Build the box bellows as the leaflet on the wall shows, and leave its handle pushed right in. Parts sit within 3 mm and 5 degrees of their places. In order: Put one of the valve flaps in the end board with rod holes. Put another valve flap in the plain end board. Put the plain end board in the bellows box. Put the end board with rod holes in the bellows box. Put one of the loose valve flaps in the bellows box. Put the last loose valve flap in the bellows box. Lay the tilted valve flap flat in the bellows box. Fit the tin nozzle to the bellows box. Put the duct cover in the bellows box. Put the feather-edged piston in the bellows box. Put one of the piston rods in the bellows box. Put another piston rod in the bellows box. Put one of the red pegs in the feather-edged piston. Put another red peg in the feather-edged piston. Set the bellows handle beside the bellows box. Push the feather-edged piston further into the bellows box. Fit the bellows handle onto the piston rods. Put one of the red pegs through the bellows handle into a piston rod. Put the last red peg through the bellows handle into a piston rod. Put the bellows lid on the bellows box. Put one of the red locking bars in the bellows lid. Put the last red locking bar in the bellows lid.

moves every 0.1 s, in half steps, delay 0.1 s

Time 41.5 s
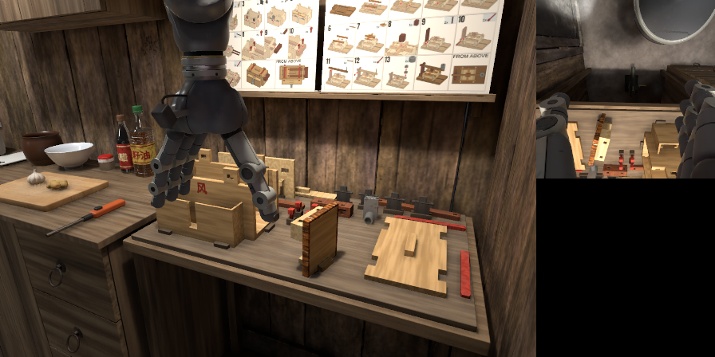C518 R476547376500600500411500546152t500408676i530590678m500590678r470590678e414405353

hold
R508500507
R518500517
R532500529
R547500540
R558500548
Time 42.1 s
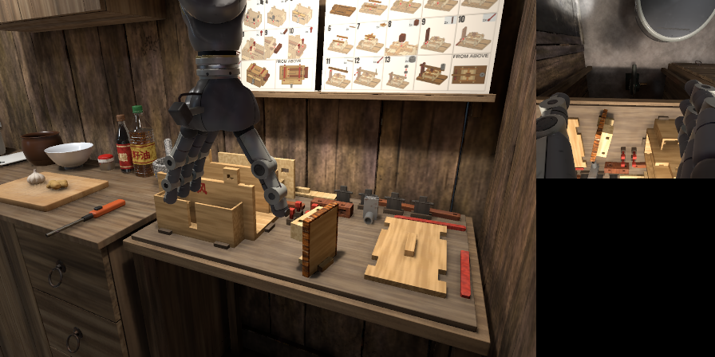C518 R482547381500600500411500546152t500408676i530590678m500590678r470590678e416407355

R566500555
R563500556
R555500549
R541500537
R529500525
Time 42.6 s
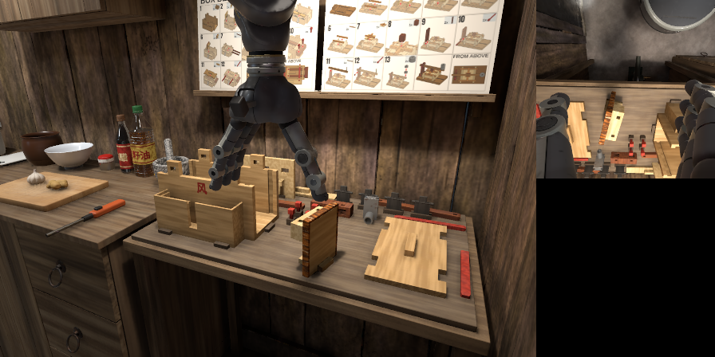C518 R498547395499600500411500546152t500408676i530590678m500590678r470590678e427416362

R517500514
hold
hold
hold
R500498500
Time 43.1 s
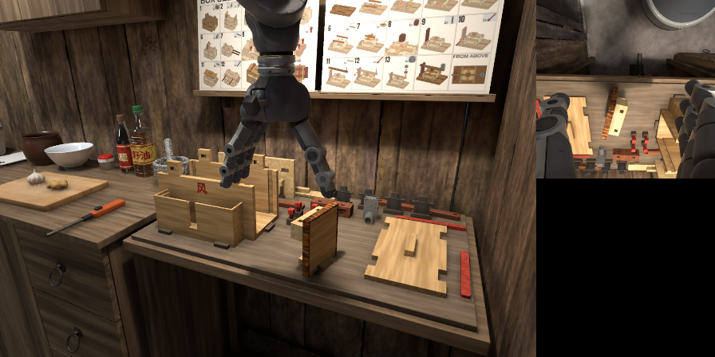C518 R501548397500600500411500546152t500408676i530590678m500590678r470590678e429419364

hold
R500498500
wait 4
R499500502 B500500499
B500500498
R498500503 B500500497
R498500503 B500500496
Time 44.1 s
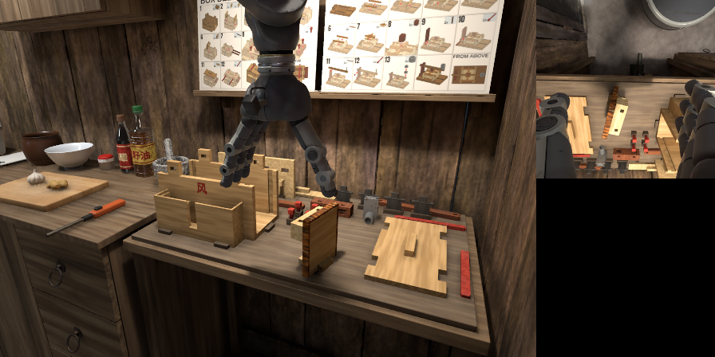C518 R501547397500600500411500546152t500408676i530590678m500590678r470590678e429419363

R497500505500498500500 B500500495
R496500507 B500500494
R495500509 B500500493
R496498511500498500500 B500500492
R495498513 B500500492
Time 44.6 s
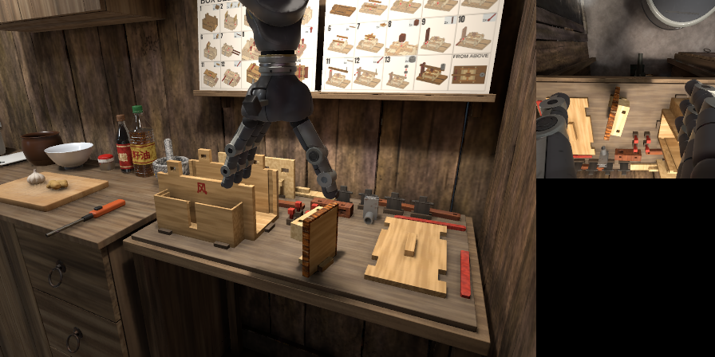C518 R502547396500600500412500547152t500408676i530590678m500590678r470590678e429419363

R492500514500496500500 B500500491
R490500517500496500500 B500500490
R492500518500496500500 B500500489
R491500520500496500500 B500500488
R490500522500496500500 B500500487
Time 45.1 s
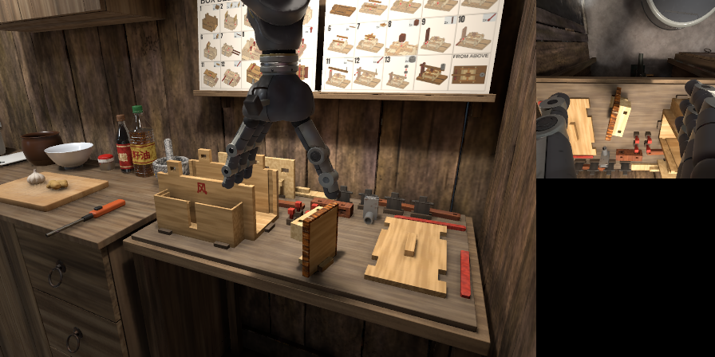C518 R502547395500600500412500548152t500408676i530590678m500590678r470590678e430419362

R489500524500496500500 B500500487
R486500524500494500500 B500500486
R484500528500494500500 B500500485
R486500529500494500500 B500500484
R486500529500494500500 B500500484
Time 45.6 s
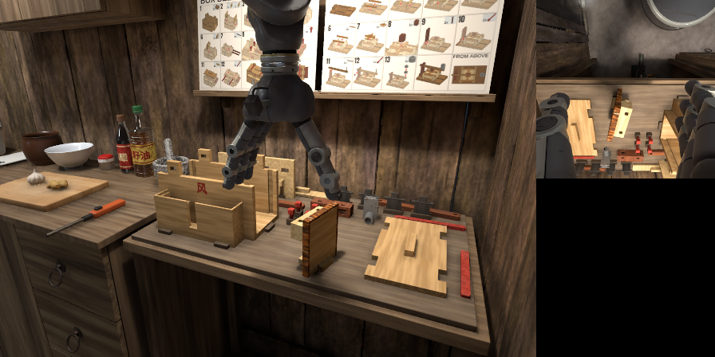C518 R502547394500600500412500548152t500408676i530590678m500590678r470590678e431419361

R485500531500494500500 B500500483
R486500533502494501500 B500500482
R485500535500494500500 B500500481
R483500534500494500500 B500500481
R481500538500492500500 B500500481
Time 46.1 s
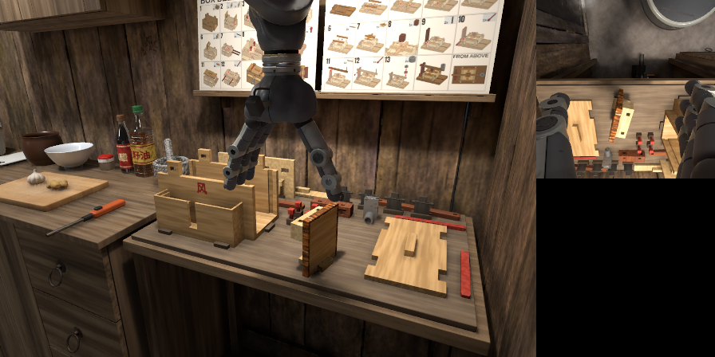C518 R503547393500600500413500549152t500408676i530590678m500590678r470590678e432419359

R482500540500492500500 B500500480
R482500540500492500500 B500500479
R482500540500492500500 B500500478
R482498540500492500500 B500500478
R480498544502492501500 B500500478
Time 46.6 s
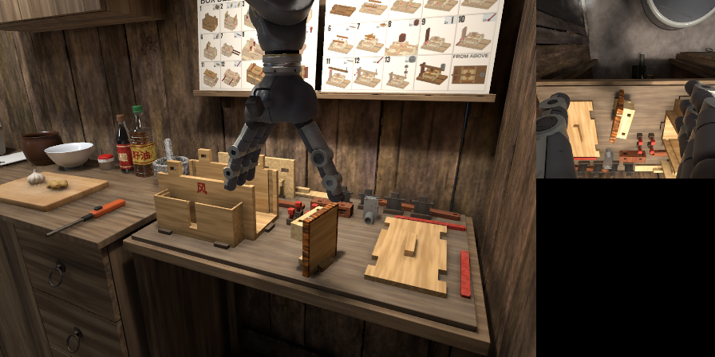C518 R503547393500600500413500549152t500408676i530590678m500590678r470590678e432418357

R479500546500492500500 B500500478
R479500546500490500500 B500500477
R479500546500490500500 B500500477
R477500545500492500500 B500500476
R478500547500492500500 B500500476
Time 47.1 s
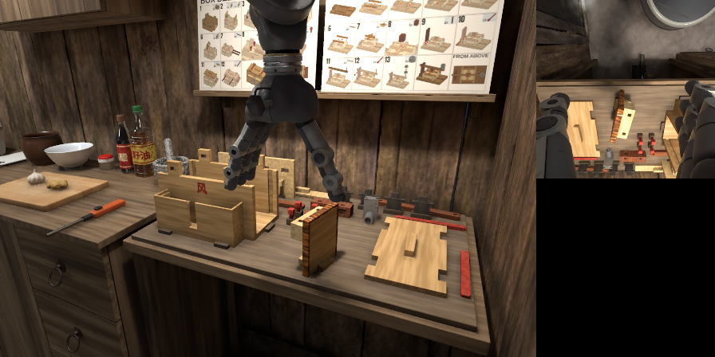C518 R503547392500600500413500549152t500408676i530590678m500590678r470590678e433418356

R478500547500490500500 B500500476
R477500549502490501500 B500500476
R477500549502490501500 B500500475
R478500547500490500500 B500500475
R477500549500490500500 B500500475
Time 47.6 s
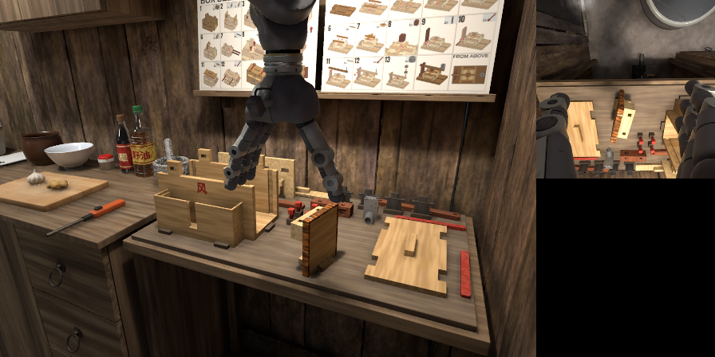C518 R503547392500600500413500550152t500408676i530590678m500590678r470590678e435418354

R476500551500490500500 B500500475
R476500551500490500500 B500500475
R476500551500490500500 B500500476
R476500551500490500500 B500500475
R476500551500490500500 B500500475
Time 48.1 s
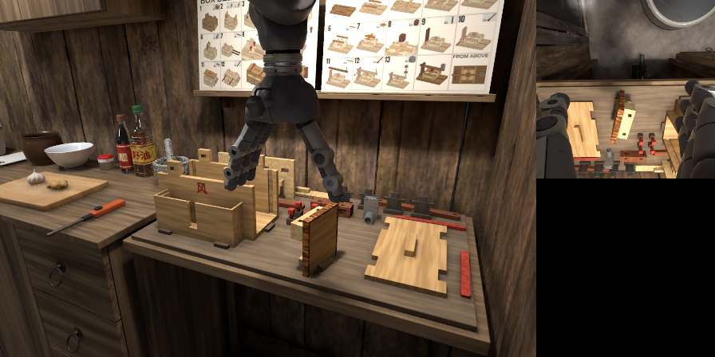C518 R503547392500600500413500549152t500408676i530590678m500590678r470590678e435418352

R477500549500490500500e492500527 B500500475
R477500549500490500500 B500500476
R479498550500490500500 B500500476
R477498549500490500500 B500500476
R478500547500490500500 B500500476
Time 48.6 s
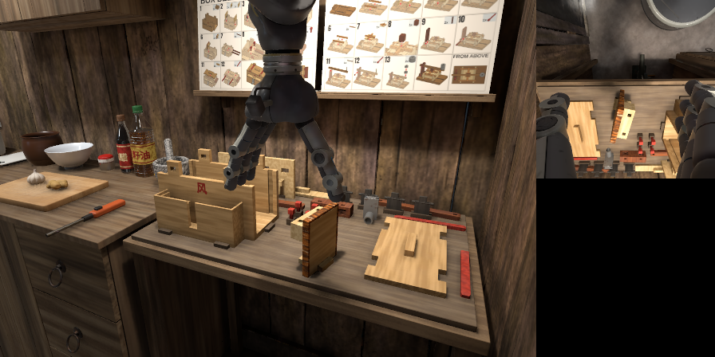C518 R503547392500600500413500549152t500408676i530590678m500590678r470590678e436418351

R477500549502490501500 B500500476
R477500549502492501500 B500500477
R477500549500492500500 B500500477
R478500547500490500500 B500500477
R478500547500490500500 B500500478
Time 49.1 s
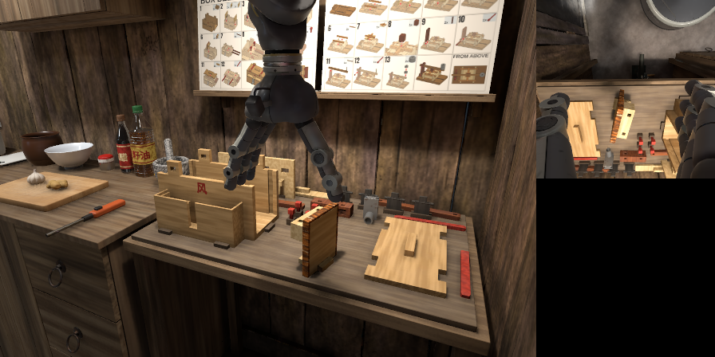C518 R503547392500600500413500550152t500408676i530590678m500590678r470590678e437418350

R480500544500490500500 B500500478
R479500546500492500500 B500500479
R480500544500492500500 B500500479
R480500544500492500500 B500500480
R481500542500492500500 B500500480
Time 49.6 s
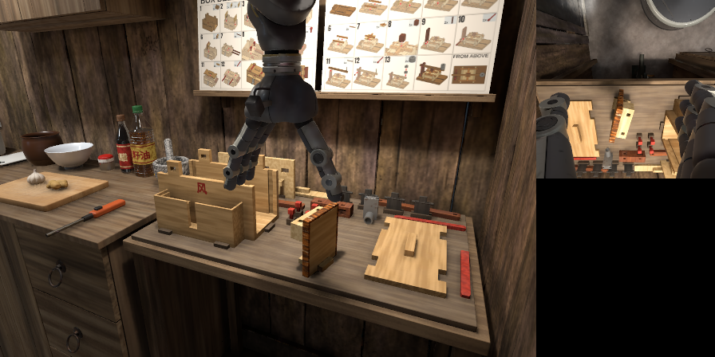C518 R503547393500600500413500549152t500408676i530590678m500590678r470590678e438419349

R479498541500492500500 B500500481
R480498539500492500500 B500500481
R483500539502492501500 B500500482
R484500537502492501500 B500500483
R484500537500492500500 B500500484
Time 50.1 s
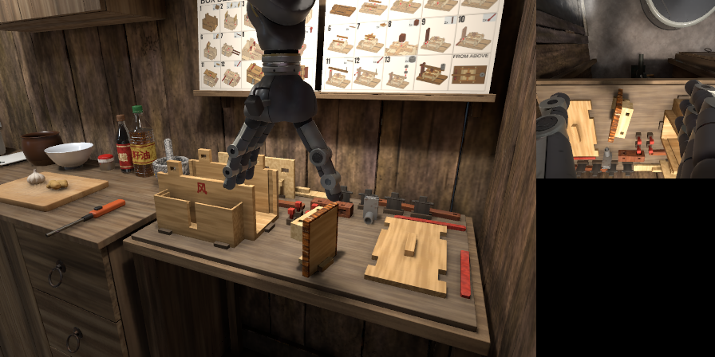C518 R503547393500600500413500549152t500408676i530590678m500590678r470590678e438419347

R482500536500492500500 B500500484
R483500534500494500500 B500500485
R485500531500494500500 B500500486
R486500529500494500500 B500500487
R486500529500494500500 B500500487
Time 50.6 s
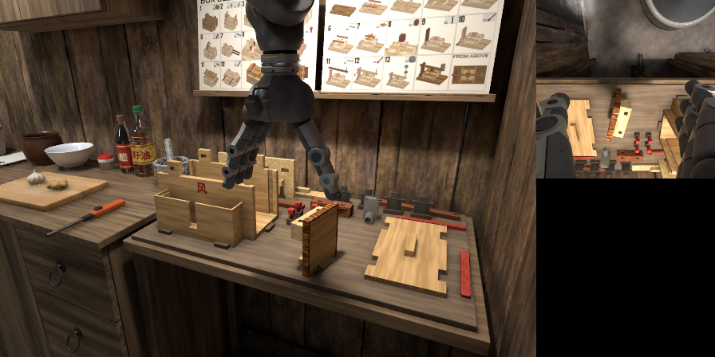C518 R502547395500600500412500548152t500408676i530590678m500590678r470590678e439420347

R487500527500494500500 B500500488
R488500525500496500500 B500500489
R489498524500496500500 B500500490
R489498524500496500500 B500500490
R490500522500496500500 B500500491
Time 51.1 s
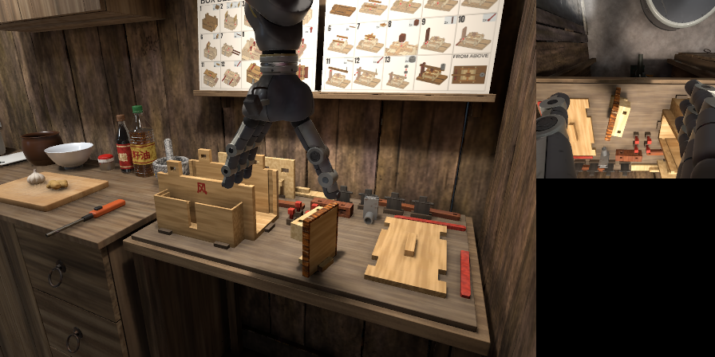C518 R502547395500600500412500548152t500408676i530590678m500590678r470590678e439420346

R490500517500496500500 B500500492
R490500517500496500500 B500500494
R493500517500496500500 B500500495
R494500515 B500500495
R494500510500498500500 B500500496
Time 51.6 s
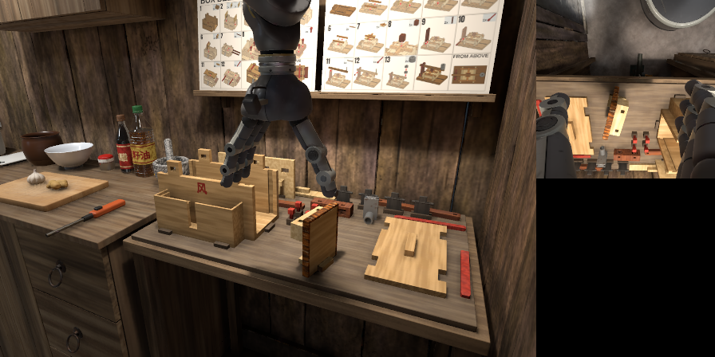C518 R501547397500600500412500547152t500408676i530590678m500590678r470590678e439420347

R496500507 B500500497
R496500507501498498500 B500500498
R496500507
R497500501
R500500496
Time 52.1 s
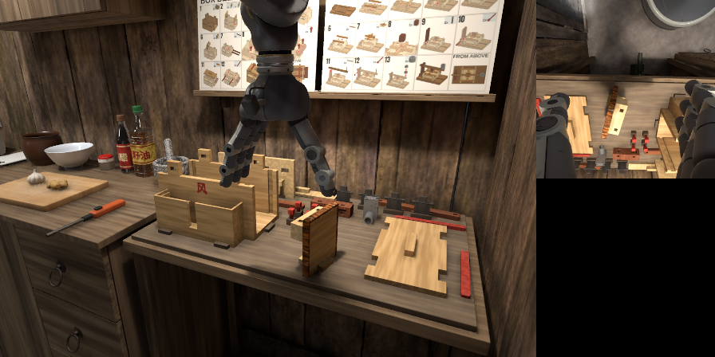C518 R501547398500600500411500546152t500408676i530590678m500590678r470590678e439420347

R499500497 B502500500
R496500500 B503500500
R493500501 B503500500
R491500500 B504500500
R489498499 B505500500
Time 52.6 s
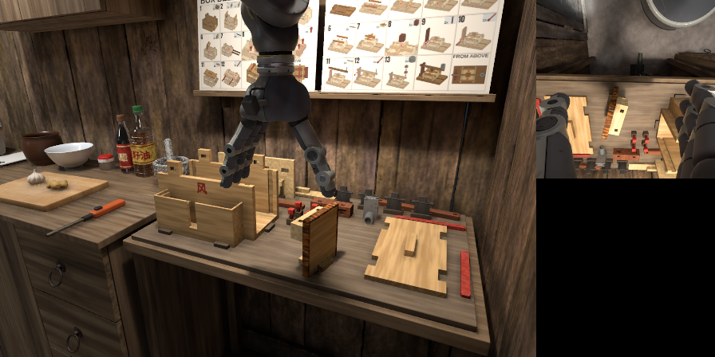C518 R501547397500600500411500546152t500408676i530590678m500590678r470590678e439419346

R489498499 B506500500
R488500498 B507500500
R485500498 B508500500
R485500498 B508500500
R482500499 B509500500
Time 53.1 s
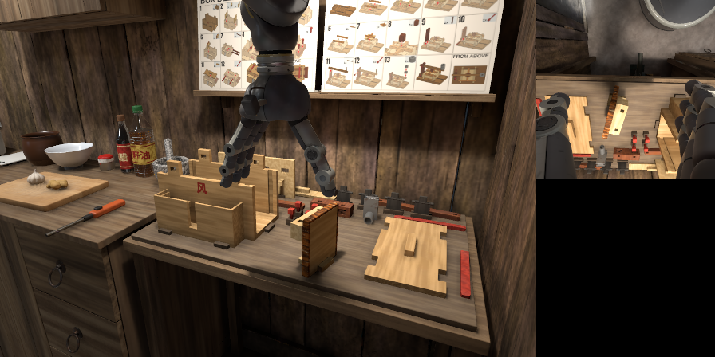C518 R501547397501600500411501546152t500408676i530590678m500590678r470590678e441418346

R478500499 B509500500
R479498500 B510500500
R478500499 B511500500
R478500499 B512500500
R476500498 B512500500
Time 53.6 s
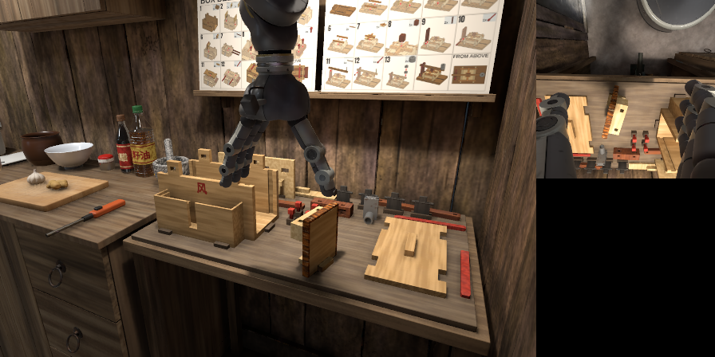C518 R501547397501600500411501546152t500408676i530590678m500590678r470590678e444415346

R474498497 B513500500
R472500496 B514500500
R473500499 B514500500
R471500498 B514500500
R470500497 B515500500
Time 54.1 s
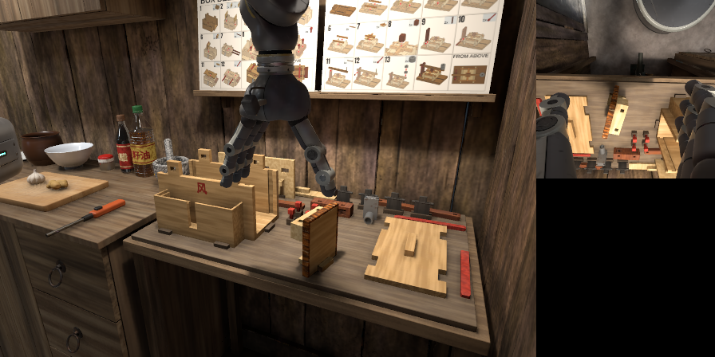C518 R501547397501600500411501546152t500408676i530590678m500590678r470590678e447412346

R470500497 B516500500
R469500499 B516500500
R469500499 B516500500
R467500498 B516500500
R467500498 B516500500
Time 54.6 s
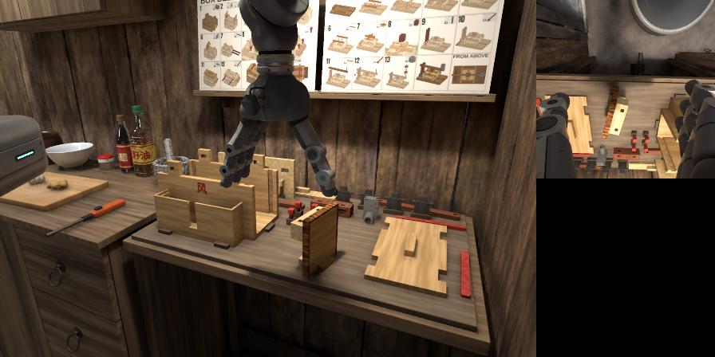C518 R501547397501600500411501546152t500408676i530590678m500590678r470590678e451409347

R467500498 B517500500
R467500498 B517500500
R465500497 B517500500
R465500497 B517500500
R465498497 B517500500
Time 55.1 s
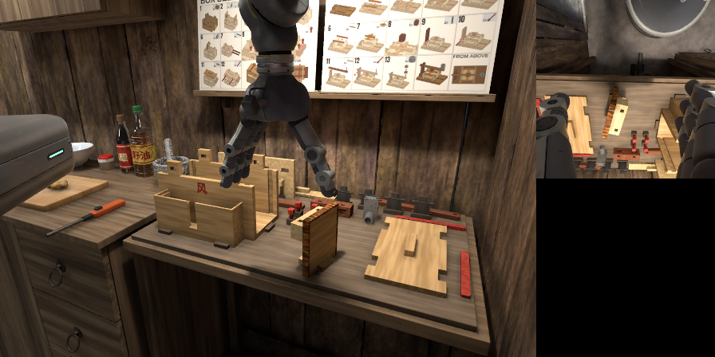C518 R501547397501600500411501546152t500408676i530590678m500590678r470590678e456405347

R467500498 B517500500
R467500498 B517500500
R467500498 B517500500
R467500498 B517500500
R467498498 B517500500
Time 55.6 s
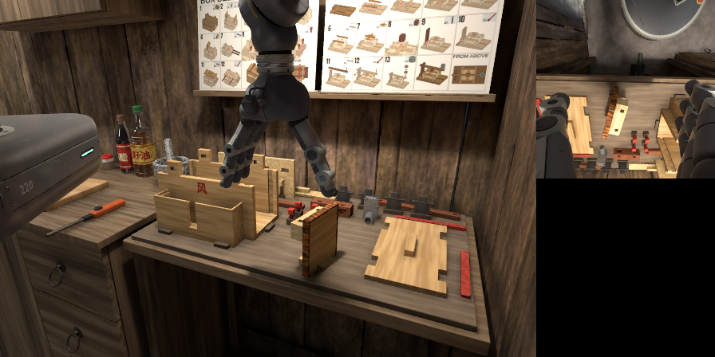C518 R501547397501600500411501546152t500408676i530590678m500590678r470590678e460403348

R467500498 B516500500
R467500498 B516500500
R469500499 B516500500
R470500497 B516500500
R470500497 B515500500
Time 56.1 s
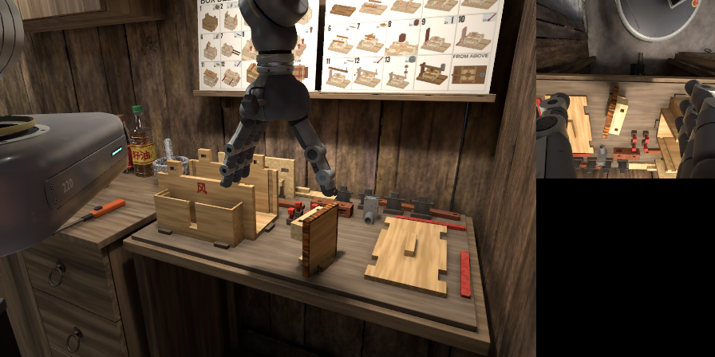C518 R501547397501600500411501546152t500408676i530590678m500590678r470590678e464400348

R471500498 B515500500
R471500498 B514500500
R473500499 B513500500
R474500497 B513500500
R474498497 B513500500
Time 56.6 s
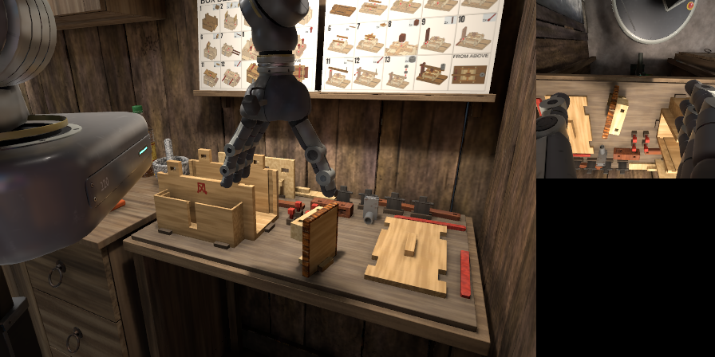C518 R501547397501600500411501546152t500408676i530590678m500590678r470590678e468398349

R476500498 B512500500
R478500499 B511500500
R480500498 B511500500
R480500498 B510500500
R482500499 B509500500
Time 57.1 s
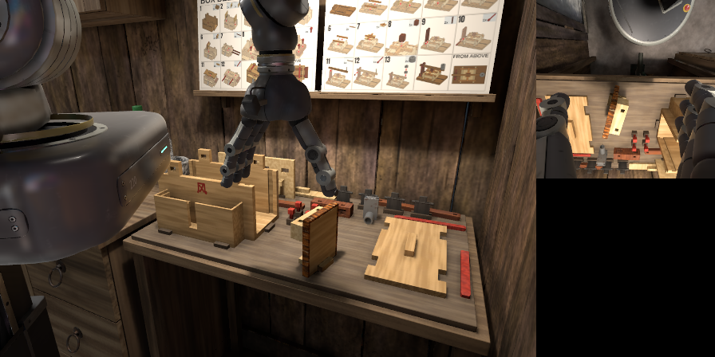C518 R501547397501600500411501546152t500408676i530590678m500590678r470590678e471397349

R482500499 B508500500
R483500497 B508500500
R487500499 B507500500
R489500499 B506500500
R489500499 B505500500
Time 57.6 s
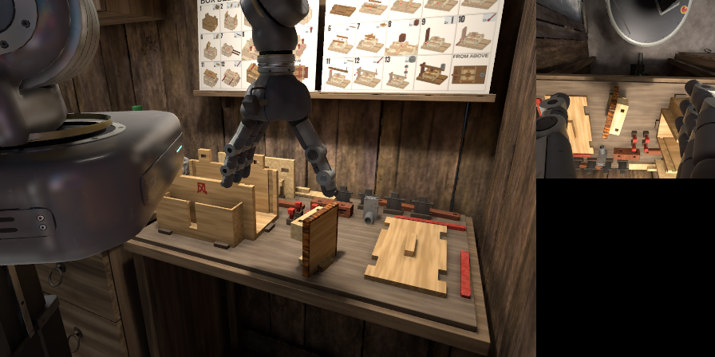C518 R501547397501600500411501546152t500408676i530590678m500590678r470590678e473396349

R491498500 B505500500
R494500499 B504500500
R494500499 B503500500
hold
B501500500
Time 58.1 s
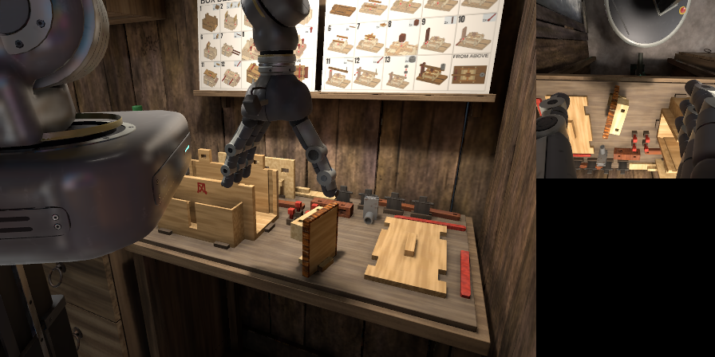C518 R501547397500600500411500546152t500408676i530590678m500590678r470590678e474396349

R498500499
R499500497 B500500502
R502500497502502501500 B500500506
R503500495 B500500511
R506500494499502502500 B500500515
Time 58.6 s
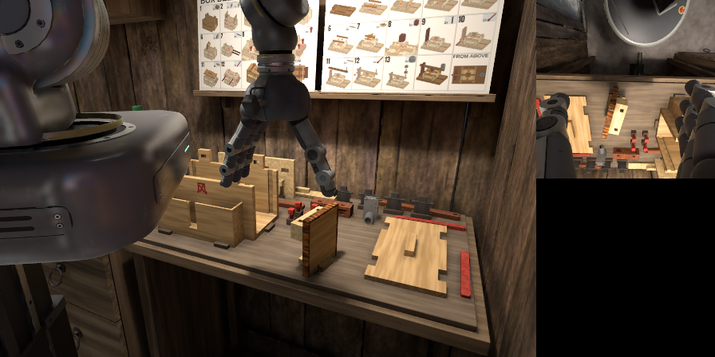C518 R501547397500600501411500546152t500408676i530590678m500590678r470590678e474396349

R507500492498504499500 B500500517
R510500490500506500500 B500500519
R513500484500506500500 B500500520
R517500482500506500500 B500500521
R517500482500508500500 B500500521
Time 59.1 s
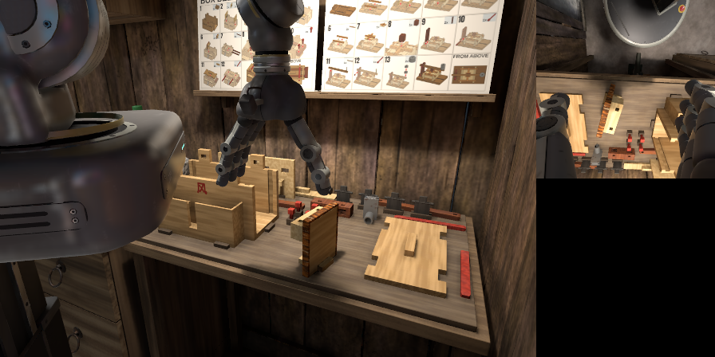C518 R499547399500600500410500544152t500408676i530590678m500590678r470590678e473396351

R517500482500508500500 B500500521
R517500482500508500500 B500500519
R517498482500508500500 B500500517
R514498483500506500500 B500500514
R513500484498506499500 B500500511
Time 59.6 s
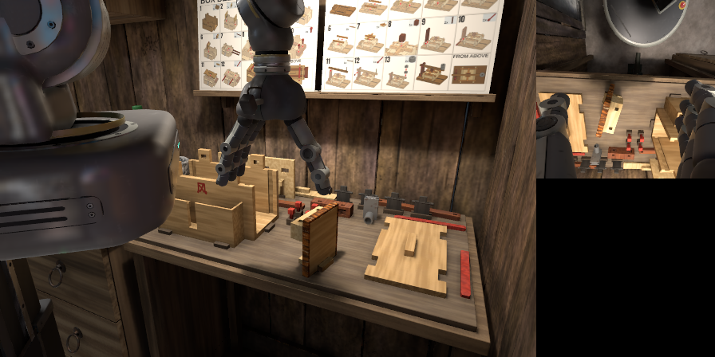C518 R499547399500600501410499544152t500408676i530590678m500590678r470590678e472395352

R512500486498506499500 B500500507
R510500490500504500500 B500500504
R507500492
R506500494500502500500
R505500496
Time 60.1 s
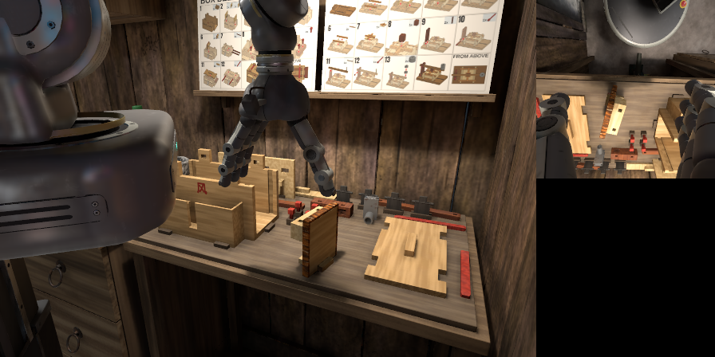C518 R500547398500600500411500545152t500408676i530590678m500590678r470590678e472395352

R502500497500502500500
hold
hold
hold
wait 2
Re493504496
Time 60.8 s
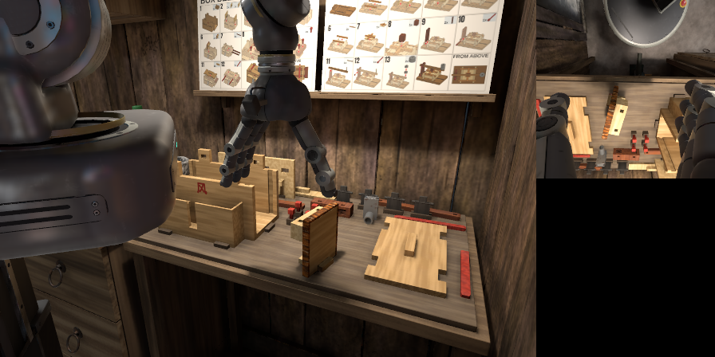C518 R501547397500600500411500546152t500408676i530590678m500590678r470590678e472395352

R500498500
Re482510492
Re476514489
Re473518487
Re472518489
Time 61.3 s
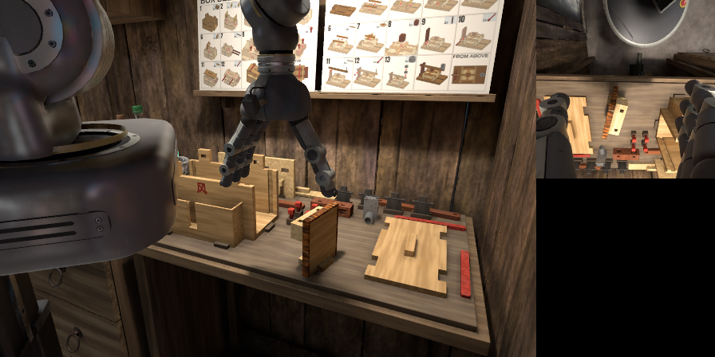C518 R501547397500600500411500546152t500408676i530590678m500590678r470590678e468397350

Re467522489
Re466526488
Re464528487
Re461530488
Re458534488
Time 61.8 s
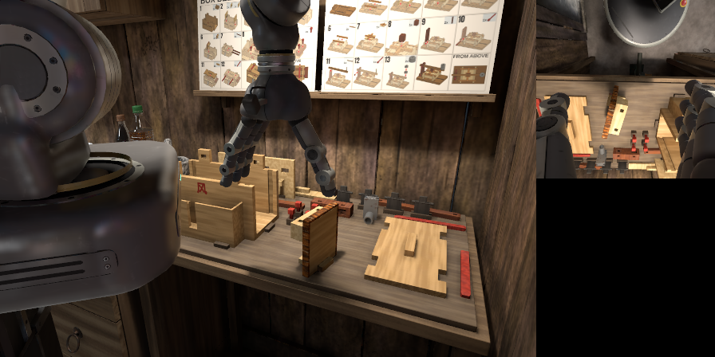C518 R501547397500600500411500546152t500408676i530590678m500590678r470590678e459404347

Re458536488
Re460538489
Re463538488
Re465540489
Re466540490
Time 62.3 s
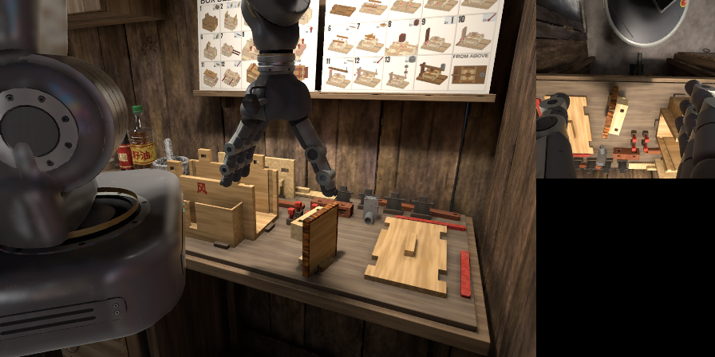C518 R501547397500600500411500546152t500408676i530590678m500590678r470590678e448414343

Re468540491
Re471540491
Re473542492
Re474542493
Re476542494
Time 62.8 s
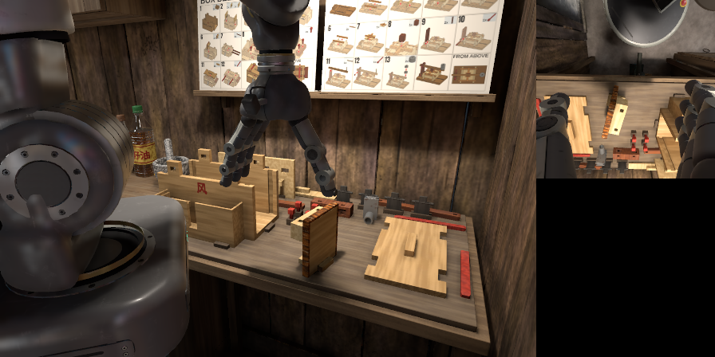C518 R501547397500600500411500546152t500408676i530590678m500590678r470590678e439425341

Re479542493
Re479542493
Re481542494
Re482542495
Re487536495
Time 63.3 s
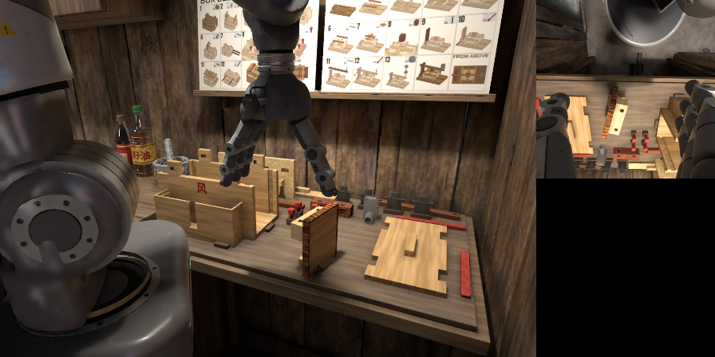C518 R501547397500600500411500546152t500408676i530590678m500590678r470590678e432437339

Re492528498
R500502500e494520499
Re496516500
hold
Re498508499
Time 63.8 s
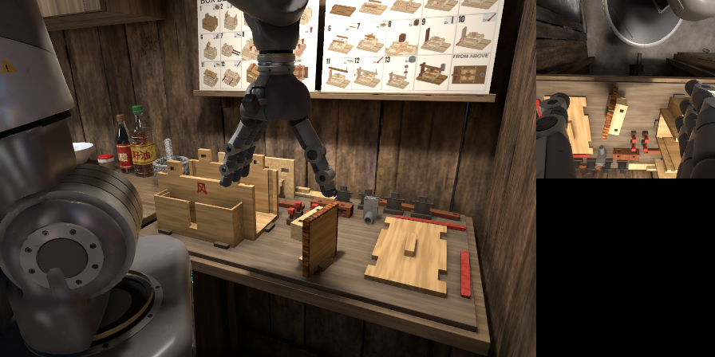C518 R501547397500600500411500546152t500408676i530590678m500590678r470590678e429444338

hold
hold
hold
R500502500500502500500
R503506506500510500500
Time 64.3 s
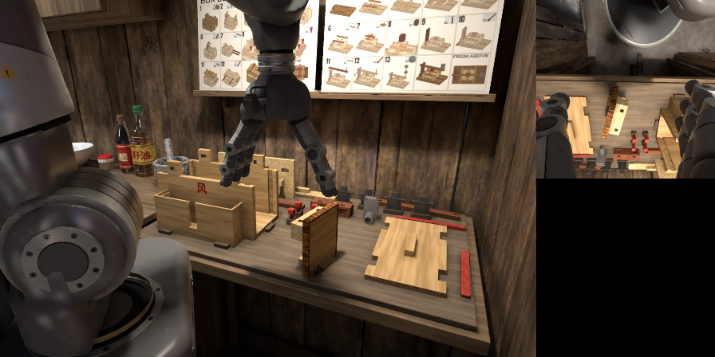C518 R501547397500600500411500547152t500408676i530590678m500590678r470590678e429445338

R506510515502522501500
R512514523503536499500
R516516529503546499500
R515520536505554498500
R517522539505560498500
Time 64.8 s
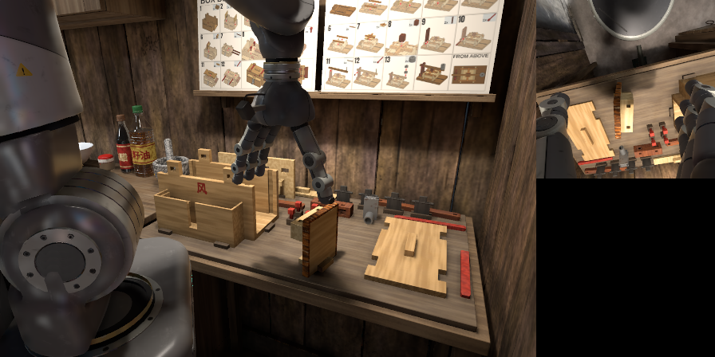C518 R503550402500600501427499568152t500408676i530590678m500590678r470590678e434445340

R518522542506564497500
R520524543505564496500
R518524542505562496500
R518522542505562496500
R516522541503562495500
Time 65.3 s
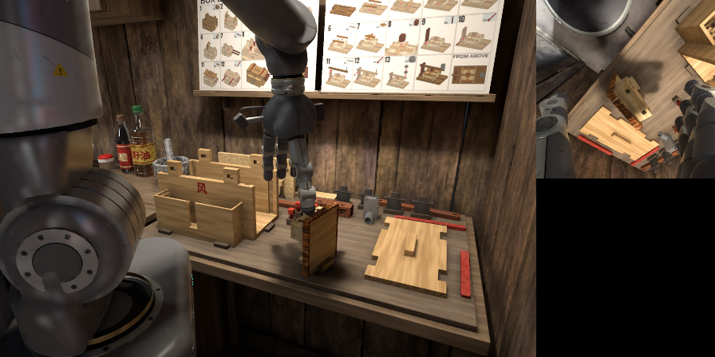C518 R509557415505600504483497599152t500408676i530590678m500590678r470590678e446444344

R516522541503562495500
R518522542503560495500
R518522542503560495500
R516522541501562494500
R518522542501562494500
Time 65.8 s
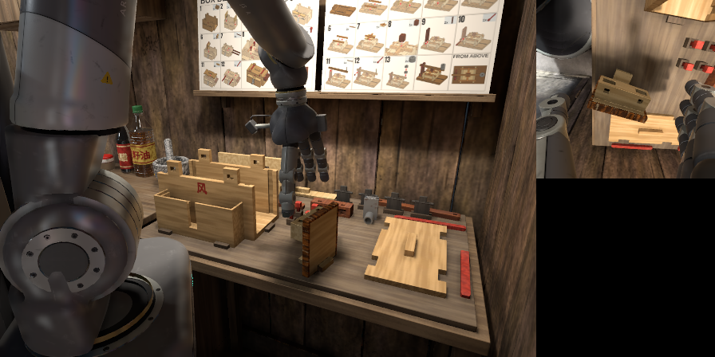C518 R514563426511599500541495591152t500408676i530590678m500590678r470590678e463446349

R520524543501564494500
R520524543500564496500
R517522544498562495500
R517522544498564495500
R520524543498564495500
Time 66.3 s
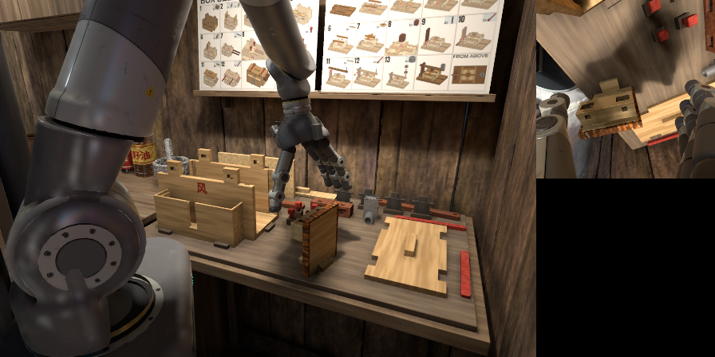C518 R518569437513599492582493556152t500408676i530590678m500590678r470590678e478452361

R520524543498562495500
R520524543496562495500e537542557
R520522543496562495500
R520524543497562498500
R520522543497564498500
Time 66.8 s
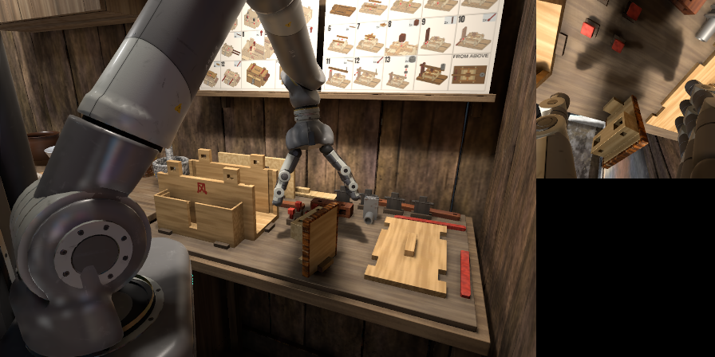C518 R524575448509598481600490499152t500408676i530590678m500590678r470590678e488463378

R520524543497564498500
R521524544497562498500
R521524541496560500500
R519522540496560500500
R517520535496554500500
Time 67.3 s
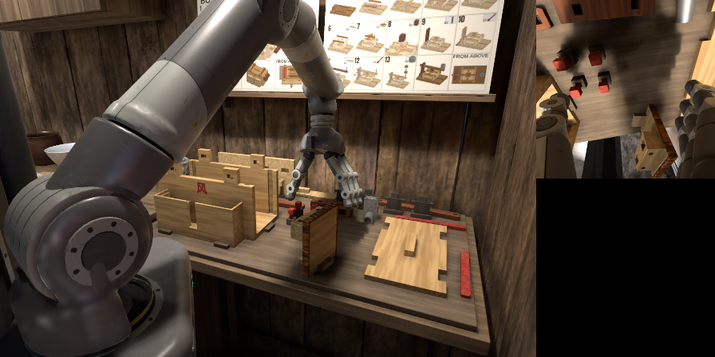C518 R529582461495597475577488438152t500408676i530590678m500590678r470590678e495478393

R516518529497544501500
R512516520499530502500
R508516511500518500500
R504512505501508498500
hold
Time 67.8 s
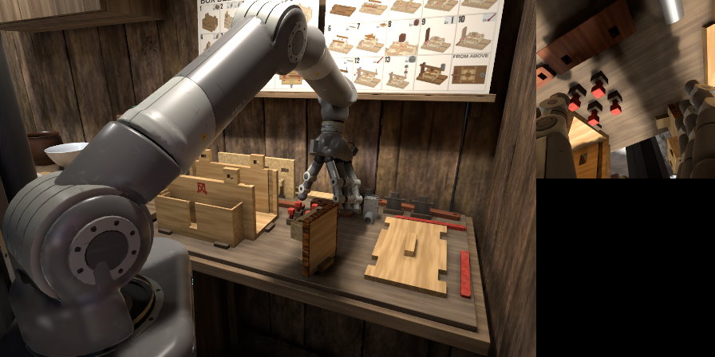C518 R532587467486596475553486417152t500408676i530590678m500590678r470590678e498490401

hold
hold
R497514501
R496530500e511512501
R497534501
R500530500
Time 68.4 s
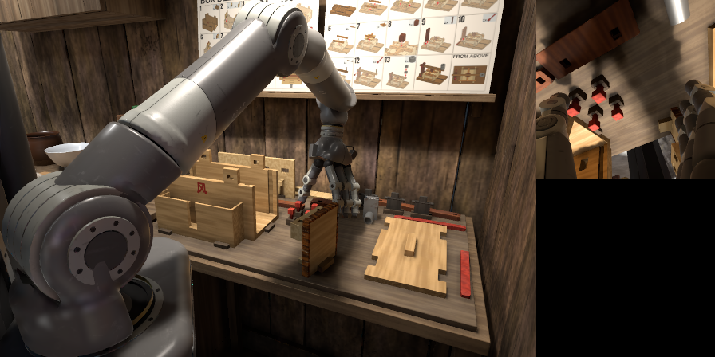C518 R532591468487596475554486417152t500408676i530590678m500590678r470590678e499491402

R497524501
R497520501
R496512495
R492504489
R492498486
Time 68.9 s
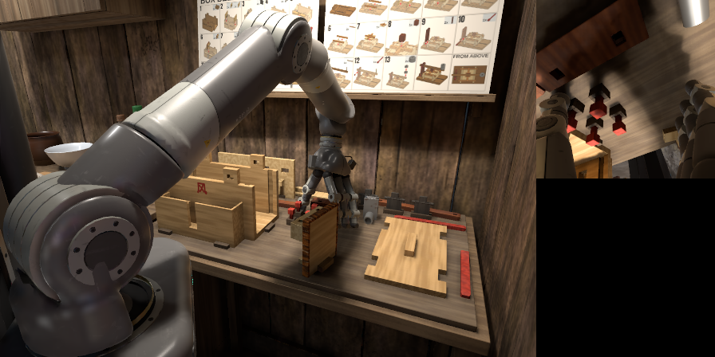C518 R532597468487596475554486417152t500408676i530590678m500590678r470590678e500493402

R490498485
R485498482
R480498478t500504502
R476500473t500507503
R472500468t500509504
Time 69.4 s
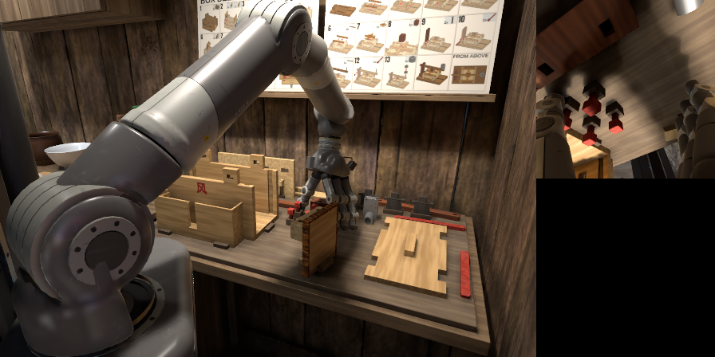C518 R530597465487596476550486415152t500401673i530590678m500590678r470590678e500489400

R469498465t500511505
R474498465t500511505
R476500468t500512506
R476498468t500512506
R476498466t500513506
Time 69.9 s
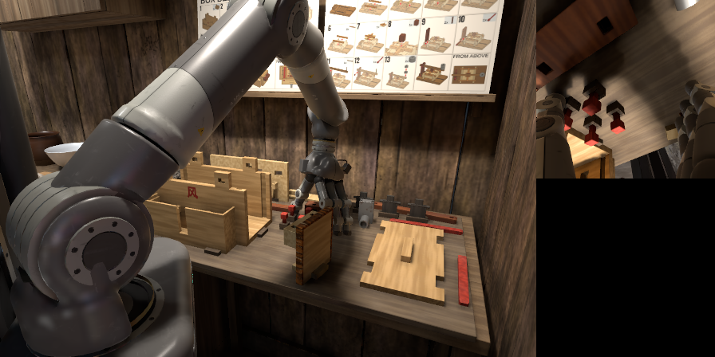C518 R525597458487596477550486415152t500403674i530590678m500590678r470590678e498483395

R476500466t500513506
R476500466t500513505
R476500466498492503500t500513505
R476500466
R476500466t500512504
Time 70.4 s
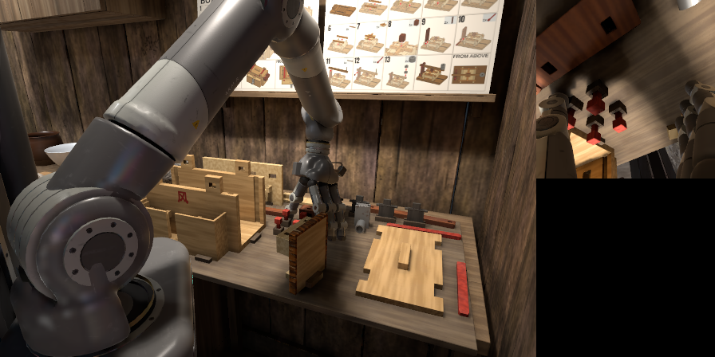C518 R520597452487596477550486414152t500407676i530590678m500590678r470590678e496477391

R476500466
R476500466
R477500464
R478500465
R477500467t500509504
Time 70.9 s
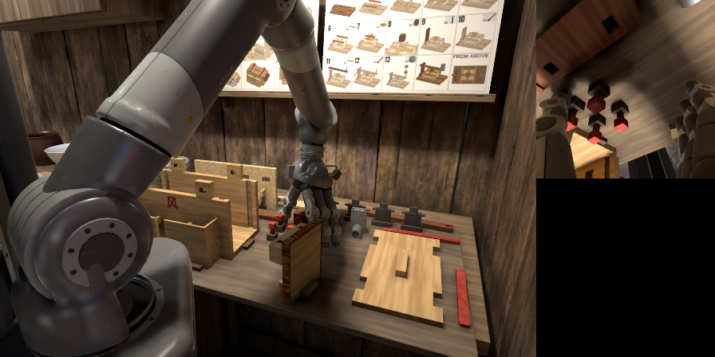C518 R516597446487596477550486414152t500409676i530590678m500590678r470590678e494472387

R478500469
R483500477t500508503
hold
Rt500508503
Rt500507503
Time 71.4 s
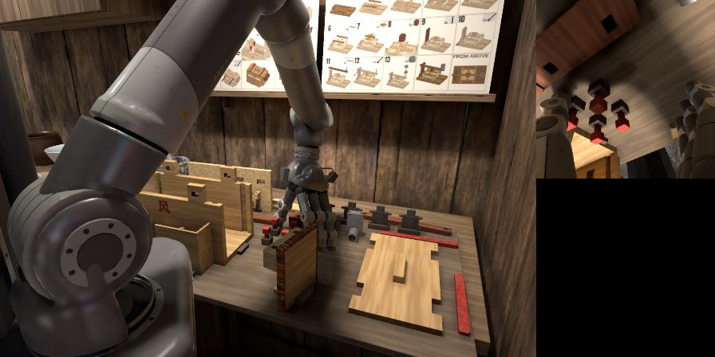C518 R513597441487596477550486414152t500409677i530590678m500590678r470590678e492469384

hold
Rt500506503
Rt500506502
Rt500505502
R500498500
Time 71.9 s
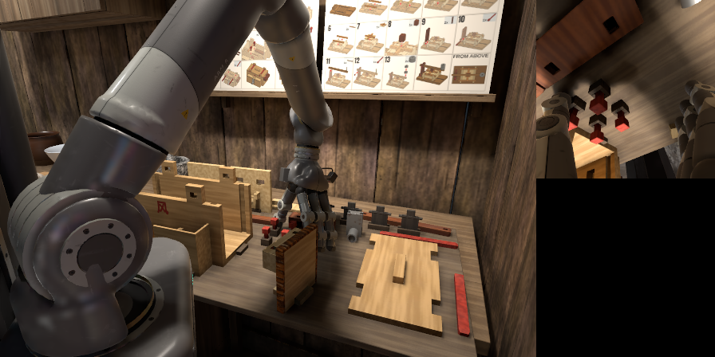C518 R513597441486596477551487415152t500409677i530590678m500590678r470590678e492469384

R507494508e510508503
R508478511t500503501
R506458506t500501500
R501450503t500496498
R500456500t500495498
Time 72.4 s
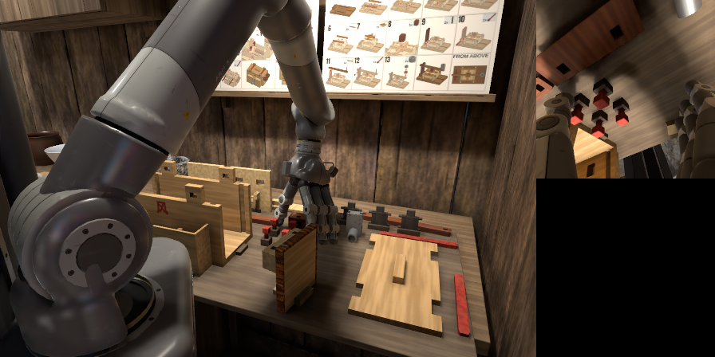C518 R514592442486596476553486416152t500413678i530590678m500590678r470590678e492469384

R500474500t500495498
hold
R500498500
hold
hold
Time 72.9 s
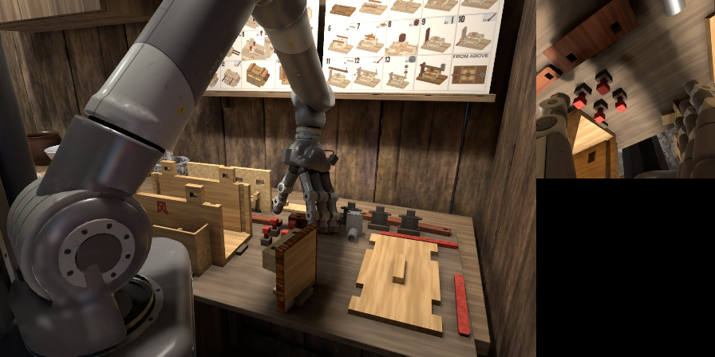C518 R514586442486596476553486417152t500408676i530590678m500590678r470590678e490467382

hold
hold
hold
hold
hold
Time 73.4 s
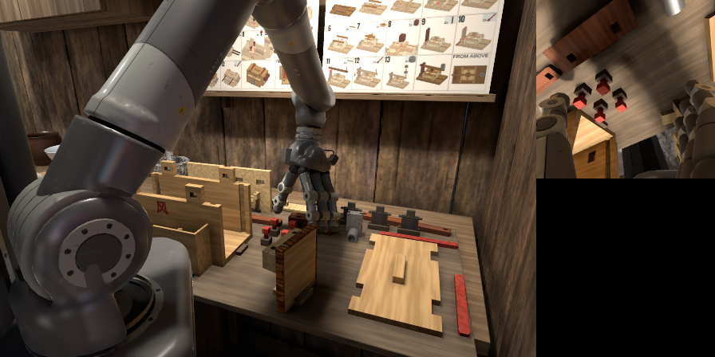C518 R514585442486596475553486417152t500408676i530590678m500590678r470590678e490467382

Ri500502499r500502499
Ri500510495r500510495
Ri500520490r500520490
Ri500523487r500523487
Ri500524484r500524484
hold
Ri500510492r500510492
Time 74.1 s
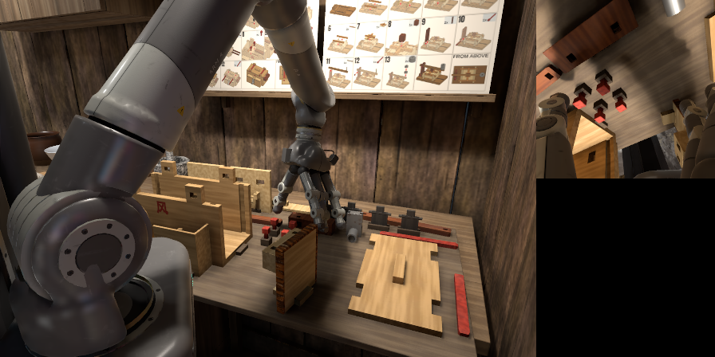C518 R514585442486596475553486417152t500407676i530611667m500590678r470611667e490467382

hold
hold
R512498502503496499500t500508500m500493500
R524494506504492497500t500512500m500488500
R530492508505490496500t500511500m500489500
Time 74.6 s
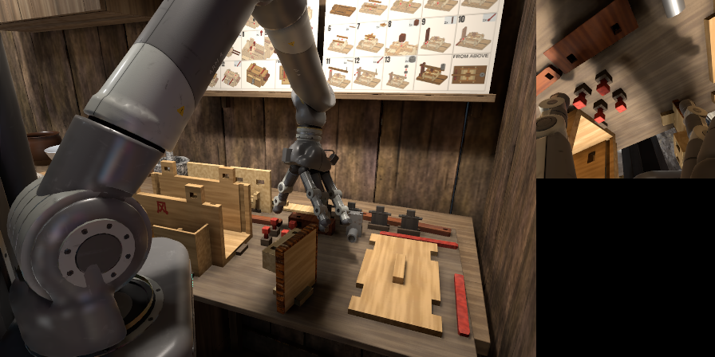C518 R515585443487596476554487417152t500409676i530625657m500588678r470625657e490467382

R531492510505490496500t500509499m500490499
R532492509505490496500t500508499m500489499
R532494509505490496500t500507500m500489500
R532492509505490496500t500507500m500488500
R532492509504490497500t500507500m500488500
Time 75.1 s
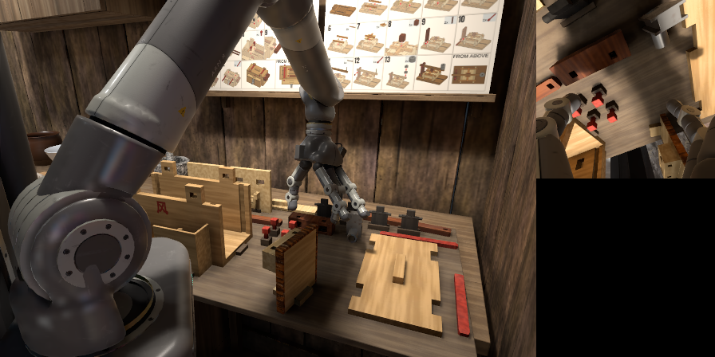C518 R523584445492597479561488422124t500424676i530625657m500571678r470625657e492467382

R534494510505488498500t500507500m500488500
R534494510506488497500t500508500m500488500
R532492509506490497500t500508500m500488500
R531490510506490497500t500509500m500488500
R534492510506490497500t500510500m500488500
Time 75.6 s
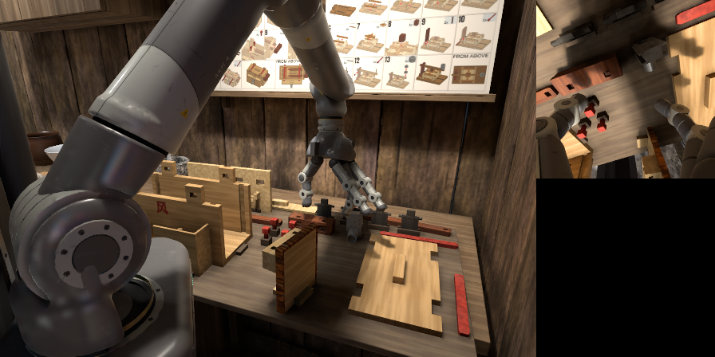C518 R532581448497599483569490429093t500435676i530625657m500551678r470625657e494469381

R532492509505490496500t500510500m500488500
R532492509505490496500t500510500m500488500
R532494509506490497500t500509500m500488500e516506493
R534494510505490498500t500511500m500495500
R535492508505488498500t500511500m500495500
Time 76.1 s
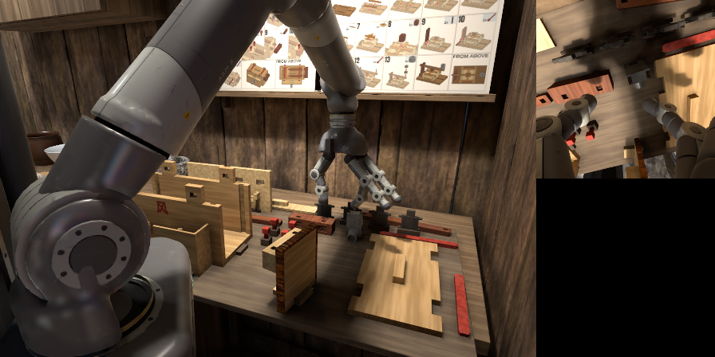C518 R541579451501599488576492435062t500448676i530625657m500533678r470625657e496470380

R531492510506488497500t500512500m500497500
R532492509506490497500t500512499m500497500
R532492509505490498500t500513499
R534492510505490498500t500503499i500499500m500494499
R532492509507490499500t500510497i500497503m500481494r500497503
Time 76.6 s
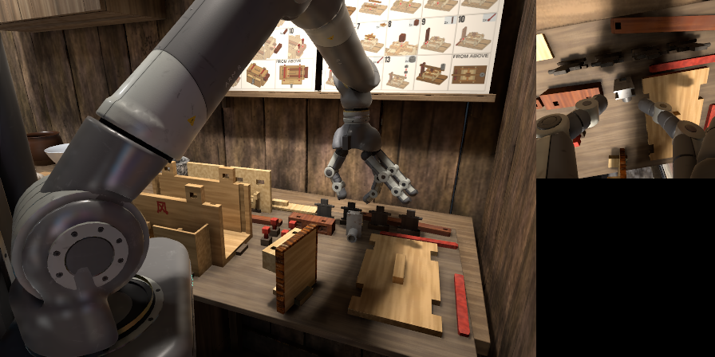C518 R551577454504600494582493444041t500464676i530625657m500528678r470625657e500472379

R535492508508490498500t500502500i500501499m500499500r500500499
R535494508506490497500t500510498i500497502m500491497r500498501
R531494510505490498500t500501501i500501499m500511503r500502498
R532492509505490498500t500500501i500504496m500508502
R535492508507488499500i500505496
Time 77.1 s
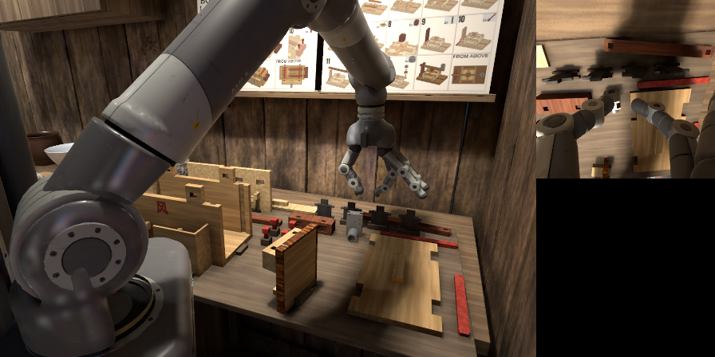C518 R560575456505600500587495452023t500472674i530619662m500518676r470623658e504475379

R530496508507490499500i500505496
R526502507505492498500i500503497
R518510505i500501499
R508516502501498498500i500501499
hold
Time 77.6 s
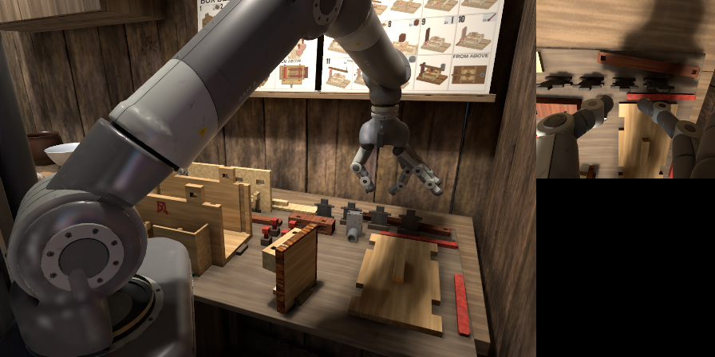C518 R567575458506600505591497459033t500470676i530623659m500527678r470625657e508478378

R498504499
hold
hold
R502516501499500502500
R501534503499498502500
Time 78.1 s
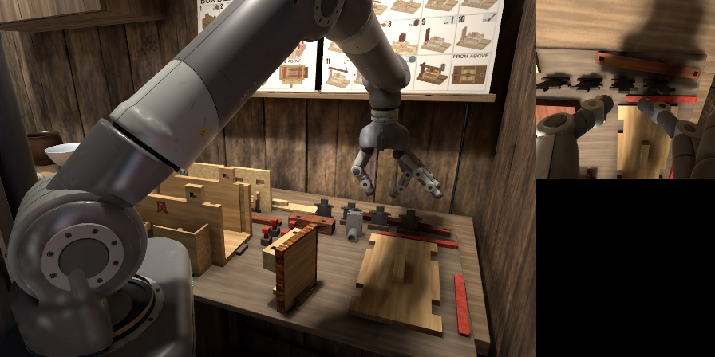C518 R567577459507600505591496459033t500470676i530623659m500527678r470625657e508478378

R501542503
R501536503
R500528500500500500500
R500520500
R500510500
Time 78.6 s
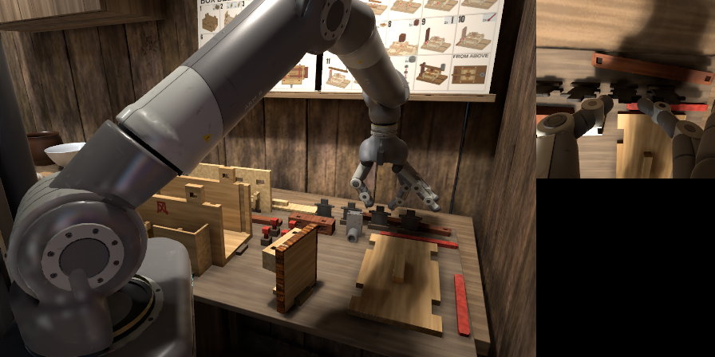C518 R568586459505600505592497460033t500470676i530623659m500527678r470625657e510482381

hold
hold
R500500500t500508500m500492500
Rt500501500m500498500r500499501
Rt500503500i500499501m500495499r500495505
Rt500504500i500502498m500495500r500500501
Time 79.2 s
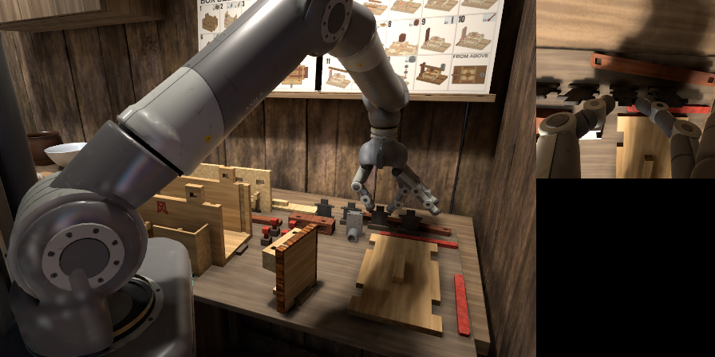C518 R568588459506600505592497460026t500474676i530623659m500523678r470625657e511483381

Rm500496500r500501499
Rt500501500m500500501
Rt500502499i500501499m500496498r500500499
Ri500498501r500498502
Ri500497502r500497502
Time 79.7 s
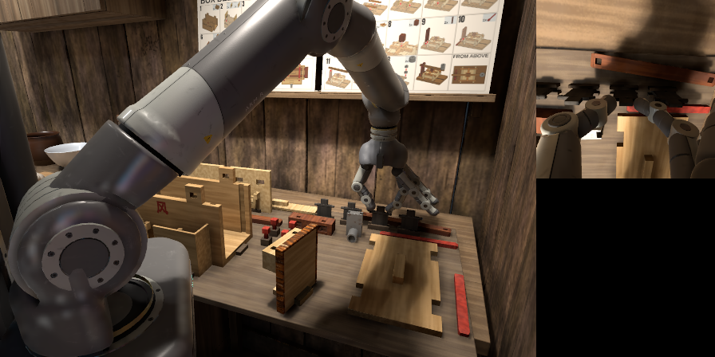C518 R568588459506600505592497460023t500475676i530622659m500522678r470622660e511483381

Rt500503499i500498502m500496499r500498501
R500494500i500501500r500499501e503500495
R500484500e501496494
R501474498i500501499r500503498e496492495
R500470500i500498502e493490496
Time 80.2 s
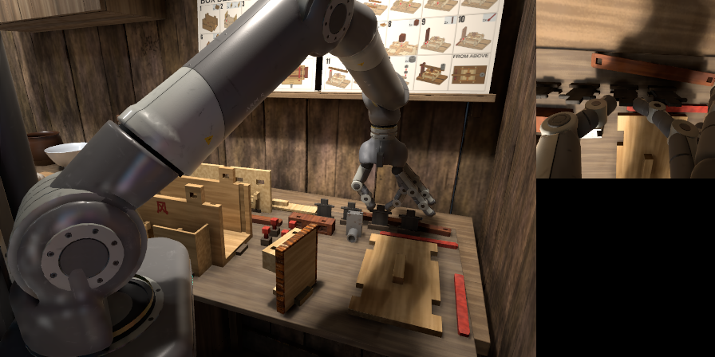C518 R568586459506600505592497460021t500475676i530616664m500520677r470616665e511482380

R500468500i500496503e493490496
R500466500i500497502e493490496
R498474499
R498488499i500499500
Ri500498501
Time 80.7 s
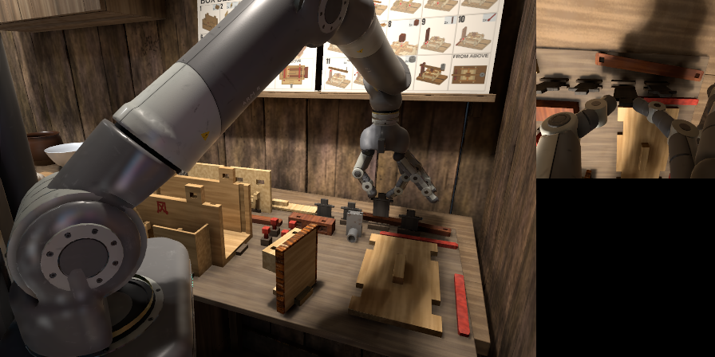C518 R568578459506600505592497460021t500475676i530613666m500520677r470617664e509480379

Ri500497502
hold
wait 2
R499500502
hold
R500500500
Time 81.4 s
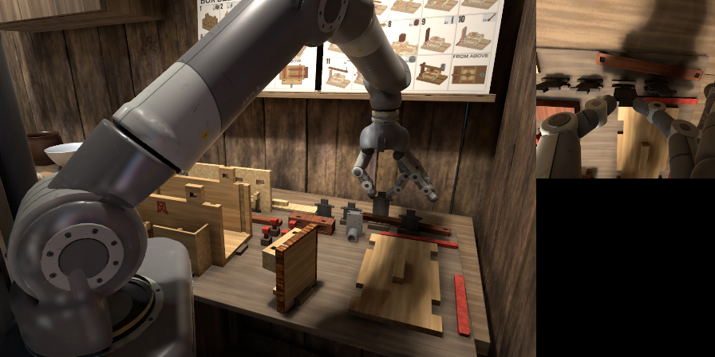C518 R568578459506600505592497460021t500475676i530610668m500520677r470617664e509480379

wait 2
R489488503
R475476509
R455462516
R435456521
R415452528
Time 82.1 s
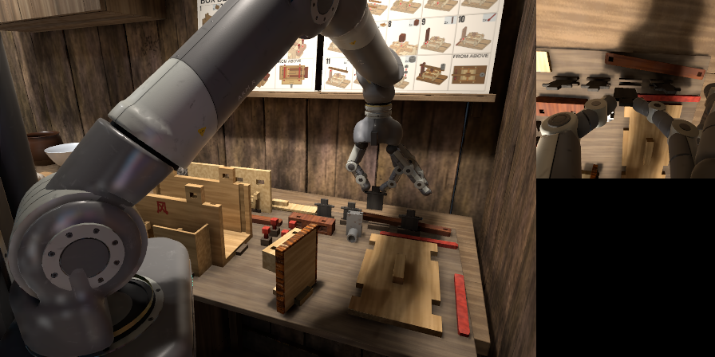C518 R564574461506600505592497460021t500475676i530610668m500520677r470617664e506476379

R399452533
R391464535499498502500
R387476538
R386486540e464484512
R384490540499500502500
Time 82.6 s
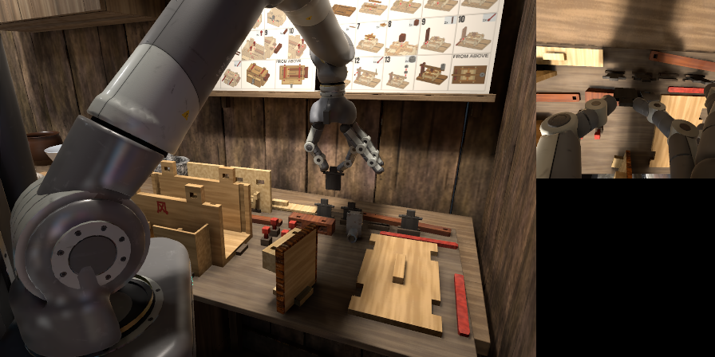C518 R535563470505600505592497461021t500475676i530610668m500520677r470617664e492467380

R385496539
R382498539
R382500539499498502500
R387500538
R398500535
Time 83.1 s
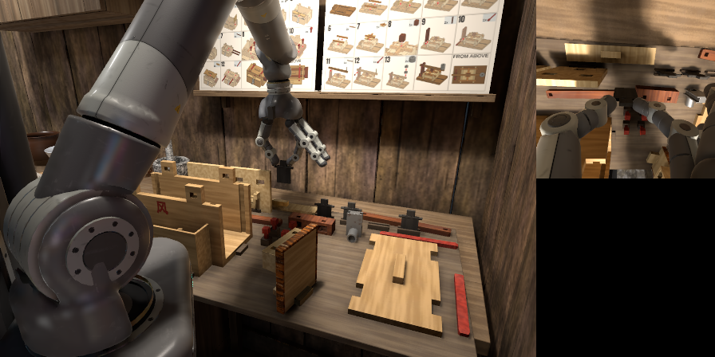C518 R502561481505600504592497461021t500475676i530610668m500520677r470617664e482464385

R410498530
R432498524501500503500
R455504516
R475518509
R486532504
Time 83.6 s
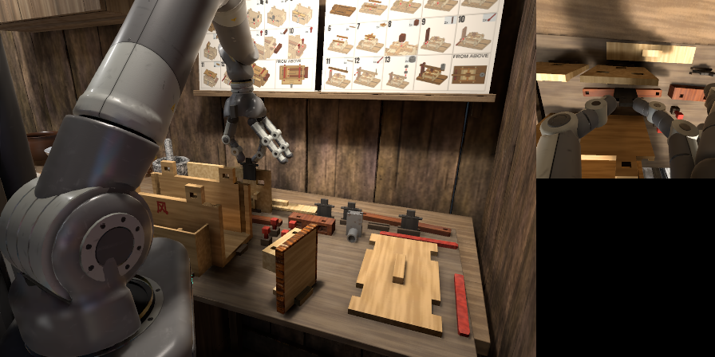C518 R481561489504600504592498461021t500475676i530610668m500520677r470617664e475465391

R497540501
R500536500e511510509
R500520500e510506503
Re504502500
hold
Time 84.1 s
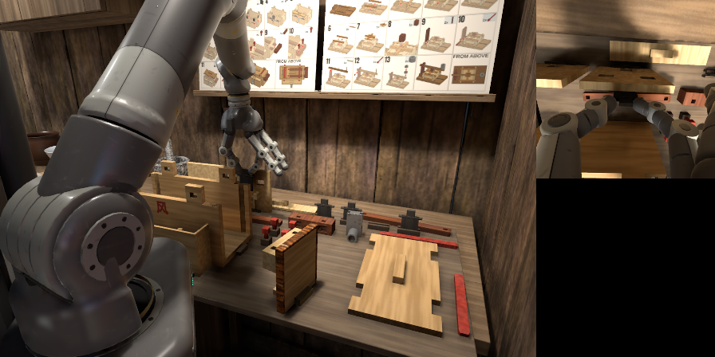C518 R479570490503600504592498461021t500475676i530610668m500520677r470617664e476468394

hold
R501506498
R501514498
R500516500
R502516501
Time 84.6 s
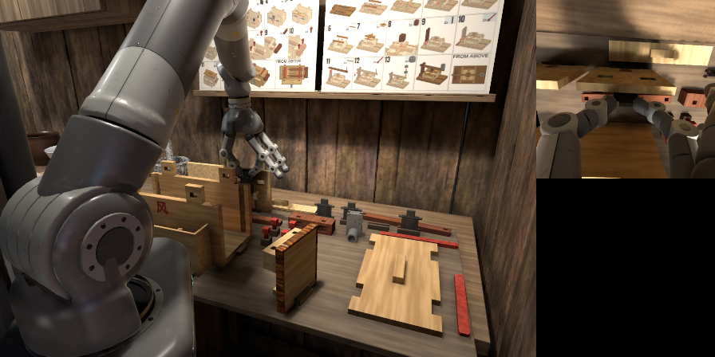C518 R479572489503600504592498461021t500475676i530610668m500520677r470617664e476468394

R502516501
R501518503
R501524503
R501528503
R502524501
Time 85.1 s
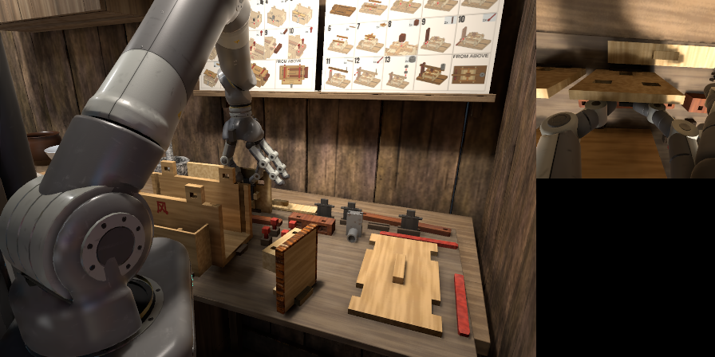C518 R479578490503600504592498461021t500475676i530610668m500520677r470617664e477470396

R502518501
R502510501
hold
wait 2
R500504500
R500508500
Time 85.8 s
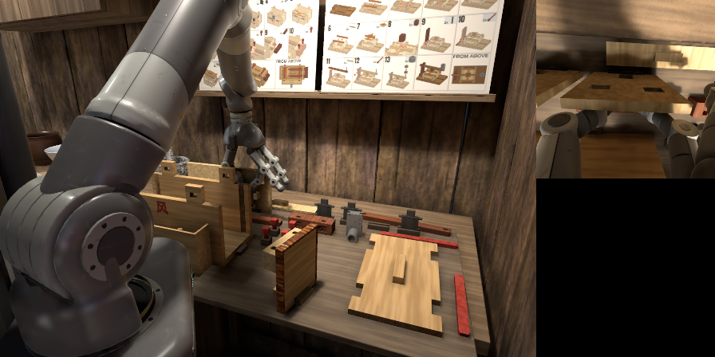C518 R479581490503600504592498461021t500475676i530610668m500520677r470617664e478471397

R500510500
R500508500
hold
hold
hold
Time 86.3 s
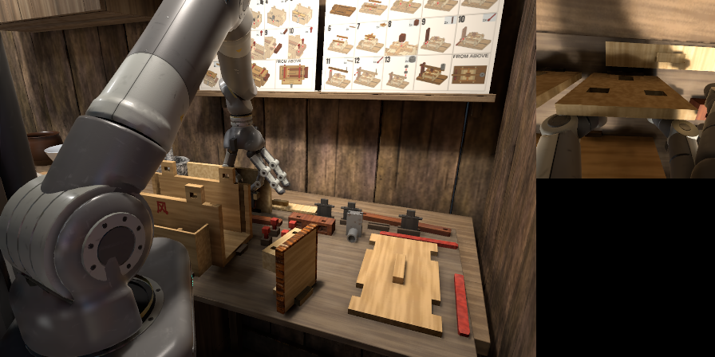C518 R480583490503600504592498461021t500475676i530610668m500520677r470617664e478472398

Ri500501499m500498499
Rt500501500i500507495m500501500r500503497
Rt500499500i500512491m500504501r500507494
Rt500498500i500513490m500505501r500508493
hold
Rr500502498
hold
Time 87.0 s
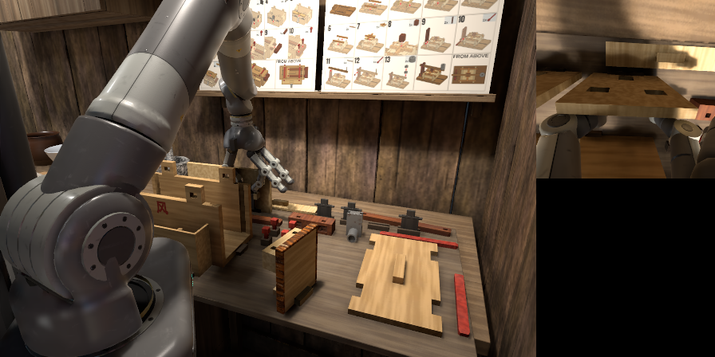C518 R479583490503600504592498461026t500474676i530624658m500524678r470624658e478472398

hold
R499494497
R498482495
R496468491
R495458488
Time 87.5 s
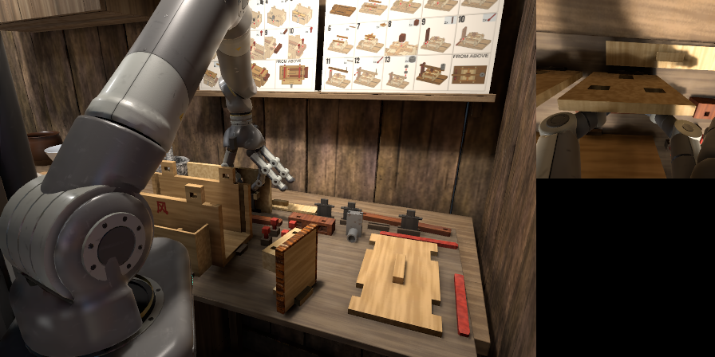C518 R479581490503600504592498461028t500473676i530625657m500525678r470624657e478471397

R496456486
R495460488
R496472491
R497486496
hold
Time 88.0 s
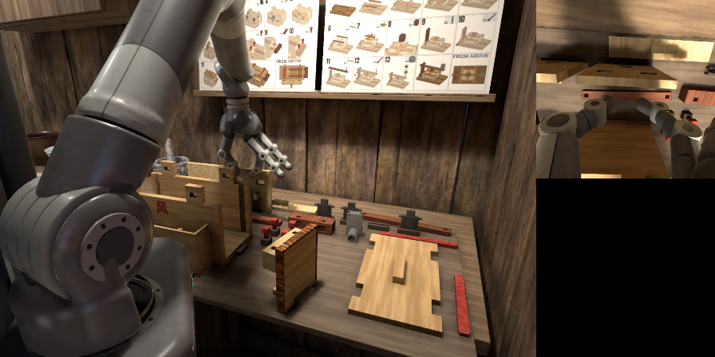C518 R478572487504600505592499461028t500473676i530625657m500525678r470624657e475466392

hold
hold
R507494499498488499500t500497500m500503500
R515484497498476499500
R524476495500464500500
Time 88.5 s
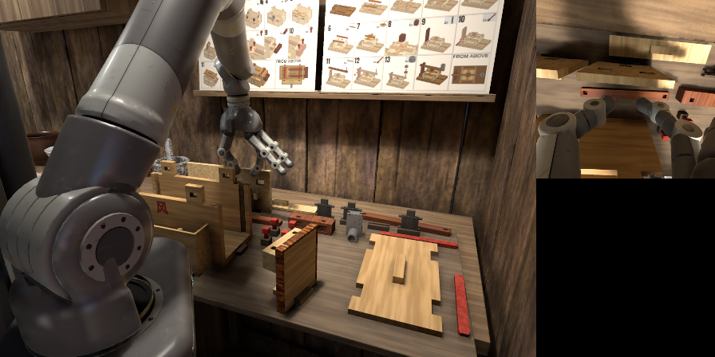C518 R479570487504600504594498467030t500472676i530625657m500526678r470624657e475466392

R530470491499454502500e526498482
R535466490497444501500
R540466490497438501500
R540468490497436501500
R540472490497436498500
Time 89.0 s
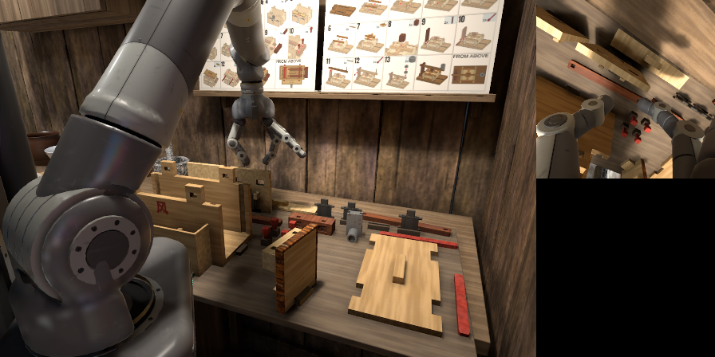C518 R487562485501600504599498511033t500471676i530625657m500527678r470624657e481465387

R540478490497436498500
R538484489498436499500
R540488490498436499500
R540492490497436498500
R540496490497438498500e527512492
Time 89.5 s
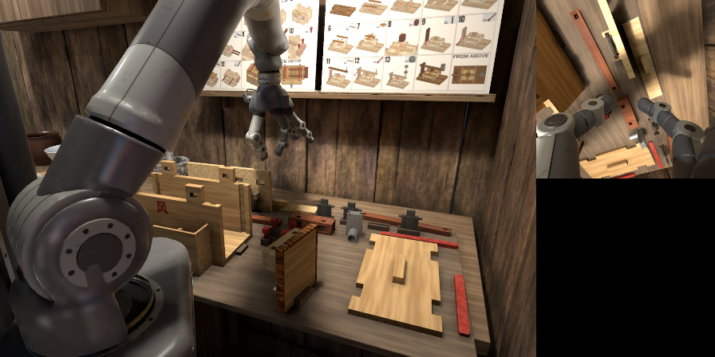C518 R498556482501600503575498567034t500471676i530625657m500527678r470624657e487466384

R539498492499436497500
R541500488499436497500
R538502489499436497500
R539502492499436497500
R540502490499436497500
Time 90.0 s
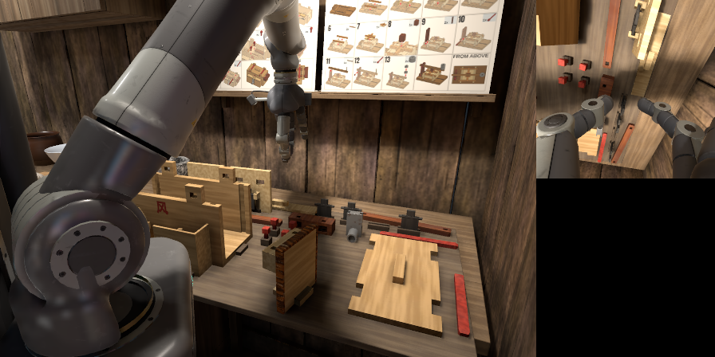C518 R510556479502600502516498599034t500471676i530625657m500527678r470624657e493469382

R541508488499438497500
R540512490502438497500
R540518490502436497500e532516484
R539524487501436498500
R539534487501436498500
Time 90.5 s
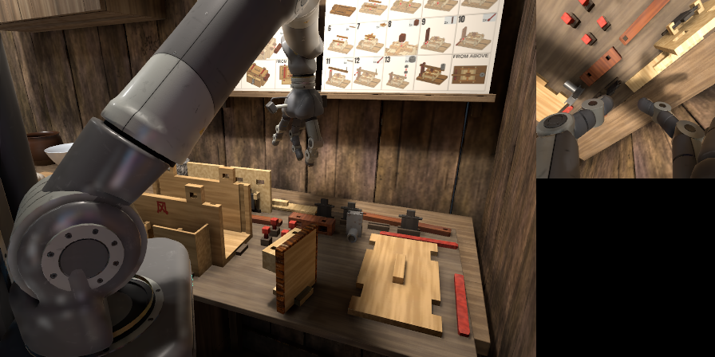C518 R521559477503600504456497590034t500471676i530625657m500527678r470624657e500472379

R540540490502436497500
R537542491501440498500
R534542492503444499500
R529538493503454499500
R523530492501464498500
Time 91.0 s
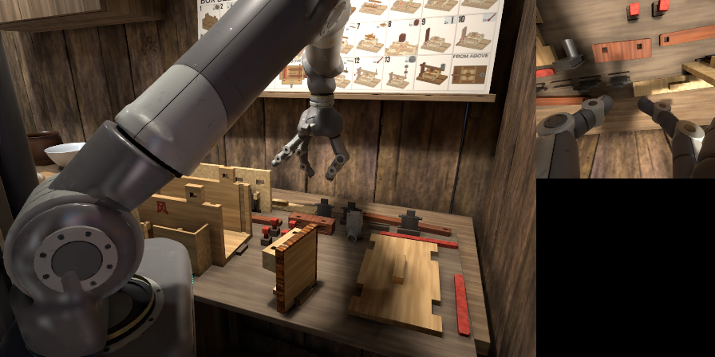C518 R531570474501600507414497552034t500471676i530625657m500527678r470624657e509478375

R514530496501478498500
R505530498501492498500
R501518498500498500500
R500504500
hold
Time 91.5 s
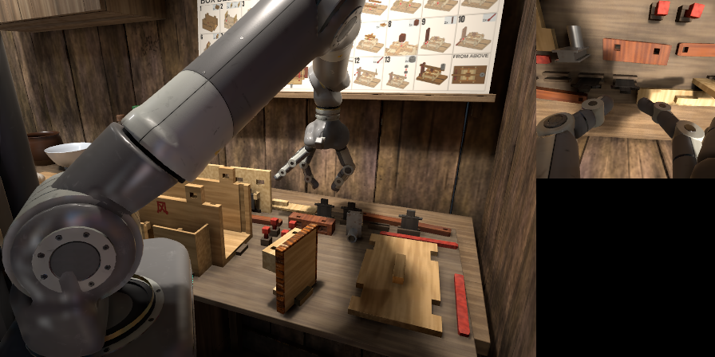C518 R534577473500600507408497539034t500471676i530625657m500527678r470624657e513482375

R500500500
R498502499
R499516502
R499530502500502500500
R499538502e514518503
R500538500
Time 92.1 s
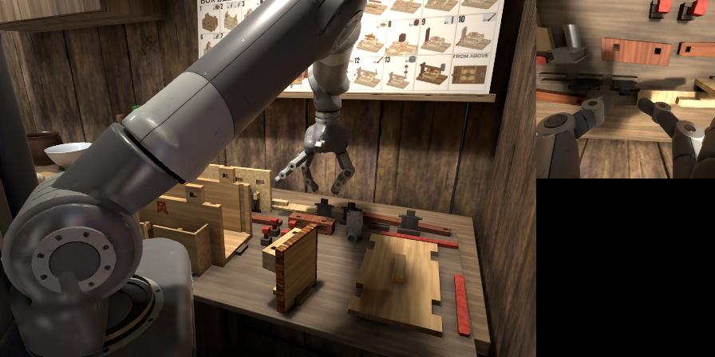C518 R534579474500600507408497539034t500471676i530625657m500527678r470624657e514483376

R501530498
R500520500
R500510500
hold
hold
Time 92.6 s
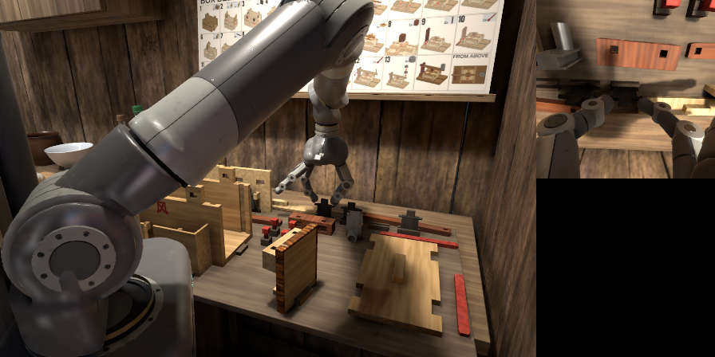C518 R534588474500600507408497540034t500471676i530625657m500527678r470624657e516487377

Rt500504500m500495500
Rt500507500m500493500
Rt500503499i500498502m500495498r500497502
Rt500502500i500500499m500497500r500501500
Rt500504500m500496500r500501499
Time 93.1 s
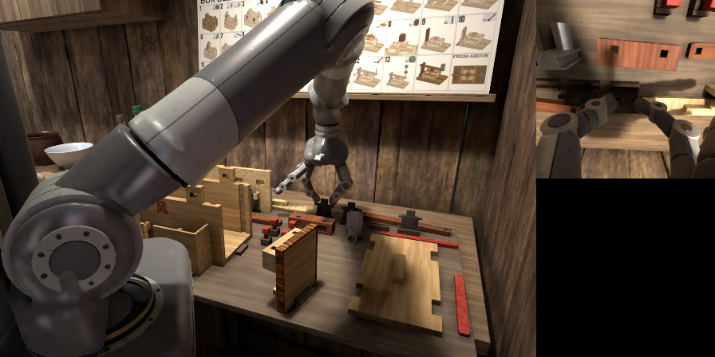C518 R534588474500600507408497540023t500475675i530624657m500521677r470623658e516487377

Ri500501499m500497501
Rt500504500m500496500
Rt500501499i500503497m500496498r500499501
Rt500501499i500499501r500495505
Rt500503499i500497502m500495498r500493506
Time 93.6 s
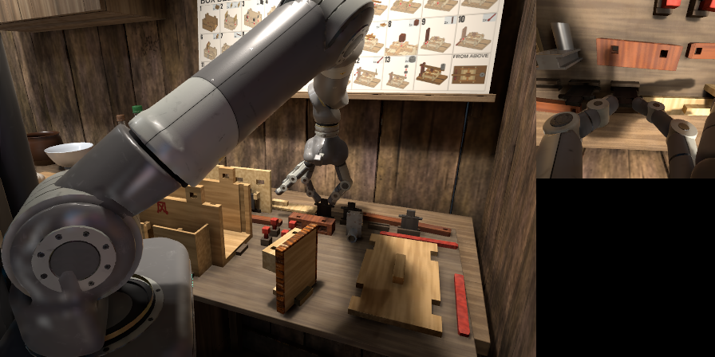C518 R534587474500600507408497540018t500477676i530621660m500518678r470624657e516487377

R500498500i500497502m500496499r500492506
R500490500i500498502m500497500r500496504
R500478500i500494504r500495504
R501472498m500496499r500495504
R500470500i500496503r500496503
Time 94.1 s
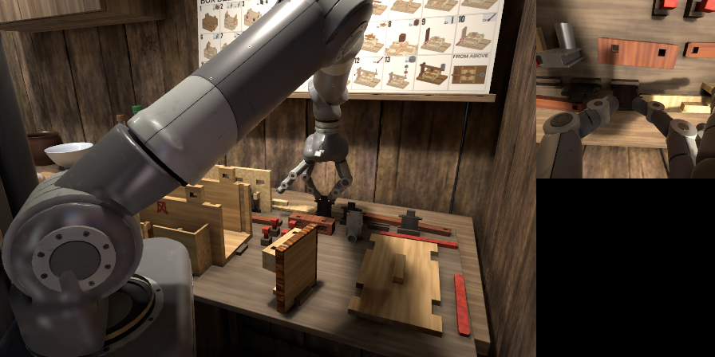C518 R534584474500600507408497540017t500478675i530615665m500518678r470615665e516486376

R500468500i500497502r500499501
R500466500
R498478499
Rr500502498
hold
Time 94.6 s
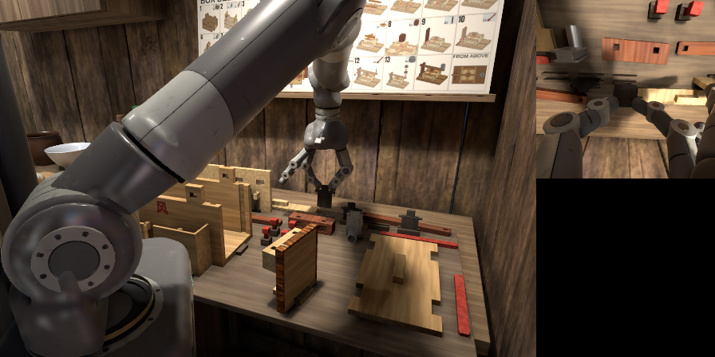C518 R533577474500600507408497540017t500478675i530611668m500518678r470613667e514482375

hold
R489490499r500498501
R476480498r500496503
R455470498
R437462497
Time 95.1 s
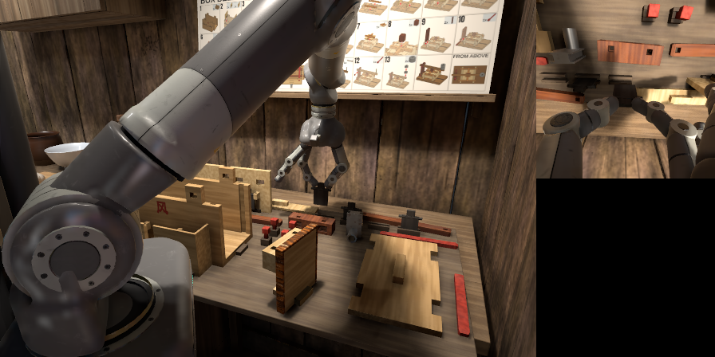C518 R531575474500600507408497540017t500478675i530611668m500518678r470613666e512481375

R418458500e471466491
R401456505
R394466514
R391476524
R387486533
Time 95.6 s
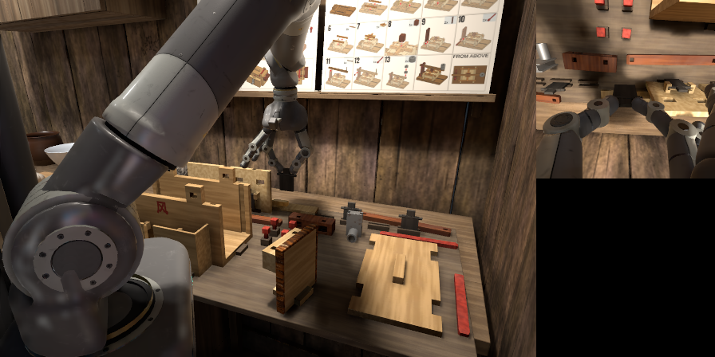C518 R508565475501600508408498540017t500478675i530611668m500518678r470611668e503471374

R387494538
R390500542e469508547
R393502544e471514552
R396502547e466516557
R395500549e461518558
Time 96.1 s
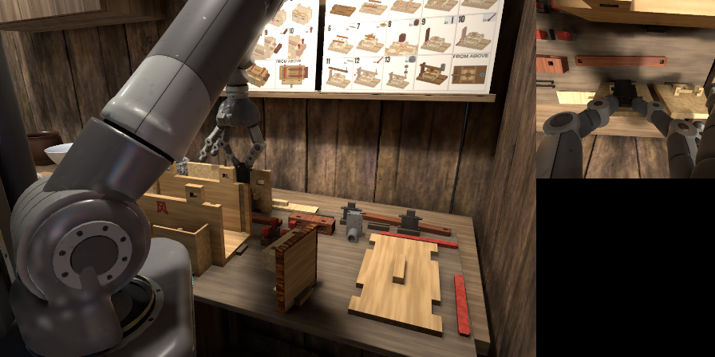C518 R474563487501600507408498540017t500478675i530611668m500518678r470611668e493472386

R397498553e455520560
R404496554e453524561
R417492550e454524554
R436496545501502498500e459524546
R456510533e473524536
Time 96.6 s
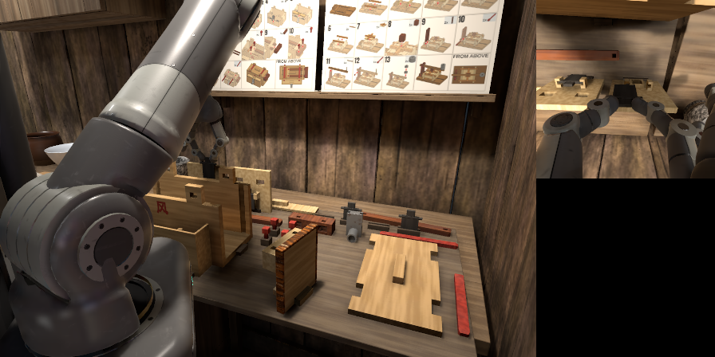C518 R448562501501600507408498540017t500478675i530611668m500518678r470611668e481478402

R473528519
R491534509
R499530502
R500518500
hold
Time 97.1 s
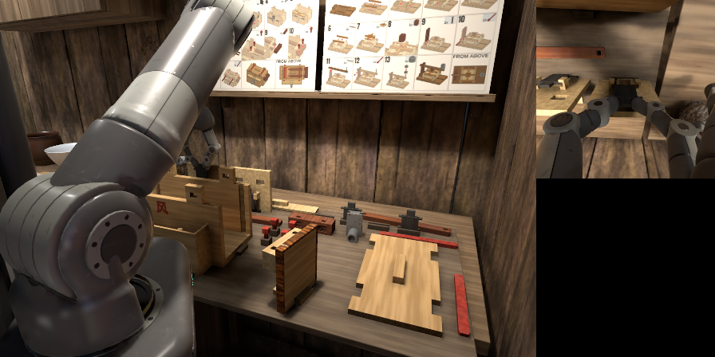C518 R443569505501600507409499541017t500478675i530611668m500518678r470611668e477483409

R499500497
hold
R500500500
R500506500
R499512497
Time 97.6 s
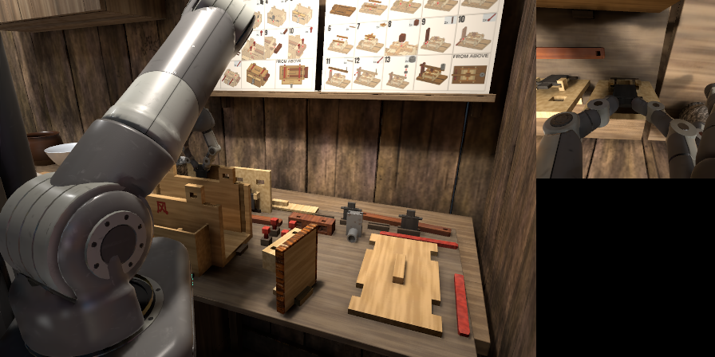C518 R443570505501600507409498541017t500478675i530611668m500518678r470611668e477483409

R499514497
R500514500
R501516503
R501520503
R501524503
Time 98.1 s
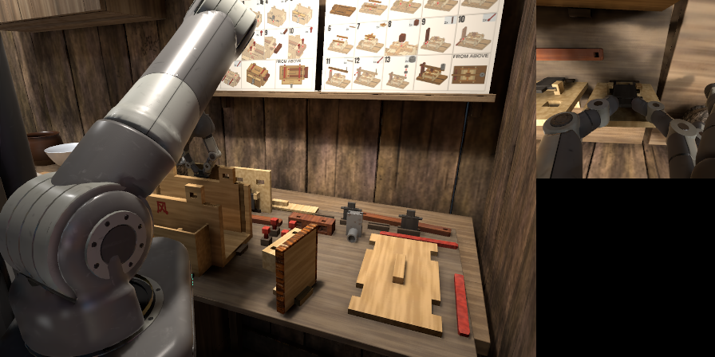C518 R443575505501600507409498541017t500478675i530611668m500518678r470611668e478484410

R502528501
R502524501
R502518501
R500508500
R500502500
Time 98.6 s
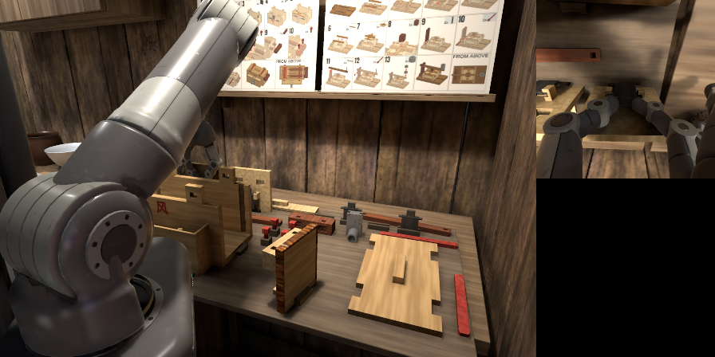C518 R444580505501600507409498541017t500478675i530611668m500518678r470611668e478487412

hold
hold
R500504500
R502508501
R502510501
R500510500
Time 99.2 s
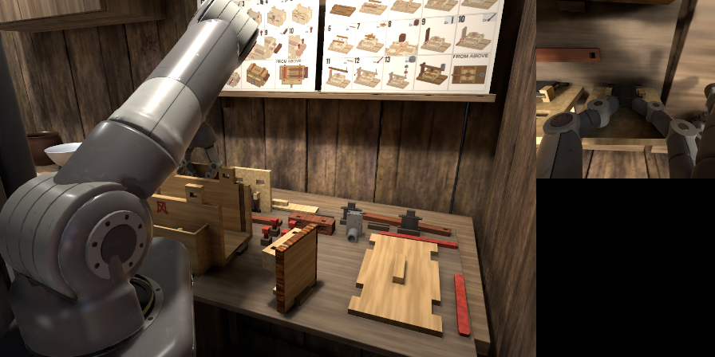C518 R444582506501600507409498541017t500478675i530611668m500518678r470611668e479488412

R500506500
hold
hold
hold
Rt500501500m500498500
Rt500501500m500499500
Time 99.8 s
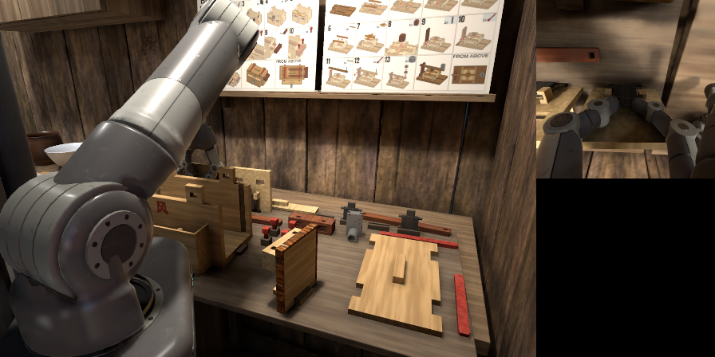C518 R444583506501600507409498541017t500478675i530611668m500518678r470611668e479488412

Rt500498500m500502500
Rt500497500m500503500
Rt500496500m500504500
Ri500502498m500504500r500503498
Ri500508494r500508494
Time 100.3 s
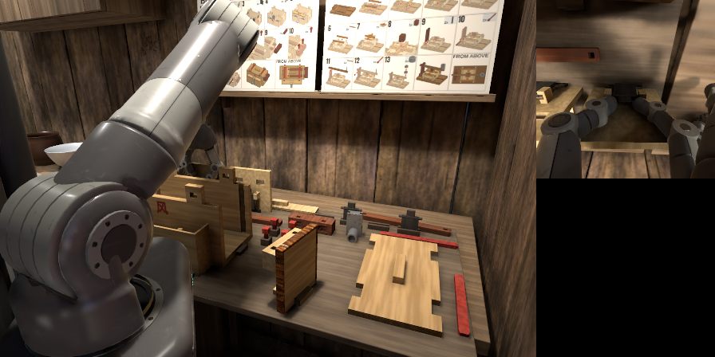C518 R444583506501600507409498541024t500475676i530611668m500522678r470611668e479488412

Ri500511492r500510492
Rm500501500r500510492
Ri500506495r500507494
R499492497i500504497
R498482495r500502498
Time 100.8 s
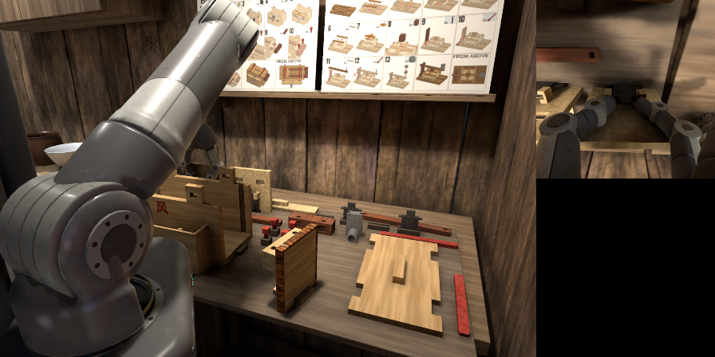C518 R444583506501600507409498541027t500474676i530622659m500524678r470623659e479488412

R496470491
R495460488r500501499
R492456482
R487458470
R485468462e507472472
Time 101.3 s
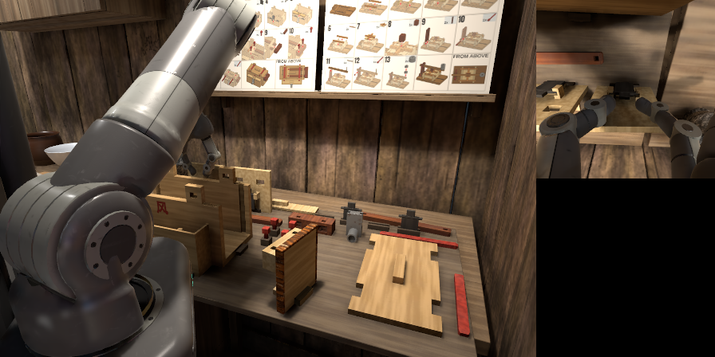C518 R443575503501600507409498541027t500474676i530624657m500524678r470624657e478483409

R485484462
R490498474
hold
hold
hold
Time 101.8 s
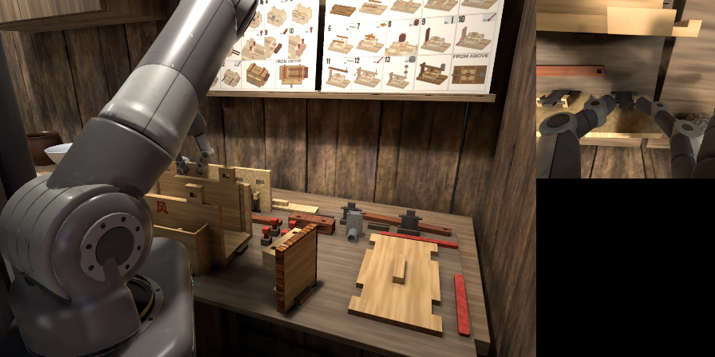C518 R439571495501600507409498541027t500474676i530624657m500524678r470624657e479478403

Rt500496502i500499501m500504501r500499502
Rt500481506i500491507m500519505r500491508
Rt500457507i500483513m500536505r500478516
Rt500442500i500474517m500553501r500472518
Rt500449494i500476514m500548495r500481511
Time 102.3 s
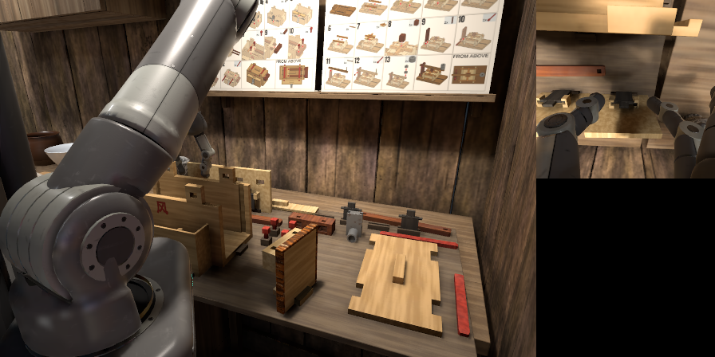C518 R439571495501600507409498541062t500457682i530616664m500542683r470615665e479478404

Rt500469493i500482509m500531494r500493503
Rt500486495
Ri500496501m500505498
hold
R500496500500504500500t500507499i500491500m500493500r500493498
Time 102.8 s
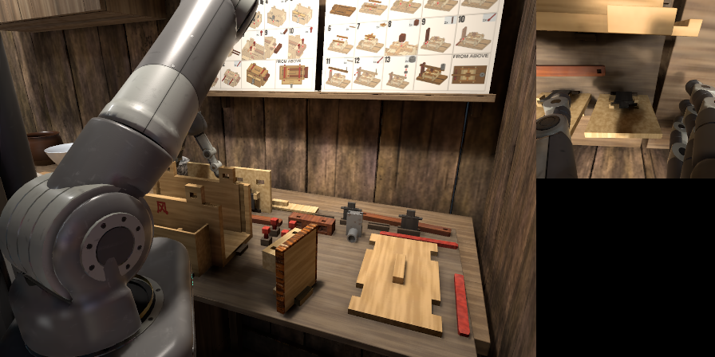C518 R439571495501600507409498541152t500409677i530590678m500590678r470589680e479478404

R501488503500510500500t500511499i500488500m500488500r500489498
R502482505499516502500i500489500m500489500
R503478506499524502500t500508499i500490499m500490499r500496497
R505478507499528502500t500507499i500489499m500489499r500492498
R504478509501528503500t500507500i500489500m500489500r500490500
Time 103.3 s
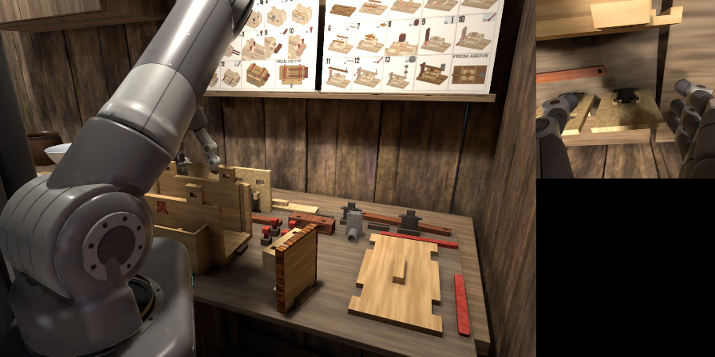C518 R440567497501600506414498552133t500420676i530576678m500576678r470578679e478477404

R504480509500528500500t500507500i500488500m500488500r500489500
R504482509500528500500t500507500i500488500m500488500r500488500
R501484510499526502500t500508500i500488500m500488500r500489500
R504486509499526502500t500508500i500488500m500488500r500489500
R504490509501528503500t500509500i500488500m500488500r500488500
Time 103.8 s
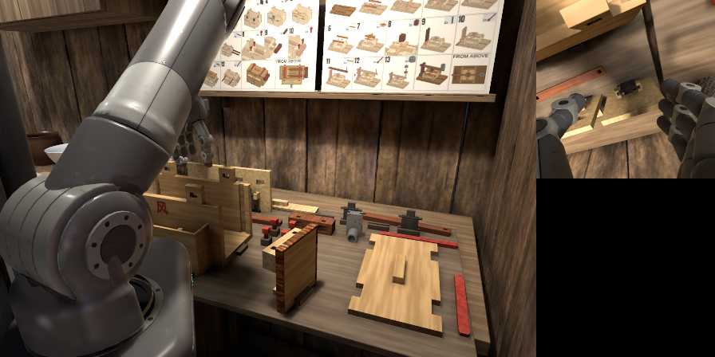C518 R441562499502600505433497574102t500431676i530556678m500556678r470560678e475476404

R504490509501528503500t500510500i500488500m500488500r500488500
R505492507500528500500t500510500i500488500m500488500r500488500
R505496507500528500500t500511500i500488500m500488500r500488500
R502496508501526503500t500511500i500488500m500488500r500488500
R504498509501526503500t500510500i500488500m500488500r500488500
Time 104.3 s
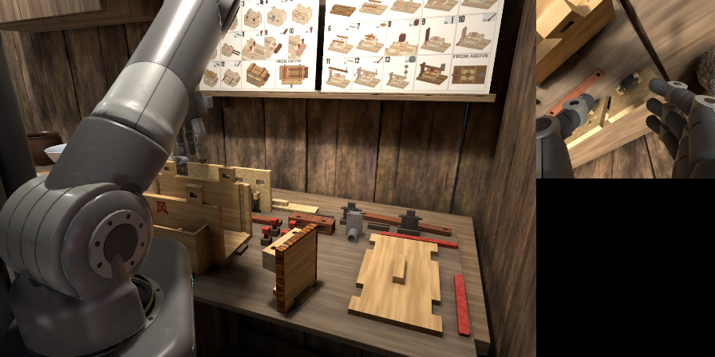C518 R442560502502600505456496590071t500445676i530538678m500538678r470542678e472477405

R506500510500528500500t500511500i500489500m500489500r500488500e501508507
R504500509500528500500t500512500i500495500m500495500r500489500e499508506
R504498509501528503500t500512500i500496500m500496500r500494500
R502498508501528503500t500513500r500496500
R502500508502526501500t500513499
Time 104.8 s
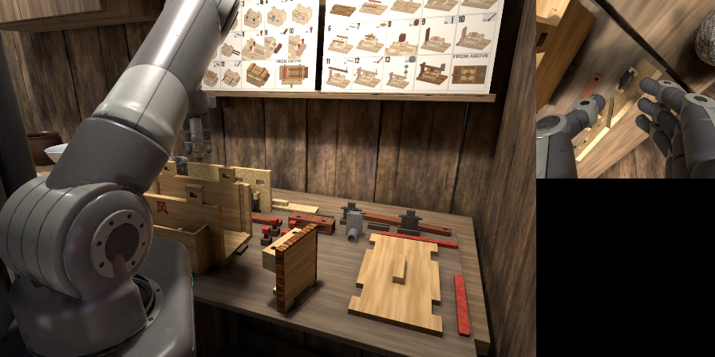C518 R443559505501600505481495598043t500460677i530527678m500527678r470527678e471478407

R504500509502526501500t500503499i500498500m500498500r500498500
R505500507502528501500t500502499r500498500
R505500507502528501500t500501500i500499500m500499500r500499500
R504500509500528500500t500504499r500499499
R504500509500528500500
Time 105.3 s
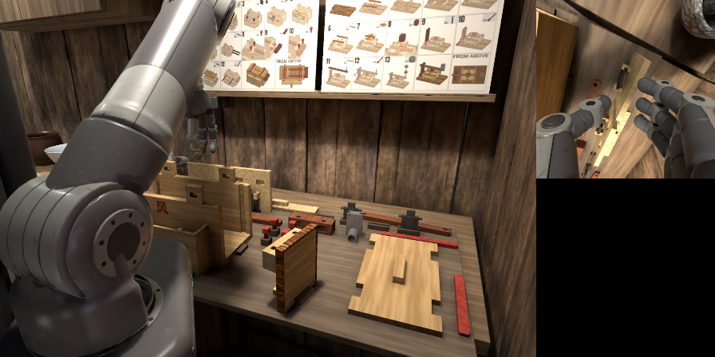C518 R444559507502600506508494600034t500468676i530524678m500525678r470525678e470479408

R504500509502528501500t500503500i500501500m500501500r500501500
R505500507502526501500t500501500i500500499m500499500r500501500
R502500508502526501500t500501500i500499500r500500501
R501500507502524501500t500501500i500501500m500501500r500501500
R502508505502516501500t500502500i500499500m500499500r500499500
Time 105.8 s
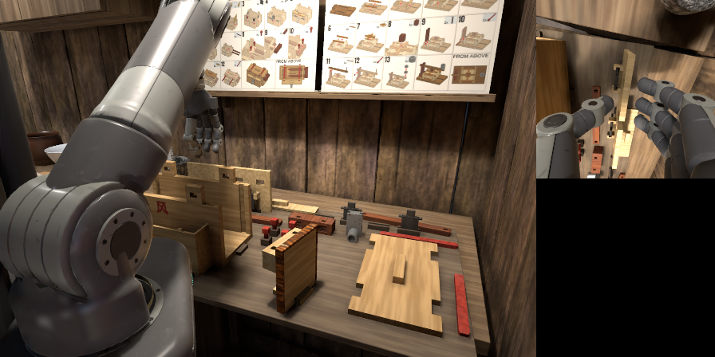C518 R445560509502600506531494595030t500471675i530524678m500524678r470525678e468480410

R503518502502508501500t500501500i500501500m500501500r500501500
R502518501500504500500t500501501
R500508500
hold
hold
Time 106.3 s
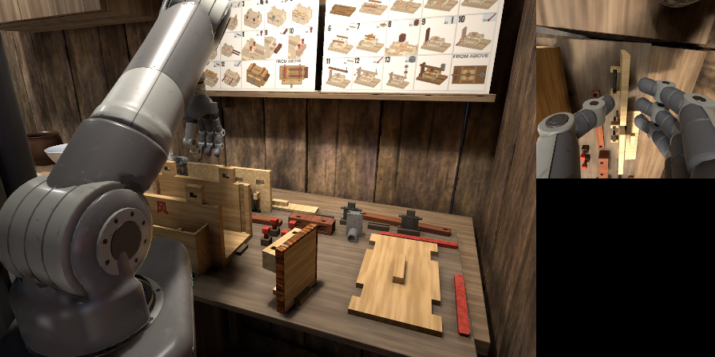C518 R446563510503600506539493592030t500472676i530525678m500525678r470525678e468481411

hold
R500516500
R502534501
R503542499e514514508
R503538499
R501528498
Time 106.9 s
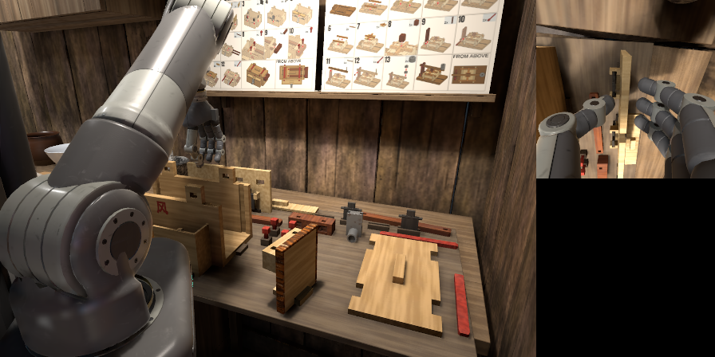C518 R446569510503600506539493592029t500473676i530525678m500525678r470525678e469483412

R498520499
R498510499
hold
hold
R500500500t500506500i500496500m500495500r500495500
hold
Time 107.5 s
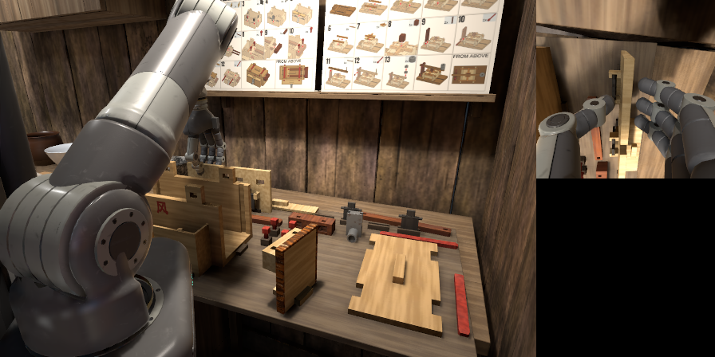C518 R446574510503600506539493592029t500473676i530525678m500525678r470525678e470484413

Rt500506500i500496500m500495500r500495500
Rt500506500i500495500m500495500r500495500
Rt500506500m500495500r500495500
Rt500506500i500495500m500495500r500495500
Rt500506500i500495500m500495500r500495500
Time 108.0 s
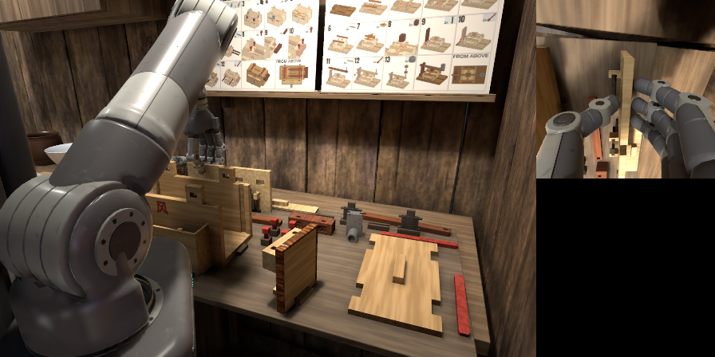C518 R446574510503600506539493592016t500480676i530520678m500519678r470519678e470484413

Rt500503500i500495500m500495500r500495500
Rt500500499i500499500m500500499r500499500
Rt500509496i500497498m500496498r500497498
Rt500516493i500494497m500493497r500494497
Rt500521490i500491496m500490496r500491496
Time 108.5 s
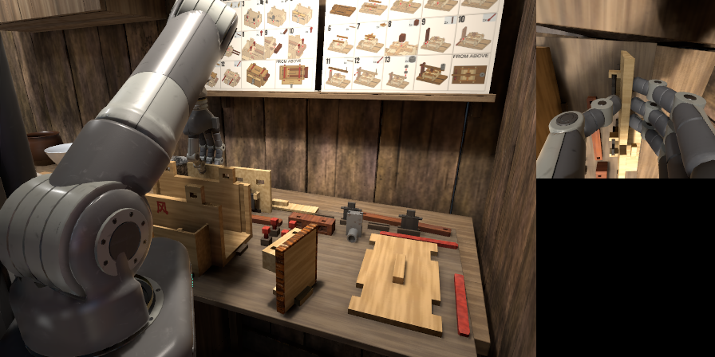C518 R446574510503600506539493592009t500483676i530516678m500515678r470515678e470484413

Rr500490496
Rt500519491m500490496
hold
Rt500518492
R500492500
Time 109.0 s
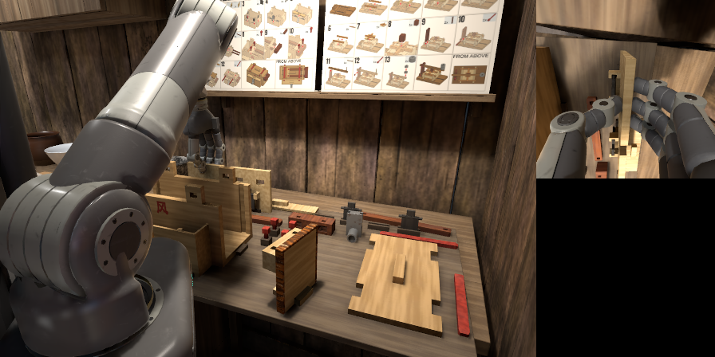C518 R446574510503600506539493592006t500485675i530515677m500515678r470515678e470484413

R500484500
R501476498
R501472498
R500468500
R500468500
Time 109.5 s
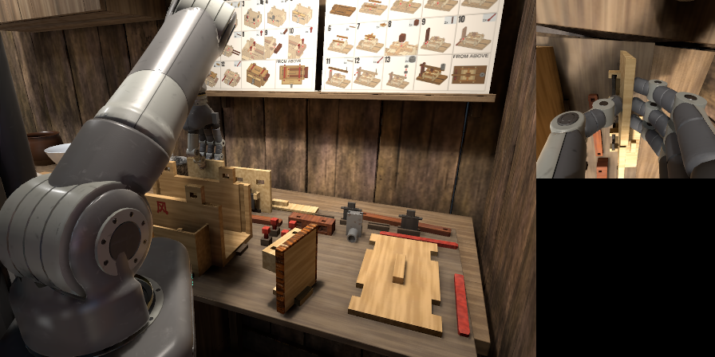C518 R446569510503600506539493592006t500485675i530515677m500515678r470515678e470483412

R500476500
R500488500
hold
hold
R498482495500492500500
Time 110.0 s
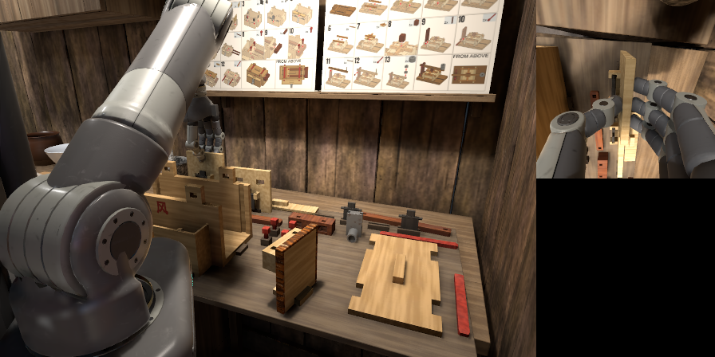C518 R446565510503600506539493592006t500485675i530515677m500515678r470515678e468482411

R497462489500482500500
R495438484500470500500
R494420478500458500500
R490408474500450500500
R485402466500444500500
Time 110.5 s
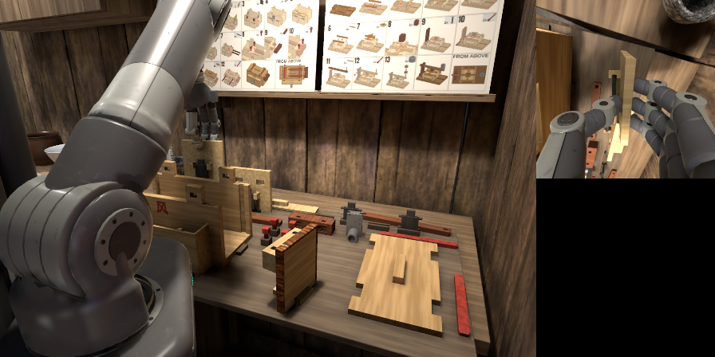C518 R445552507501600507518493598006t500485675i530515677m500515678r470515678e468477407

R474410456500440500500e504466461
R467424445500440500500
R456438434500440500500
R442450427500440500500
R435462420500440500500
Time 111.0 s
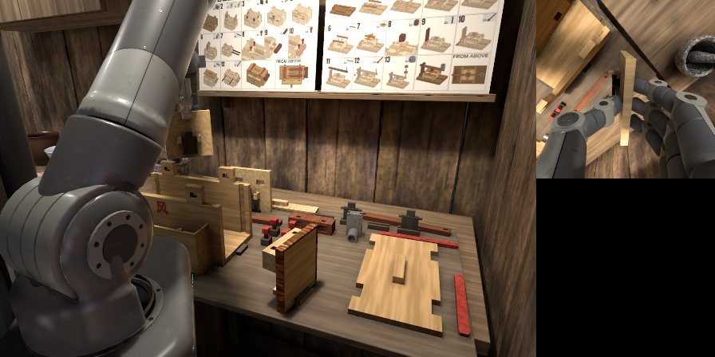C518 R437530494497600508463492592006t500485675i530515677m500515678r470515678e469466394

R432472416497442501500
R435482416497446501500
R437492419499448502500
R450502433499454502500e502482464
R465514448498464499500e505490478
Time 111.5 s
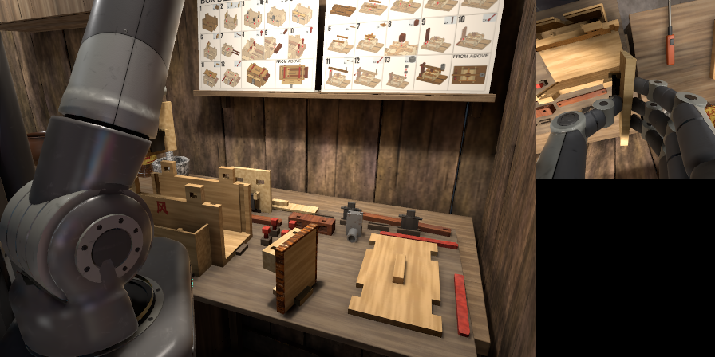C518 R419523472493600506420491560006t500485675i530515677m500515678r470515678e466456379

R479534463497472501500
R488546473499480502500
R496544486499488502500
R498534495
R500518500500500500500
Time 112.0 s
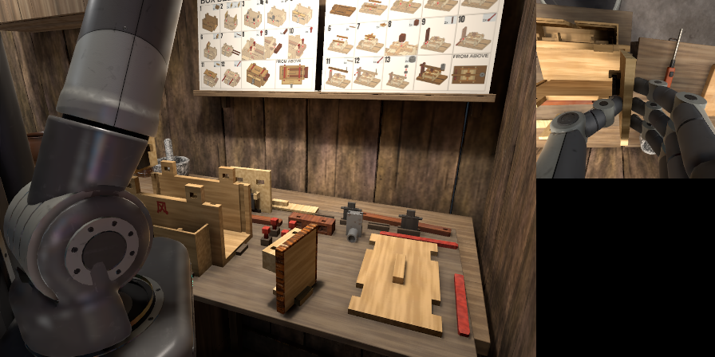C518 R413531462492600504408491539006t500485675i530515677m500515678r470515678e468454375

R501504498
R501498498
hold
R500500500
R500504500
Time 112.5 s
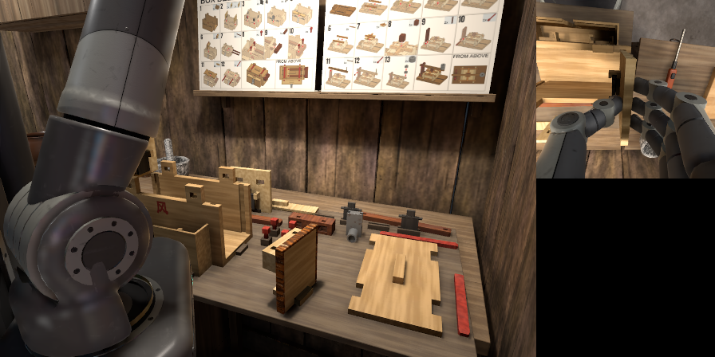C518 R413534462492600503408491538006t500485675i530515677m500515678r470515678e469454375

R500510500
R500514500
R499512497
R499512497
R500510500
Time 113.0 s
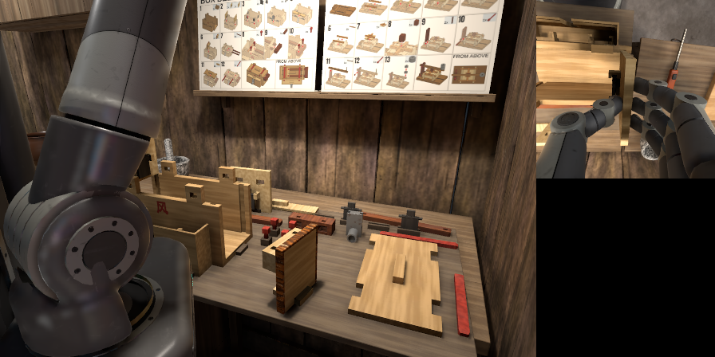C518 R413537462492600503408491538006t500485675i530515677m500515678r470515678e469455376

hold
R500500500
hold
hold
R500516500
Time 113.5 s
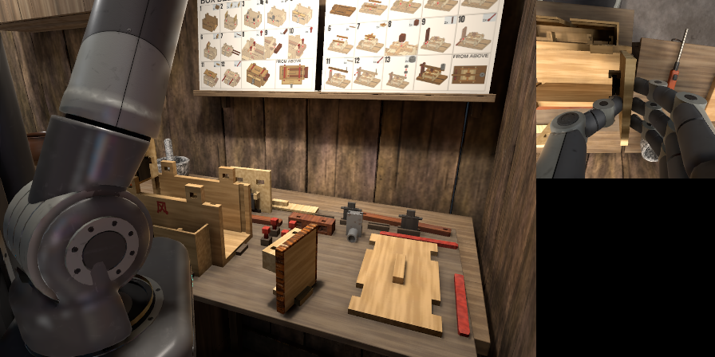C518 R413539462492600503408491538006t500485675i530515677m500515678r470515678e469455376

R501532498
R501538498
R500538500
R500540500
R500542500
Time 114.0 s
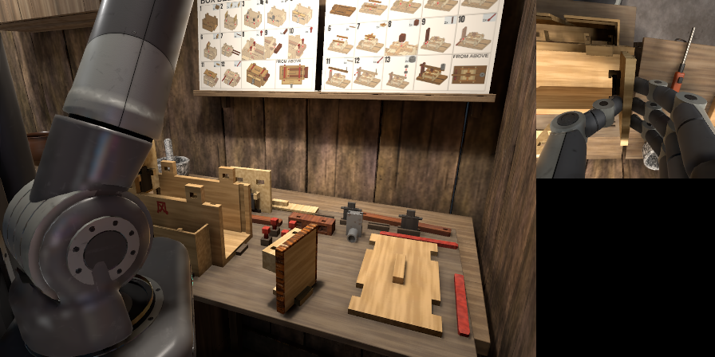C518 R413548462492600503408492538006t500485675i530515677m500515678r470515678e470456379

R500540500
R501540498
R501540498
R500540500
R500540500
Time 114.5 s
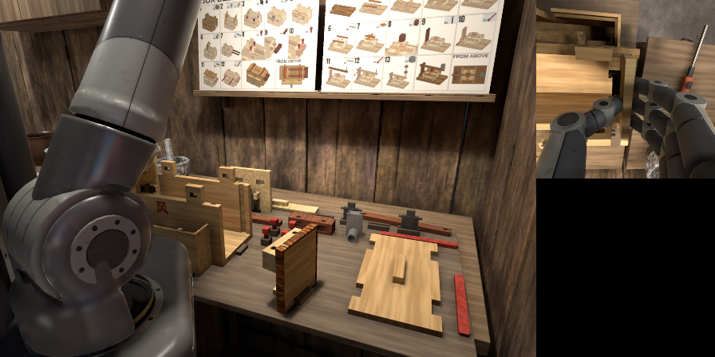C518 R413560462492600503408491538006t500485675i530515677m500515678r470515678e472459383

R501540498
R501532498
R500524500
R498518499
R498512499
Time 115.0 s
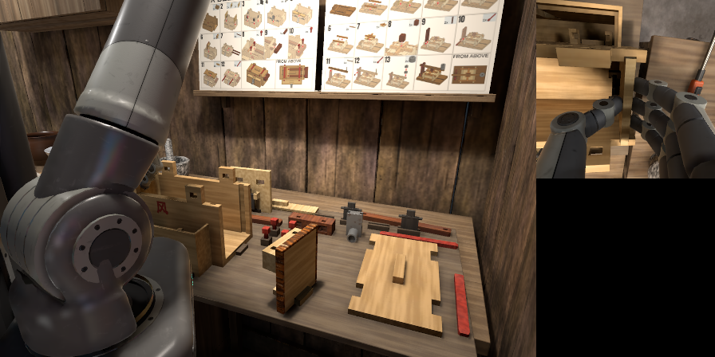C518 R413569462492600503408491538006t500485675i530515677m500515678r470515678e473462387

hold
R502500501
hold
hold
R501500498t500513494i500493497m500492497r500492497
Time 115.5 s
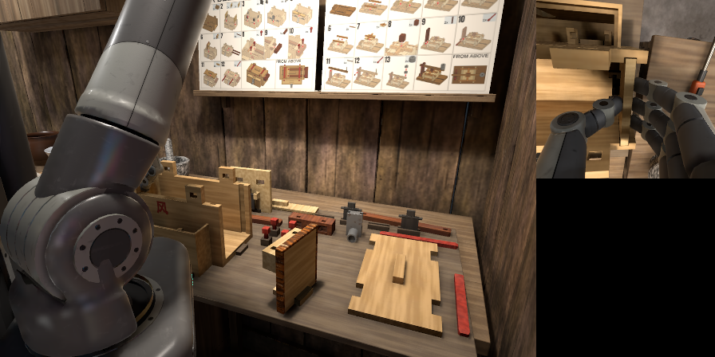C518 R413570462492600503408491538006t500485675i530515677m500515678r470515678e473462387

Rt500504498i500497499m500497499r500497499
Rt500499500i500501500m500501500r500501500
Rt500498500i500502500m500502500r500502500
Rt500497500i500504500m500504500r500504500
Rt500496500i500504500m500504500r500504500
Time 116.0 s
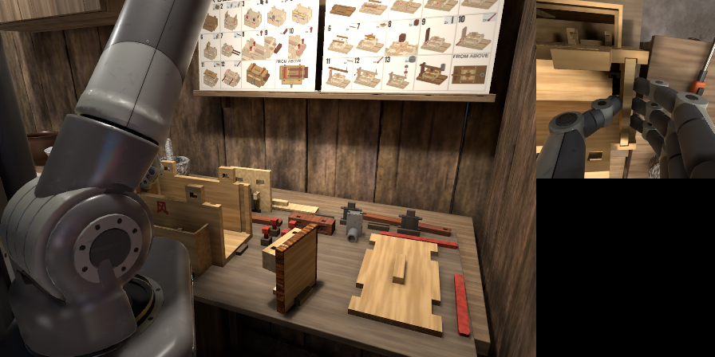C518 R413570462492600503408491538010t500483676i530517678m500516678r470516678e473462387

Rt500492500i500507500m500507500r500507500
Ri500504500m500505500r500505500
hold
hold
hold
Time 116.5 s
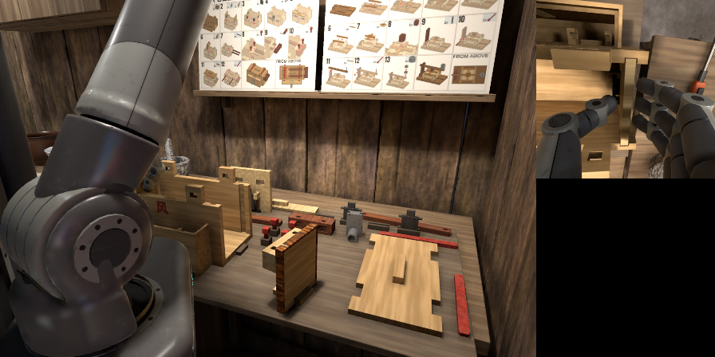C518 R413570462492600503408491538025t500475676i530523678m500523678r470523678e473462387

hold
R500498500
R500486500
R500474500e505498491
R500462500e505494487
R500458500499500502500e498490483
R498458499e495488484
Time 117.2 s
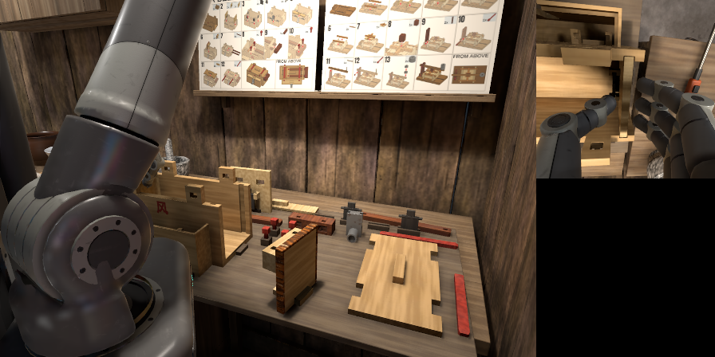C518 R413565462492600504408491538026t500474676i530523678m500523678r470523678e474461385

R498464499500500500500
R500480500
R501494498
hold
R500500500
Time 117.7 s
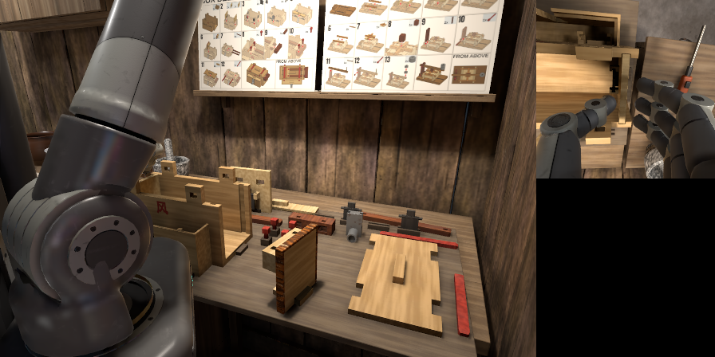C518 R413558462491600503408491538026t500474676i530523678m500523678r470523678e473459382

R502498501t500498500i500503500m500502500r500502500
R511488509500506500500
R527476517500516500500r500502500
R549474527500530500500
R570478534498544499500
R585484541498554499500
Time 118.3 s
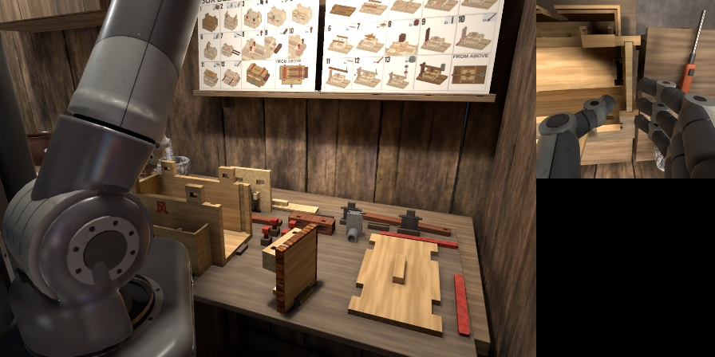C518 R419554466492600504414491549029t500473676i530526678m500525678r470525678e473458380

R593490543500560500500
R596494545500564500500
R597498543499564497500
R596500545499562497500
R595502544500562500500e519518520
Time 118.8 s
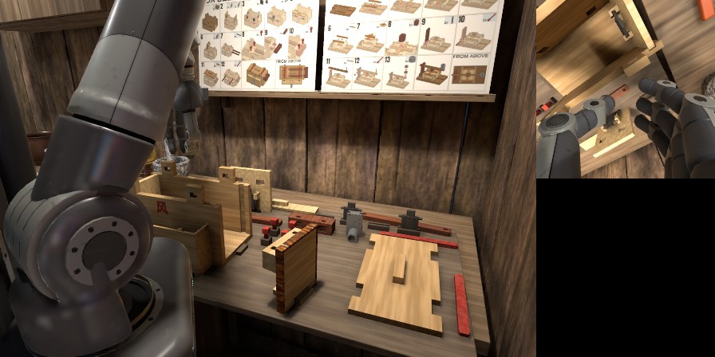C518 R444551478496600507455492589029t500473676i530526678m500525678r470525678e475459381

R595508544500562500500e520522525
R593514543499562497500e516524529
R585522541499560497500
R576530536501556498500
R564532529501546498500
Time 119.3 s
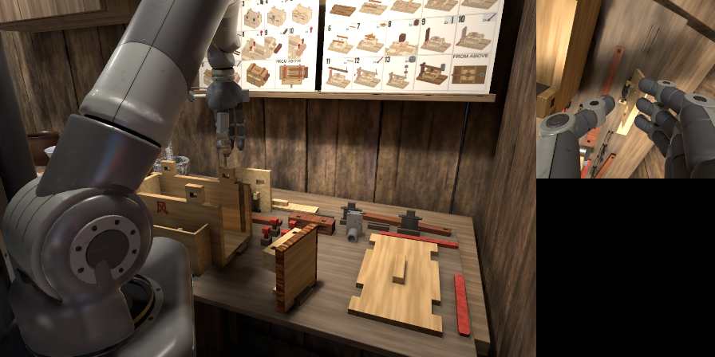C518 R470554490500600507512493599029t500473676i530526678m500525678r470525678e480465389

R547528522500534500500
R524526514500520500500
R510526506503508499500
R502518501
hold
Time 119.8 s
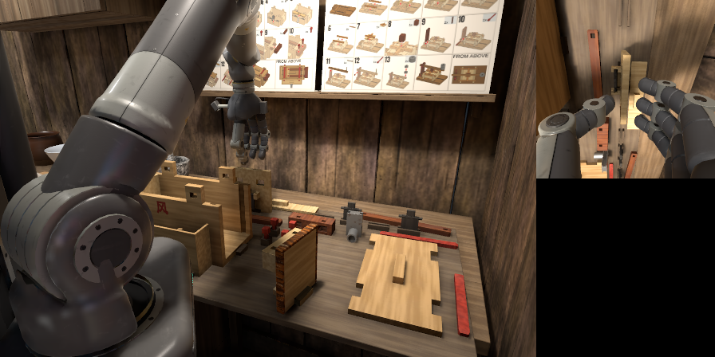C518 R481562495502600506539494592029t500473676i530526678m500525678r470525678e482471394

hold
hold
R500516500
R502532501
R502540501498500499500
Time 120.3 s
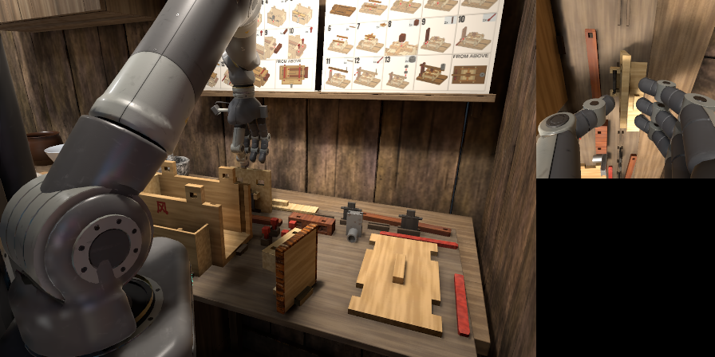C518 R481566495502600507539493592029t500473676i530526678m500525678r470525678e483471394

R500536500
R498528499
R501520498
R501510498
hold
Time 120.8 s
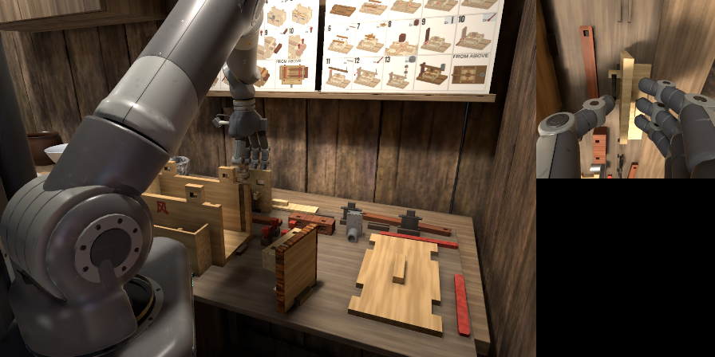C518 R481573495503600506539493592029t500473676i530526678m500525678r470525678e484474397

R500500500
Rt500504500i500497500m500496500r500496500
Rt500505500i500496500m500495500r500495500
Rt500505500r500495500
Rt500505500i500496500m500495500r500495500
Rt500505500i500496500m500495500r500495500
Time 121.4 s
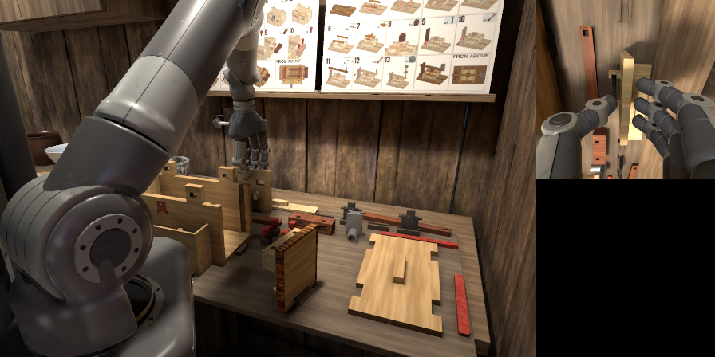C518 R481574495503600506539493592023t500476676i530523678m500522678r470522678e484474397

Rt500505500i500496500m500495500r500495500
Rt500505500i500496500m500495500r500495500
Rt500505500i500496500m500495500r500495500
Rt500501500i500496500m500495500r500495500
Ri500496501m500500499r500500499
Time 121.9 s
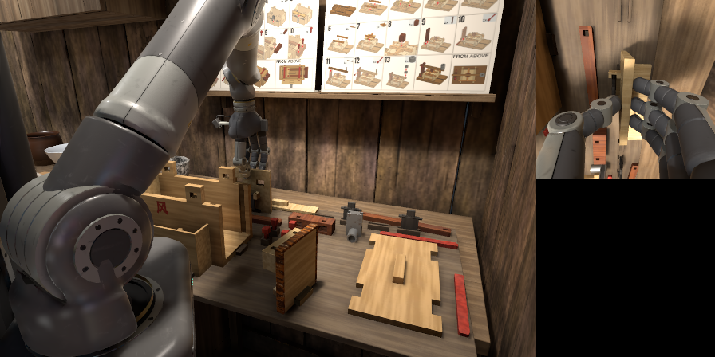C518 R481574495503600506539493592009t500482676i530517678m500515678r470515678e484474397

Rt500500499i500496500m500501499r500501499
Rt500503499i500501500m500498500r500498500
Rt500510497i500497498m500494499r500494499
Rt500516493i500493496m500490497r500491497
Rt500520491i500490496m500489496r500489496
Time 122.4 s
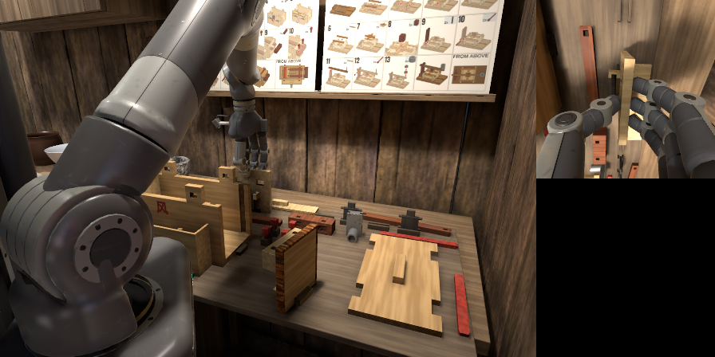C518 R481574495503600506539493592008t500482676i530515678m500514678r470513678e484474397

hold
Rm500489496
hold
R500496500
R500488500
R500480500
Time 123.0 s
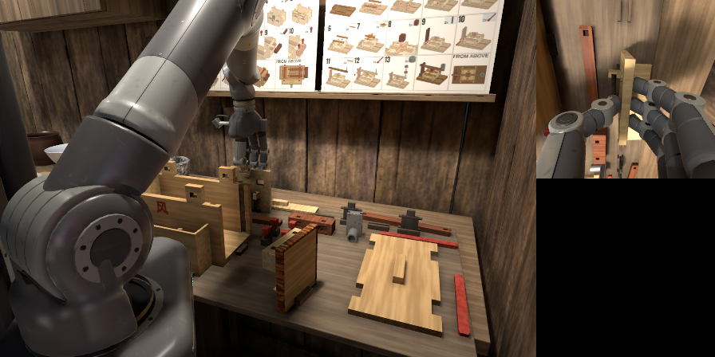C518 R481573495503600506539493592006t500484676i530514677m500513678r470513678e484474397

R501474498
R501470498
R500468500
R500472500
R500482500
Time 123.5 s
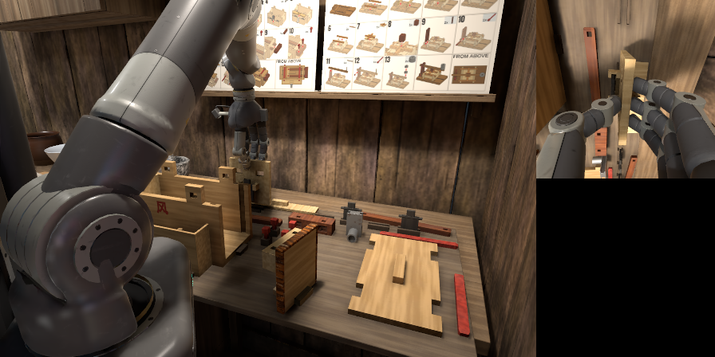C518 R481566495503600506539493592006t500484676i530514677m500513678r470512678e482472395

hold
hold
hold
R499480493500508500500
R502458485500516500500
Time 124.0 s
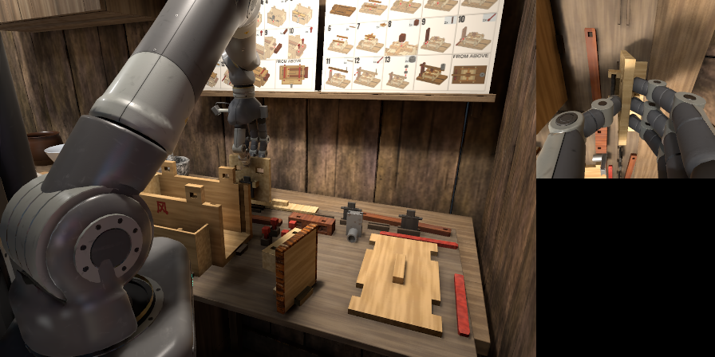C518 R481565495503600506539493592006t500484676i530514677m500513678r470512678e482471395

R500434475500528500500e487472470
R501418466500542500500e480466462
R502404455500552500500
R500398447500556500500
R495404435498560499500t500518492m500488495r500489495
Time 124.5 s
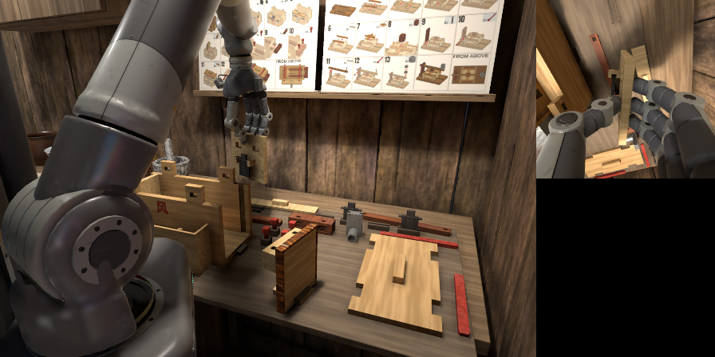C518 R482543486505600506570493571006t500484676i530514677m500513678r470512678e477463386

R489418425497564501500
R483436411498564499500
R479454399498564499500
R476472395497564501500
R476488395497564501500
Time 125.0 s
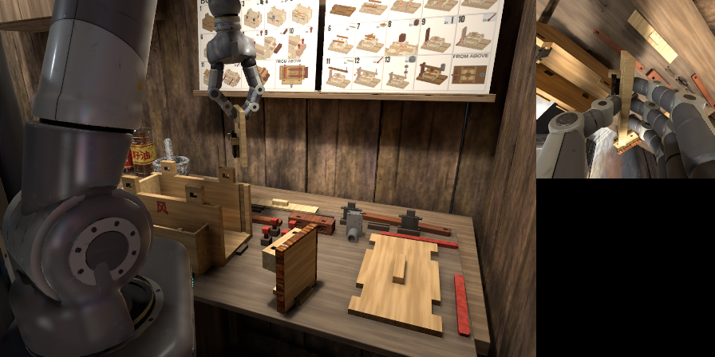C518 R479526465508600502597492524006t500484676i530514677m500513678r470512678e463450366

R480506400497562501500
R483520408497556501500
R487530429496544500500
R492532449497532498500
R495534472498518499500
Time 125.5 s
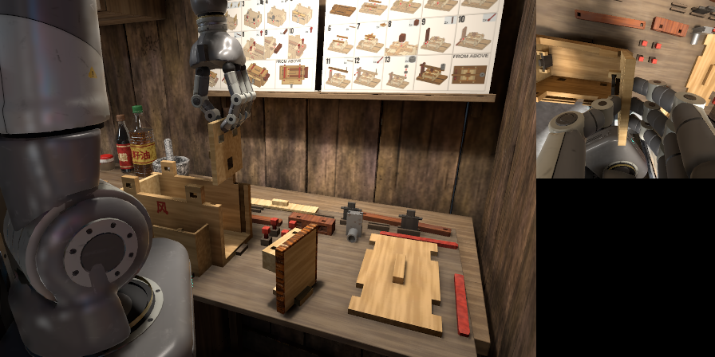C518 R473529439507600497595492469006t500484676i530514678m500513678r470512678e448445347

R497532489
R501520498
hold
hold
hold
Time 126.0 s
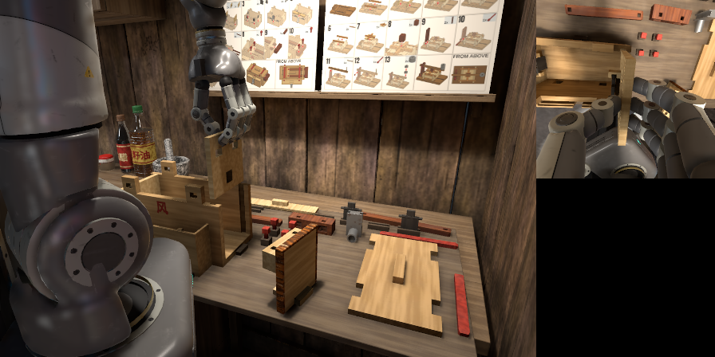C518 R473534436507600496593492464006t500484676i530514678m500513678r470512678e446445345

R499506502
R498510503
R499512502
R500512500
R501512498
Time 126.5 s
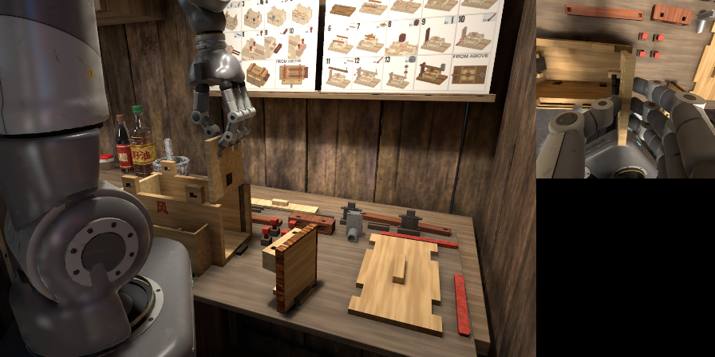C518 R473537437507600496593492464006t500484676i530514678m500513678r470512678e447445346

R500512500
hold
hold
hold
R501514498
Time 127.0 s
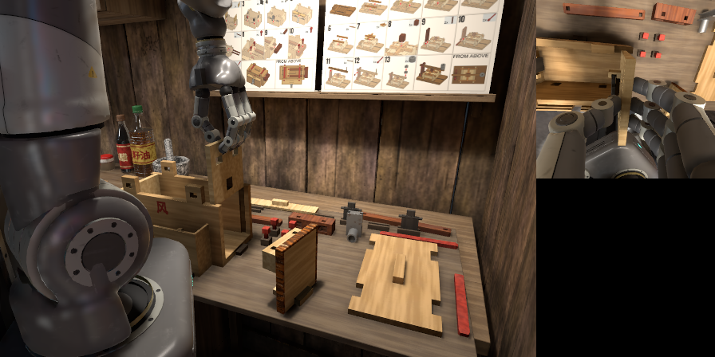C518 R473539437507600496593492464006t500484676i530514678m500513678r470512678e447445346

R501532498
R500540500
R500540500502500501500
R499540497
R501540498
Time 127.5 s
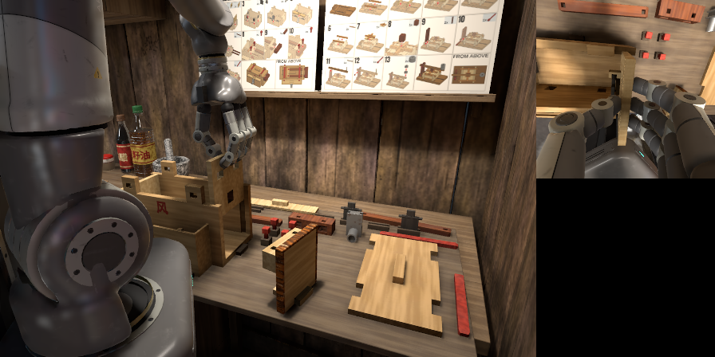C518 R473547437507600496593492464006t500484676i530514678m500513678r470512678e449445348

R500540500
R500540500
R499540497t500517493i500492497
R499540497
R500540500
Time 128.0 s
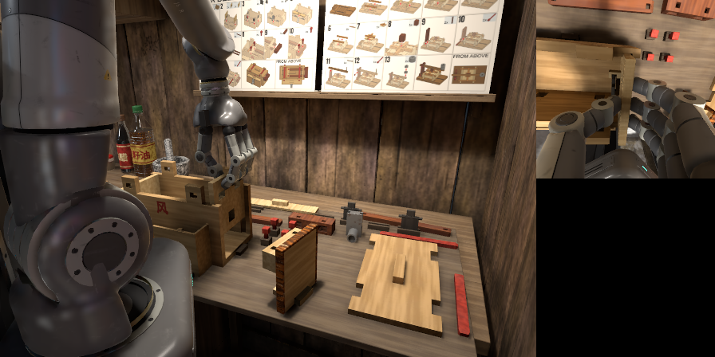C518 R473560437507600497593492464006t500483676i530514678m500513678r470512678e452446352

R500540500
R500532500
R499524497502498501500
R499518497
R500512500
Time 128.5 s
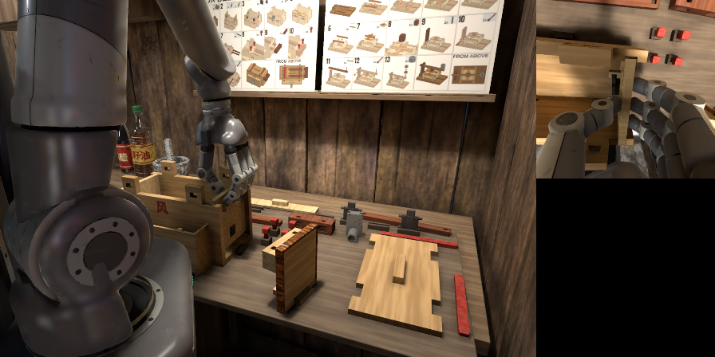C518 R473569436506600497593493465006t500483676i530515678m500513678r470512678e456446356

R500506500
R500502500
hold
hold
Rt500513495i500494498m500490496r500492497
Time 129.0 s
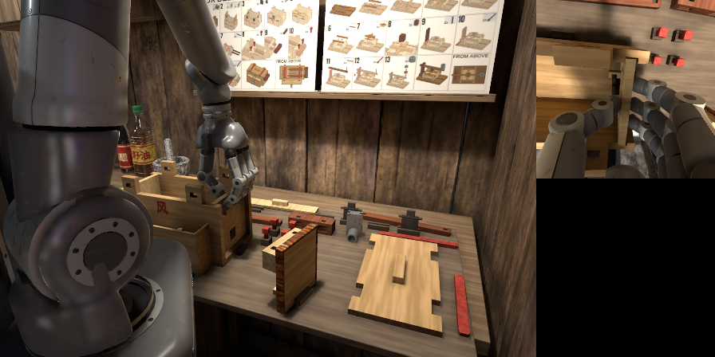C518 R473570437507600497593493465006t500483676i530515678m500513678r470512678e457447357

Rt500504498i500498499m500497499r500497499
Rt500499500i500501500m500501500r500501500
Rt500498500i500502500m500502500r500502500
Rt500497500i500503500m500503500r500503500
Rt500496500i500504500m500504500r500504500
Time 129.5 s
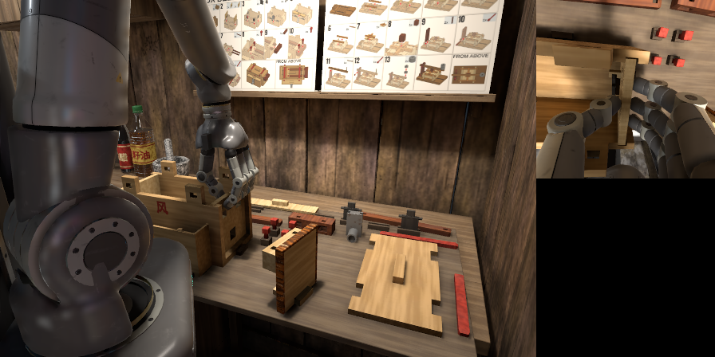C518 R473570437507600497593493465011t500481676i530517678m500515678r470514678e457447357

Rt500493500i500507500m500508500r500509500
Ri500505500
Rt500496500
hold
Ri500501500
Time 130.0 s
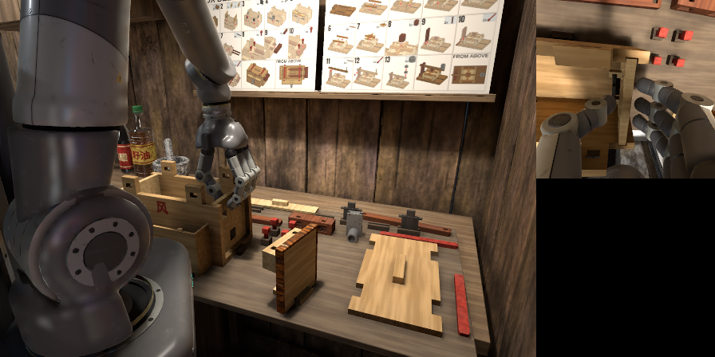C518 R473570437507600497593493465025t500475676i530523678m500523678r470522678e457447357

hold
R500498500
R500488500
R500474500
R500462500
R500456500
R500458500
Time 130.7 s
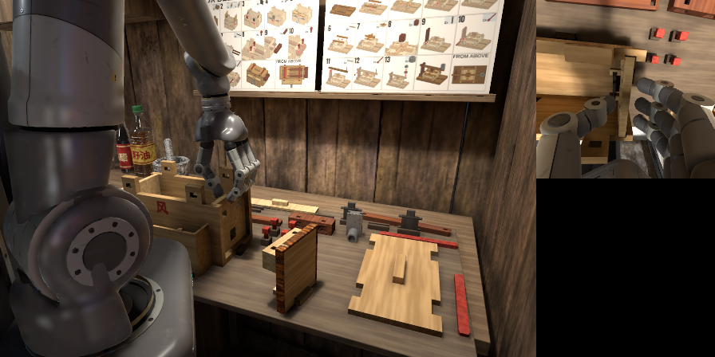C518 R473565437507600497593493465026t500474676i530524678m500523678r470523678e454446354

R501464498
R503480499
R500494500
hold
hold
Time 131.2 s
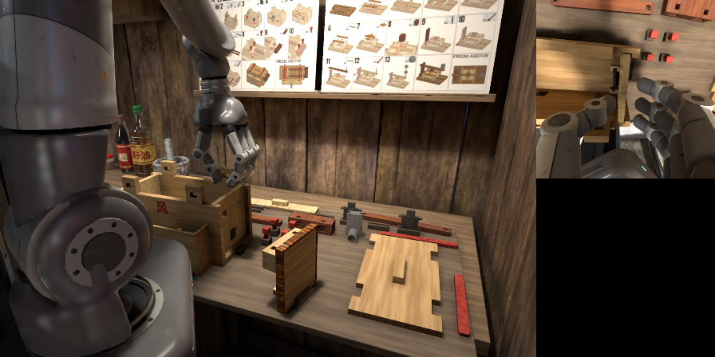C518 R473558437507600498593493465026t500474676i530524678m500523678r470523678e452445351

Ri500501500m500501500r500501500
Rt500491504i500514503m500510503r500515504
Rt500471507i500547505m500531506r500547505
Rt500447503i500576494m500550503r500576493
Rt500443496i500581478m500550497r500581477
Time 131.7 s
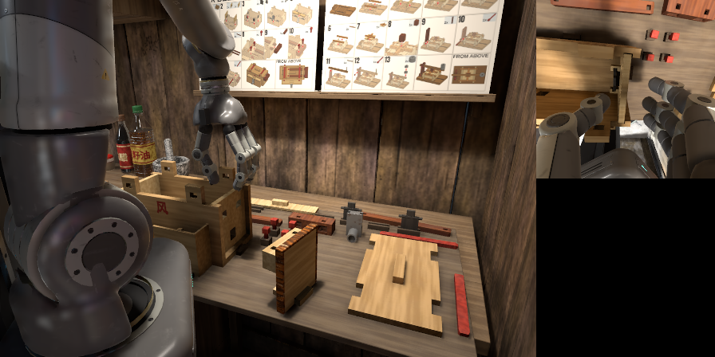C518 R473558437507600497593493465061t500459682i530553684m500543684r470553684e452445351

Rt500459494i500556474m500539494r500556475
Rt500479495m500521495
Rt500488496i500510491r500511491
Rt500494498
R502500501t500501498m500497499
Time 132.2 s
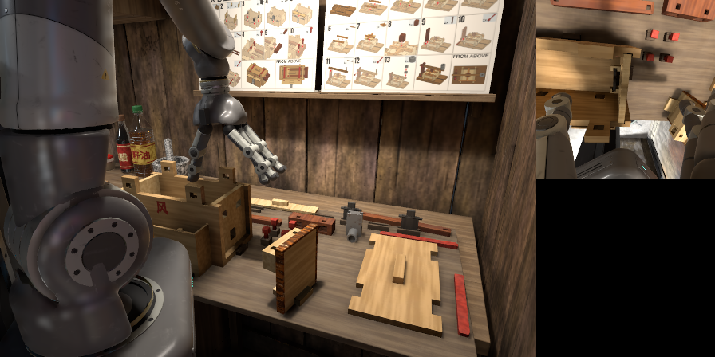C518 R473558437507600497593493465152t500410677i530619662m500590679r470622659e452445351

R510500503500490500500t500512500m500489500
R519500506500478500500m500489500
R533500511499466502500t500510499m500489499
R541500516499454502500t500508499m500490499
R548500520500444500500t500507499m500489499
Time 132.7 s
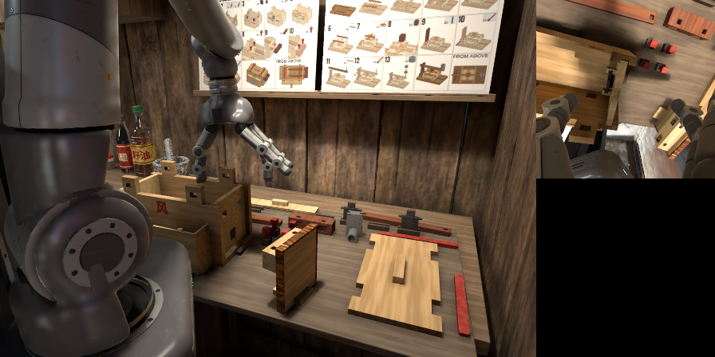C518 R478558439506600498599494484131t500421676i530620661m500575678r470625657e454446353

R553500520500440500500t500506500m500488500
R556498519497438501500t500507500m500487500
R556500519497438501500t500507500m500487501
R555500521500438500500t500508499m500488500
R555500521500436500500t500509500m500488500
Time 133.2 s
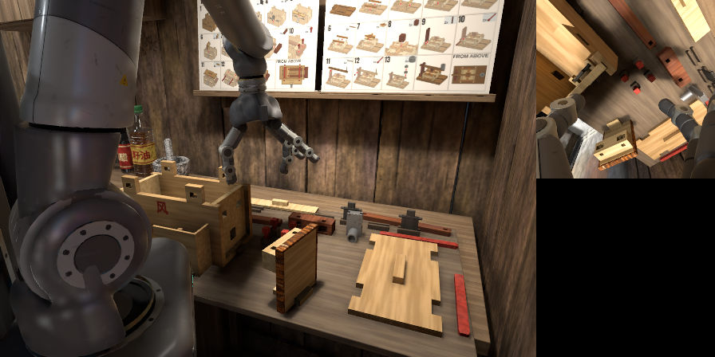C518 R493558444506600500591495542103t500431676i530620661m500557678r470625657e462448358

R556500519498436499500t500509500m500488500
R556500519498436499500t500509500m500488500
R556500519498438499500t500510500m500488500
R556500519499438497500t500510500m500488500
R555500521501436498500t500510500m500488500e547516510
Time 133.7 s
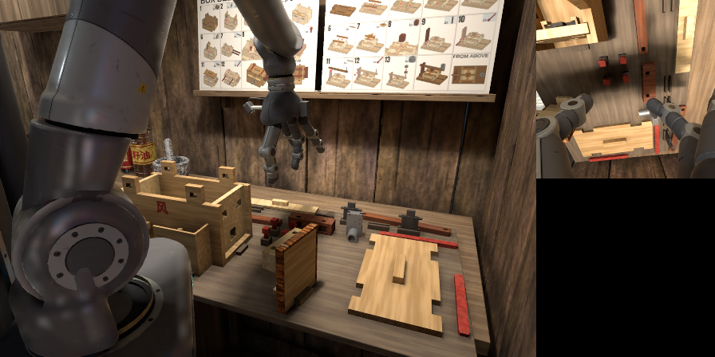C518 R507558449505600502555496583076t500442676i530620661m500541678r470625657e472451362

R555500521500436500500t500511500m500495500
R557502520498438499500t500512500m500495500
R555504521499438497500t500512500m500496500
R553506520501436498500t500512500
R557510518501436498500t500512500
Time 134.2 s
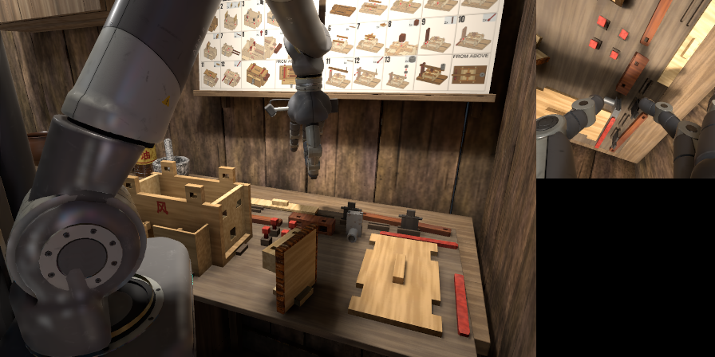C518 R523558456504600504491496600047t500459676i530620661m500529678r470625657e485457366

R557518520501438498500t500502499i500505496m500496499r500499501
R555522521499438497500t500507498i500502498m500487496r500495504
R555528521500438496500t500502500i500504496m500499500r500499500
R555534521502438497500t500508499i500502498m500493498r500498502
R553538520501440498500t500501501i500505495m500507502r500503497
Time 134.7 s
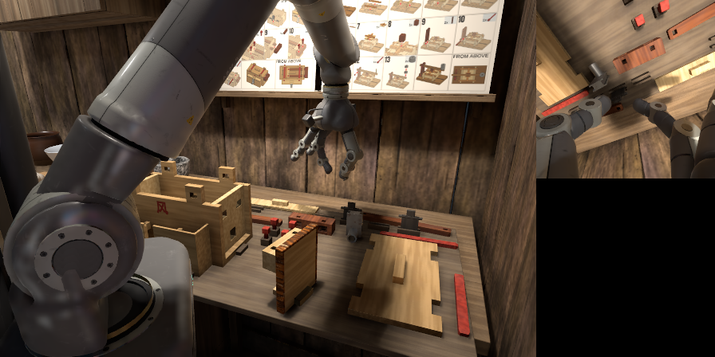C518 R539564462503600506436497577031t500468675i530619662m500521677r470622659e499466370

R549540518501444498500t500502500i500503497
R540534515501454498500
R529526509503466499500t500501500i500503497
R517526507503480499500i500503497
R508528502501490498500i500503497
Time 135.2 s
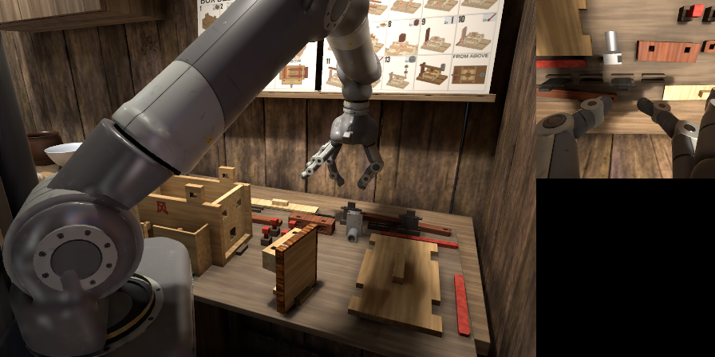C518 R550574466500600507409497542033t500470675i530617663m500527678r470624657e510478374

R502518501
Ri500505496
Ri500506495
hold
R500502500i500505496
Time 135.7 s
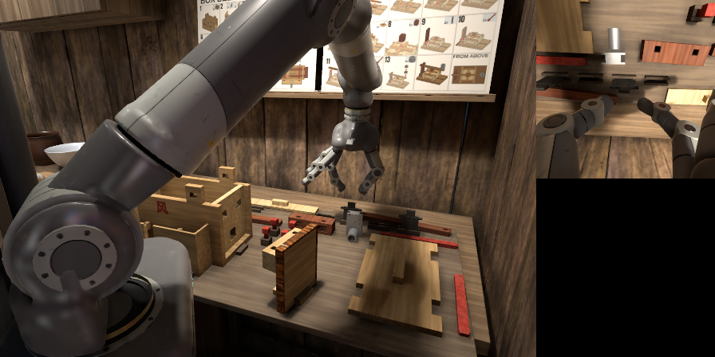C518 R550577466500600507408497540033t500470675i530618663m500527678r470624657e511479375

R502516501i500505496
R502530501502498501500i500505496
R502538501i500503497
R501536498
R498530499
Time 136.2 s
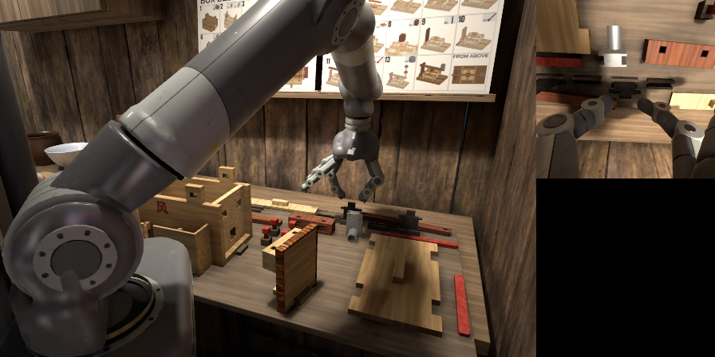C518 R551583466500600508408497539033t500470675i530623658m500527678r470624657e513482375

R500520500
R501510498
hold
hold
Rt500503500m500496500
Rt500510500m500490500
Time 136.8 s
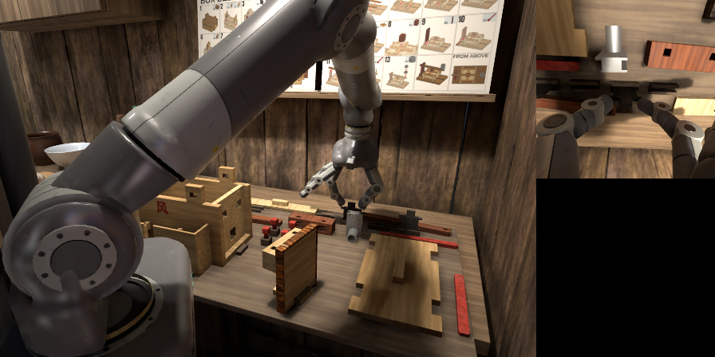C518 R551587466500600508408497539033t500470675i530624657m500527678r470624657e514483376

Rt500502500i500498502m500496499r500499501
Rt500501500i500501500m500498500r500501500
Rt500504500m500496500
Rt500504500m500496500
Rt500504500m500496500r500499501
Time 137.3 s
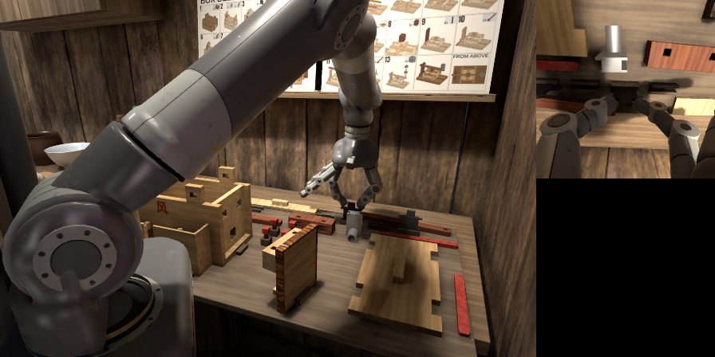C518 R551587466500600508408497539023t500475676i530625657m500521678r470626656e514483376

Rt500500499m500499500
Rt500501499i500498502m500496498r500497503
Ri500496503r500495505
R500498500t500503500i500495504m500495499r500494505
R500488500i500496503m500497500r500495504
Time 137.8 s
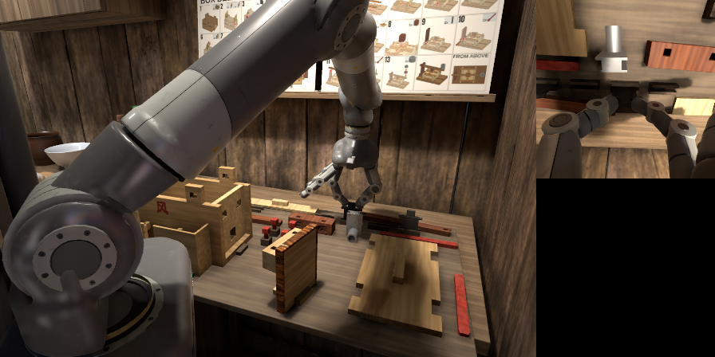C518 R551587466500600508408497539017t500477675i530622660m500518677r470623659e514483376

R500478500i500494505r500497502
R500472500i500493505m500496498
R500470500t500503499i500495504m500495498
R500468500e497494494
R500468500i500498501
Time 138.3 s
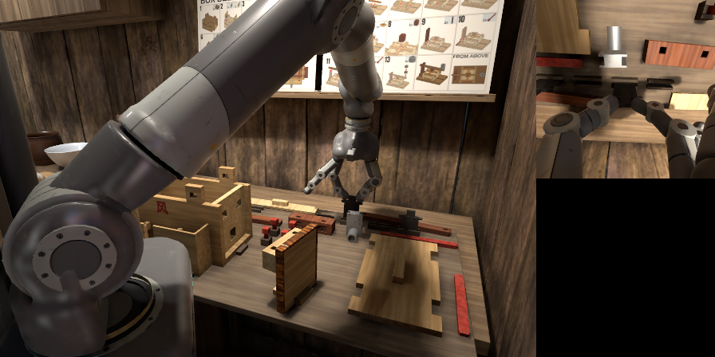C518 R551582466500600508408497539017t500478676i530613666m500518678r470612667e513481375

R500480500i500499500r500505496
hold
R500500500i500499500
hold
hold
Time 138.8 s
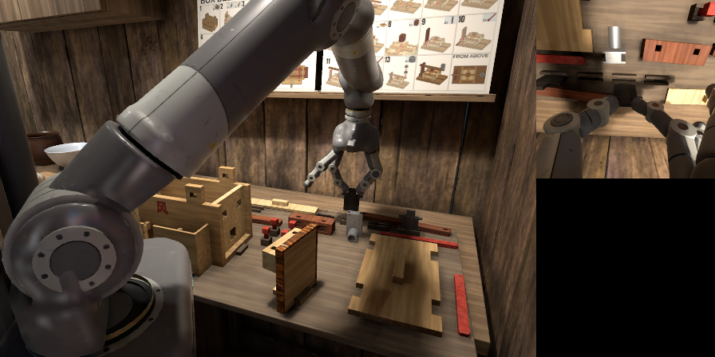C518 R551577467500600508408497539016t500478676i530611667m500518678r470612667e512480374

Re489492508
Re477484517
Re470482520
Re470486520
Re473488519
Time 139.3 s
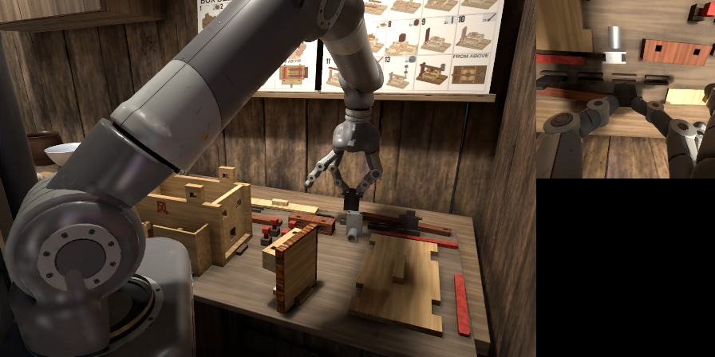C518 R551577467500600508408497539016t500478676i530610667m500518678r470612667e508478377

Re473488519
Re472488521
Re472490521
Re472492521
Re472492521
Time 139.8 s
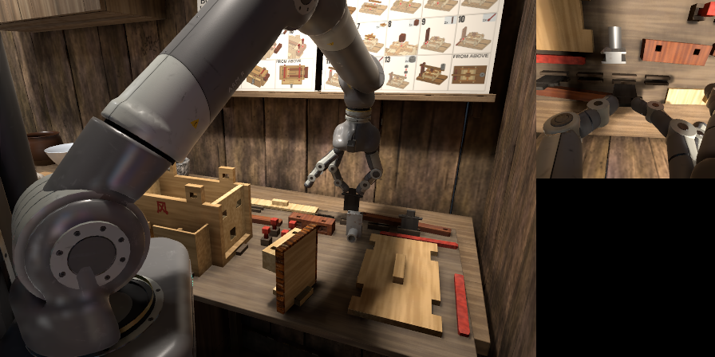C518 R551577467500600508408497539016t500478676i530610667m500518678r470612667e501475382

Re475494520
Re475496520
Re474498522
R495494497e473494515
R485484494
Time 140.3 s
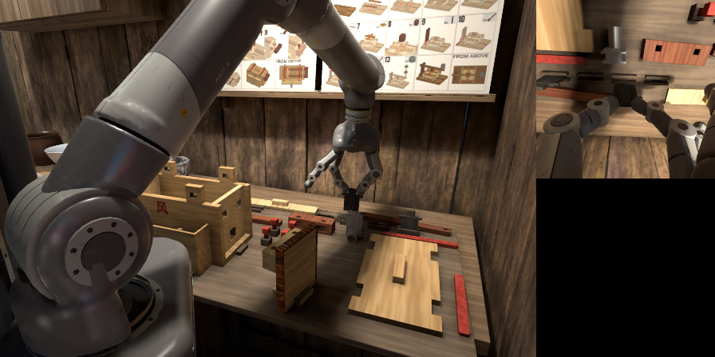C518 R551577467500600508408497539016t500478676i530610667m500518678r470612667e494473388

R468472487
R448462478500498500500
R429452472
R412444465
R405440461498498499500
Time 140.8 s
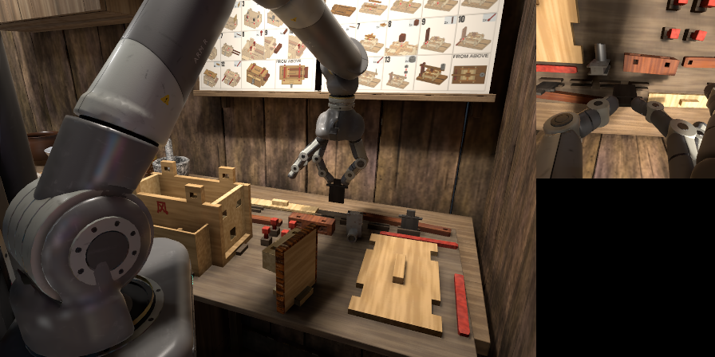C518 R537568461500600509408497538016t500478676i530610667m500518678r470612667e484464382

R399440460
R395442462
R392446463
R391452465
R389458465
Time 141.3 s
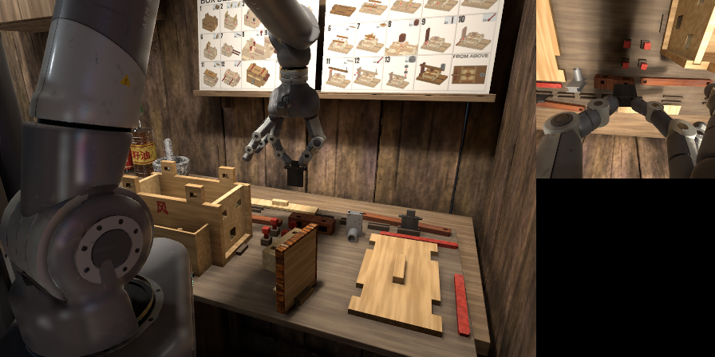C518 R509552451501600509407498537016t500478676i530610667m500518678r470612667e465450365

R388464467499498502500
R385468468
R382472469
R381474471497500501500
R380478472
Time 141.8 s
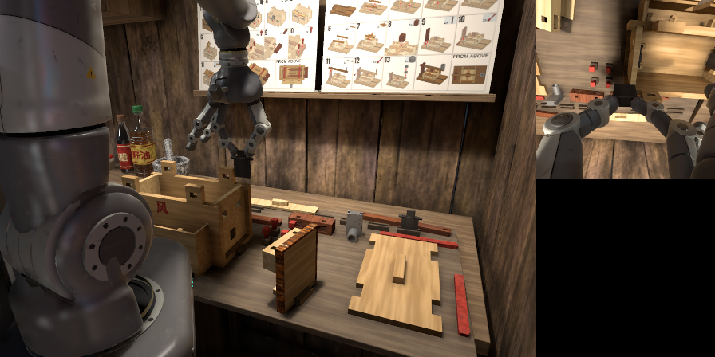C518 R477543442501600509407498537016t500478676i530610667m500518678r470612667e449445347

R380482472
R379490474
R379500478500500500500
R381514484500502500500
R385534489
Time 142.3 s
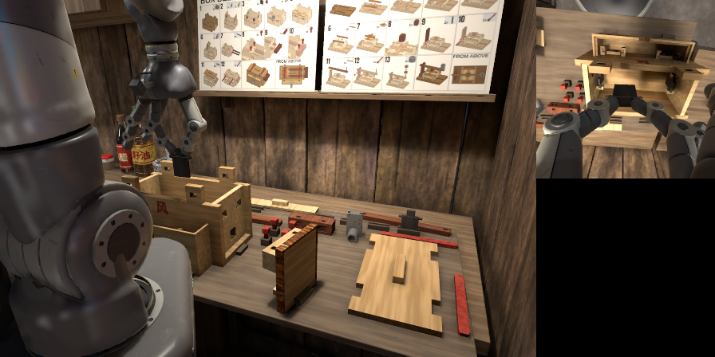C518 R444541435502600509407499537016t500478676i530610667m500518678r470612667e441445334

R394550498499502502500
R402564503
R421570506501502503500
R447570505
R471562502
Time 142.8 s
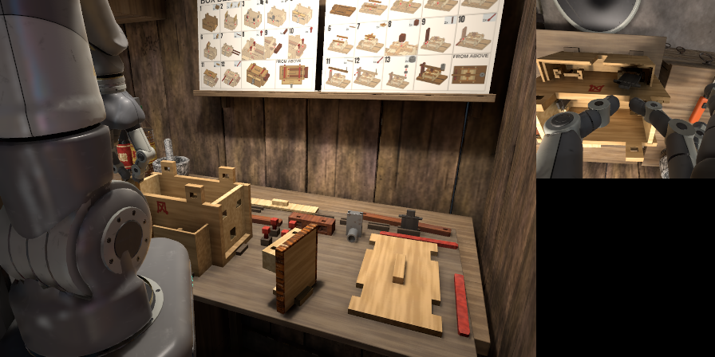C518 R418556434503600508408499539011t500480675i530610667m500514677r470612667e442444342

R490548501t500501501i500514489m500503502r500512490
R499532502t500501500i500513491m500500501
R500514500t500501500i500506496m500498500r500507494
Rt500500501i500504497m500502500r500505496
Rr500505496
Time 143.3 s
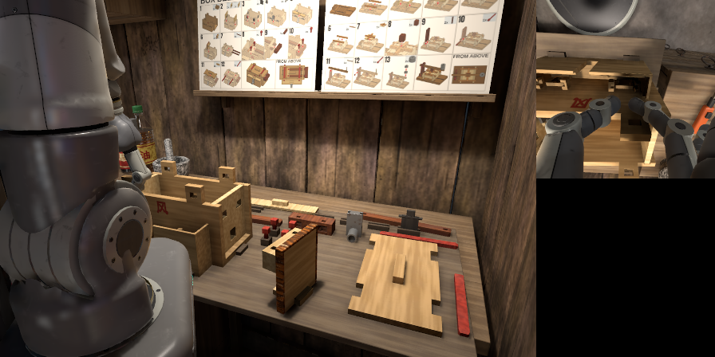C518 R416566435502600509408498539010t500481675i530621660m500514677r470619662e444445350

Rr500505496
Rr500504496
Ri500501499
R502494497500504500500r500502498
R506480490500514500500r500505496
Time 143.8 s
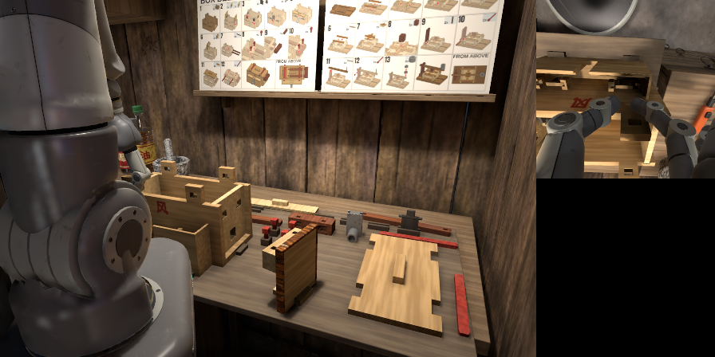C518 R416566435502600509408498540013t500480676i530624657m500517678r470621660e444445349

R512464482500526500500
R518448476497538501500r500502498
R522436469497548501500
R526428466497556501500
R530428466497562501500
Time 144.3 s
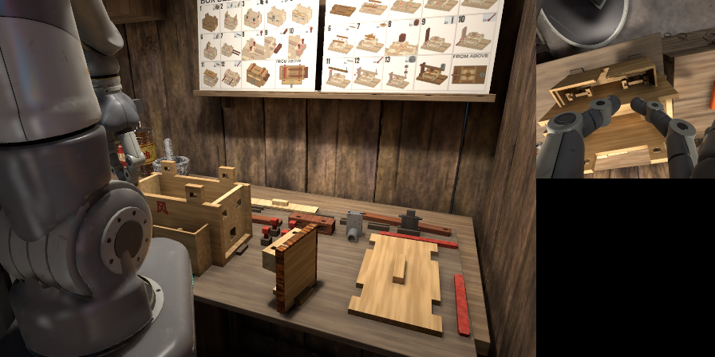C518 R420553428504600507426498568013t500481676i530625657m500517678r470625657e440444337

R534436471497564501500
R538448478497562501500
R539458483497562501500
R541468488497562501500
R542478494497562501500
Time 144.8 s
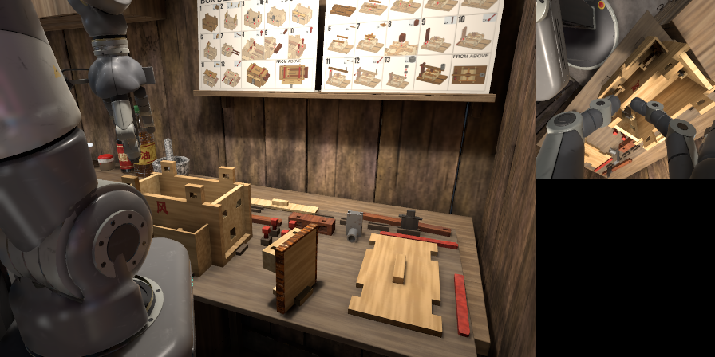C518 R430537421505600503478498597013t500481676i530625657m500517678r470625657e434446323

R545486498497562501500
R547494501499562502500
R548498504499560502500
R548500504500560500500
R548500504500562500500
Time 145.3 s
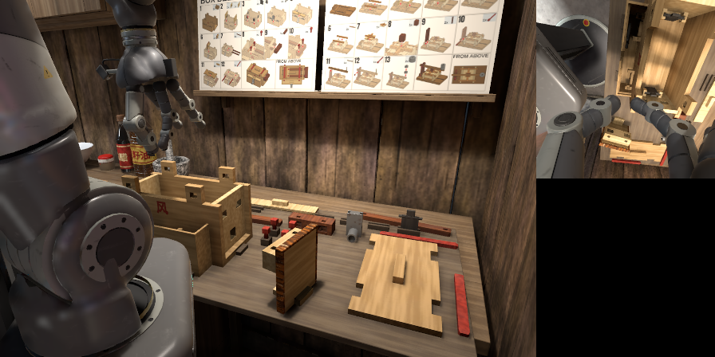C518 R443535421504600499537499593013t500481676i530625657m500517678r470625657e432446325

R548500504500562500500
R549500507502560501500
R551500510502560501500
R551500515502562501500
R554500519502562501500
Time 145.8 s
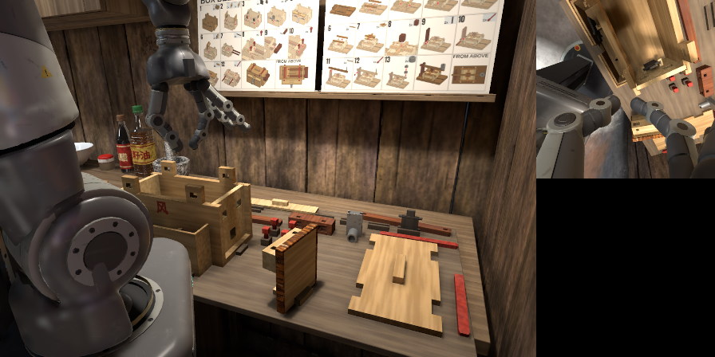C518 R457535423502600498583500556013t500481676i530625657m500517678r470625657e432446330

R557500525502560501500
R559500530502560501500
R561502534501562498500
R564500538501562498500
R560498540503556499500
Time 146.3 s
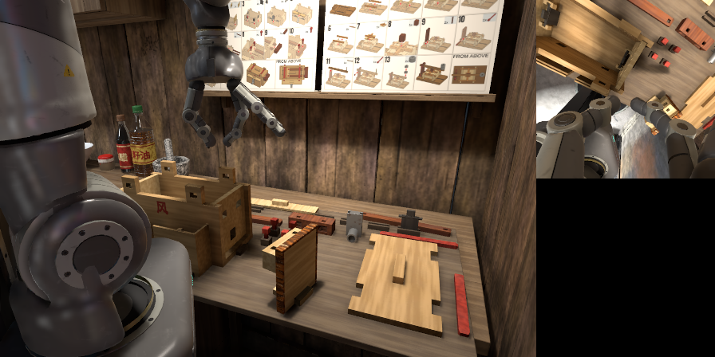C518 R471535430500600498600500506013t500481676i530625657m500517678r470625657e441444340

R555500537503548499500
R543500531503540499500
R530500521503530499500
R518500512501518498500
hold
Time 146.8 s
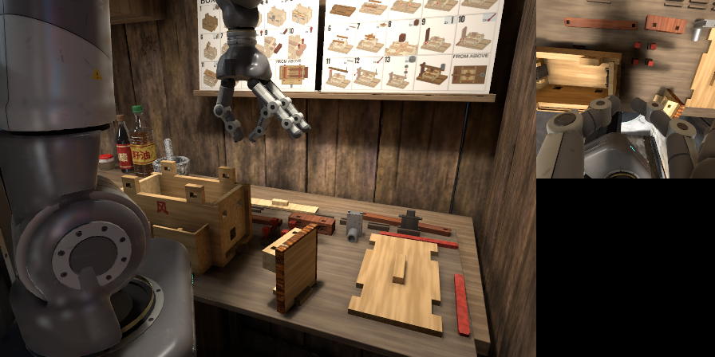C518 R484535440499600500593500463013t500481676i530625657m500517678r470625657e452445349

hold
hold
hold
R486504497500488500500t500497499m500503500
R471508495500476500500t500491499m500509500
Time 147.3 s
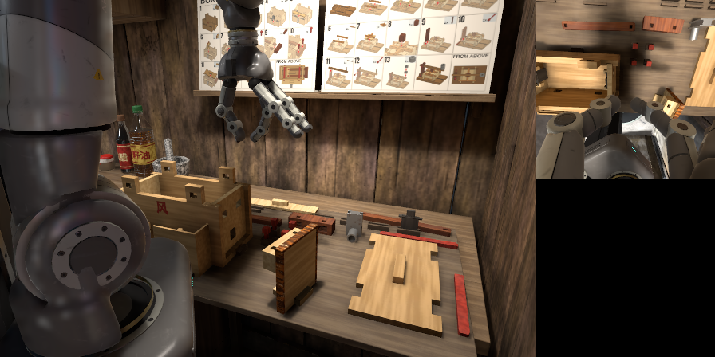C518 R485535440500600500592500462013t500481676i530625657m500517678r470625657e453445349

R453514490500464500500
R441518487500452500500t500494500
R429522483500442500500
R423524482500436500500
R418526482500436500500
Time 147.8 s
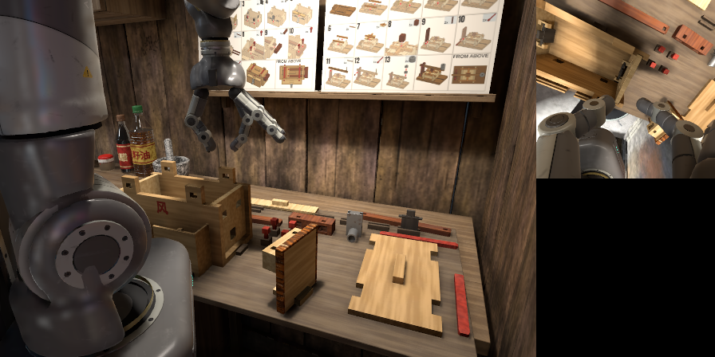C518 R469540437500600500600500505030t500473676i530625657m500526678r470625657e446445345

R418526482499436502500
R420524483499436502500
R420524483501436503500
R420524483502434501500
R421524481500436500500
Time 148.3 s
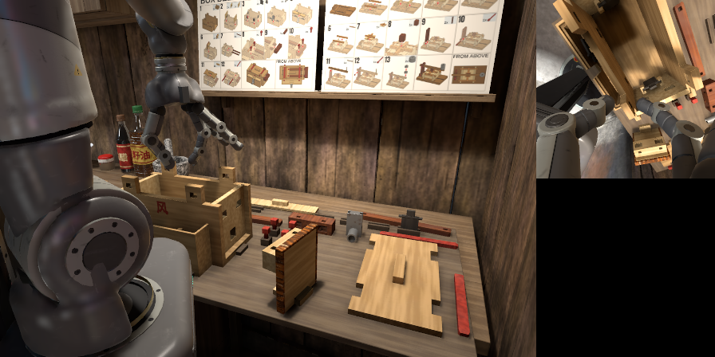C518 R449546433500600500582500558030t500473676i530625657m500526678r470625657e440445340

R431522484499444502500
R441520487499452502500
R457514490500466500500
R472508493502478501500
R486504497501488503500
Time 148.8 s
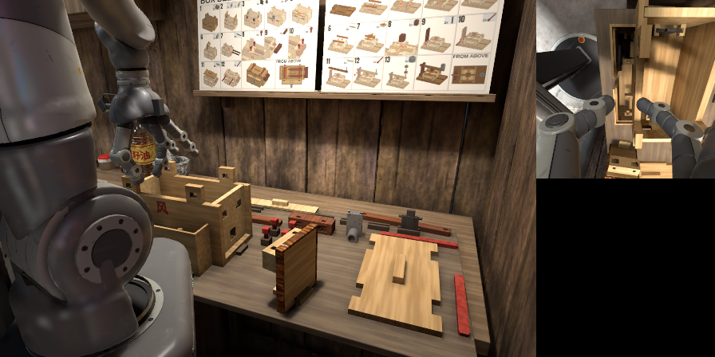C518 R432552429501600500544500590030t500472676i530625657m500526678r470625657e438445338

hold
R500500500
hold
R504500500t500498500m500502500
R520498504500506500500
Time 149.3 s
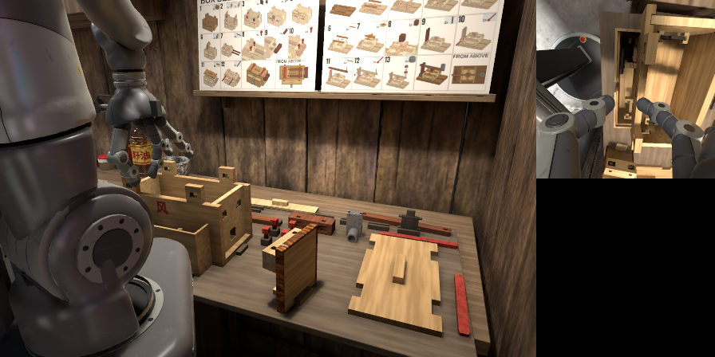C518 R430553428500600500539500592030t500472676i530625657m500526678r470625657e438445337

R539498508497510501500
R562498512495516504500
R582498518497522505500
R598496521497528505500
R609496522497532505500
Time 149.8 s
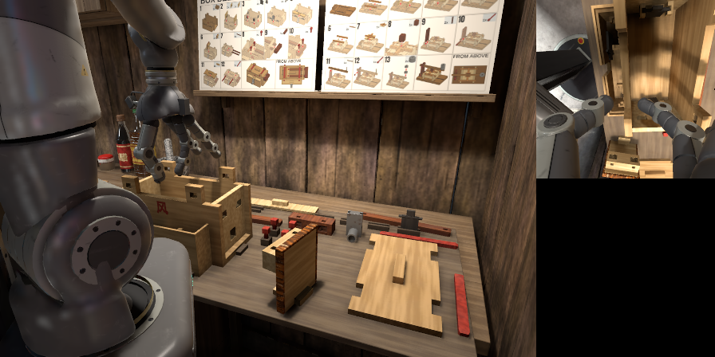C518 R445552432496600498552504585034t500471676i530625657m500528678r470625657e441444341

R614496525497536505500
R614496525497540505500
R613496524498544503500
R613498524499548502500
R613498524502552501500
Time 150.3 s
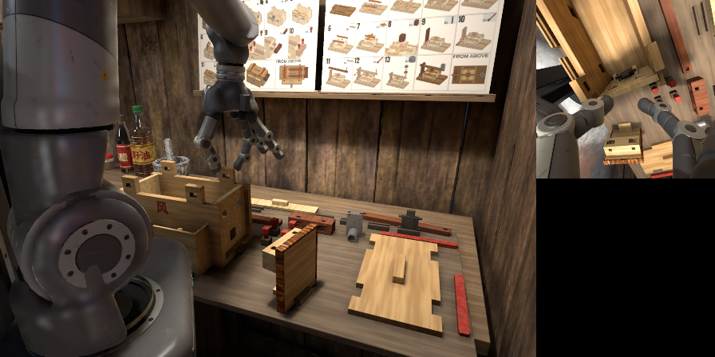C518 R476551438490599498580509559034t500471676i530625657m500528678r470625657e454446351

R612498526502554501500
R612498526500554500500
R613498527501556498500
R612498526503556499500
R610498525503554499500
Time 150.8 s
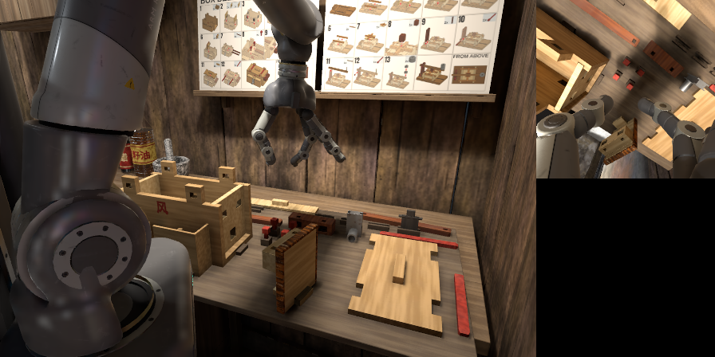C518 R508550446489599504599510511034t500471676i530625657m500528678r470625657e469450360

R610502525501552498500
R610506525501550498500
R610512520502542497500
R611520514501532494500
R610528508501524494500
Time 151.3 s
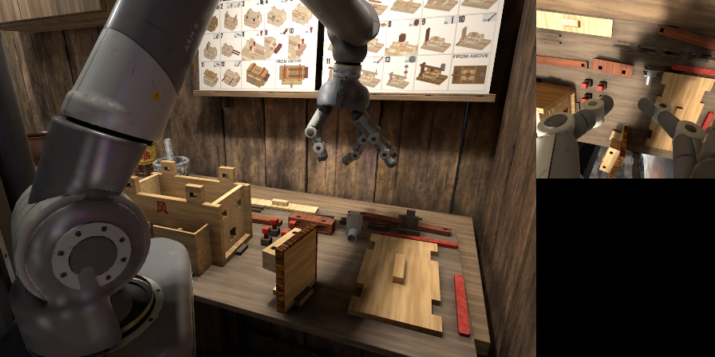C518 R536552451492599508594510469034t500471676i530625657m500528678r470625657e484458370

R606536507499516493500
R604544503499506490500
R601550499499500490500
R598550497499496490500
R594550495499494490500
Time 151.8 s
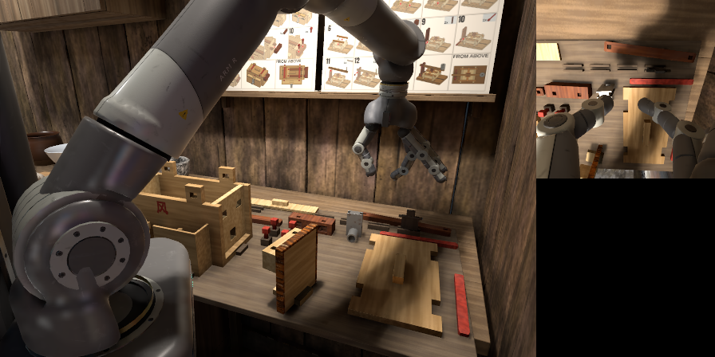C518 R568564452500600507590503456034t500471676i530625657m500528678r470625657e499471379

R577542497499494490500
R558536498500494491500
R532530500
R513528501
R503516499
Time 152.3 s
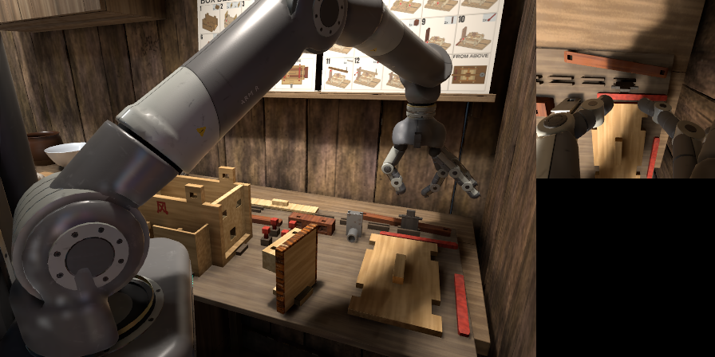C518 R585575452505600506592498460034t500471676i530625657m500528678r470625657e509483383

R498506499
hold
hold
R499516502497500501500
R499534502496500500500
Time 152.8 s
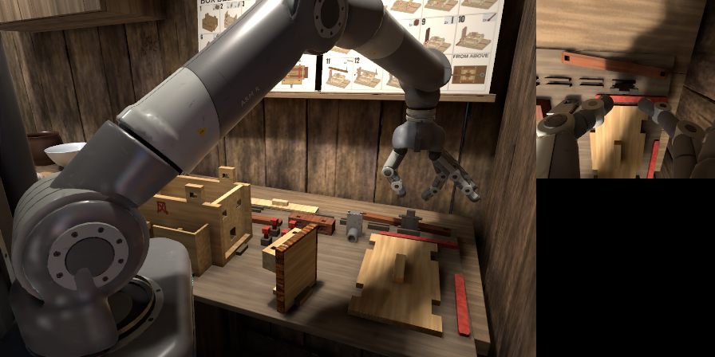C518 R585576452506600506592497460034t500471676i530625657m500528678r470625657e509483383

R501542503
R499538502498500499500
R500530500
R499522502
R500510500
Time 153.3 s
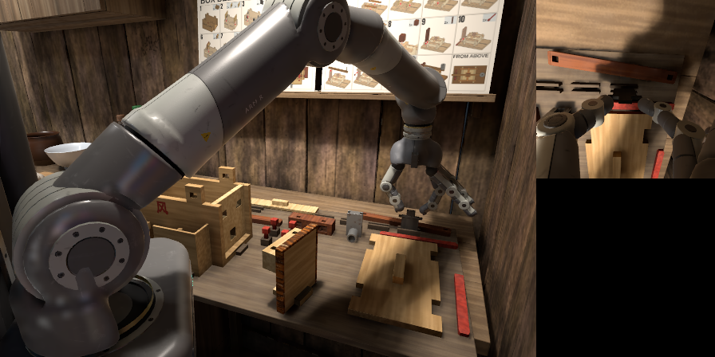C518 R585586452506600504592496460034t500471676i530625657m500528678r470625657e511487386

hold
hold
R500500500t500504500m500496500
Rt500510500m500489500
Rt500503499i500498502m500496499r500498502
Rt500502500i500500499m500498500r500500499
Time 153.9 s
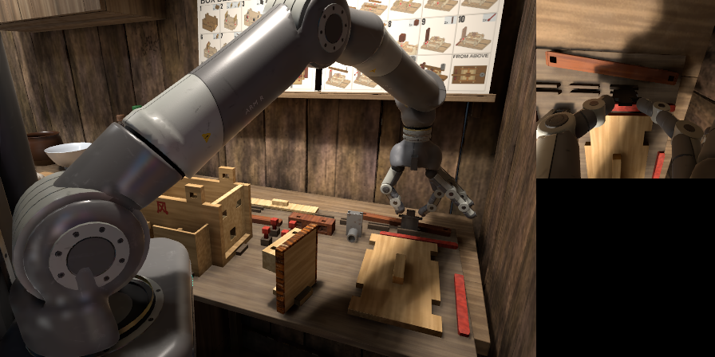C518 R585587452506600504592496460027t500474676i530625657m500524678r470625657e511488386

Ri500500499m500499500r500500499
Rt500503499i500498502m500495499r500498502
Rt500502500i500501499m500498500r500501499
Rt500504500m500497500
Ri500501499m500498501
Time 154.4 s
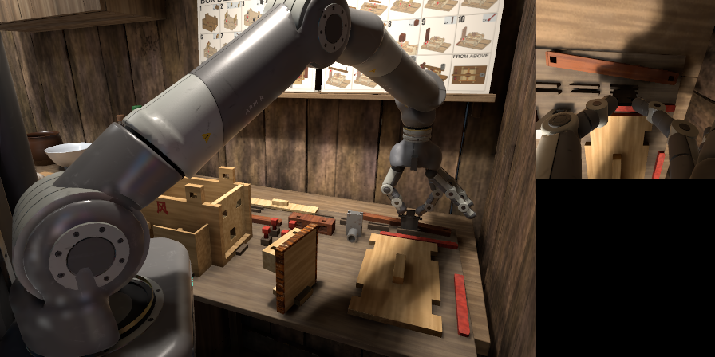C518 R585587452506600504592496460019t500477675i530624658m500519677r470624657e511488386

Rt500499500m500499500
Rt500501499i500497503m500497498r500502498
Ri500494505r500501500
R500498500t500503499i500493506m500496499r500499500
R500488500i500492506r500499500
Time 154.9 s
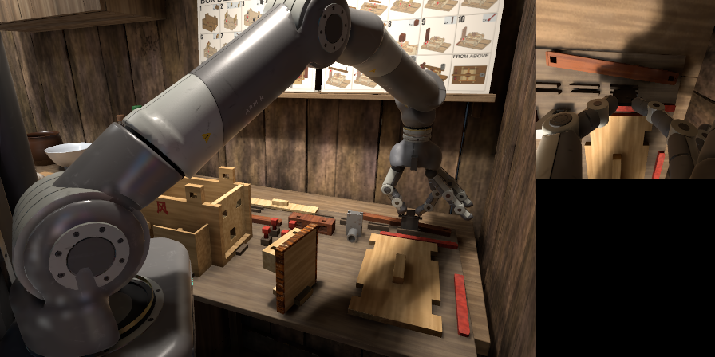C518 R585587452506600504592496460017t500478675i530622659m500518677r470619662e511488386

R500478500i500493505r500496503
R500472500i500494505r500494505
R500470500i500496503
R501468498
R501468498r500499500
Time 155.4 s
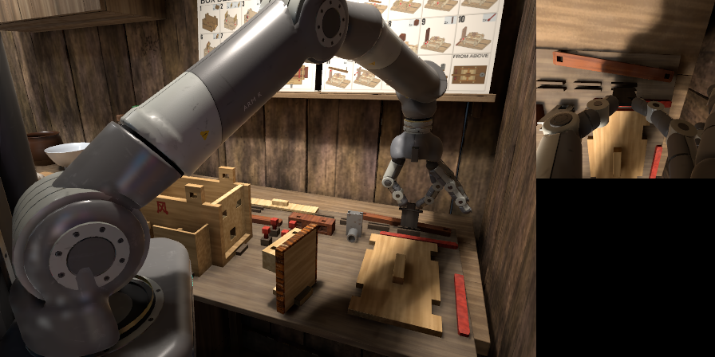C518 R585582452506600504592496460017t500478675i530613667m500518678r470613666e510486385

R498480499499500502500
hold
R500500500i500499500m500496499r500499501
hold
hold
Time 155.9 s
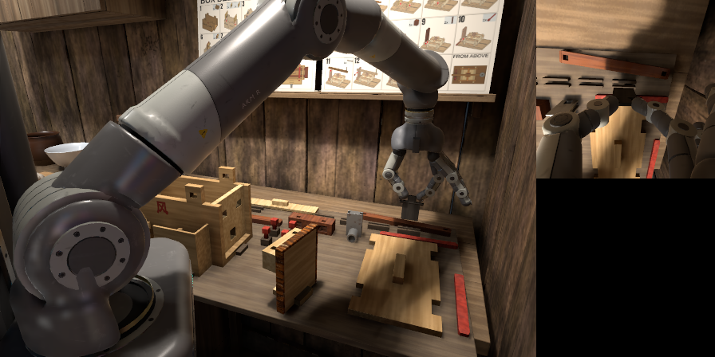C518 R584577452505600503592497460017t500478675i530611668m500518678r470612667e509485385

hold
R489490499
R475478495501498498500
R451468493501494498500
R431462489498490499500
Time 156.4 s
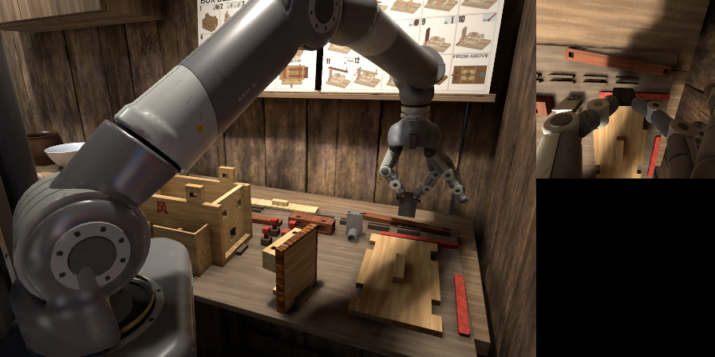C518 R581574451506600504592496461017t500478675i530610668m500518678r470610668e507482384

R413452488498488499500
R400446486499488497500
R392444484499488497500
R390448484497490498500
R387454485497492498500
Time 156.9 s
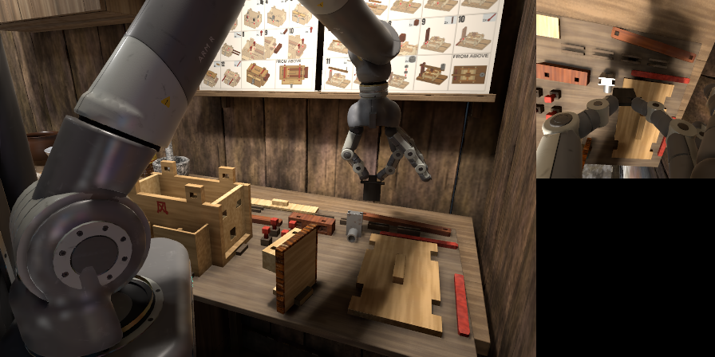C518 R555560448509600505596493471017t500478675i530610668m500518678r470610668e490463375

R384460486498494499500
R382464485498498499500
R384470486497502496500
R381476488497504496500
R379480487498506499500
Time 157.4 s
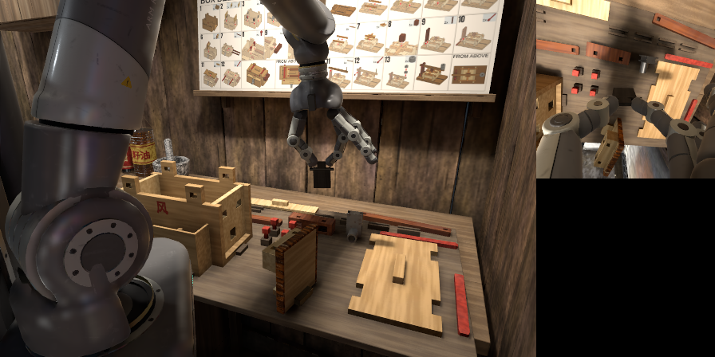C518 R523551444513599504596489474017t500478675i530610668m500518678r470610668e468450363

R379484487498508499500
R379486487497508498500
R378486489497508496500
R380486490497508496500
R381484488497508498500
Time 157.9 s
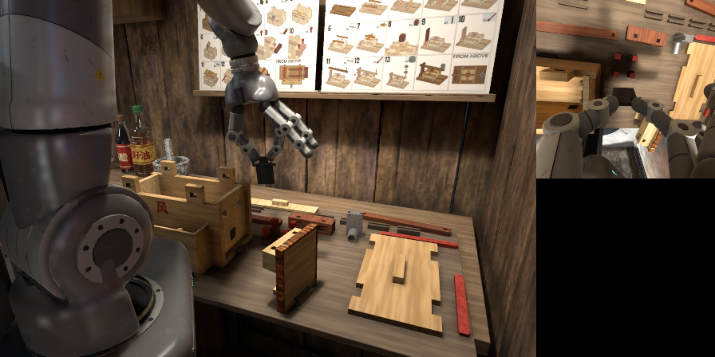C518 R490546440517599502593485467017t500478675i530610668m500518678r470610668e452445351

R379486487498508499500
R379488487499508497500
R379490487497510496500
R380494490497510498500
R380500490498508499500
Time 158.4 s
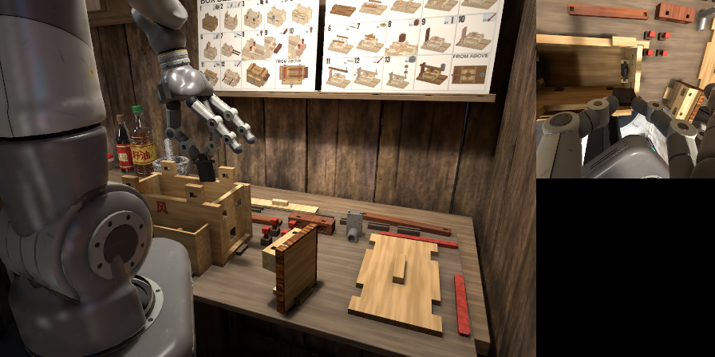C518 R456543436521598499589481459017t500478675i530610668m500518678r470610668e444444343

R380510490498506499500
R381520491498506499500
R389536493499508502500
R401548493499506502500
R422550493499504502500
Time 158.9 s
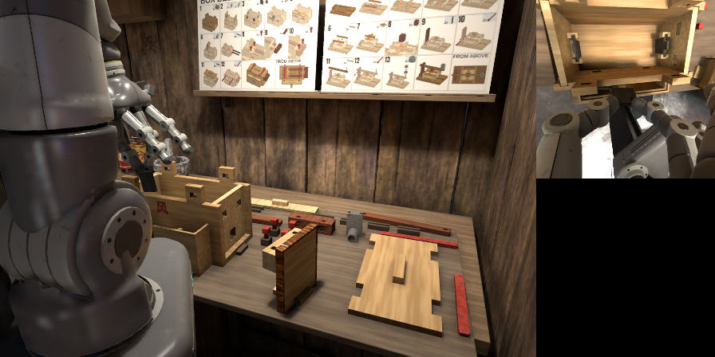C518 R427547434522597497586479454017t500478675i530610668m500518678r470610668e444445350

R443548496499504502500
R470542500502502501500
R491536500
R499522497
hold
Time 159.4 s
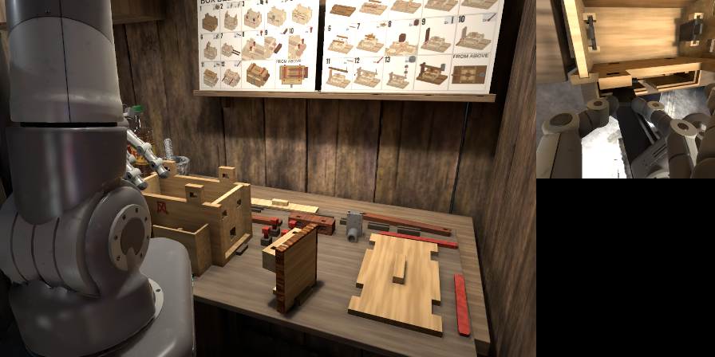C518 R414561433522597496585478451017t500478675i530610668m500518678r470610668e445447361

hold
R502498501
hold
hold
R500514500
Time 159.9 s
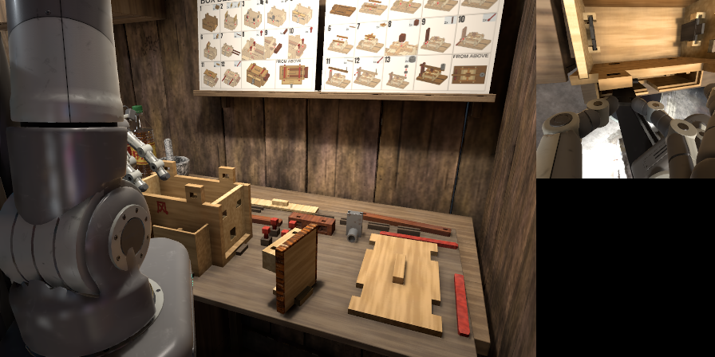C518 R414561433522597496585479451017t500478675i530610668m500518678r470610668e445447361

R500526500
R500532500
R499532497
R497530496
R500526496
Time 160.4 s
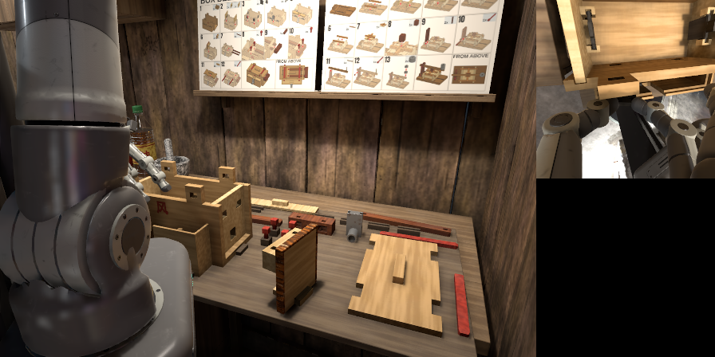C518 R414568433522597496585479451017t500478675i530610668m500518678r470610668e445448365

R503518495
R506510494
R509504496
R512500495
R513500493
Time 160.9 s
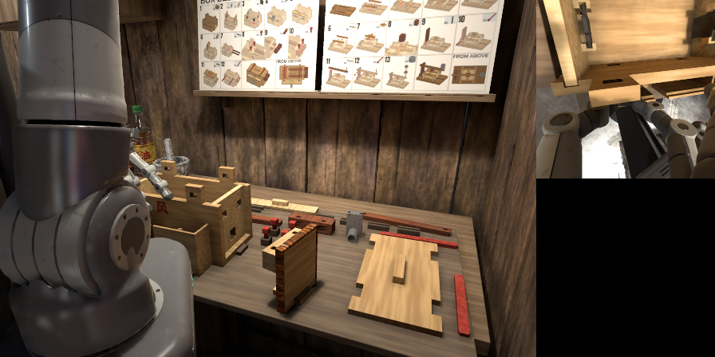C518 R415572432522598496585479451017t500478675i530610668m500518678r470610668e445449367

R514500492
R513500493
R513498493
R515500494
R512500495
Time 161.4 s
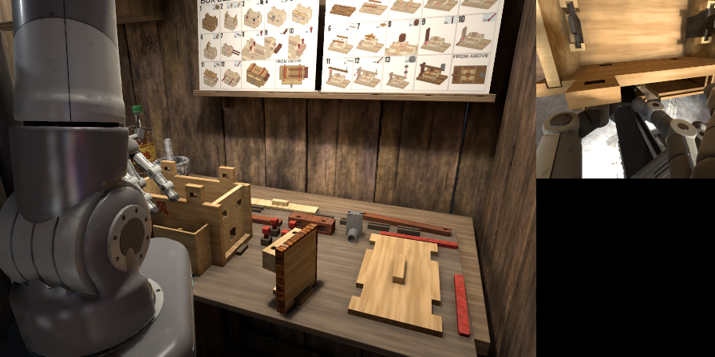C518 R419572430522598496585479451017t500478675i530610668m500518678r470610668e446448363

R506500497
hold
hold
R505500498
R509500496
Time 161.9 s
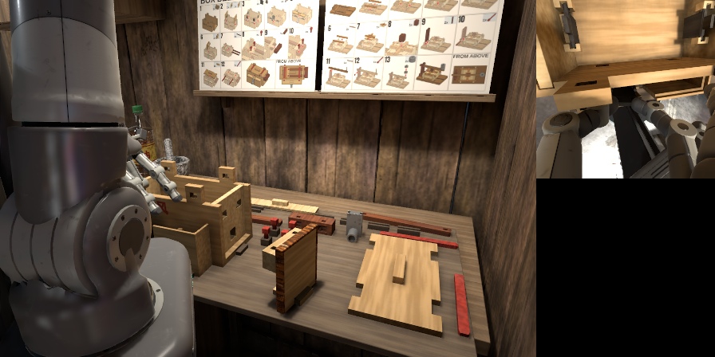C518 R420572429522598496585479451017t500478675i530610668m500518678r470610668e446447362

R511498492
R510498494
R506500497
hold
hold
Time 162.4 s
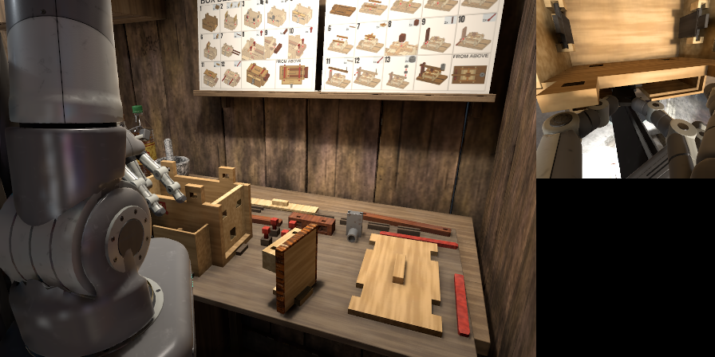C518 R423572428522598496585479451017t500478675i530610668m500518678r470610668e446447360

hold
R504500497
R509500496
R509500496
R509500496
R509500496
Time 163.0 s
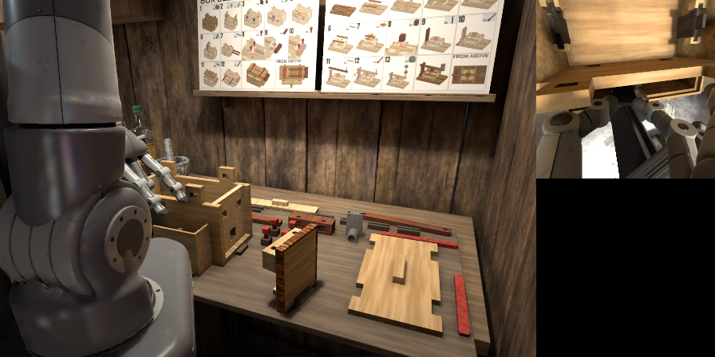C518 R424572428522598496585479451017t500478675i530610668m500518678r470610668e446447359

R509498496
R503492502
R497482505
R497468505
R498458503
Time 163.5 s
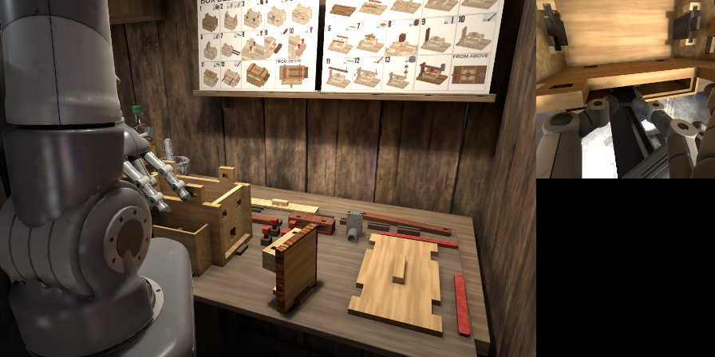C518 R425570428522598496585479451017t500478675i530610668m500518678r470610668e445446357

R500456504
R501464503
R500478500
R500492500
hold
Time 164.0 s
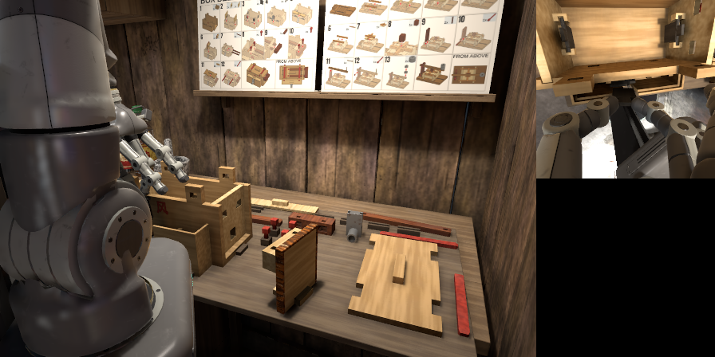C518 R425560428522598496585479451017t500478675i530610668m500518678r470610668e444445351

hold
R509496496500498500500
R518492492502496501500
R536492488504496505500
R554492482505494507500
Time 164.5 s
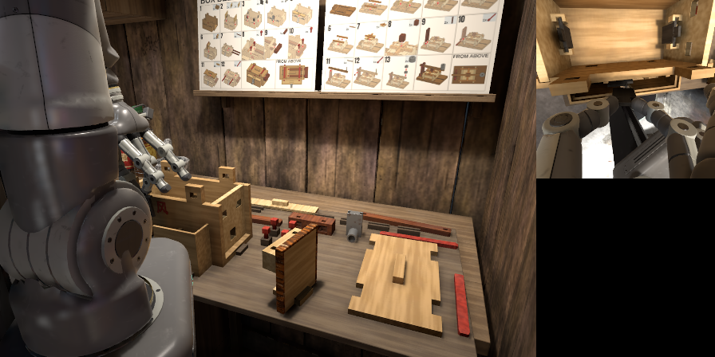C518 R427559428522598497586480453017t500478675i530610668m500518678r470610668e443445349

R571492475506490510500
R577492472508488511500
R571496475509490509500
R559502480505492507500
R539518487503494504500
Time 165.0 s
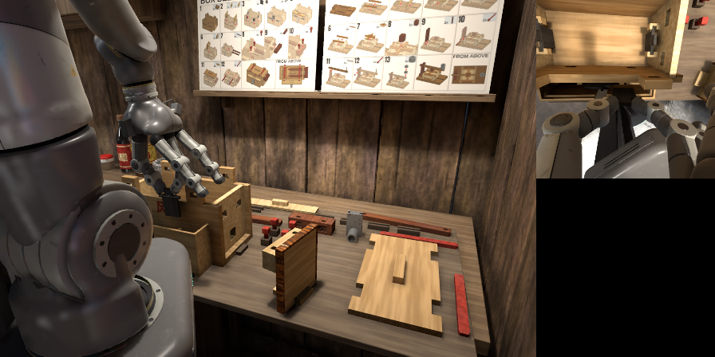C518 R445558422512599505591491459017t500478675i530610668m500518678r470610668e438445330

R522532494502498501500
R508536498502500501500
R503530499
R500516500
hold
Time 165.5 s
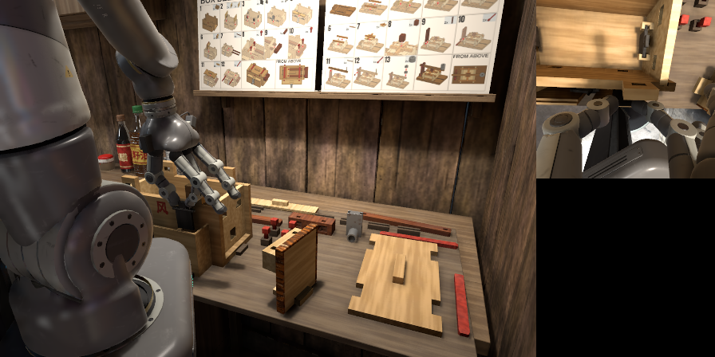C518 R451565420509599507592494462017t500478675i530610668m500518678r470610668e439445331

hold
hold
R502508501
R502514501
R502516501
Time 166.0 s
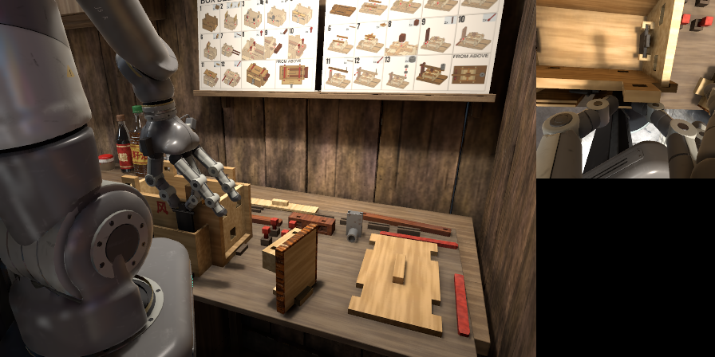C518 R451566420510599507592494462017t500478675i530610668m500518678r470610668e439445332

R501514503
R501516503
R501518503
R501524503
R501528503
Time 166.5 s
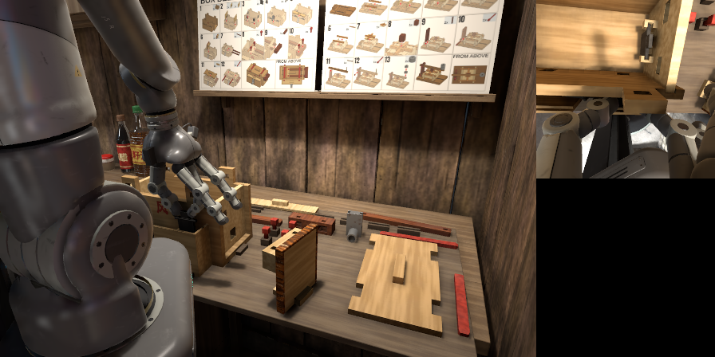C518 R451571421510599507592494462017t500478675i530610668m500518678r470610668e441444336

R501524503
R502518501
hold
hold
hold
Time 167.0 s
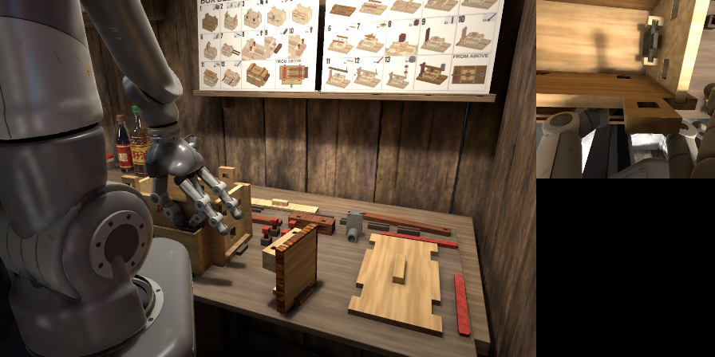C518 R451577421510599507592494462017t500478675i530610668m500518678r470610668e443444341

hold
R500506500
R500510500
R499510502
R499510502
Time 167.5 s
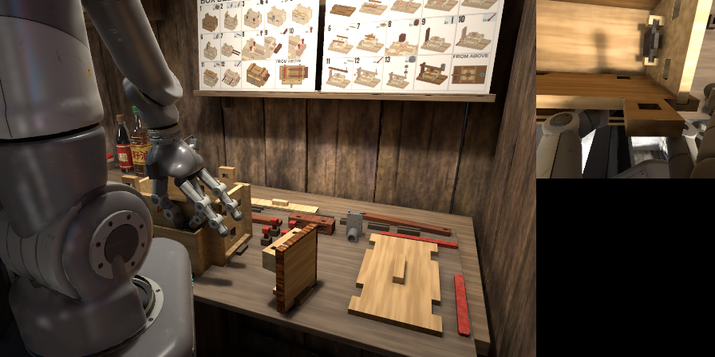C518 R451578421510599507592494462017t500478675i530610668m500518678r470610668e443444342

hold
hold
hold
Rt500502500
Rt500501500m500499500
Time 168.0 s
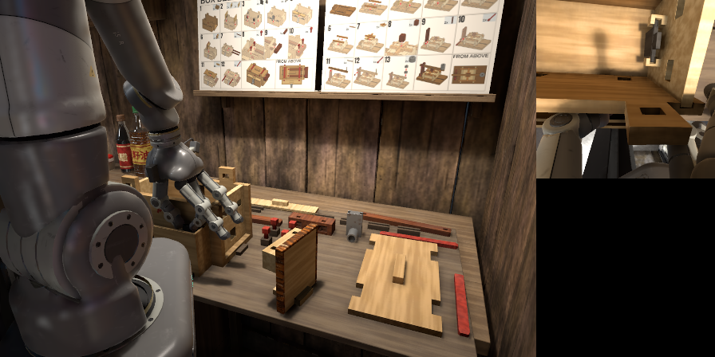C518 R451579422510599507592494462017t500478675i530610668m500518678r470610668e444444343

Rt500499500m500501500
Rt500498500m500502500
Rt500496500m500503500
Rm500503500
hold
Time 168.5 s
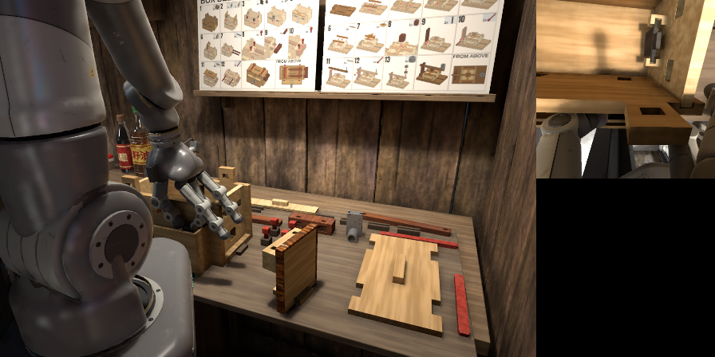C518 R451579422510599507592494462022t500475676i530610668m500521678r470610668e444444343

Ri500501499m500502500r500501499
Ri500507495m500502500r500507495
Rm500502500
R501498498
R500488496i500502499
R498476492
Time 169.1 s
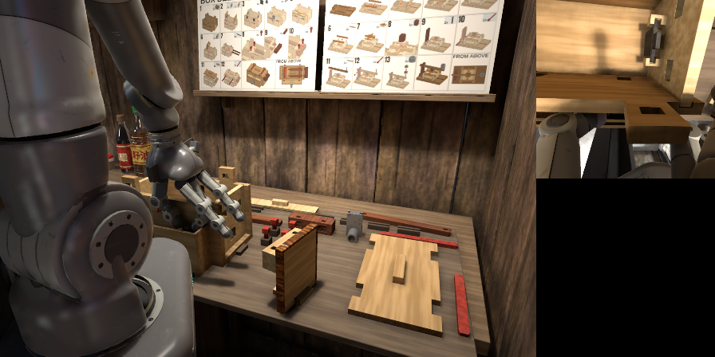C518 R451579422510599507592494462027t500474676i530616663m500524678r470617664e444444343

R494462490i500503498r500503497
R493456487i500505496r500505496
R495458488i500506495r500506495
R496464491i500505496r500505496
R497480496
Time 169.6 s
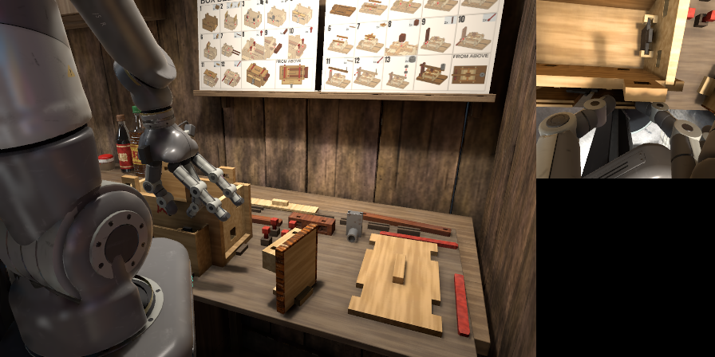C518 R450568419510599508592494461027t500474676i530622659m500524678r470622659e439445332

hold
R500500500
hold
R501500498
B494500500
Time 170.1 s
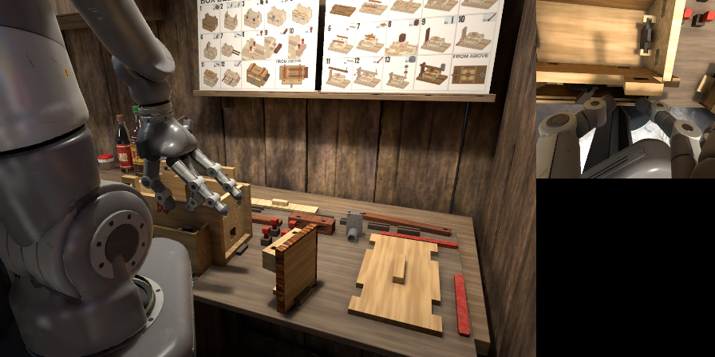C518 R450566418510599507592494462027t500474676i530624657m500524678r470624657e438445330

Ri500501500 B483500500
B470500500
B460500500
B451500500
B444500500
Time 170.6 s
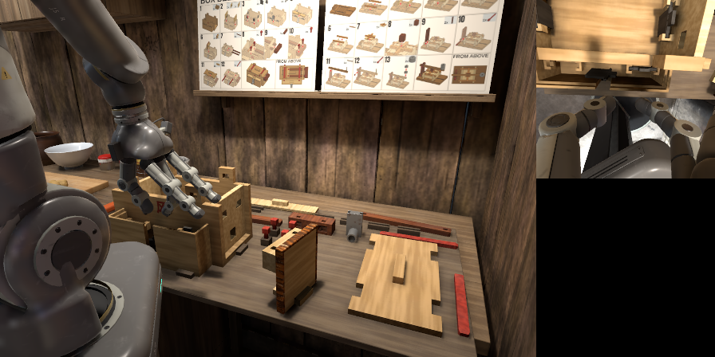C518 R436567415509599507592494462027t500474676i530624658m500524678r470624657e426445327

B439500499
B436500499
B436500500
B438500500
R500500500 B443500500
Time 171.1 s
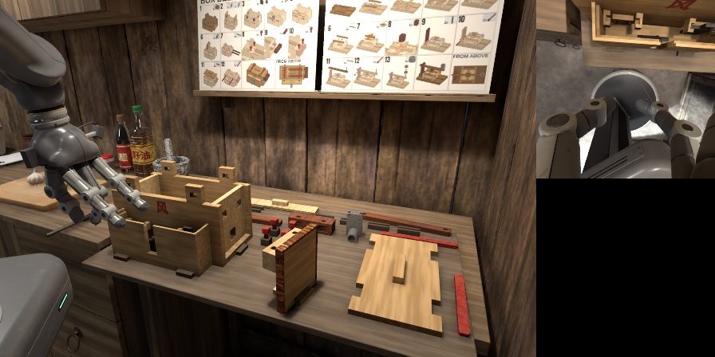C518 R403567406510599507592494461027t500474676i530624658m500524678r470624657e394445319

B450500500
B459500500
B469500500
B481500500
B492500500
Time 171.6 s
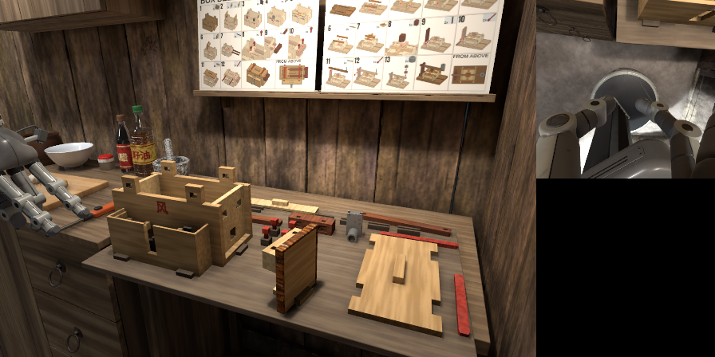C518 R380567401510599507592494461027t500474676i530624658m500524678r470624657e369445313

hold
hold
hold
hold
R511500504500510504500t500504500m500495500
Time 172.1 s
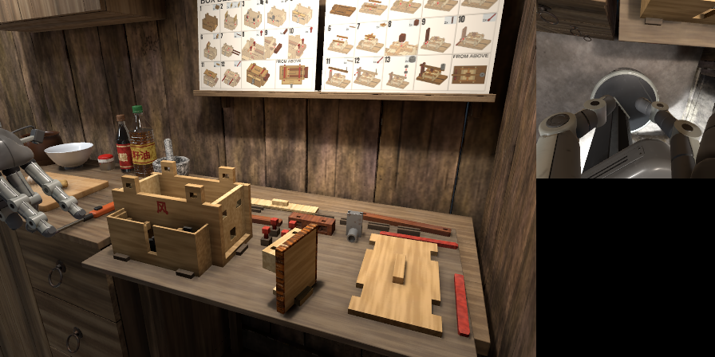C518 R379567401510599507592494461027t500474676i530624658m500524678r470624657e367445312

R527502508499520511500
R543502513499532518500t500504500m500495500
R553502516502542522500t500501500m500498499
R563502519504550525500t500502499i500499501m500495498r500498502
R571502521505554528500t500502500i500501499m500499500r500500499
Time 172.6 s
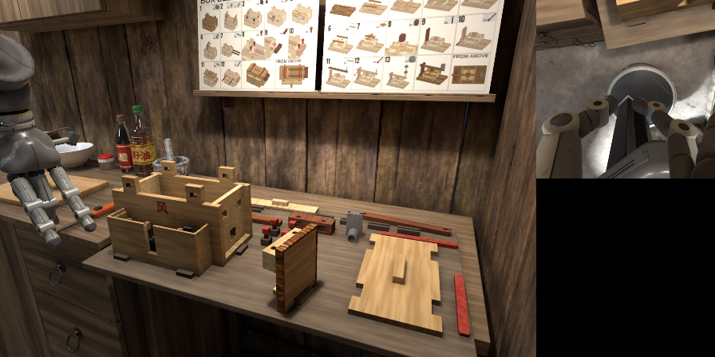C518 R389567404497600506578507437018t500477675i530624658m500519678r470624657e370444318

R572504522509556528500i500500499m500497500r500499500
R572504519512556527500t500501500i500498502m500498500r500498502
R568504517516556525500t500501501i500502498m500501501r500504496
R570504518520556522500i500505496m500502501r500504497
R570504518521558521500r500505496
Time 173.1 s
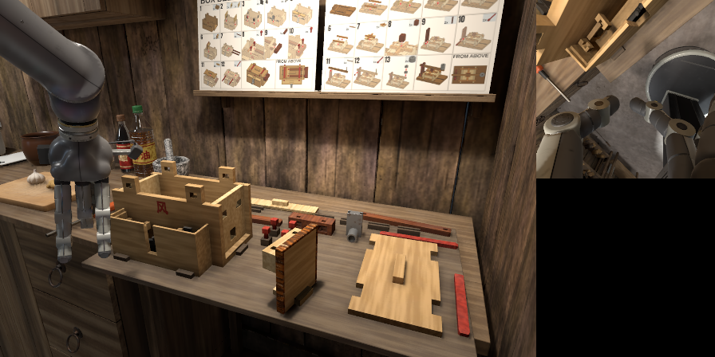C518 R406568409479595521535528411013t500479675i530620661m500516677r470620662e379445326

R566504516522556519500r500505496
R560506515523552515500i500501499
R556504515524548511500
R544504511519538506500
R531508510514528503500
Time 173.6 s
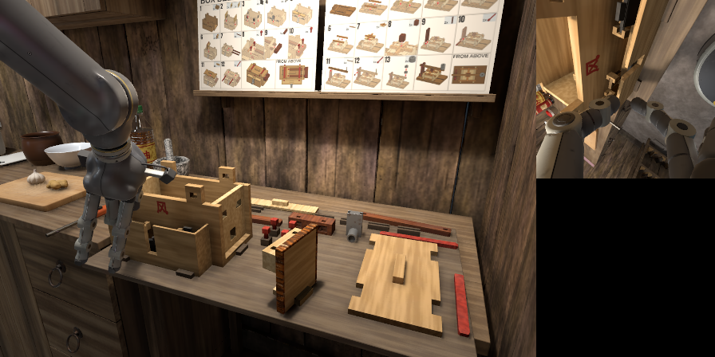C518 R424569415482584551482548414015t500480676i530625657m500518678r470625657e384445328

R517518510508518502500
R510524508504508500500
R504516505
hold
hold
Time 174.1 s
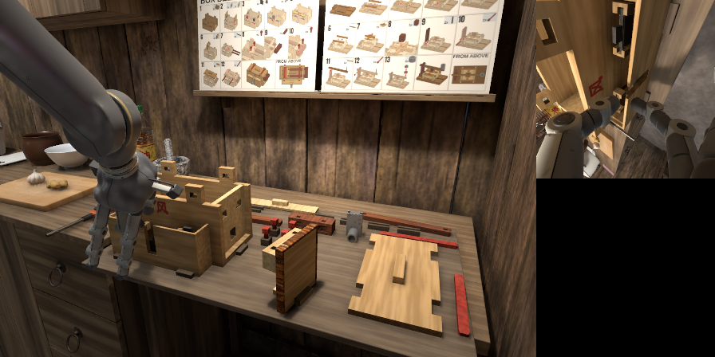C518 R430573417488580559469554422015t500480676i530625657m500518678r470625657e388446331

hold
hold
R502514505
R504530509
R505538512
R503536511
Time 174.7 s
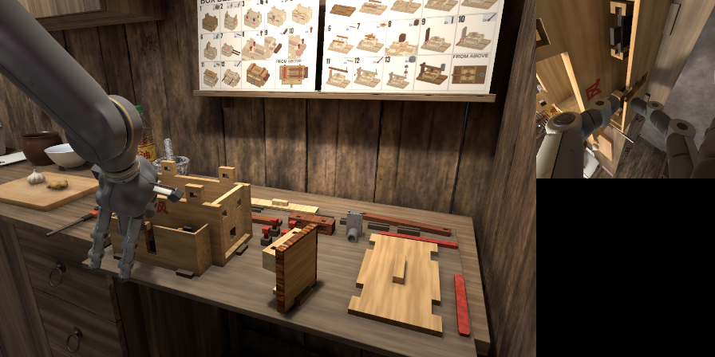C518 R430576418488580559469554421015t500480676i530625657m500518678r470625656e391446334

R504532509
R505528507
R503524506
R502520505
R502518505
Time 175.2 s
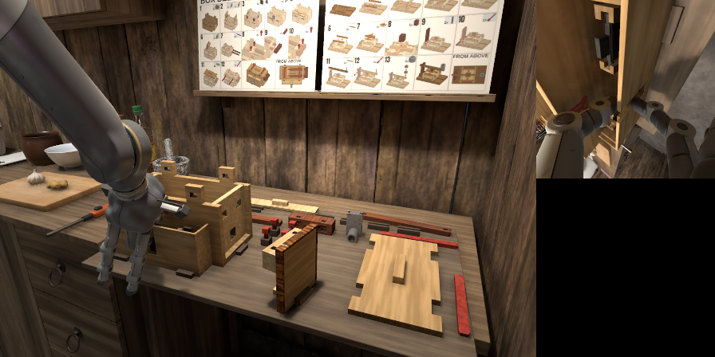C518 R431585421488580559469554421015t500480676i530625657m500518678r470625656e398449340

R502516505
R503514504
R501510503
R501510503
R501510503
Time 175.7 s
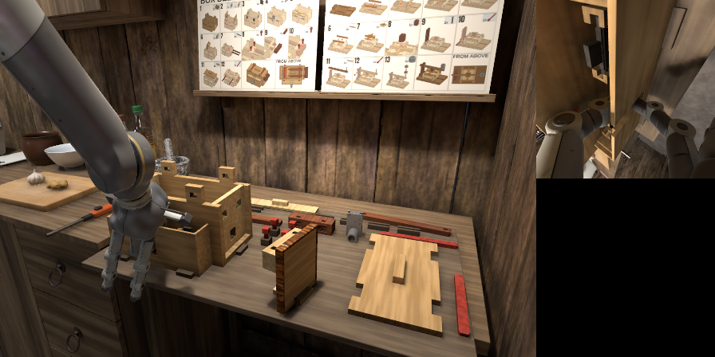C518 R432589422488580559469554421015t500480676i530625657m500518678r470625656e402451344

hold
hold
hold
hold
R500502500t500505500m500495500
Rt500506500
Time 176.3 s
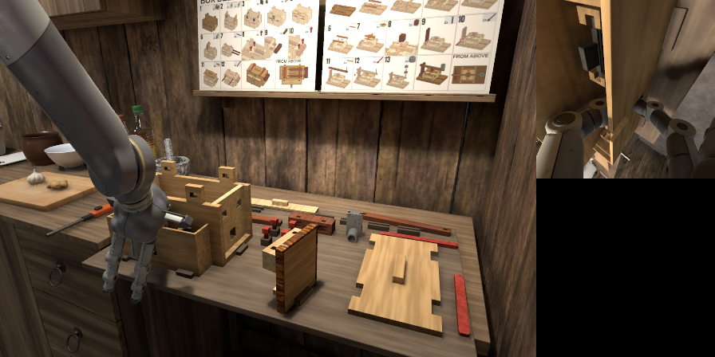C518 R432591423488580559469554422015t500480676i530625657m500518678r470625656e403452345

R502502501t500506500m500494500
Rt500506500m500494500
Rt500506500m500494500
Rt500502499i500499501m500496498r500499501
Rt500504498i500495504m500493496r500494505
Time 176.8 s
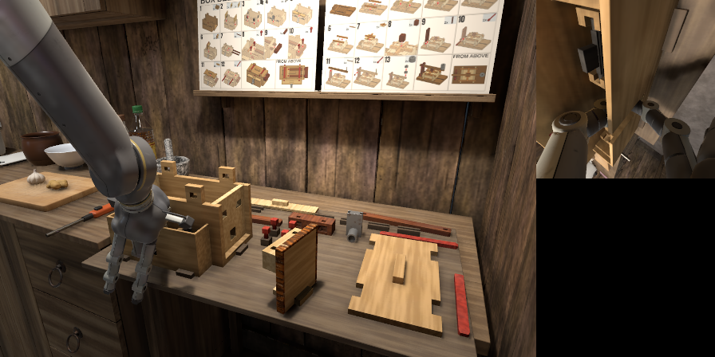C518 R432591423488580559469554421003t500486677i530625657m500512679r470625656e404452345

Ri500493506r500493506
Rt500506498i500493506m500491497r500493506
Ri500492506r500492506
Ri500493505r500492506
hold
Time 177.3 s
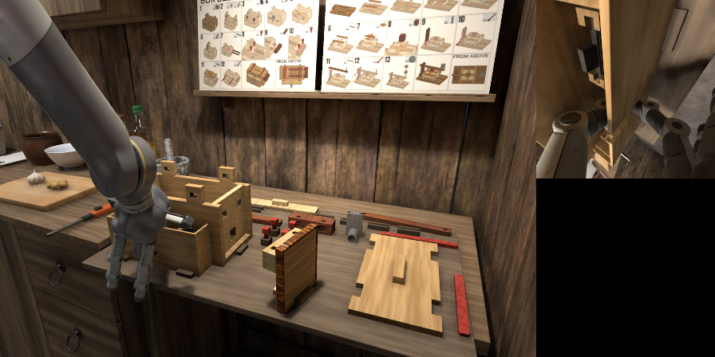C518 R432591423488580559469554422002t500487676i530617664m500512679r470617664e404452345

Ri500495503r500494504
Ri500495503
Ri500495503
R500494500i500496502r500497502
R501486498
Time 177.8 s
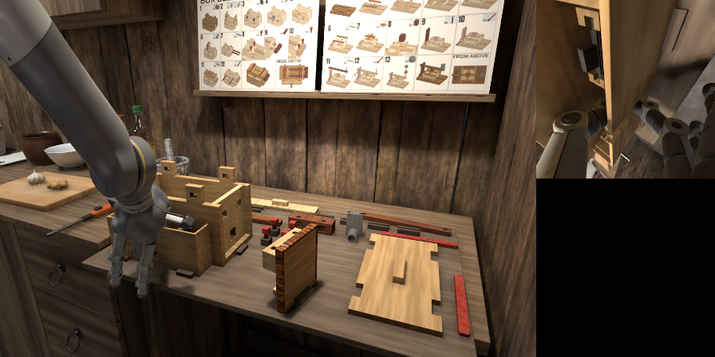C518 R432591423488580559469554421002t500487676i530608669m500512679r470608669e404452345

R501480498
R500478500
R500478500
R500478500
R500478500
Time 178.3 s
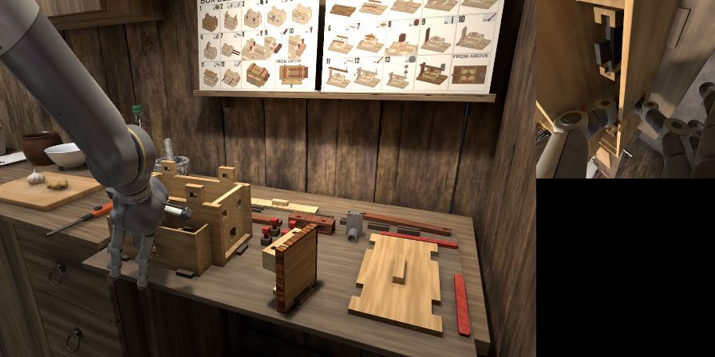C518 R432586423488580559469554421002t500487676i530605671m500512679r470606671e400450342

R500478500
R500476500
R498474499
R499474497
R499474497
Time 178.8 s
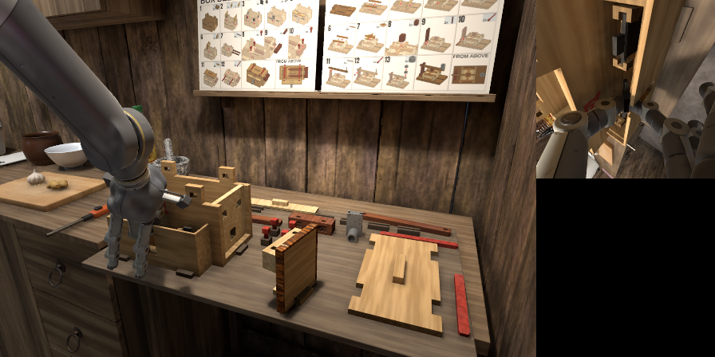C518 R432580423488580559469554422002t500487676i530605671m500512679r470606671e395448338

R498470495
R498466492
R495460488
R492456486
R489450483
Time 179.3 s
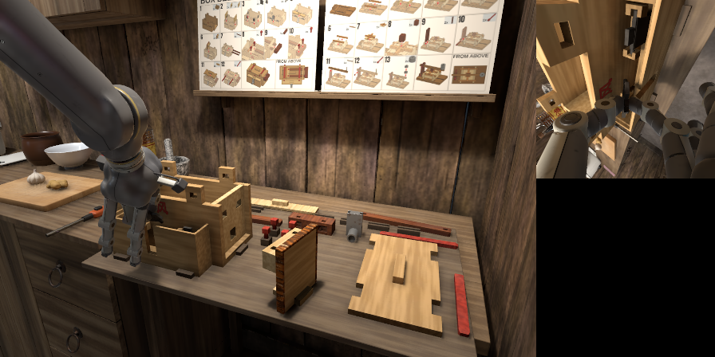C518 R431571421489580559469554422002t500487676i530605671m500512679r470606671e388446332

R490448481
R492454482
R495464488
R498482495
hold
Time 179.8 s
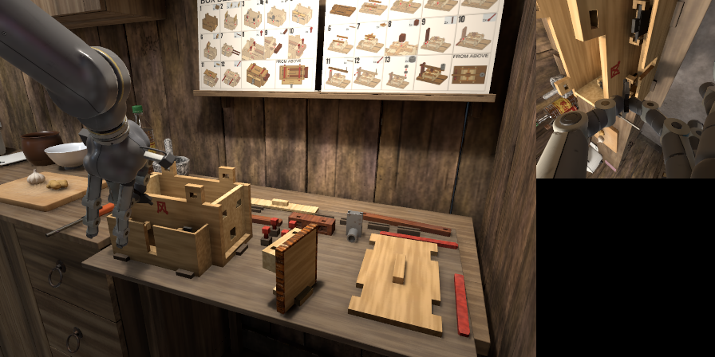C518 R429559416489580559469554422002t500487676i530605671m500512679r470606671e378444322

R500500500
hold
R501498498
R513492493
R527482488
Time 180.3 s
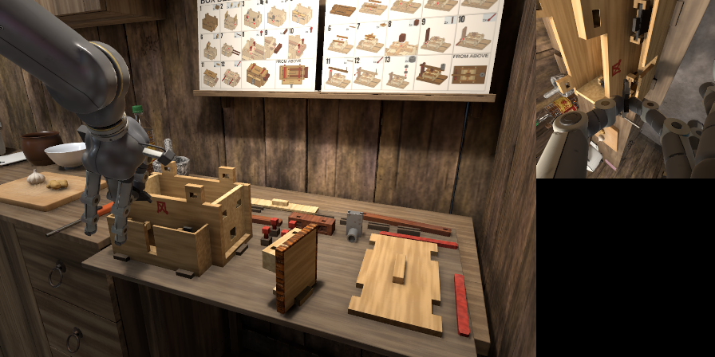C518 R429557416488580559469554422002t500487676i530605671m500512679r470606671e377444322

R539474483
R543472480
R538476485
R527484488
R513492493
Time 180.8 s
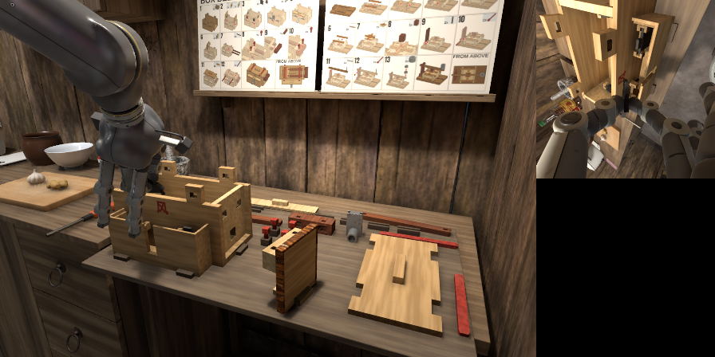C518 R439551412488580559469554422002t500487676i530605671m500512679r470606671e378444321

R504496497
hold
hold
B500500495
B500500480
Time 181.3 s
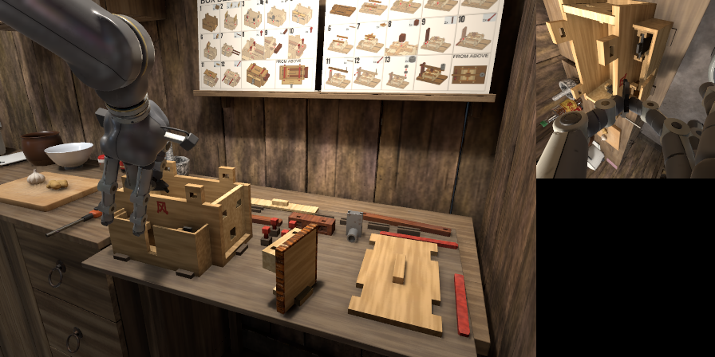C518 R440550411488580559469554422002t500487676i530605671m500512679r470606671e378444322

B500500462
R504500497 B500500451
B500500451
B500500460
R499500502500502500500 B500500477
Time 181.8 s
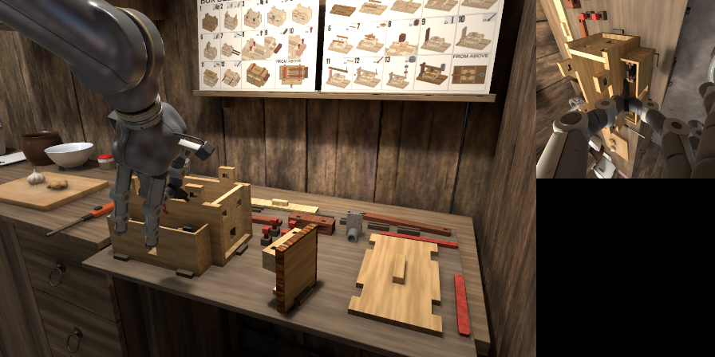C518 R454550397497580560458554427002t500487676i530605671m500512679r470606671e379444319

B503500493
R496500503 B511500501
B522500502
B533500501
B542500500
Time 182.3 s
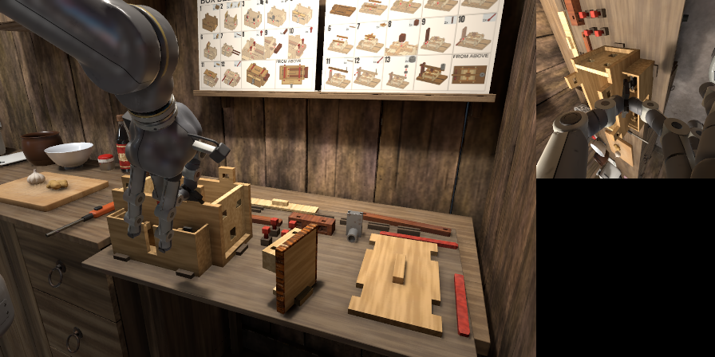C518 R462550396500580560456554429002t500487676i530605671m500512679r470606671e383444319

B550500500
B556500500
B561500500
R503500499500498500500 B564500500
B566500500
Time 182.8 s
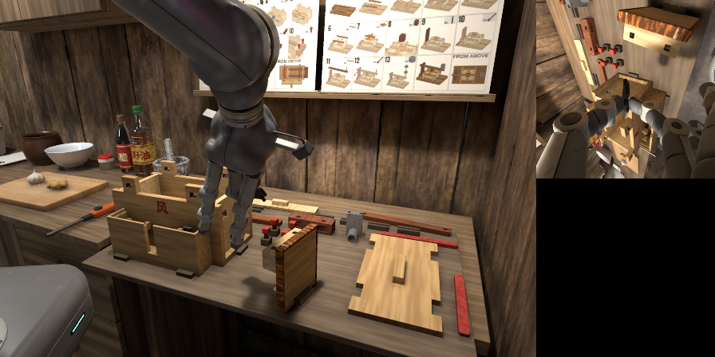C518 R492550398499580560456554428002t500487676i530605671m500512679r470606671e412444320

B565500500
B562500500
B557500500
B552500500
B544500500
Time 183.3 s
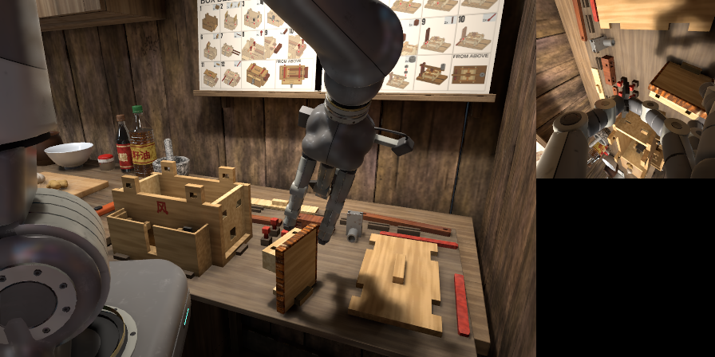C518 R526550400499580560456554428002t500487676i530605671m500512679r470606671e447444323

B535500500
R496498500 B525500500
B514500500
B504500503
B500500515
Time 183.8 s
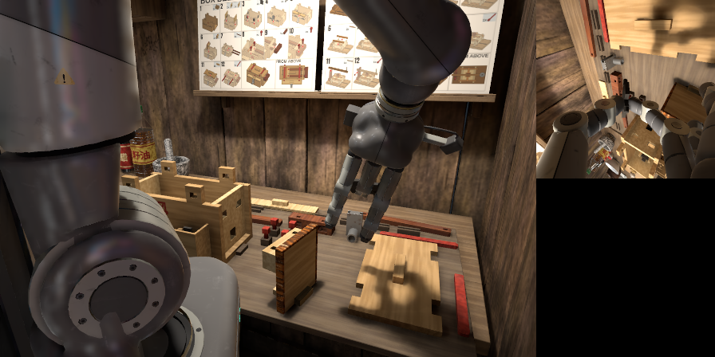C518 R541550401499580560456554428002t500487676i530605671m500512679r470606671e464444324

B500500534
R499500502 B500500548
B500500551
R497500501 B500500543
B500500527
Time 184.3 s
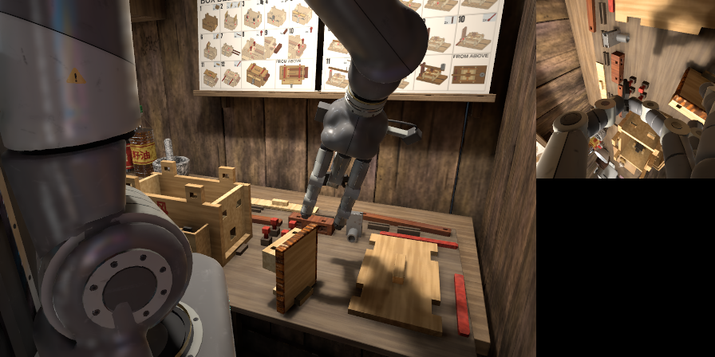C518 R528550414490580560467554422002t500487676i530605671m500512679r470606671e463444326

R503500499
hold
hold
R501500498
hold
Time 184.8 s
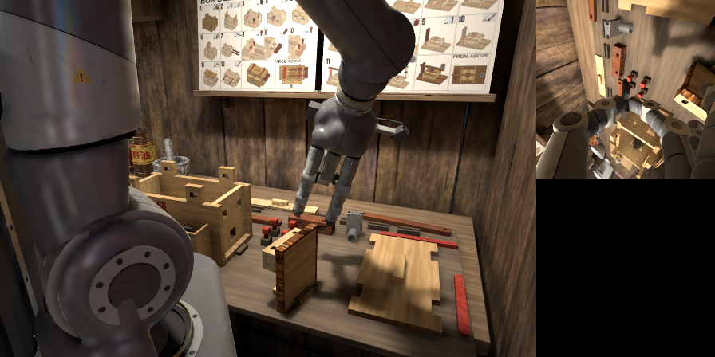C518 R525550416489580559469554422002t500487676i530605671m500512679r470606671e463444327

hold
hold
R501504507497490496500
R503506515493480492500i500499501m500489496r500499500
R507512524490468490500i500497502r500498501
R508514532488458484500t500506498i500496502r500497501
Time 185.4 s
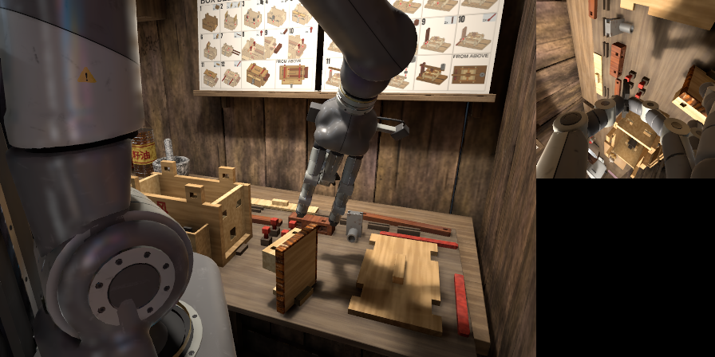C518 R525550417487581557475553419001t500487676i530605671m500512679r470606671e465444329

R511518538487450479500i500496502r500496502
R509520542489446475500r500496502
R508520543492444473500
R506520542497444473500
R507520541499444472500
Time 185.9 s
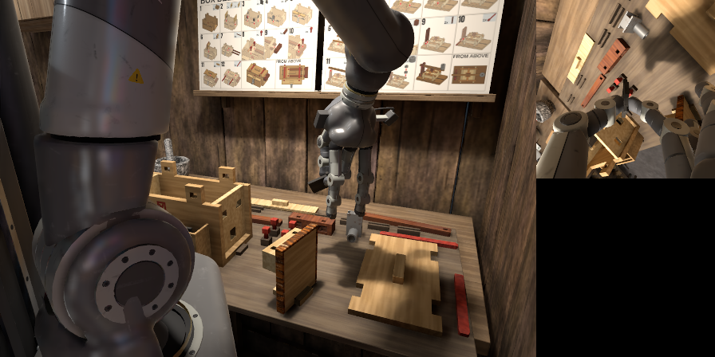C518 R528556428481590539528543414001t500487677i530601673m500511679r470601673e477447341

R507520541502444471500
R507520541507444472500
R508520539510444474500
R511520538512444475500
R508522539515444477500
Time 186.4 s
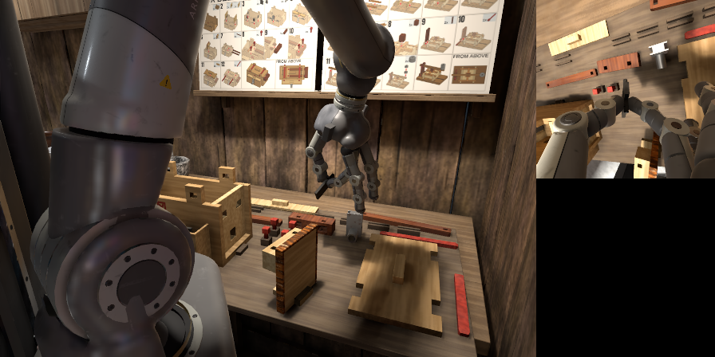C518 R530562439486593533578531446001t500487677i530601673m500511679r470601673e484450349

R508522539519442478500
R509522537522444480500
R511522538525444484500
R511522538526444487500
R511522538526444490500
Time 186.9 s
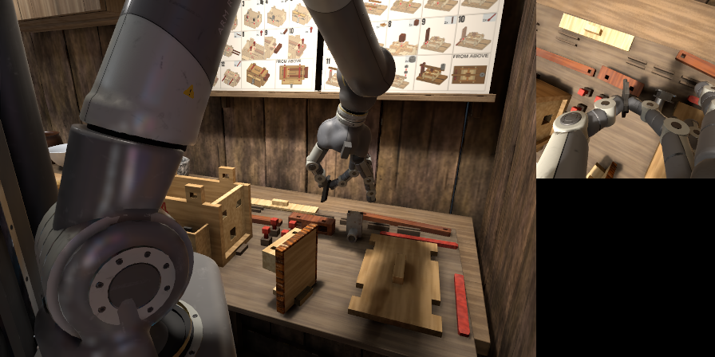C518 R532568450484589542598517501001t500487677i530601673m500511679r470601673e494454353

R512522536529444493500
R514522537529444498500
R515522538530444500500
R513522542529444505500
R513522539527444508500
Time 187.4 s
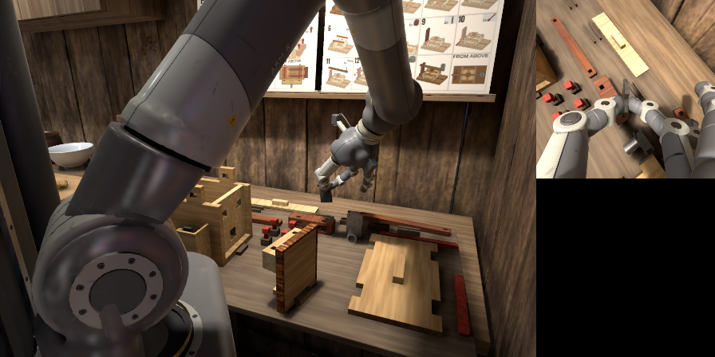C518 R535574461463579549583504555001t500487677i530601673m500511679r470601673e515467356

R512522536525448509500
R511522534522454510500
R508524527517464510500
R505528519511476509500
R501532510504488505500
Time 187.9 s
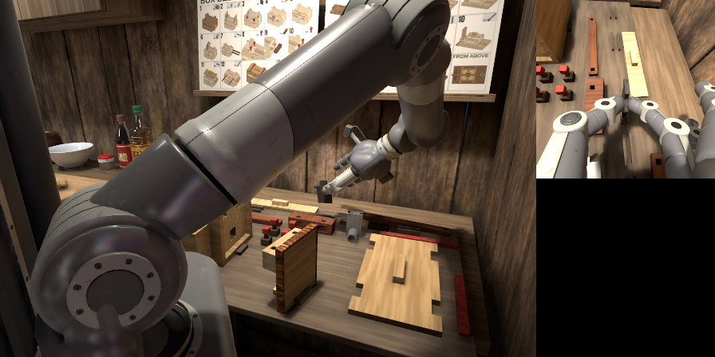C518 R537579470437566542552495585001t500487677i530601673m500511679r470601673e535494365

R500532504502496501500
R500520500
hold
hold
hold
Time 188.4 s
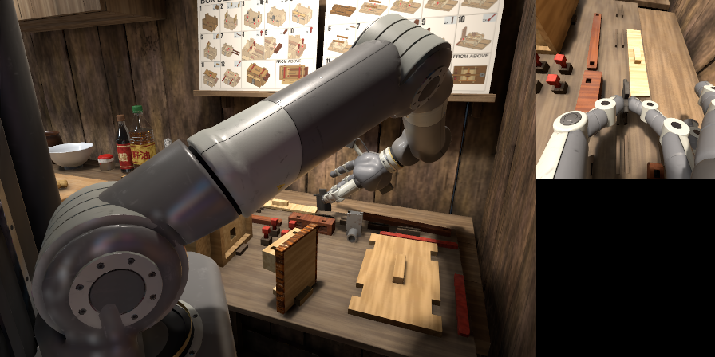C518 R538586472432562539544493589001t500487677i530601673m500511679r470601673e538501369

R500512500501500503500
R500522500
R500524500501498503500
R497518501
R497516501
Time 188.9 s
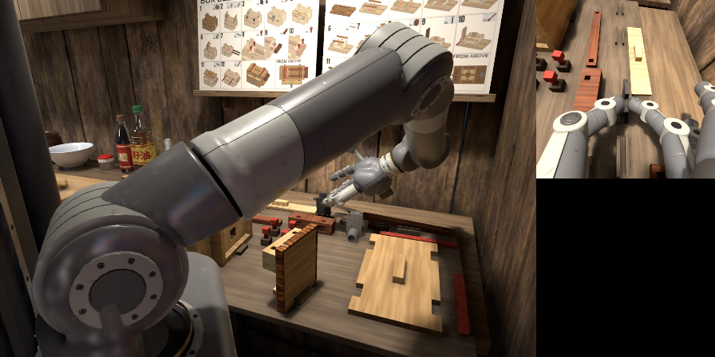C518 R538589472431561539544493590001t500487677i530601673m500511679r470601673e539504369

R500514500
R501514498
R501514498
R500508500
hold
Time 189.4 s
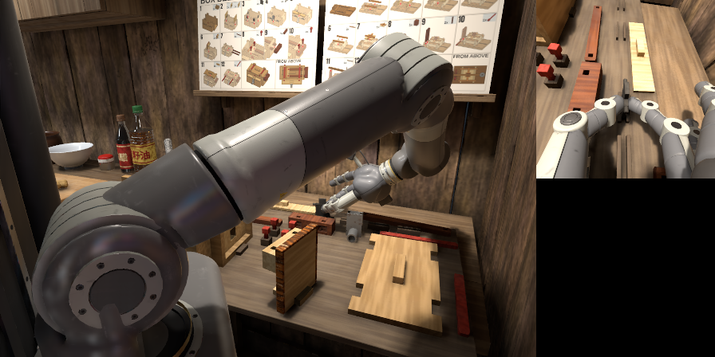C518 R538594472430561539544493590001t500487677i530601673m500511679r470601673e540507370

hold
Rt500504498m500492496
Rt500501500m500497499
Rt500499500m500501500
Rt500498500m500502500
Rt500497500m500503500
Rt500496500m500504500
Rt500491499i500512493m500508499r500512493
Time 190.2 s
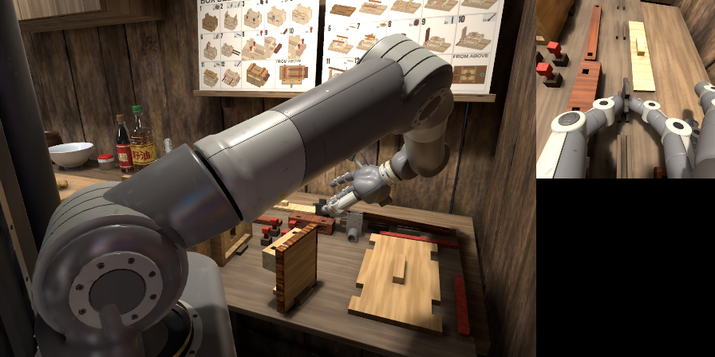C518 R538594472430561539544493590007t500484677i530601673m500514679r470601673e540507370

R500500500t500493499i500517489r500516490
Ri500518488m500504499r500518488
Ri500512491r500513490
Ri500508494r500509493
Ri500505496
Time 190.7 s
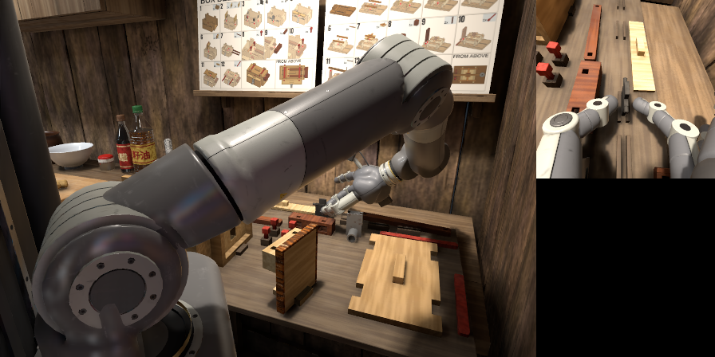C518 R538594472430561539544493590020t500477676i530621660m500521678r470621660e540507370

R501498498
R504484497
R506470497
R509460496r500500499
R509456496
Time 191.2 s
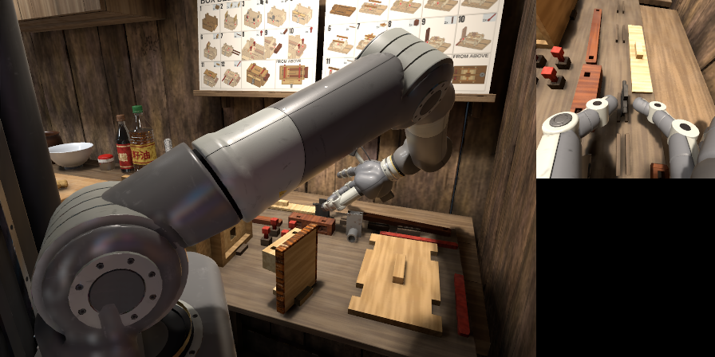C518 R539590472431561539544493590021t500477676i530624657m500521678r470624657e540506369

R509458496t500501500r500501499
R506468497r500503497
R504482497r500503497
Rr500505496
hold
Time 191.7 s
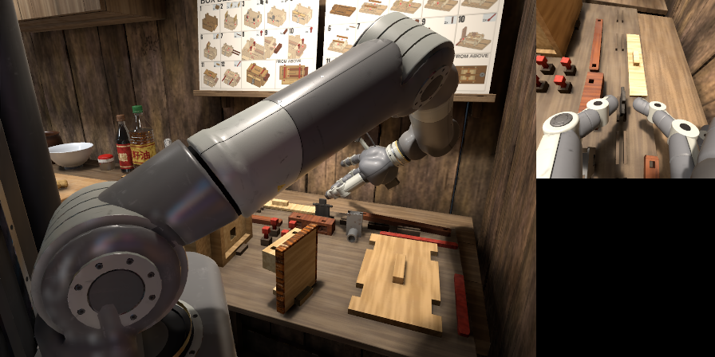C518 R540581471431561539544493590020t500478676i530624657m500521678r470620661e538501368

hold
R495494493497490496500t500495500m500504500
R488488484494480490500t500493500m500507500r500502498
R483482477494470483500
R477478471492460477500t500496500
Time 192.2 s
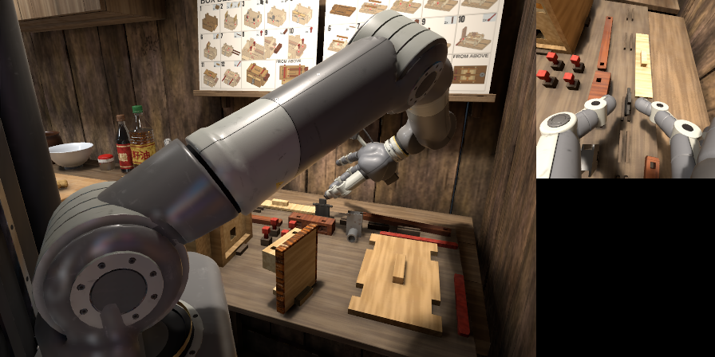C518 R539580469430564532537493593026t500474676i530624657m500524678r470624658e537500369

R477476471493452471500
R475478475495448468500r500503497
R475480479499444465500
R478484486501444466500
R481488494503444465500
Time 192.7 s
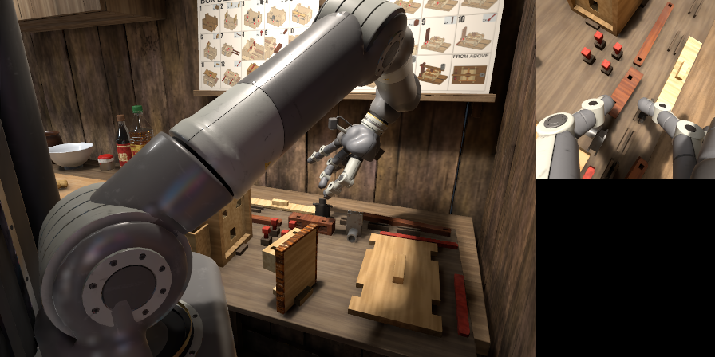C518 R533575461443582501492493599033t500471676i530624657m500527678r470623659e527492376

R482492499508444465500
R485492503511444467500
R489494508515446469500
R493496517518446471500
R497496526521446475500
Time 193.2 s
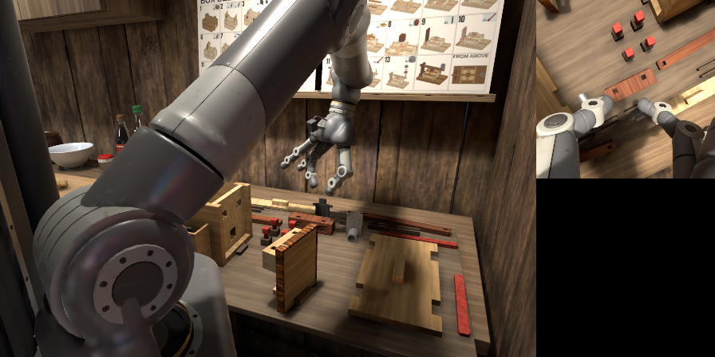C518 R530573461478597488437495577034t500471676i530624657m500527678r470622659e516482379

R504496539523450479500
R510498547524454481500
R511500543519464486500
R507502533514474492500
R505514519509484496500
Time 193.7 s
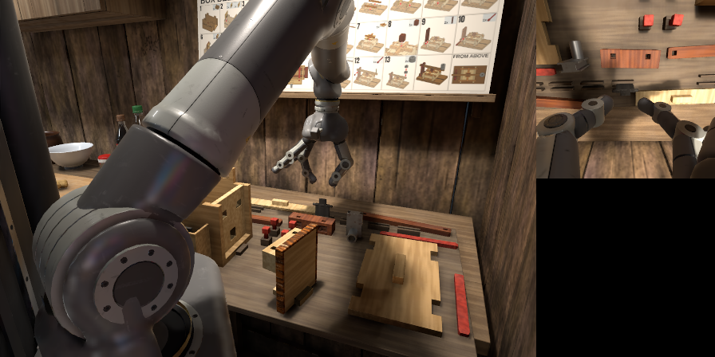C518 R532573472498600503410497544034t500471676i530624657m500527678r470622659e512477378

R504522509505494498500
R501516503
hold
hold
hold
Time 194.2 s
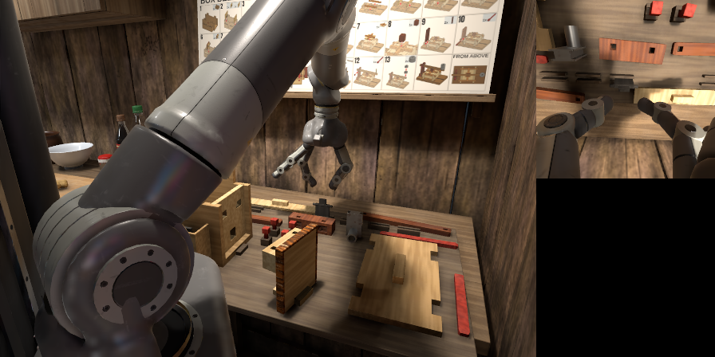C518 R532576474499600506408497539034t500471676i530624657m500527678r470622659e513478378

R501516498503498499500
R501534498
R501542498
R500540500501500498500
R500532500
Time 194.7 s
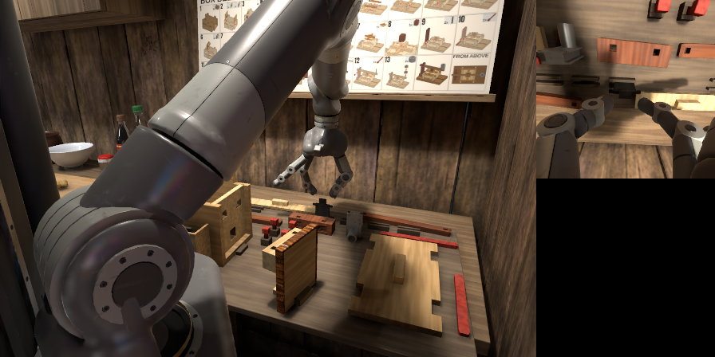C518 R533582474499600507408496538034t500471676i530624657m500527678r470622659e514480378

R501522498
R501512498
hold
hold
Rt500504500m500496500r500502498
Rt500507500m500493500
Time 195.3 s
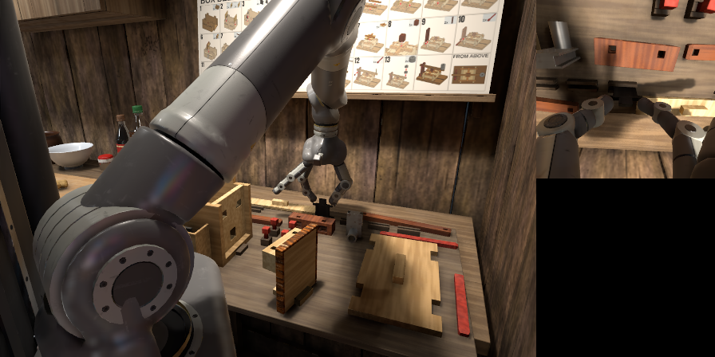C518 R533587474500600507408497538033t500471676i530624657m500527678r470622659e515481379

Rt500503499i500498502m500496499r500501499
Rt500503500i500500499m500498500r500503497
Rt500505500m500496500
Rt500504501i500501499
Rt500504500m500496500
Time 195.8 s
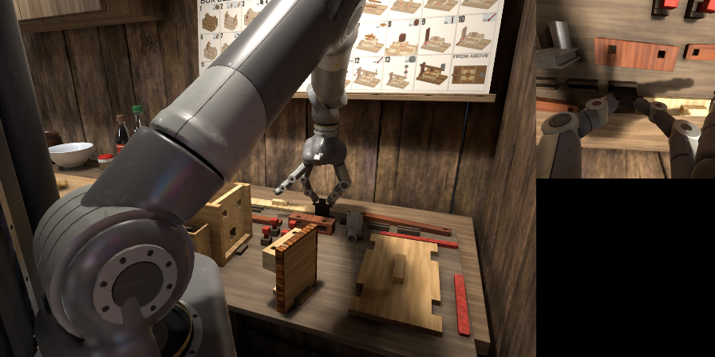C518 R533587474500600507408497538021t500477676i530621660m500521678r470621660e515481379

Rt500501499m500498499r500503497
Rt500503499i500500499m500496499r500500499
Rt500503499i500497502m500495499r500499501
R500498500i500497503r500499501
R500488500i500499501m500496499r500499500
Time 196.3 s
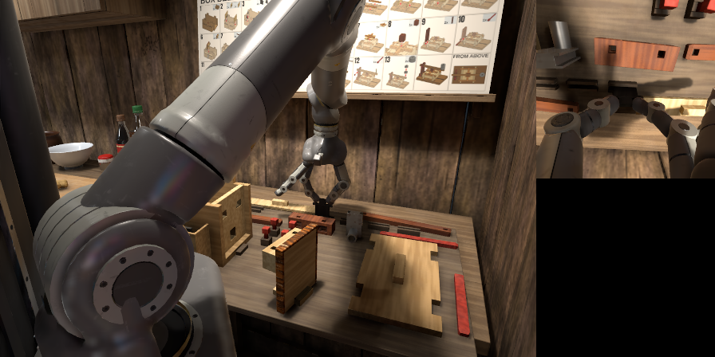C518 R533587474500600507408497538017t500479676i530617664m500519678r470618663e515481379

R500478500
R500472500r500499501
R500470500i500499500r500494504
R500468500
R500468500r500498502
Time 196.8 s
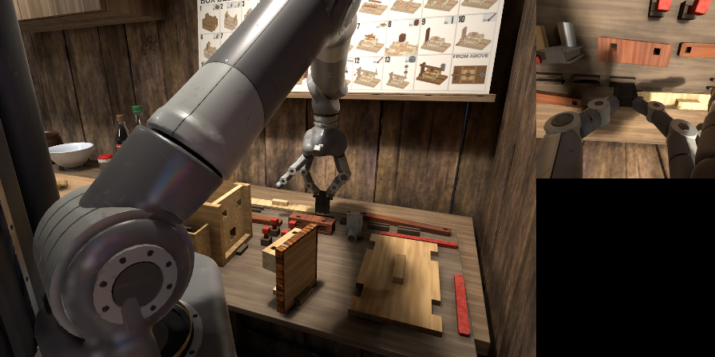C518 R533581474500600507408497538017t500479676i530616664m500519678r470614666e514479378

R500480500i500495503r500499501
hold
R500500500r500502498
hold
R499498497
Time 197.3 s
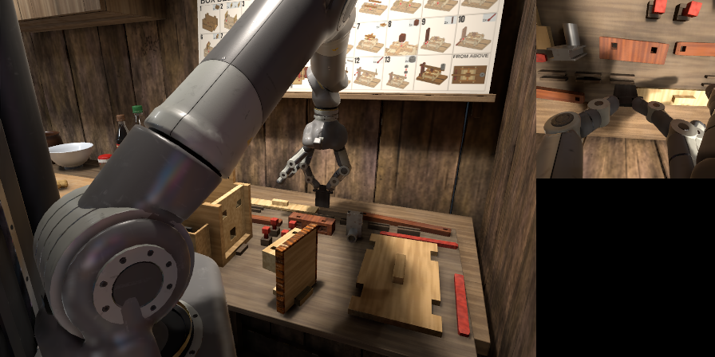C518 R533577474500600507408497538017t500479676i530611667m500519678r470609670e513478377

R492488493
R482474488500498500500
R466462479500496500500
R450452470500494500500
R437440460500492500500
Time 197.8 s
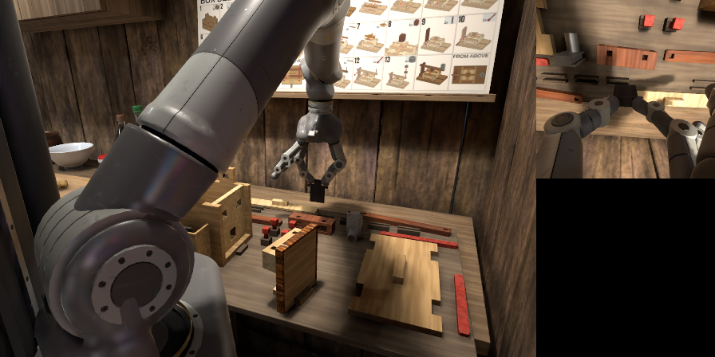C518 R528572472500600507407497537017t500479676i530611667m500519678r470611668e510473374

R428432453500490500500
R423430450500492500500
R419432452497492501500
R414438452
R409444454
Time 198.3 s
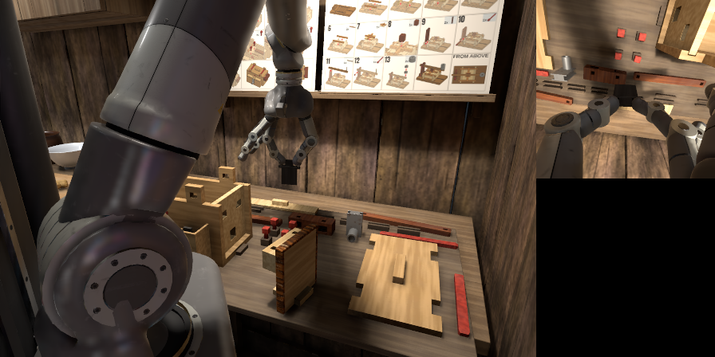C518 R506553458500600508404498529017t500479676i530611667m500519678r470611668e497458360

R403452453499502502500
R400460453500504500500
R396468456500506500500
R394472459497508501500
R392478460497512501500
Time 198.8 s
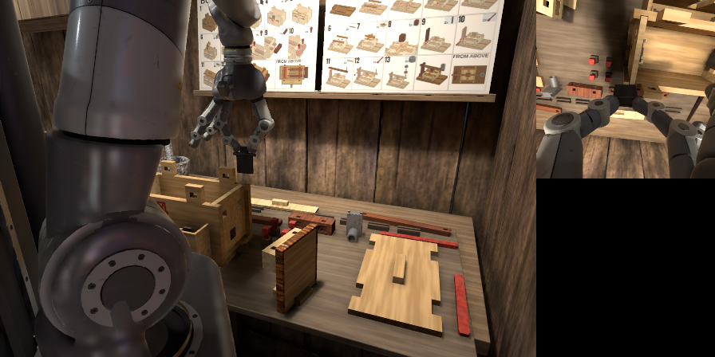C518 R482543447501600509405498531017t500479676i530611667m500519678r470611668e477448346

R391486462499514502500
R391492462499512502500
R389498465499510502500
R390508471500510500500
R389520477
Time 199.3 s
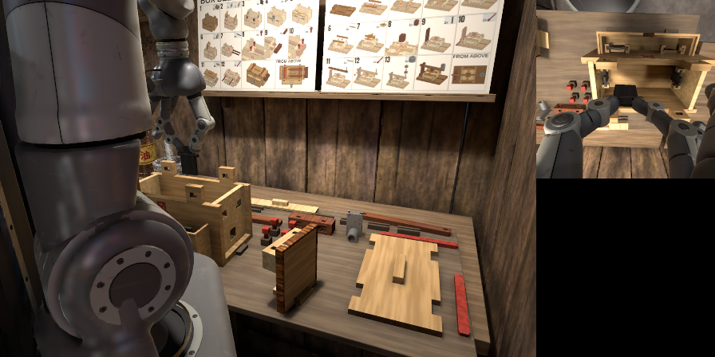C518 R449539435502600508410498543017t500479676i530611667m500519678r470611668e460445336

R397536488
R402554498499498502500
R411564508499494502500
R422568512499492502500
R447566509502494501500
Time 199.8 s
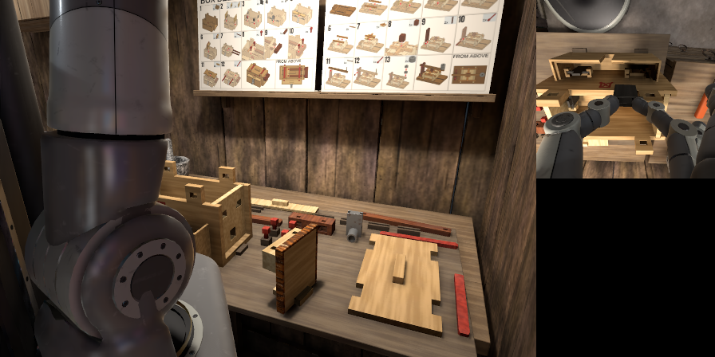C518 R424551434503600507410499543017t500479676i530611667m500519678r470611668e466447347

R470560504502496501500
R488548500
R499536502
R503520502
hold
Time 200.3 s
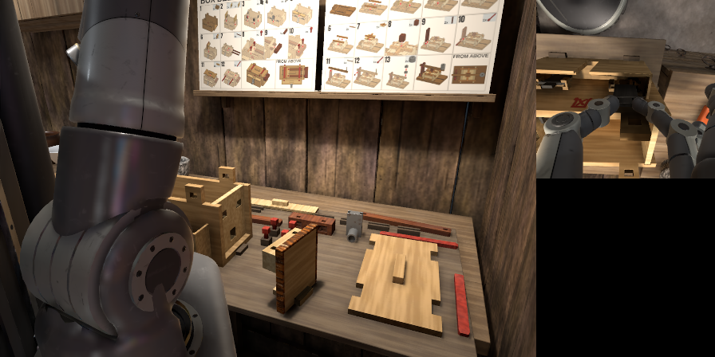C518 R416566435502600507408499540017t500479676i530611667m500519678r470611668e470452362

hold
hold
R502506501
R502512501
R502516501
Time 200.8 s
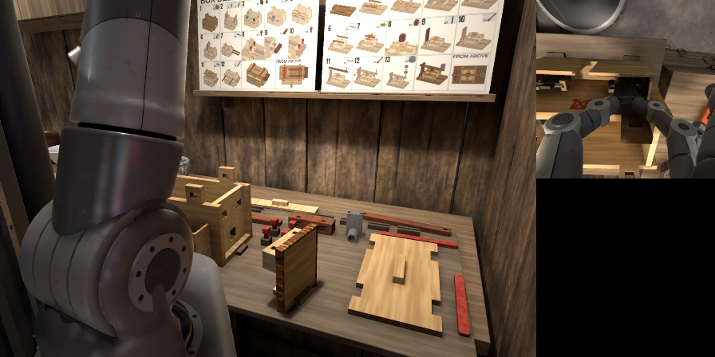C518 R416567435502600507408499540017t500479676i530611667m500519678r470611668e470452362

R502516501
R502516501
R502518501
R502524501
R501528503
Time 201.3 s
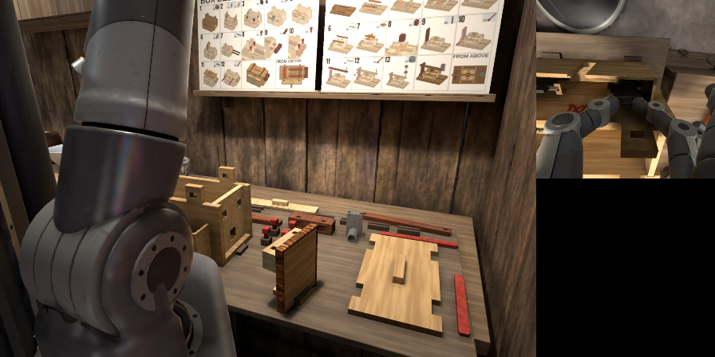C518 R416572435502600507408499540017t500479676i530611667m500519678r470611668e471453365

R501524503
R501518503
R502508501
hold
hold
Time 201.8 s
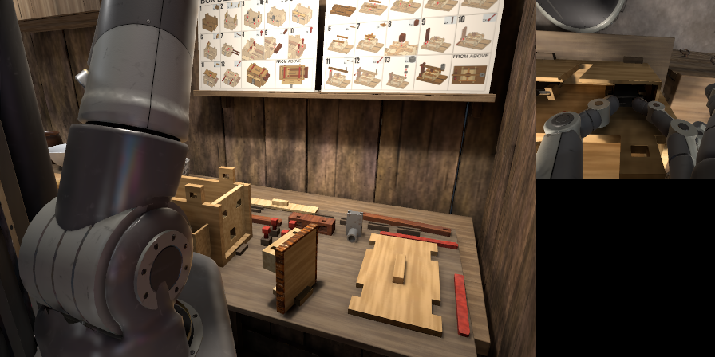C518 R417577436502600508408499540017t500479676i530611667m500519678r470612668e471455369

R500502500499500502500
R502504501496502503500
R502506501495502502500
R502508501496502503500
R503506499497502501500
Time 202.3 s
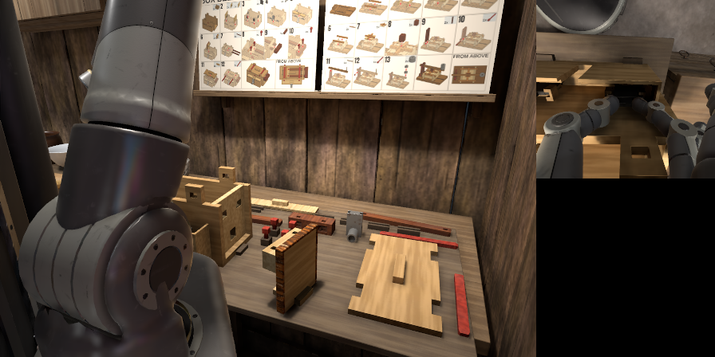C518 R417578436501600506408498540017t500479676i530611667m500519678r470613667e472456370

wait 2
Rt500502500r500505496
Rt500501500m500499500r500501499
Rt500499500m500501500r500499500
Rt500498500m500502500r500499501
Rt500496500m500504500
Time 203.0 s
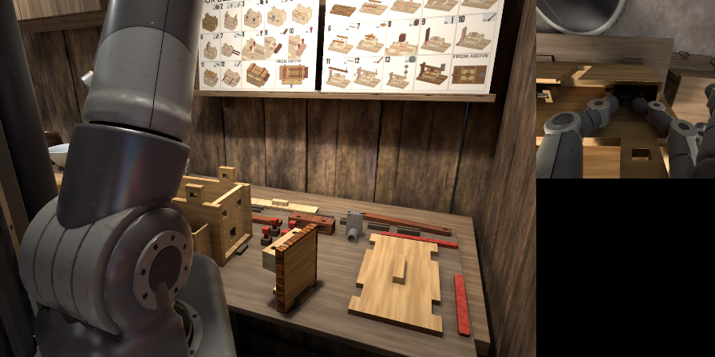C518 R417578436500600505409498541018t500478676i530611667m500519678r470614666e473456371

Rt500496500m500504500
hold
R500500500r500499501
Rr500498501
Rr500498502
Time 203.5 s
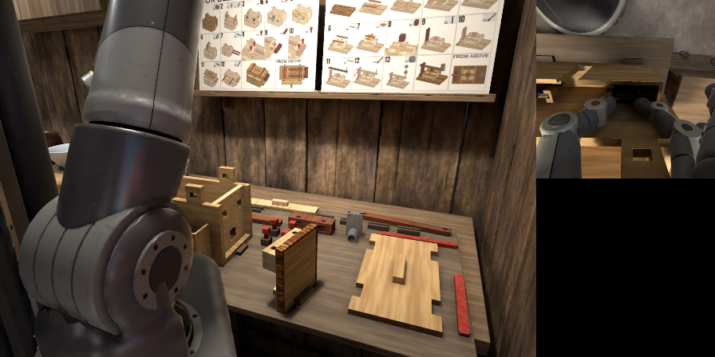C518 R417579436500600505409498541026t500474676i530611667m500524678r470615665e473456371

Rr500497502
Rr500501500
R500498500r500504497
R500486500r500502498
R501474498r500499501
R499464497e505492482
R498458499i500506496r500507495e504490480
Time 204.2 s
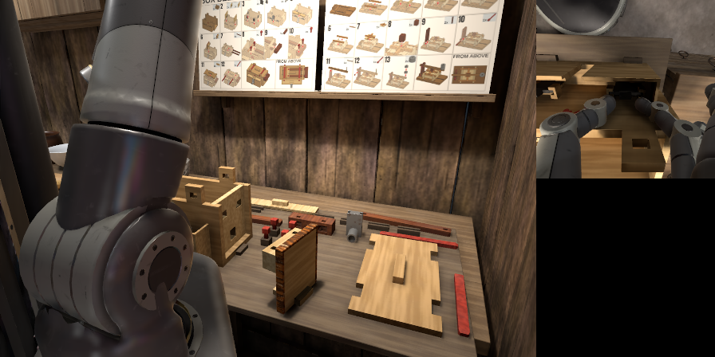C518 R417575436500600505409498541027t500474676i530611667m500524678r470611668e472455369

R501458503i500510493r500510492
R500464500i500510492r500510492
R499480497i500508494r500508493
R500492500
Ri500503498r500503497
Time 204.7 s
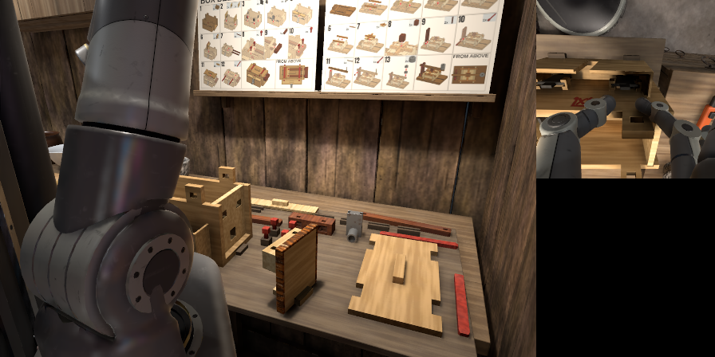C518 R417566436500600505409498541027t500474676i530623658m500524678r470622659e472453364

hold
R501498498t500498500m500502500
R499484490497508501500
R500466479495518502500
R506452473495532502500
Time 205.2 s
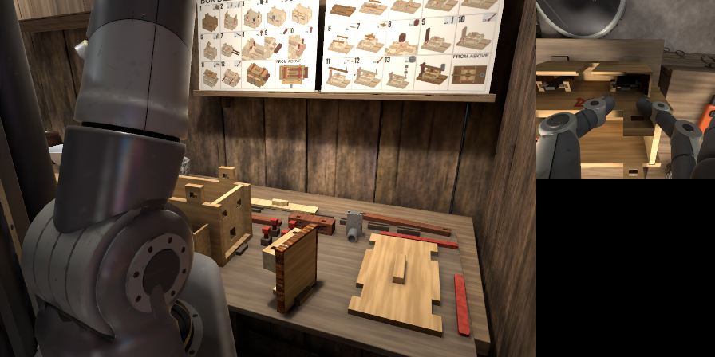C518 R417564435500600503411499545030t500472676i530624657m500525678r470624657e472452363

R517448473494546503500
R530456480494556503500
R543470489494562503500
R548482499495564502500
R554490505496566500500
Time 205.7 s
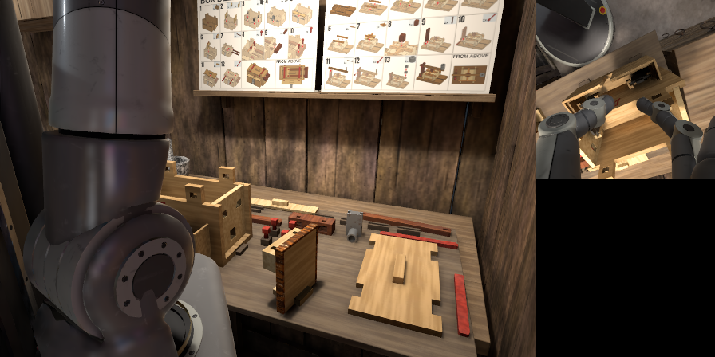C518 R424552430498600499443499582031t500472676i530624657m500526678r470624657e467447349

R557496509497564501500
R556500511499564502500
R556500511499564502500
R558500512497564501500
R558500512498564499500
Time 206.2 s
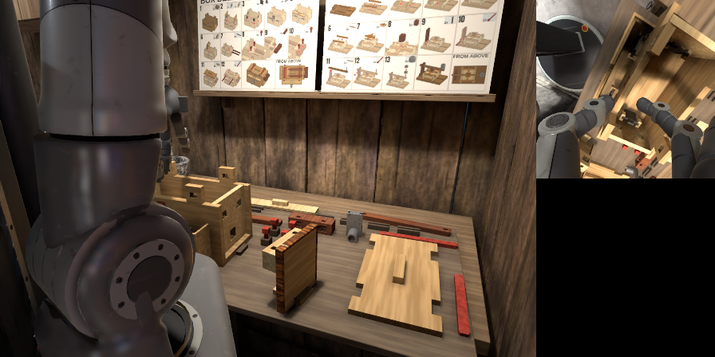C518 R438552432495600499496501600031t500472676i530624657m500526678r470624657e466446344

R558498512500564500500
R557498509499562502500
R557500509499564502500
R558500512500564500500
R556498511502564501500
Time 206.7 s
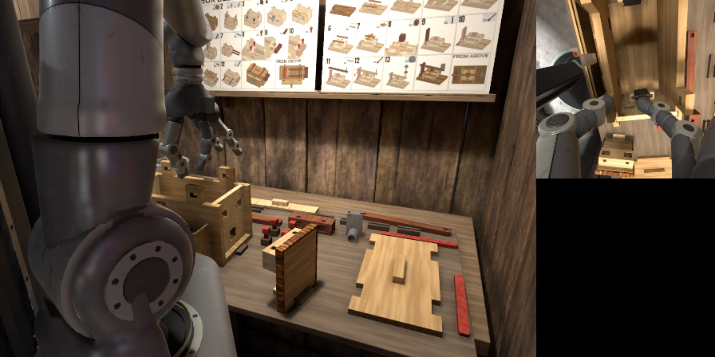C518 R454551435494600501555503583031t500472676i530624657m500526678r470624657e467446343

R556498511502564501500
R556500511500564500500
R556500511499564502500
R558500512502564501500
R558500512502564501500
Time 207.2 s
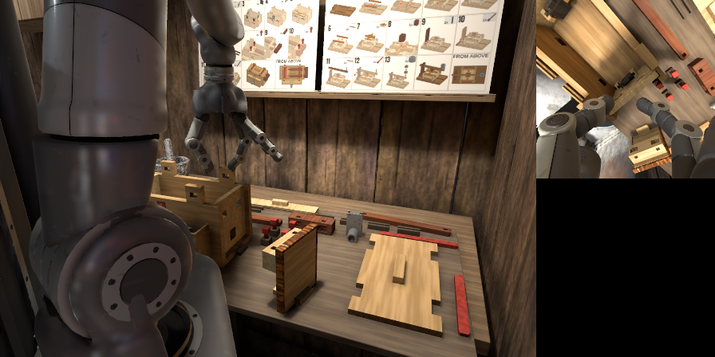C518 R471551439494600505596504529031t500472676i530624657m500526678r470624657e469446343

R556498511502564501500
R556498511502562501500
R556500511503562499500
R559502510503564499500
R560506511501564498500
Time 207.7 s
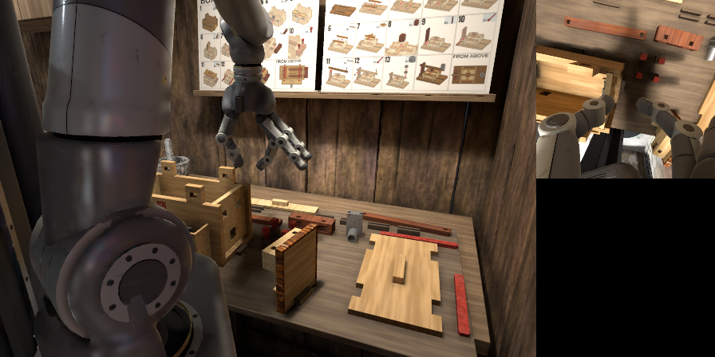C518 R487551442498600509595505469031t500472676i530624657m500526678r470624657e472447344

R565510511501564498500
R568516513501564498500
R576522512501566498500
R582528514502564497500
R588536515500564496500
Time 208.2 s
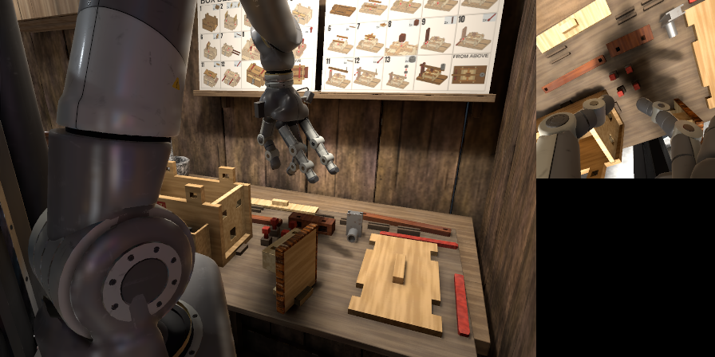C518 R507555445504599509558505419031t500472676i530624657m500526678r470624657e478449350

R592544515499564497500
R599548516499564497500
R600548514497564496500
R595546514497562496500
R591544514498558495500e544542548
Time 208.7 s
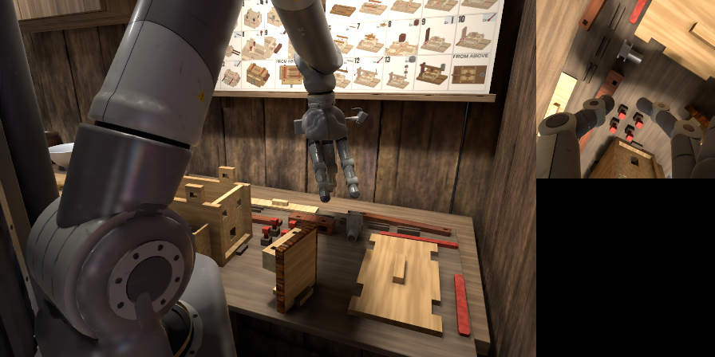C518 R533568449510599502501502400031t500472676i530624657m500526678r470624657e490457364

R574538511500548496500
R555530508499536497500
R531526506500520500500
R514528503501508498500
R504518500
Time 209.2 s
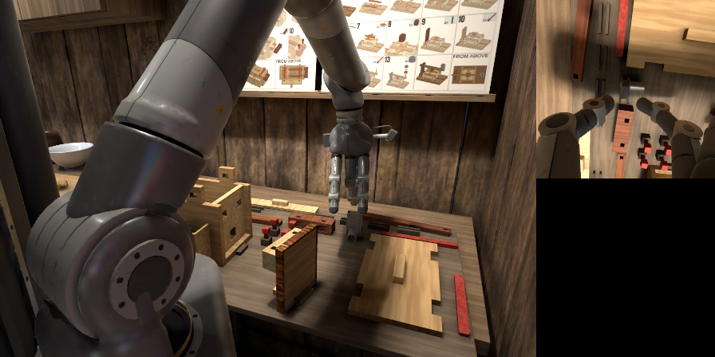C518 R549577452511599497467501406031t500472676i530624657m500526678r470624657e499467374

hold
R498498499500500500500
hold
R500500500
R500502500
R502518501
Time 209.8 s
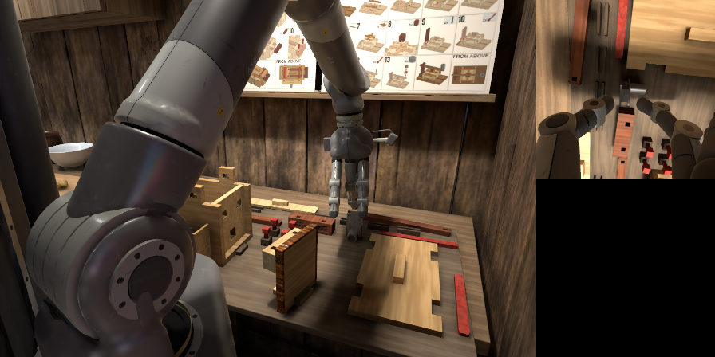C518 R549579452512599497466501406031t500472676i530624657m500526678r470624657e499467375

R502534501500502500500
R500542500
R500538500500502500500
R501530498
R501522498
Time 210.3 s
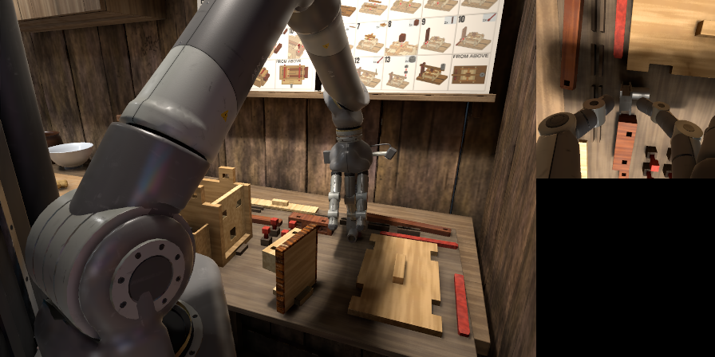C518 R549588452512599496464501407031t500472676i530624657m500526678r470624657e501470378

R500510500
R500502500
hold
Rt500505500m500495500
Rt500506500
Rt500506500m500495500
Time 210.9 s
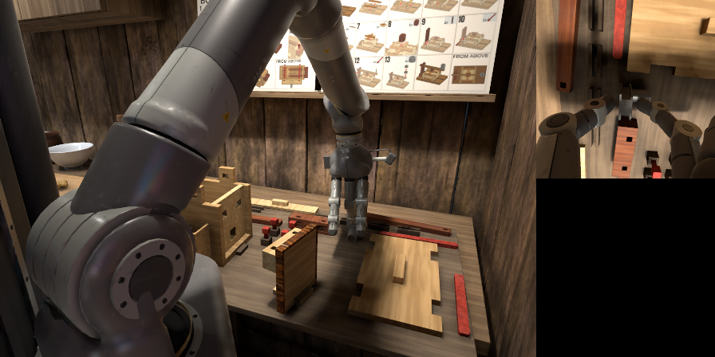C518 R549590452512599497464501407027t500474676i530624657m500524678r470624657e502471379

Rt500506500m500494500
Rt500502499m500498499
Rt500505499i500499501m500494498r500497502
Rt500507497i500494505m500490496r500493506
Rt500507498i500492507m500489497r500492506
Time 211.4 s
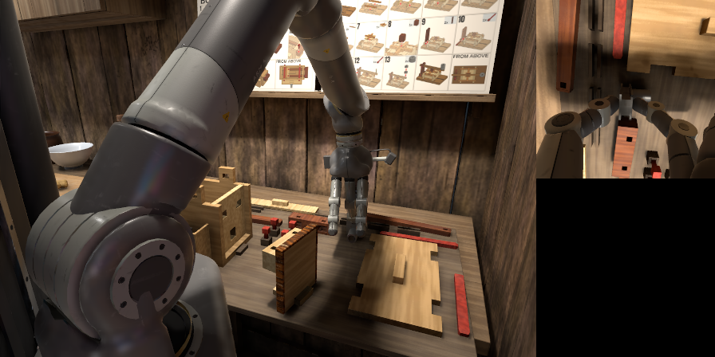C518 R549590452512599497464501407015t500480676i530624658m500518678r470623658e502471379

Ri500492506r500492506
Ri500492506m500491497r500492506
Ri500492506r500492505
Ri500492505r500492505
Ri500492505r500492505
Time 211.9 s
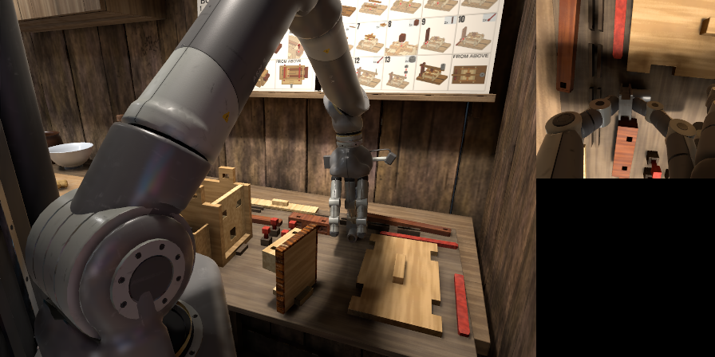C518 R549590452512599497464501407014t500480676i530613667m500517678r470612667e502471379

Ri500494504r500492505
Ri500493504r500492504
Rr500492504
R498498499i500497501r500493504
R498490499i500497501
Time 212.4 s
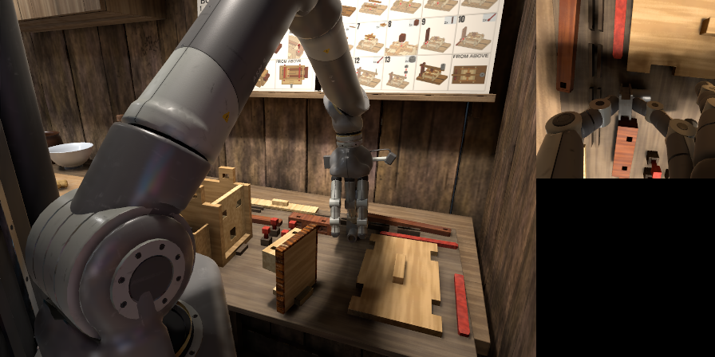C518 R549590452512599497464501407014t500480676i530602674m500517678r470599674e502471379

R500480500i500497501
R500474500i500496502
R501472498i500496502
R501472498
R500474500
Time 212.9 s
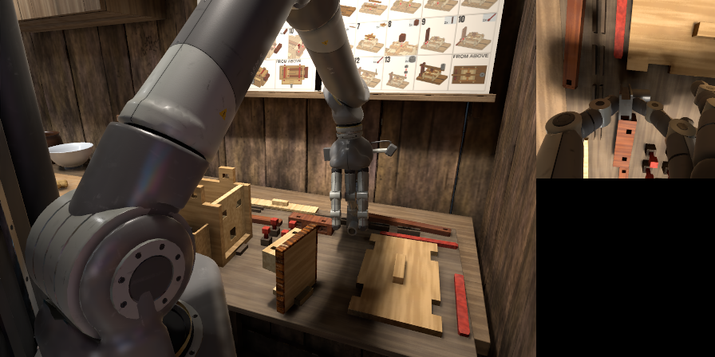C518 R549584452512599497465501407013t500480676i530596676m500517678r470595676e501469377

R500484500
R500494500
hold
hold
R493488496500492500500
R483474493500482500500
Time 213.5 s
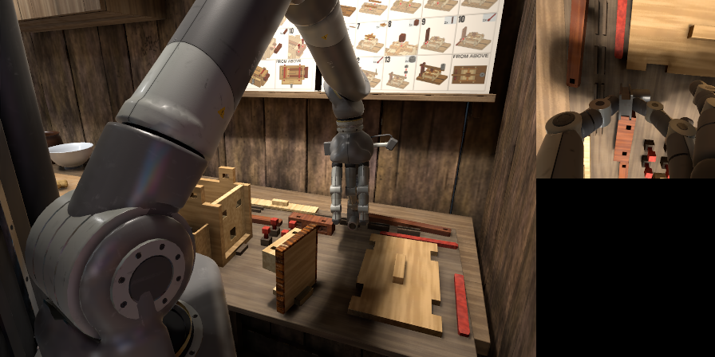C518 R549582452512599497464501407013t500480676i530595676m500517678r470595676e500468376

R471462486500466500500
R459454479500450500500
R447442473500436500500
R437430469500426500500
R432424466499418502500
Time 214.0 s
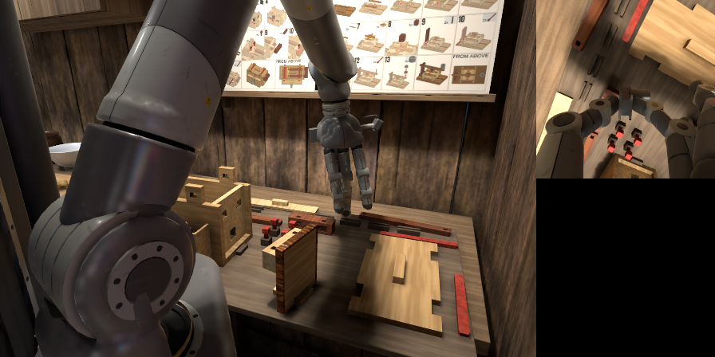C518 R539569447513599503510501400013t500480676i530595676m500517678r470595676e494459366

R429424467497416501500
R431426468497416501500
R432428469499418502500
R433436472499418502500
R431446475497418501500
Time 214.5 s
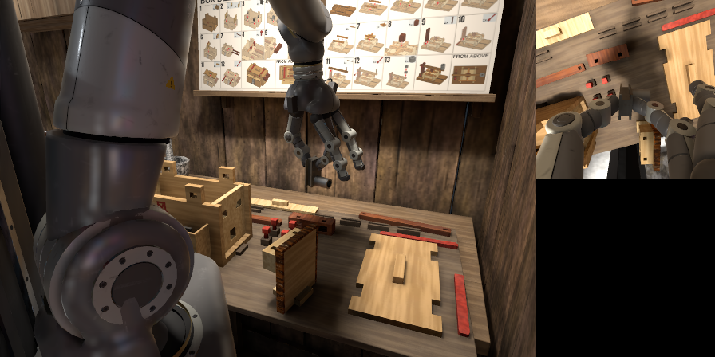C518 R520549438508599511578500438013t500480676i530595676m500517678r470595676e479448346

R429458479496418503500
R429466483498416503500
R429476488499414502500
R427484491499414502500
R426492493499414502500
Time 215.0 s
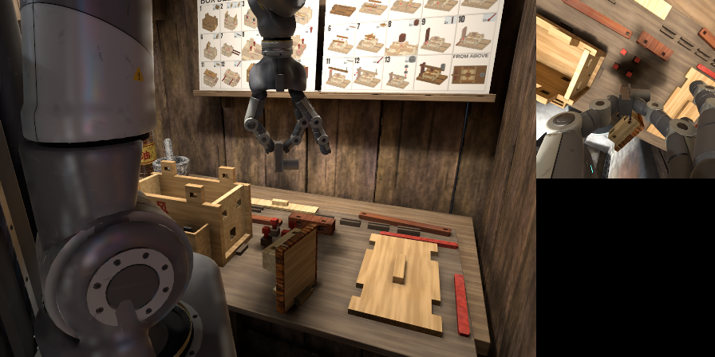C518 R500539433499599512599499514013t500480676i530595676m500517678r470595676e466445336

R428496494499414502500
R428496494500414500500
R429496495500414500500
R428496494498414499500
R428496494497414501500
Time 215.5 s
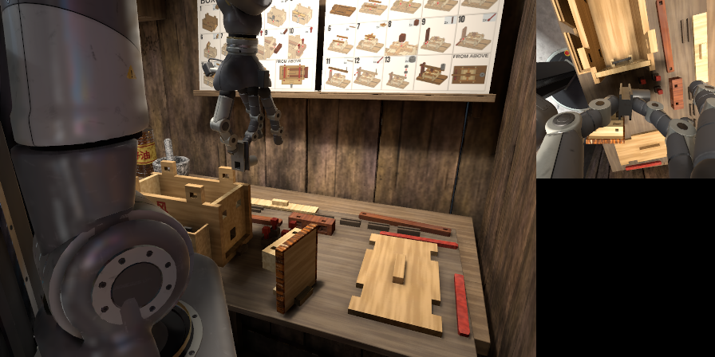C518 R479538431491599507557499582013t500480676i530595676m500517678r470595676e462445334

R428496494499414502500
R428496494500414500500
R429498495500414500500
R432500494499414502500
R439504494499416502500
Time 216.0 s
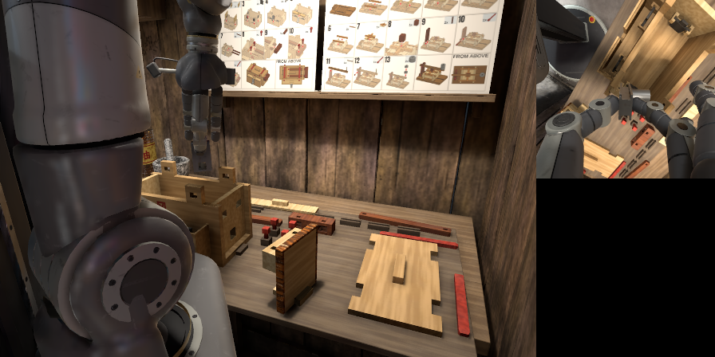C518 R461537430489599499486500599013t500480676i530595676m500517678r470595676e461445335

R447508493500416500500
R451512493502414501500
R458518493499414502500
R464522491499416502500
R471526491500416500500
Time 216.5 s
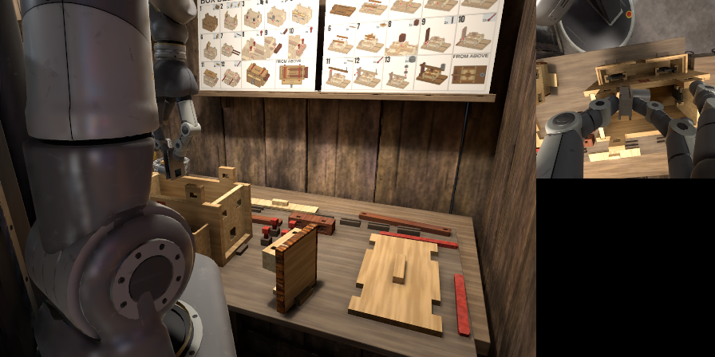C518 R446541427494599490413500550013t500480676i530595676m500517678r470595676e463445340

R474526490502416501500
R474528490501414503500
R474528490500414500500
R471526491500416500500e510502515
R472526489500416500500
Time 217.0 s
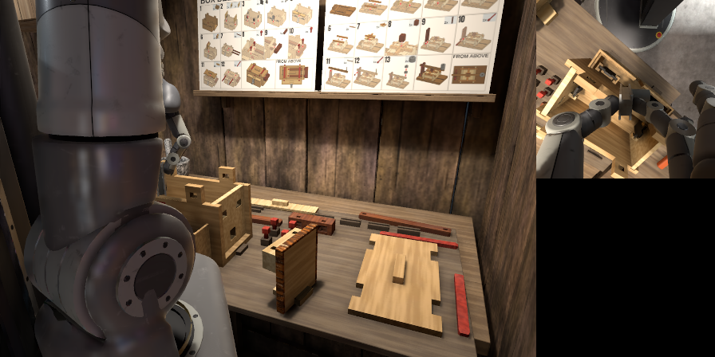C518 R438549425503599489405499470013t500480676i530595676m500517678r470595676e464446344

R476528489500416500500
R475524491500426500500
R479520493500436500500
R485518494502450501500
R488518493501464503500
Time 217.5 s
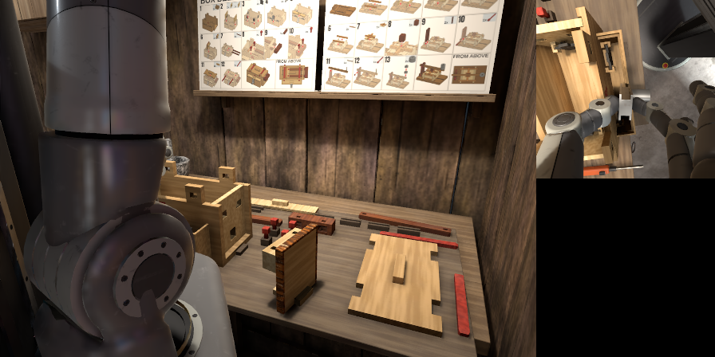C518 R432556423510599493448499415013t500480676i530595676m500517678r470595676e466447347

R493524496500478500500
R498530499500492500500
R500524500
hold
R500498500500500500500
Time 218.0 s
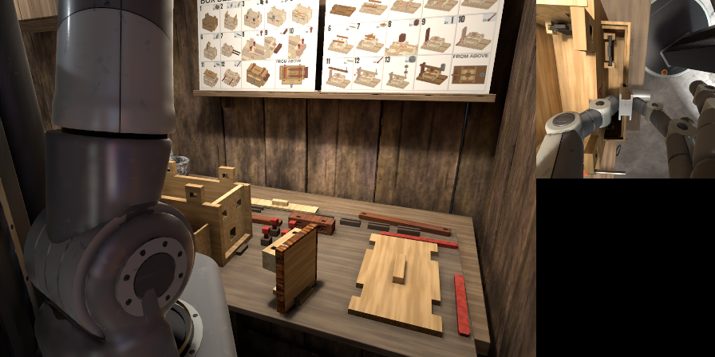C518 R431562422510599494460499408013t500480676i530595676m500517678r470595676e467448350

R500498500
R500500500
R501506498
R501512498
R500514500
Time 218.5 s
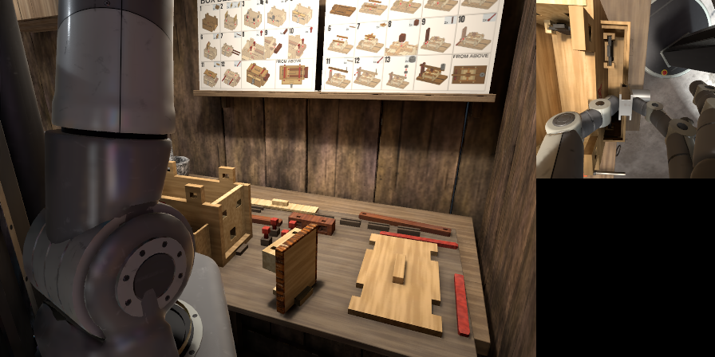C518 R431563422510599494460499408013t500480676i530595676m500517678r470595676e468448350

R500516500
R501516498500498500500
R501516498
R500510500
hold
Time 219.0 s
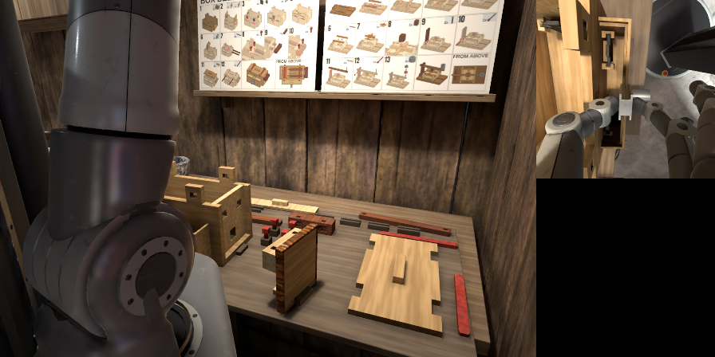C518 R431567422510599494460499408013t500480676i530595676m500517678r470595676e469449353

hold
R498508499504500497500
R498516499506500497500
R498514499507500495500
R498508499509500496500
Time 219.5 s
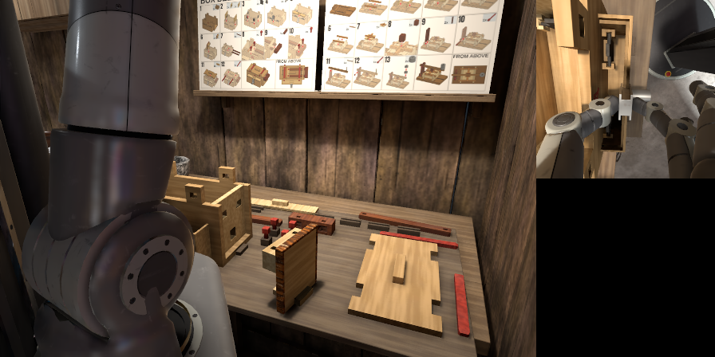C518 R431570422512599497460502408014t500480676i530595676m500517678r470595676e469449354

R498504499508500498500
R501504498508500498500
R501506498509500496500
R501506498509500496500
R500506500509500496500t500507497m500492497
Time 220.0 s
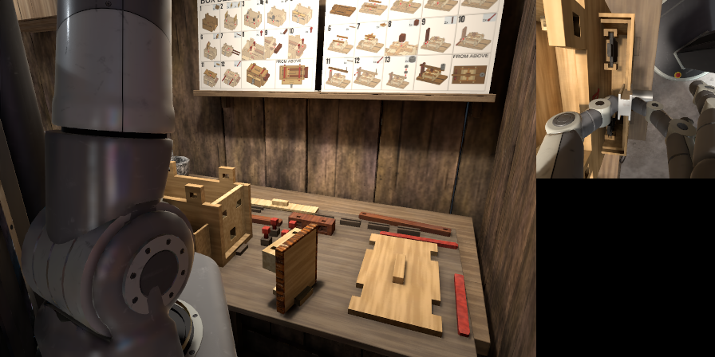C518 R430572422515599505461511409014t500480676i530595676m500517677r470595676e466448351

R500506500508500498500
R498506499508500498500
R499506497509500496500
R501506498509500496500
R500506500509500496500
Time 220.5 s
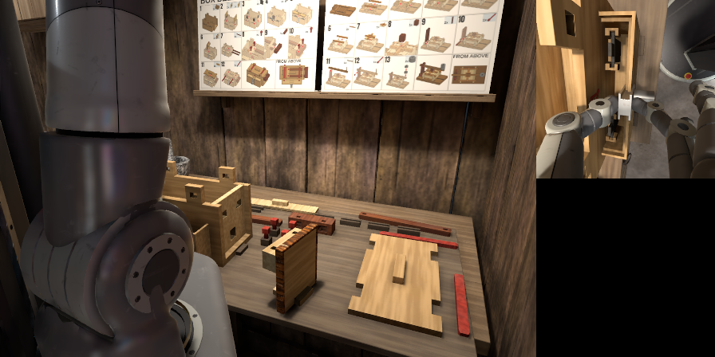C518 R430574421519597513461519410014t500480676i530595676m500518677r470595676e464447349

R500508500509500496500
R498508499509500496500
R501508498509500496500
R501510498509500496500
R500512500509500496500
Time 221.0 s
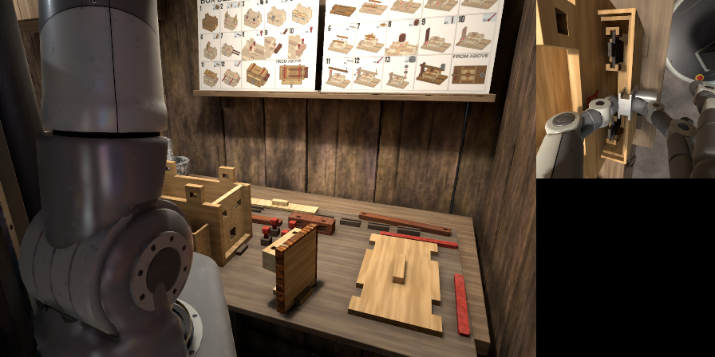C518 R430576421522595520462528412015t500480676i530595676m500518677r470595676e462447347

R500512500509500496500
R500512500509500496500
R500514500509498496500
R501516498508500498500
R500516500508500498500
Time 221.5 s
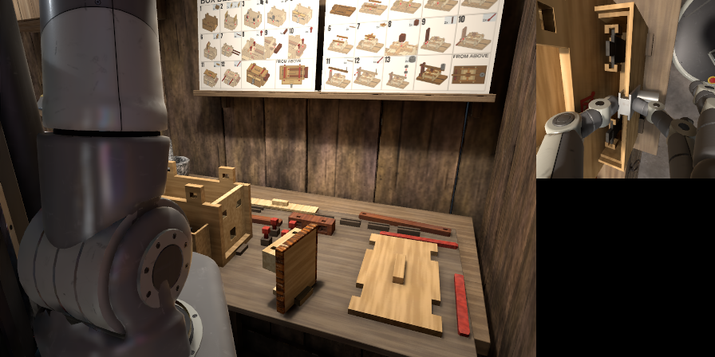C518 R430580421525593528463536414015t500480676i530595676m500519677r470595676e461447349

R500514500508500498500
R500512500506500497500
R500512500506500497500
R500512500506500497500
hold
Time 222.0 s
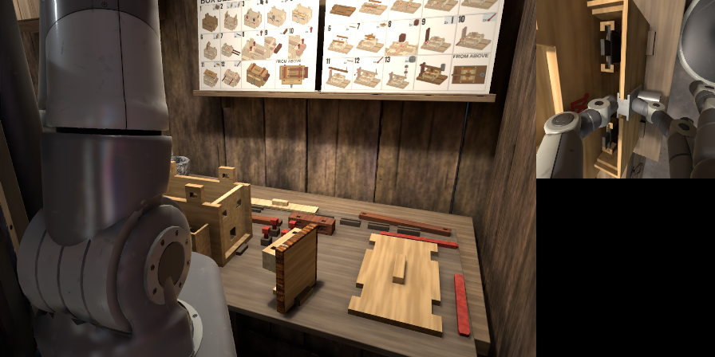C518 R430583421527590533464541417016t500479676i530595676m500518677r470595676e461448352

Rt500509497m500492499
R502506501
hold
Rt500507498m500494499
Rt500502499m500498499
Rt500499500m500501500
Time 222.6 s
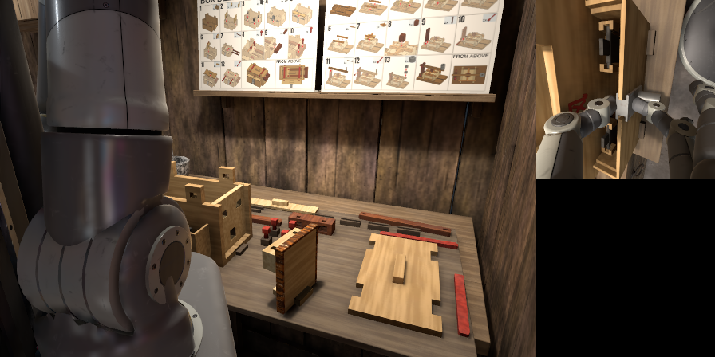C518 R430583421528590534464542417017t500479676i530595676m500519677r470595676e460448353

Rt500498500m500502500
Rt500497500m500503500
Rt500496500m500504500
Rt500494500i500514492m500506500r500514492
Rt500496500i500517491m500504501r500522487
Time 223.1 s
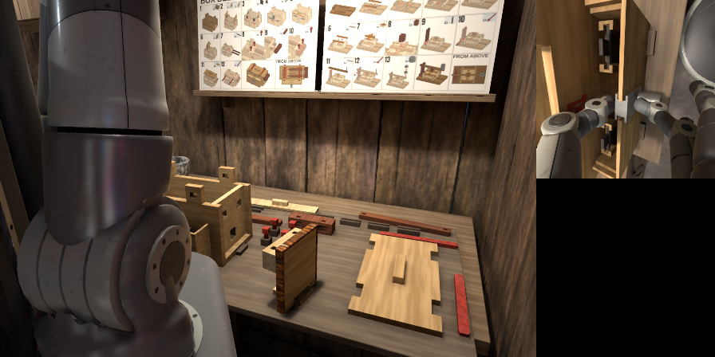C518 R430584421528590534464542417025t500474676i530595676m500523677r470595676e460448354

Ri500517490r500523485
Ri500516489r500515489
Ri500511491r500509492
Ri500509492r500506495
Ri500504496
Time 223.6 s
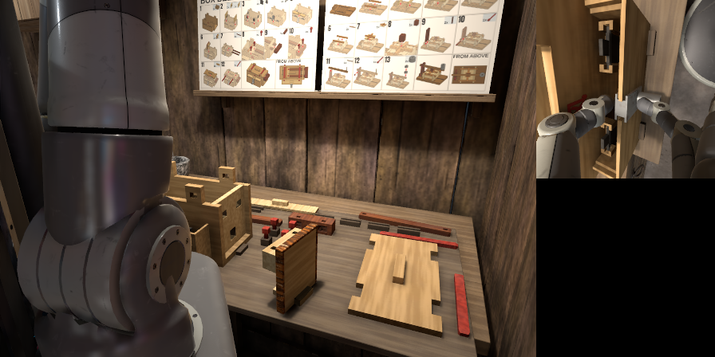C518 R430584421528590534464542417032t500471676i530620661m500526678r470620660e460448354

Ri500503497
Ri500506495e512502507
Ri500503497
Ri500505496e516504511
R500490500i500503497
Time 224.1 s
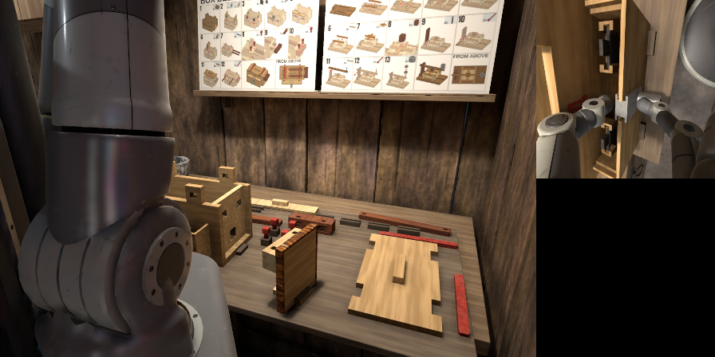C518 R430584421528590534464542417032t500471676i530621660m500526678r470624657e462449354

R500478500i500503497
R499466497
R499458497
R500458500
R499462502
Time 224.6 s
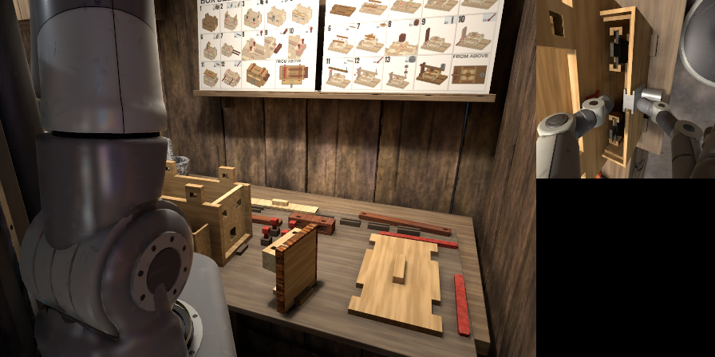C518 R430577421528590534464542417032t500471676i530624657m500526678r470624657e461446346

R499474502
hold
hold
hold
hold
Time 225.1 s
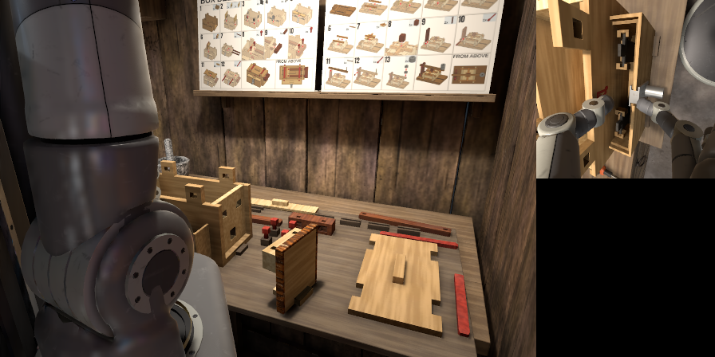C518 R430572421528590534464542417032t500471676i530625657m500526678r470624657e458445339

R503488499500510500500t500495500m500505500
R507476499497522501500t500487500m500514500
R509464500496536500500t500485500m500515500e512502516
R512454500496548500500e519504527
R515444502495556502500
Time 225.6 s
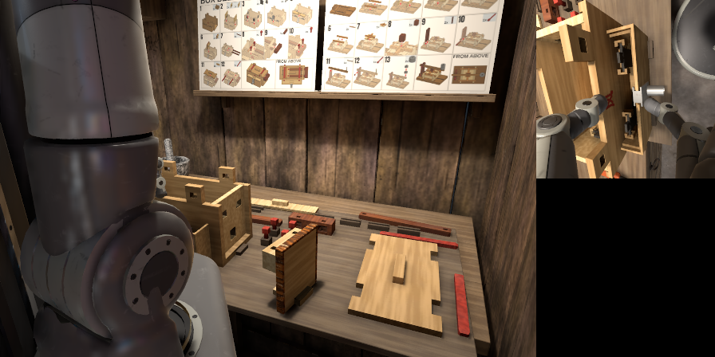C518 R432565421534591526447541425056t500460676i530625657m500539679r470624657e458445339

R518438501494562503500
R518438501494566503500
R519440504495566502500
R523446508495566502500
R525454512494566503500
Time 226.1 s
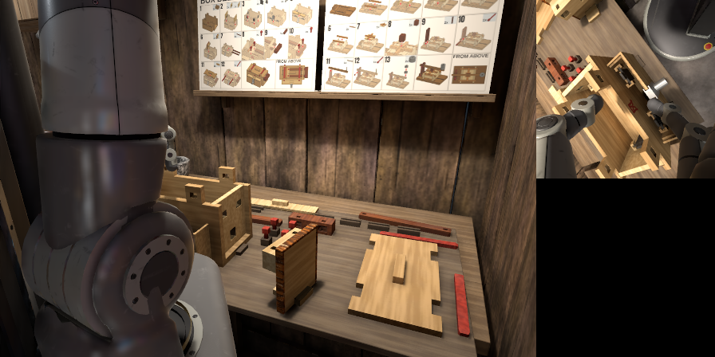C518 R436550421538593502415536461063t500456676i530625657m500542678r470624657e462447346

R527462517495564504500
R529470523498564503500
R533480527498566503500
R537488532500566504500
R539494538502564505500
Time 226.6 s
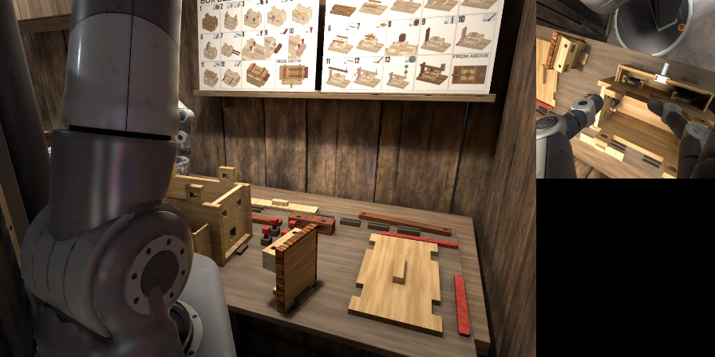C518 R444540426525594477408530523063t500456676i530625657m500542678r470624657e469450356

R539500540502564505500
R540504543503564504500
R542506544503562504500
R540506543505562503500
R540506543505564503500
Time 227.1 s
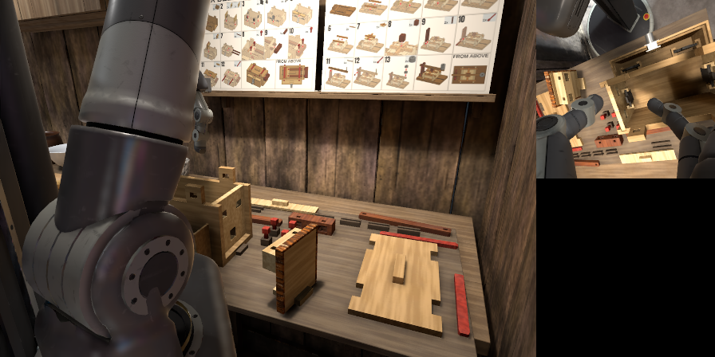C518 R455541438504595470437526573063t500456676i530625657m500542678r470624657e477454365

R540506543505564503500
R540506543506564501500
R541506541506564501500
R539506540506562501500
R539506540507562499500
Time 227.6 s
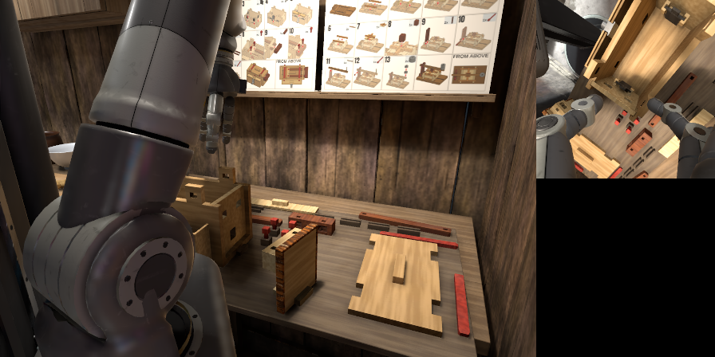C518 R465543450486596478492521597063t500456676i530625657m500542678r470624657e483457369

R539506540507564499500
R538506542507564499500
R538506542505564498500
R537510541506564497500
R537516541506564497500
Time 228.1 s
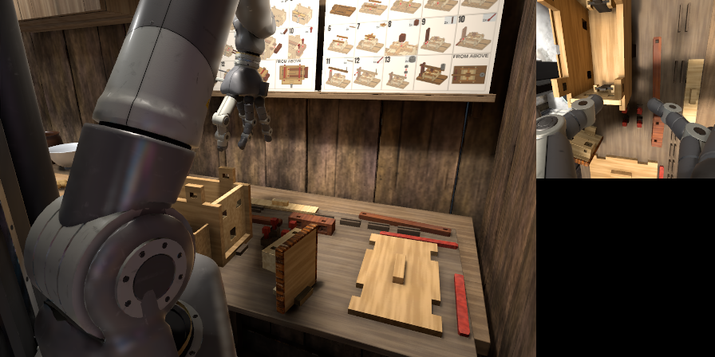C518 R476545462478597494550516585063t500456676i530625657m500542678r470624657e486458369

R537522541505564496500
R537530544504564493500
R536538546504562493500
R535544547504562493500
R537554548500564491500
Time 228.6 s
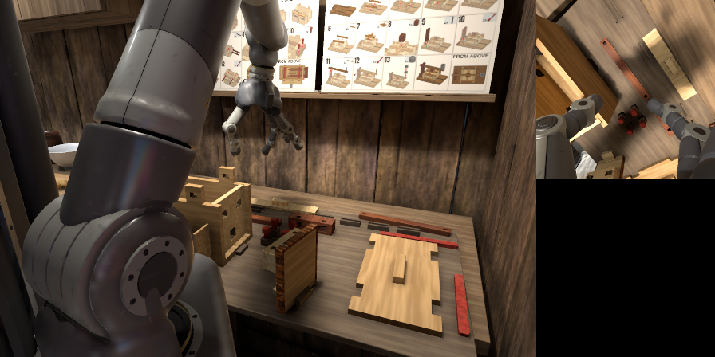C518 R486553475484598509591511541063t500456676i530625657m500542678r470624657e486460372

R537562548500564491500
R535568547499564490500
R537570548498564492500
R535570552498562492500
R535568549497558494500
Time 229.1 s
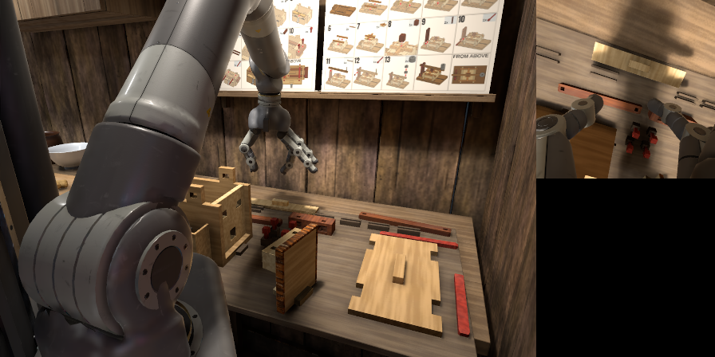C518 R497571488498599512598504480063t500456676i530625657m500542678r470624657e484469386

R528558541497550494500
R524548532497540494500
R513540518497524496500
R507534508501510498500
R502520501503504499500
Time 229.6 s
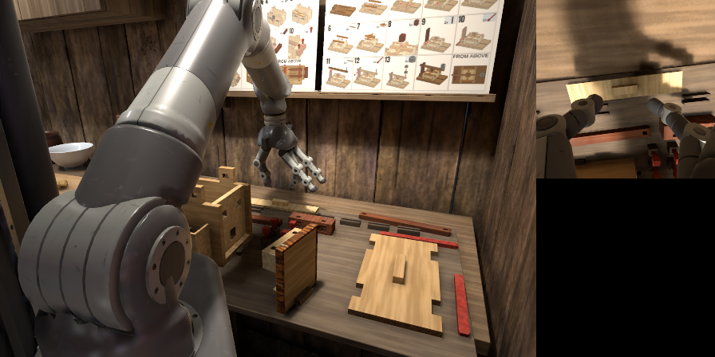C518 R503585497506600507584499446063t500456676i530625657m500542678r470624657e482483400

hold
hold
hold
R500516500
R500534500498498499500
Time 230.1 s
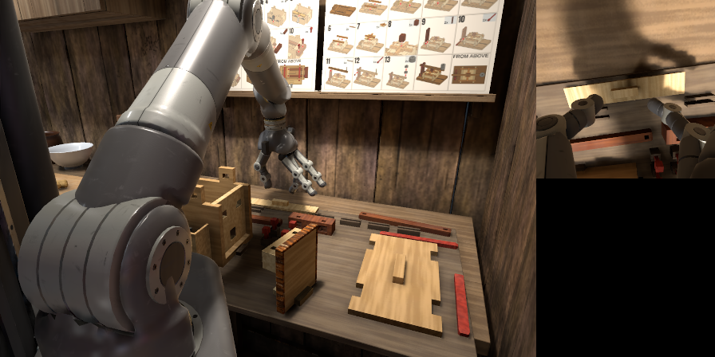C518 R504587497506599508583500445063t500456676i530625657m500542678r470624657e482483400

R500542500
R499538502500500500500
R500530500
R501522498
R500510500
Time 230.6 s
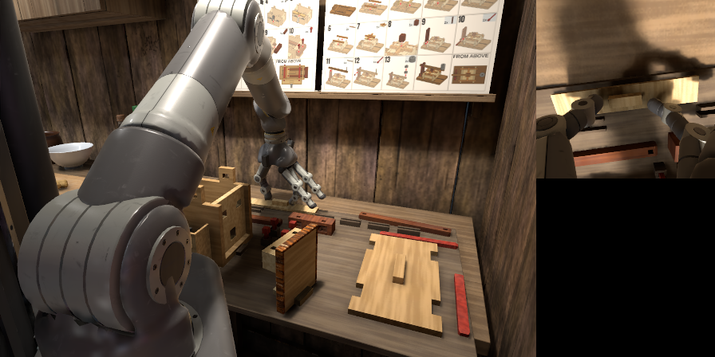C518 R503597497506600507584499445063t500456676i530625657m500542678r470624657e482487403

R500502500
hold
Rt500505500m500495500
Rt500512500m500488500
Rt500504499i500499501m500495499r500499501
Rt500508499i500495505m500490498r500494505
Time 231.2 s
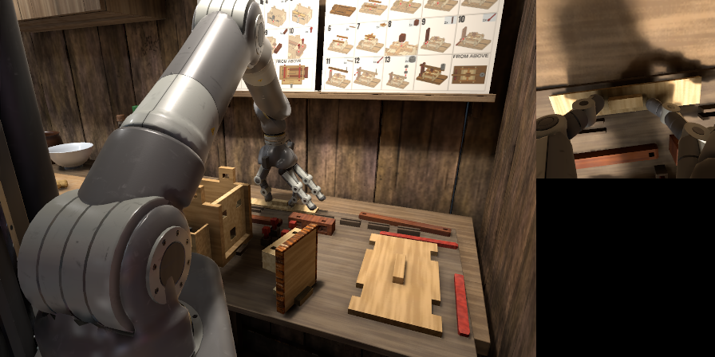C518 R503597498506600508584499445055t500459676i530625657m500538679r470624657e482488404

Rt500508498i500493506m500488497r500493506
Ri500493506r500492506
Rt500509498i500492506m500488497r500492506
Ri500492506r500492506
Ri500492506r500492505
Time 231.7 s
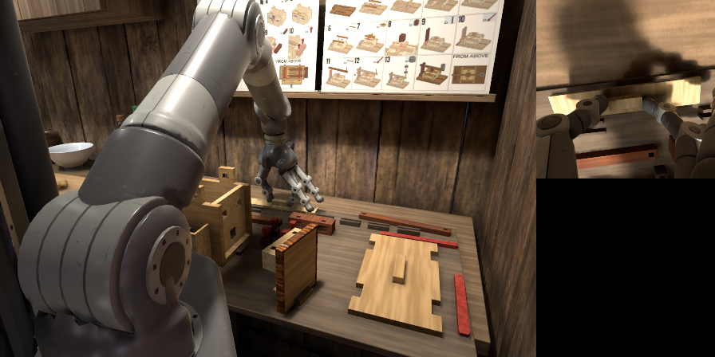C518 R504597497506600508584499445047t500463676i530617664m500533678r470615664e483488404

Ri500492505r500492505
Ri500492505r500492505
Ri500493504r500492505
R501498498i500493504r500492505
R501490498i500494503r500493503
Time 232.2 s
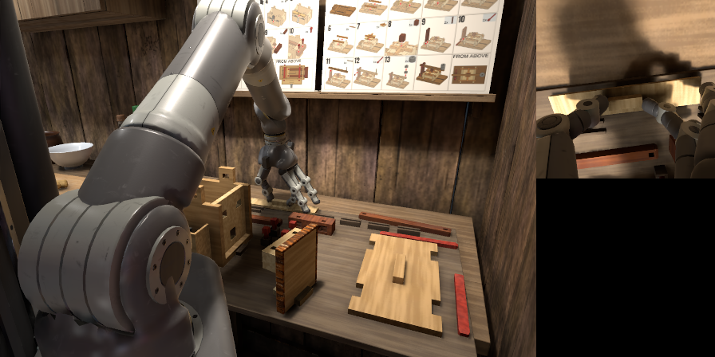C518 R503597498506600508584499445046t500464675i530605672m500533678r470603672e482488404

R500482500
R500474500i500496502r500497501e506492494
R500472500
R500472500i500497501r500498501
R498474499
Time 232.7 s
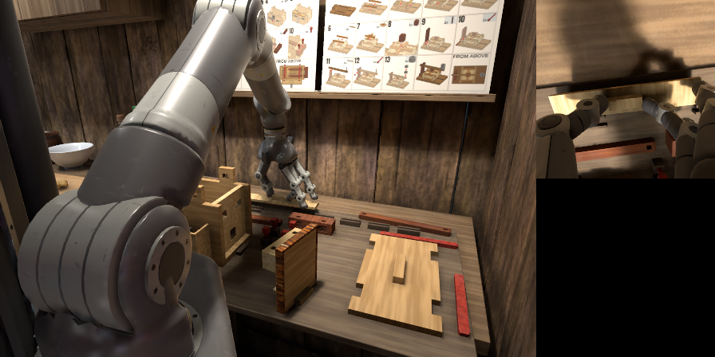C518 R504592497506599508584499445046t500464675i530598675m500533678r470596676e483486402

R500482500
Ri500499500
hold
hold
R494484490500498500500
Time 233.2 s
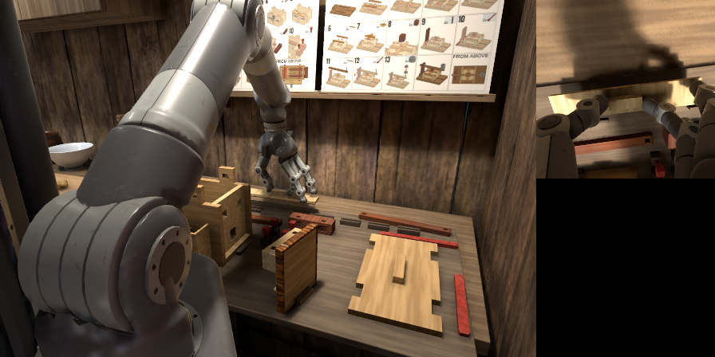C518 R504589497506600508584499445046t500464675i530595676m500533678r470595676e483485401

R486468481500496500500
R476448466500494500500
R466436454500492500500
R459422443500490500500
R452414434500490500500
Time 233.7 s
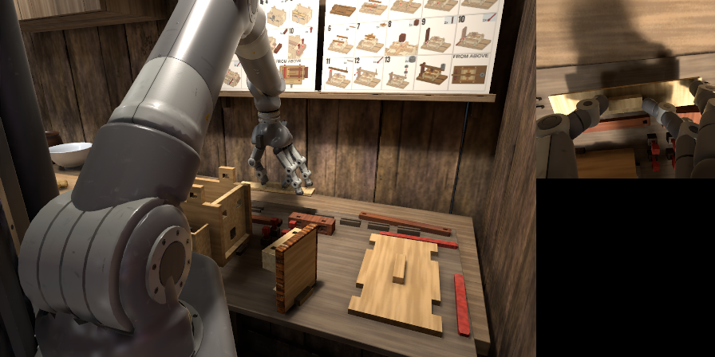C518 R500581492506599508585499448046t500464675i530595676m500533678r470595676e480474393

R448410432500490500500
R448412430500490500500
R442420427500490500500
R437428424
R429440422499498502500
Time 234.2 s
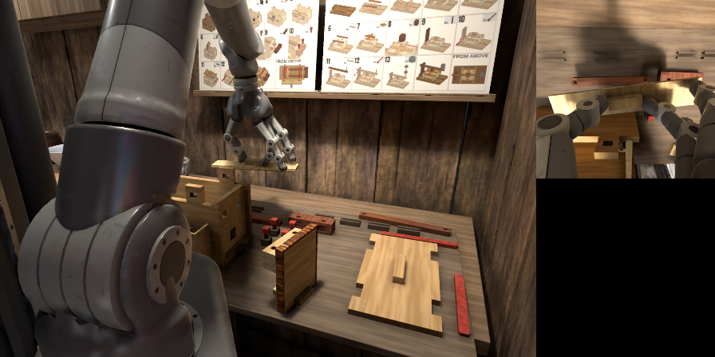C518 R484556472506599511591499458046t500464675i530595676m500533678r470595676e472456371

R424450419500500500500
R417462415500502500500
R414474416500506500500
R412488416502510501500
R410498415502512501500
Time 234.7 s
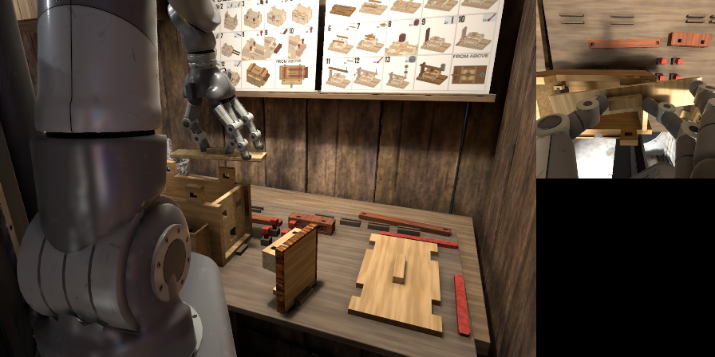C518 R463543449506599513590500456046t500464675i530595676m500533678r470595676e462446346

R409504417500512500500
R411512421501510498500
R419526432503510499500
R430538445502508501500
R455552470499506502500
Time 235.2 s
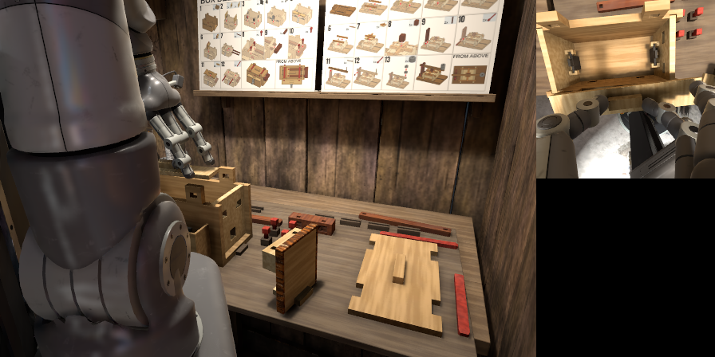C518 R439546428509598516585501447046t500464675i530595676m500533678r470595676e457444327

R476564494
R491576509
R499578513500498500500
R501562510
R500542504
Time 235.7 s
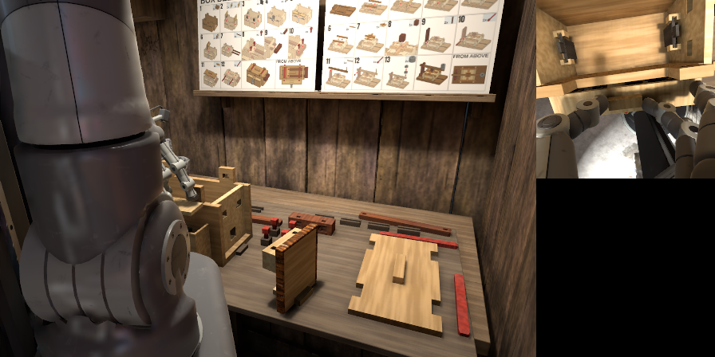C518 R433562425509598515583501445046t500464675i530595676m500533678r470595676e457445336

R500520500
hold
hold
hold
R500500500
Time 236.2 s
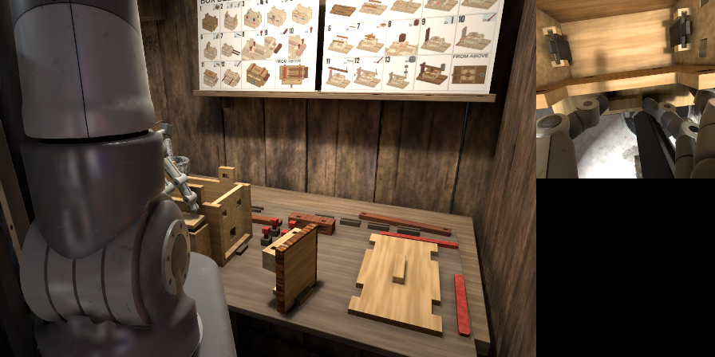C518 R433570426509598515584501445046t500464675i530595676m500533678r470595676e457445340

R500504500
R500508500
R500510500
R500510500
R501510498
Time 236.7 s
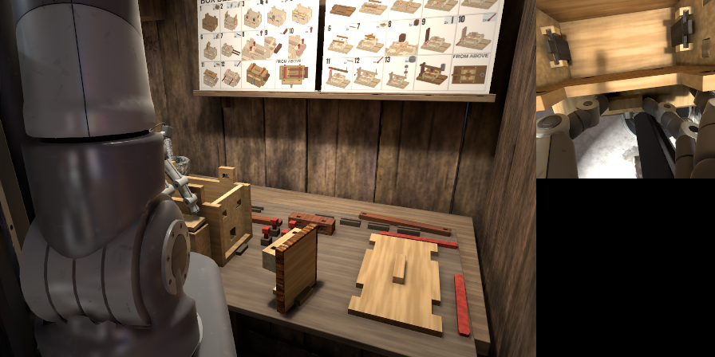C518 R433572426509598515584501445046t500464675i530595676m500533678r470595676e457446342

R501512498
R500510500
hold
hold
Rt500506499m500491498
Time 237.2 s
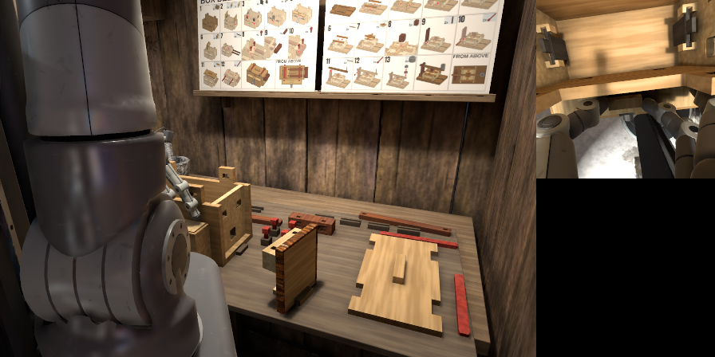C518 R433574426509598515584501445046t500464675i530595676m500533677r470595676e457446343

Rt500502500m500497500
Rt500499500m500501500
Rt500498500m500502500
Rt500497500m500503500
Rt500496500m500504500
Rt500494500i500514493m500507500r500514492
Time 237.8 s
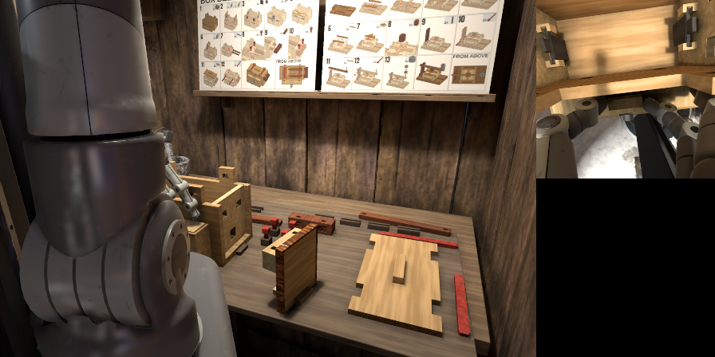C518 R433574426509598515584501445050t500461676i530595676m500535677r470595676e457446343

Rt500494500i500517491m500507501r500520489
Rt500497500i500517490m500507501r500520488
Ri500516489m500506501r500517488
Ri500513490r500511491
Ri500510492m500505501r500508494
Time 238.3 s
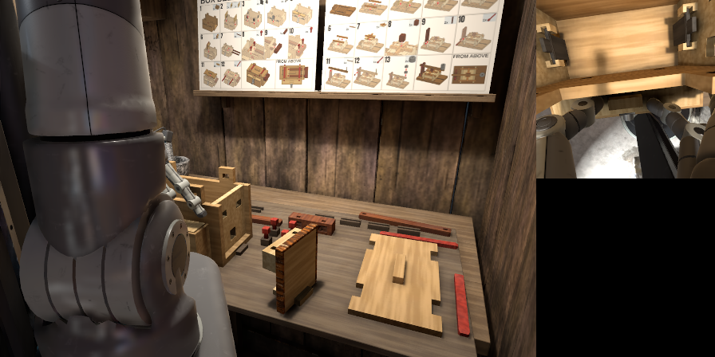C518 R433574426509598515584501445061t500456676i530617663m500541678r470619662e457446343

R500500500
R500488500
R503476499
R501464498m500498500
R499456497m500497499
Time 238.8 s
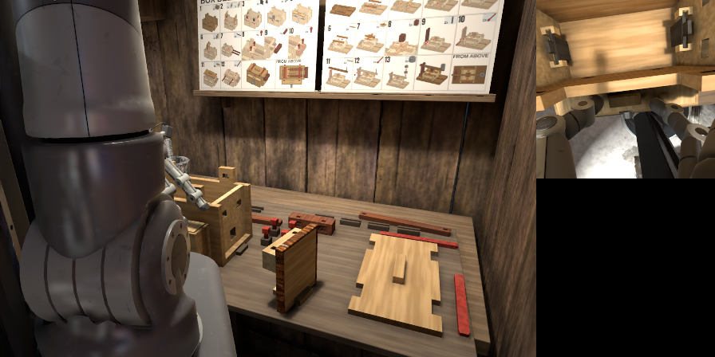C518 R433571426509598515584501445065t500456676i530624657m500545679r470624657e457446341

R492456489m500496499r500500499
R490464476m500498500
R488480468r500501499
R487494470
R491500483
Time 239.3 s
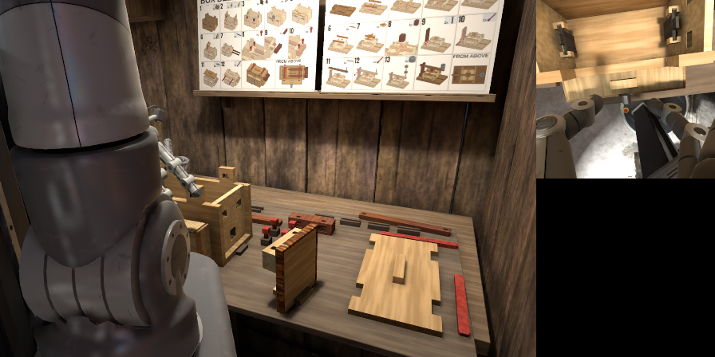C518 R431561421509598516584501445062t500456676i530624657m500542678r470625656e456445331

hold
hold
hold
Rt500498501i500499501m500502501r500498502
Rt500487504i500491507m500514503r500490508
Rt500468505i500479515m500526503r500479515
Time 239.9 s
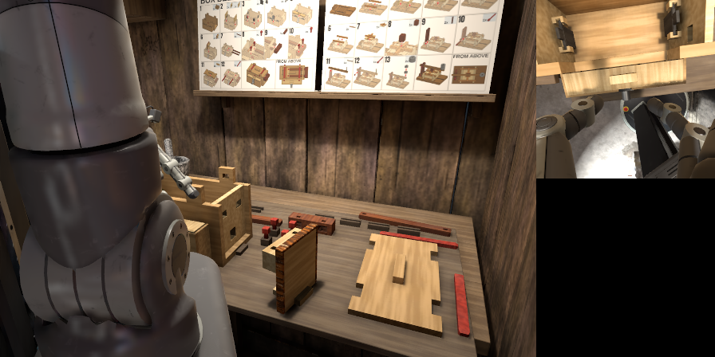C518 R430562419509598515584501445063t500456676i530624657m500542678r470625657e456444329

Rt500456500i500471518m500540500r500475516
Rt500462496i500475514m500536497r500475514
Rt500478495r500484508
hold
hold
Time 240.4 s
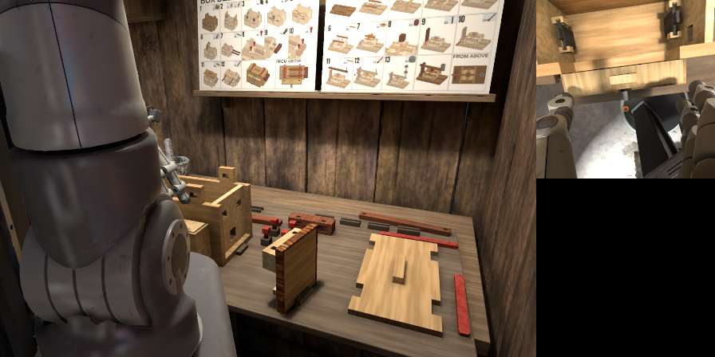C518 R430562419509598515584501445150t500413678i530594677m500585680r470596676e456444329

hold
R518500492t500507499i500491500m500492499r500491500
R539500487497500501500t500511500i500488500m500488500r500487500
R556500481496502503500t500511499i500489499m500490499r500489499
R567502478495502502500t500509499i500490499m500490499r500489499
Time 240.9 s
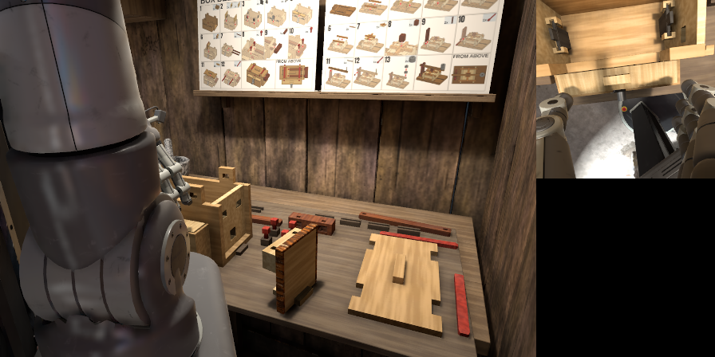C518 R434562418509599515584501445144t500415677i530582679m500582679r470582679e456444327

R573500476495502502500t500507500i500489500m500489500r500488500
R574500477495502502500t500507500i500488500m500488500r500487500
R574502477495502502500t500507500i500488500m500488500r500487500
R573502476496502500500t500507500i500488500m500488500r500488500
R573502476496502500500t500508499i500488500m500488500r500487500
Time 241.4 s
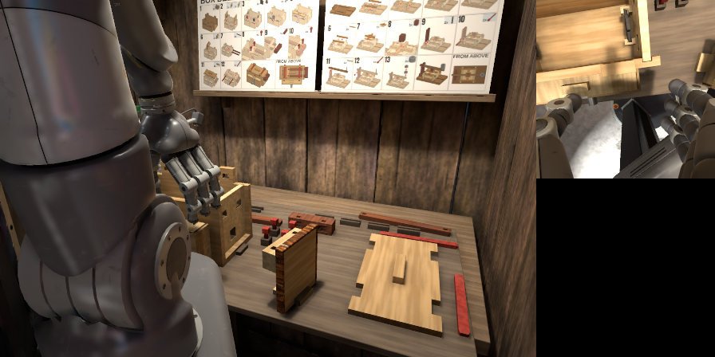C518 R454562412506599510583500444116t500426676i530565678m500565678r470564678e456445319

R574502475495502502500t500509499i500488500m500488500r500487500
R574502477495502502500t500510500i500488500m500488500r500488500
R574502477494502499500t500510500i500489500m500489500r500495500e510500499
R573502476494504499500t500511500i500495500m500495500r500495500e511500501
R573502476496502500500t500511500i500496500m500496500r500496500e506498506
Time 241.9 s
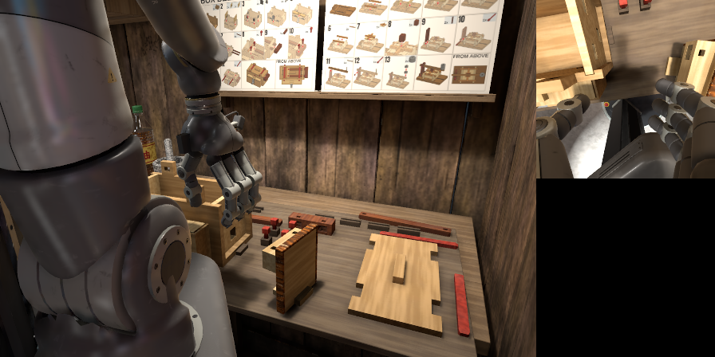C518 R474563405505600505582499443086t500438676i530547678m500547678r470547678e457445316

R574500477495502502500t500511500e504498509
R573502476495502502500t500501500i500499500m500499500r500499500
R574502477496502500500t500502500i500497500m500497500r500497500
R572500478496502500500t500503500i500499500m500499500r500499500
R562502479496502500500t500505500
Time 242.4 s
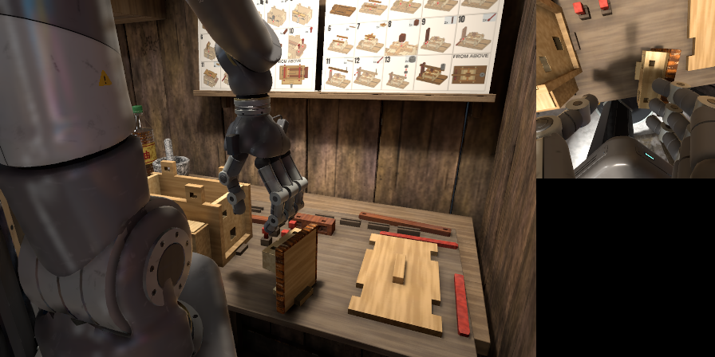C518 R494563399503600501581498441072t500448676i530544678m500544678r470543678e459445319

R551506483496502500500t500505500r500501500
R534514489t500501500i500499500m500499500r500499500
R514522496t500504500i500498500m500498500r500498500
R503516499t500502500i500499500m500499500r500499500
Ri500501500m500501500r500501500
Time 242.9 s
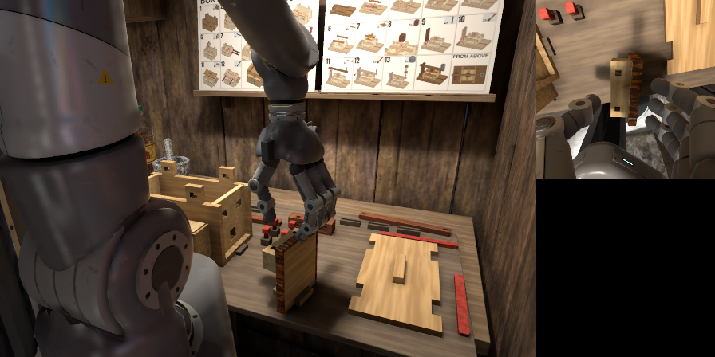C518 R506566395502600498580497440066t500453676i530542678m500542678r470542678e461444324

Ri500501500m500501500
hold
R500502500
R500516500
R500532500
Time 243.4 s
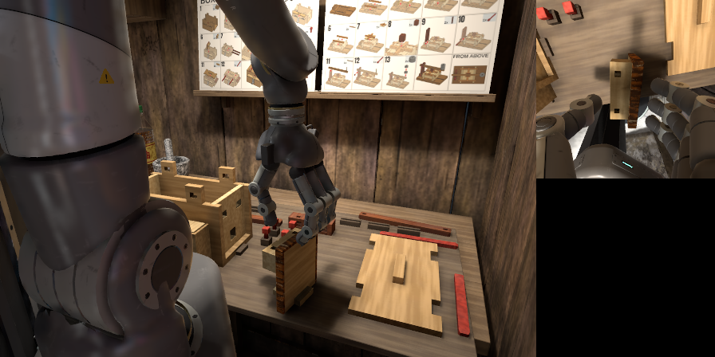C518 R506567395503600498580497440065t500454676i530543678m500543678r470543678e461444324

R499540502
R498540499
R498532499500500500500
R500522500
hold
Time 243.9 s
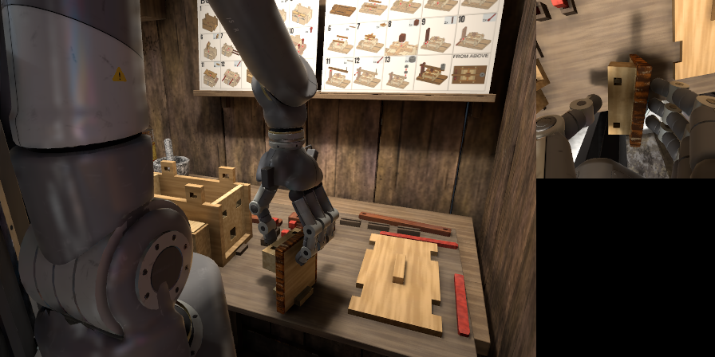C518 R506577395503600498580497440065t500454676i530543678m500543678r470543678e464445331

R500502500
hold
Rt500509500i500492500m500491500r500492500
Rt500512500i500488500m500488500r500488500
Rt500512500i500488500m500488500r500488500
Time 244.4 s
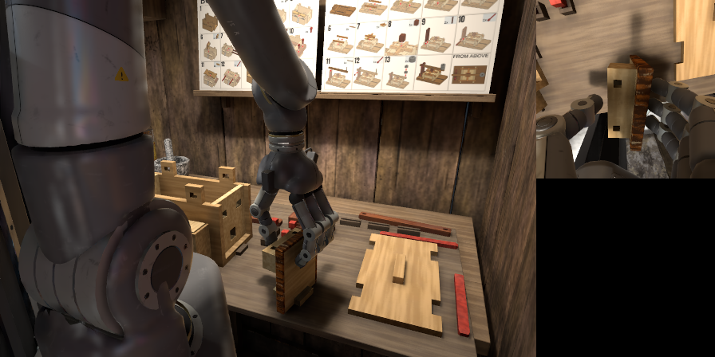C518 R506578395503600498580497440058t500458676i530539678m500539678r470539678e465445332

Rt500503500i500499500m500498500r500499500
Rt500509498i500496499m500496499r500497499
Rt500516495i500493498m500492498r500493498
Rt500521493i500489497m500488497r500489497
hold
Rt500520494i500488498m500487497r500488498
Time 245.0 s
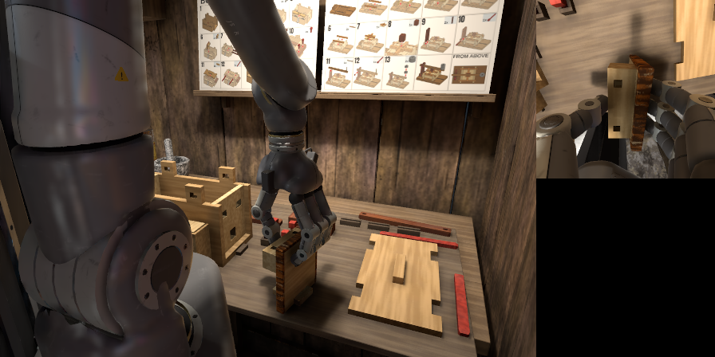C518 R506578395503600498580497440043t500466675i530532678m500532678r470532678e465445332

Ri500488497
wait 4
R501496498
R501486498
R500476500
R498472499
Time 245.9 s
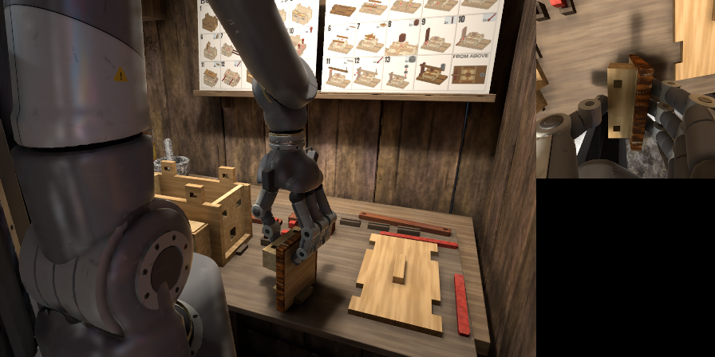C518 R506577395503600498580497440042t500466675i530532678m500532678r470532678e464445331

R498472499
R500472500
R502478501
R500490500
hold
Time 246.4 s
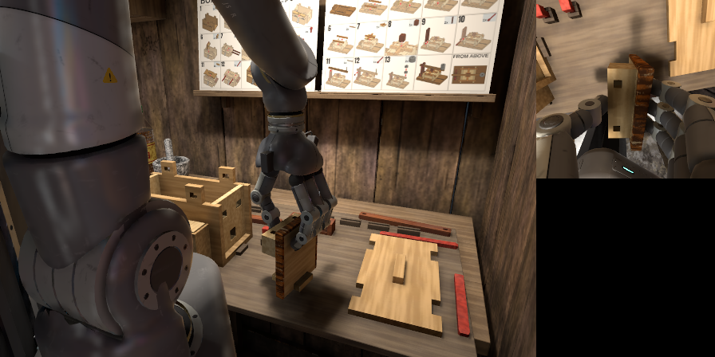C518 R506570395503600498580497440042t500466675i530532678m500532678r470532678e462444326

R500498500
R500498500
R498490503500496500500
R492474510500486500500
R484454516498474499500
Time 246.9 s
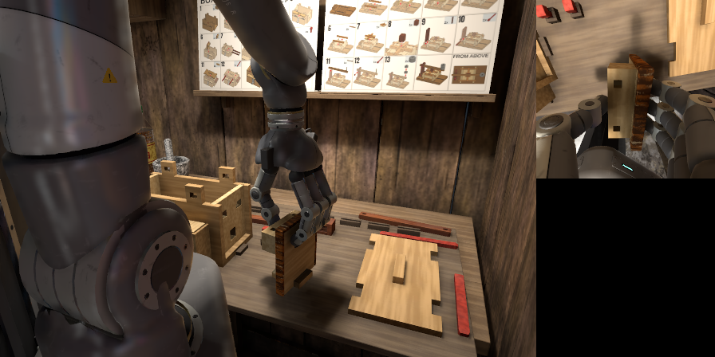C518 R506568395503600498582497442042t500466675i530532678m500532678r470532678e462444326

R477436524498460499500
R472424530500448500500
R468412537500440500500
R464410540500436500500
R461418540500436500500
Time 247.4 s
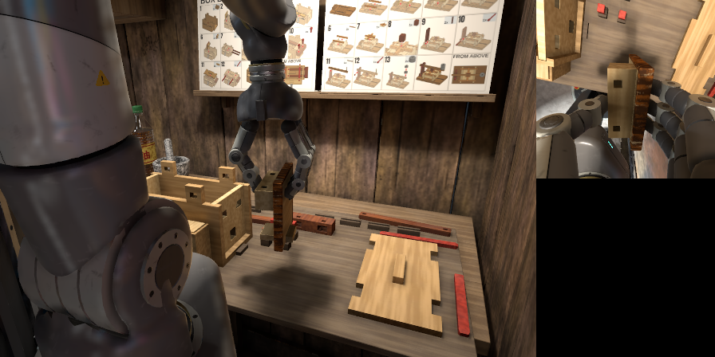C518 R498548403505600500599495485042t500466675i530532678m500532678r470532678e459445319

R462428539500436500500e509500496
R460440539500434500500
R457454540500434500500
R454466541500436500500
R454476541500436500500
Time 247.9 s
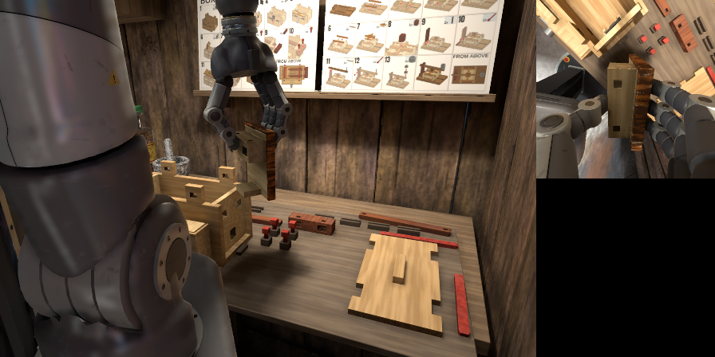C518 R487531414505600502589495546042t500466675i530532678m500532678r470532678e460445318

R454484538500436500500
R451490539500436500500
R450494541500436500500
R452496542502436501500
R450496541502434501500
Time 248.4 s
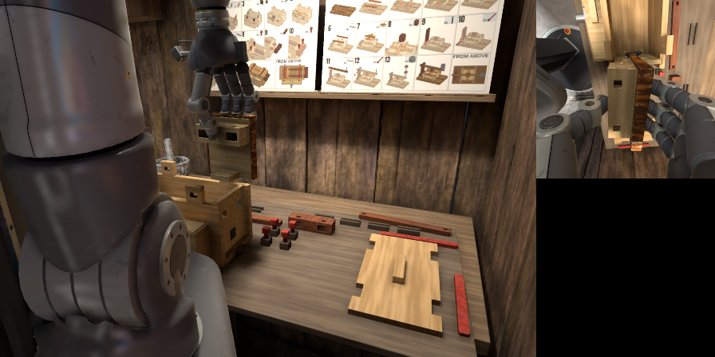C518 R473528426503600504546495589042t500466675i530532678m500532678r470532678e461444325

R451496539502434501500
R450496541502436501500
R453496540502436501500
R454498538502436501500
R457500536502436501500
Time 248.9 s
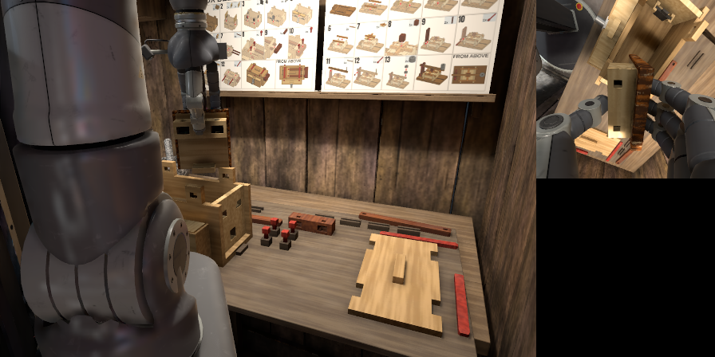C518 R460527437499600506484494599042t500466675i530532678m500532678r470532678e461445334

R462502531502436501500
R472506526502436501500
R479510521502436501500r500488496
R489514515502438501500
R501520507500442500500
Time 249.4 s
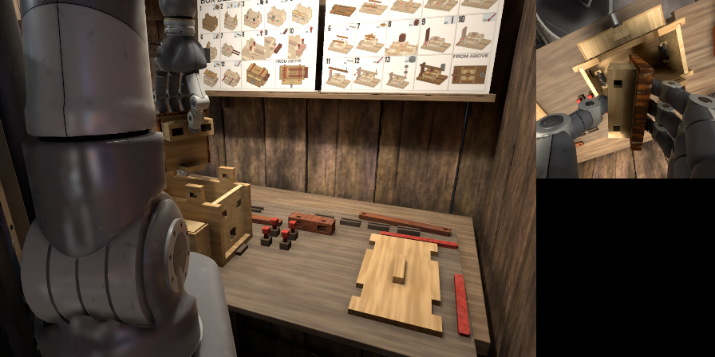C518 R451529445495600504430493571042t500466675i530532678m500532678r470532678e460446343

R505522503500450500500
R503522502502460501500
R503526499500474500500
R503532499500488500500
R502526501500496500500
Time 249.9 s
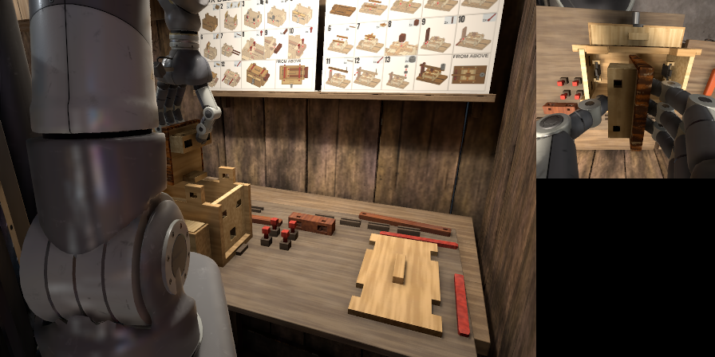C518 R452535445494600502409494541042t500466675i530532678m500532678r470532678e461447347

hold
R499500497
hold
hold
R500504500
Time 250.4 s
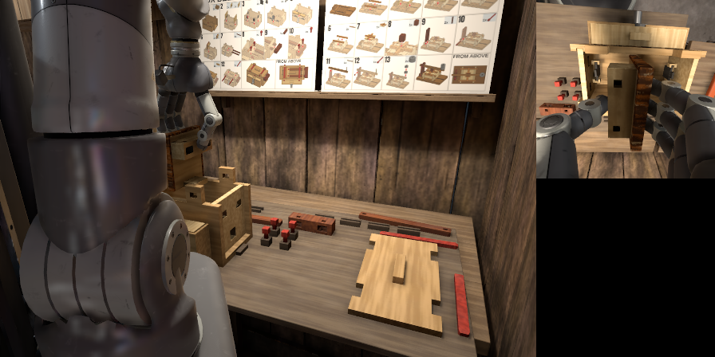C518 R452539445494600502408494539042t500466675i530532678m500532678r470532678e461447348

R498510499
R498512499
R500512500
R500512500
R500512500
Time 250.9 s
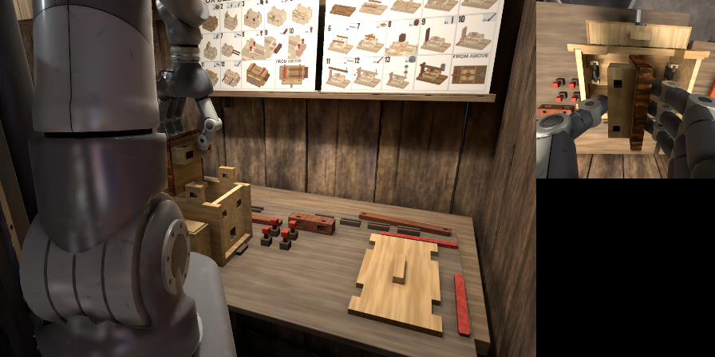C518 R452542445494600502408494539042t500466675i530532678m500532678r470532678e461447348

hold
hold
hold
R500514500
R500532500
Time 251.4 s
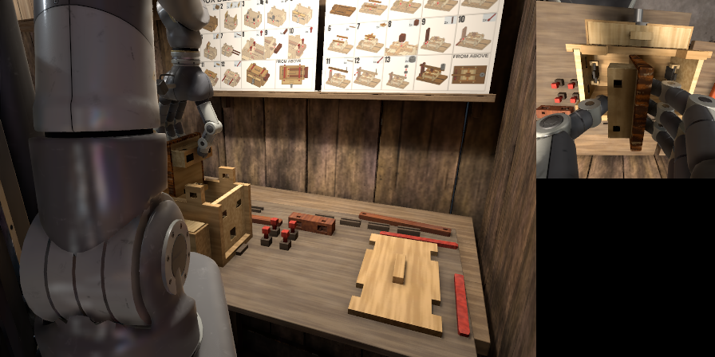C518 R452543446494600502408494539042t500466675i530532678m500532678r470532678e461447349

R500540500e492502510
R501538498
R499538497
R503540499
R502542501
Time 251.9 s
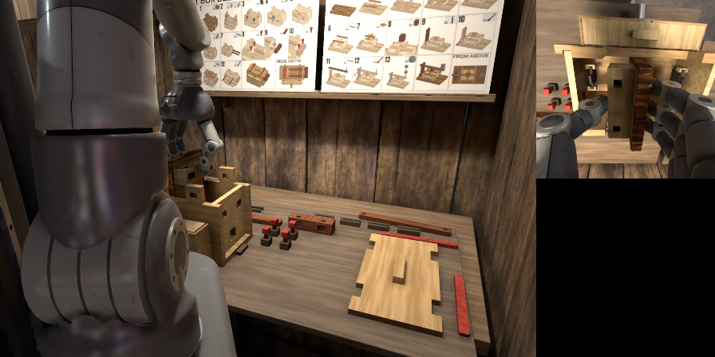C518 R452555445494600502408494539042t500466675i530532678m500532678r470532677e460448352

R500540500
R499540497
R501540498
R500540500
R500538500501500503500
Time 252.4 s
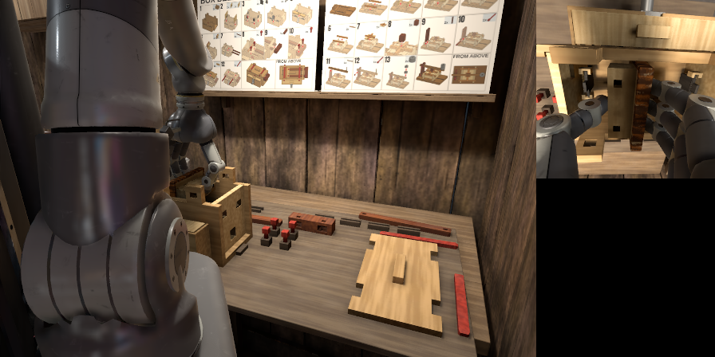C518 R452566445494600502408494539042t500466675i530532678m500532678r470532677e460449357

R501530498t500519495m500487496r500488497
R501522498
R500516500
R500514500
hold
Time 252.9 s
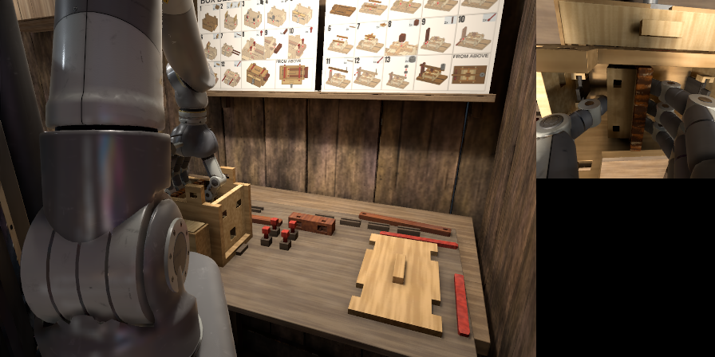C518 R452574445493600502408493539042t500466676i530531678m500531678r470531677e461451361

hold
hold
R500500500t500515496i500492499m500491498r500492498
Rt500505499i500497499m500497499r500497499
Rt500499500i500501500m500501500r500501500
Rt500498500i500502500m500502500r500502500
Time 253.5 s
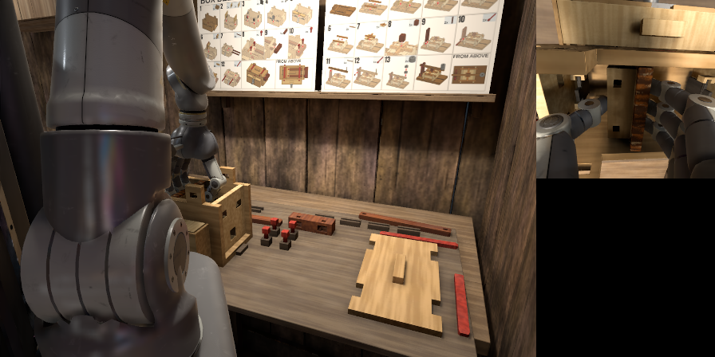C518 R452574445493600502408493539044t500465676i530532678m500532678r470532677e461451361

Rt500497500i500503500m500503500r500503500
Rt500496500i500504500m500504500r500504500
Rt500493500i500507500m500507500r500507500
hold
Rt500496500
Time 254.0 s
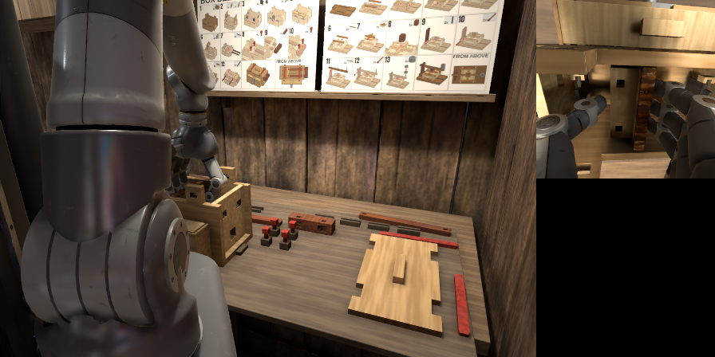C518 R452574446493600502408493539056t500459676i530538678m500538678r470538678e461451361

hold
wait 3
R500488500
R500474500
R501462498
R501456498
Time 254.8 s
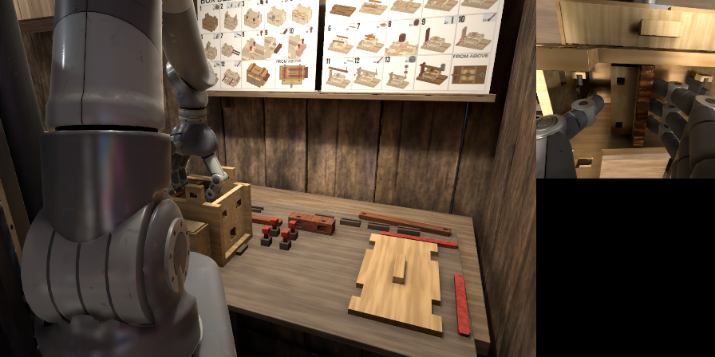C518 R452572446493600502408492539060t500457676i530541678m500541678r470540678e461450360

R500458500
R498466499
R500478500
R500492500
hold
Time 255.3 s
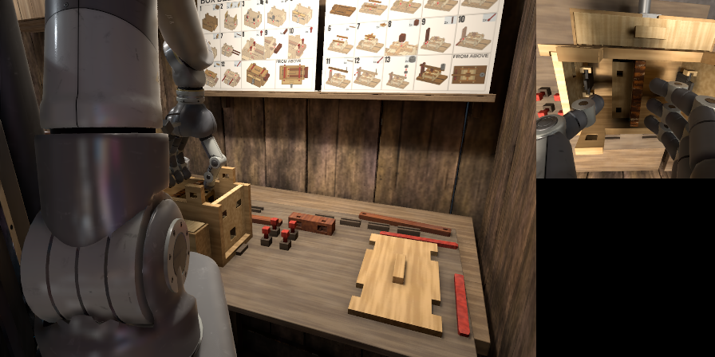C518 R452562445493600503408492539060t500457676i530541678m500541678r470541678e461449355

hold
hold
R503500499 B500500501
B500500502
R503500499 B500500504
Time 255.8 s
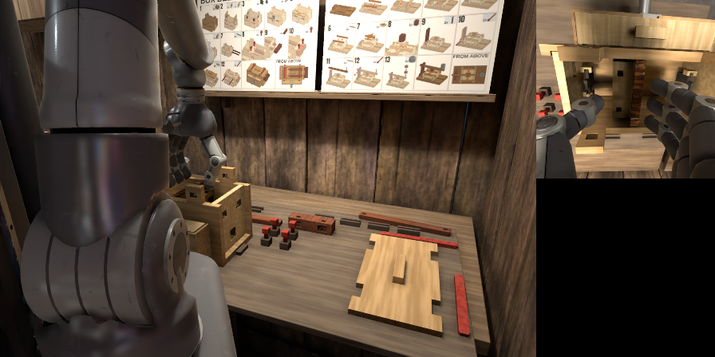C518 R452562445493600502408493539060t500457676i530541678m500541678r470541678e461449355

R503500499 B500500505
R505500498500502500500 B500500507
R509500500 B500500508
R512500500500502500500 B500500510
R513500498500504500500 B500500511
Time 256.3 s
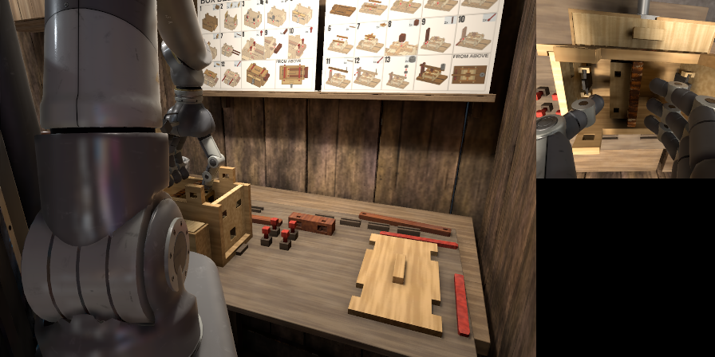C518 R450562446493600502408492538060t500457676i530541678m500541678r470541678e460449356

R514498499501504498500 B500500512
R519498499501504498500 B500500513
R521500500500504500500 B500500515
R523500499500506500500 B500500516
R523500499500506500500 B500500517
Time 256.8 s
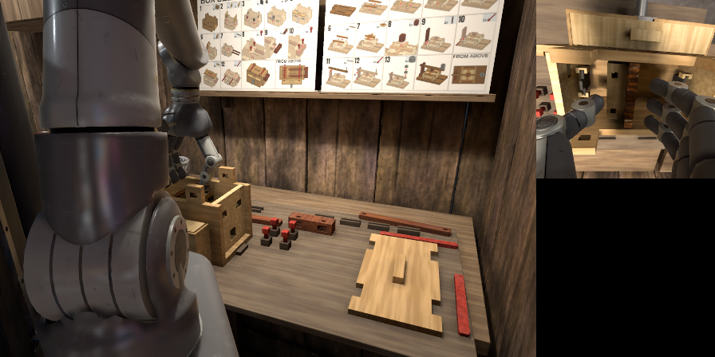C518 R449562446493600502407493537060t500457676i530541678m500541678r470541678e460449356

R526500498500506500500 B500500517
R531500499500506500500 B500500518
R532500500500508500500 B500500520
R531498499500508500500 B500500521
R531498497500506500500 B500500521
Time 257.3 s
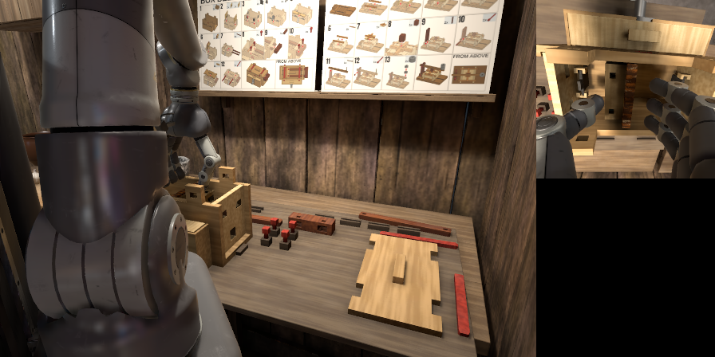C518 R448562446493600502407493537060t500457676i530541678m500541678r470541678e459448356

R536500497500508500500 B500500522
R538500498500508500500 B500500523
R537500500500508500500 B500500523
R538500498500510500500 B500500523
R538500498498510499500 B500500524
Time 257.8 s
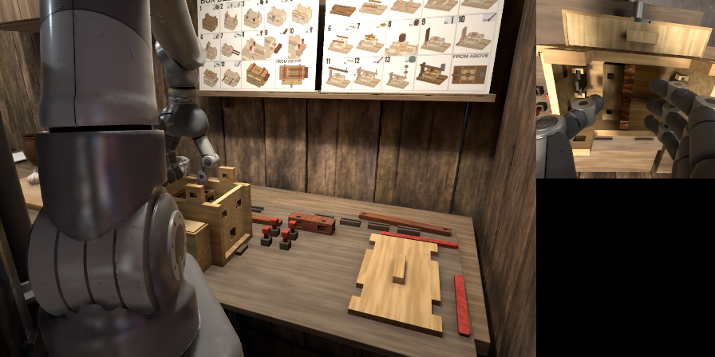C518 R447562446493600502407492536060t500457676i530541678m500541678r470541678e458448356

R539500499499508497500 B500500524
R541500500501508498500 B500500524
R540500497500510500500 B500500524
R540500497500510500500 B500500525
R542500498500510500500 B500500525
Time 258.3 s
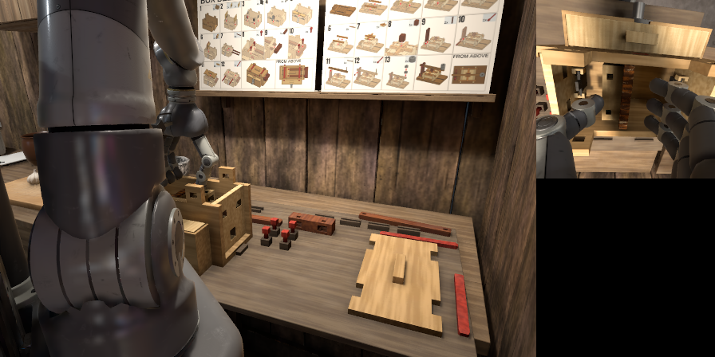C518 R447562445493600502407493536060t500457676i530541678m500541678r470541678e457448356

R542500498500510500500 B500500524
R542500498500510500500 B500500523
R539500499500510500500 B500500523
R539498499500510500500 B500500523
R540498497500508500500 B500500522
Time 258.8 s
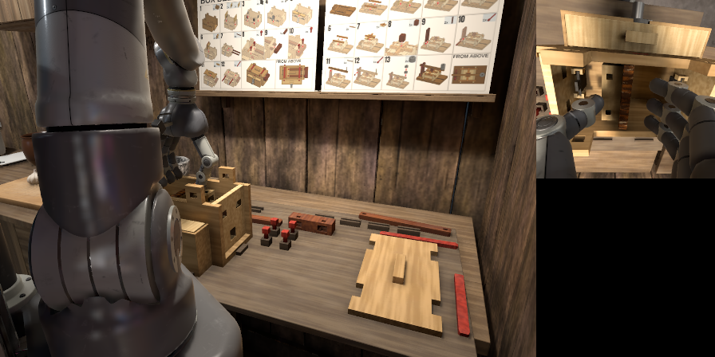C518 R447562446493600502407493536060t500457676i530541678m500541678r470541678e456448356

R540500497500508500500 B500500521
R539500499501510498500 B500500521
R537500500501508498500 B500500520
R535500499500508500500 B500500519
R535500499500508500500 B500500518
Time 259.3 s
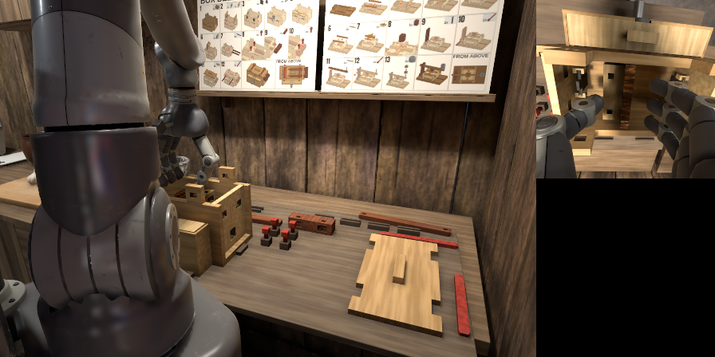C518 R448562446493600503407493536060t500457676i530541678m500541678r470541678e455447356

R532500500498508499500 B500500518
R531500499498508499500 B500500517
R531500499500506500500 B500500515
R529498498500506500500 B500500513
R526500498500506500500 B500500512
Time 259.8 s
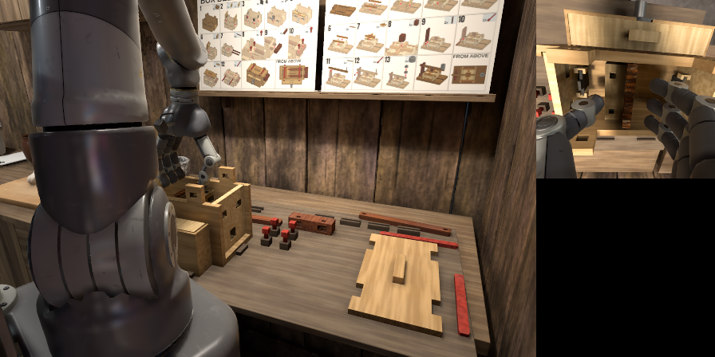C518 R448562446493600502407493537060t500457676i530541678m500541678r470541678e454447357

R523500499500506500500 B500500511
R522500498500506500500 B500500510
R519500499 B500500509
R516500500500504500500 B500500507
R514500499 B500500505
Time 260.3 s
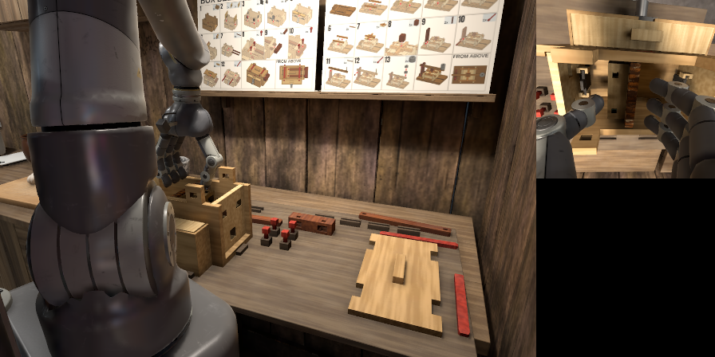C518 R450562445493600502408493537060t500457676i530541678m500541678r470541678e454447356

R514500499500502500500 B500500504
R510500499500502500500 B500500503
R507500499
R506500501501502498500
R507500504 B498500500
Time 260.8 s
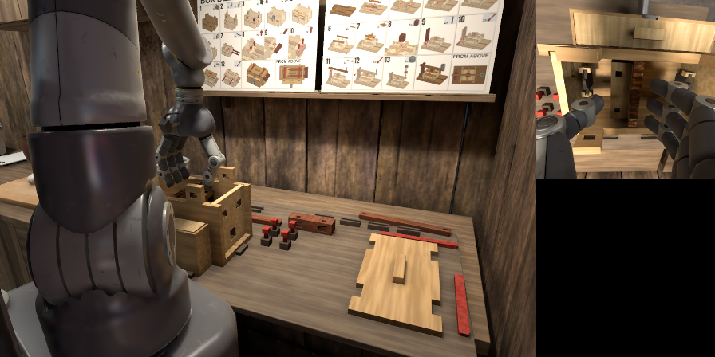C518 R451562445493600502408493538060t500457676i530541678m500541678r470541678e454447356

R507500504e493502505 B496500500
R506500506 B495500500
R507498508 B494500500
R514500512 B493500500
R513500514 B491500499
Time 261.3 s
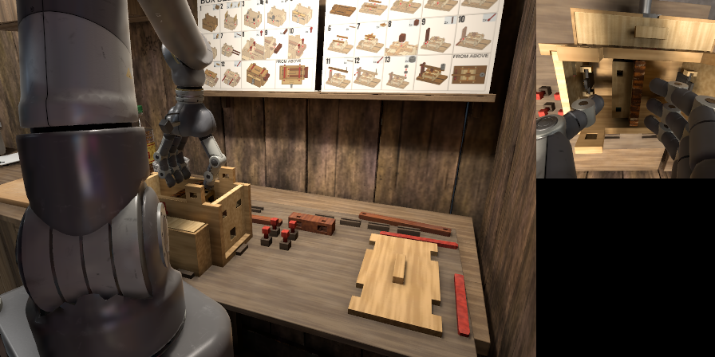C518 R452562445494600502408493539060t500457676i530541678m500541678r470541678e451447356

R512500516 B490500499
R514500517 B489500500
R517498519 B488500500
R519498520 B486500500
R517500519 B486500500
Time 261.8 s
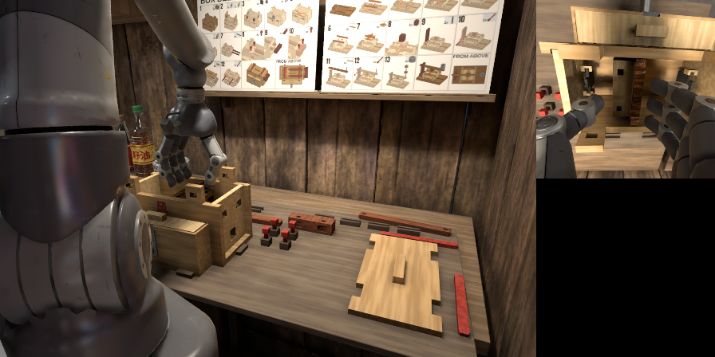C518 R452562446493600502408493539060t500457676i530541678m500541678r470541678e448449356

R518500521 B485500500
R521500523 B485500500
R521500523 B484500500
R521500523 B484500500
R521500523 B484500500
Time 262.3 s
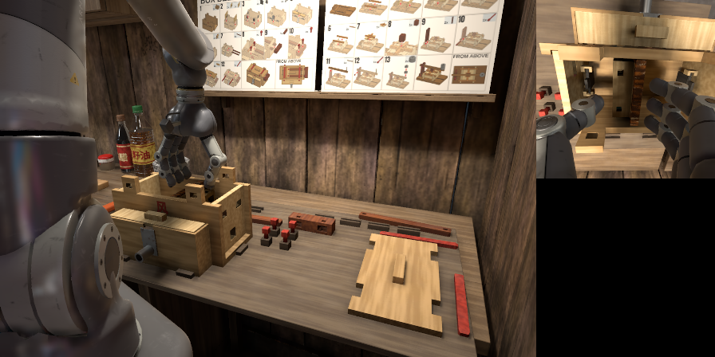C518 R452562446493600502408493539060t500457676i530541678m500541678r470541678e443451356

R520500525 B483500500
R520500525 B483500500
R521500523 B484500500
R521500523 B484500500
R521500523 B485500500
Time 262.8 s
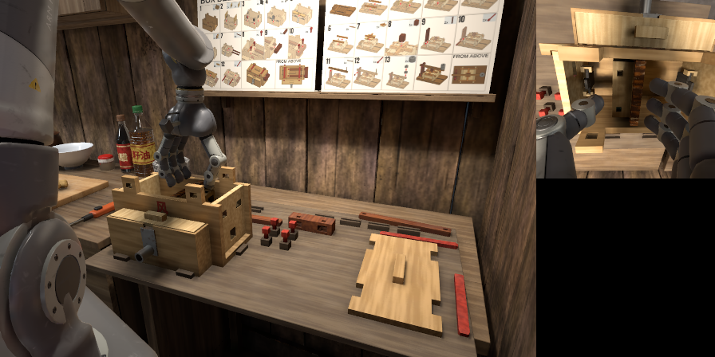C518 R452562446493600502408493539060t500457676i530541678m500541678r470541678e438453355

R518498521 B485500500
R519500520 B486500500
R517500519 B487500500
R517500519 B488500500
R515502518 B489500500
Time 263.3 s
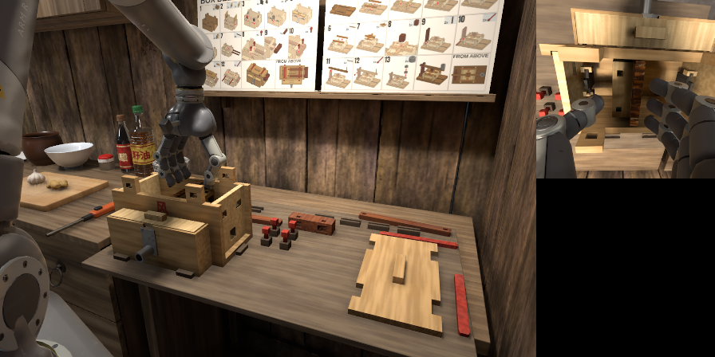C518 R452562445494600502408493539060t500457676i530541678m500541678r470541678e434456355

R513500514 B490500500
R511500513 B491500500
R510500510 B492500500
R509498509e497506510 B494500500
R508500507e495506509 B495500500
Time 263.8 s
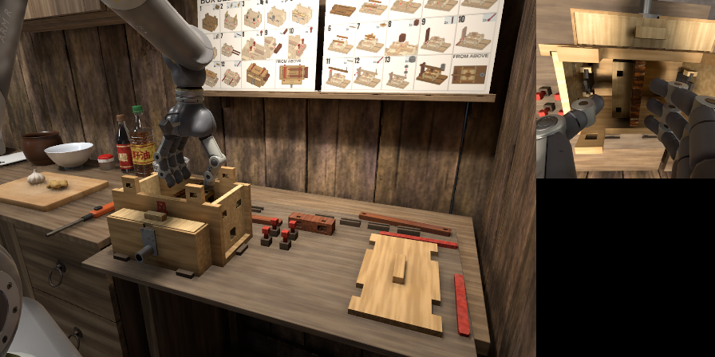C518 R452562445494600502408493539060t500457676i530541678m500541678r470541678e432458354

R504500505 B496500500
hold
hold
hold
hold
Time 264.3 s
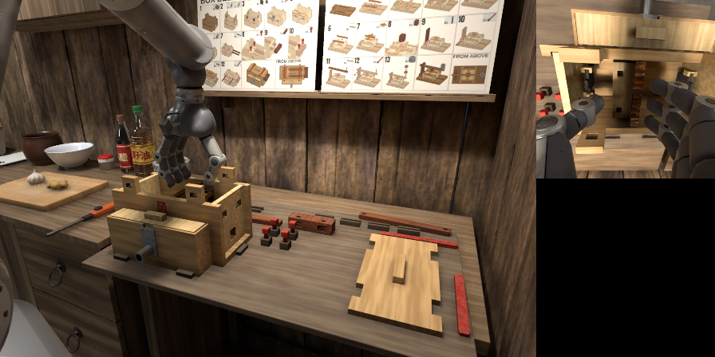C518 R452562445494600503408493539060t500457676i530541678m500541678r470541678e430459354

R500500500
hold
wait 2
R504496505500510500500t500507500i500494500m500493500r500494500
R510490510500524500500t500501500i500500501m500499500r500500501
R514486517500536500500t500506499i500497500m500497500r500497500
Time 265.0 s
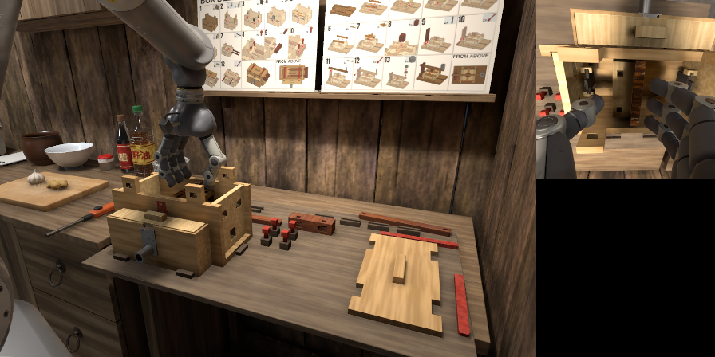C518 R452562445494600503409493540060t500457676i530540678m500540678r470540678e430459354

R520482522498548499500t500503500i500497500m500497500r500497500
R524478527498556499500t500505500i500495500m500495500r500495500
R525478530500562500500t500504500i500495500m500495500r500495500
R525478530500564500500t500504500i500495500m500495500r500495500
R526478528500564500500t500504500i500495500m500496500r500495500
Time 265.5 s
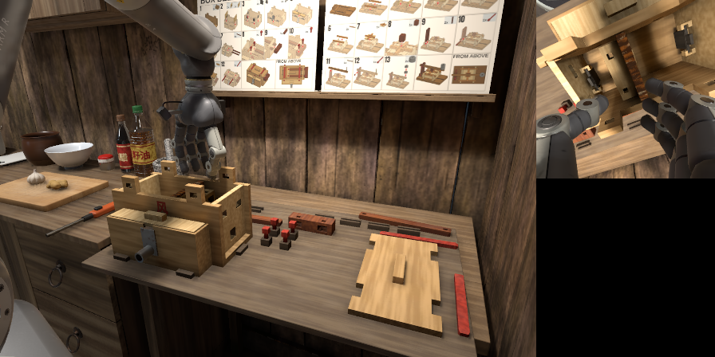C518 R457557452496600504439494579046t500464676i530534678m500533678r470534678e429462359

R526482528500564500500t500508498i500496499m500496499r500496499e489520528
R527484526498564499500t500502500i500498500m500499500r500498500
R525486525498564499500t500506499i500497499m500497499r500497499
R528490525500566500500t500498501i500501500m500501500r500501500
R529494523502566501500t500499501i500500501m500500501r500500501
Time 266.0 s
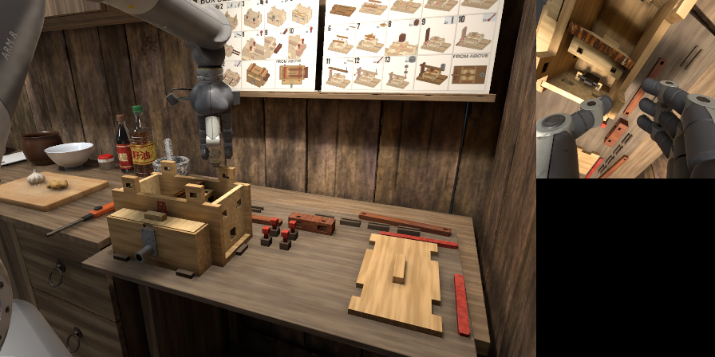C518 R464552460499600505496495600036t500470675i530529678m500529678r470529677e427468366

R527496522499564502500i500501501m500501501r500501501
R528498520499564502500
R529500518500564500500t500499500
R529502518500564500500e498532529
R529502518502564501500e501534531
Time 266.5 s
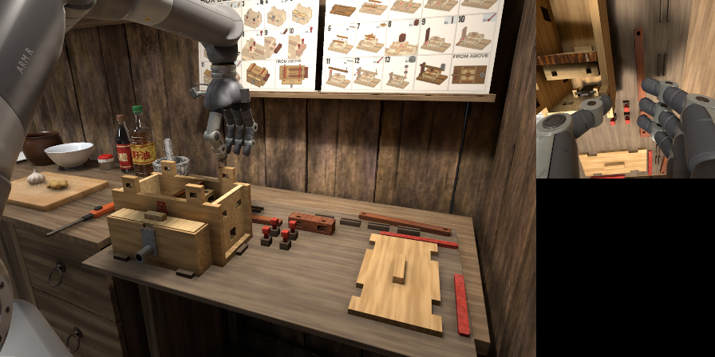C518 R472551466501600504556496583038t500469676i530530678m500530678r470530678e428475374

R528504520502564501500
R529502518500564500500
R529502518500564500500
R528502520502564501500
R529502518502564501500
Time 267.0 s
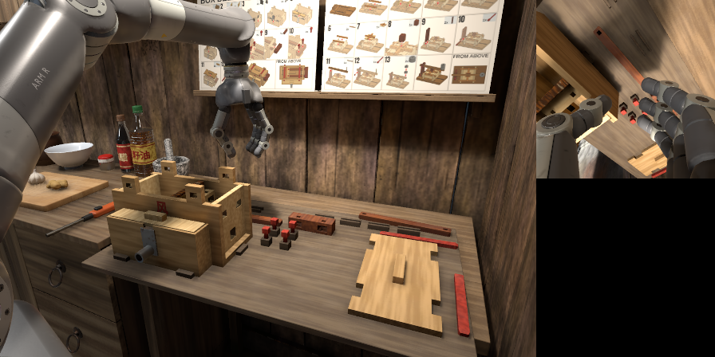C518 R479551470502600503591497541038t500468676i530530678m500530678r470530678e431485382

R529502518502564501500
R527504517502564501500
R525506516502566501500
R523510515502566501500
R520516513502564501500
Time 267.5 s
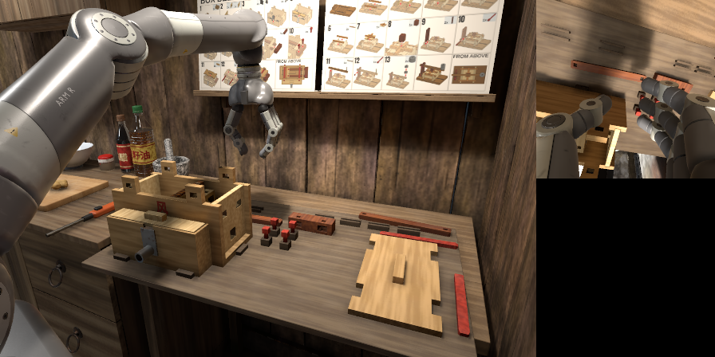C518 R487552475503600502598497480038t500468676i530530678m500530678r470530678e439496389

R516524509502564501500
R511528504502564501500
R506534501500564500500
R501542498500564500500
R497550494500564500500e465520513
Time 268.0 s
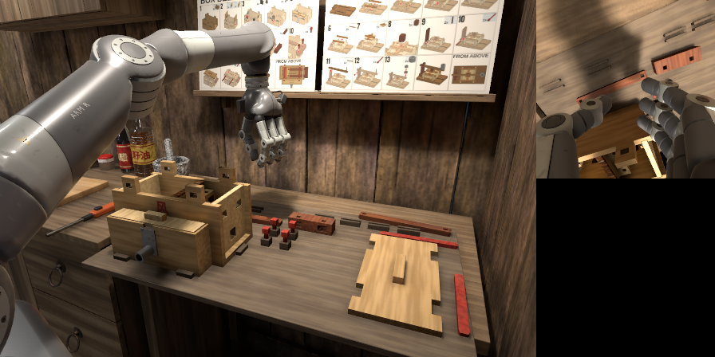C518 R491559478503600500563498422038t500468676i530530678m500530678r470530678e442504392

R494554490500566500500
R491556491500566500500
R491558491500564500500
R492558489498562499500
R492554489498558499500
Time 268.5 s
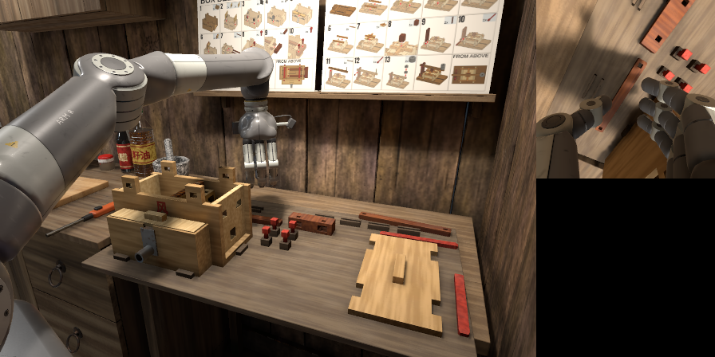C518 R490572476503600498511498401038t500468676i530530678m500530678r470530678e433510395

R493544492500548500500
R495534493500536500500
R496534495500522500500
R499532497500510500500
R500518500
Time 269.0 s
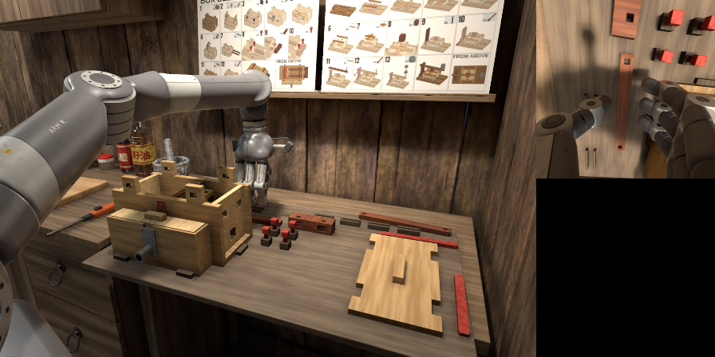C518 R488585474502600497466497406038t500468676i530530678m500530678r470530678e428515397

R500506500
hold
hold
hold
Re502490497
Re508478493
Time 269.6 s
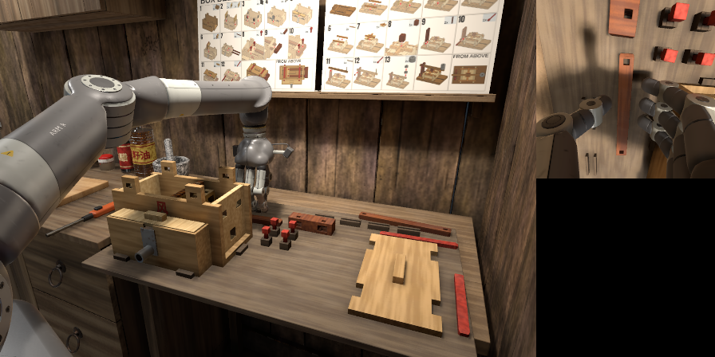C518 R488589474501600497464497407038t500468676i530530678m500530678r470530678e428517397

R501498498e515470490
Re517468489
Re517470489
Re519472490
Re519476490
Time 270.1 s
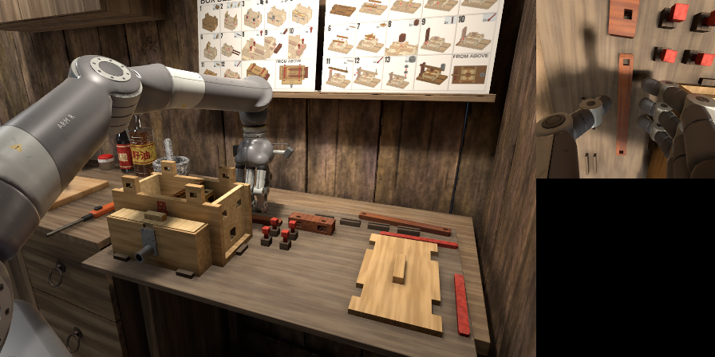C518 R488589474501600497464497407038t500468676i530530678m500530678r470530678e431509395

Re522476489
Re522478489
Re523478488
Re525480489
Re525484489
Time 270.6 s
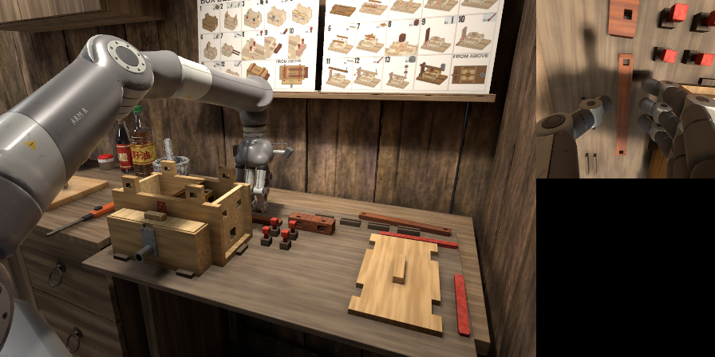C518 R488589473502600497464497407038t500468676i530530678m500530678r470530678e437503392

Re525484489
Re526486490
Re526488490
hold
hold
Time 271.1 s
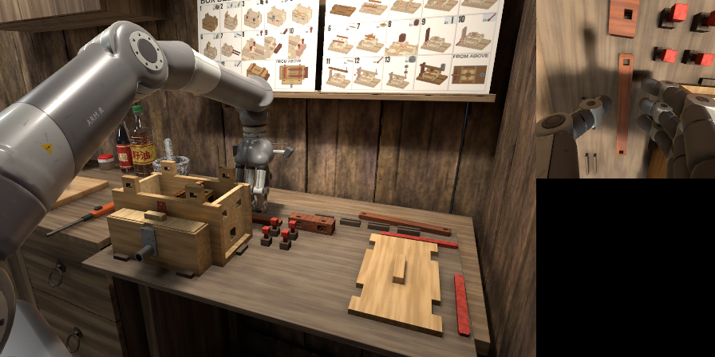C518 R488589474502600497464498407038t500468676i530530678m500530678r470530678e445499389

hold
hold
hold
R500518500
R500534500500502500500e505508503
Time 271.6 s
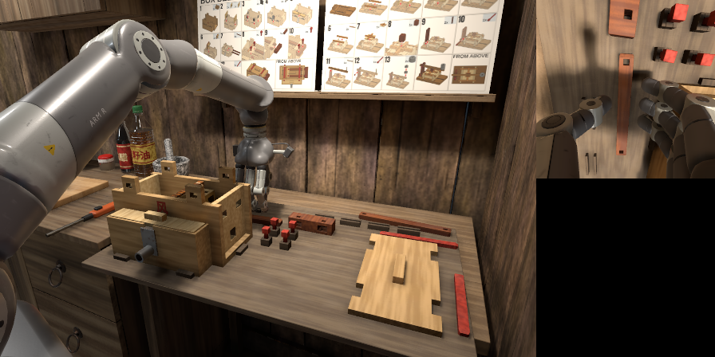C518 R488589474502600497464498407038t500468676i530530678m500530678r470530678e445499389

R501542498
R503538499
R500532500
R500522500
R501510498
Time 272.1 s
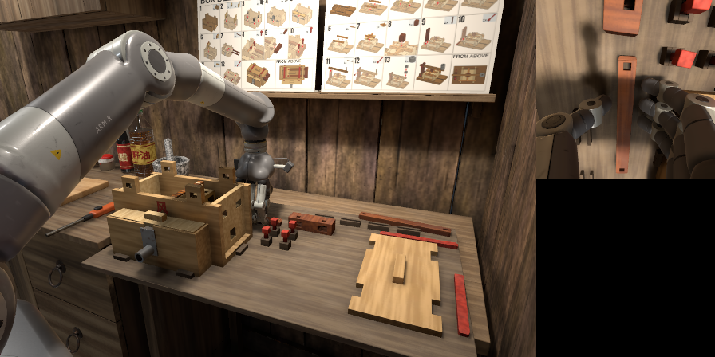C518 R488599474501600497463497407038t500468676i530530678m500530678r470530678e446502390

hold
R500502500
hold
Rt500504500i500494500m500495500r500495500
hold
Ri500494500m500495500r500495500
Rt500504500i500494500m500495500r500495500
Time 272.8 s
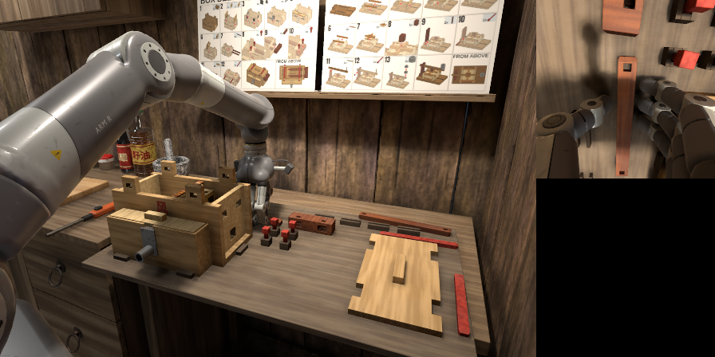C518 R488600474502600497463498407033t500470676i530526678m500526678r470526678e446502390

Rt500504500i500494500m500495500r500495500
Rt500504501i500494500m500495500r500495500
Rt500504501i500494500m500495500r500495500
Rt500505500i500494500m500495500r500495500
Rt500500499i500499500m500495500r500499500
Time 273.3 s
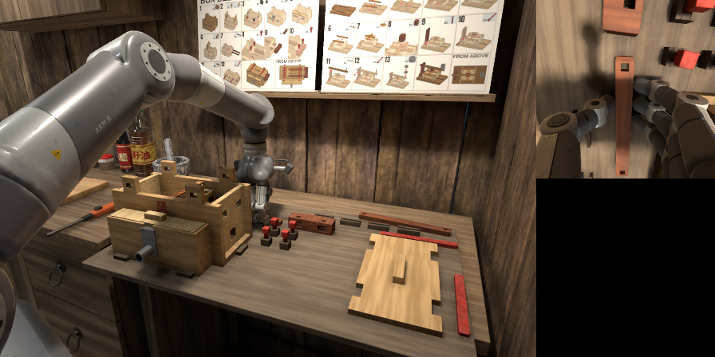C518 R488600474502600497463498407023t500474676i530518679m500520678r470520678e446502390

Rt500505498i500497498m500498499r500498499
Rt500513496i500493497m500495498r500494498
Rt500521492i500489496m500492496r500490496
Rt500523491i500488496m500490496r500489496
Rr500489496
hold
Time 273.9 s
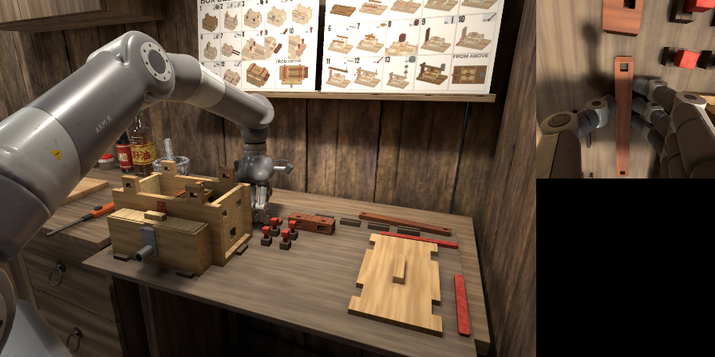C518 R488600474502600497463498407018t500476676i530516678m500517678r470518678e446502390

Rm500490496
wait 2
R500496500
R500486500
R500478500
R501472498
R501472498
R500472500
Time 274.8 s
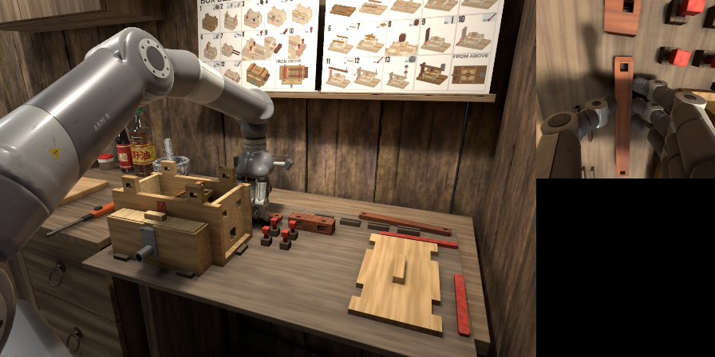C518 R488597473502600497463498407018t500476676i530516678m500517678r470518678e446501390

R500478500
R500488500
hold
hold
R505480498500504500500
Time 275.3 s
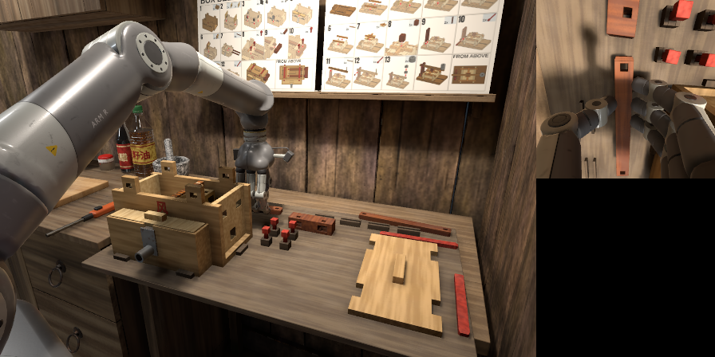C518 R488591473502600497463498407018t500476676i530516678m500517678r470518678e446499389

R512458495500508500500
R523434492500512500500
R532418488500518500500
R537400486500522500500
R541392479500524500500
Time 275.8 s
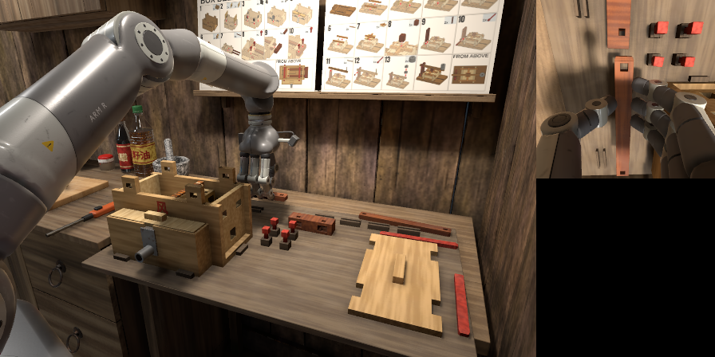C518 R493578472502600497455498411018t500476676i530516678m500517678r470518678e447495387

R546398464499520502500
R551410446499512502500
R553430426499500502500
R553452406497492501500
R549478395497486501500
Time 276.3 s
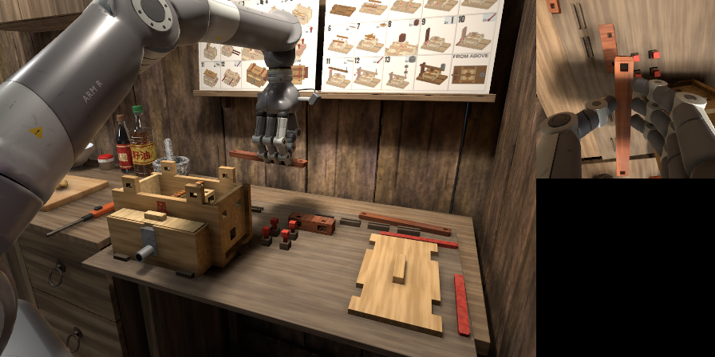C518 R506553460501600497443498418018t500476676i530516678m500517678r470518678e452485379

R547498391497480501500
R542522400497480501500
R534544414497484501500
R522568437
R513582457498498499500
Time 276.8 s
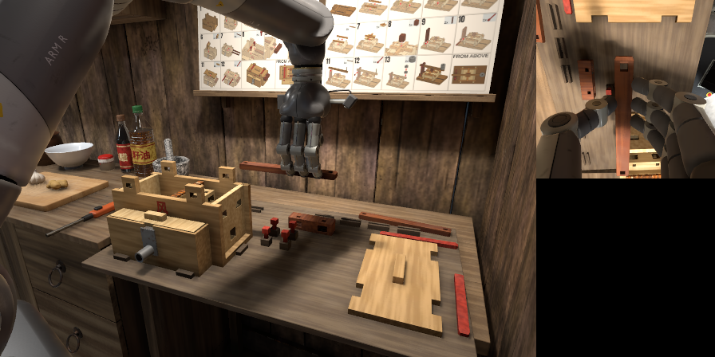C518 R518555432500600496457496410018t500476676i530516678m500517678r470518678e451469364

R507578474e509504500
R502564485
R491542495
R482524504
R485510506
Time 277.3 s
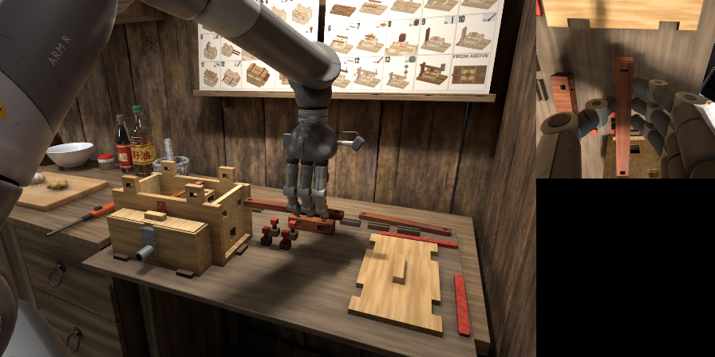C518 R519573425501600495458496410018t500476676i530516678m500517678r470518678e453469364

hold
hold
hold
hold
R495498502
R488498505
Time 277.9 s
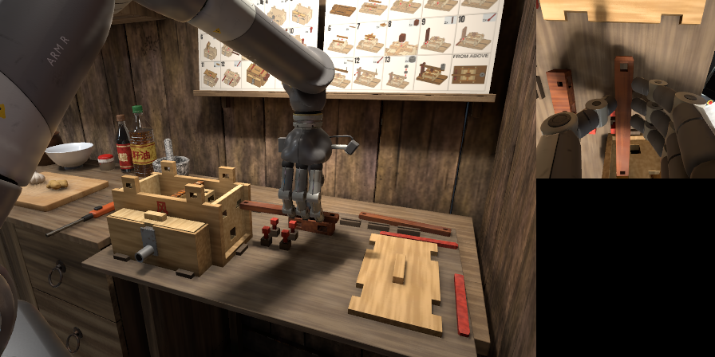C518 R517575426501600495458496410018t500476676i530516678m500517678r470518678e452469364

R487498507
R488498505
R488498505
R488500505
R492500502
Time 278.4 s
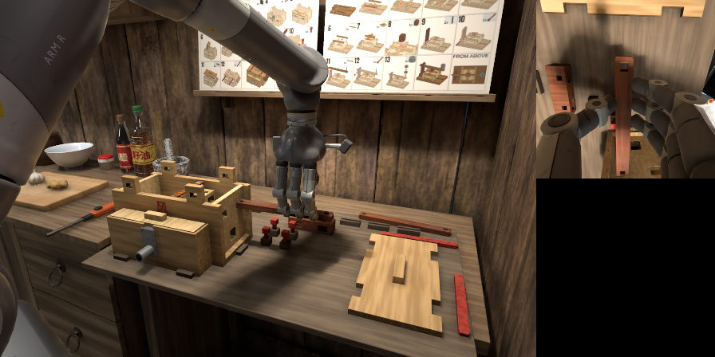C518 R514574427501600495457496410018t500476676i530516678m500517678r470518678e450469364

hold
hold
hold
R484500507
R467498514t500521493m500489496r500488496
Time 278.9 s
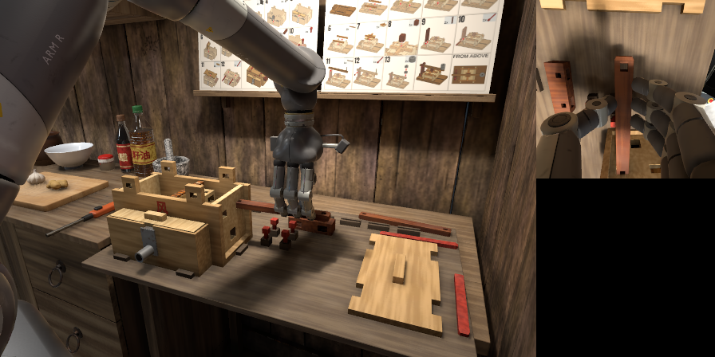C518 R513574428501600495458496410018t500476676i530516678m500517678r470518678e449469364

R458498518
R460498519
R463500516
R465500513
R474500510
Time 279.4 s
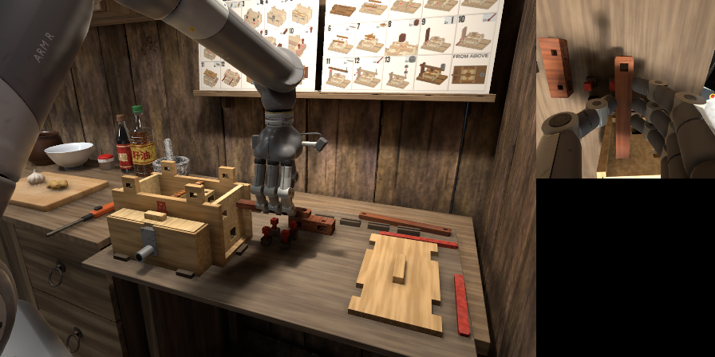C518 R503574432501600495458496410018t500476676i530516678m500517678r470518678e445468365

R483500506
R492500502
hold
hold
R487500507
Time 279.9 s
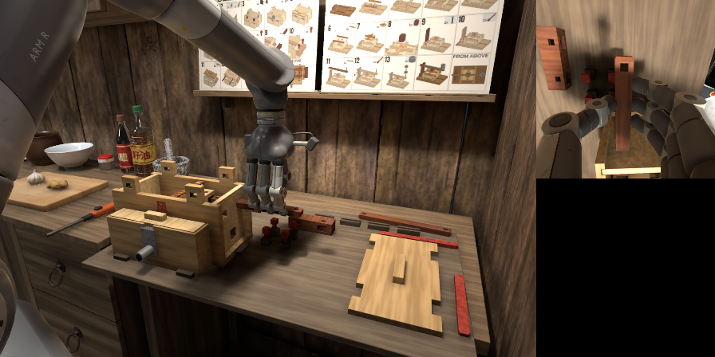C518 R499574434501600495457496410018t500476676i530516678m500517678r470518678e443468365

R474498510
R471498511
R476500510
R482500508
R485500506
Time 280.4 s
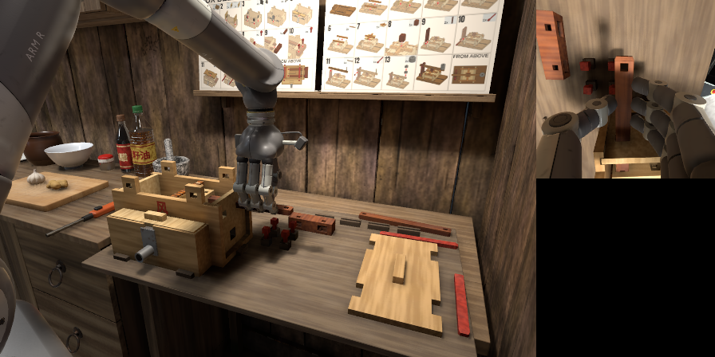C518 R493574436501600495457496410018t500476676i530516678m500517678r470518678e440467365

R492498502
hold
hold
hold
hold
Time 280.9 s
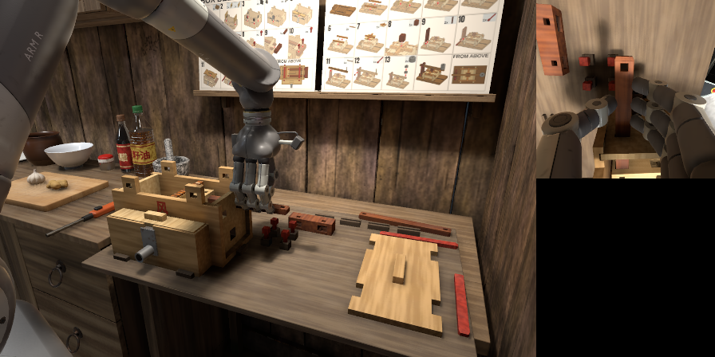C518 R491574437501600495457496410018t500476676i530516678m500517678r470518678e439467365

hold
R500500500t500516494i500491496m500492497r500491496
Rt500505498i500497499m500497499r500497499
Rt500499500i500501500m500501500r500501500
Rt500498500i500502500m500502500r500502500
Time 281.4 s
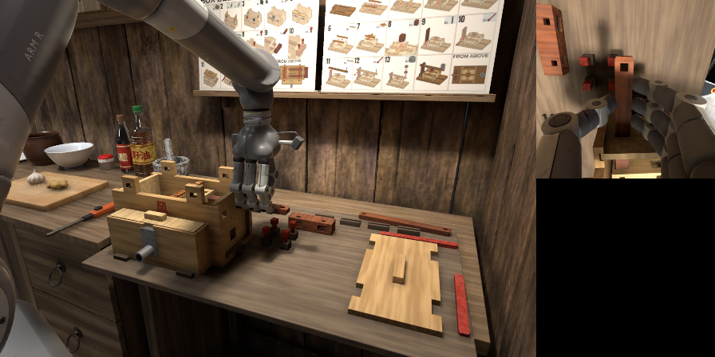C518 R491574437501600495457496410020t500475676i530517678m500518678r470518678e439467365

Rt500497500i500503500m500503500r500503500
Rt500496500i500504500m500504500r500504500
Rt500495500i500510500m500508500r500507500
Rt500498500i500508500
hold
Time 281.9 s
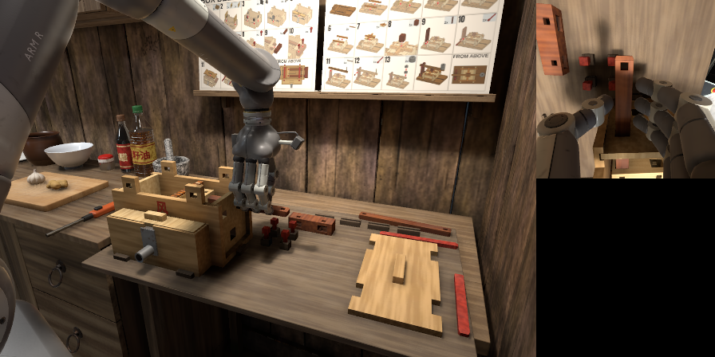C518 R491574437501600495458496410031t500470676i530524678m500524678r470525678e439467365

hold
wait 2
R500498500
R500486500
R500474500
R500462500
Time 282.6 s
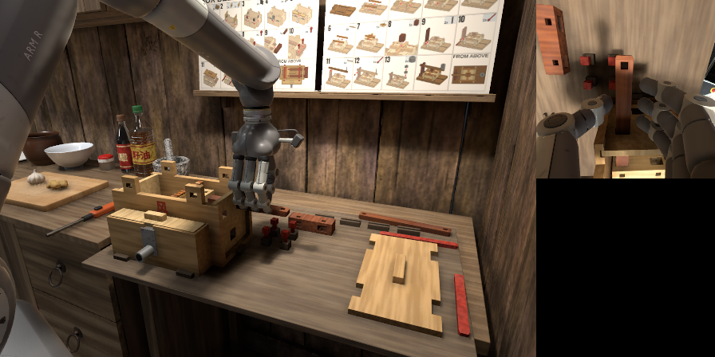C518 R491572437501600495458496410035t500469676i530527679m500527678r470527678e439467365

R500456500
R500458500
R500466500
R500480500
hold
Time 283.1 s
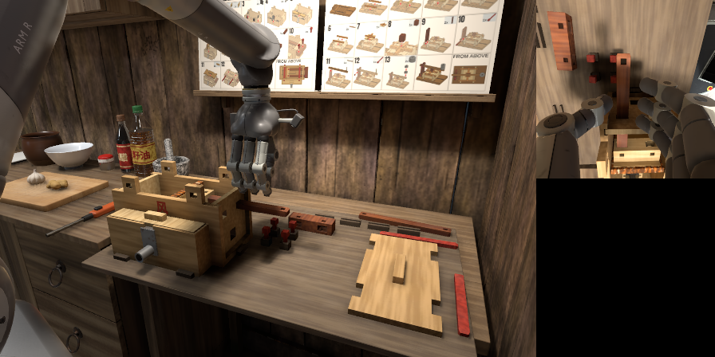C518 R491562437501600495458496410035t500469676i530528679m500527678r470527678e439464362

hold
hold
B504500500
B514500500
B528500500
B542500500
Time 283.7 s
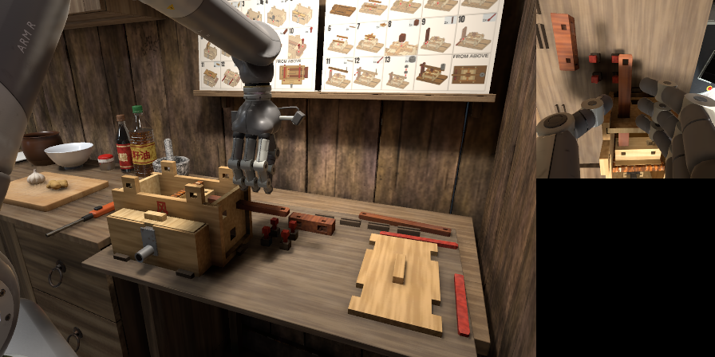C518 R492561438501600495458496410035t500469676i530528679m500527678r470527678e440464363

B551500500
B556500500
B557500500
B553500500
B544500500
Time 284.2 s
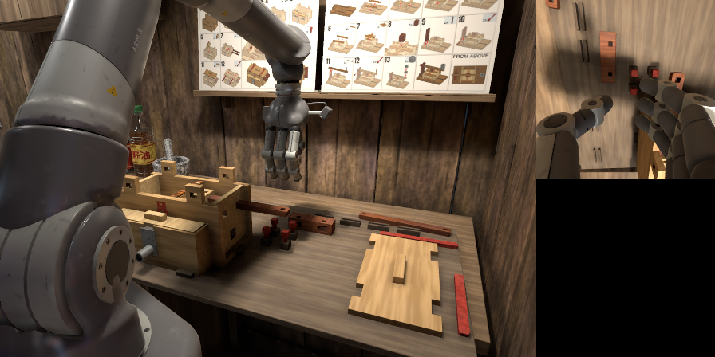C518 R511562460501600495458496410035t500469676i530528679m500527678r470527678e458464384

B533500500
B518500500
hold
hold
hold
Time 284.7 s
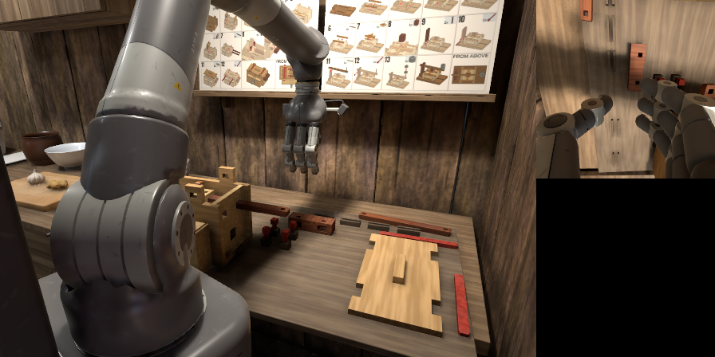C518 R521562471501600495458495410035t500469676i530528679m500527678r470527678e468465396

hold
hold
hold
hold
hold
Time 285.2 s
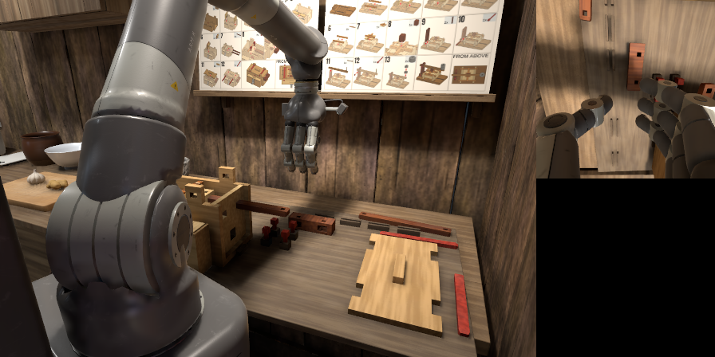C518 R521562471501600495458496410035t500469676i530528679m500527678r470527678e468464395

R508502498500490500500m500501500r500501500
R521506496500478500500
R533510493500464500500
R542512491502454501500
R550514489502446501500
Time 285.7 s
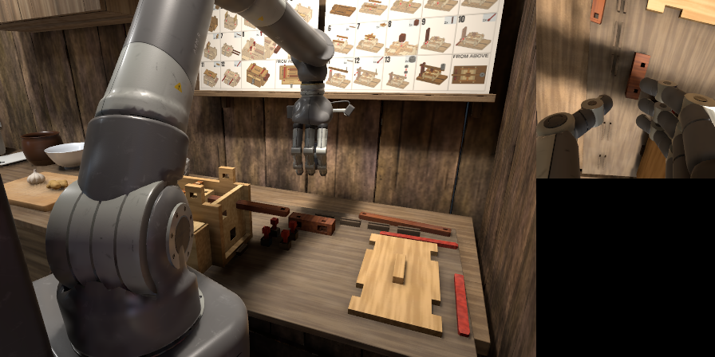C518 R526563470502600495477496403036t500469676i530528679m500528678r470528678e471465395

R555516487500440500500
R555518487500438500500
R555518487500438500500
R558516486502438501500
R560516487502436501500
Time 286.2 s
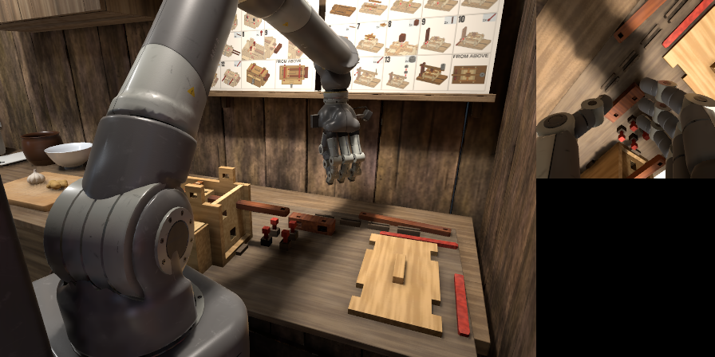C518 R539568467503600496528496404036t500469676i530528679m500528678r470528678e480467395

R557516488500436500500
R555518487500438500500
R555516487502438501500
R558516486502438501500
R558518486500438500500
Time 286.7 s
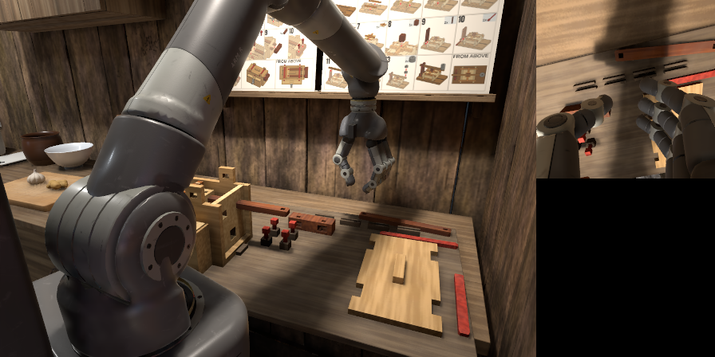C518 R557573463503600500582497443036t500469676i530528679m500528678r470528678e492470394

R557518488500436500500
R556516490500436500500
R557516488500438500500
R557516488500438500500
R557516488500436500500
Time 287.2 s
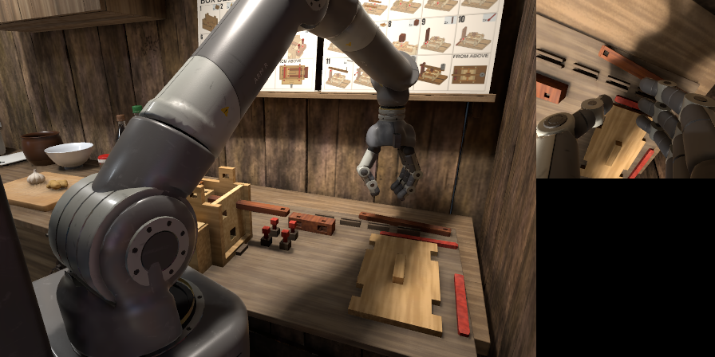C518 R573577460503600501600497499036t500469676i530528679m500528678r470528678e505476392

R558516486500436500500
R558518486500438500500
R555518487500438500500
R554516489501438498500
R554516489501442498500
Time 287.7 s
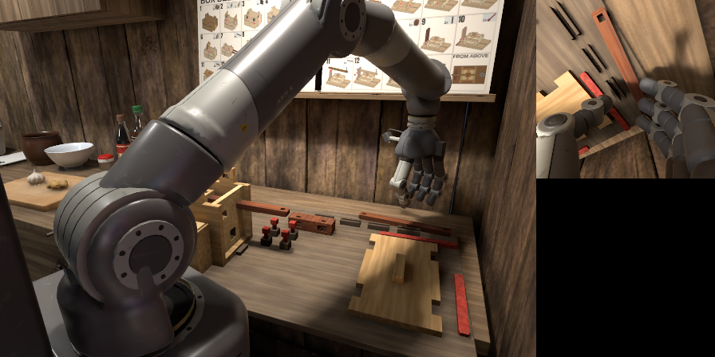C518 R587582457502600502586498552036t500469676i530528679m500528678r470528678e518485390

R550514489500446500500
R539512492500456500500
R528512495500468500500
R515518497500480500500
R510526499
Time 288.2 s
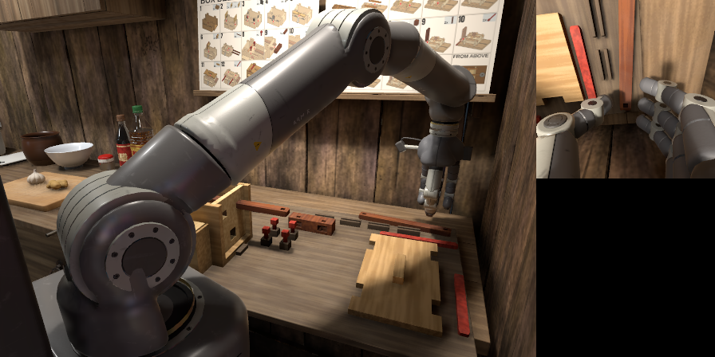C518 R599585455500600502554498584036t500469676i530528679m500528678r470528678e527495389

R504516500501498498500
R500504500
hold
hold
R499518502
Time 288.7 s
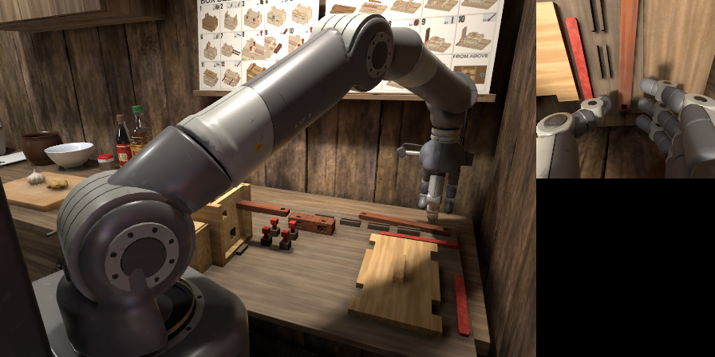C518 R600589454501600503550497586036t500469676i530528679m500528678r470528678e528496389

R497534501
R497542501
R500538500
R500530500
R500522500
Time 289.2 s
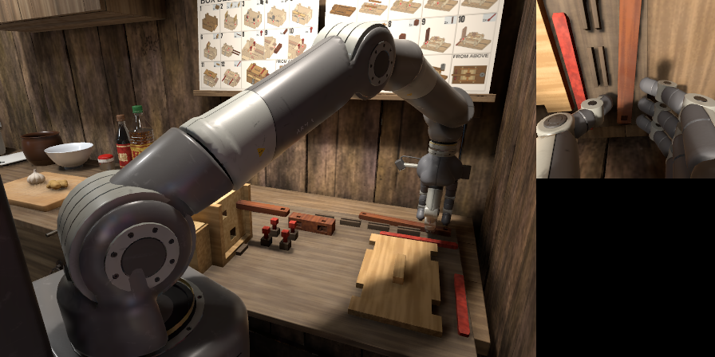C518 R600597454501600503550497586036t500469676i530528679m500528678r470528678e529499389

R500512500
hold
Rt500506500i500494500m500495500r500494500
hold
Ri500494500m500495500r500494500
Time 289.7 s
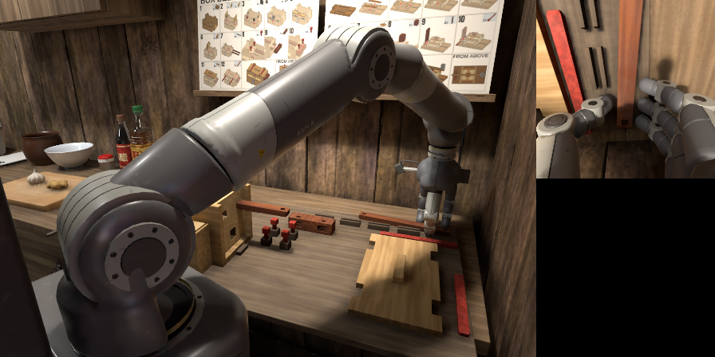C518 R600600454501600502551497586032t500471676i530525679m500526678r470526678e529500390

Rt500506500i500494500m500495500r500494500
Rt500506500i500494500m500495500r500494500
Rt500506500i500494500m500495500r500494500
Rt500501499i500499499m500495500r500499499
Rm500498500r500500499
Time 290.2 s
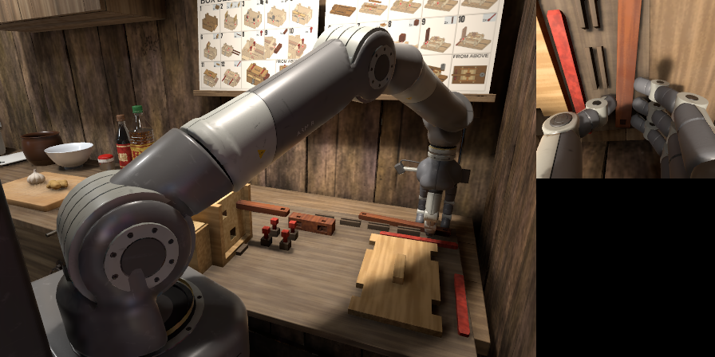C518 R600599454501600502551497586021t500475677i530519679m500519679r470519679e529500390

Rt500510497i500494498m500497499r500495498
Rt500517494i500490497m500494497r500491497
Rt500523491i500487496m500490496r500488496
hold
Rt500521492
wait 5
R500496500
R500488500
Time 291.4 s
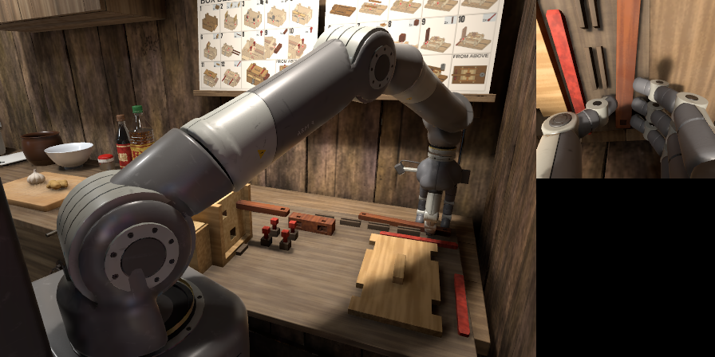C518 R600600454501600503550497586019t500476676i530518678m500518678r470518678e529500390

R500478500
R500472500
R500472500
R500472500
R500476500
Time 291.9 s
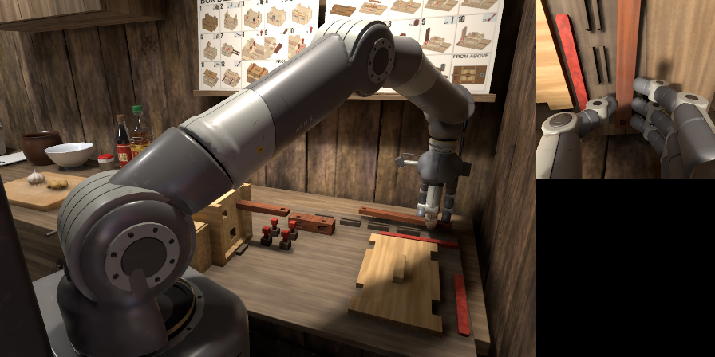C518 R600594454501600503550497586018t500477676i530518678m500518678r470518678e528498389

hold
hold
hold
hold
R491492495500498500500
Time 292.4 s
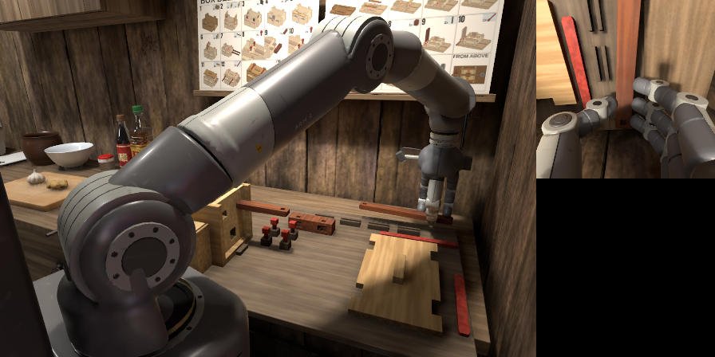C518 R600592454501600503550497586018t500477676i530518678m500518678r470518678e528497389

R481484489500496500500
R462476481500492500500
R445474472500490500500
R427474462500486500500e464420454
R415474455499484502500
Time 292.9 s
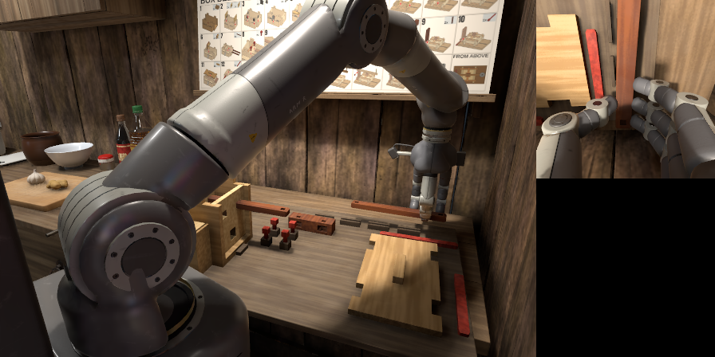C518 R592587450501600503546497589018t500477676i530518678m500518678r470518678e523486384

R408478451499482502500
R402486450501480503500
R401492447501480503500
R401496447499480502500
R400500449499480502500
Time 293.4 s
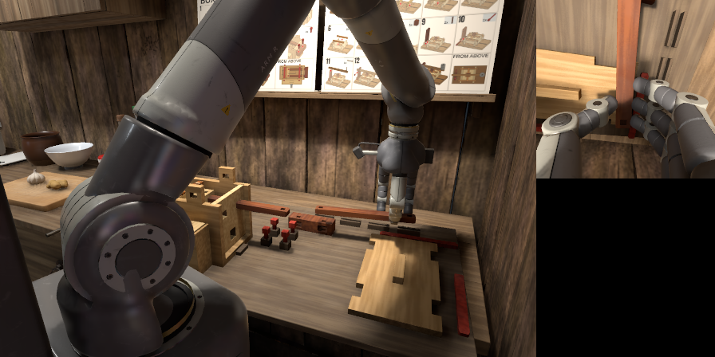C518 R569583439501600504531496595018t500477676i530518678m500518678r470518678e508465370

R400504449499482502500
R403510448499482502500
R405514449498480503500
R412520453498482503500m500489496
R422526459501484503500
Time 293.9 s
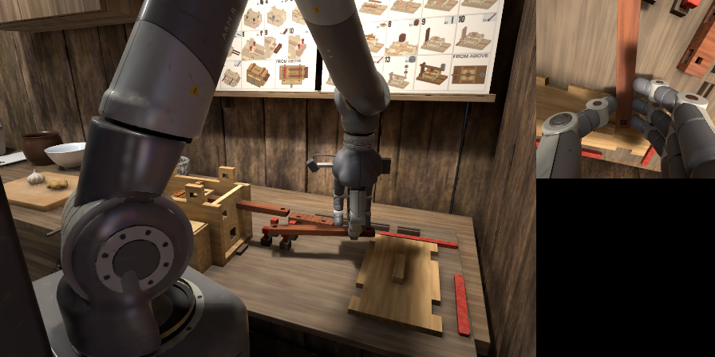C518 R539585423500600504511496599018t500477676i530518678m500518678r470518678e492453360

R440530469499488502500
R455528477499492502500
R476530489
R491530495
R498520499
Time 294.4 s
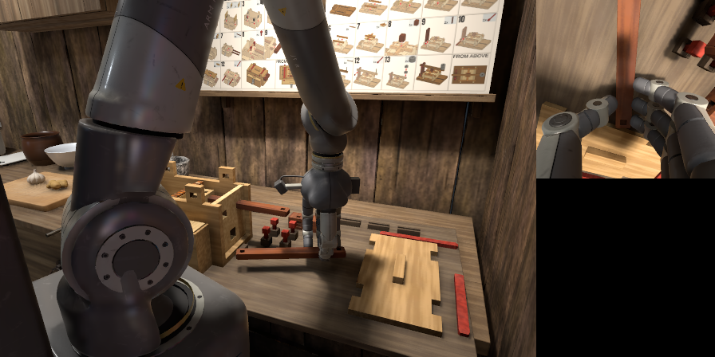C518 R524592415499600504501496600018t500477676i530518678m500518678r470518678e487451357

hold
hold
hold
hold
R502504501500498500500
R502512501
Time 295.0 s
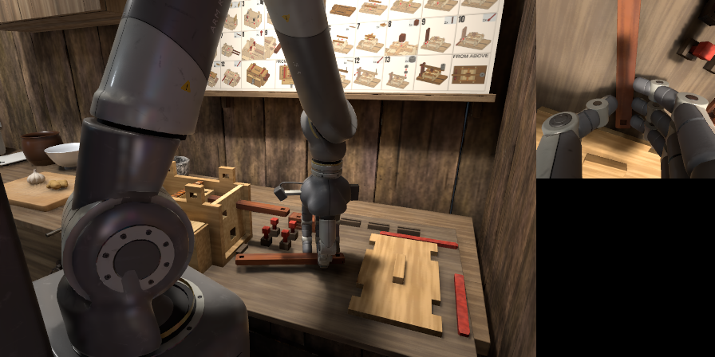C518 R524595415499600504501496600018t500477676i530518678m500518678r470518678e489451358

R502514501
R500514500
R500514500
R500512500
R500508500
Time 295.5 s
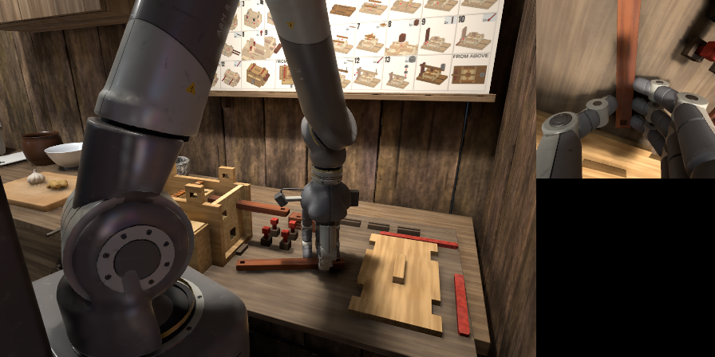C518 R524599415499600504500496600018t500477676i530518678m500518678r470518678e491453360

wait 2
Rt500515495i500491497m500492497r500492498
Rt500505498i500497499m500497499r500497499
Rt500499500i500501500m500501500r500501500
Rt500498500i500502500m500502500r500502500
Rt500497500i500503500m500503500r500503500
Rt500496500i500504500m500504500r500504500
Rt500493500i500508500m500507500r500507500
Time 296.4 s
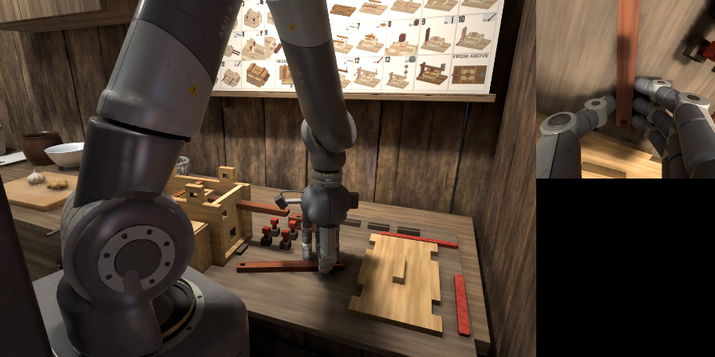C518 R524600415499600504500496600023t500474676i530521679m500521678r470521678e492453361

Rt500493500
Rt500494500i500504500
Rt500495500i500501499
hold
Rt500498500
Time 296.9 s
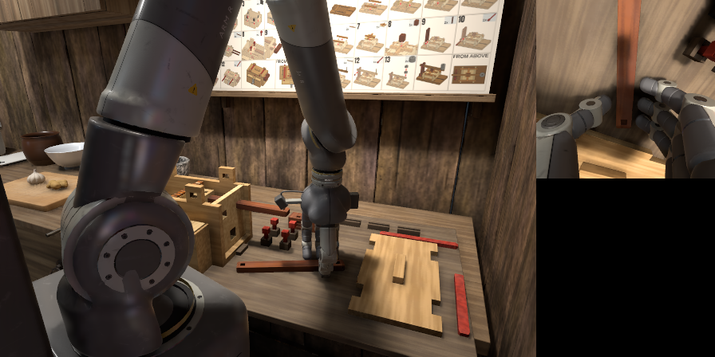C518 R524600415499600504500496600038t500467676i530527678m500527678r470528678e492453361

R500498500
R500488500t500500501
R500474500t500503500
R500462500t500505500
R500456500
R500458500
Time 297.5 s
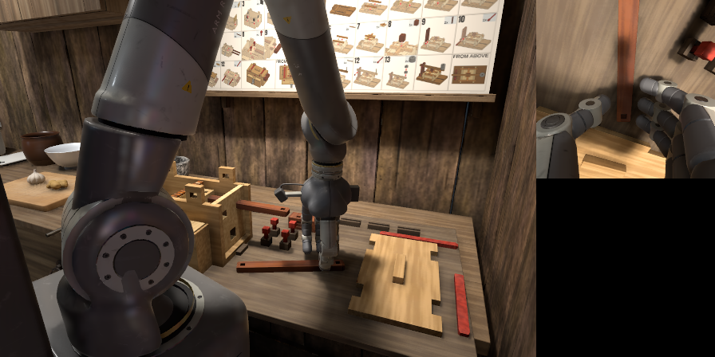C518 R524596415499600504500496600038t500467676i530527678m500528678r470528678e488451358

R500466500
R500480500
hold
hold
hold
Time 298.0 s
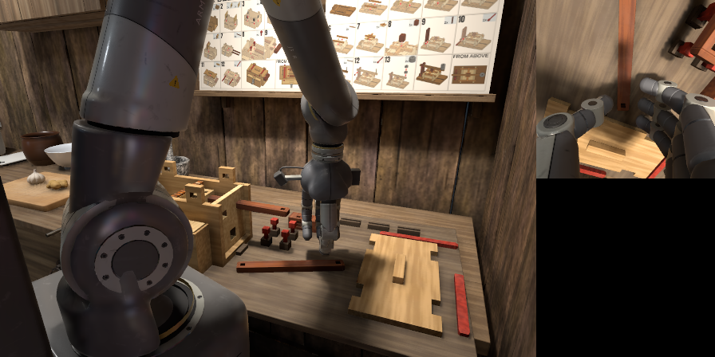C518 R524587415499600504500496600034t500470676i530527678m500528678r470528678e484449355

R502500501
R504500505 B497500500
R509500509 B494500500
R510500510 B491500500
R515500515 B489500500
R517500519 B488500500
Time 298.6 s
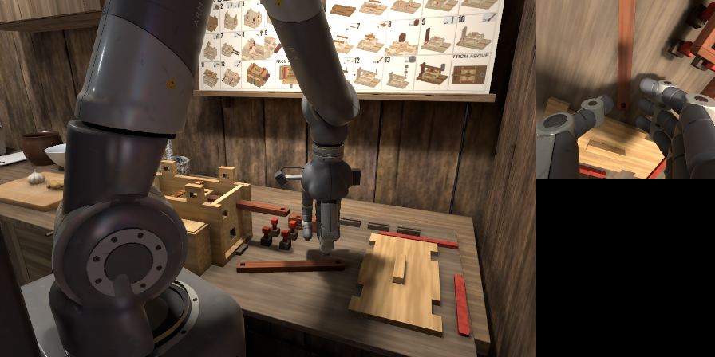C518 R524587415499600504500496600034t500470676i530527678m500528678r470528678e484450354

R518498521 B487500500
R518500521 B486500500
R518500521 B485500500
R516500520 B486500500
R515500518 B488500500
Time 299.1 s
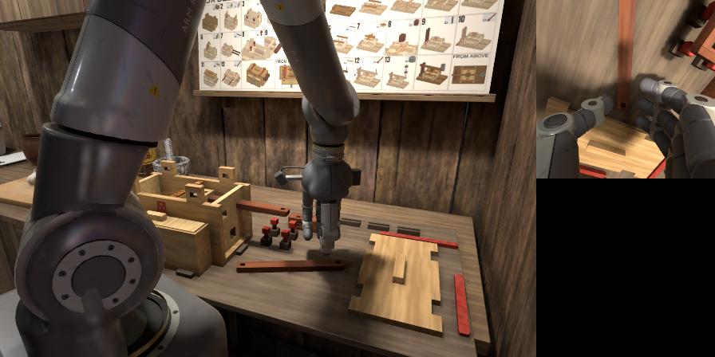C518 R524587415499600504500496600034t500470676i530527678m500528678r470528678e484452352

R515500515 B490500500
R512500511 B492500500
R507500508 B495500500
hold
hold
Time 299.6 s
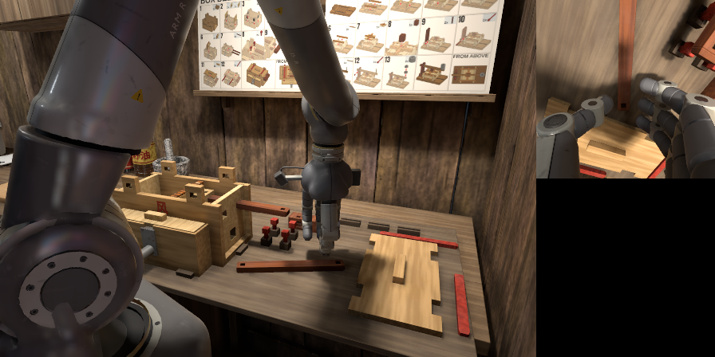C518 R524587415499600504500496600034t500470676i530527678m500528678r470528678e483454351

hold
hold
hold
R500498500e497504498
Re492510493
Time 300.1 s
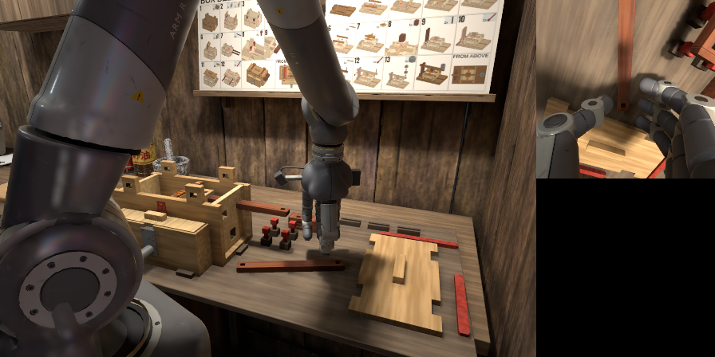C518 R524587415499600504500496600034t500470676i530527678m500528678r470528678e483454351

Re489516491
Re485522489
Re484526489
Re482528488
Re482530488
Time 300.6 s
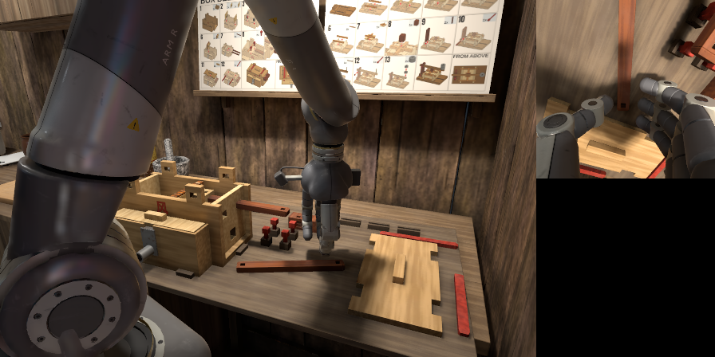C518 R524587415499600504500496600034t500470676i530527678m500528678r470528678e480459348

Re484530489
Re484528491
Re486526492
R500502500e490522494
Re493516496
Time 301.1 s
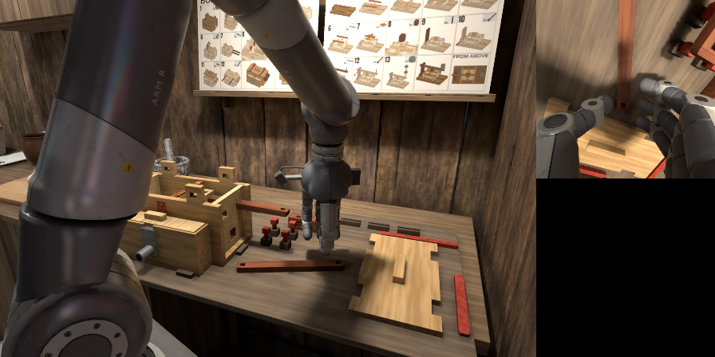C518 R524587415499600504500496600034t500470676i530527678m500528678r470528678e475466345

hold
hold
hold
hold
R500500500500510500500t500498500i500502500m500502500r500502500
R500500500500524500500
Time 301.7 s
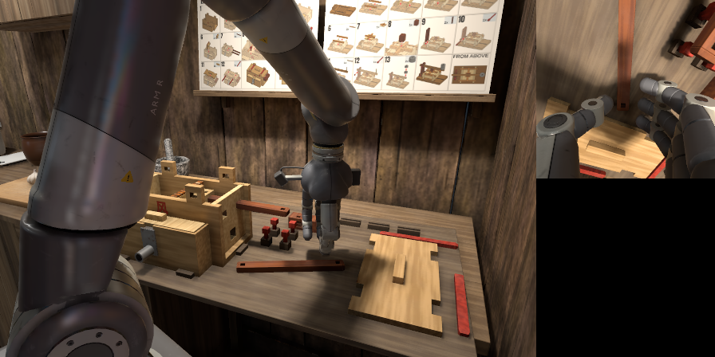C518 R524587415499600504500496600034t500470676i530527678m500528678r470528678e474468344

R498500499500536500500
R498500499500546500500
R498498499500556500500
R497498501500562500500
R500498500500564500500
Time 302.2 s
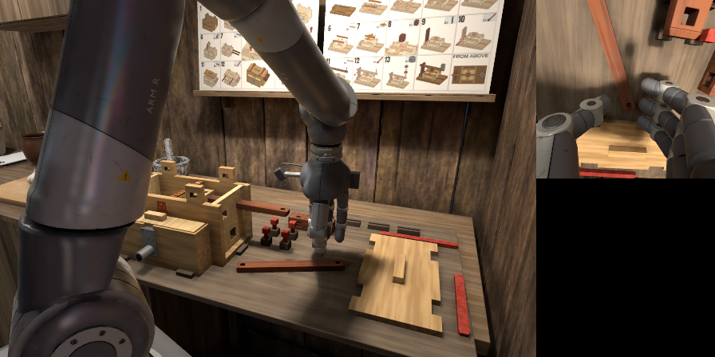C518 R524587415500600504537496593038t500468676i530529678m500529678r470529678e472468345

R498498499500564500500
R498498499500564500500
R497500501500564500500
R500500500499564502500
R498498499500564500500
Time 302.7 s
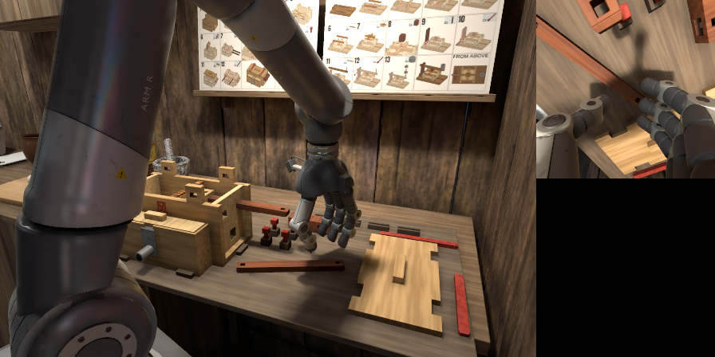C518 R524587415502600503584496554038t500468676i530529678m500529678r470530678e470468345

R498498499500564500500
R497498501500564500500
R499500502500564500500
R497500501500564500500
R498498499500564500500
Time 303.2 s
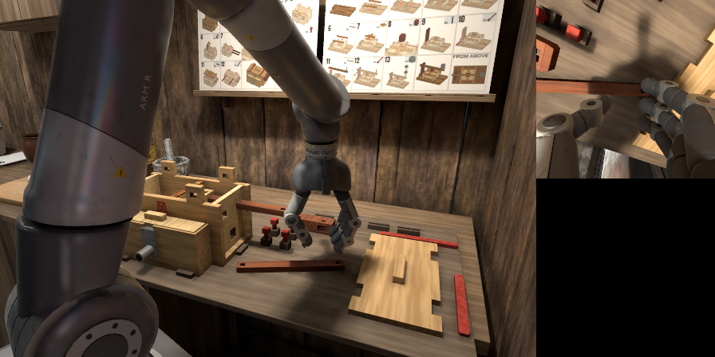C518 R523586415503600501600497495038t500468676i530529678m500529678r470530678e469468347

R498498499502564501500
R498498499500564500500
R498498499500564500500
R499500502501564498500
R498500499501564498500
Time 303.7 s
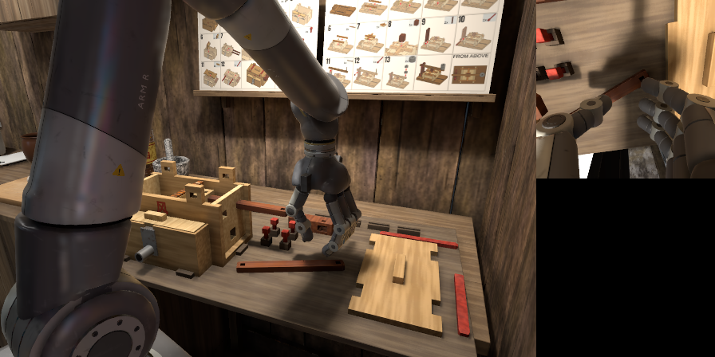C518 R523586415503600500582497443038t500468676i530529678m500529678r470530678e468468348

R498498499500564500500
R497498501500564500500
R499500502500562500500
R498500499500556500500
R498500499500546500500
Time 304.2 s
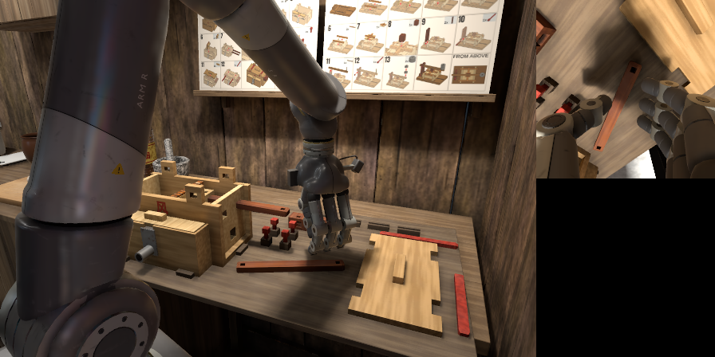C518 R522586415503600498528497404038t500468676i530529678m500529678r470530678e467468349

R498502499500534500500
R500512500500520500500
R500522500500510500500
R500516500
hold
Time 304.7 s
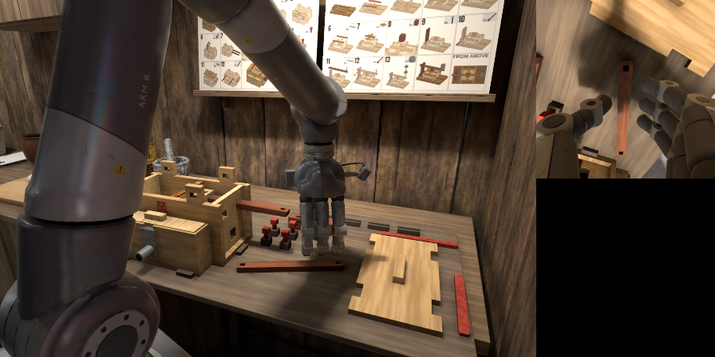C518 R522587415502600497501497400038t500468676i530529678m500529678r470530678e468468351

hold
R501518498
R501534498
R502540501
R500538500e516510511
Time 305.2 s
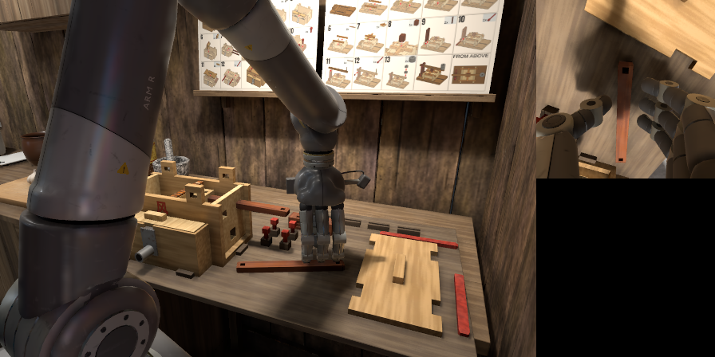C518 R522593415502600497500497400038t500468676i530529678m500529678r470530678e469469352

R500532500
R501522498
R500510500501500498500
hold
hold
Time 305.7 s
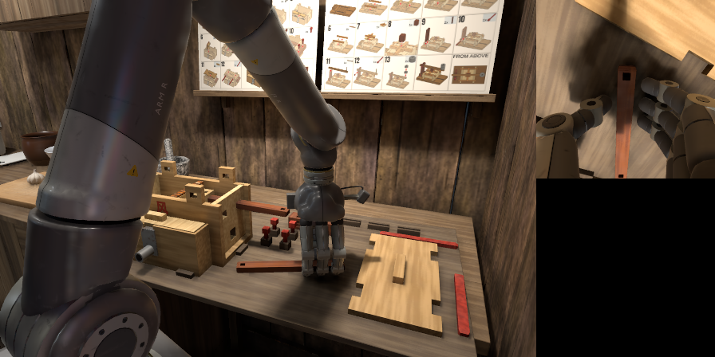C518 R522600415503600497500497400038t500469676i530529678m500529678r470530678e472471355

hold
Rt500505500i500495500m500494500r500494500
hold
Rt500505500m500494500r500494500
Rt500505500i500495500m500494500r500494500
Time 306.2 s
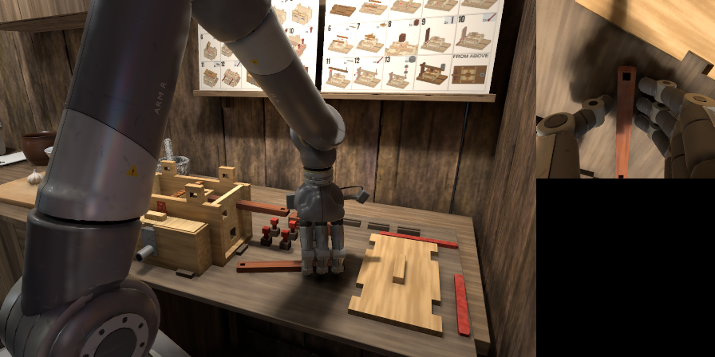C518 R522600415503600498500498400030t500472676i530525678m500525678r470525678e472471355

Rt500505500m500494500r500494500
Rt500505500i500495500m500494500r500494500
Rt500505500i500495500m500494499r500494499
Rt500499500i500495500m500499499r500499499
Rt500501499i500501500m500498499r500498499
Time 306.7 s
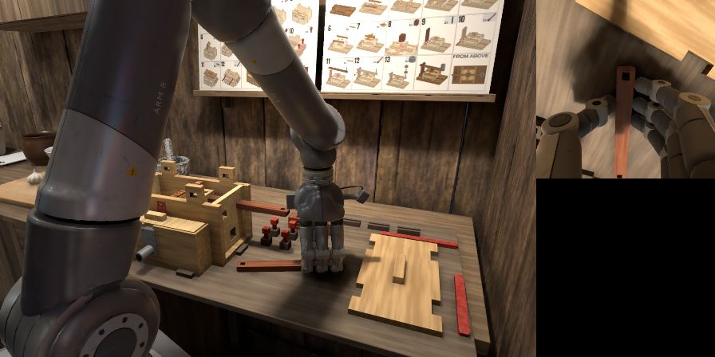C518 R522600415503600498500498400021t500475676i530520678m500519679r470519679e472471355

Rt500509497i500497499m500494498r500495498
Rt500517494i500493497m500490497r500490497
Rt500523491i500489496m500488496r500488496
Rm500488496
hold
hold
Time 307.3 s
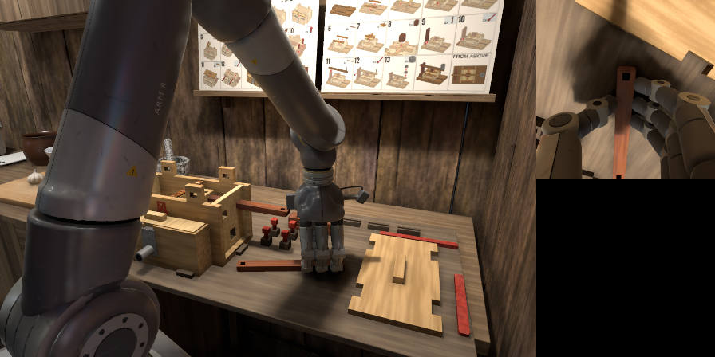C518 R522600415503600497500497400018t500477676i530519678m500518678r470518678e472471355

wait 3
R500496500
R500486500
R500478500
R500474500
R500472500
R500472500
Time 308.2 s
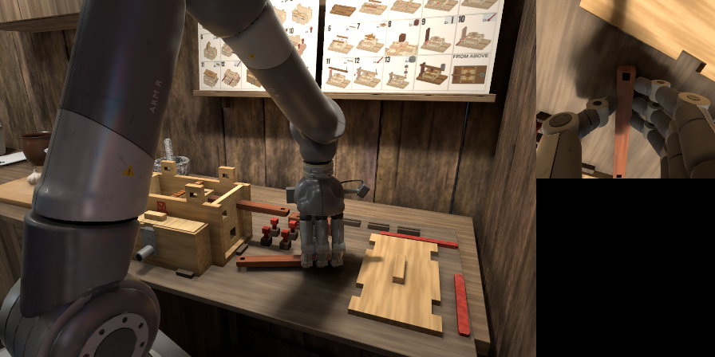C518 R522596415503600498500498400018t500477676i530519678m500518678r470518678e470470353

R500478500
hold
R500498500
hold
hold
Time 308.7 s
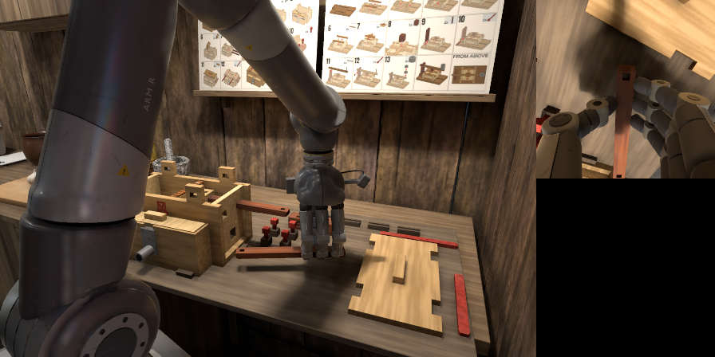C518 R522591415503600497500497400018t500477676i530519678m500518678r470518678e469469351

R494482494500508500500
R488464489499520502500
R482444479499532502500
R480436475499540502500
R479442477500538500500
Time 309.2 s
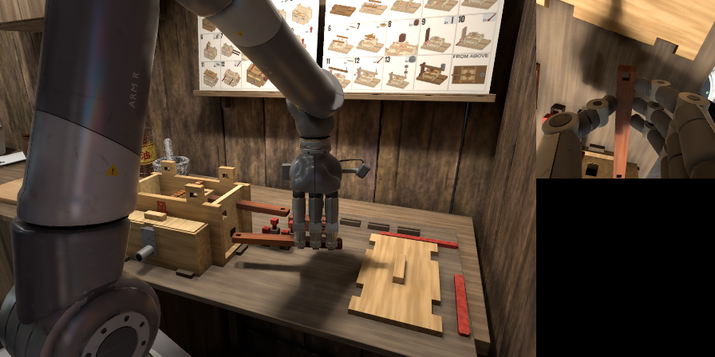C518 R519582412502600497482497402018t500477676i530519678m500518678r470518678e465467347

R480454482498532499500
R479476493497520501500
R478494502499508502500
R485502503499502502500
hold
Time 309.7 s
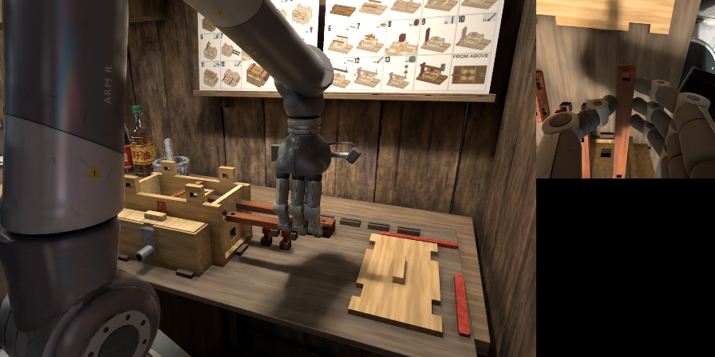C518 R514574409501600496462497407018t500477676i530519678m500518678r470518678e459465339

hold
hold
R495500504
R490500506
R487500507
R487500507
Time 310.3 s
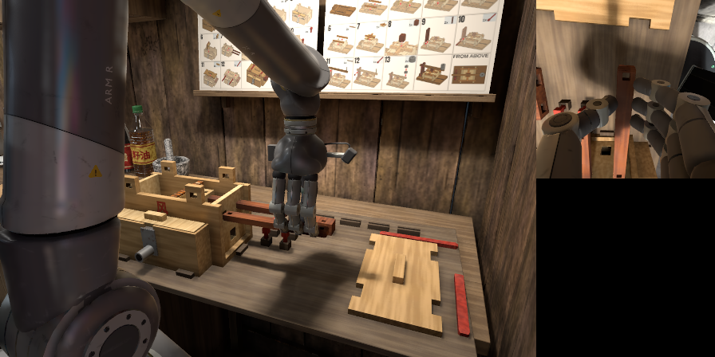C518 R512574410501600496462496407018t500477676i530519678m500518678r470518678e459465339

R487500507
R488500505
R494500503
hold
hold
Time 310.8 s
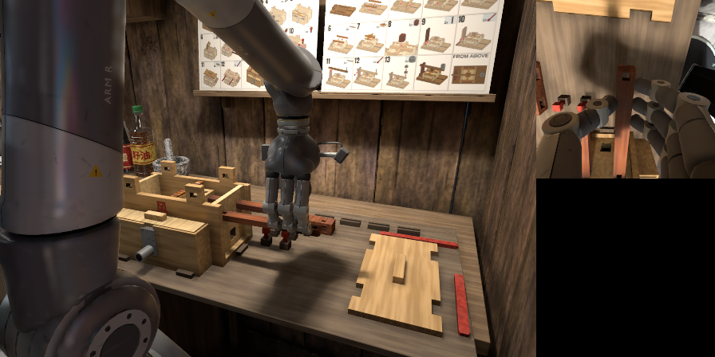C518 R509575411501600496462496407018t500477676i530519678m500518678r470518678e458465339

R500498500
R497498501
R484500507
R468500512
R461498517
R460498519
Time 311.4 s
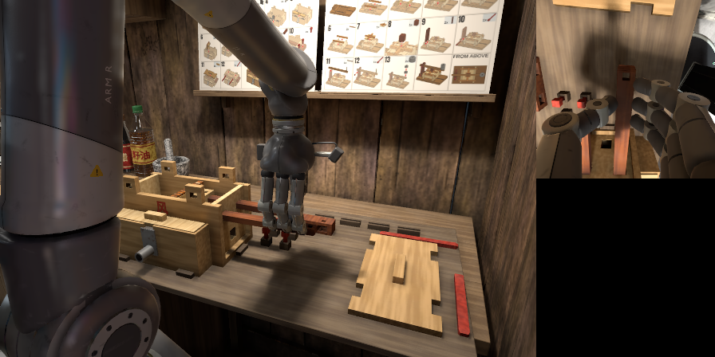C518 R507575412501600496462496407018t500477676i530519678m500518678r470518678e457465339

R461500517
R464500515
R474500510
R484500507
R491500504
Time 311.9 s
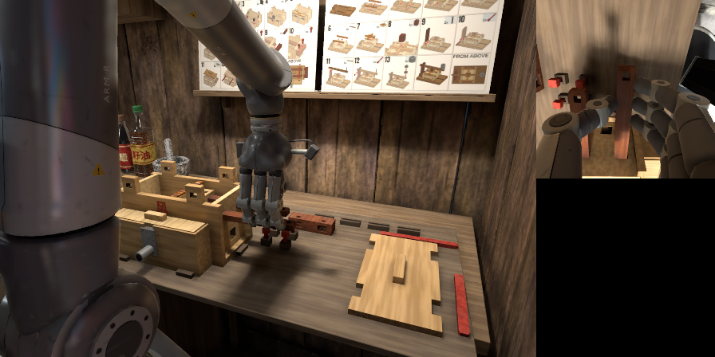C518 R496574417501600496462496407018t500477676i530519678m500518678r470518678e456465339

R497500501
hold
hold
hold
R487500507
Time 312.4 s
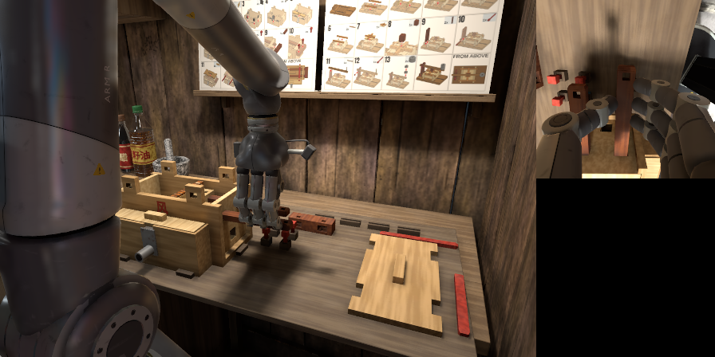C518 R495574417501600496462496407018t500477676i530519678m500518678r470518678e456465339

R475502511
R473502512
R476500510
R482500508
R485500506
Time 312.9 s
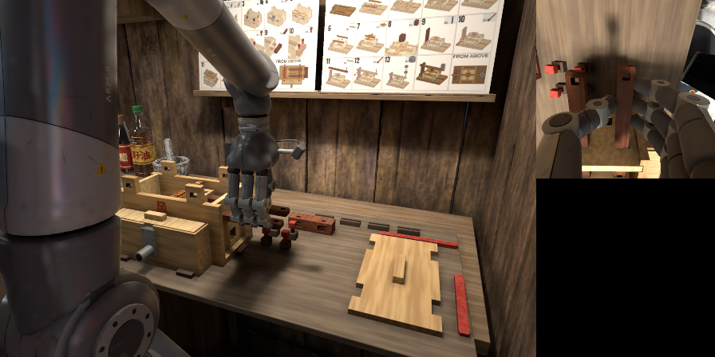C518 R490575420501600496462496407018t500477676i530519678m500518678r470518678e455465339

R494500503
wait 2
R500500500
Rt500515494i500492497m500491497r500491497
Rt500505498i500497499m500497499r500497499
Rt500499500i500501500m500501500r500501500
Rt500498500i500502500m500502500r500502500
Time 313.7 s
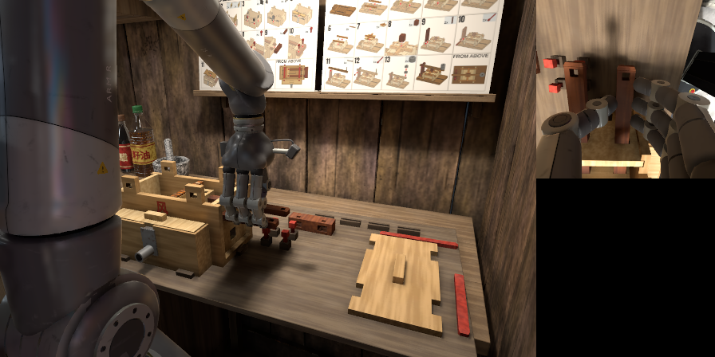C518 R488575421501600496462496407019t500476676i530519678m500518678r470518678e455465340

Rt500497500i500504500m500503500r500503500
Rt500496500i500504500m500504500r500504500
Rt500494500i500506500m500507500r500508500
Rt500497500r500506500
Rt500499500
hold
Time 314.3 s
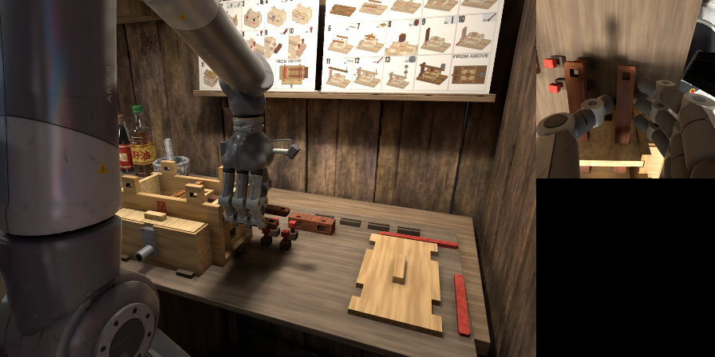C518 R488575421501600496462496407033t500470676i530526678m500526678r470526678e455465340

Ri500501500
hold
R500498500
R500488500
R500474500
R501462498
R500456500
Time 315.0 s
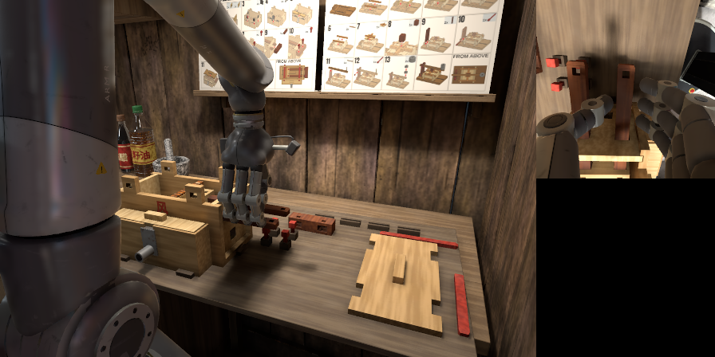C518 R488572421501600496462496407034t500470676i530527678m500527678r470527678e454465338

R500458500
R500464500
R502480501
hold
hold
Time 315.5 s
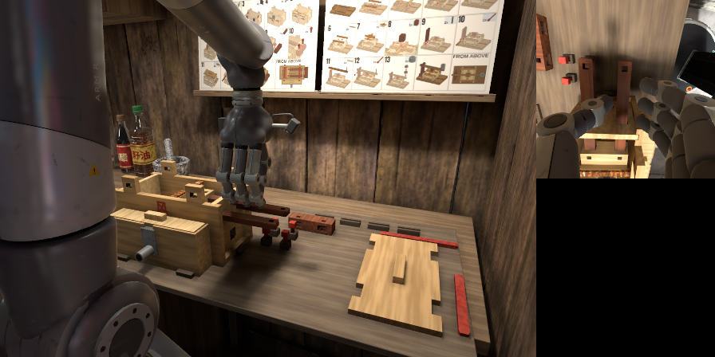C518 R488562421501600496462497407034t500470676i530527678m500527678r470527678e453464335

hold
Ri500501500r500501500
Rt500491503i500513503m500509502r500514503
Rt500471507i500546504m500529505r500545504
Rt500451504i500577491m500544503r500576491
Rt500447497i500572482m500552497r500572482
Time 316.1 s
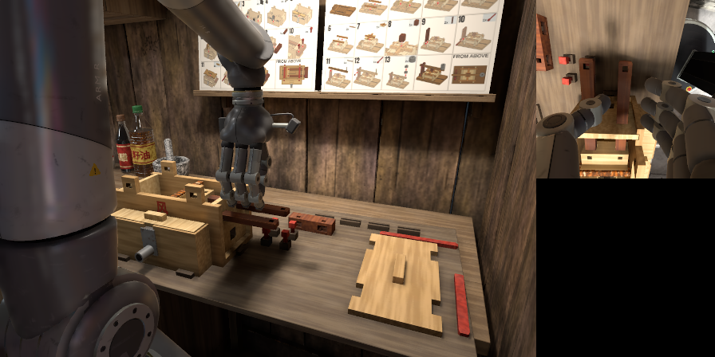C518 R488562421501600496462496407053t500461679i530543682m500538681r470544682e453464336

Rt500463494i500545481m500537494r500546481
Ri500519488m500520495
Rt500489496i500513491m500507498r500515489
Rt500494498
Rt500501499i500507494m500496500
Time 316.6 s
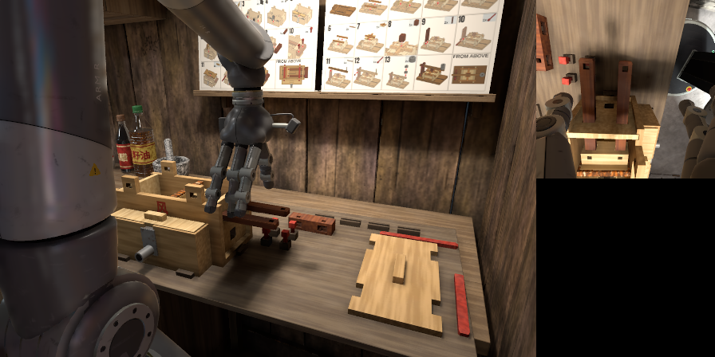C518 R488562421501600496462496407152t500411677i530617663m500590678r470617663e453464336

R503500504500494500500t500511500m500488500
R507500508500486500500m500488500
R511500513500478500500t500510499m500489499
R514500517502474501500t500508499m500489499
R514500517502474501500t500507500m500489500
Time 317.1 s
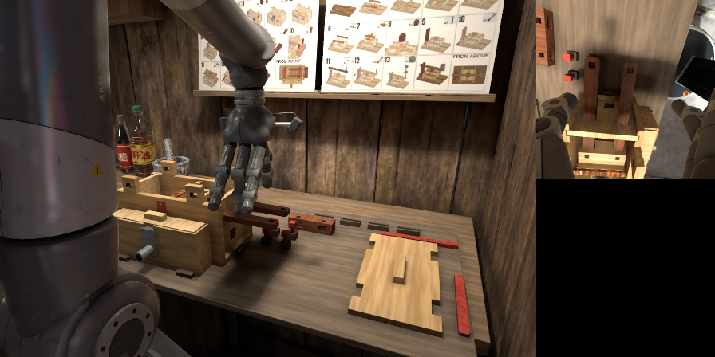C518 R489562422501600496472496404134t500419677i530619662m500577678r470624657e454464337

R514500517502472501500t500506500m500488500
R514500517502472501500t500507499m500487500
R515500518500472500500t500508499m500488500
R515500518500472500500t500508499m500488500
R513500518502474501500t500509500m500488500
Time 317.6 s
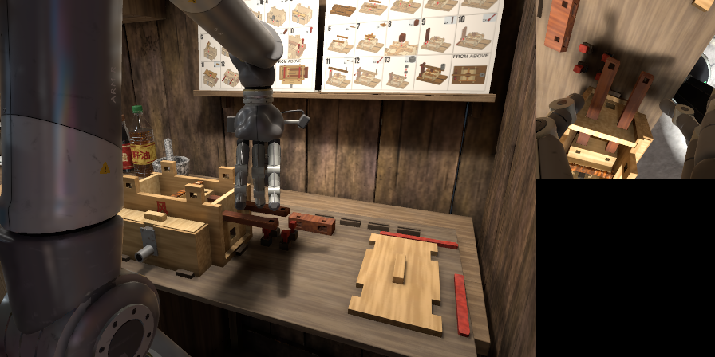C518 R493562427501600497498497400105t500430676i530619662m500558678r470624657e456465342

R514500517502474501500t500509500m500488500
R514500517502472501500t500510500m500488500
R515500518502472501500t500510500m500488500
R515500518500474500500t500510500m500488500
R514500517500474500500t500510500m500488500
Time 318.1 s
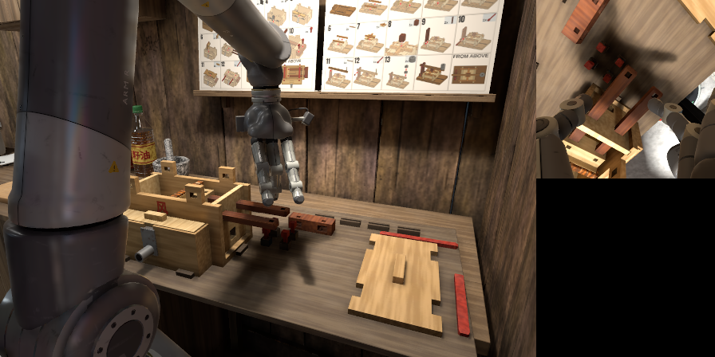C518 R497562432501600498525498403075t500442676i530619662m500540678r470624657e459466346

R513500518502472501500t500512500m500488500
R514500517502472501500t500512500m500494500
R514502517500474500500t500512500m500495500
R514504517500474500500t500512500m500496500
R514504519502472501500t500512500m500497500
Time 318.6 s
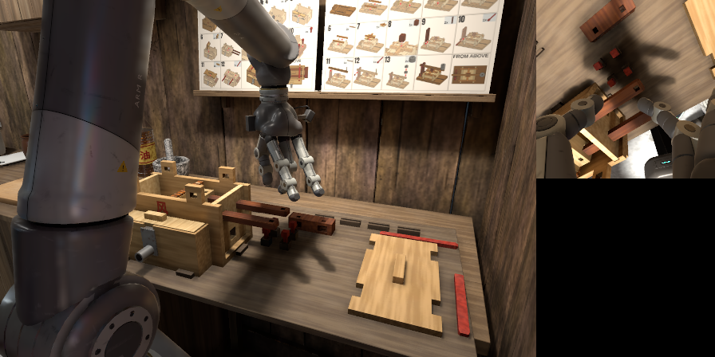C518 R501563437501600498549498413046t500458676i530619662m500527678r470624657e462468351

R514508517501472503500t500512500
R514512517499472502500t500502499m500496499
R514514517500474500500t500507498i500503498m500486496r500496503
R515516518500474500500t500502500i500506495m500499500r500500499
R515520518502472501500t500509498i500503497m500492497r500498502
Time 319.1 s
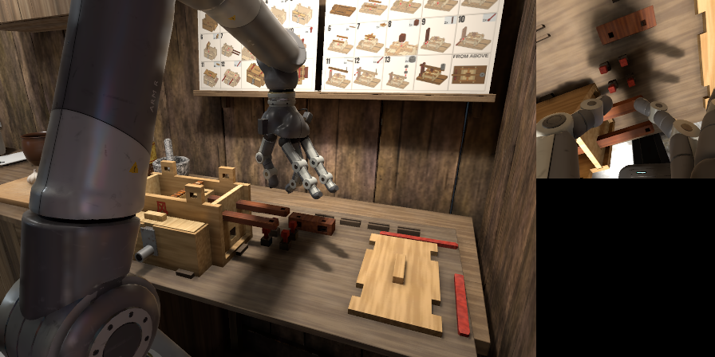C518 R504565442500600498569499428030t500469676i530619662m500522677r470624657e466470356

R515528518502472501500t500501501i500503497m500508502r500503498
R514532517500474500500t500501501m500506502
R513536518500474500500
R512536516500474500500
R511534513500478500500
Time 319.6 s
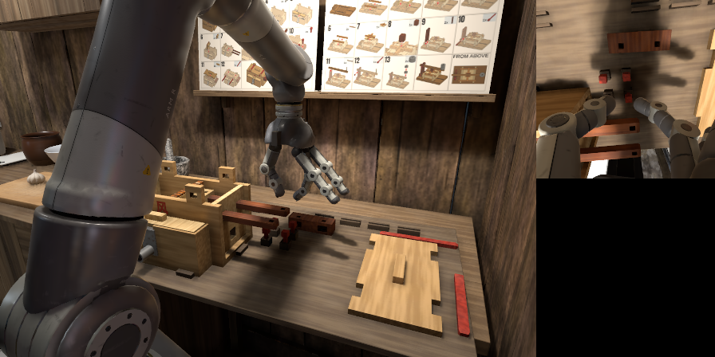C518 R508573447499600498587500450025t500474676i530624657m500522678r470625657e471473362

R507532508500486500500
R504530505502494501500
R502518501
hold
R498500499500500500500
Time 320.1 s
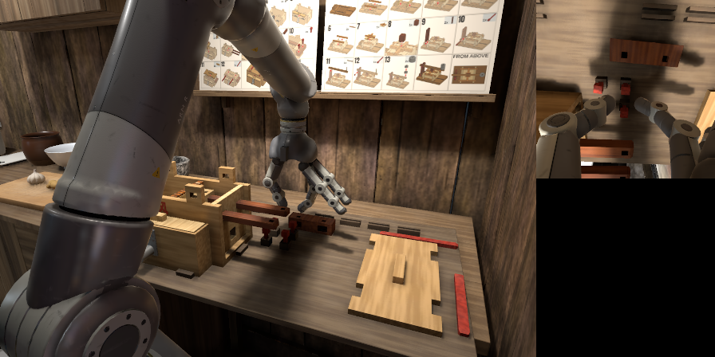C518 R510581449499600498592500461026t500474676i530624657m500523678r470625657e474476366

hold
R500502500
R500516500
R500532500498500499500
R499540502
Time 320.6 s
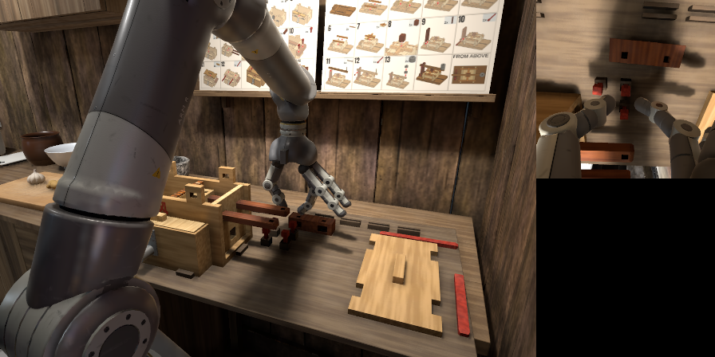C518 R510583449499600498592500461026t500474676i530624657m500523678r470625657e474476366

R499540502498502499500
R501532498
R501522498
R500510500
R500502500
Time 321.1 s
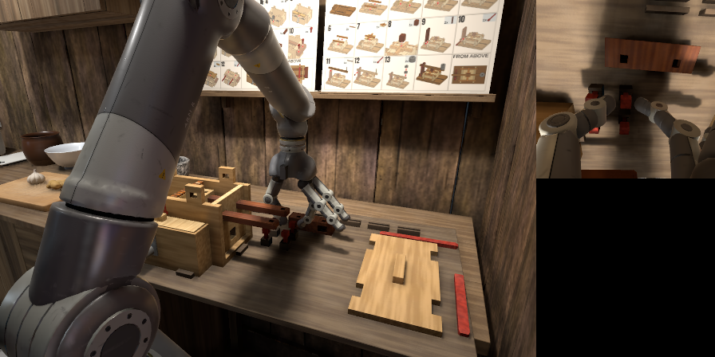C518 R510592449500600497592499460026t500474676i530624657m500523678r470625657e476479370

hold
Rt500504500m500496500
Rt500505500m500495500
Rt500505500m500495500
Rt500505500m500495500
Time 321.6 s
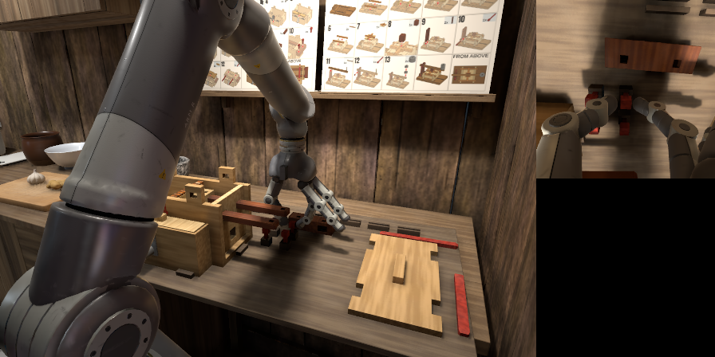C518 R510592449500600497592499460019t500477676i530624657m500519678r470625657e476479370

Rt500505500m500496500
Rt500502499i500499501m500496498r500499500
Rt500504498i500493506m500492497r500496504
Rr500493506
Rt500505499i500492506r500493506
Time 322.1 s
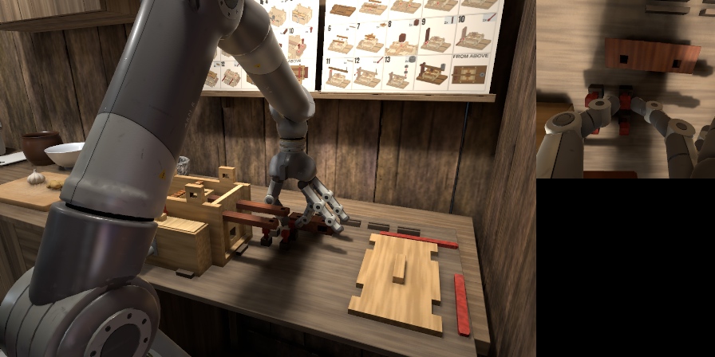C518 R510592449500600497592499460012t500480675i530621660m500516678r470621661e476479370

Ri500492506r500493505
R500498500i500492506r500494504
R500490500i500492505r500495504
R500482500i500492505r500493504
R500478500i500493504r500494504
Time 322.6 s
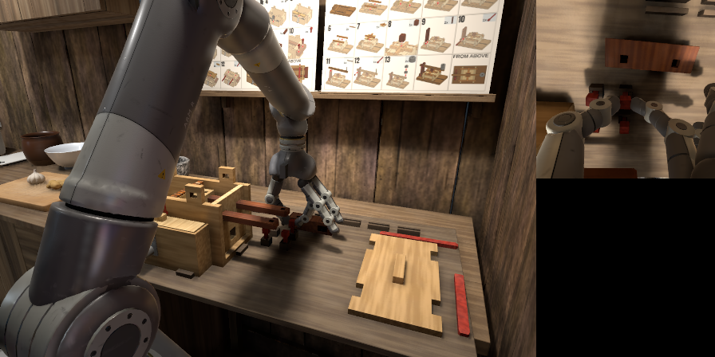C518 R510591449500600497592499460012t500481676i530609669m500516678r470612667e476478370

R500478500i500493504r500497502
R500474500i500494503r500496502
R500470500
R500470500
R500474500r500497501
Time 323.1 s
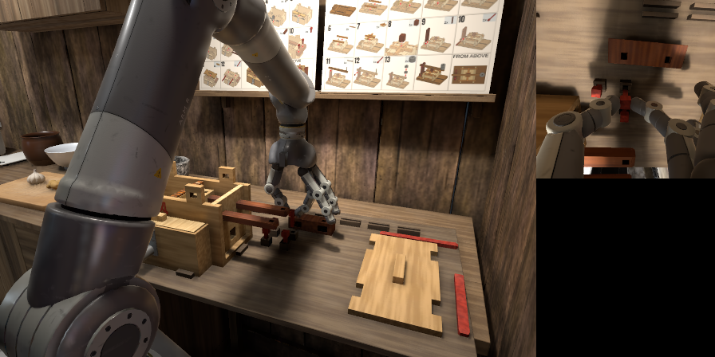C518 R510584449500600497592499460012t500481676i530601673m500516678r470604672e474477368

R501484498
hold
hold
R500500500
R497496501500498500500
R490484501500492500500
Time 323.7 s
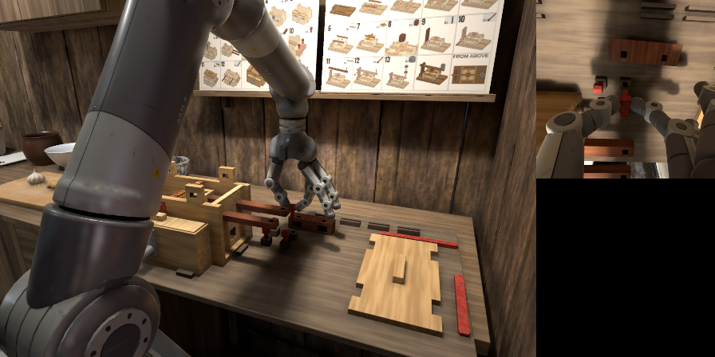C518 R510581449500600497592499460012t500481676i530600674m500516678r470601673e474476367

R481466505500482500500
R466446508500468500500
R450430511500456500500
R437418511500446500500
R426414509500438500500
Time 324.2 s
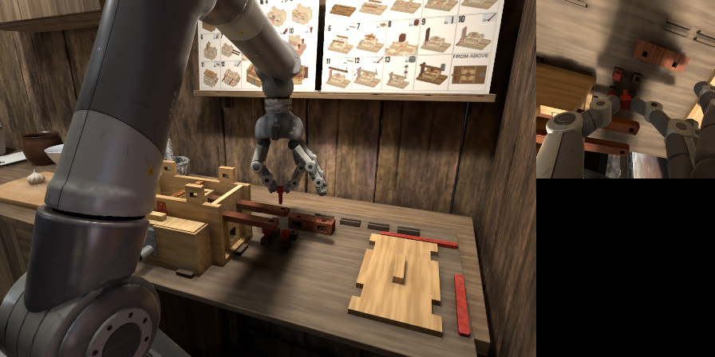C518 R501567451501600497599499488012t500481676i530600674m500516678r470601673e470474363

R421422502500436500500
R414436491497436501500
R405456477497436501500
R401476468500436500500
R405492470500436500500
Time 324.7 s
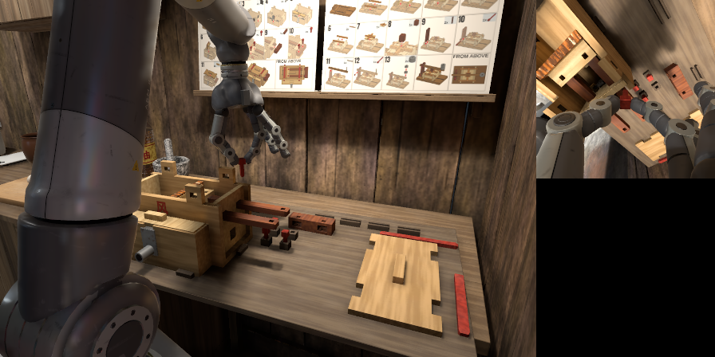C518 R480551450503600498591498542012t500481676i530600674m500516678r470601673e461469354

R415502485500436500500
R435512510499442502500
R455516528499448502500
R470520534500458500500
R480524528500468500500
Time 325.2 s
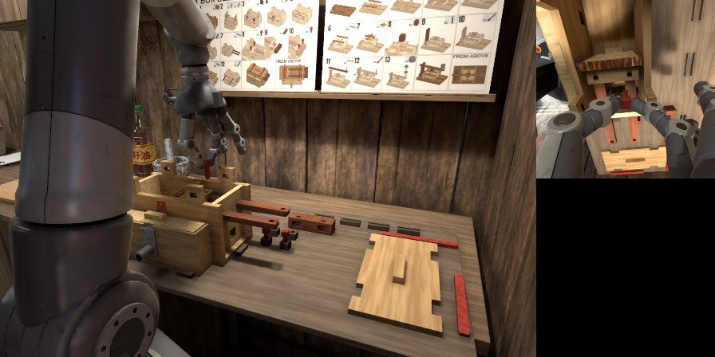C518 R459551449503600500553498585012t500481676i530600674m500516678r470601673e457467351

R490528517500482500500
R498532508e514504512
R499520502502500501500
hold
hold
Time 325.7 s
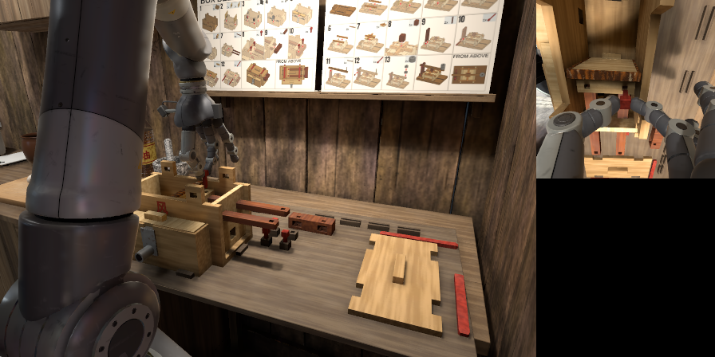C518 R457558453504600501539498592012t500481676i530600674m500516678r470601673e459469356

hold
R501506498
R501512498
R500514500
R500514500
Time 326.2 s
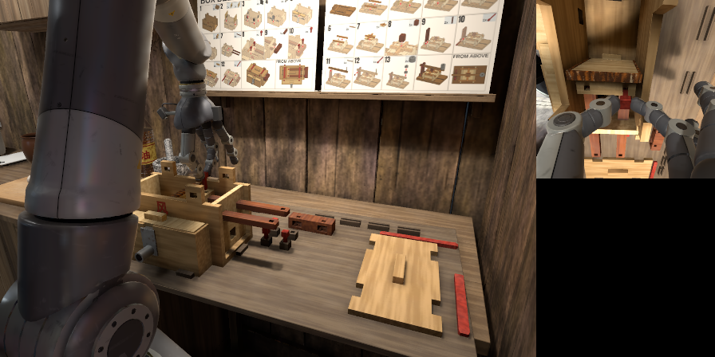C518 R457560453503600501539498592012t500481676i530600674m500516678r470601673e459469356

R500514500
R500512500
R500514500
R500514500
hold
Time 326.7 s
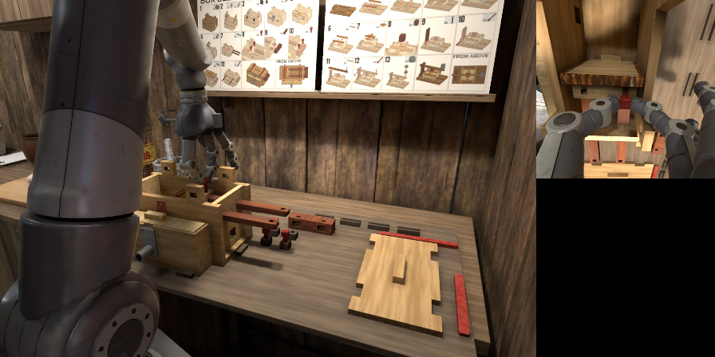C518 R456564453503600501539498592012t500481676i530600674m500516678r470601673e460469357

hold
hold
Rt500502499m500497499
Rt500501500m500499500
Rt500498500m500501500
Rt500497500m500503500
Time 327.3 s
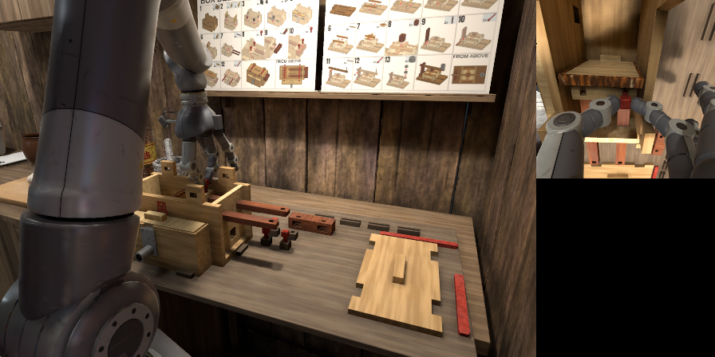C518 R456565453503600501539498592012t500481676i530600674m500516678r470601673e460469357

Rt500496500m500504500
hold
Ri500511494r500511494
Ri500514492r500513492
Ri500513492r500512492
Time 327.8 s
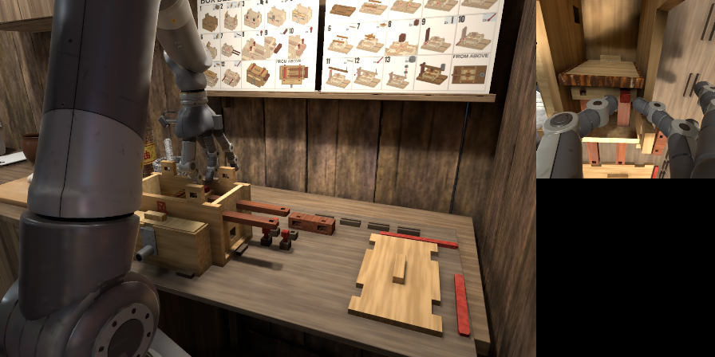C518 R456564453503600501539498592020t500477676i530602673m500520678r470603672e460469357

Rm500501500r500506496
R500494500m500502500
R500482500
R501468498i500504497m500501500r500504497
R501458498i500507495r500506495
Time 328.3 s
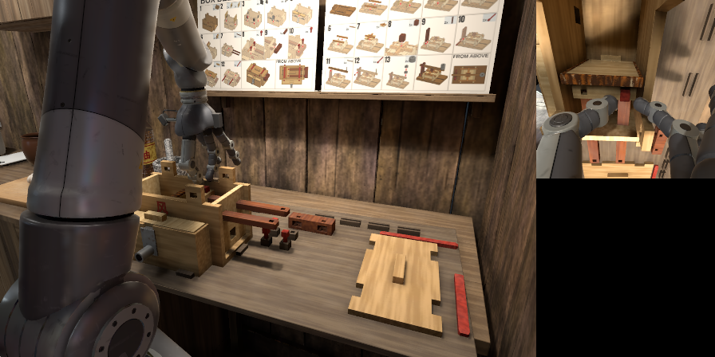C518 R456563453503600501539498592022t500476676i530615665m500522678r470615665e460469357

R500456500i500507494r500507494
R500460500i500505495r500506495
R500472500i500503497
Ri500503498
Rr500501499
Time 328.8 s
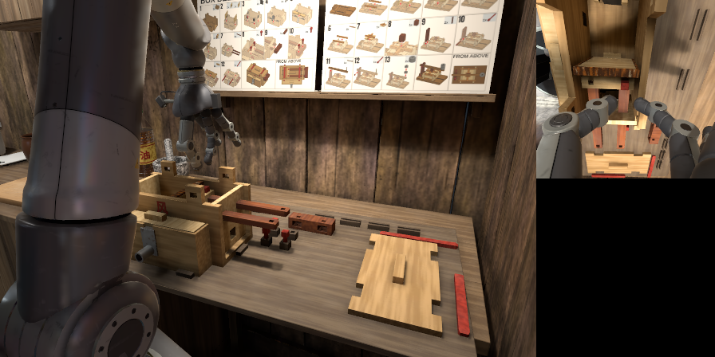C518 R456552453503600501539497592022t500476676i530623658m500522678r470623658e458468354

hold
hold
R507498492499510502500t500498500m500502500
R513496484499522502500
R522496480502536501500m500501500
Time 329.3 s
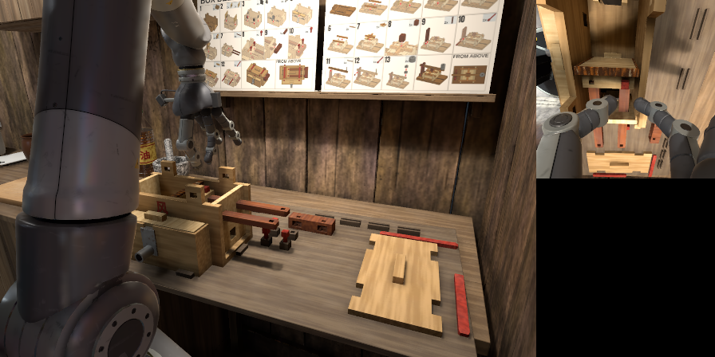C518 R457552453503600501540498592022t500476676i530625657m500522678r470624657e458468354

R534496480502548501500
R551498487501556503500
R562498496501562503500
R573500509501564503500
R582502521501564503500
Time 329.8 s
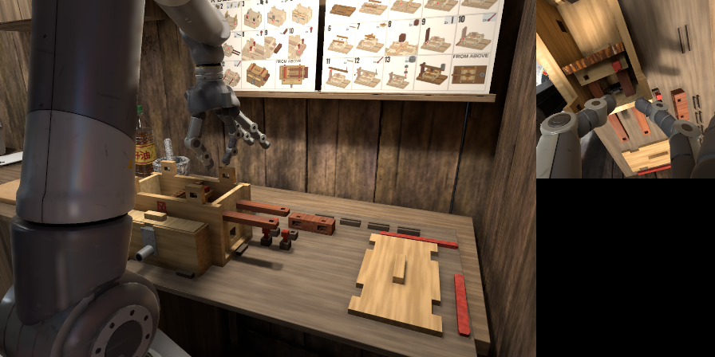C518 R466551448502600501574498567026t500475676i530624657m500524678r470624657e459467351

R589508529499564502500
R590514532500564500500
R578528528502562501500
R565544518503562499500
R545564505501560498500
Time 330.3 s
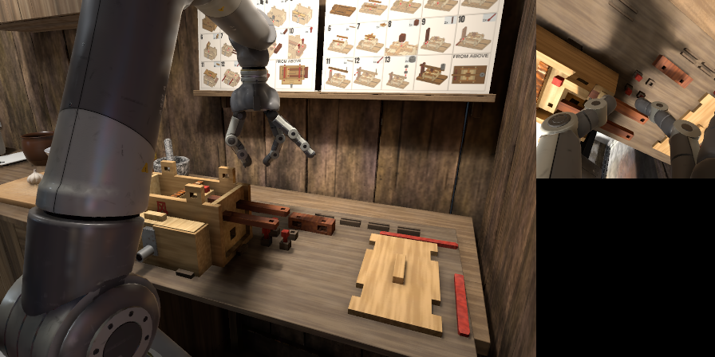C518 R491555456500600500600500505026t500475676i530624657m500524678r470624657e467472361

R526578494501558498500
R511584488503552499500
R505582487503544499500
R502564492501528498500
R500542496501512498500
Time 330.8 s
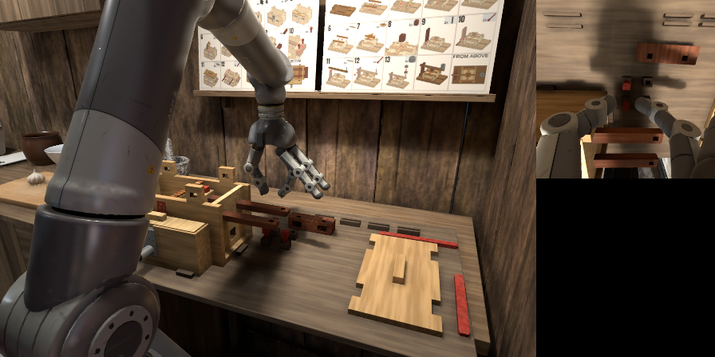C518 R498573455500600501591500458026t500475676i530624657m500524678r470624657e469474365

R499520497
hold
R500500500
hold
R500502500
R500516500500498500500
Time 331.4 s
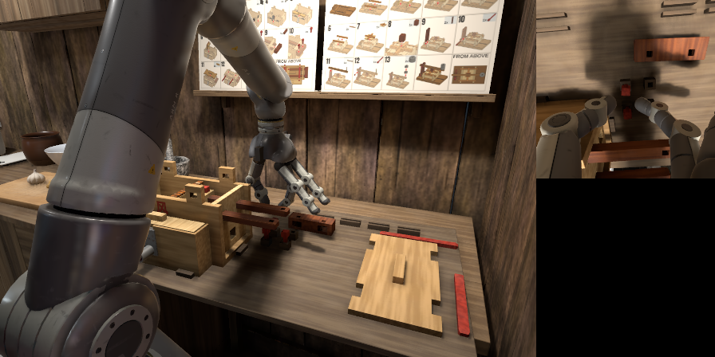C518 R499581454501600501586500450026t500475676i530624657m500524678r470624657e470475366

R502532501
R502540501500498500500
R500538500500498500500
R500530500
R500522500
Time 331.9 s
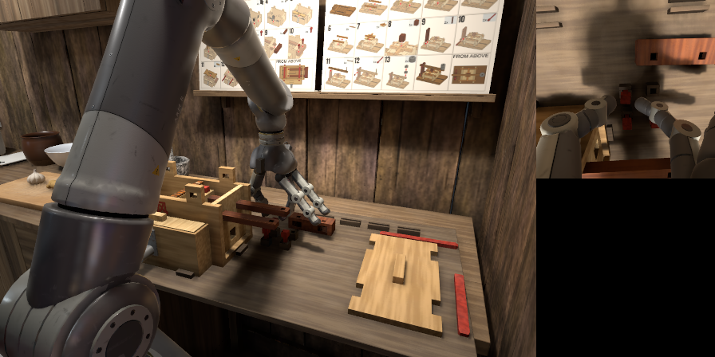C518 R499589454501600501587500451026t500475676i530624657m500524678r470624657e471476369

hold
R500502500
hold
Rt500506500m500494500
hold
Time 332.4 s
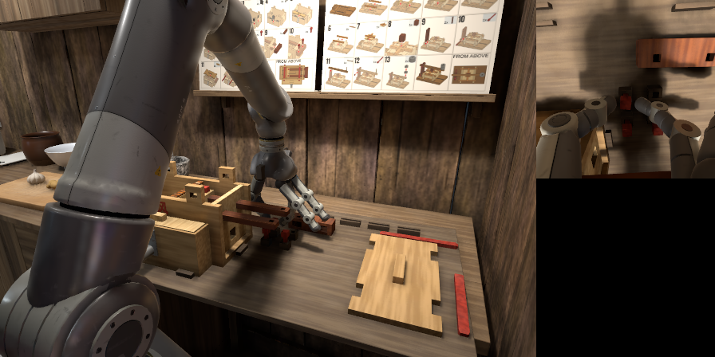C518 R499592454501600501587500451026t500475676i530624657m500524678r470624657e472477370

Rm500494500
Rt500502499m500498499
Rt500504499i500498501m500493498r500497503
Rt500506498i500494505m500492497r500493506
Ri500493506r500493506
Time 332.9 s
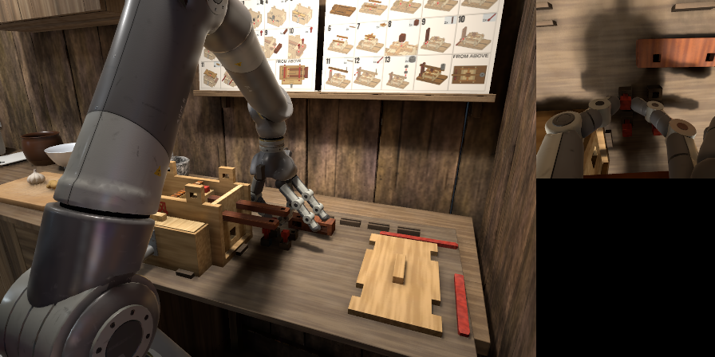C518 R499592454501600501587500451014t500480676i530624658m500517678r470624657e472477370

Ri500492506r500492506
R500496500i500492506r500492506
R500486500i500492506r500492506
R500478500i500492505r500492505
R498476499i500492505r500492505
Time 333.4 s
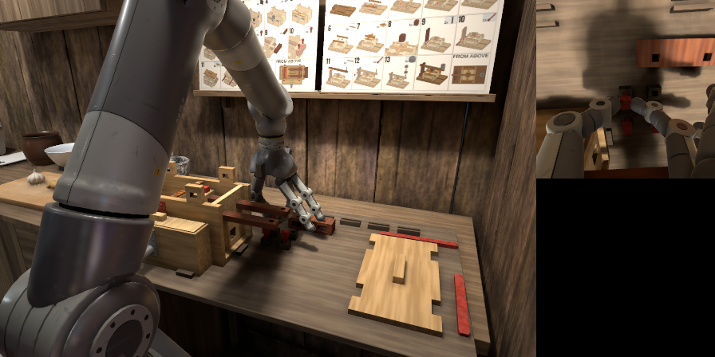C518 R499590454501600501587500451012t500481676i530611668m500516678r470611668e471477369

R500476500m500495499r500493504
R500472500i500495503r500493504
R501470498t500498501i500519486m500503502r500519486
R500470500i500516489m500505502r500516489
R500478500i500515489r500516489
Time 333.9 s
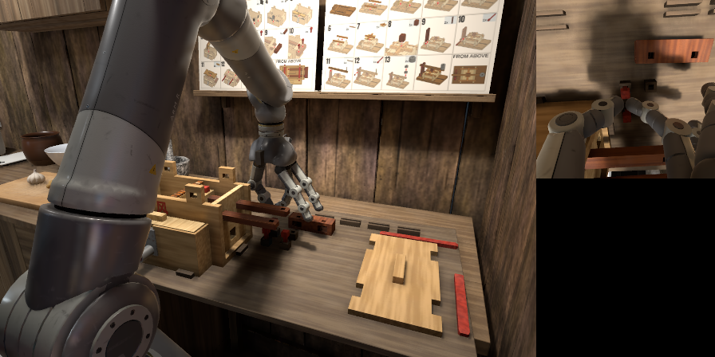C518 R499583454501600501587500451003t500485675i530614666m500511677r470612666e470475367

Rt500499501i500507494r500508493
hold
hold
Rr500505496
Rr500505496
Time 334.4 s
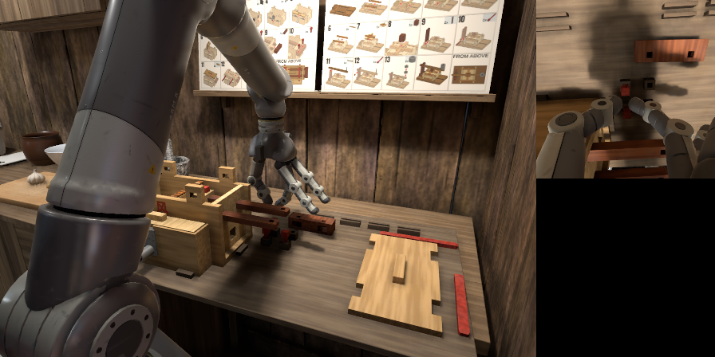C518 R499581454501600501587500451008t500483676i530624657m500514678r470620661e469474366

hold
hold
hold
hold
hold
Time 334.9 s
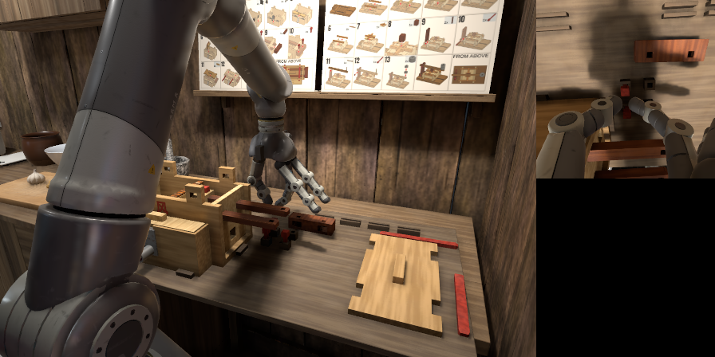C518 R499581454501600501587500451008t500483676i530625657m500514678r470625657e469475366

hold
R500492500500492500500t500496500m500504500
R498486499500486500500t500491500m500509500
R498486499501484498500
R501494498500486500500
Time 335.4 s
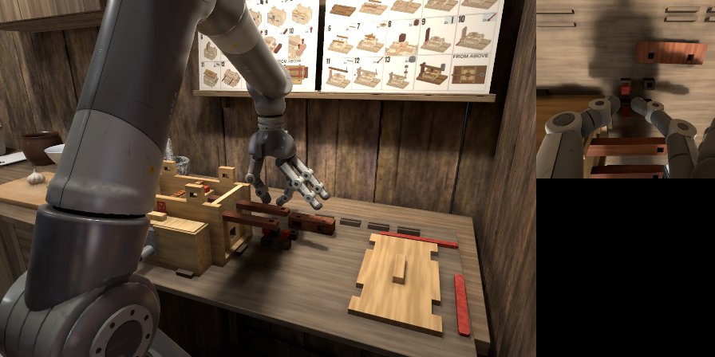C518 R498579454501600502590500457018t500478676i530625657m500520678r470625657e469474366

R501506498500492500500
R500516500
R500512500
R500504500
hold
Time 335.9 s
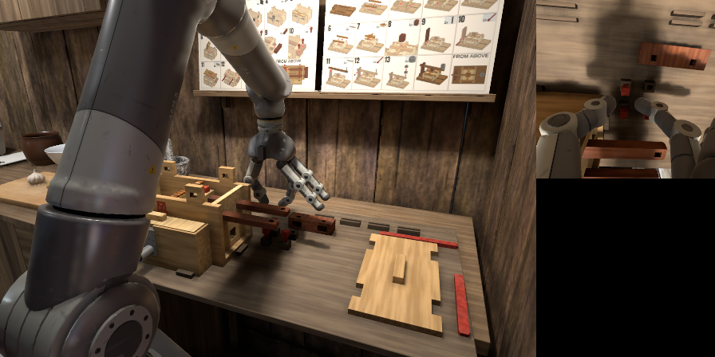C518 R498581454502600502593499462026t500474676i530625657m500523678r470625657e470474366

hold
R500518500502502501500
R502534501
R502542501499502502500
R500540500
R500532500502502501500
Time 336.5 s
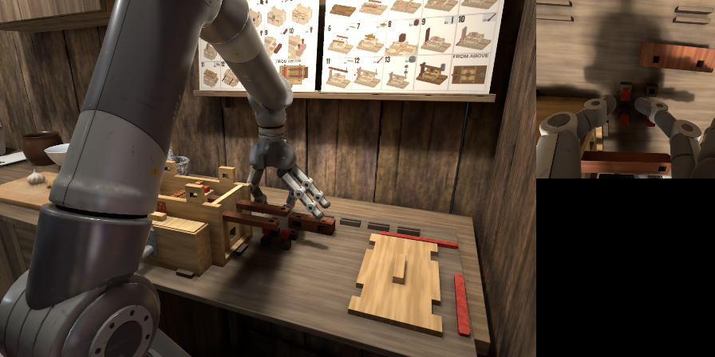C518 R499587454501600502592500461026t500474676i530625657m500523678r470625657e471476368

R500522500
hold
hold
hold
Rt500505500m500496500
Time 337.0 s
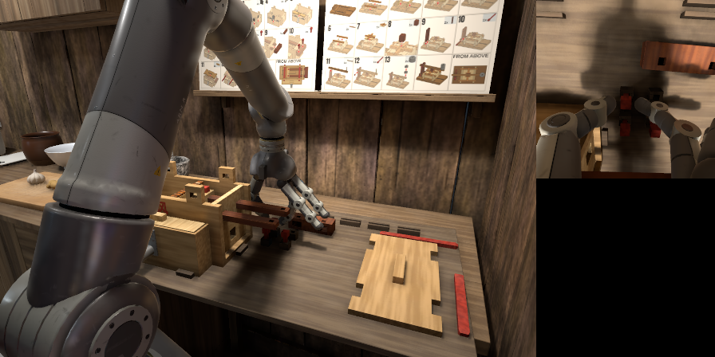C518 R498592454500600503592501460026t500474676i530625657m500523678r470625657e472477369

hold
Rt500505500m500496500
Rt500505500m500496500
Rt500504500m500496500
Rt500501500m500499500
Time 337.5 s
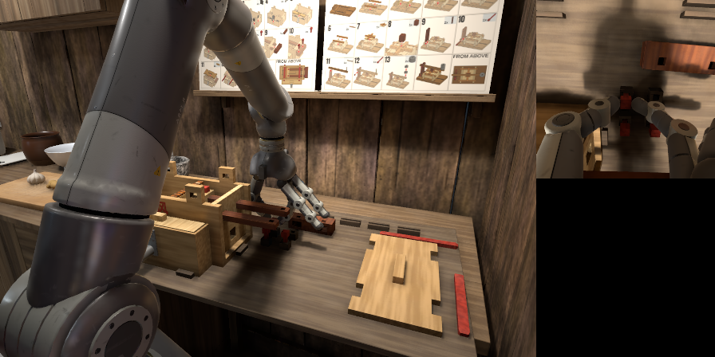C518 R498592454500600503592501460015t500480676i530625657m500518678r470625657e472477369

Rt500503499i500497503m500495498r500498502
Rt500504498i500493506m500493497r500493506
Rt500505498i500493506r500492507
Ri500492506r500492507
R500496500i500492506r500492506
R500486500i500492506
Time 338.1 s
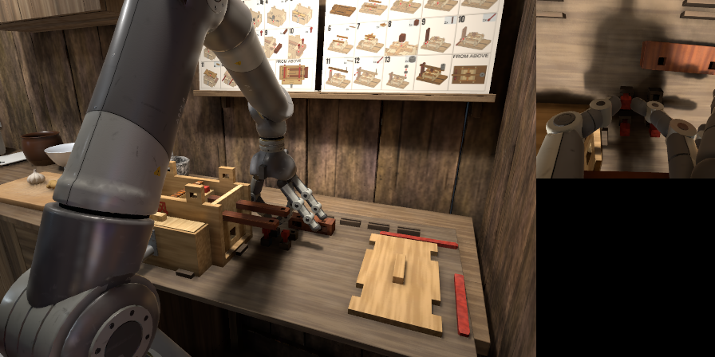C518 R498592454500600503592501460012t500481675i530618662m500517677r470619662e472477369

R500478500i500492505r500496503
R501478498i500494504r500495503
R501476498
R500472500i500495503r500498501
R500470500i500497502r500496502
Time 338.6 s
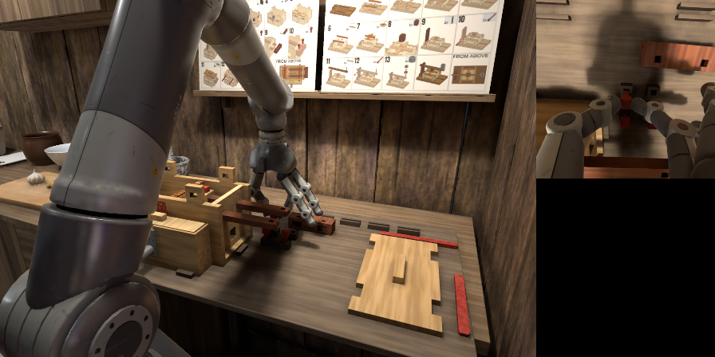C518 R498587454500600503592501460012t500481675i530607670m500517677r470608670e471475367

R500470500
R500478500i500499500r500495502
R500490500r500495502
hold
Ri500497501r500498501
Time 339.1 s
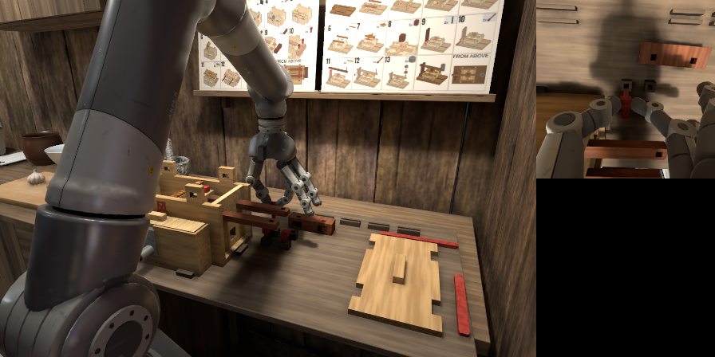C518 R498580454500600503592501460012t500481675i530603672m500517677r470602672e470474365

hold
R499490497500498500500
R497472494500496500500
R492448486500492500500
R487428479500486500500
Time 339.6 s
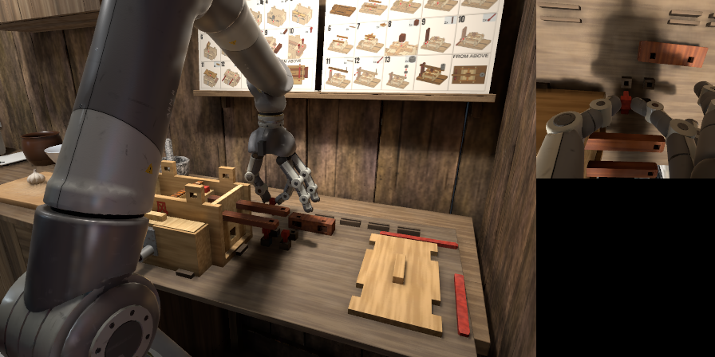C518 R498576453500600503593501462012t500481675i530600673m500517677r470600673e469473364

R476414473500484500500
R460410469498486499500
R439424470497496501500
R417448472499508502500
R401470472499514502500
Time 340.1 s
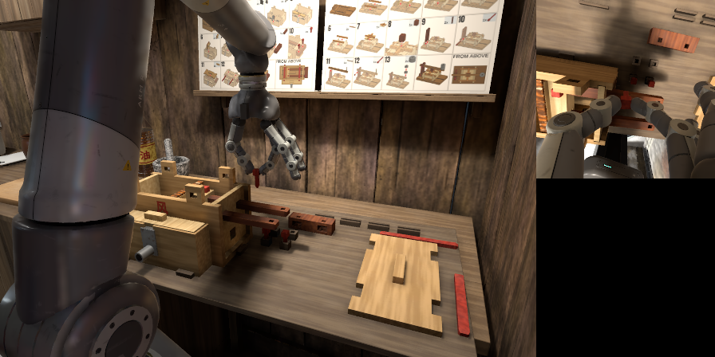C518 R487555445500600503595501470012t500481675i530600673m500517677r470600673e461468351

R388484474499514502500
R387496476498512503500
R398504478
R415510480499502502500
R434514486
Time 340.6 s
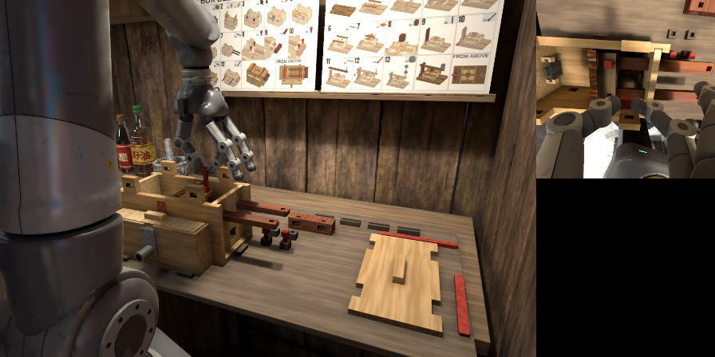C518 R460552439499600503592502461012t500481675i530600673m500517677r470600673e452465341

R456520492
R480528496
R495524497
hold
R502502501
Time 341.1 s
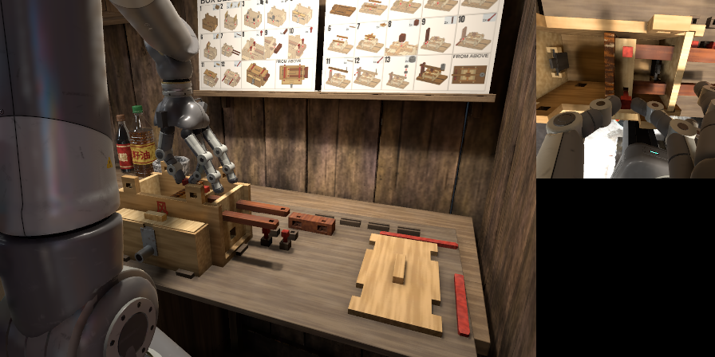C518 R450558437499600503592502461012t500481675i530600673m500517677r470600673e450464339

hold
R500500500
R500502500
R500508500
R501512503
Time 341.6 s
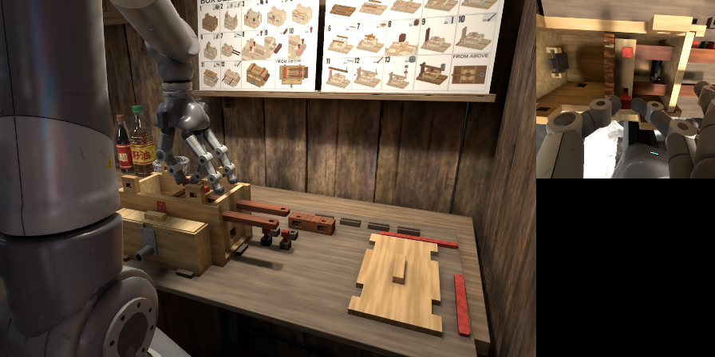C518 R450559437499600503592502461012t500481675i530600673m500517677r470600673e451464339

R499512502
R500512500
R501512498
R500512500
R500512500
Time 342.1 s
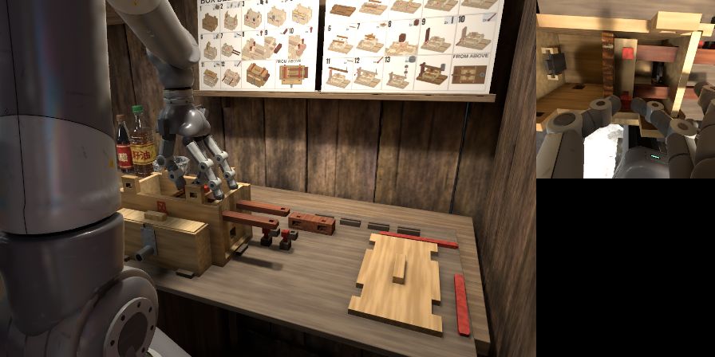C518 R450562437499600502592502461012t500481675i530600673m500517677r470600673e451465341

R500510500
hold
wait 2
Rt500502499m500497499
Rt500501500m500499500
Rt500498500m500502500
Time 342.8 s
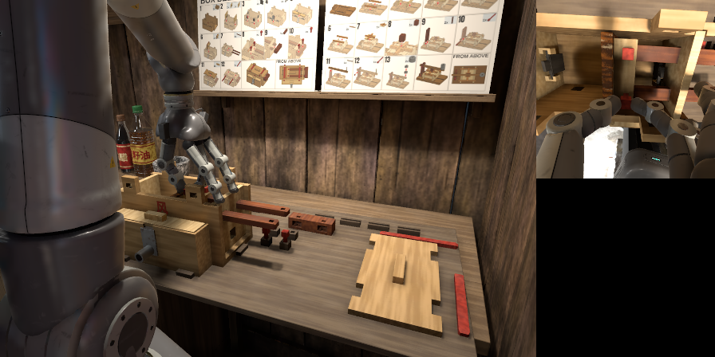C518 R450564437499600503592502461013t500481675i530600673m500517677r470600673e451465341

Rt500497500m500503500
hold
Rt500497500i500502499r500502499
Ri500513493r500512493
Ri500518489m500501500r500515491
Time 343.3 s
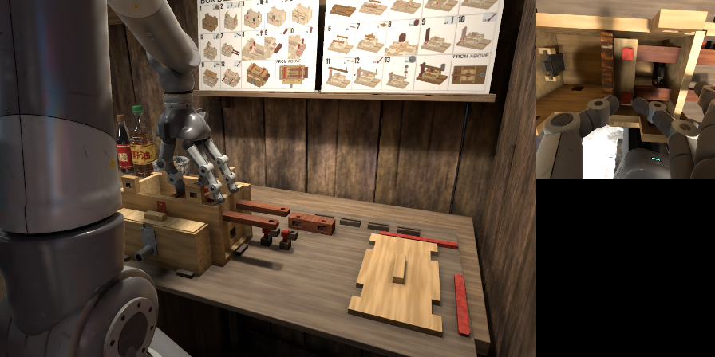C518 R450564437499600503592502461019t500478676i530601673m500520678r470601673e451465341

Rt500499500i500517488r500515490
Ri500512491r500512491
R500494500t500499500i500508494r500510493
R500482500r500507495
R500468500i500501498
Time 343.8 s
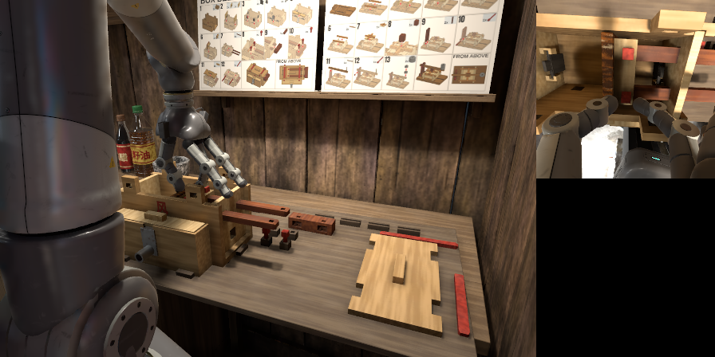C518 R450563437499600503592502461021t500477676i530623659m500521678r470621660e451465341

R502458501i500502498r500501499
R500456500
R500460500i500503497
R500472500i500504496r500503497
R500488500
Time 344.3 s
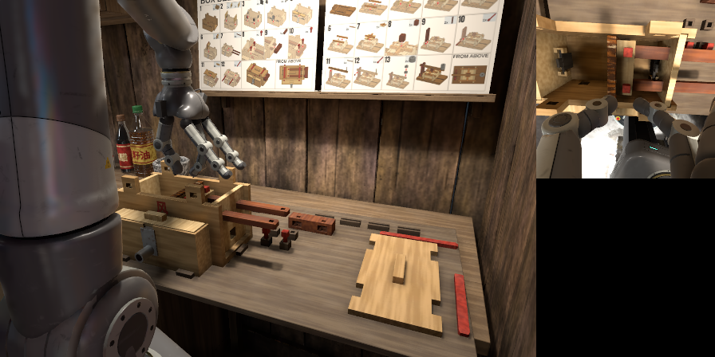C518 R450552437499600503592502461021t500476676i530621660m500521678r470622660e450464338

hold
hold
R519500495498496503500t500491500m500510500
R539500492496494507500t500483500m500518500
R557500493495494509500t500476500m500525500
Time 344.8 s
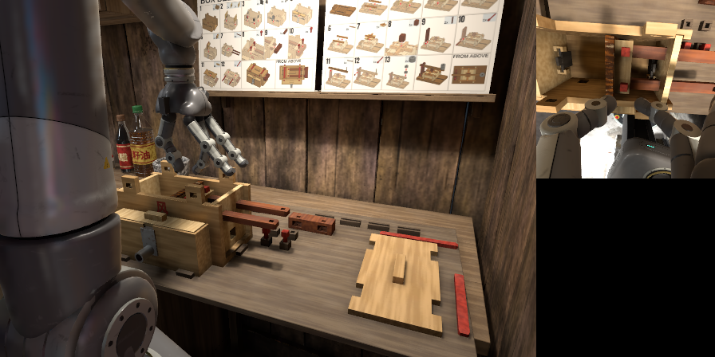C518 R453551437497600502593503462030t500473676i530621660m500525678r470622659e450464338

R565502498493494508500t500472500m500527500
R570504502490494506500t500471500m500527500
R571504508491498504500t500471500m500527500
R568504513492500502500t500475500m500525500
R566506516490502501500t500483500m500516500
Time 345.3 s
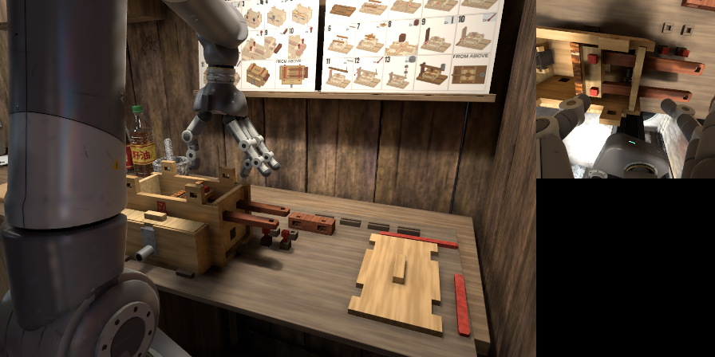C518 R471552437491599494594506466109t500434677i530621660m500566678r470622659e455465345

R566510521489504499500t500489499
R567510524489506499500
R564512524491506500500
R562520525493504501500t500498500
R559526526494504499500t500499500
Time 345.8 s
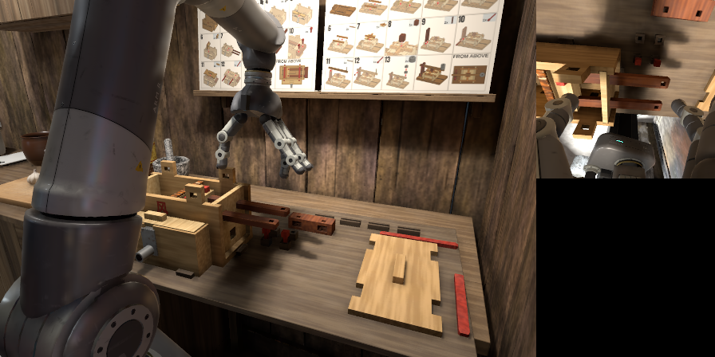C518 R489555443490598485592503462134t500420676i530621660m500578678r470622659e465470359

R558528528494504499500
R561536530495504497500
R565548532494506494500t500509503
R565558532491510491500t500516505
R549548532492508493500t500507502
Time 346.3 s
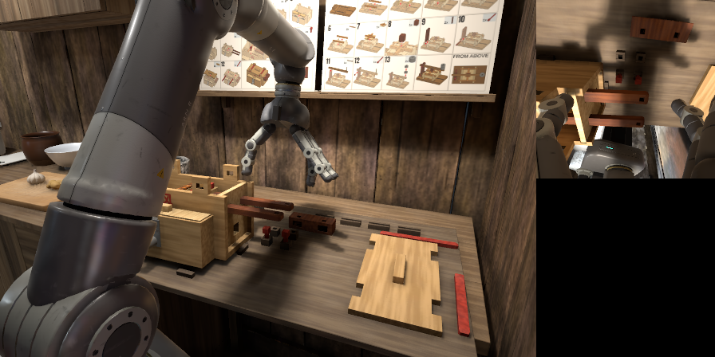C518 R503562449488598482592504461140t500414674i530621660m500578678r470622659e474479372

R544540527496504495500t500501500e534540542
R546542528497502498500
R546546528497502498500
R544544527497502498500t500499500
R543542526
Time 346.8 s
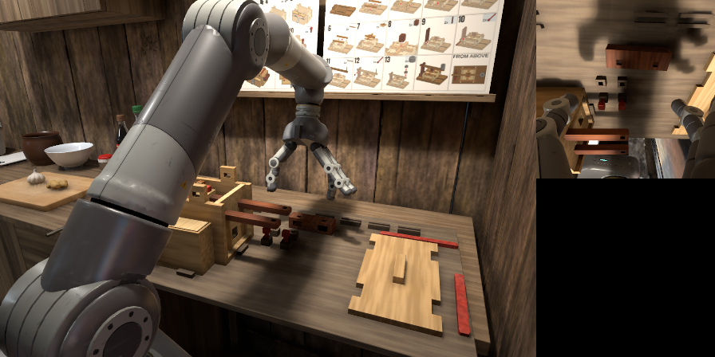C518 R517576458490596476591499458134t500420676i530621660m500578678r470622659e483491385

R537542523498500499500
R524538514
R510530506500500500500
R502514501
R500504500
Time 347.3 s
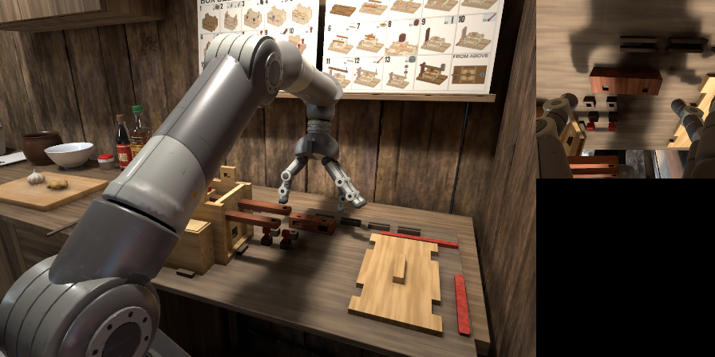C518 R524585462489596474591498458135t500419676i530621660m500578678r470622659e489502392

hold
hold
R502516501
R502534501
R500544500
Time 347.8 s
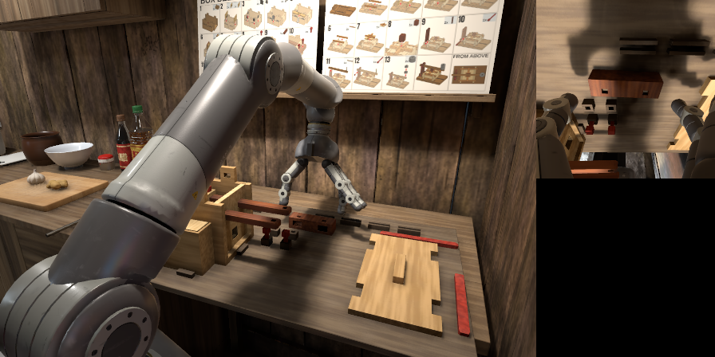C518 R524588462490596474591498458135t500419676i530621660m500578678r470622659e489502392

R501542498
R501532498
R500522500
R500510500
hold
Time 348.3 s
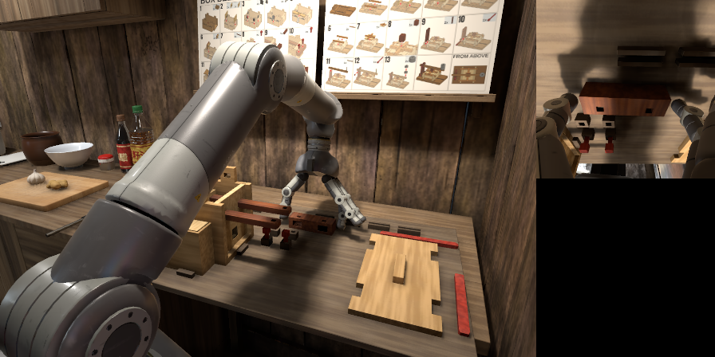C518 R524597462489596474591499458135t500419676i530621660m500578678r470622659e490505394

hold
Rt500505500i500503497m500497500r500503497
Rt500513500m500489500
Rt500512500m500489500
Rt500509500m500491500r500503497
Rt500494500m500500499
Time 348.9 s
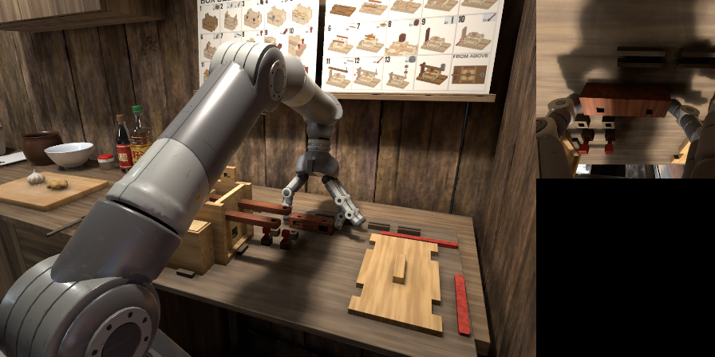C518 R524597462490596474591498458117t500429676i530620661m500569678r470621660e490505394

Rt500501501i500502498m500488501r500502498
Rt500510502i500499501m500476501r500498501
Rt500519502i500495504m500468500r500495504
Rt500519502i500493505r500493505
Rt500525501i500493505m500467498r500495504
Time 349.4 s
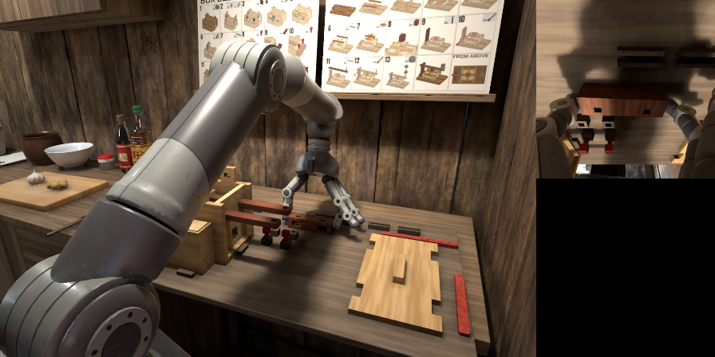C518 R524597462490596474591499458114t500426676i530618663m500564679r470616665e490505394

Ri500492505r500497502
Ri500492505r500499500
R500500500t500523501i500492505
Ri500492505r500501499
R500498500
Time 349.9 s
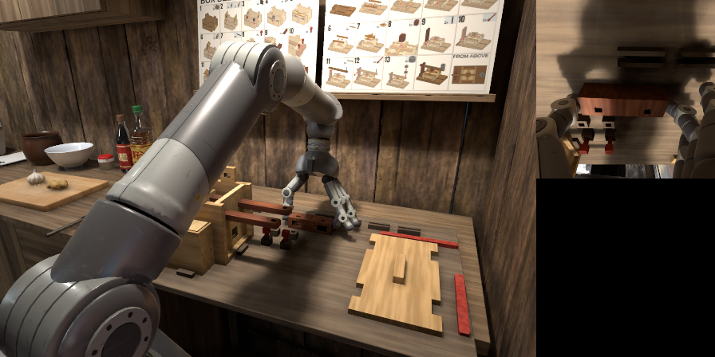C518 R524597462490596474591499458113t500428676i530606671m500564679r470604673e490505394

R500490500t500522501m500468498
R500482500
R500474500
R500472500
R500472500t500523501m500466498
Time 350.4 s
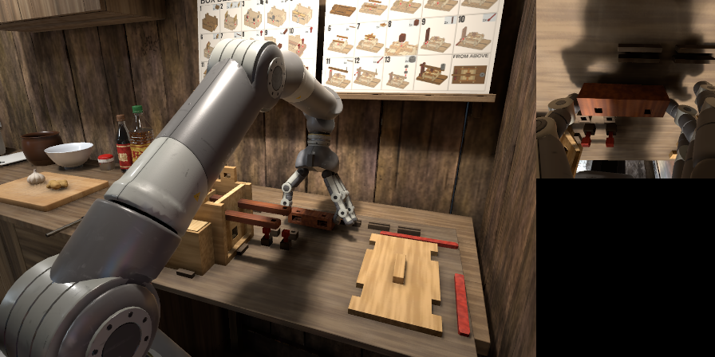C518 R524593462490596474591498458114t500428676i530600675m500565678r470603674e490504393

R500474500
R500484500
hold
hold
hold
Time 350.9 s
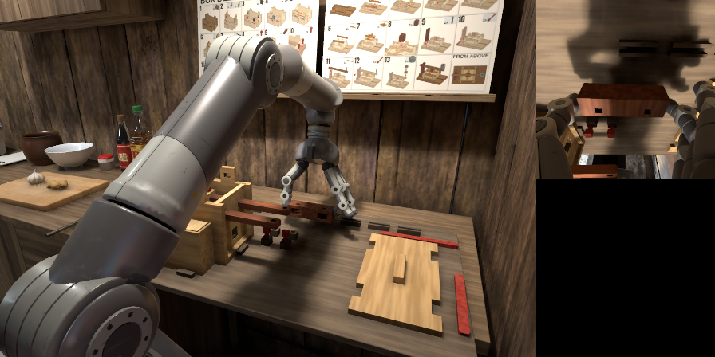C518 R524589462490596474591498458114t500428676i530600675m500565678r470603674e489502393

hold
R499494493500506500500
R497488485500514500500
R495484472500526500500
R492484461500538500500
R490482449500550500500
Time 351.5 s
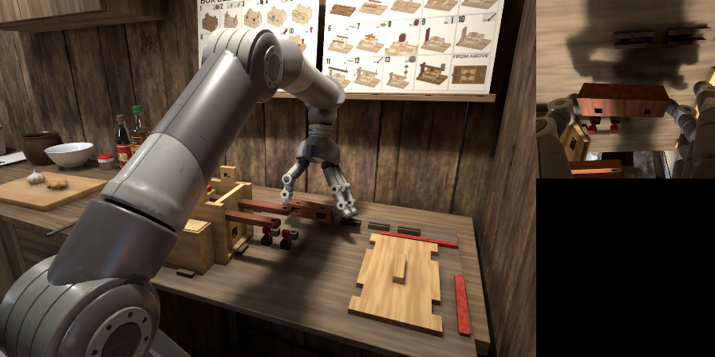C518 R524587459487596476585498448114t500428676i530600675m500565678r470603674e488499390

R487480440500560500500
R488480436500562500500e487444438
R485480437500562500500e481446435
R486478435500564500500
R486478435497564501500
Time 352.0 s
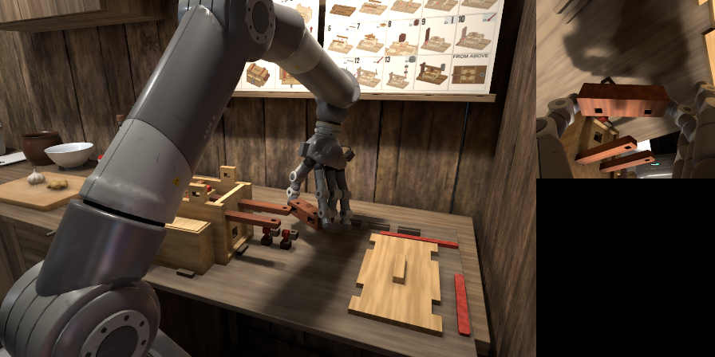C518 R520582443477596486545498411114t500428676i530600675m500565678r470603674e484484374

R486478435497562501500
R485480437500562500500
R486480439500558500500
R487482445497552501500
R489486457497542501500
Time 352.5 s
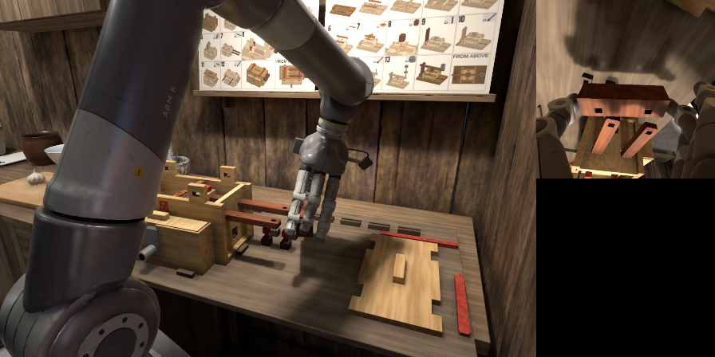C518 R516577427473596501492499400114t500428676i530600675m500565678r470603674e474472356

R490490469500532500500
R485498485500518500500
R480504498497508501500
R485504503
hold
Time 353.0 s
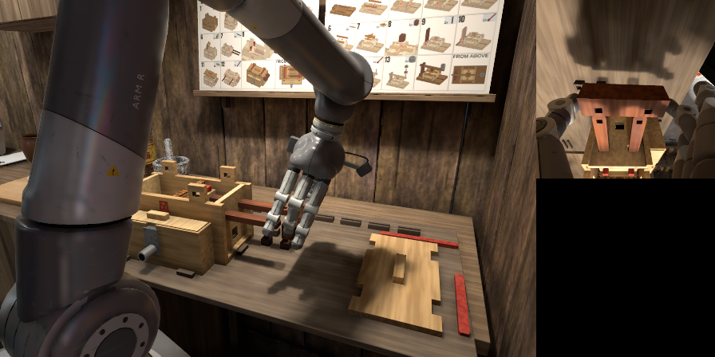C518 R512575419474596509461498408114t500428676i530600675m500565678r470603674e467468348

hold
hold
R495500504
R490500506
R487500507
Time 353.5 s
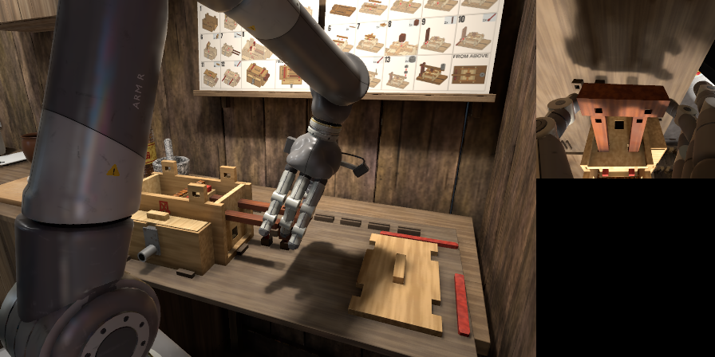C518 R511575420474596508461497408114t500428676i530600675m500565678r470603674e467468348

R488500505
R488500505
R488500505
R487498507
R488498505
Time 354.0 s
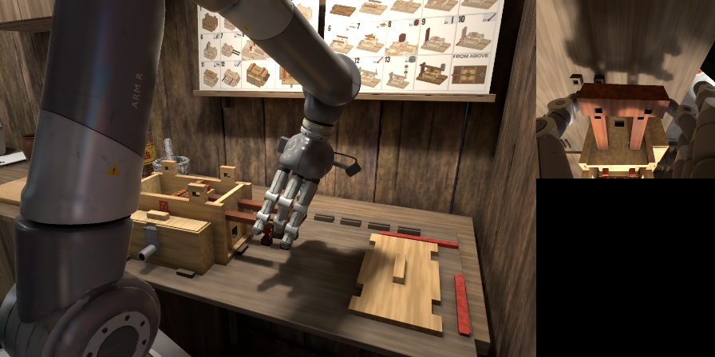C518 R508575421474596508461497408114t500428676i530600675m500565678r470603674e466468348

R492500502
hold
hold
R500498500
R497498501
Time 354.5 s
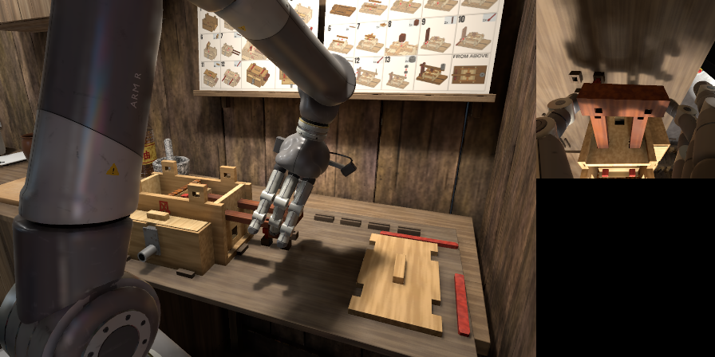C518 R506575422474596508461497408114t500428676i530600675m500565678r470603674e466467348

R488498505502500501500
R476498510
R470498513
R467500514
R469500515
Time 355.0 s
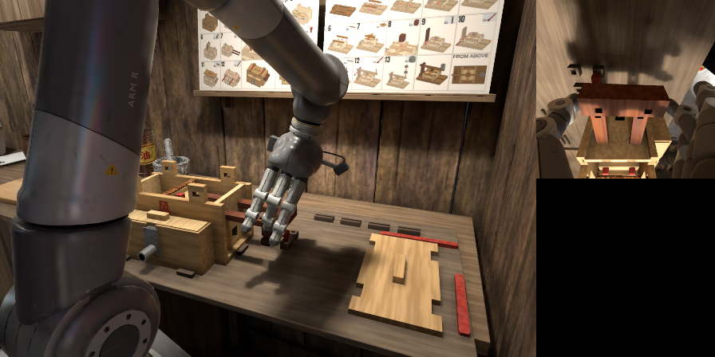C518 R502575423474596509461498408114t500428676i530600675m500565678r470603674e464467347

R470498513
R470498513
R468498512
R467498514502498501500
R467500514
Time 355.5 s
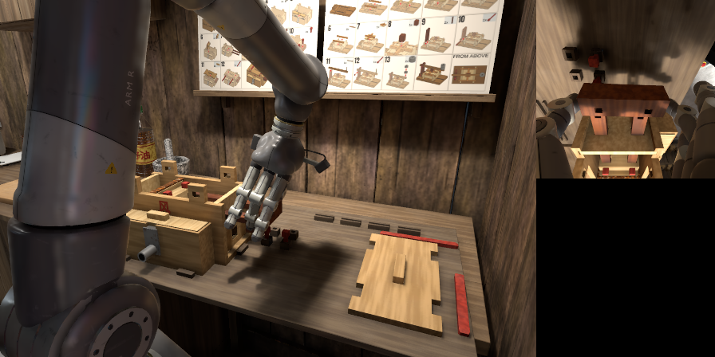C518 R493575427474596509461497408114t500428676i530600675m500565678r470603674e462467347

R470500513
R470498513
R474498510501500503500
R479498509
R484500507
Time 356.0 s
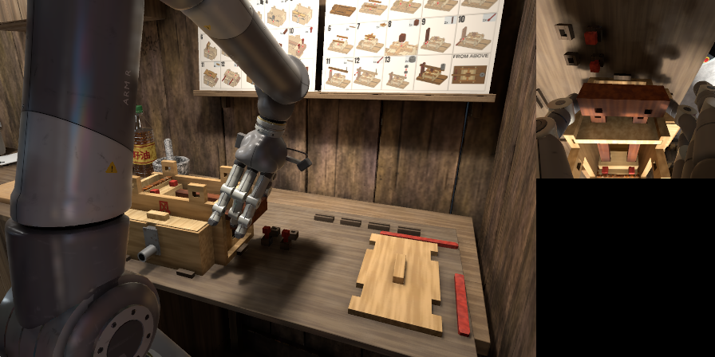C518 R485575431473596509461498408114t500428676i530600675m500565678r470603674e460466346

R487500507
hold
R497498501
hold
hold
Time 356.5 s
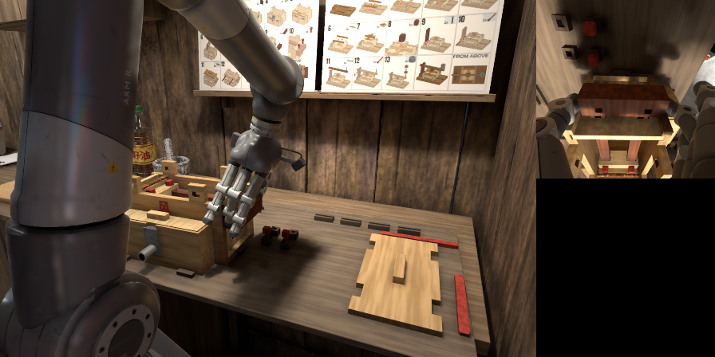C518 R482575432472596509462498408114t500428676i530600675m500565678r470603674e460466346

hold
R497500501t500512501m500483500r500503498
Rt500499500m500500501r500501500
Rt500498500m500501500
Rt500497500m500502500
Rt500497501m500503500
Rt500497501i500502499m500504500
Rt500497500i500513492m500508500r500511493
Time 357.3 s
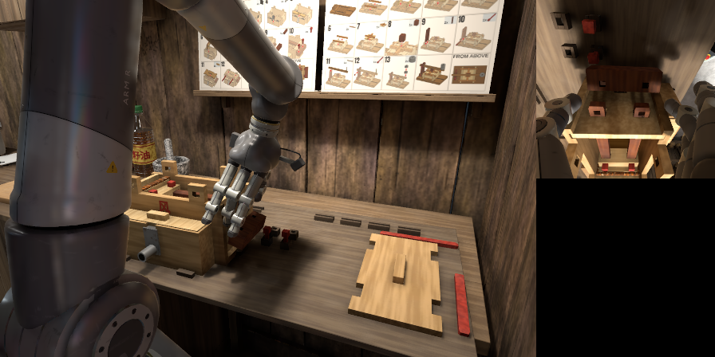C518 R482575432472596509462498408120t500424676i530600675m500568679r470603673e460466346

Rt500499500i500514491m500507500r500512492
Ri500513491
Ri500511492r500511491
R500494500t500499500i500511491r500509492
R500480500r500509492
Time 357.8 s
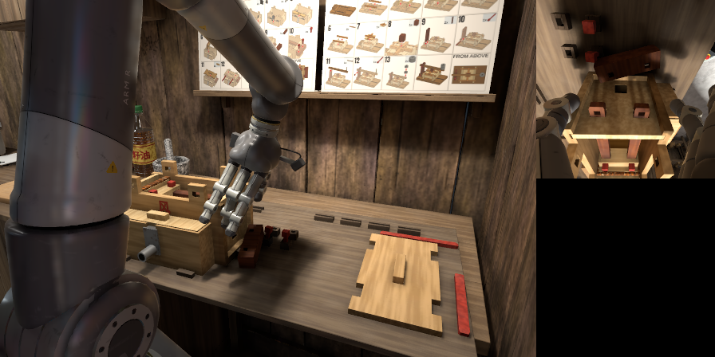C518 R482575432472596509461498408130t500422676i530616664m500576679r470615665e460466346

R500468500r500509492
R500458500i500502498r500507494
R500456500r500503497
R500460500r500503497
R500472500498500499500
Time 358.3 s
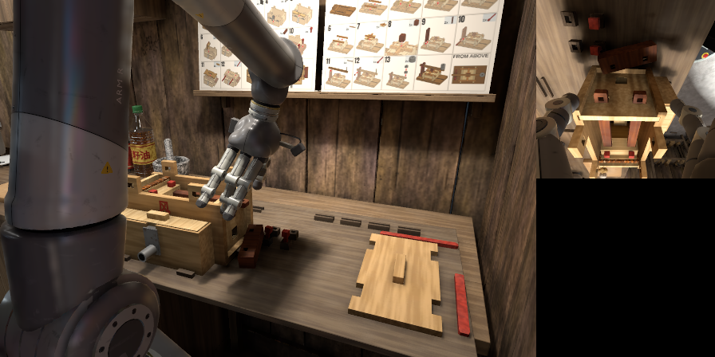C518 R482567432472596510461498408131t500421676i530624658m500576679r470623659e458465343

Rr500505496
hold
Rr500503497
hold
R496490500503496499500
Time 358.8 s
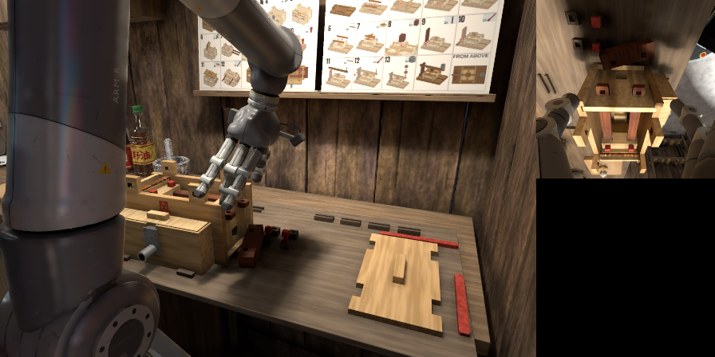C518 R482562432473596509461498408131t500421676i530624657m500576679r470624657e458465342

R486474504506486497500
R476462507509472496500
R466460511509458496500
R463464514509444496500
R464474512509434496500
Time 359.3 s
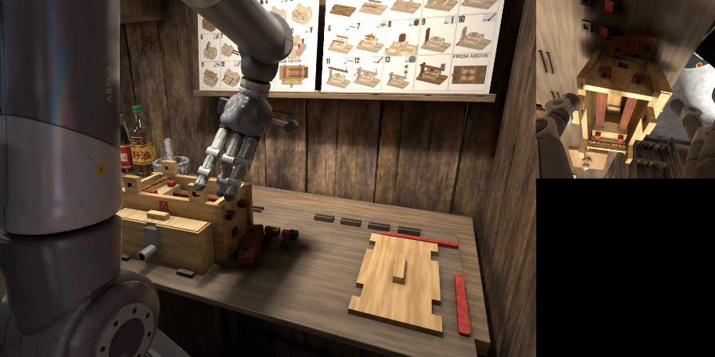C518 R477555434474596509481504402131t500421676i530624657m500576679r470625657e456465340

R462484511508428498500
R465492510505426498500
R465496510504424497500
R465496510504424497500
R464496507504424500500
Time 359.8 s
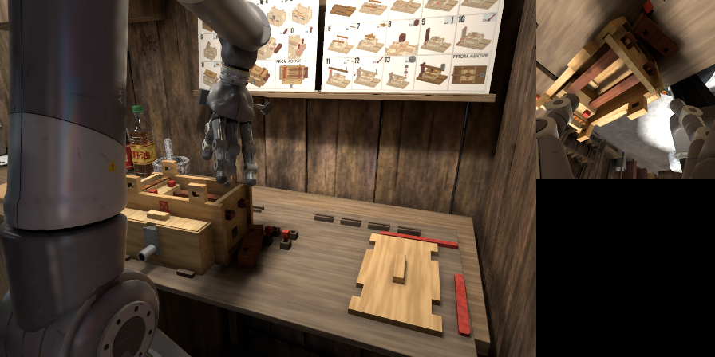C518 R468551436474597499541510409131t500421676i530624657m500576679r470625657e456466345

R466498508504426500500
R466498508504426500500
R464496507505424503500
R464498507505426503500
R466498508503426502500
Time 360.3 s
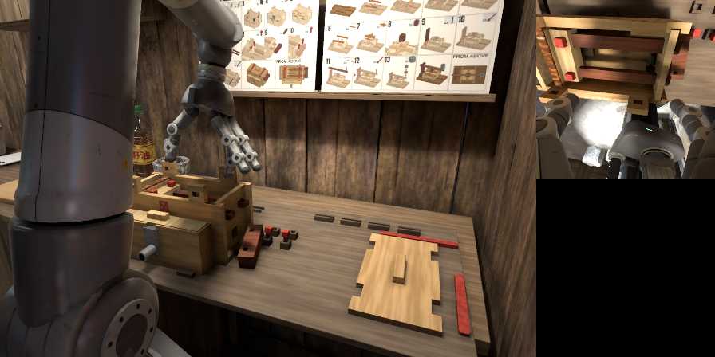C518 R457550438481597485594513468131t500421676i530624657m500576679r470625657e457467352

R466498508503426502500
R464498507504424505500
R465496506503424504500
R466496508503426504500
R464498507502426505500
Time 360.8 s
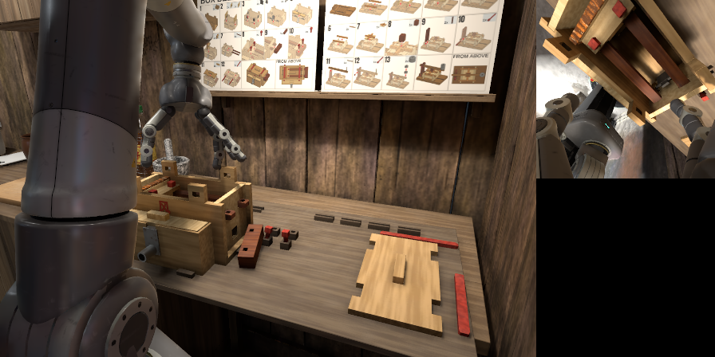C518 R448549440492597479591516539131t500421676i530624657m500576679r470625657e456469357

R465496506502424505500
R465496506500426504500
R464498507498426503500
R464498507497424505500
R465496506499426506500
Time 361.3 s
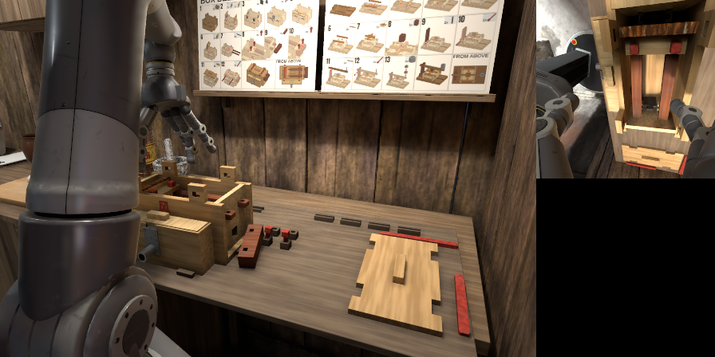C518 R439548442503597477548518586131t500421676i530624657m500576679r470625657e454470361

R466498504497426505500
R468498505498424503500
R467500507498426503500
R469500503498426503500
R471504502499424502500
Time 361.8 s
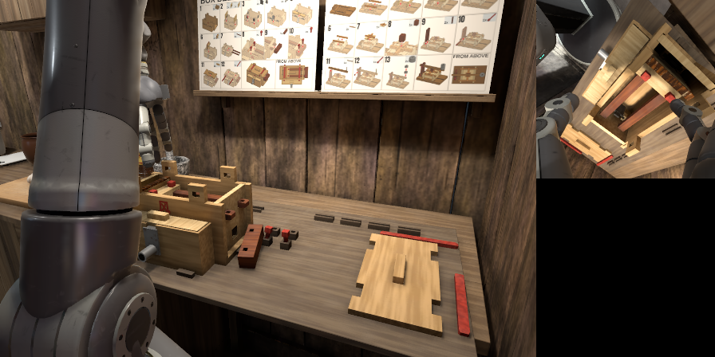C518 R429548444515597482471521593131t500421676i530624657m500576679r470625657e452471364

R475506500499426502500
R477508496498426503500
R479510497498424503500
R480512496500426504500
R480512496500426504500e506490473
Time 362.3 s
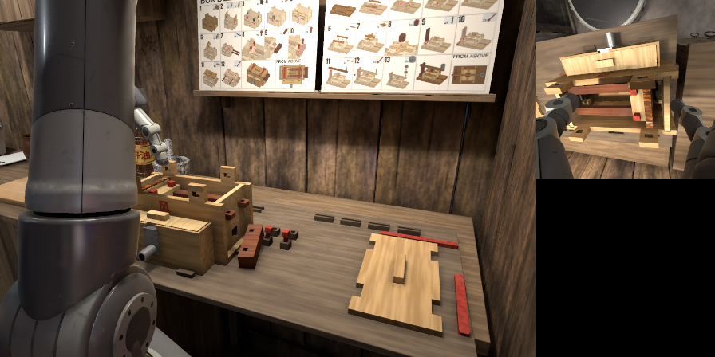C518 R422550444521598493420521556131t500421676i530624657m500576679r470625657e450470360

R484512496498424503500
R484512496498426503500
R481512496498426503500
R482514495498426503500
R486514497496426503500
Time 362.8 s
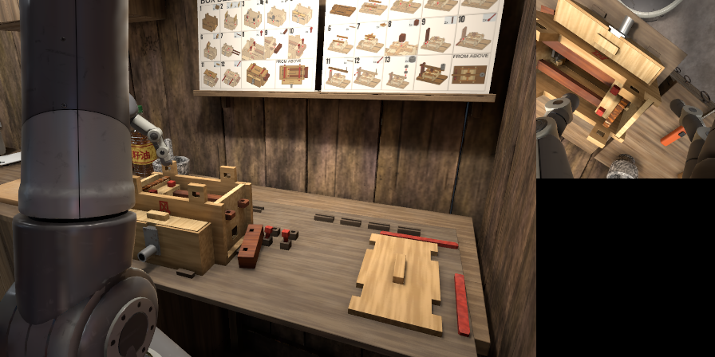C518 R416553443517598507404518480131t500421676i530624657m500576679r470625657e451467354

R484512496496424503500
R483512497497428501500
R485512498497434501500
R487510499497442501500
R492510498497454501500
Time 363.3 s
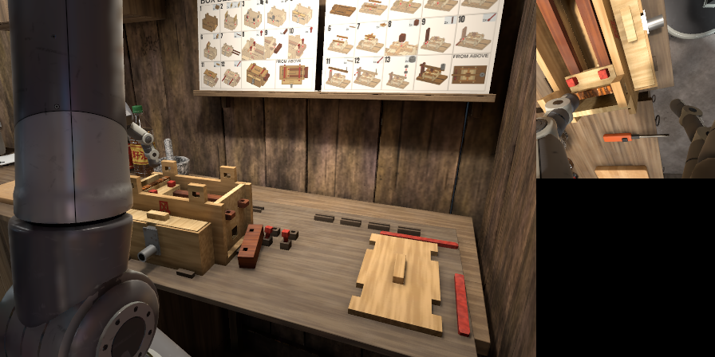C518 R412557443509599513439515422131t500421676i530624657m500576679r470625657e452466349

R494512499498470499500
R496520500500484500500
R498520499
hold
R500500500500500500500
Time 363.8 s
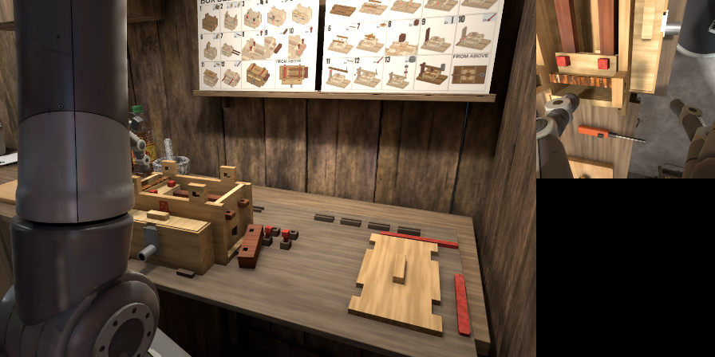C518 R410561443506599513461514409131t500421676i530624657m500576679r470625657e452467350

hold
hold
R500514500
R500530500
R500532500
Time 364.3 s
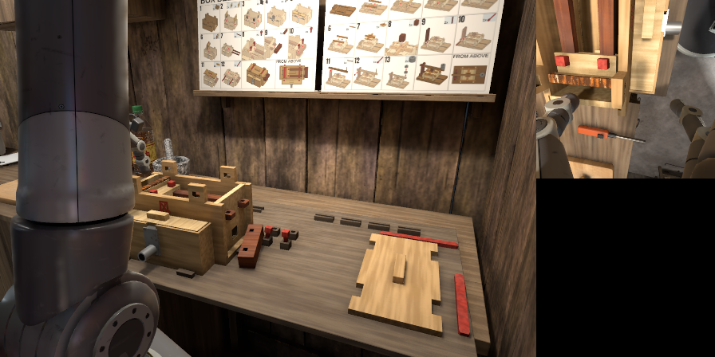C518 R410562443506599513461515409131t500421676i530624657m500576679r470625657e453467351

R501526498
R504518497
R508512498
R514506496
R518502492
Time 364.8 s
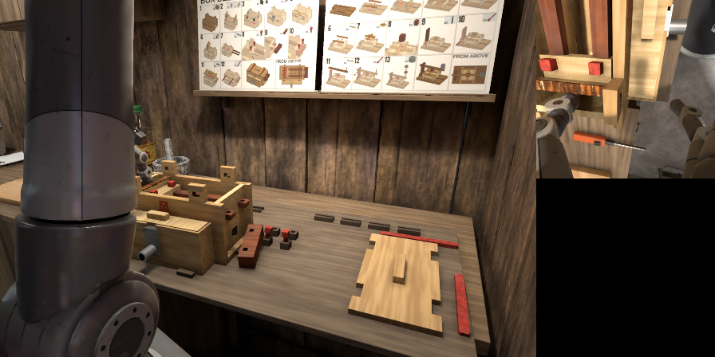C518 R411569442506599513461515409131t500421676i530624657m500576679r470625657e453467353

R518500492t500500499
R518500492
R520502493
R517498494
R506484497
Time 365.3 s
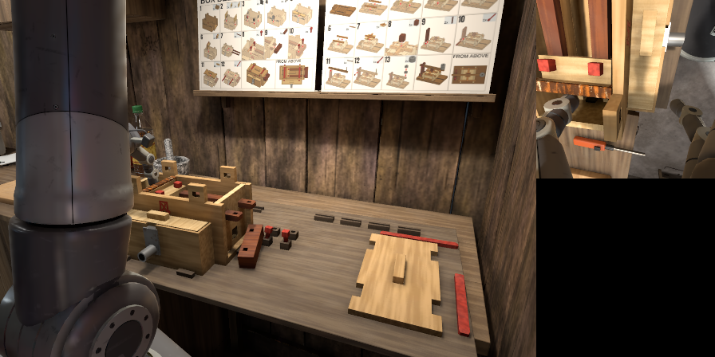C518 R416570440505599513462515409131t500421676i530624657m500576679r470625657e453466348

R498472499
R495464502
R497464501
R500478500
hold
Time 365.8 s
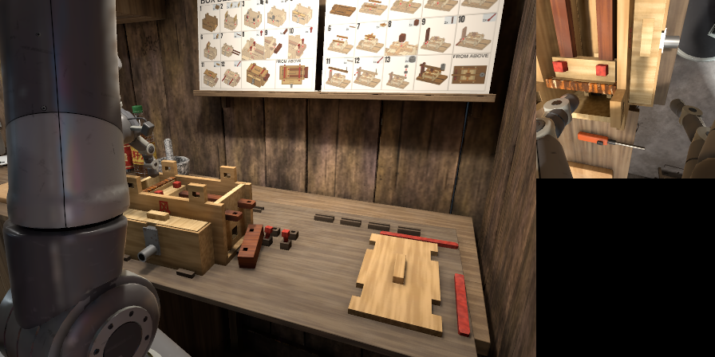C518 R416564440505599513461514409131t500421675i530624657m500576679r470625657e451465345

hold
hold
hold
hold
hold
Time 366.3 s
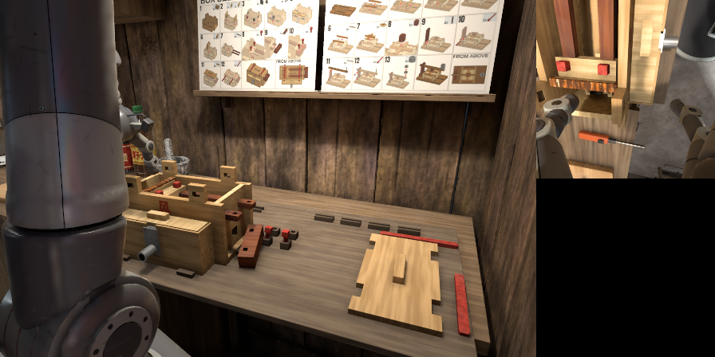C518 R416562440506599513461514409131t500421675i530624657m500576679r470625657e451465345

R492514502
R485528506
R487534507
R494530503
R501522498
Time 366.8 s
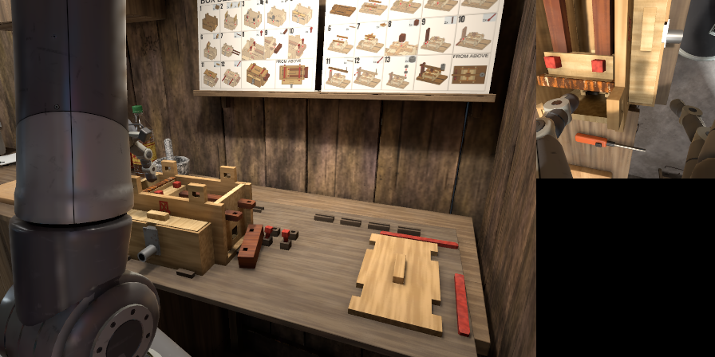C518 R414568441506599513461514409131t500421675i530624657m500576679r470625657e453466349

R506518497
R513510493
R517502494
R518500492t500500501
R518500492
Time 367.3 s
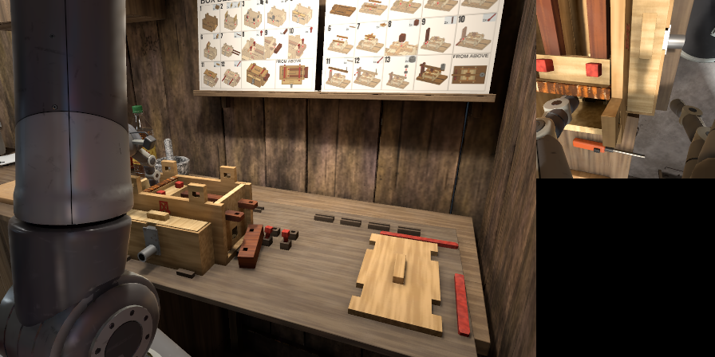C518 R416571440506599513461515409131t500421675i530624657m500576679r470625657e453466348

R517500494
R516500493
R509500496
R504500497
hold
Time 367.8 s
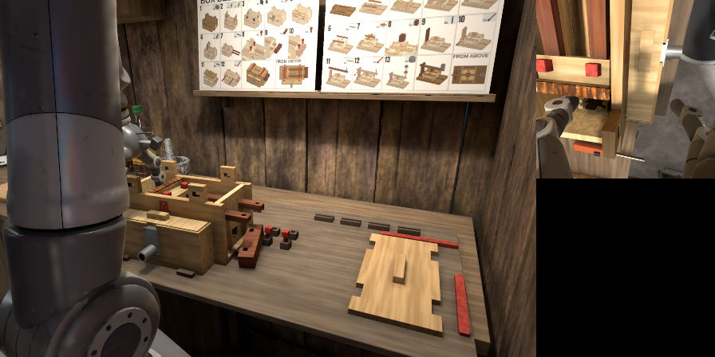C518 R420571438506599513461515409132t500421676i530624657m500576679r470625657e452465345

Rt500501500
R500500500
R494500503
R488498505
R485496506t500500499
R485490506
R491476504t500499500
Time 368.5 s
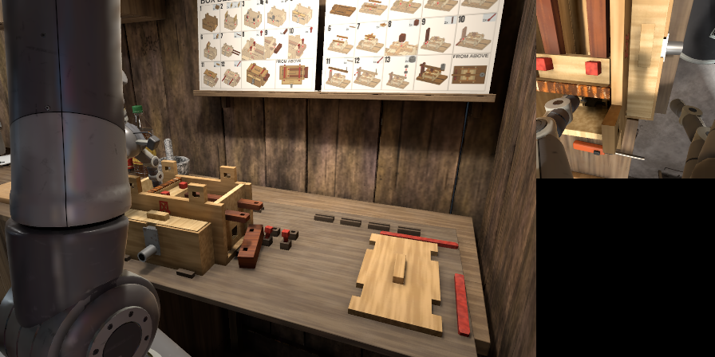C518 R418571439506599513461514409131t500422676i530624657m500576679r470625657e452466347

R496462503
R497458501
R498466499
R500480500
hold
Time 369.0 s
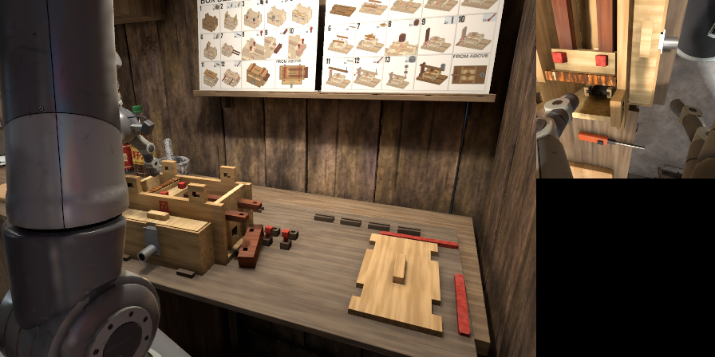C518 R416562440506599513461515409132t500421676i530624657m500576679r470625657e451465344

hold
hold
R508496498499512502500
R516490495500524504500
R524484493502538505500
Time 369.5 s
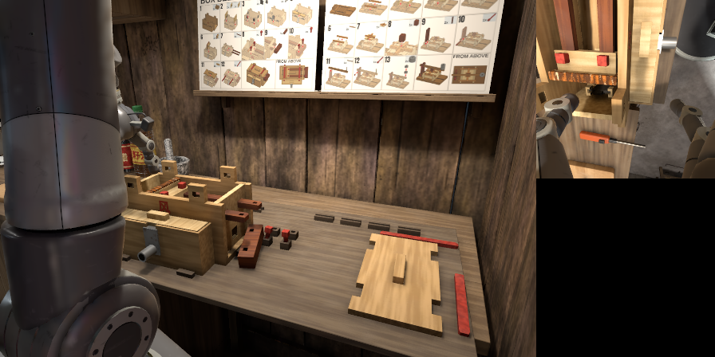C518 R417561440506599513458514410132t500421676i530624657m500576679r470625657e451465344

R531480490502550505500
R538476489503560506500
R544472488505568507500
R546470487505572507500
R546470487506572506500
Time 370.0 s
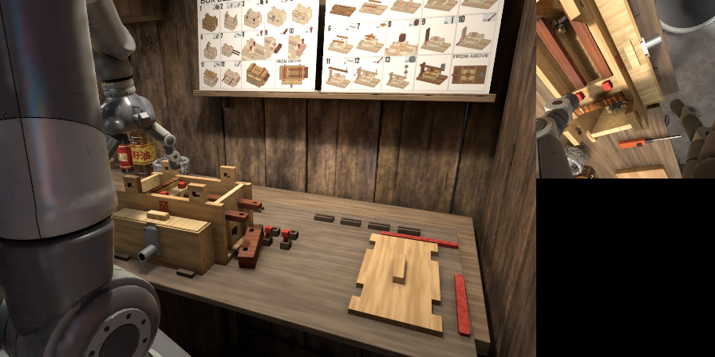C518 R426555437506599513419512443132t500421676i530624657m500576679r470625657e446464335

R546472487507572504500
R545474486510572503500
R544476488509572500500e472502475
R541478488507572499500
R539484492505574498500
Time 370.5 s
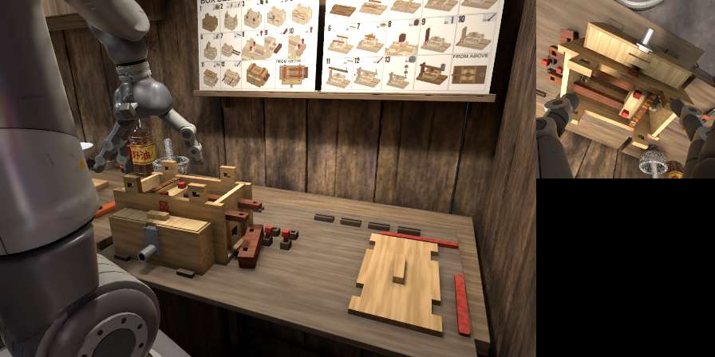C518 R439547434511598515401510510132t500421676i530624657m500576679r470625657e440464326

R538488494505574498500
R537492495504572497500
R532496495502572497500
R533502498499574497500
R532504500499574497500
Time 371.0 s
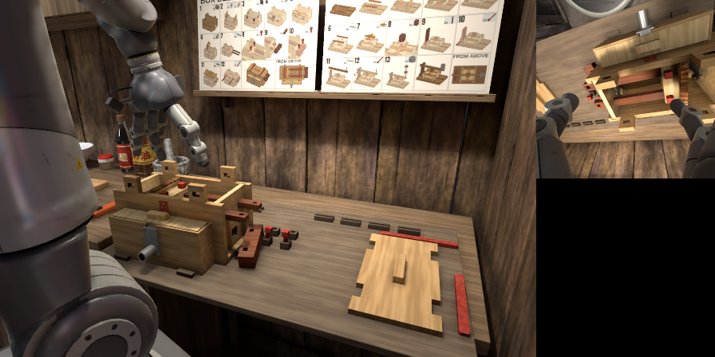C518 R449544432522597508432509572132t500421676i530624657m500576679r470625657e440464328

R532506500499574497500
R531506499499574497500
R530506500499572497500
R531506501499572497500
R532506500498574499500
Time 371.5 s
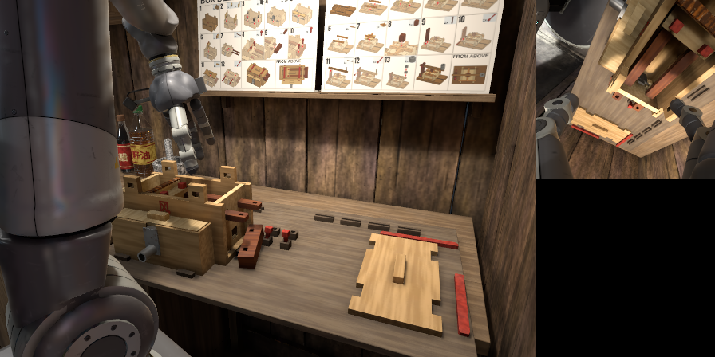C518 R458546431523597491496511599132t500421676i530624657m500576679r470625657e453465340

R533506498498574499500
R532506500497572498500
R532506500497572498500
R535506499497572501500
R534506496497574501500e531508515
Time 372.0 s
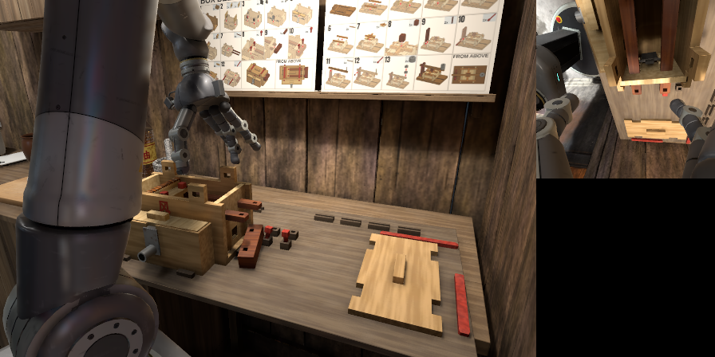C518 R466547431514596476556512582132t500421676i530624657m500576679r470625657e463468350

R533504498497574501500e529508509
R533506498497572501500e522506505
R533506498497572501500e516504500
R532506495499574502500e515502494
R534506496499574502500
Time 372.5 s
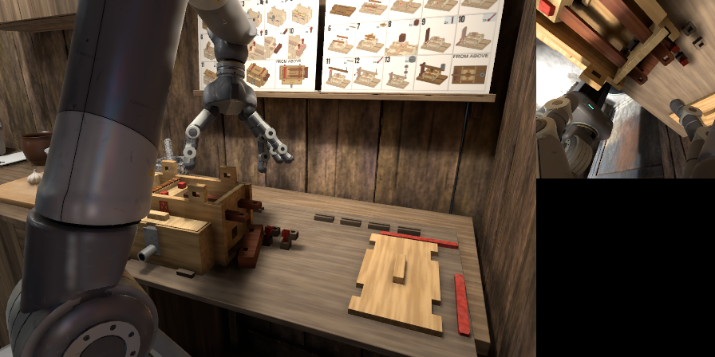C518 R475549430492595471597514518132t500421676i530624657m500576679r470625657e470469353

R534506496499572502500
R532506495499572502500
R532506495499572502500
R533504493499574502500
R532506495499574502500
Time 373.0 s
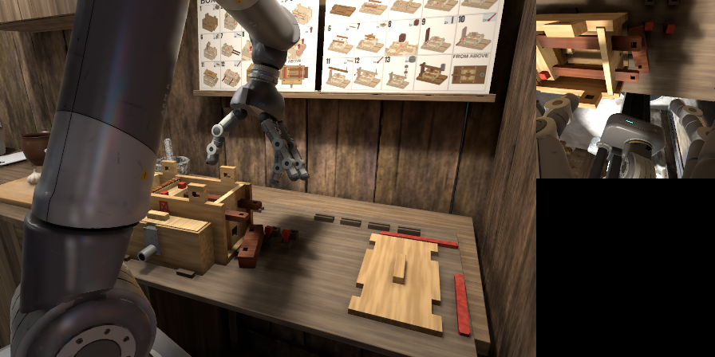C518 R483550429474595481588515456132t500421676i530624657m500576679r470625657e471469349

R531514494499574502500
R529524493498572503500
R524538493497568505500
R520554493494564506500
R514574492492556510500
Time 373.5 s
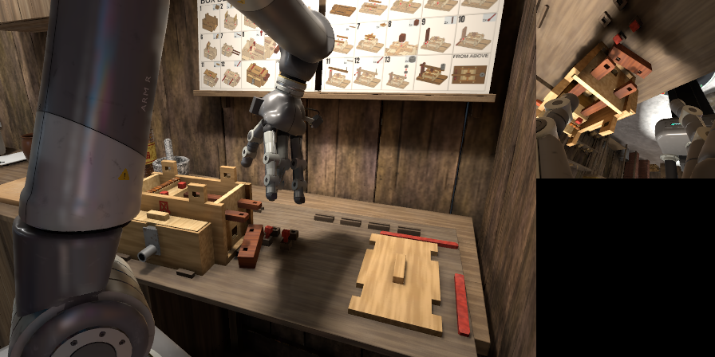C518 R492556428465593503532515407132t500421676i530624657m500576679r470625657e468467343

R507590492493546512500
R501592494493536512500
R498582495494528510500
R493562501497516505500
R489540503
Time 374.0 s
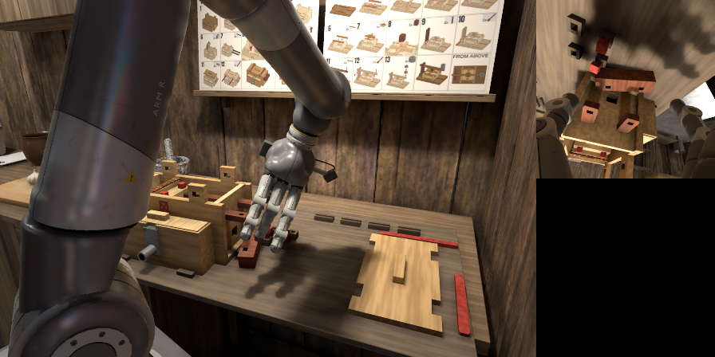C518 R494577427458590512492510401132t500421676i530624657m500576679r470625657e474469346

R492518502
hold
R501500498
hold
R498502499e507500495
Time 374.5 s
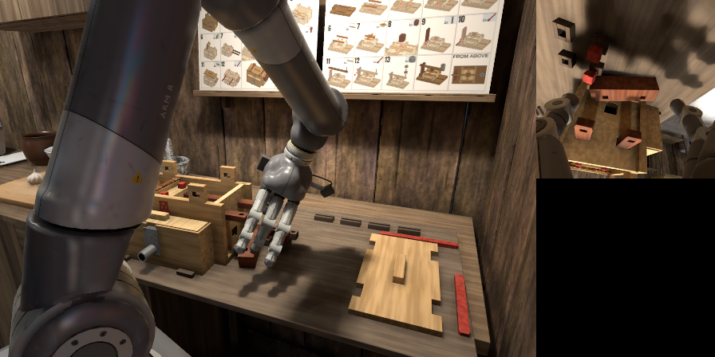C518 R492585427458590514487509401132t500421676i530624657m500576679r470625657e476470348

R494514503
R490526506
R485532506
R485530506
R488526505
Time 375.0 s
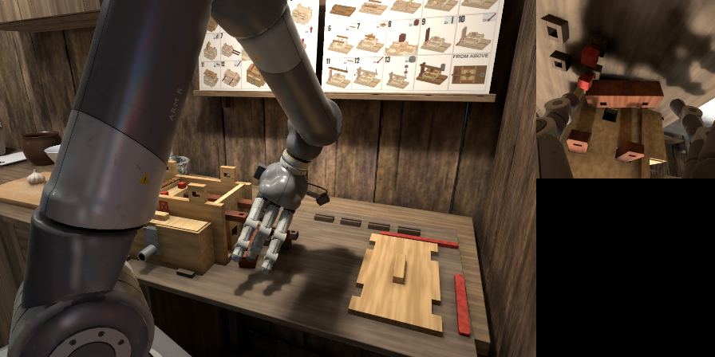C518 R490590428458590513488509401132t500421676i530624657m500576679r470625657e478471349

R491522504
R492518502
R495514502
R497508501
hold
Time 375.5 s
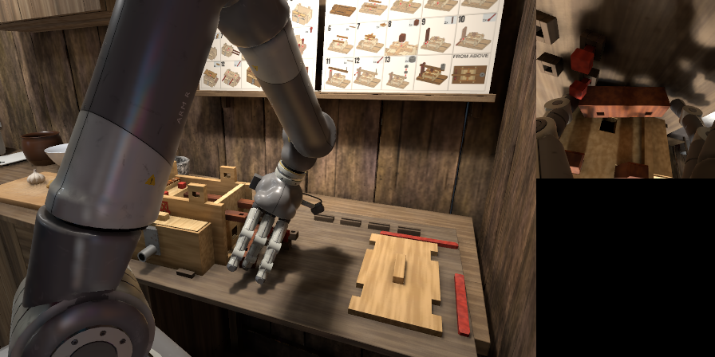C518 R487596429458590513488509401132t500421676i530624657m500576679r470625657e480472351

hold
R500500500t500505500m500497500
Rt500512500m500490500
Rm500490500
Rt500501500m500498500r500499501
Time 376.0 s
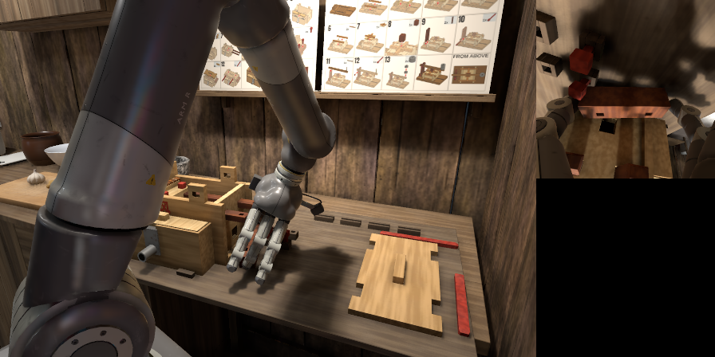C518 R487596429458590514487509401119t500428676i530624657m500570679r470625657e480472351

Rt500505501i500495504m500489501r500495504
Rt500513502i500493506m500476502r500493506
Rt500519502i500492506m500470501r500493506
Ri500492506r500492506
Rt500523500i500492506m500469499r500492506
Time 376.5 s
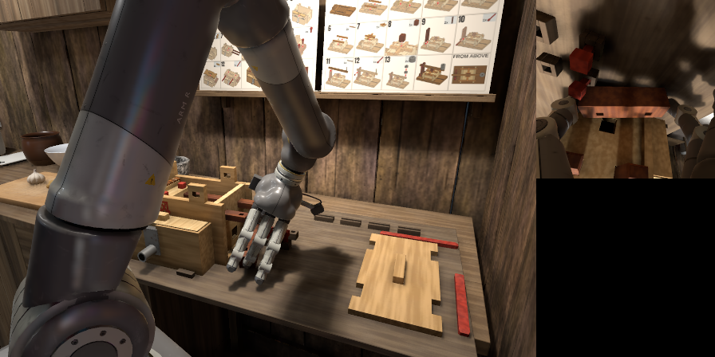C518 R487596429458590514487509401114t500429677i530618662m500566679r470619662e480472351

Ri500492505r500492506
Ri500492505r500492505
Ri500492505r500492505
R500498500i500492505m500468499r500492505
R500490500i500492505r500492505
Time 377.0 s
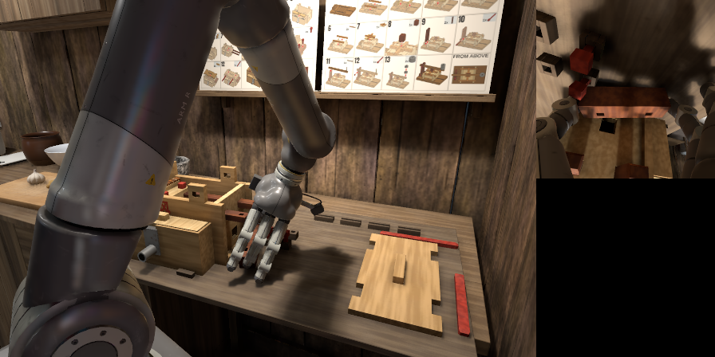C518 R487596429458590514487509401114t500430676i530606670m500567679r470607670e480472351

R501480503i500492504
R503474504
R503470504
R502468505i500497501
R502470505
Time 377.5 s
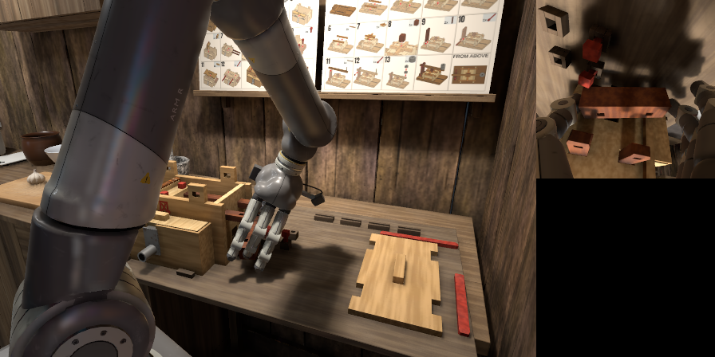C518 R488590430458590514487509401114t500430676i530596676m500567679r470599675e478471350

R501482503
hold
hold
hold
R512498495496504503500
R524494493494508503500
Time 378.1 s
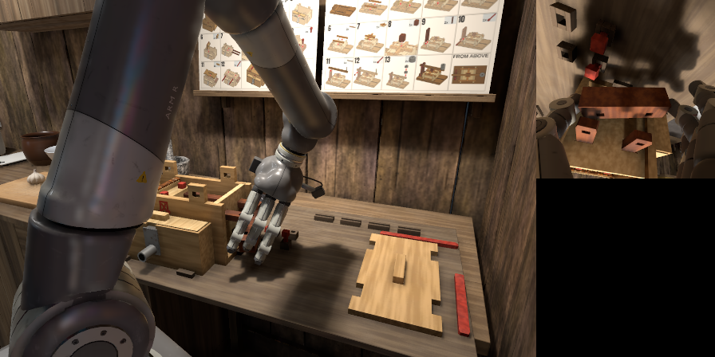C518 R488586430458590513487509401114t500430676i530594676m500567679r470599675e477470349

R530492491493512505500
R528490491493514505500
R524484493493514505500
R521480496491514504500
R517474498491512504500
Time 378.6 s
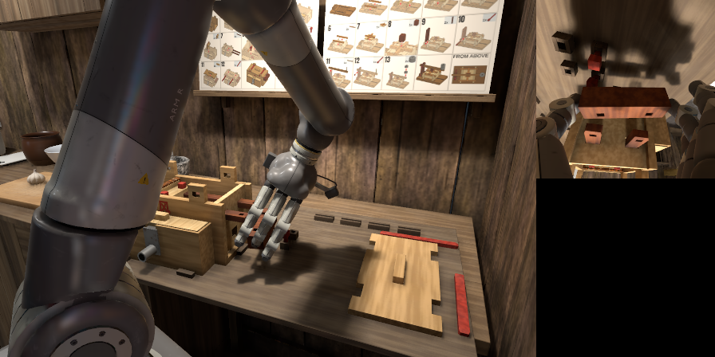C518 R495584428455589512476502403114t500430676i530594676m500567679r470599675e479471349

R510470499490512506500
R502470501493512505500
R496476503495508504500
R496486503497504501500
hold
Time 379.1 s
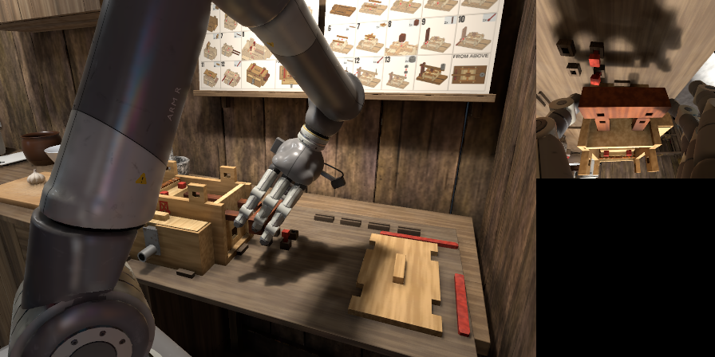C518 R497576428453588511466493406114t500430676i530594676m500567679r470599675e478471349

R500500500
hold
hold
R495500502
R491500504
R488498505
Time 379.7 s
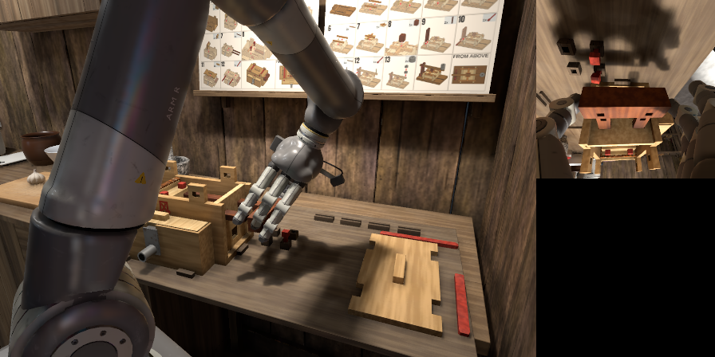C518 R496576428453588511465493406114t500430676i530594676m500567679r470599675e478471349

R488498505
R488500505
R488500505
R487498507
R488498505
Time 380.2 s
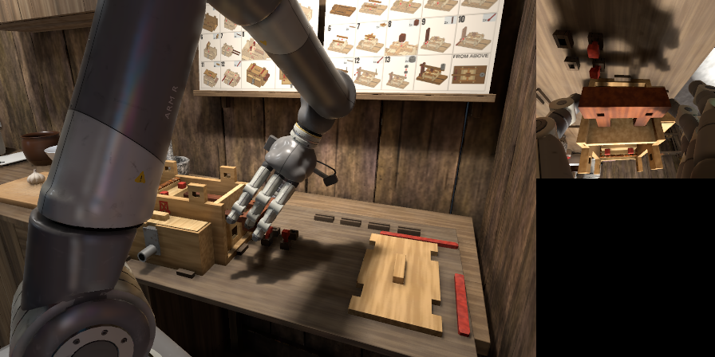C518 R493576430453588510465493406114t500430676i530594676m500567679r470599675e477470349

R492500502
hold
hold
R490500506
R478500511501500503500
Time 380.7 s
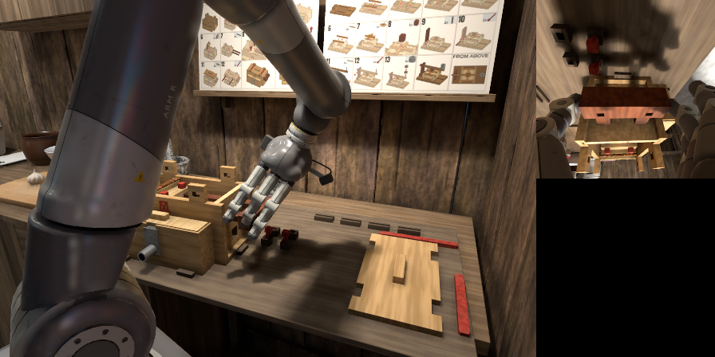C518 R491576430453588511465493406114t500430676i530594676m500567679r470599675e476470349

R474500513
R478500511
R482500508
R485500506
hold
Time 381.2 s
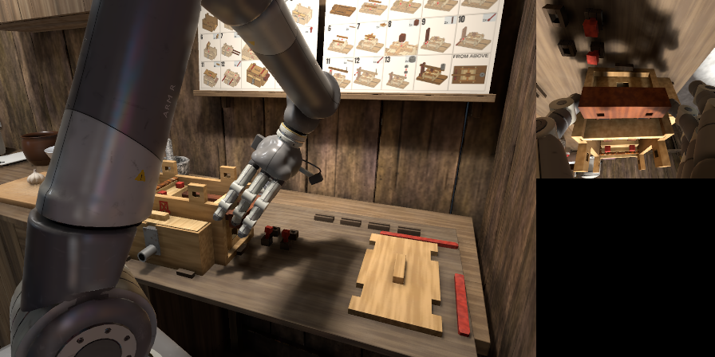C518 R486576433452587511466493406114t500430676i530594676m500567679r470599675e475470350

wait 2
Rt500511501m500484501
Rt500501500m500500501
Rt500499500m500501500
Rt500497500m500502500
Rt500497501m500502500
hold
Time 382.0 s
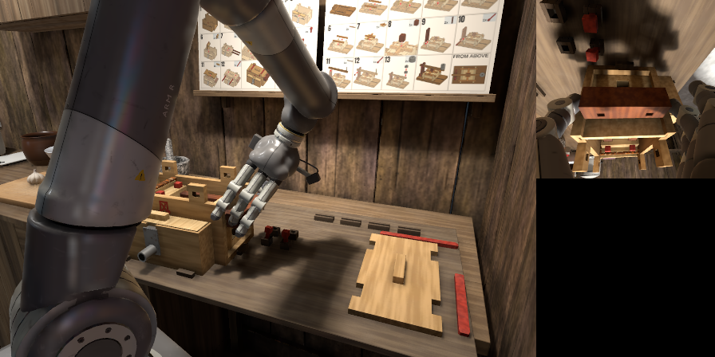C518 R485576434452587511466493406120t500427676i530594676m500570679r470599675e475470350

Rt500499500i500504498m500503500r500503498
Rt500498500i500515492m500504500r500514492
R500492500t500497499i500517491m500504499r500519487
R500480500t500496500i500516490m500503499r500517488
R500468500i500514490r500509492
R500460500i500512491r500508493
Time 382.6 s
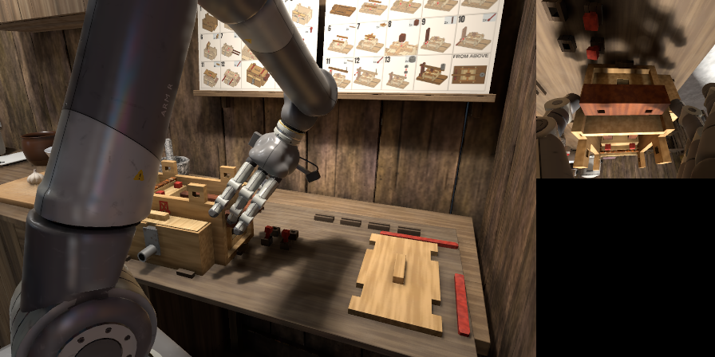C518 R485575434452587511466493406127t500424676i530609669m500575679r470613667e474469349

R500456500t500499500m500501500r500508493
R500460500i500506496
R500472500
Ri500502498r500507494
R500498500r500503497
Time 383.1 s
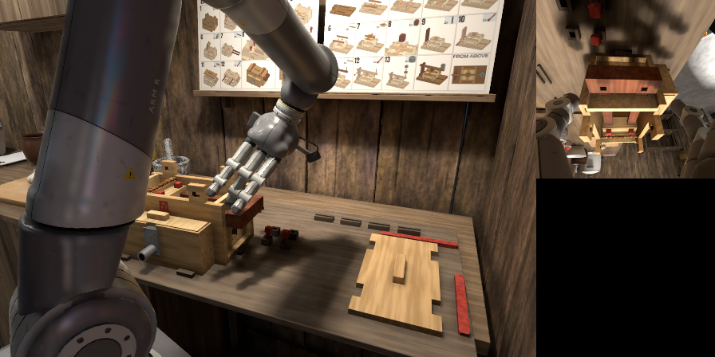C518 R485564434452587511465493406132t500422676i530624657m500577678r470619662e471468347

Rr500505496
hold
R502498501501494498500t500508500m500492500
R507496504503486495500t500512500m500488500r500501499
R511492509505474491500m500488500
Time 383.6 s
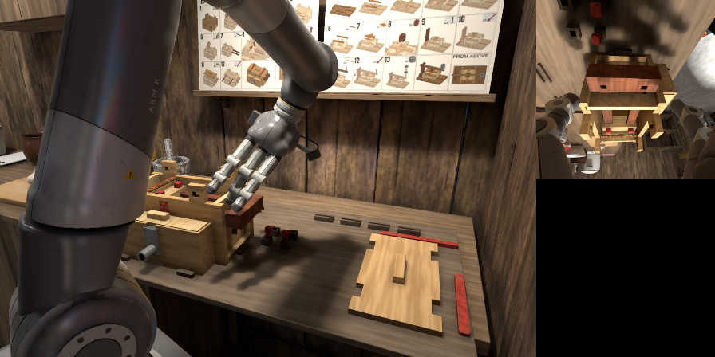C518 R485563434453587510467493406129t500423676i530624657m500575678r470624658e471468347

R516488511507462488500t500507500m500488500
R521486516510452487500t500504500m500488500
R523486517512446486500t500505500m500488500e525512516
R524484518512442486500t500507500m500488500
R525482516514442487500t500509500m500488500
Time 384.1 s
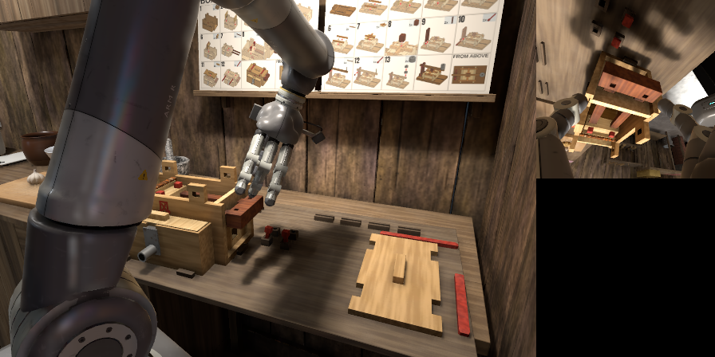C518 R490560437460592501505503400098t500434676i530625657m500556678r470624657e475470351

R522482519514440487500t500509500m500488500
R520482518513440489500t500509500m500488500
R520482518514440492500t500509500m500488500
R521482516514440492500t500509500m500488500
R521482516515440494500t500511500m500488500
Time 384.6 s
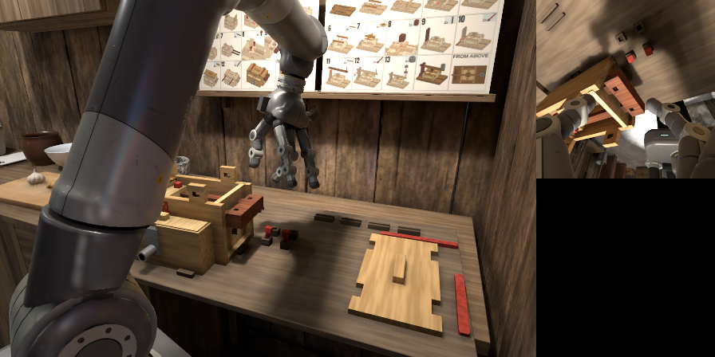C518 R496556441471596494554511417072t500445676i530625657m500540678r470624657e479473355

R520482518515440494500t500511500m500489500
R520484518515440497500t500512500m500495500
R516484516514440499500t500512500m500496500
R519490515514440499500t500513499e520508502
R516496511515440502500t500513499e522508498
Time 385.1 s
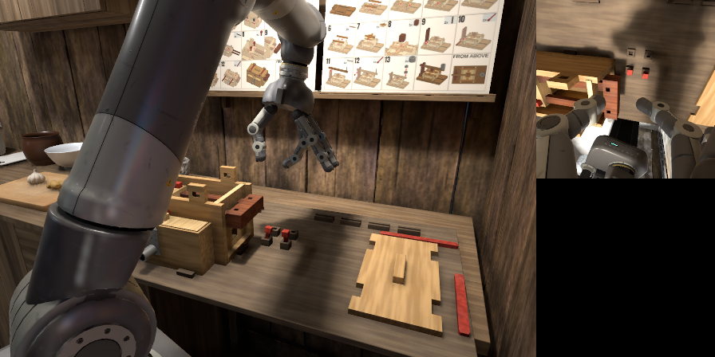C518 R502550446480598494593517469041t500461677i530625657m500525678r470624657e483475358

R512506507514440503500t500505499i500498502m500492498r500499501e519508499
R504516505512438502500t500503500i500500501m500500499r500500499e514508499
R499526502512438502500t500503499m500496499r500499500e514506496
R497536498512440502500t500510497i500495505m500490496r500495504e515504494
R494546494511440501500t500501500i500500499m500500501r500501500e516502493
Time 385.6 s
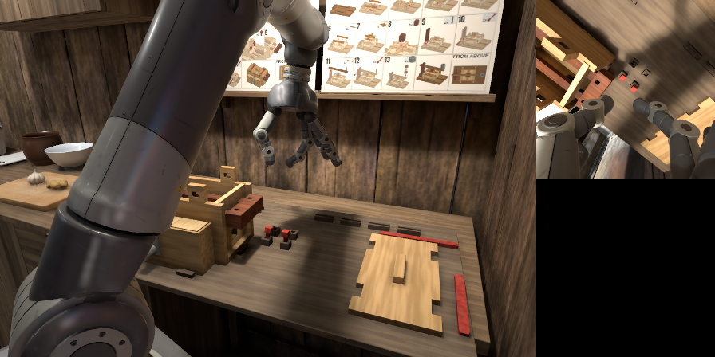C518 R504553448482598495594519529027t500471676i530624657m500521677r470623657e488477358

R487556490511440501500t500501501i500501499m500506502e515502490
R484564489511440504500r500503498
R483568486511440504500
R484562487510446503500
R484552489507454504500
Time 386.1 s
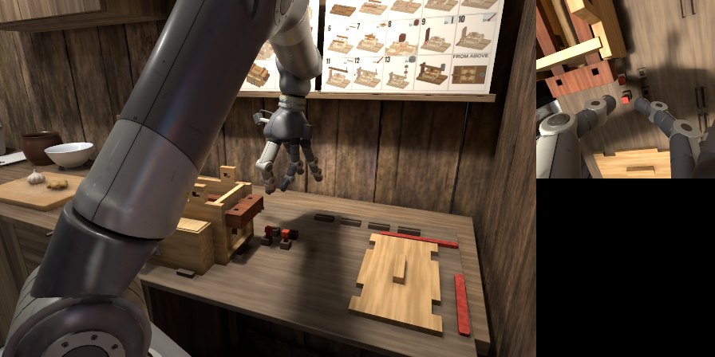C518 R501569446482598495561515578026t500474676i530625657m500523678r470624657e492479356

R489544491505468503500
R492540493503484502500
R493526496
R498510499500500500500
hold
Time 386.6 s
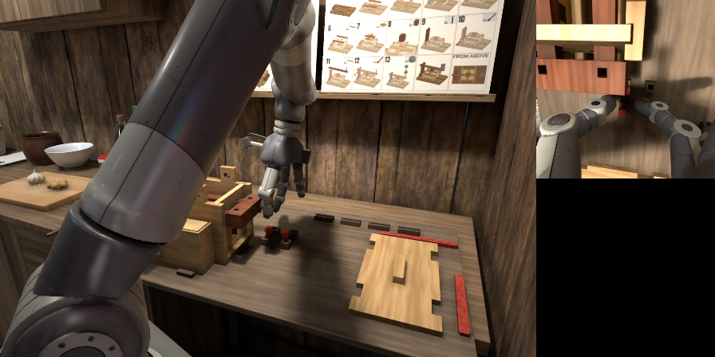C518 R498581444481598494539513591026t500474676i530625657m500524678r470624658e496481356

R500500500
hold
R498508499
R496524500499498502500
R494538499
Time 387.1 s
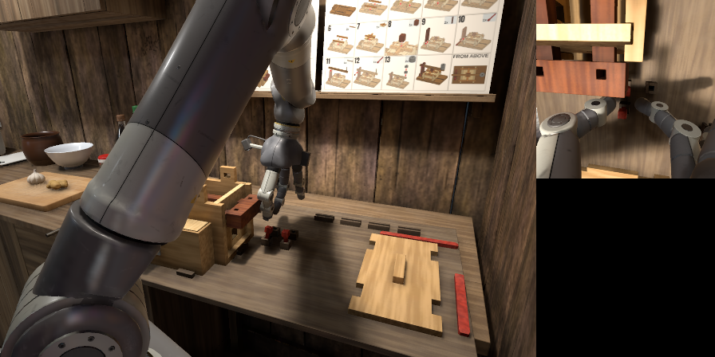C518 R498582444481598494539513591026t500474676i530625657m500524678r470624658e496481356

R494542499497498501500
R492534498
R494526499
R498516499e510506499
hold
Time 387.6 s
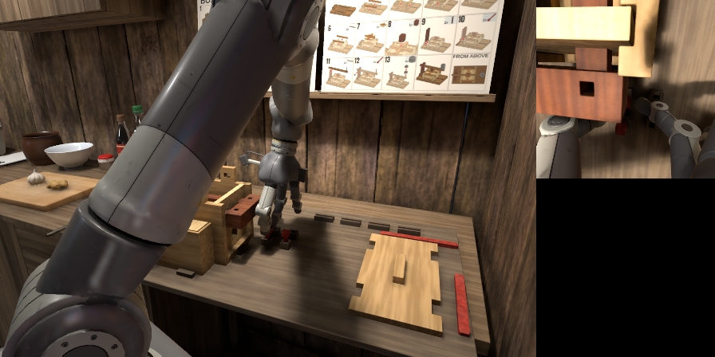C518 R496592443480598492538515591026t500474676i530625657m500524678r470624658e499484359

hold
R498500499
Rt500505500m500495500
hold
Rt500505500m500494500
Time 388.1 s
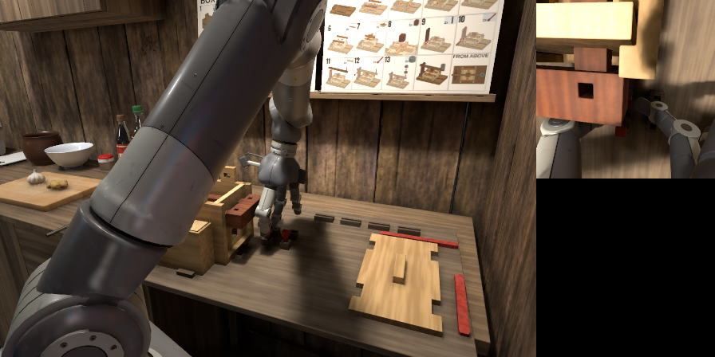C518 R496593443480598493538515591022t500476676i530625657m500522678r470624658e500484359

Rt500505500m500494500
Rt500502500m500497499
Rt500505498i500495504m500493497r500498502
Ri500493506m500493497r500494505
Rt500505498i500493506m500493497r500491507
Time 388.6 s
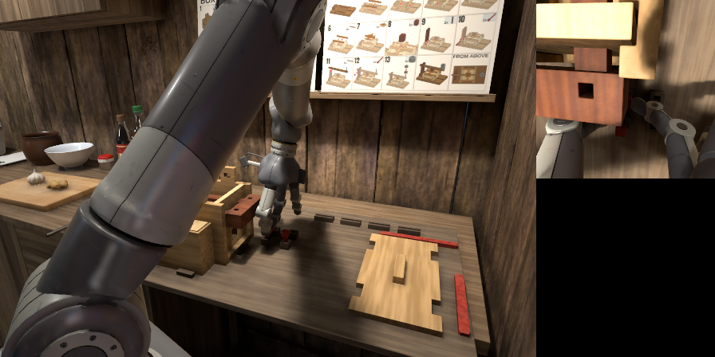C518 R496592443480598493538515592012t500481676i530622659m500516678r470623659e500484359

R500494500i500492506m500493498r500491507
R500484500i500492506r500492506
R500478500i500492506r500492505
R500476500i500492505r500494504
R500474500i500493504r500495503
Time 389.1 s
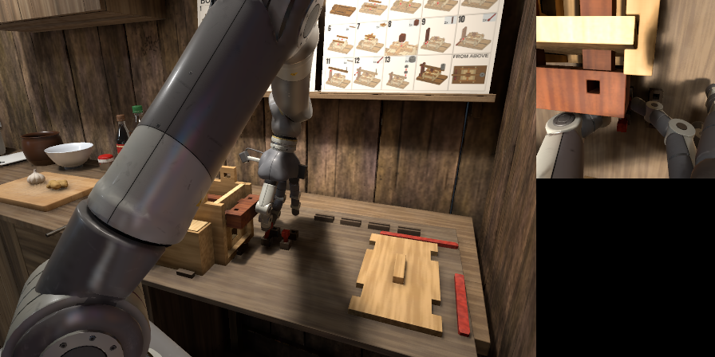C518 R496589443480598493538514591012t500481675i530611668m500516678r470609669e499483358

R500472500i500495503r500494503
R500478500i500495503
R500490500i500495503r500496502
Rr500497502
hold
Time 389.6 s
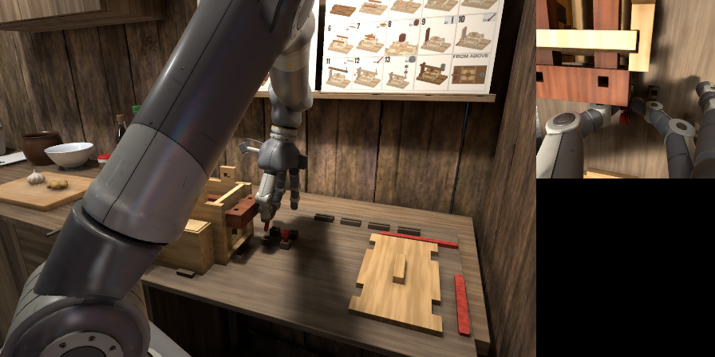C518 R496584443480598493538514592012t500481675i530602673m500516678r470602673e497482357

hold
R509484500500492500500
R519466499500482500500
R531446501501474498500
R537430504502470497500
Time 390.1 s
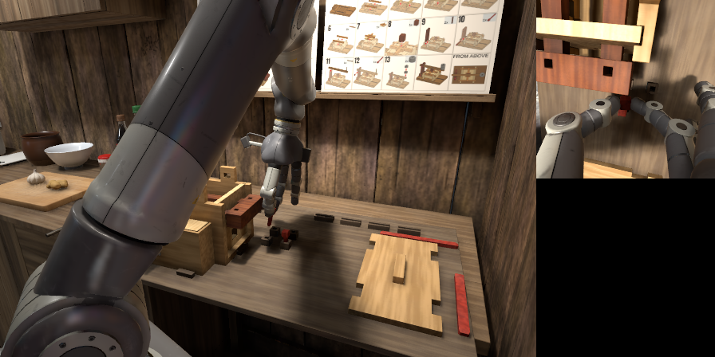C518 R498580443481598491531514594012t500481675i530601674m500516678r470600674e497481357

R523410513505486491500
R500400521508510486500e462474486
R475408520509524484500
R461432513507526483500
R446464498505520487500
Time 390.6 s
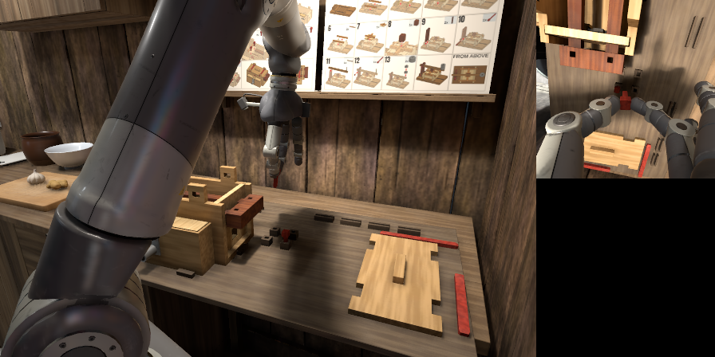C518 R500555448492600497532505595012t500481675i530601674m500516678r470600674e489476353

R436492483504510489500
R443512475502502492500
R451522477503500495500
R471530486
R487530495
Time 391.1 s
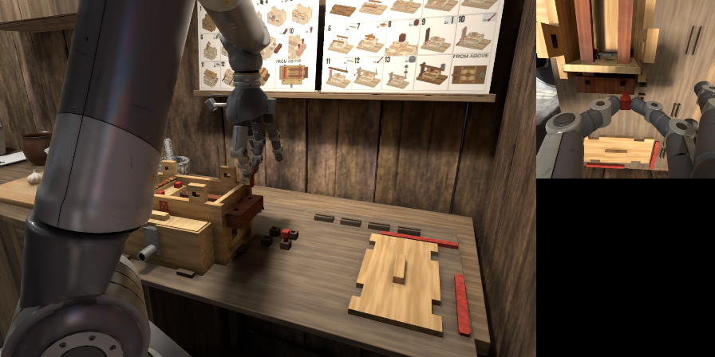C518 R485556443501600501538499592012t500481675i530601674m500516678r470600674e473469346

R497520501
hold
hold
hold
R502506501
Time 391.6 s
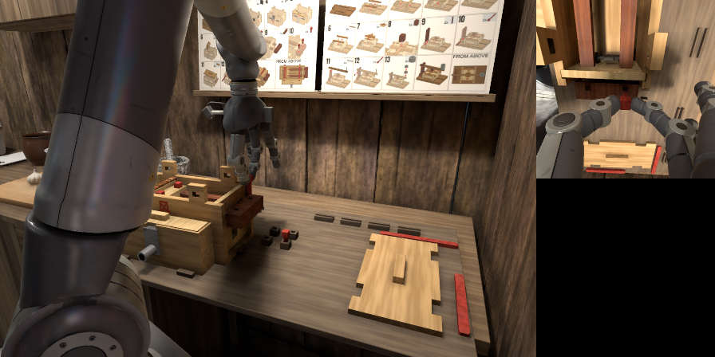C518 R484559443500600501538499592012t500481675i530601674m500516678r470600674e473469346

R502510501500498500500
R500514500
R500514500
R500514500
R500518500
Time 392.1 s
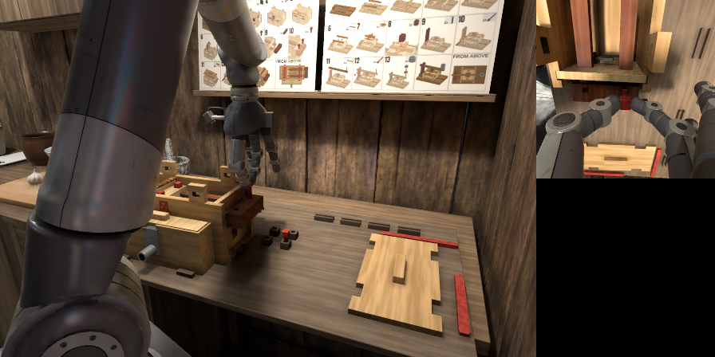C518 R485562443500600501537499593012t500481675i530601674m500516678r470600674e474469347

R500522500
R500524500
R500520500
R500514500
R500508500
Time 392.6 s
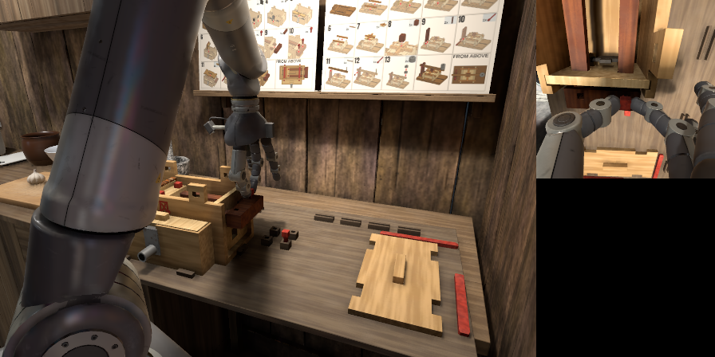C518 R485568443500600501537499593012t500481675i530601674m500516678r470600674e476470348

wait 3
R500500500
hold
hold
Rt500503499m500495498
Rt500501500m500498500
Rt500499500m500501500
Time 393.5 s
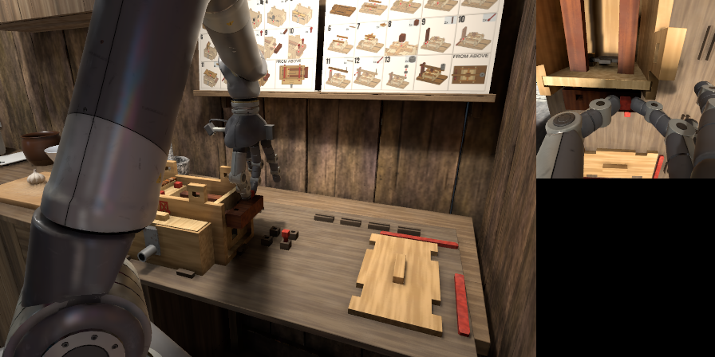C518 R485569443500600501537499593012t500481675i530601674m500516678r470600674e476470349

Rt500498500m500502500
Rt500496500m500503500
hold
Rt500498500i500506497m500503500r500506497
Rt500499500i500514491r500515491
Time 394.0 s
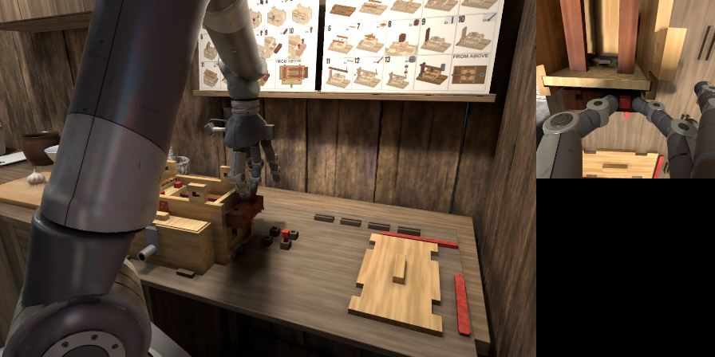C518 R485569443500600501537499593019t500477676i530601674m500520678r470601674e476470349

Ri500515490r500516490
Ri500513490r500512491
Rt500499500i500511491r500508493
R500488500i500508493r500505496
R500474500i500506496
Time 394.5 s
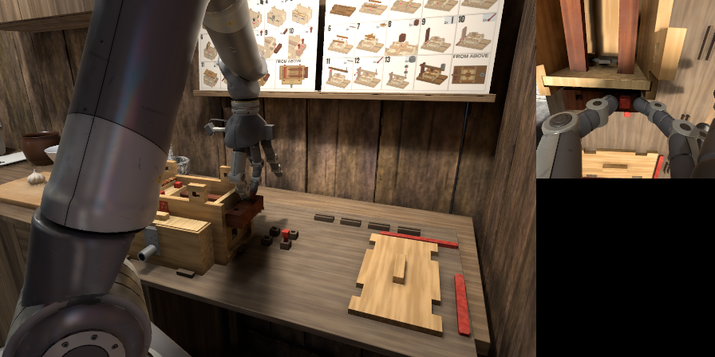C518 R485569443500600501537499593021t500477676i530620660m500521678r470615665e476470349

R500462500r500504496
R500458500r500505496
R500458500r500505496
R500464500e498500495
R502480501
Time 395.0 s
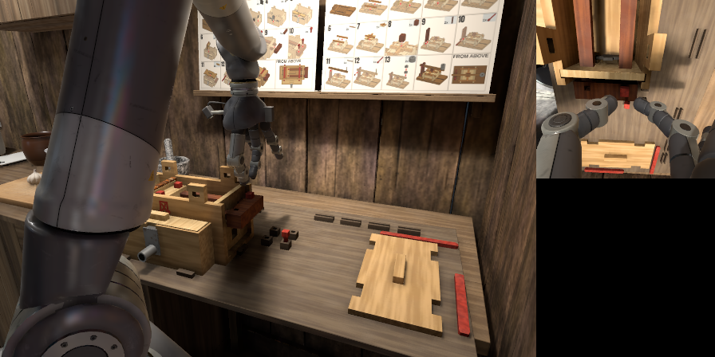C518 R484558443500600501537499593022t500476676i530624657m500521678r470624657e473468347

R503494499r500501499
hold
hold
R503500499500512500500t500498500m500502500
R505500498500524500500
R508500498500536500500
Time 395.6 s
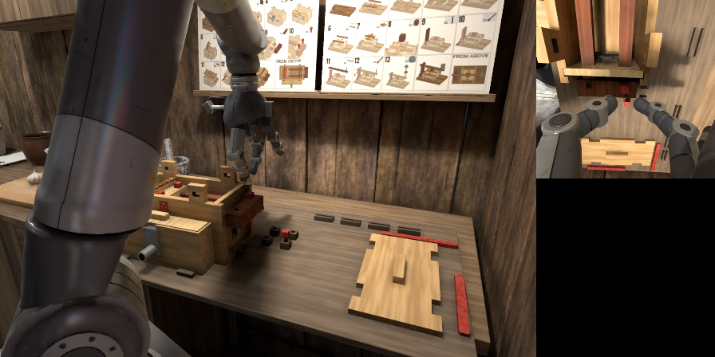C518 R485556443500600501541499591023t500476676i530624657m500522678r470623659e473469346

R511500497499548497500
R512500495499556497500
R514500496498562499500
R514500496498564499500
R515500497498564499500
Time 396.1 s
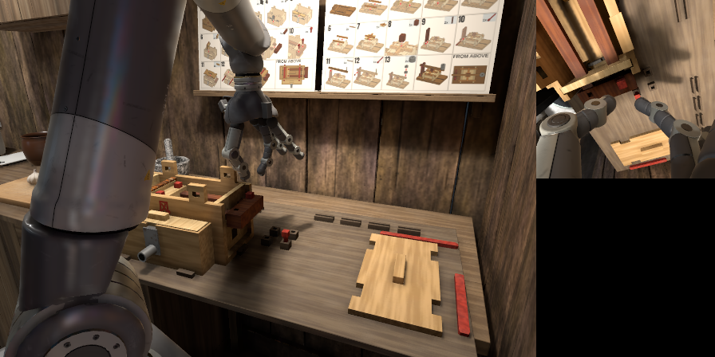C518 R488556442502600500578499563026t500474676i530624657m500523678r470623659e471468347

R514500496498566499500
R514500496498566499500
R515500497498564499500
R515500497498564499500
R516500495498564499500e508502502
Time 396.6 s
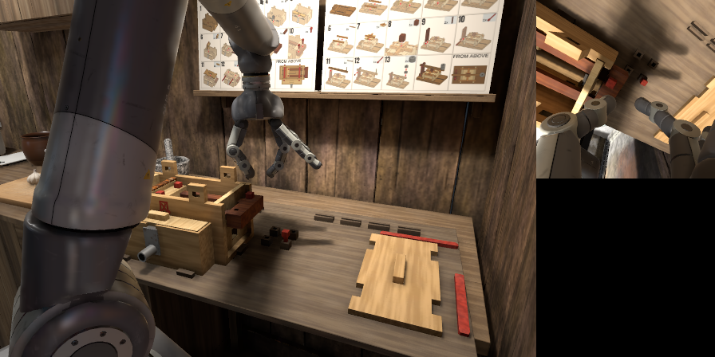C518 R492556441501600497600499505026t500474676i530624657m500523678r470623659e471469348

R515500494498564499500
R515500494498564499500
R515500497500564500500
R515502497499564502500
R516504495497564501500
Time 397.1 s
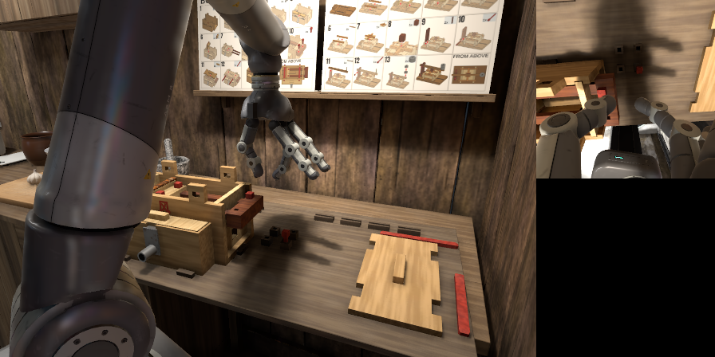C518 R496556440499600495584498445026t500474676i530624657m500523678r470623659e472469349

R516510495497564501500
R514514496499564502500
R515522494499564502500
R516528495499564502500
R516538495500564500500
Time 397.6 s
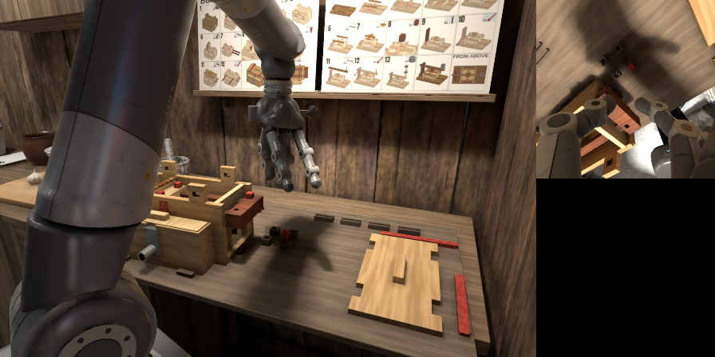C518 R500559439495600495542498409026t500474676i530624657m500523678r470623659e473470351

R515546494500564500500e511504501
R514550496499562502500
R516550495499560502500
R511544497502550501500
R506536497502536501500
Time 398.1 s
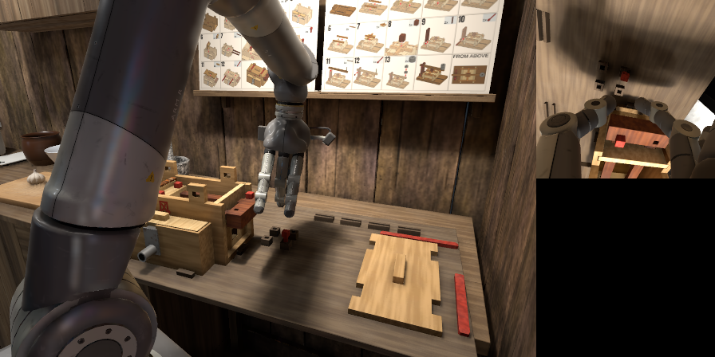C518 R504571438491600498482497402026t500474676i530624657m500523678r470623659e476471352

R504532497500522500500
R503532499500510500500
R501520498
R501506498
hold
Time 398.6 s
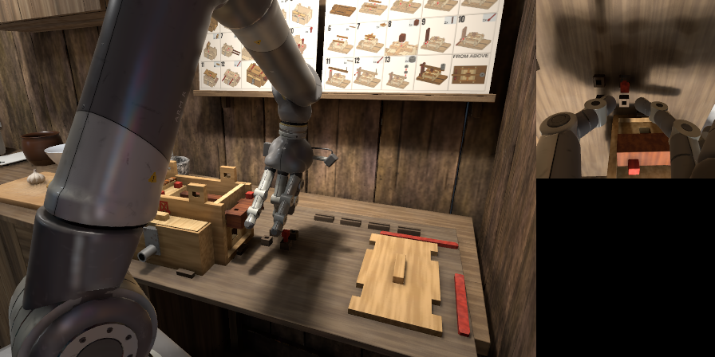C518 R505581437491600501458497409026t500474676i530624657m500523678r470623659e477472353

hold
R500516500501498498500
R500534500502496497500
R497542501502494497500
R498540499
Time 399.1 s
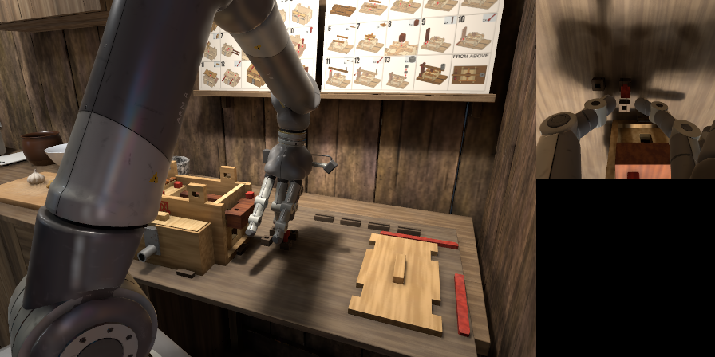C518 R506586437492600502460498408026t500474676i530624657m500523678r470623659e478472354

R500532500
R500522500
R498512499
hold
hold
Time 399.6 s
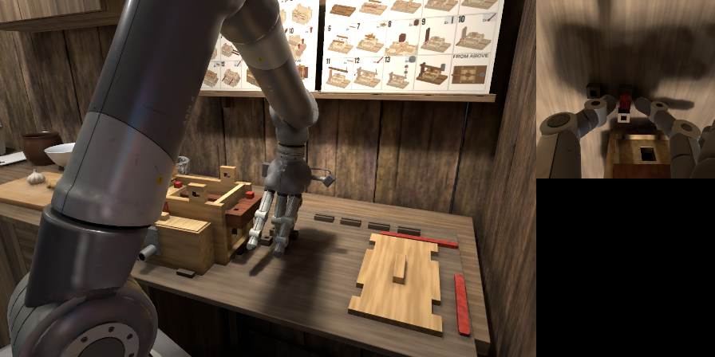C518 R505593437493600502461499408026t500474676i530624657m500523678r470623659e480474357

Rt500504500m500495500
Rt500505500m500494500
Rm500494500
Rt500505500m500495500
Rt500502500m500499499
Rt500503499i500498502m500494498r500500499
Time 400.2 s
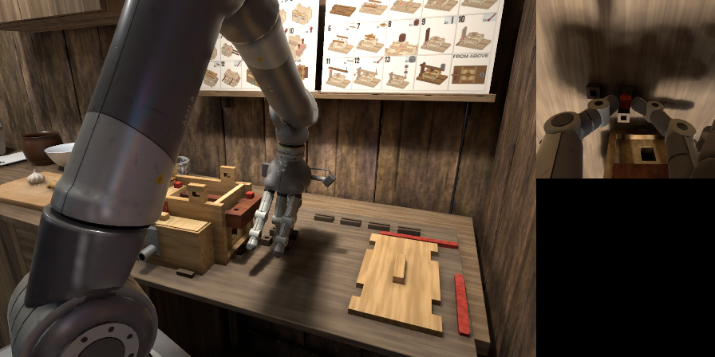C518 R505592437493600502461499408015t500479676i530624657m500517679r470623659e479474356

Rt500504499i500493506m500491497r500496503
Rt500504498i500493506m500492497r500493505
R500498500t500505498i500492506r500495504
R500490500i500492506m500493498r500497502
R500482500i500492506
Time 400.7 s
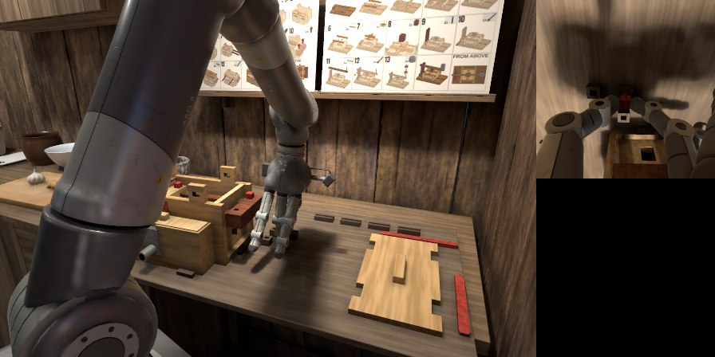C518 R505592437493600502461499408012t500480675i530617663m500515678r470612667e479474356

R500478500i500492505
R500476500i500493504r500502498
R500474500
R500470500i500494503
R502470501
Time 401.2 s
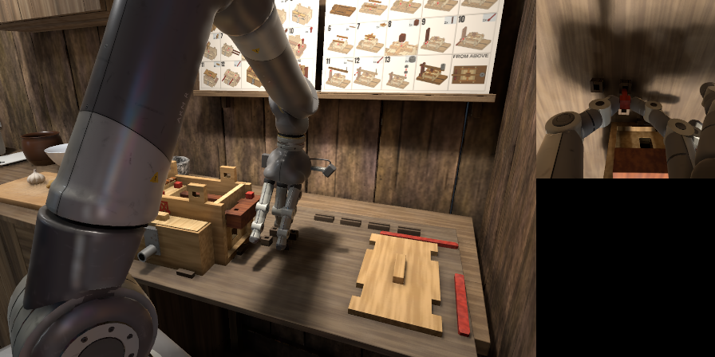C518 R505586437493600502461499408012t500480675i530606671m500515678r470606671e477472354

R502474501i500495503
R500484500
hold
hold
hold
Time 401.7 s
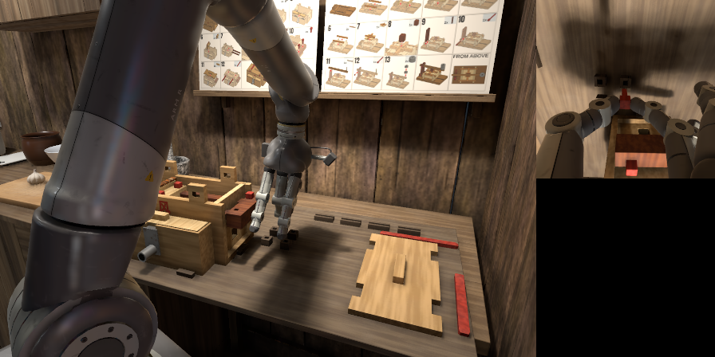C518 R505581438493600502461499408012t500480675i530600674m500515678r470605672e476471353

R495482497e499496490
R488460493
R481438489
R467426489499498502500
R449420481
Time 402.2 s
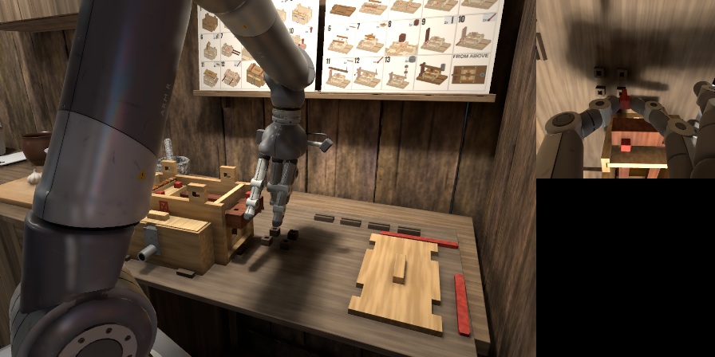C518 R502571436493600502461499408012t500480675i530600674m500515678r470605672e472469349

R435424473498500503500
R424440469
R424462469496498503500
R435486473495498504500
R452506480
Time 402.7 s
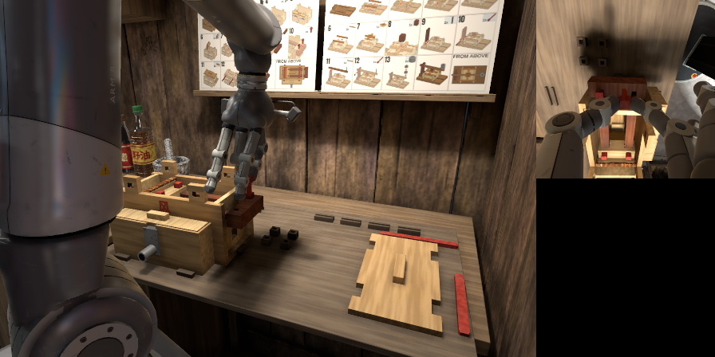C518 R483555428491600501462497407012t500480675i530600674m500515678r470605672e457465338

R474522490
R490526497
R500518500
hold
hold
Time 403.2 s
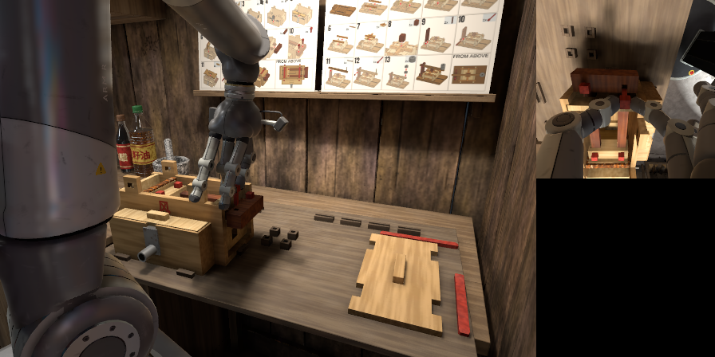C518 R478559427490599500462496407012t500480675i530600674m500515678r470605672e454464337

R500500500
R500502500
R498506499
R498510499
R500514500
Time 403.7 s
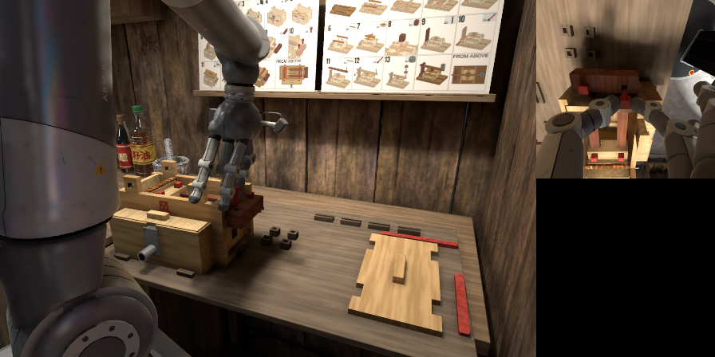C518 R478560426490599500462496408012t500480675i530600674m500515678r470605672e454464337

R500514500
R500514500
R500516500
R500520500
R501524498
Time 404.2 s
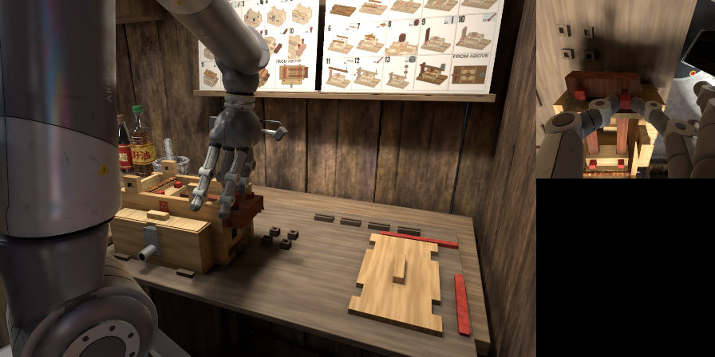C518 R478565427490599500462496407012t500480675i530600674m500515678r470605672e455464338

R500520500
R500514500
R500508500
hold
hold
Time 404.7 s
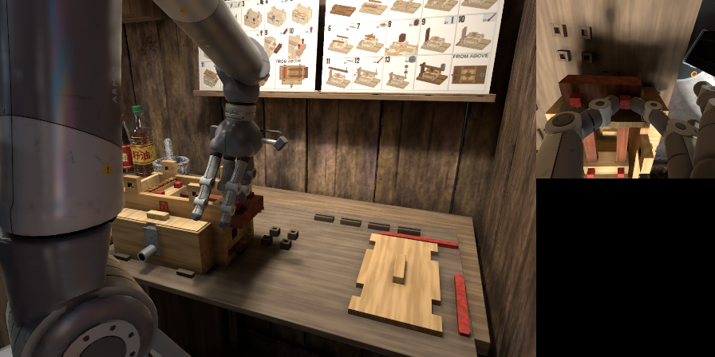C518 R478569426490599500462496407012t500480675i530600674m500515678r470605672e457465339

R498500499
R497500501
hold
Rt500503499m500494498r500505497
Rt500501500m500498500r500502499
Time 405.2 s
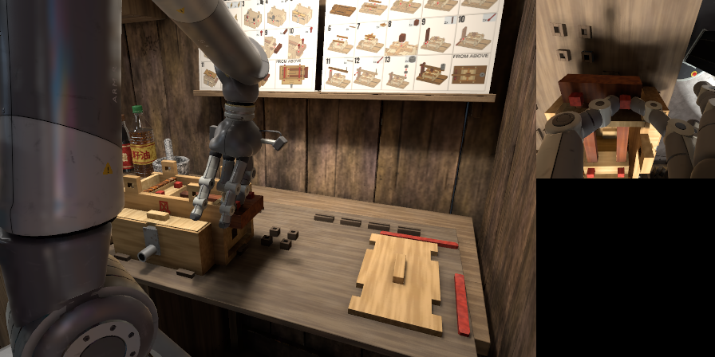C518 R478569427490599500462496408012t500480675i530600674m500516678r470605672e457465339

Rt500499500m500501500r500499500
Rt500498500m500502500r500498501
Rt500496500m500503500
Rm500503500r500497502
Rt500497500i500502499m500503500r500498501
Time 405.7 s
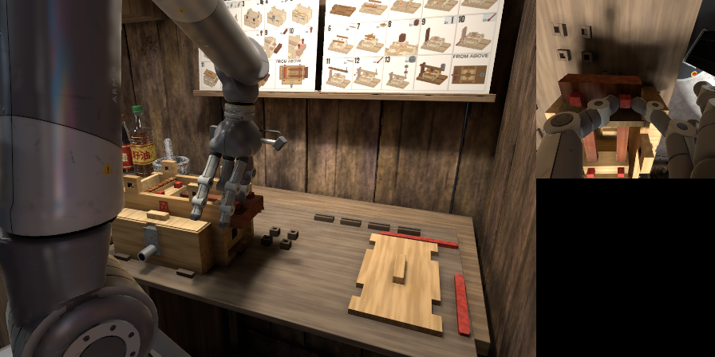C518 R478569427490599500462496407016t500479675i530600674m500518679r470605672e457465339

Rt500497500r500499501
Rr500501500
hold
R500498500r500502498
R500488500
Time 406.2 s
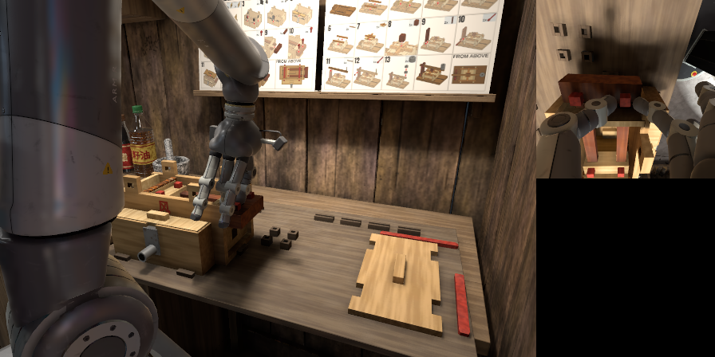C518 R478569427490599500462496407022t500475675i530601673m500521679r470603674e457465339

R500474500t500501500i500508495m500501499r500509494
R500462500i500515490r500511493
R500456500i500516489r500518487
R501458498i500514490r500512491
R501464498i500510493r500507495
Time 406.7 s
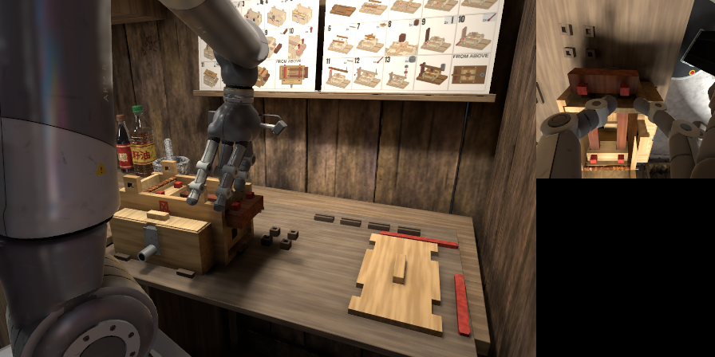C518 R478560427490599500462496408022t500476675i530616664m500522678r470613667e454464337

R500480500i500506495r500511490
Rr500510491
Ri500502498
Ri500503497r500504497
R503502499500498500500t500495500i500505496m500505500
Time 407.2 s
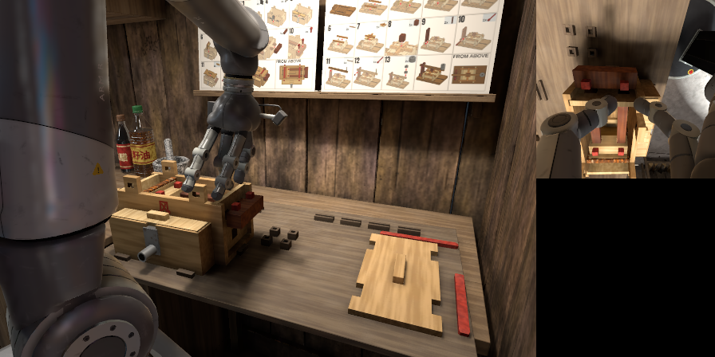C518 R478556427490599500462496407022t500476675i530621660m500522678r470623658e453464336

R519506495500490500500m500506500
R540512490501480498500
R566520484501466498500t500497500i500501499
R585526479499456497500
R602530477500448496500
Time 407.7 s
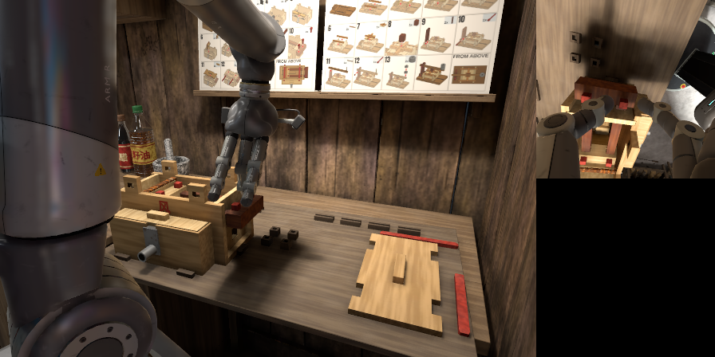C518 R489560424491600498482496402033t500471675i530625657m500527678r470625657e456464337

R610534474502442497500
R614536472502440497500
R614536472503440495500
R614534472503440495500e553512507
R615534470503440495500
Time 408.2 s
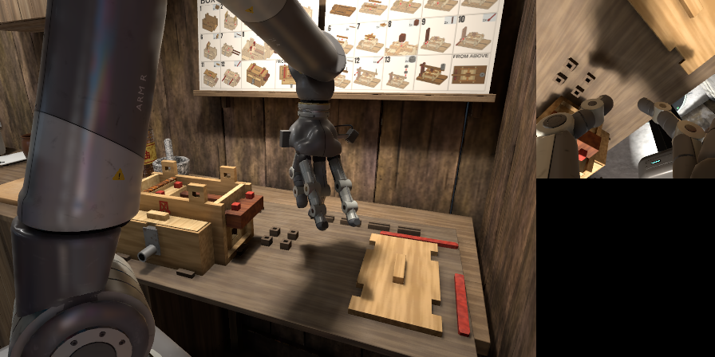C518 R519569417496600496537498407034t500470675i530625657m500528678r470625657e468467342

R617534471505440496500
R611534473504440497500
R609532474504442497500
R601532474505446496500
R582526480504456497500
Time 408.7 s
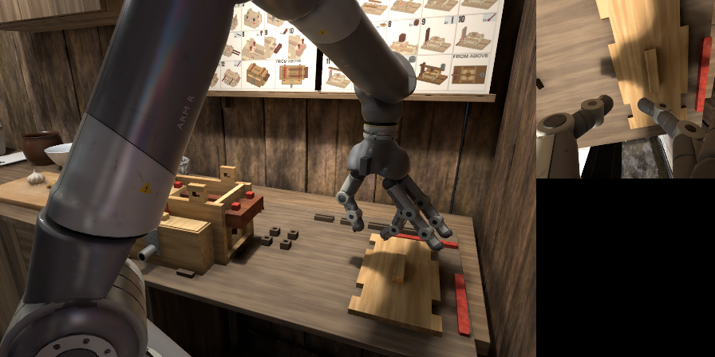C518 R551579409499600498581499442034t500470675i530625657m500528678r470625657e486472344

R561520486504468497500
R536524493503482499500
R515526497501492498500e521510496
R504516500
hold
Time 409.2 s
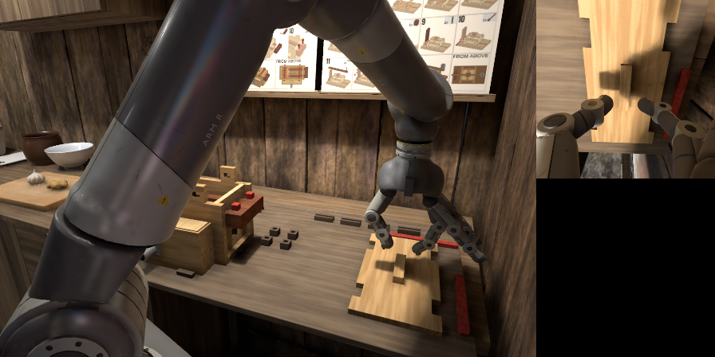C518 R563586406500600500592500461034t500470675i530625657m500528678r470625657e496477344

R497500501
hold
R500502500
R500516500
R499534502
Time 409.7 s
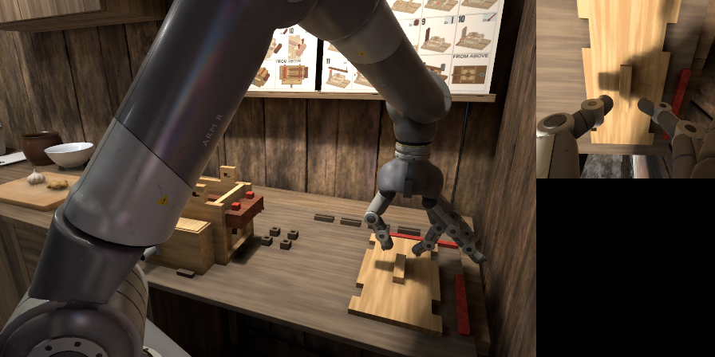C518 R563586406501600500592499460034t500470675i530625657m500528678r470625657e496477343

R499542502
R499538502
R499530502
R500522500
R500512500
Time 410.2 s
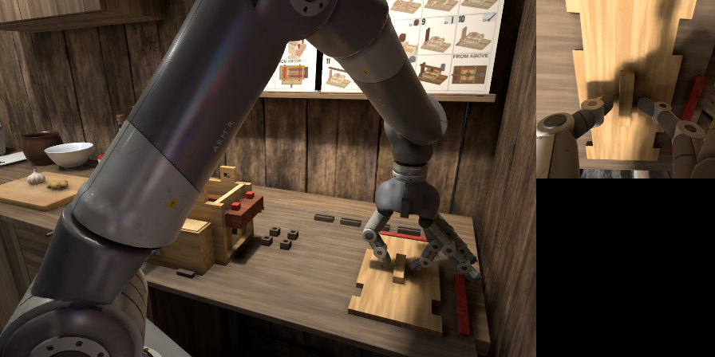C518 R562596406500600500592500460034t500470675i530625657m500528678r470625657e500480345

hold
R500500500500498500500
Rt500503500m500496500
Rt500511500m500489500
Rm500489500
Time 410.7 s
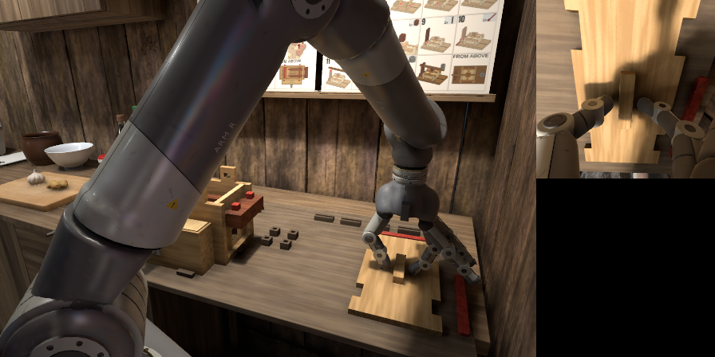C518 R562597406500600500592500461031t500471675i530625657m500526678r470625657e501480345

Rt500511500m500490500
Rt500501499i500499501m500495498r500499501
Rt500507496i500495504m500485493r500496503
Rt500513493i500493506m500475487r500492507
Rt500515493i500493506m500475488r500492506
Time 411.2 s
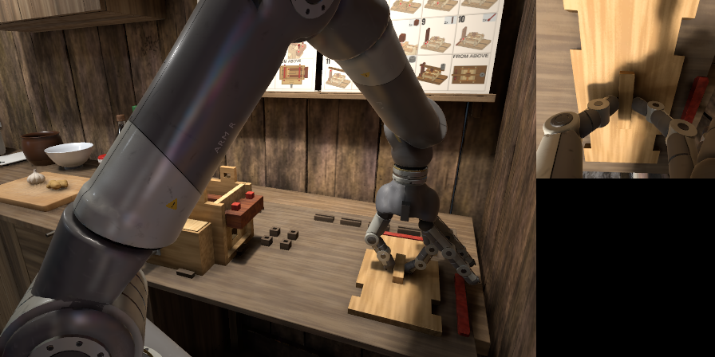C518 R562597406500600500592500461015t500479675i530622659m500517677r470622659e501480345

Rt500517493i500492506m500474488r500492506
Ri500492506r500492506
Rt500516494i500492506r500492505
Ri500492505r500492505
Ri500492505r500492505
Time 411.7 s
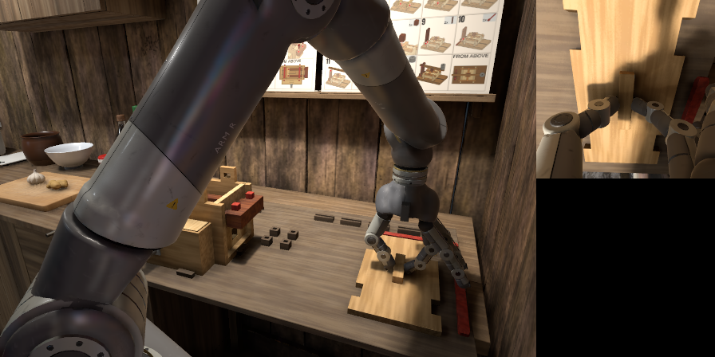C518 R562597406500600500592500461014t500480674i530611668m500517677r470609669e501480345

Ri500494504r500492505
Ri500493504r500492504
Ri500496502
R500496500
R500488500i500498501r500496502
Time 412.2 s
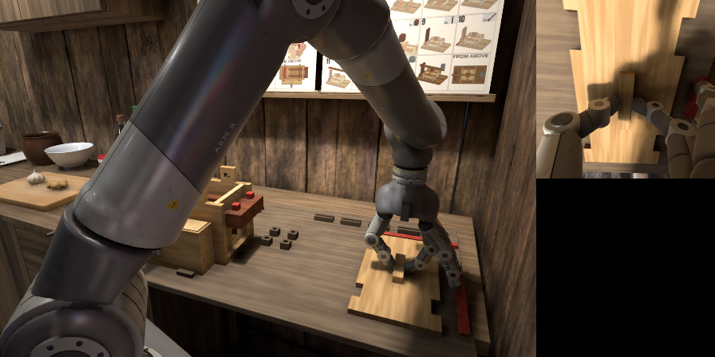C518 R562597406500600500592500461014t500480674i530601674m500517677r470599675e501480345

R500480500
R500474500i500497501
R500470500
R500470500
R498474499i500497501
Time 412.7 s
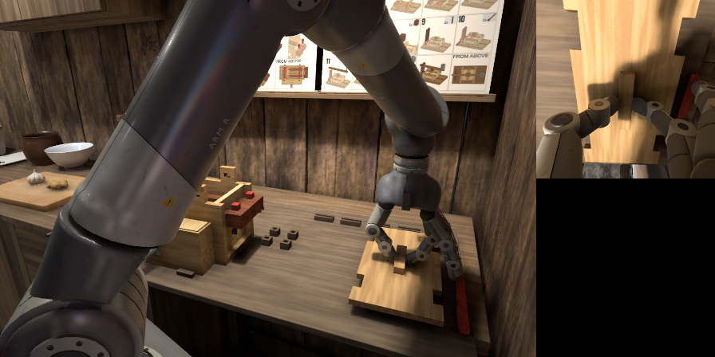C518 R562591406500600500592500461014t500480675i530597675m500517677r470595676e499479345

R500482500
hold
hold
hold
R489486503500498500500
R476470510500496500500
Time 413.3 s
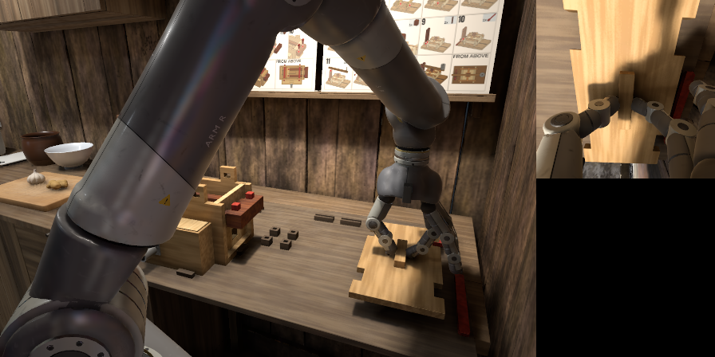C518 R562588406500600500592500461014t500480675i530595676m500517677r470595677e497478344

R458454518500490500500
R441444524500486500500
R426434530500484500500
R415424533500482500500
R413422536500480500500
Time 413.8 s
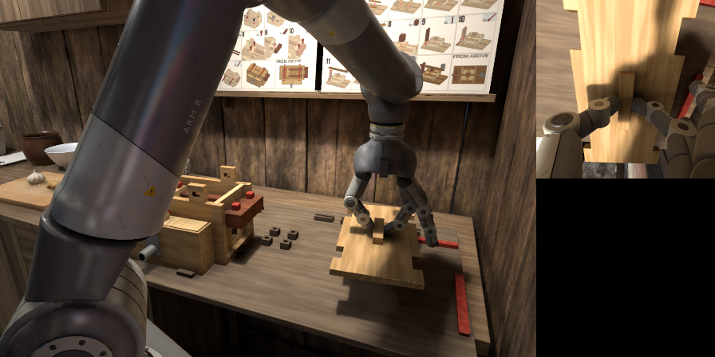C518 R549576412501600500595499470014t500480675i530595676m500517677r470595677e486472343

R411424537499478502500
R405430539499474502500
R402434540499472502500
R398442539499468502500
R395452540499462502500
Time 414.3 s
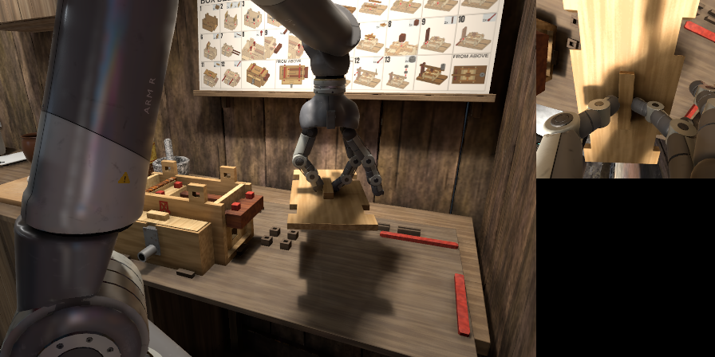C518 R524556422501600500600499493014t500480675i530595676m500517677r470595677e470467341

R391462540499458502500
R388470541501454503500
R386480540502452501500
R385486539500450500500
R385488539499448502500e499502511
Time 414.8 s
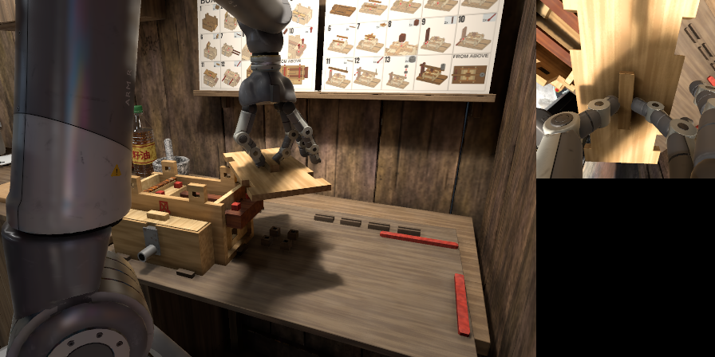C518 R497547432500600500596499529014t500480675i530595676m500517677r470595677e461465340

R385488541499446502500e507504516
R386488540501446503500e508506523
R385490539501446503500e511508529
R394494537500448500500
R408496533500452500500
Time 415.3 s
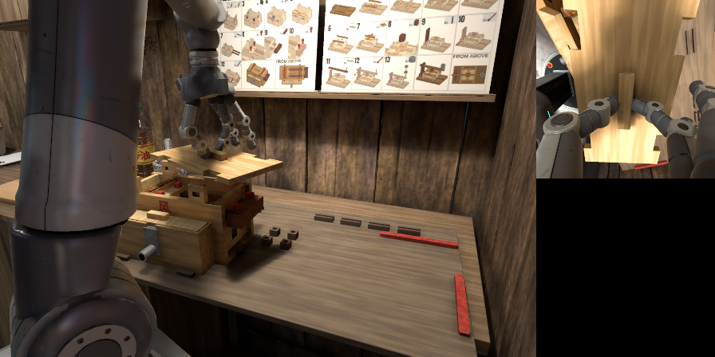C518 R464544443500600500569500572014t500480675i530595676m500517677r470595677e462466346

R428500526501462503500
R450506516501472503500
R475518509502486501500
R491526504502496501500
R500518500
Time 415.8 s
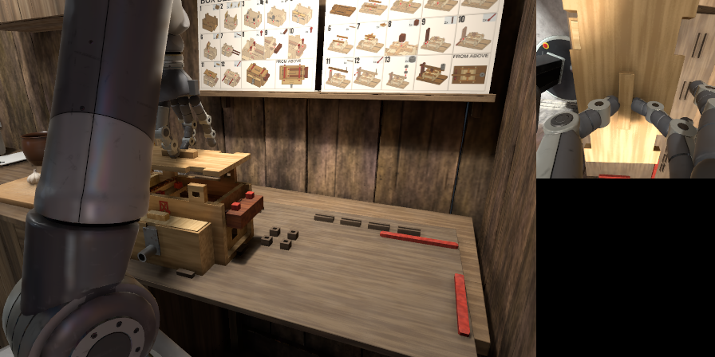C518 R444546450500600500538500593014t500480675i530595676m500517677r470595677e465469354

hold
R501498498500500500500
hold
R500500500
R500504500
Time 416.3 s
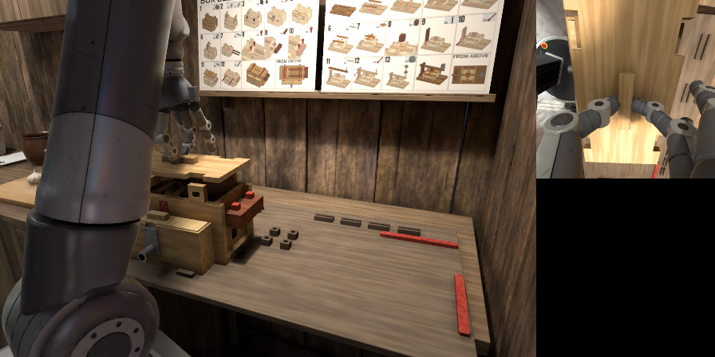C518 R444548450500600500537500593014t500480675i530595676m500517677r470595677e465469354

R500510500
R500512500
R501510498
R501510498
R500510500
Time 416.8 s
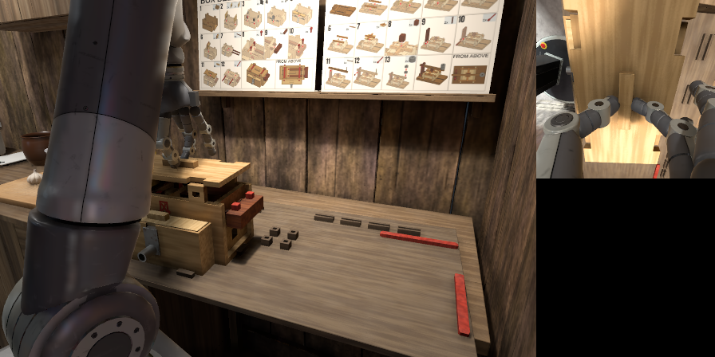C518 R444551450500600500537500593014t500480675i530595676m500517677r470595677e465469355

R500506500
hold
hold
hold
hold
R500512500
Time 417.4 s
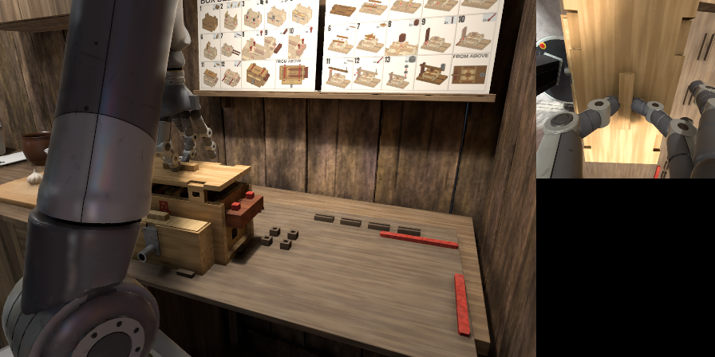C518 R444553450500600500537500593014t500480675i530595676m500517677r470595677e466469355

R500526500
R500530500
R501524498
R501518498t500517493m500475489
R500512500
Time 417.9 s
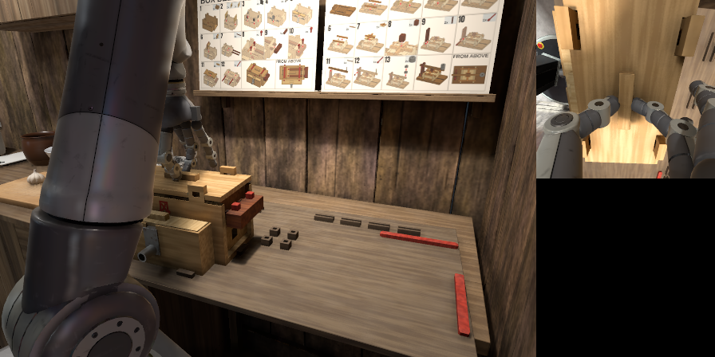C518 R444559450500600500537500593014t500480675i530595676m500517677r470595677e466470356

R498506499
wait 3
R500500500t500508497m500487495
Rt500501500m500499500
Rt500498500m500501500
Rt500497500m500502500
Rt500496500m500503500
Rt500494500i500508496m500506500r500509496
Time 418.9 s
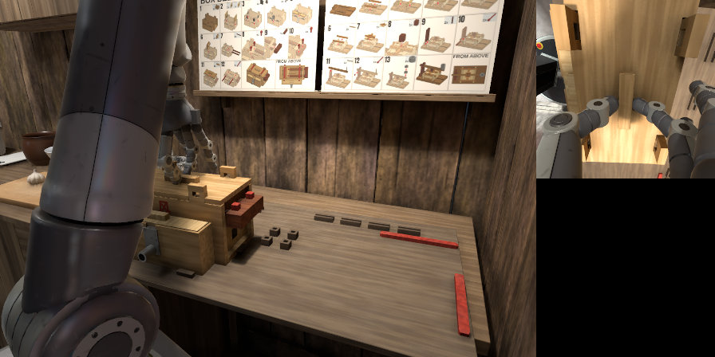C518 R444561450500600500537500593018t500478675i530595676m500519678r470595677e467470357

Rt500493500i500517491m500508500r500517491
Rt500492501i500517490m500508500r500517490
Rt500493501i500516489r500514491
Rt500496501i500516488r500516488
Rt500504500i500510493m500493499r500510492
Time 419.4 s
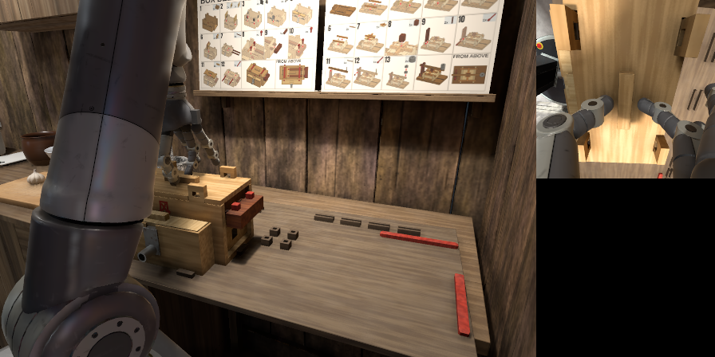C518 R444561450500600500537500593034t500470675i530613666m500528677r470613667e467470357

Rt500511497i500499501m500482495r500503498
Rt500518494i500492506m500472490r500496503
Rt500498501i500503497m500505502r500504496
Rm500512504
Rt500492503i500507494m500514504
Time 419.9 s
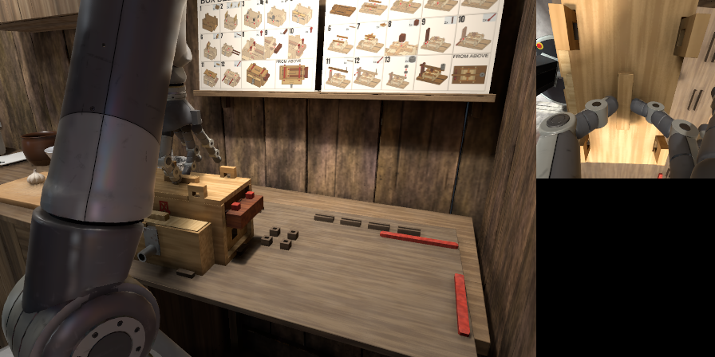C518 R444561450500600500537500593016t500477673i530618663m500517675r470619662e467470357

R500494500t500496502m500506502
R500482500t500497501m500503501
R500468500t500499500m500499500
R500458500t500501500
R502456501
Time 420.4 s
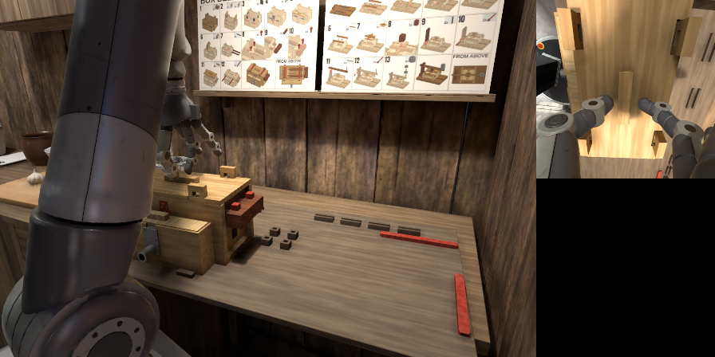C518 R443557450500600500537500593035t500470676i530624657m500528679r470625657e466470356

R503460499
R500472500
R500488500
R500498500
hold
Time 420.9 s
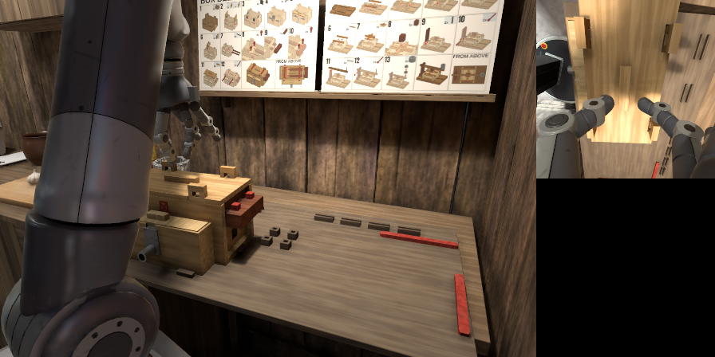C518 R444548450500600500537500593033t500471676i530624657m500527679r470625657e464469354

hold
Rt500497501m500502501
Rt500482505m500517504
Rt500458506m500534504
Rt500444500m500552500
Rt500454496m500547496
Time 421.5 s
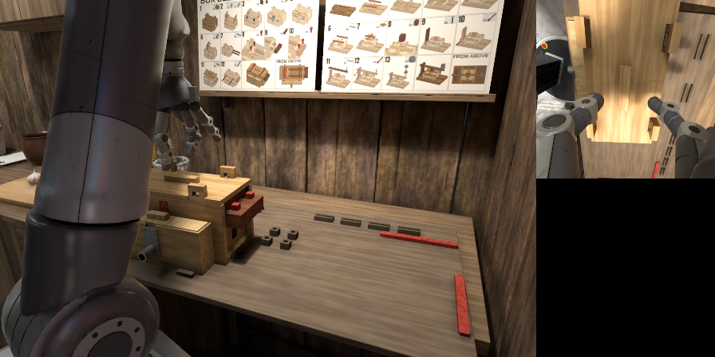C518 R444548450500600500537500593064t500456681i530624657m500543683r470625657e464469354

Rt500470493
Rm500513496
Rt500493497
hold
R511502501t500506499m500492500
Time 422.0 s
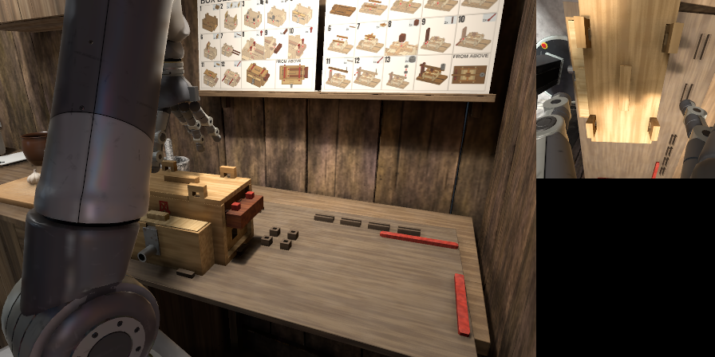C518 R444548450500600500537500593152t500409677i530624657m500590678r470625657e464469354

R529504505498502499500t500511500m500488500e517504507
R553506507497502498500t500511500m500489500
R578510507497502498500t500509499m500490499
R594514504t500507499m500489499
R605514504499500502500t500507499m500489499
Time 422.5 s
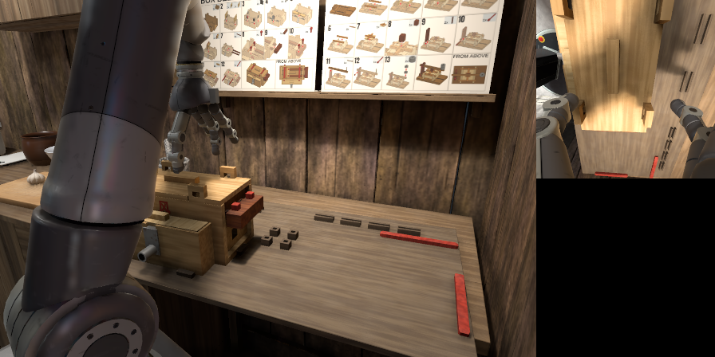C518 R457550452501600498539501592129t500422676i530624657m500574678r470625657e469470356

R613514503498500503500t500506500m500488500
R613516503498500503500t500507500m500487500
R611516502498500503500t500508500m500487501
R609514501498500503500t500509500m500487500
R611516502498498503500t500509500m500488498e555526512
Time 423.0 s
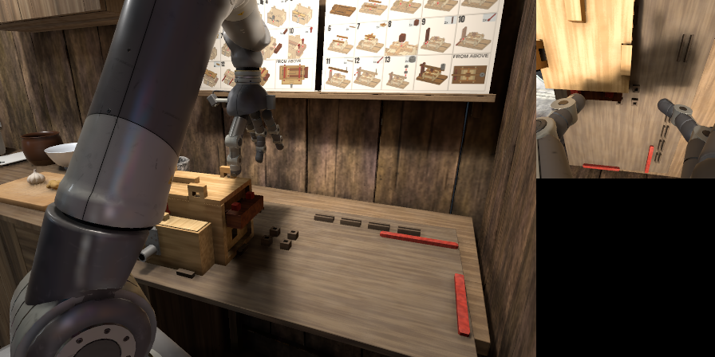C518 R488554453497600496538504592101t500431676i530624657m500555678r470625657e479473357

R611516502498498503500t500509500m500488493
R611516502498500503500t500509500m500488487
R609514501498500503500t500510500m500488485
R609516501498500503500t500510500m500489489
R609518501t500510498m500490494
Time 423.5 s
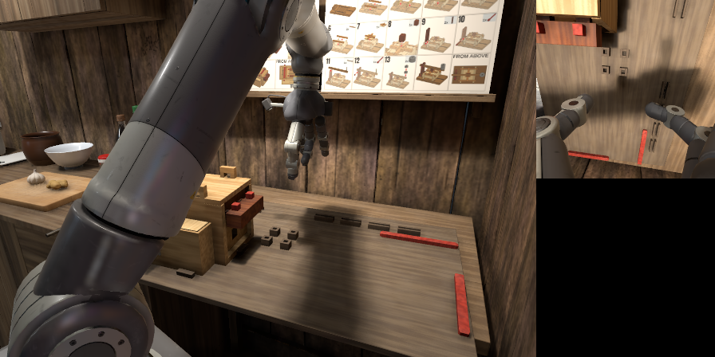C518 R515558453493600494537508593071t500442676i530624657m500536666r470625657e494482362

R608522499499500502500t500511491m500491498
R608526496t500512487m500495500
R608530491t500512484m500496500
R603534488503500499500t500512489
R601540483t500509494m500499500e546550507
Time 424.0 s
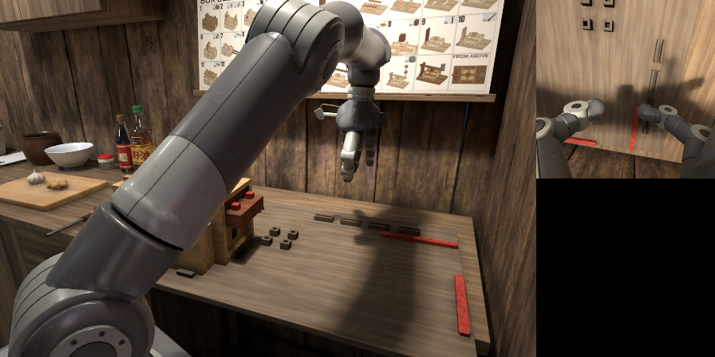C518 R548565452491599494537509593039t500463662i530625657m500525660r470625657e506495369

R599544479502500497500t500507498e545548502
R596550476504502493500t500505500
R591554473505502491500t500502501
R589556467505502491500t500503501
R588558469505502491500
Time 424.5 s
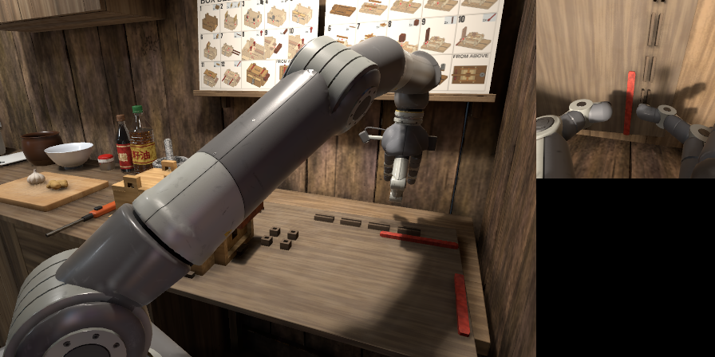C518 R575579445494600497538505592030t500471658i530625657m500524660r470625657e518507369

R580554471504502493500
R566548475504502493500
R548540483
R524534490502502497500
R508526498
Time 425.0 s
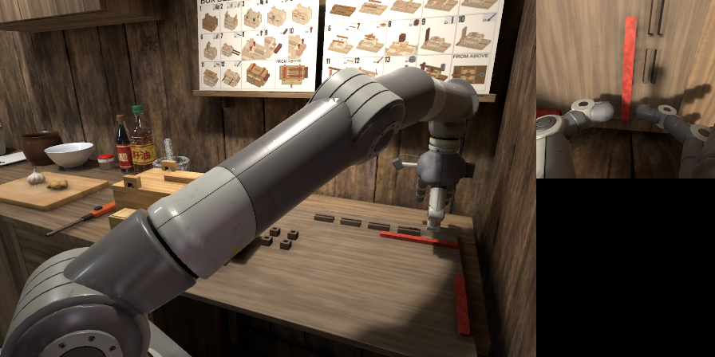C518 R592592439499600499540501592028t500473658i530625657m500524660r470625657e525517368

R500510500501500498500
R500500500
hold
hold
hold
R499516502
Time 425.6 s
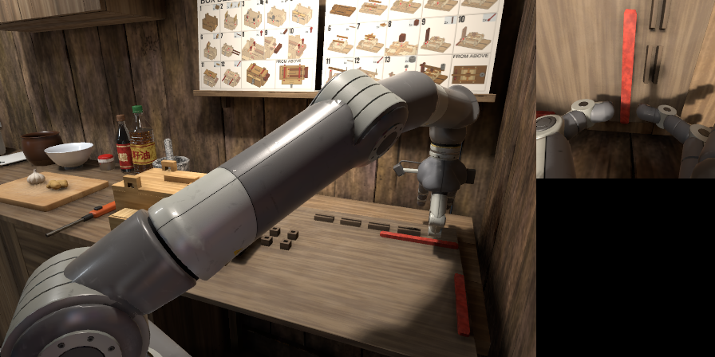C518 R593595439500600500540500592028t500473658i530625657m500524660r470625657e526517367

R498534503
R499542502500498500500e510516494
R500538500
R500532500
R499522502
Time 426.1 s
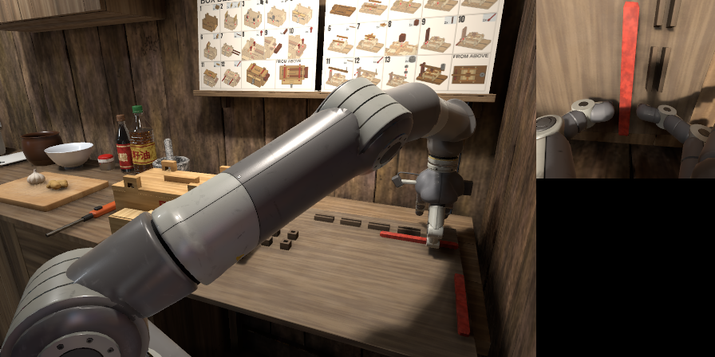C518 R593603439500600500539500592028t500473658i530625657m500524660r470625657e528520366

R497510501
hold
hold
Rt500503500m500495500
hold
Rt500503500
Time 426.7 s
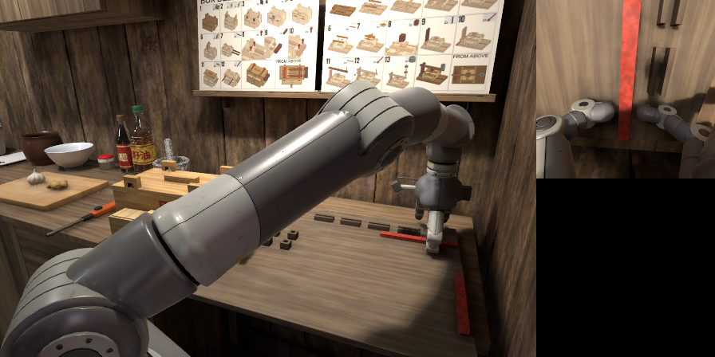C518 R593605439500600500539500592026t500474657i530625657m500523660r470625657e528521366

Rt500503501m500496501
Rt500503501m500496501
Rt500503501m500496501
Rt500504500m500495500
Rt500504500m500495500
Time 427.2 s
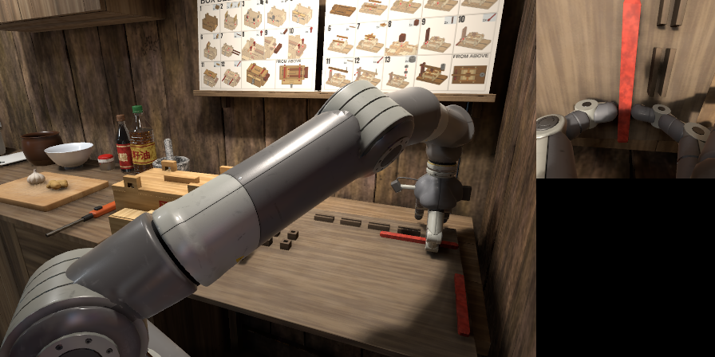C518 R593605439500600500539500592016t500478658i530625657m500517660r470625657e528521366

Rt500499500m500499500
Rt500502499i500497503m500495498r500497503
R500508500t500505497i500494505m500490494r500493506
Rt500508496i500493506m500486492r500493506
Ri500492506m500488493r500492506
Rt500509497i500492506m500487494r500492506
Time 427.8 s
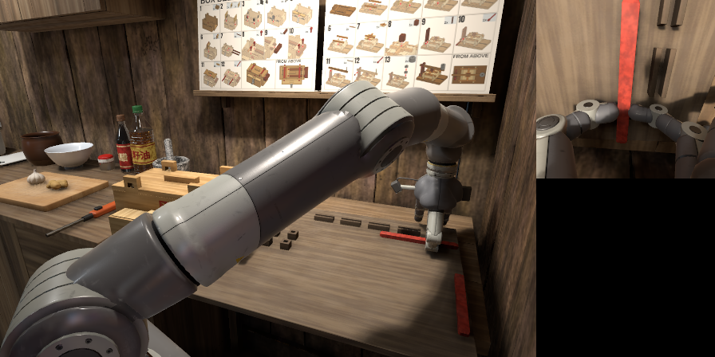C518 R593605439500600500539500592011t500479657i530621660m500513659r470621660e528521366

Ri500492506r500492506
Ri500492505r500492505
Ri500492505r500492505
Ri500492505r500492505
hold
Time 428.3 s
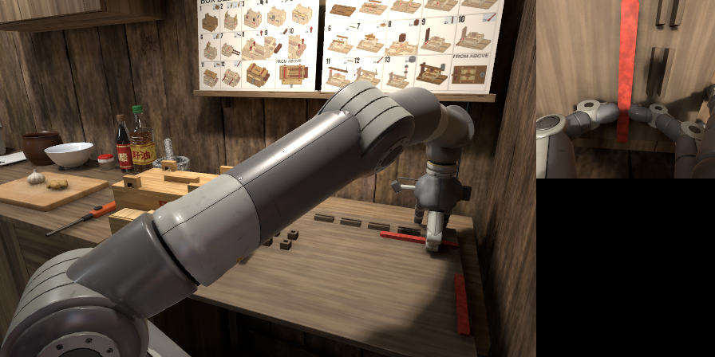C518 R593605439500600501539499592010t500480657i530612667m500513659r470612667e528521366

Ri500492505r500492505
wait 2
R497502496
R497496496
R497490496
R497486496i500492505r500492505
R499482497i500492505m500486492r500492505
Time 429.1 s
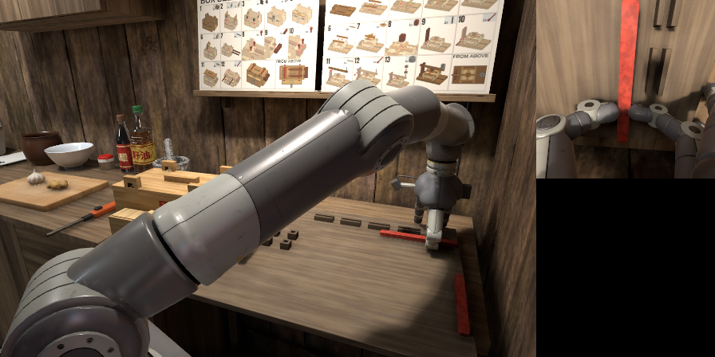C518 R593604440500600501539499592010t500480657i530609669m500514659r470609669e528520366

R499480497i500492505r500492505
R498478499i500491504r500492504
R500476500
R500480500
Ri500498501r500496501
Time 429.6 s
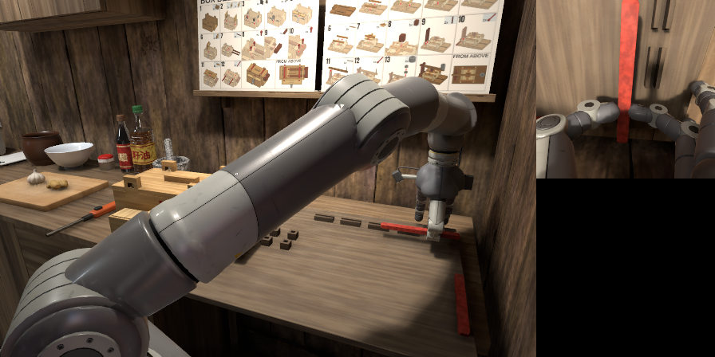C518 R593598439500600500539500592010t500480657i530596675m500514659r470597675e527519366

R500498500
hold
hold
R493492492
R487482482
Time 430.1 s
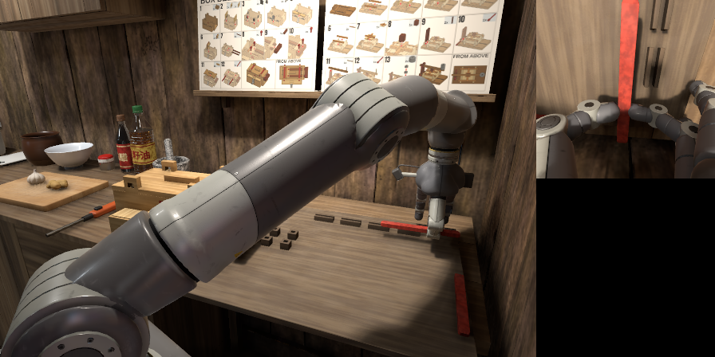C518 R593597439500600500539500592010t500480657i530595676m500514659r470594676e527518367

R476472466503500499500
R465470453
R452470434505500498500e477420414
R443474422505500498500e466414401
R436478414505500498500e454418406
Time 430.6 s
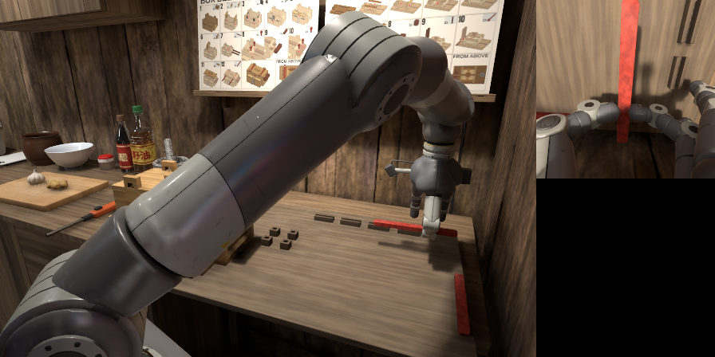C518 R584591426502600503539496592010t500480657i530595676m500514659r470594676e523502352

R431486414504500500500
R431496411506500501500
R433502410506500501500
R433508410504500500500
R434512413504500500500e424452444
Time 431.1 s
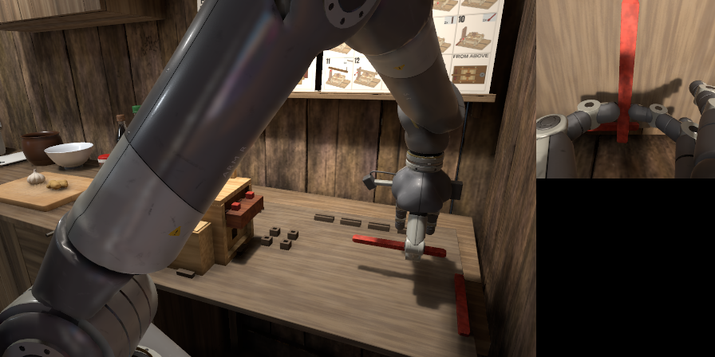C518 R565589402504600509539490592010t500480657i530595676m500514659r470594676e506482328

R438520418504500500500e431462452
R446528424504500500500e440472464
R458532444
R470532460502500501500
R483532477
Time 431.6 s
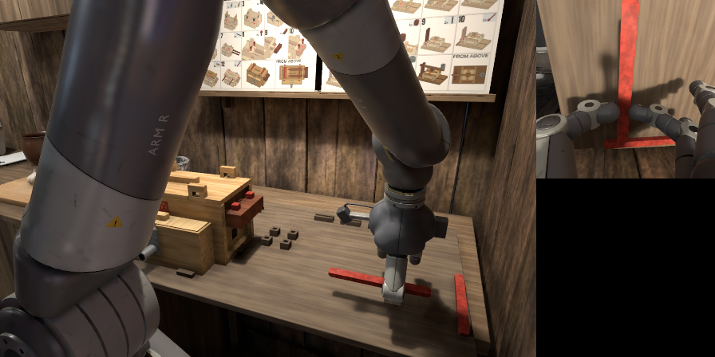C518 R551595383505599513539486591010t500480657i530595676m500514659r470594676e488472318

R493530492
R498518499
R500506500
hold
hold
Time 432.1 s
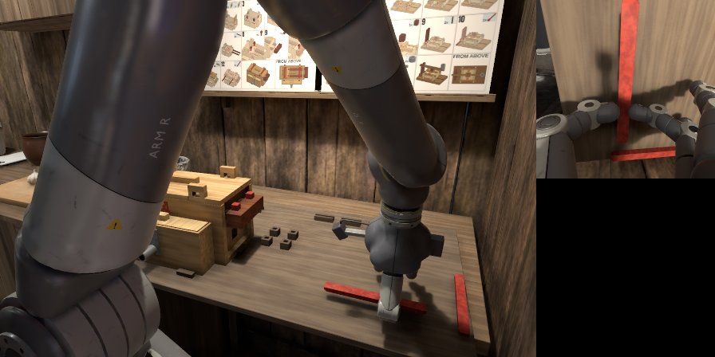C518 R549600380505599514539486591010t500480657i530595676m500514659r470594676e489472317

R502504501
R500510500501500498500
R500512500
R500510500
R502510501
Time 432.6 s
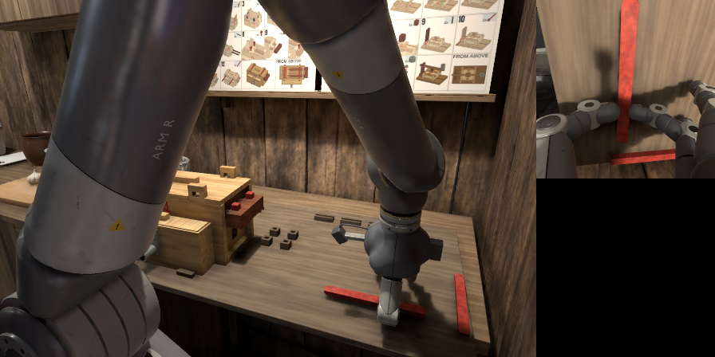C518 R549602381506599514539485591010t500480657i530595676m500514659r470594676e490473317

R500510500
R500506500
hold
hold
Rt500506497m500489494
Rt500502499m500496498
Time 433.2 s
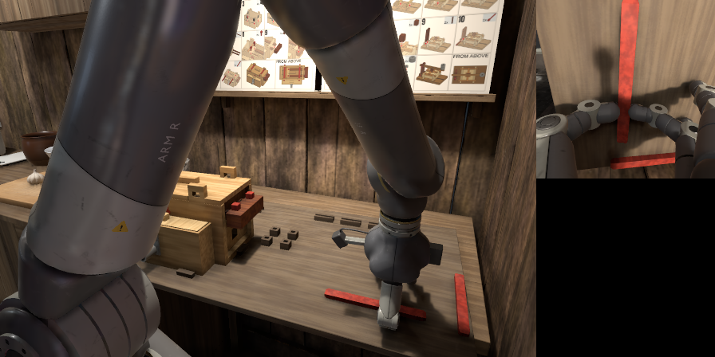C518 R549604381506599514539485591010t500480657i530595676m500514659r470594676e491474317

Rt500499500m500501500
Rt500498500m500502500
Rt500497500m500503500
Rt500496500m500504500
Rt500495500i500514493m500506500r500514493
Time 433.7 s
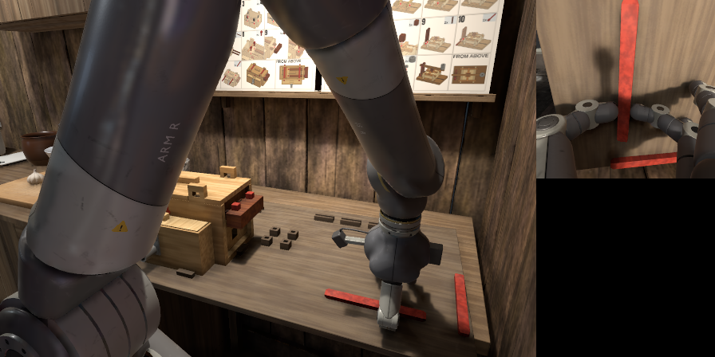C518 R549604381506599514539485591015t500478657i530595676m500516660r470594676e491474317

Rt500498500i500520489m500505500r500517491
Ri500522486r500521488
Rt500500501i500515489r500514490
Ri500511492r500512491
Rr500509493
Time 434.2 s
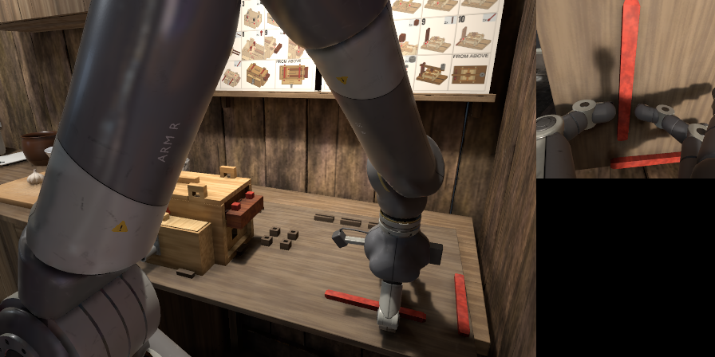C518 R549604381506599514539485591024t500475657i530619662m500522660r470616663e491474317

R500498500i500504497r500506496
R500488500i500502498r500503498
R500476500r500501499
R498464499
R500456500
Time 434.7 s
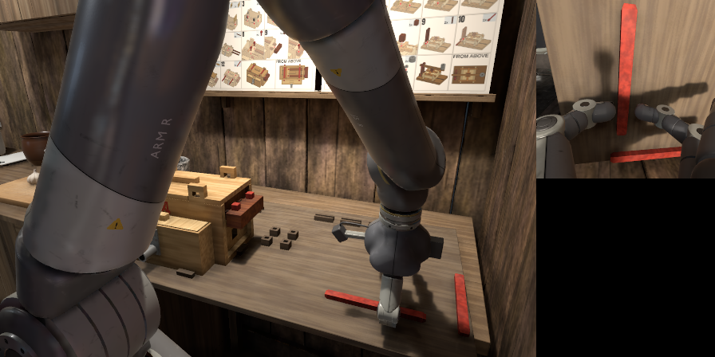C518 R549601381506599514539485591024t500475658i530622659m500522660r470625657e489473317

R500458500i500503497r500503497
R500464500i500503497
R500480500
Ri500503497
Ri500503497
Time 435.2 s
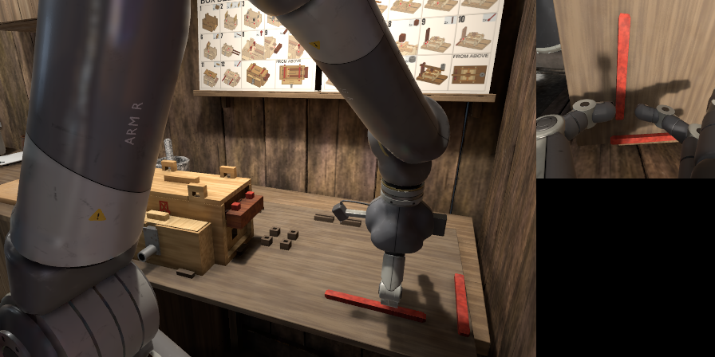C518 R549592381506599514539485591024t500475658i530619662m500522660r470623659e482469318

Ri500503497
R497500501t500499500i500507494m500502500
R485498506499500502500r500503497
R470498513496500503500i500508493e492496507
R453498522491500504500i500503497
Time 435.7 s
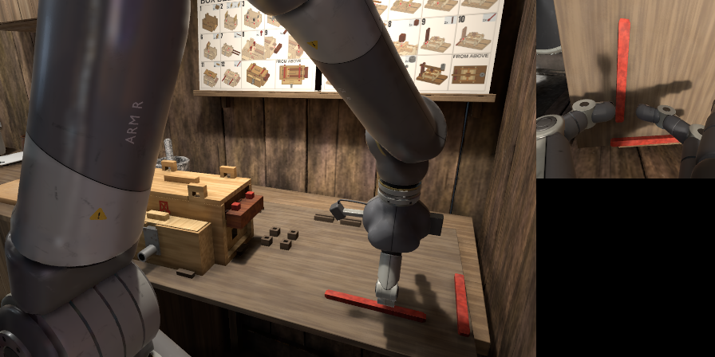C518 R547592382505599513539486591026t500474658i530623658m500524660r470623659e481469318

R440500526488502505500
R432500531488502505500
R433498529488500505500
R446500523489500503500
R461506517494502503500
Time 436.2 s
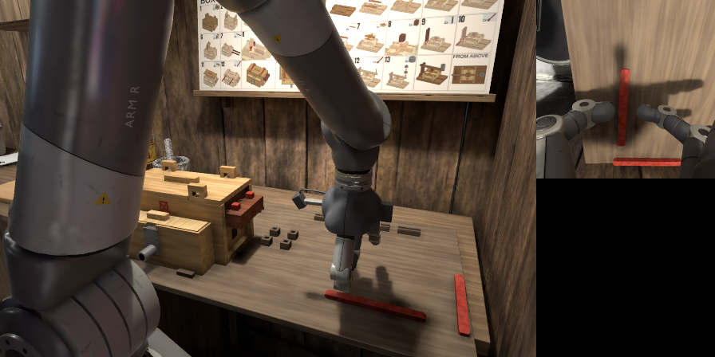C518 R530591389501600503540497592026t500474658i530625657m500524660r470622659e476467325

R478514511496502503500
R493520505499500502500
R497514501
hold
R500500500
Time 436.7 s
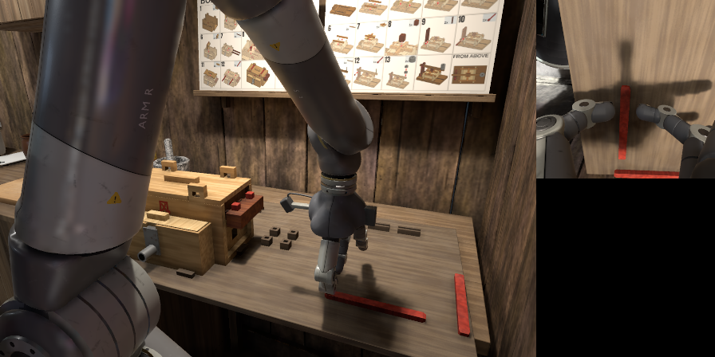C518 R526595391500600500541500591026t500474658i530625657m500524660r470622659e478468326

hold
hold
hold
R500516500
R499534502
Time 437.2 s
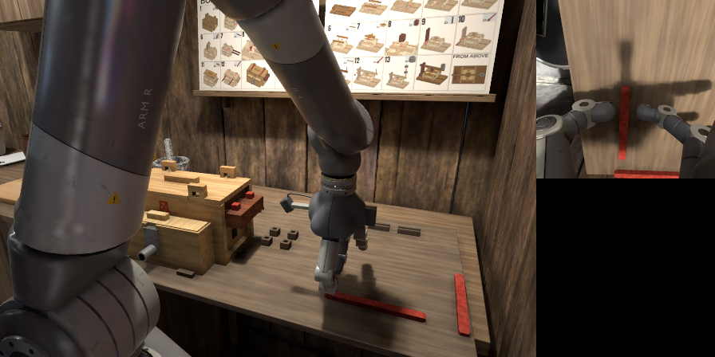C518 R526595391500600500541500591026t500474658i530625657m500524660r470622659e478468326

R500542500
R500540500
R500530500
R500520500
R499510502
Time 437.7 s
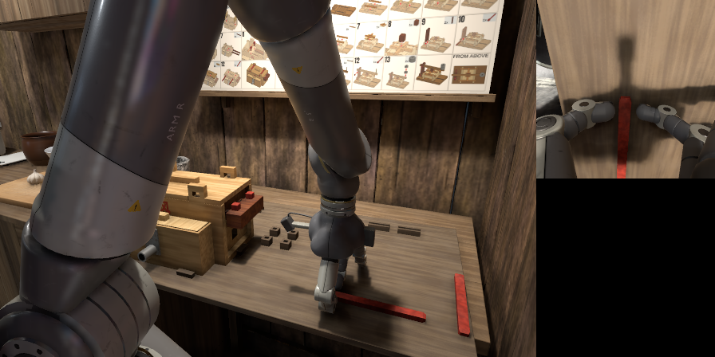C518 R526605391500600500541500591026t500474658i530625657m500524660r470622659e486471327

Rt500504500m500496500r500503498
Rm500496501
R500506500t500504501m500496501
Rt500503501m500496501
Rt500503501m500496501
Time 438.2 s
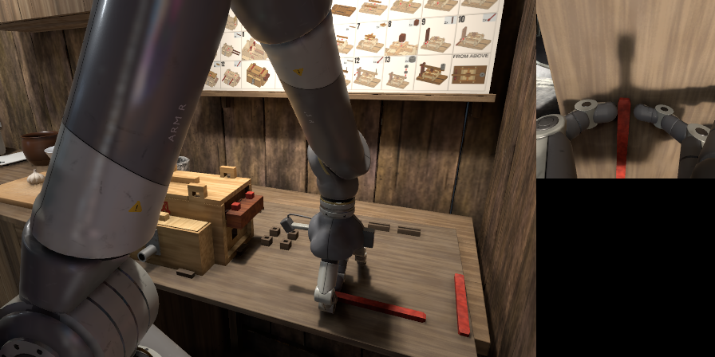C518 R526605391500600500541500591019t500477657i530625657m500520659r470624657e487471327

Rm500496501
Rt500503501m500496501
Rt500503501m500496501
Rt500500499m500498500
Rt500503498i500495504m500493496r500495504
Rt500506496i500493506m500488493r500493506
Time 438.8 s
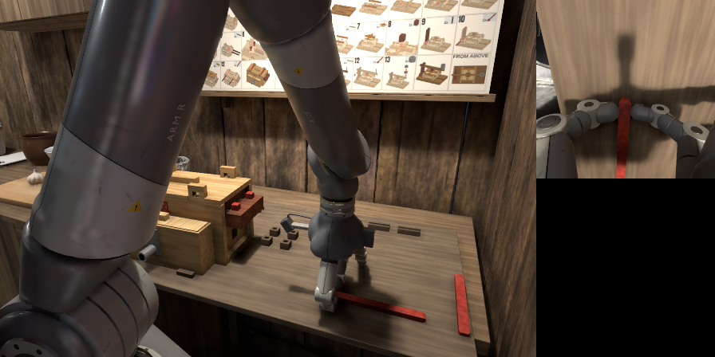C518 R526605391500600500541500591013t500479657i530625657m500516660r470624657e487471327

Rt500508496i500493506m500487493r500492506
Rt500508497i500492506m500487494r500492506
Rt500508497i500492506r500492506
Rt500509497i500492506r500492506
Ri500492506r500492506
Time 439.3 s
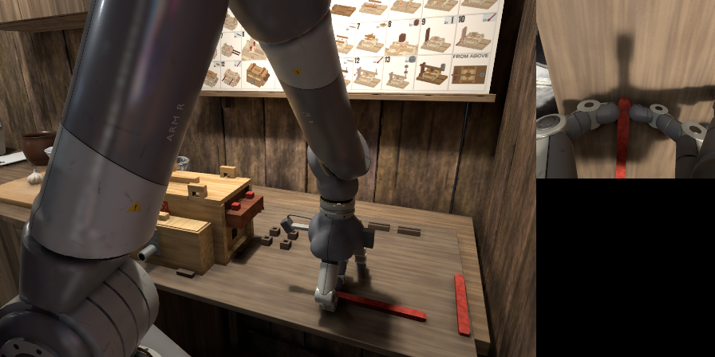C518 R526605391501600501541498591010t500480656i530618662m500514659r470618662e487471327

hold
Ri500492506r500492505
hold
Ri500492505r500492505
hold
Ri500492505m500486493r500492505
R497504496
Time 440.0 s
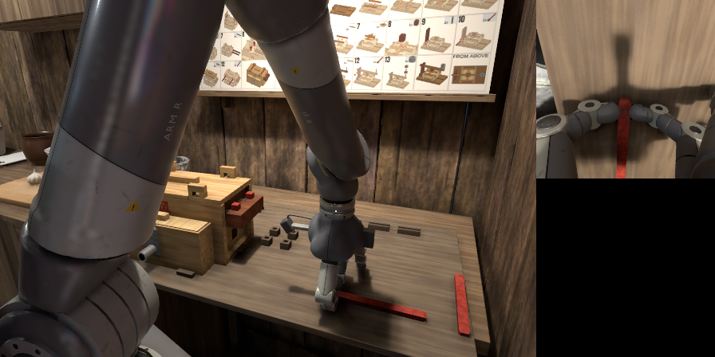C518 R526605391501600503540497591010t500481657i530615665m500514659r470614665e486471327

R497500496e513504498
R496494495i500492505r500492505
R497488496i500492505r500492505
R498486499i500492505r500493505
R498482499i500492505r500493504
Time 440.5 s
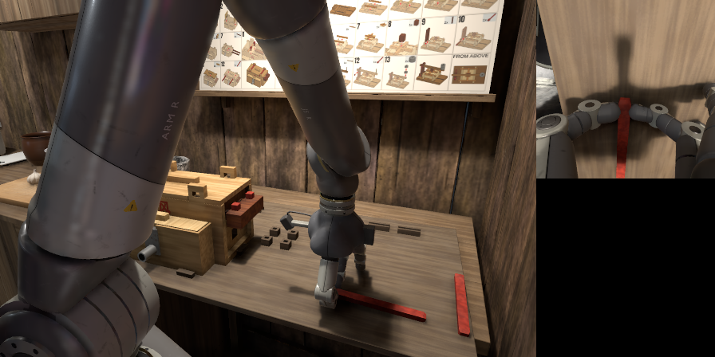C518 R526603391501600502541498591010t500481657i530608669m500514659r470607669e485470326

R500478500i500492505r500493504
R501476498i500491504r500492504
R500478500
R500486500i500495502r500495503
hold
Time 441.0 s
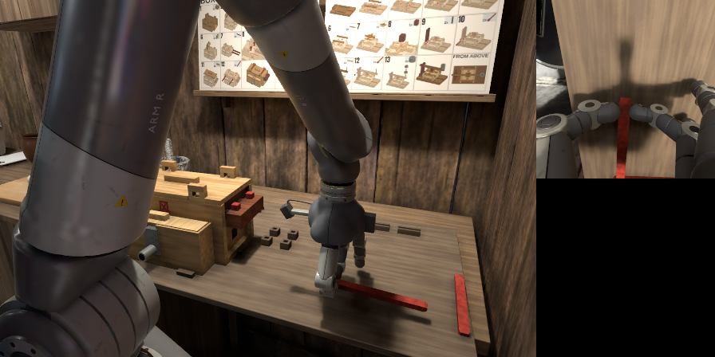C518 R526597391500600500541499591010t500481657i530596675m500514659r470597675e481469326

hold
hold
hold
Re511506488
Re524510477
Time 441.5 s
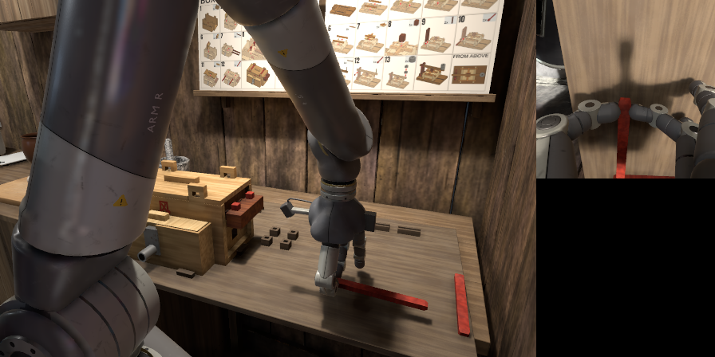C518 R526597391500600500541500591010t500481657i530594676m500514659r470595676e481469326

Re528510474
Re529512473
Re530516471
Re533518470
Re534518471
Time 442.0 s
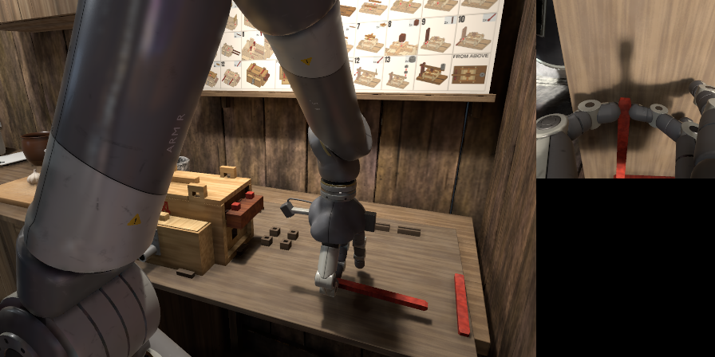C518 R526597391500600500541500591010t500481657i530594676m500514659r470595676e488472319

Re535520469
Re535524469
Re537526470
Re540528470
Re540532470
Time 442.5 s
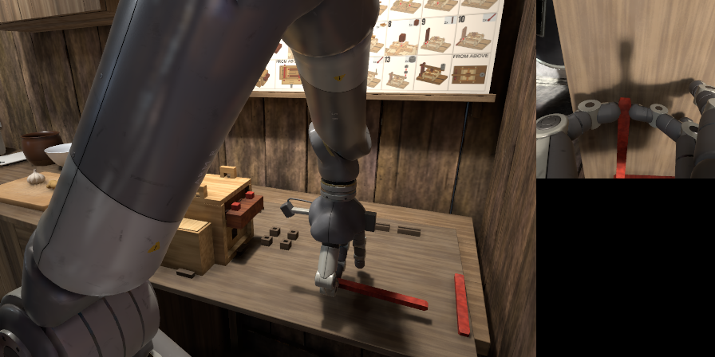C518 R526597391500600500541500591010t500481657i530594676m500514659r470595676e498478310

Re539534471
Re538536473
Re540538474
Re539540476
Re538542478
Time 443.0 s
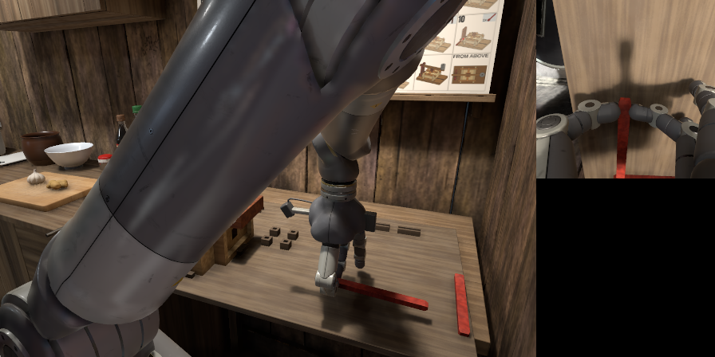C518 R526597391500600500541500591010t500481657i530594676m500514659r470595676e509487302

Re539544478
Re538546480
R499498502500498500500e534544485
R491484504500496500500e517524494
R483468509500492500500e499498502
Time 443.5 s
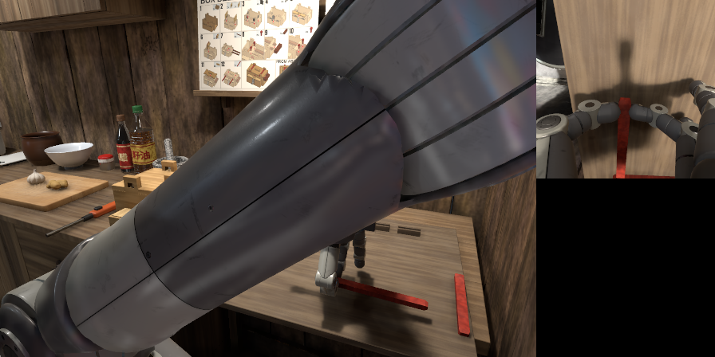C518 R526597391500600501540499592010t500481657i530594676m500514659r470595676e519500296

R470448517498486499500e487482511
R458432527498480499500
R447418534500476500500
R441408536500474500500
R435408535500470500500e483472527
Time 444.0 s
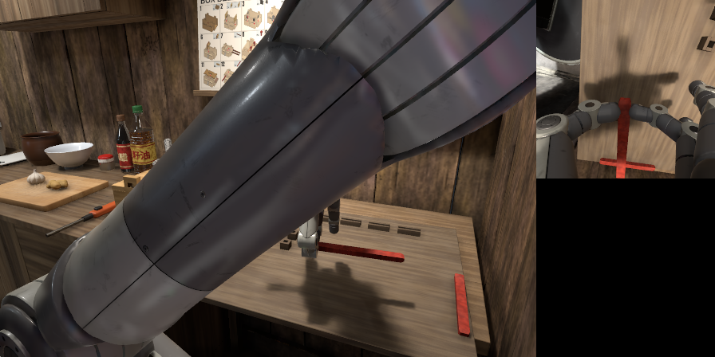C518 R515579398501600501523499597010t500481657i530594676m500514659r470595676e515495299

R428410535502468501500
R417418534502462501500
R409428532500456500500
R398444528500452500500
R390460521502448501500e511498545
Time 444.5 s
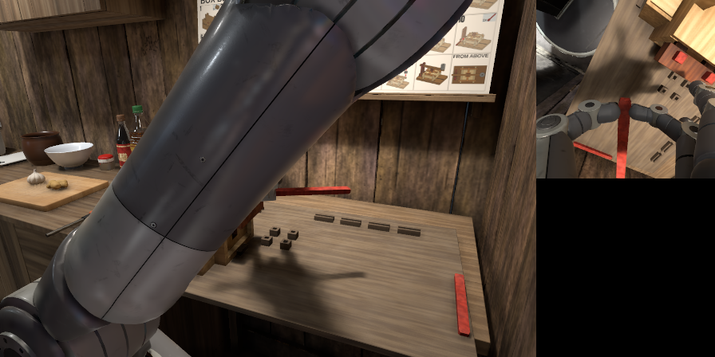C518 R493556407501600502487498599010t500481657i530594676m500514659r470595676e510487307

R384474515502444501500e521508553
R383488513502442501500e514504558
R379498508502444501500
R380502502502448501500
R381508496501454503500
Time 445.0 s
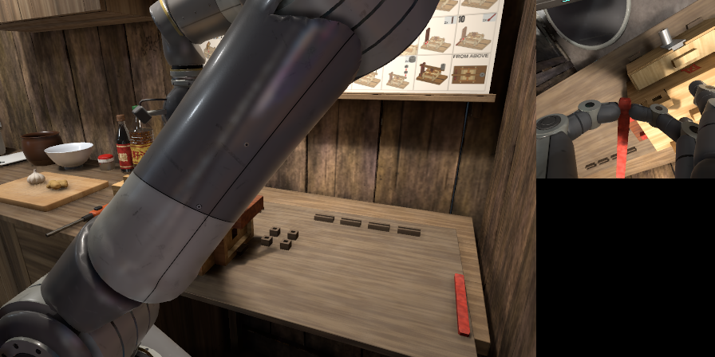C518 R460551410500600504438497579010t500481657i530594676m500514659r470595676e512486322

R380514493503460504500
R382518487503464504500
R382522482501470503500
R384528479501476503500
R386530475503480504500
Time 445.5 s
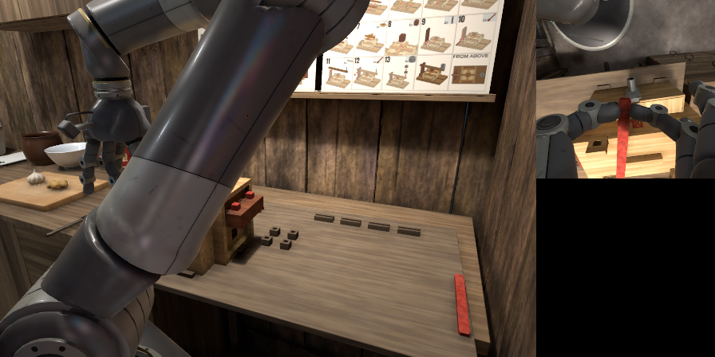C518 R427556407499600504415497553010t500481657i530594676m500514659r470595676e505482339

R394528473503482504500
R403528476501484503500
R422524484501488503500
R444518489500492504500
R471512502500496504500
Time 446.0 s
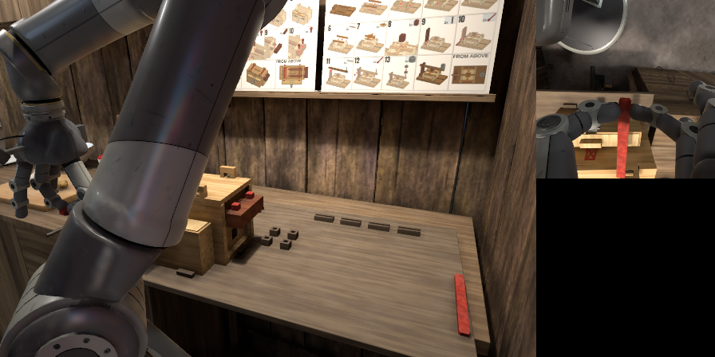C518 R401563400498600505408496539010t500481657i530594676m500514659r470595676e490476351

R493510517501498503500
R501508514
hold
hold
R500500500501500498500
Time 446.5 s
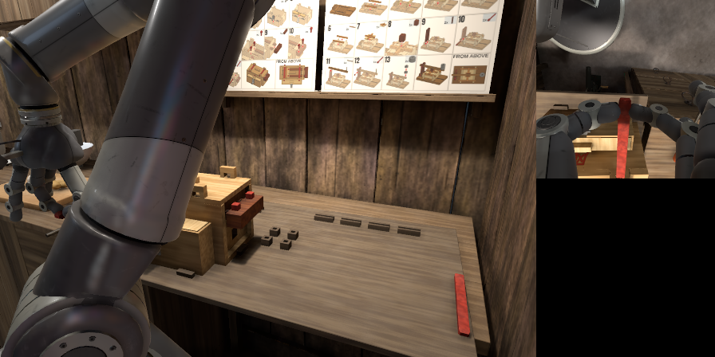C518 R399565402496600505407495537010t500481657i530594676m500514659r470595676e487475354

R502502501500500496500
R502502501499500493500
R503502504
R504500509499500497500
R507500513
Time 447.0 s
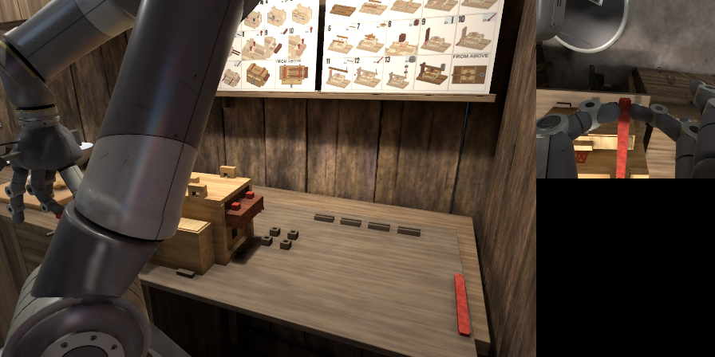C518 R399565403500600504407498537010t500481657i530594676m500514659r470595676e484474353

R506500515
R506500515501500498500
R507500516
R507500516
hold
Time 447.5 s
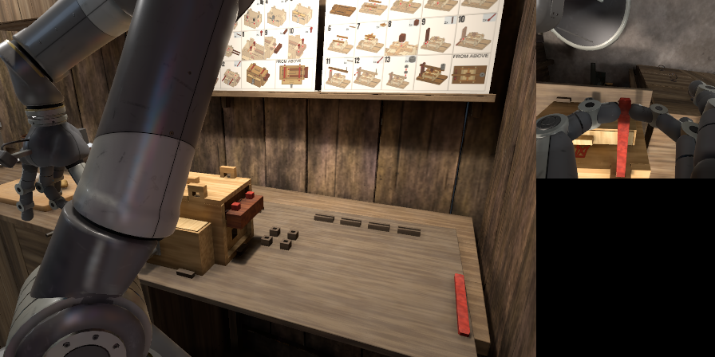C518 R401566407501600504407499537010t500481657i530594676m500514659r470595676e483474354

hold
R500500500
hold
R501500503
R506498515
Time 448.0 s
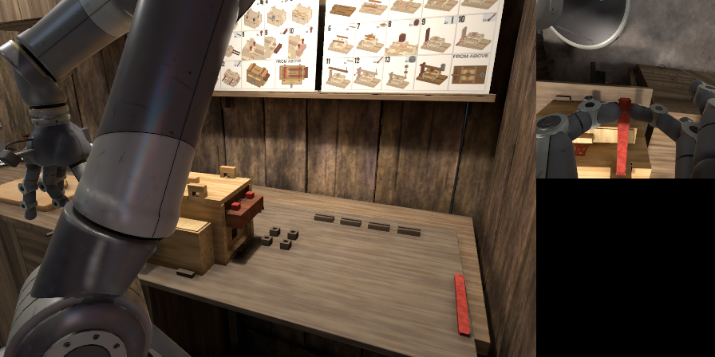C518 R402566408501600504407499537010t500481657i530594676m500514659r470595676e483474354

R511498529
R516500537
R515500538
R515500538
R517500539
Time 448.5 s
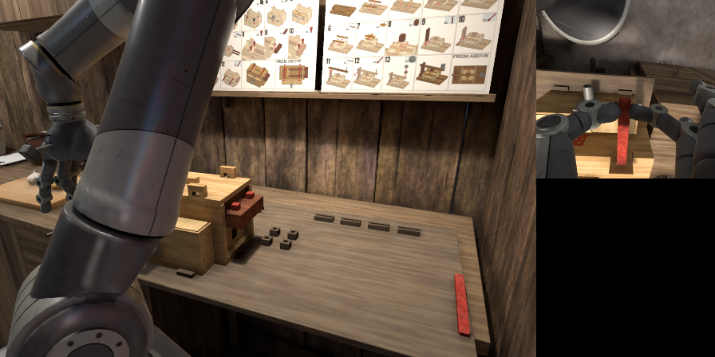C518 R405565415501600504407500537010t500481657i530594676m500514659r470595676e482474356

R517500539
R516498541
R516500541
R517500539
R515500538
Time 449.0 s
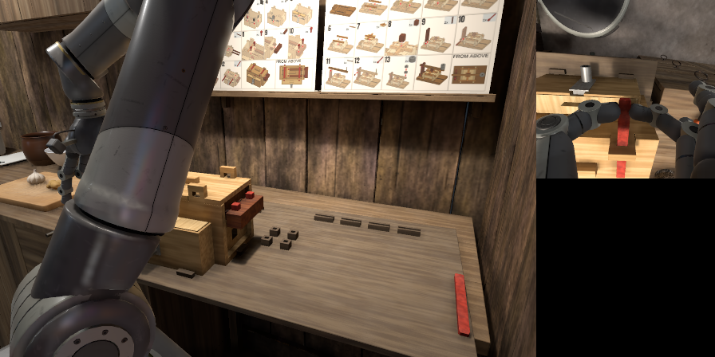C518 R410566428501600504407500537010t500481657i530594676m500514659r470595676e481476360

R515498538
R514500533
R511500522
R506498517
R506500515
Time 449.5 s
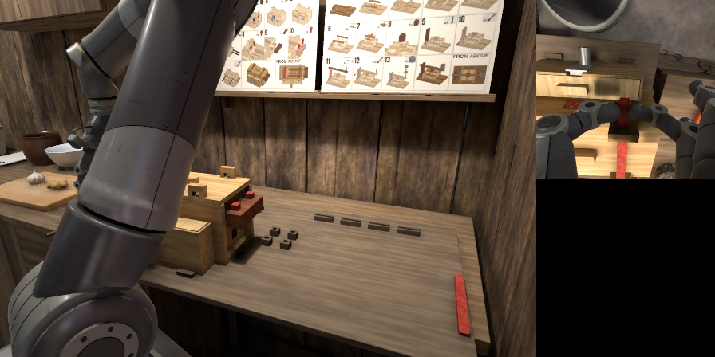C518 R413565436501600504407499537010t500481657i530594676m500514659r470595676e481477365

hold
hold
hold
Rt500504498m500493496
Rt500500499m500499500
Rt500498500m500501500
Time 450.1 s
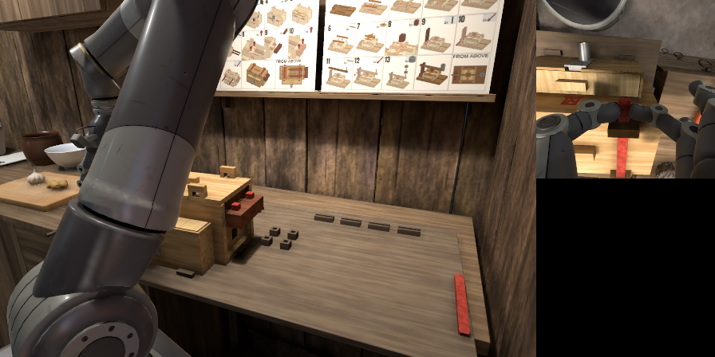C518 R414566438501600504407499537010t500481657i530594676m500514659r470595676e481478365

Rt500497500m500502500
Rt500496500m500503500
Rt500495501i500509496m500506500r500509496
Ri500519490m500506500r500517491
Rt500499500i500520489r500518489
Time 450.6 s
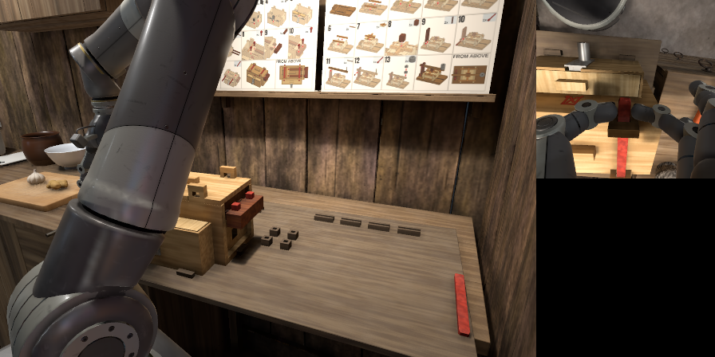C518 R414565438501600504407499537017t500477657i530595676m500517660r470595676e481478365

Ri500516489r500515490
Ri500512491r500513490
Ri500509493r500511492
Rt500500501i500506495r500507494
R498498495i500503497
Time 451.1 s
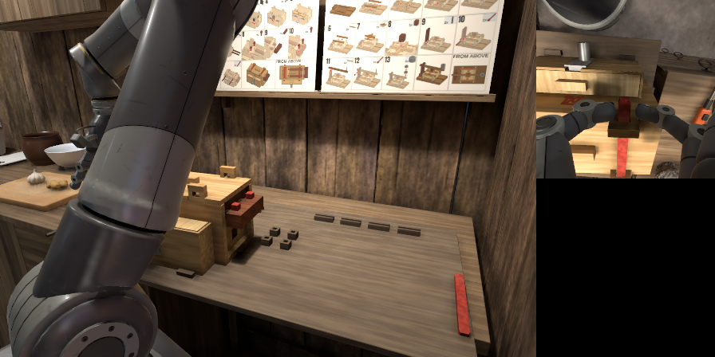C518 R414565438501600504407499537024t500475657i530620661m500523660r470619662e481478365

R496496486r500501499
R491494479r500504496
R486494472e502496488
R487494470r500504496
R490494474
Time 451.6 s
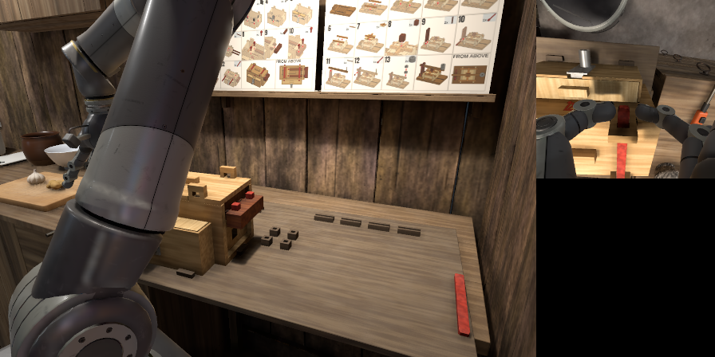C518 R412564433501600505407499537024t500475658i530624657m500523660r470622659e481477363

R494498483
R498500492
hold
hold
R500500500503500499500t500505500m500495500r500503497
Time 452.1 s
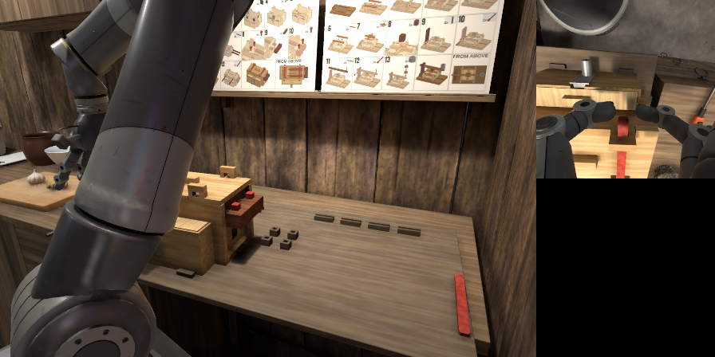C518 R410564429501600505407499537024t500475658i530624657m500523660r470622659e481476361

R501502503505500498500
R502502501506500497500m500495500
R502504501508500498500t500504500m500495500r500503497
R500504500509500496500m500495500
R502502501509500496500t500503500m500495500
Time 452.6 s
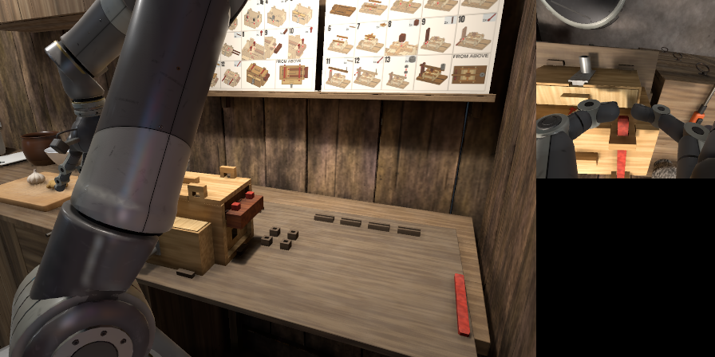C518 R411565430503599510407499538013t500480658i530624657m500516660r470621660e480475359

R502502501506500497500t500504499m500497500
R503502499506500497500t500501499m500498499
R500504500508500498500t500504498i500496504m500494497r500502498
R500504500508500498500t500500499i500500501m500498499r500504496
R502502501506500497500t500503498i500496503m500494497r500502498
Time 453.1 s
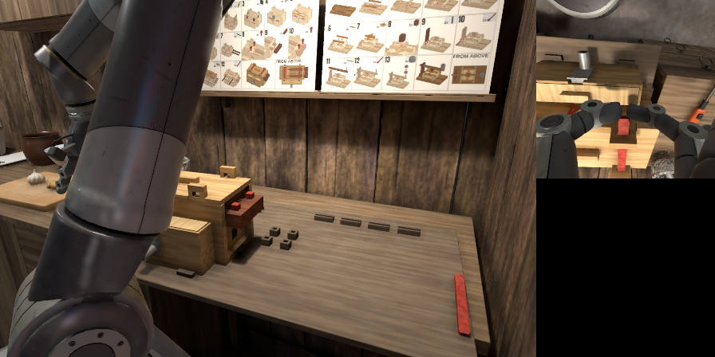C518 R411565430506598517407499538003t500484657i530623658m500510658r470620661e479473355

R502502501507500495500t500501501i500502498m500503502r500503497
R502504501509500496500
Ri500503497r500503497
R506500510503500499500i500505496r500506494
R509500521r500507494
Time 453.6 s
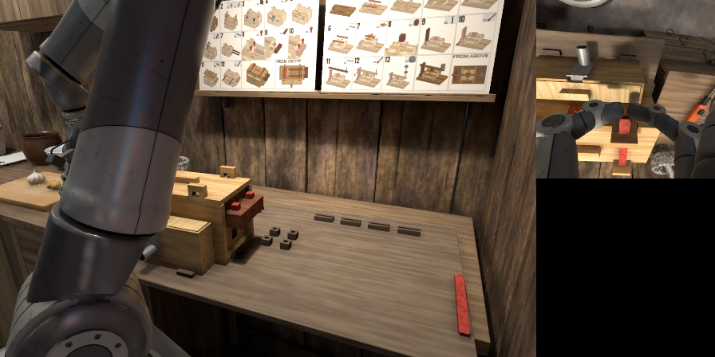C518 R412566431509597523407500538003t500485658i530620661m500512660r470618663e477471353

R510500524
R509500521r500504497
R507500516i500502498r500503497
R505500512
hold
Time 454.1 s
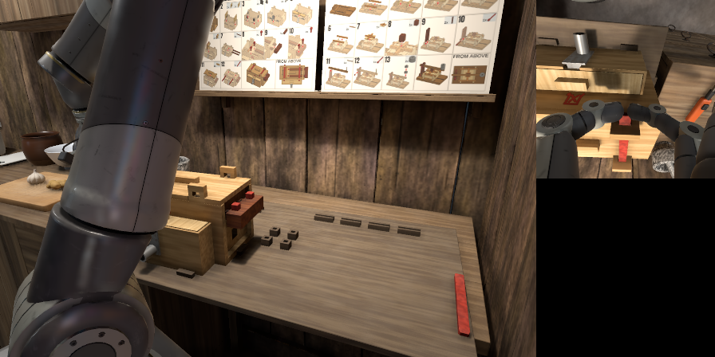C518 R414566436509597524407500538004t500485658i530624658m500512660r470623658e476472355

hold
hold
R493492484i500503497
R487484470
R487474465
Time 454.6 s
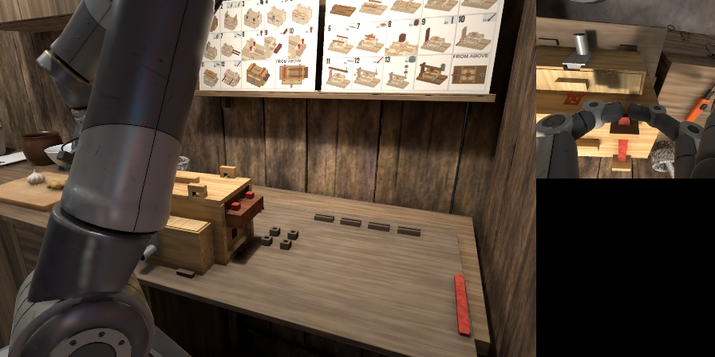C518 R413566436509597524407500537004t500485658i530623659m500512660r470625657e476472354

R490472474
R494484485
hold
hold
hold
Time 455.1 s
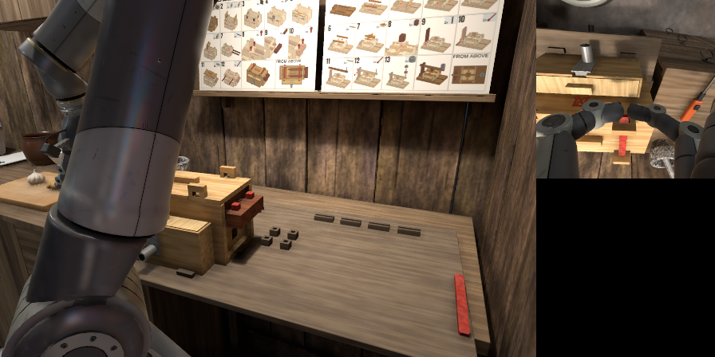C518 R411561430509597524407500537004t500485658i530622659m500512660r470625657e477471350

R500498500
Rt500491509m500509508
Rt500470519m500533519
Rt500441521m500554520
Rt500437511m500561510
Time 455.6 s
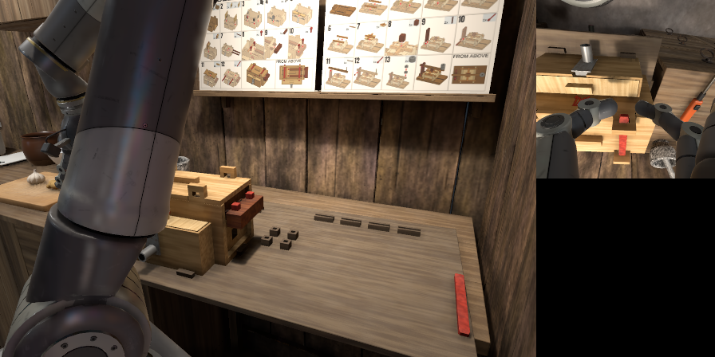C518 R411561430509597524407500537039t500469672i530622659m500532675r470625657e477471350

Rt500450500m500543500
Rt500471495m500524497
Rm500513497
Rt500493498
R504500497m500503499
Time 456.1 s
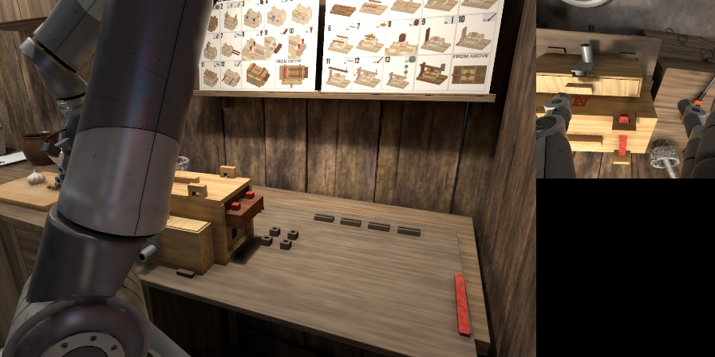C518 R411561430509597524407500537152t500409677i530622659m500589679r470625657e477471350

R517502489502498501500t500499499
R535506478502494501500
R556508465504492500500
R572510453504490500500
R587510446503488502500
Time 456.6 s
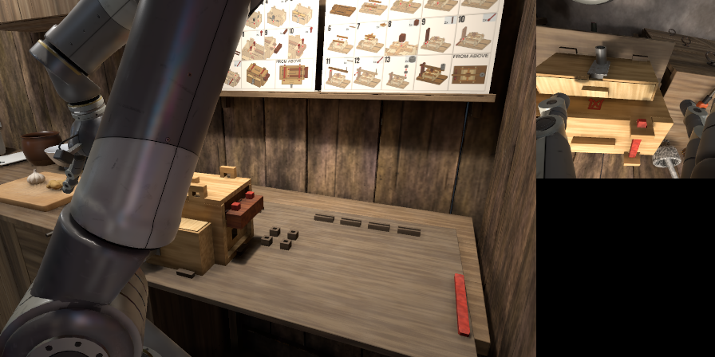C518 R420562424508596527406498533152t500408676i530622659m500590678r470625657e487473346

R600512444502488501500
R608512446499490502500
R608510450497494501500
R610510458495496502500
R610508463492498502500
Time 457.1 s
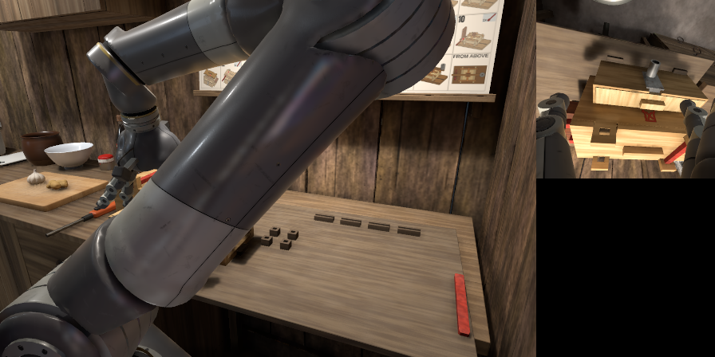C518 R448565410502596529403495524152t500407675i530622659m500590678r470625657e517491325

R614506468490500501500
R617506471488502500500
R617504478487506502500
R618504481486506504500
R617504483485506503500
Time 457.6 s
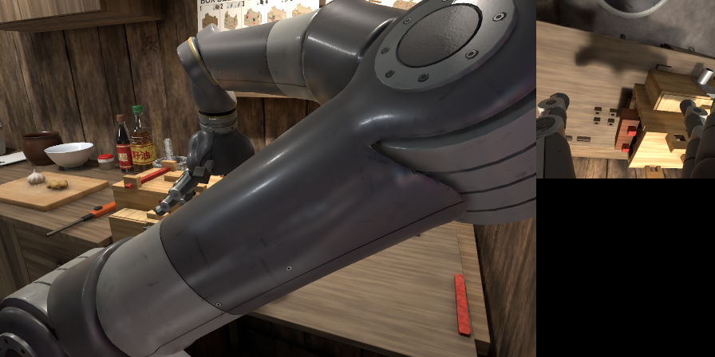C518 R477566402499598522403494524152t500407675i530622659m500590678r470625657e525505301

R619504484486506501500
R620506487487508502500e490496481
R620510487487508502500e493496492
R619516488488506500500e495494502
R617520492489506499500e500494509
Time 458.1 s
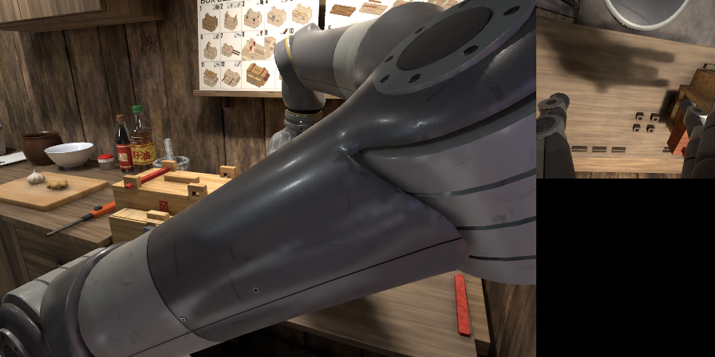C518 R509568397496599511405492530152t500407675i530622659m500590678r470625657e523507292

R619526495491508500500e506496517
R617532499491508500500e511502525
R614538504494508499500e517508530
R611544507495508497500e521514532
R608546508496506495500e524518534
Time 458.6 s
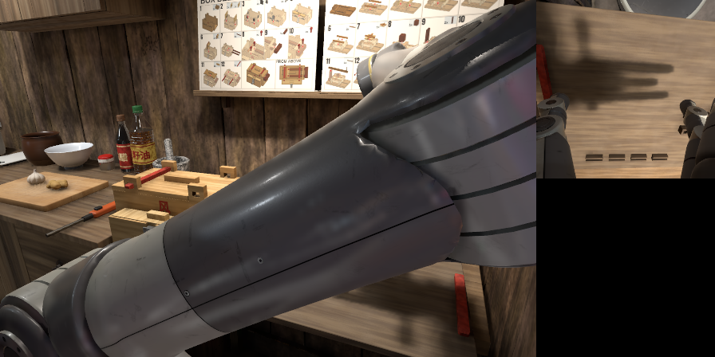C518 R544576396495600504407494537152t500407675i530622659m500590678r470625657e526508296

R604546507496506495500e526522535
R590542507497506496500
R573536509497506496500
R549528507
R528520504
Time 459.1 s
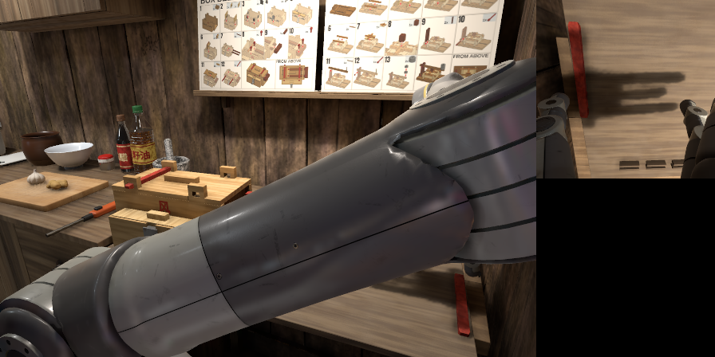C518 R568588398496600501410496542152t500407675i530622659m500590678r470625657e532514305

R511512501
hold
R500500500
hold
hold
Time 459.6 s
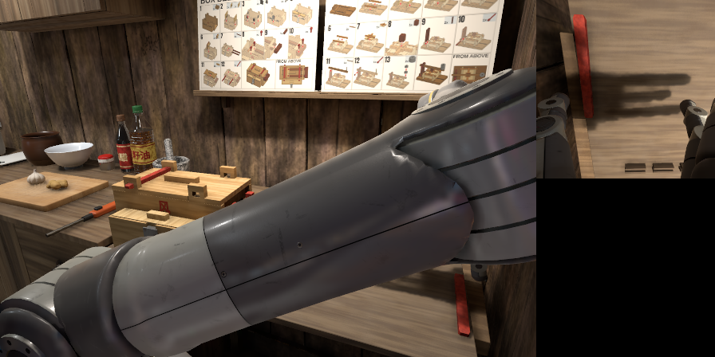C518 R570590398497600501409497542152t500407675i530622659m500590678r470625657e533515307

hold
Re495492502
Re484470507
Re475454516
Re471448518
Re470450520
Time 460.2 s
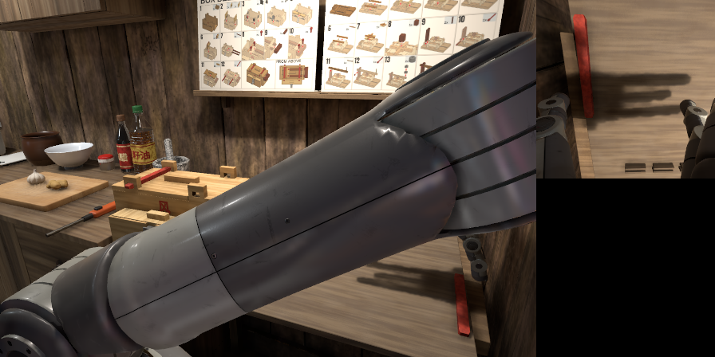C518 R570590398497600501409497542152t500407675i530622659m500590678r470625657e530510309

Re468452524
Re469454526
Re468456528
Re467460530
Re469464531
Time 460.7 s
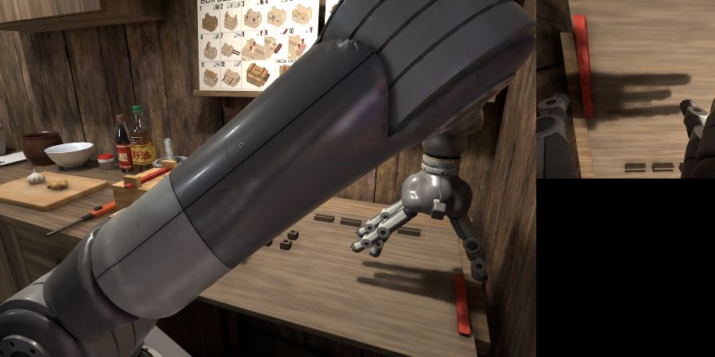C518 R570590398497600501409497542152t500407675i530622659m500590678r470625657e522497316

Re468466533
Re470468534
Re470470534
Re470474534
Re472478535
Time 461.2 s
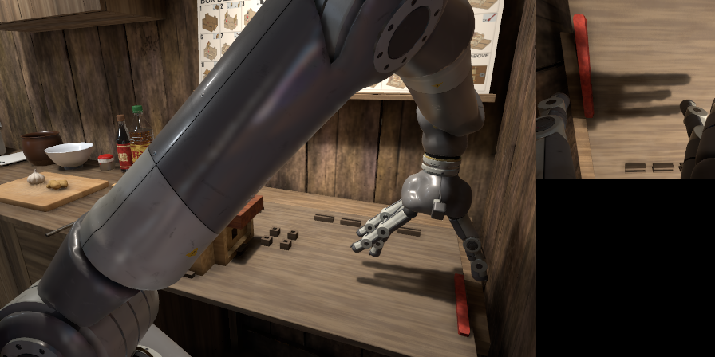C518 R570590398497600501409497542152t500407675i530622659m500590678r470625657e513488325

Re472478535
Re474480534
Re474484534
Re474486534
Re475488532
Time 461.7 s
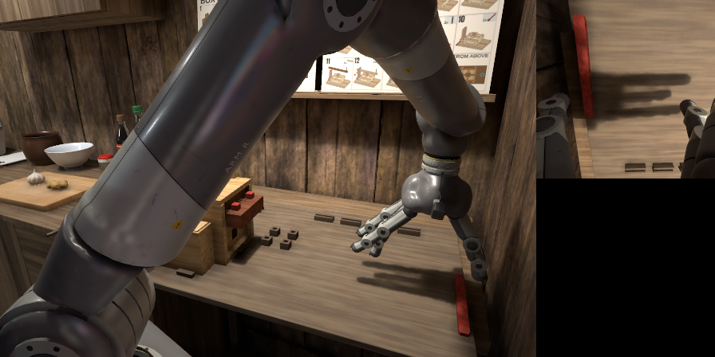C518 R570590398497600501409497542152t500407675i530622659m500590678r470625657e506482335

Re478490531
Re478492531
Re479492530
hold
hold
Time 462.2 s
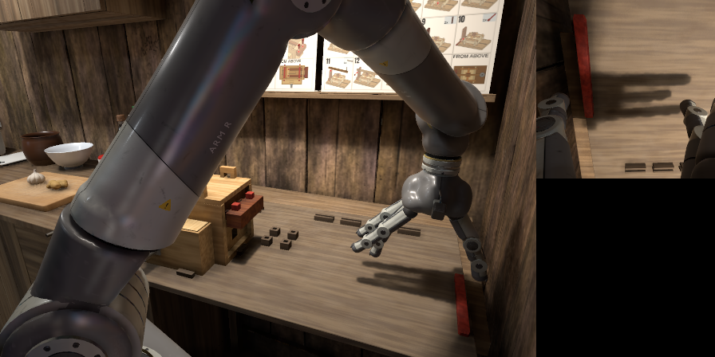C518 R570590398497600501409497542152t500407675i530622659m500590678r470625657e500480343

hold
R499516502
R499532502500502500500
R499536502
R499532502
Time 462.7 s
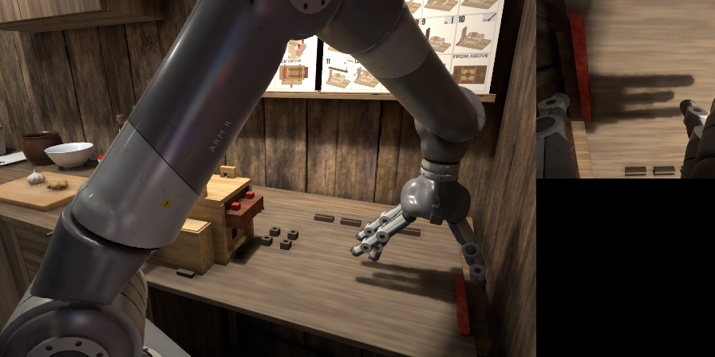C518 R570593398497600501410497543152t500407675i530622659m500590678r470625657e501481344

R500526500
R500522500
R495512502
R485504506
R482500508
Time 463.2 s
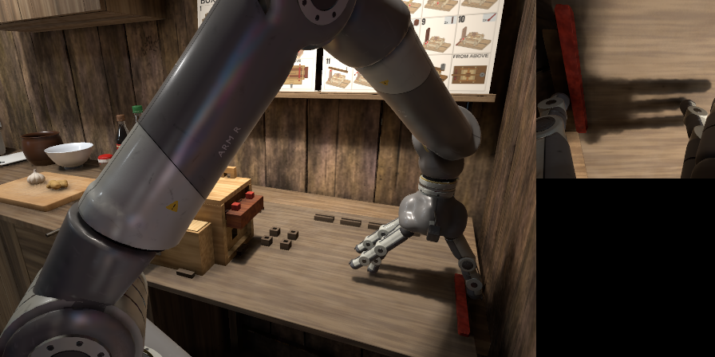C518 R570600398497600501410497543152t500407675i530622659m500590678r470625657e503482345

R481498510
R475500511
R473500512
R472500514
R475500511
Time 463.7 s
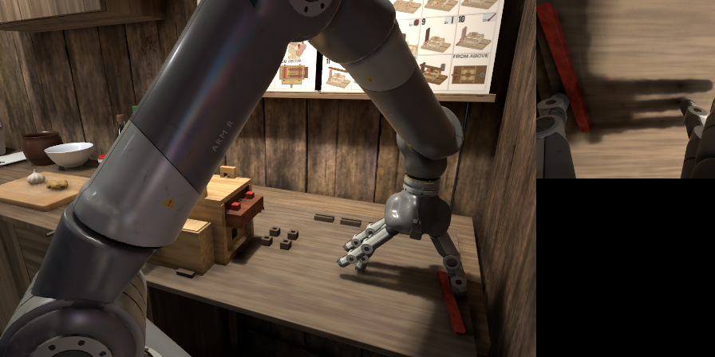C518 R564600401497600501410497543152t500407675i530622659m500590678r470625657e500480346

R484498507
hold
hold
hold
hold
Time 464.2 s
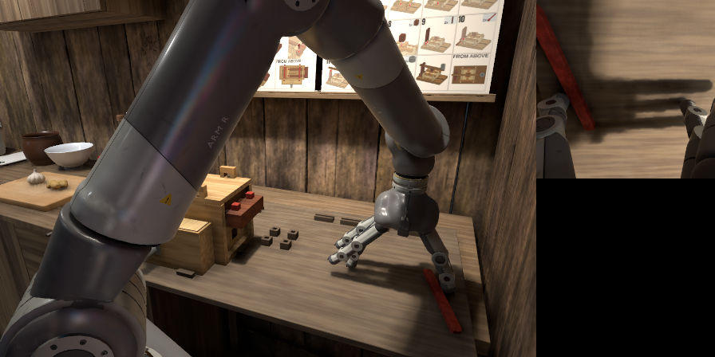C518 R560600403497600501410497543152t500407675i530622659m500590678r470625657e499479346

R506492497
R510482494
R509466496
R503454499
R499456502
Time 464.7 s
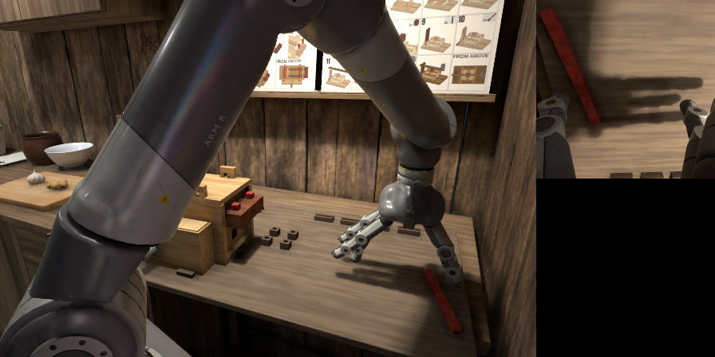C518 R562594402497600501410497543152t500407675i530622659m500590678r470625657e498479345

R500468500
R500484500
hold
hold
hold
B499500500
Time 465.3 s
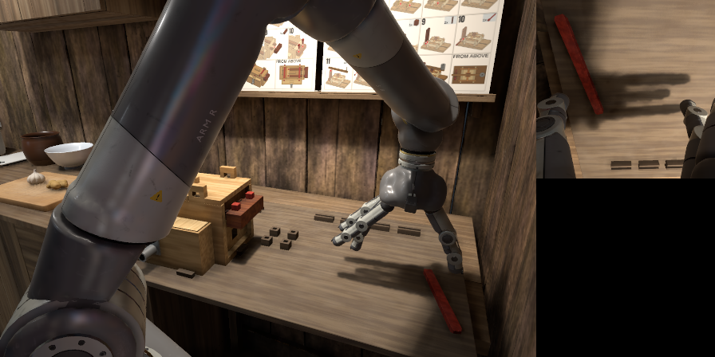C518 R561589402497600501410497543152t500407675i530622659m500590678r470625657e495477344

B490500500
B475500500
B461500500
B454500500
B455500500
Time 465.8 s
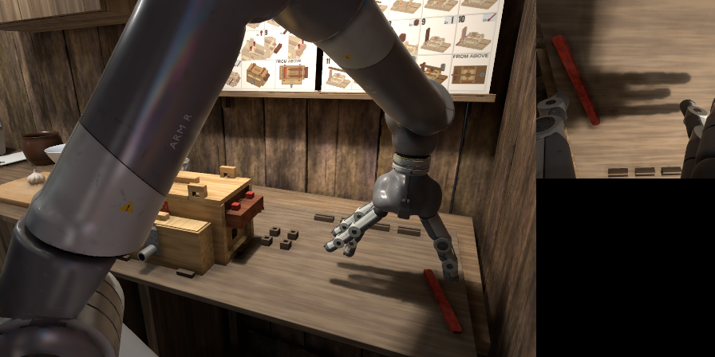C518 R557589397497600501410497543152t500407675i530622659m500590678r470625657e489477337

B464500500
B479500500
hold
hold
R502500501500500500500
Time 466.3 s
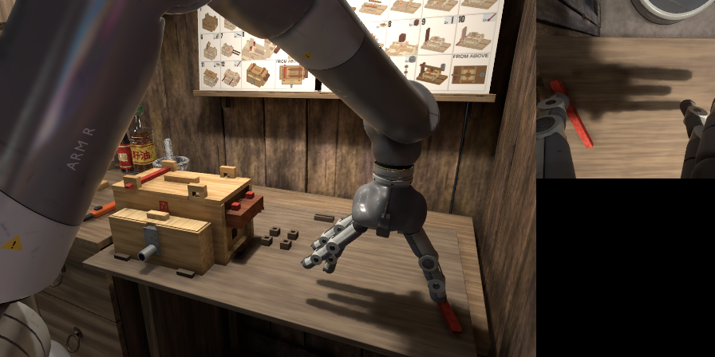C518 R544588383498600501410497543152t500407675i530622659m500590678r470625657e478477325

hold
hold
hold
R483500493t500505501i500502498m500496500
R465500485t500513501m500488500
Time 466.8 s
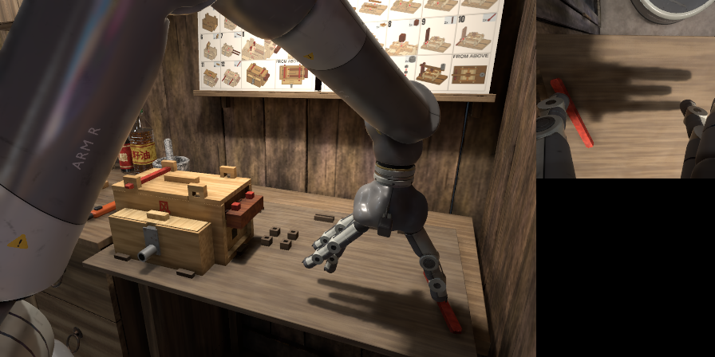C518 R545589383498600501410497543152t500407675i530622659m500590678r470625657e478477325

R443498480m500488500
R428498478498498499500t500510499m500489499
R416500478t500508499m500489499
R409500482t500507500m500489500
R407500487498500499500t500506500m500488500
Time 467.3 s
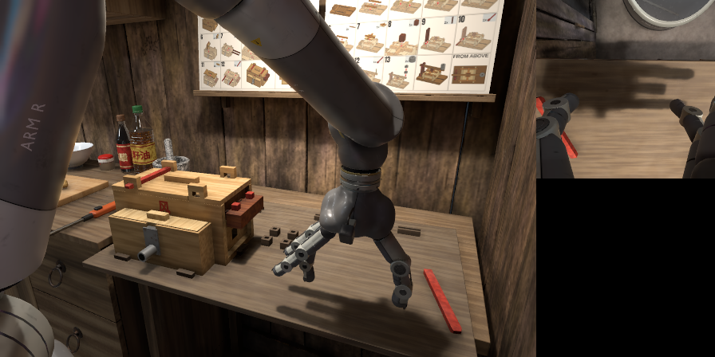C518 R528589378498600501410498543128t500422676i530621660m500573678r470625657e465470321

R405502493497498498500t500507499m500487500
R403504501t500507499m500488500
R407504507498500499500t500508499m500488500
R407504515499498497500t500509500m500495500
R407504519499498497500t500509500m500496500
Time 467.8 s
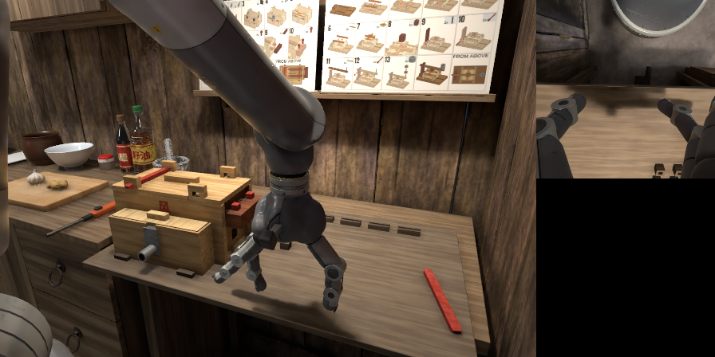C518 R505589376500600499409501542102t500431676i530621660m500557678r470625657e447465317

R408504522499498497500t500510500m500498500
R409506523t500510500
R410508526t500500501m500495500r500499501
R415510528501498503500t500504500i500500499m500487499r500495505
R429512529502498505500t500504500i500503497m500501500r500500501
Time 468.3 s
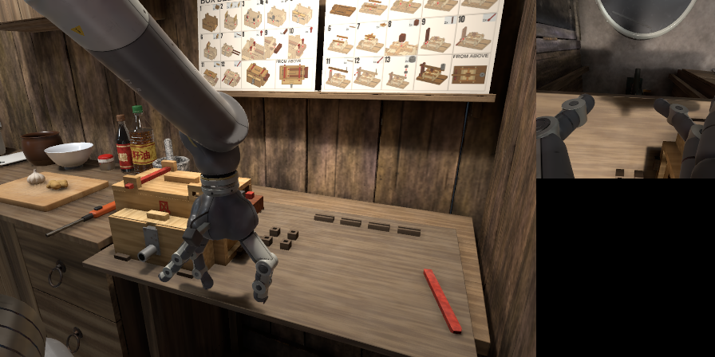C518 R477591383504600498409504541084t500443676i530621660m500550678r470625657e435464314

R444514526t500506500i500503497m500495500r500499501
R462516518502500505500t500503500m500507501r500502498
R480514512i500505496
R493508505m500505500r500503497
R499502502502498501500
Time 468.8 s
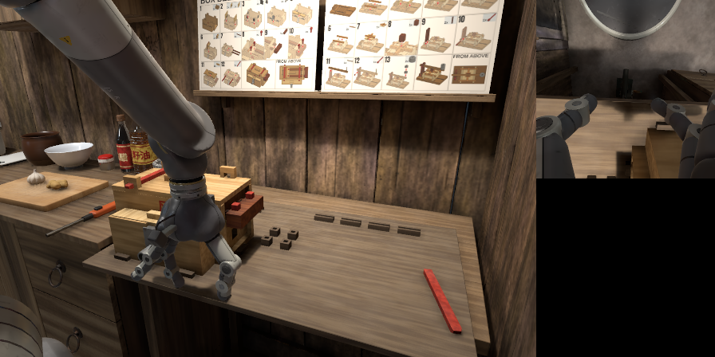C518 R463595389501600499408501540078t500447676i530620661m500549678r470622659e437464317

Ri500504496
Ri500503497
Rr500504496
R500500500i500504496
R500510500
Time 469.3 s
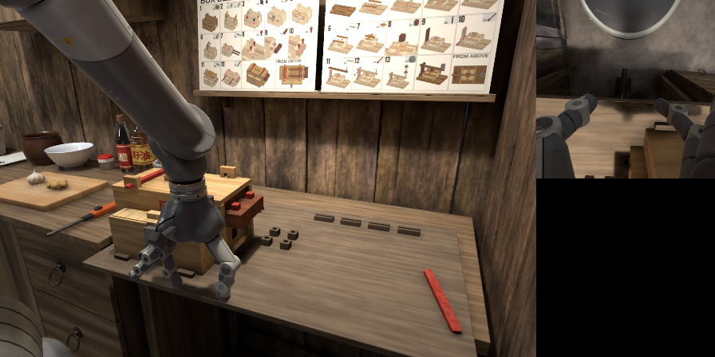C518 R463595389500600500408500539080t500447676i530622659m500550678r470622659e437464317

R500524500
R500532500
R503532499
R501528498
R500524500
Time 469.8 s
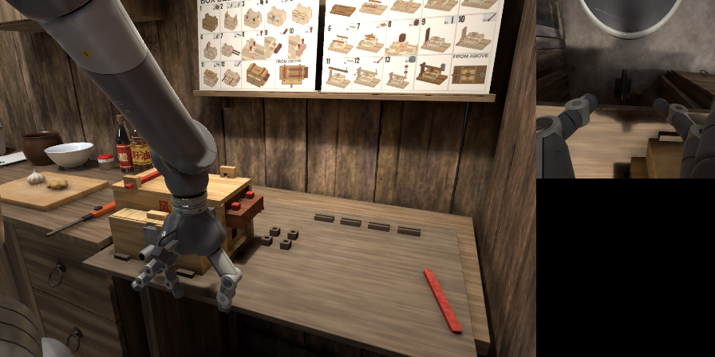C518 R463601389500600500408500539080t500447676i530622659m500550678r470622659e442465320

R501518503
R505508507
R508500511
R508498514r500503497
R512500520
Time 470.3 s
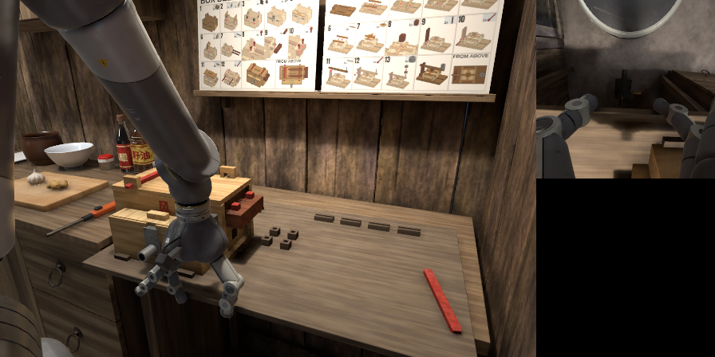C518 R464605390500600500408500540080t500447676i530622659m500550678r470622659e446466323

R518498529r500498502
R524498539r500498501
R528498545t500499500r500499500
R525500541r500501499
R520498534r500505495
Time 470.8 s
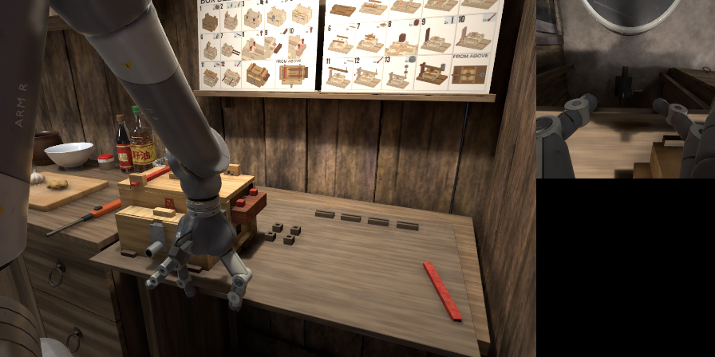C518 R467605395500600500408500540080t500447676i530622659m500550678r470620661e450467327

R522498538
R524498539501502498500r500506494
R522500538r500506494
R521498537m500501500
R522498538r500507493
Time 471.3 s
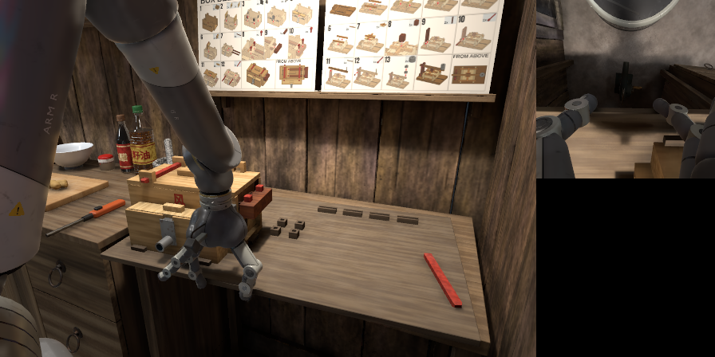C518 R472605402499600499408500539080t500447676i530622659m500550678r470622660e456469331

R524498539r500507493
R522498538r500507492
R522498535r500505495
R518498529r500503497
R513498518
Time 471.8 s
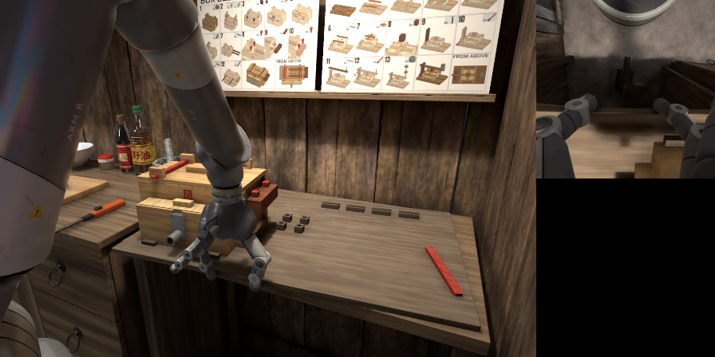C518 R476605409499600499408500538080t500447676i530622659m500551678r470624658e460472336

hold
Rr500503497
R504498509
Rm500499500r500503497
hold
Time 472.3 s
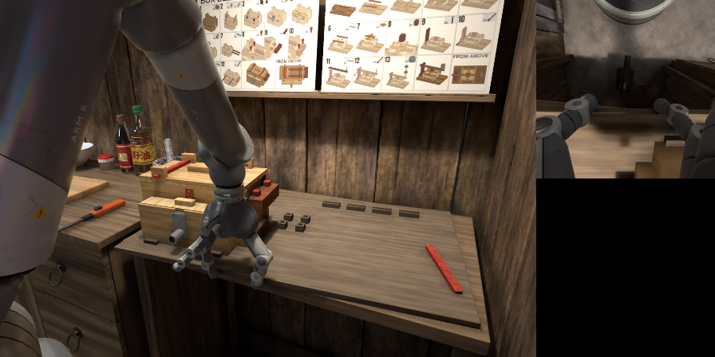C518 R477605410500600500408500538081t500447676i530622659m500551678r470623658e461473337

hold
R497494496
R492488489
R492468489m500499500
R497454494
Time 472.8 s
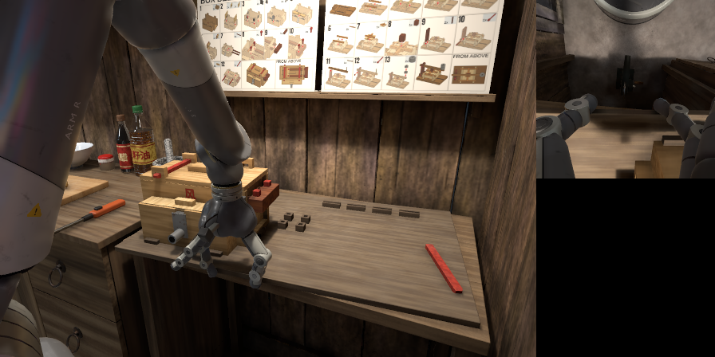C518 R476604410500600500408500539080t500447676i530622659m500551678r470623658e460472335

R499452497
R500462500
R500480500
R500494500
hold
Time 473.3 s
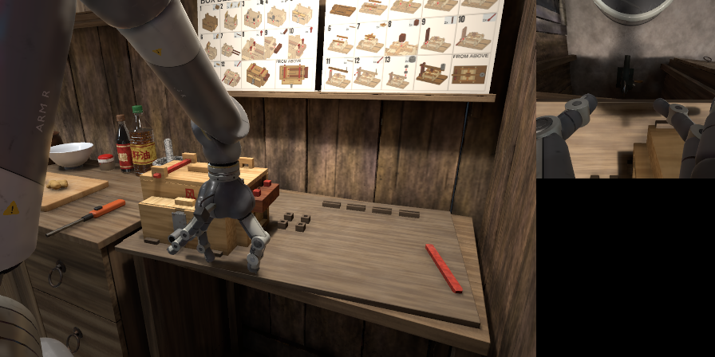C518 R476594409500600500408500540080t500447676i530622659m500550678r470623658e454469330

hold
R484488507
R464476515503500499500
R440466521505500498500
R420466529506502497500
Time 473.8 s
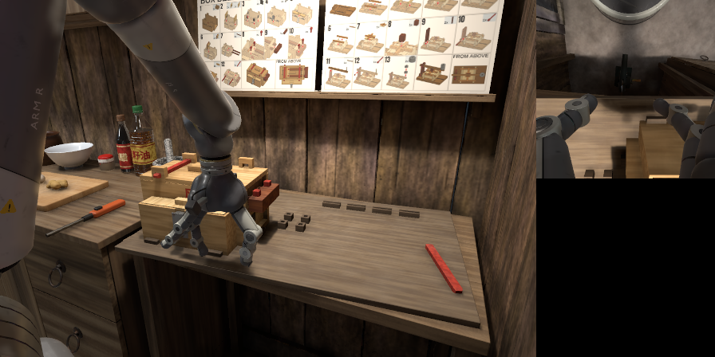C518 R470590411500600501408500540080t500447676i530622659m500550678r470623658e452468329

R403482538506502497500
R395502540508500498500
R404522536508500498500
R423534528506500497500
R451536518504500500500
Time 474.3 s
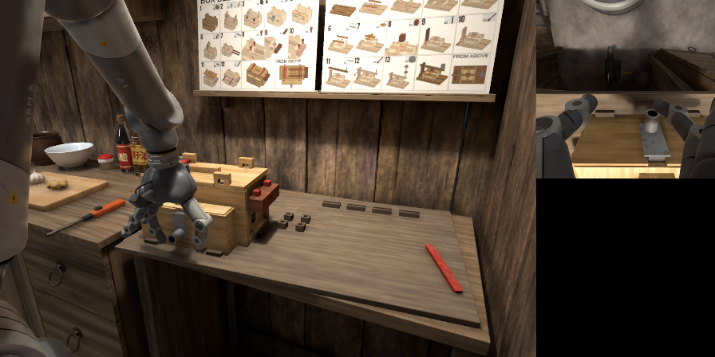C518 R447589420504600507409500541080t500447676i530622659m500550678r470623658e446467331

R476530510
R492518502502500501500
hold
hold
hold
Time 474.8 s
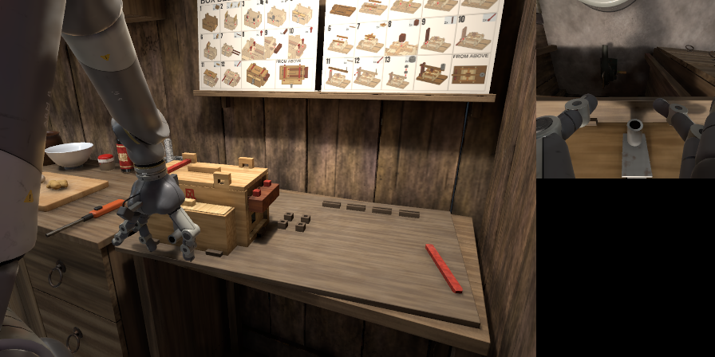C518 R439595423504599509409500541080t500447676i530622659m500550678r470623658e447469336

hold
R500516500
R500530500
R500536500e517510519
R501532498e515508518
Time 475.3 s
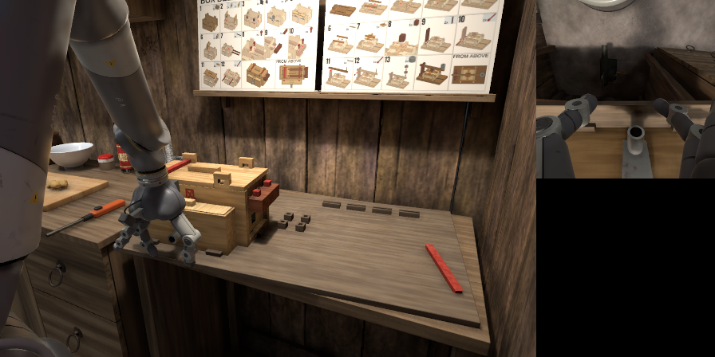C518 R440600423504599509409500541080t500447676i530622659m500550678r470623658e448470338

R501526498e510506515
R499520502
R503512504
R505504507
R507500513
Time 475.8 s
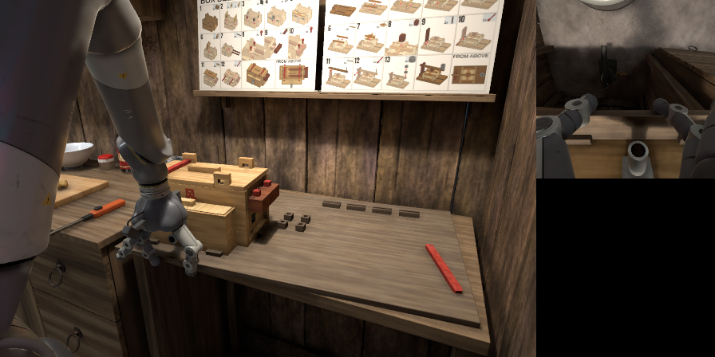C518 R440605423504599509409500541080t500447676i530622659m500550678r470623658e451472343

R507500513
R509498517
R512498523m500501500
R514498528503502499500
R516498529
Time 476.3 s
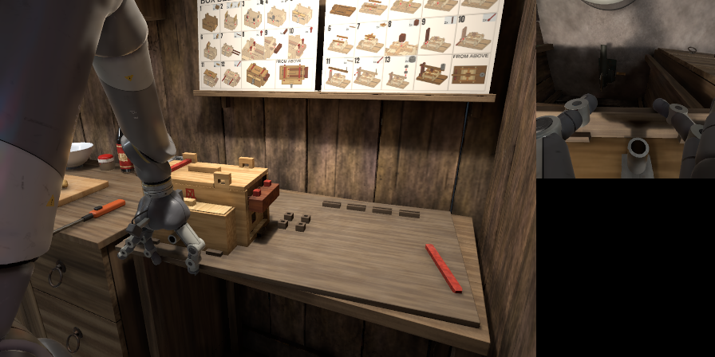C518 R440605425503600508408500539079t500447676i530622659m500550678r470623658e452473345

R514498528
hold
R512498520m500500501
hold
Rt500498500
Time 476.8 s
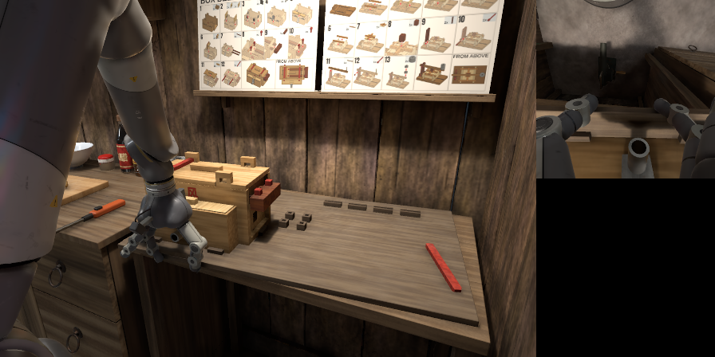C518 R441605427503600509408500539080t500449676i530622659m500552678r470623658e453474346

hold
Rm500498500
Rt500497500
R503498502m500497500
R499494490
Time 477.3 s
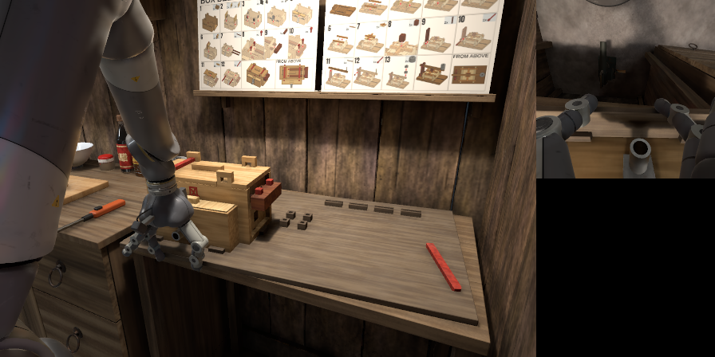C518 R442605428503599509408500539081t500448676i530622659m500552678r470623658e453474346

R495480484m500497500
R495460488t500501500
R497452496t500501500m500500499
R500456500m500501500
R500470500
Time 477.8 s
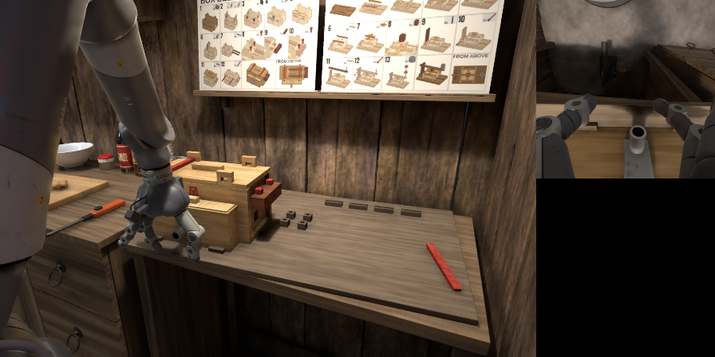C518 R441597426504599510408500540080t500447676i530622659m500550678r470623658e450471340

R500486500
hold
R500500500
hold
R500496500
R500484500e502484501
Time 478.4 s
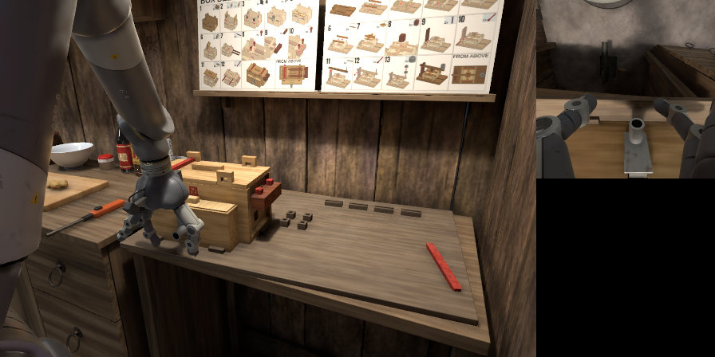C518 R441594426504599510408500540081t500447676i530622659m500551678r470623658e449470338

R500466500e502466501
R500454500e500456500
R500448500e497456496
R500452500e497458496
R501458498e498460499
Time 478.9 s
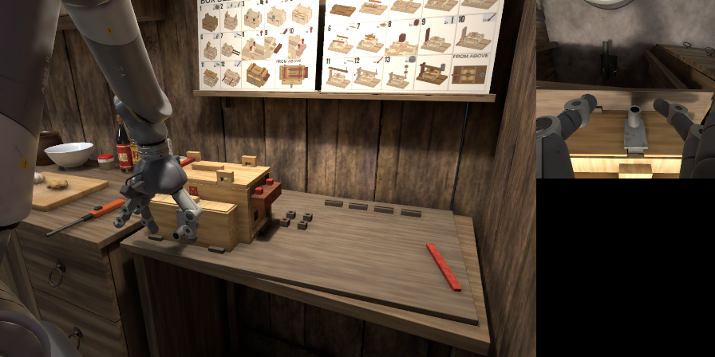C518 R441584426504599510408500540081t500447676i530622659m500551678r470623658e448461337

R501462498e502460501
R500466500e504460505
R500480500e504468509
hold
hold
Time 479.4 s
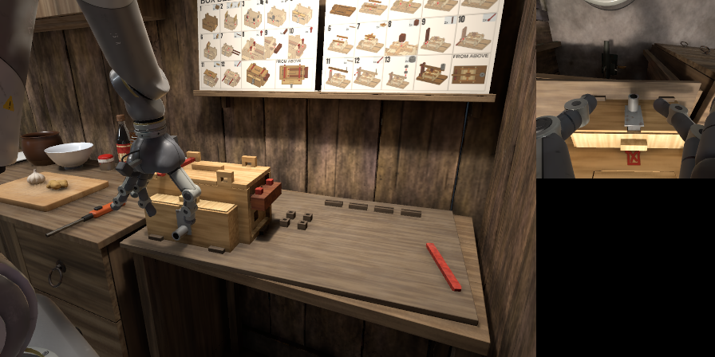C518 R441575426504599510408500540081t500447676i530622659m500551678r470623658e449450338

hold
hold
hold
R498498499
R497498496 B502500500
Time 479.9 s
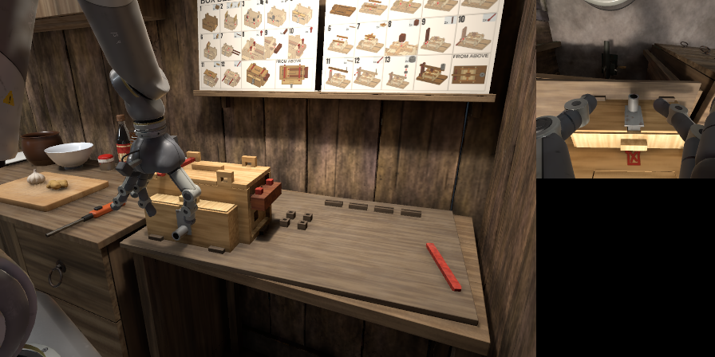C518 R441574426504599510408500540081t500447676i530622659m500551678r470623658e449450338

R493500492 B505500500
R491500491 B507500500
R489500487 B509500500
R485500482 B511500500
R482500479 B513500500
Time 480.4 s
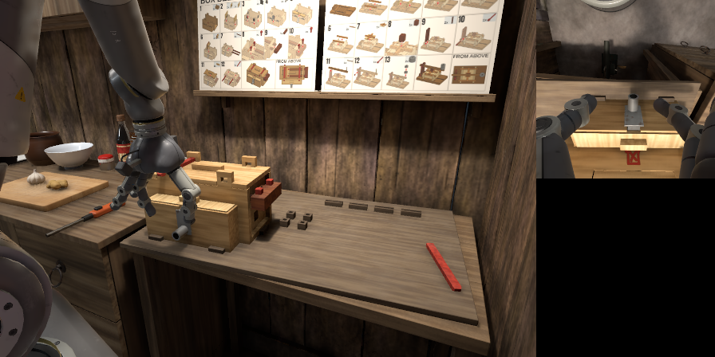C518 R441574426504599510408500540081t500447676i530622659m500551678r470623658e449449338

R482500479 B514500500
R480500478 B515500500
R480498478 B515500500
R480500478 B515500500
R480500478 B514500500
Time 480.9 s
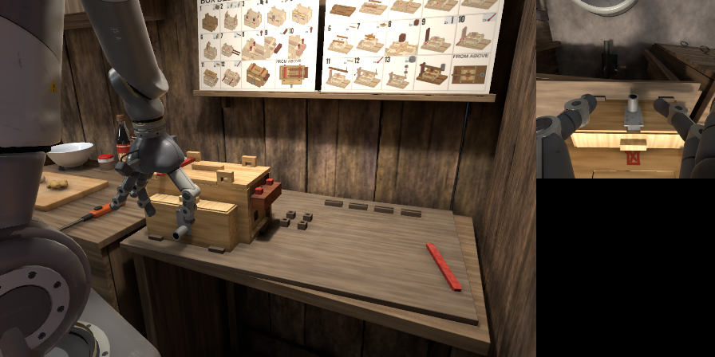C518 R441574426504599510408500540081t500447676i530622659m500551678r470623658e450448339

R482500479 B514500500
R484500480 B512500500
R487500486 B511500500
R489498487 B509500500
R491498491 B507500500
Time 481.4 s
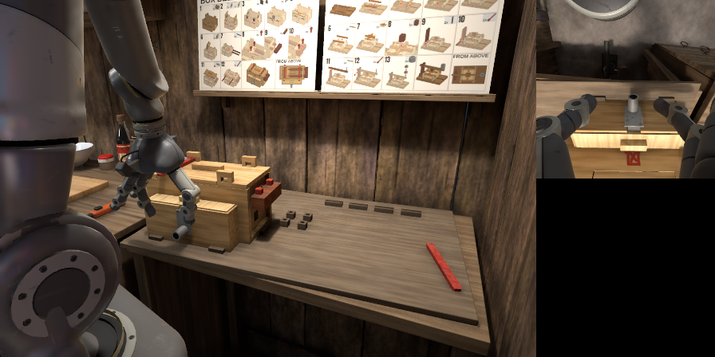C518 R441574426504599510408500540081t500447676i530622659m500551678r470623658e451446341

R495500493 B504500500
R497500496
hold
hold
Rt500499500m500501500
Rt500490503m500510502
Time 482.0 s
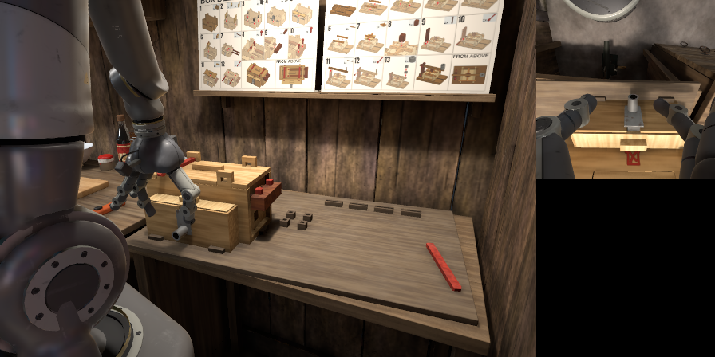C518 R441574426504599510408500540081t500447676i530622659m500551678r470623658e452446341

Rt500479504m500518503
Rt500466501m500532501
Rm500530498
Rt500482497
Rt500491497
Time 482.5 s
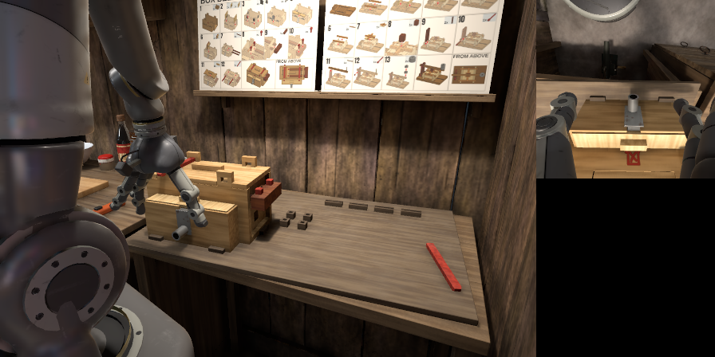C518 R441574426504599510408500540148t500414678i530622659m500585680r470623658e452446341

Rt500493498m500503499
Rt500496498
R509500496t500506499i500503498m500493499r500501499
R525498489500498500500t500512500m500489500
R546496482499496502500t500511499m500489499
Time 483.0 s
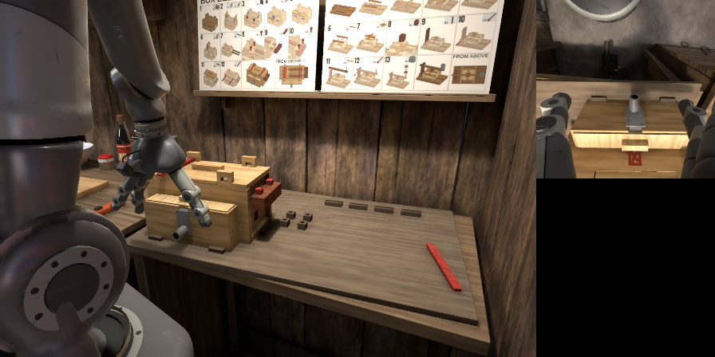C518 R442574425504599510408500540150t500412677i530623658m500585679r470623659e451446341

R568496476497496501500t500509499m500489499
R587496475497496501500t500508500m500489500
R597498474496494500500t500507500m500488500
R604498478496494500500t500507500m500487500
R607498484496494500500t500507499m500488500
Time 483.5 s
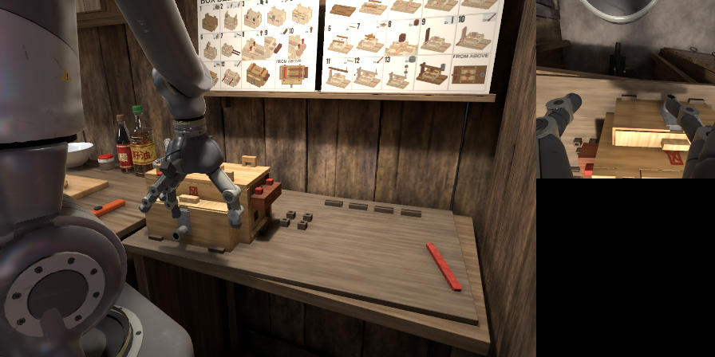C518 R464574418503600508406500535118t500426676i530625657m500567678r470622659e451445335

R608500491497494498500t500507499m500488500
R608502496497494496500t500508499m500488500
R607502500497494498500t500508500m500488499
R608504508497494498500t500509500m500488493
R607506514497494496500t500510500m500488487
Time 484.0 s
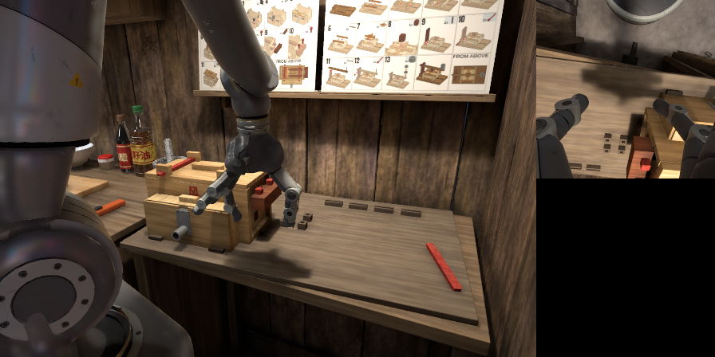C518 R494574417502600505404501529089t500436676i530625657m500548677r470622660e461446339

R606506515497494496500t500510500m500487484
R605504517497494496500t500510500m500489489
R607506518500494496500t500510498m500489494
R607510518500494496500t500512491m500491498
R605510517499494497500t500512487m500495500
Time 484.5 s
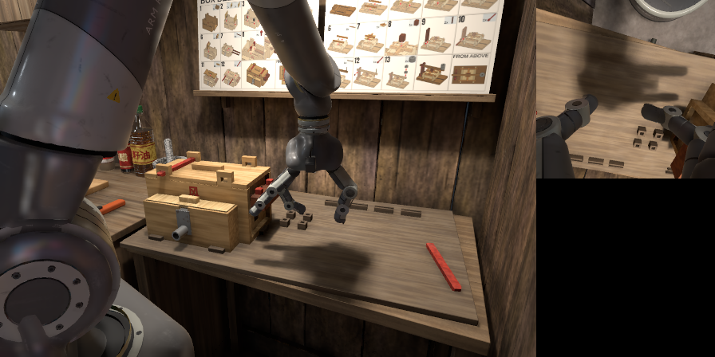C518 R524576422504600503403503523055t500450675i530625657m500529660r470622660e478453346

R604512519498494499500t500512484m500497500
R605516517498496499500t500511489
R605520517498496499500t500509494
R603524516500494500500t500507499m500499500
R603526516500494500500t500505501
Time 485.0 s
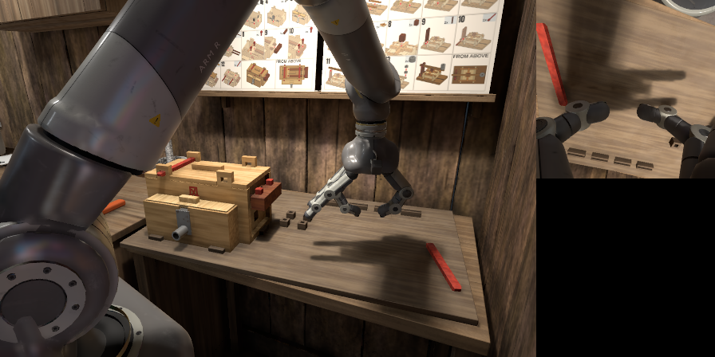C518 R553580426504600501402503518033t500468657i530625657m500525660r470622660e496465354

R601528515500496500500t500499501m500499500
R601532515500496500500t500499500i500498502m500496499r500502498
R600534514499496502500t500502500i500501500m500500501r500503497
R588530515501496503500t500503499i500499501m500497499r500502498
R573526513502496501500t500504500i500500499m500502500r500505496
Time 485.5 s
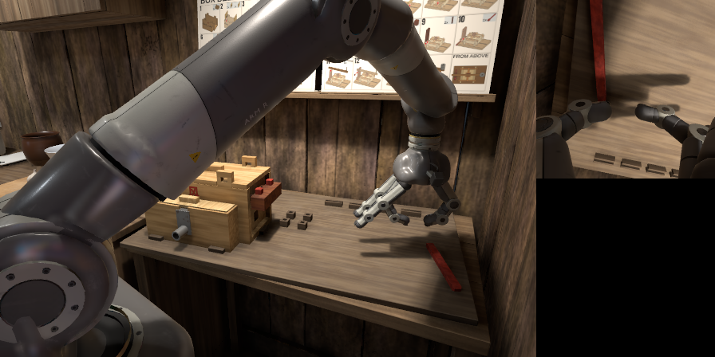C518 R578587430501600500401501514029t500470658i530624657m500522660r470621660e514485362

R552522509
R527526506i500504496r500503497
R510522503i500503497
R502510501i500503497
R500502500500500500500i500503497
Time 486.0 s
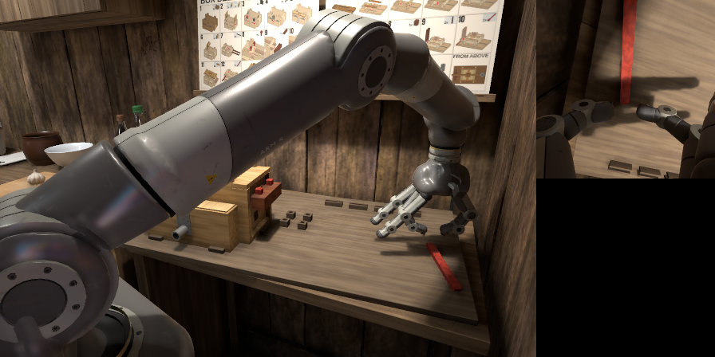C518 R590595432500600501401500512027t500474658i530620661m500524660r470625657e521499366

Ri500503497
Ri500503497
R500506500
R499522502i500507494
R499538502
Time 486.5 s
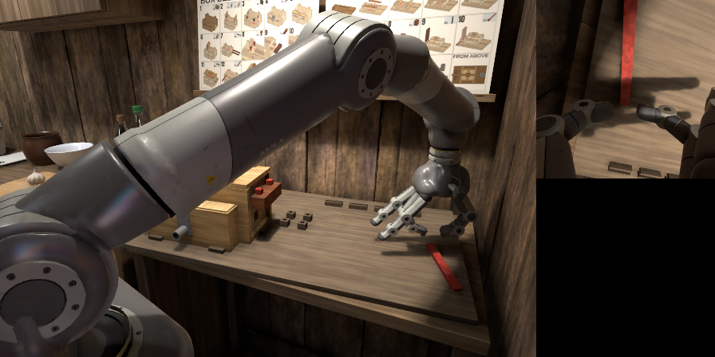C518 R590596432500600501401500512027t500474658i530617663m500524660r470625657e521499367

R498542499i500508493
R498536499i500503497
R500526500
R502516501
hold
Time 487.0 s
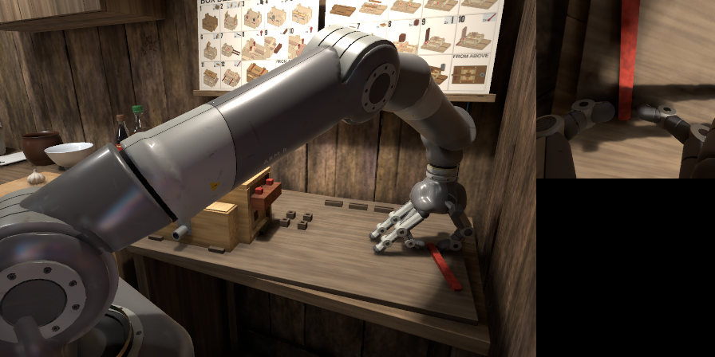C518 R590605432500600500401500512027t500474658i530624657m500524660r470625657e523503367

Rm500500501
Rt500502501m500497501
Rt500504501m500496501
Rm500496501
Rt500504500m500495500
R497506501t500503500m500495500
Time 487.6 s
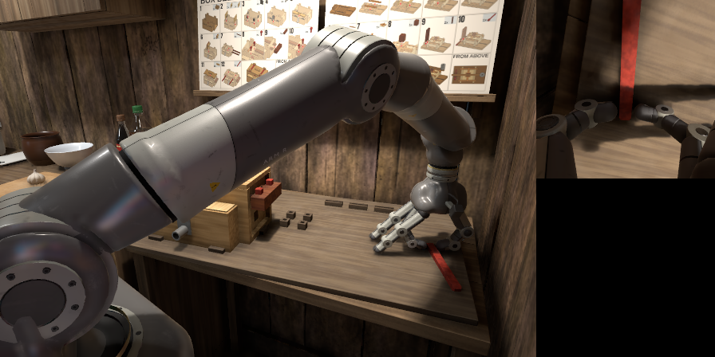C518 R590605432500600501401500512020t500477658i530625657m500521660r470625657e523503367

Rt500503500m500495500
Rt500503500m500496500
Rt500503500m500496500
Rt500501499i500498502m500496498r500498502
Rt500504497i500493506m500491495r500493506
Rt500507495m500486492r500493506
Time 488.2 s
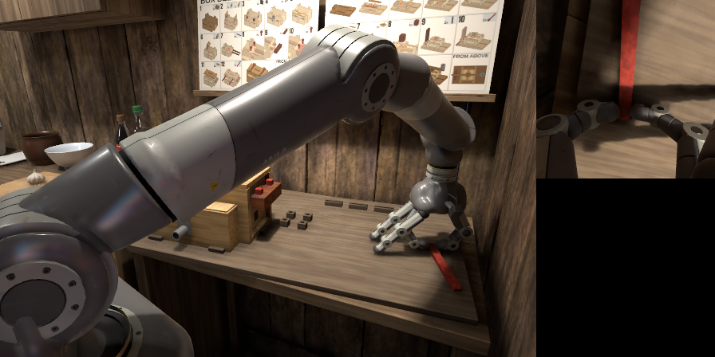C518 R590605432500600501401500512012t500480657i530624658m500515659r470624658e523503367

Rt500507496i500492506m500488493r500492506
Rt500509497i500492506m500487494r500492506
Ri500492506r500492506
R503504499499500497500i500492506r500492506
Rm500486493r500492506
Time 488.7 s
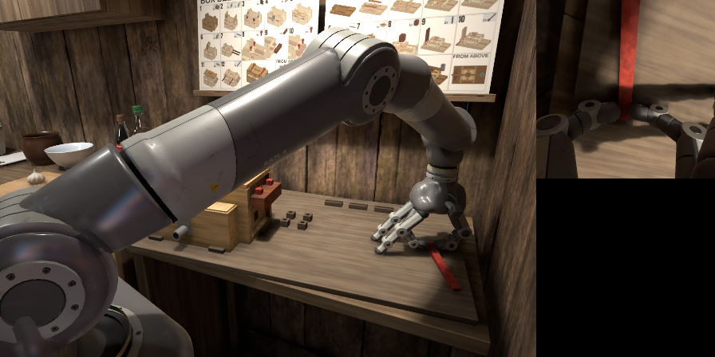C518 R590605433499600501401499512010t500481657i530618662m500514659r470618663e523504367

Rt500508496i500492506r500492506
hold
R504508497
Ri500492505r500492505
R504506497
R504500497
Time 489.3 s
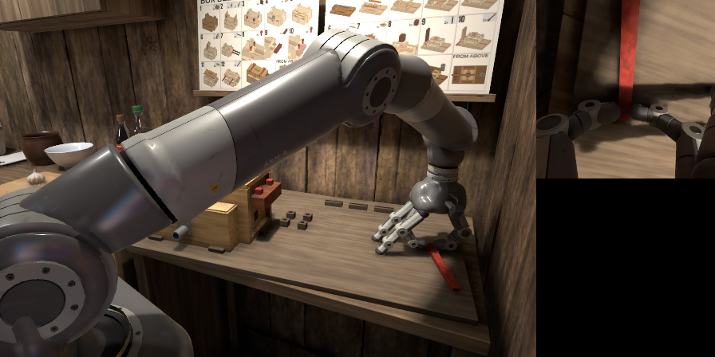C518 R589605433498600501401498512010t500481657i530616664m500514659r470615665e523504367

R505496498i500492505r500492505
R504492497i500492505r500492505
R503488499i500492505r500492505
R500482500i500492505r500492505
R500478500i500492505r500492505
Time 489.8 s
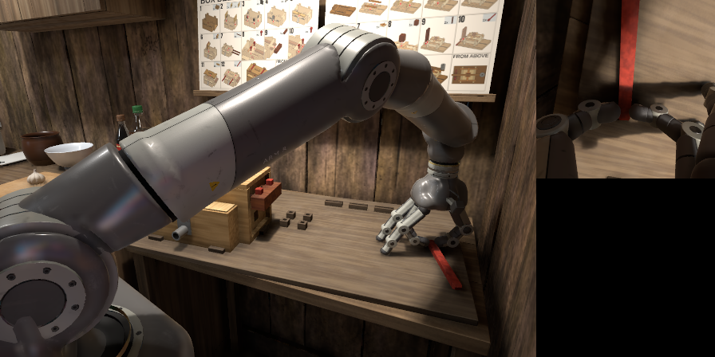C518 R590603432499600501401499512010t500481657i530606670m500514659r470606670e523503367

R500474500i500492504r500491504
R500476500i500492504
R500486500
Rr500498501
hold
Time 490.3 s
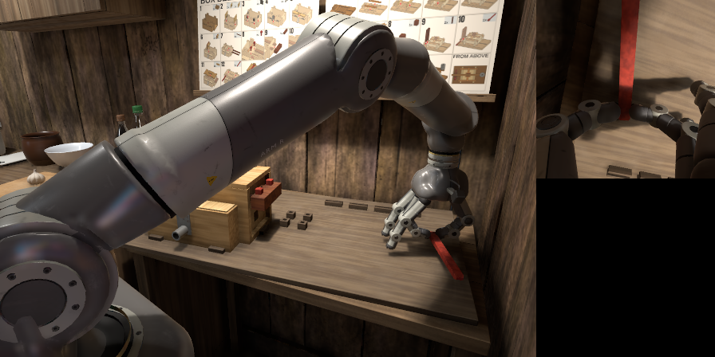C518 R590597432500600501401500512010t500481657i530596676m500514659r470596675e521500367

hold
R491490495500506500500
R479478488500512500500
R462468479500524500500
R444462469498534499500
R428452460497544501500
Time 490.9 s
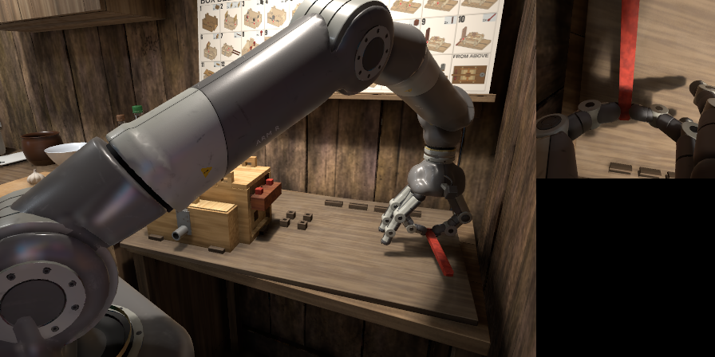C518 R587594431500600501402500519010t500481657i530595676m500514659r470595676e518492364

R416444453499552502500
R409442449499558502500
R406444450499560502500
R403450457499560502500
R402456462498562503500
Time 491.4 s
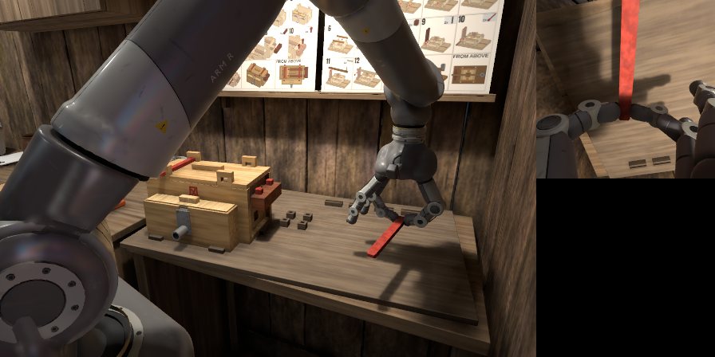C518 R563579418501600500425501566010t500481657i530595676m500514659r470595676e500467354

R403464469498564503500
R405472472498564503500
R408480481498562503500
R408484485498562503500
R408488488496562503500
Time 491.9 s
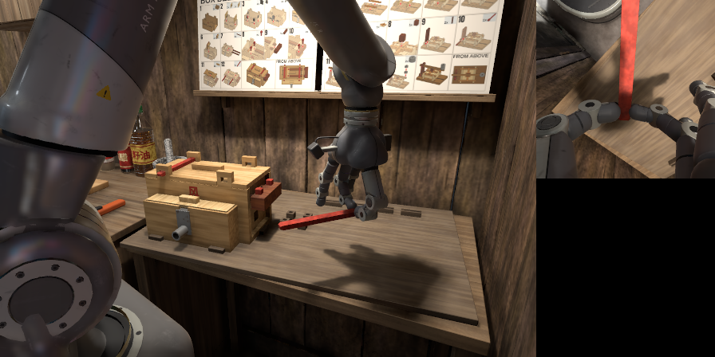C518 R539571409501600500470500595010t500481657i530595676m500514659r470595676e478452346

R407490490499564502500
R410492489499564502500
R408490488498562503500
R408490488499562502500
R408492488499564502500
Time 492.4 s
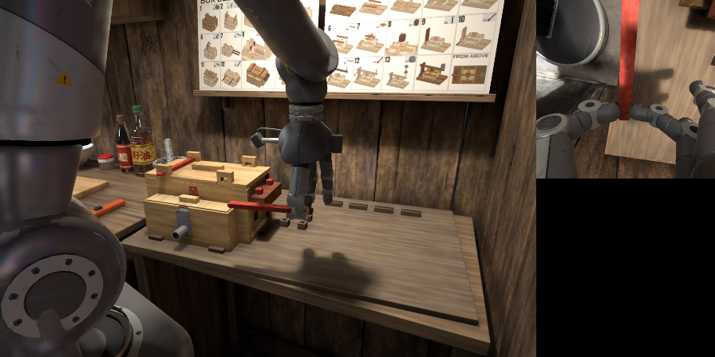C518 R511567406499600499535501594010t500481657i530595676m500514659r470595676e461447339

R410492489501564503500
R413492493501562503500
R414492493501562503500
R415494496499564502500
R420496499499564502500
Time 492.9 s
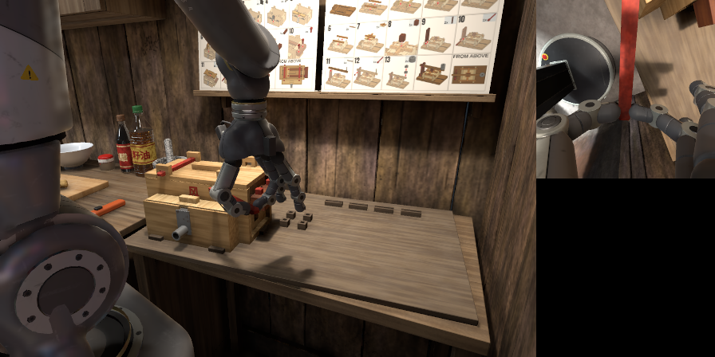C518 R486565403499600501582501557010t500481657i530595676m500514659r470595676e448444328

R422498500501562503500
R425498504501562503500
R428498506501562503500
R433500509501560503500
R442500506501554503500
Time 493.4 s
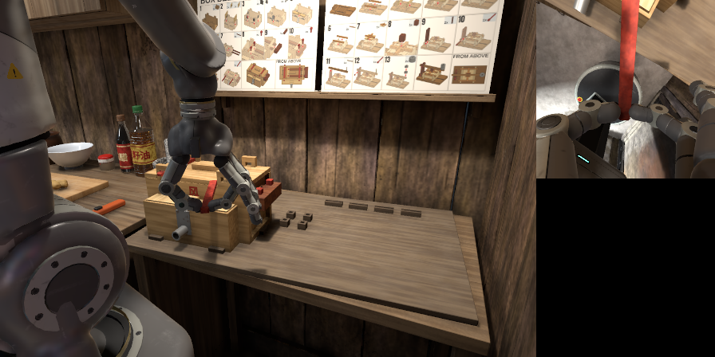C518 R465564403498600502600502499010t500481657i530595676m500514659r470595676e441444321

R453500506502542501500
R467500507500530500500
R485504515499518502500
R500506521501508503500
R503504515
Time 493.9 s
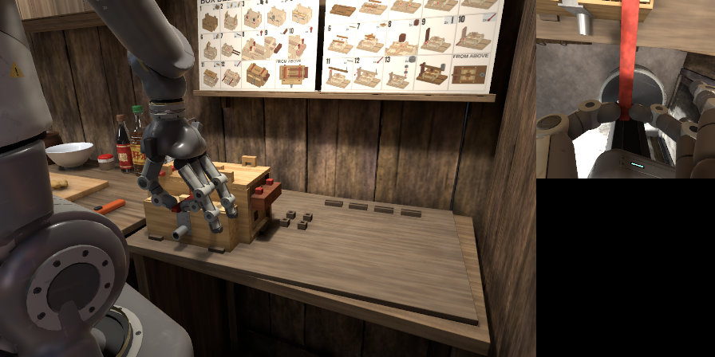C518 R453565406499600502593502464010t500481657i530595676m500514659r470595676e440444321

hold
hold
hold
hold
hold
R504500505
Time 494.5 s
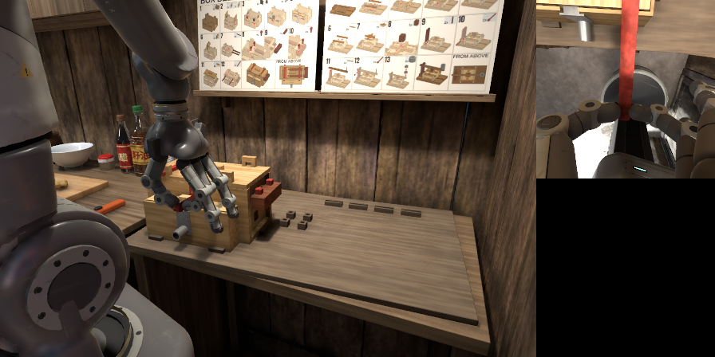C518 R454565408498600503593503463010t500481657i530595676m500514659r470595676e441444323

R508500511
R507500513500502500500
R505498512
R505498512
R507500513
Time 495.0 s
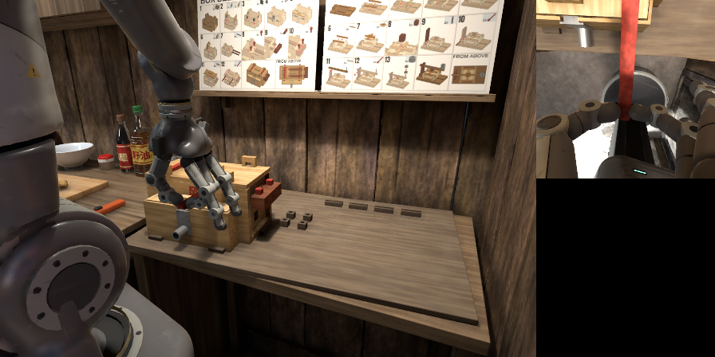C518 R455565411498600503593503463010t500481657i530595676m500514659r470595676e443444325

R506500515
R506500515
hold
hold
hold
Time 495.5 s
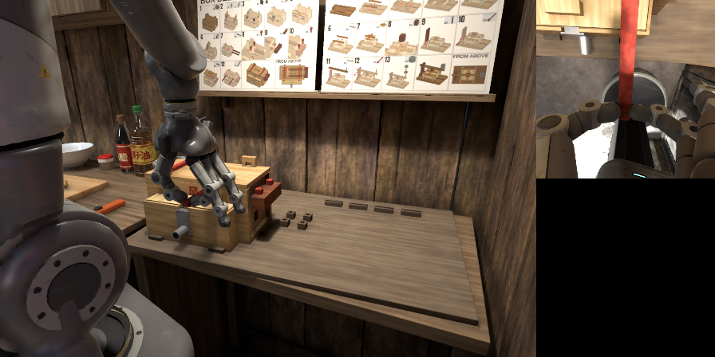C518 R456565414498600503593503463010t500481657i530595676m500514659r470595676e445444329

R506498515
R512500532
R517500539
R515500538
R515500538
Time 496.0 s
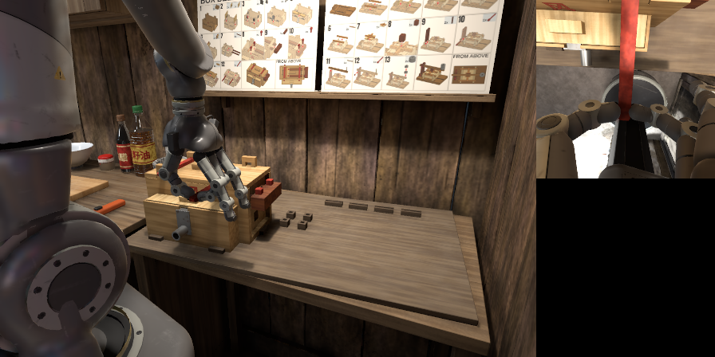C518 R459565420498600503593503463010t500481657i530595676m500514659r470595676e449445334

R514500540
R516500541501500498500
R515500538
R515500538
R517500539e529512530
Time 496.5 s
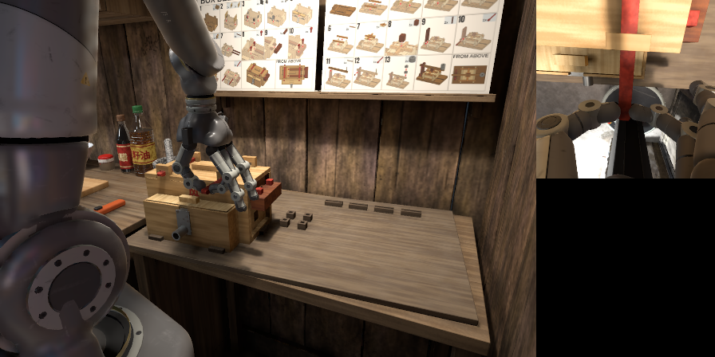C518 R463565431499600503593502463010t500481657i530595676m500514659r470595676e455447343

R517500539
R515500538
R512498532
R510500524
R506500517
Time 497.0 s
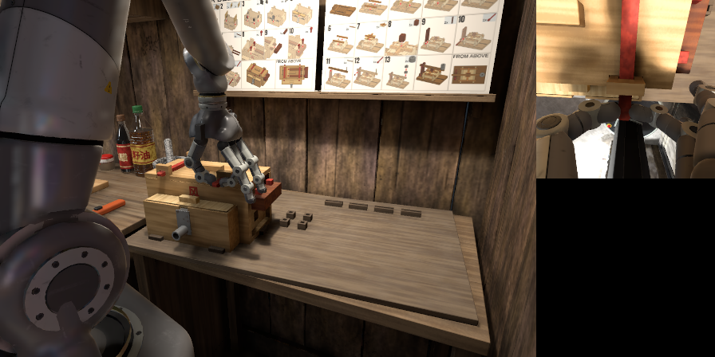C518 R467565441499600503593502463010t500481657i530595676m500514659r470595676e462450351

R504500514
R502498508
hold
hold
Rt500506497m500489494
Rt500502499m500496498
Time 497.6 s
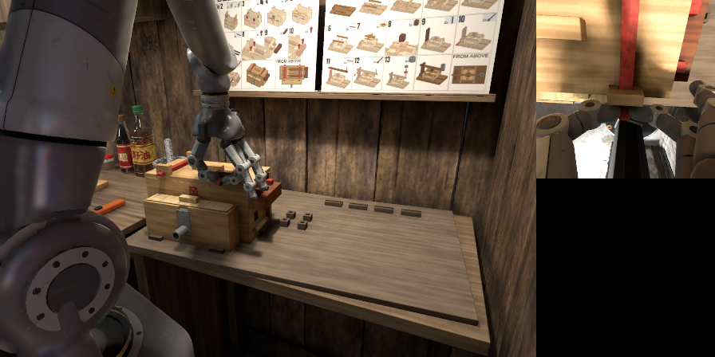C518 R468565444499600503593502463010t500481657i530595676m500514659r470595676e463451354

Rt500499500m500501500
Rt500498500m500502500
Rt500497500m500503500
Rt500496500m500504500
Rt500495500i500514492m500506500r500514493
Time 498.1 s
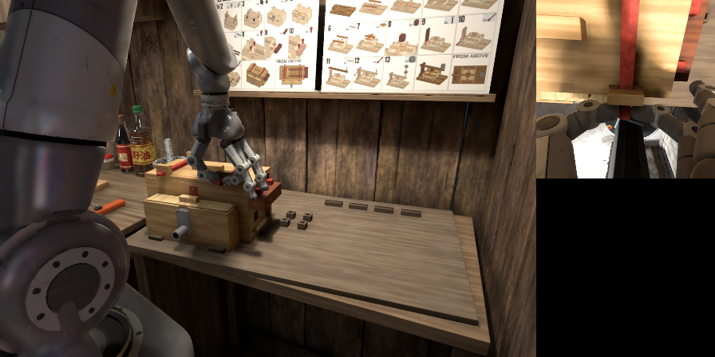C518 R468565444499600503593502463015t500479657i530595676m500517660r470595676e463451354

Rt500497500i500520489r500520489
Ri500520488r500522486
Ri500516489r500516489
Ri500510492r500511491
Ri500507494r500506495
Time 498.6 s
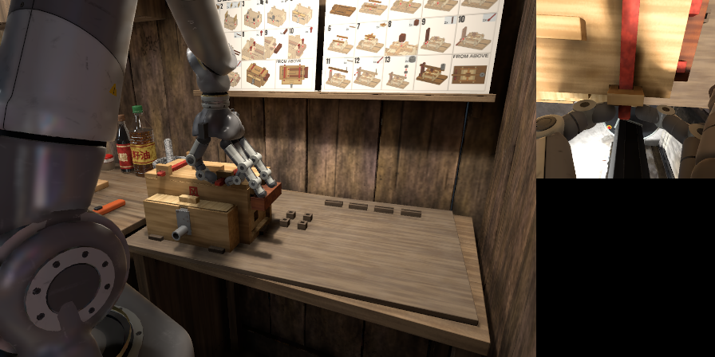C518 R468565444499600503593502463024t500475657i530615665m500522660r470615665e463451354

Ri500503497r500502498
R498498492i500504496r500505496
R495496481
R490494474r500503497
R487492470i500505496
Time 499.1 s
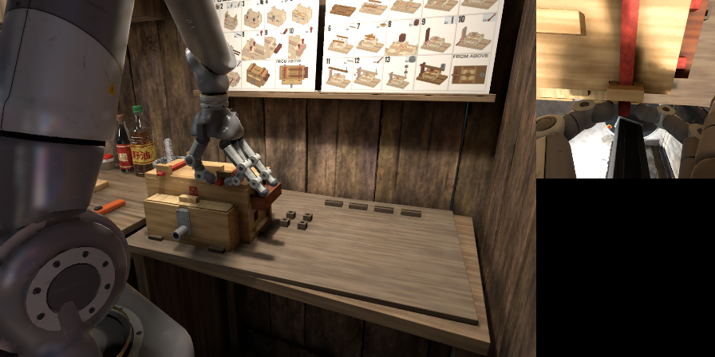C518 R467565442499600503593502463025t500475657i530621660m500523660r470624658e462450352

R488494473
R492496477i500503497
R496498486
hold
hold
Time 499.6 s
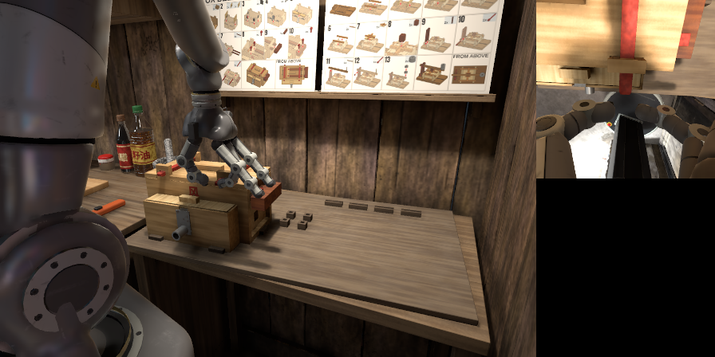C518 R465564435499600503593502463025t500475657i530625656m500523660r470624657e458448346

hold
hold
R499500502503500499500t500504500m500496500
R499502502506500497500t500505500m500495500
R500502500509500496500
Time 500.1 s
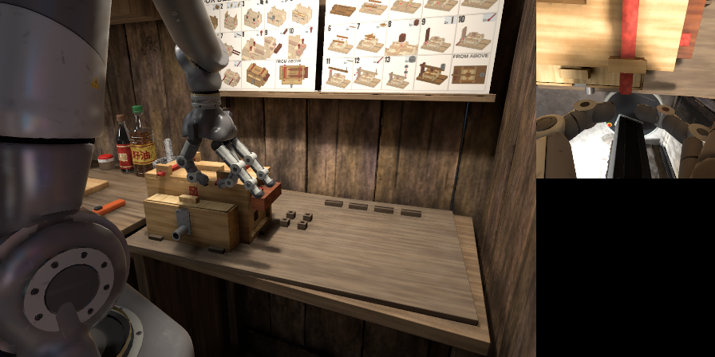C518 R465564435499600504593502463024t500475657i530625656m500522660r470624657e458448346

R500502500509500496500t500504500m500495500
R502504501507500495500m500495500
R499504502507500495500t500503500m500495500
R499504502509500496500t500503500
R500502500509500496500t500504500
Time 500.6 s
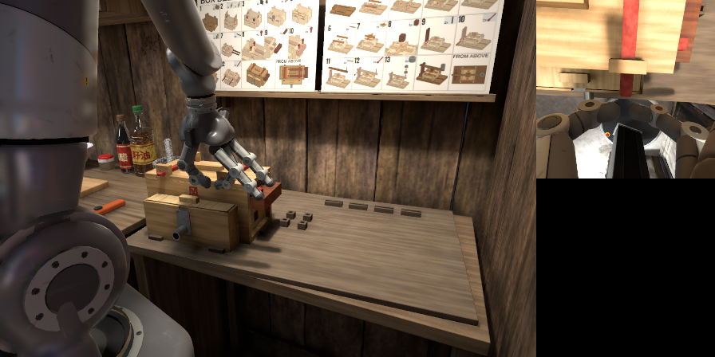C518 R465565436504599512593501463009t500481658i530625656m500514660r470624657e455447343

R500504500506500497500t500500499i500499501
R501504503509500496500t500503498i500496504m500494497r500497503
R501504503509500496500t500501499i500499501m500498499r500500501
R500502500509500496500t500504498i500496503m500494497r500496504
R500504500507500495500t500501501i500501499m500503502r500501499
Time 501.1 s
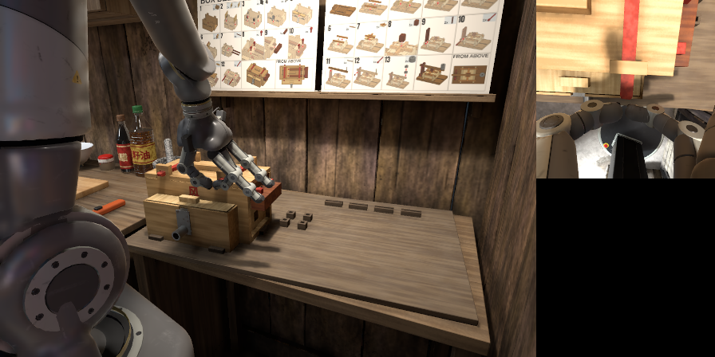C518 R465566437507598519593501463002t500484657i530624658m500510658r470624658e453446340

R499504502506500497500i500504496
R503502511i500505496
R508500518i500505496
R511500522
R509500521i500502498
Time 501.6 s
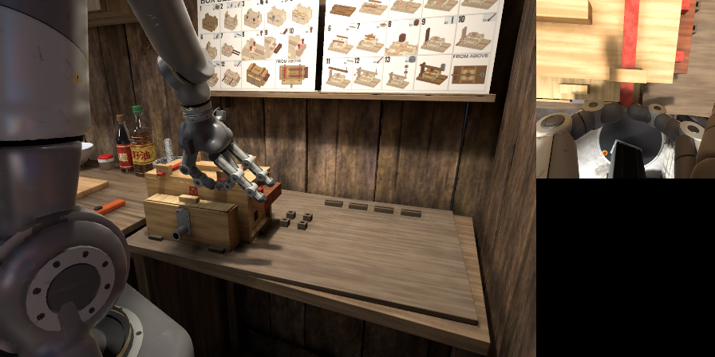C518 R466566440509597524593500463004t500485658i530623658m500512660r470625657e453446340

R506500517
R505498512
R502500505
hold
hold
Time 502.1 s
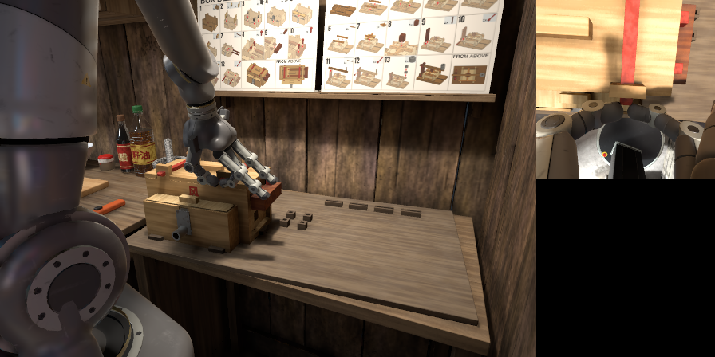C518 R467566443509597524593500463004t500485658i530623659m500512660r470625657e455447343

hold
R495492484
R488484468
R485474464
R490472474
R494484485
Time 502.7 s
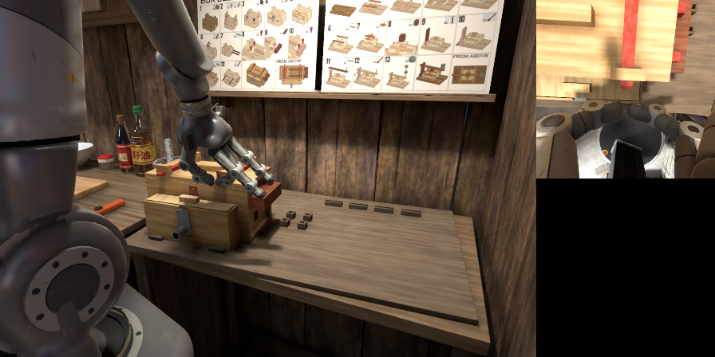C518 R465563438509597524593500463004t500485658i530623659m500512660r470625657e451445337

R497494496
hold
hold
R483502506
R462504515
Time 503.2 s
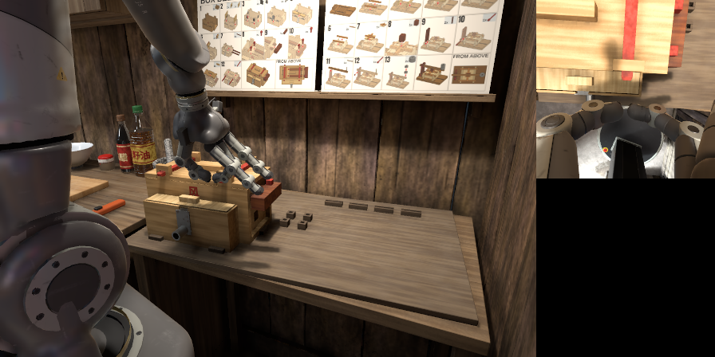C518 R465561436509597524593500463004t500485658i530623659m500512660r470625657e449445334

R438506525
R422506532
R405508539
R396510543
R399510542
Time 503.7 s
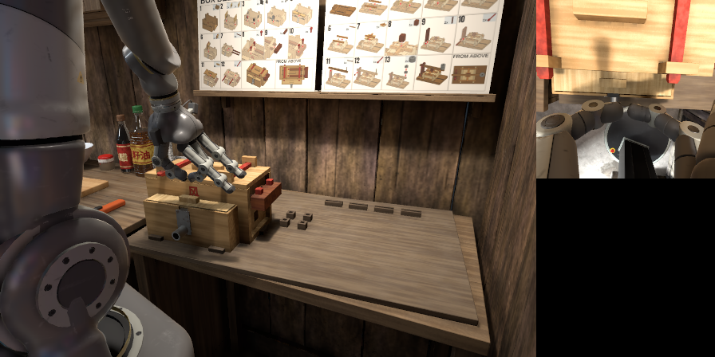C518 R449562442509597524593500463004t500485658i530623659m500512660r470625657e450446342

R409508536
R431508533
R455508532
R481508530
R501508528
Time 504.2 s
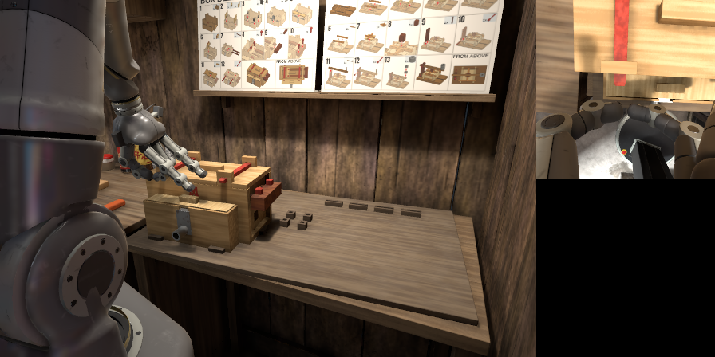C518 R426565453510597523593500463004t500485658i530623659m500512660r470625657e450450357

R506506517
hold
hold
hold
R503500504
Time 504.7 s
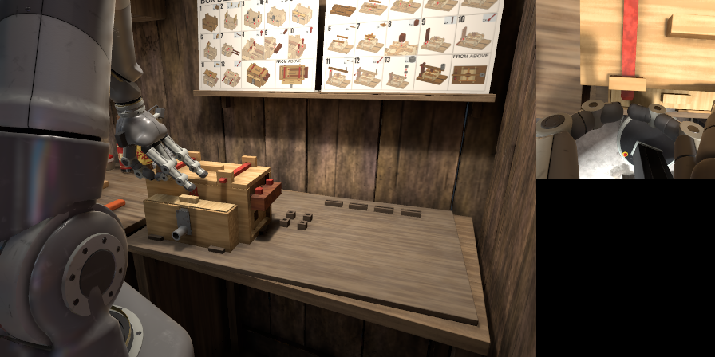C518 R425566457509597524593500463004t500485658i530623659m500512660r470625657e451452360

R504500509
R504498509
R504500509
hold
hold
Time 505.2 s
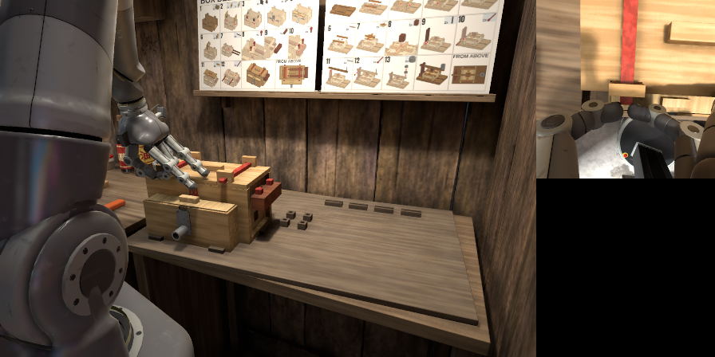C518 R426566459509597524593500463004t500485658i530623659m500512660r470625657e451453362

hold
R493490484
R487482470
R487474465
R491472472
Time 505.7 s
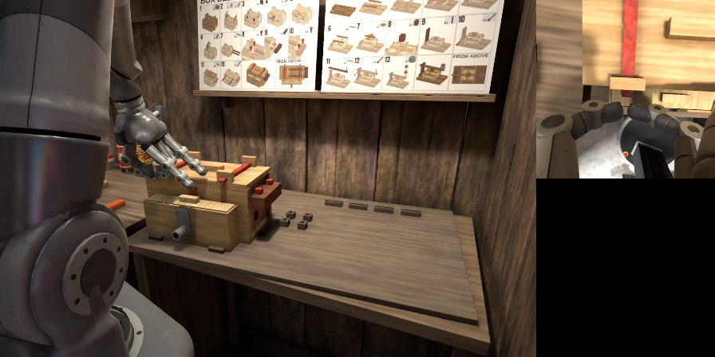C518 R424564456509597524593500463004t500485658i530623659m500512660r470625657e450451358

R494484485
hold
R500500500
hold
hold
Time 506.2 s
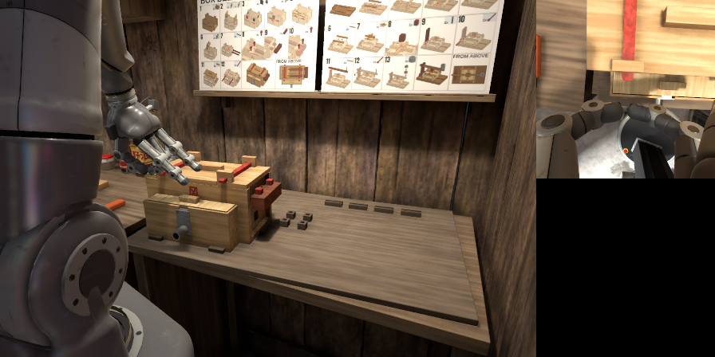C518 R423561453509597524593500463004t500485658i530623659m500512660r470625657e449449354

hold
R515494494t500492500m500509500
R533488486t500483500m500517500
R551480478t500478503m500524505
R561476472t500478512m500527518
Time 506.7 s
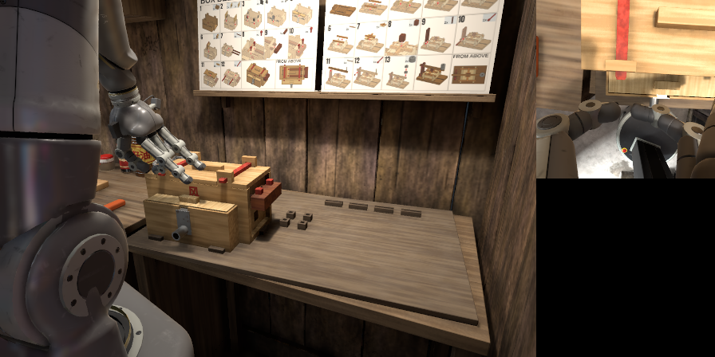C518 R426559451509597524593500463018t500479658i530623659m500520660r470625657e449448351

R567474471t500477517m500522516
R569476470t500483514m500514510
R569476470
R569474470m500502501
R569474470
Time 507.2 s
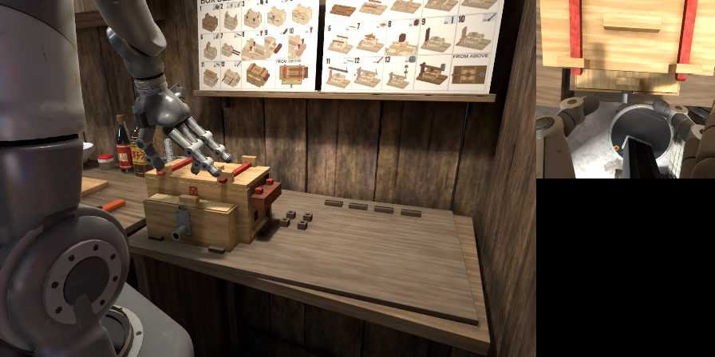C518 R443553444509597524593501463076t500450674i530623659m500550677r470625657e447445337

R570474468t500500499
R570474468
R568474469
R568474472
R568476472
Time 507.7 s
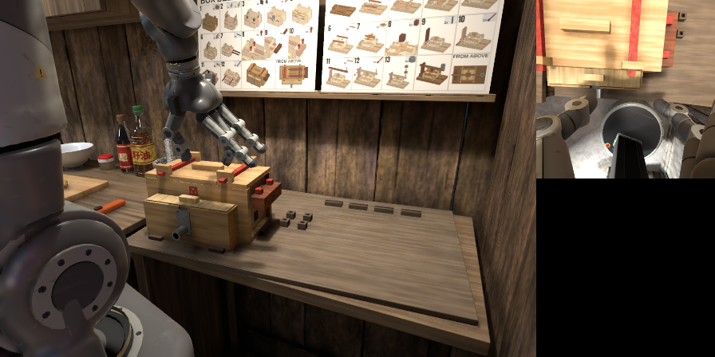C518 R462546436509597524593501463080t500447676i530623659m500551678r470625657e444444326

R566476472
R561478472
R548482479
R534488485
R516494493
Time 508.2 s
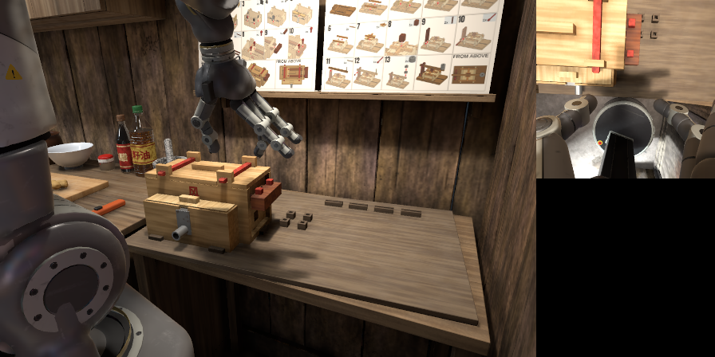C518 R481539428509597524593501463080t500447676i530623659m500551678r470625657e442444322

hold
R500500500
hold
hold
hold
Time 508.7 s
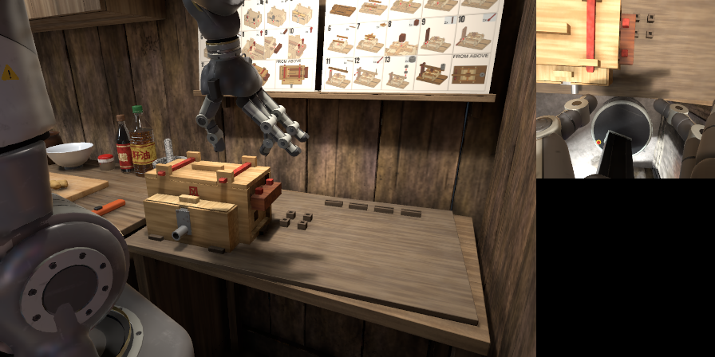C518 R483538427509597524593500463080t500447676i530623659m500551678r470625657e442444322

hold
hold
hold
hold
hold
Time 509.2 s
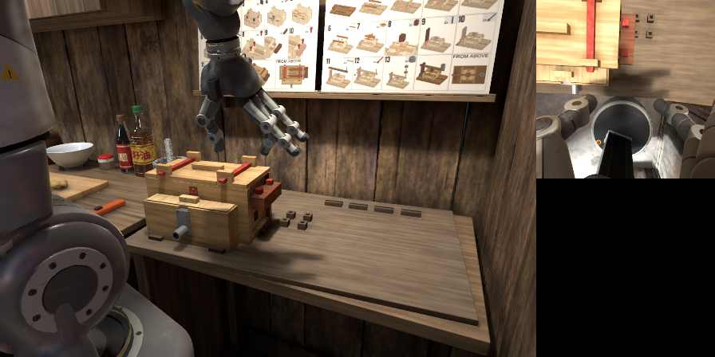C518 R483538427509597524593500463080t500447676i530623659m500551678r470625657e442444322

done
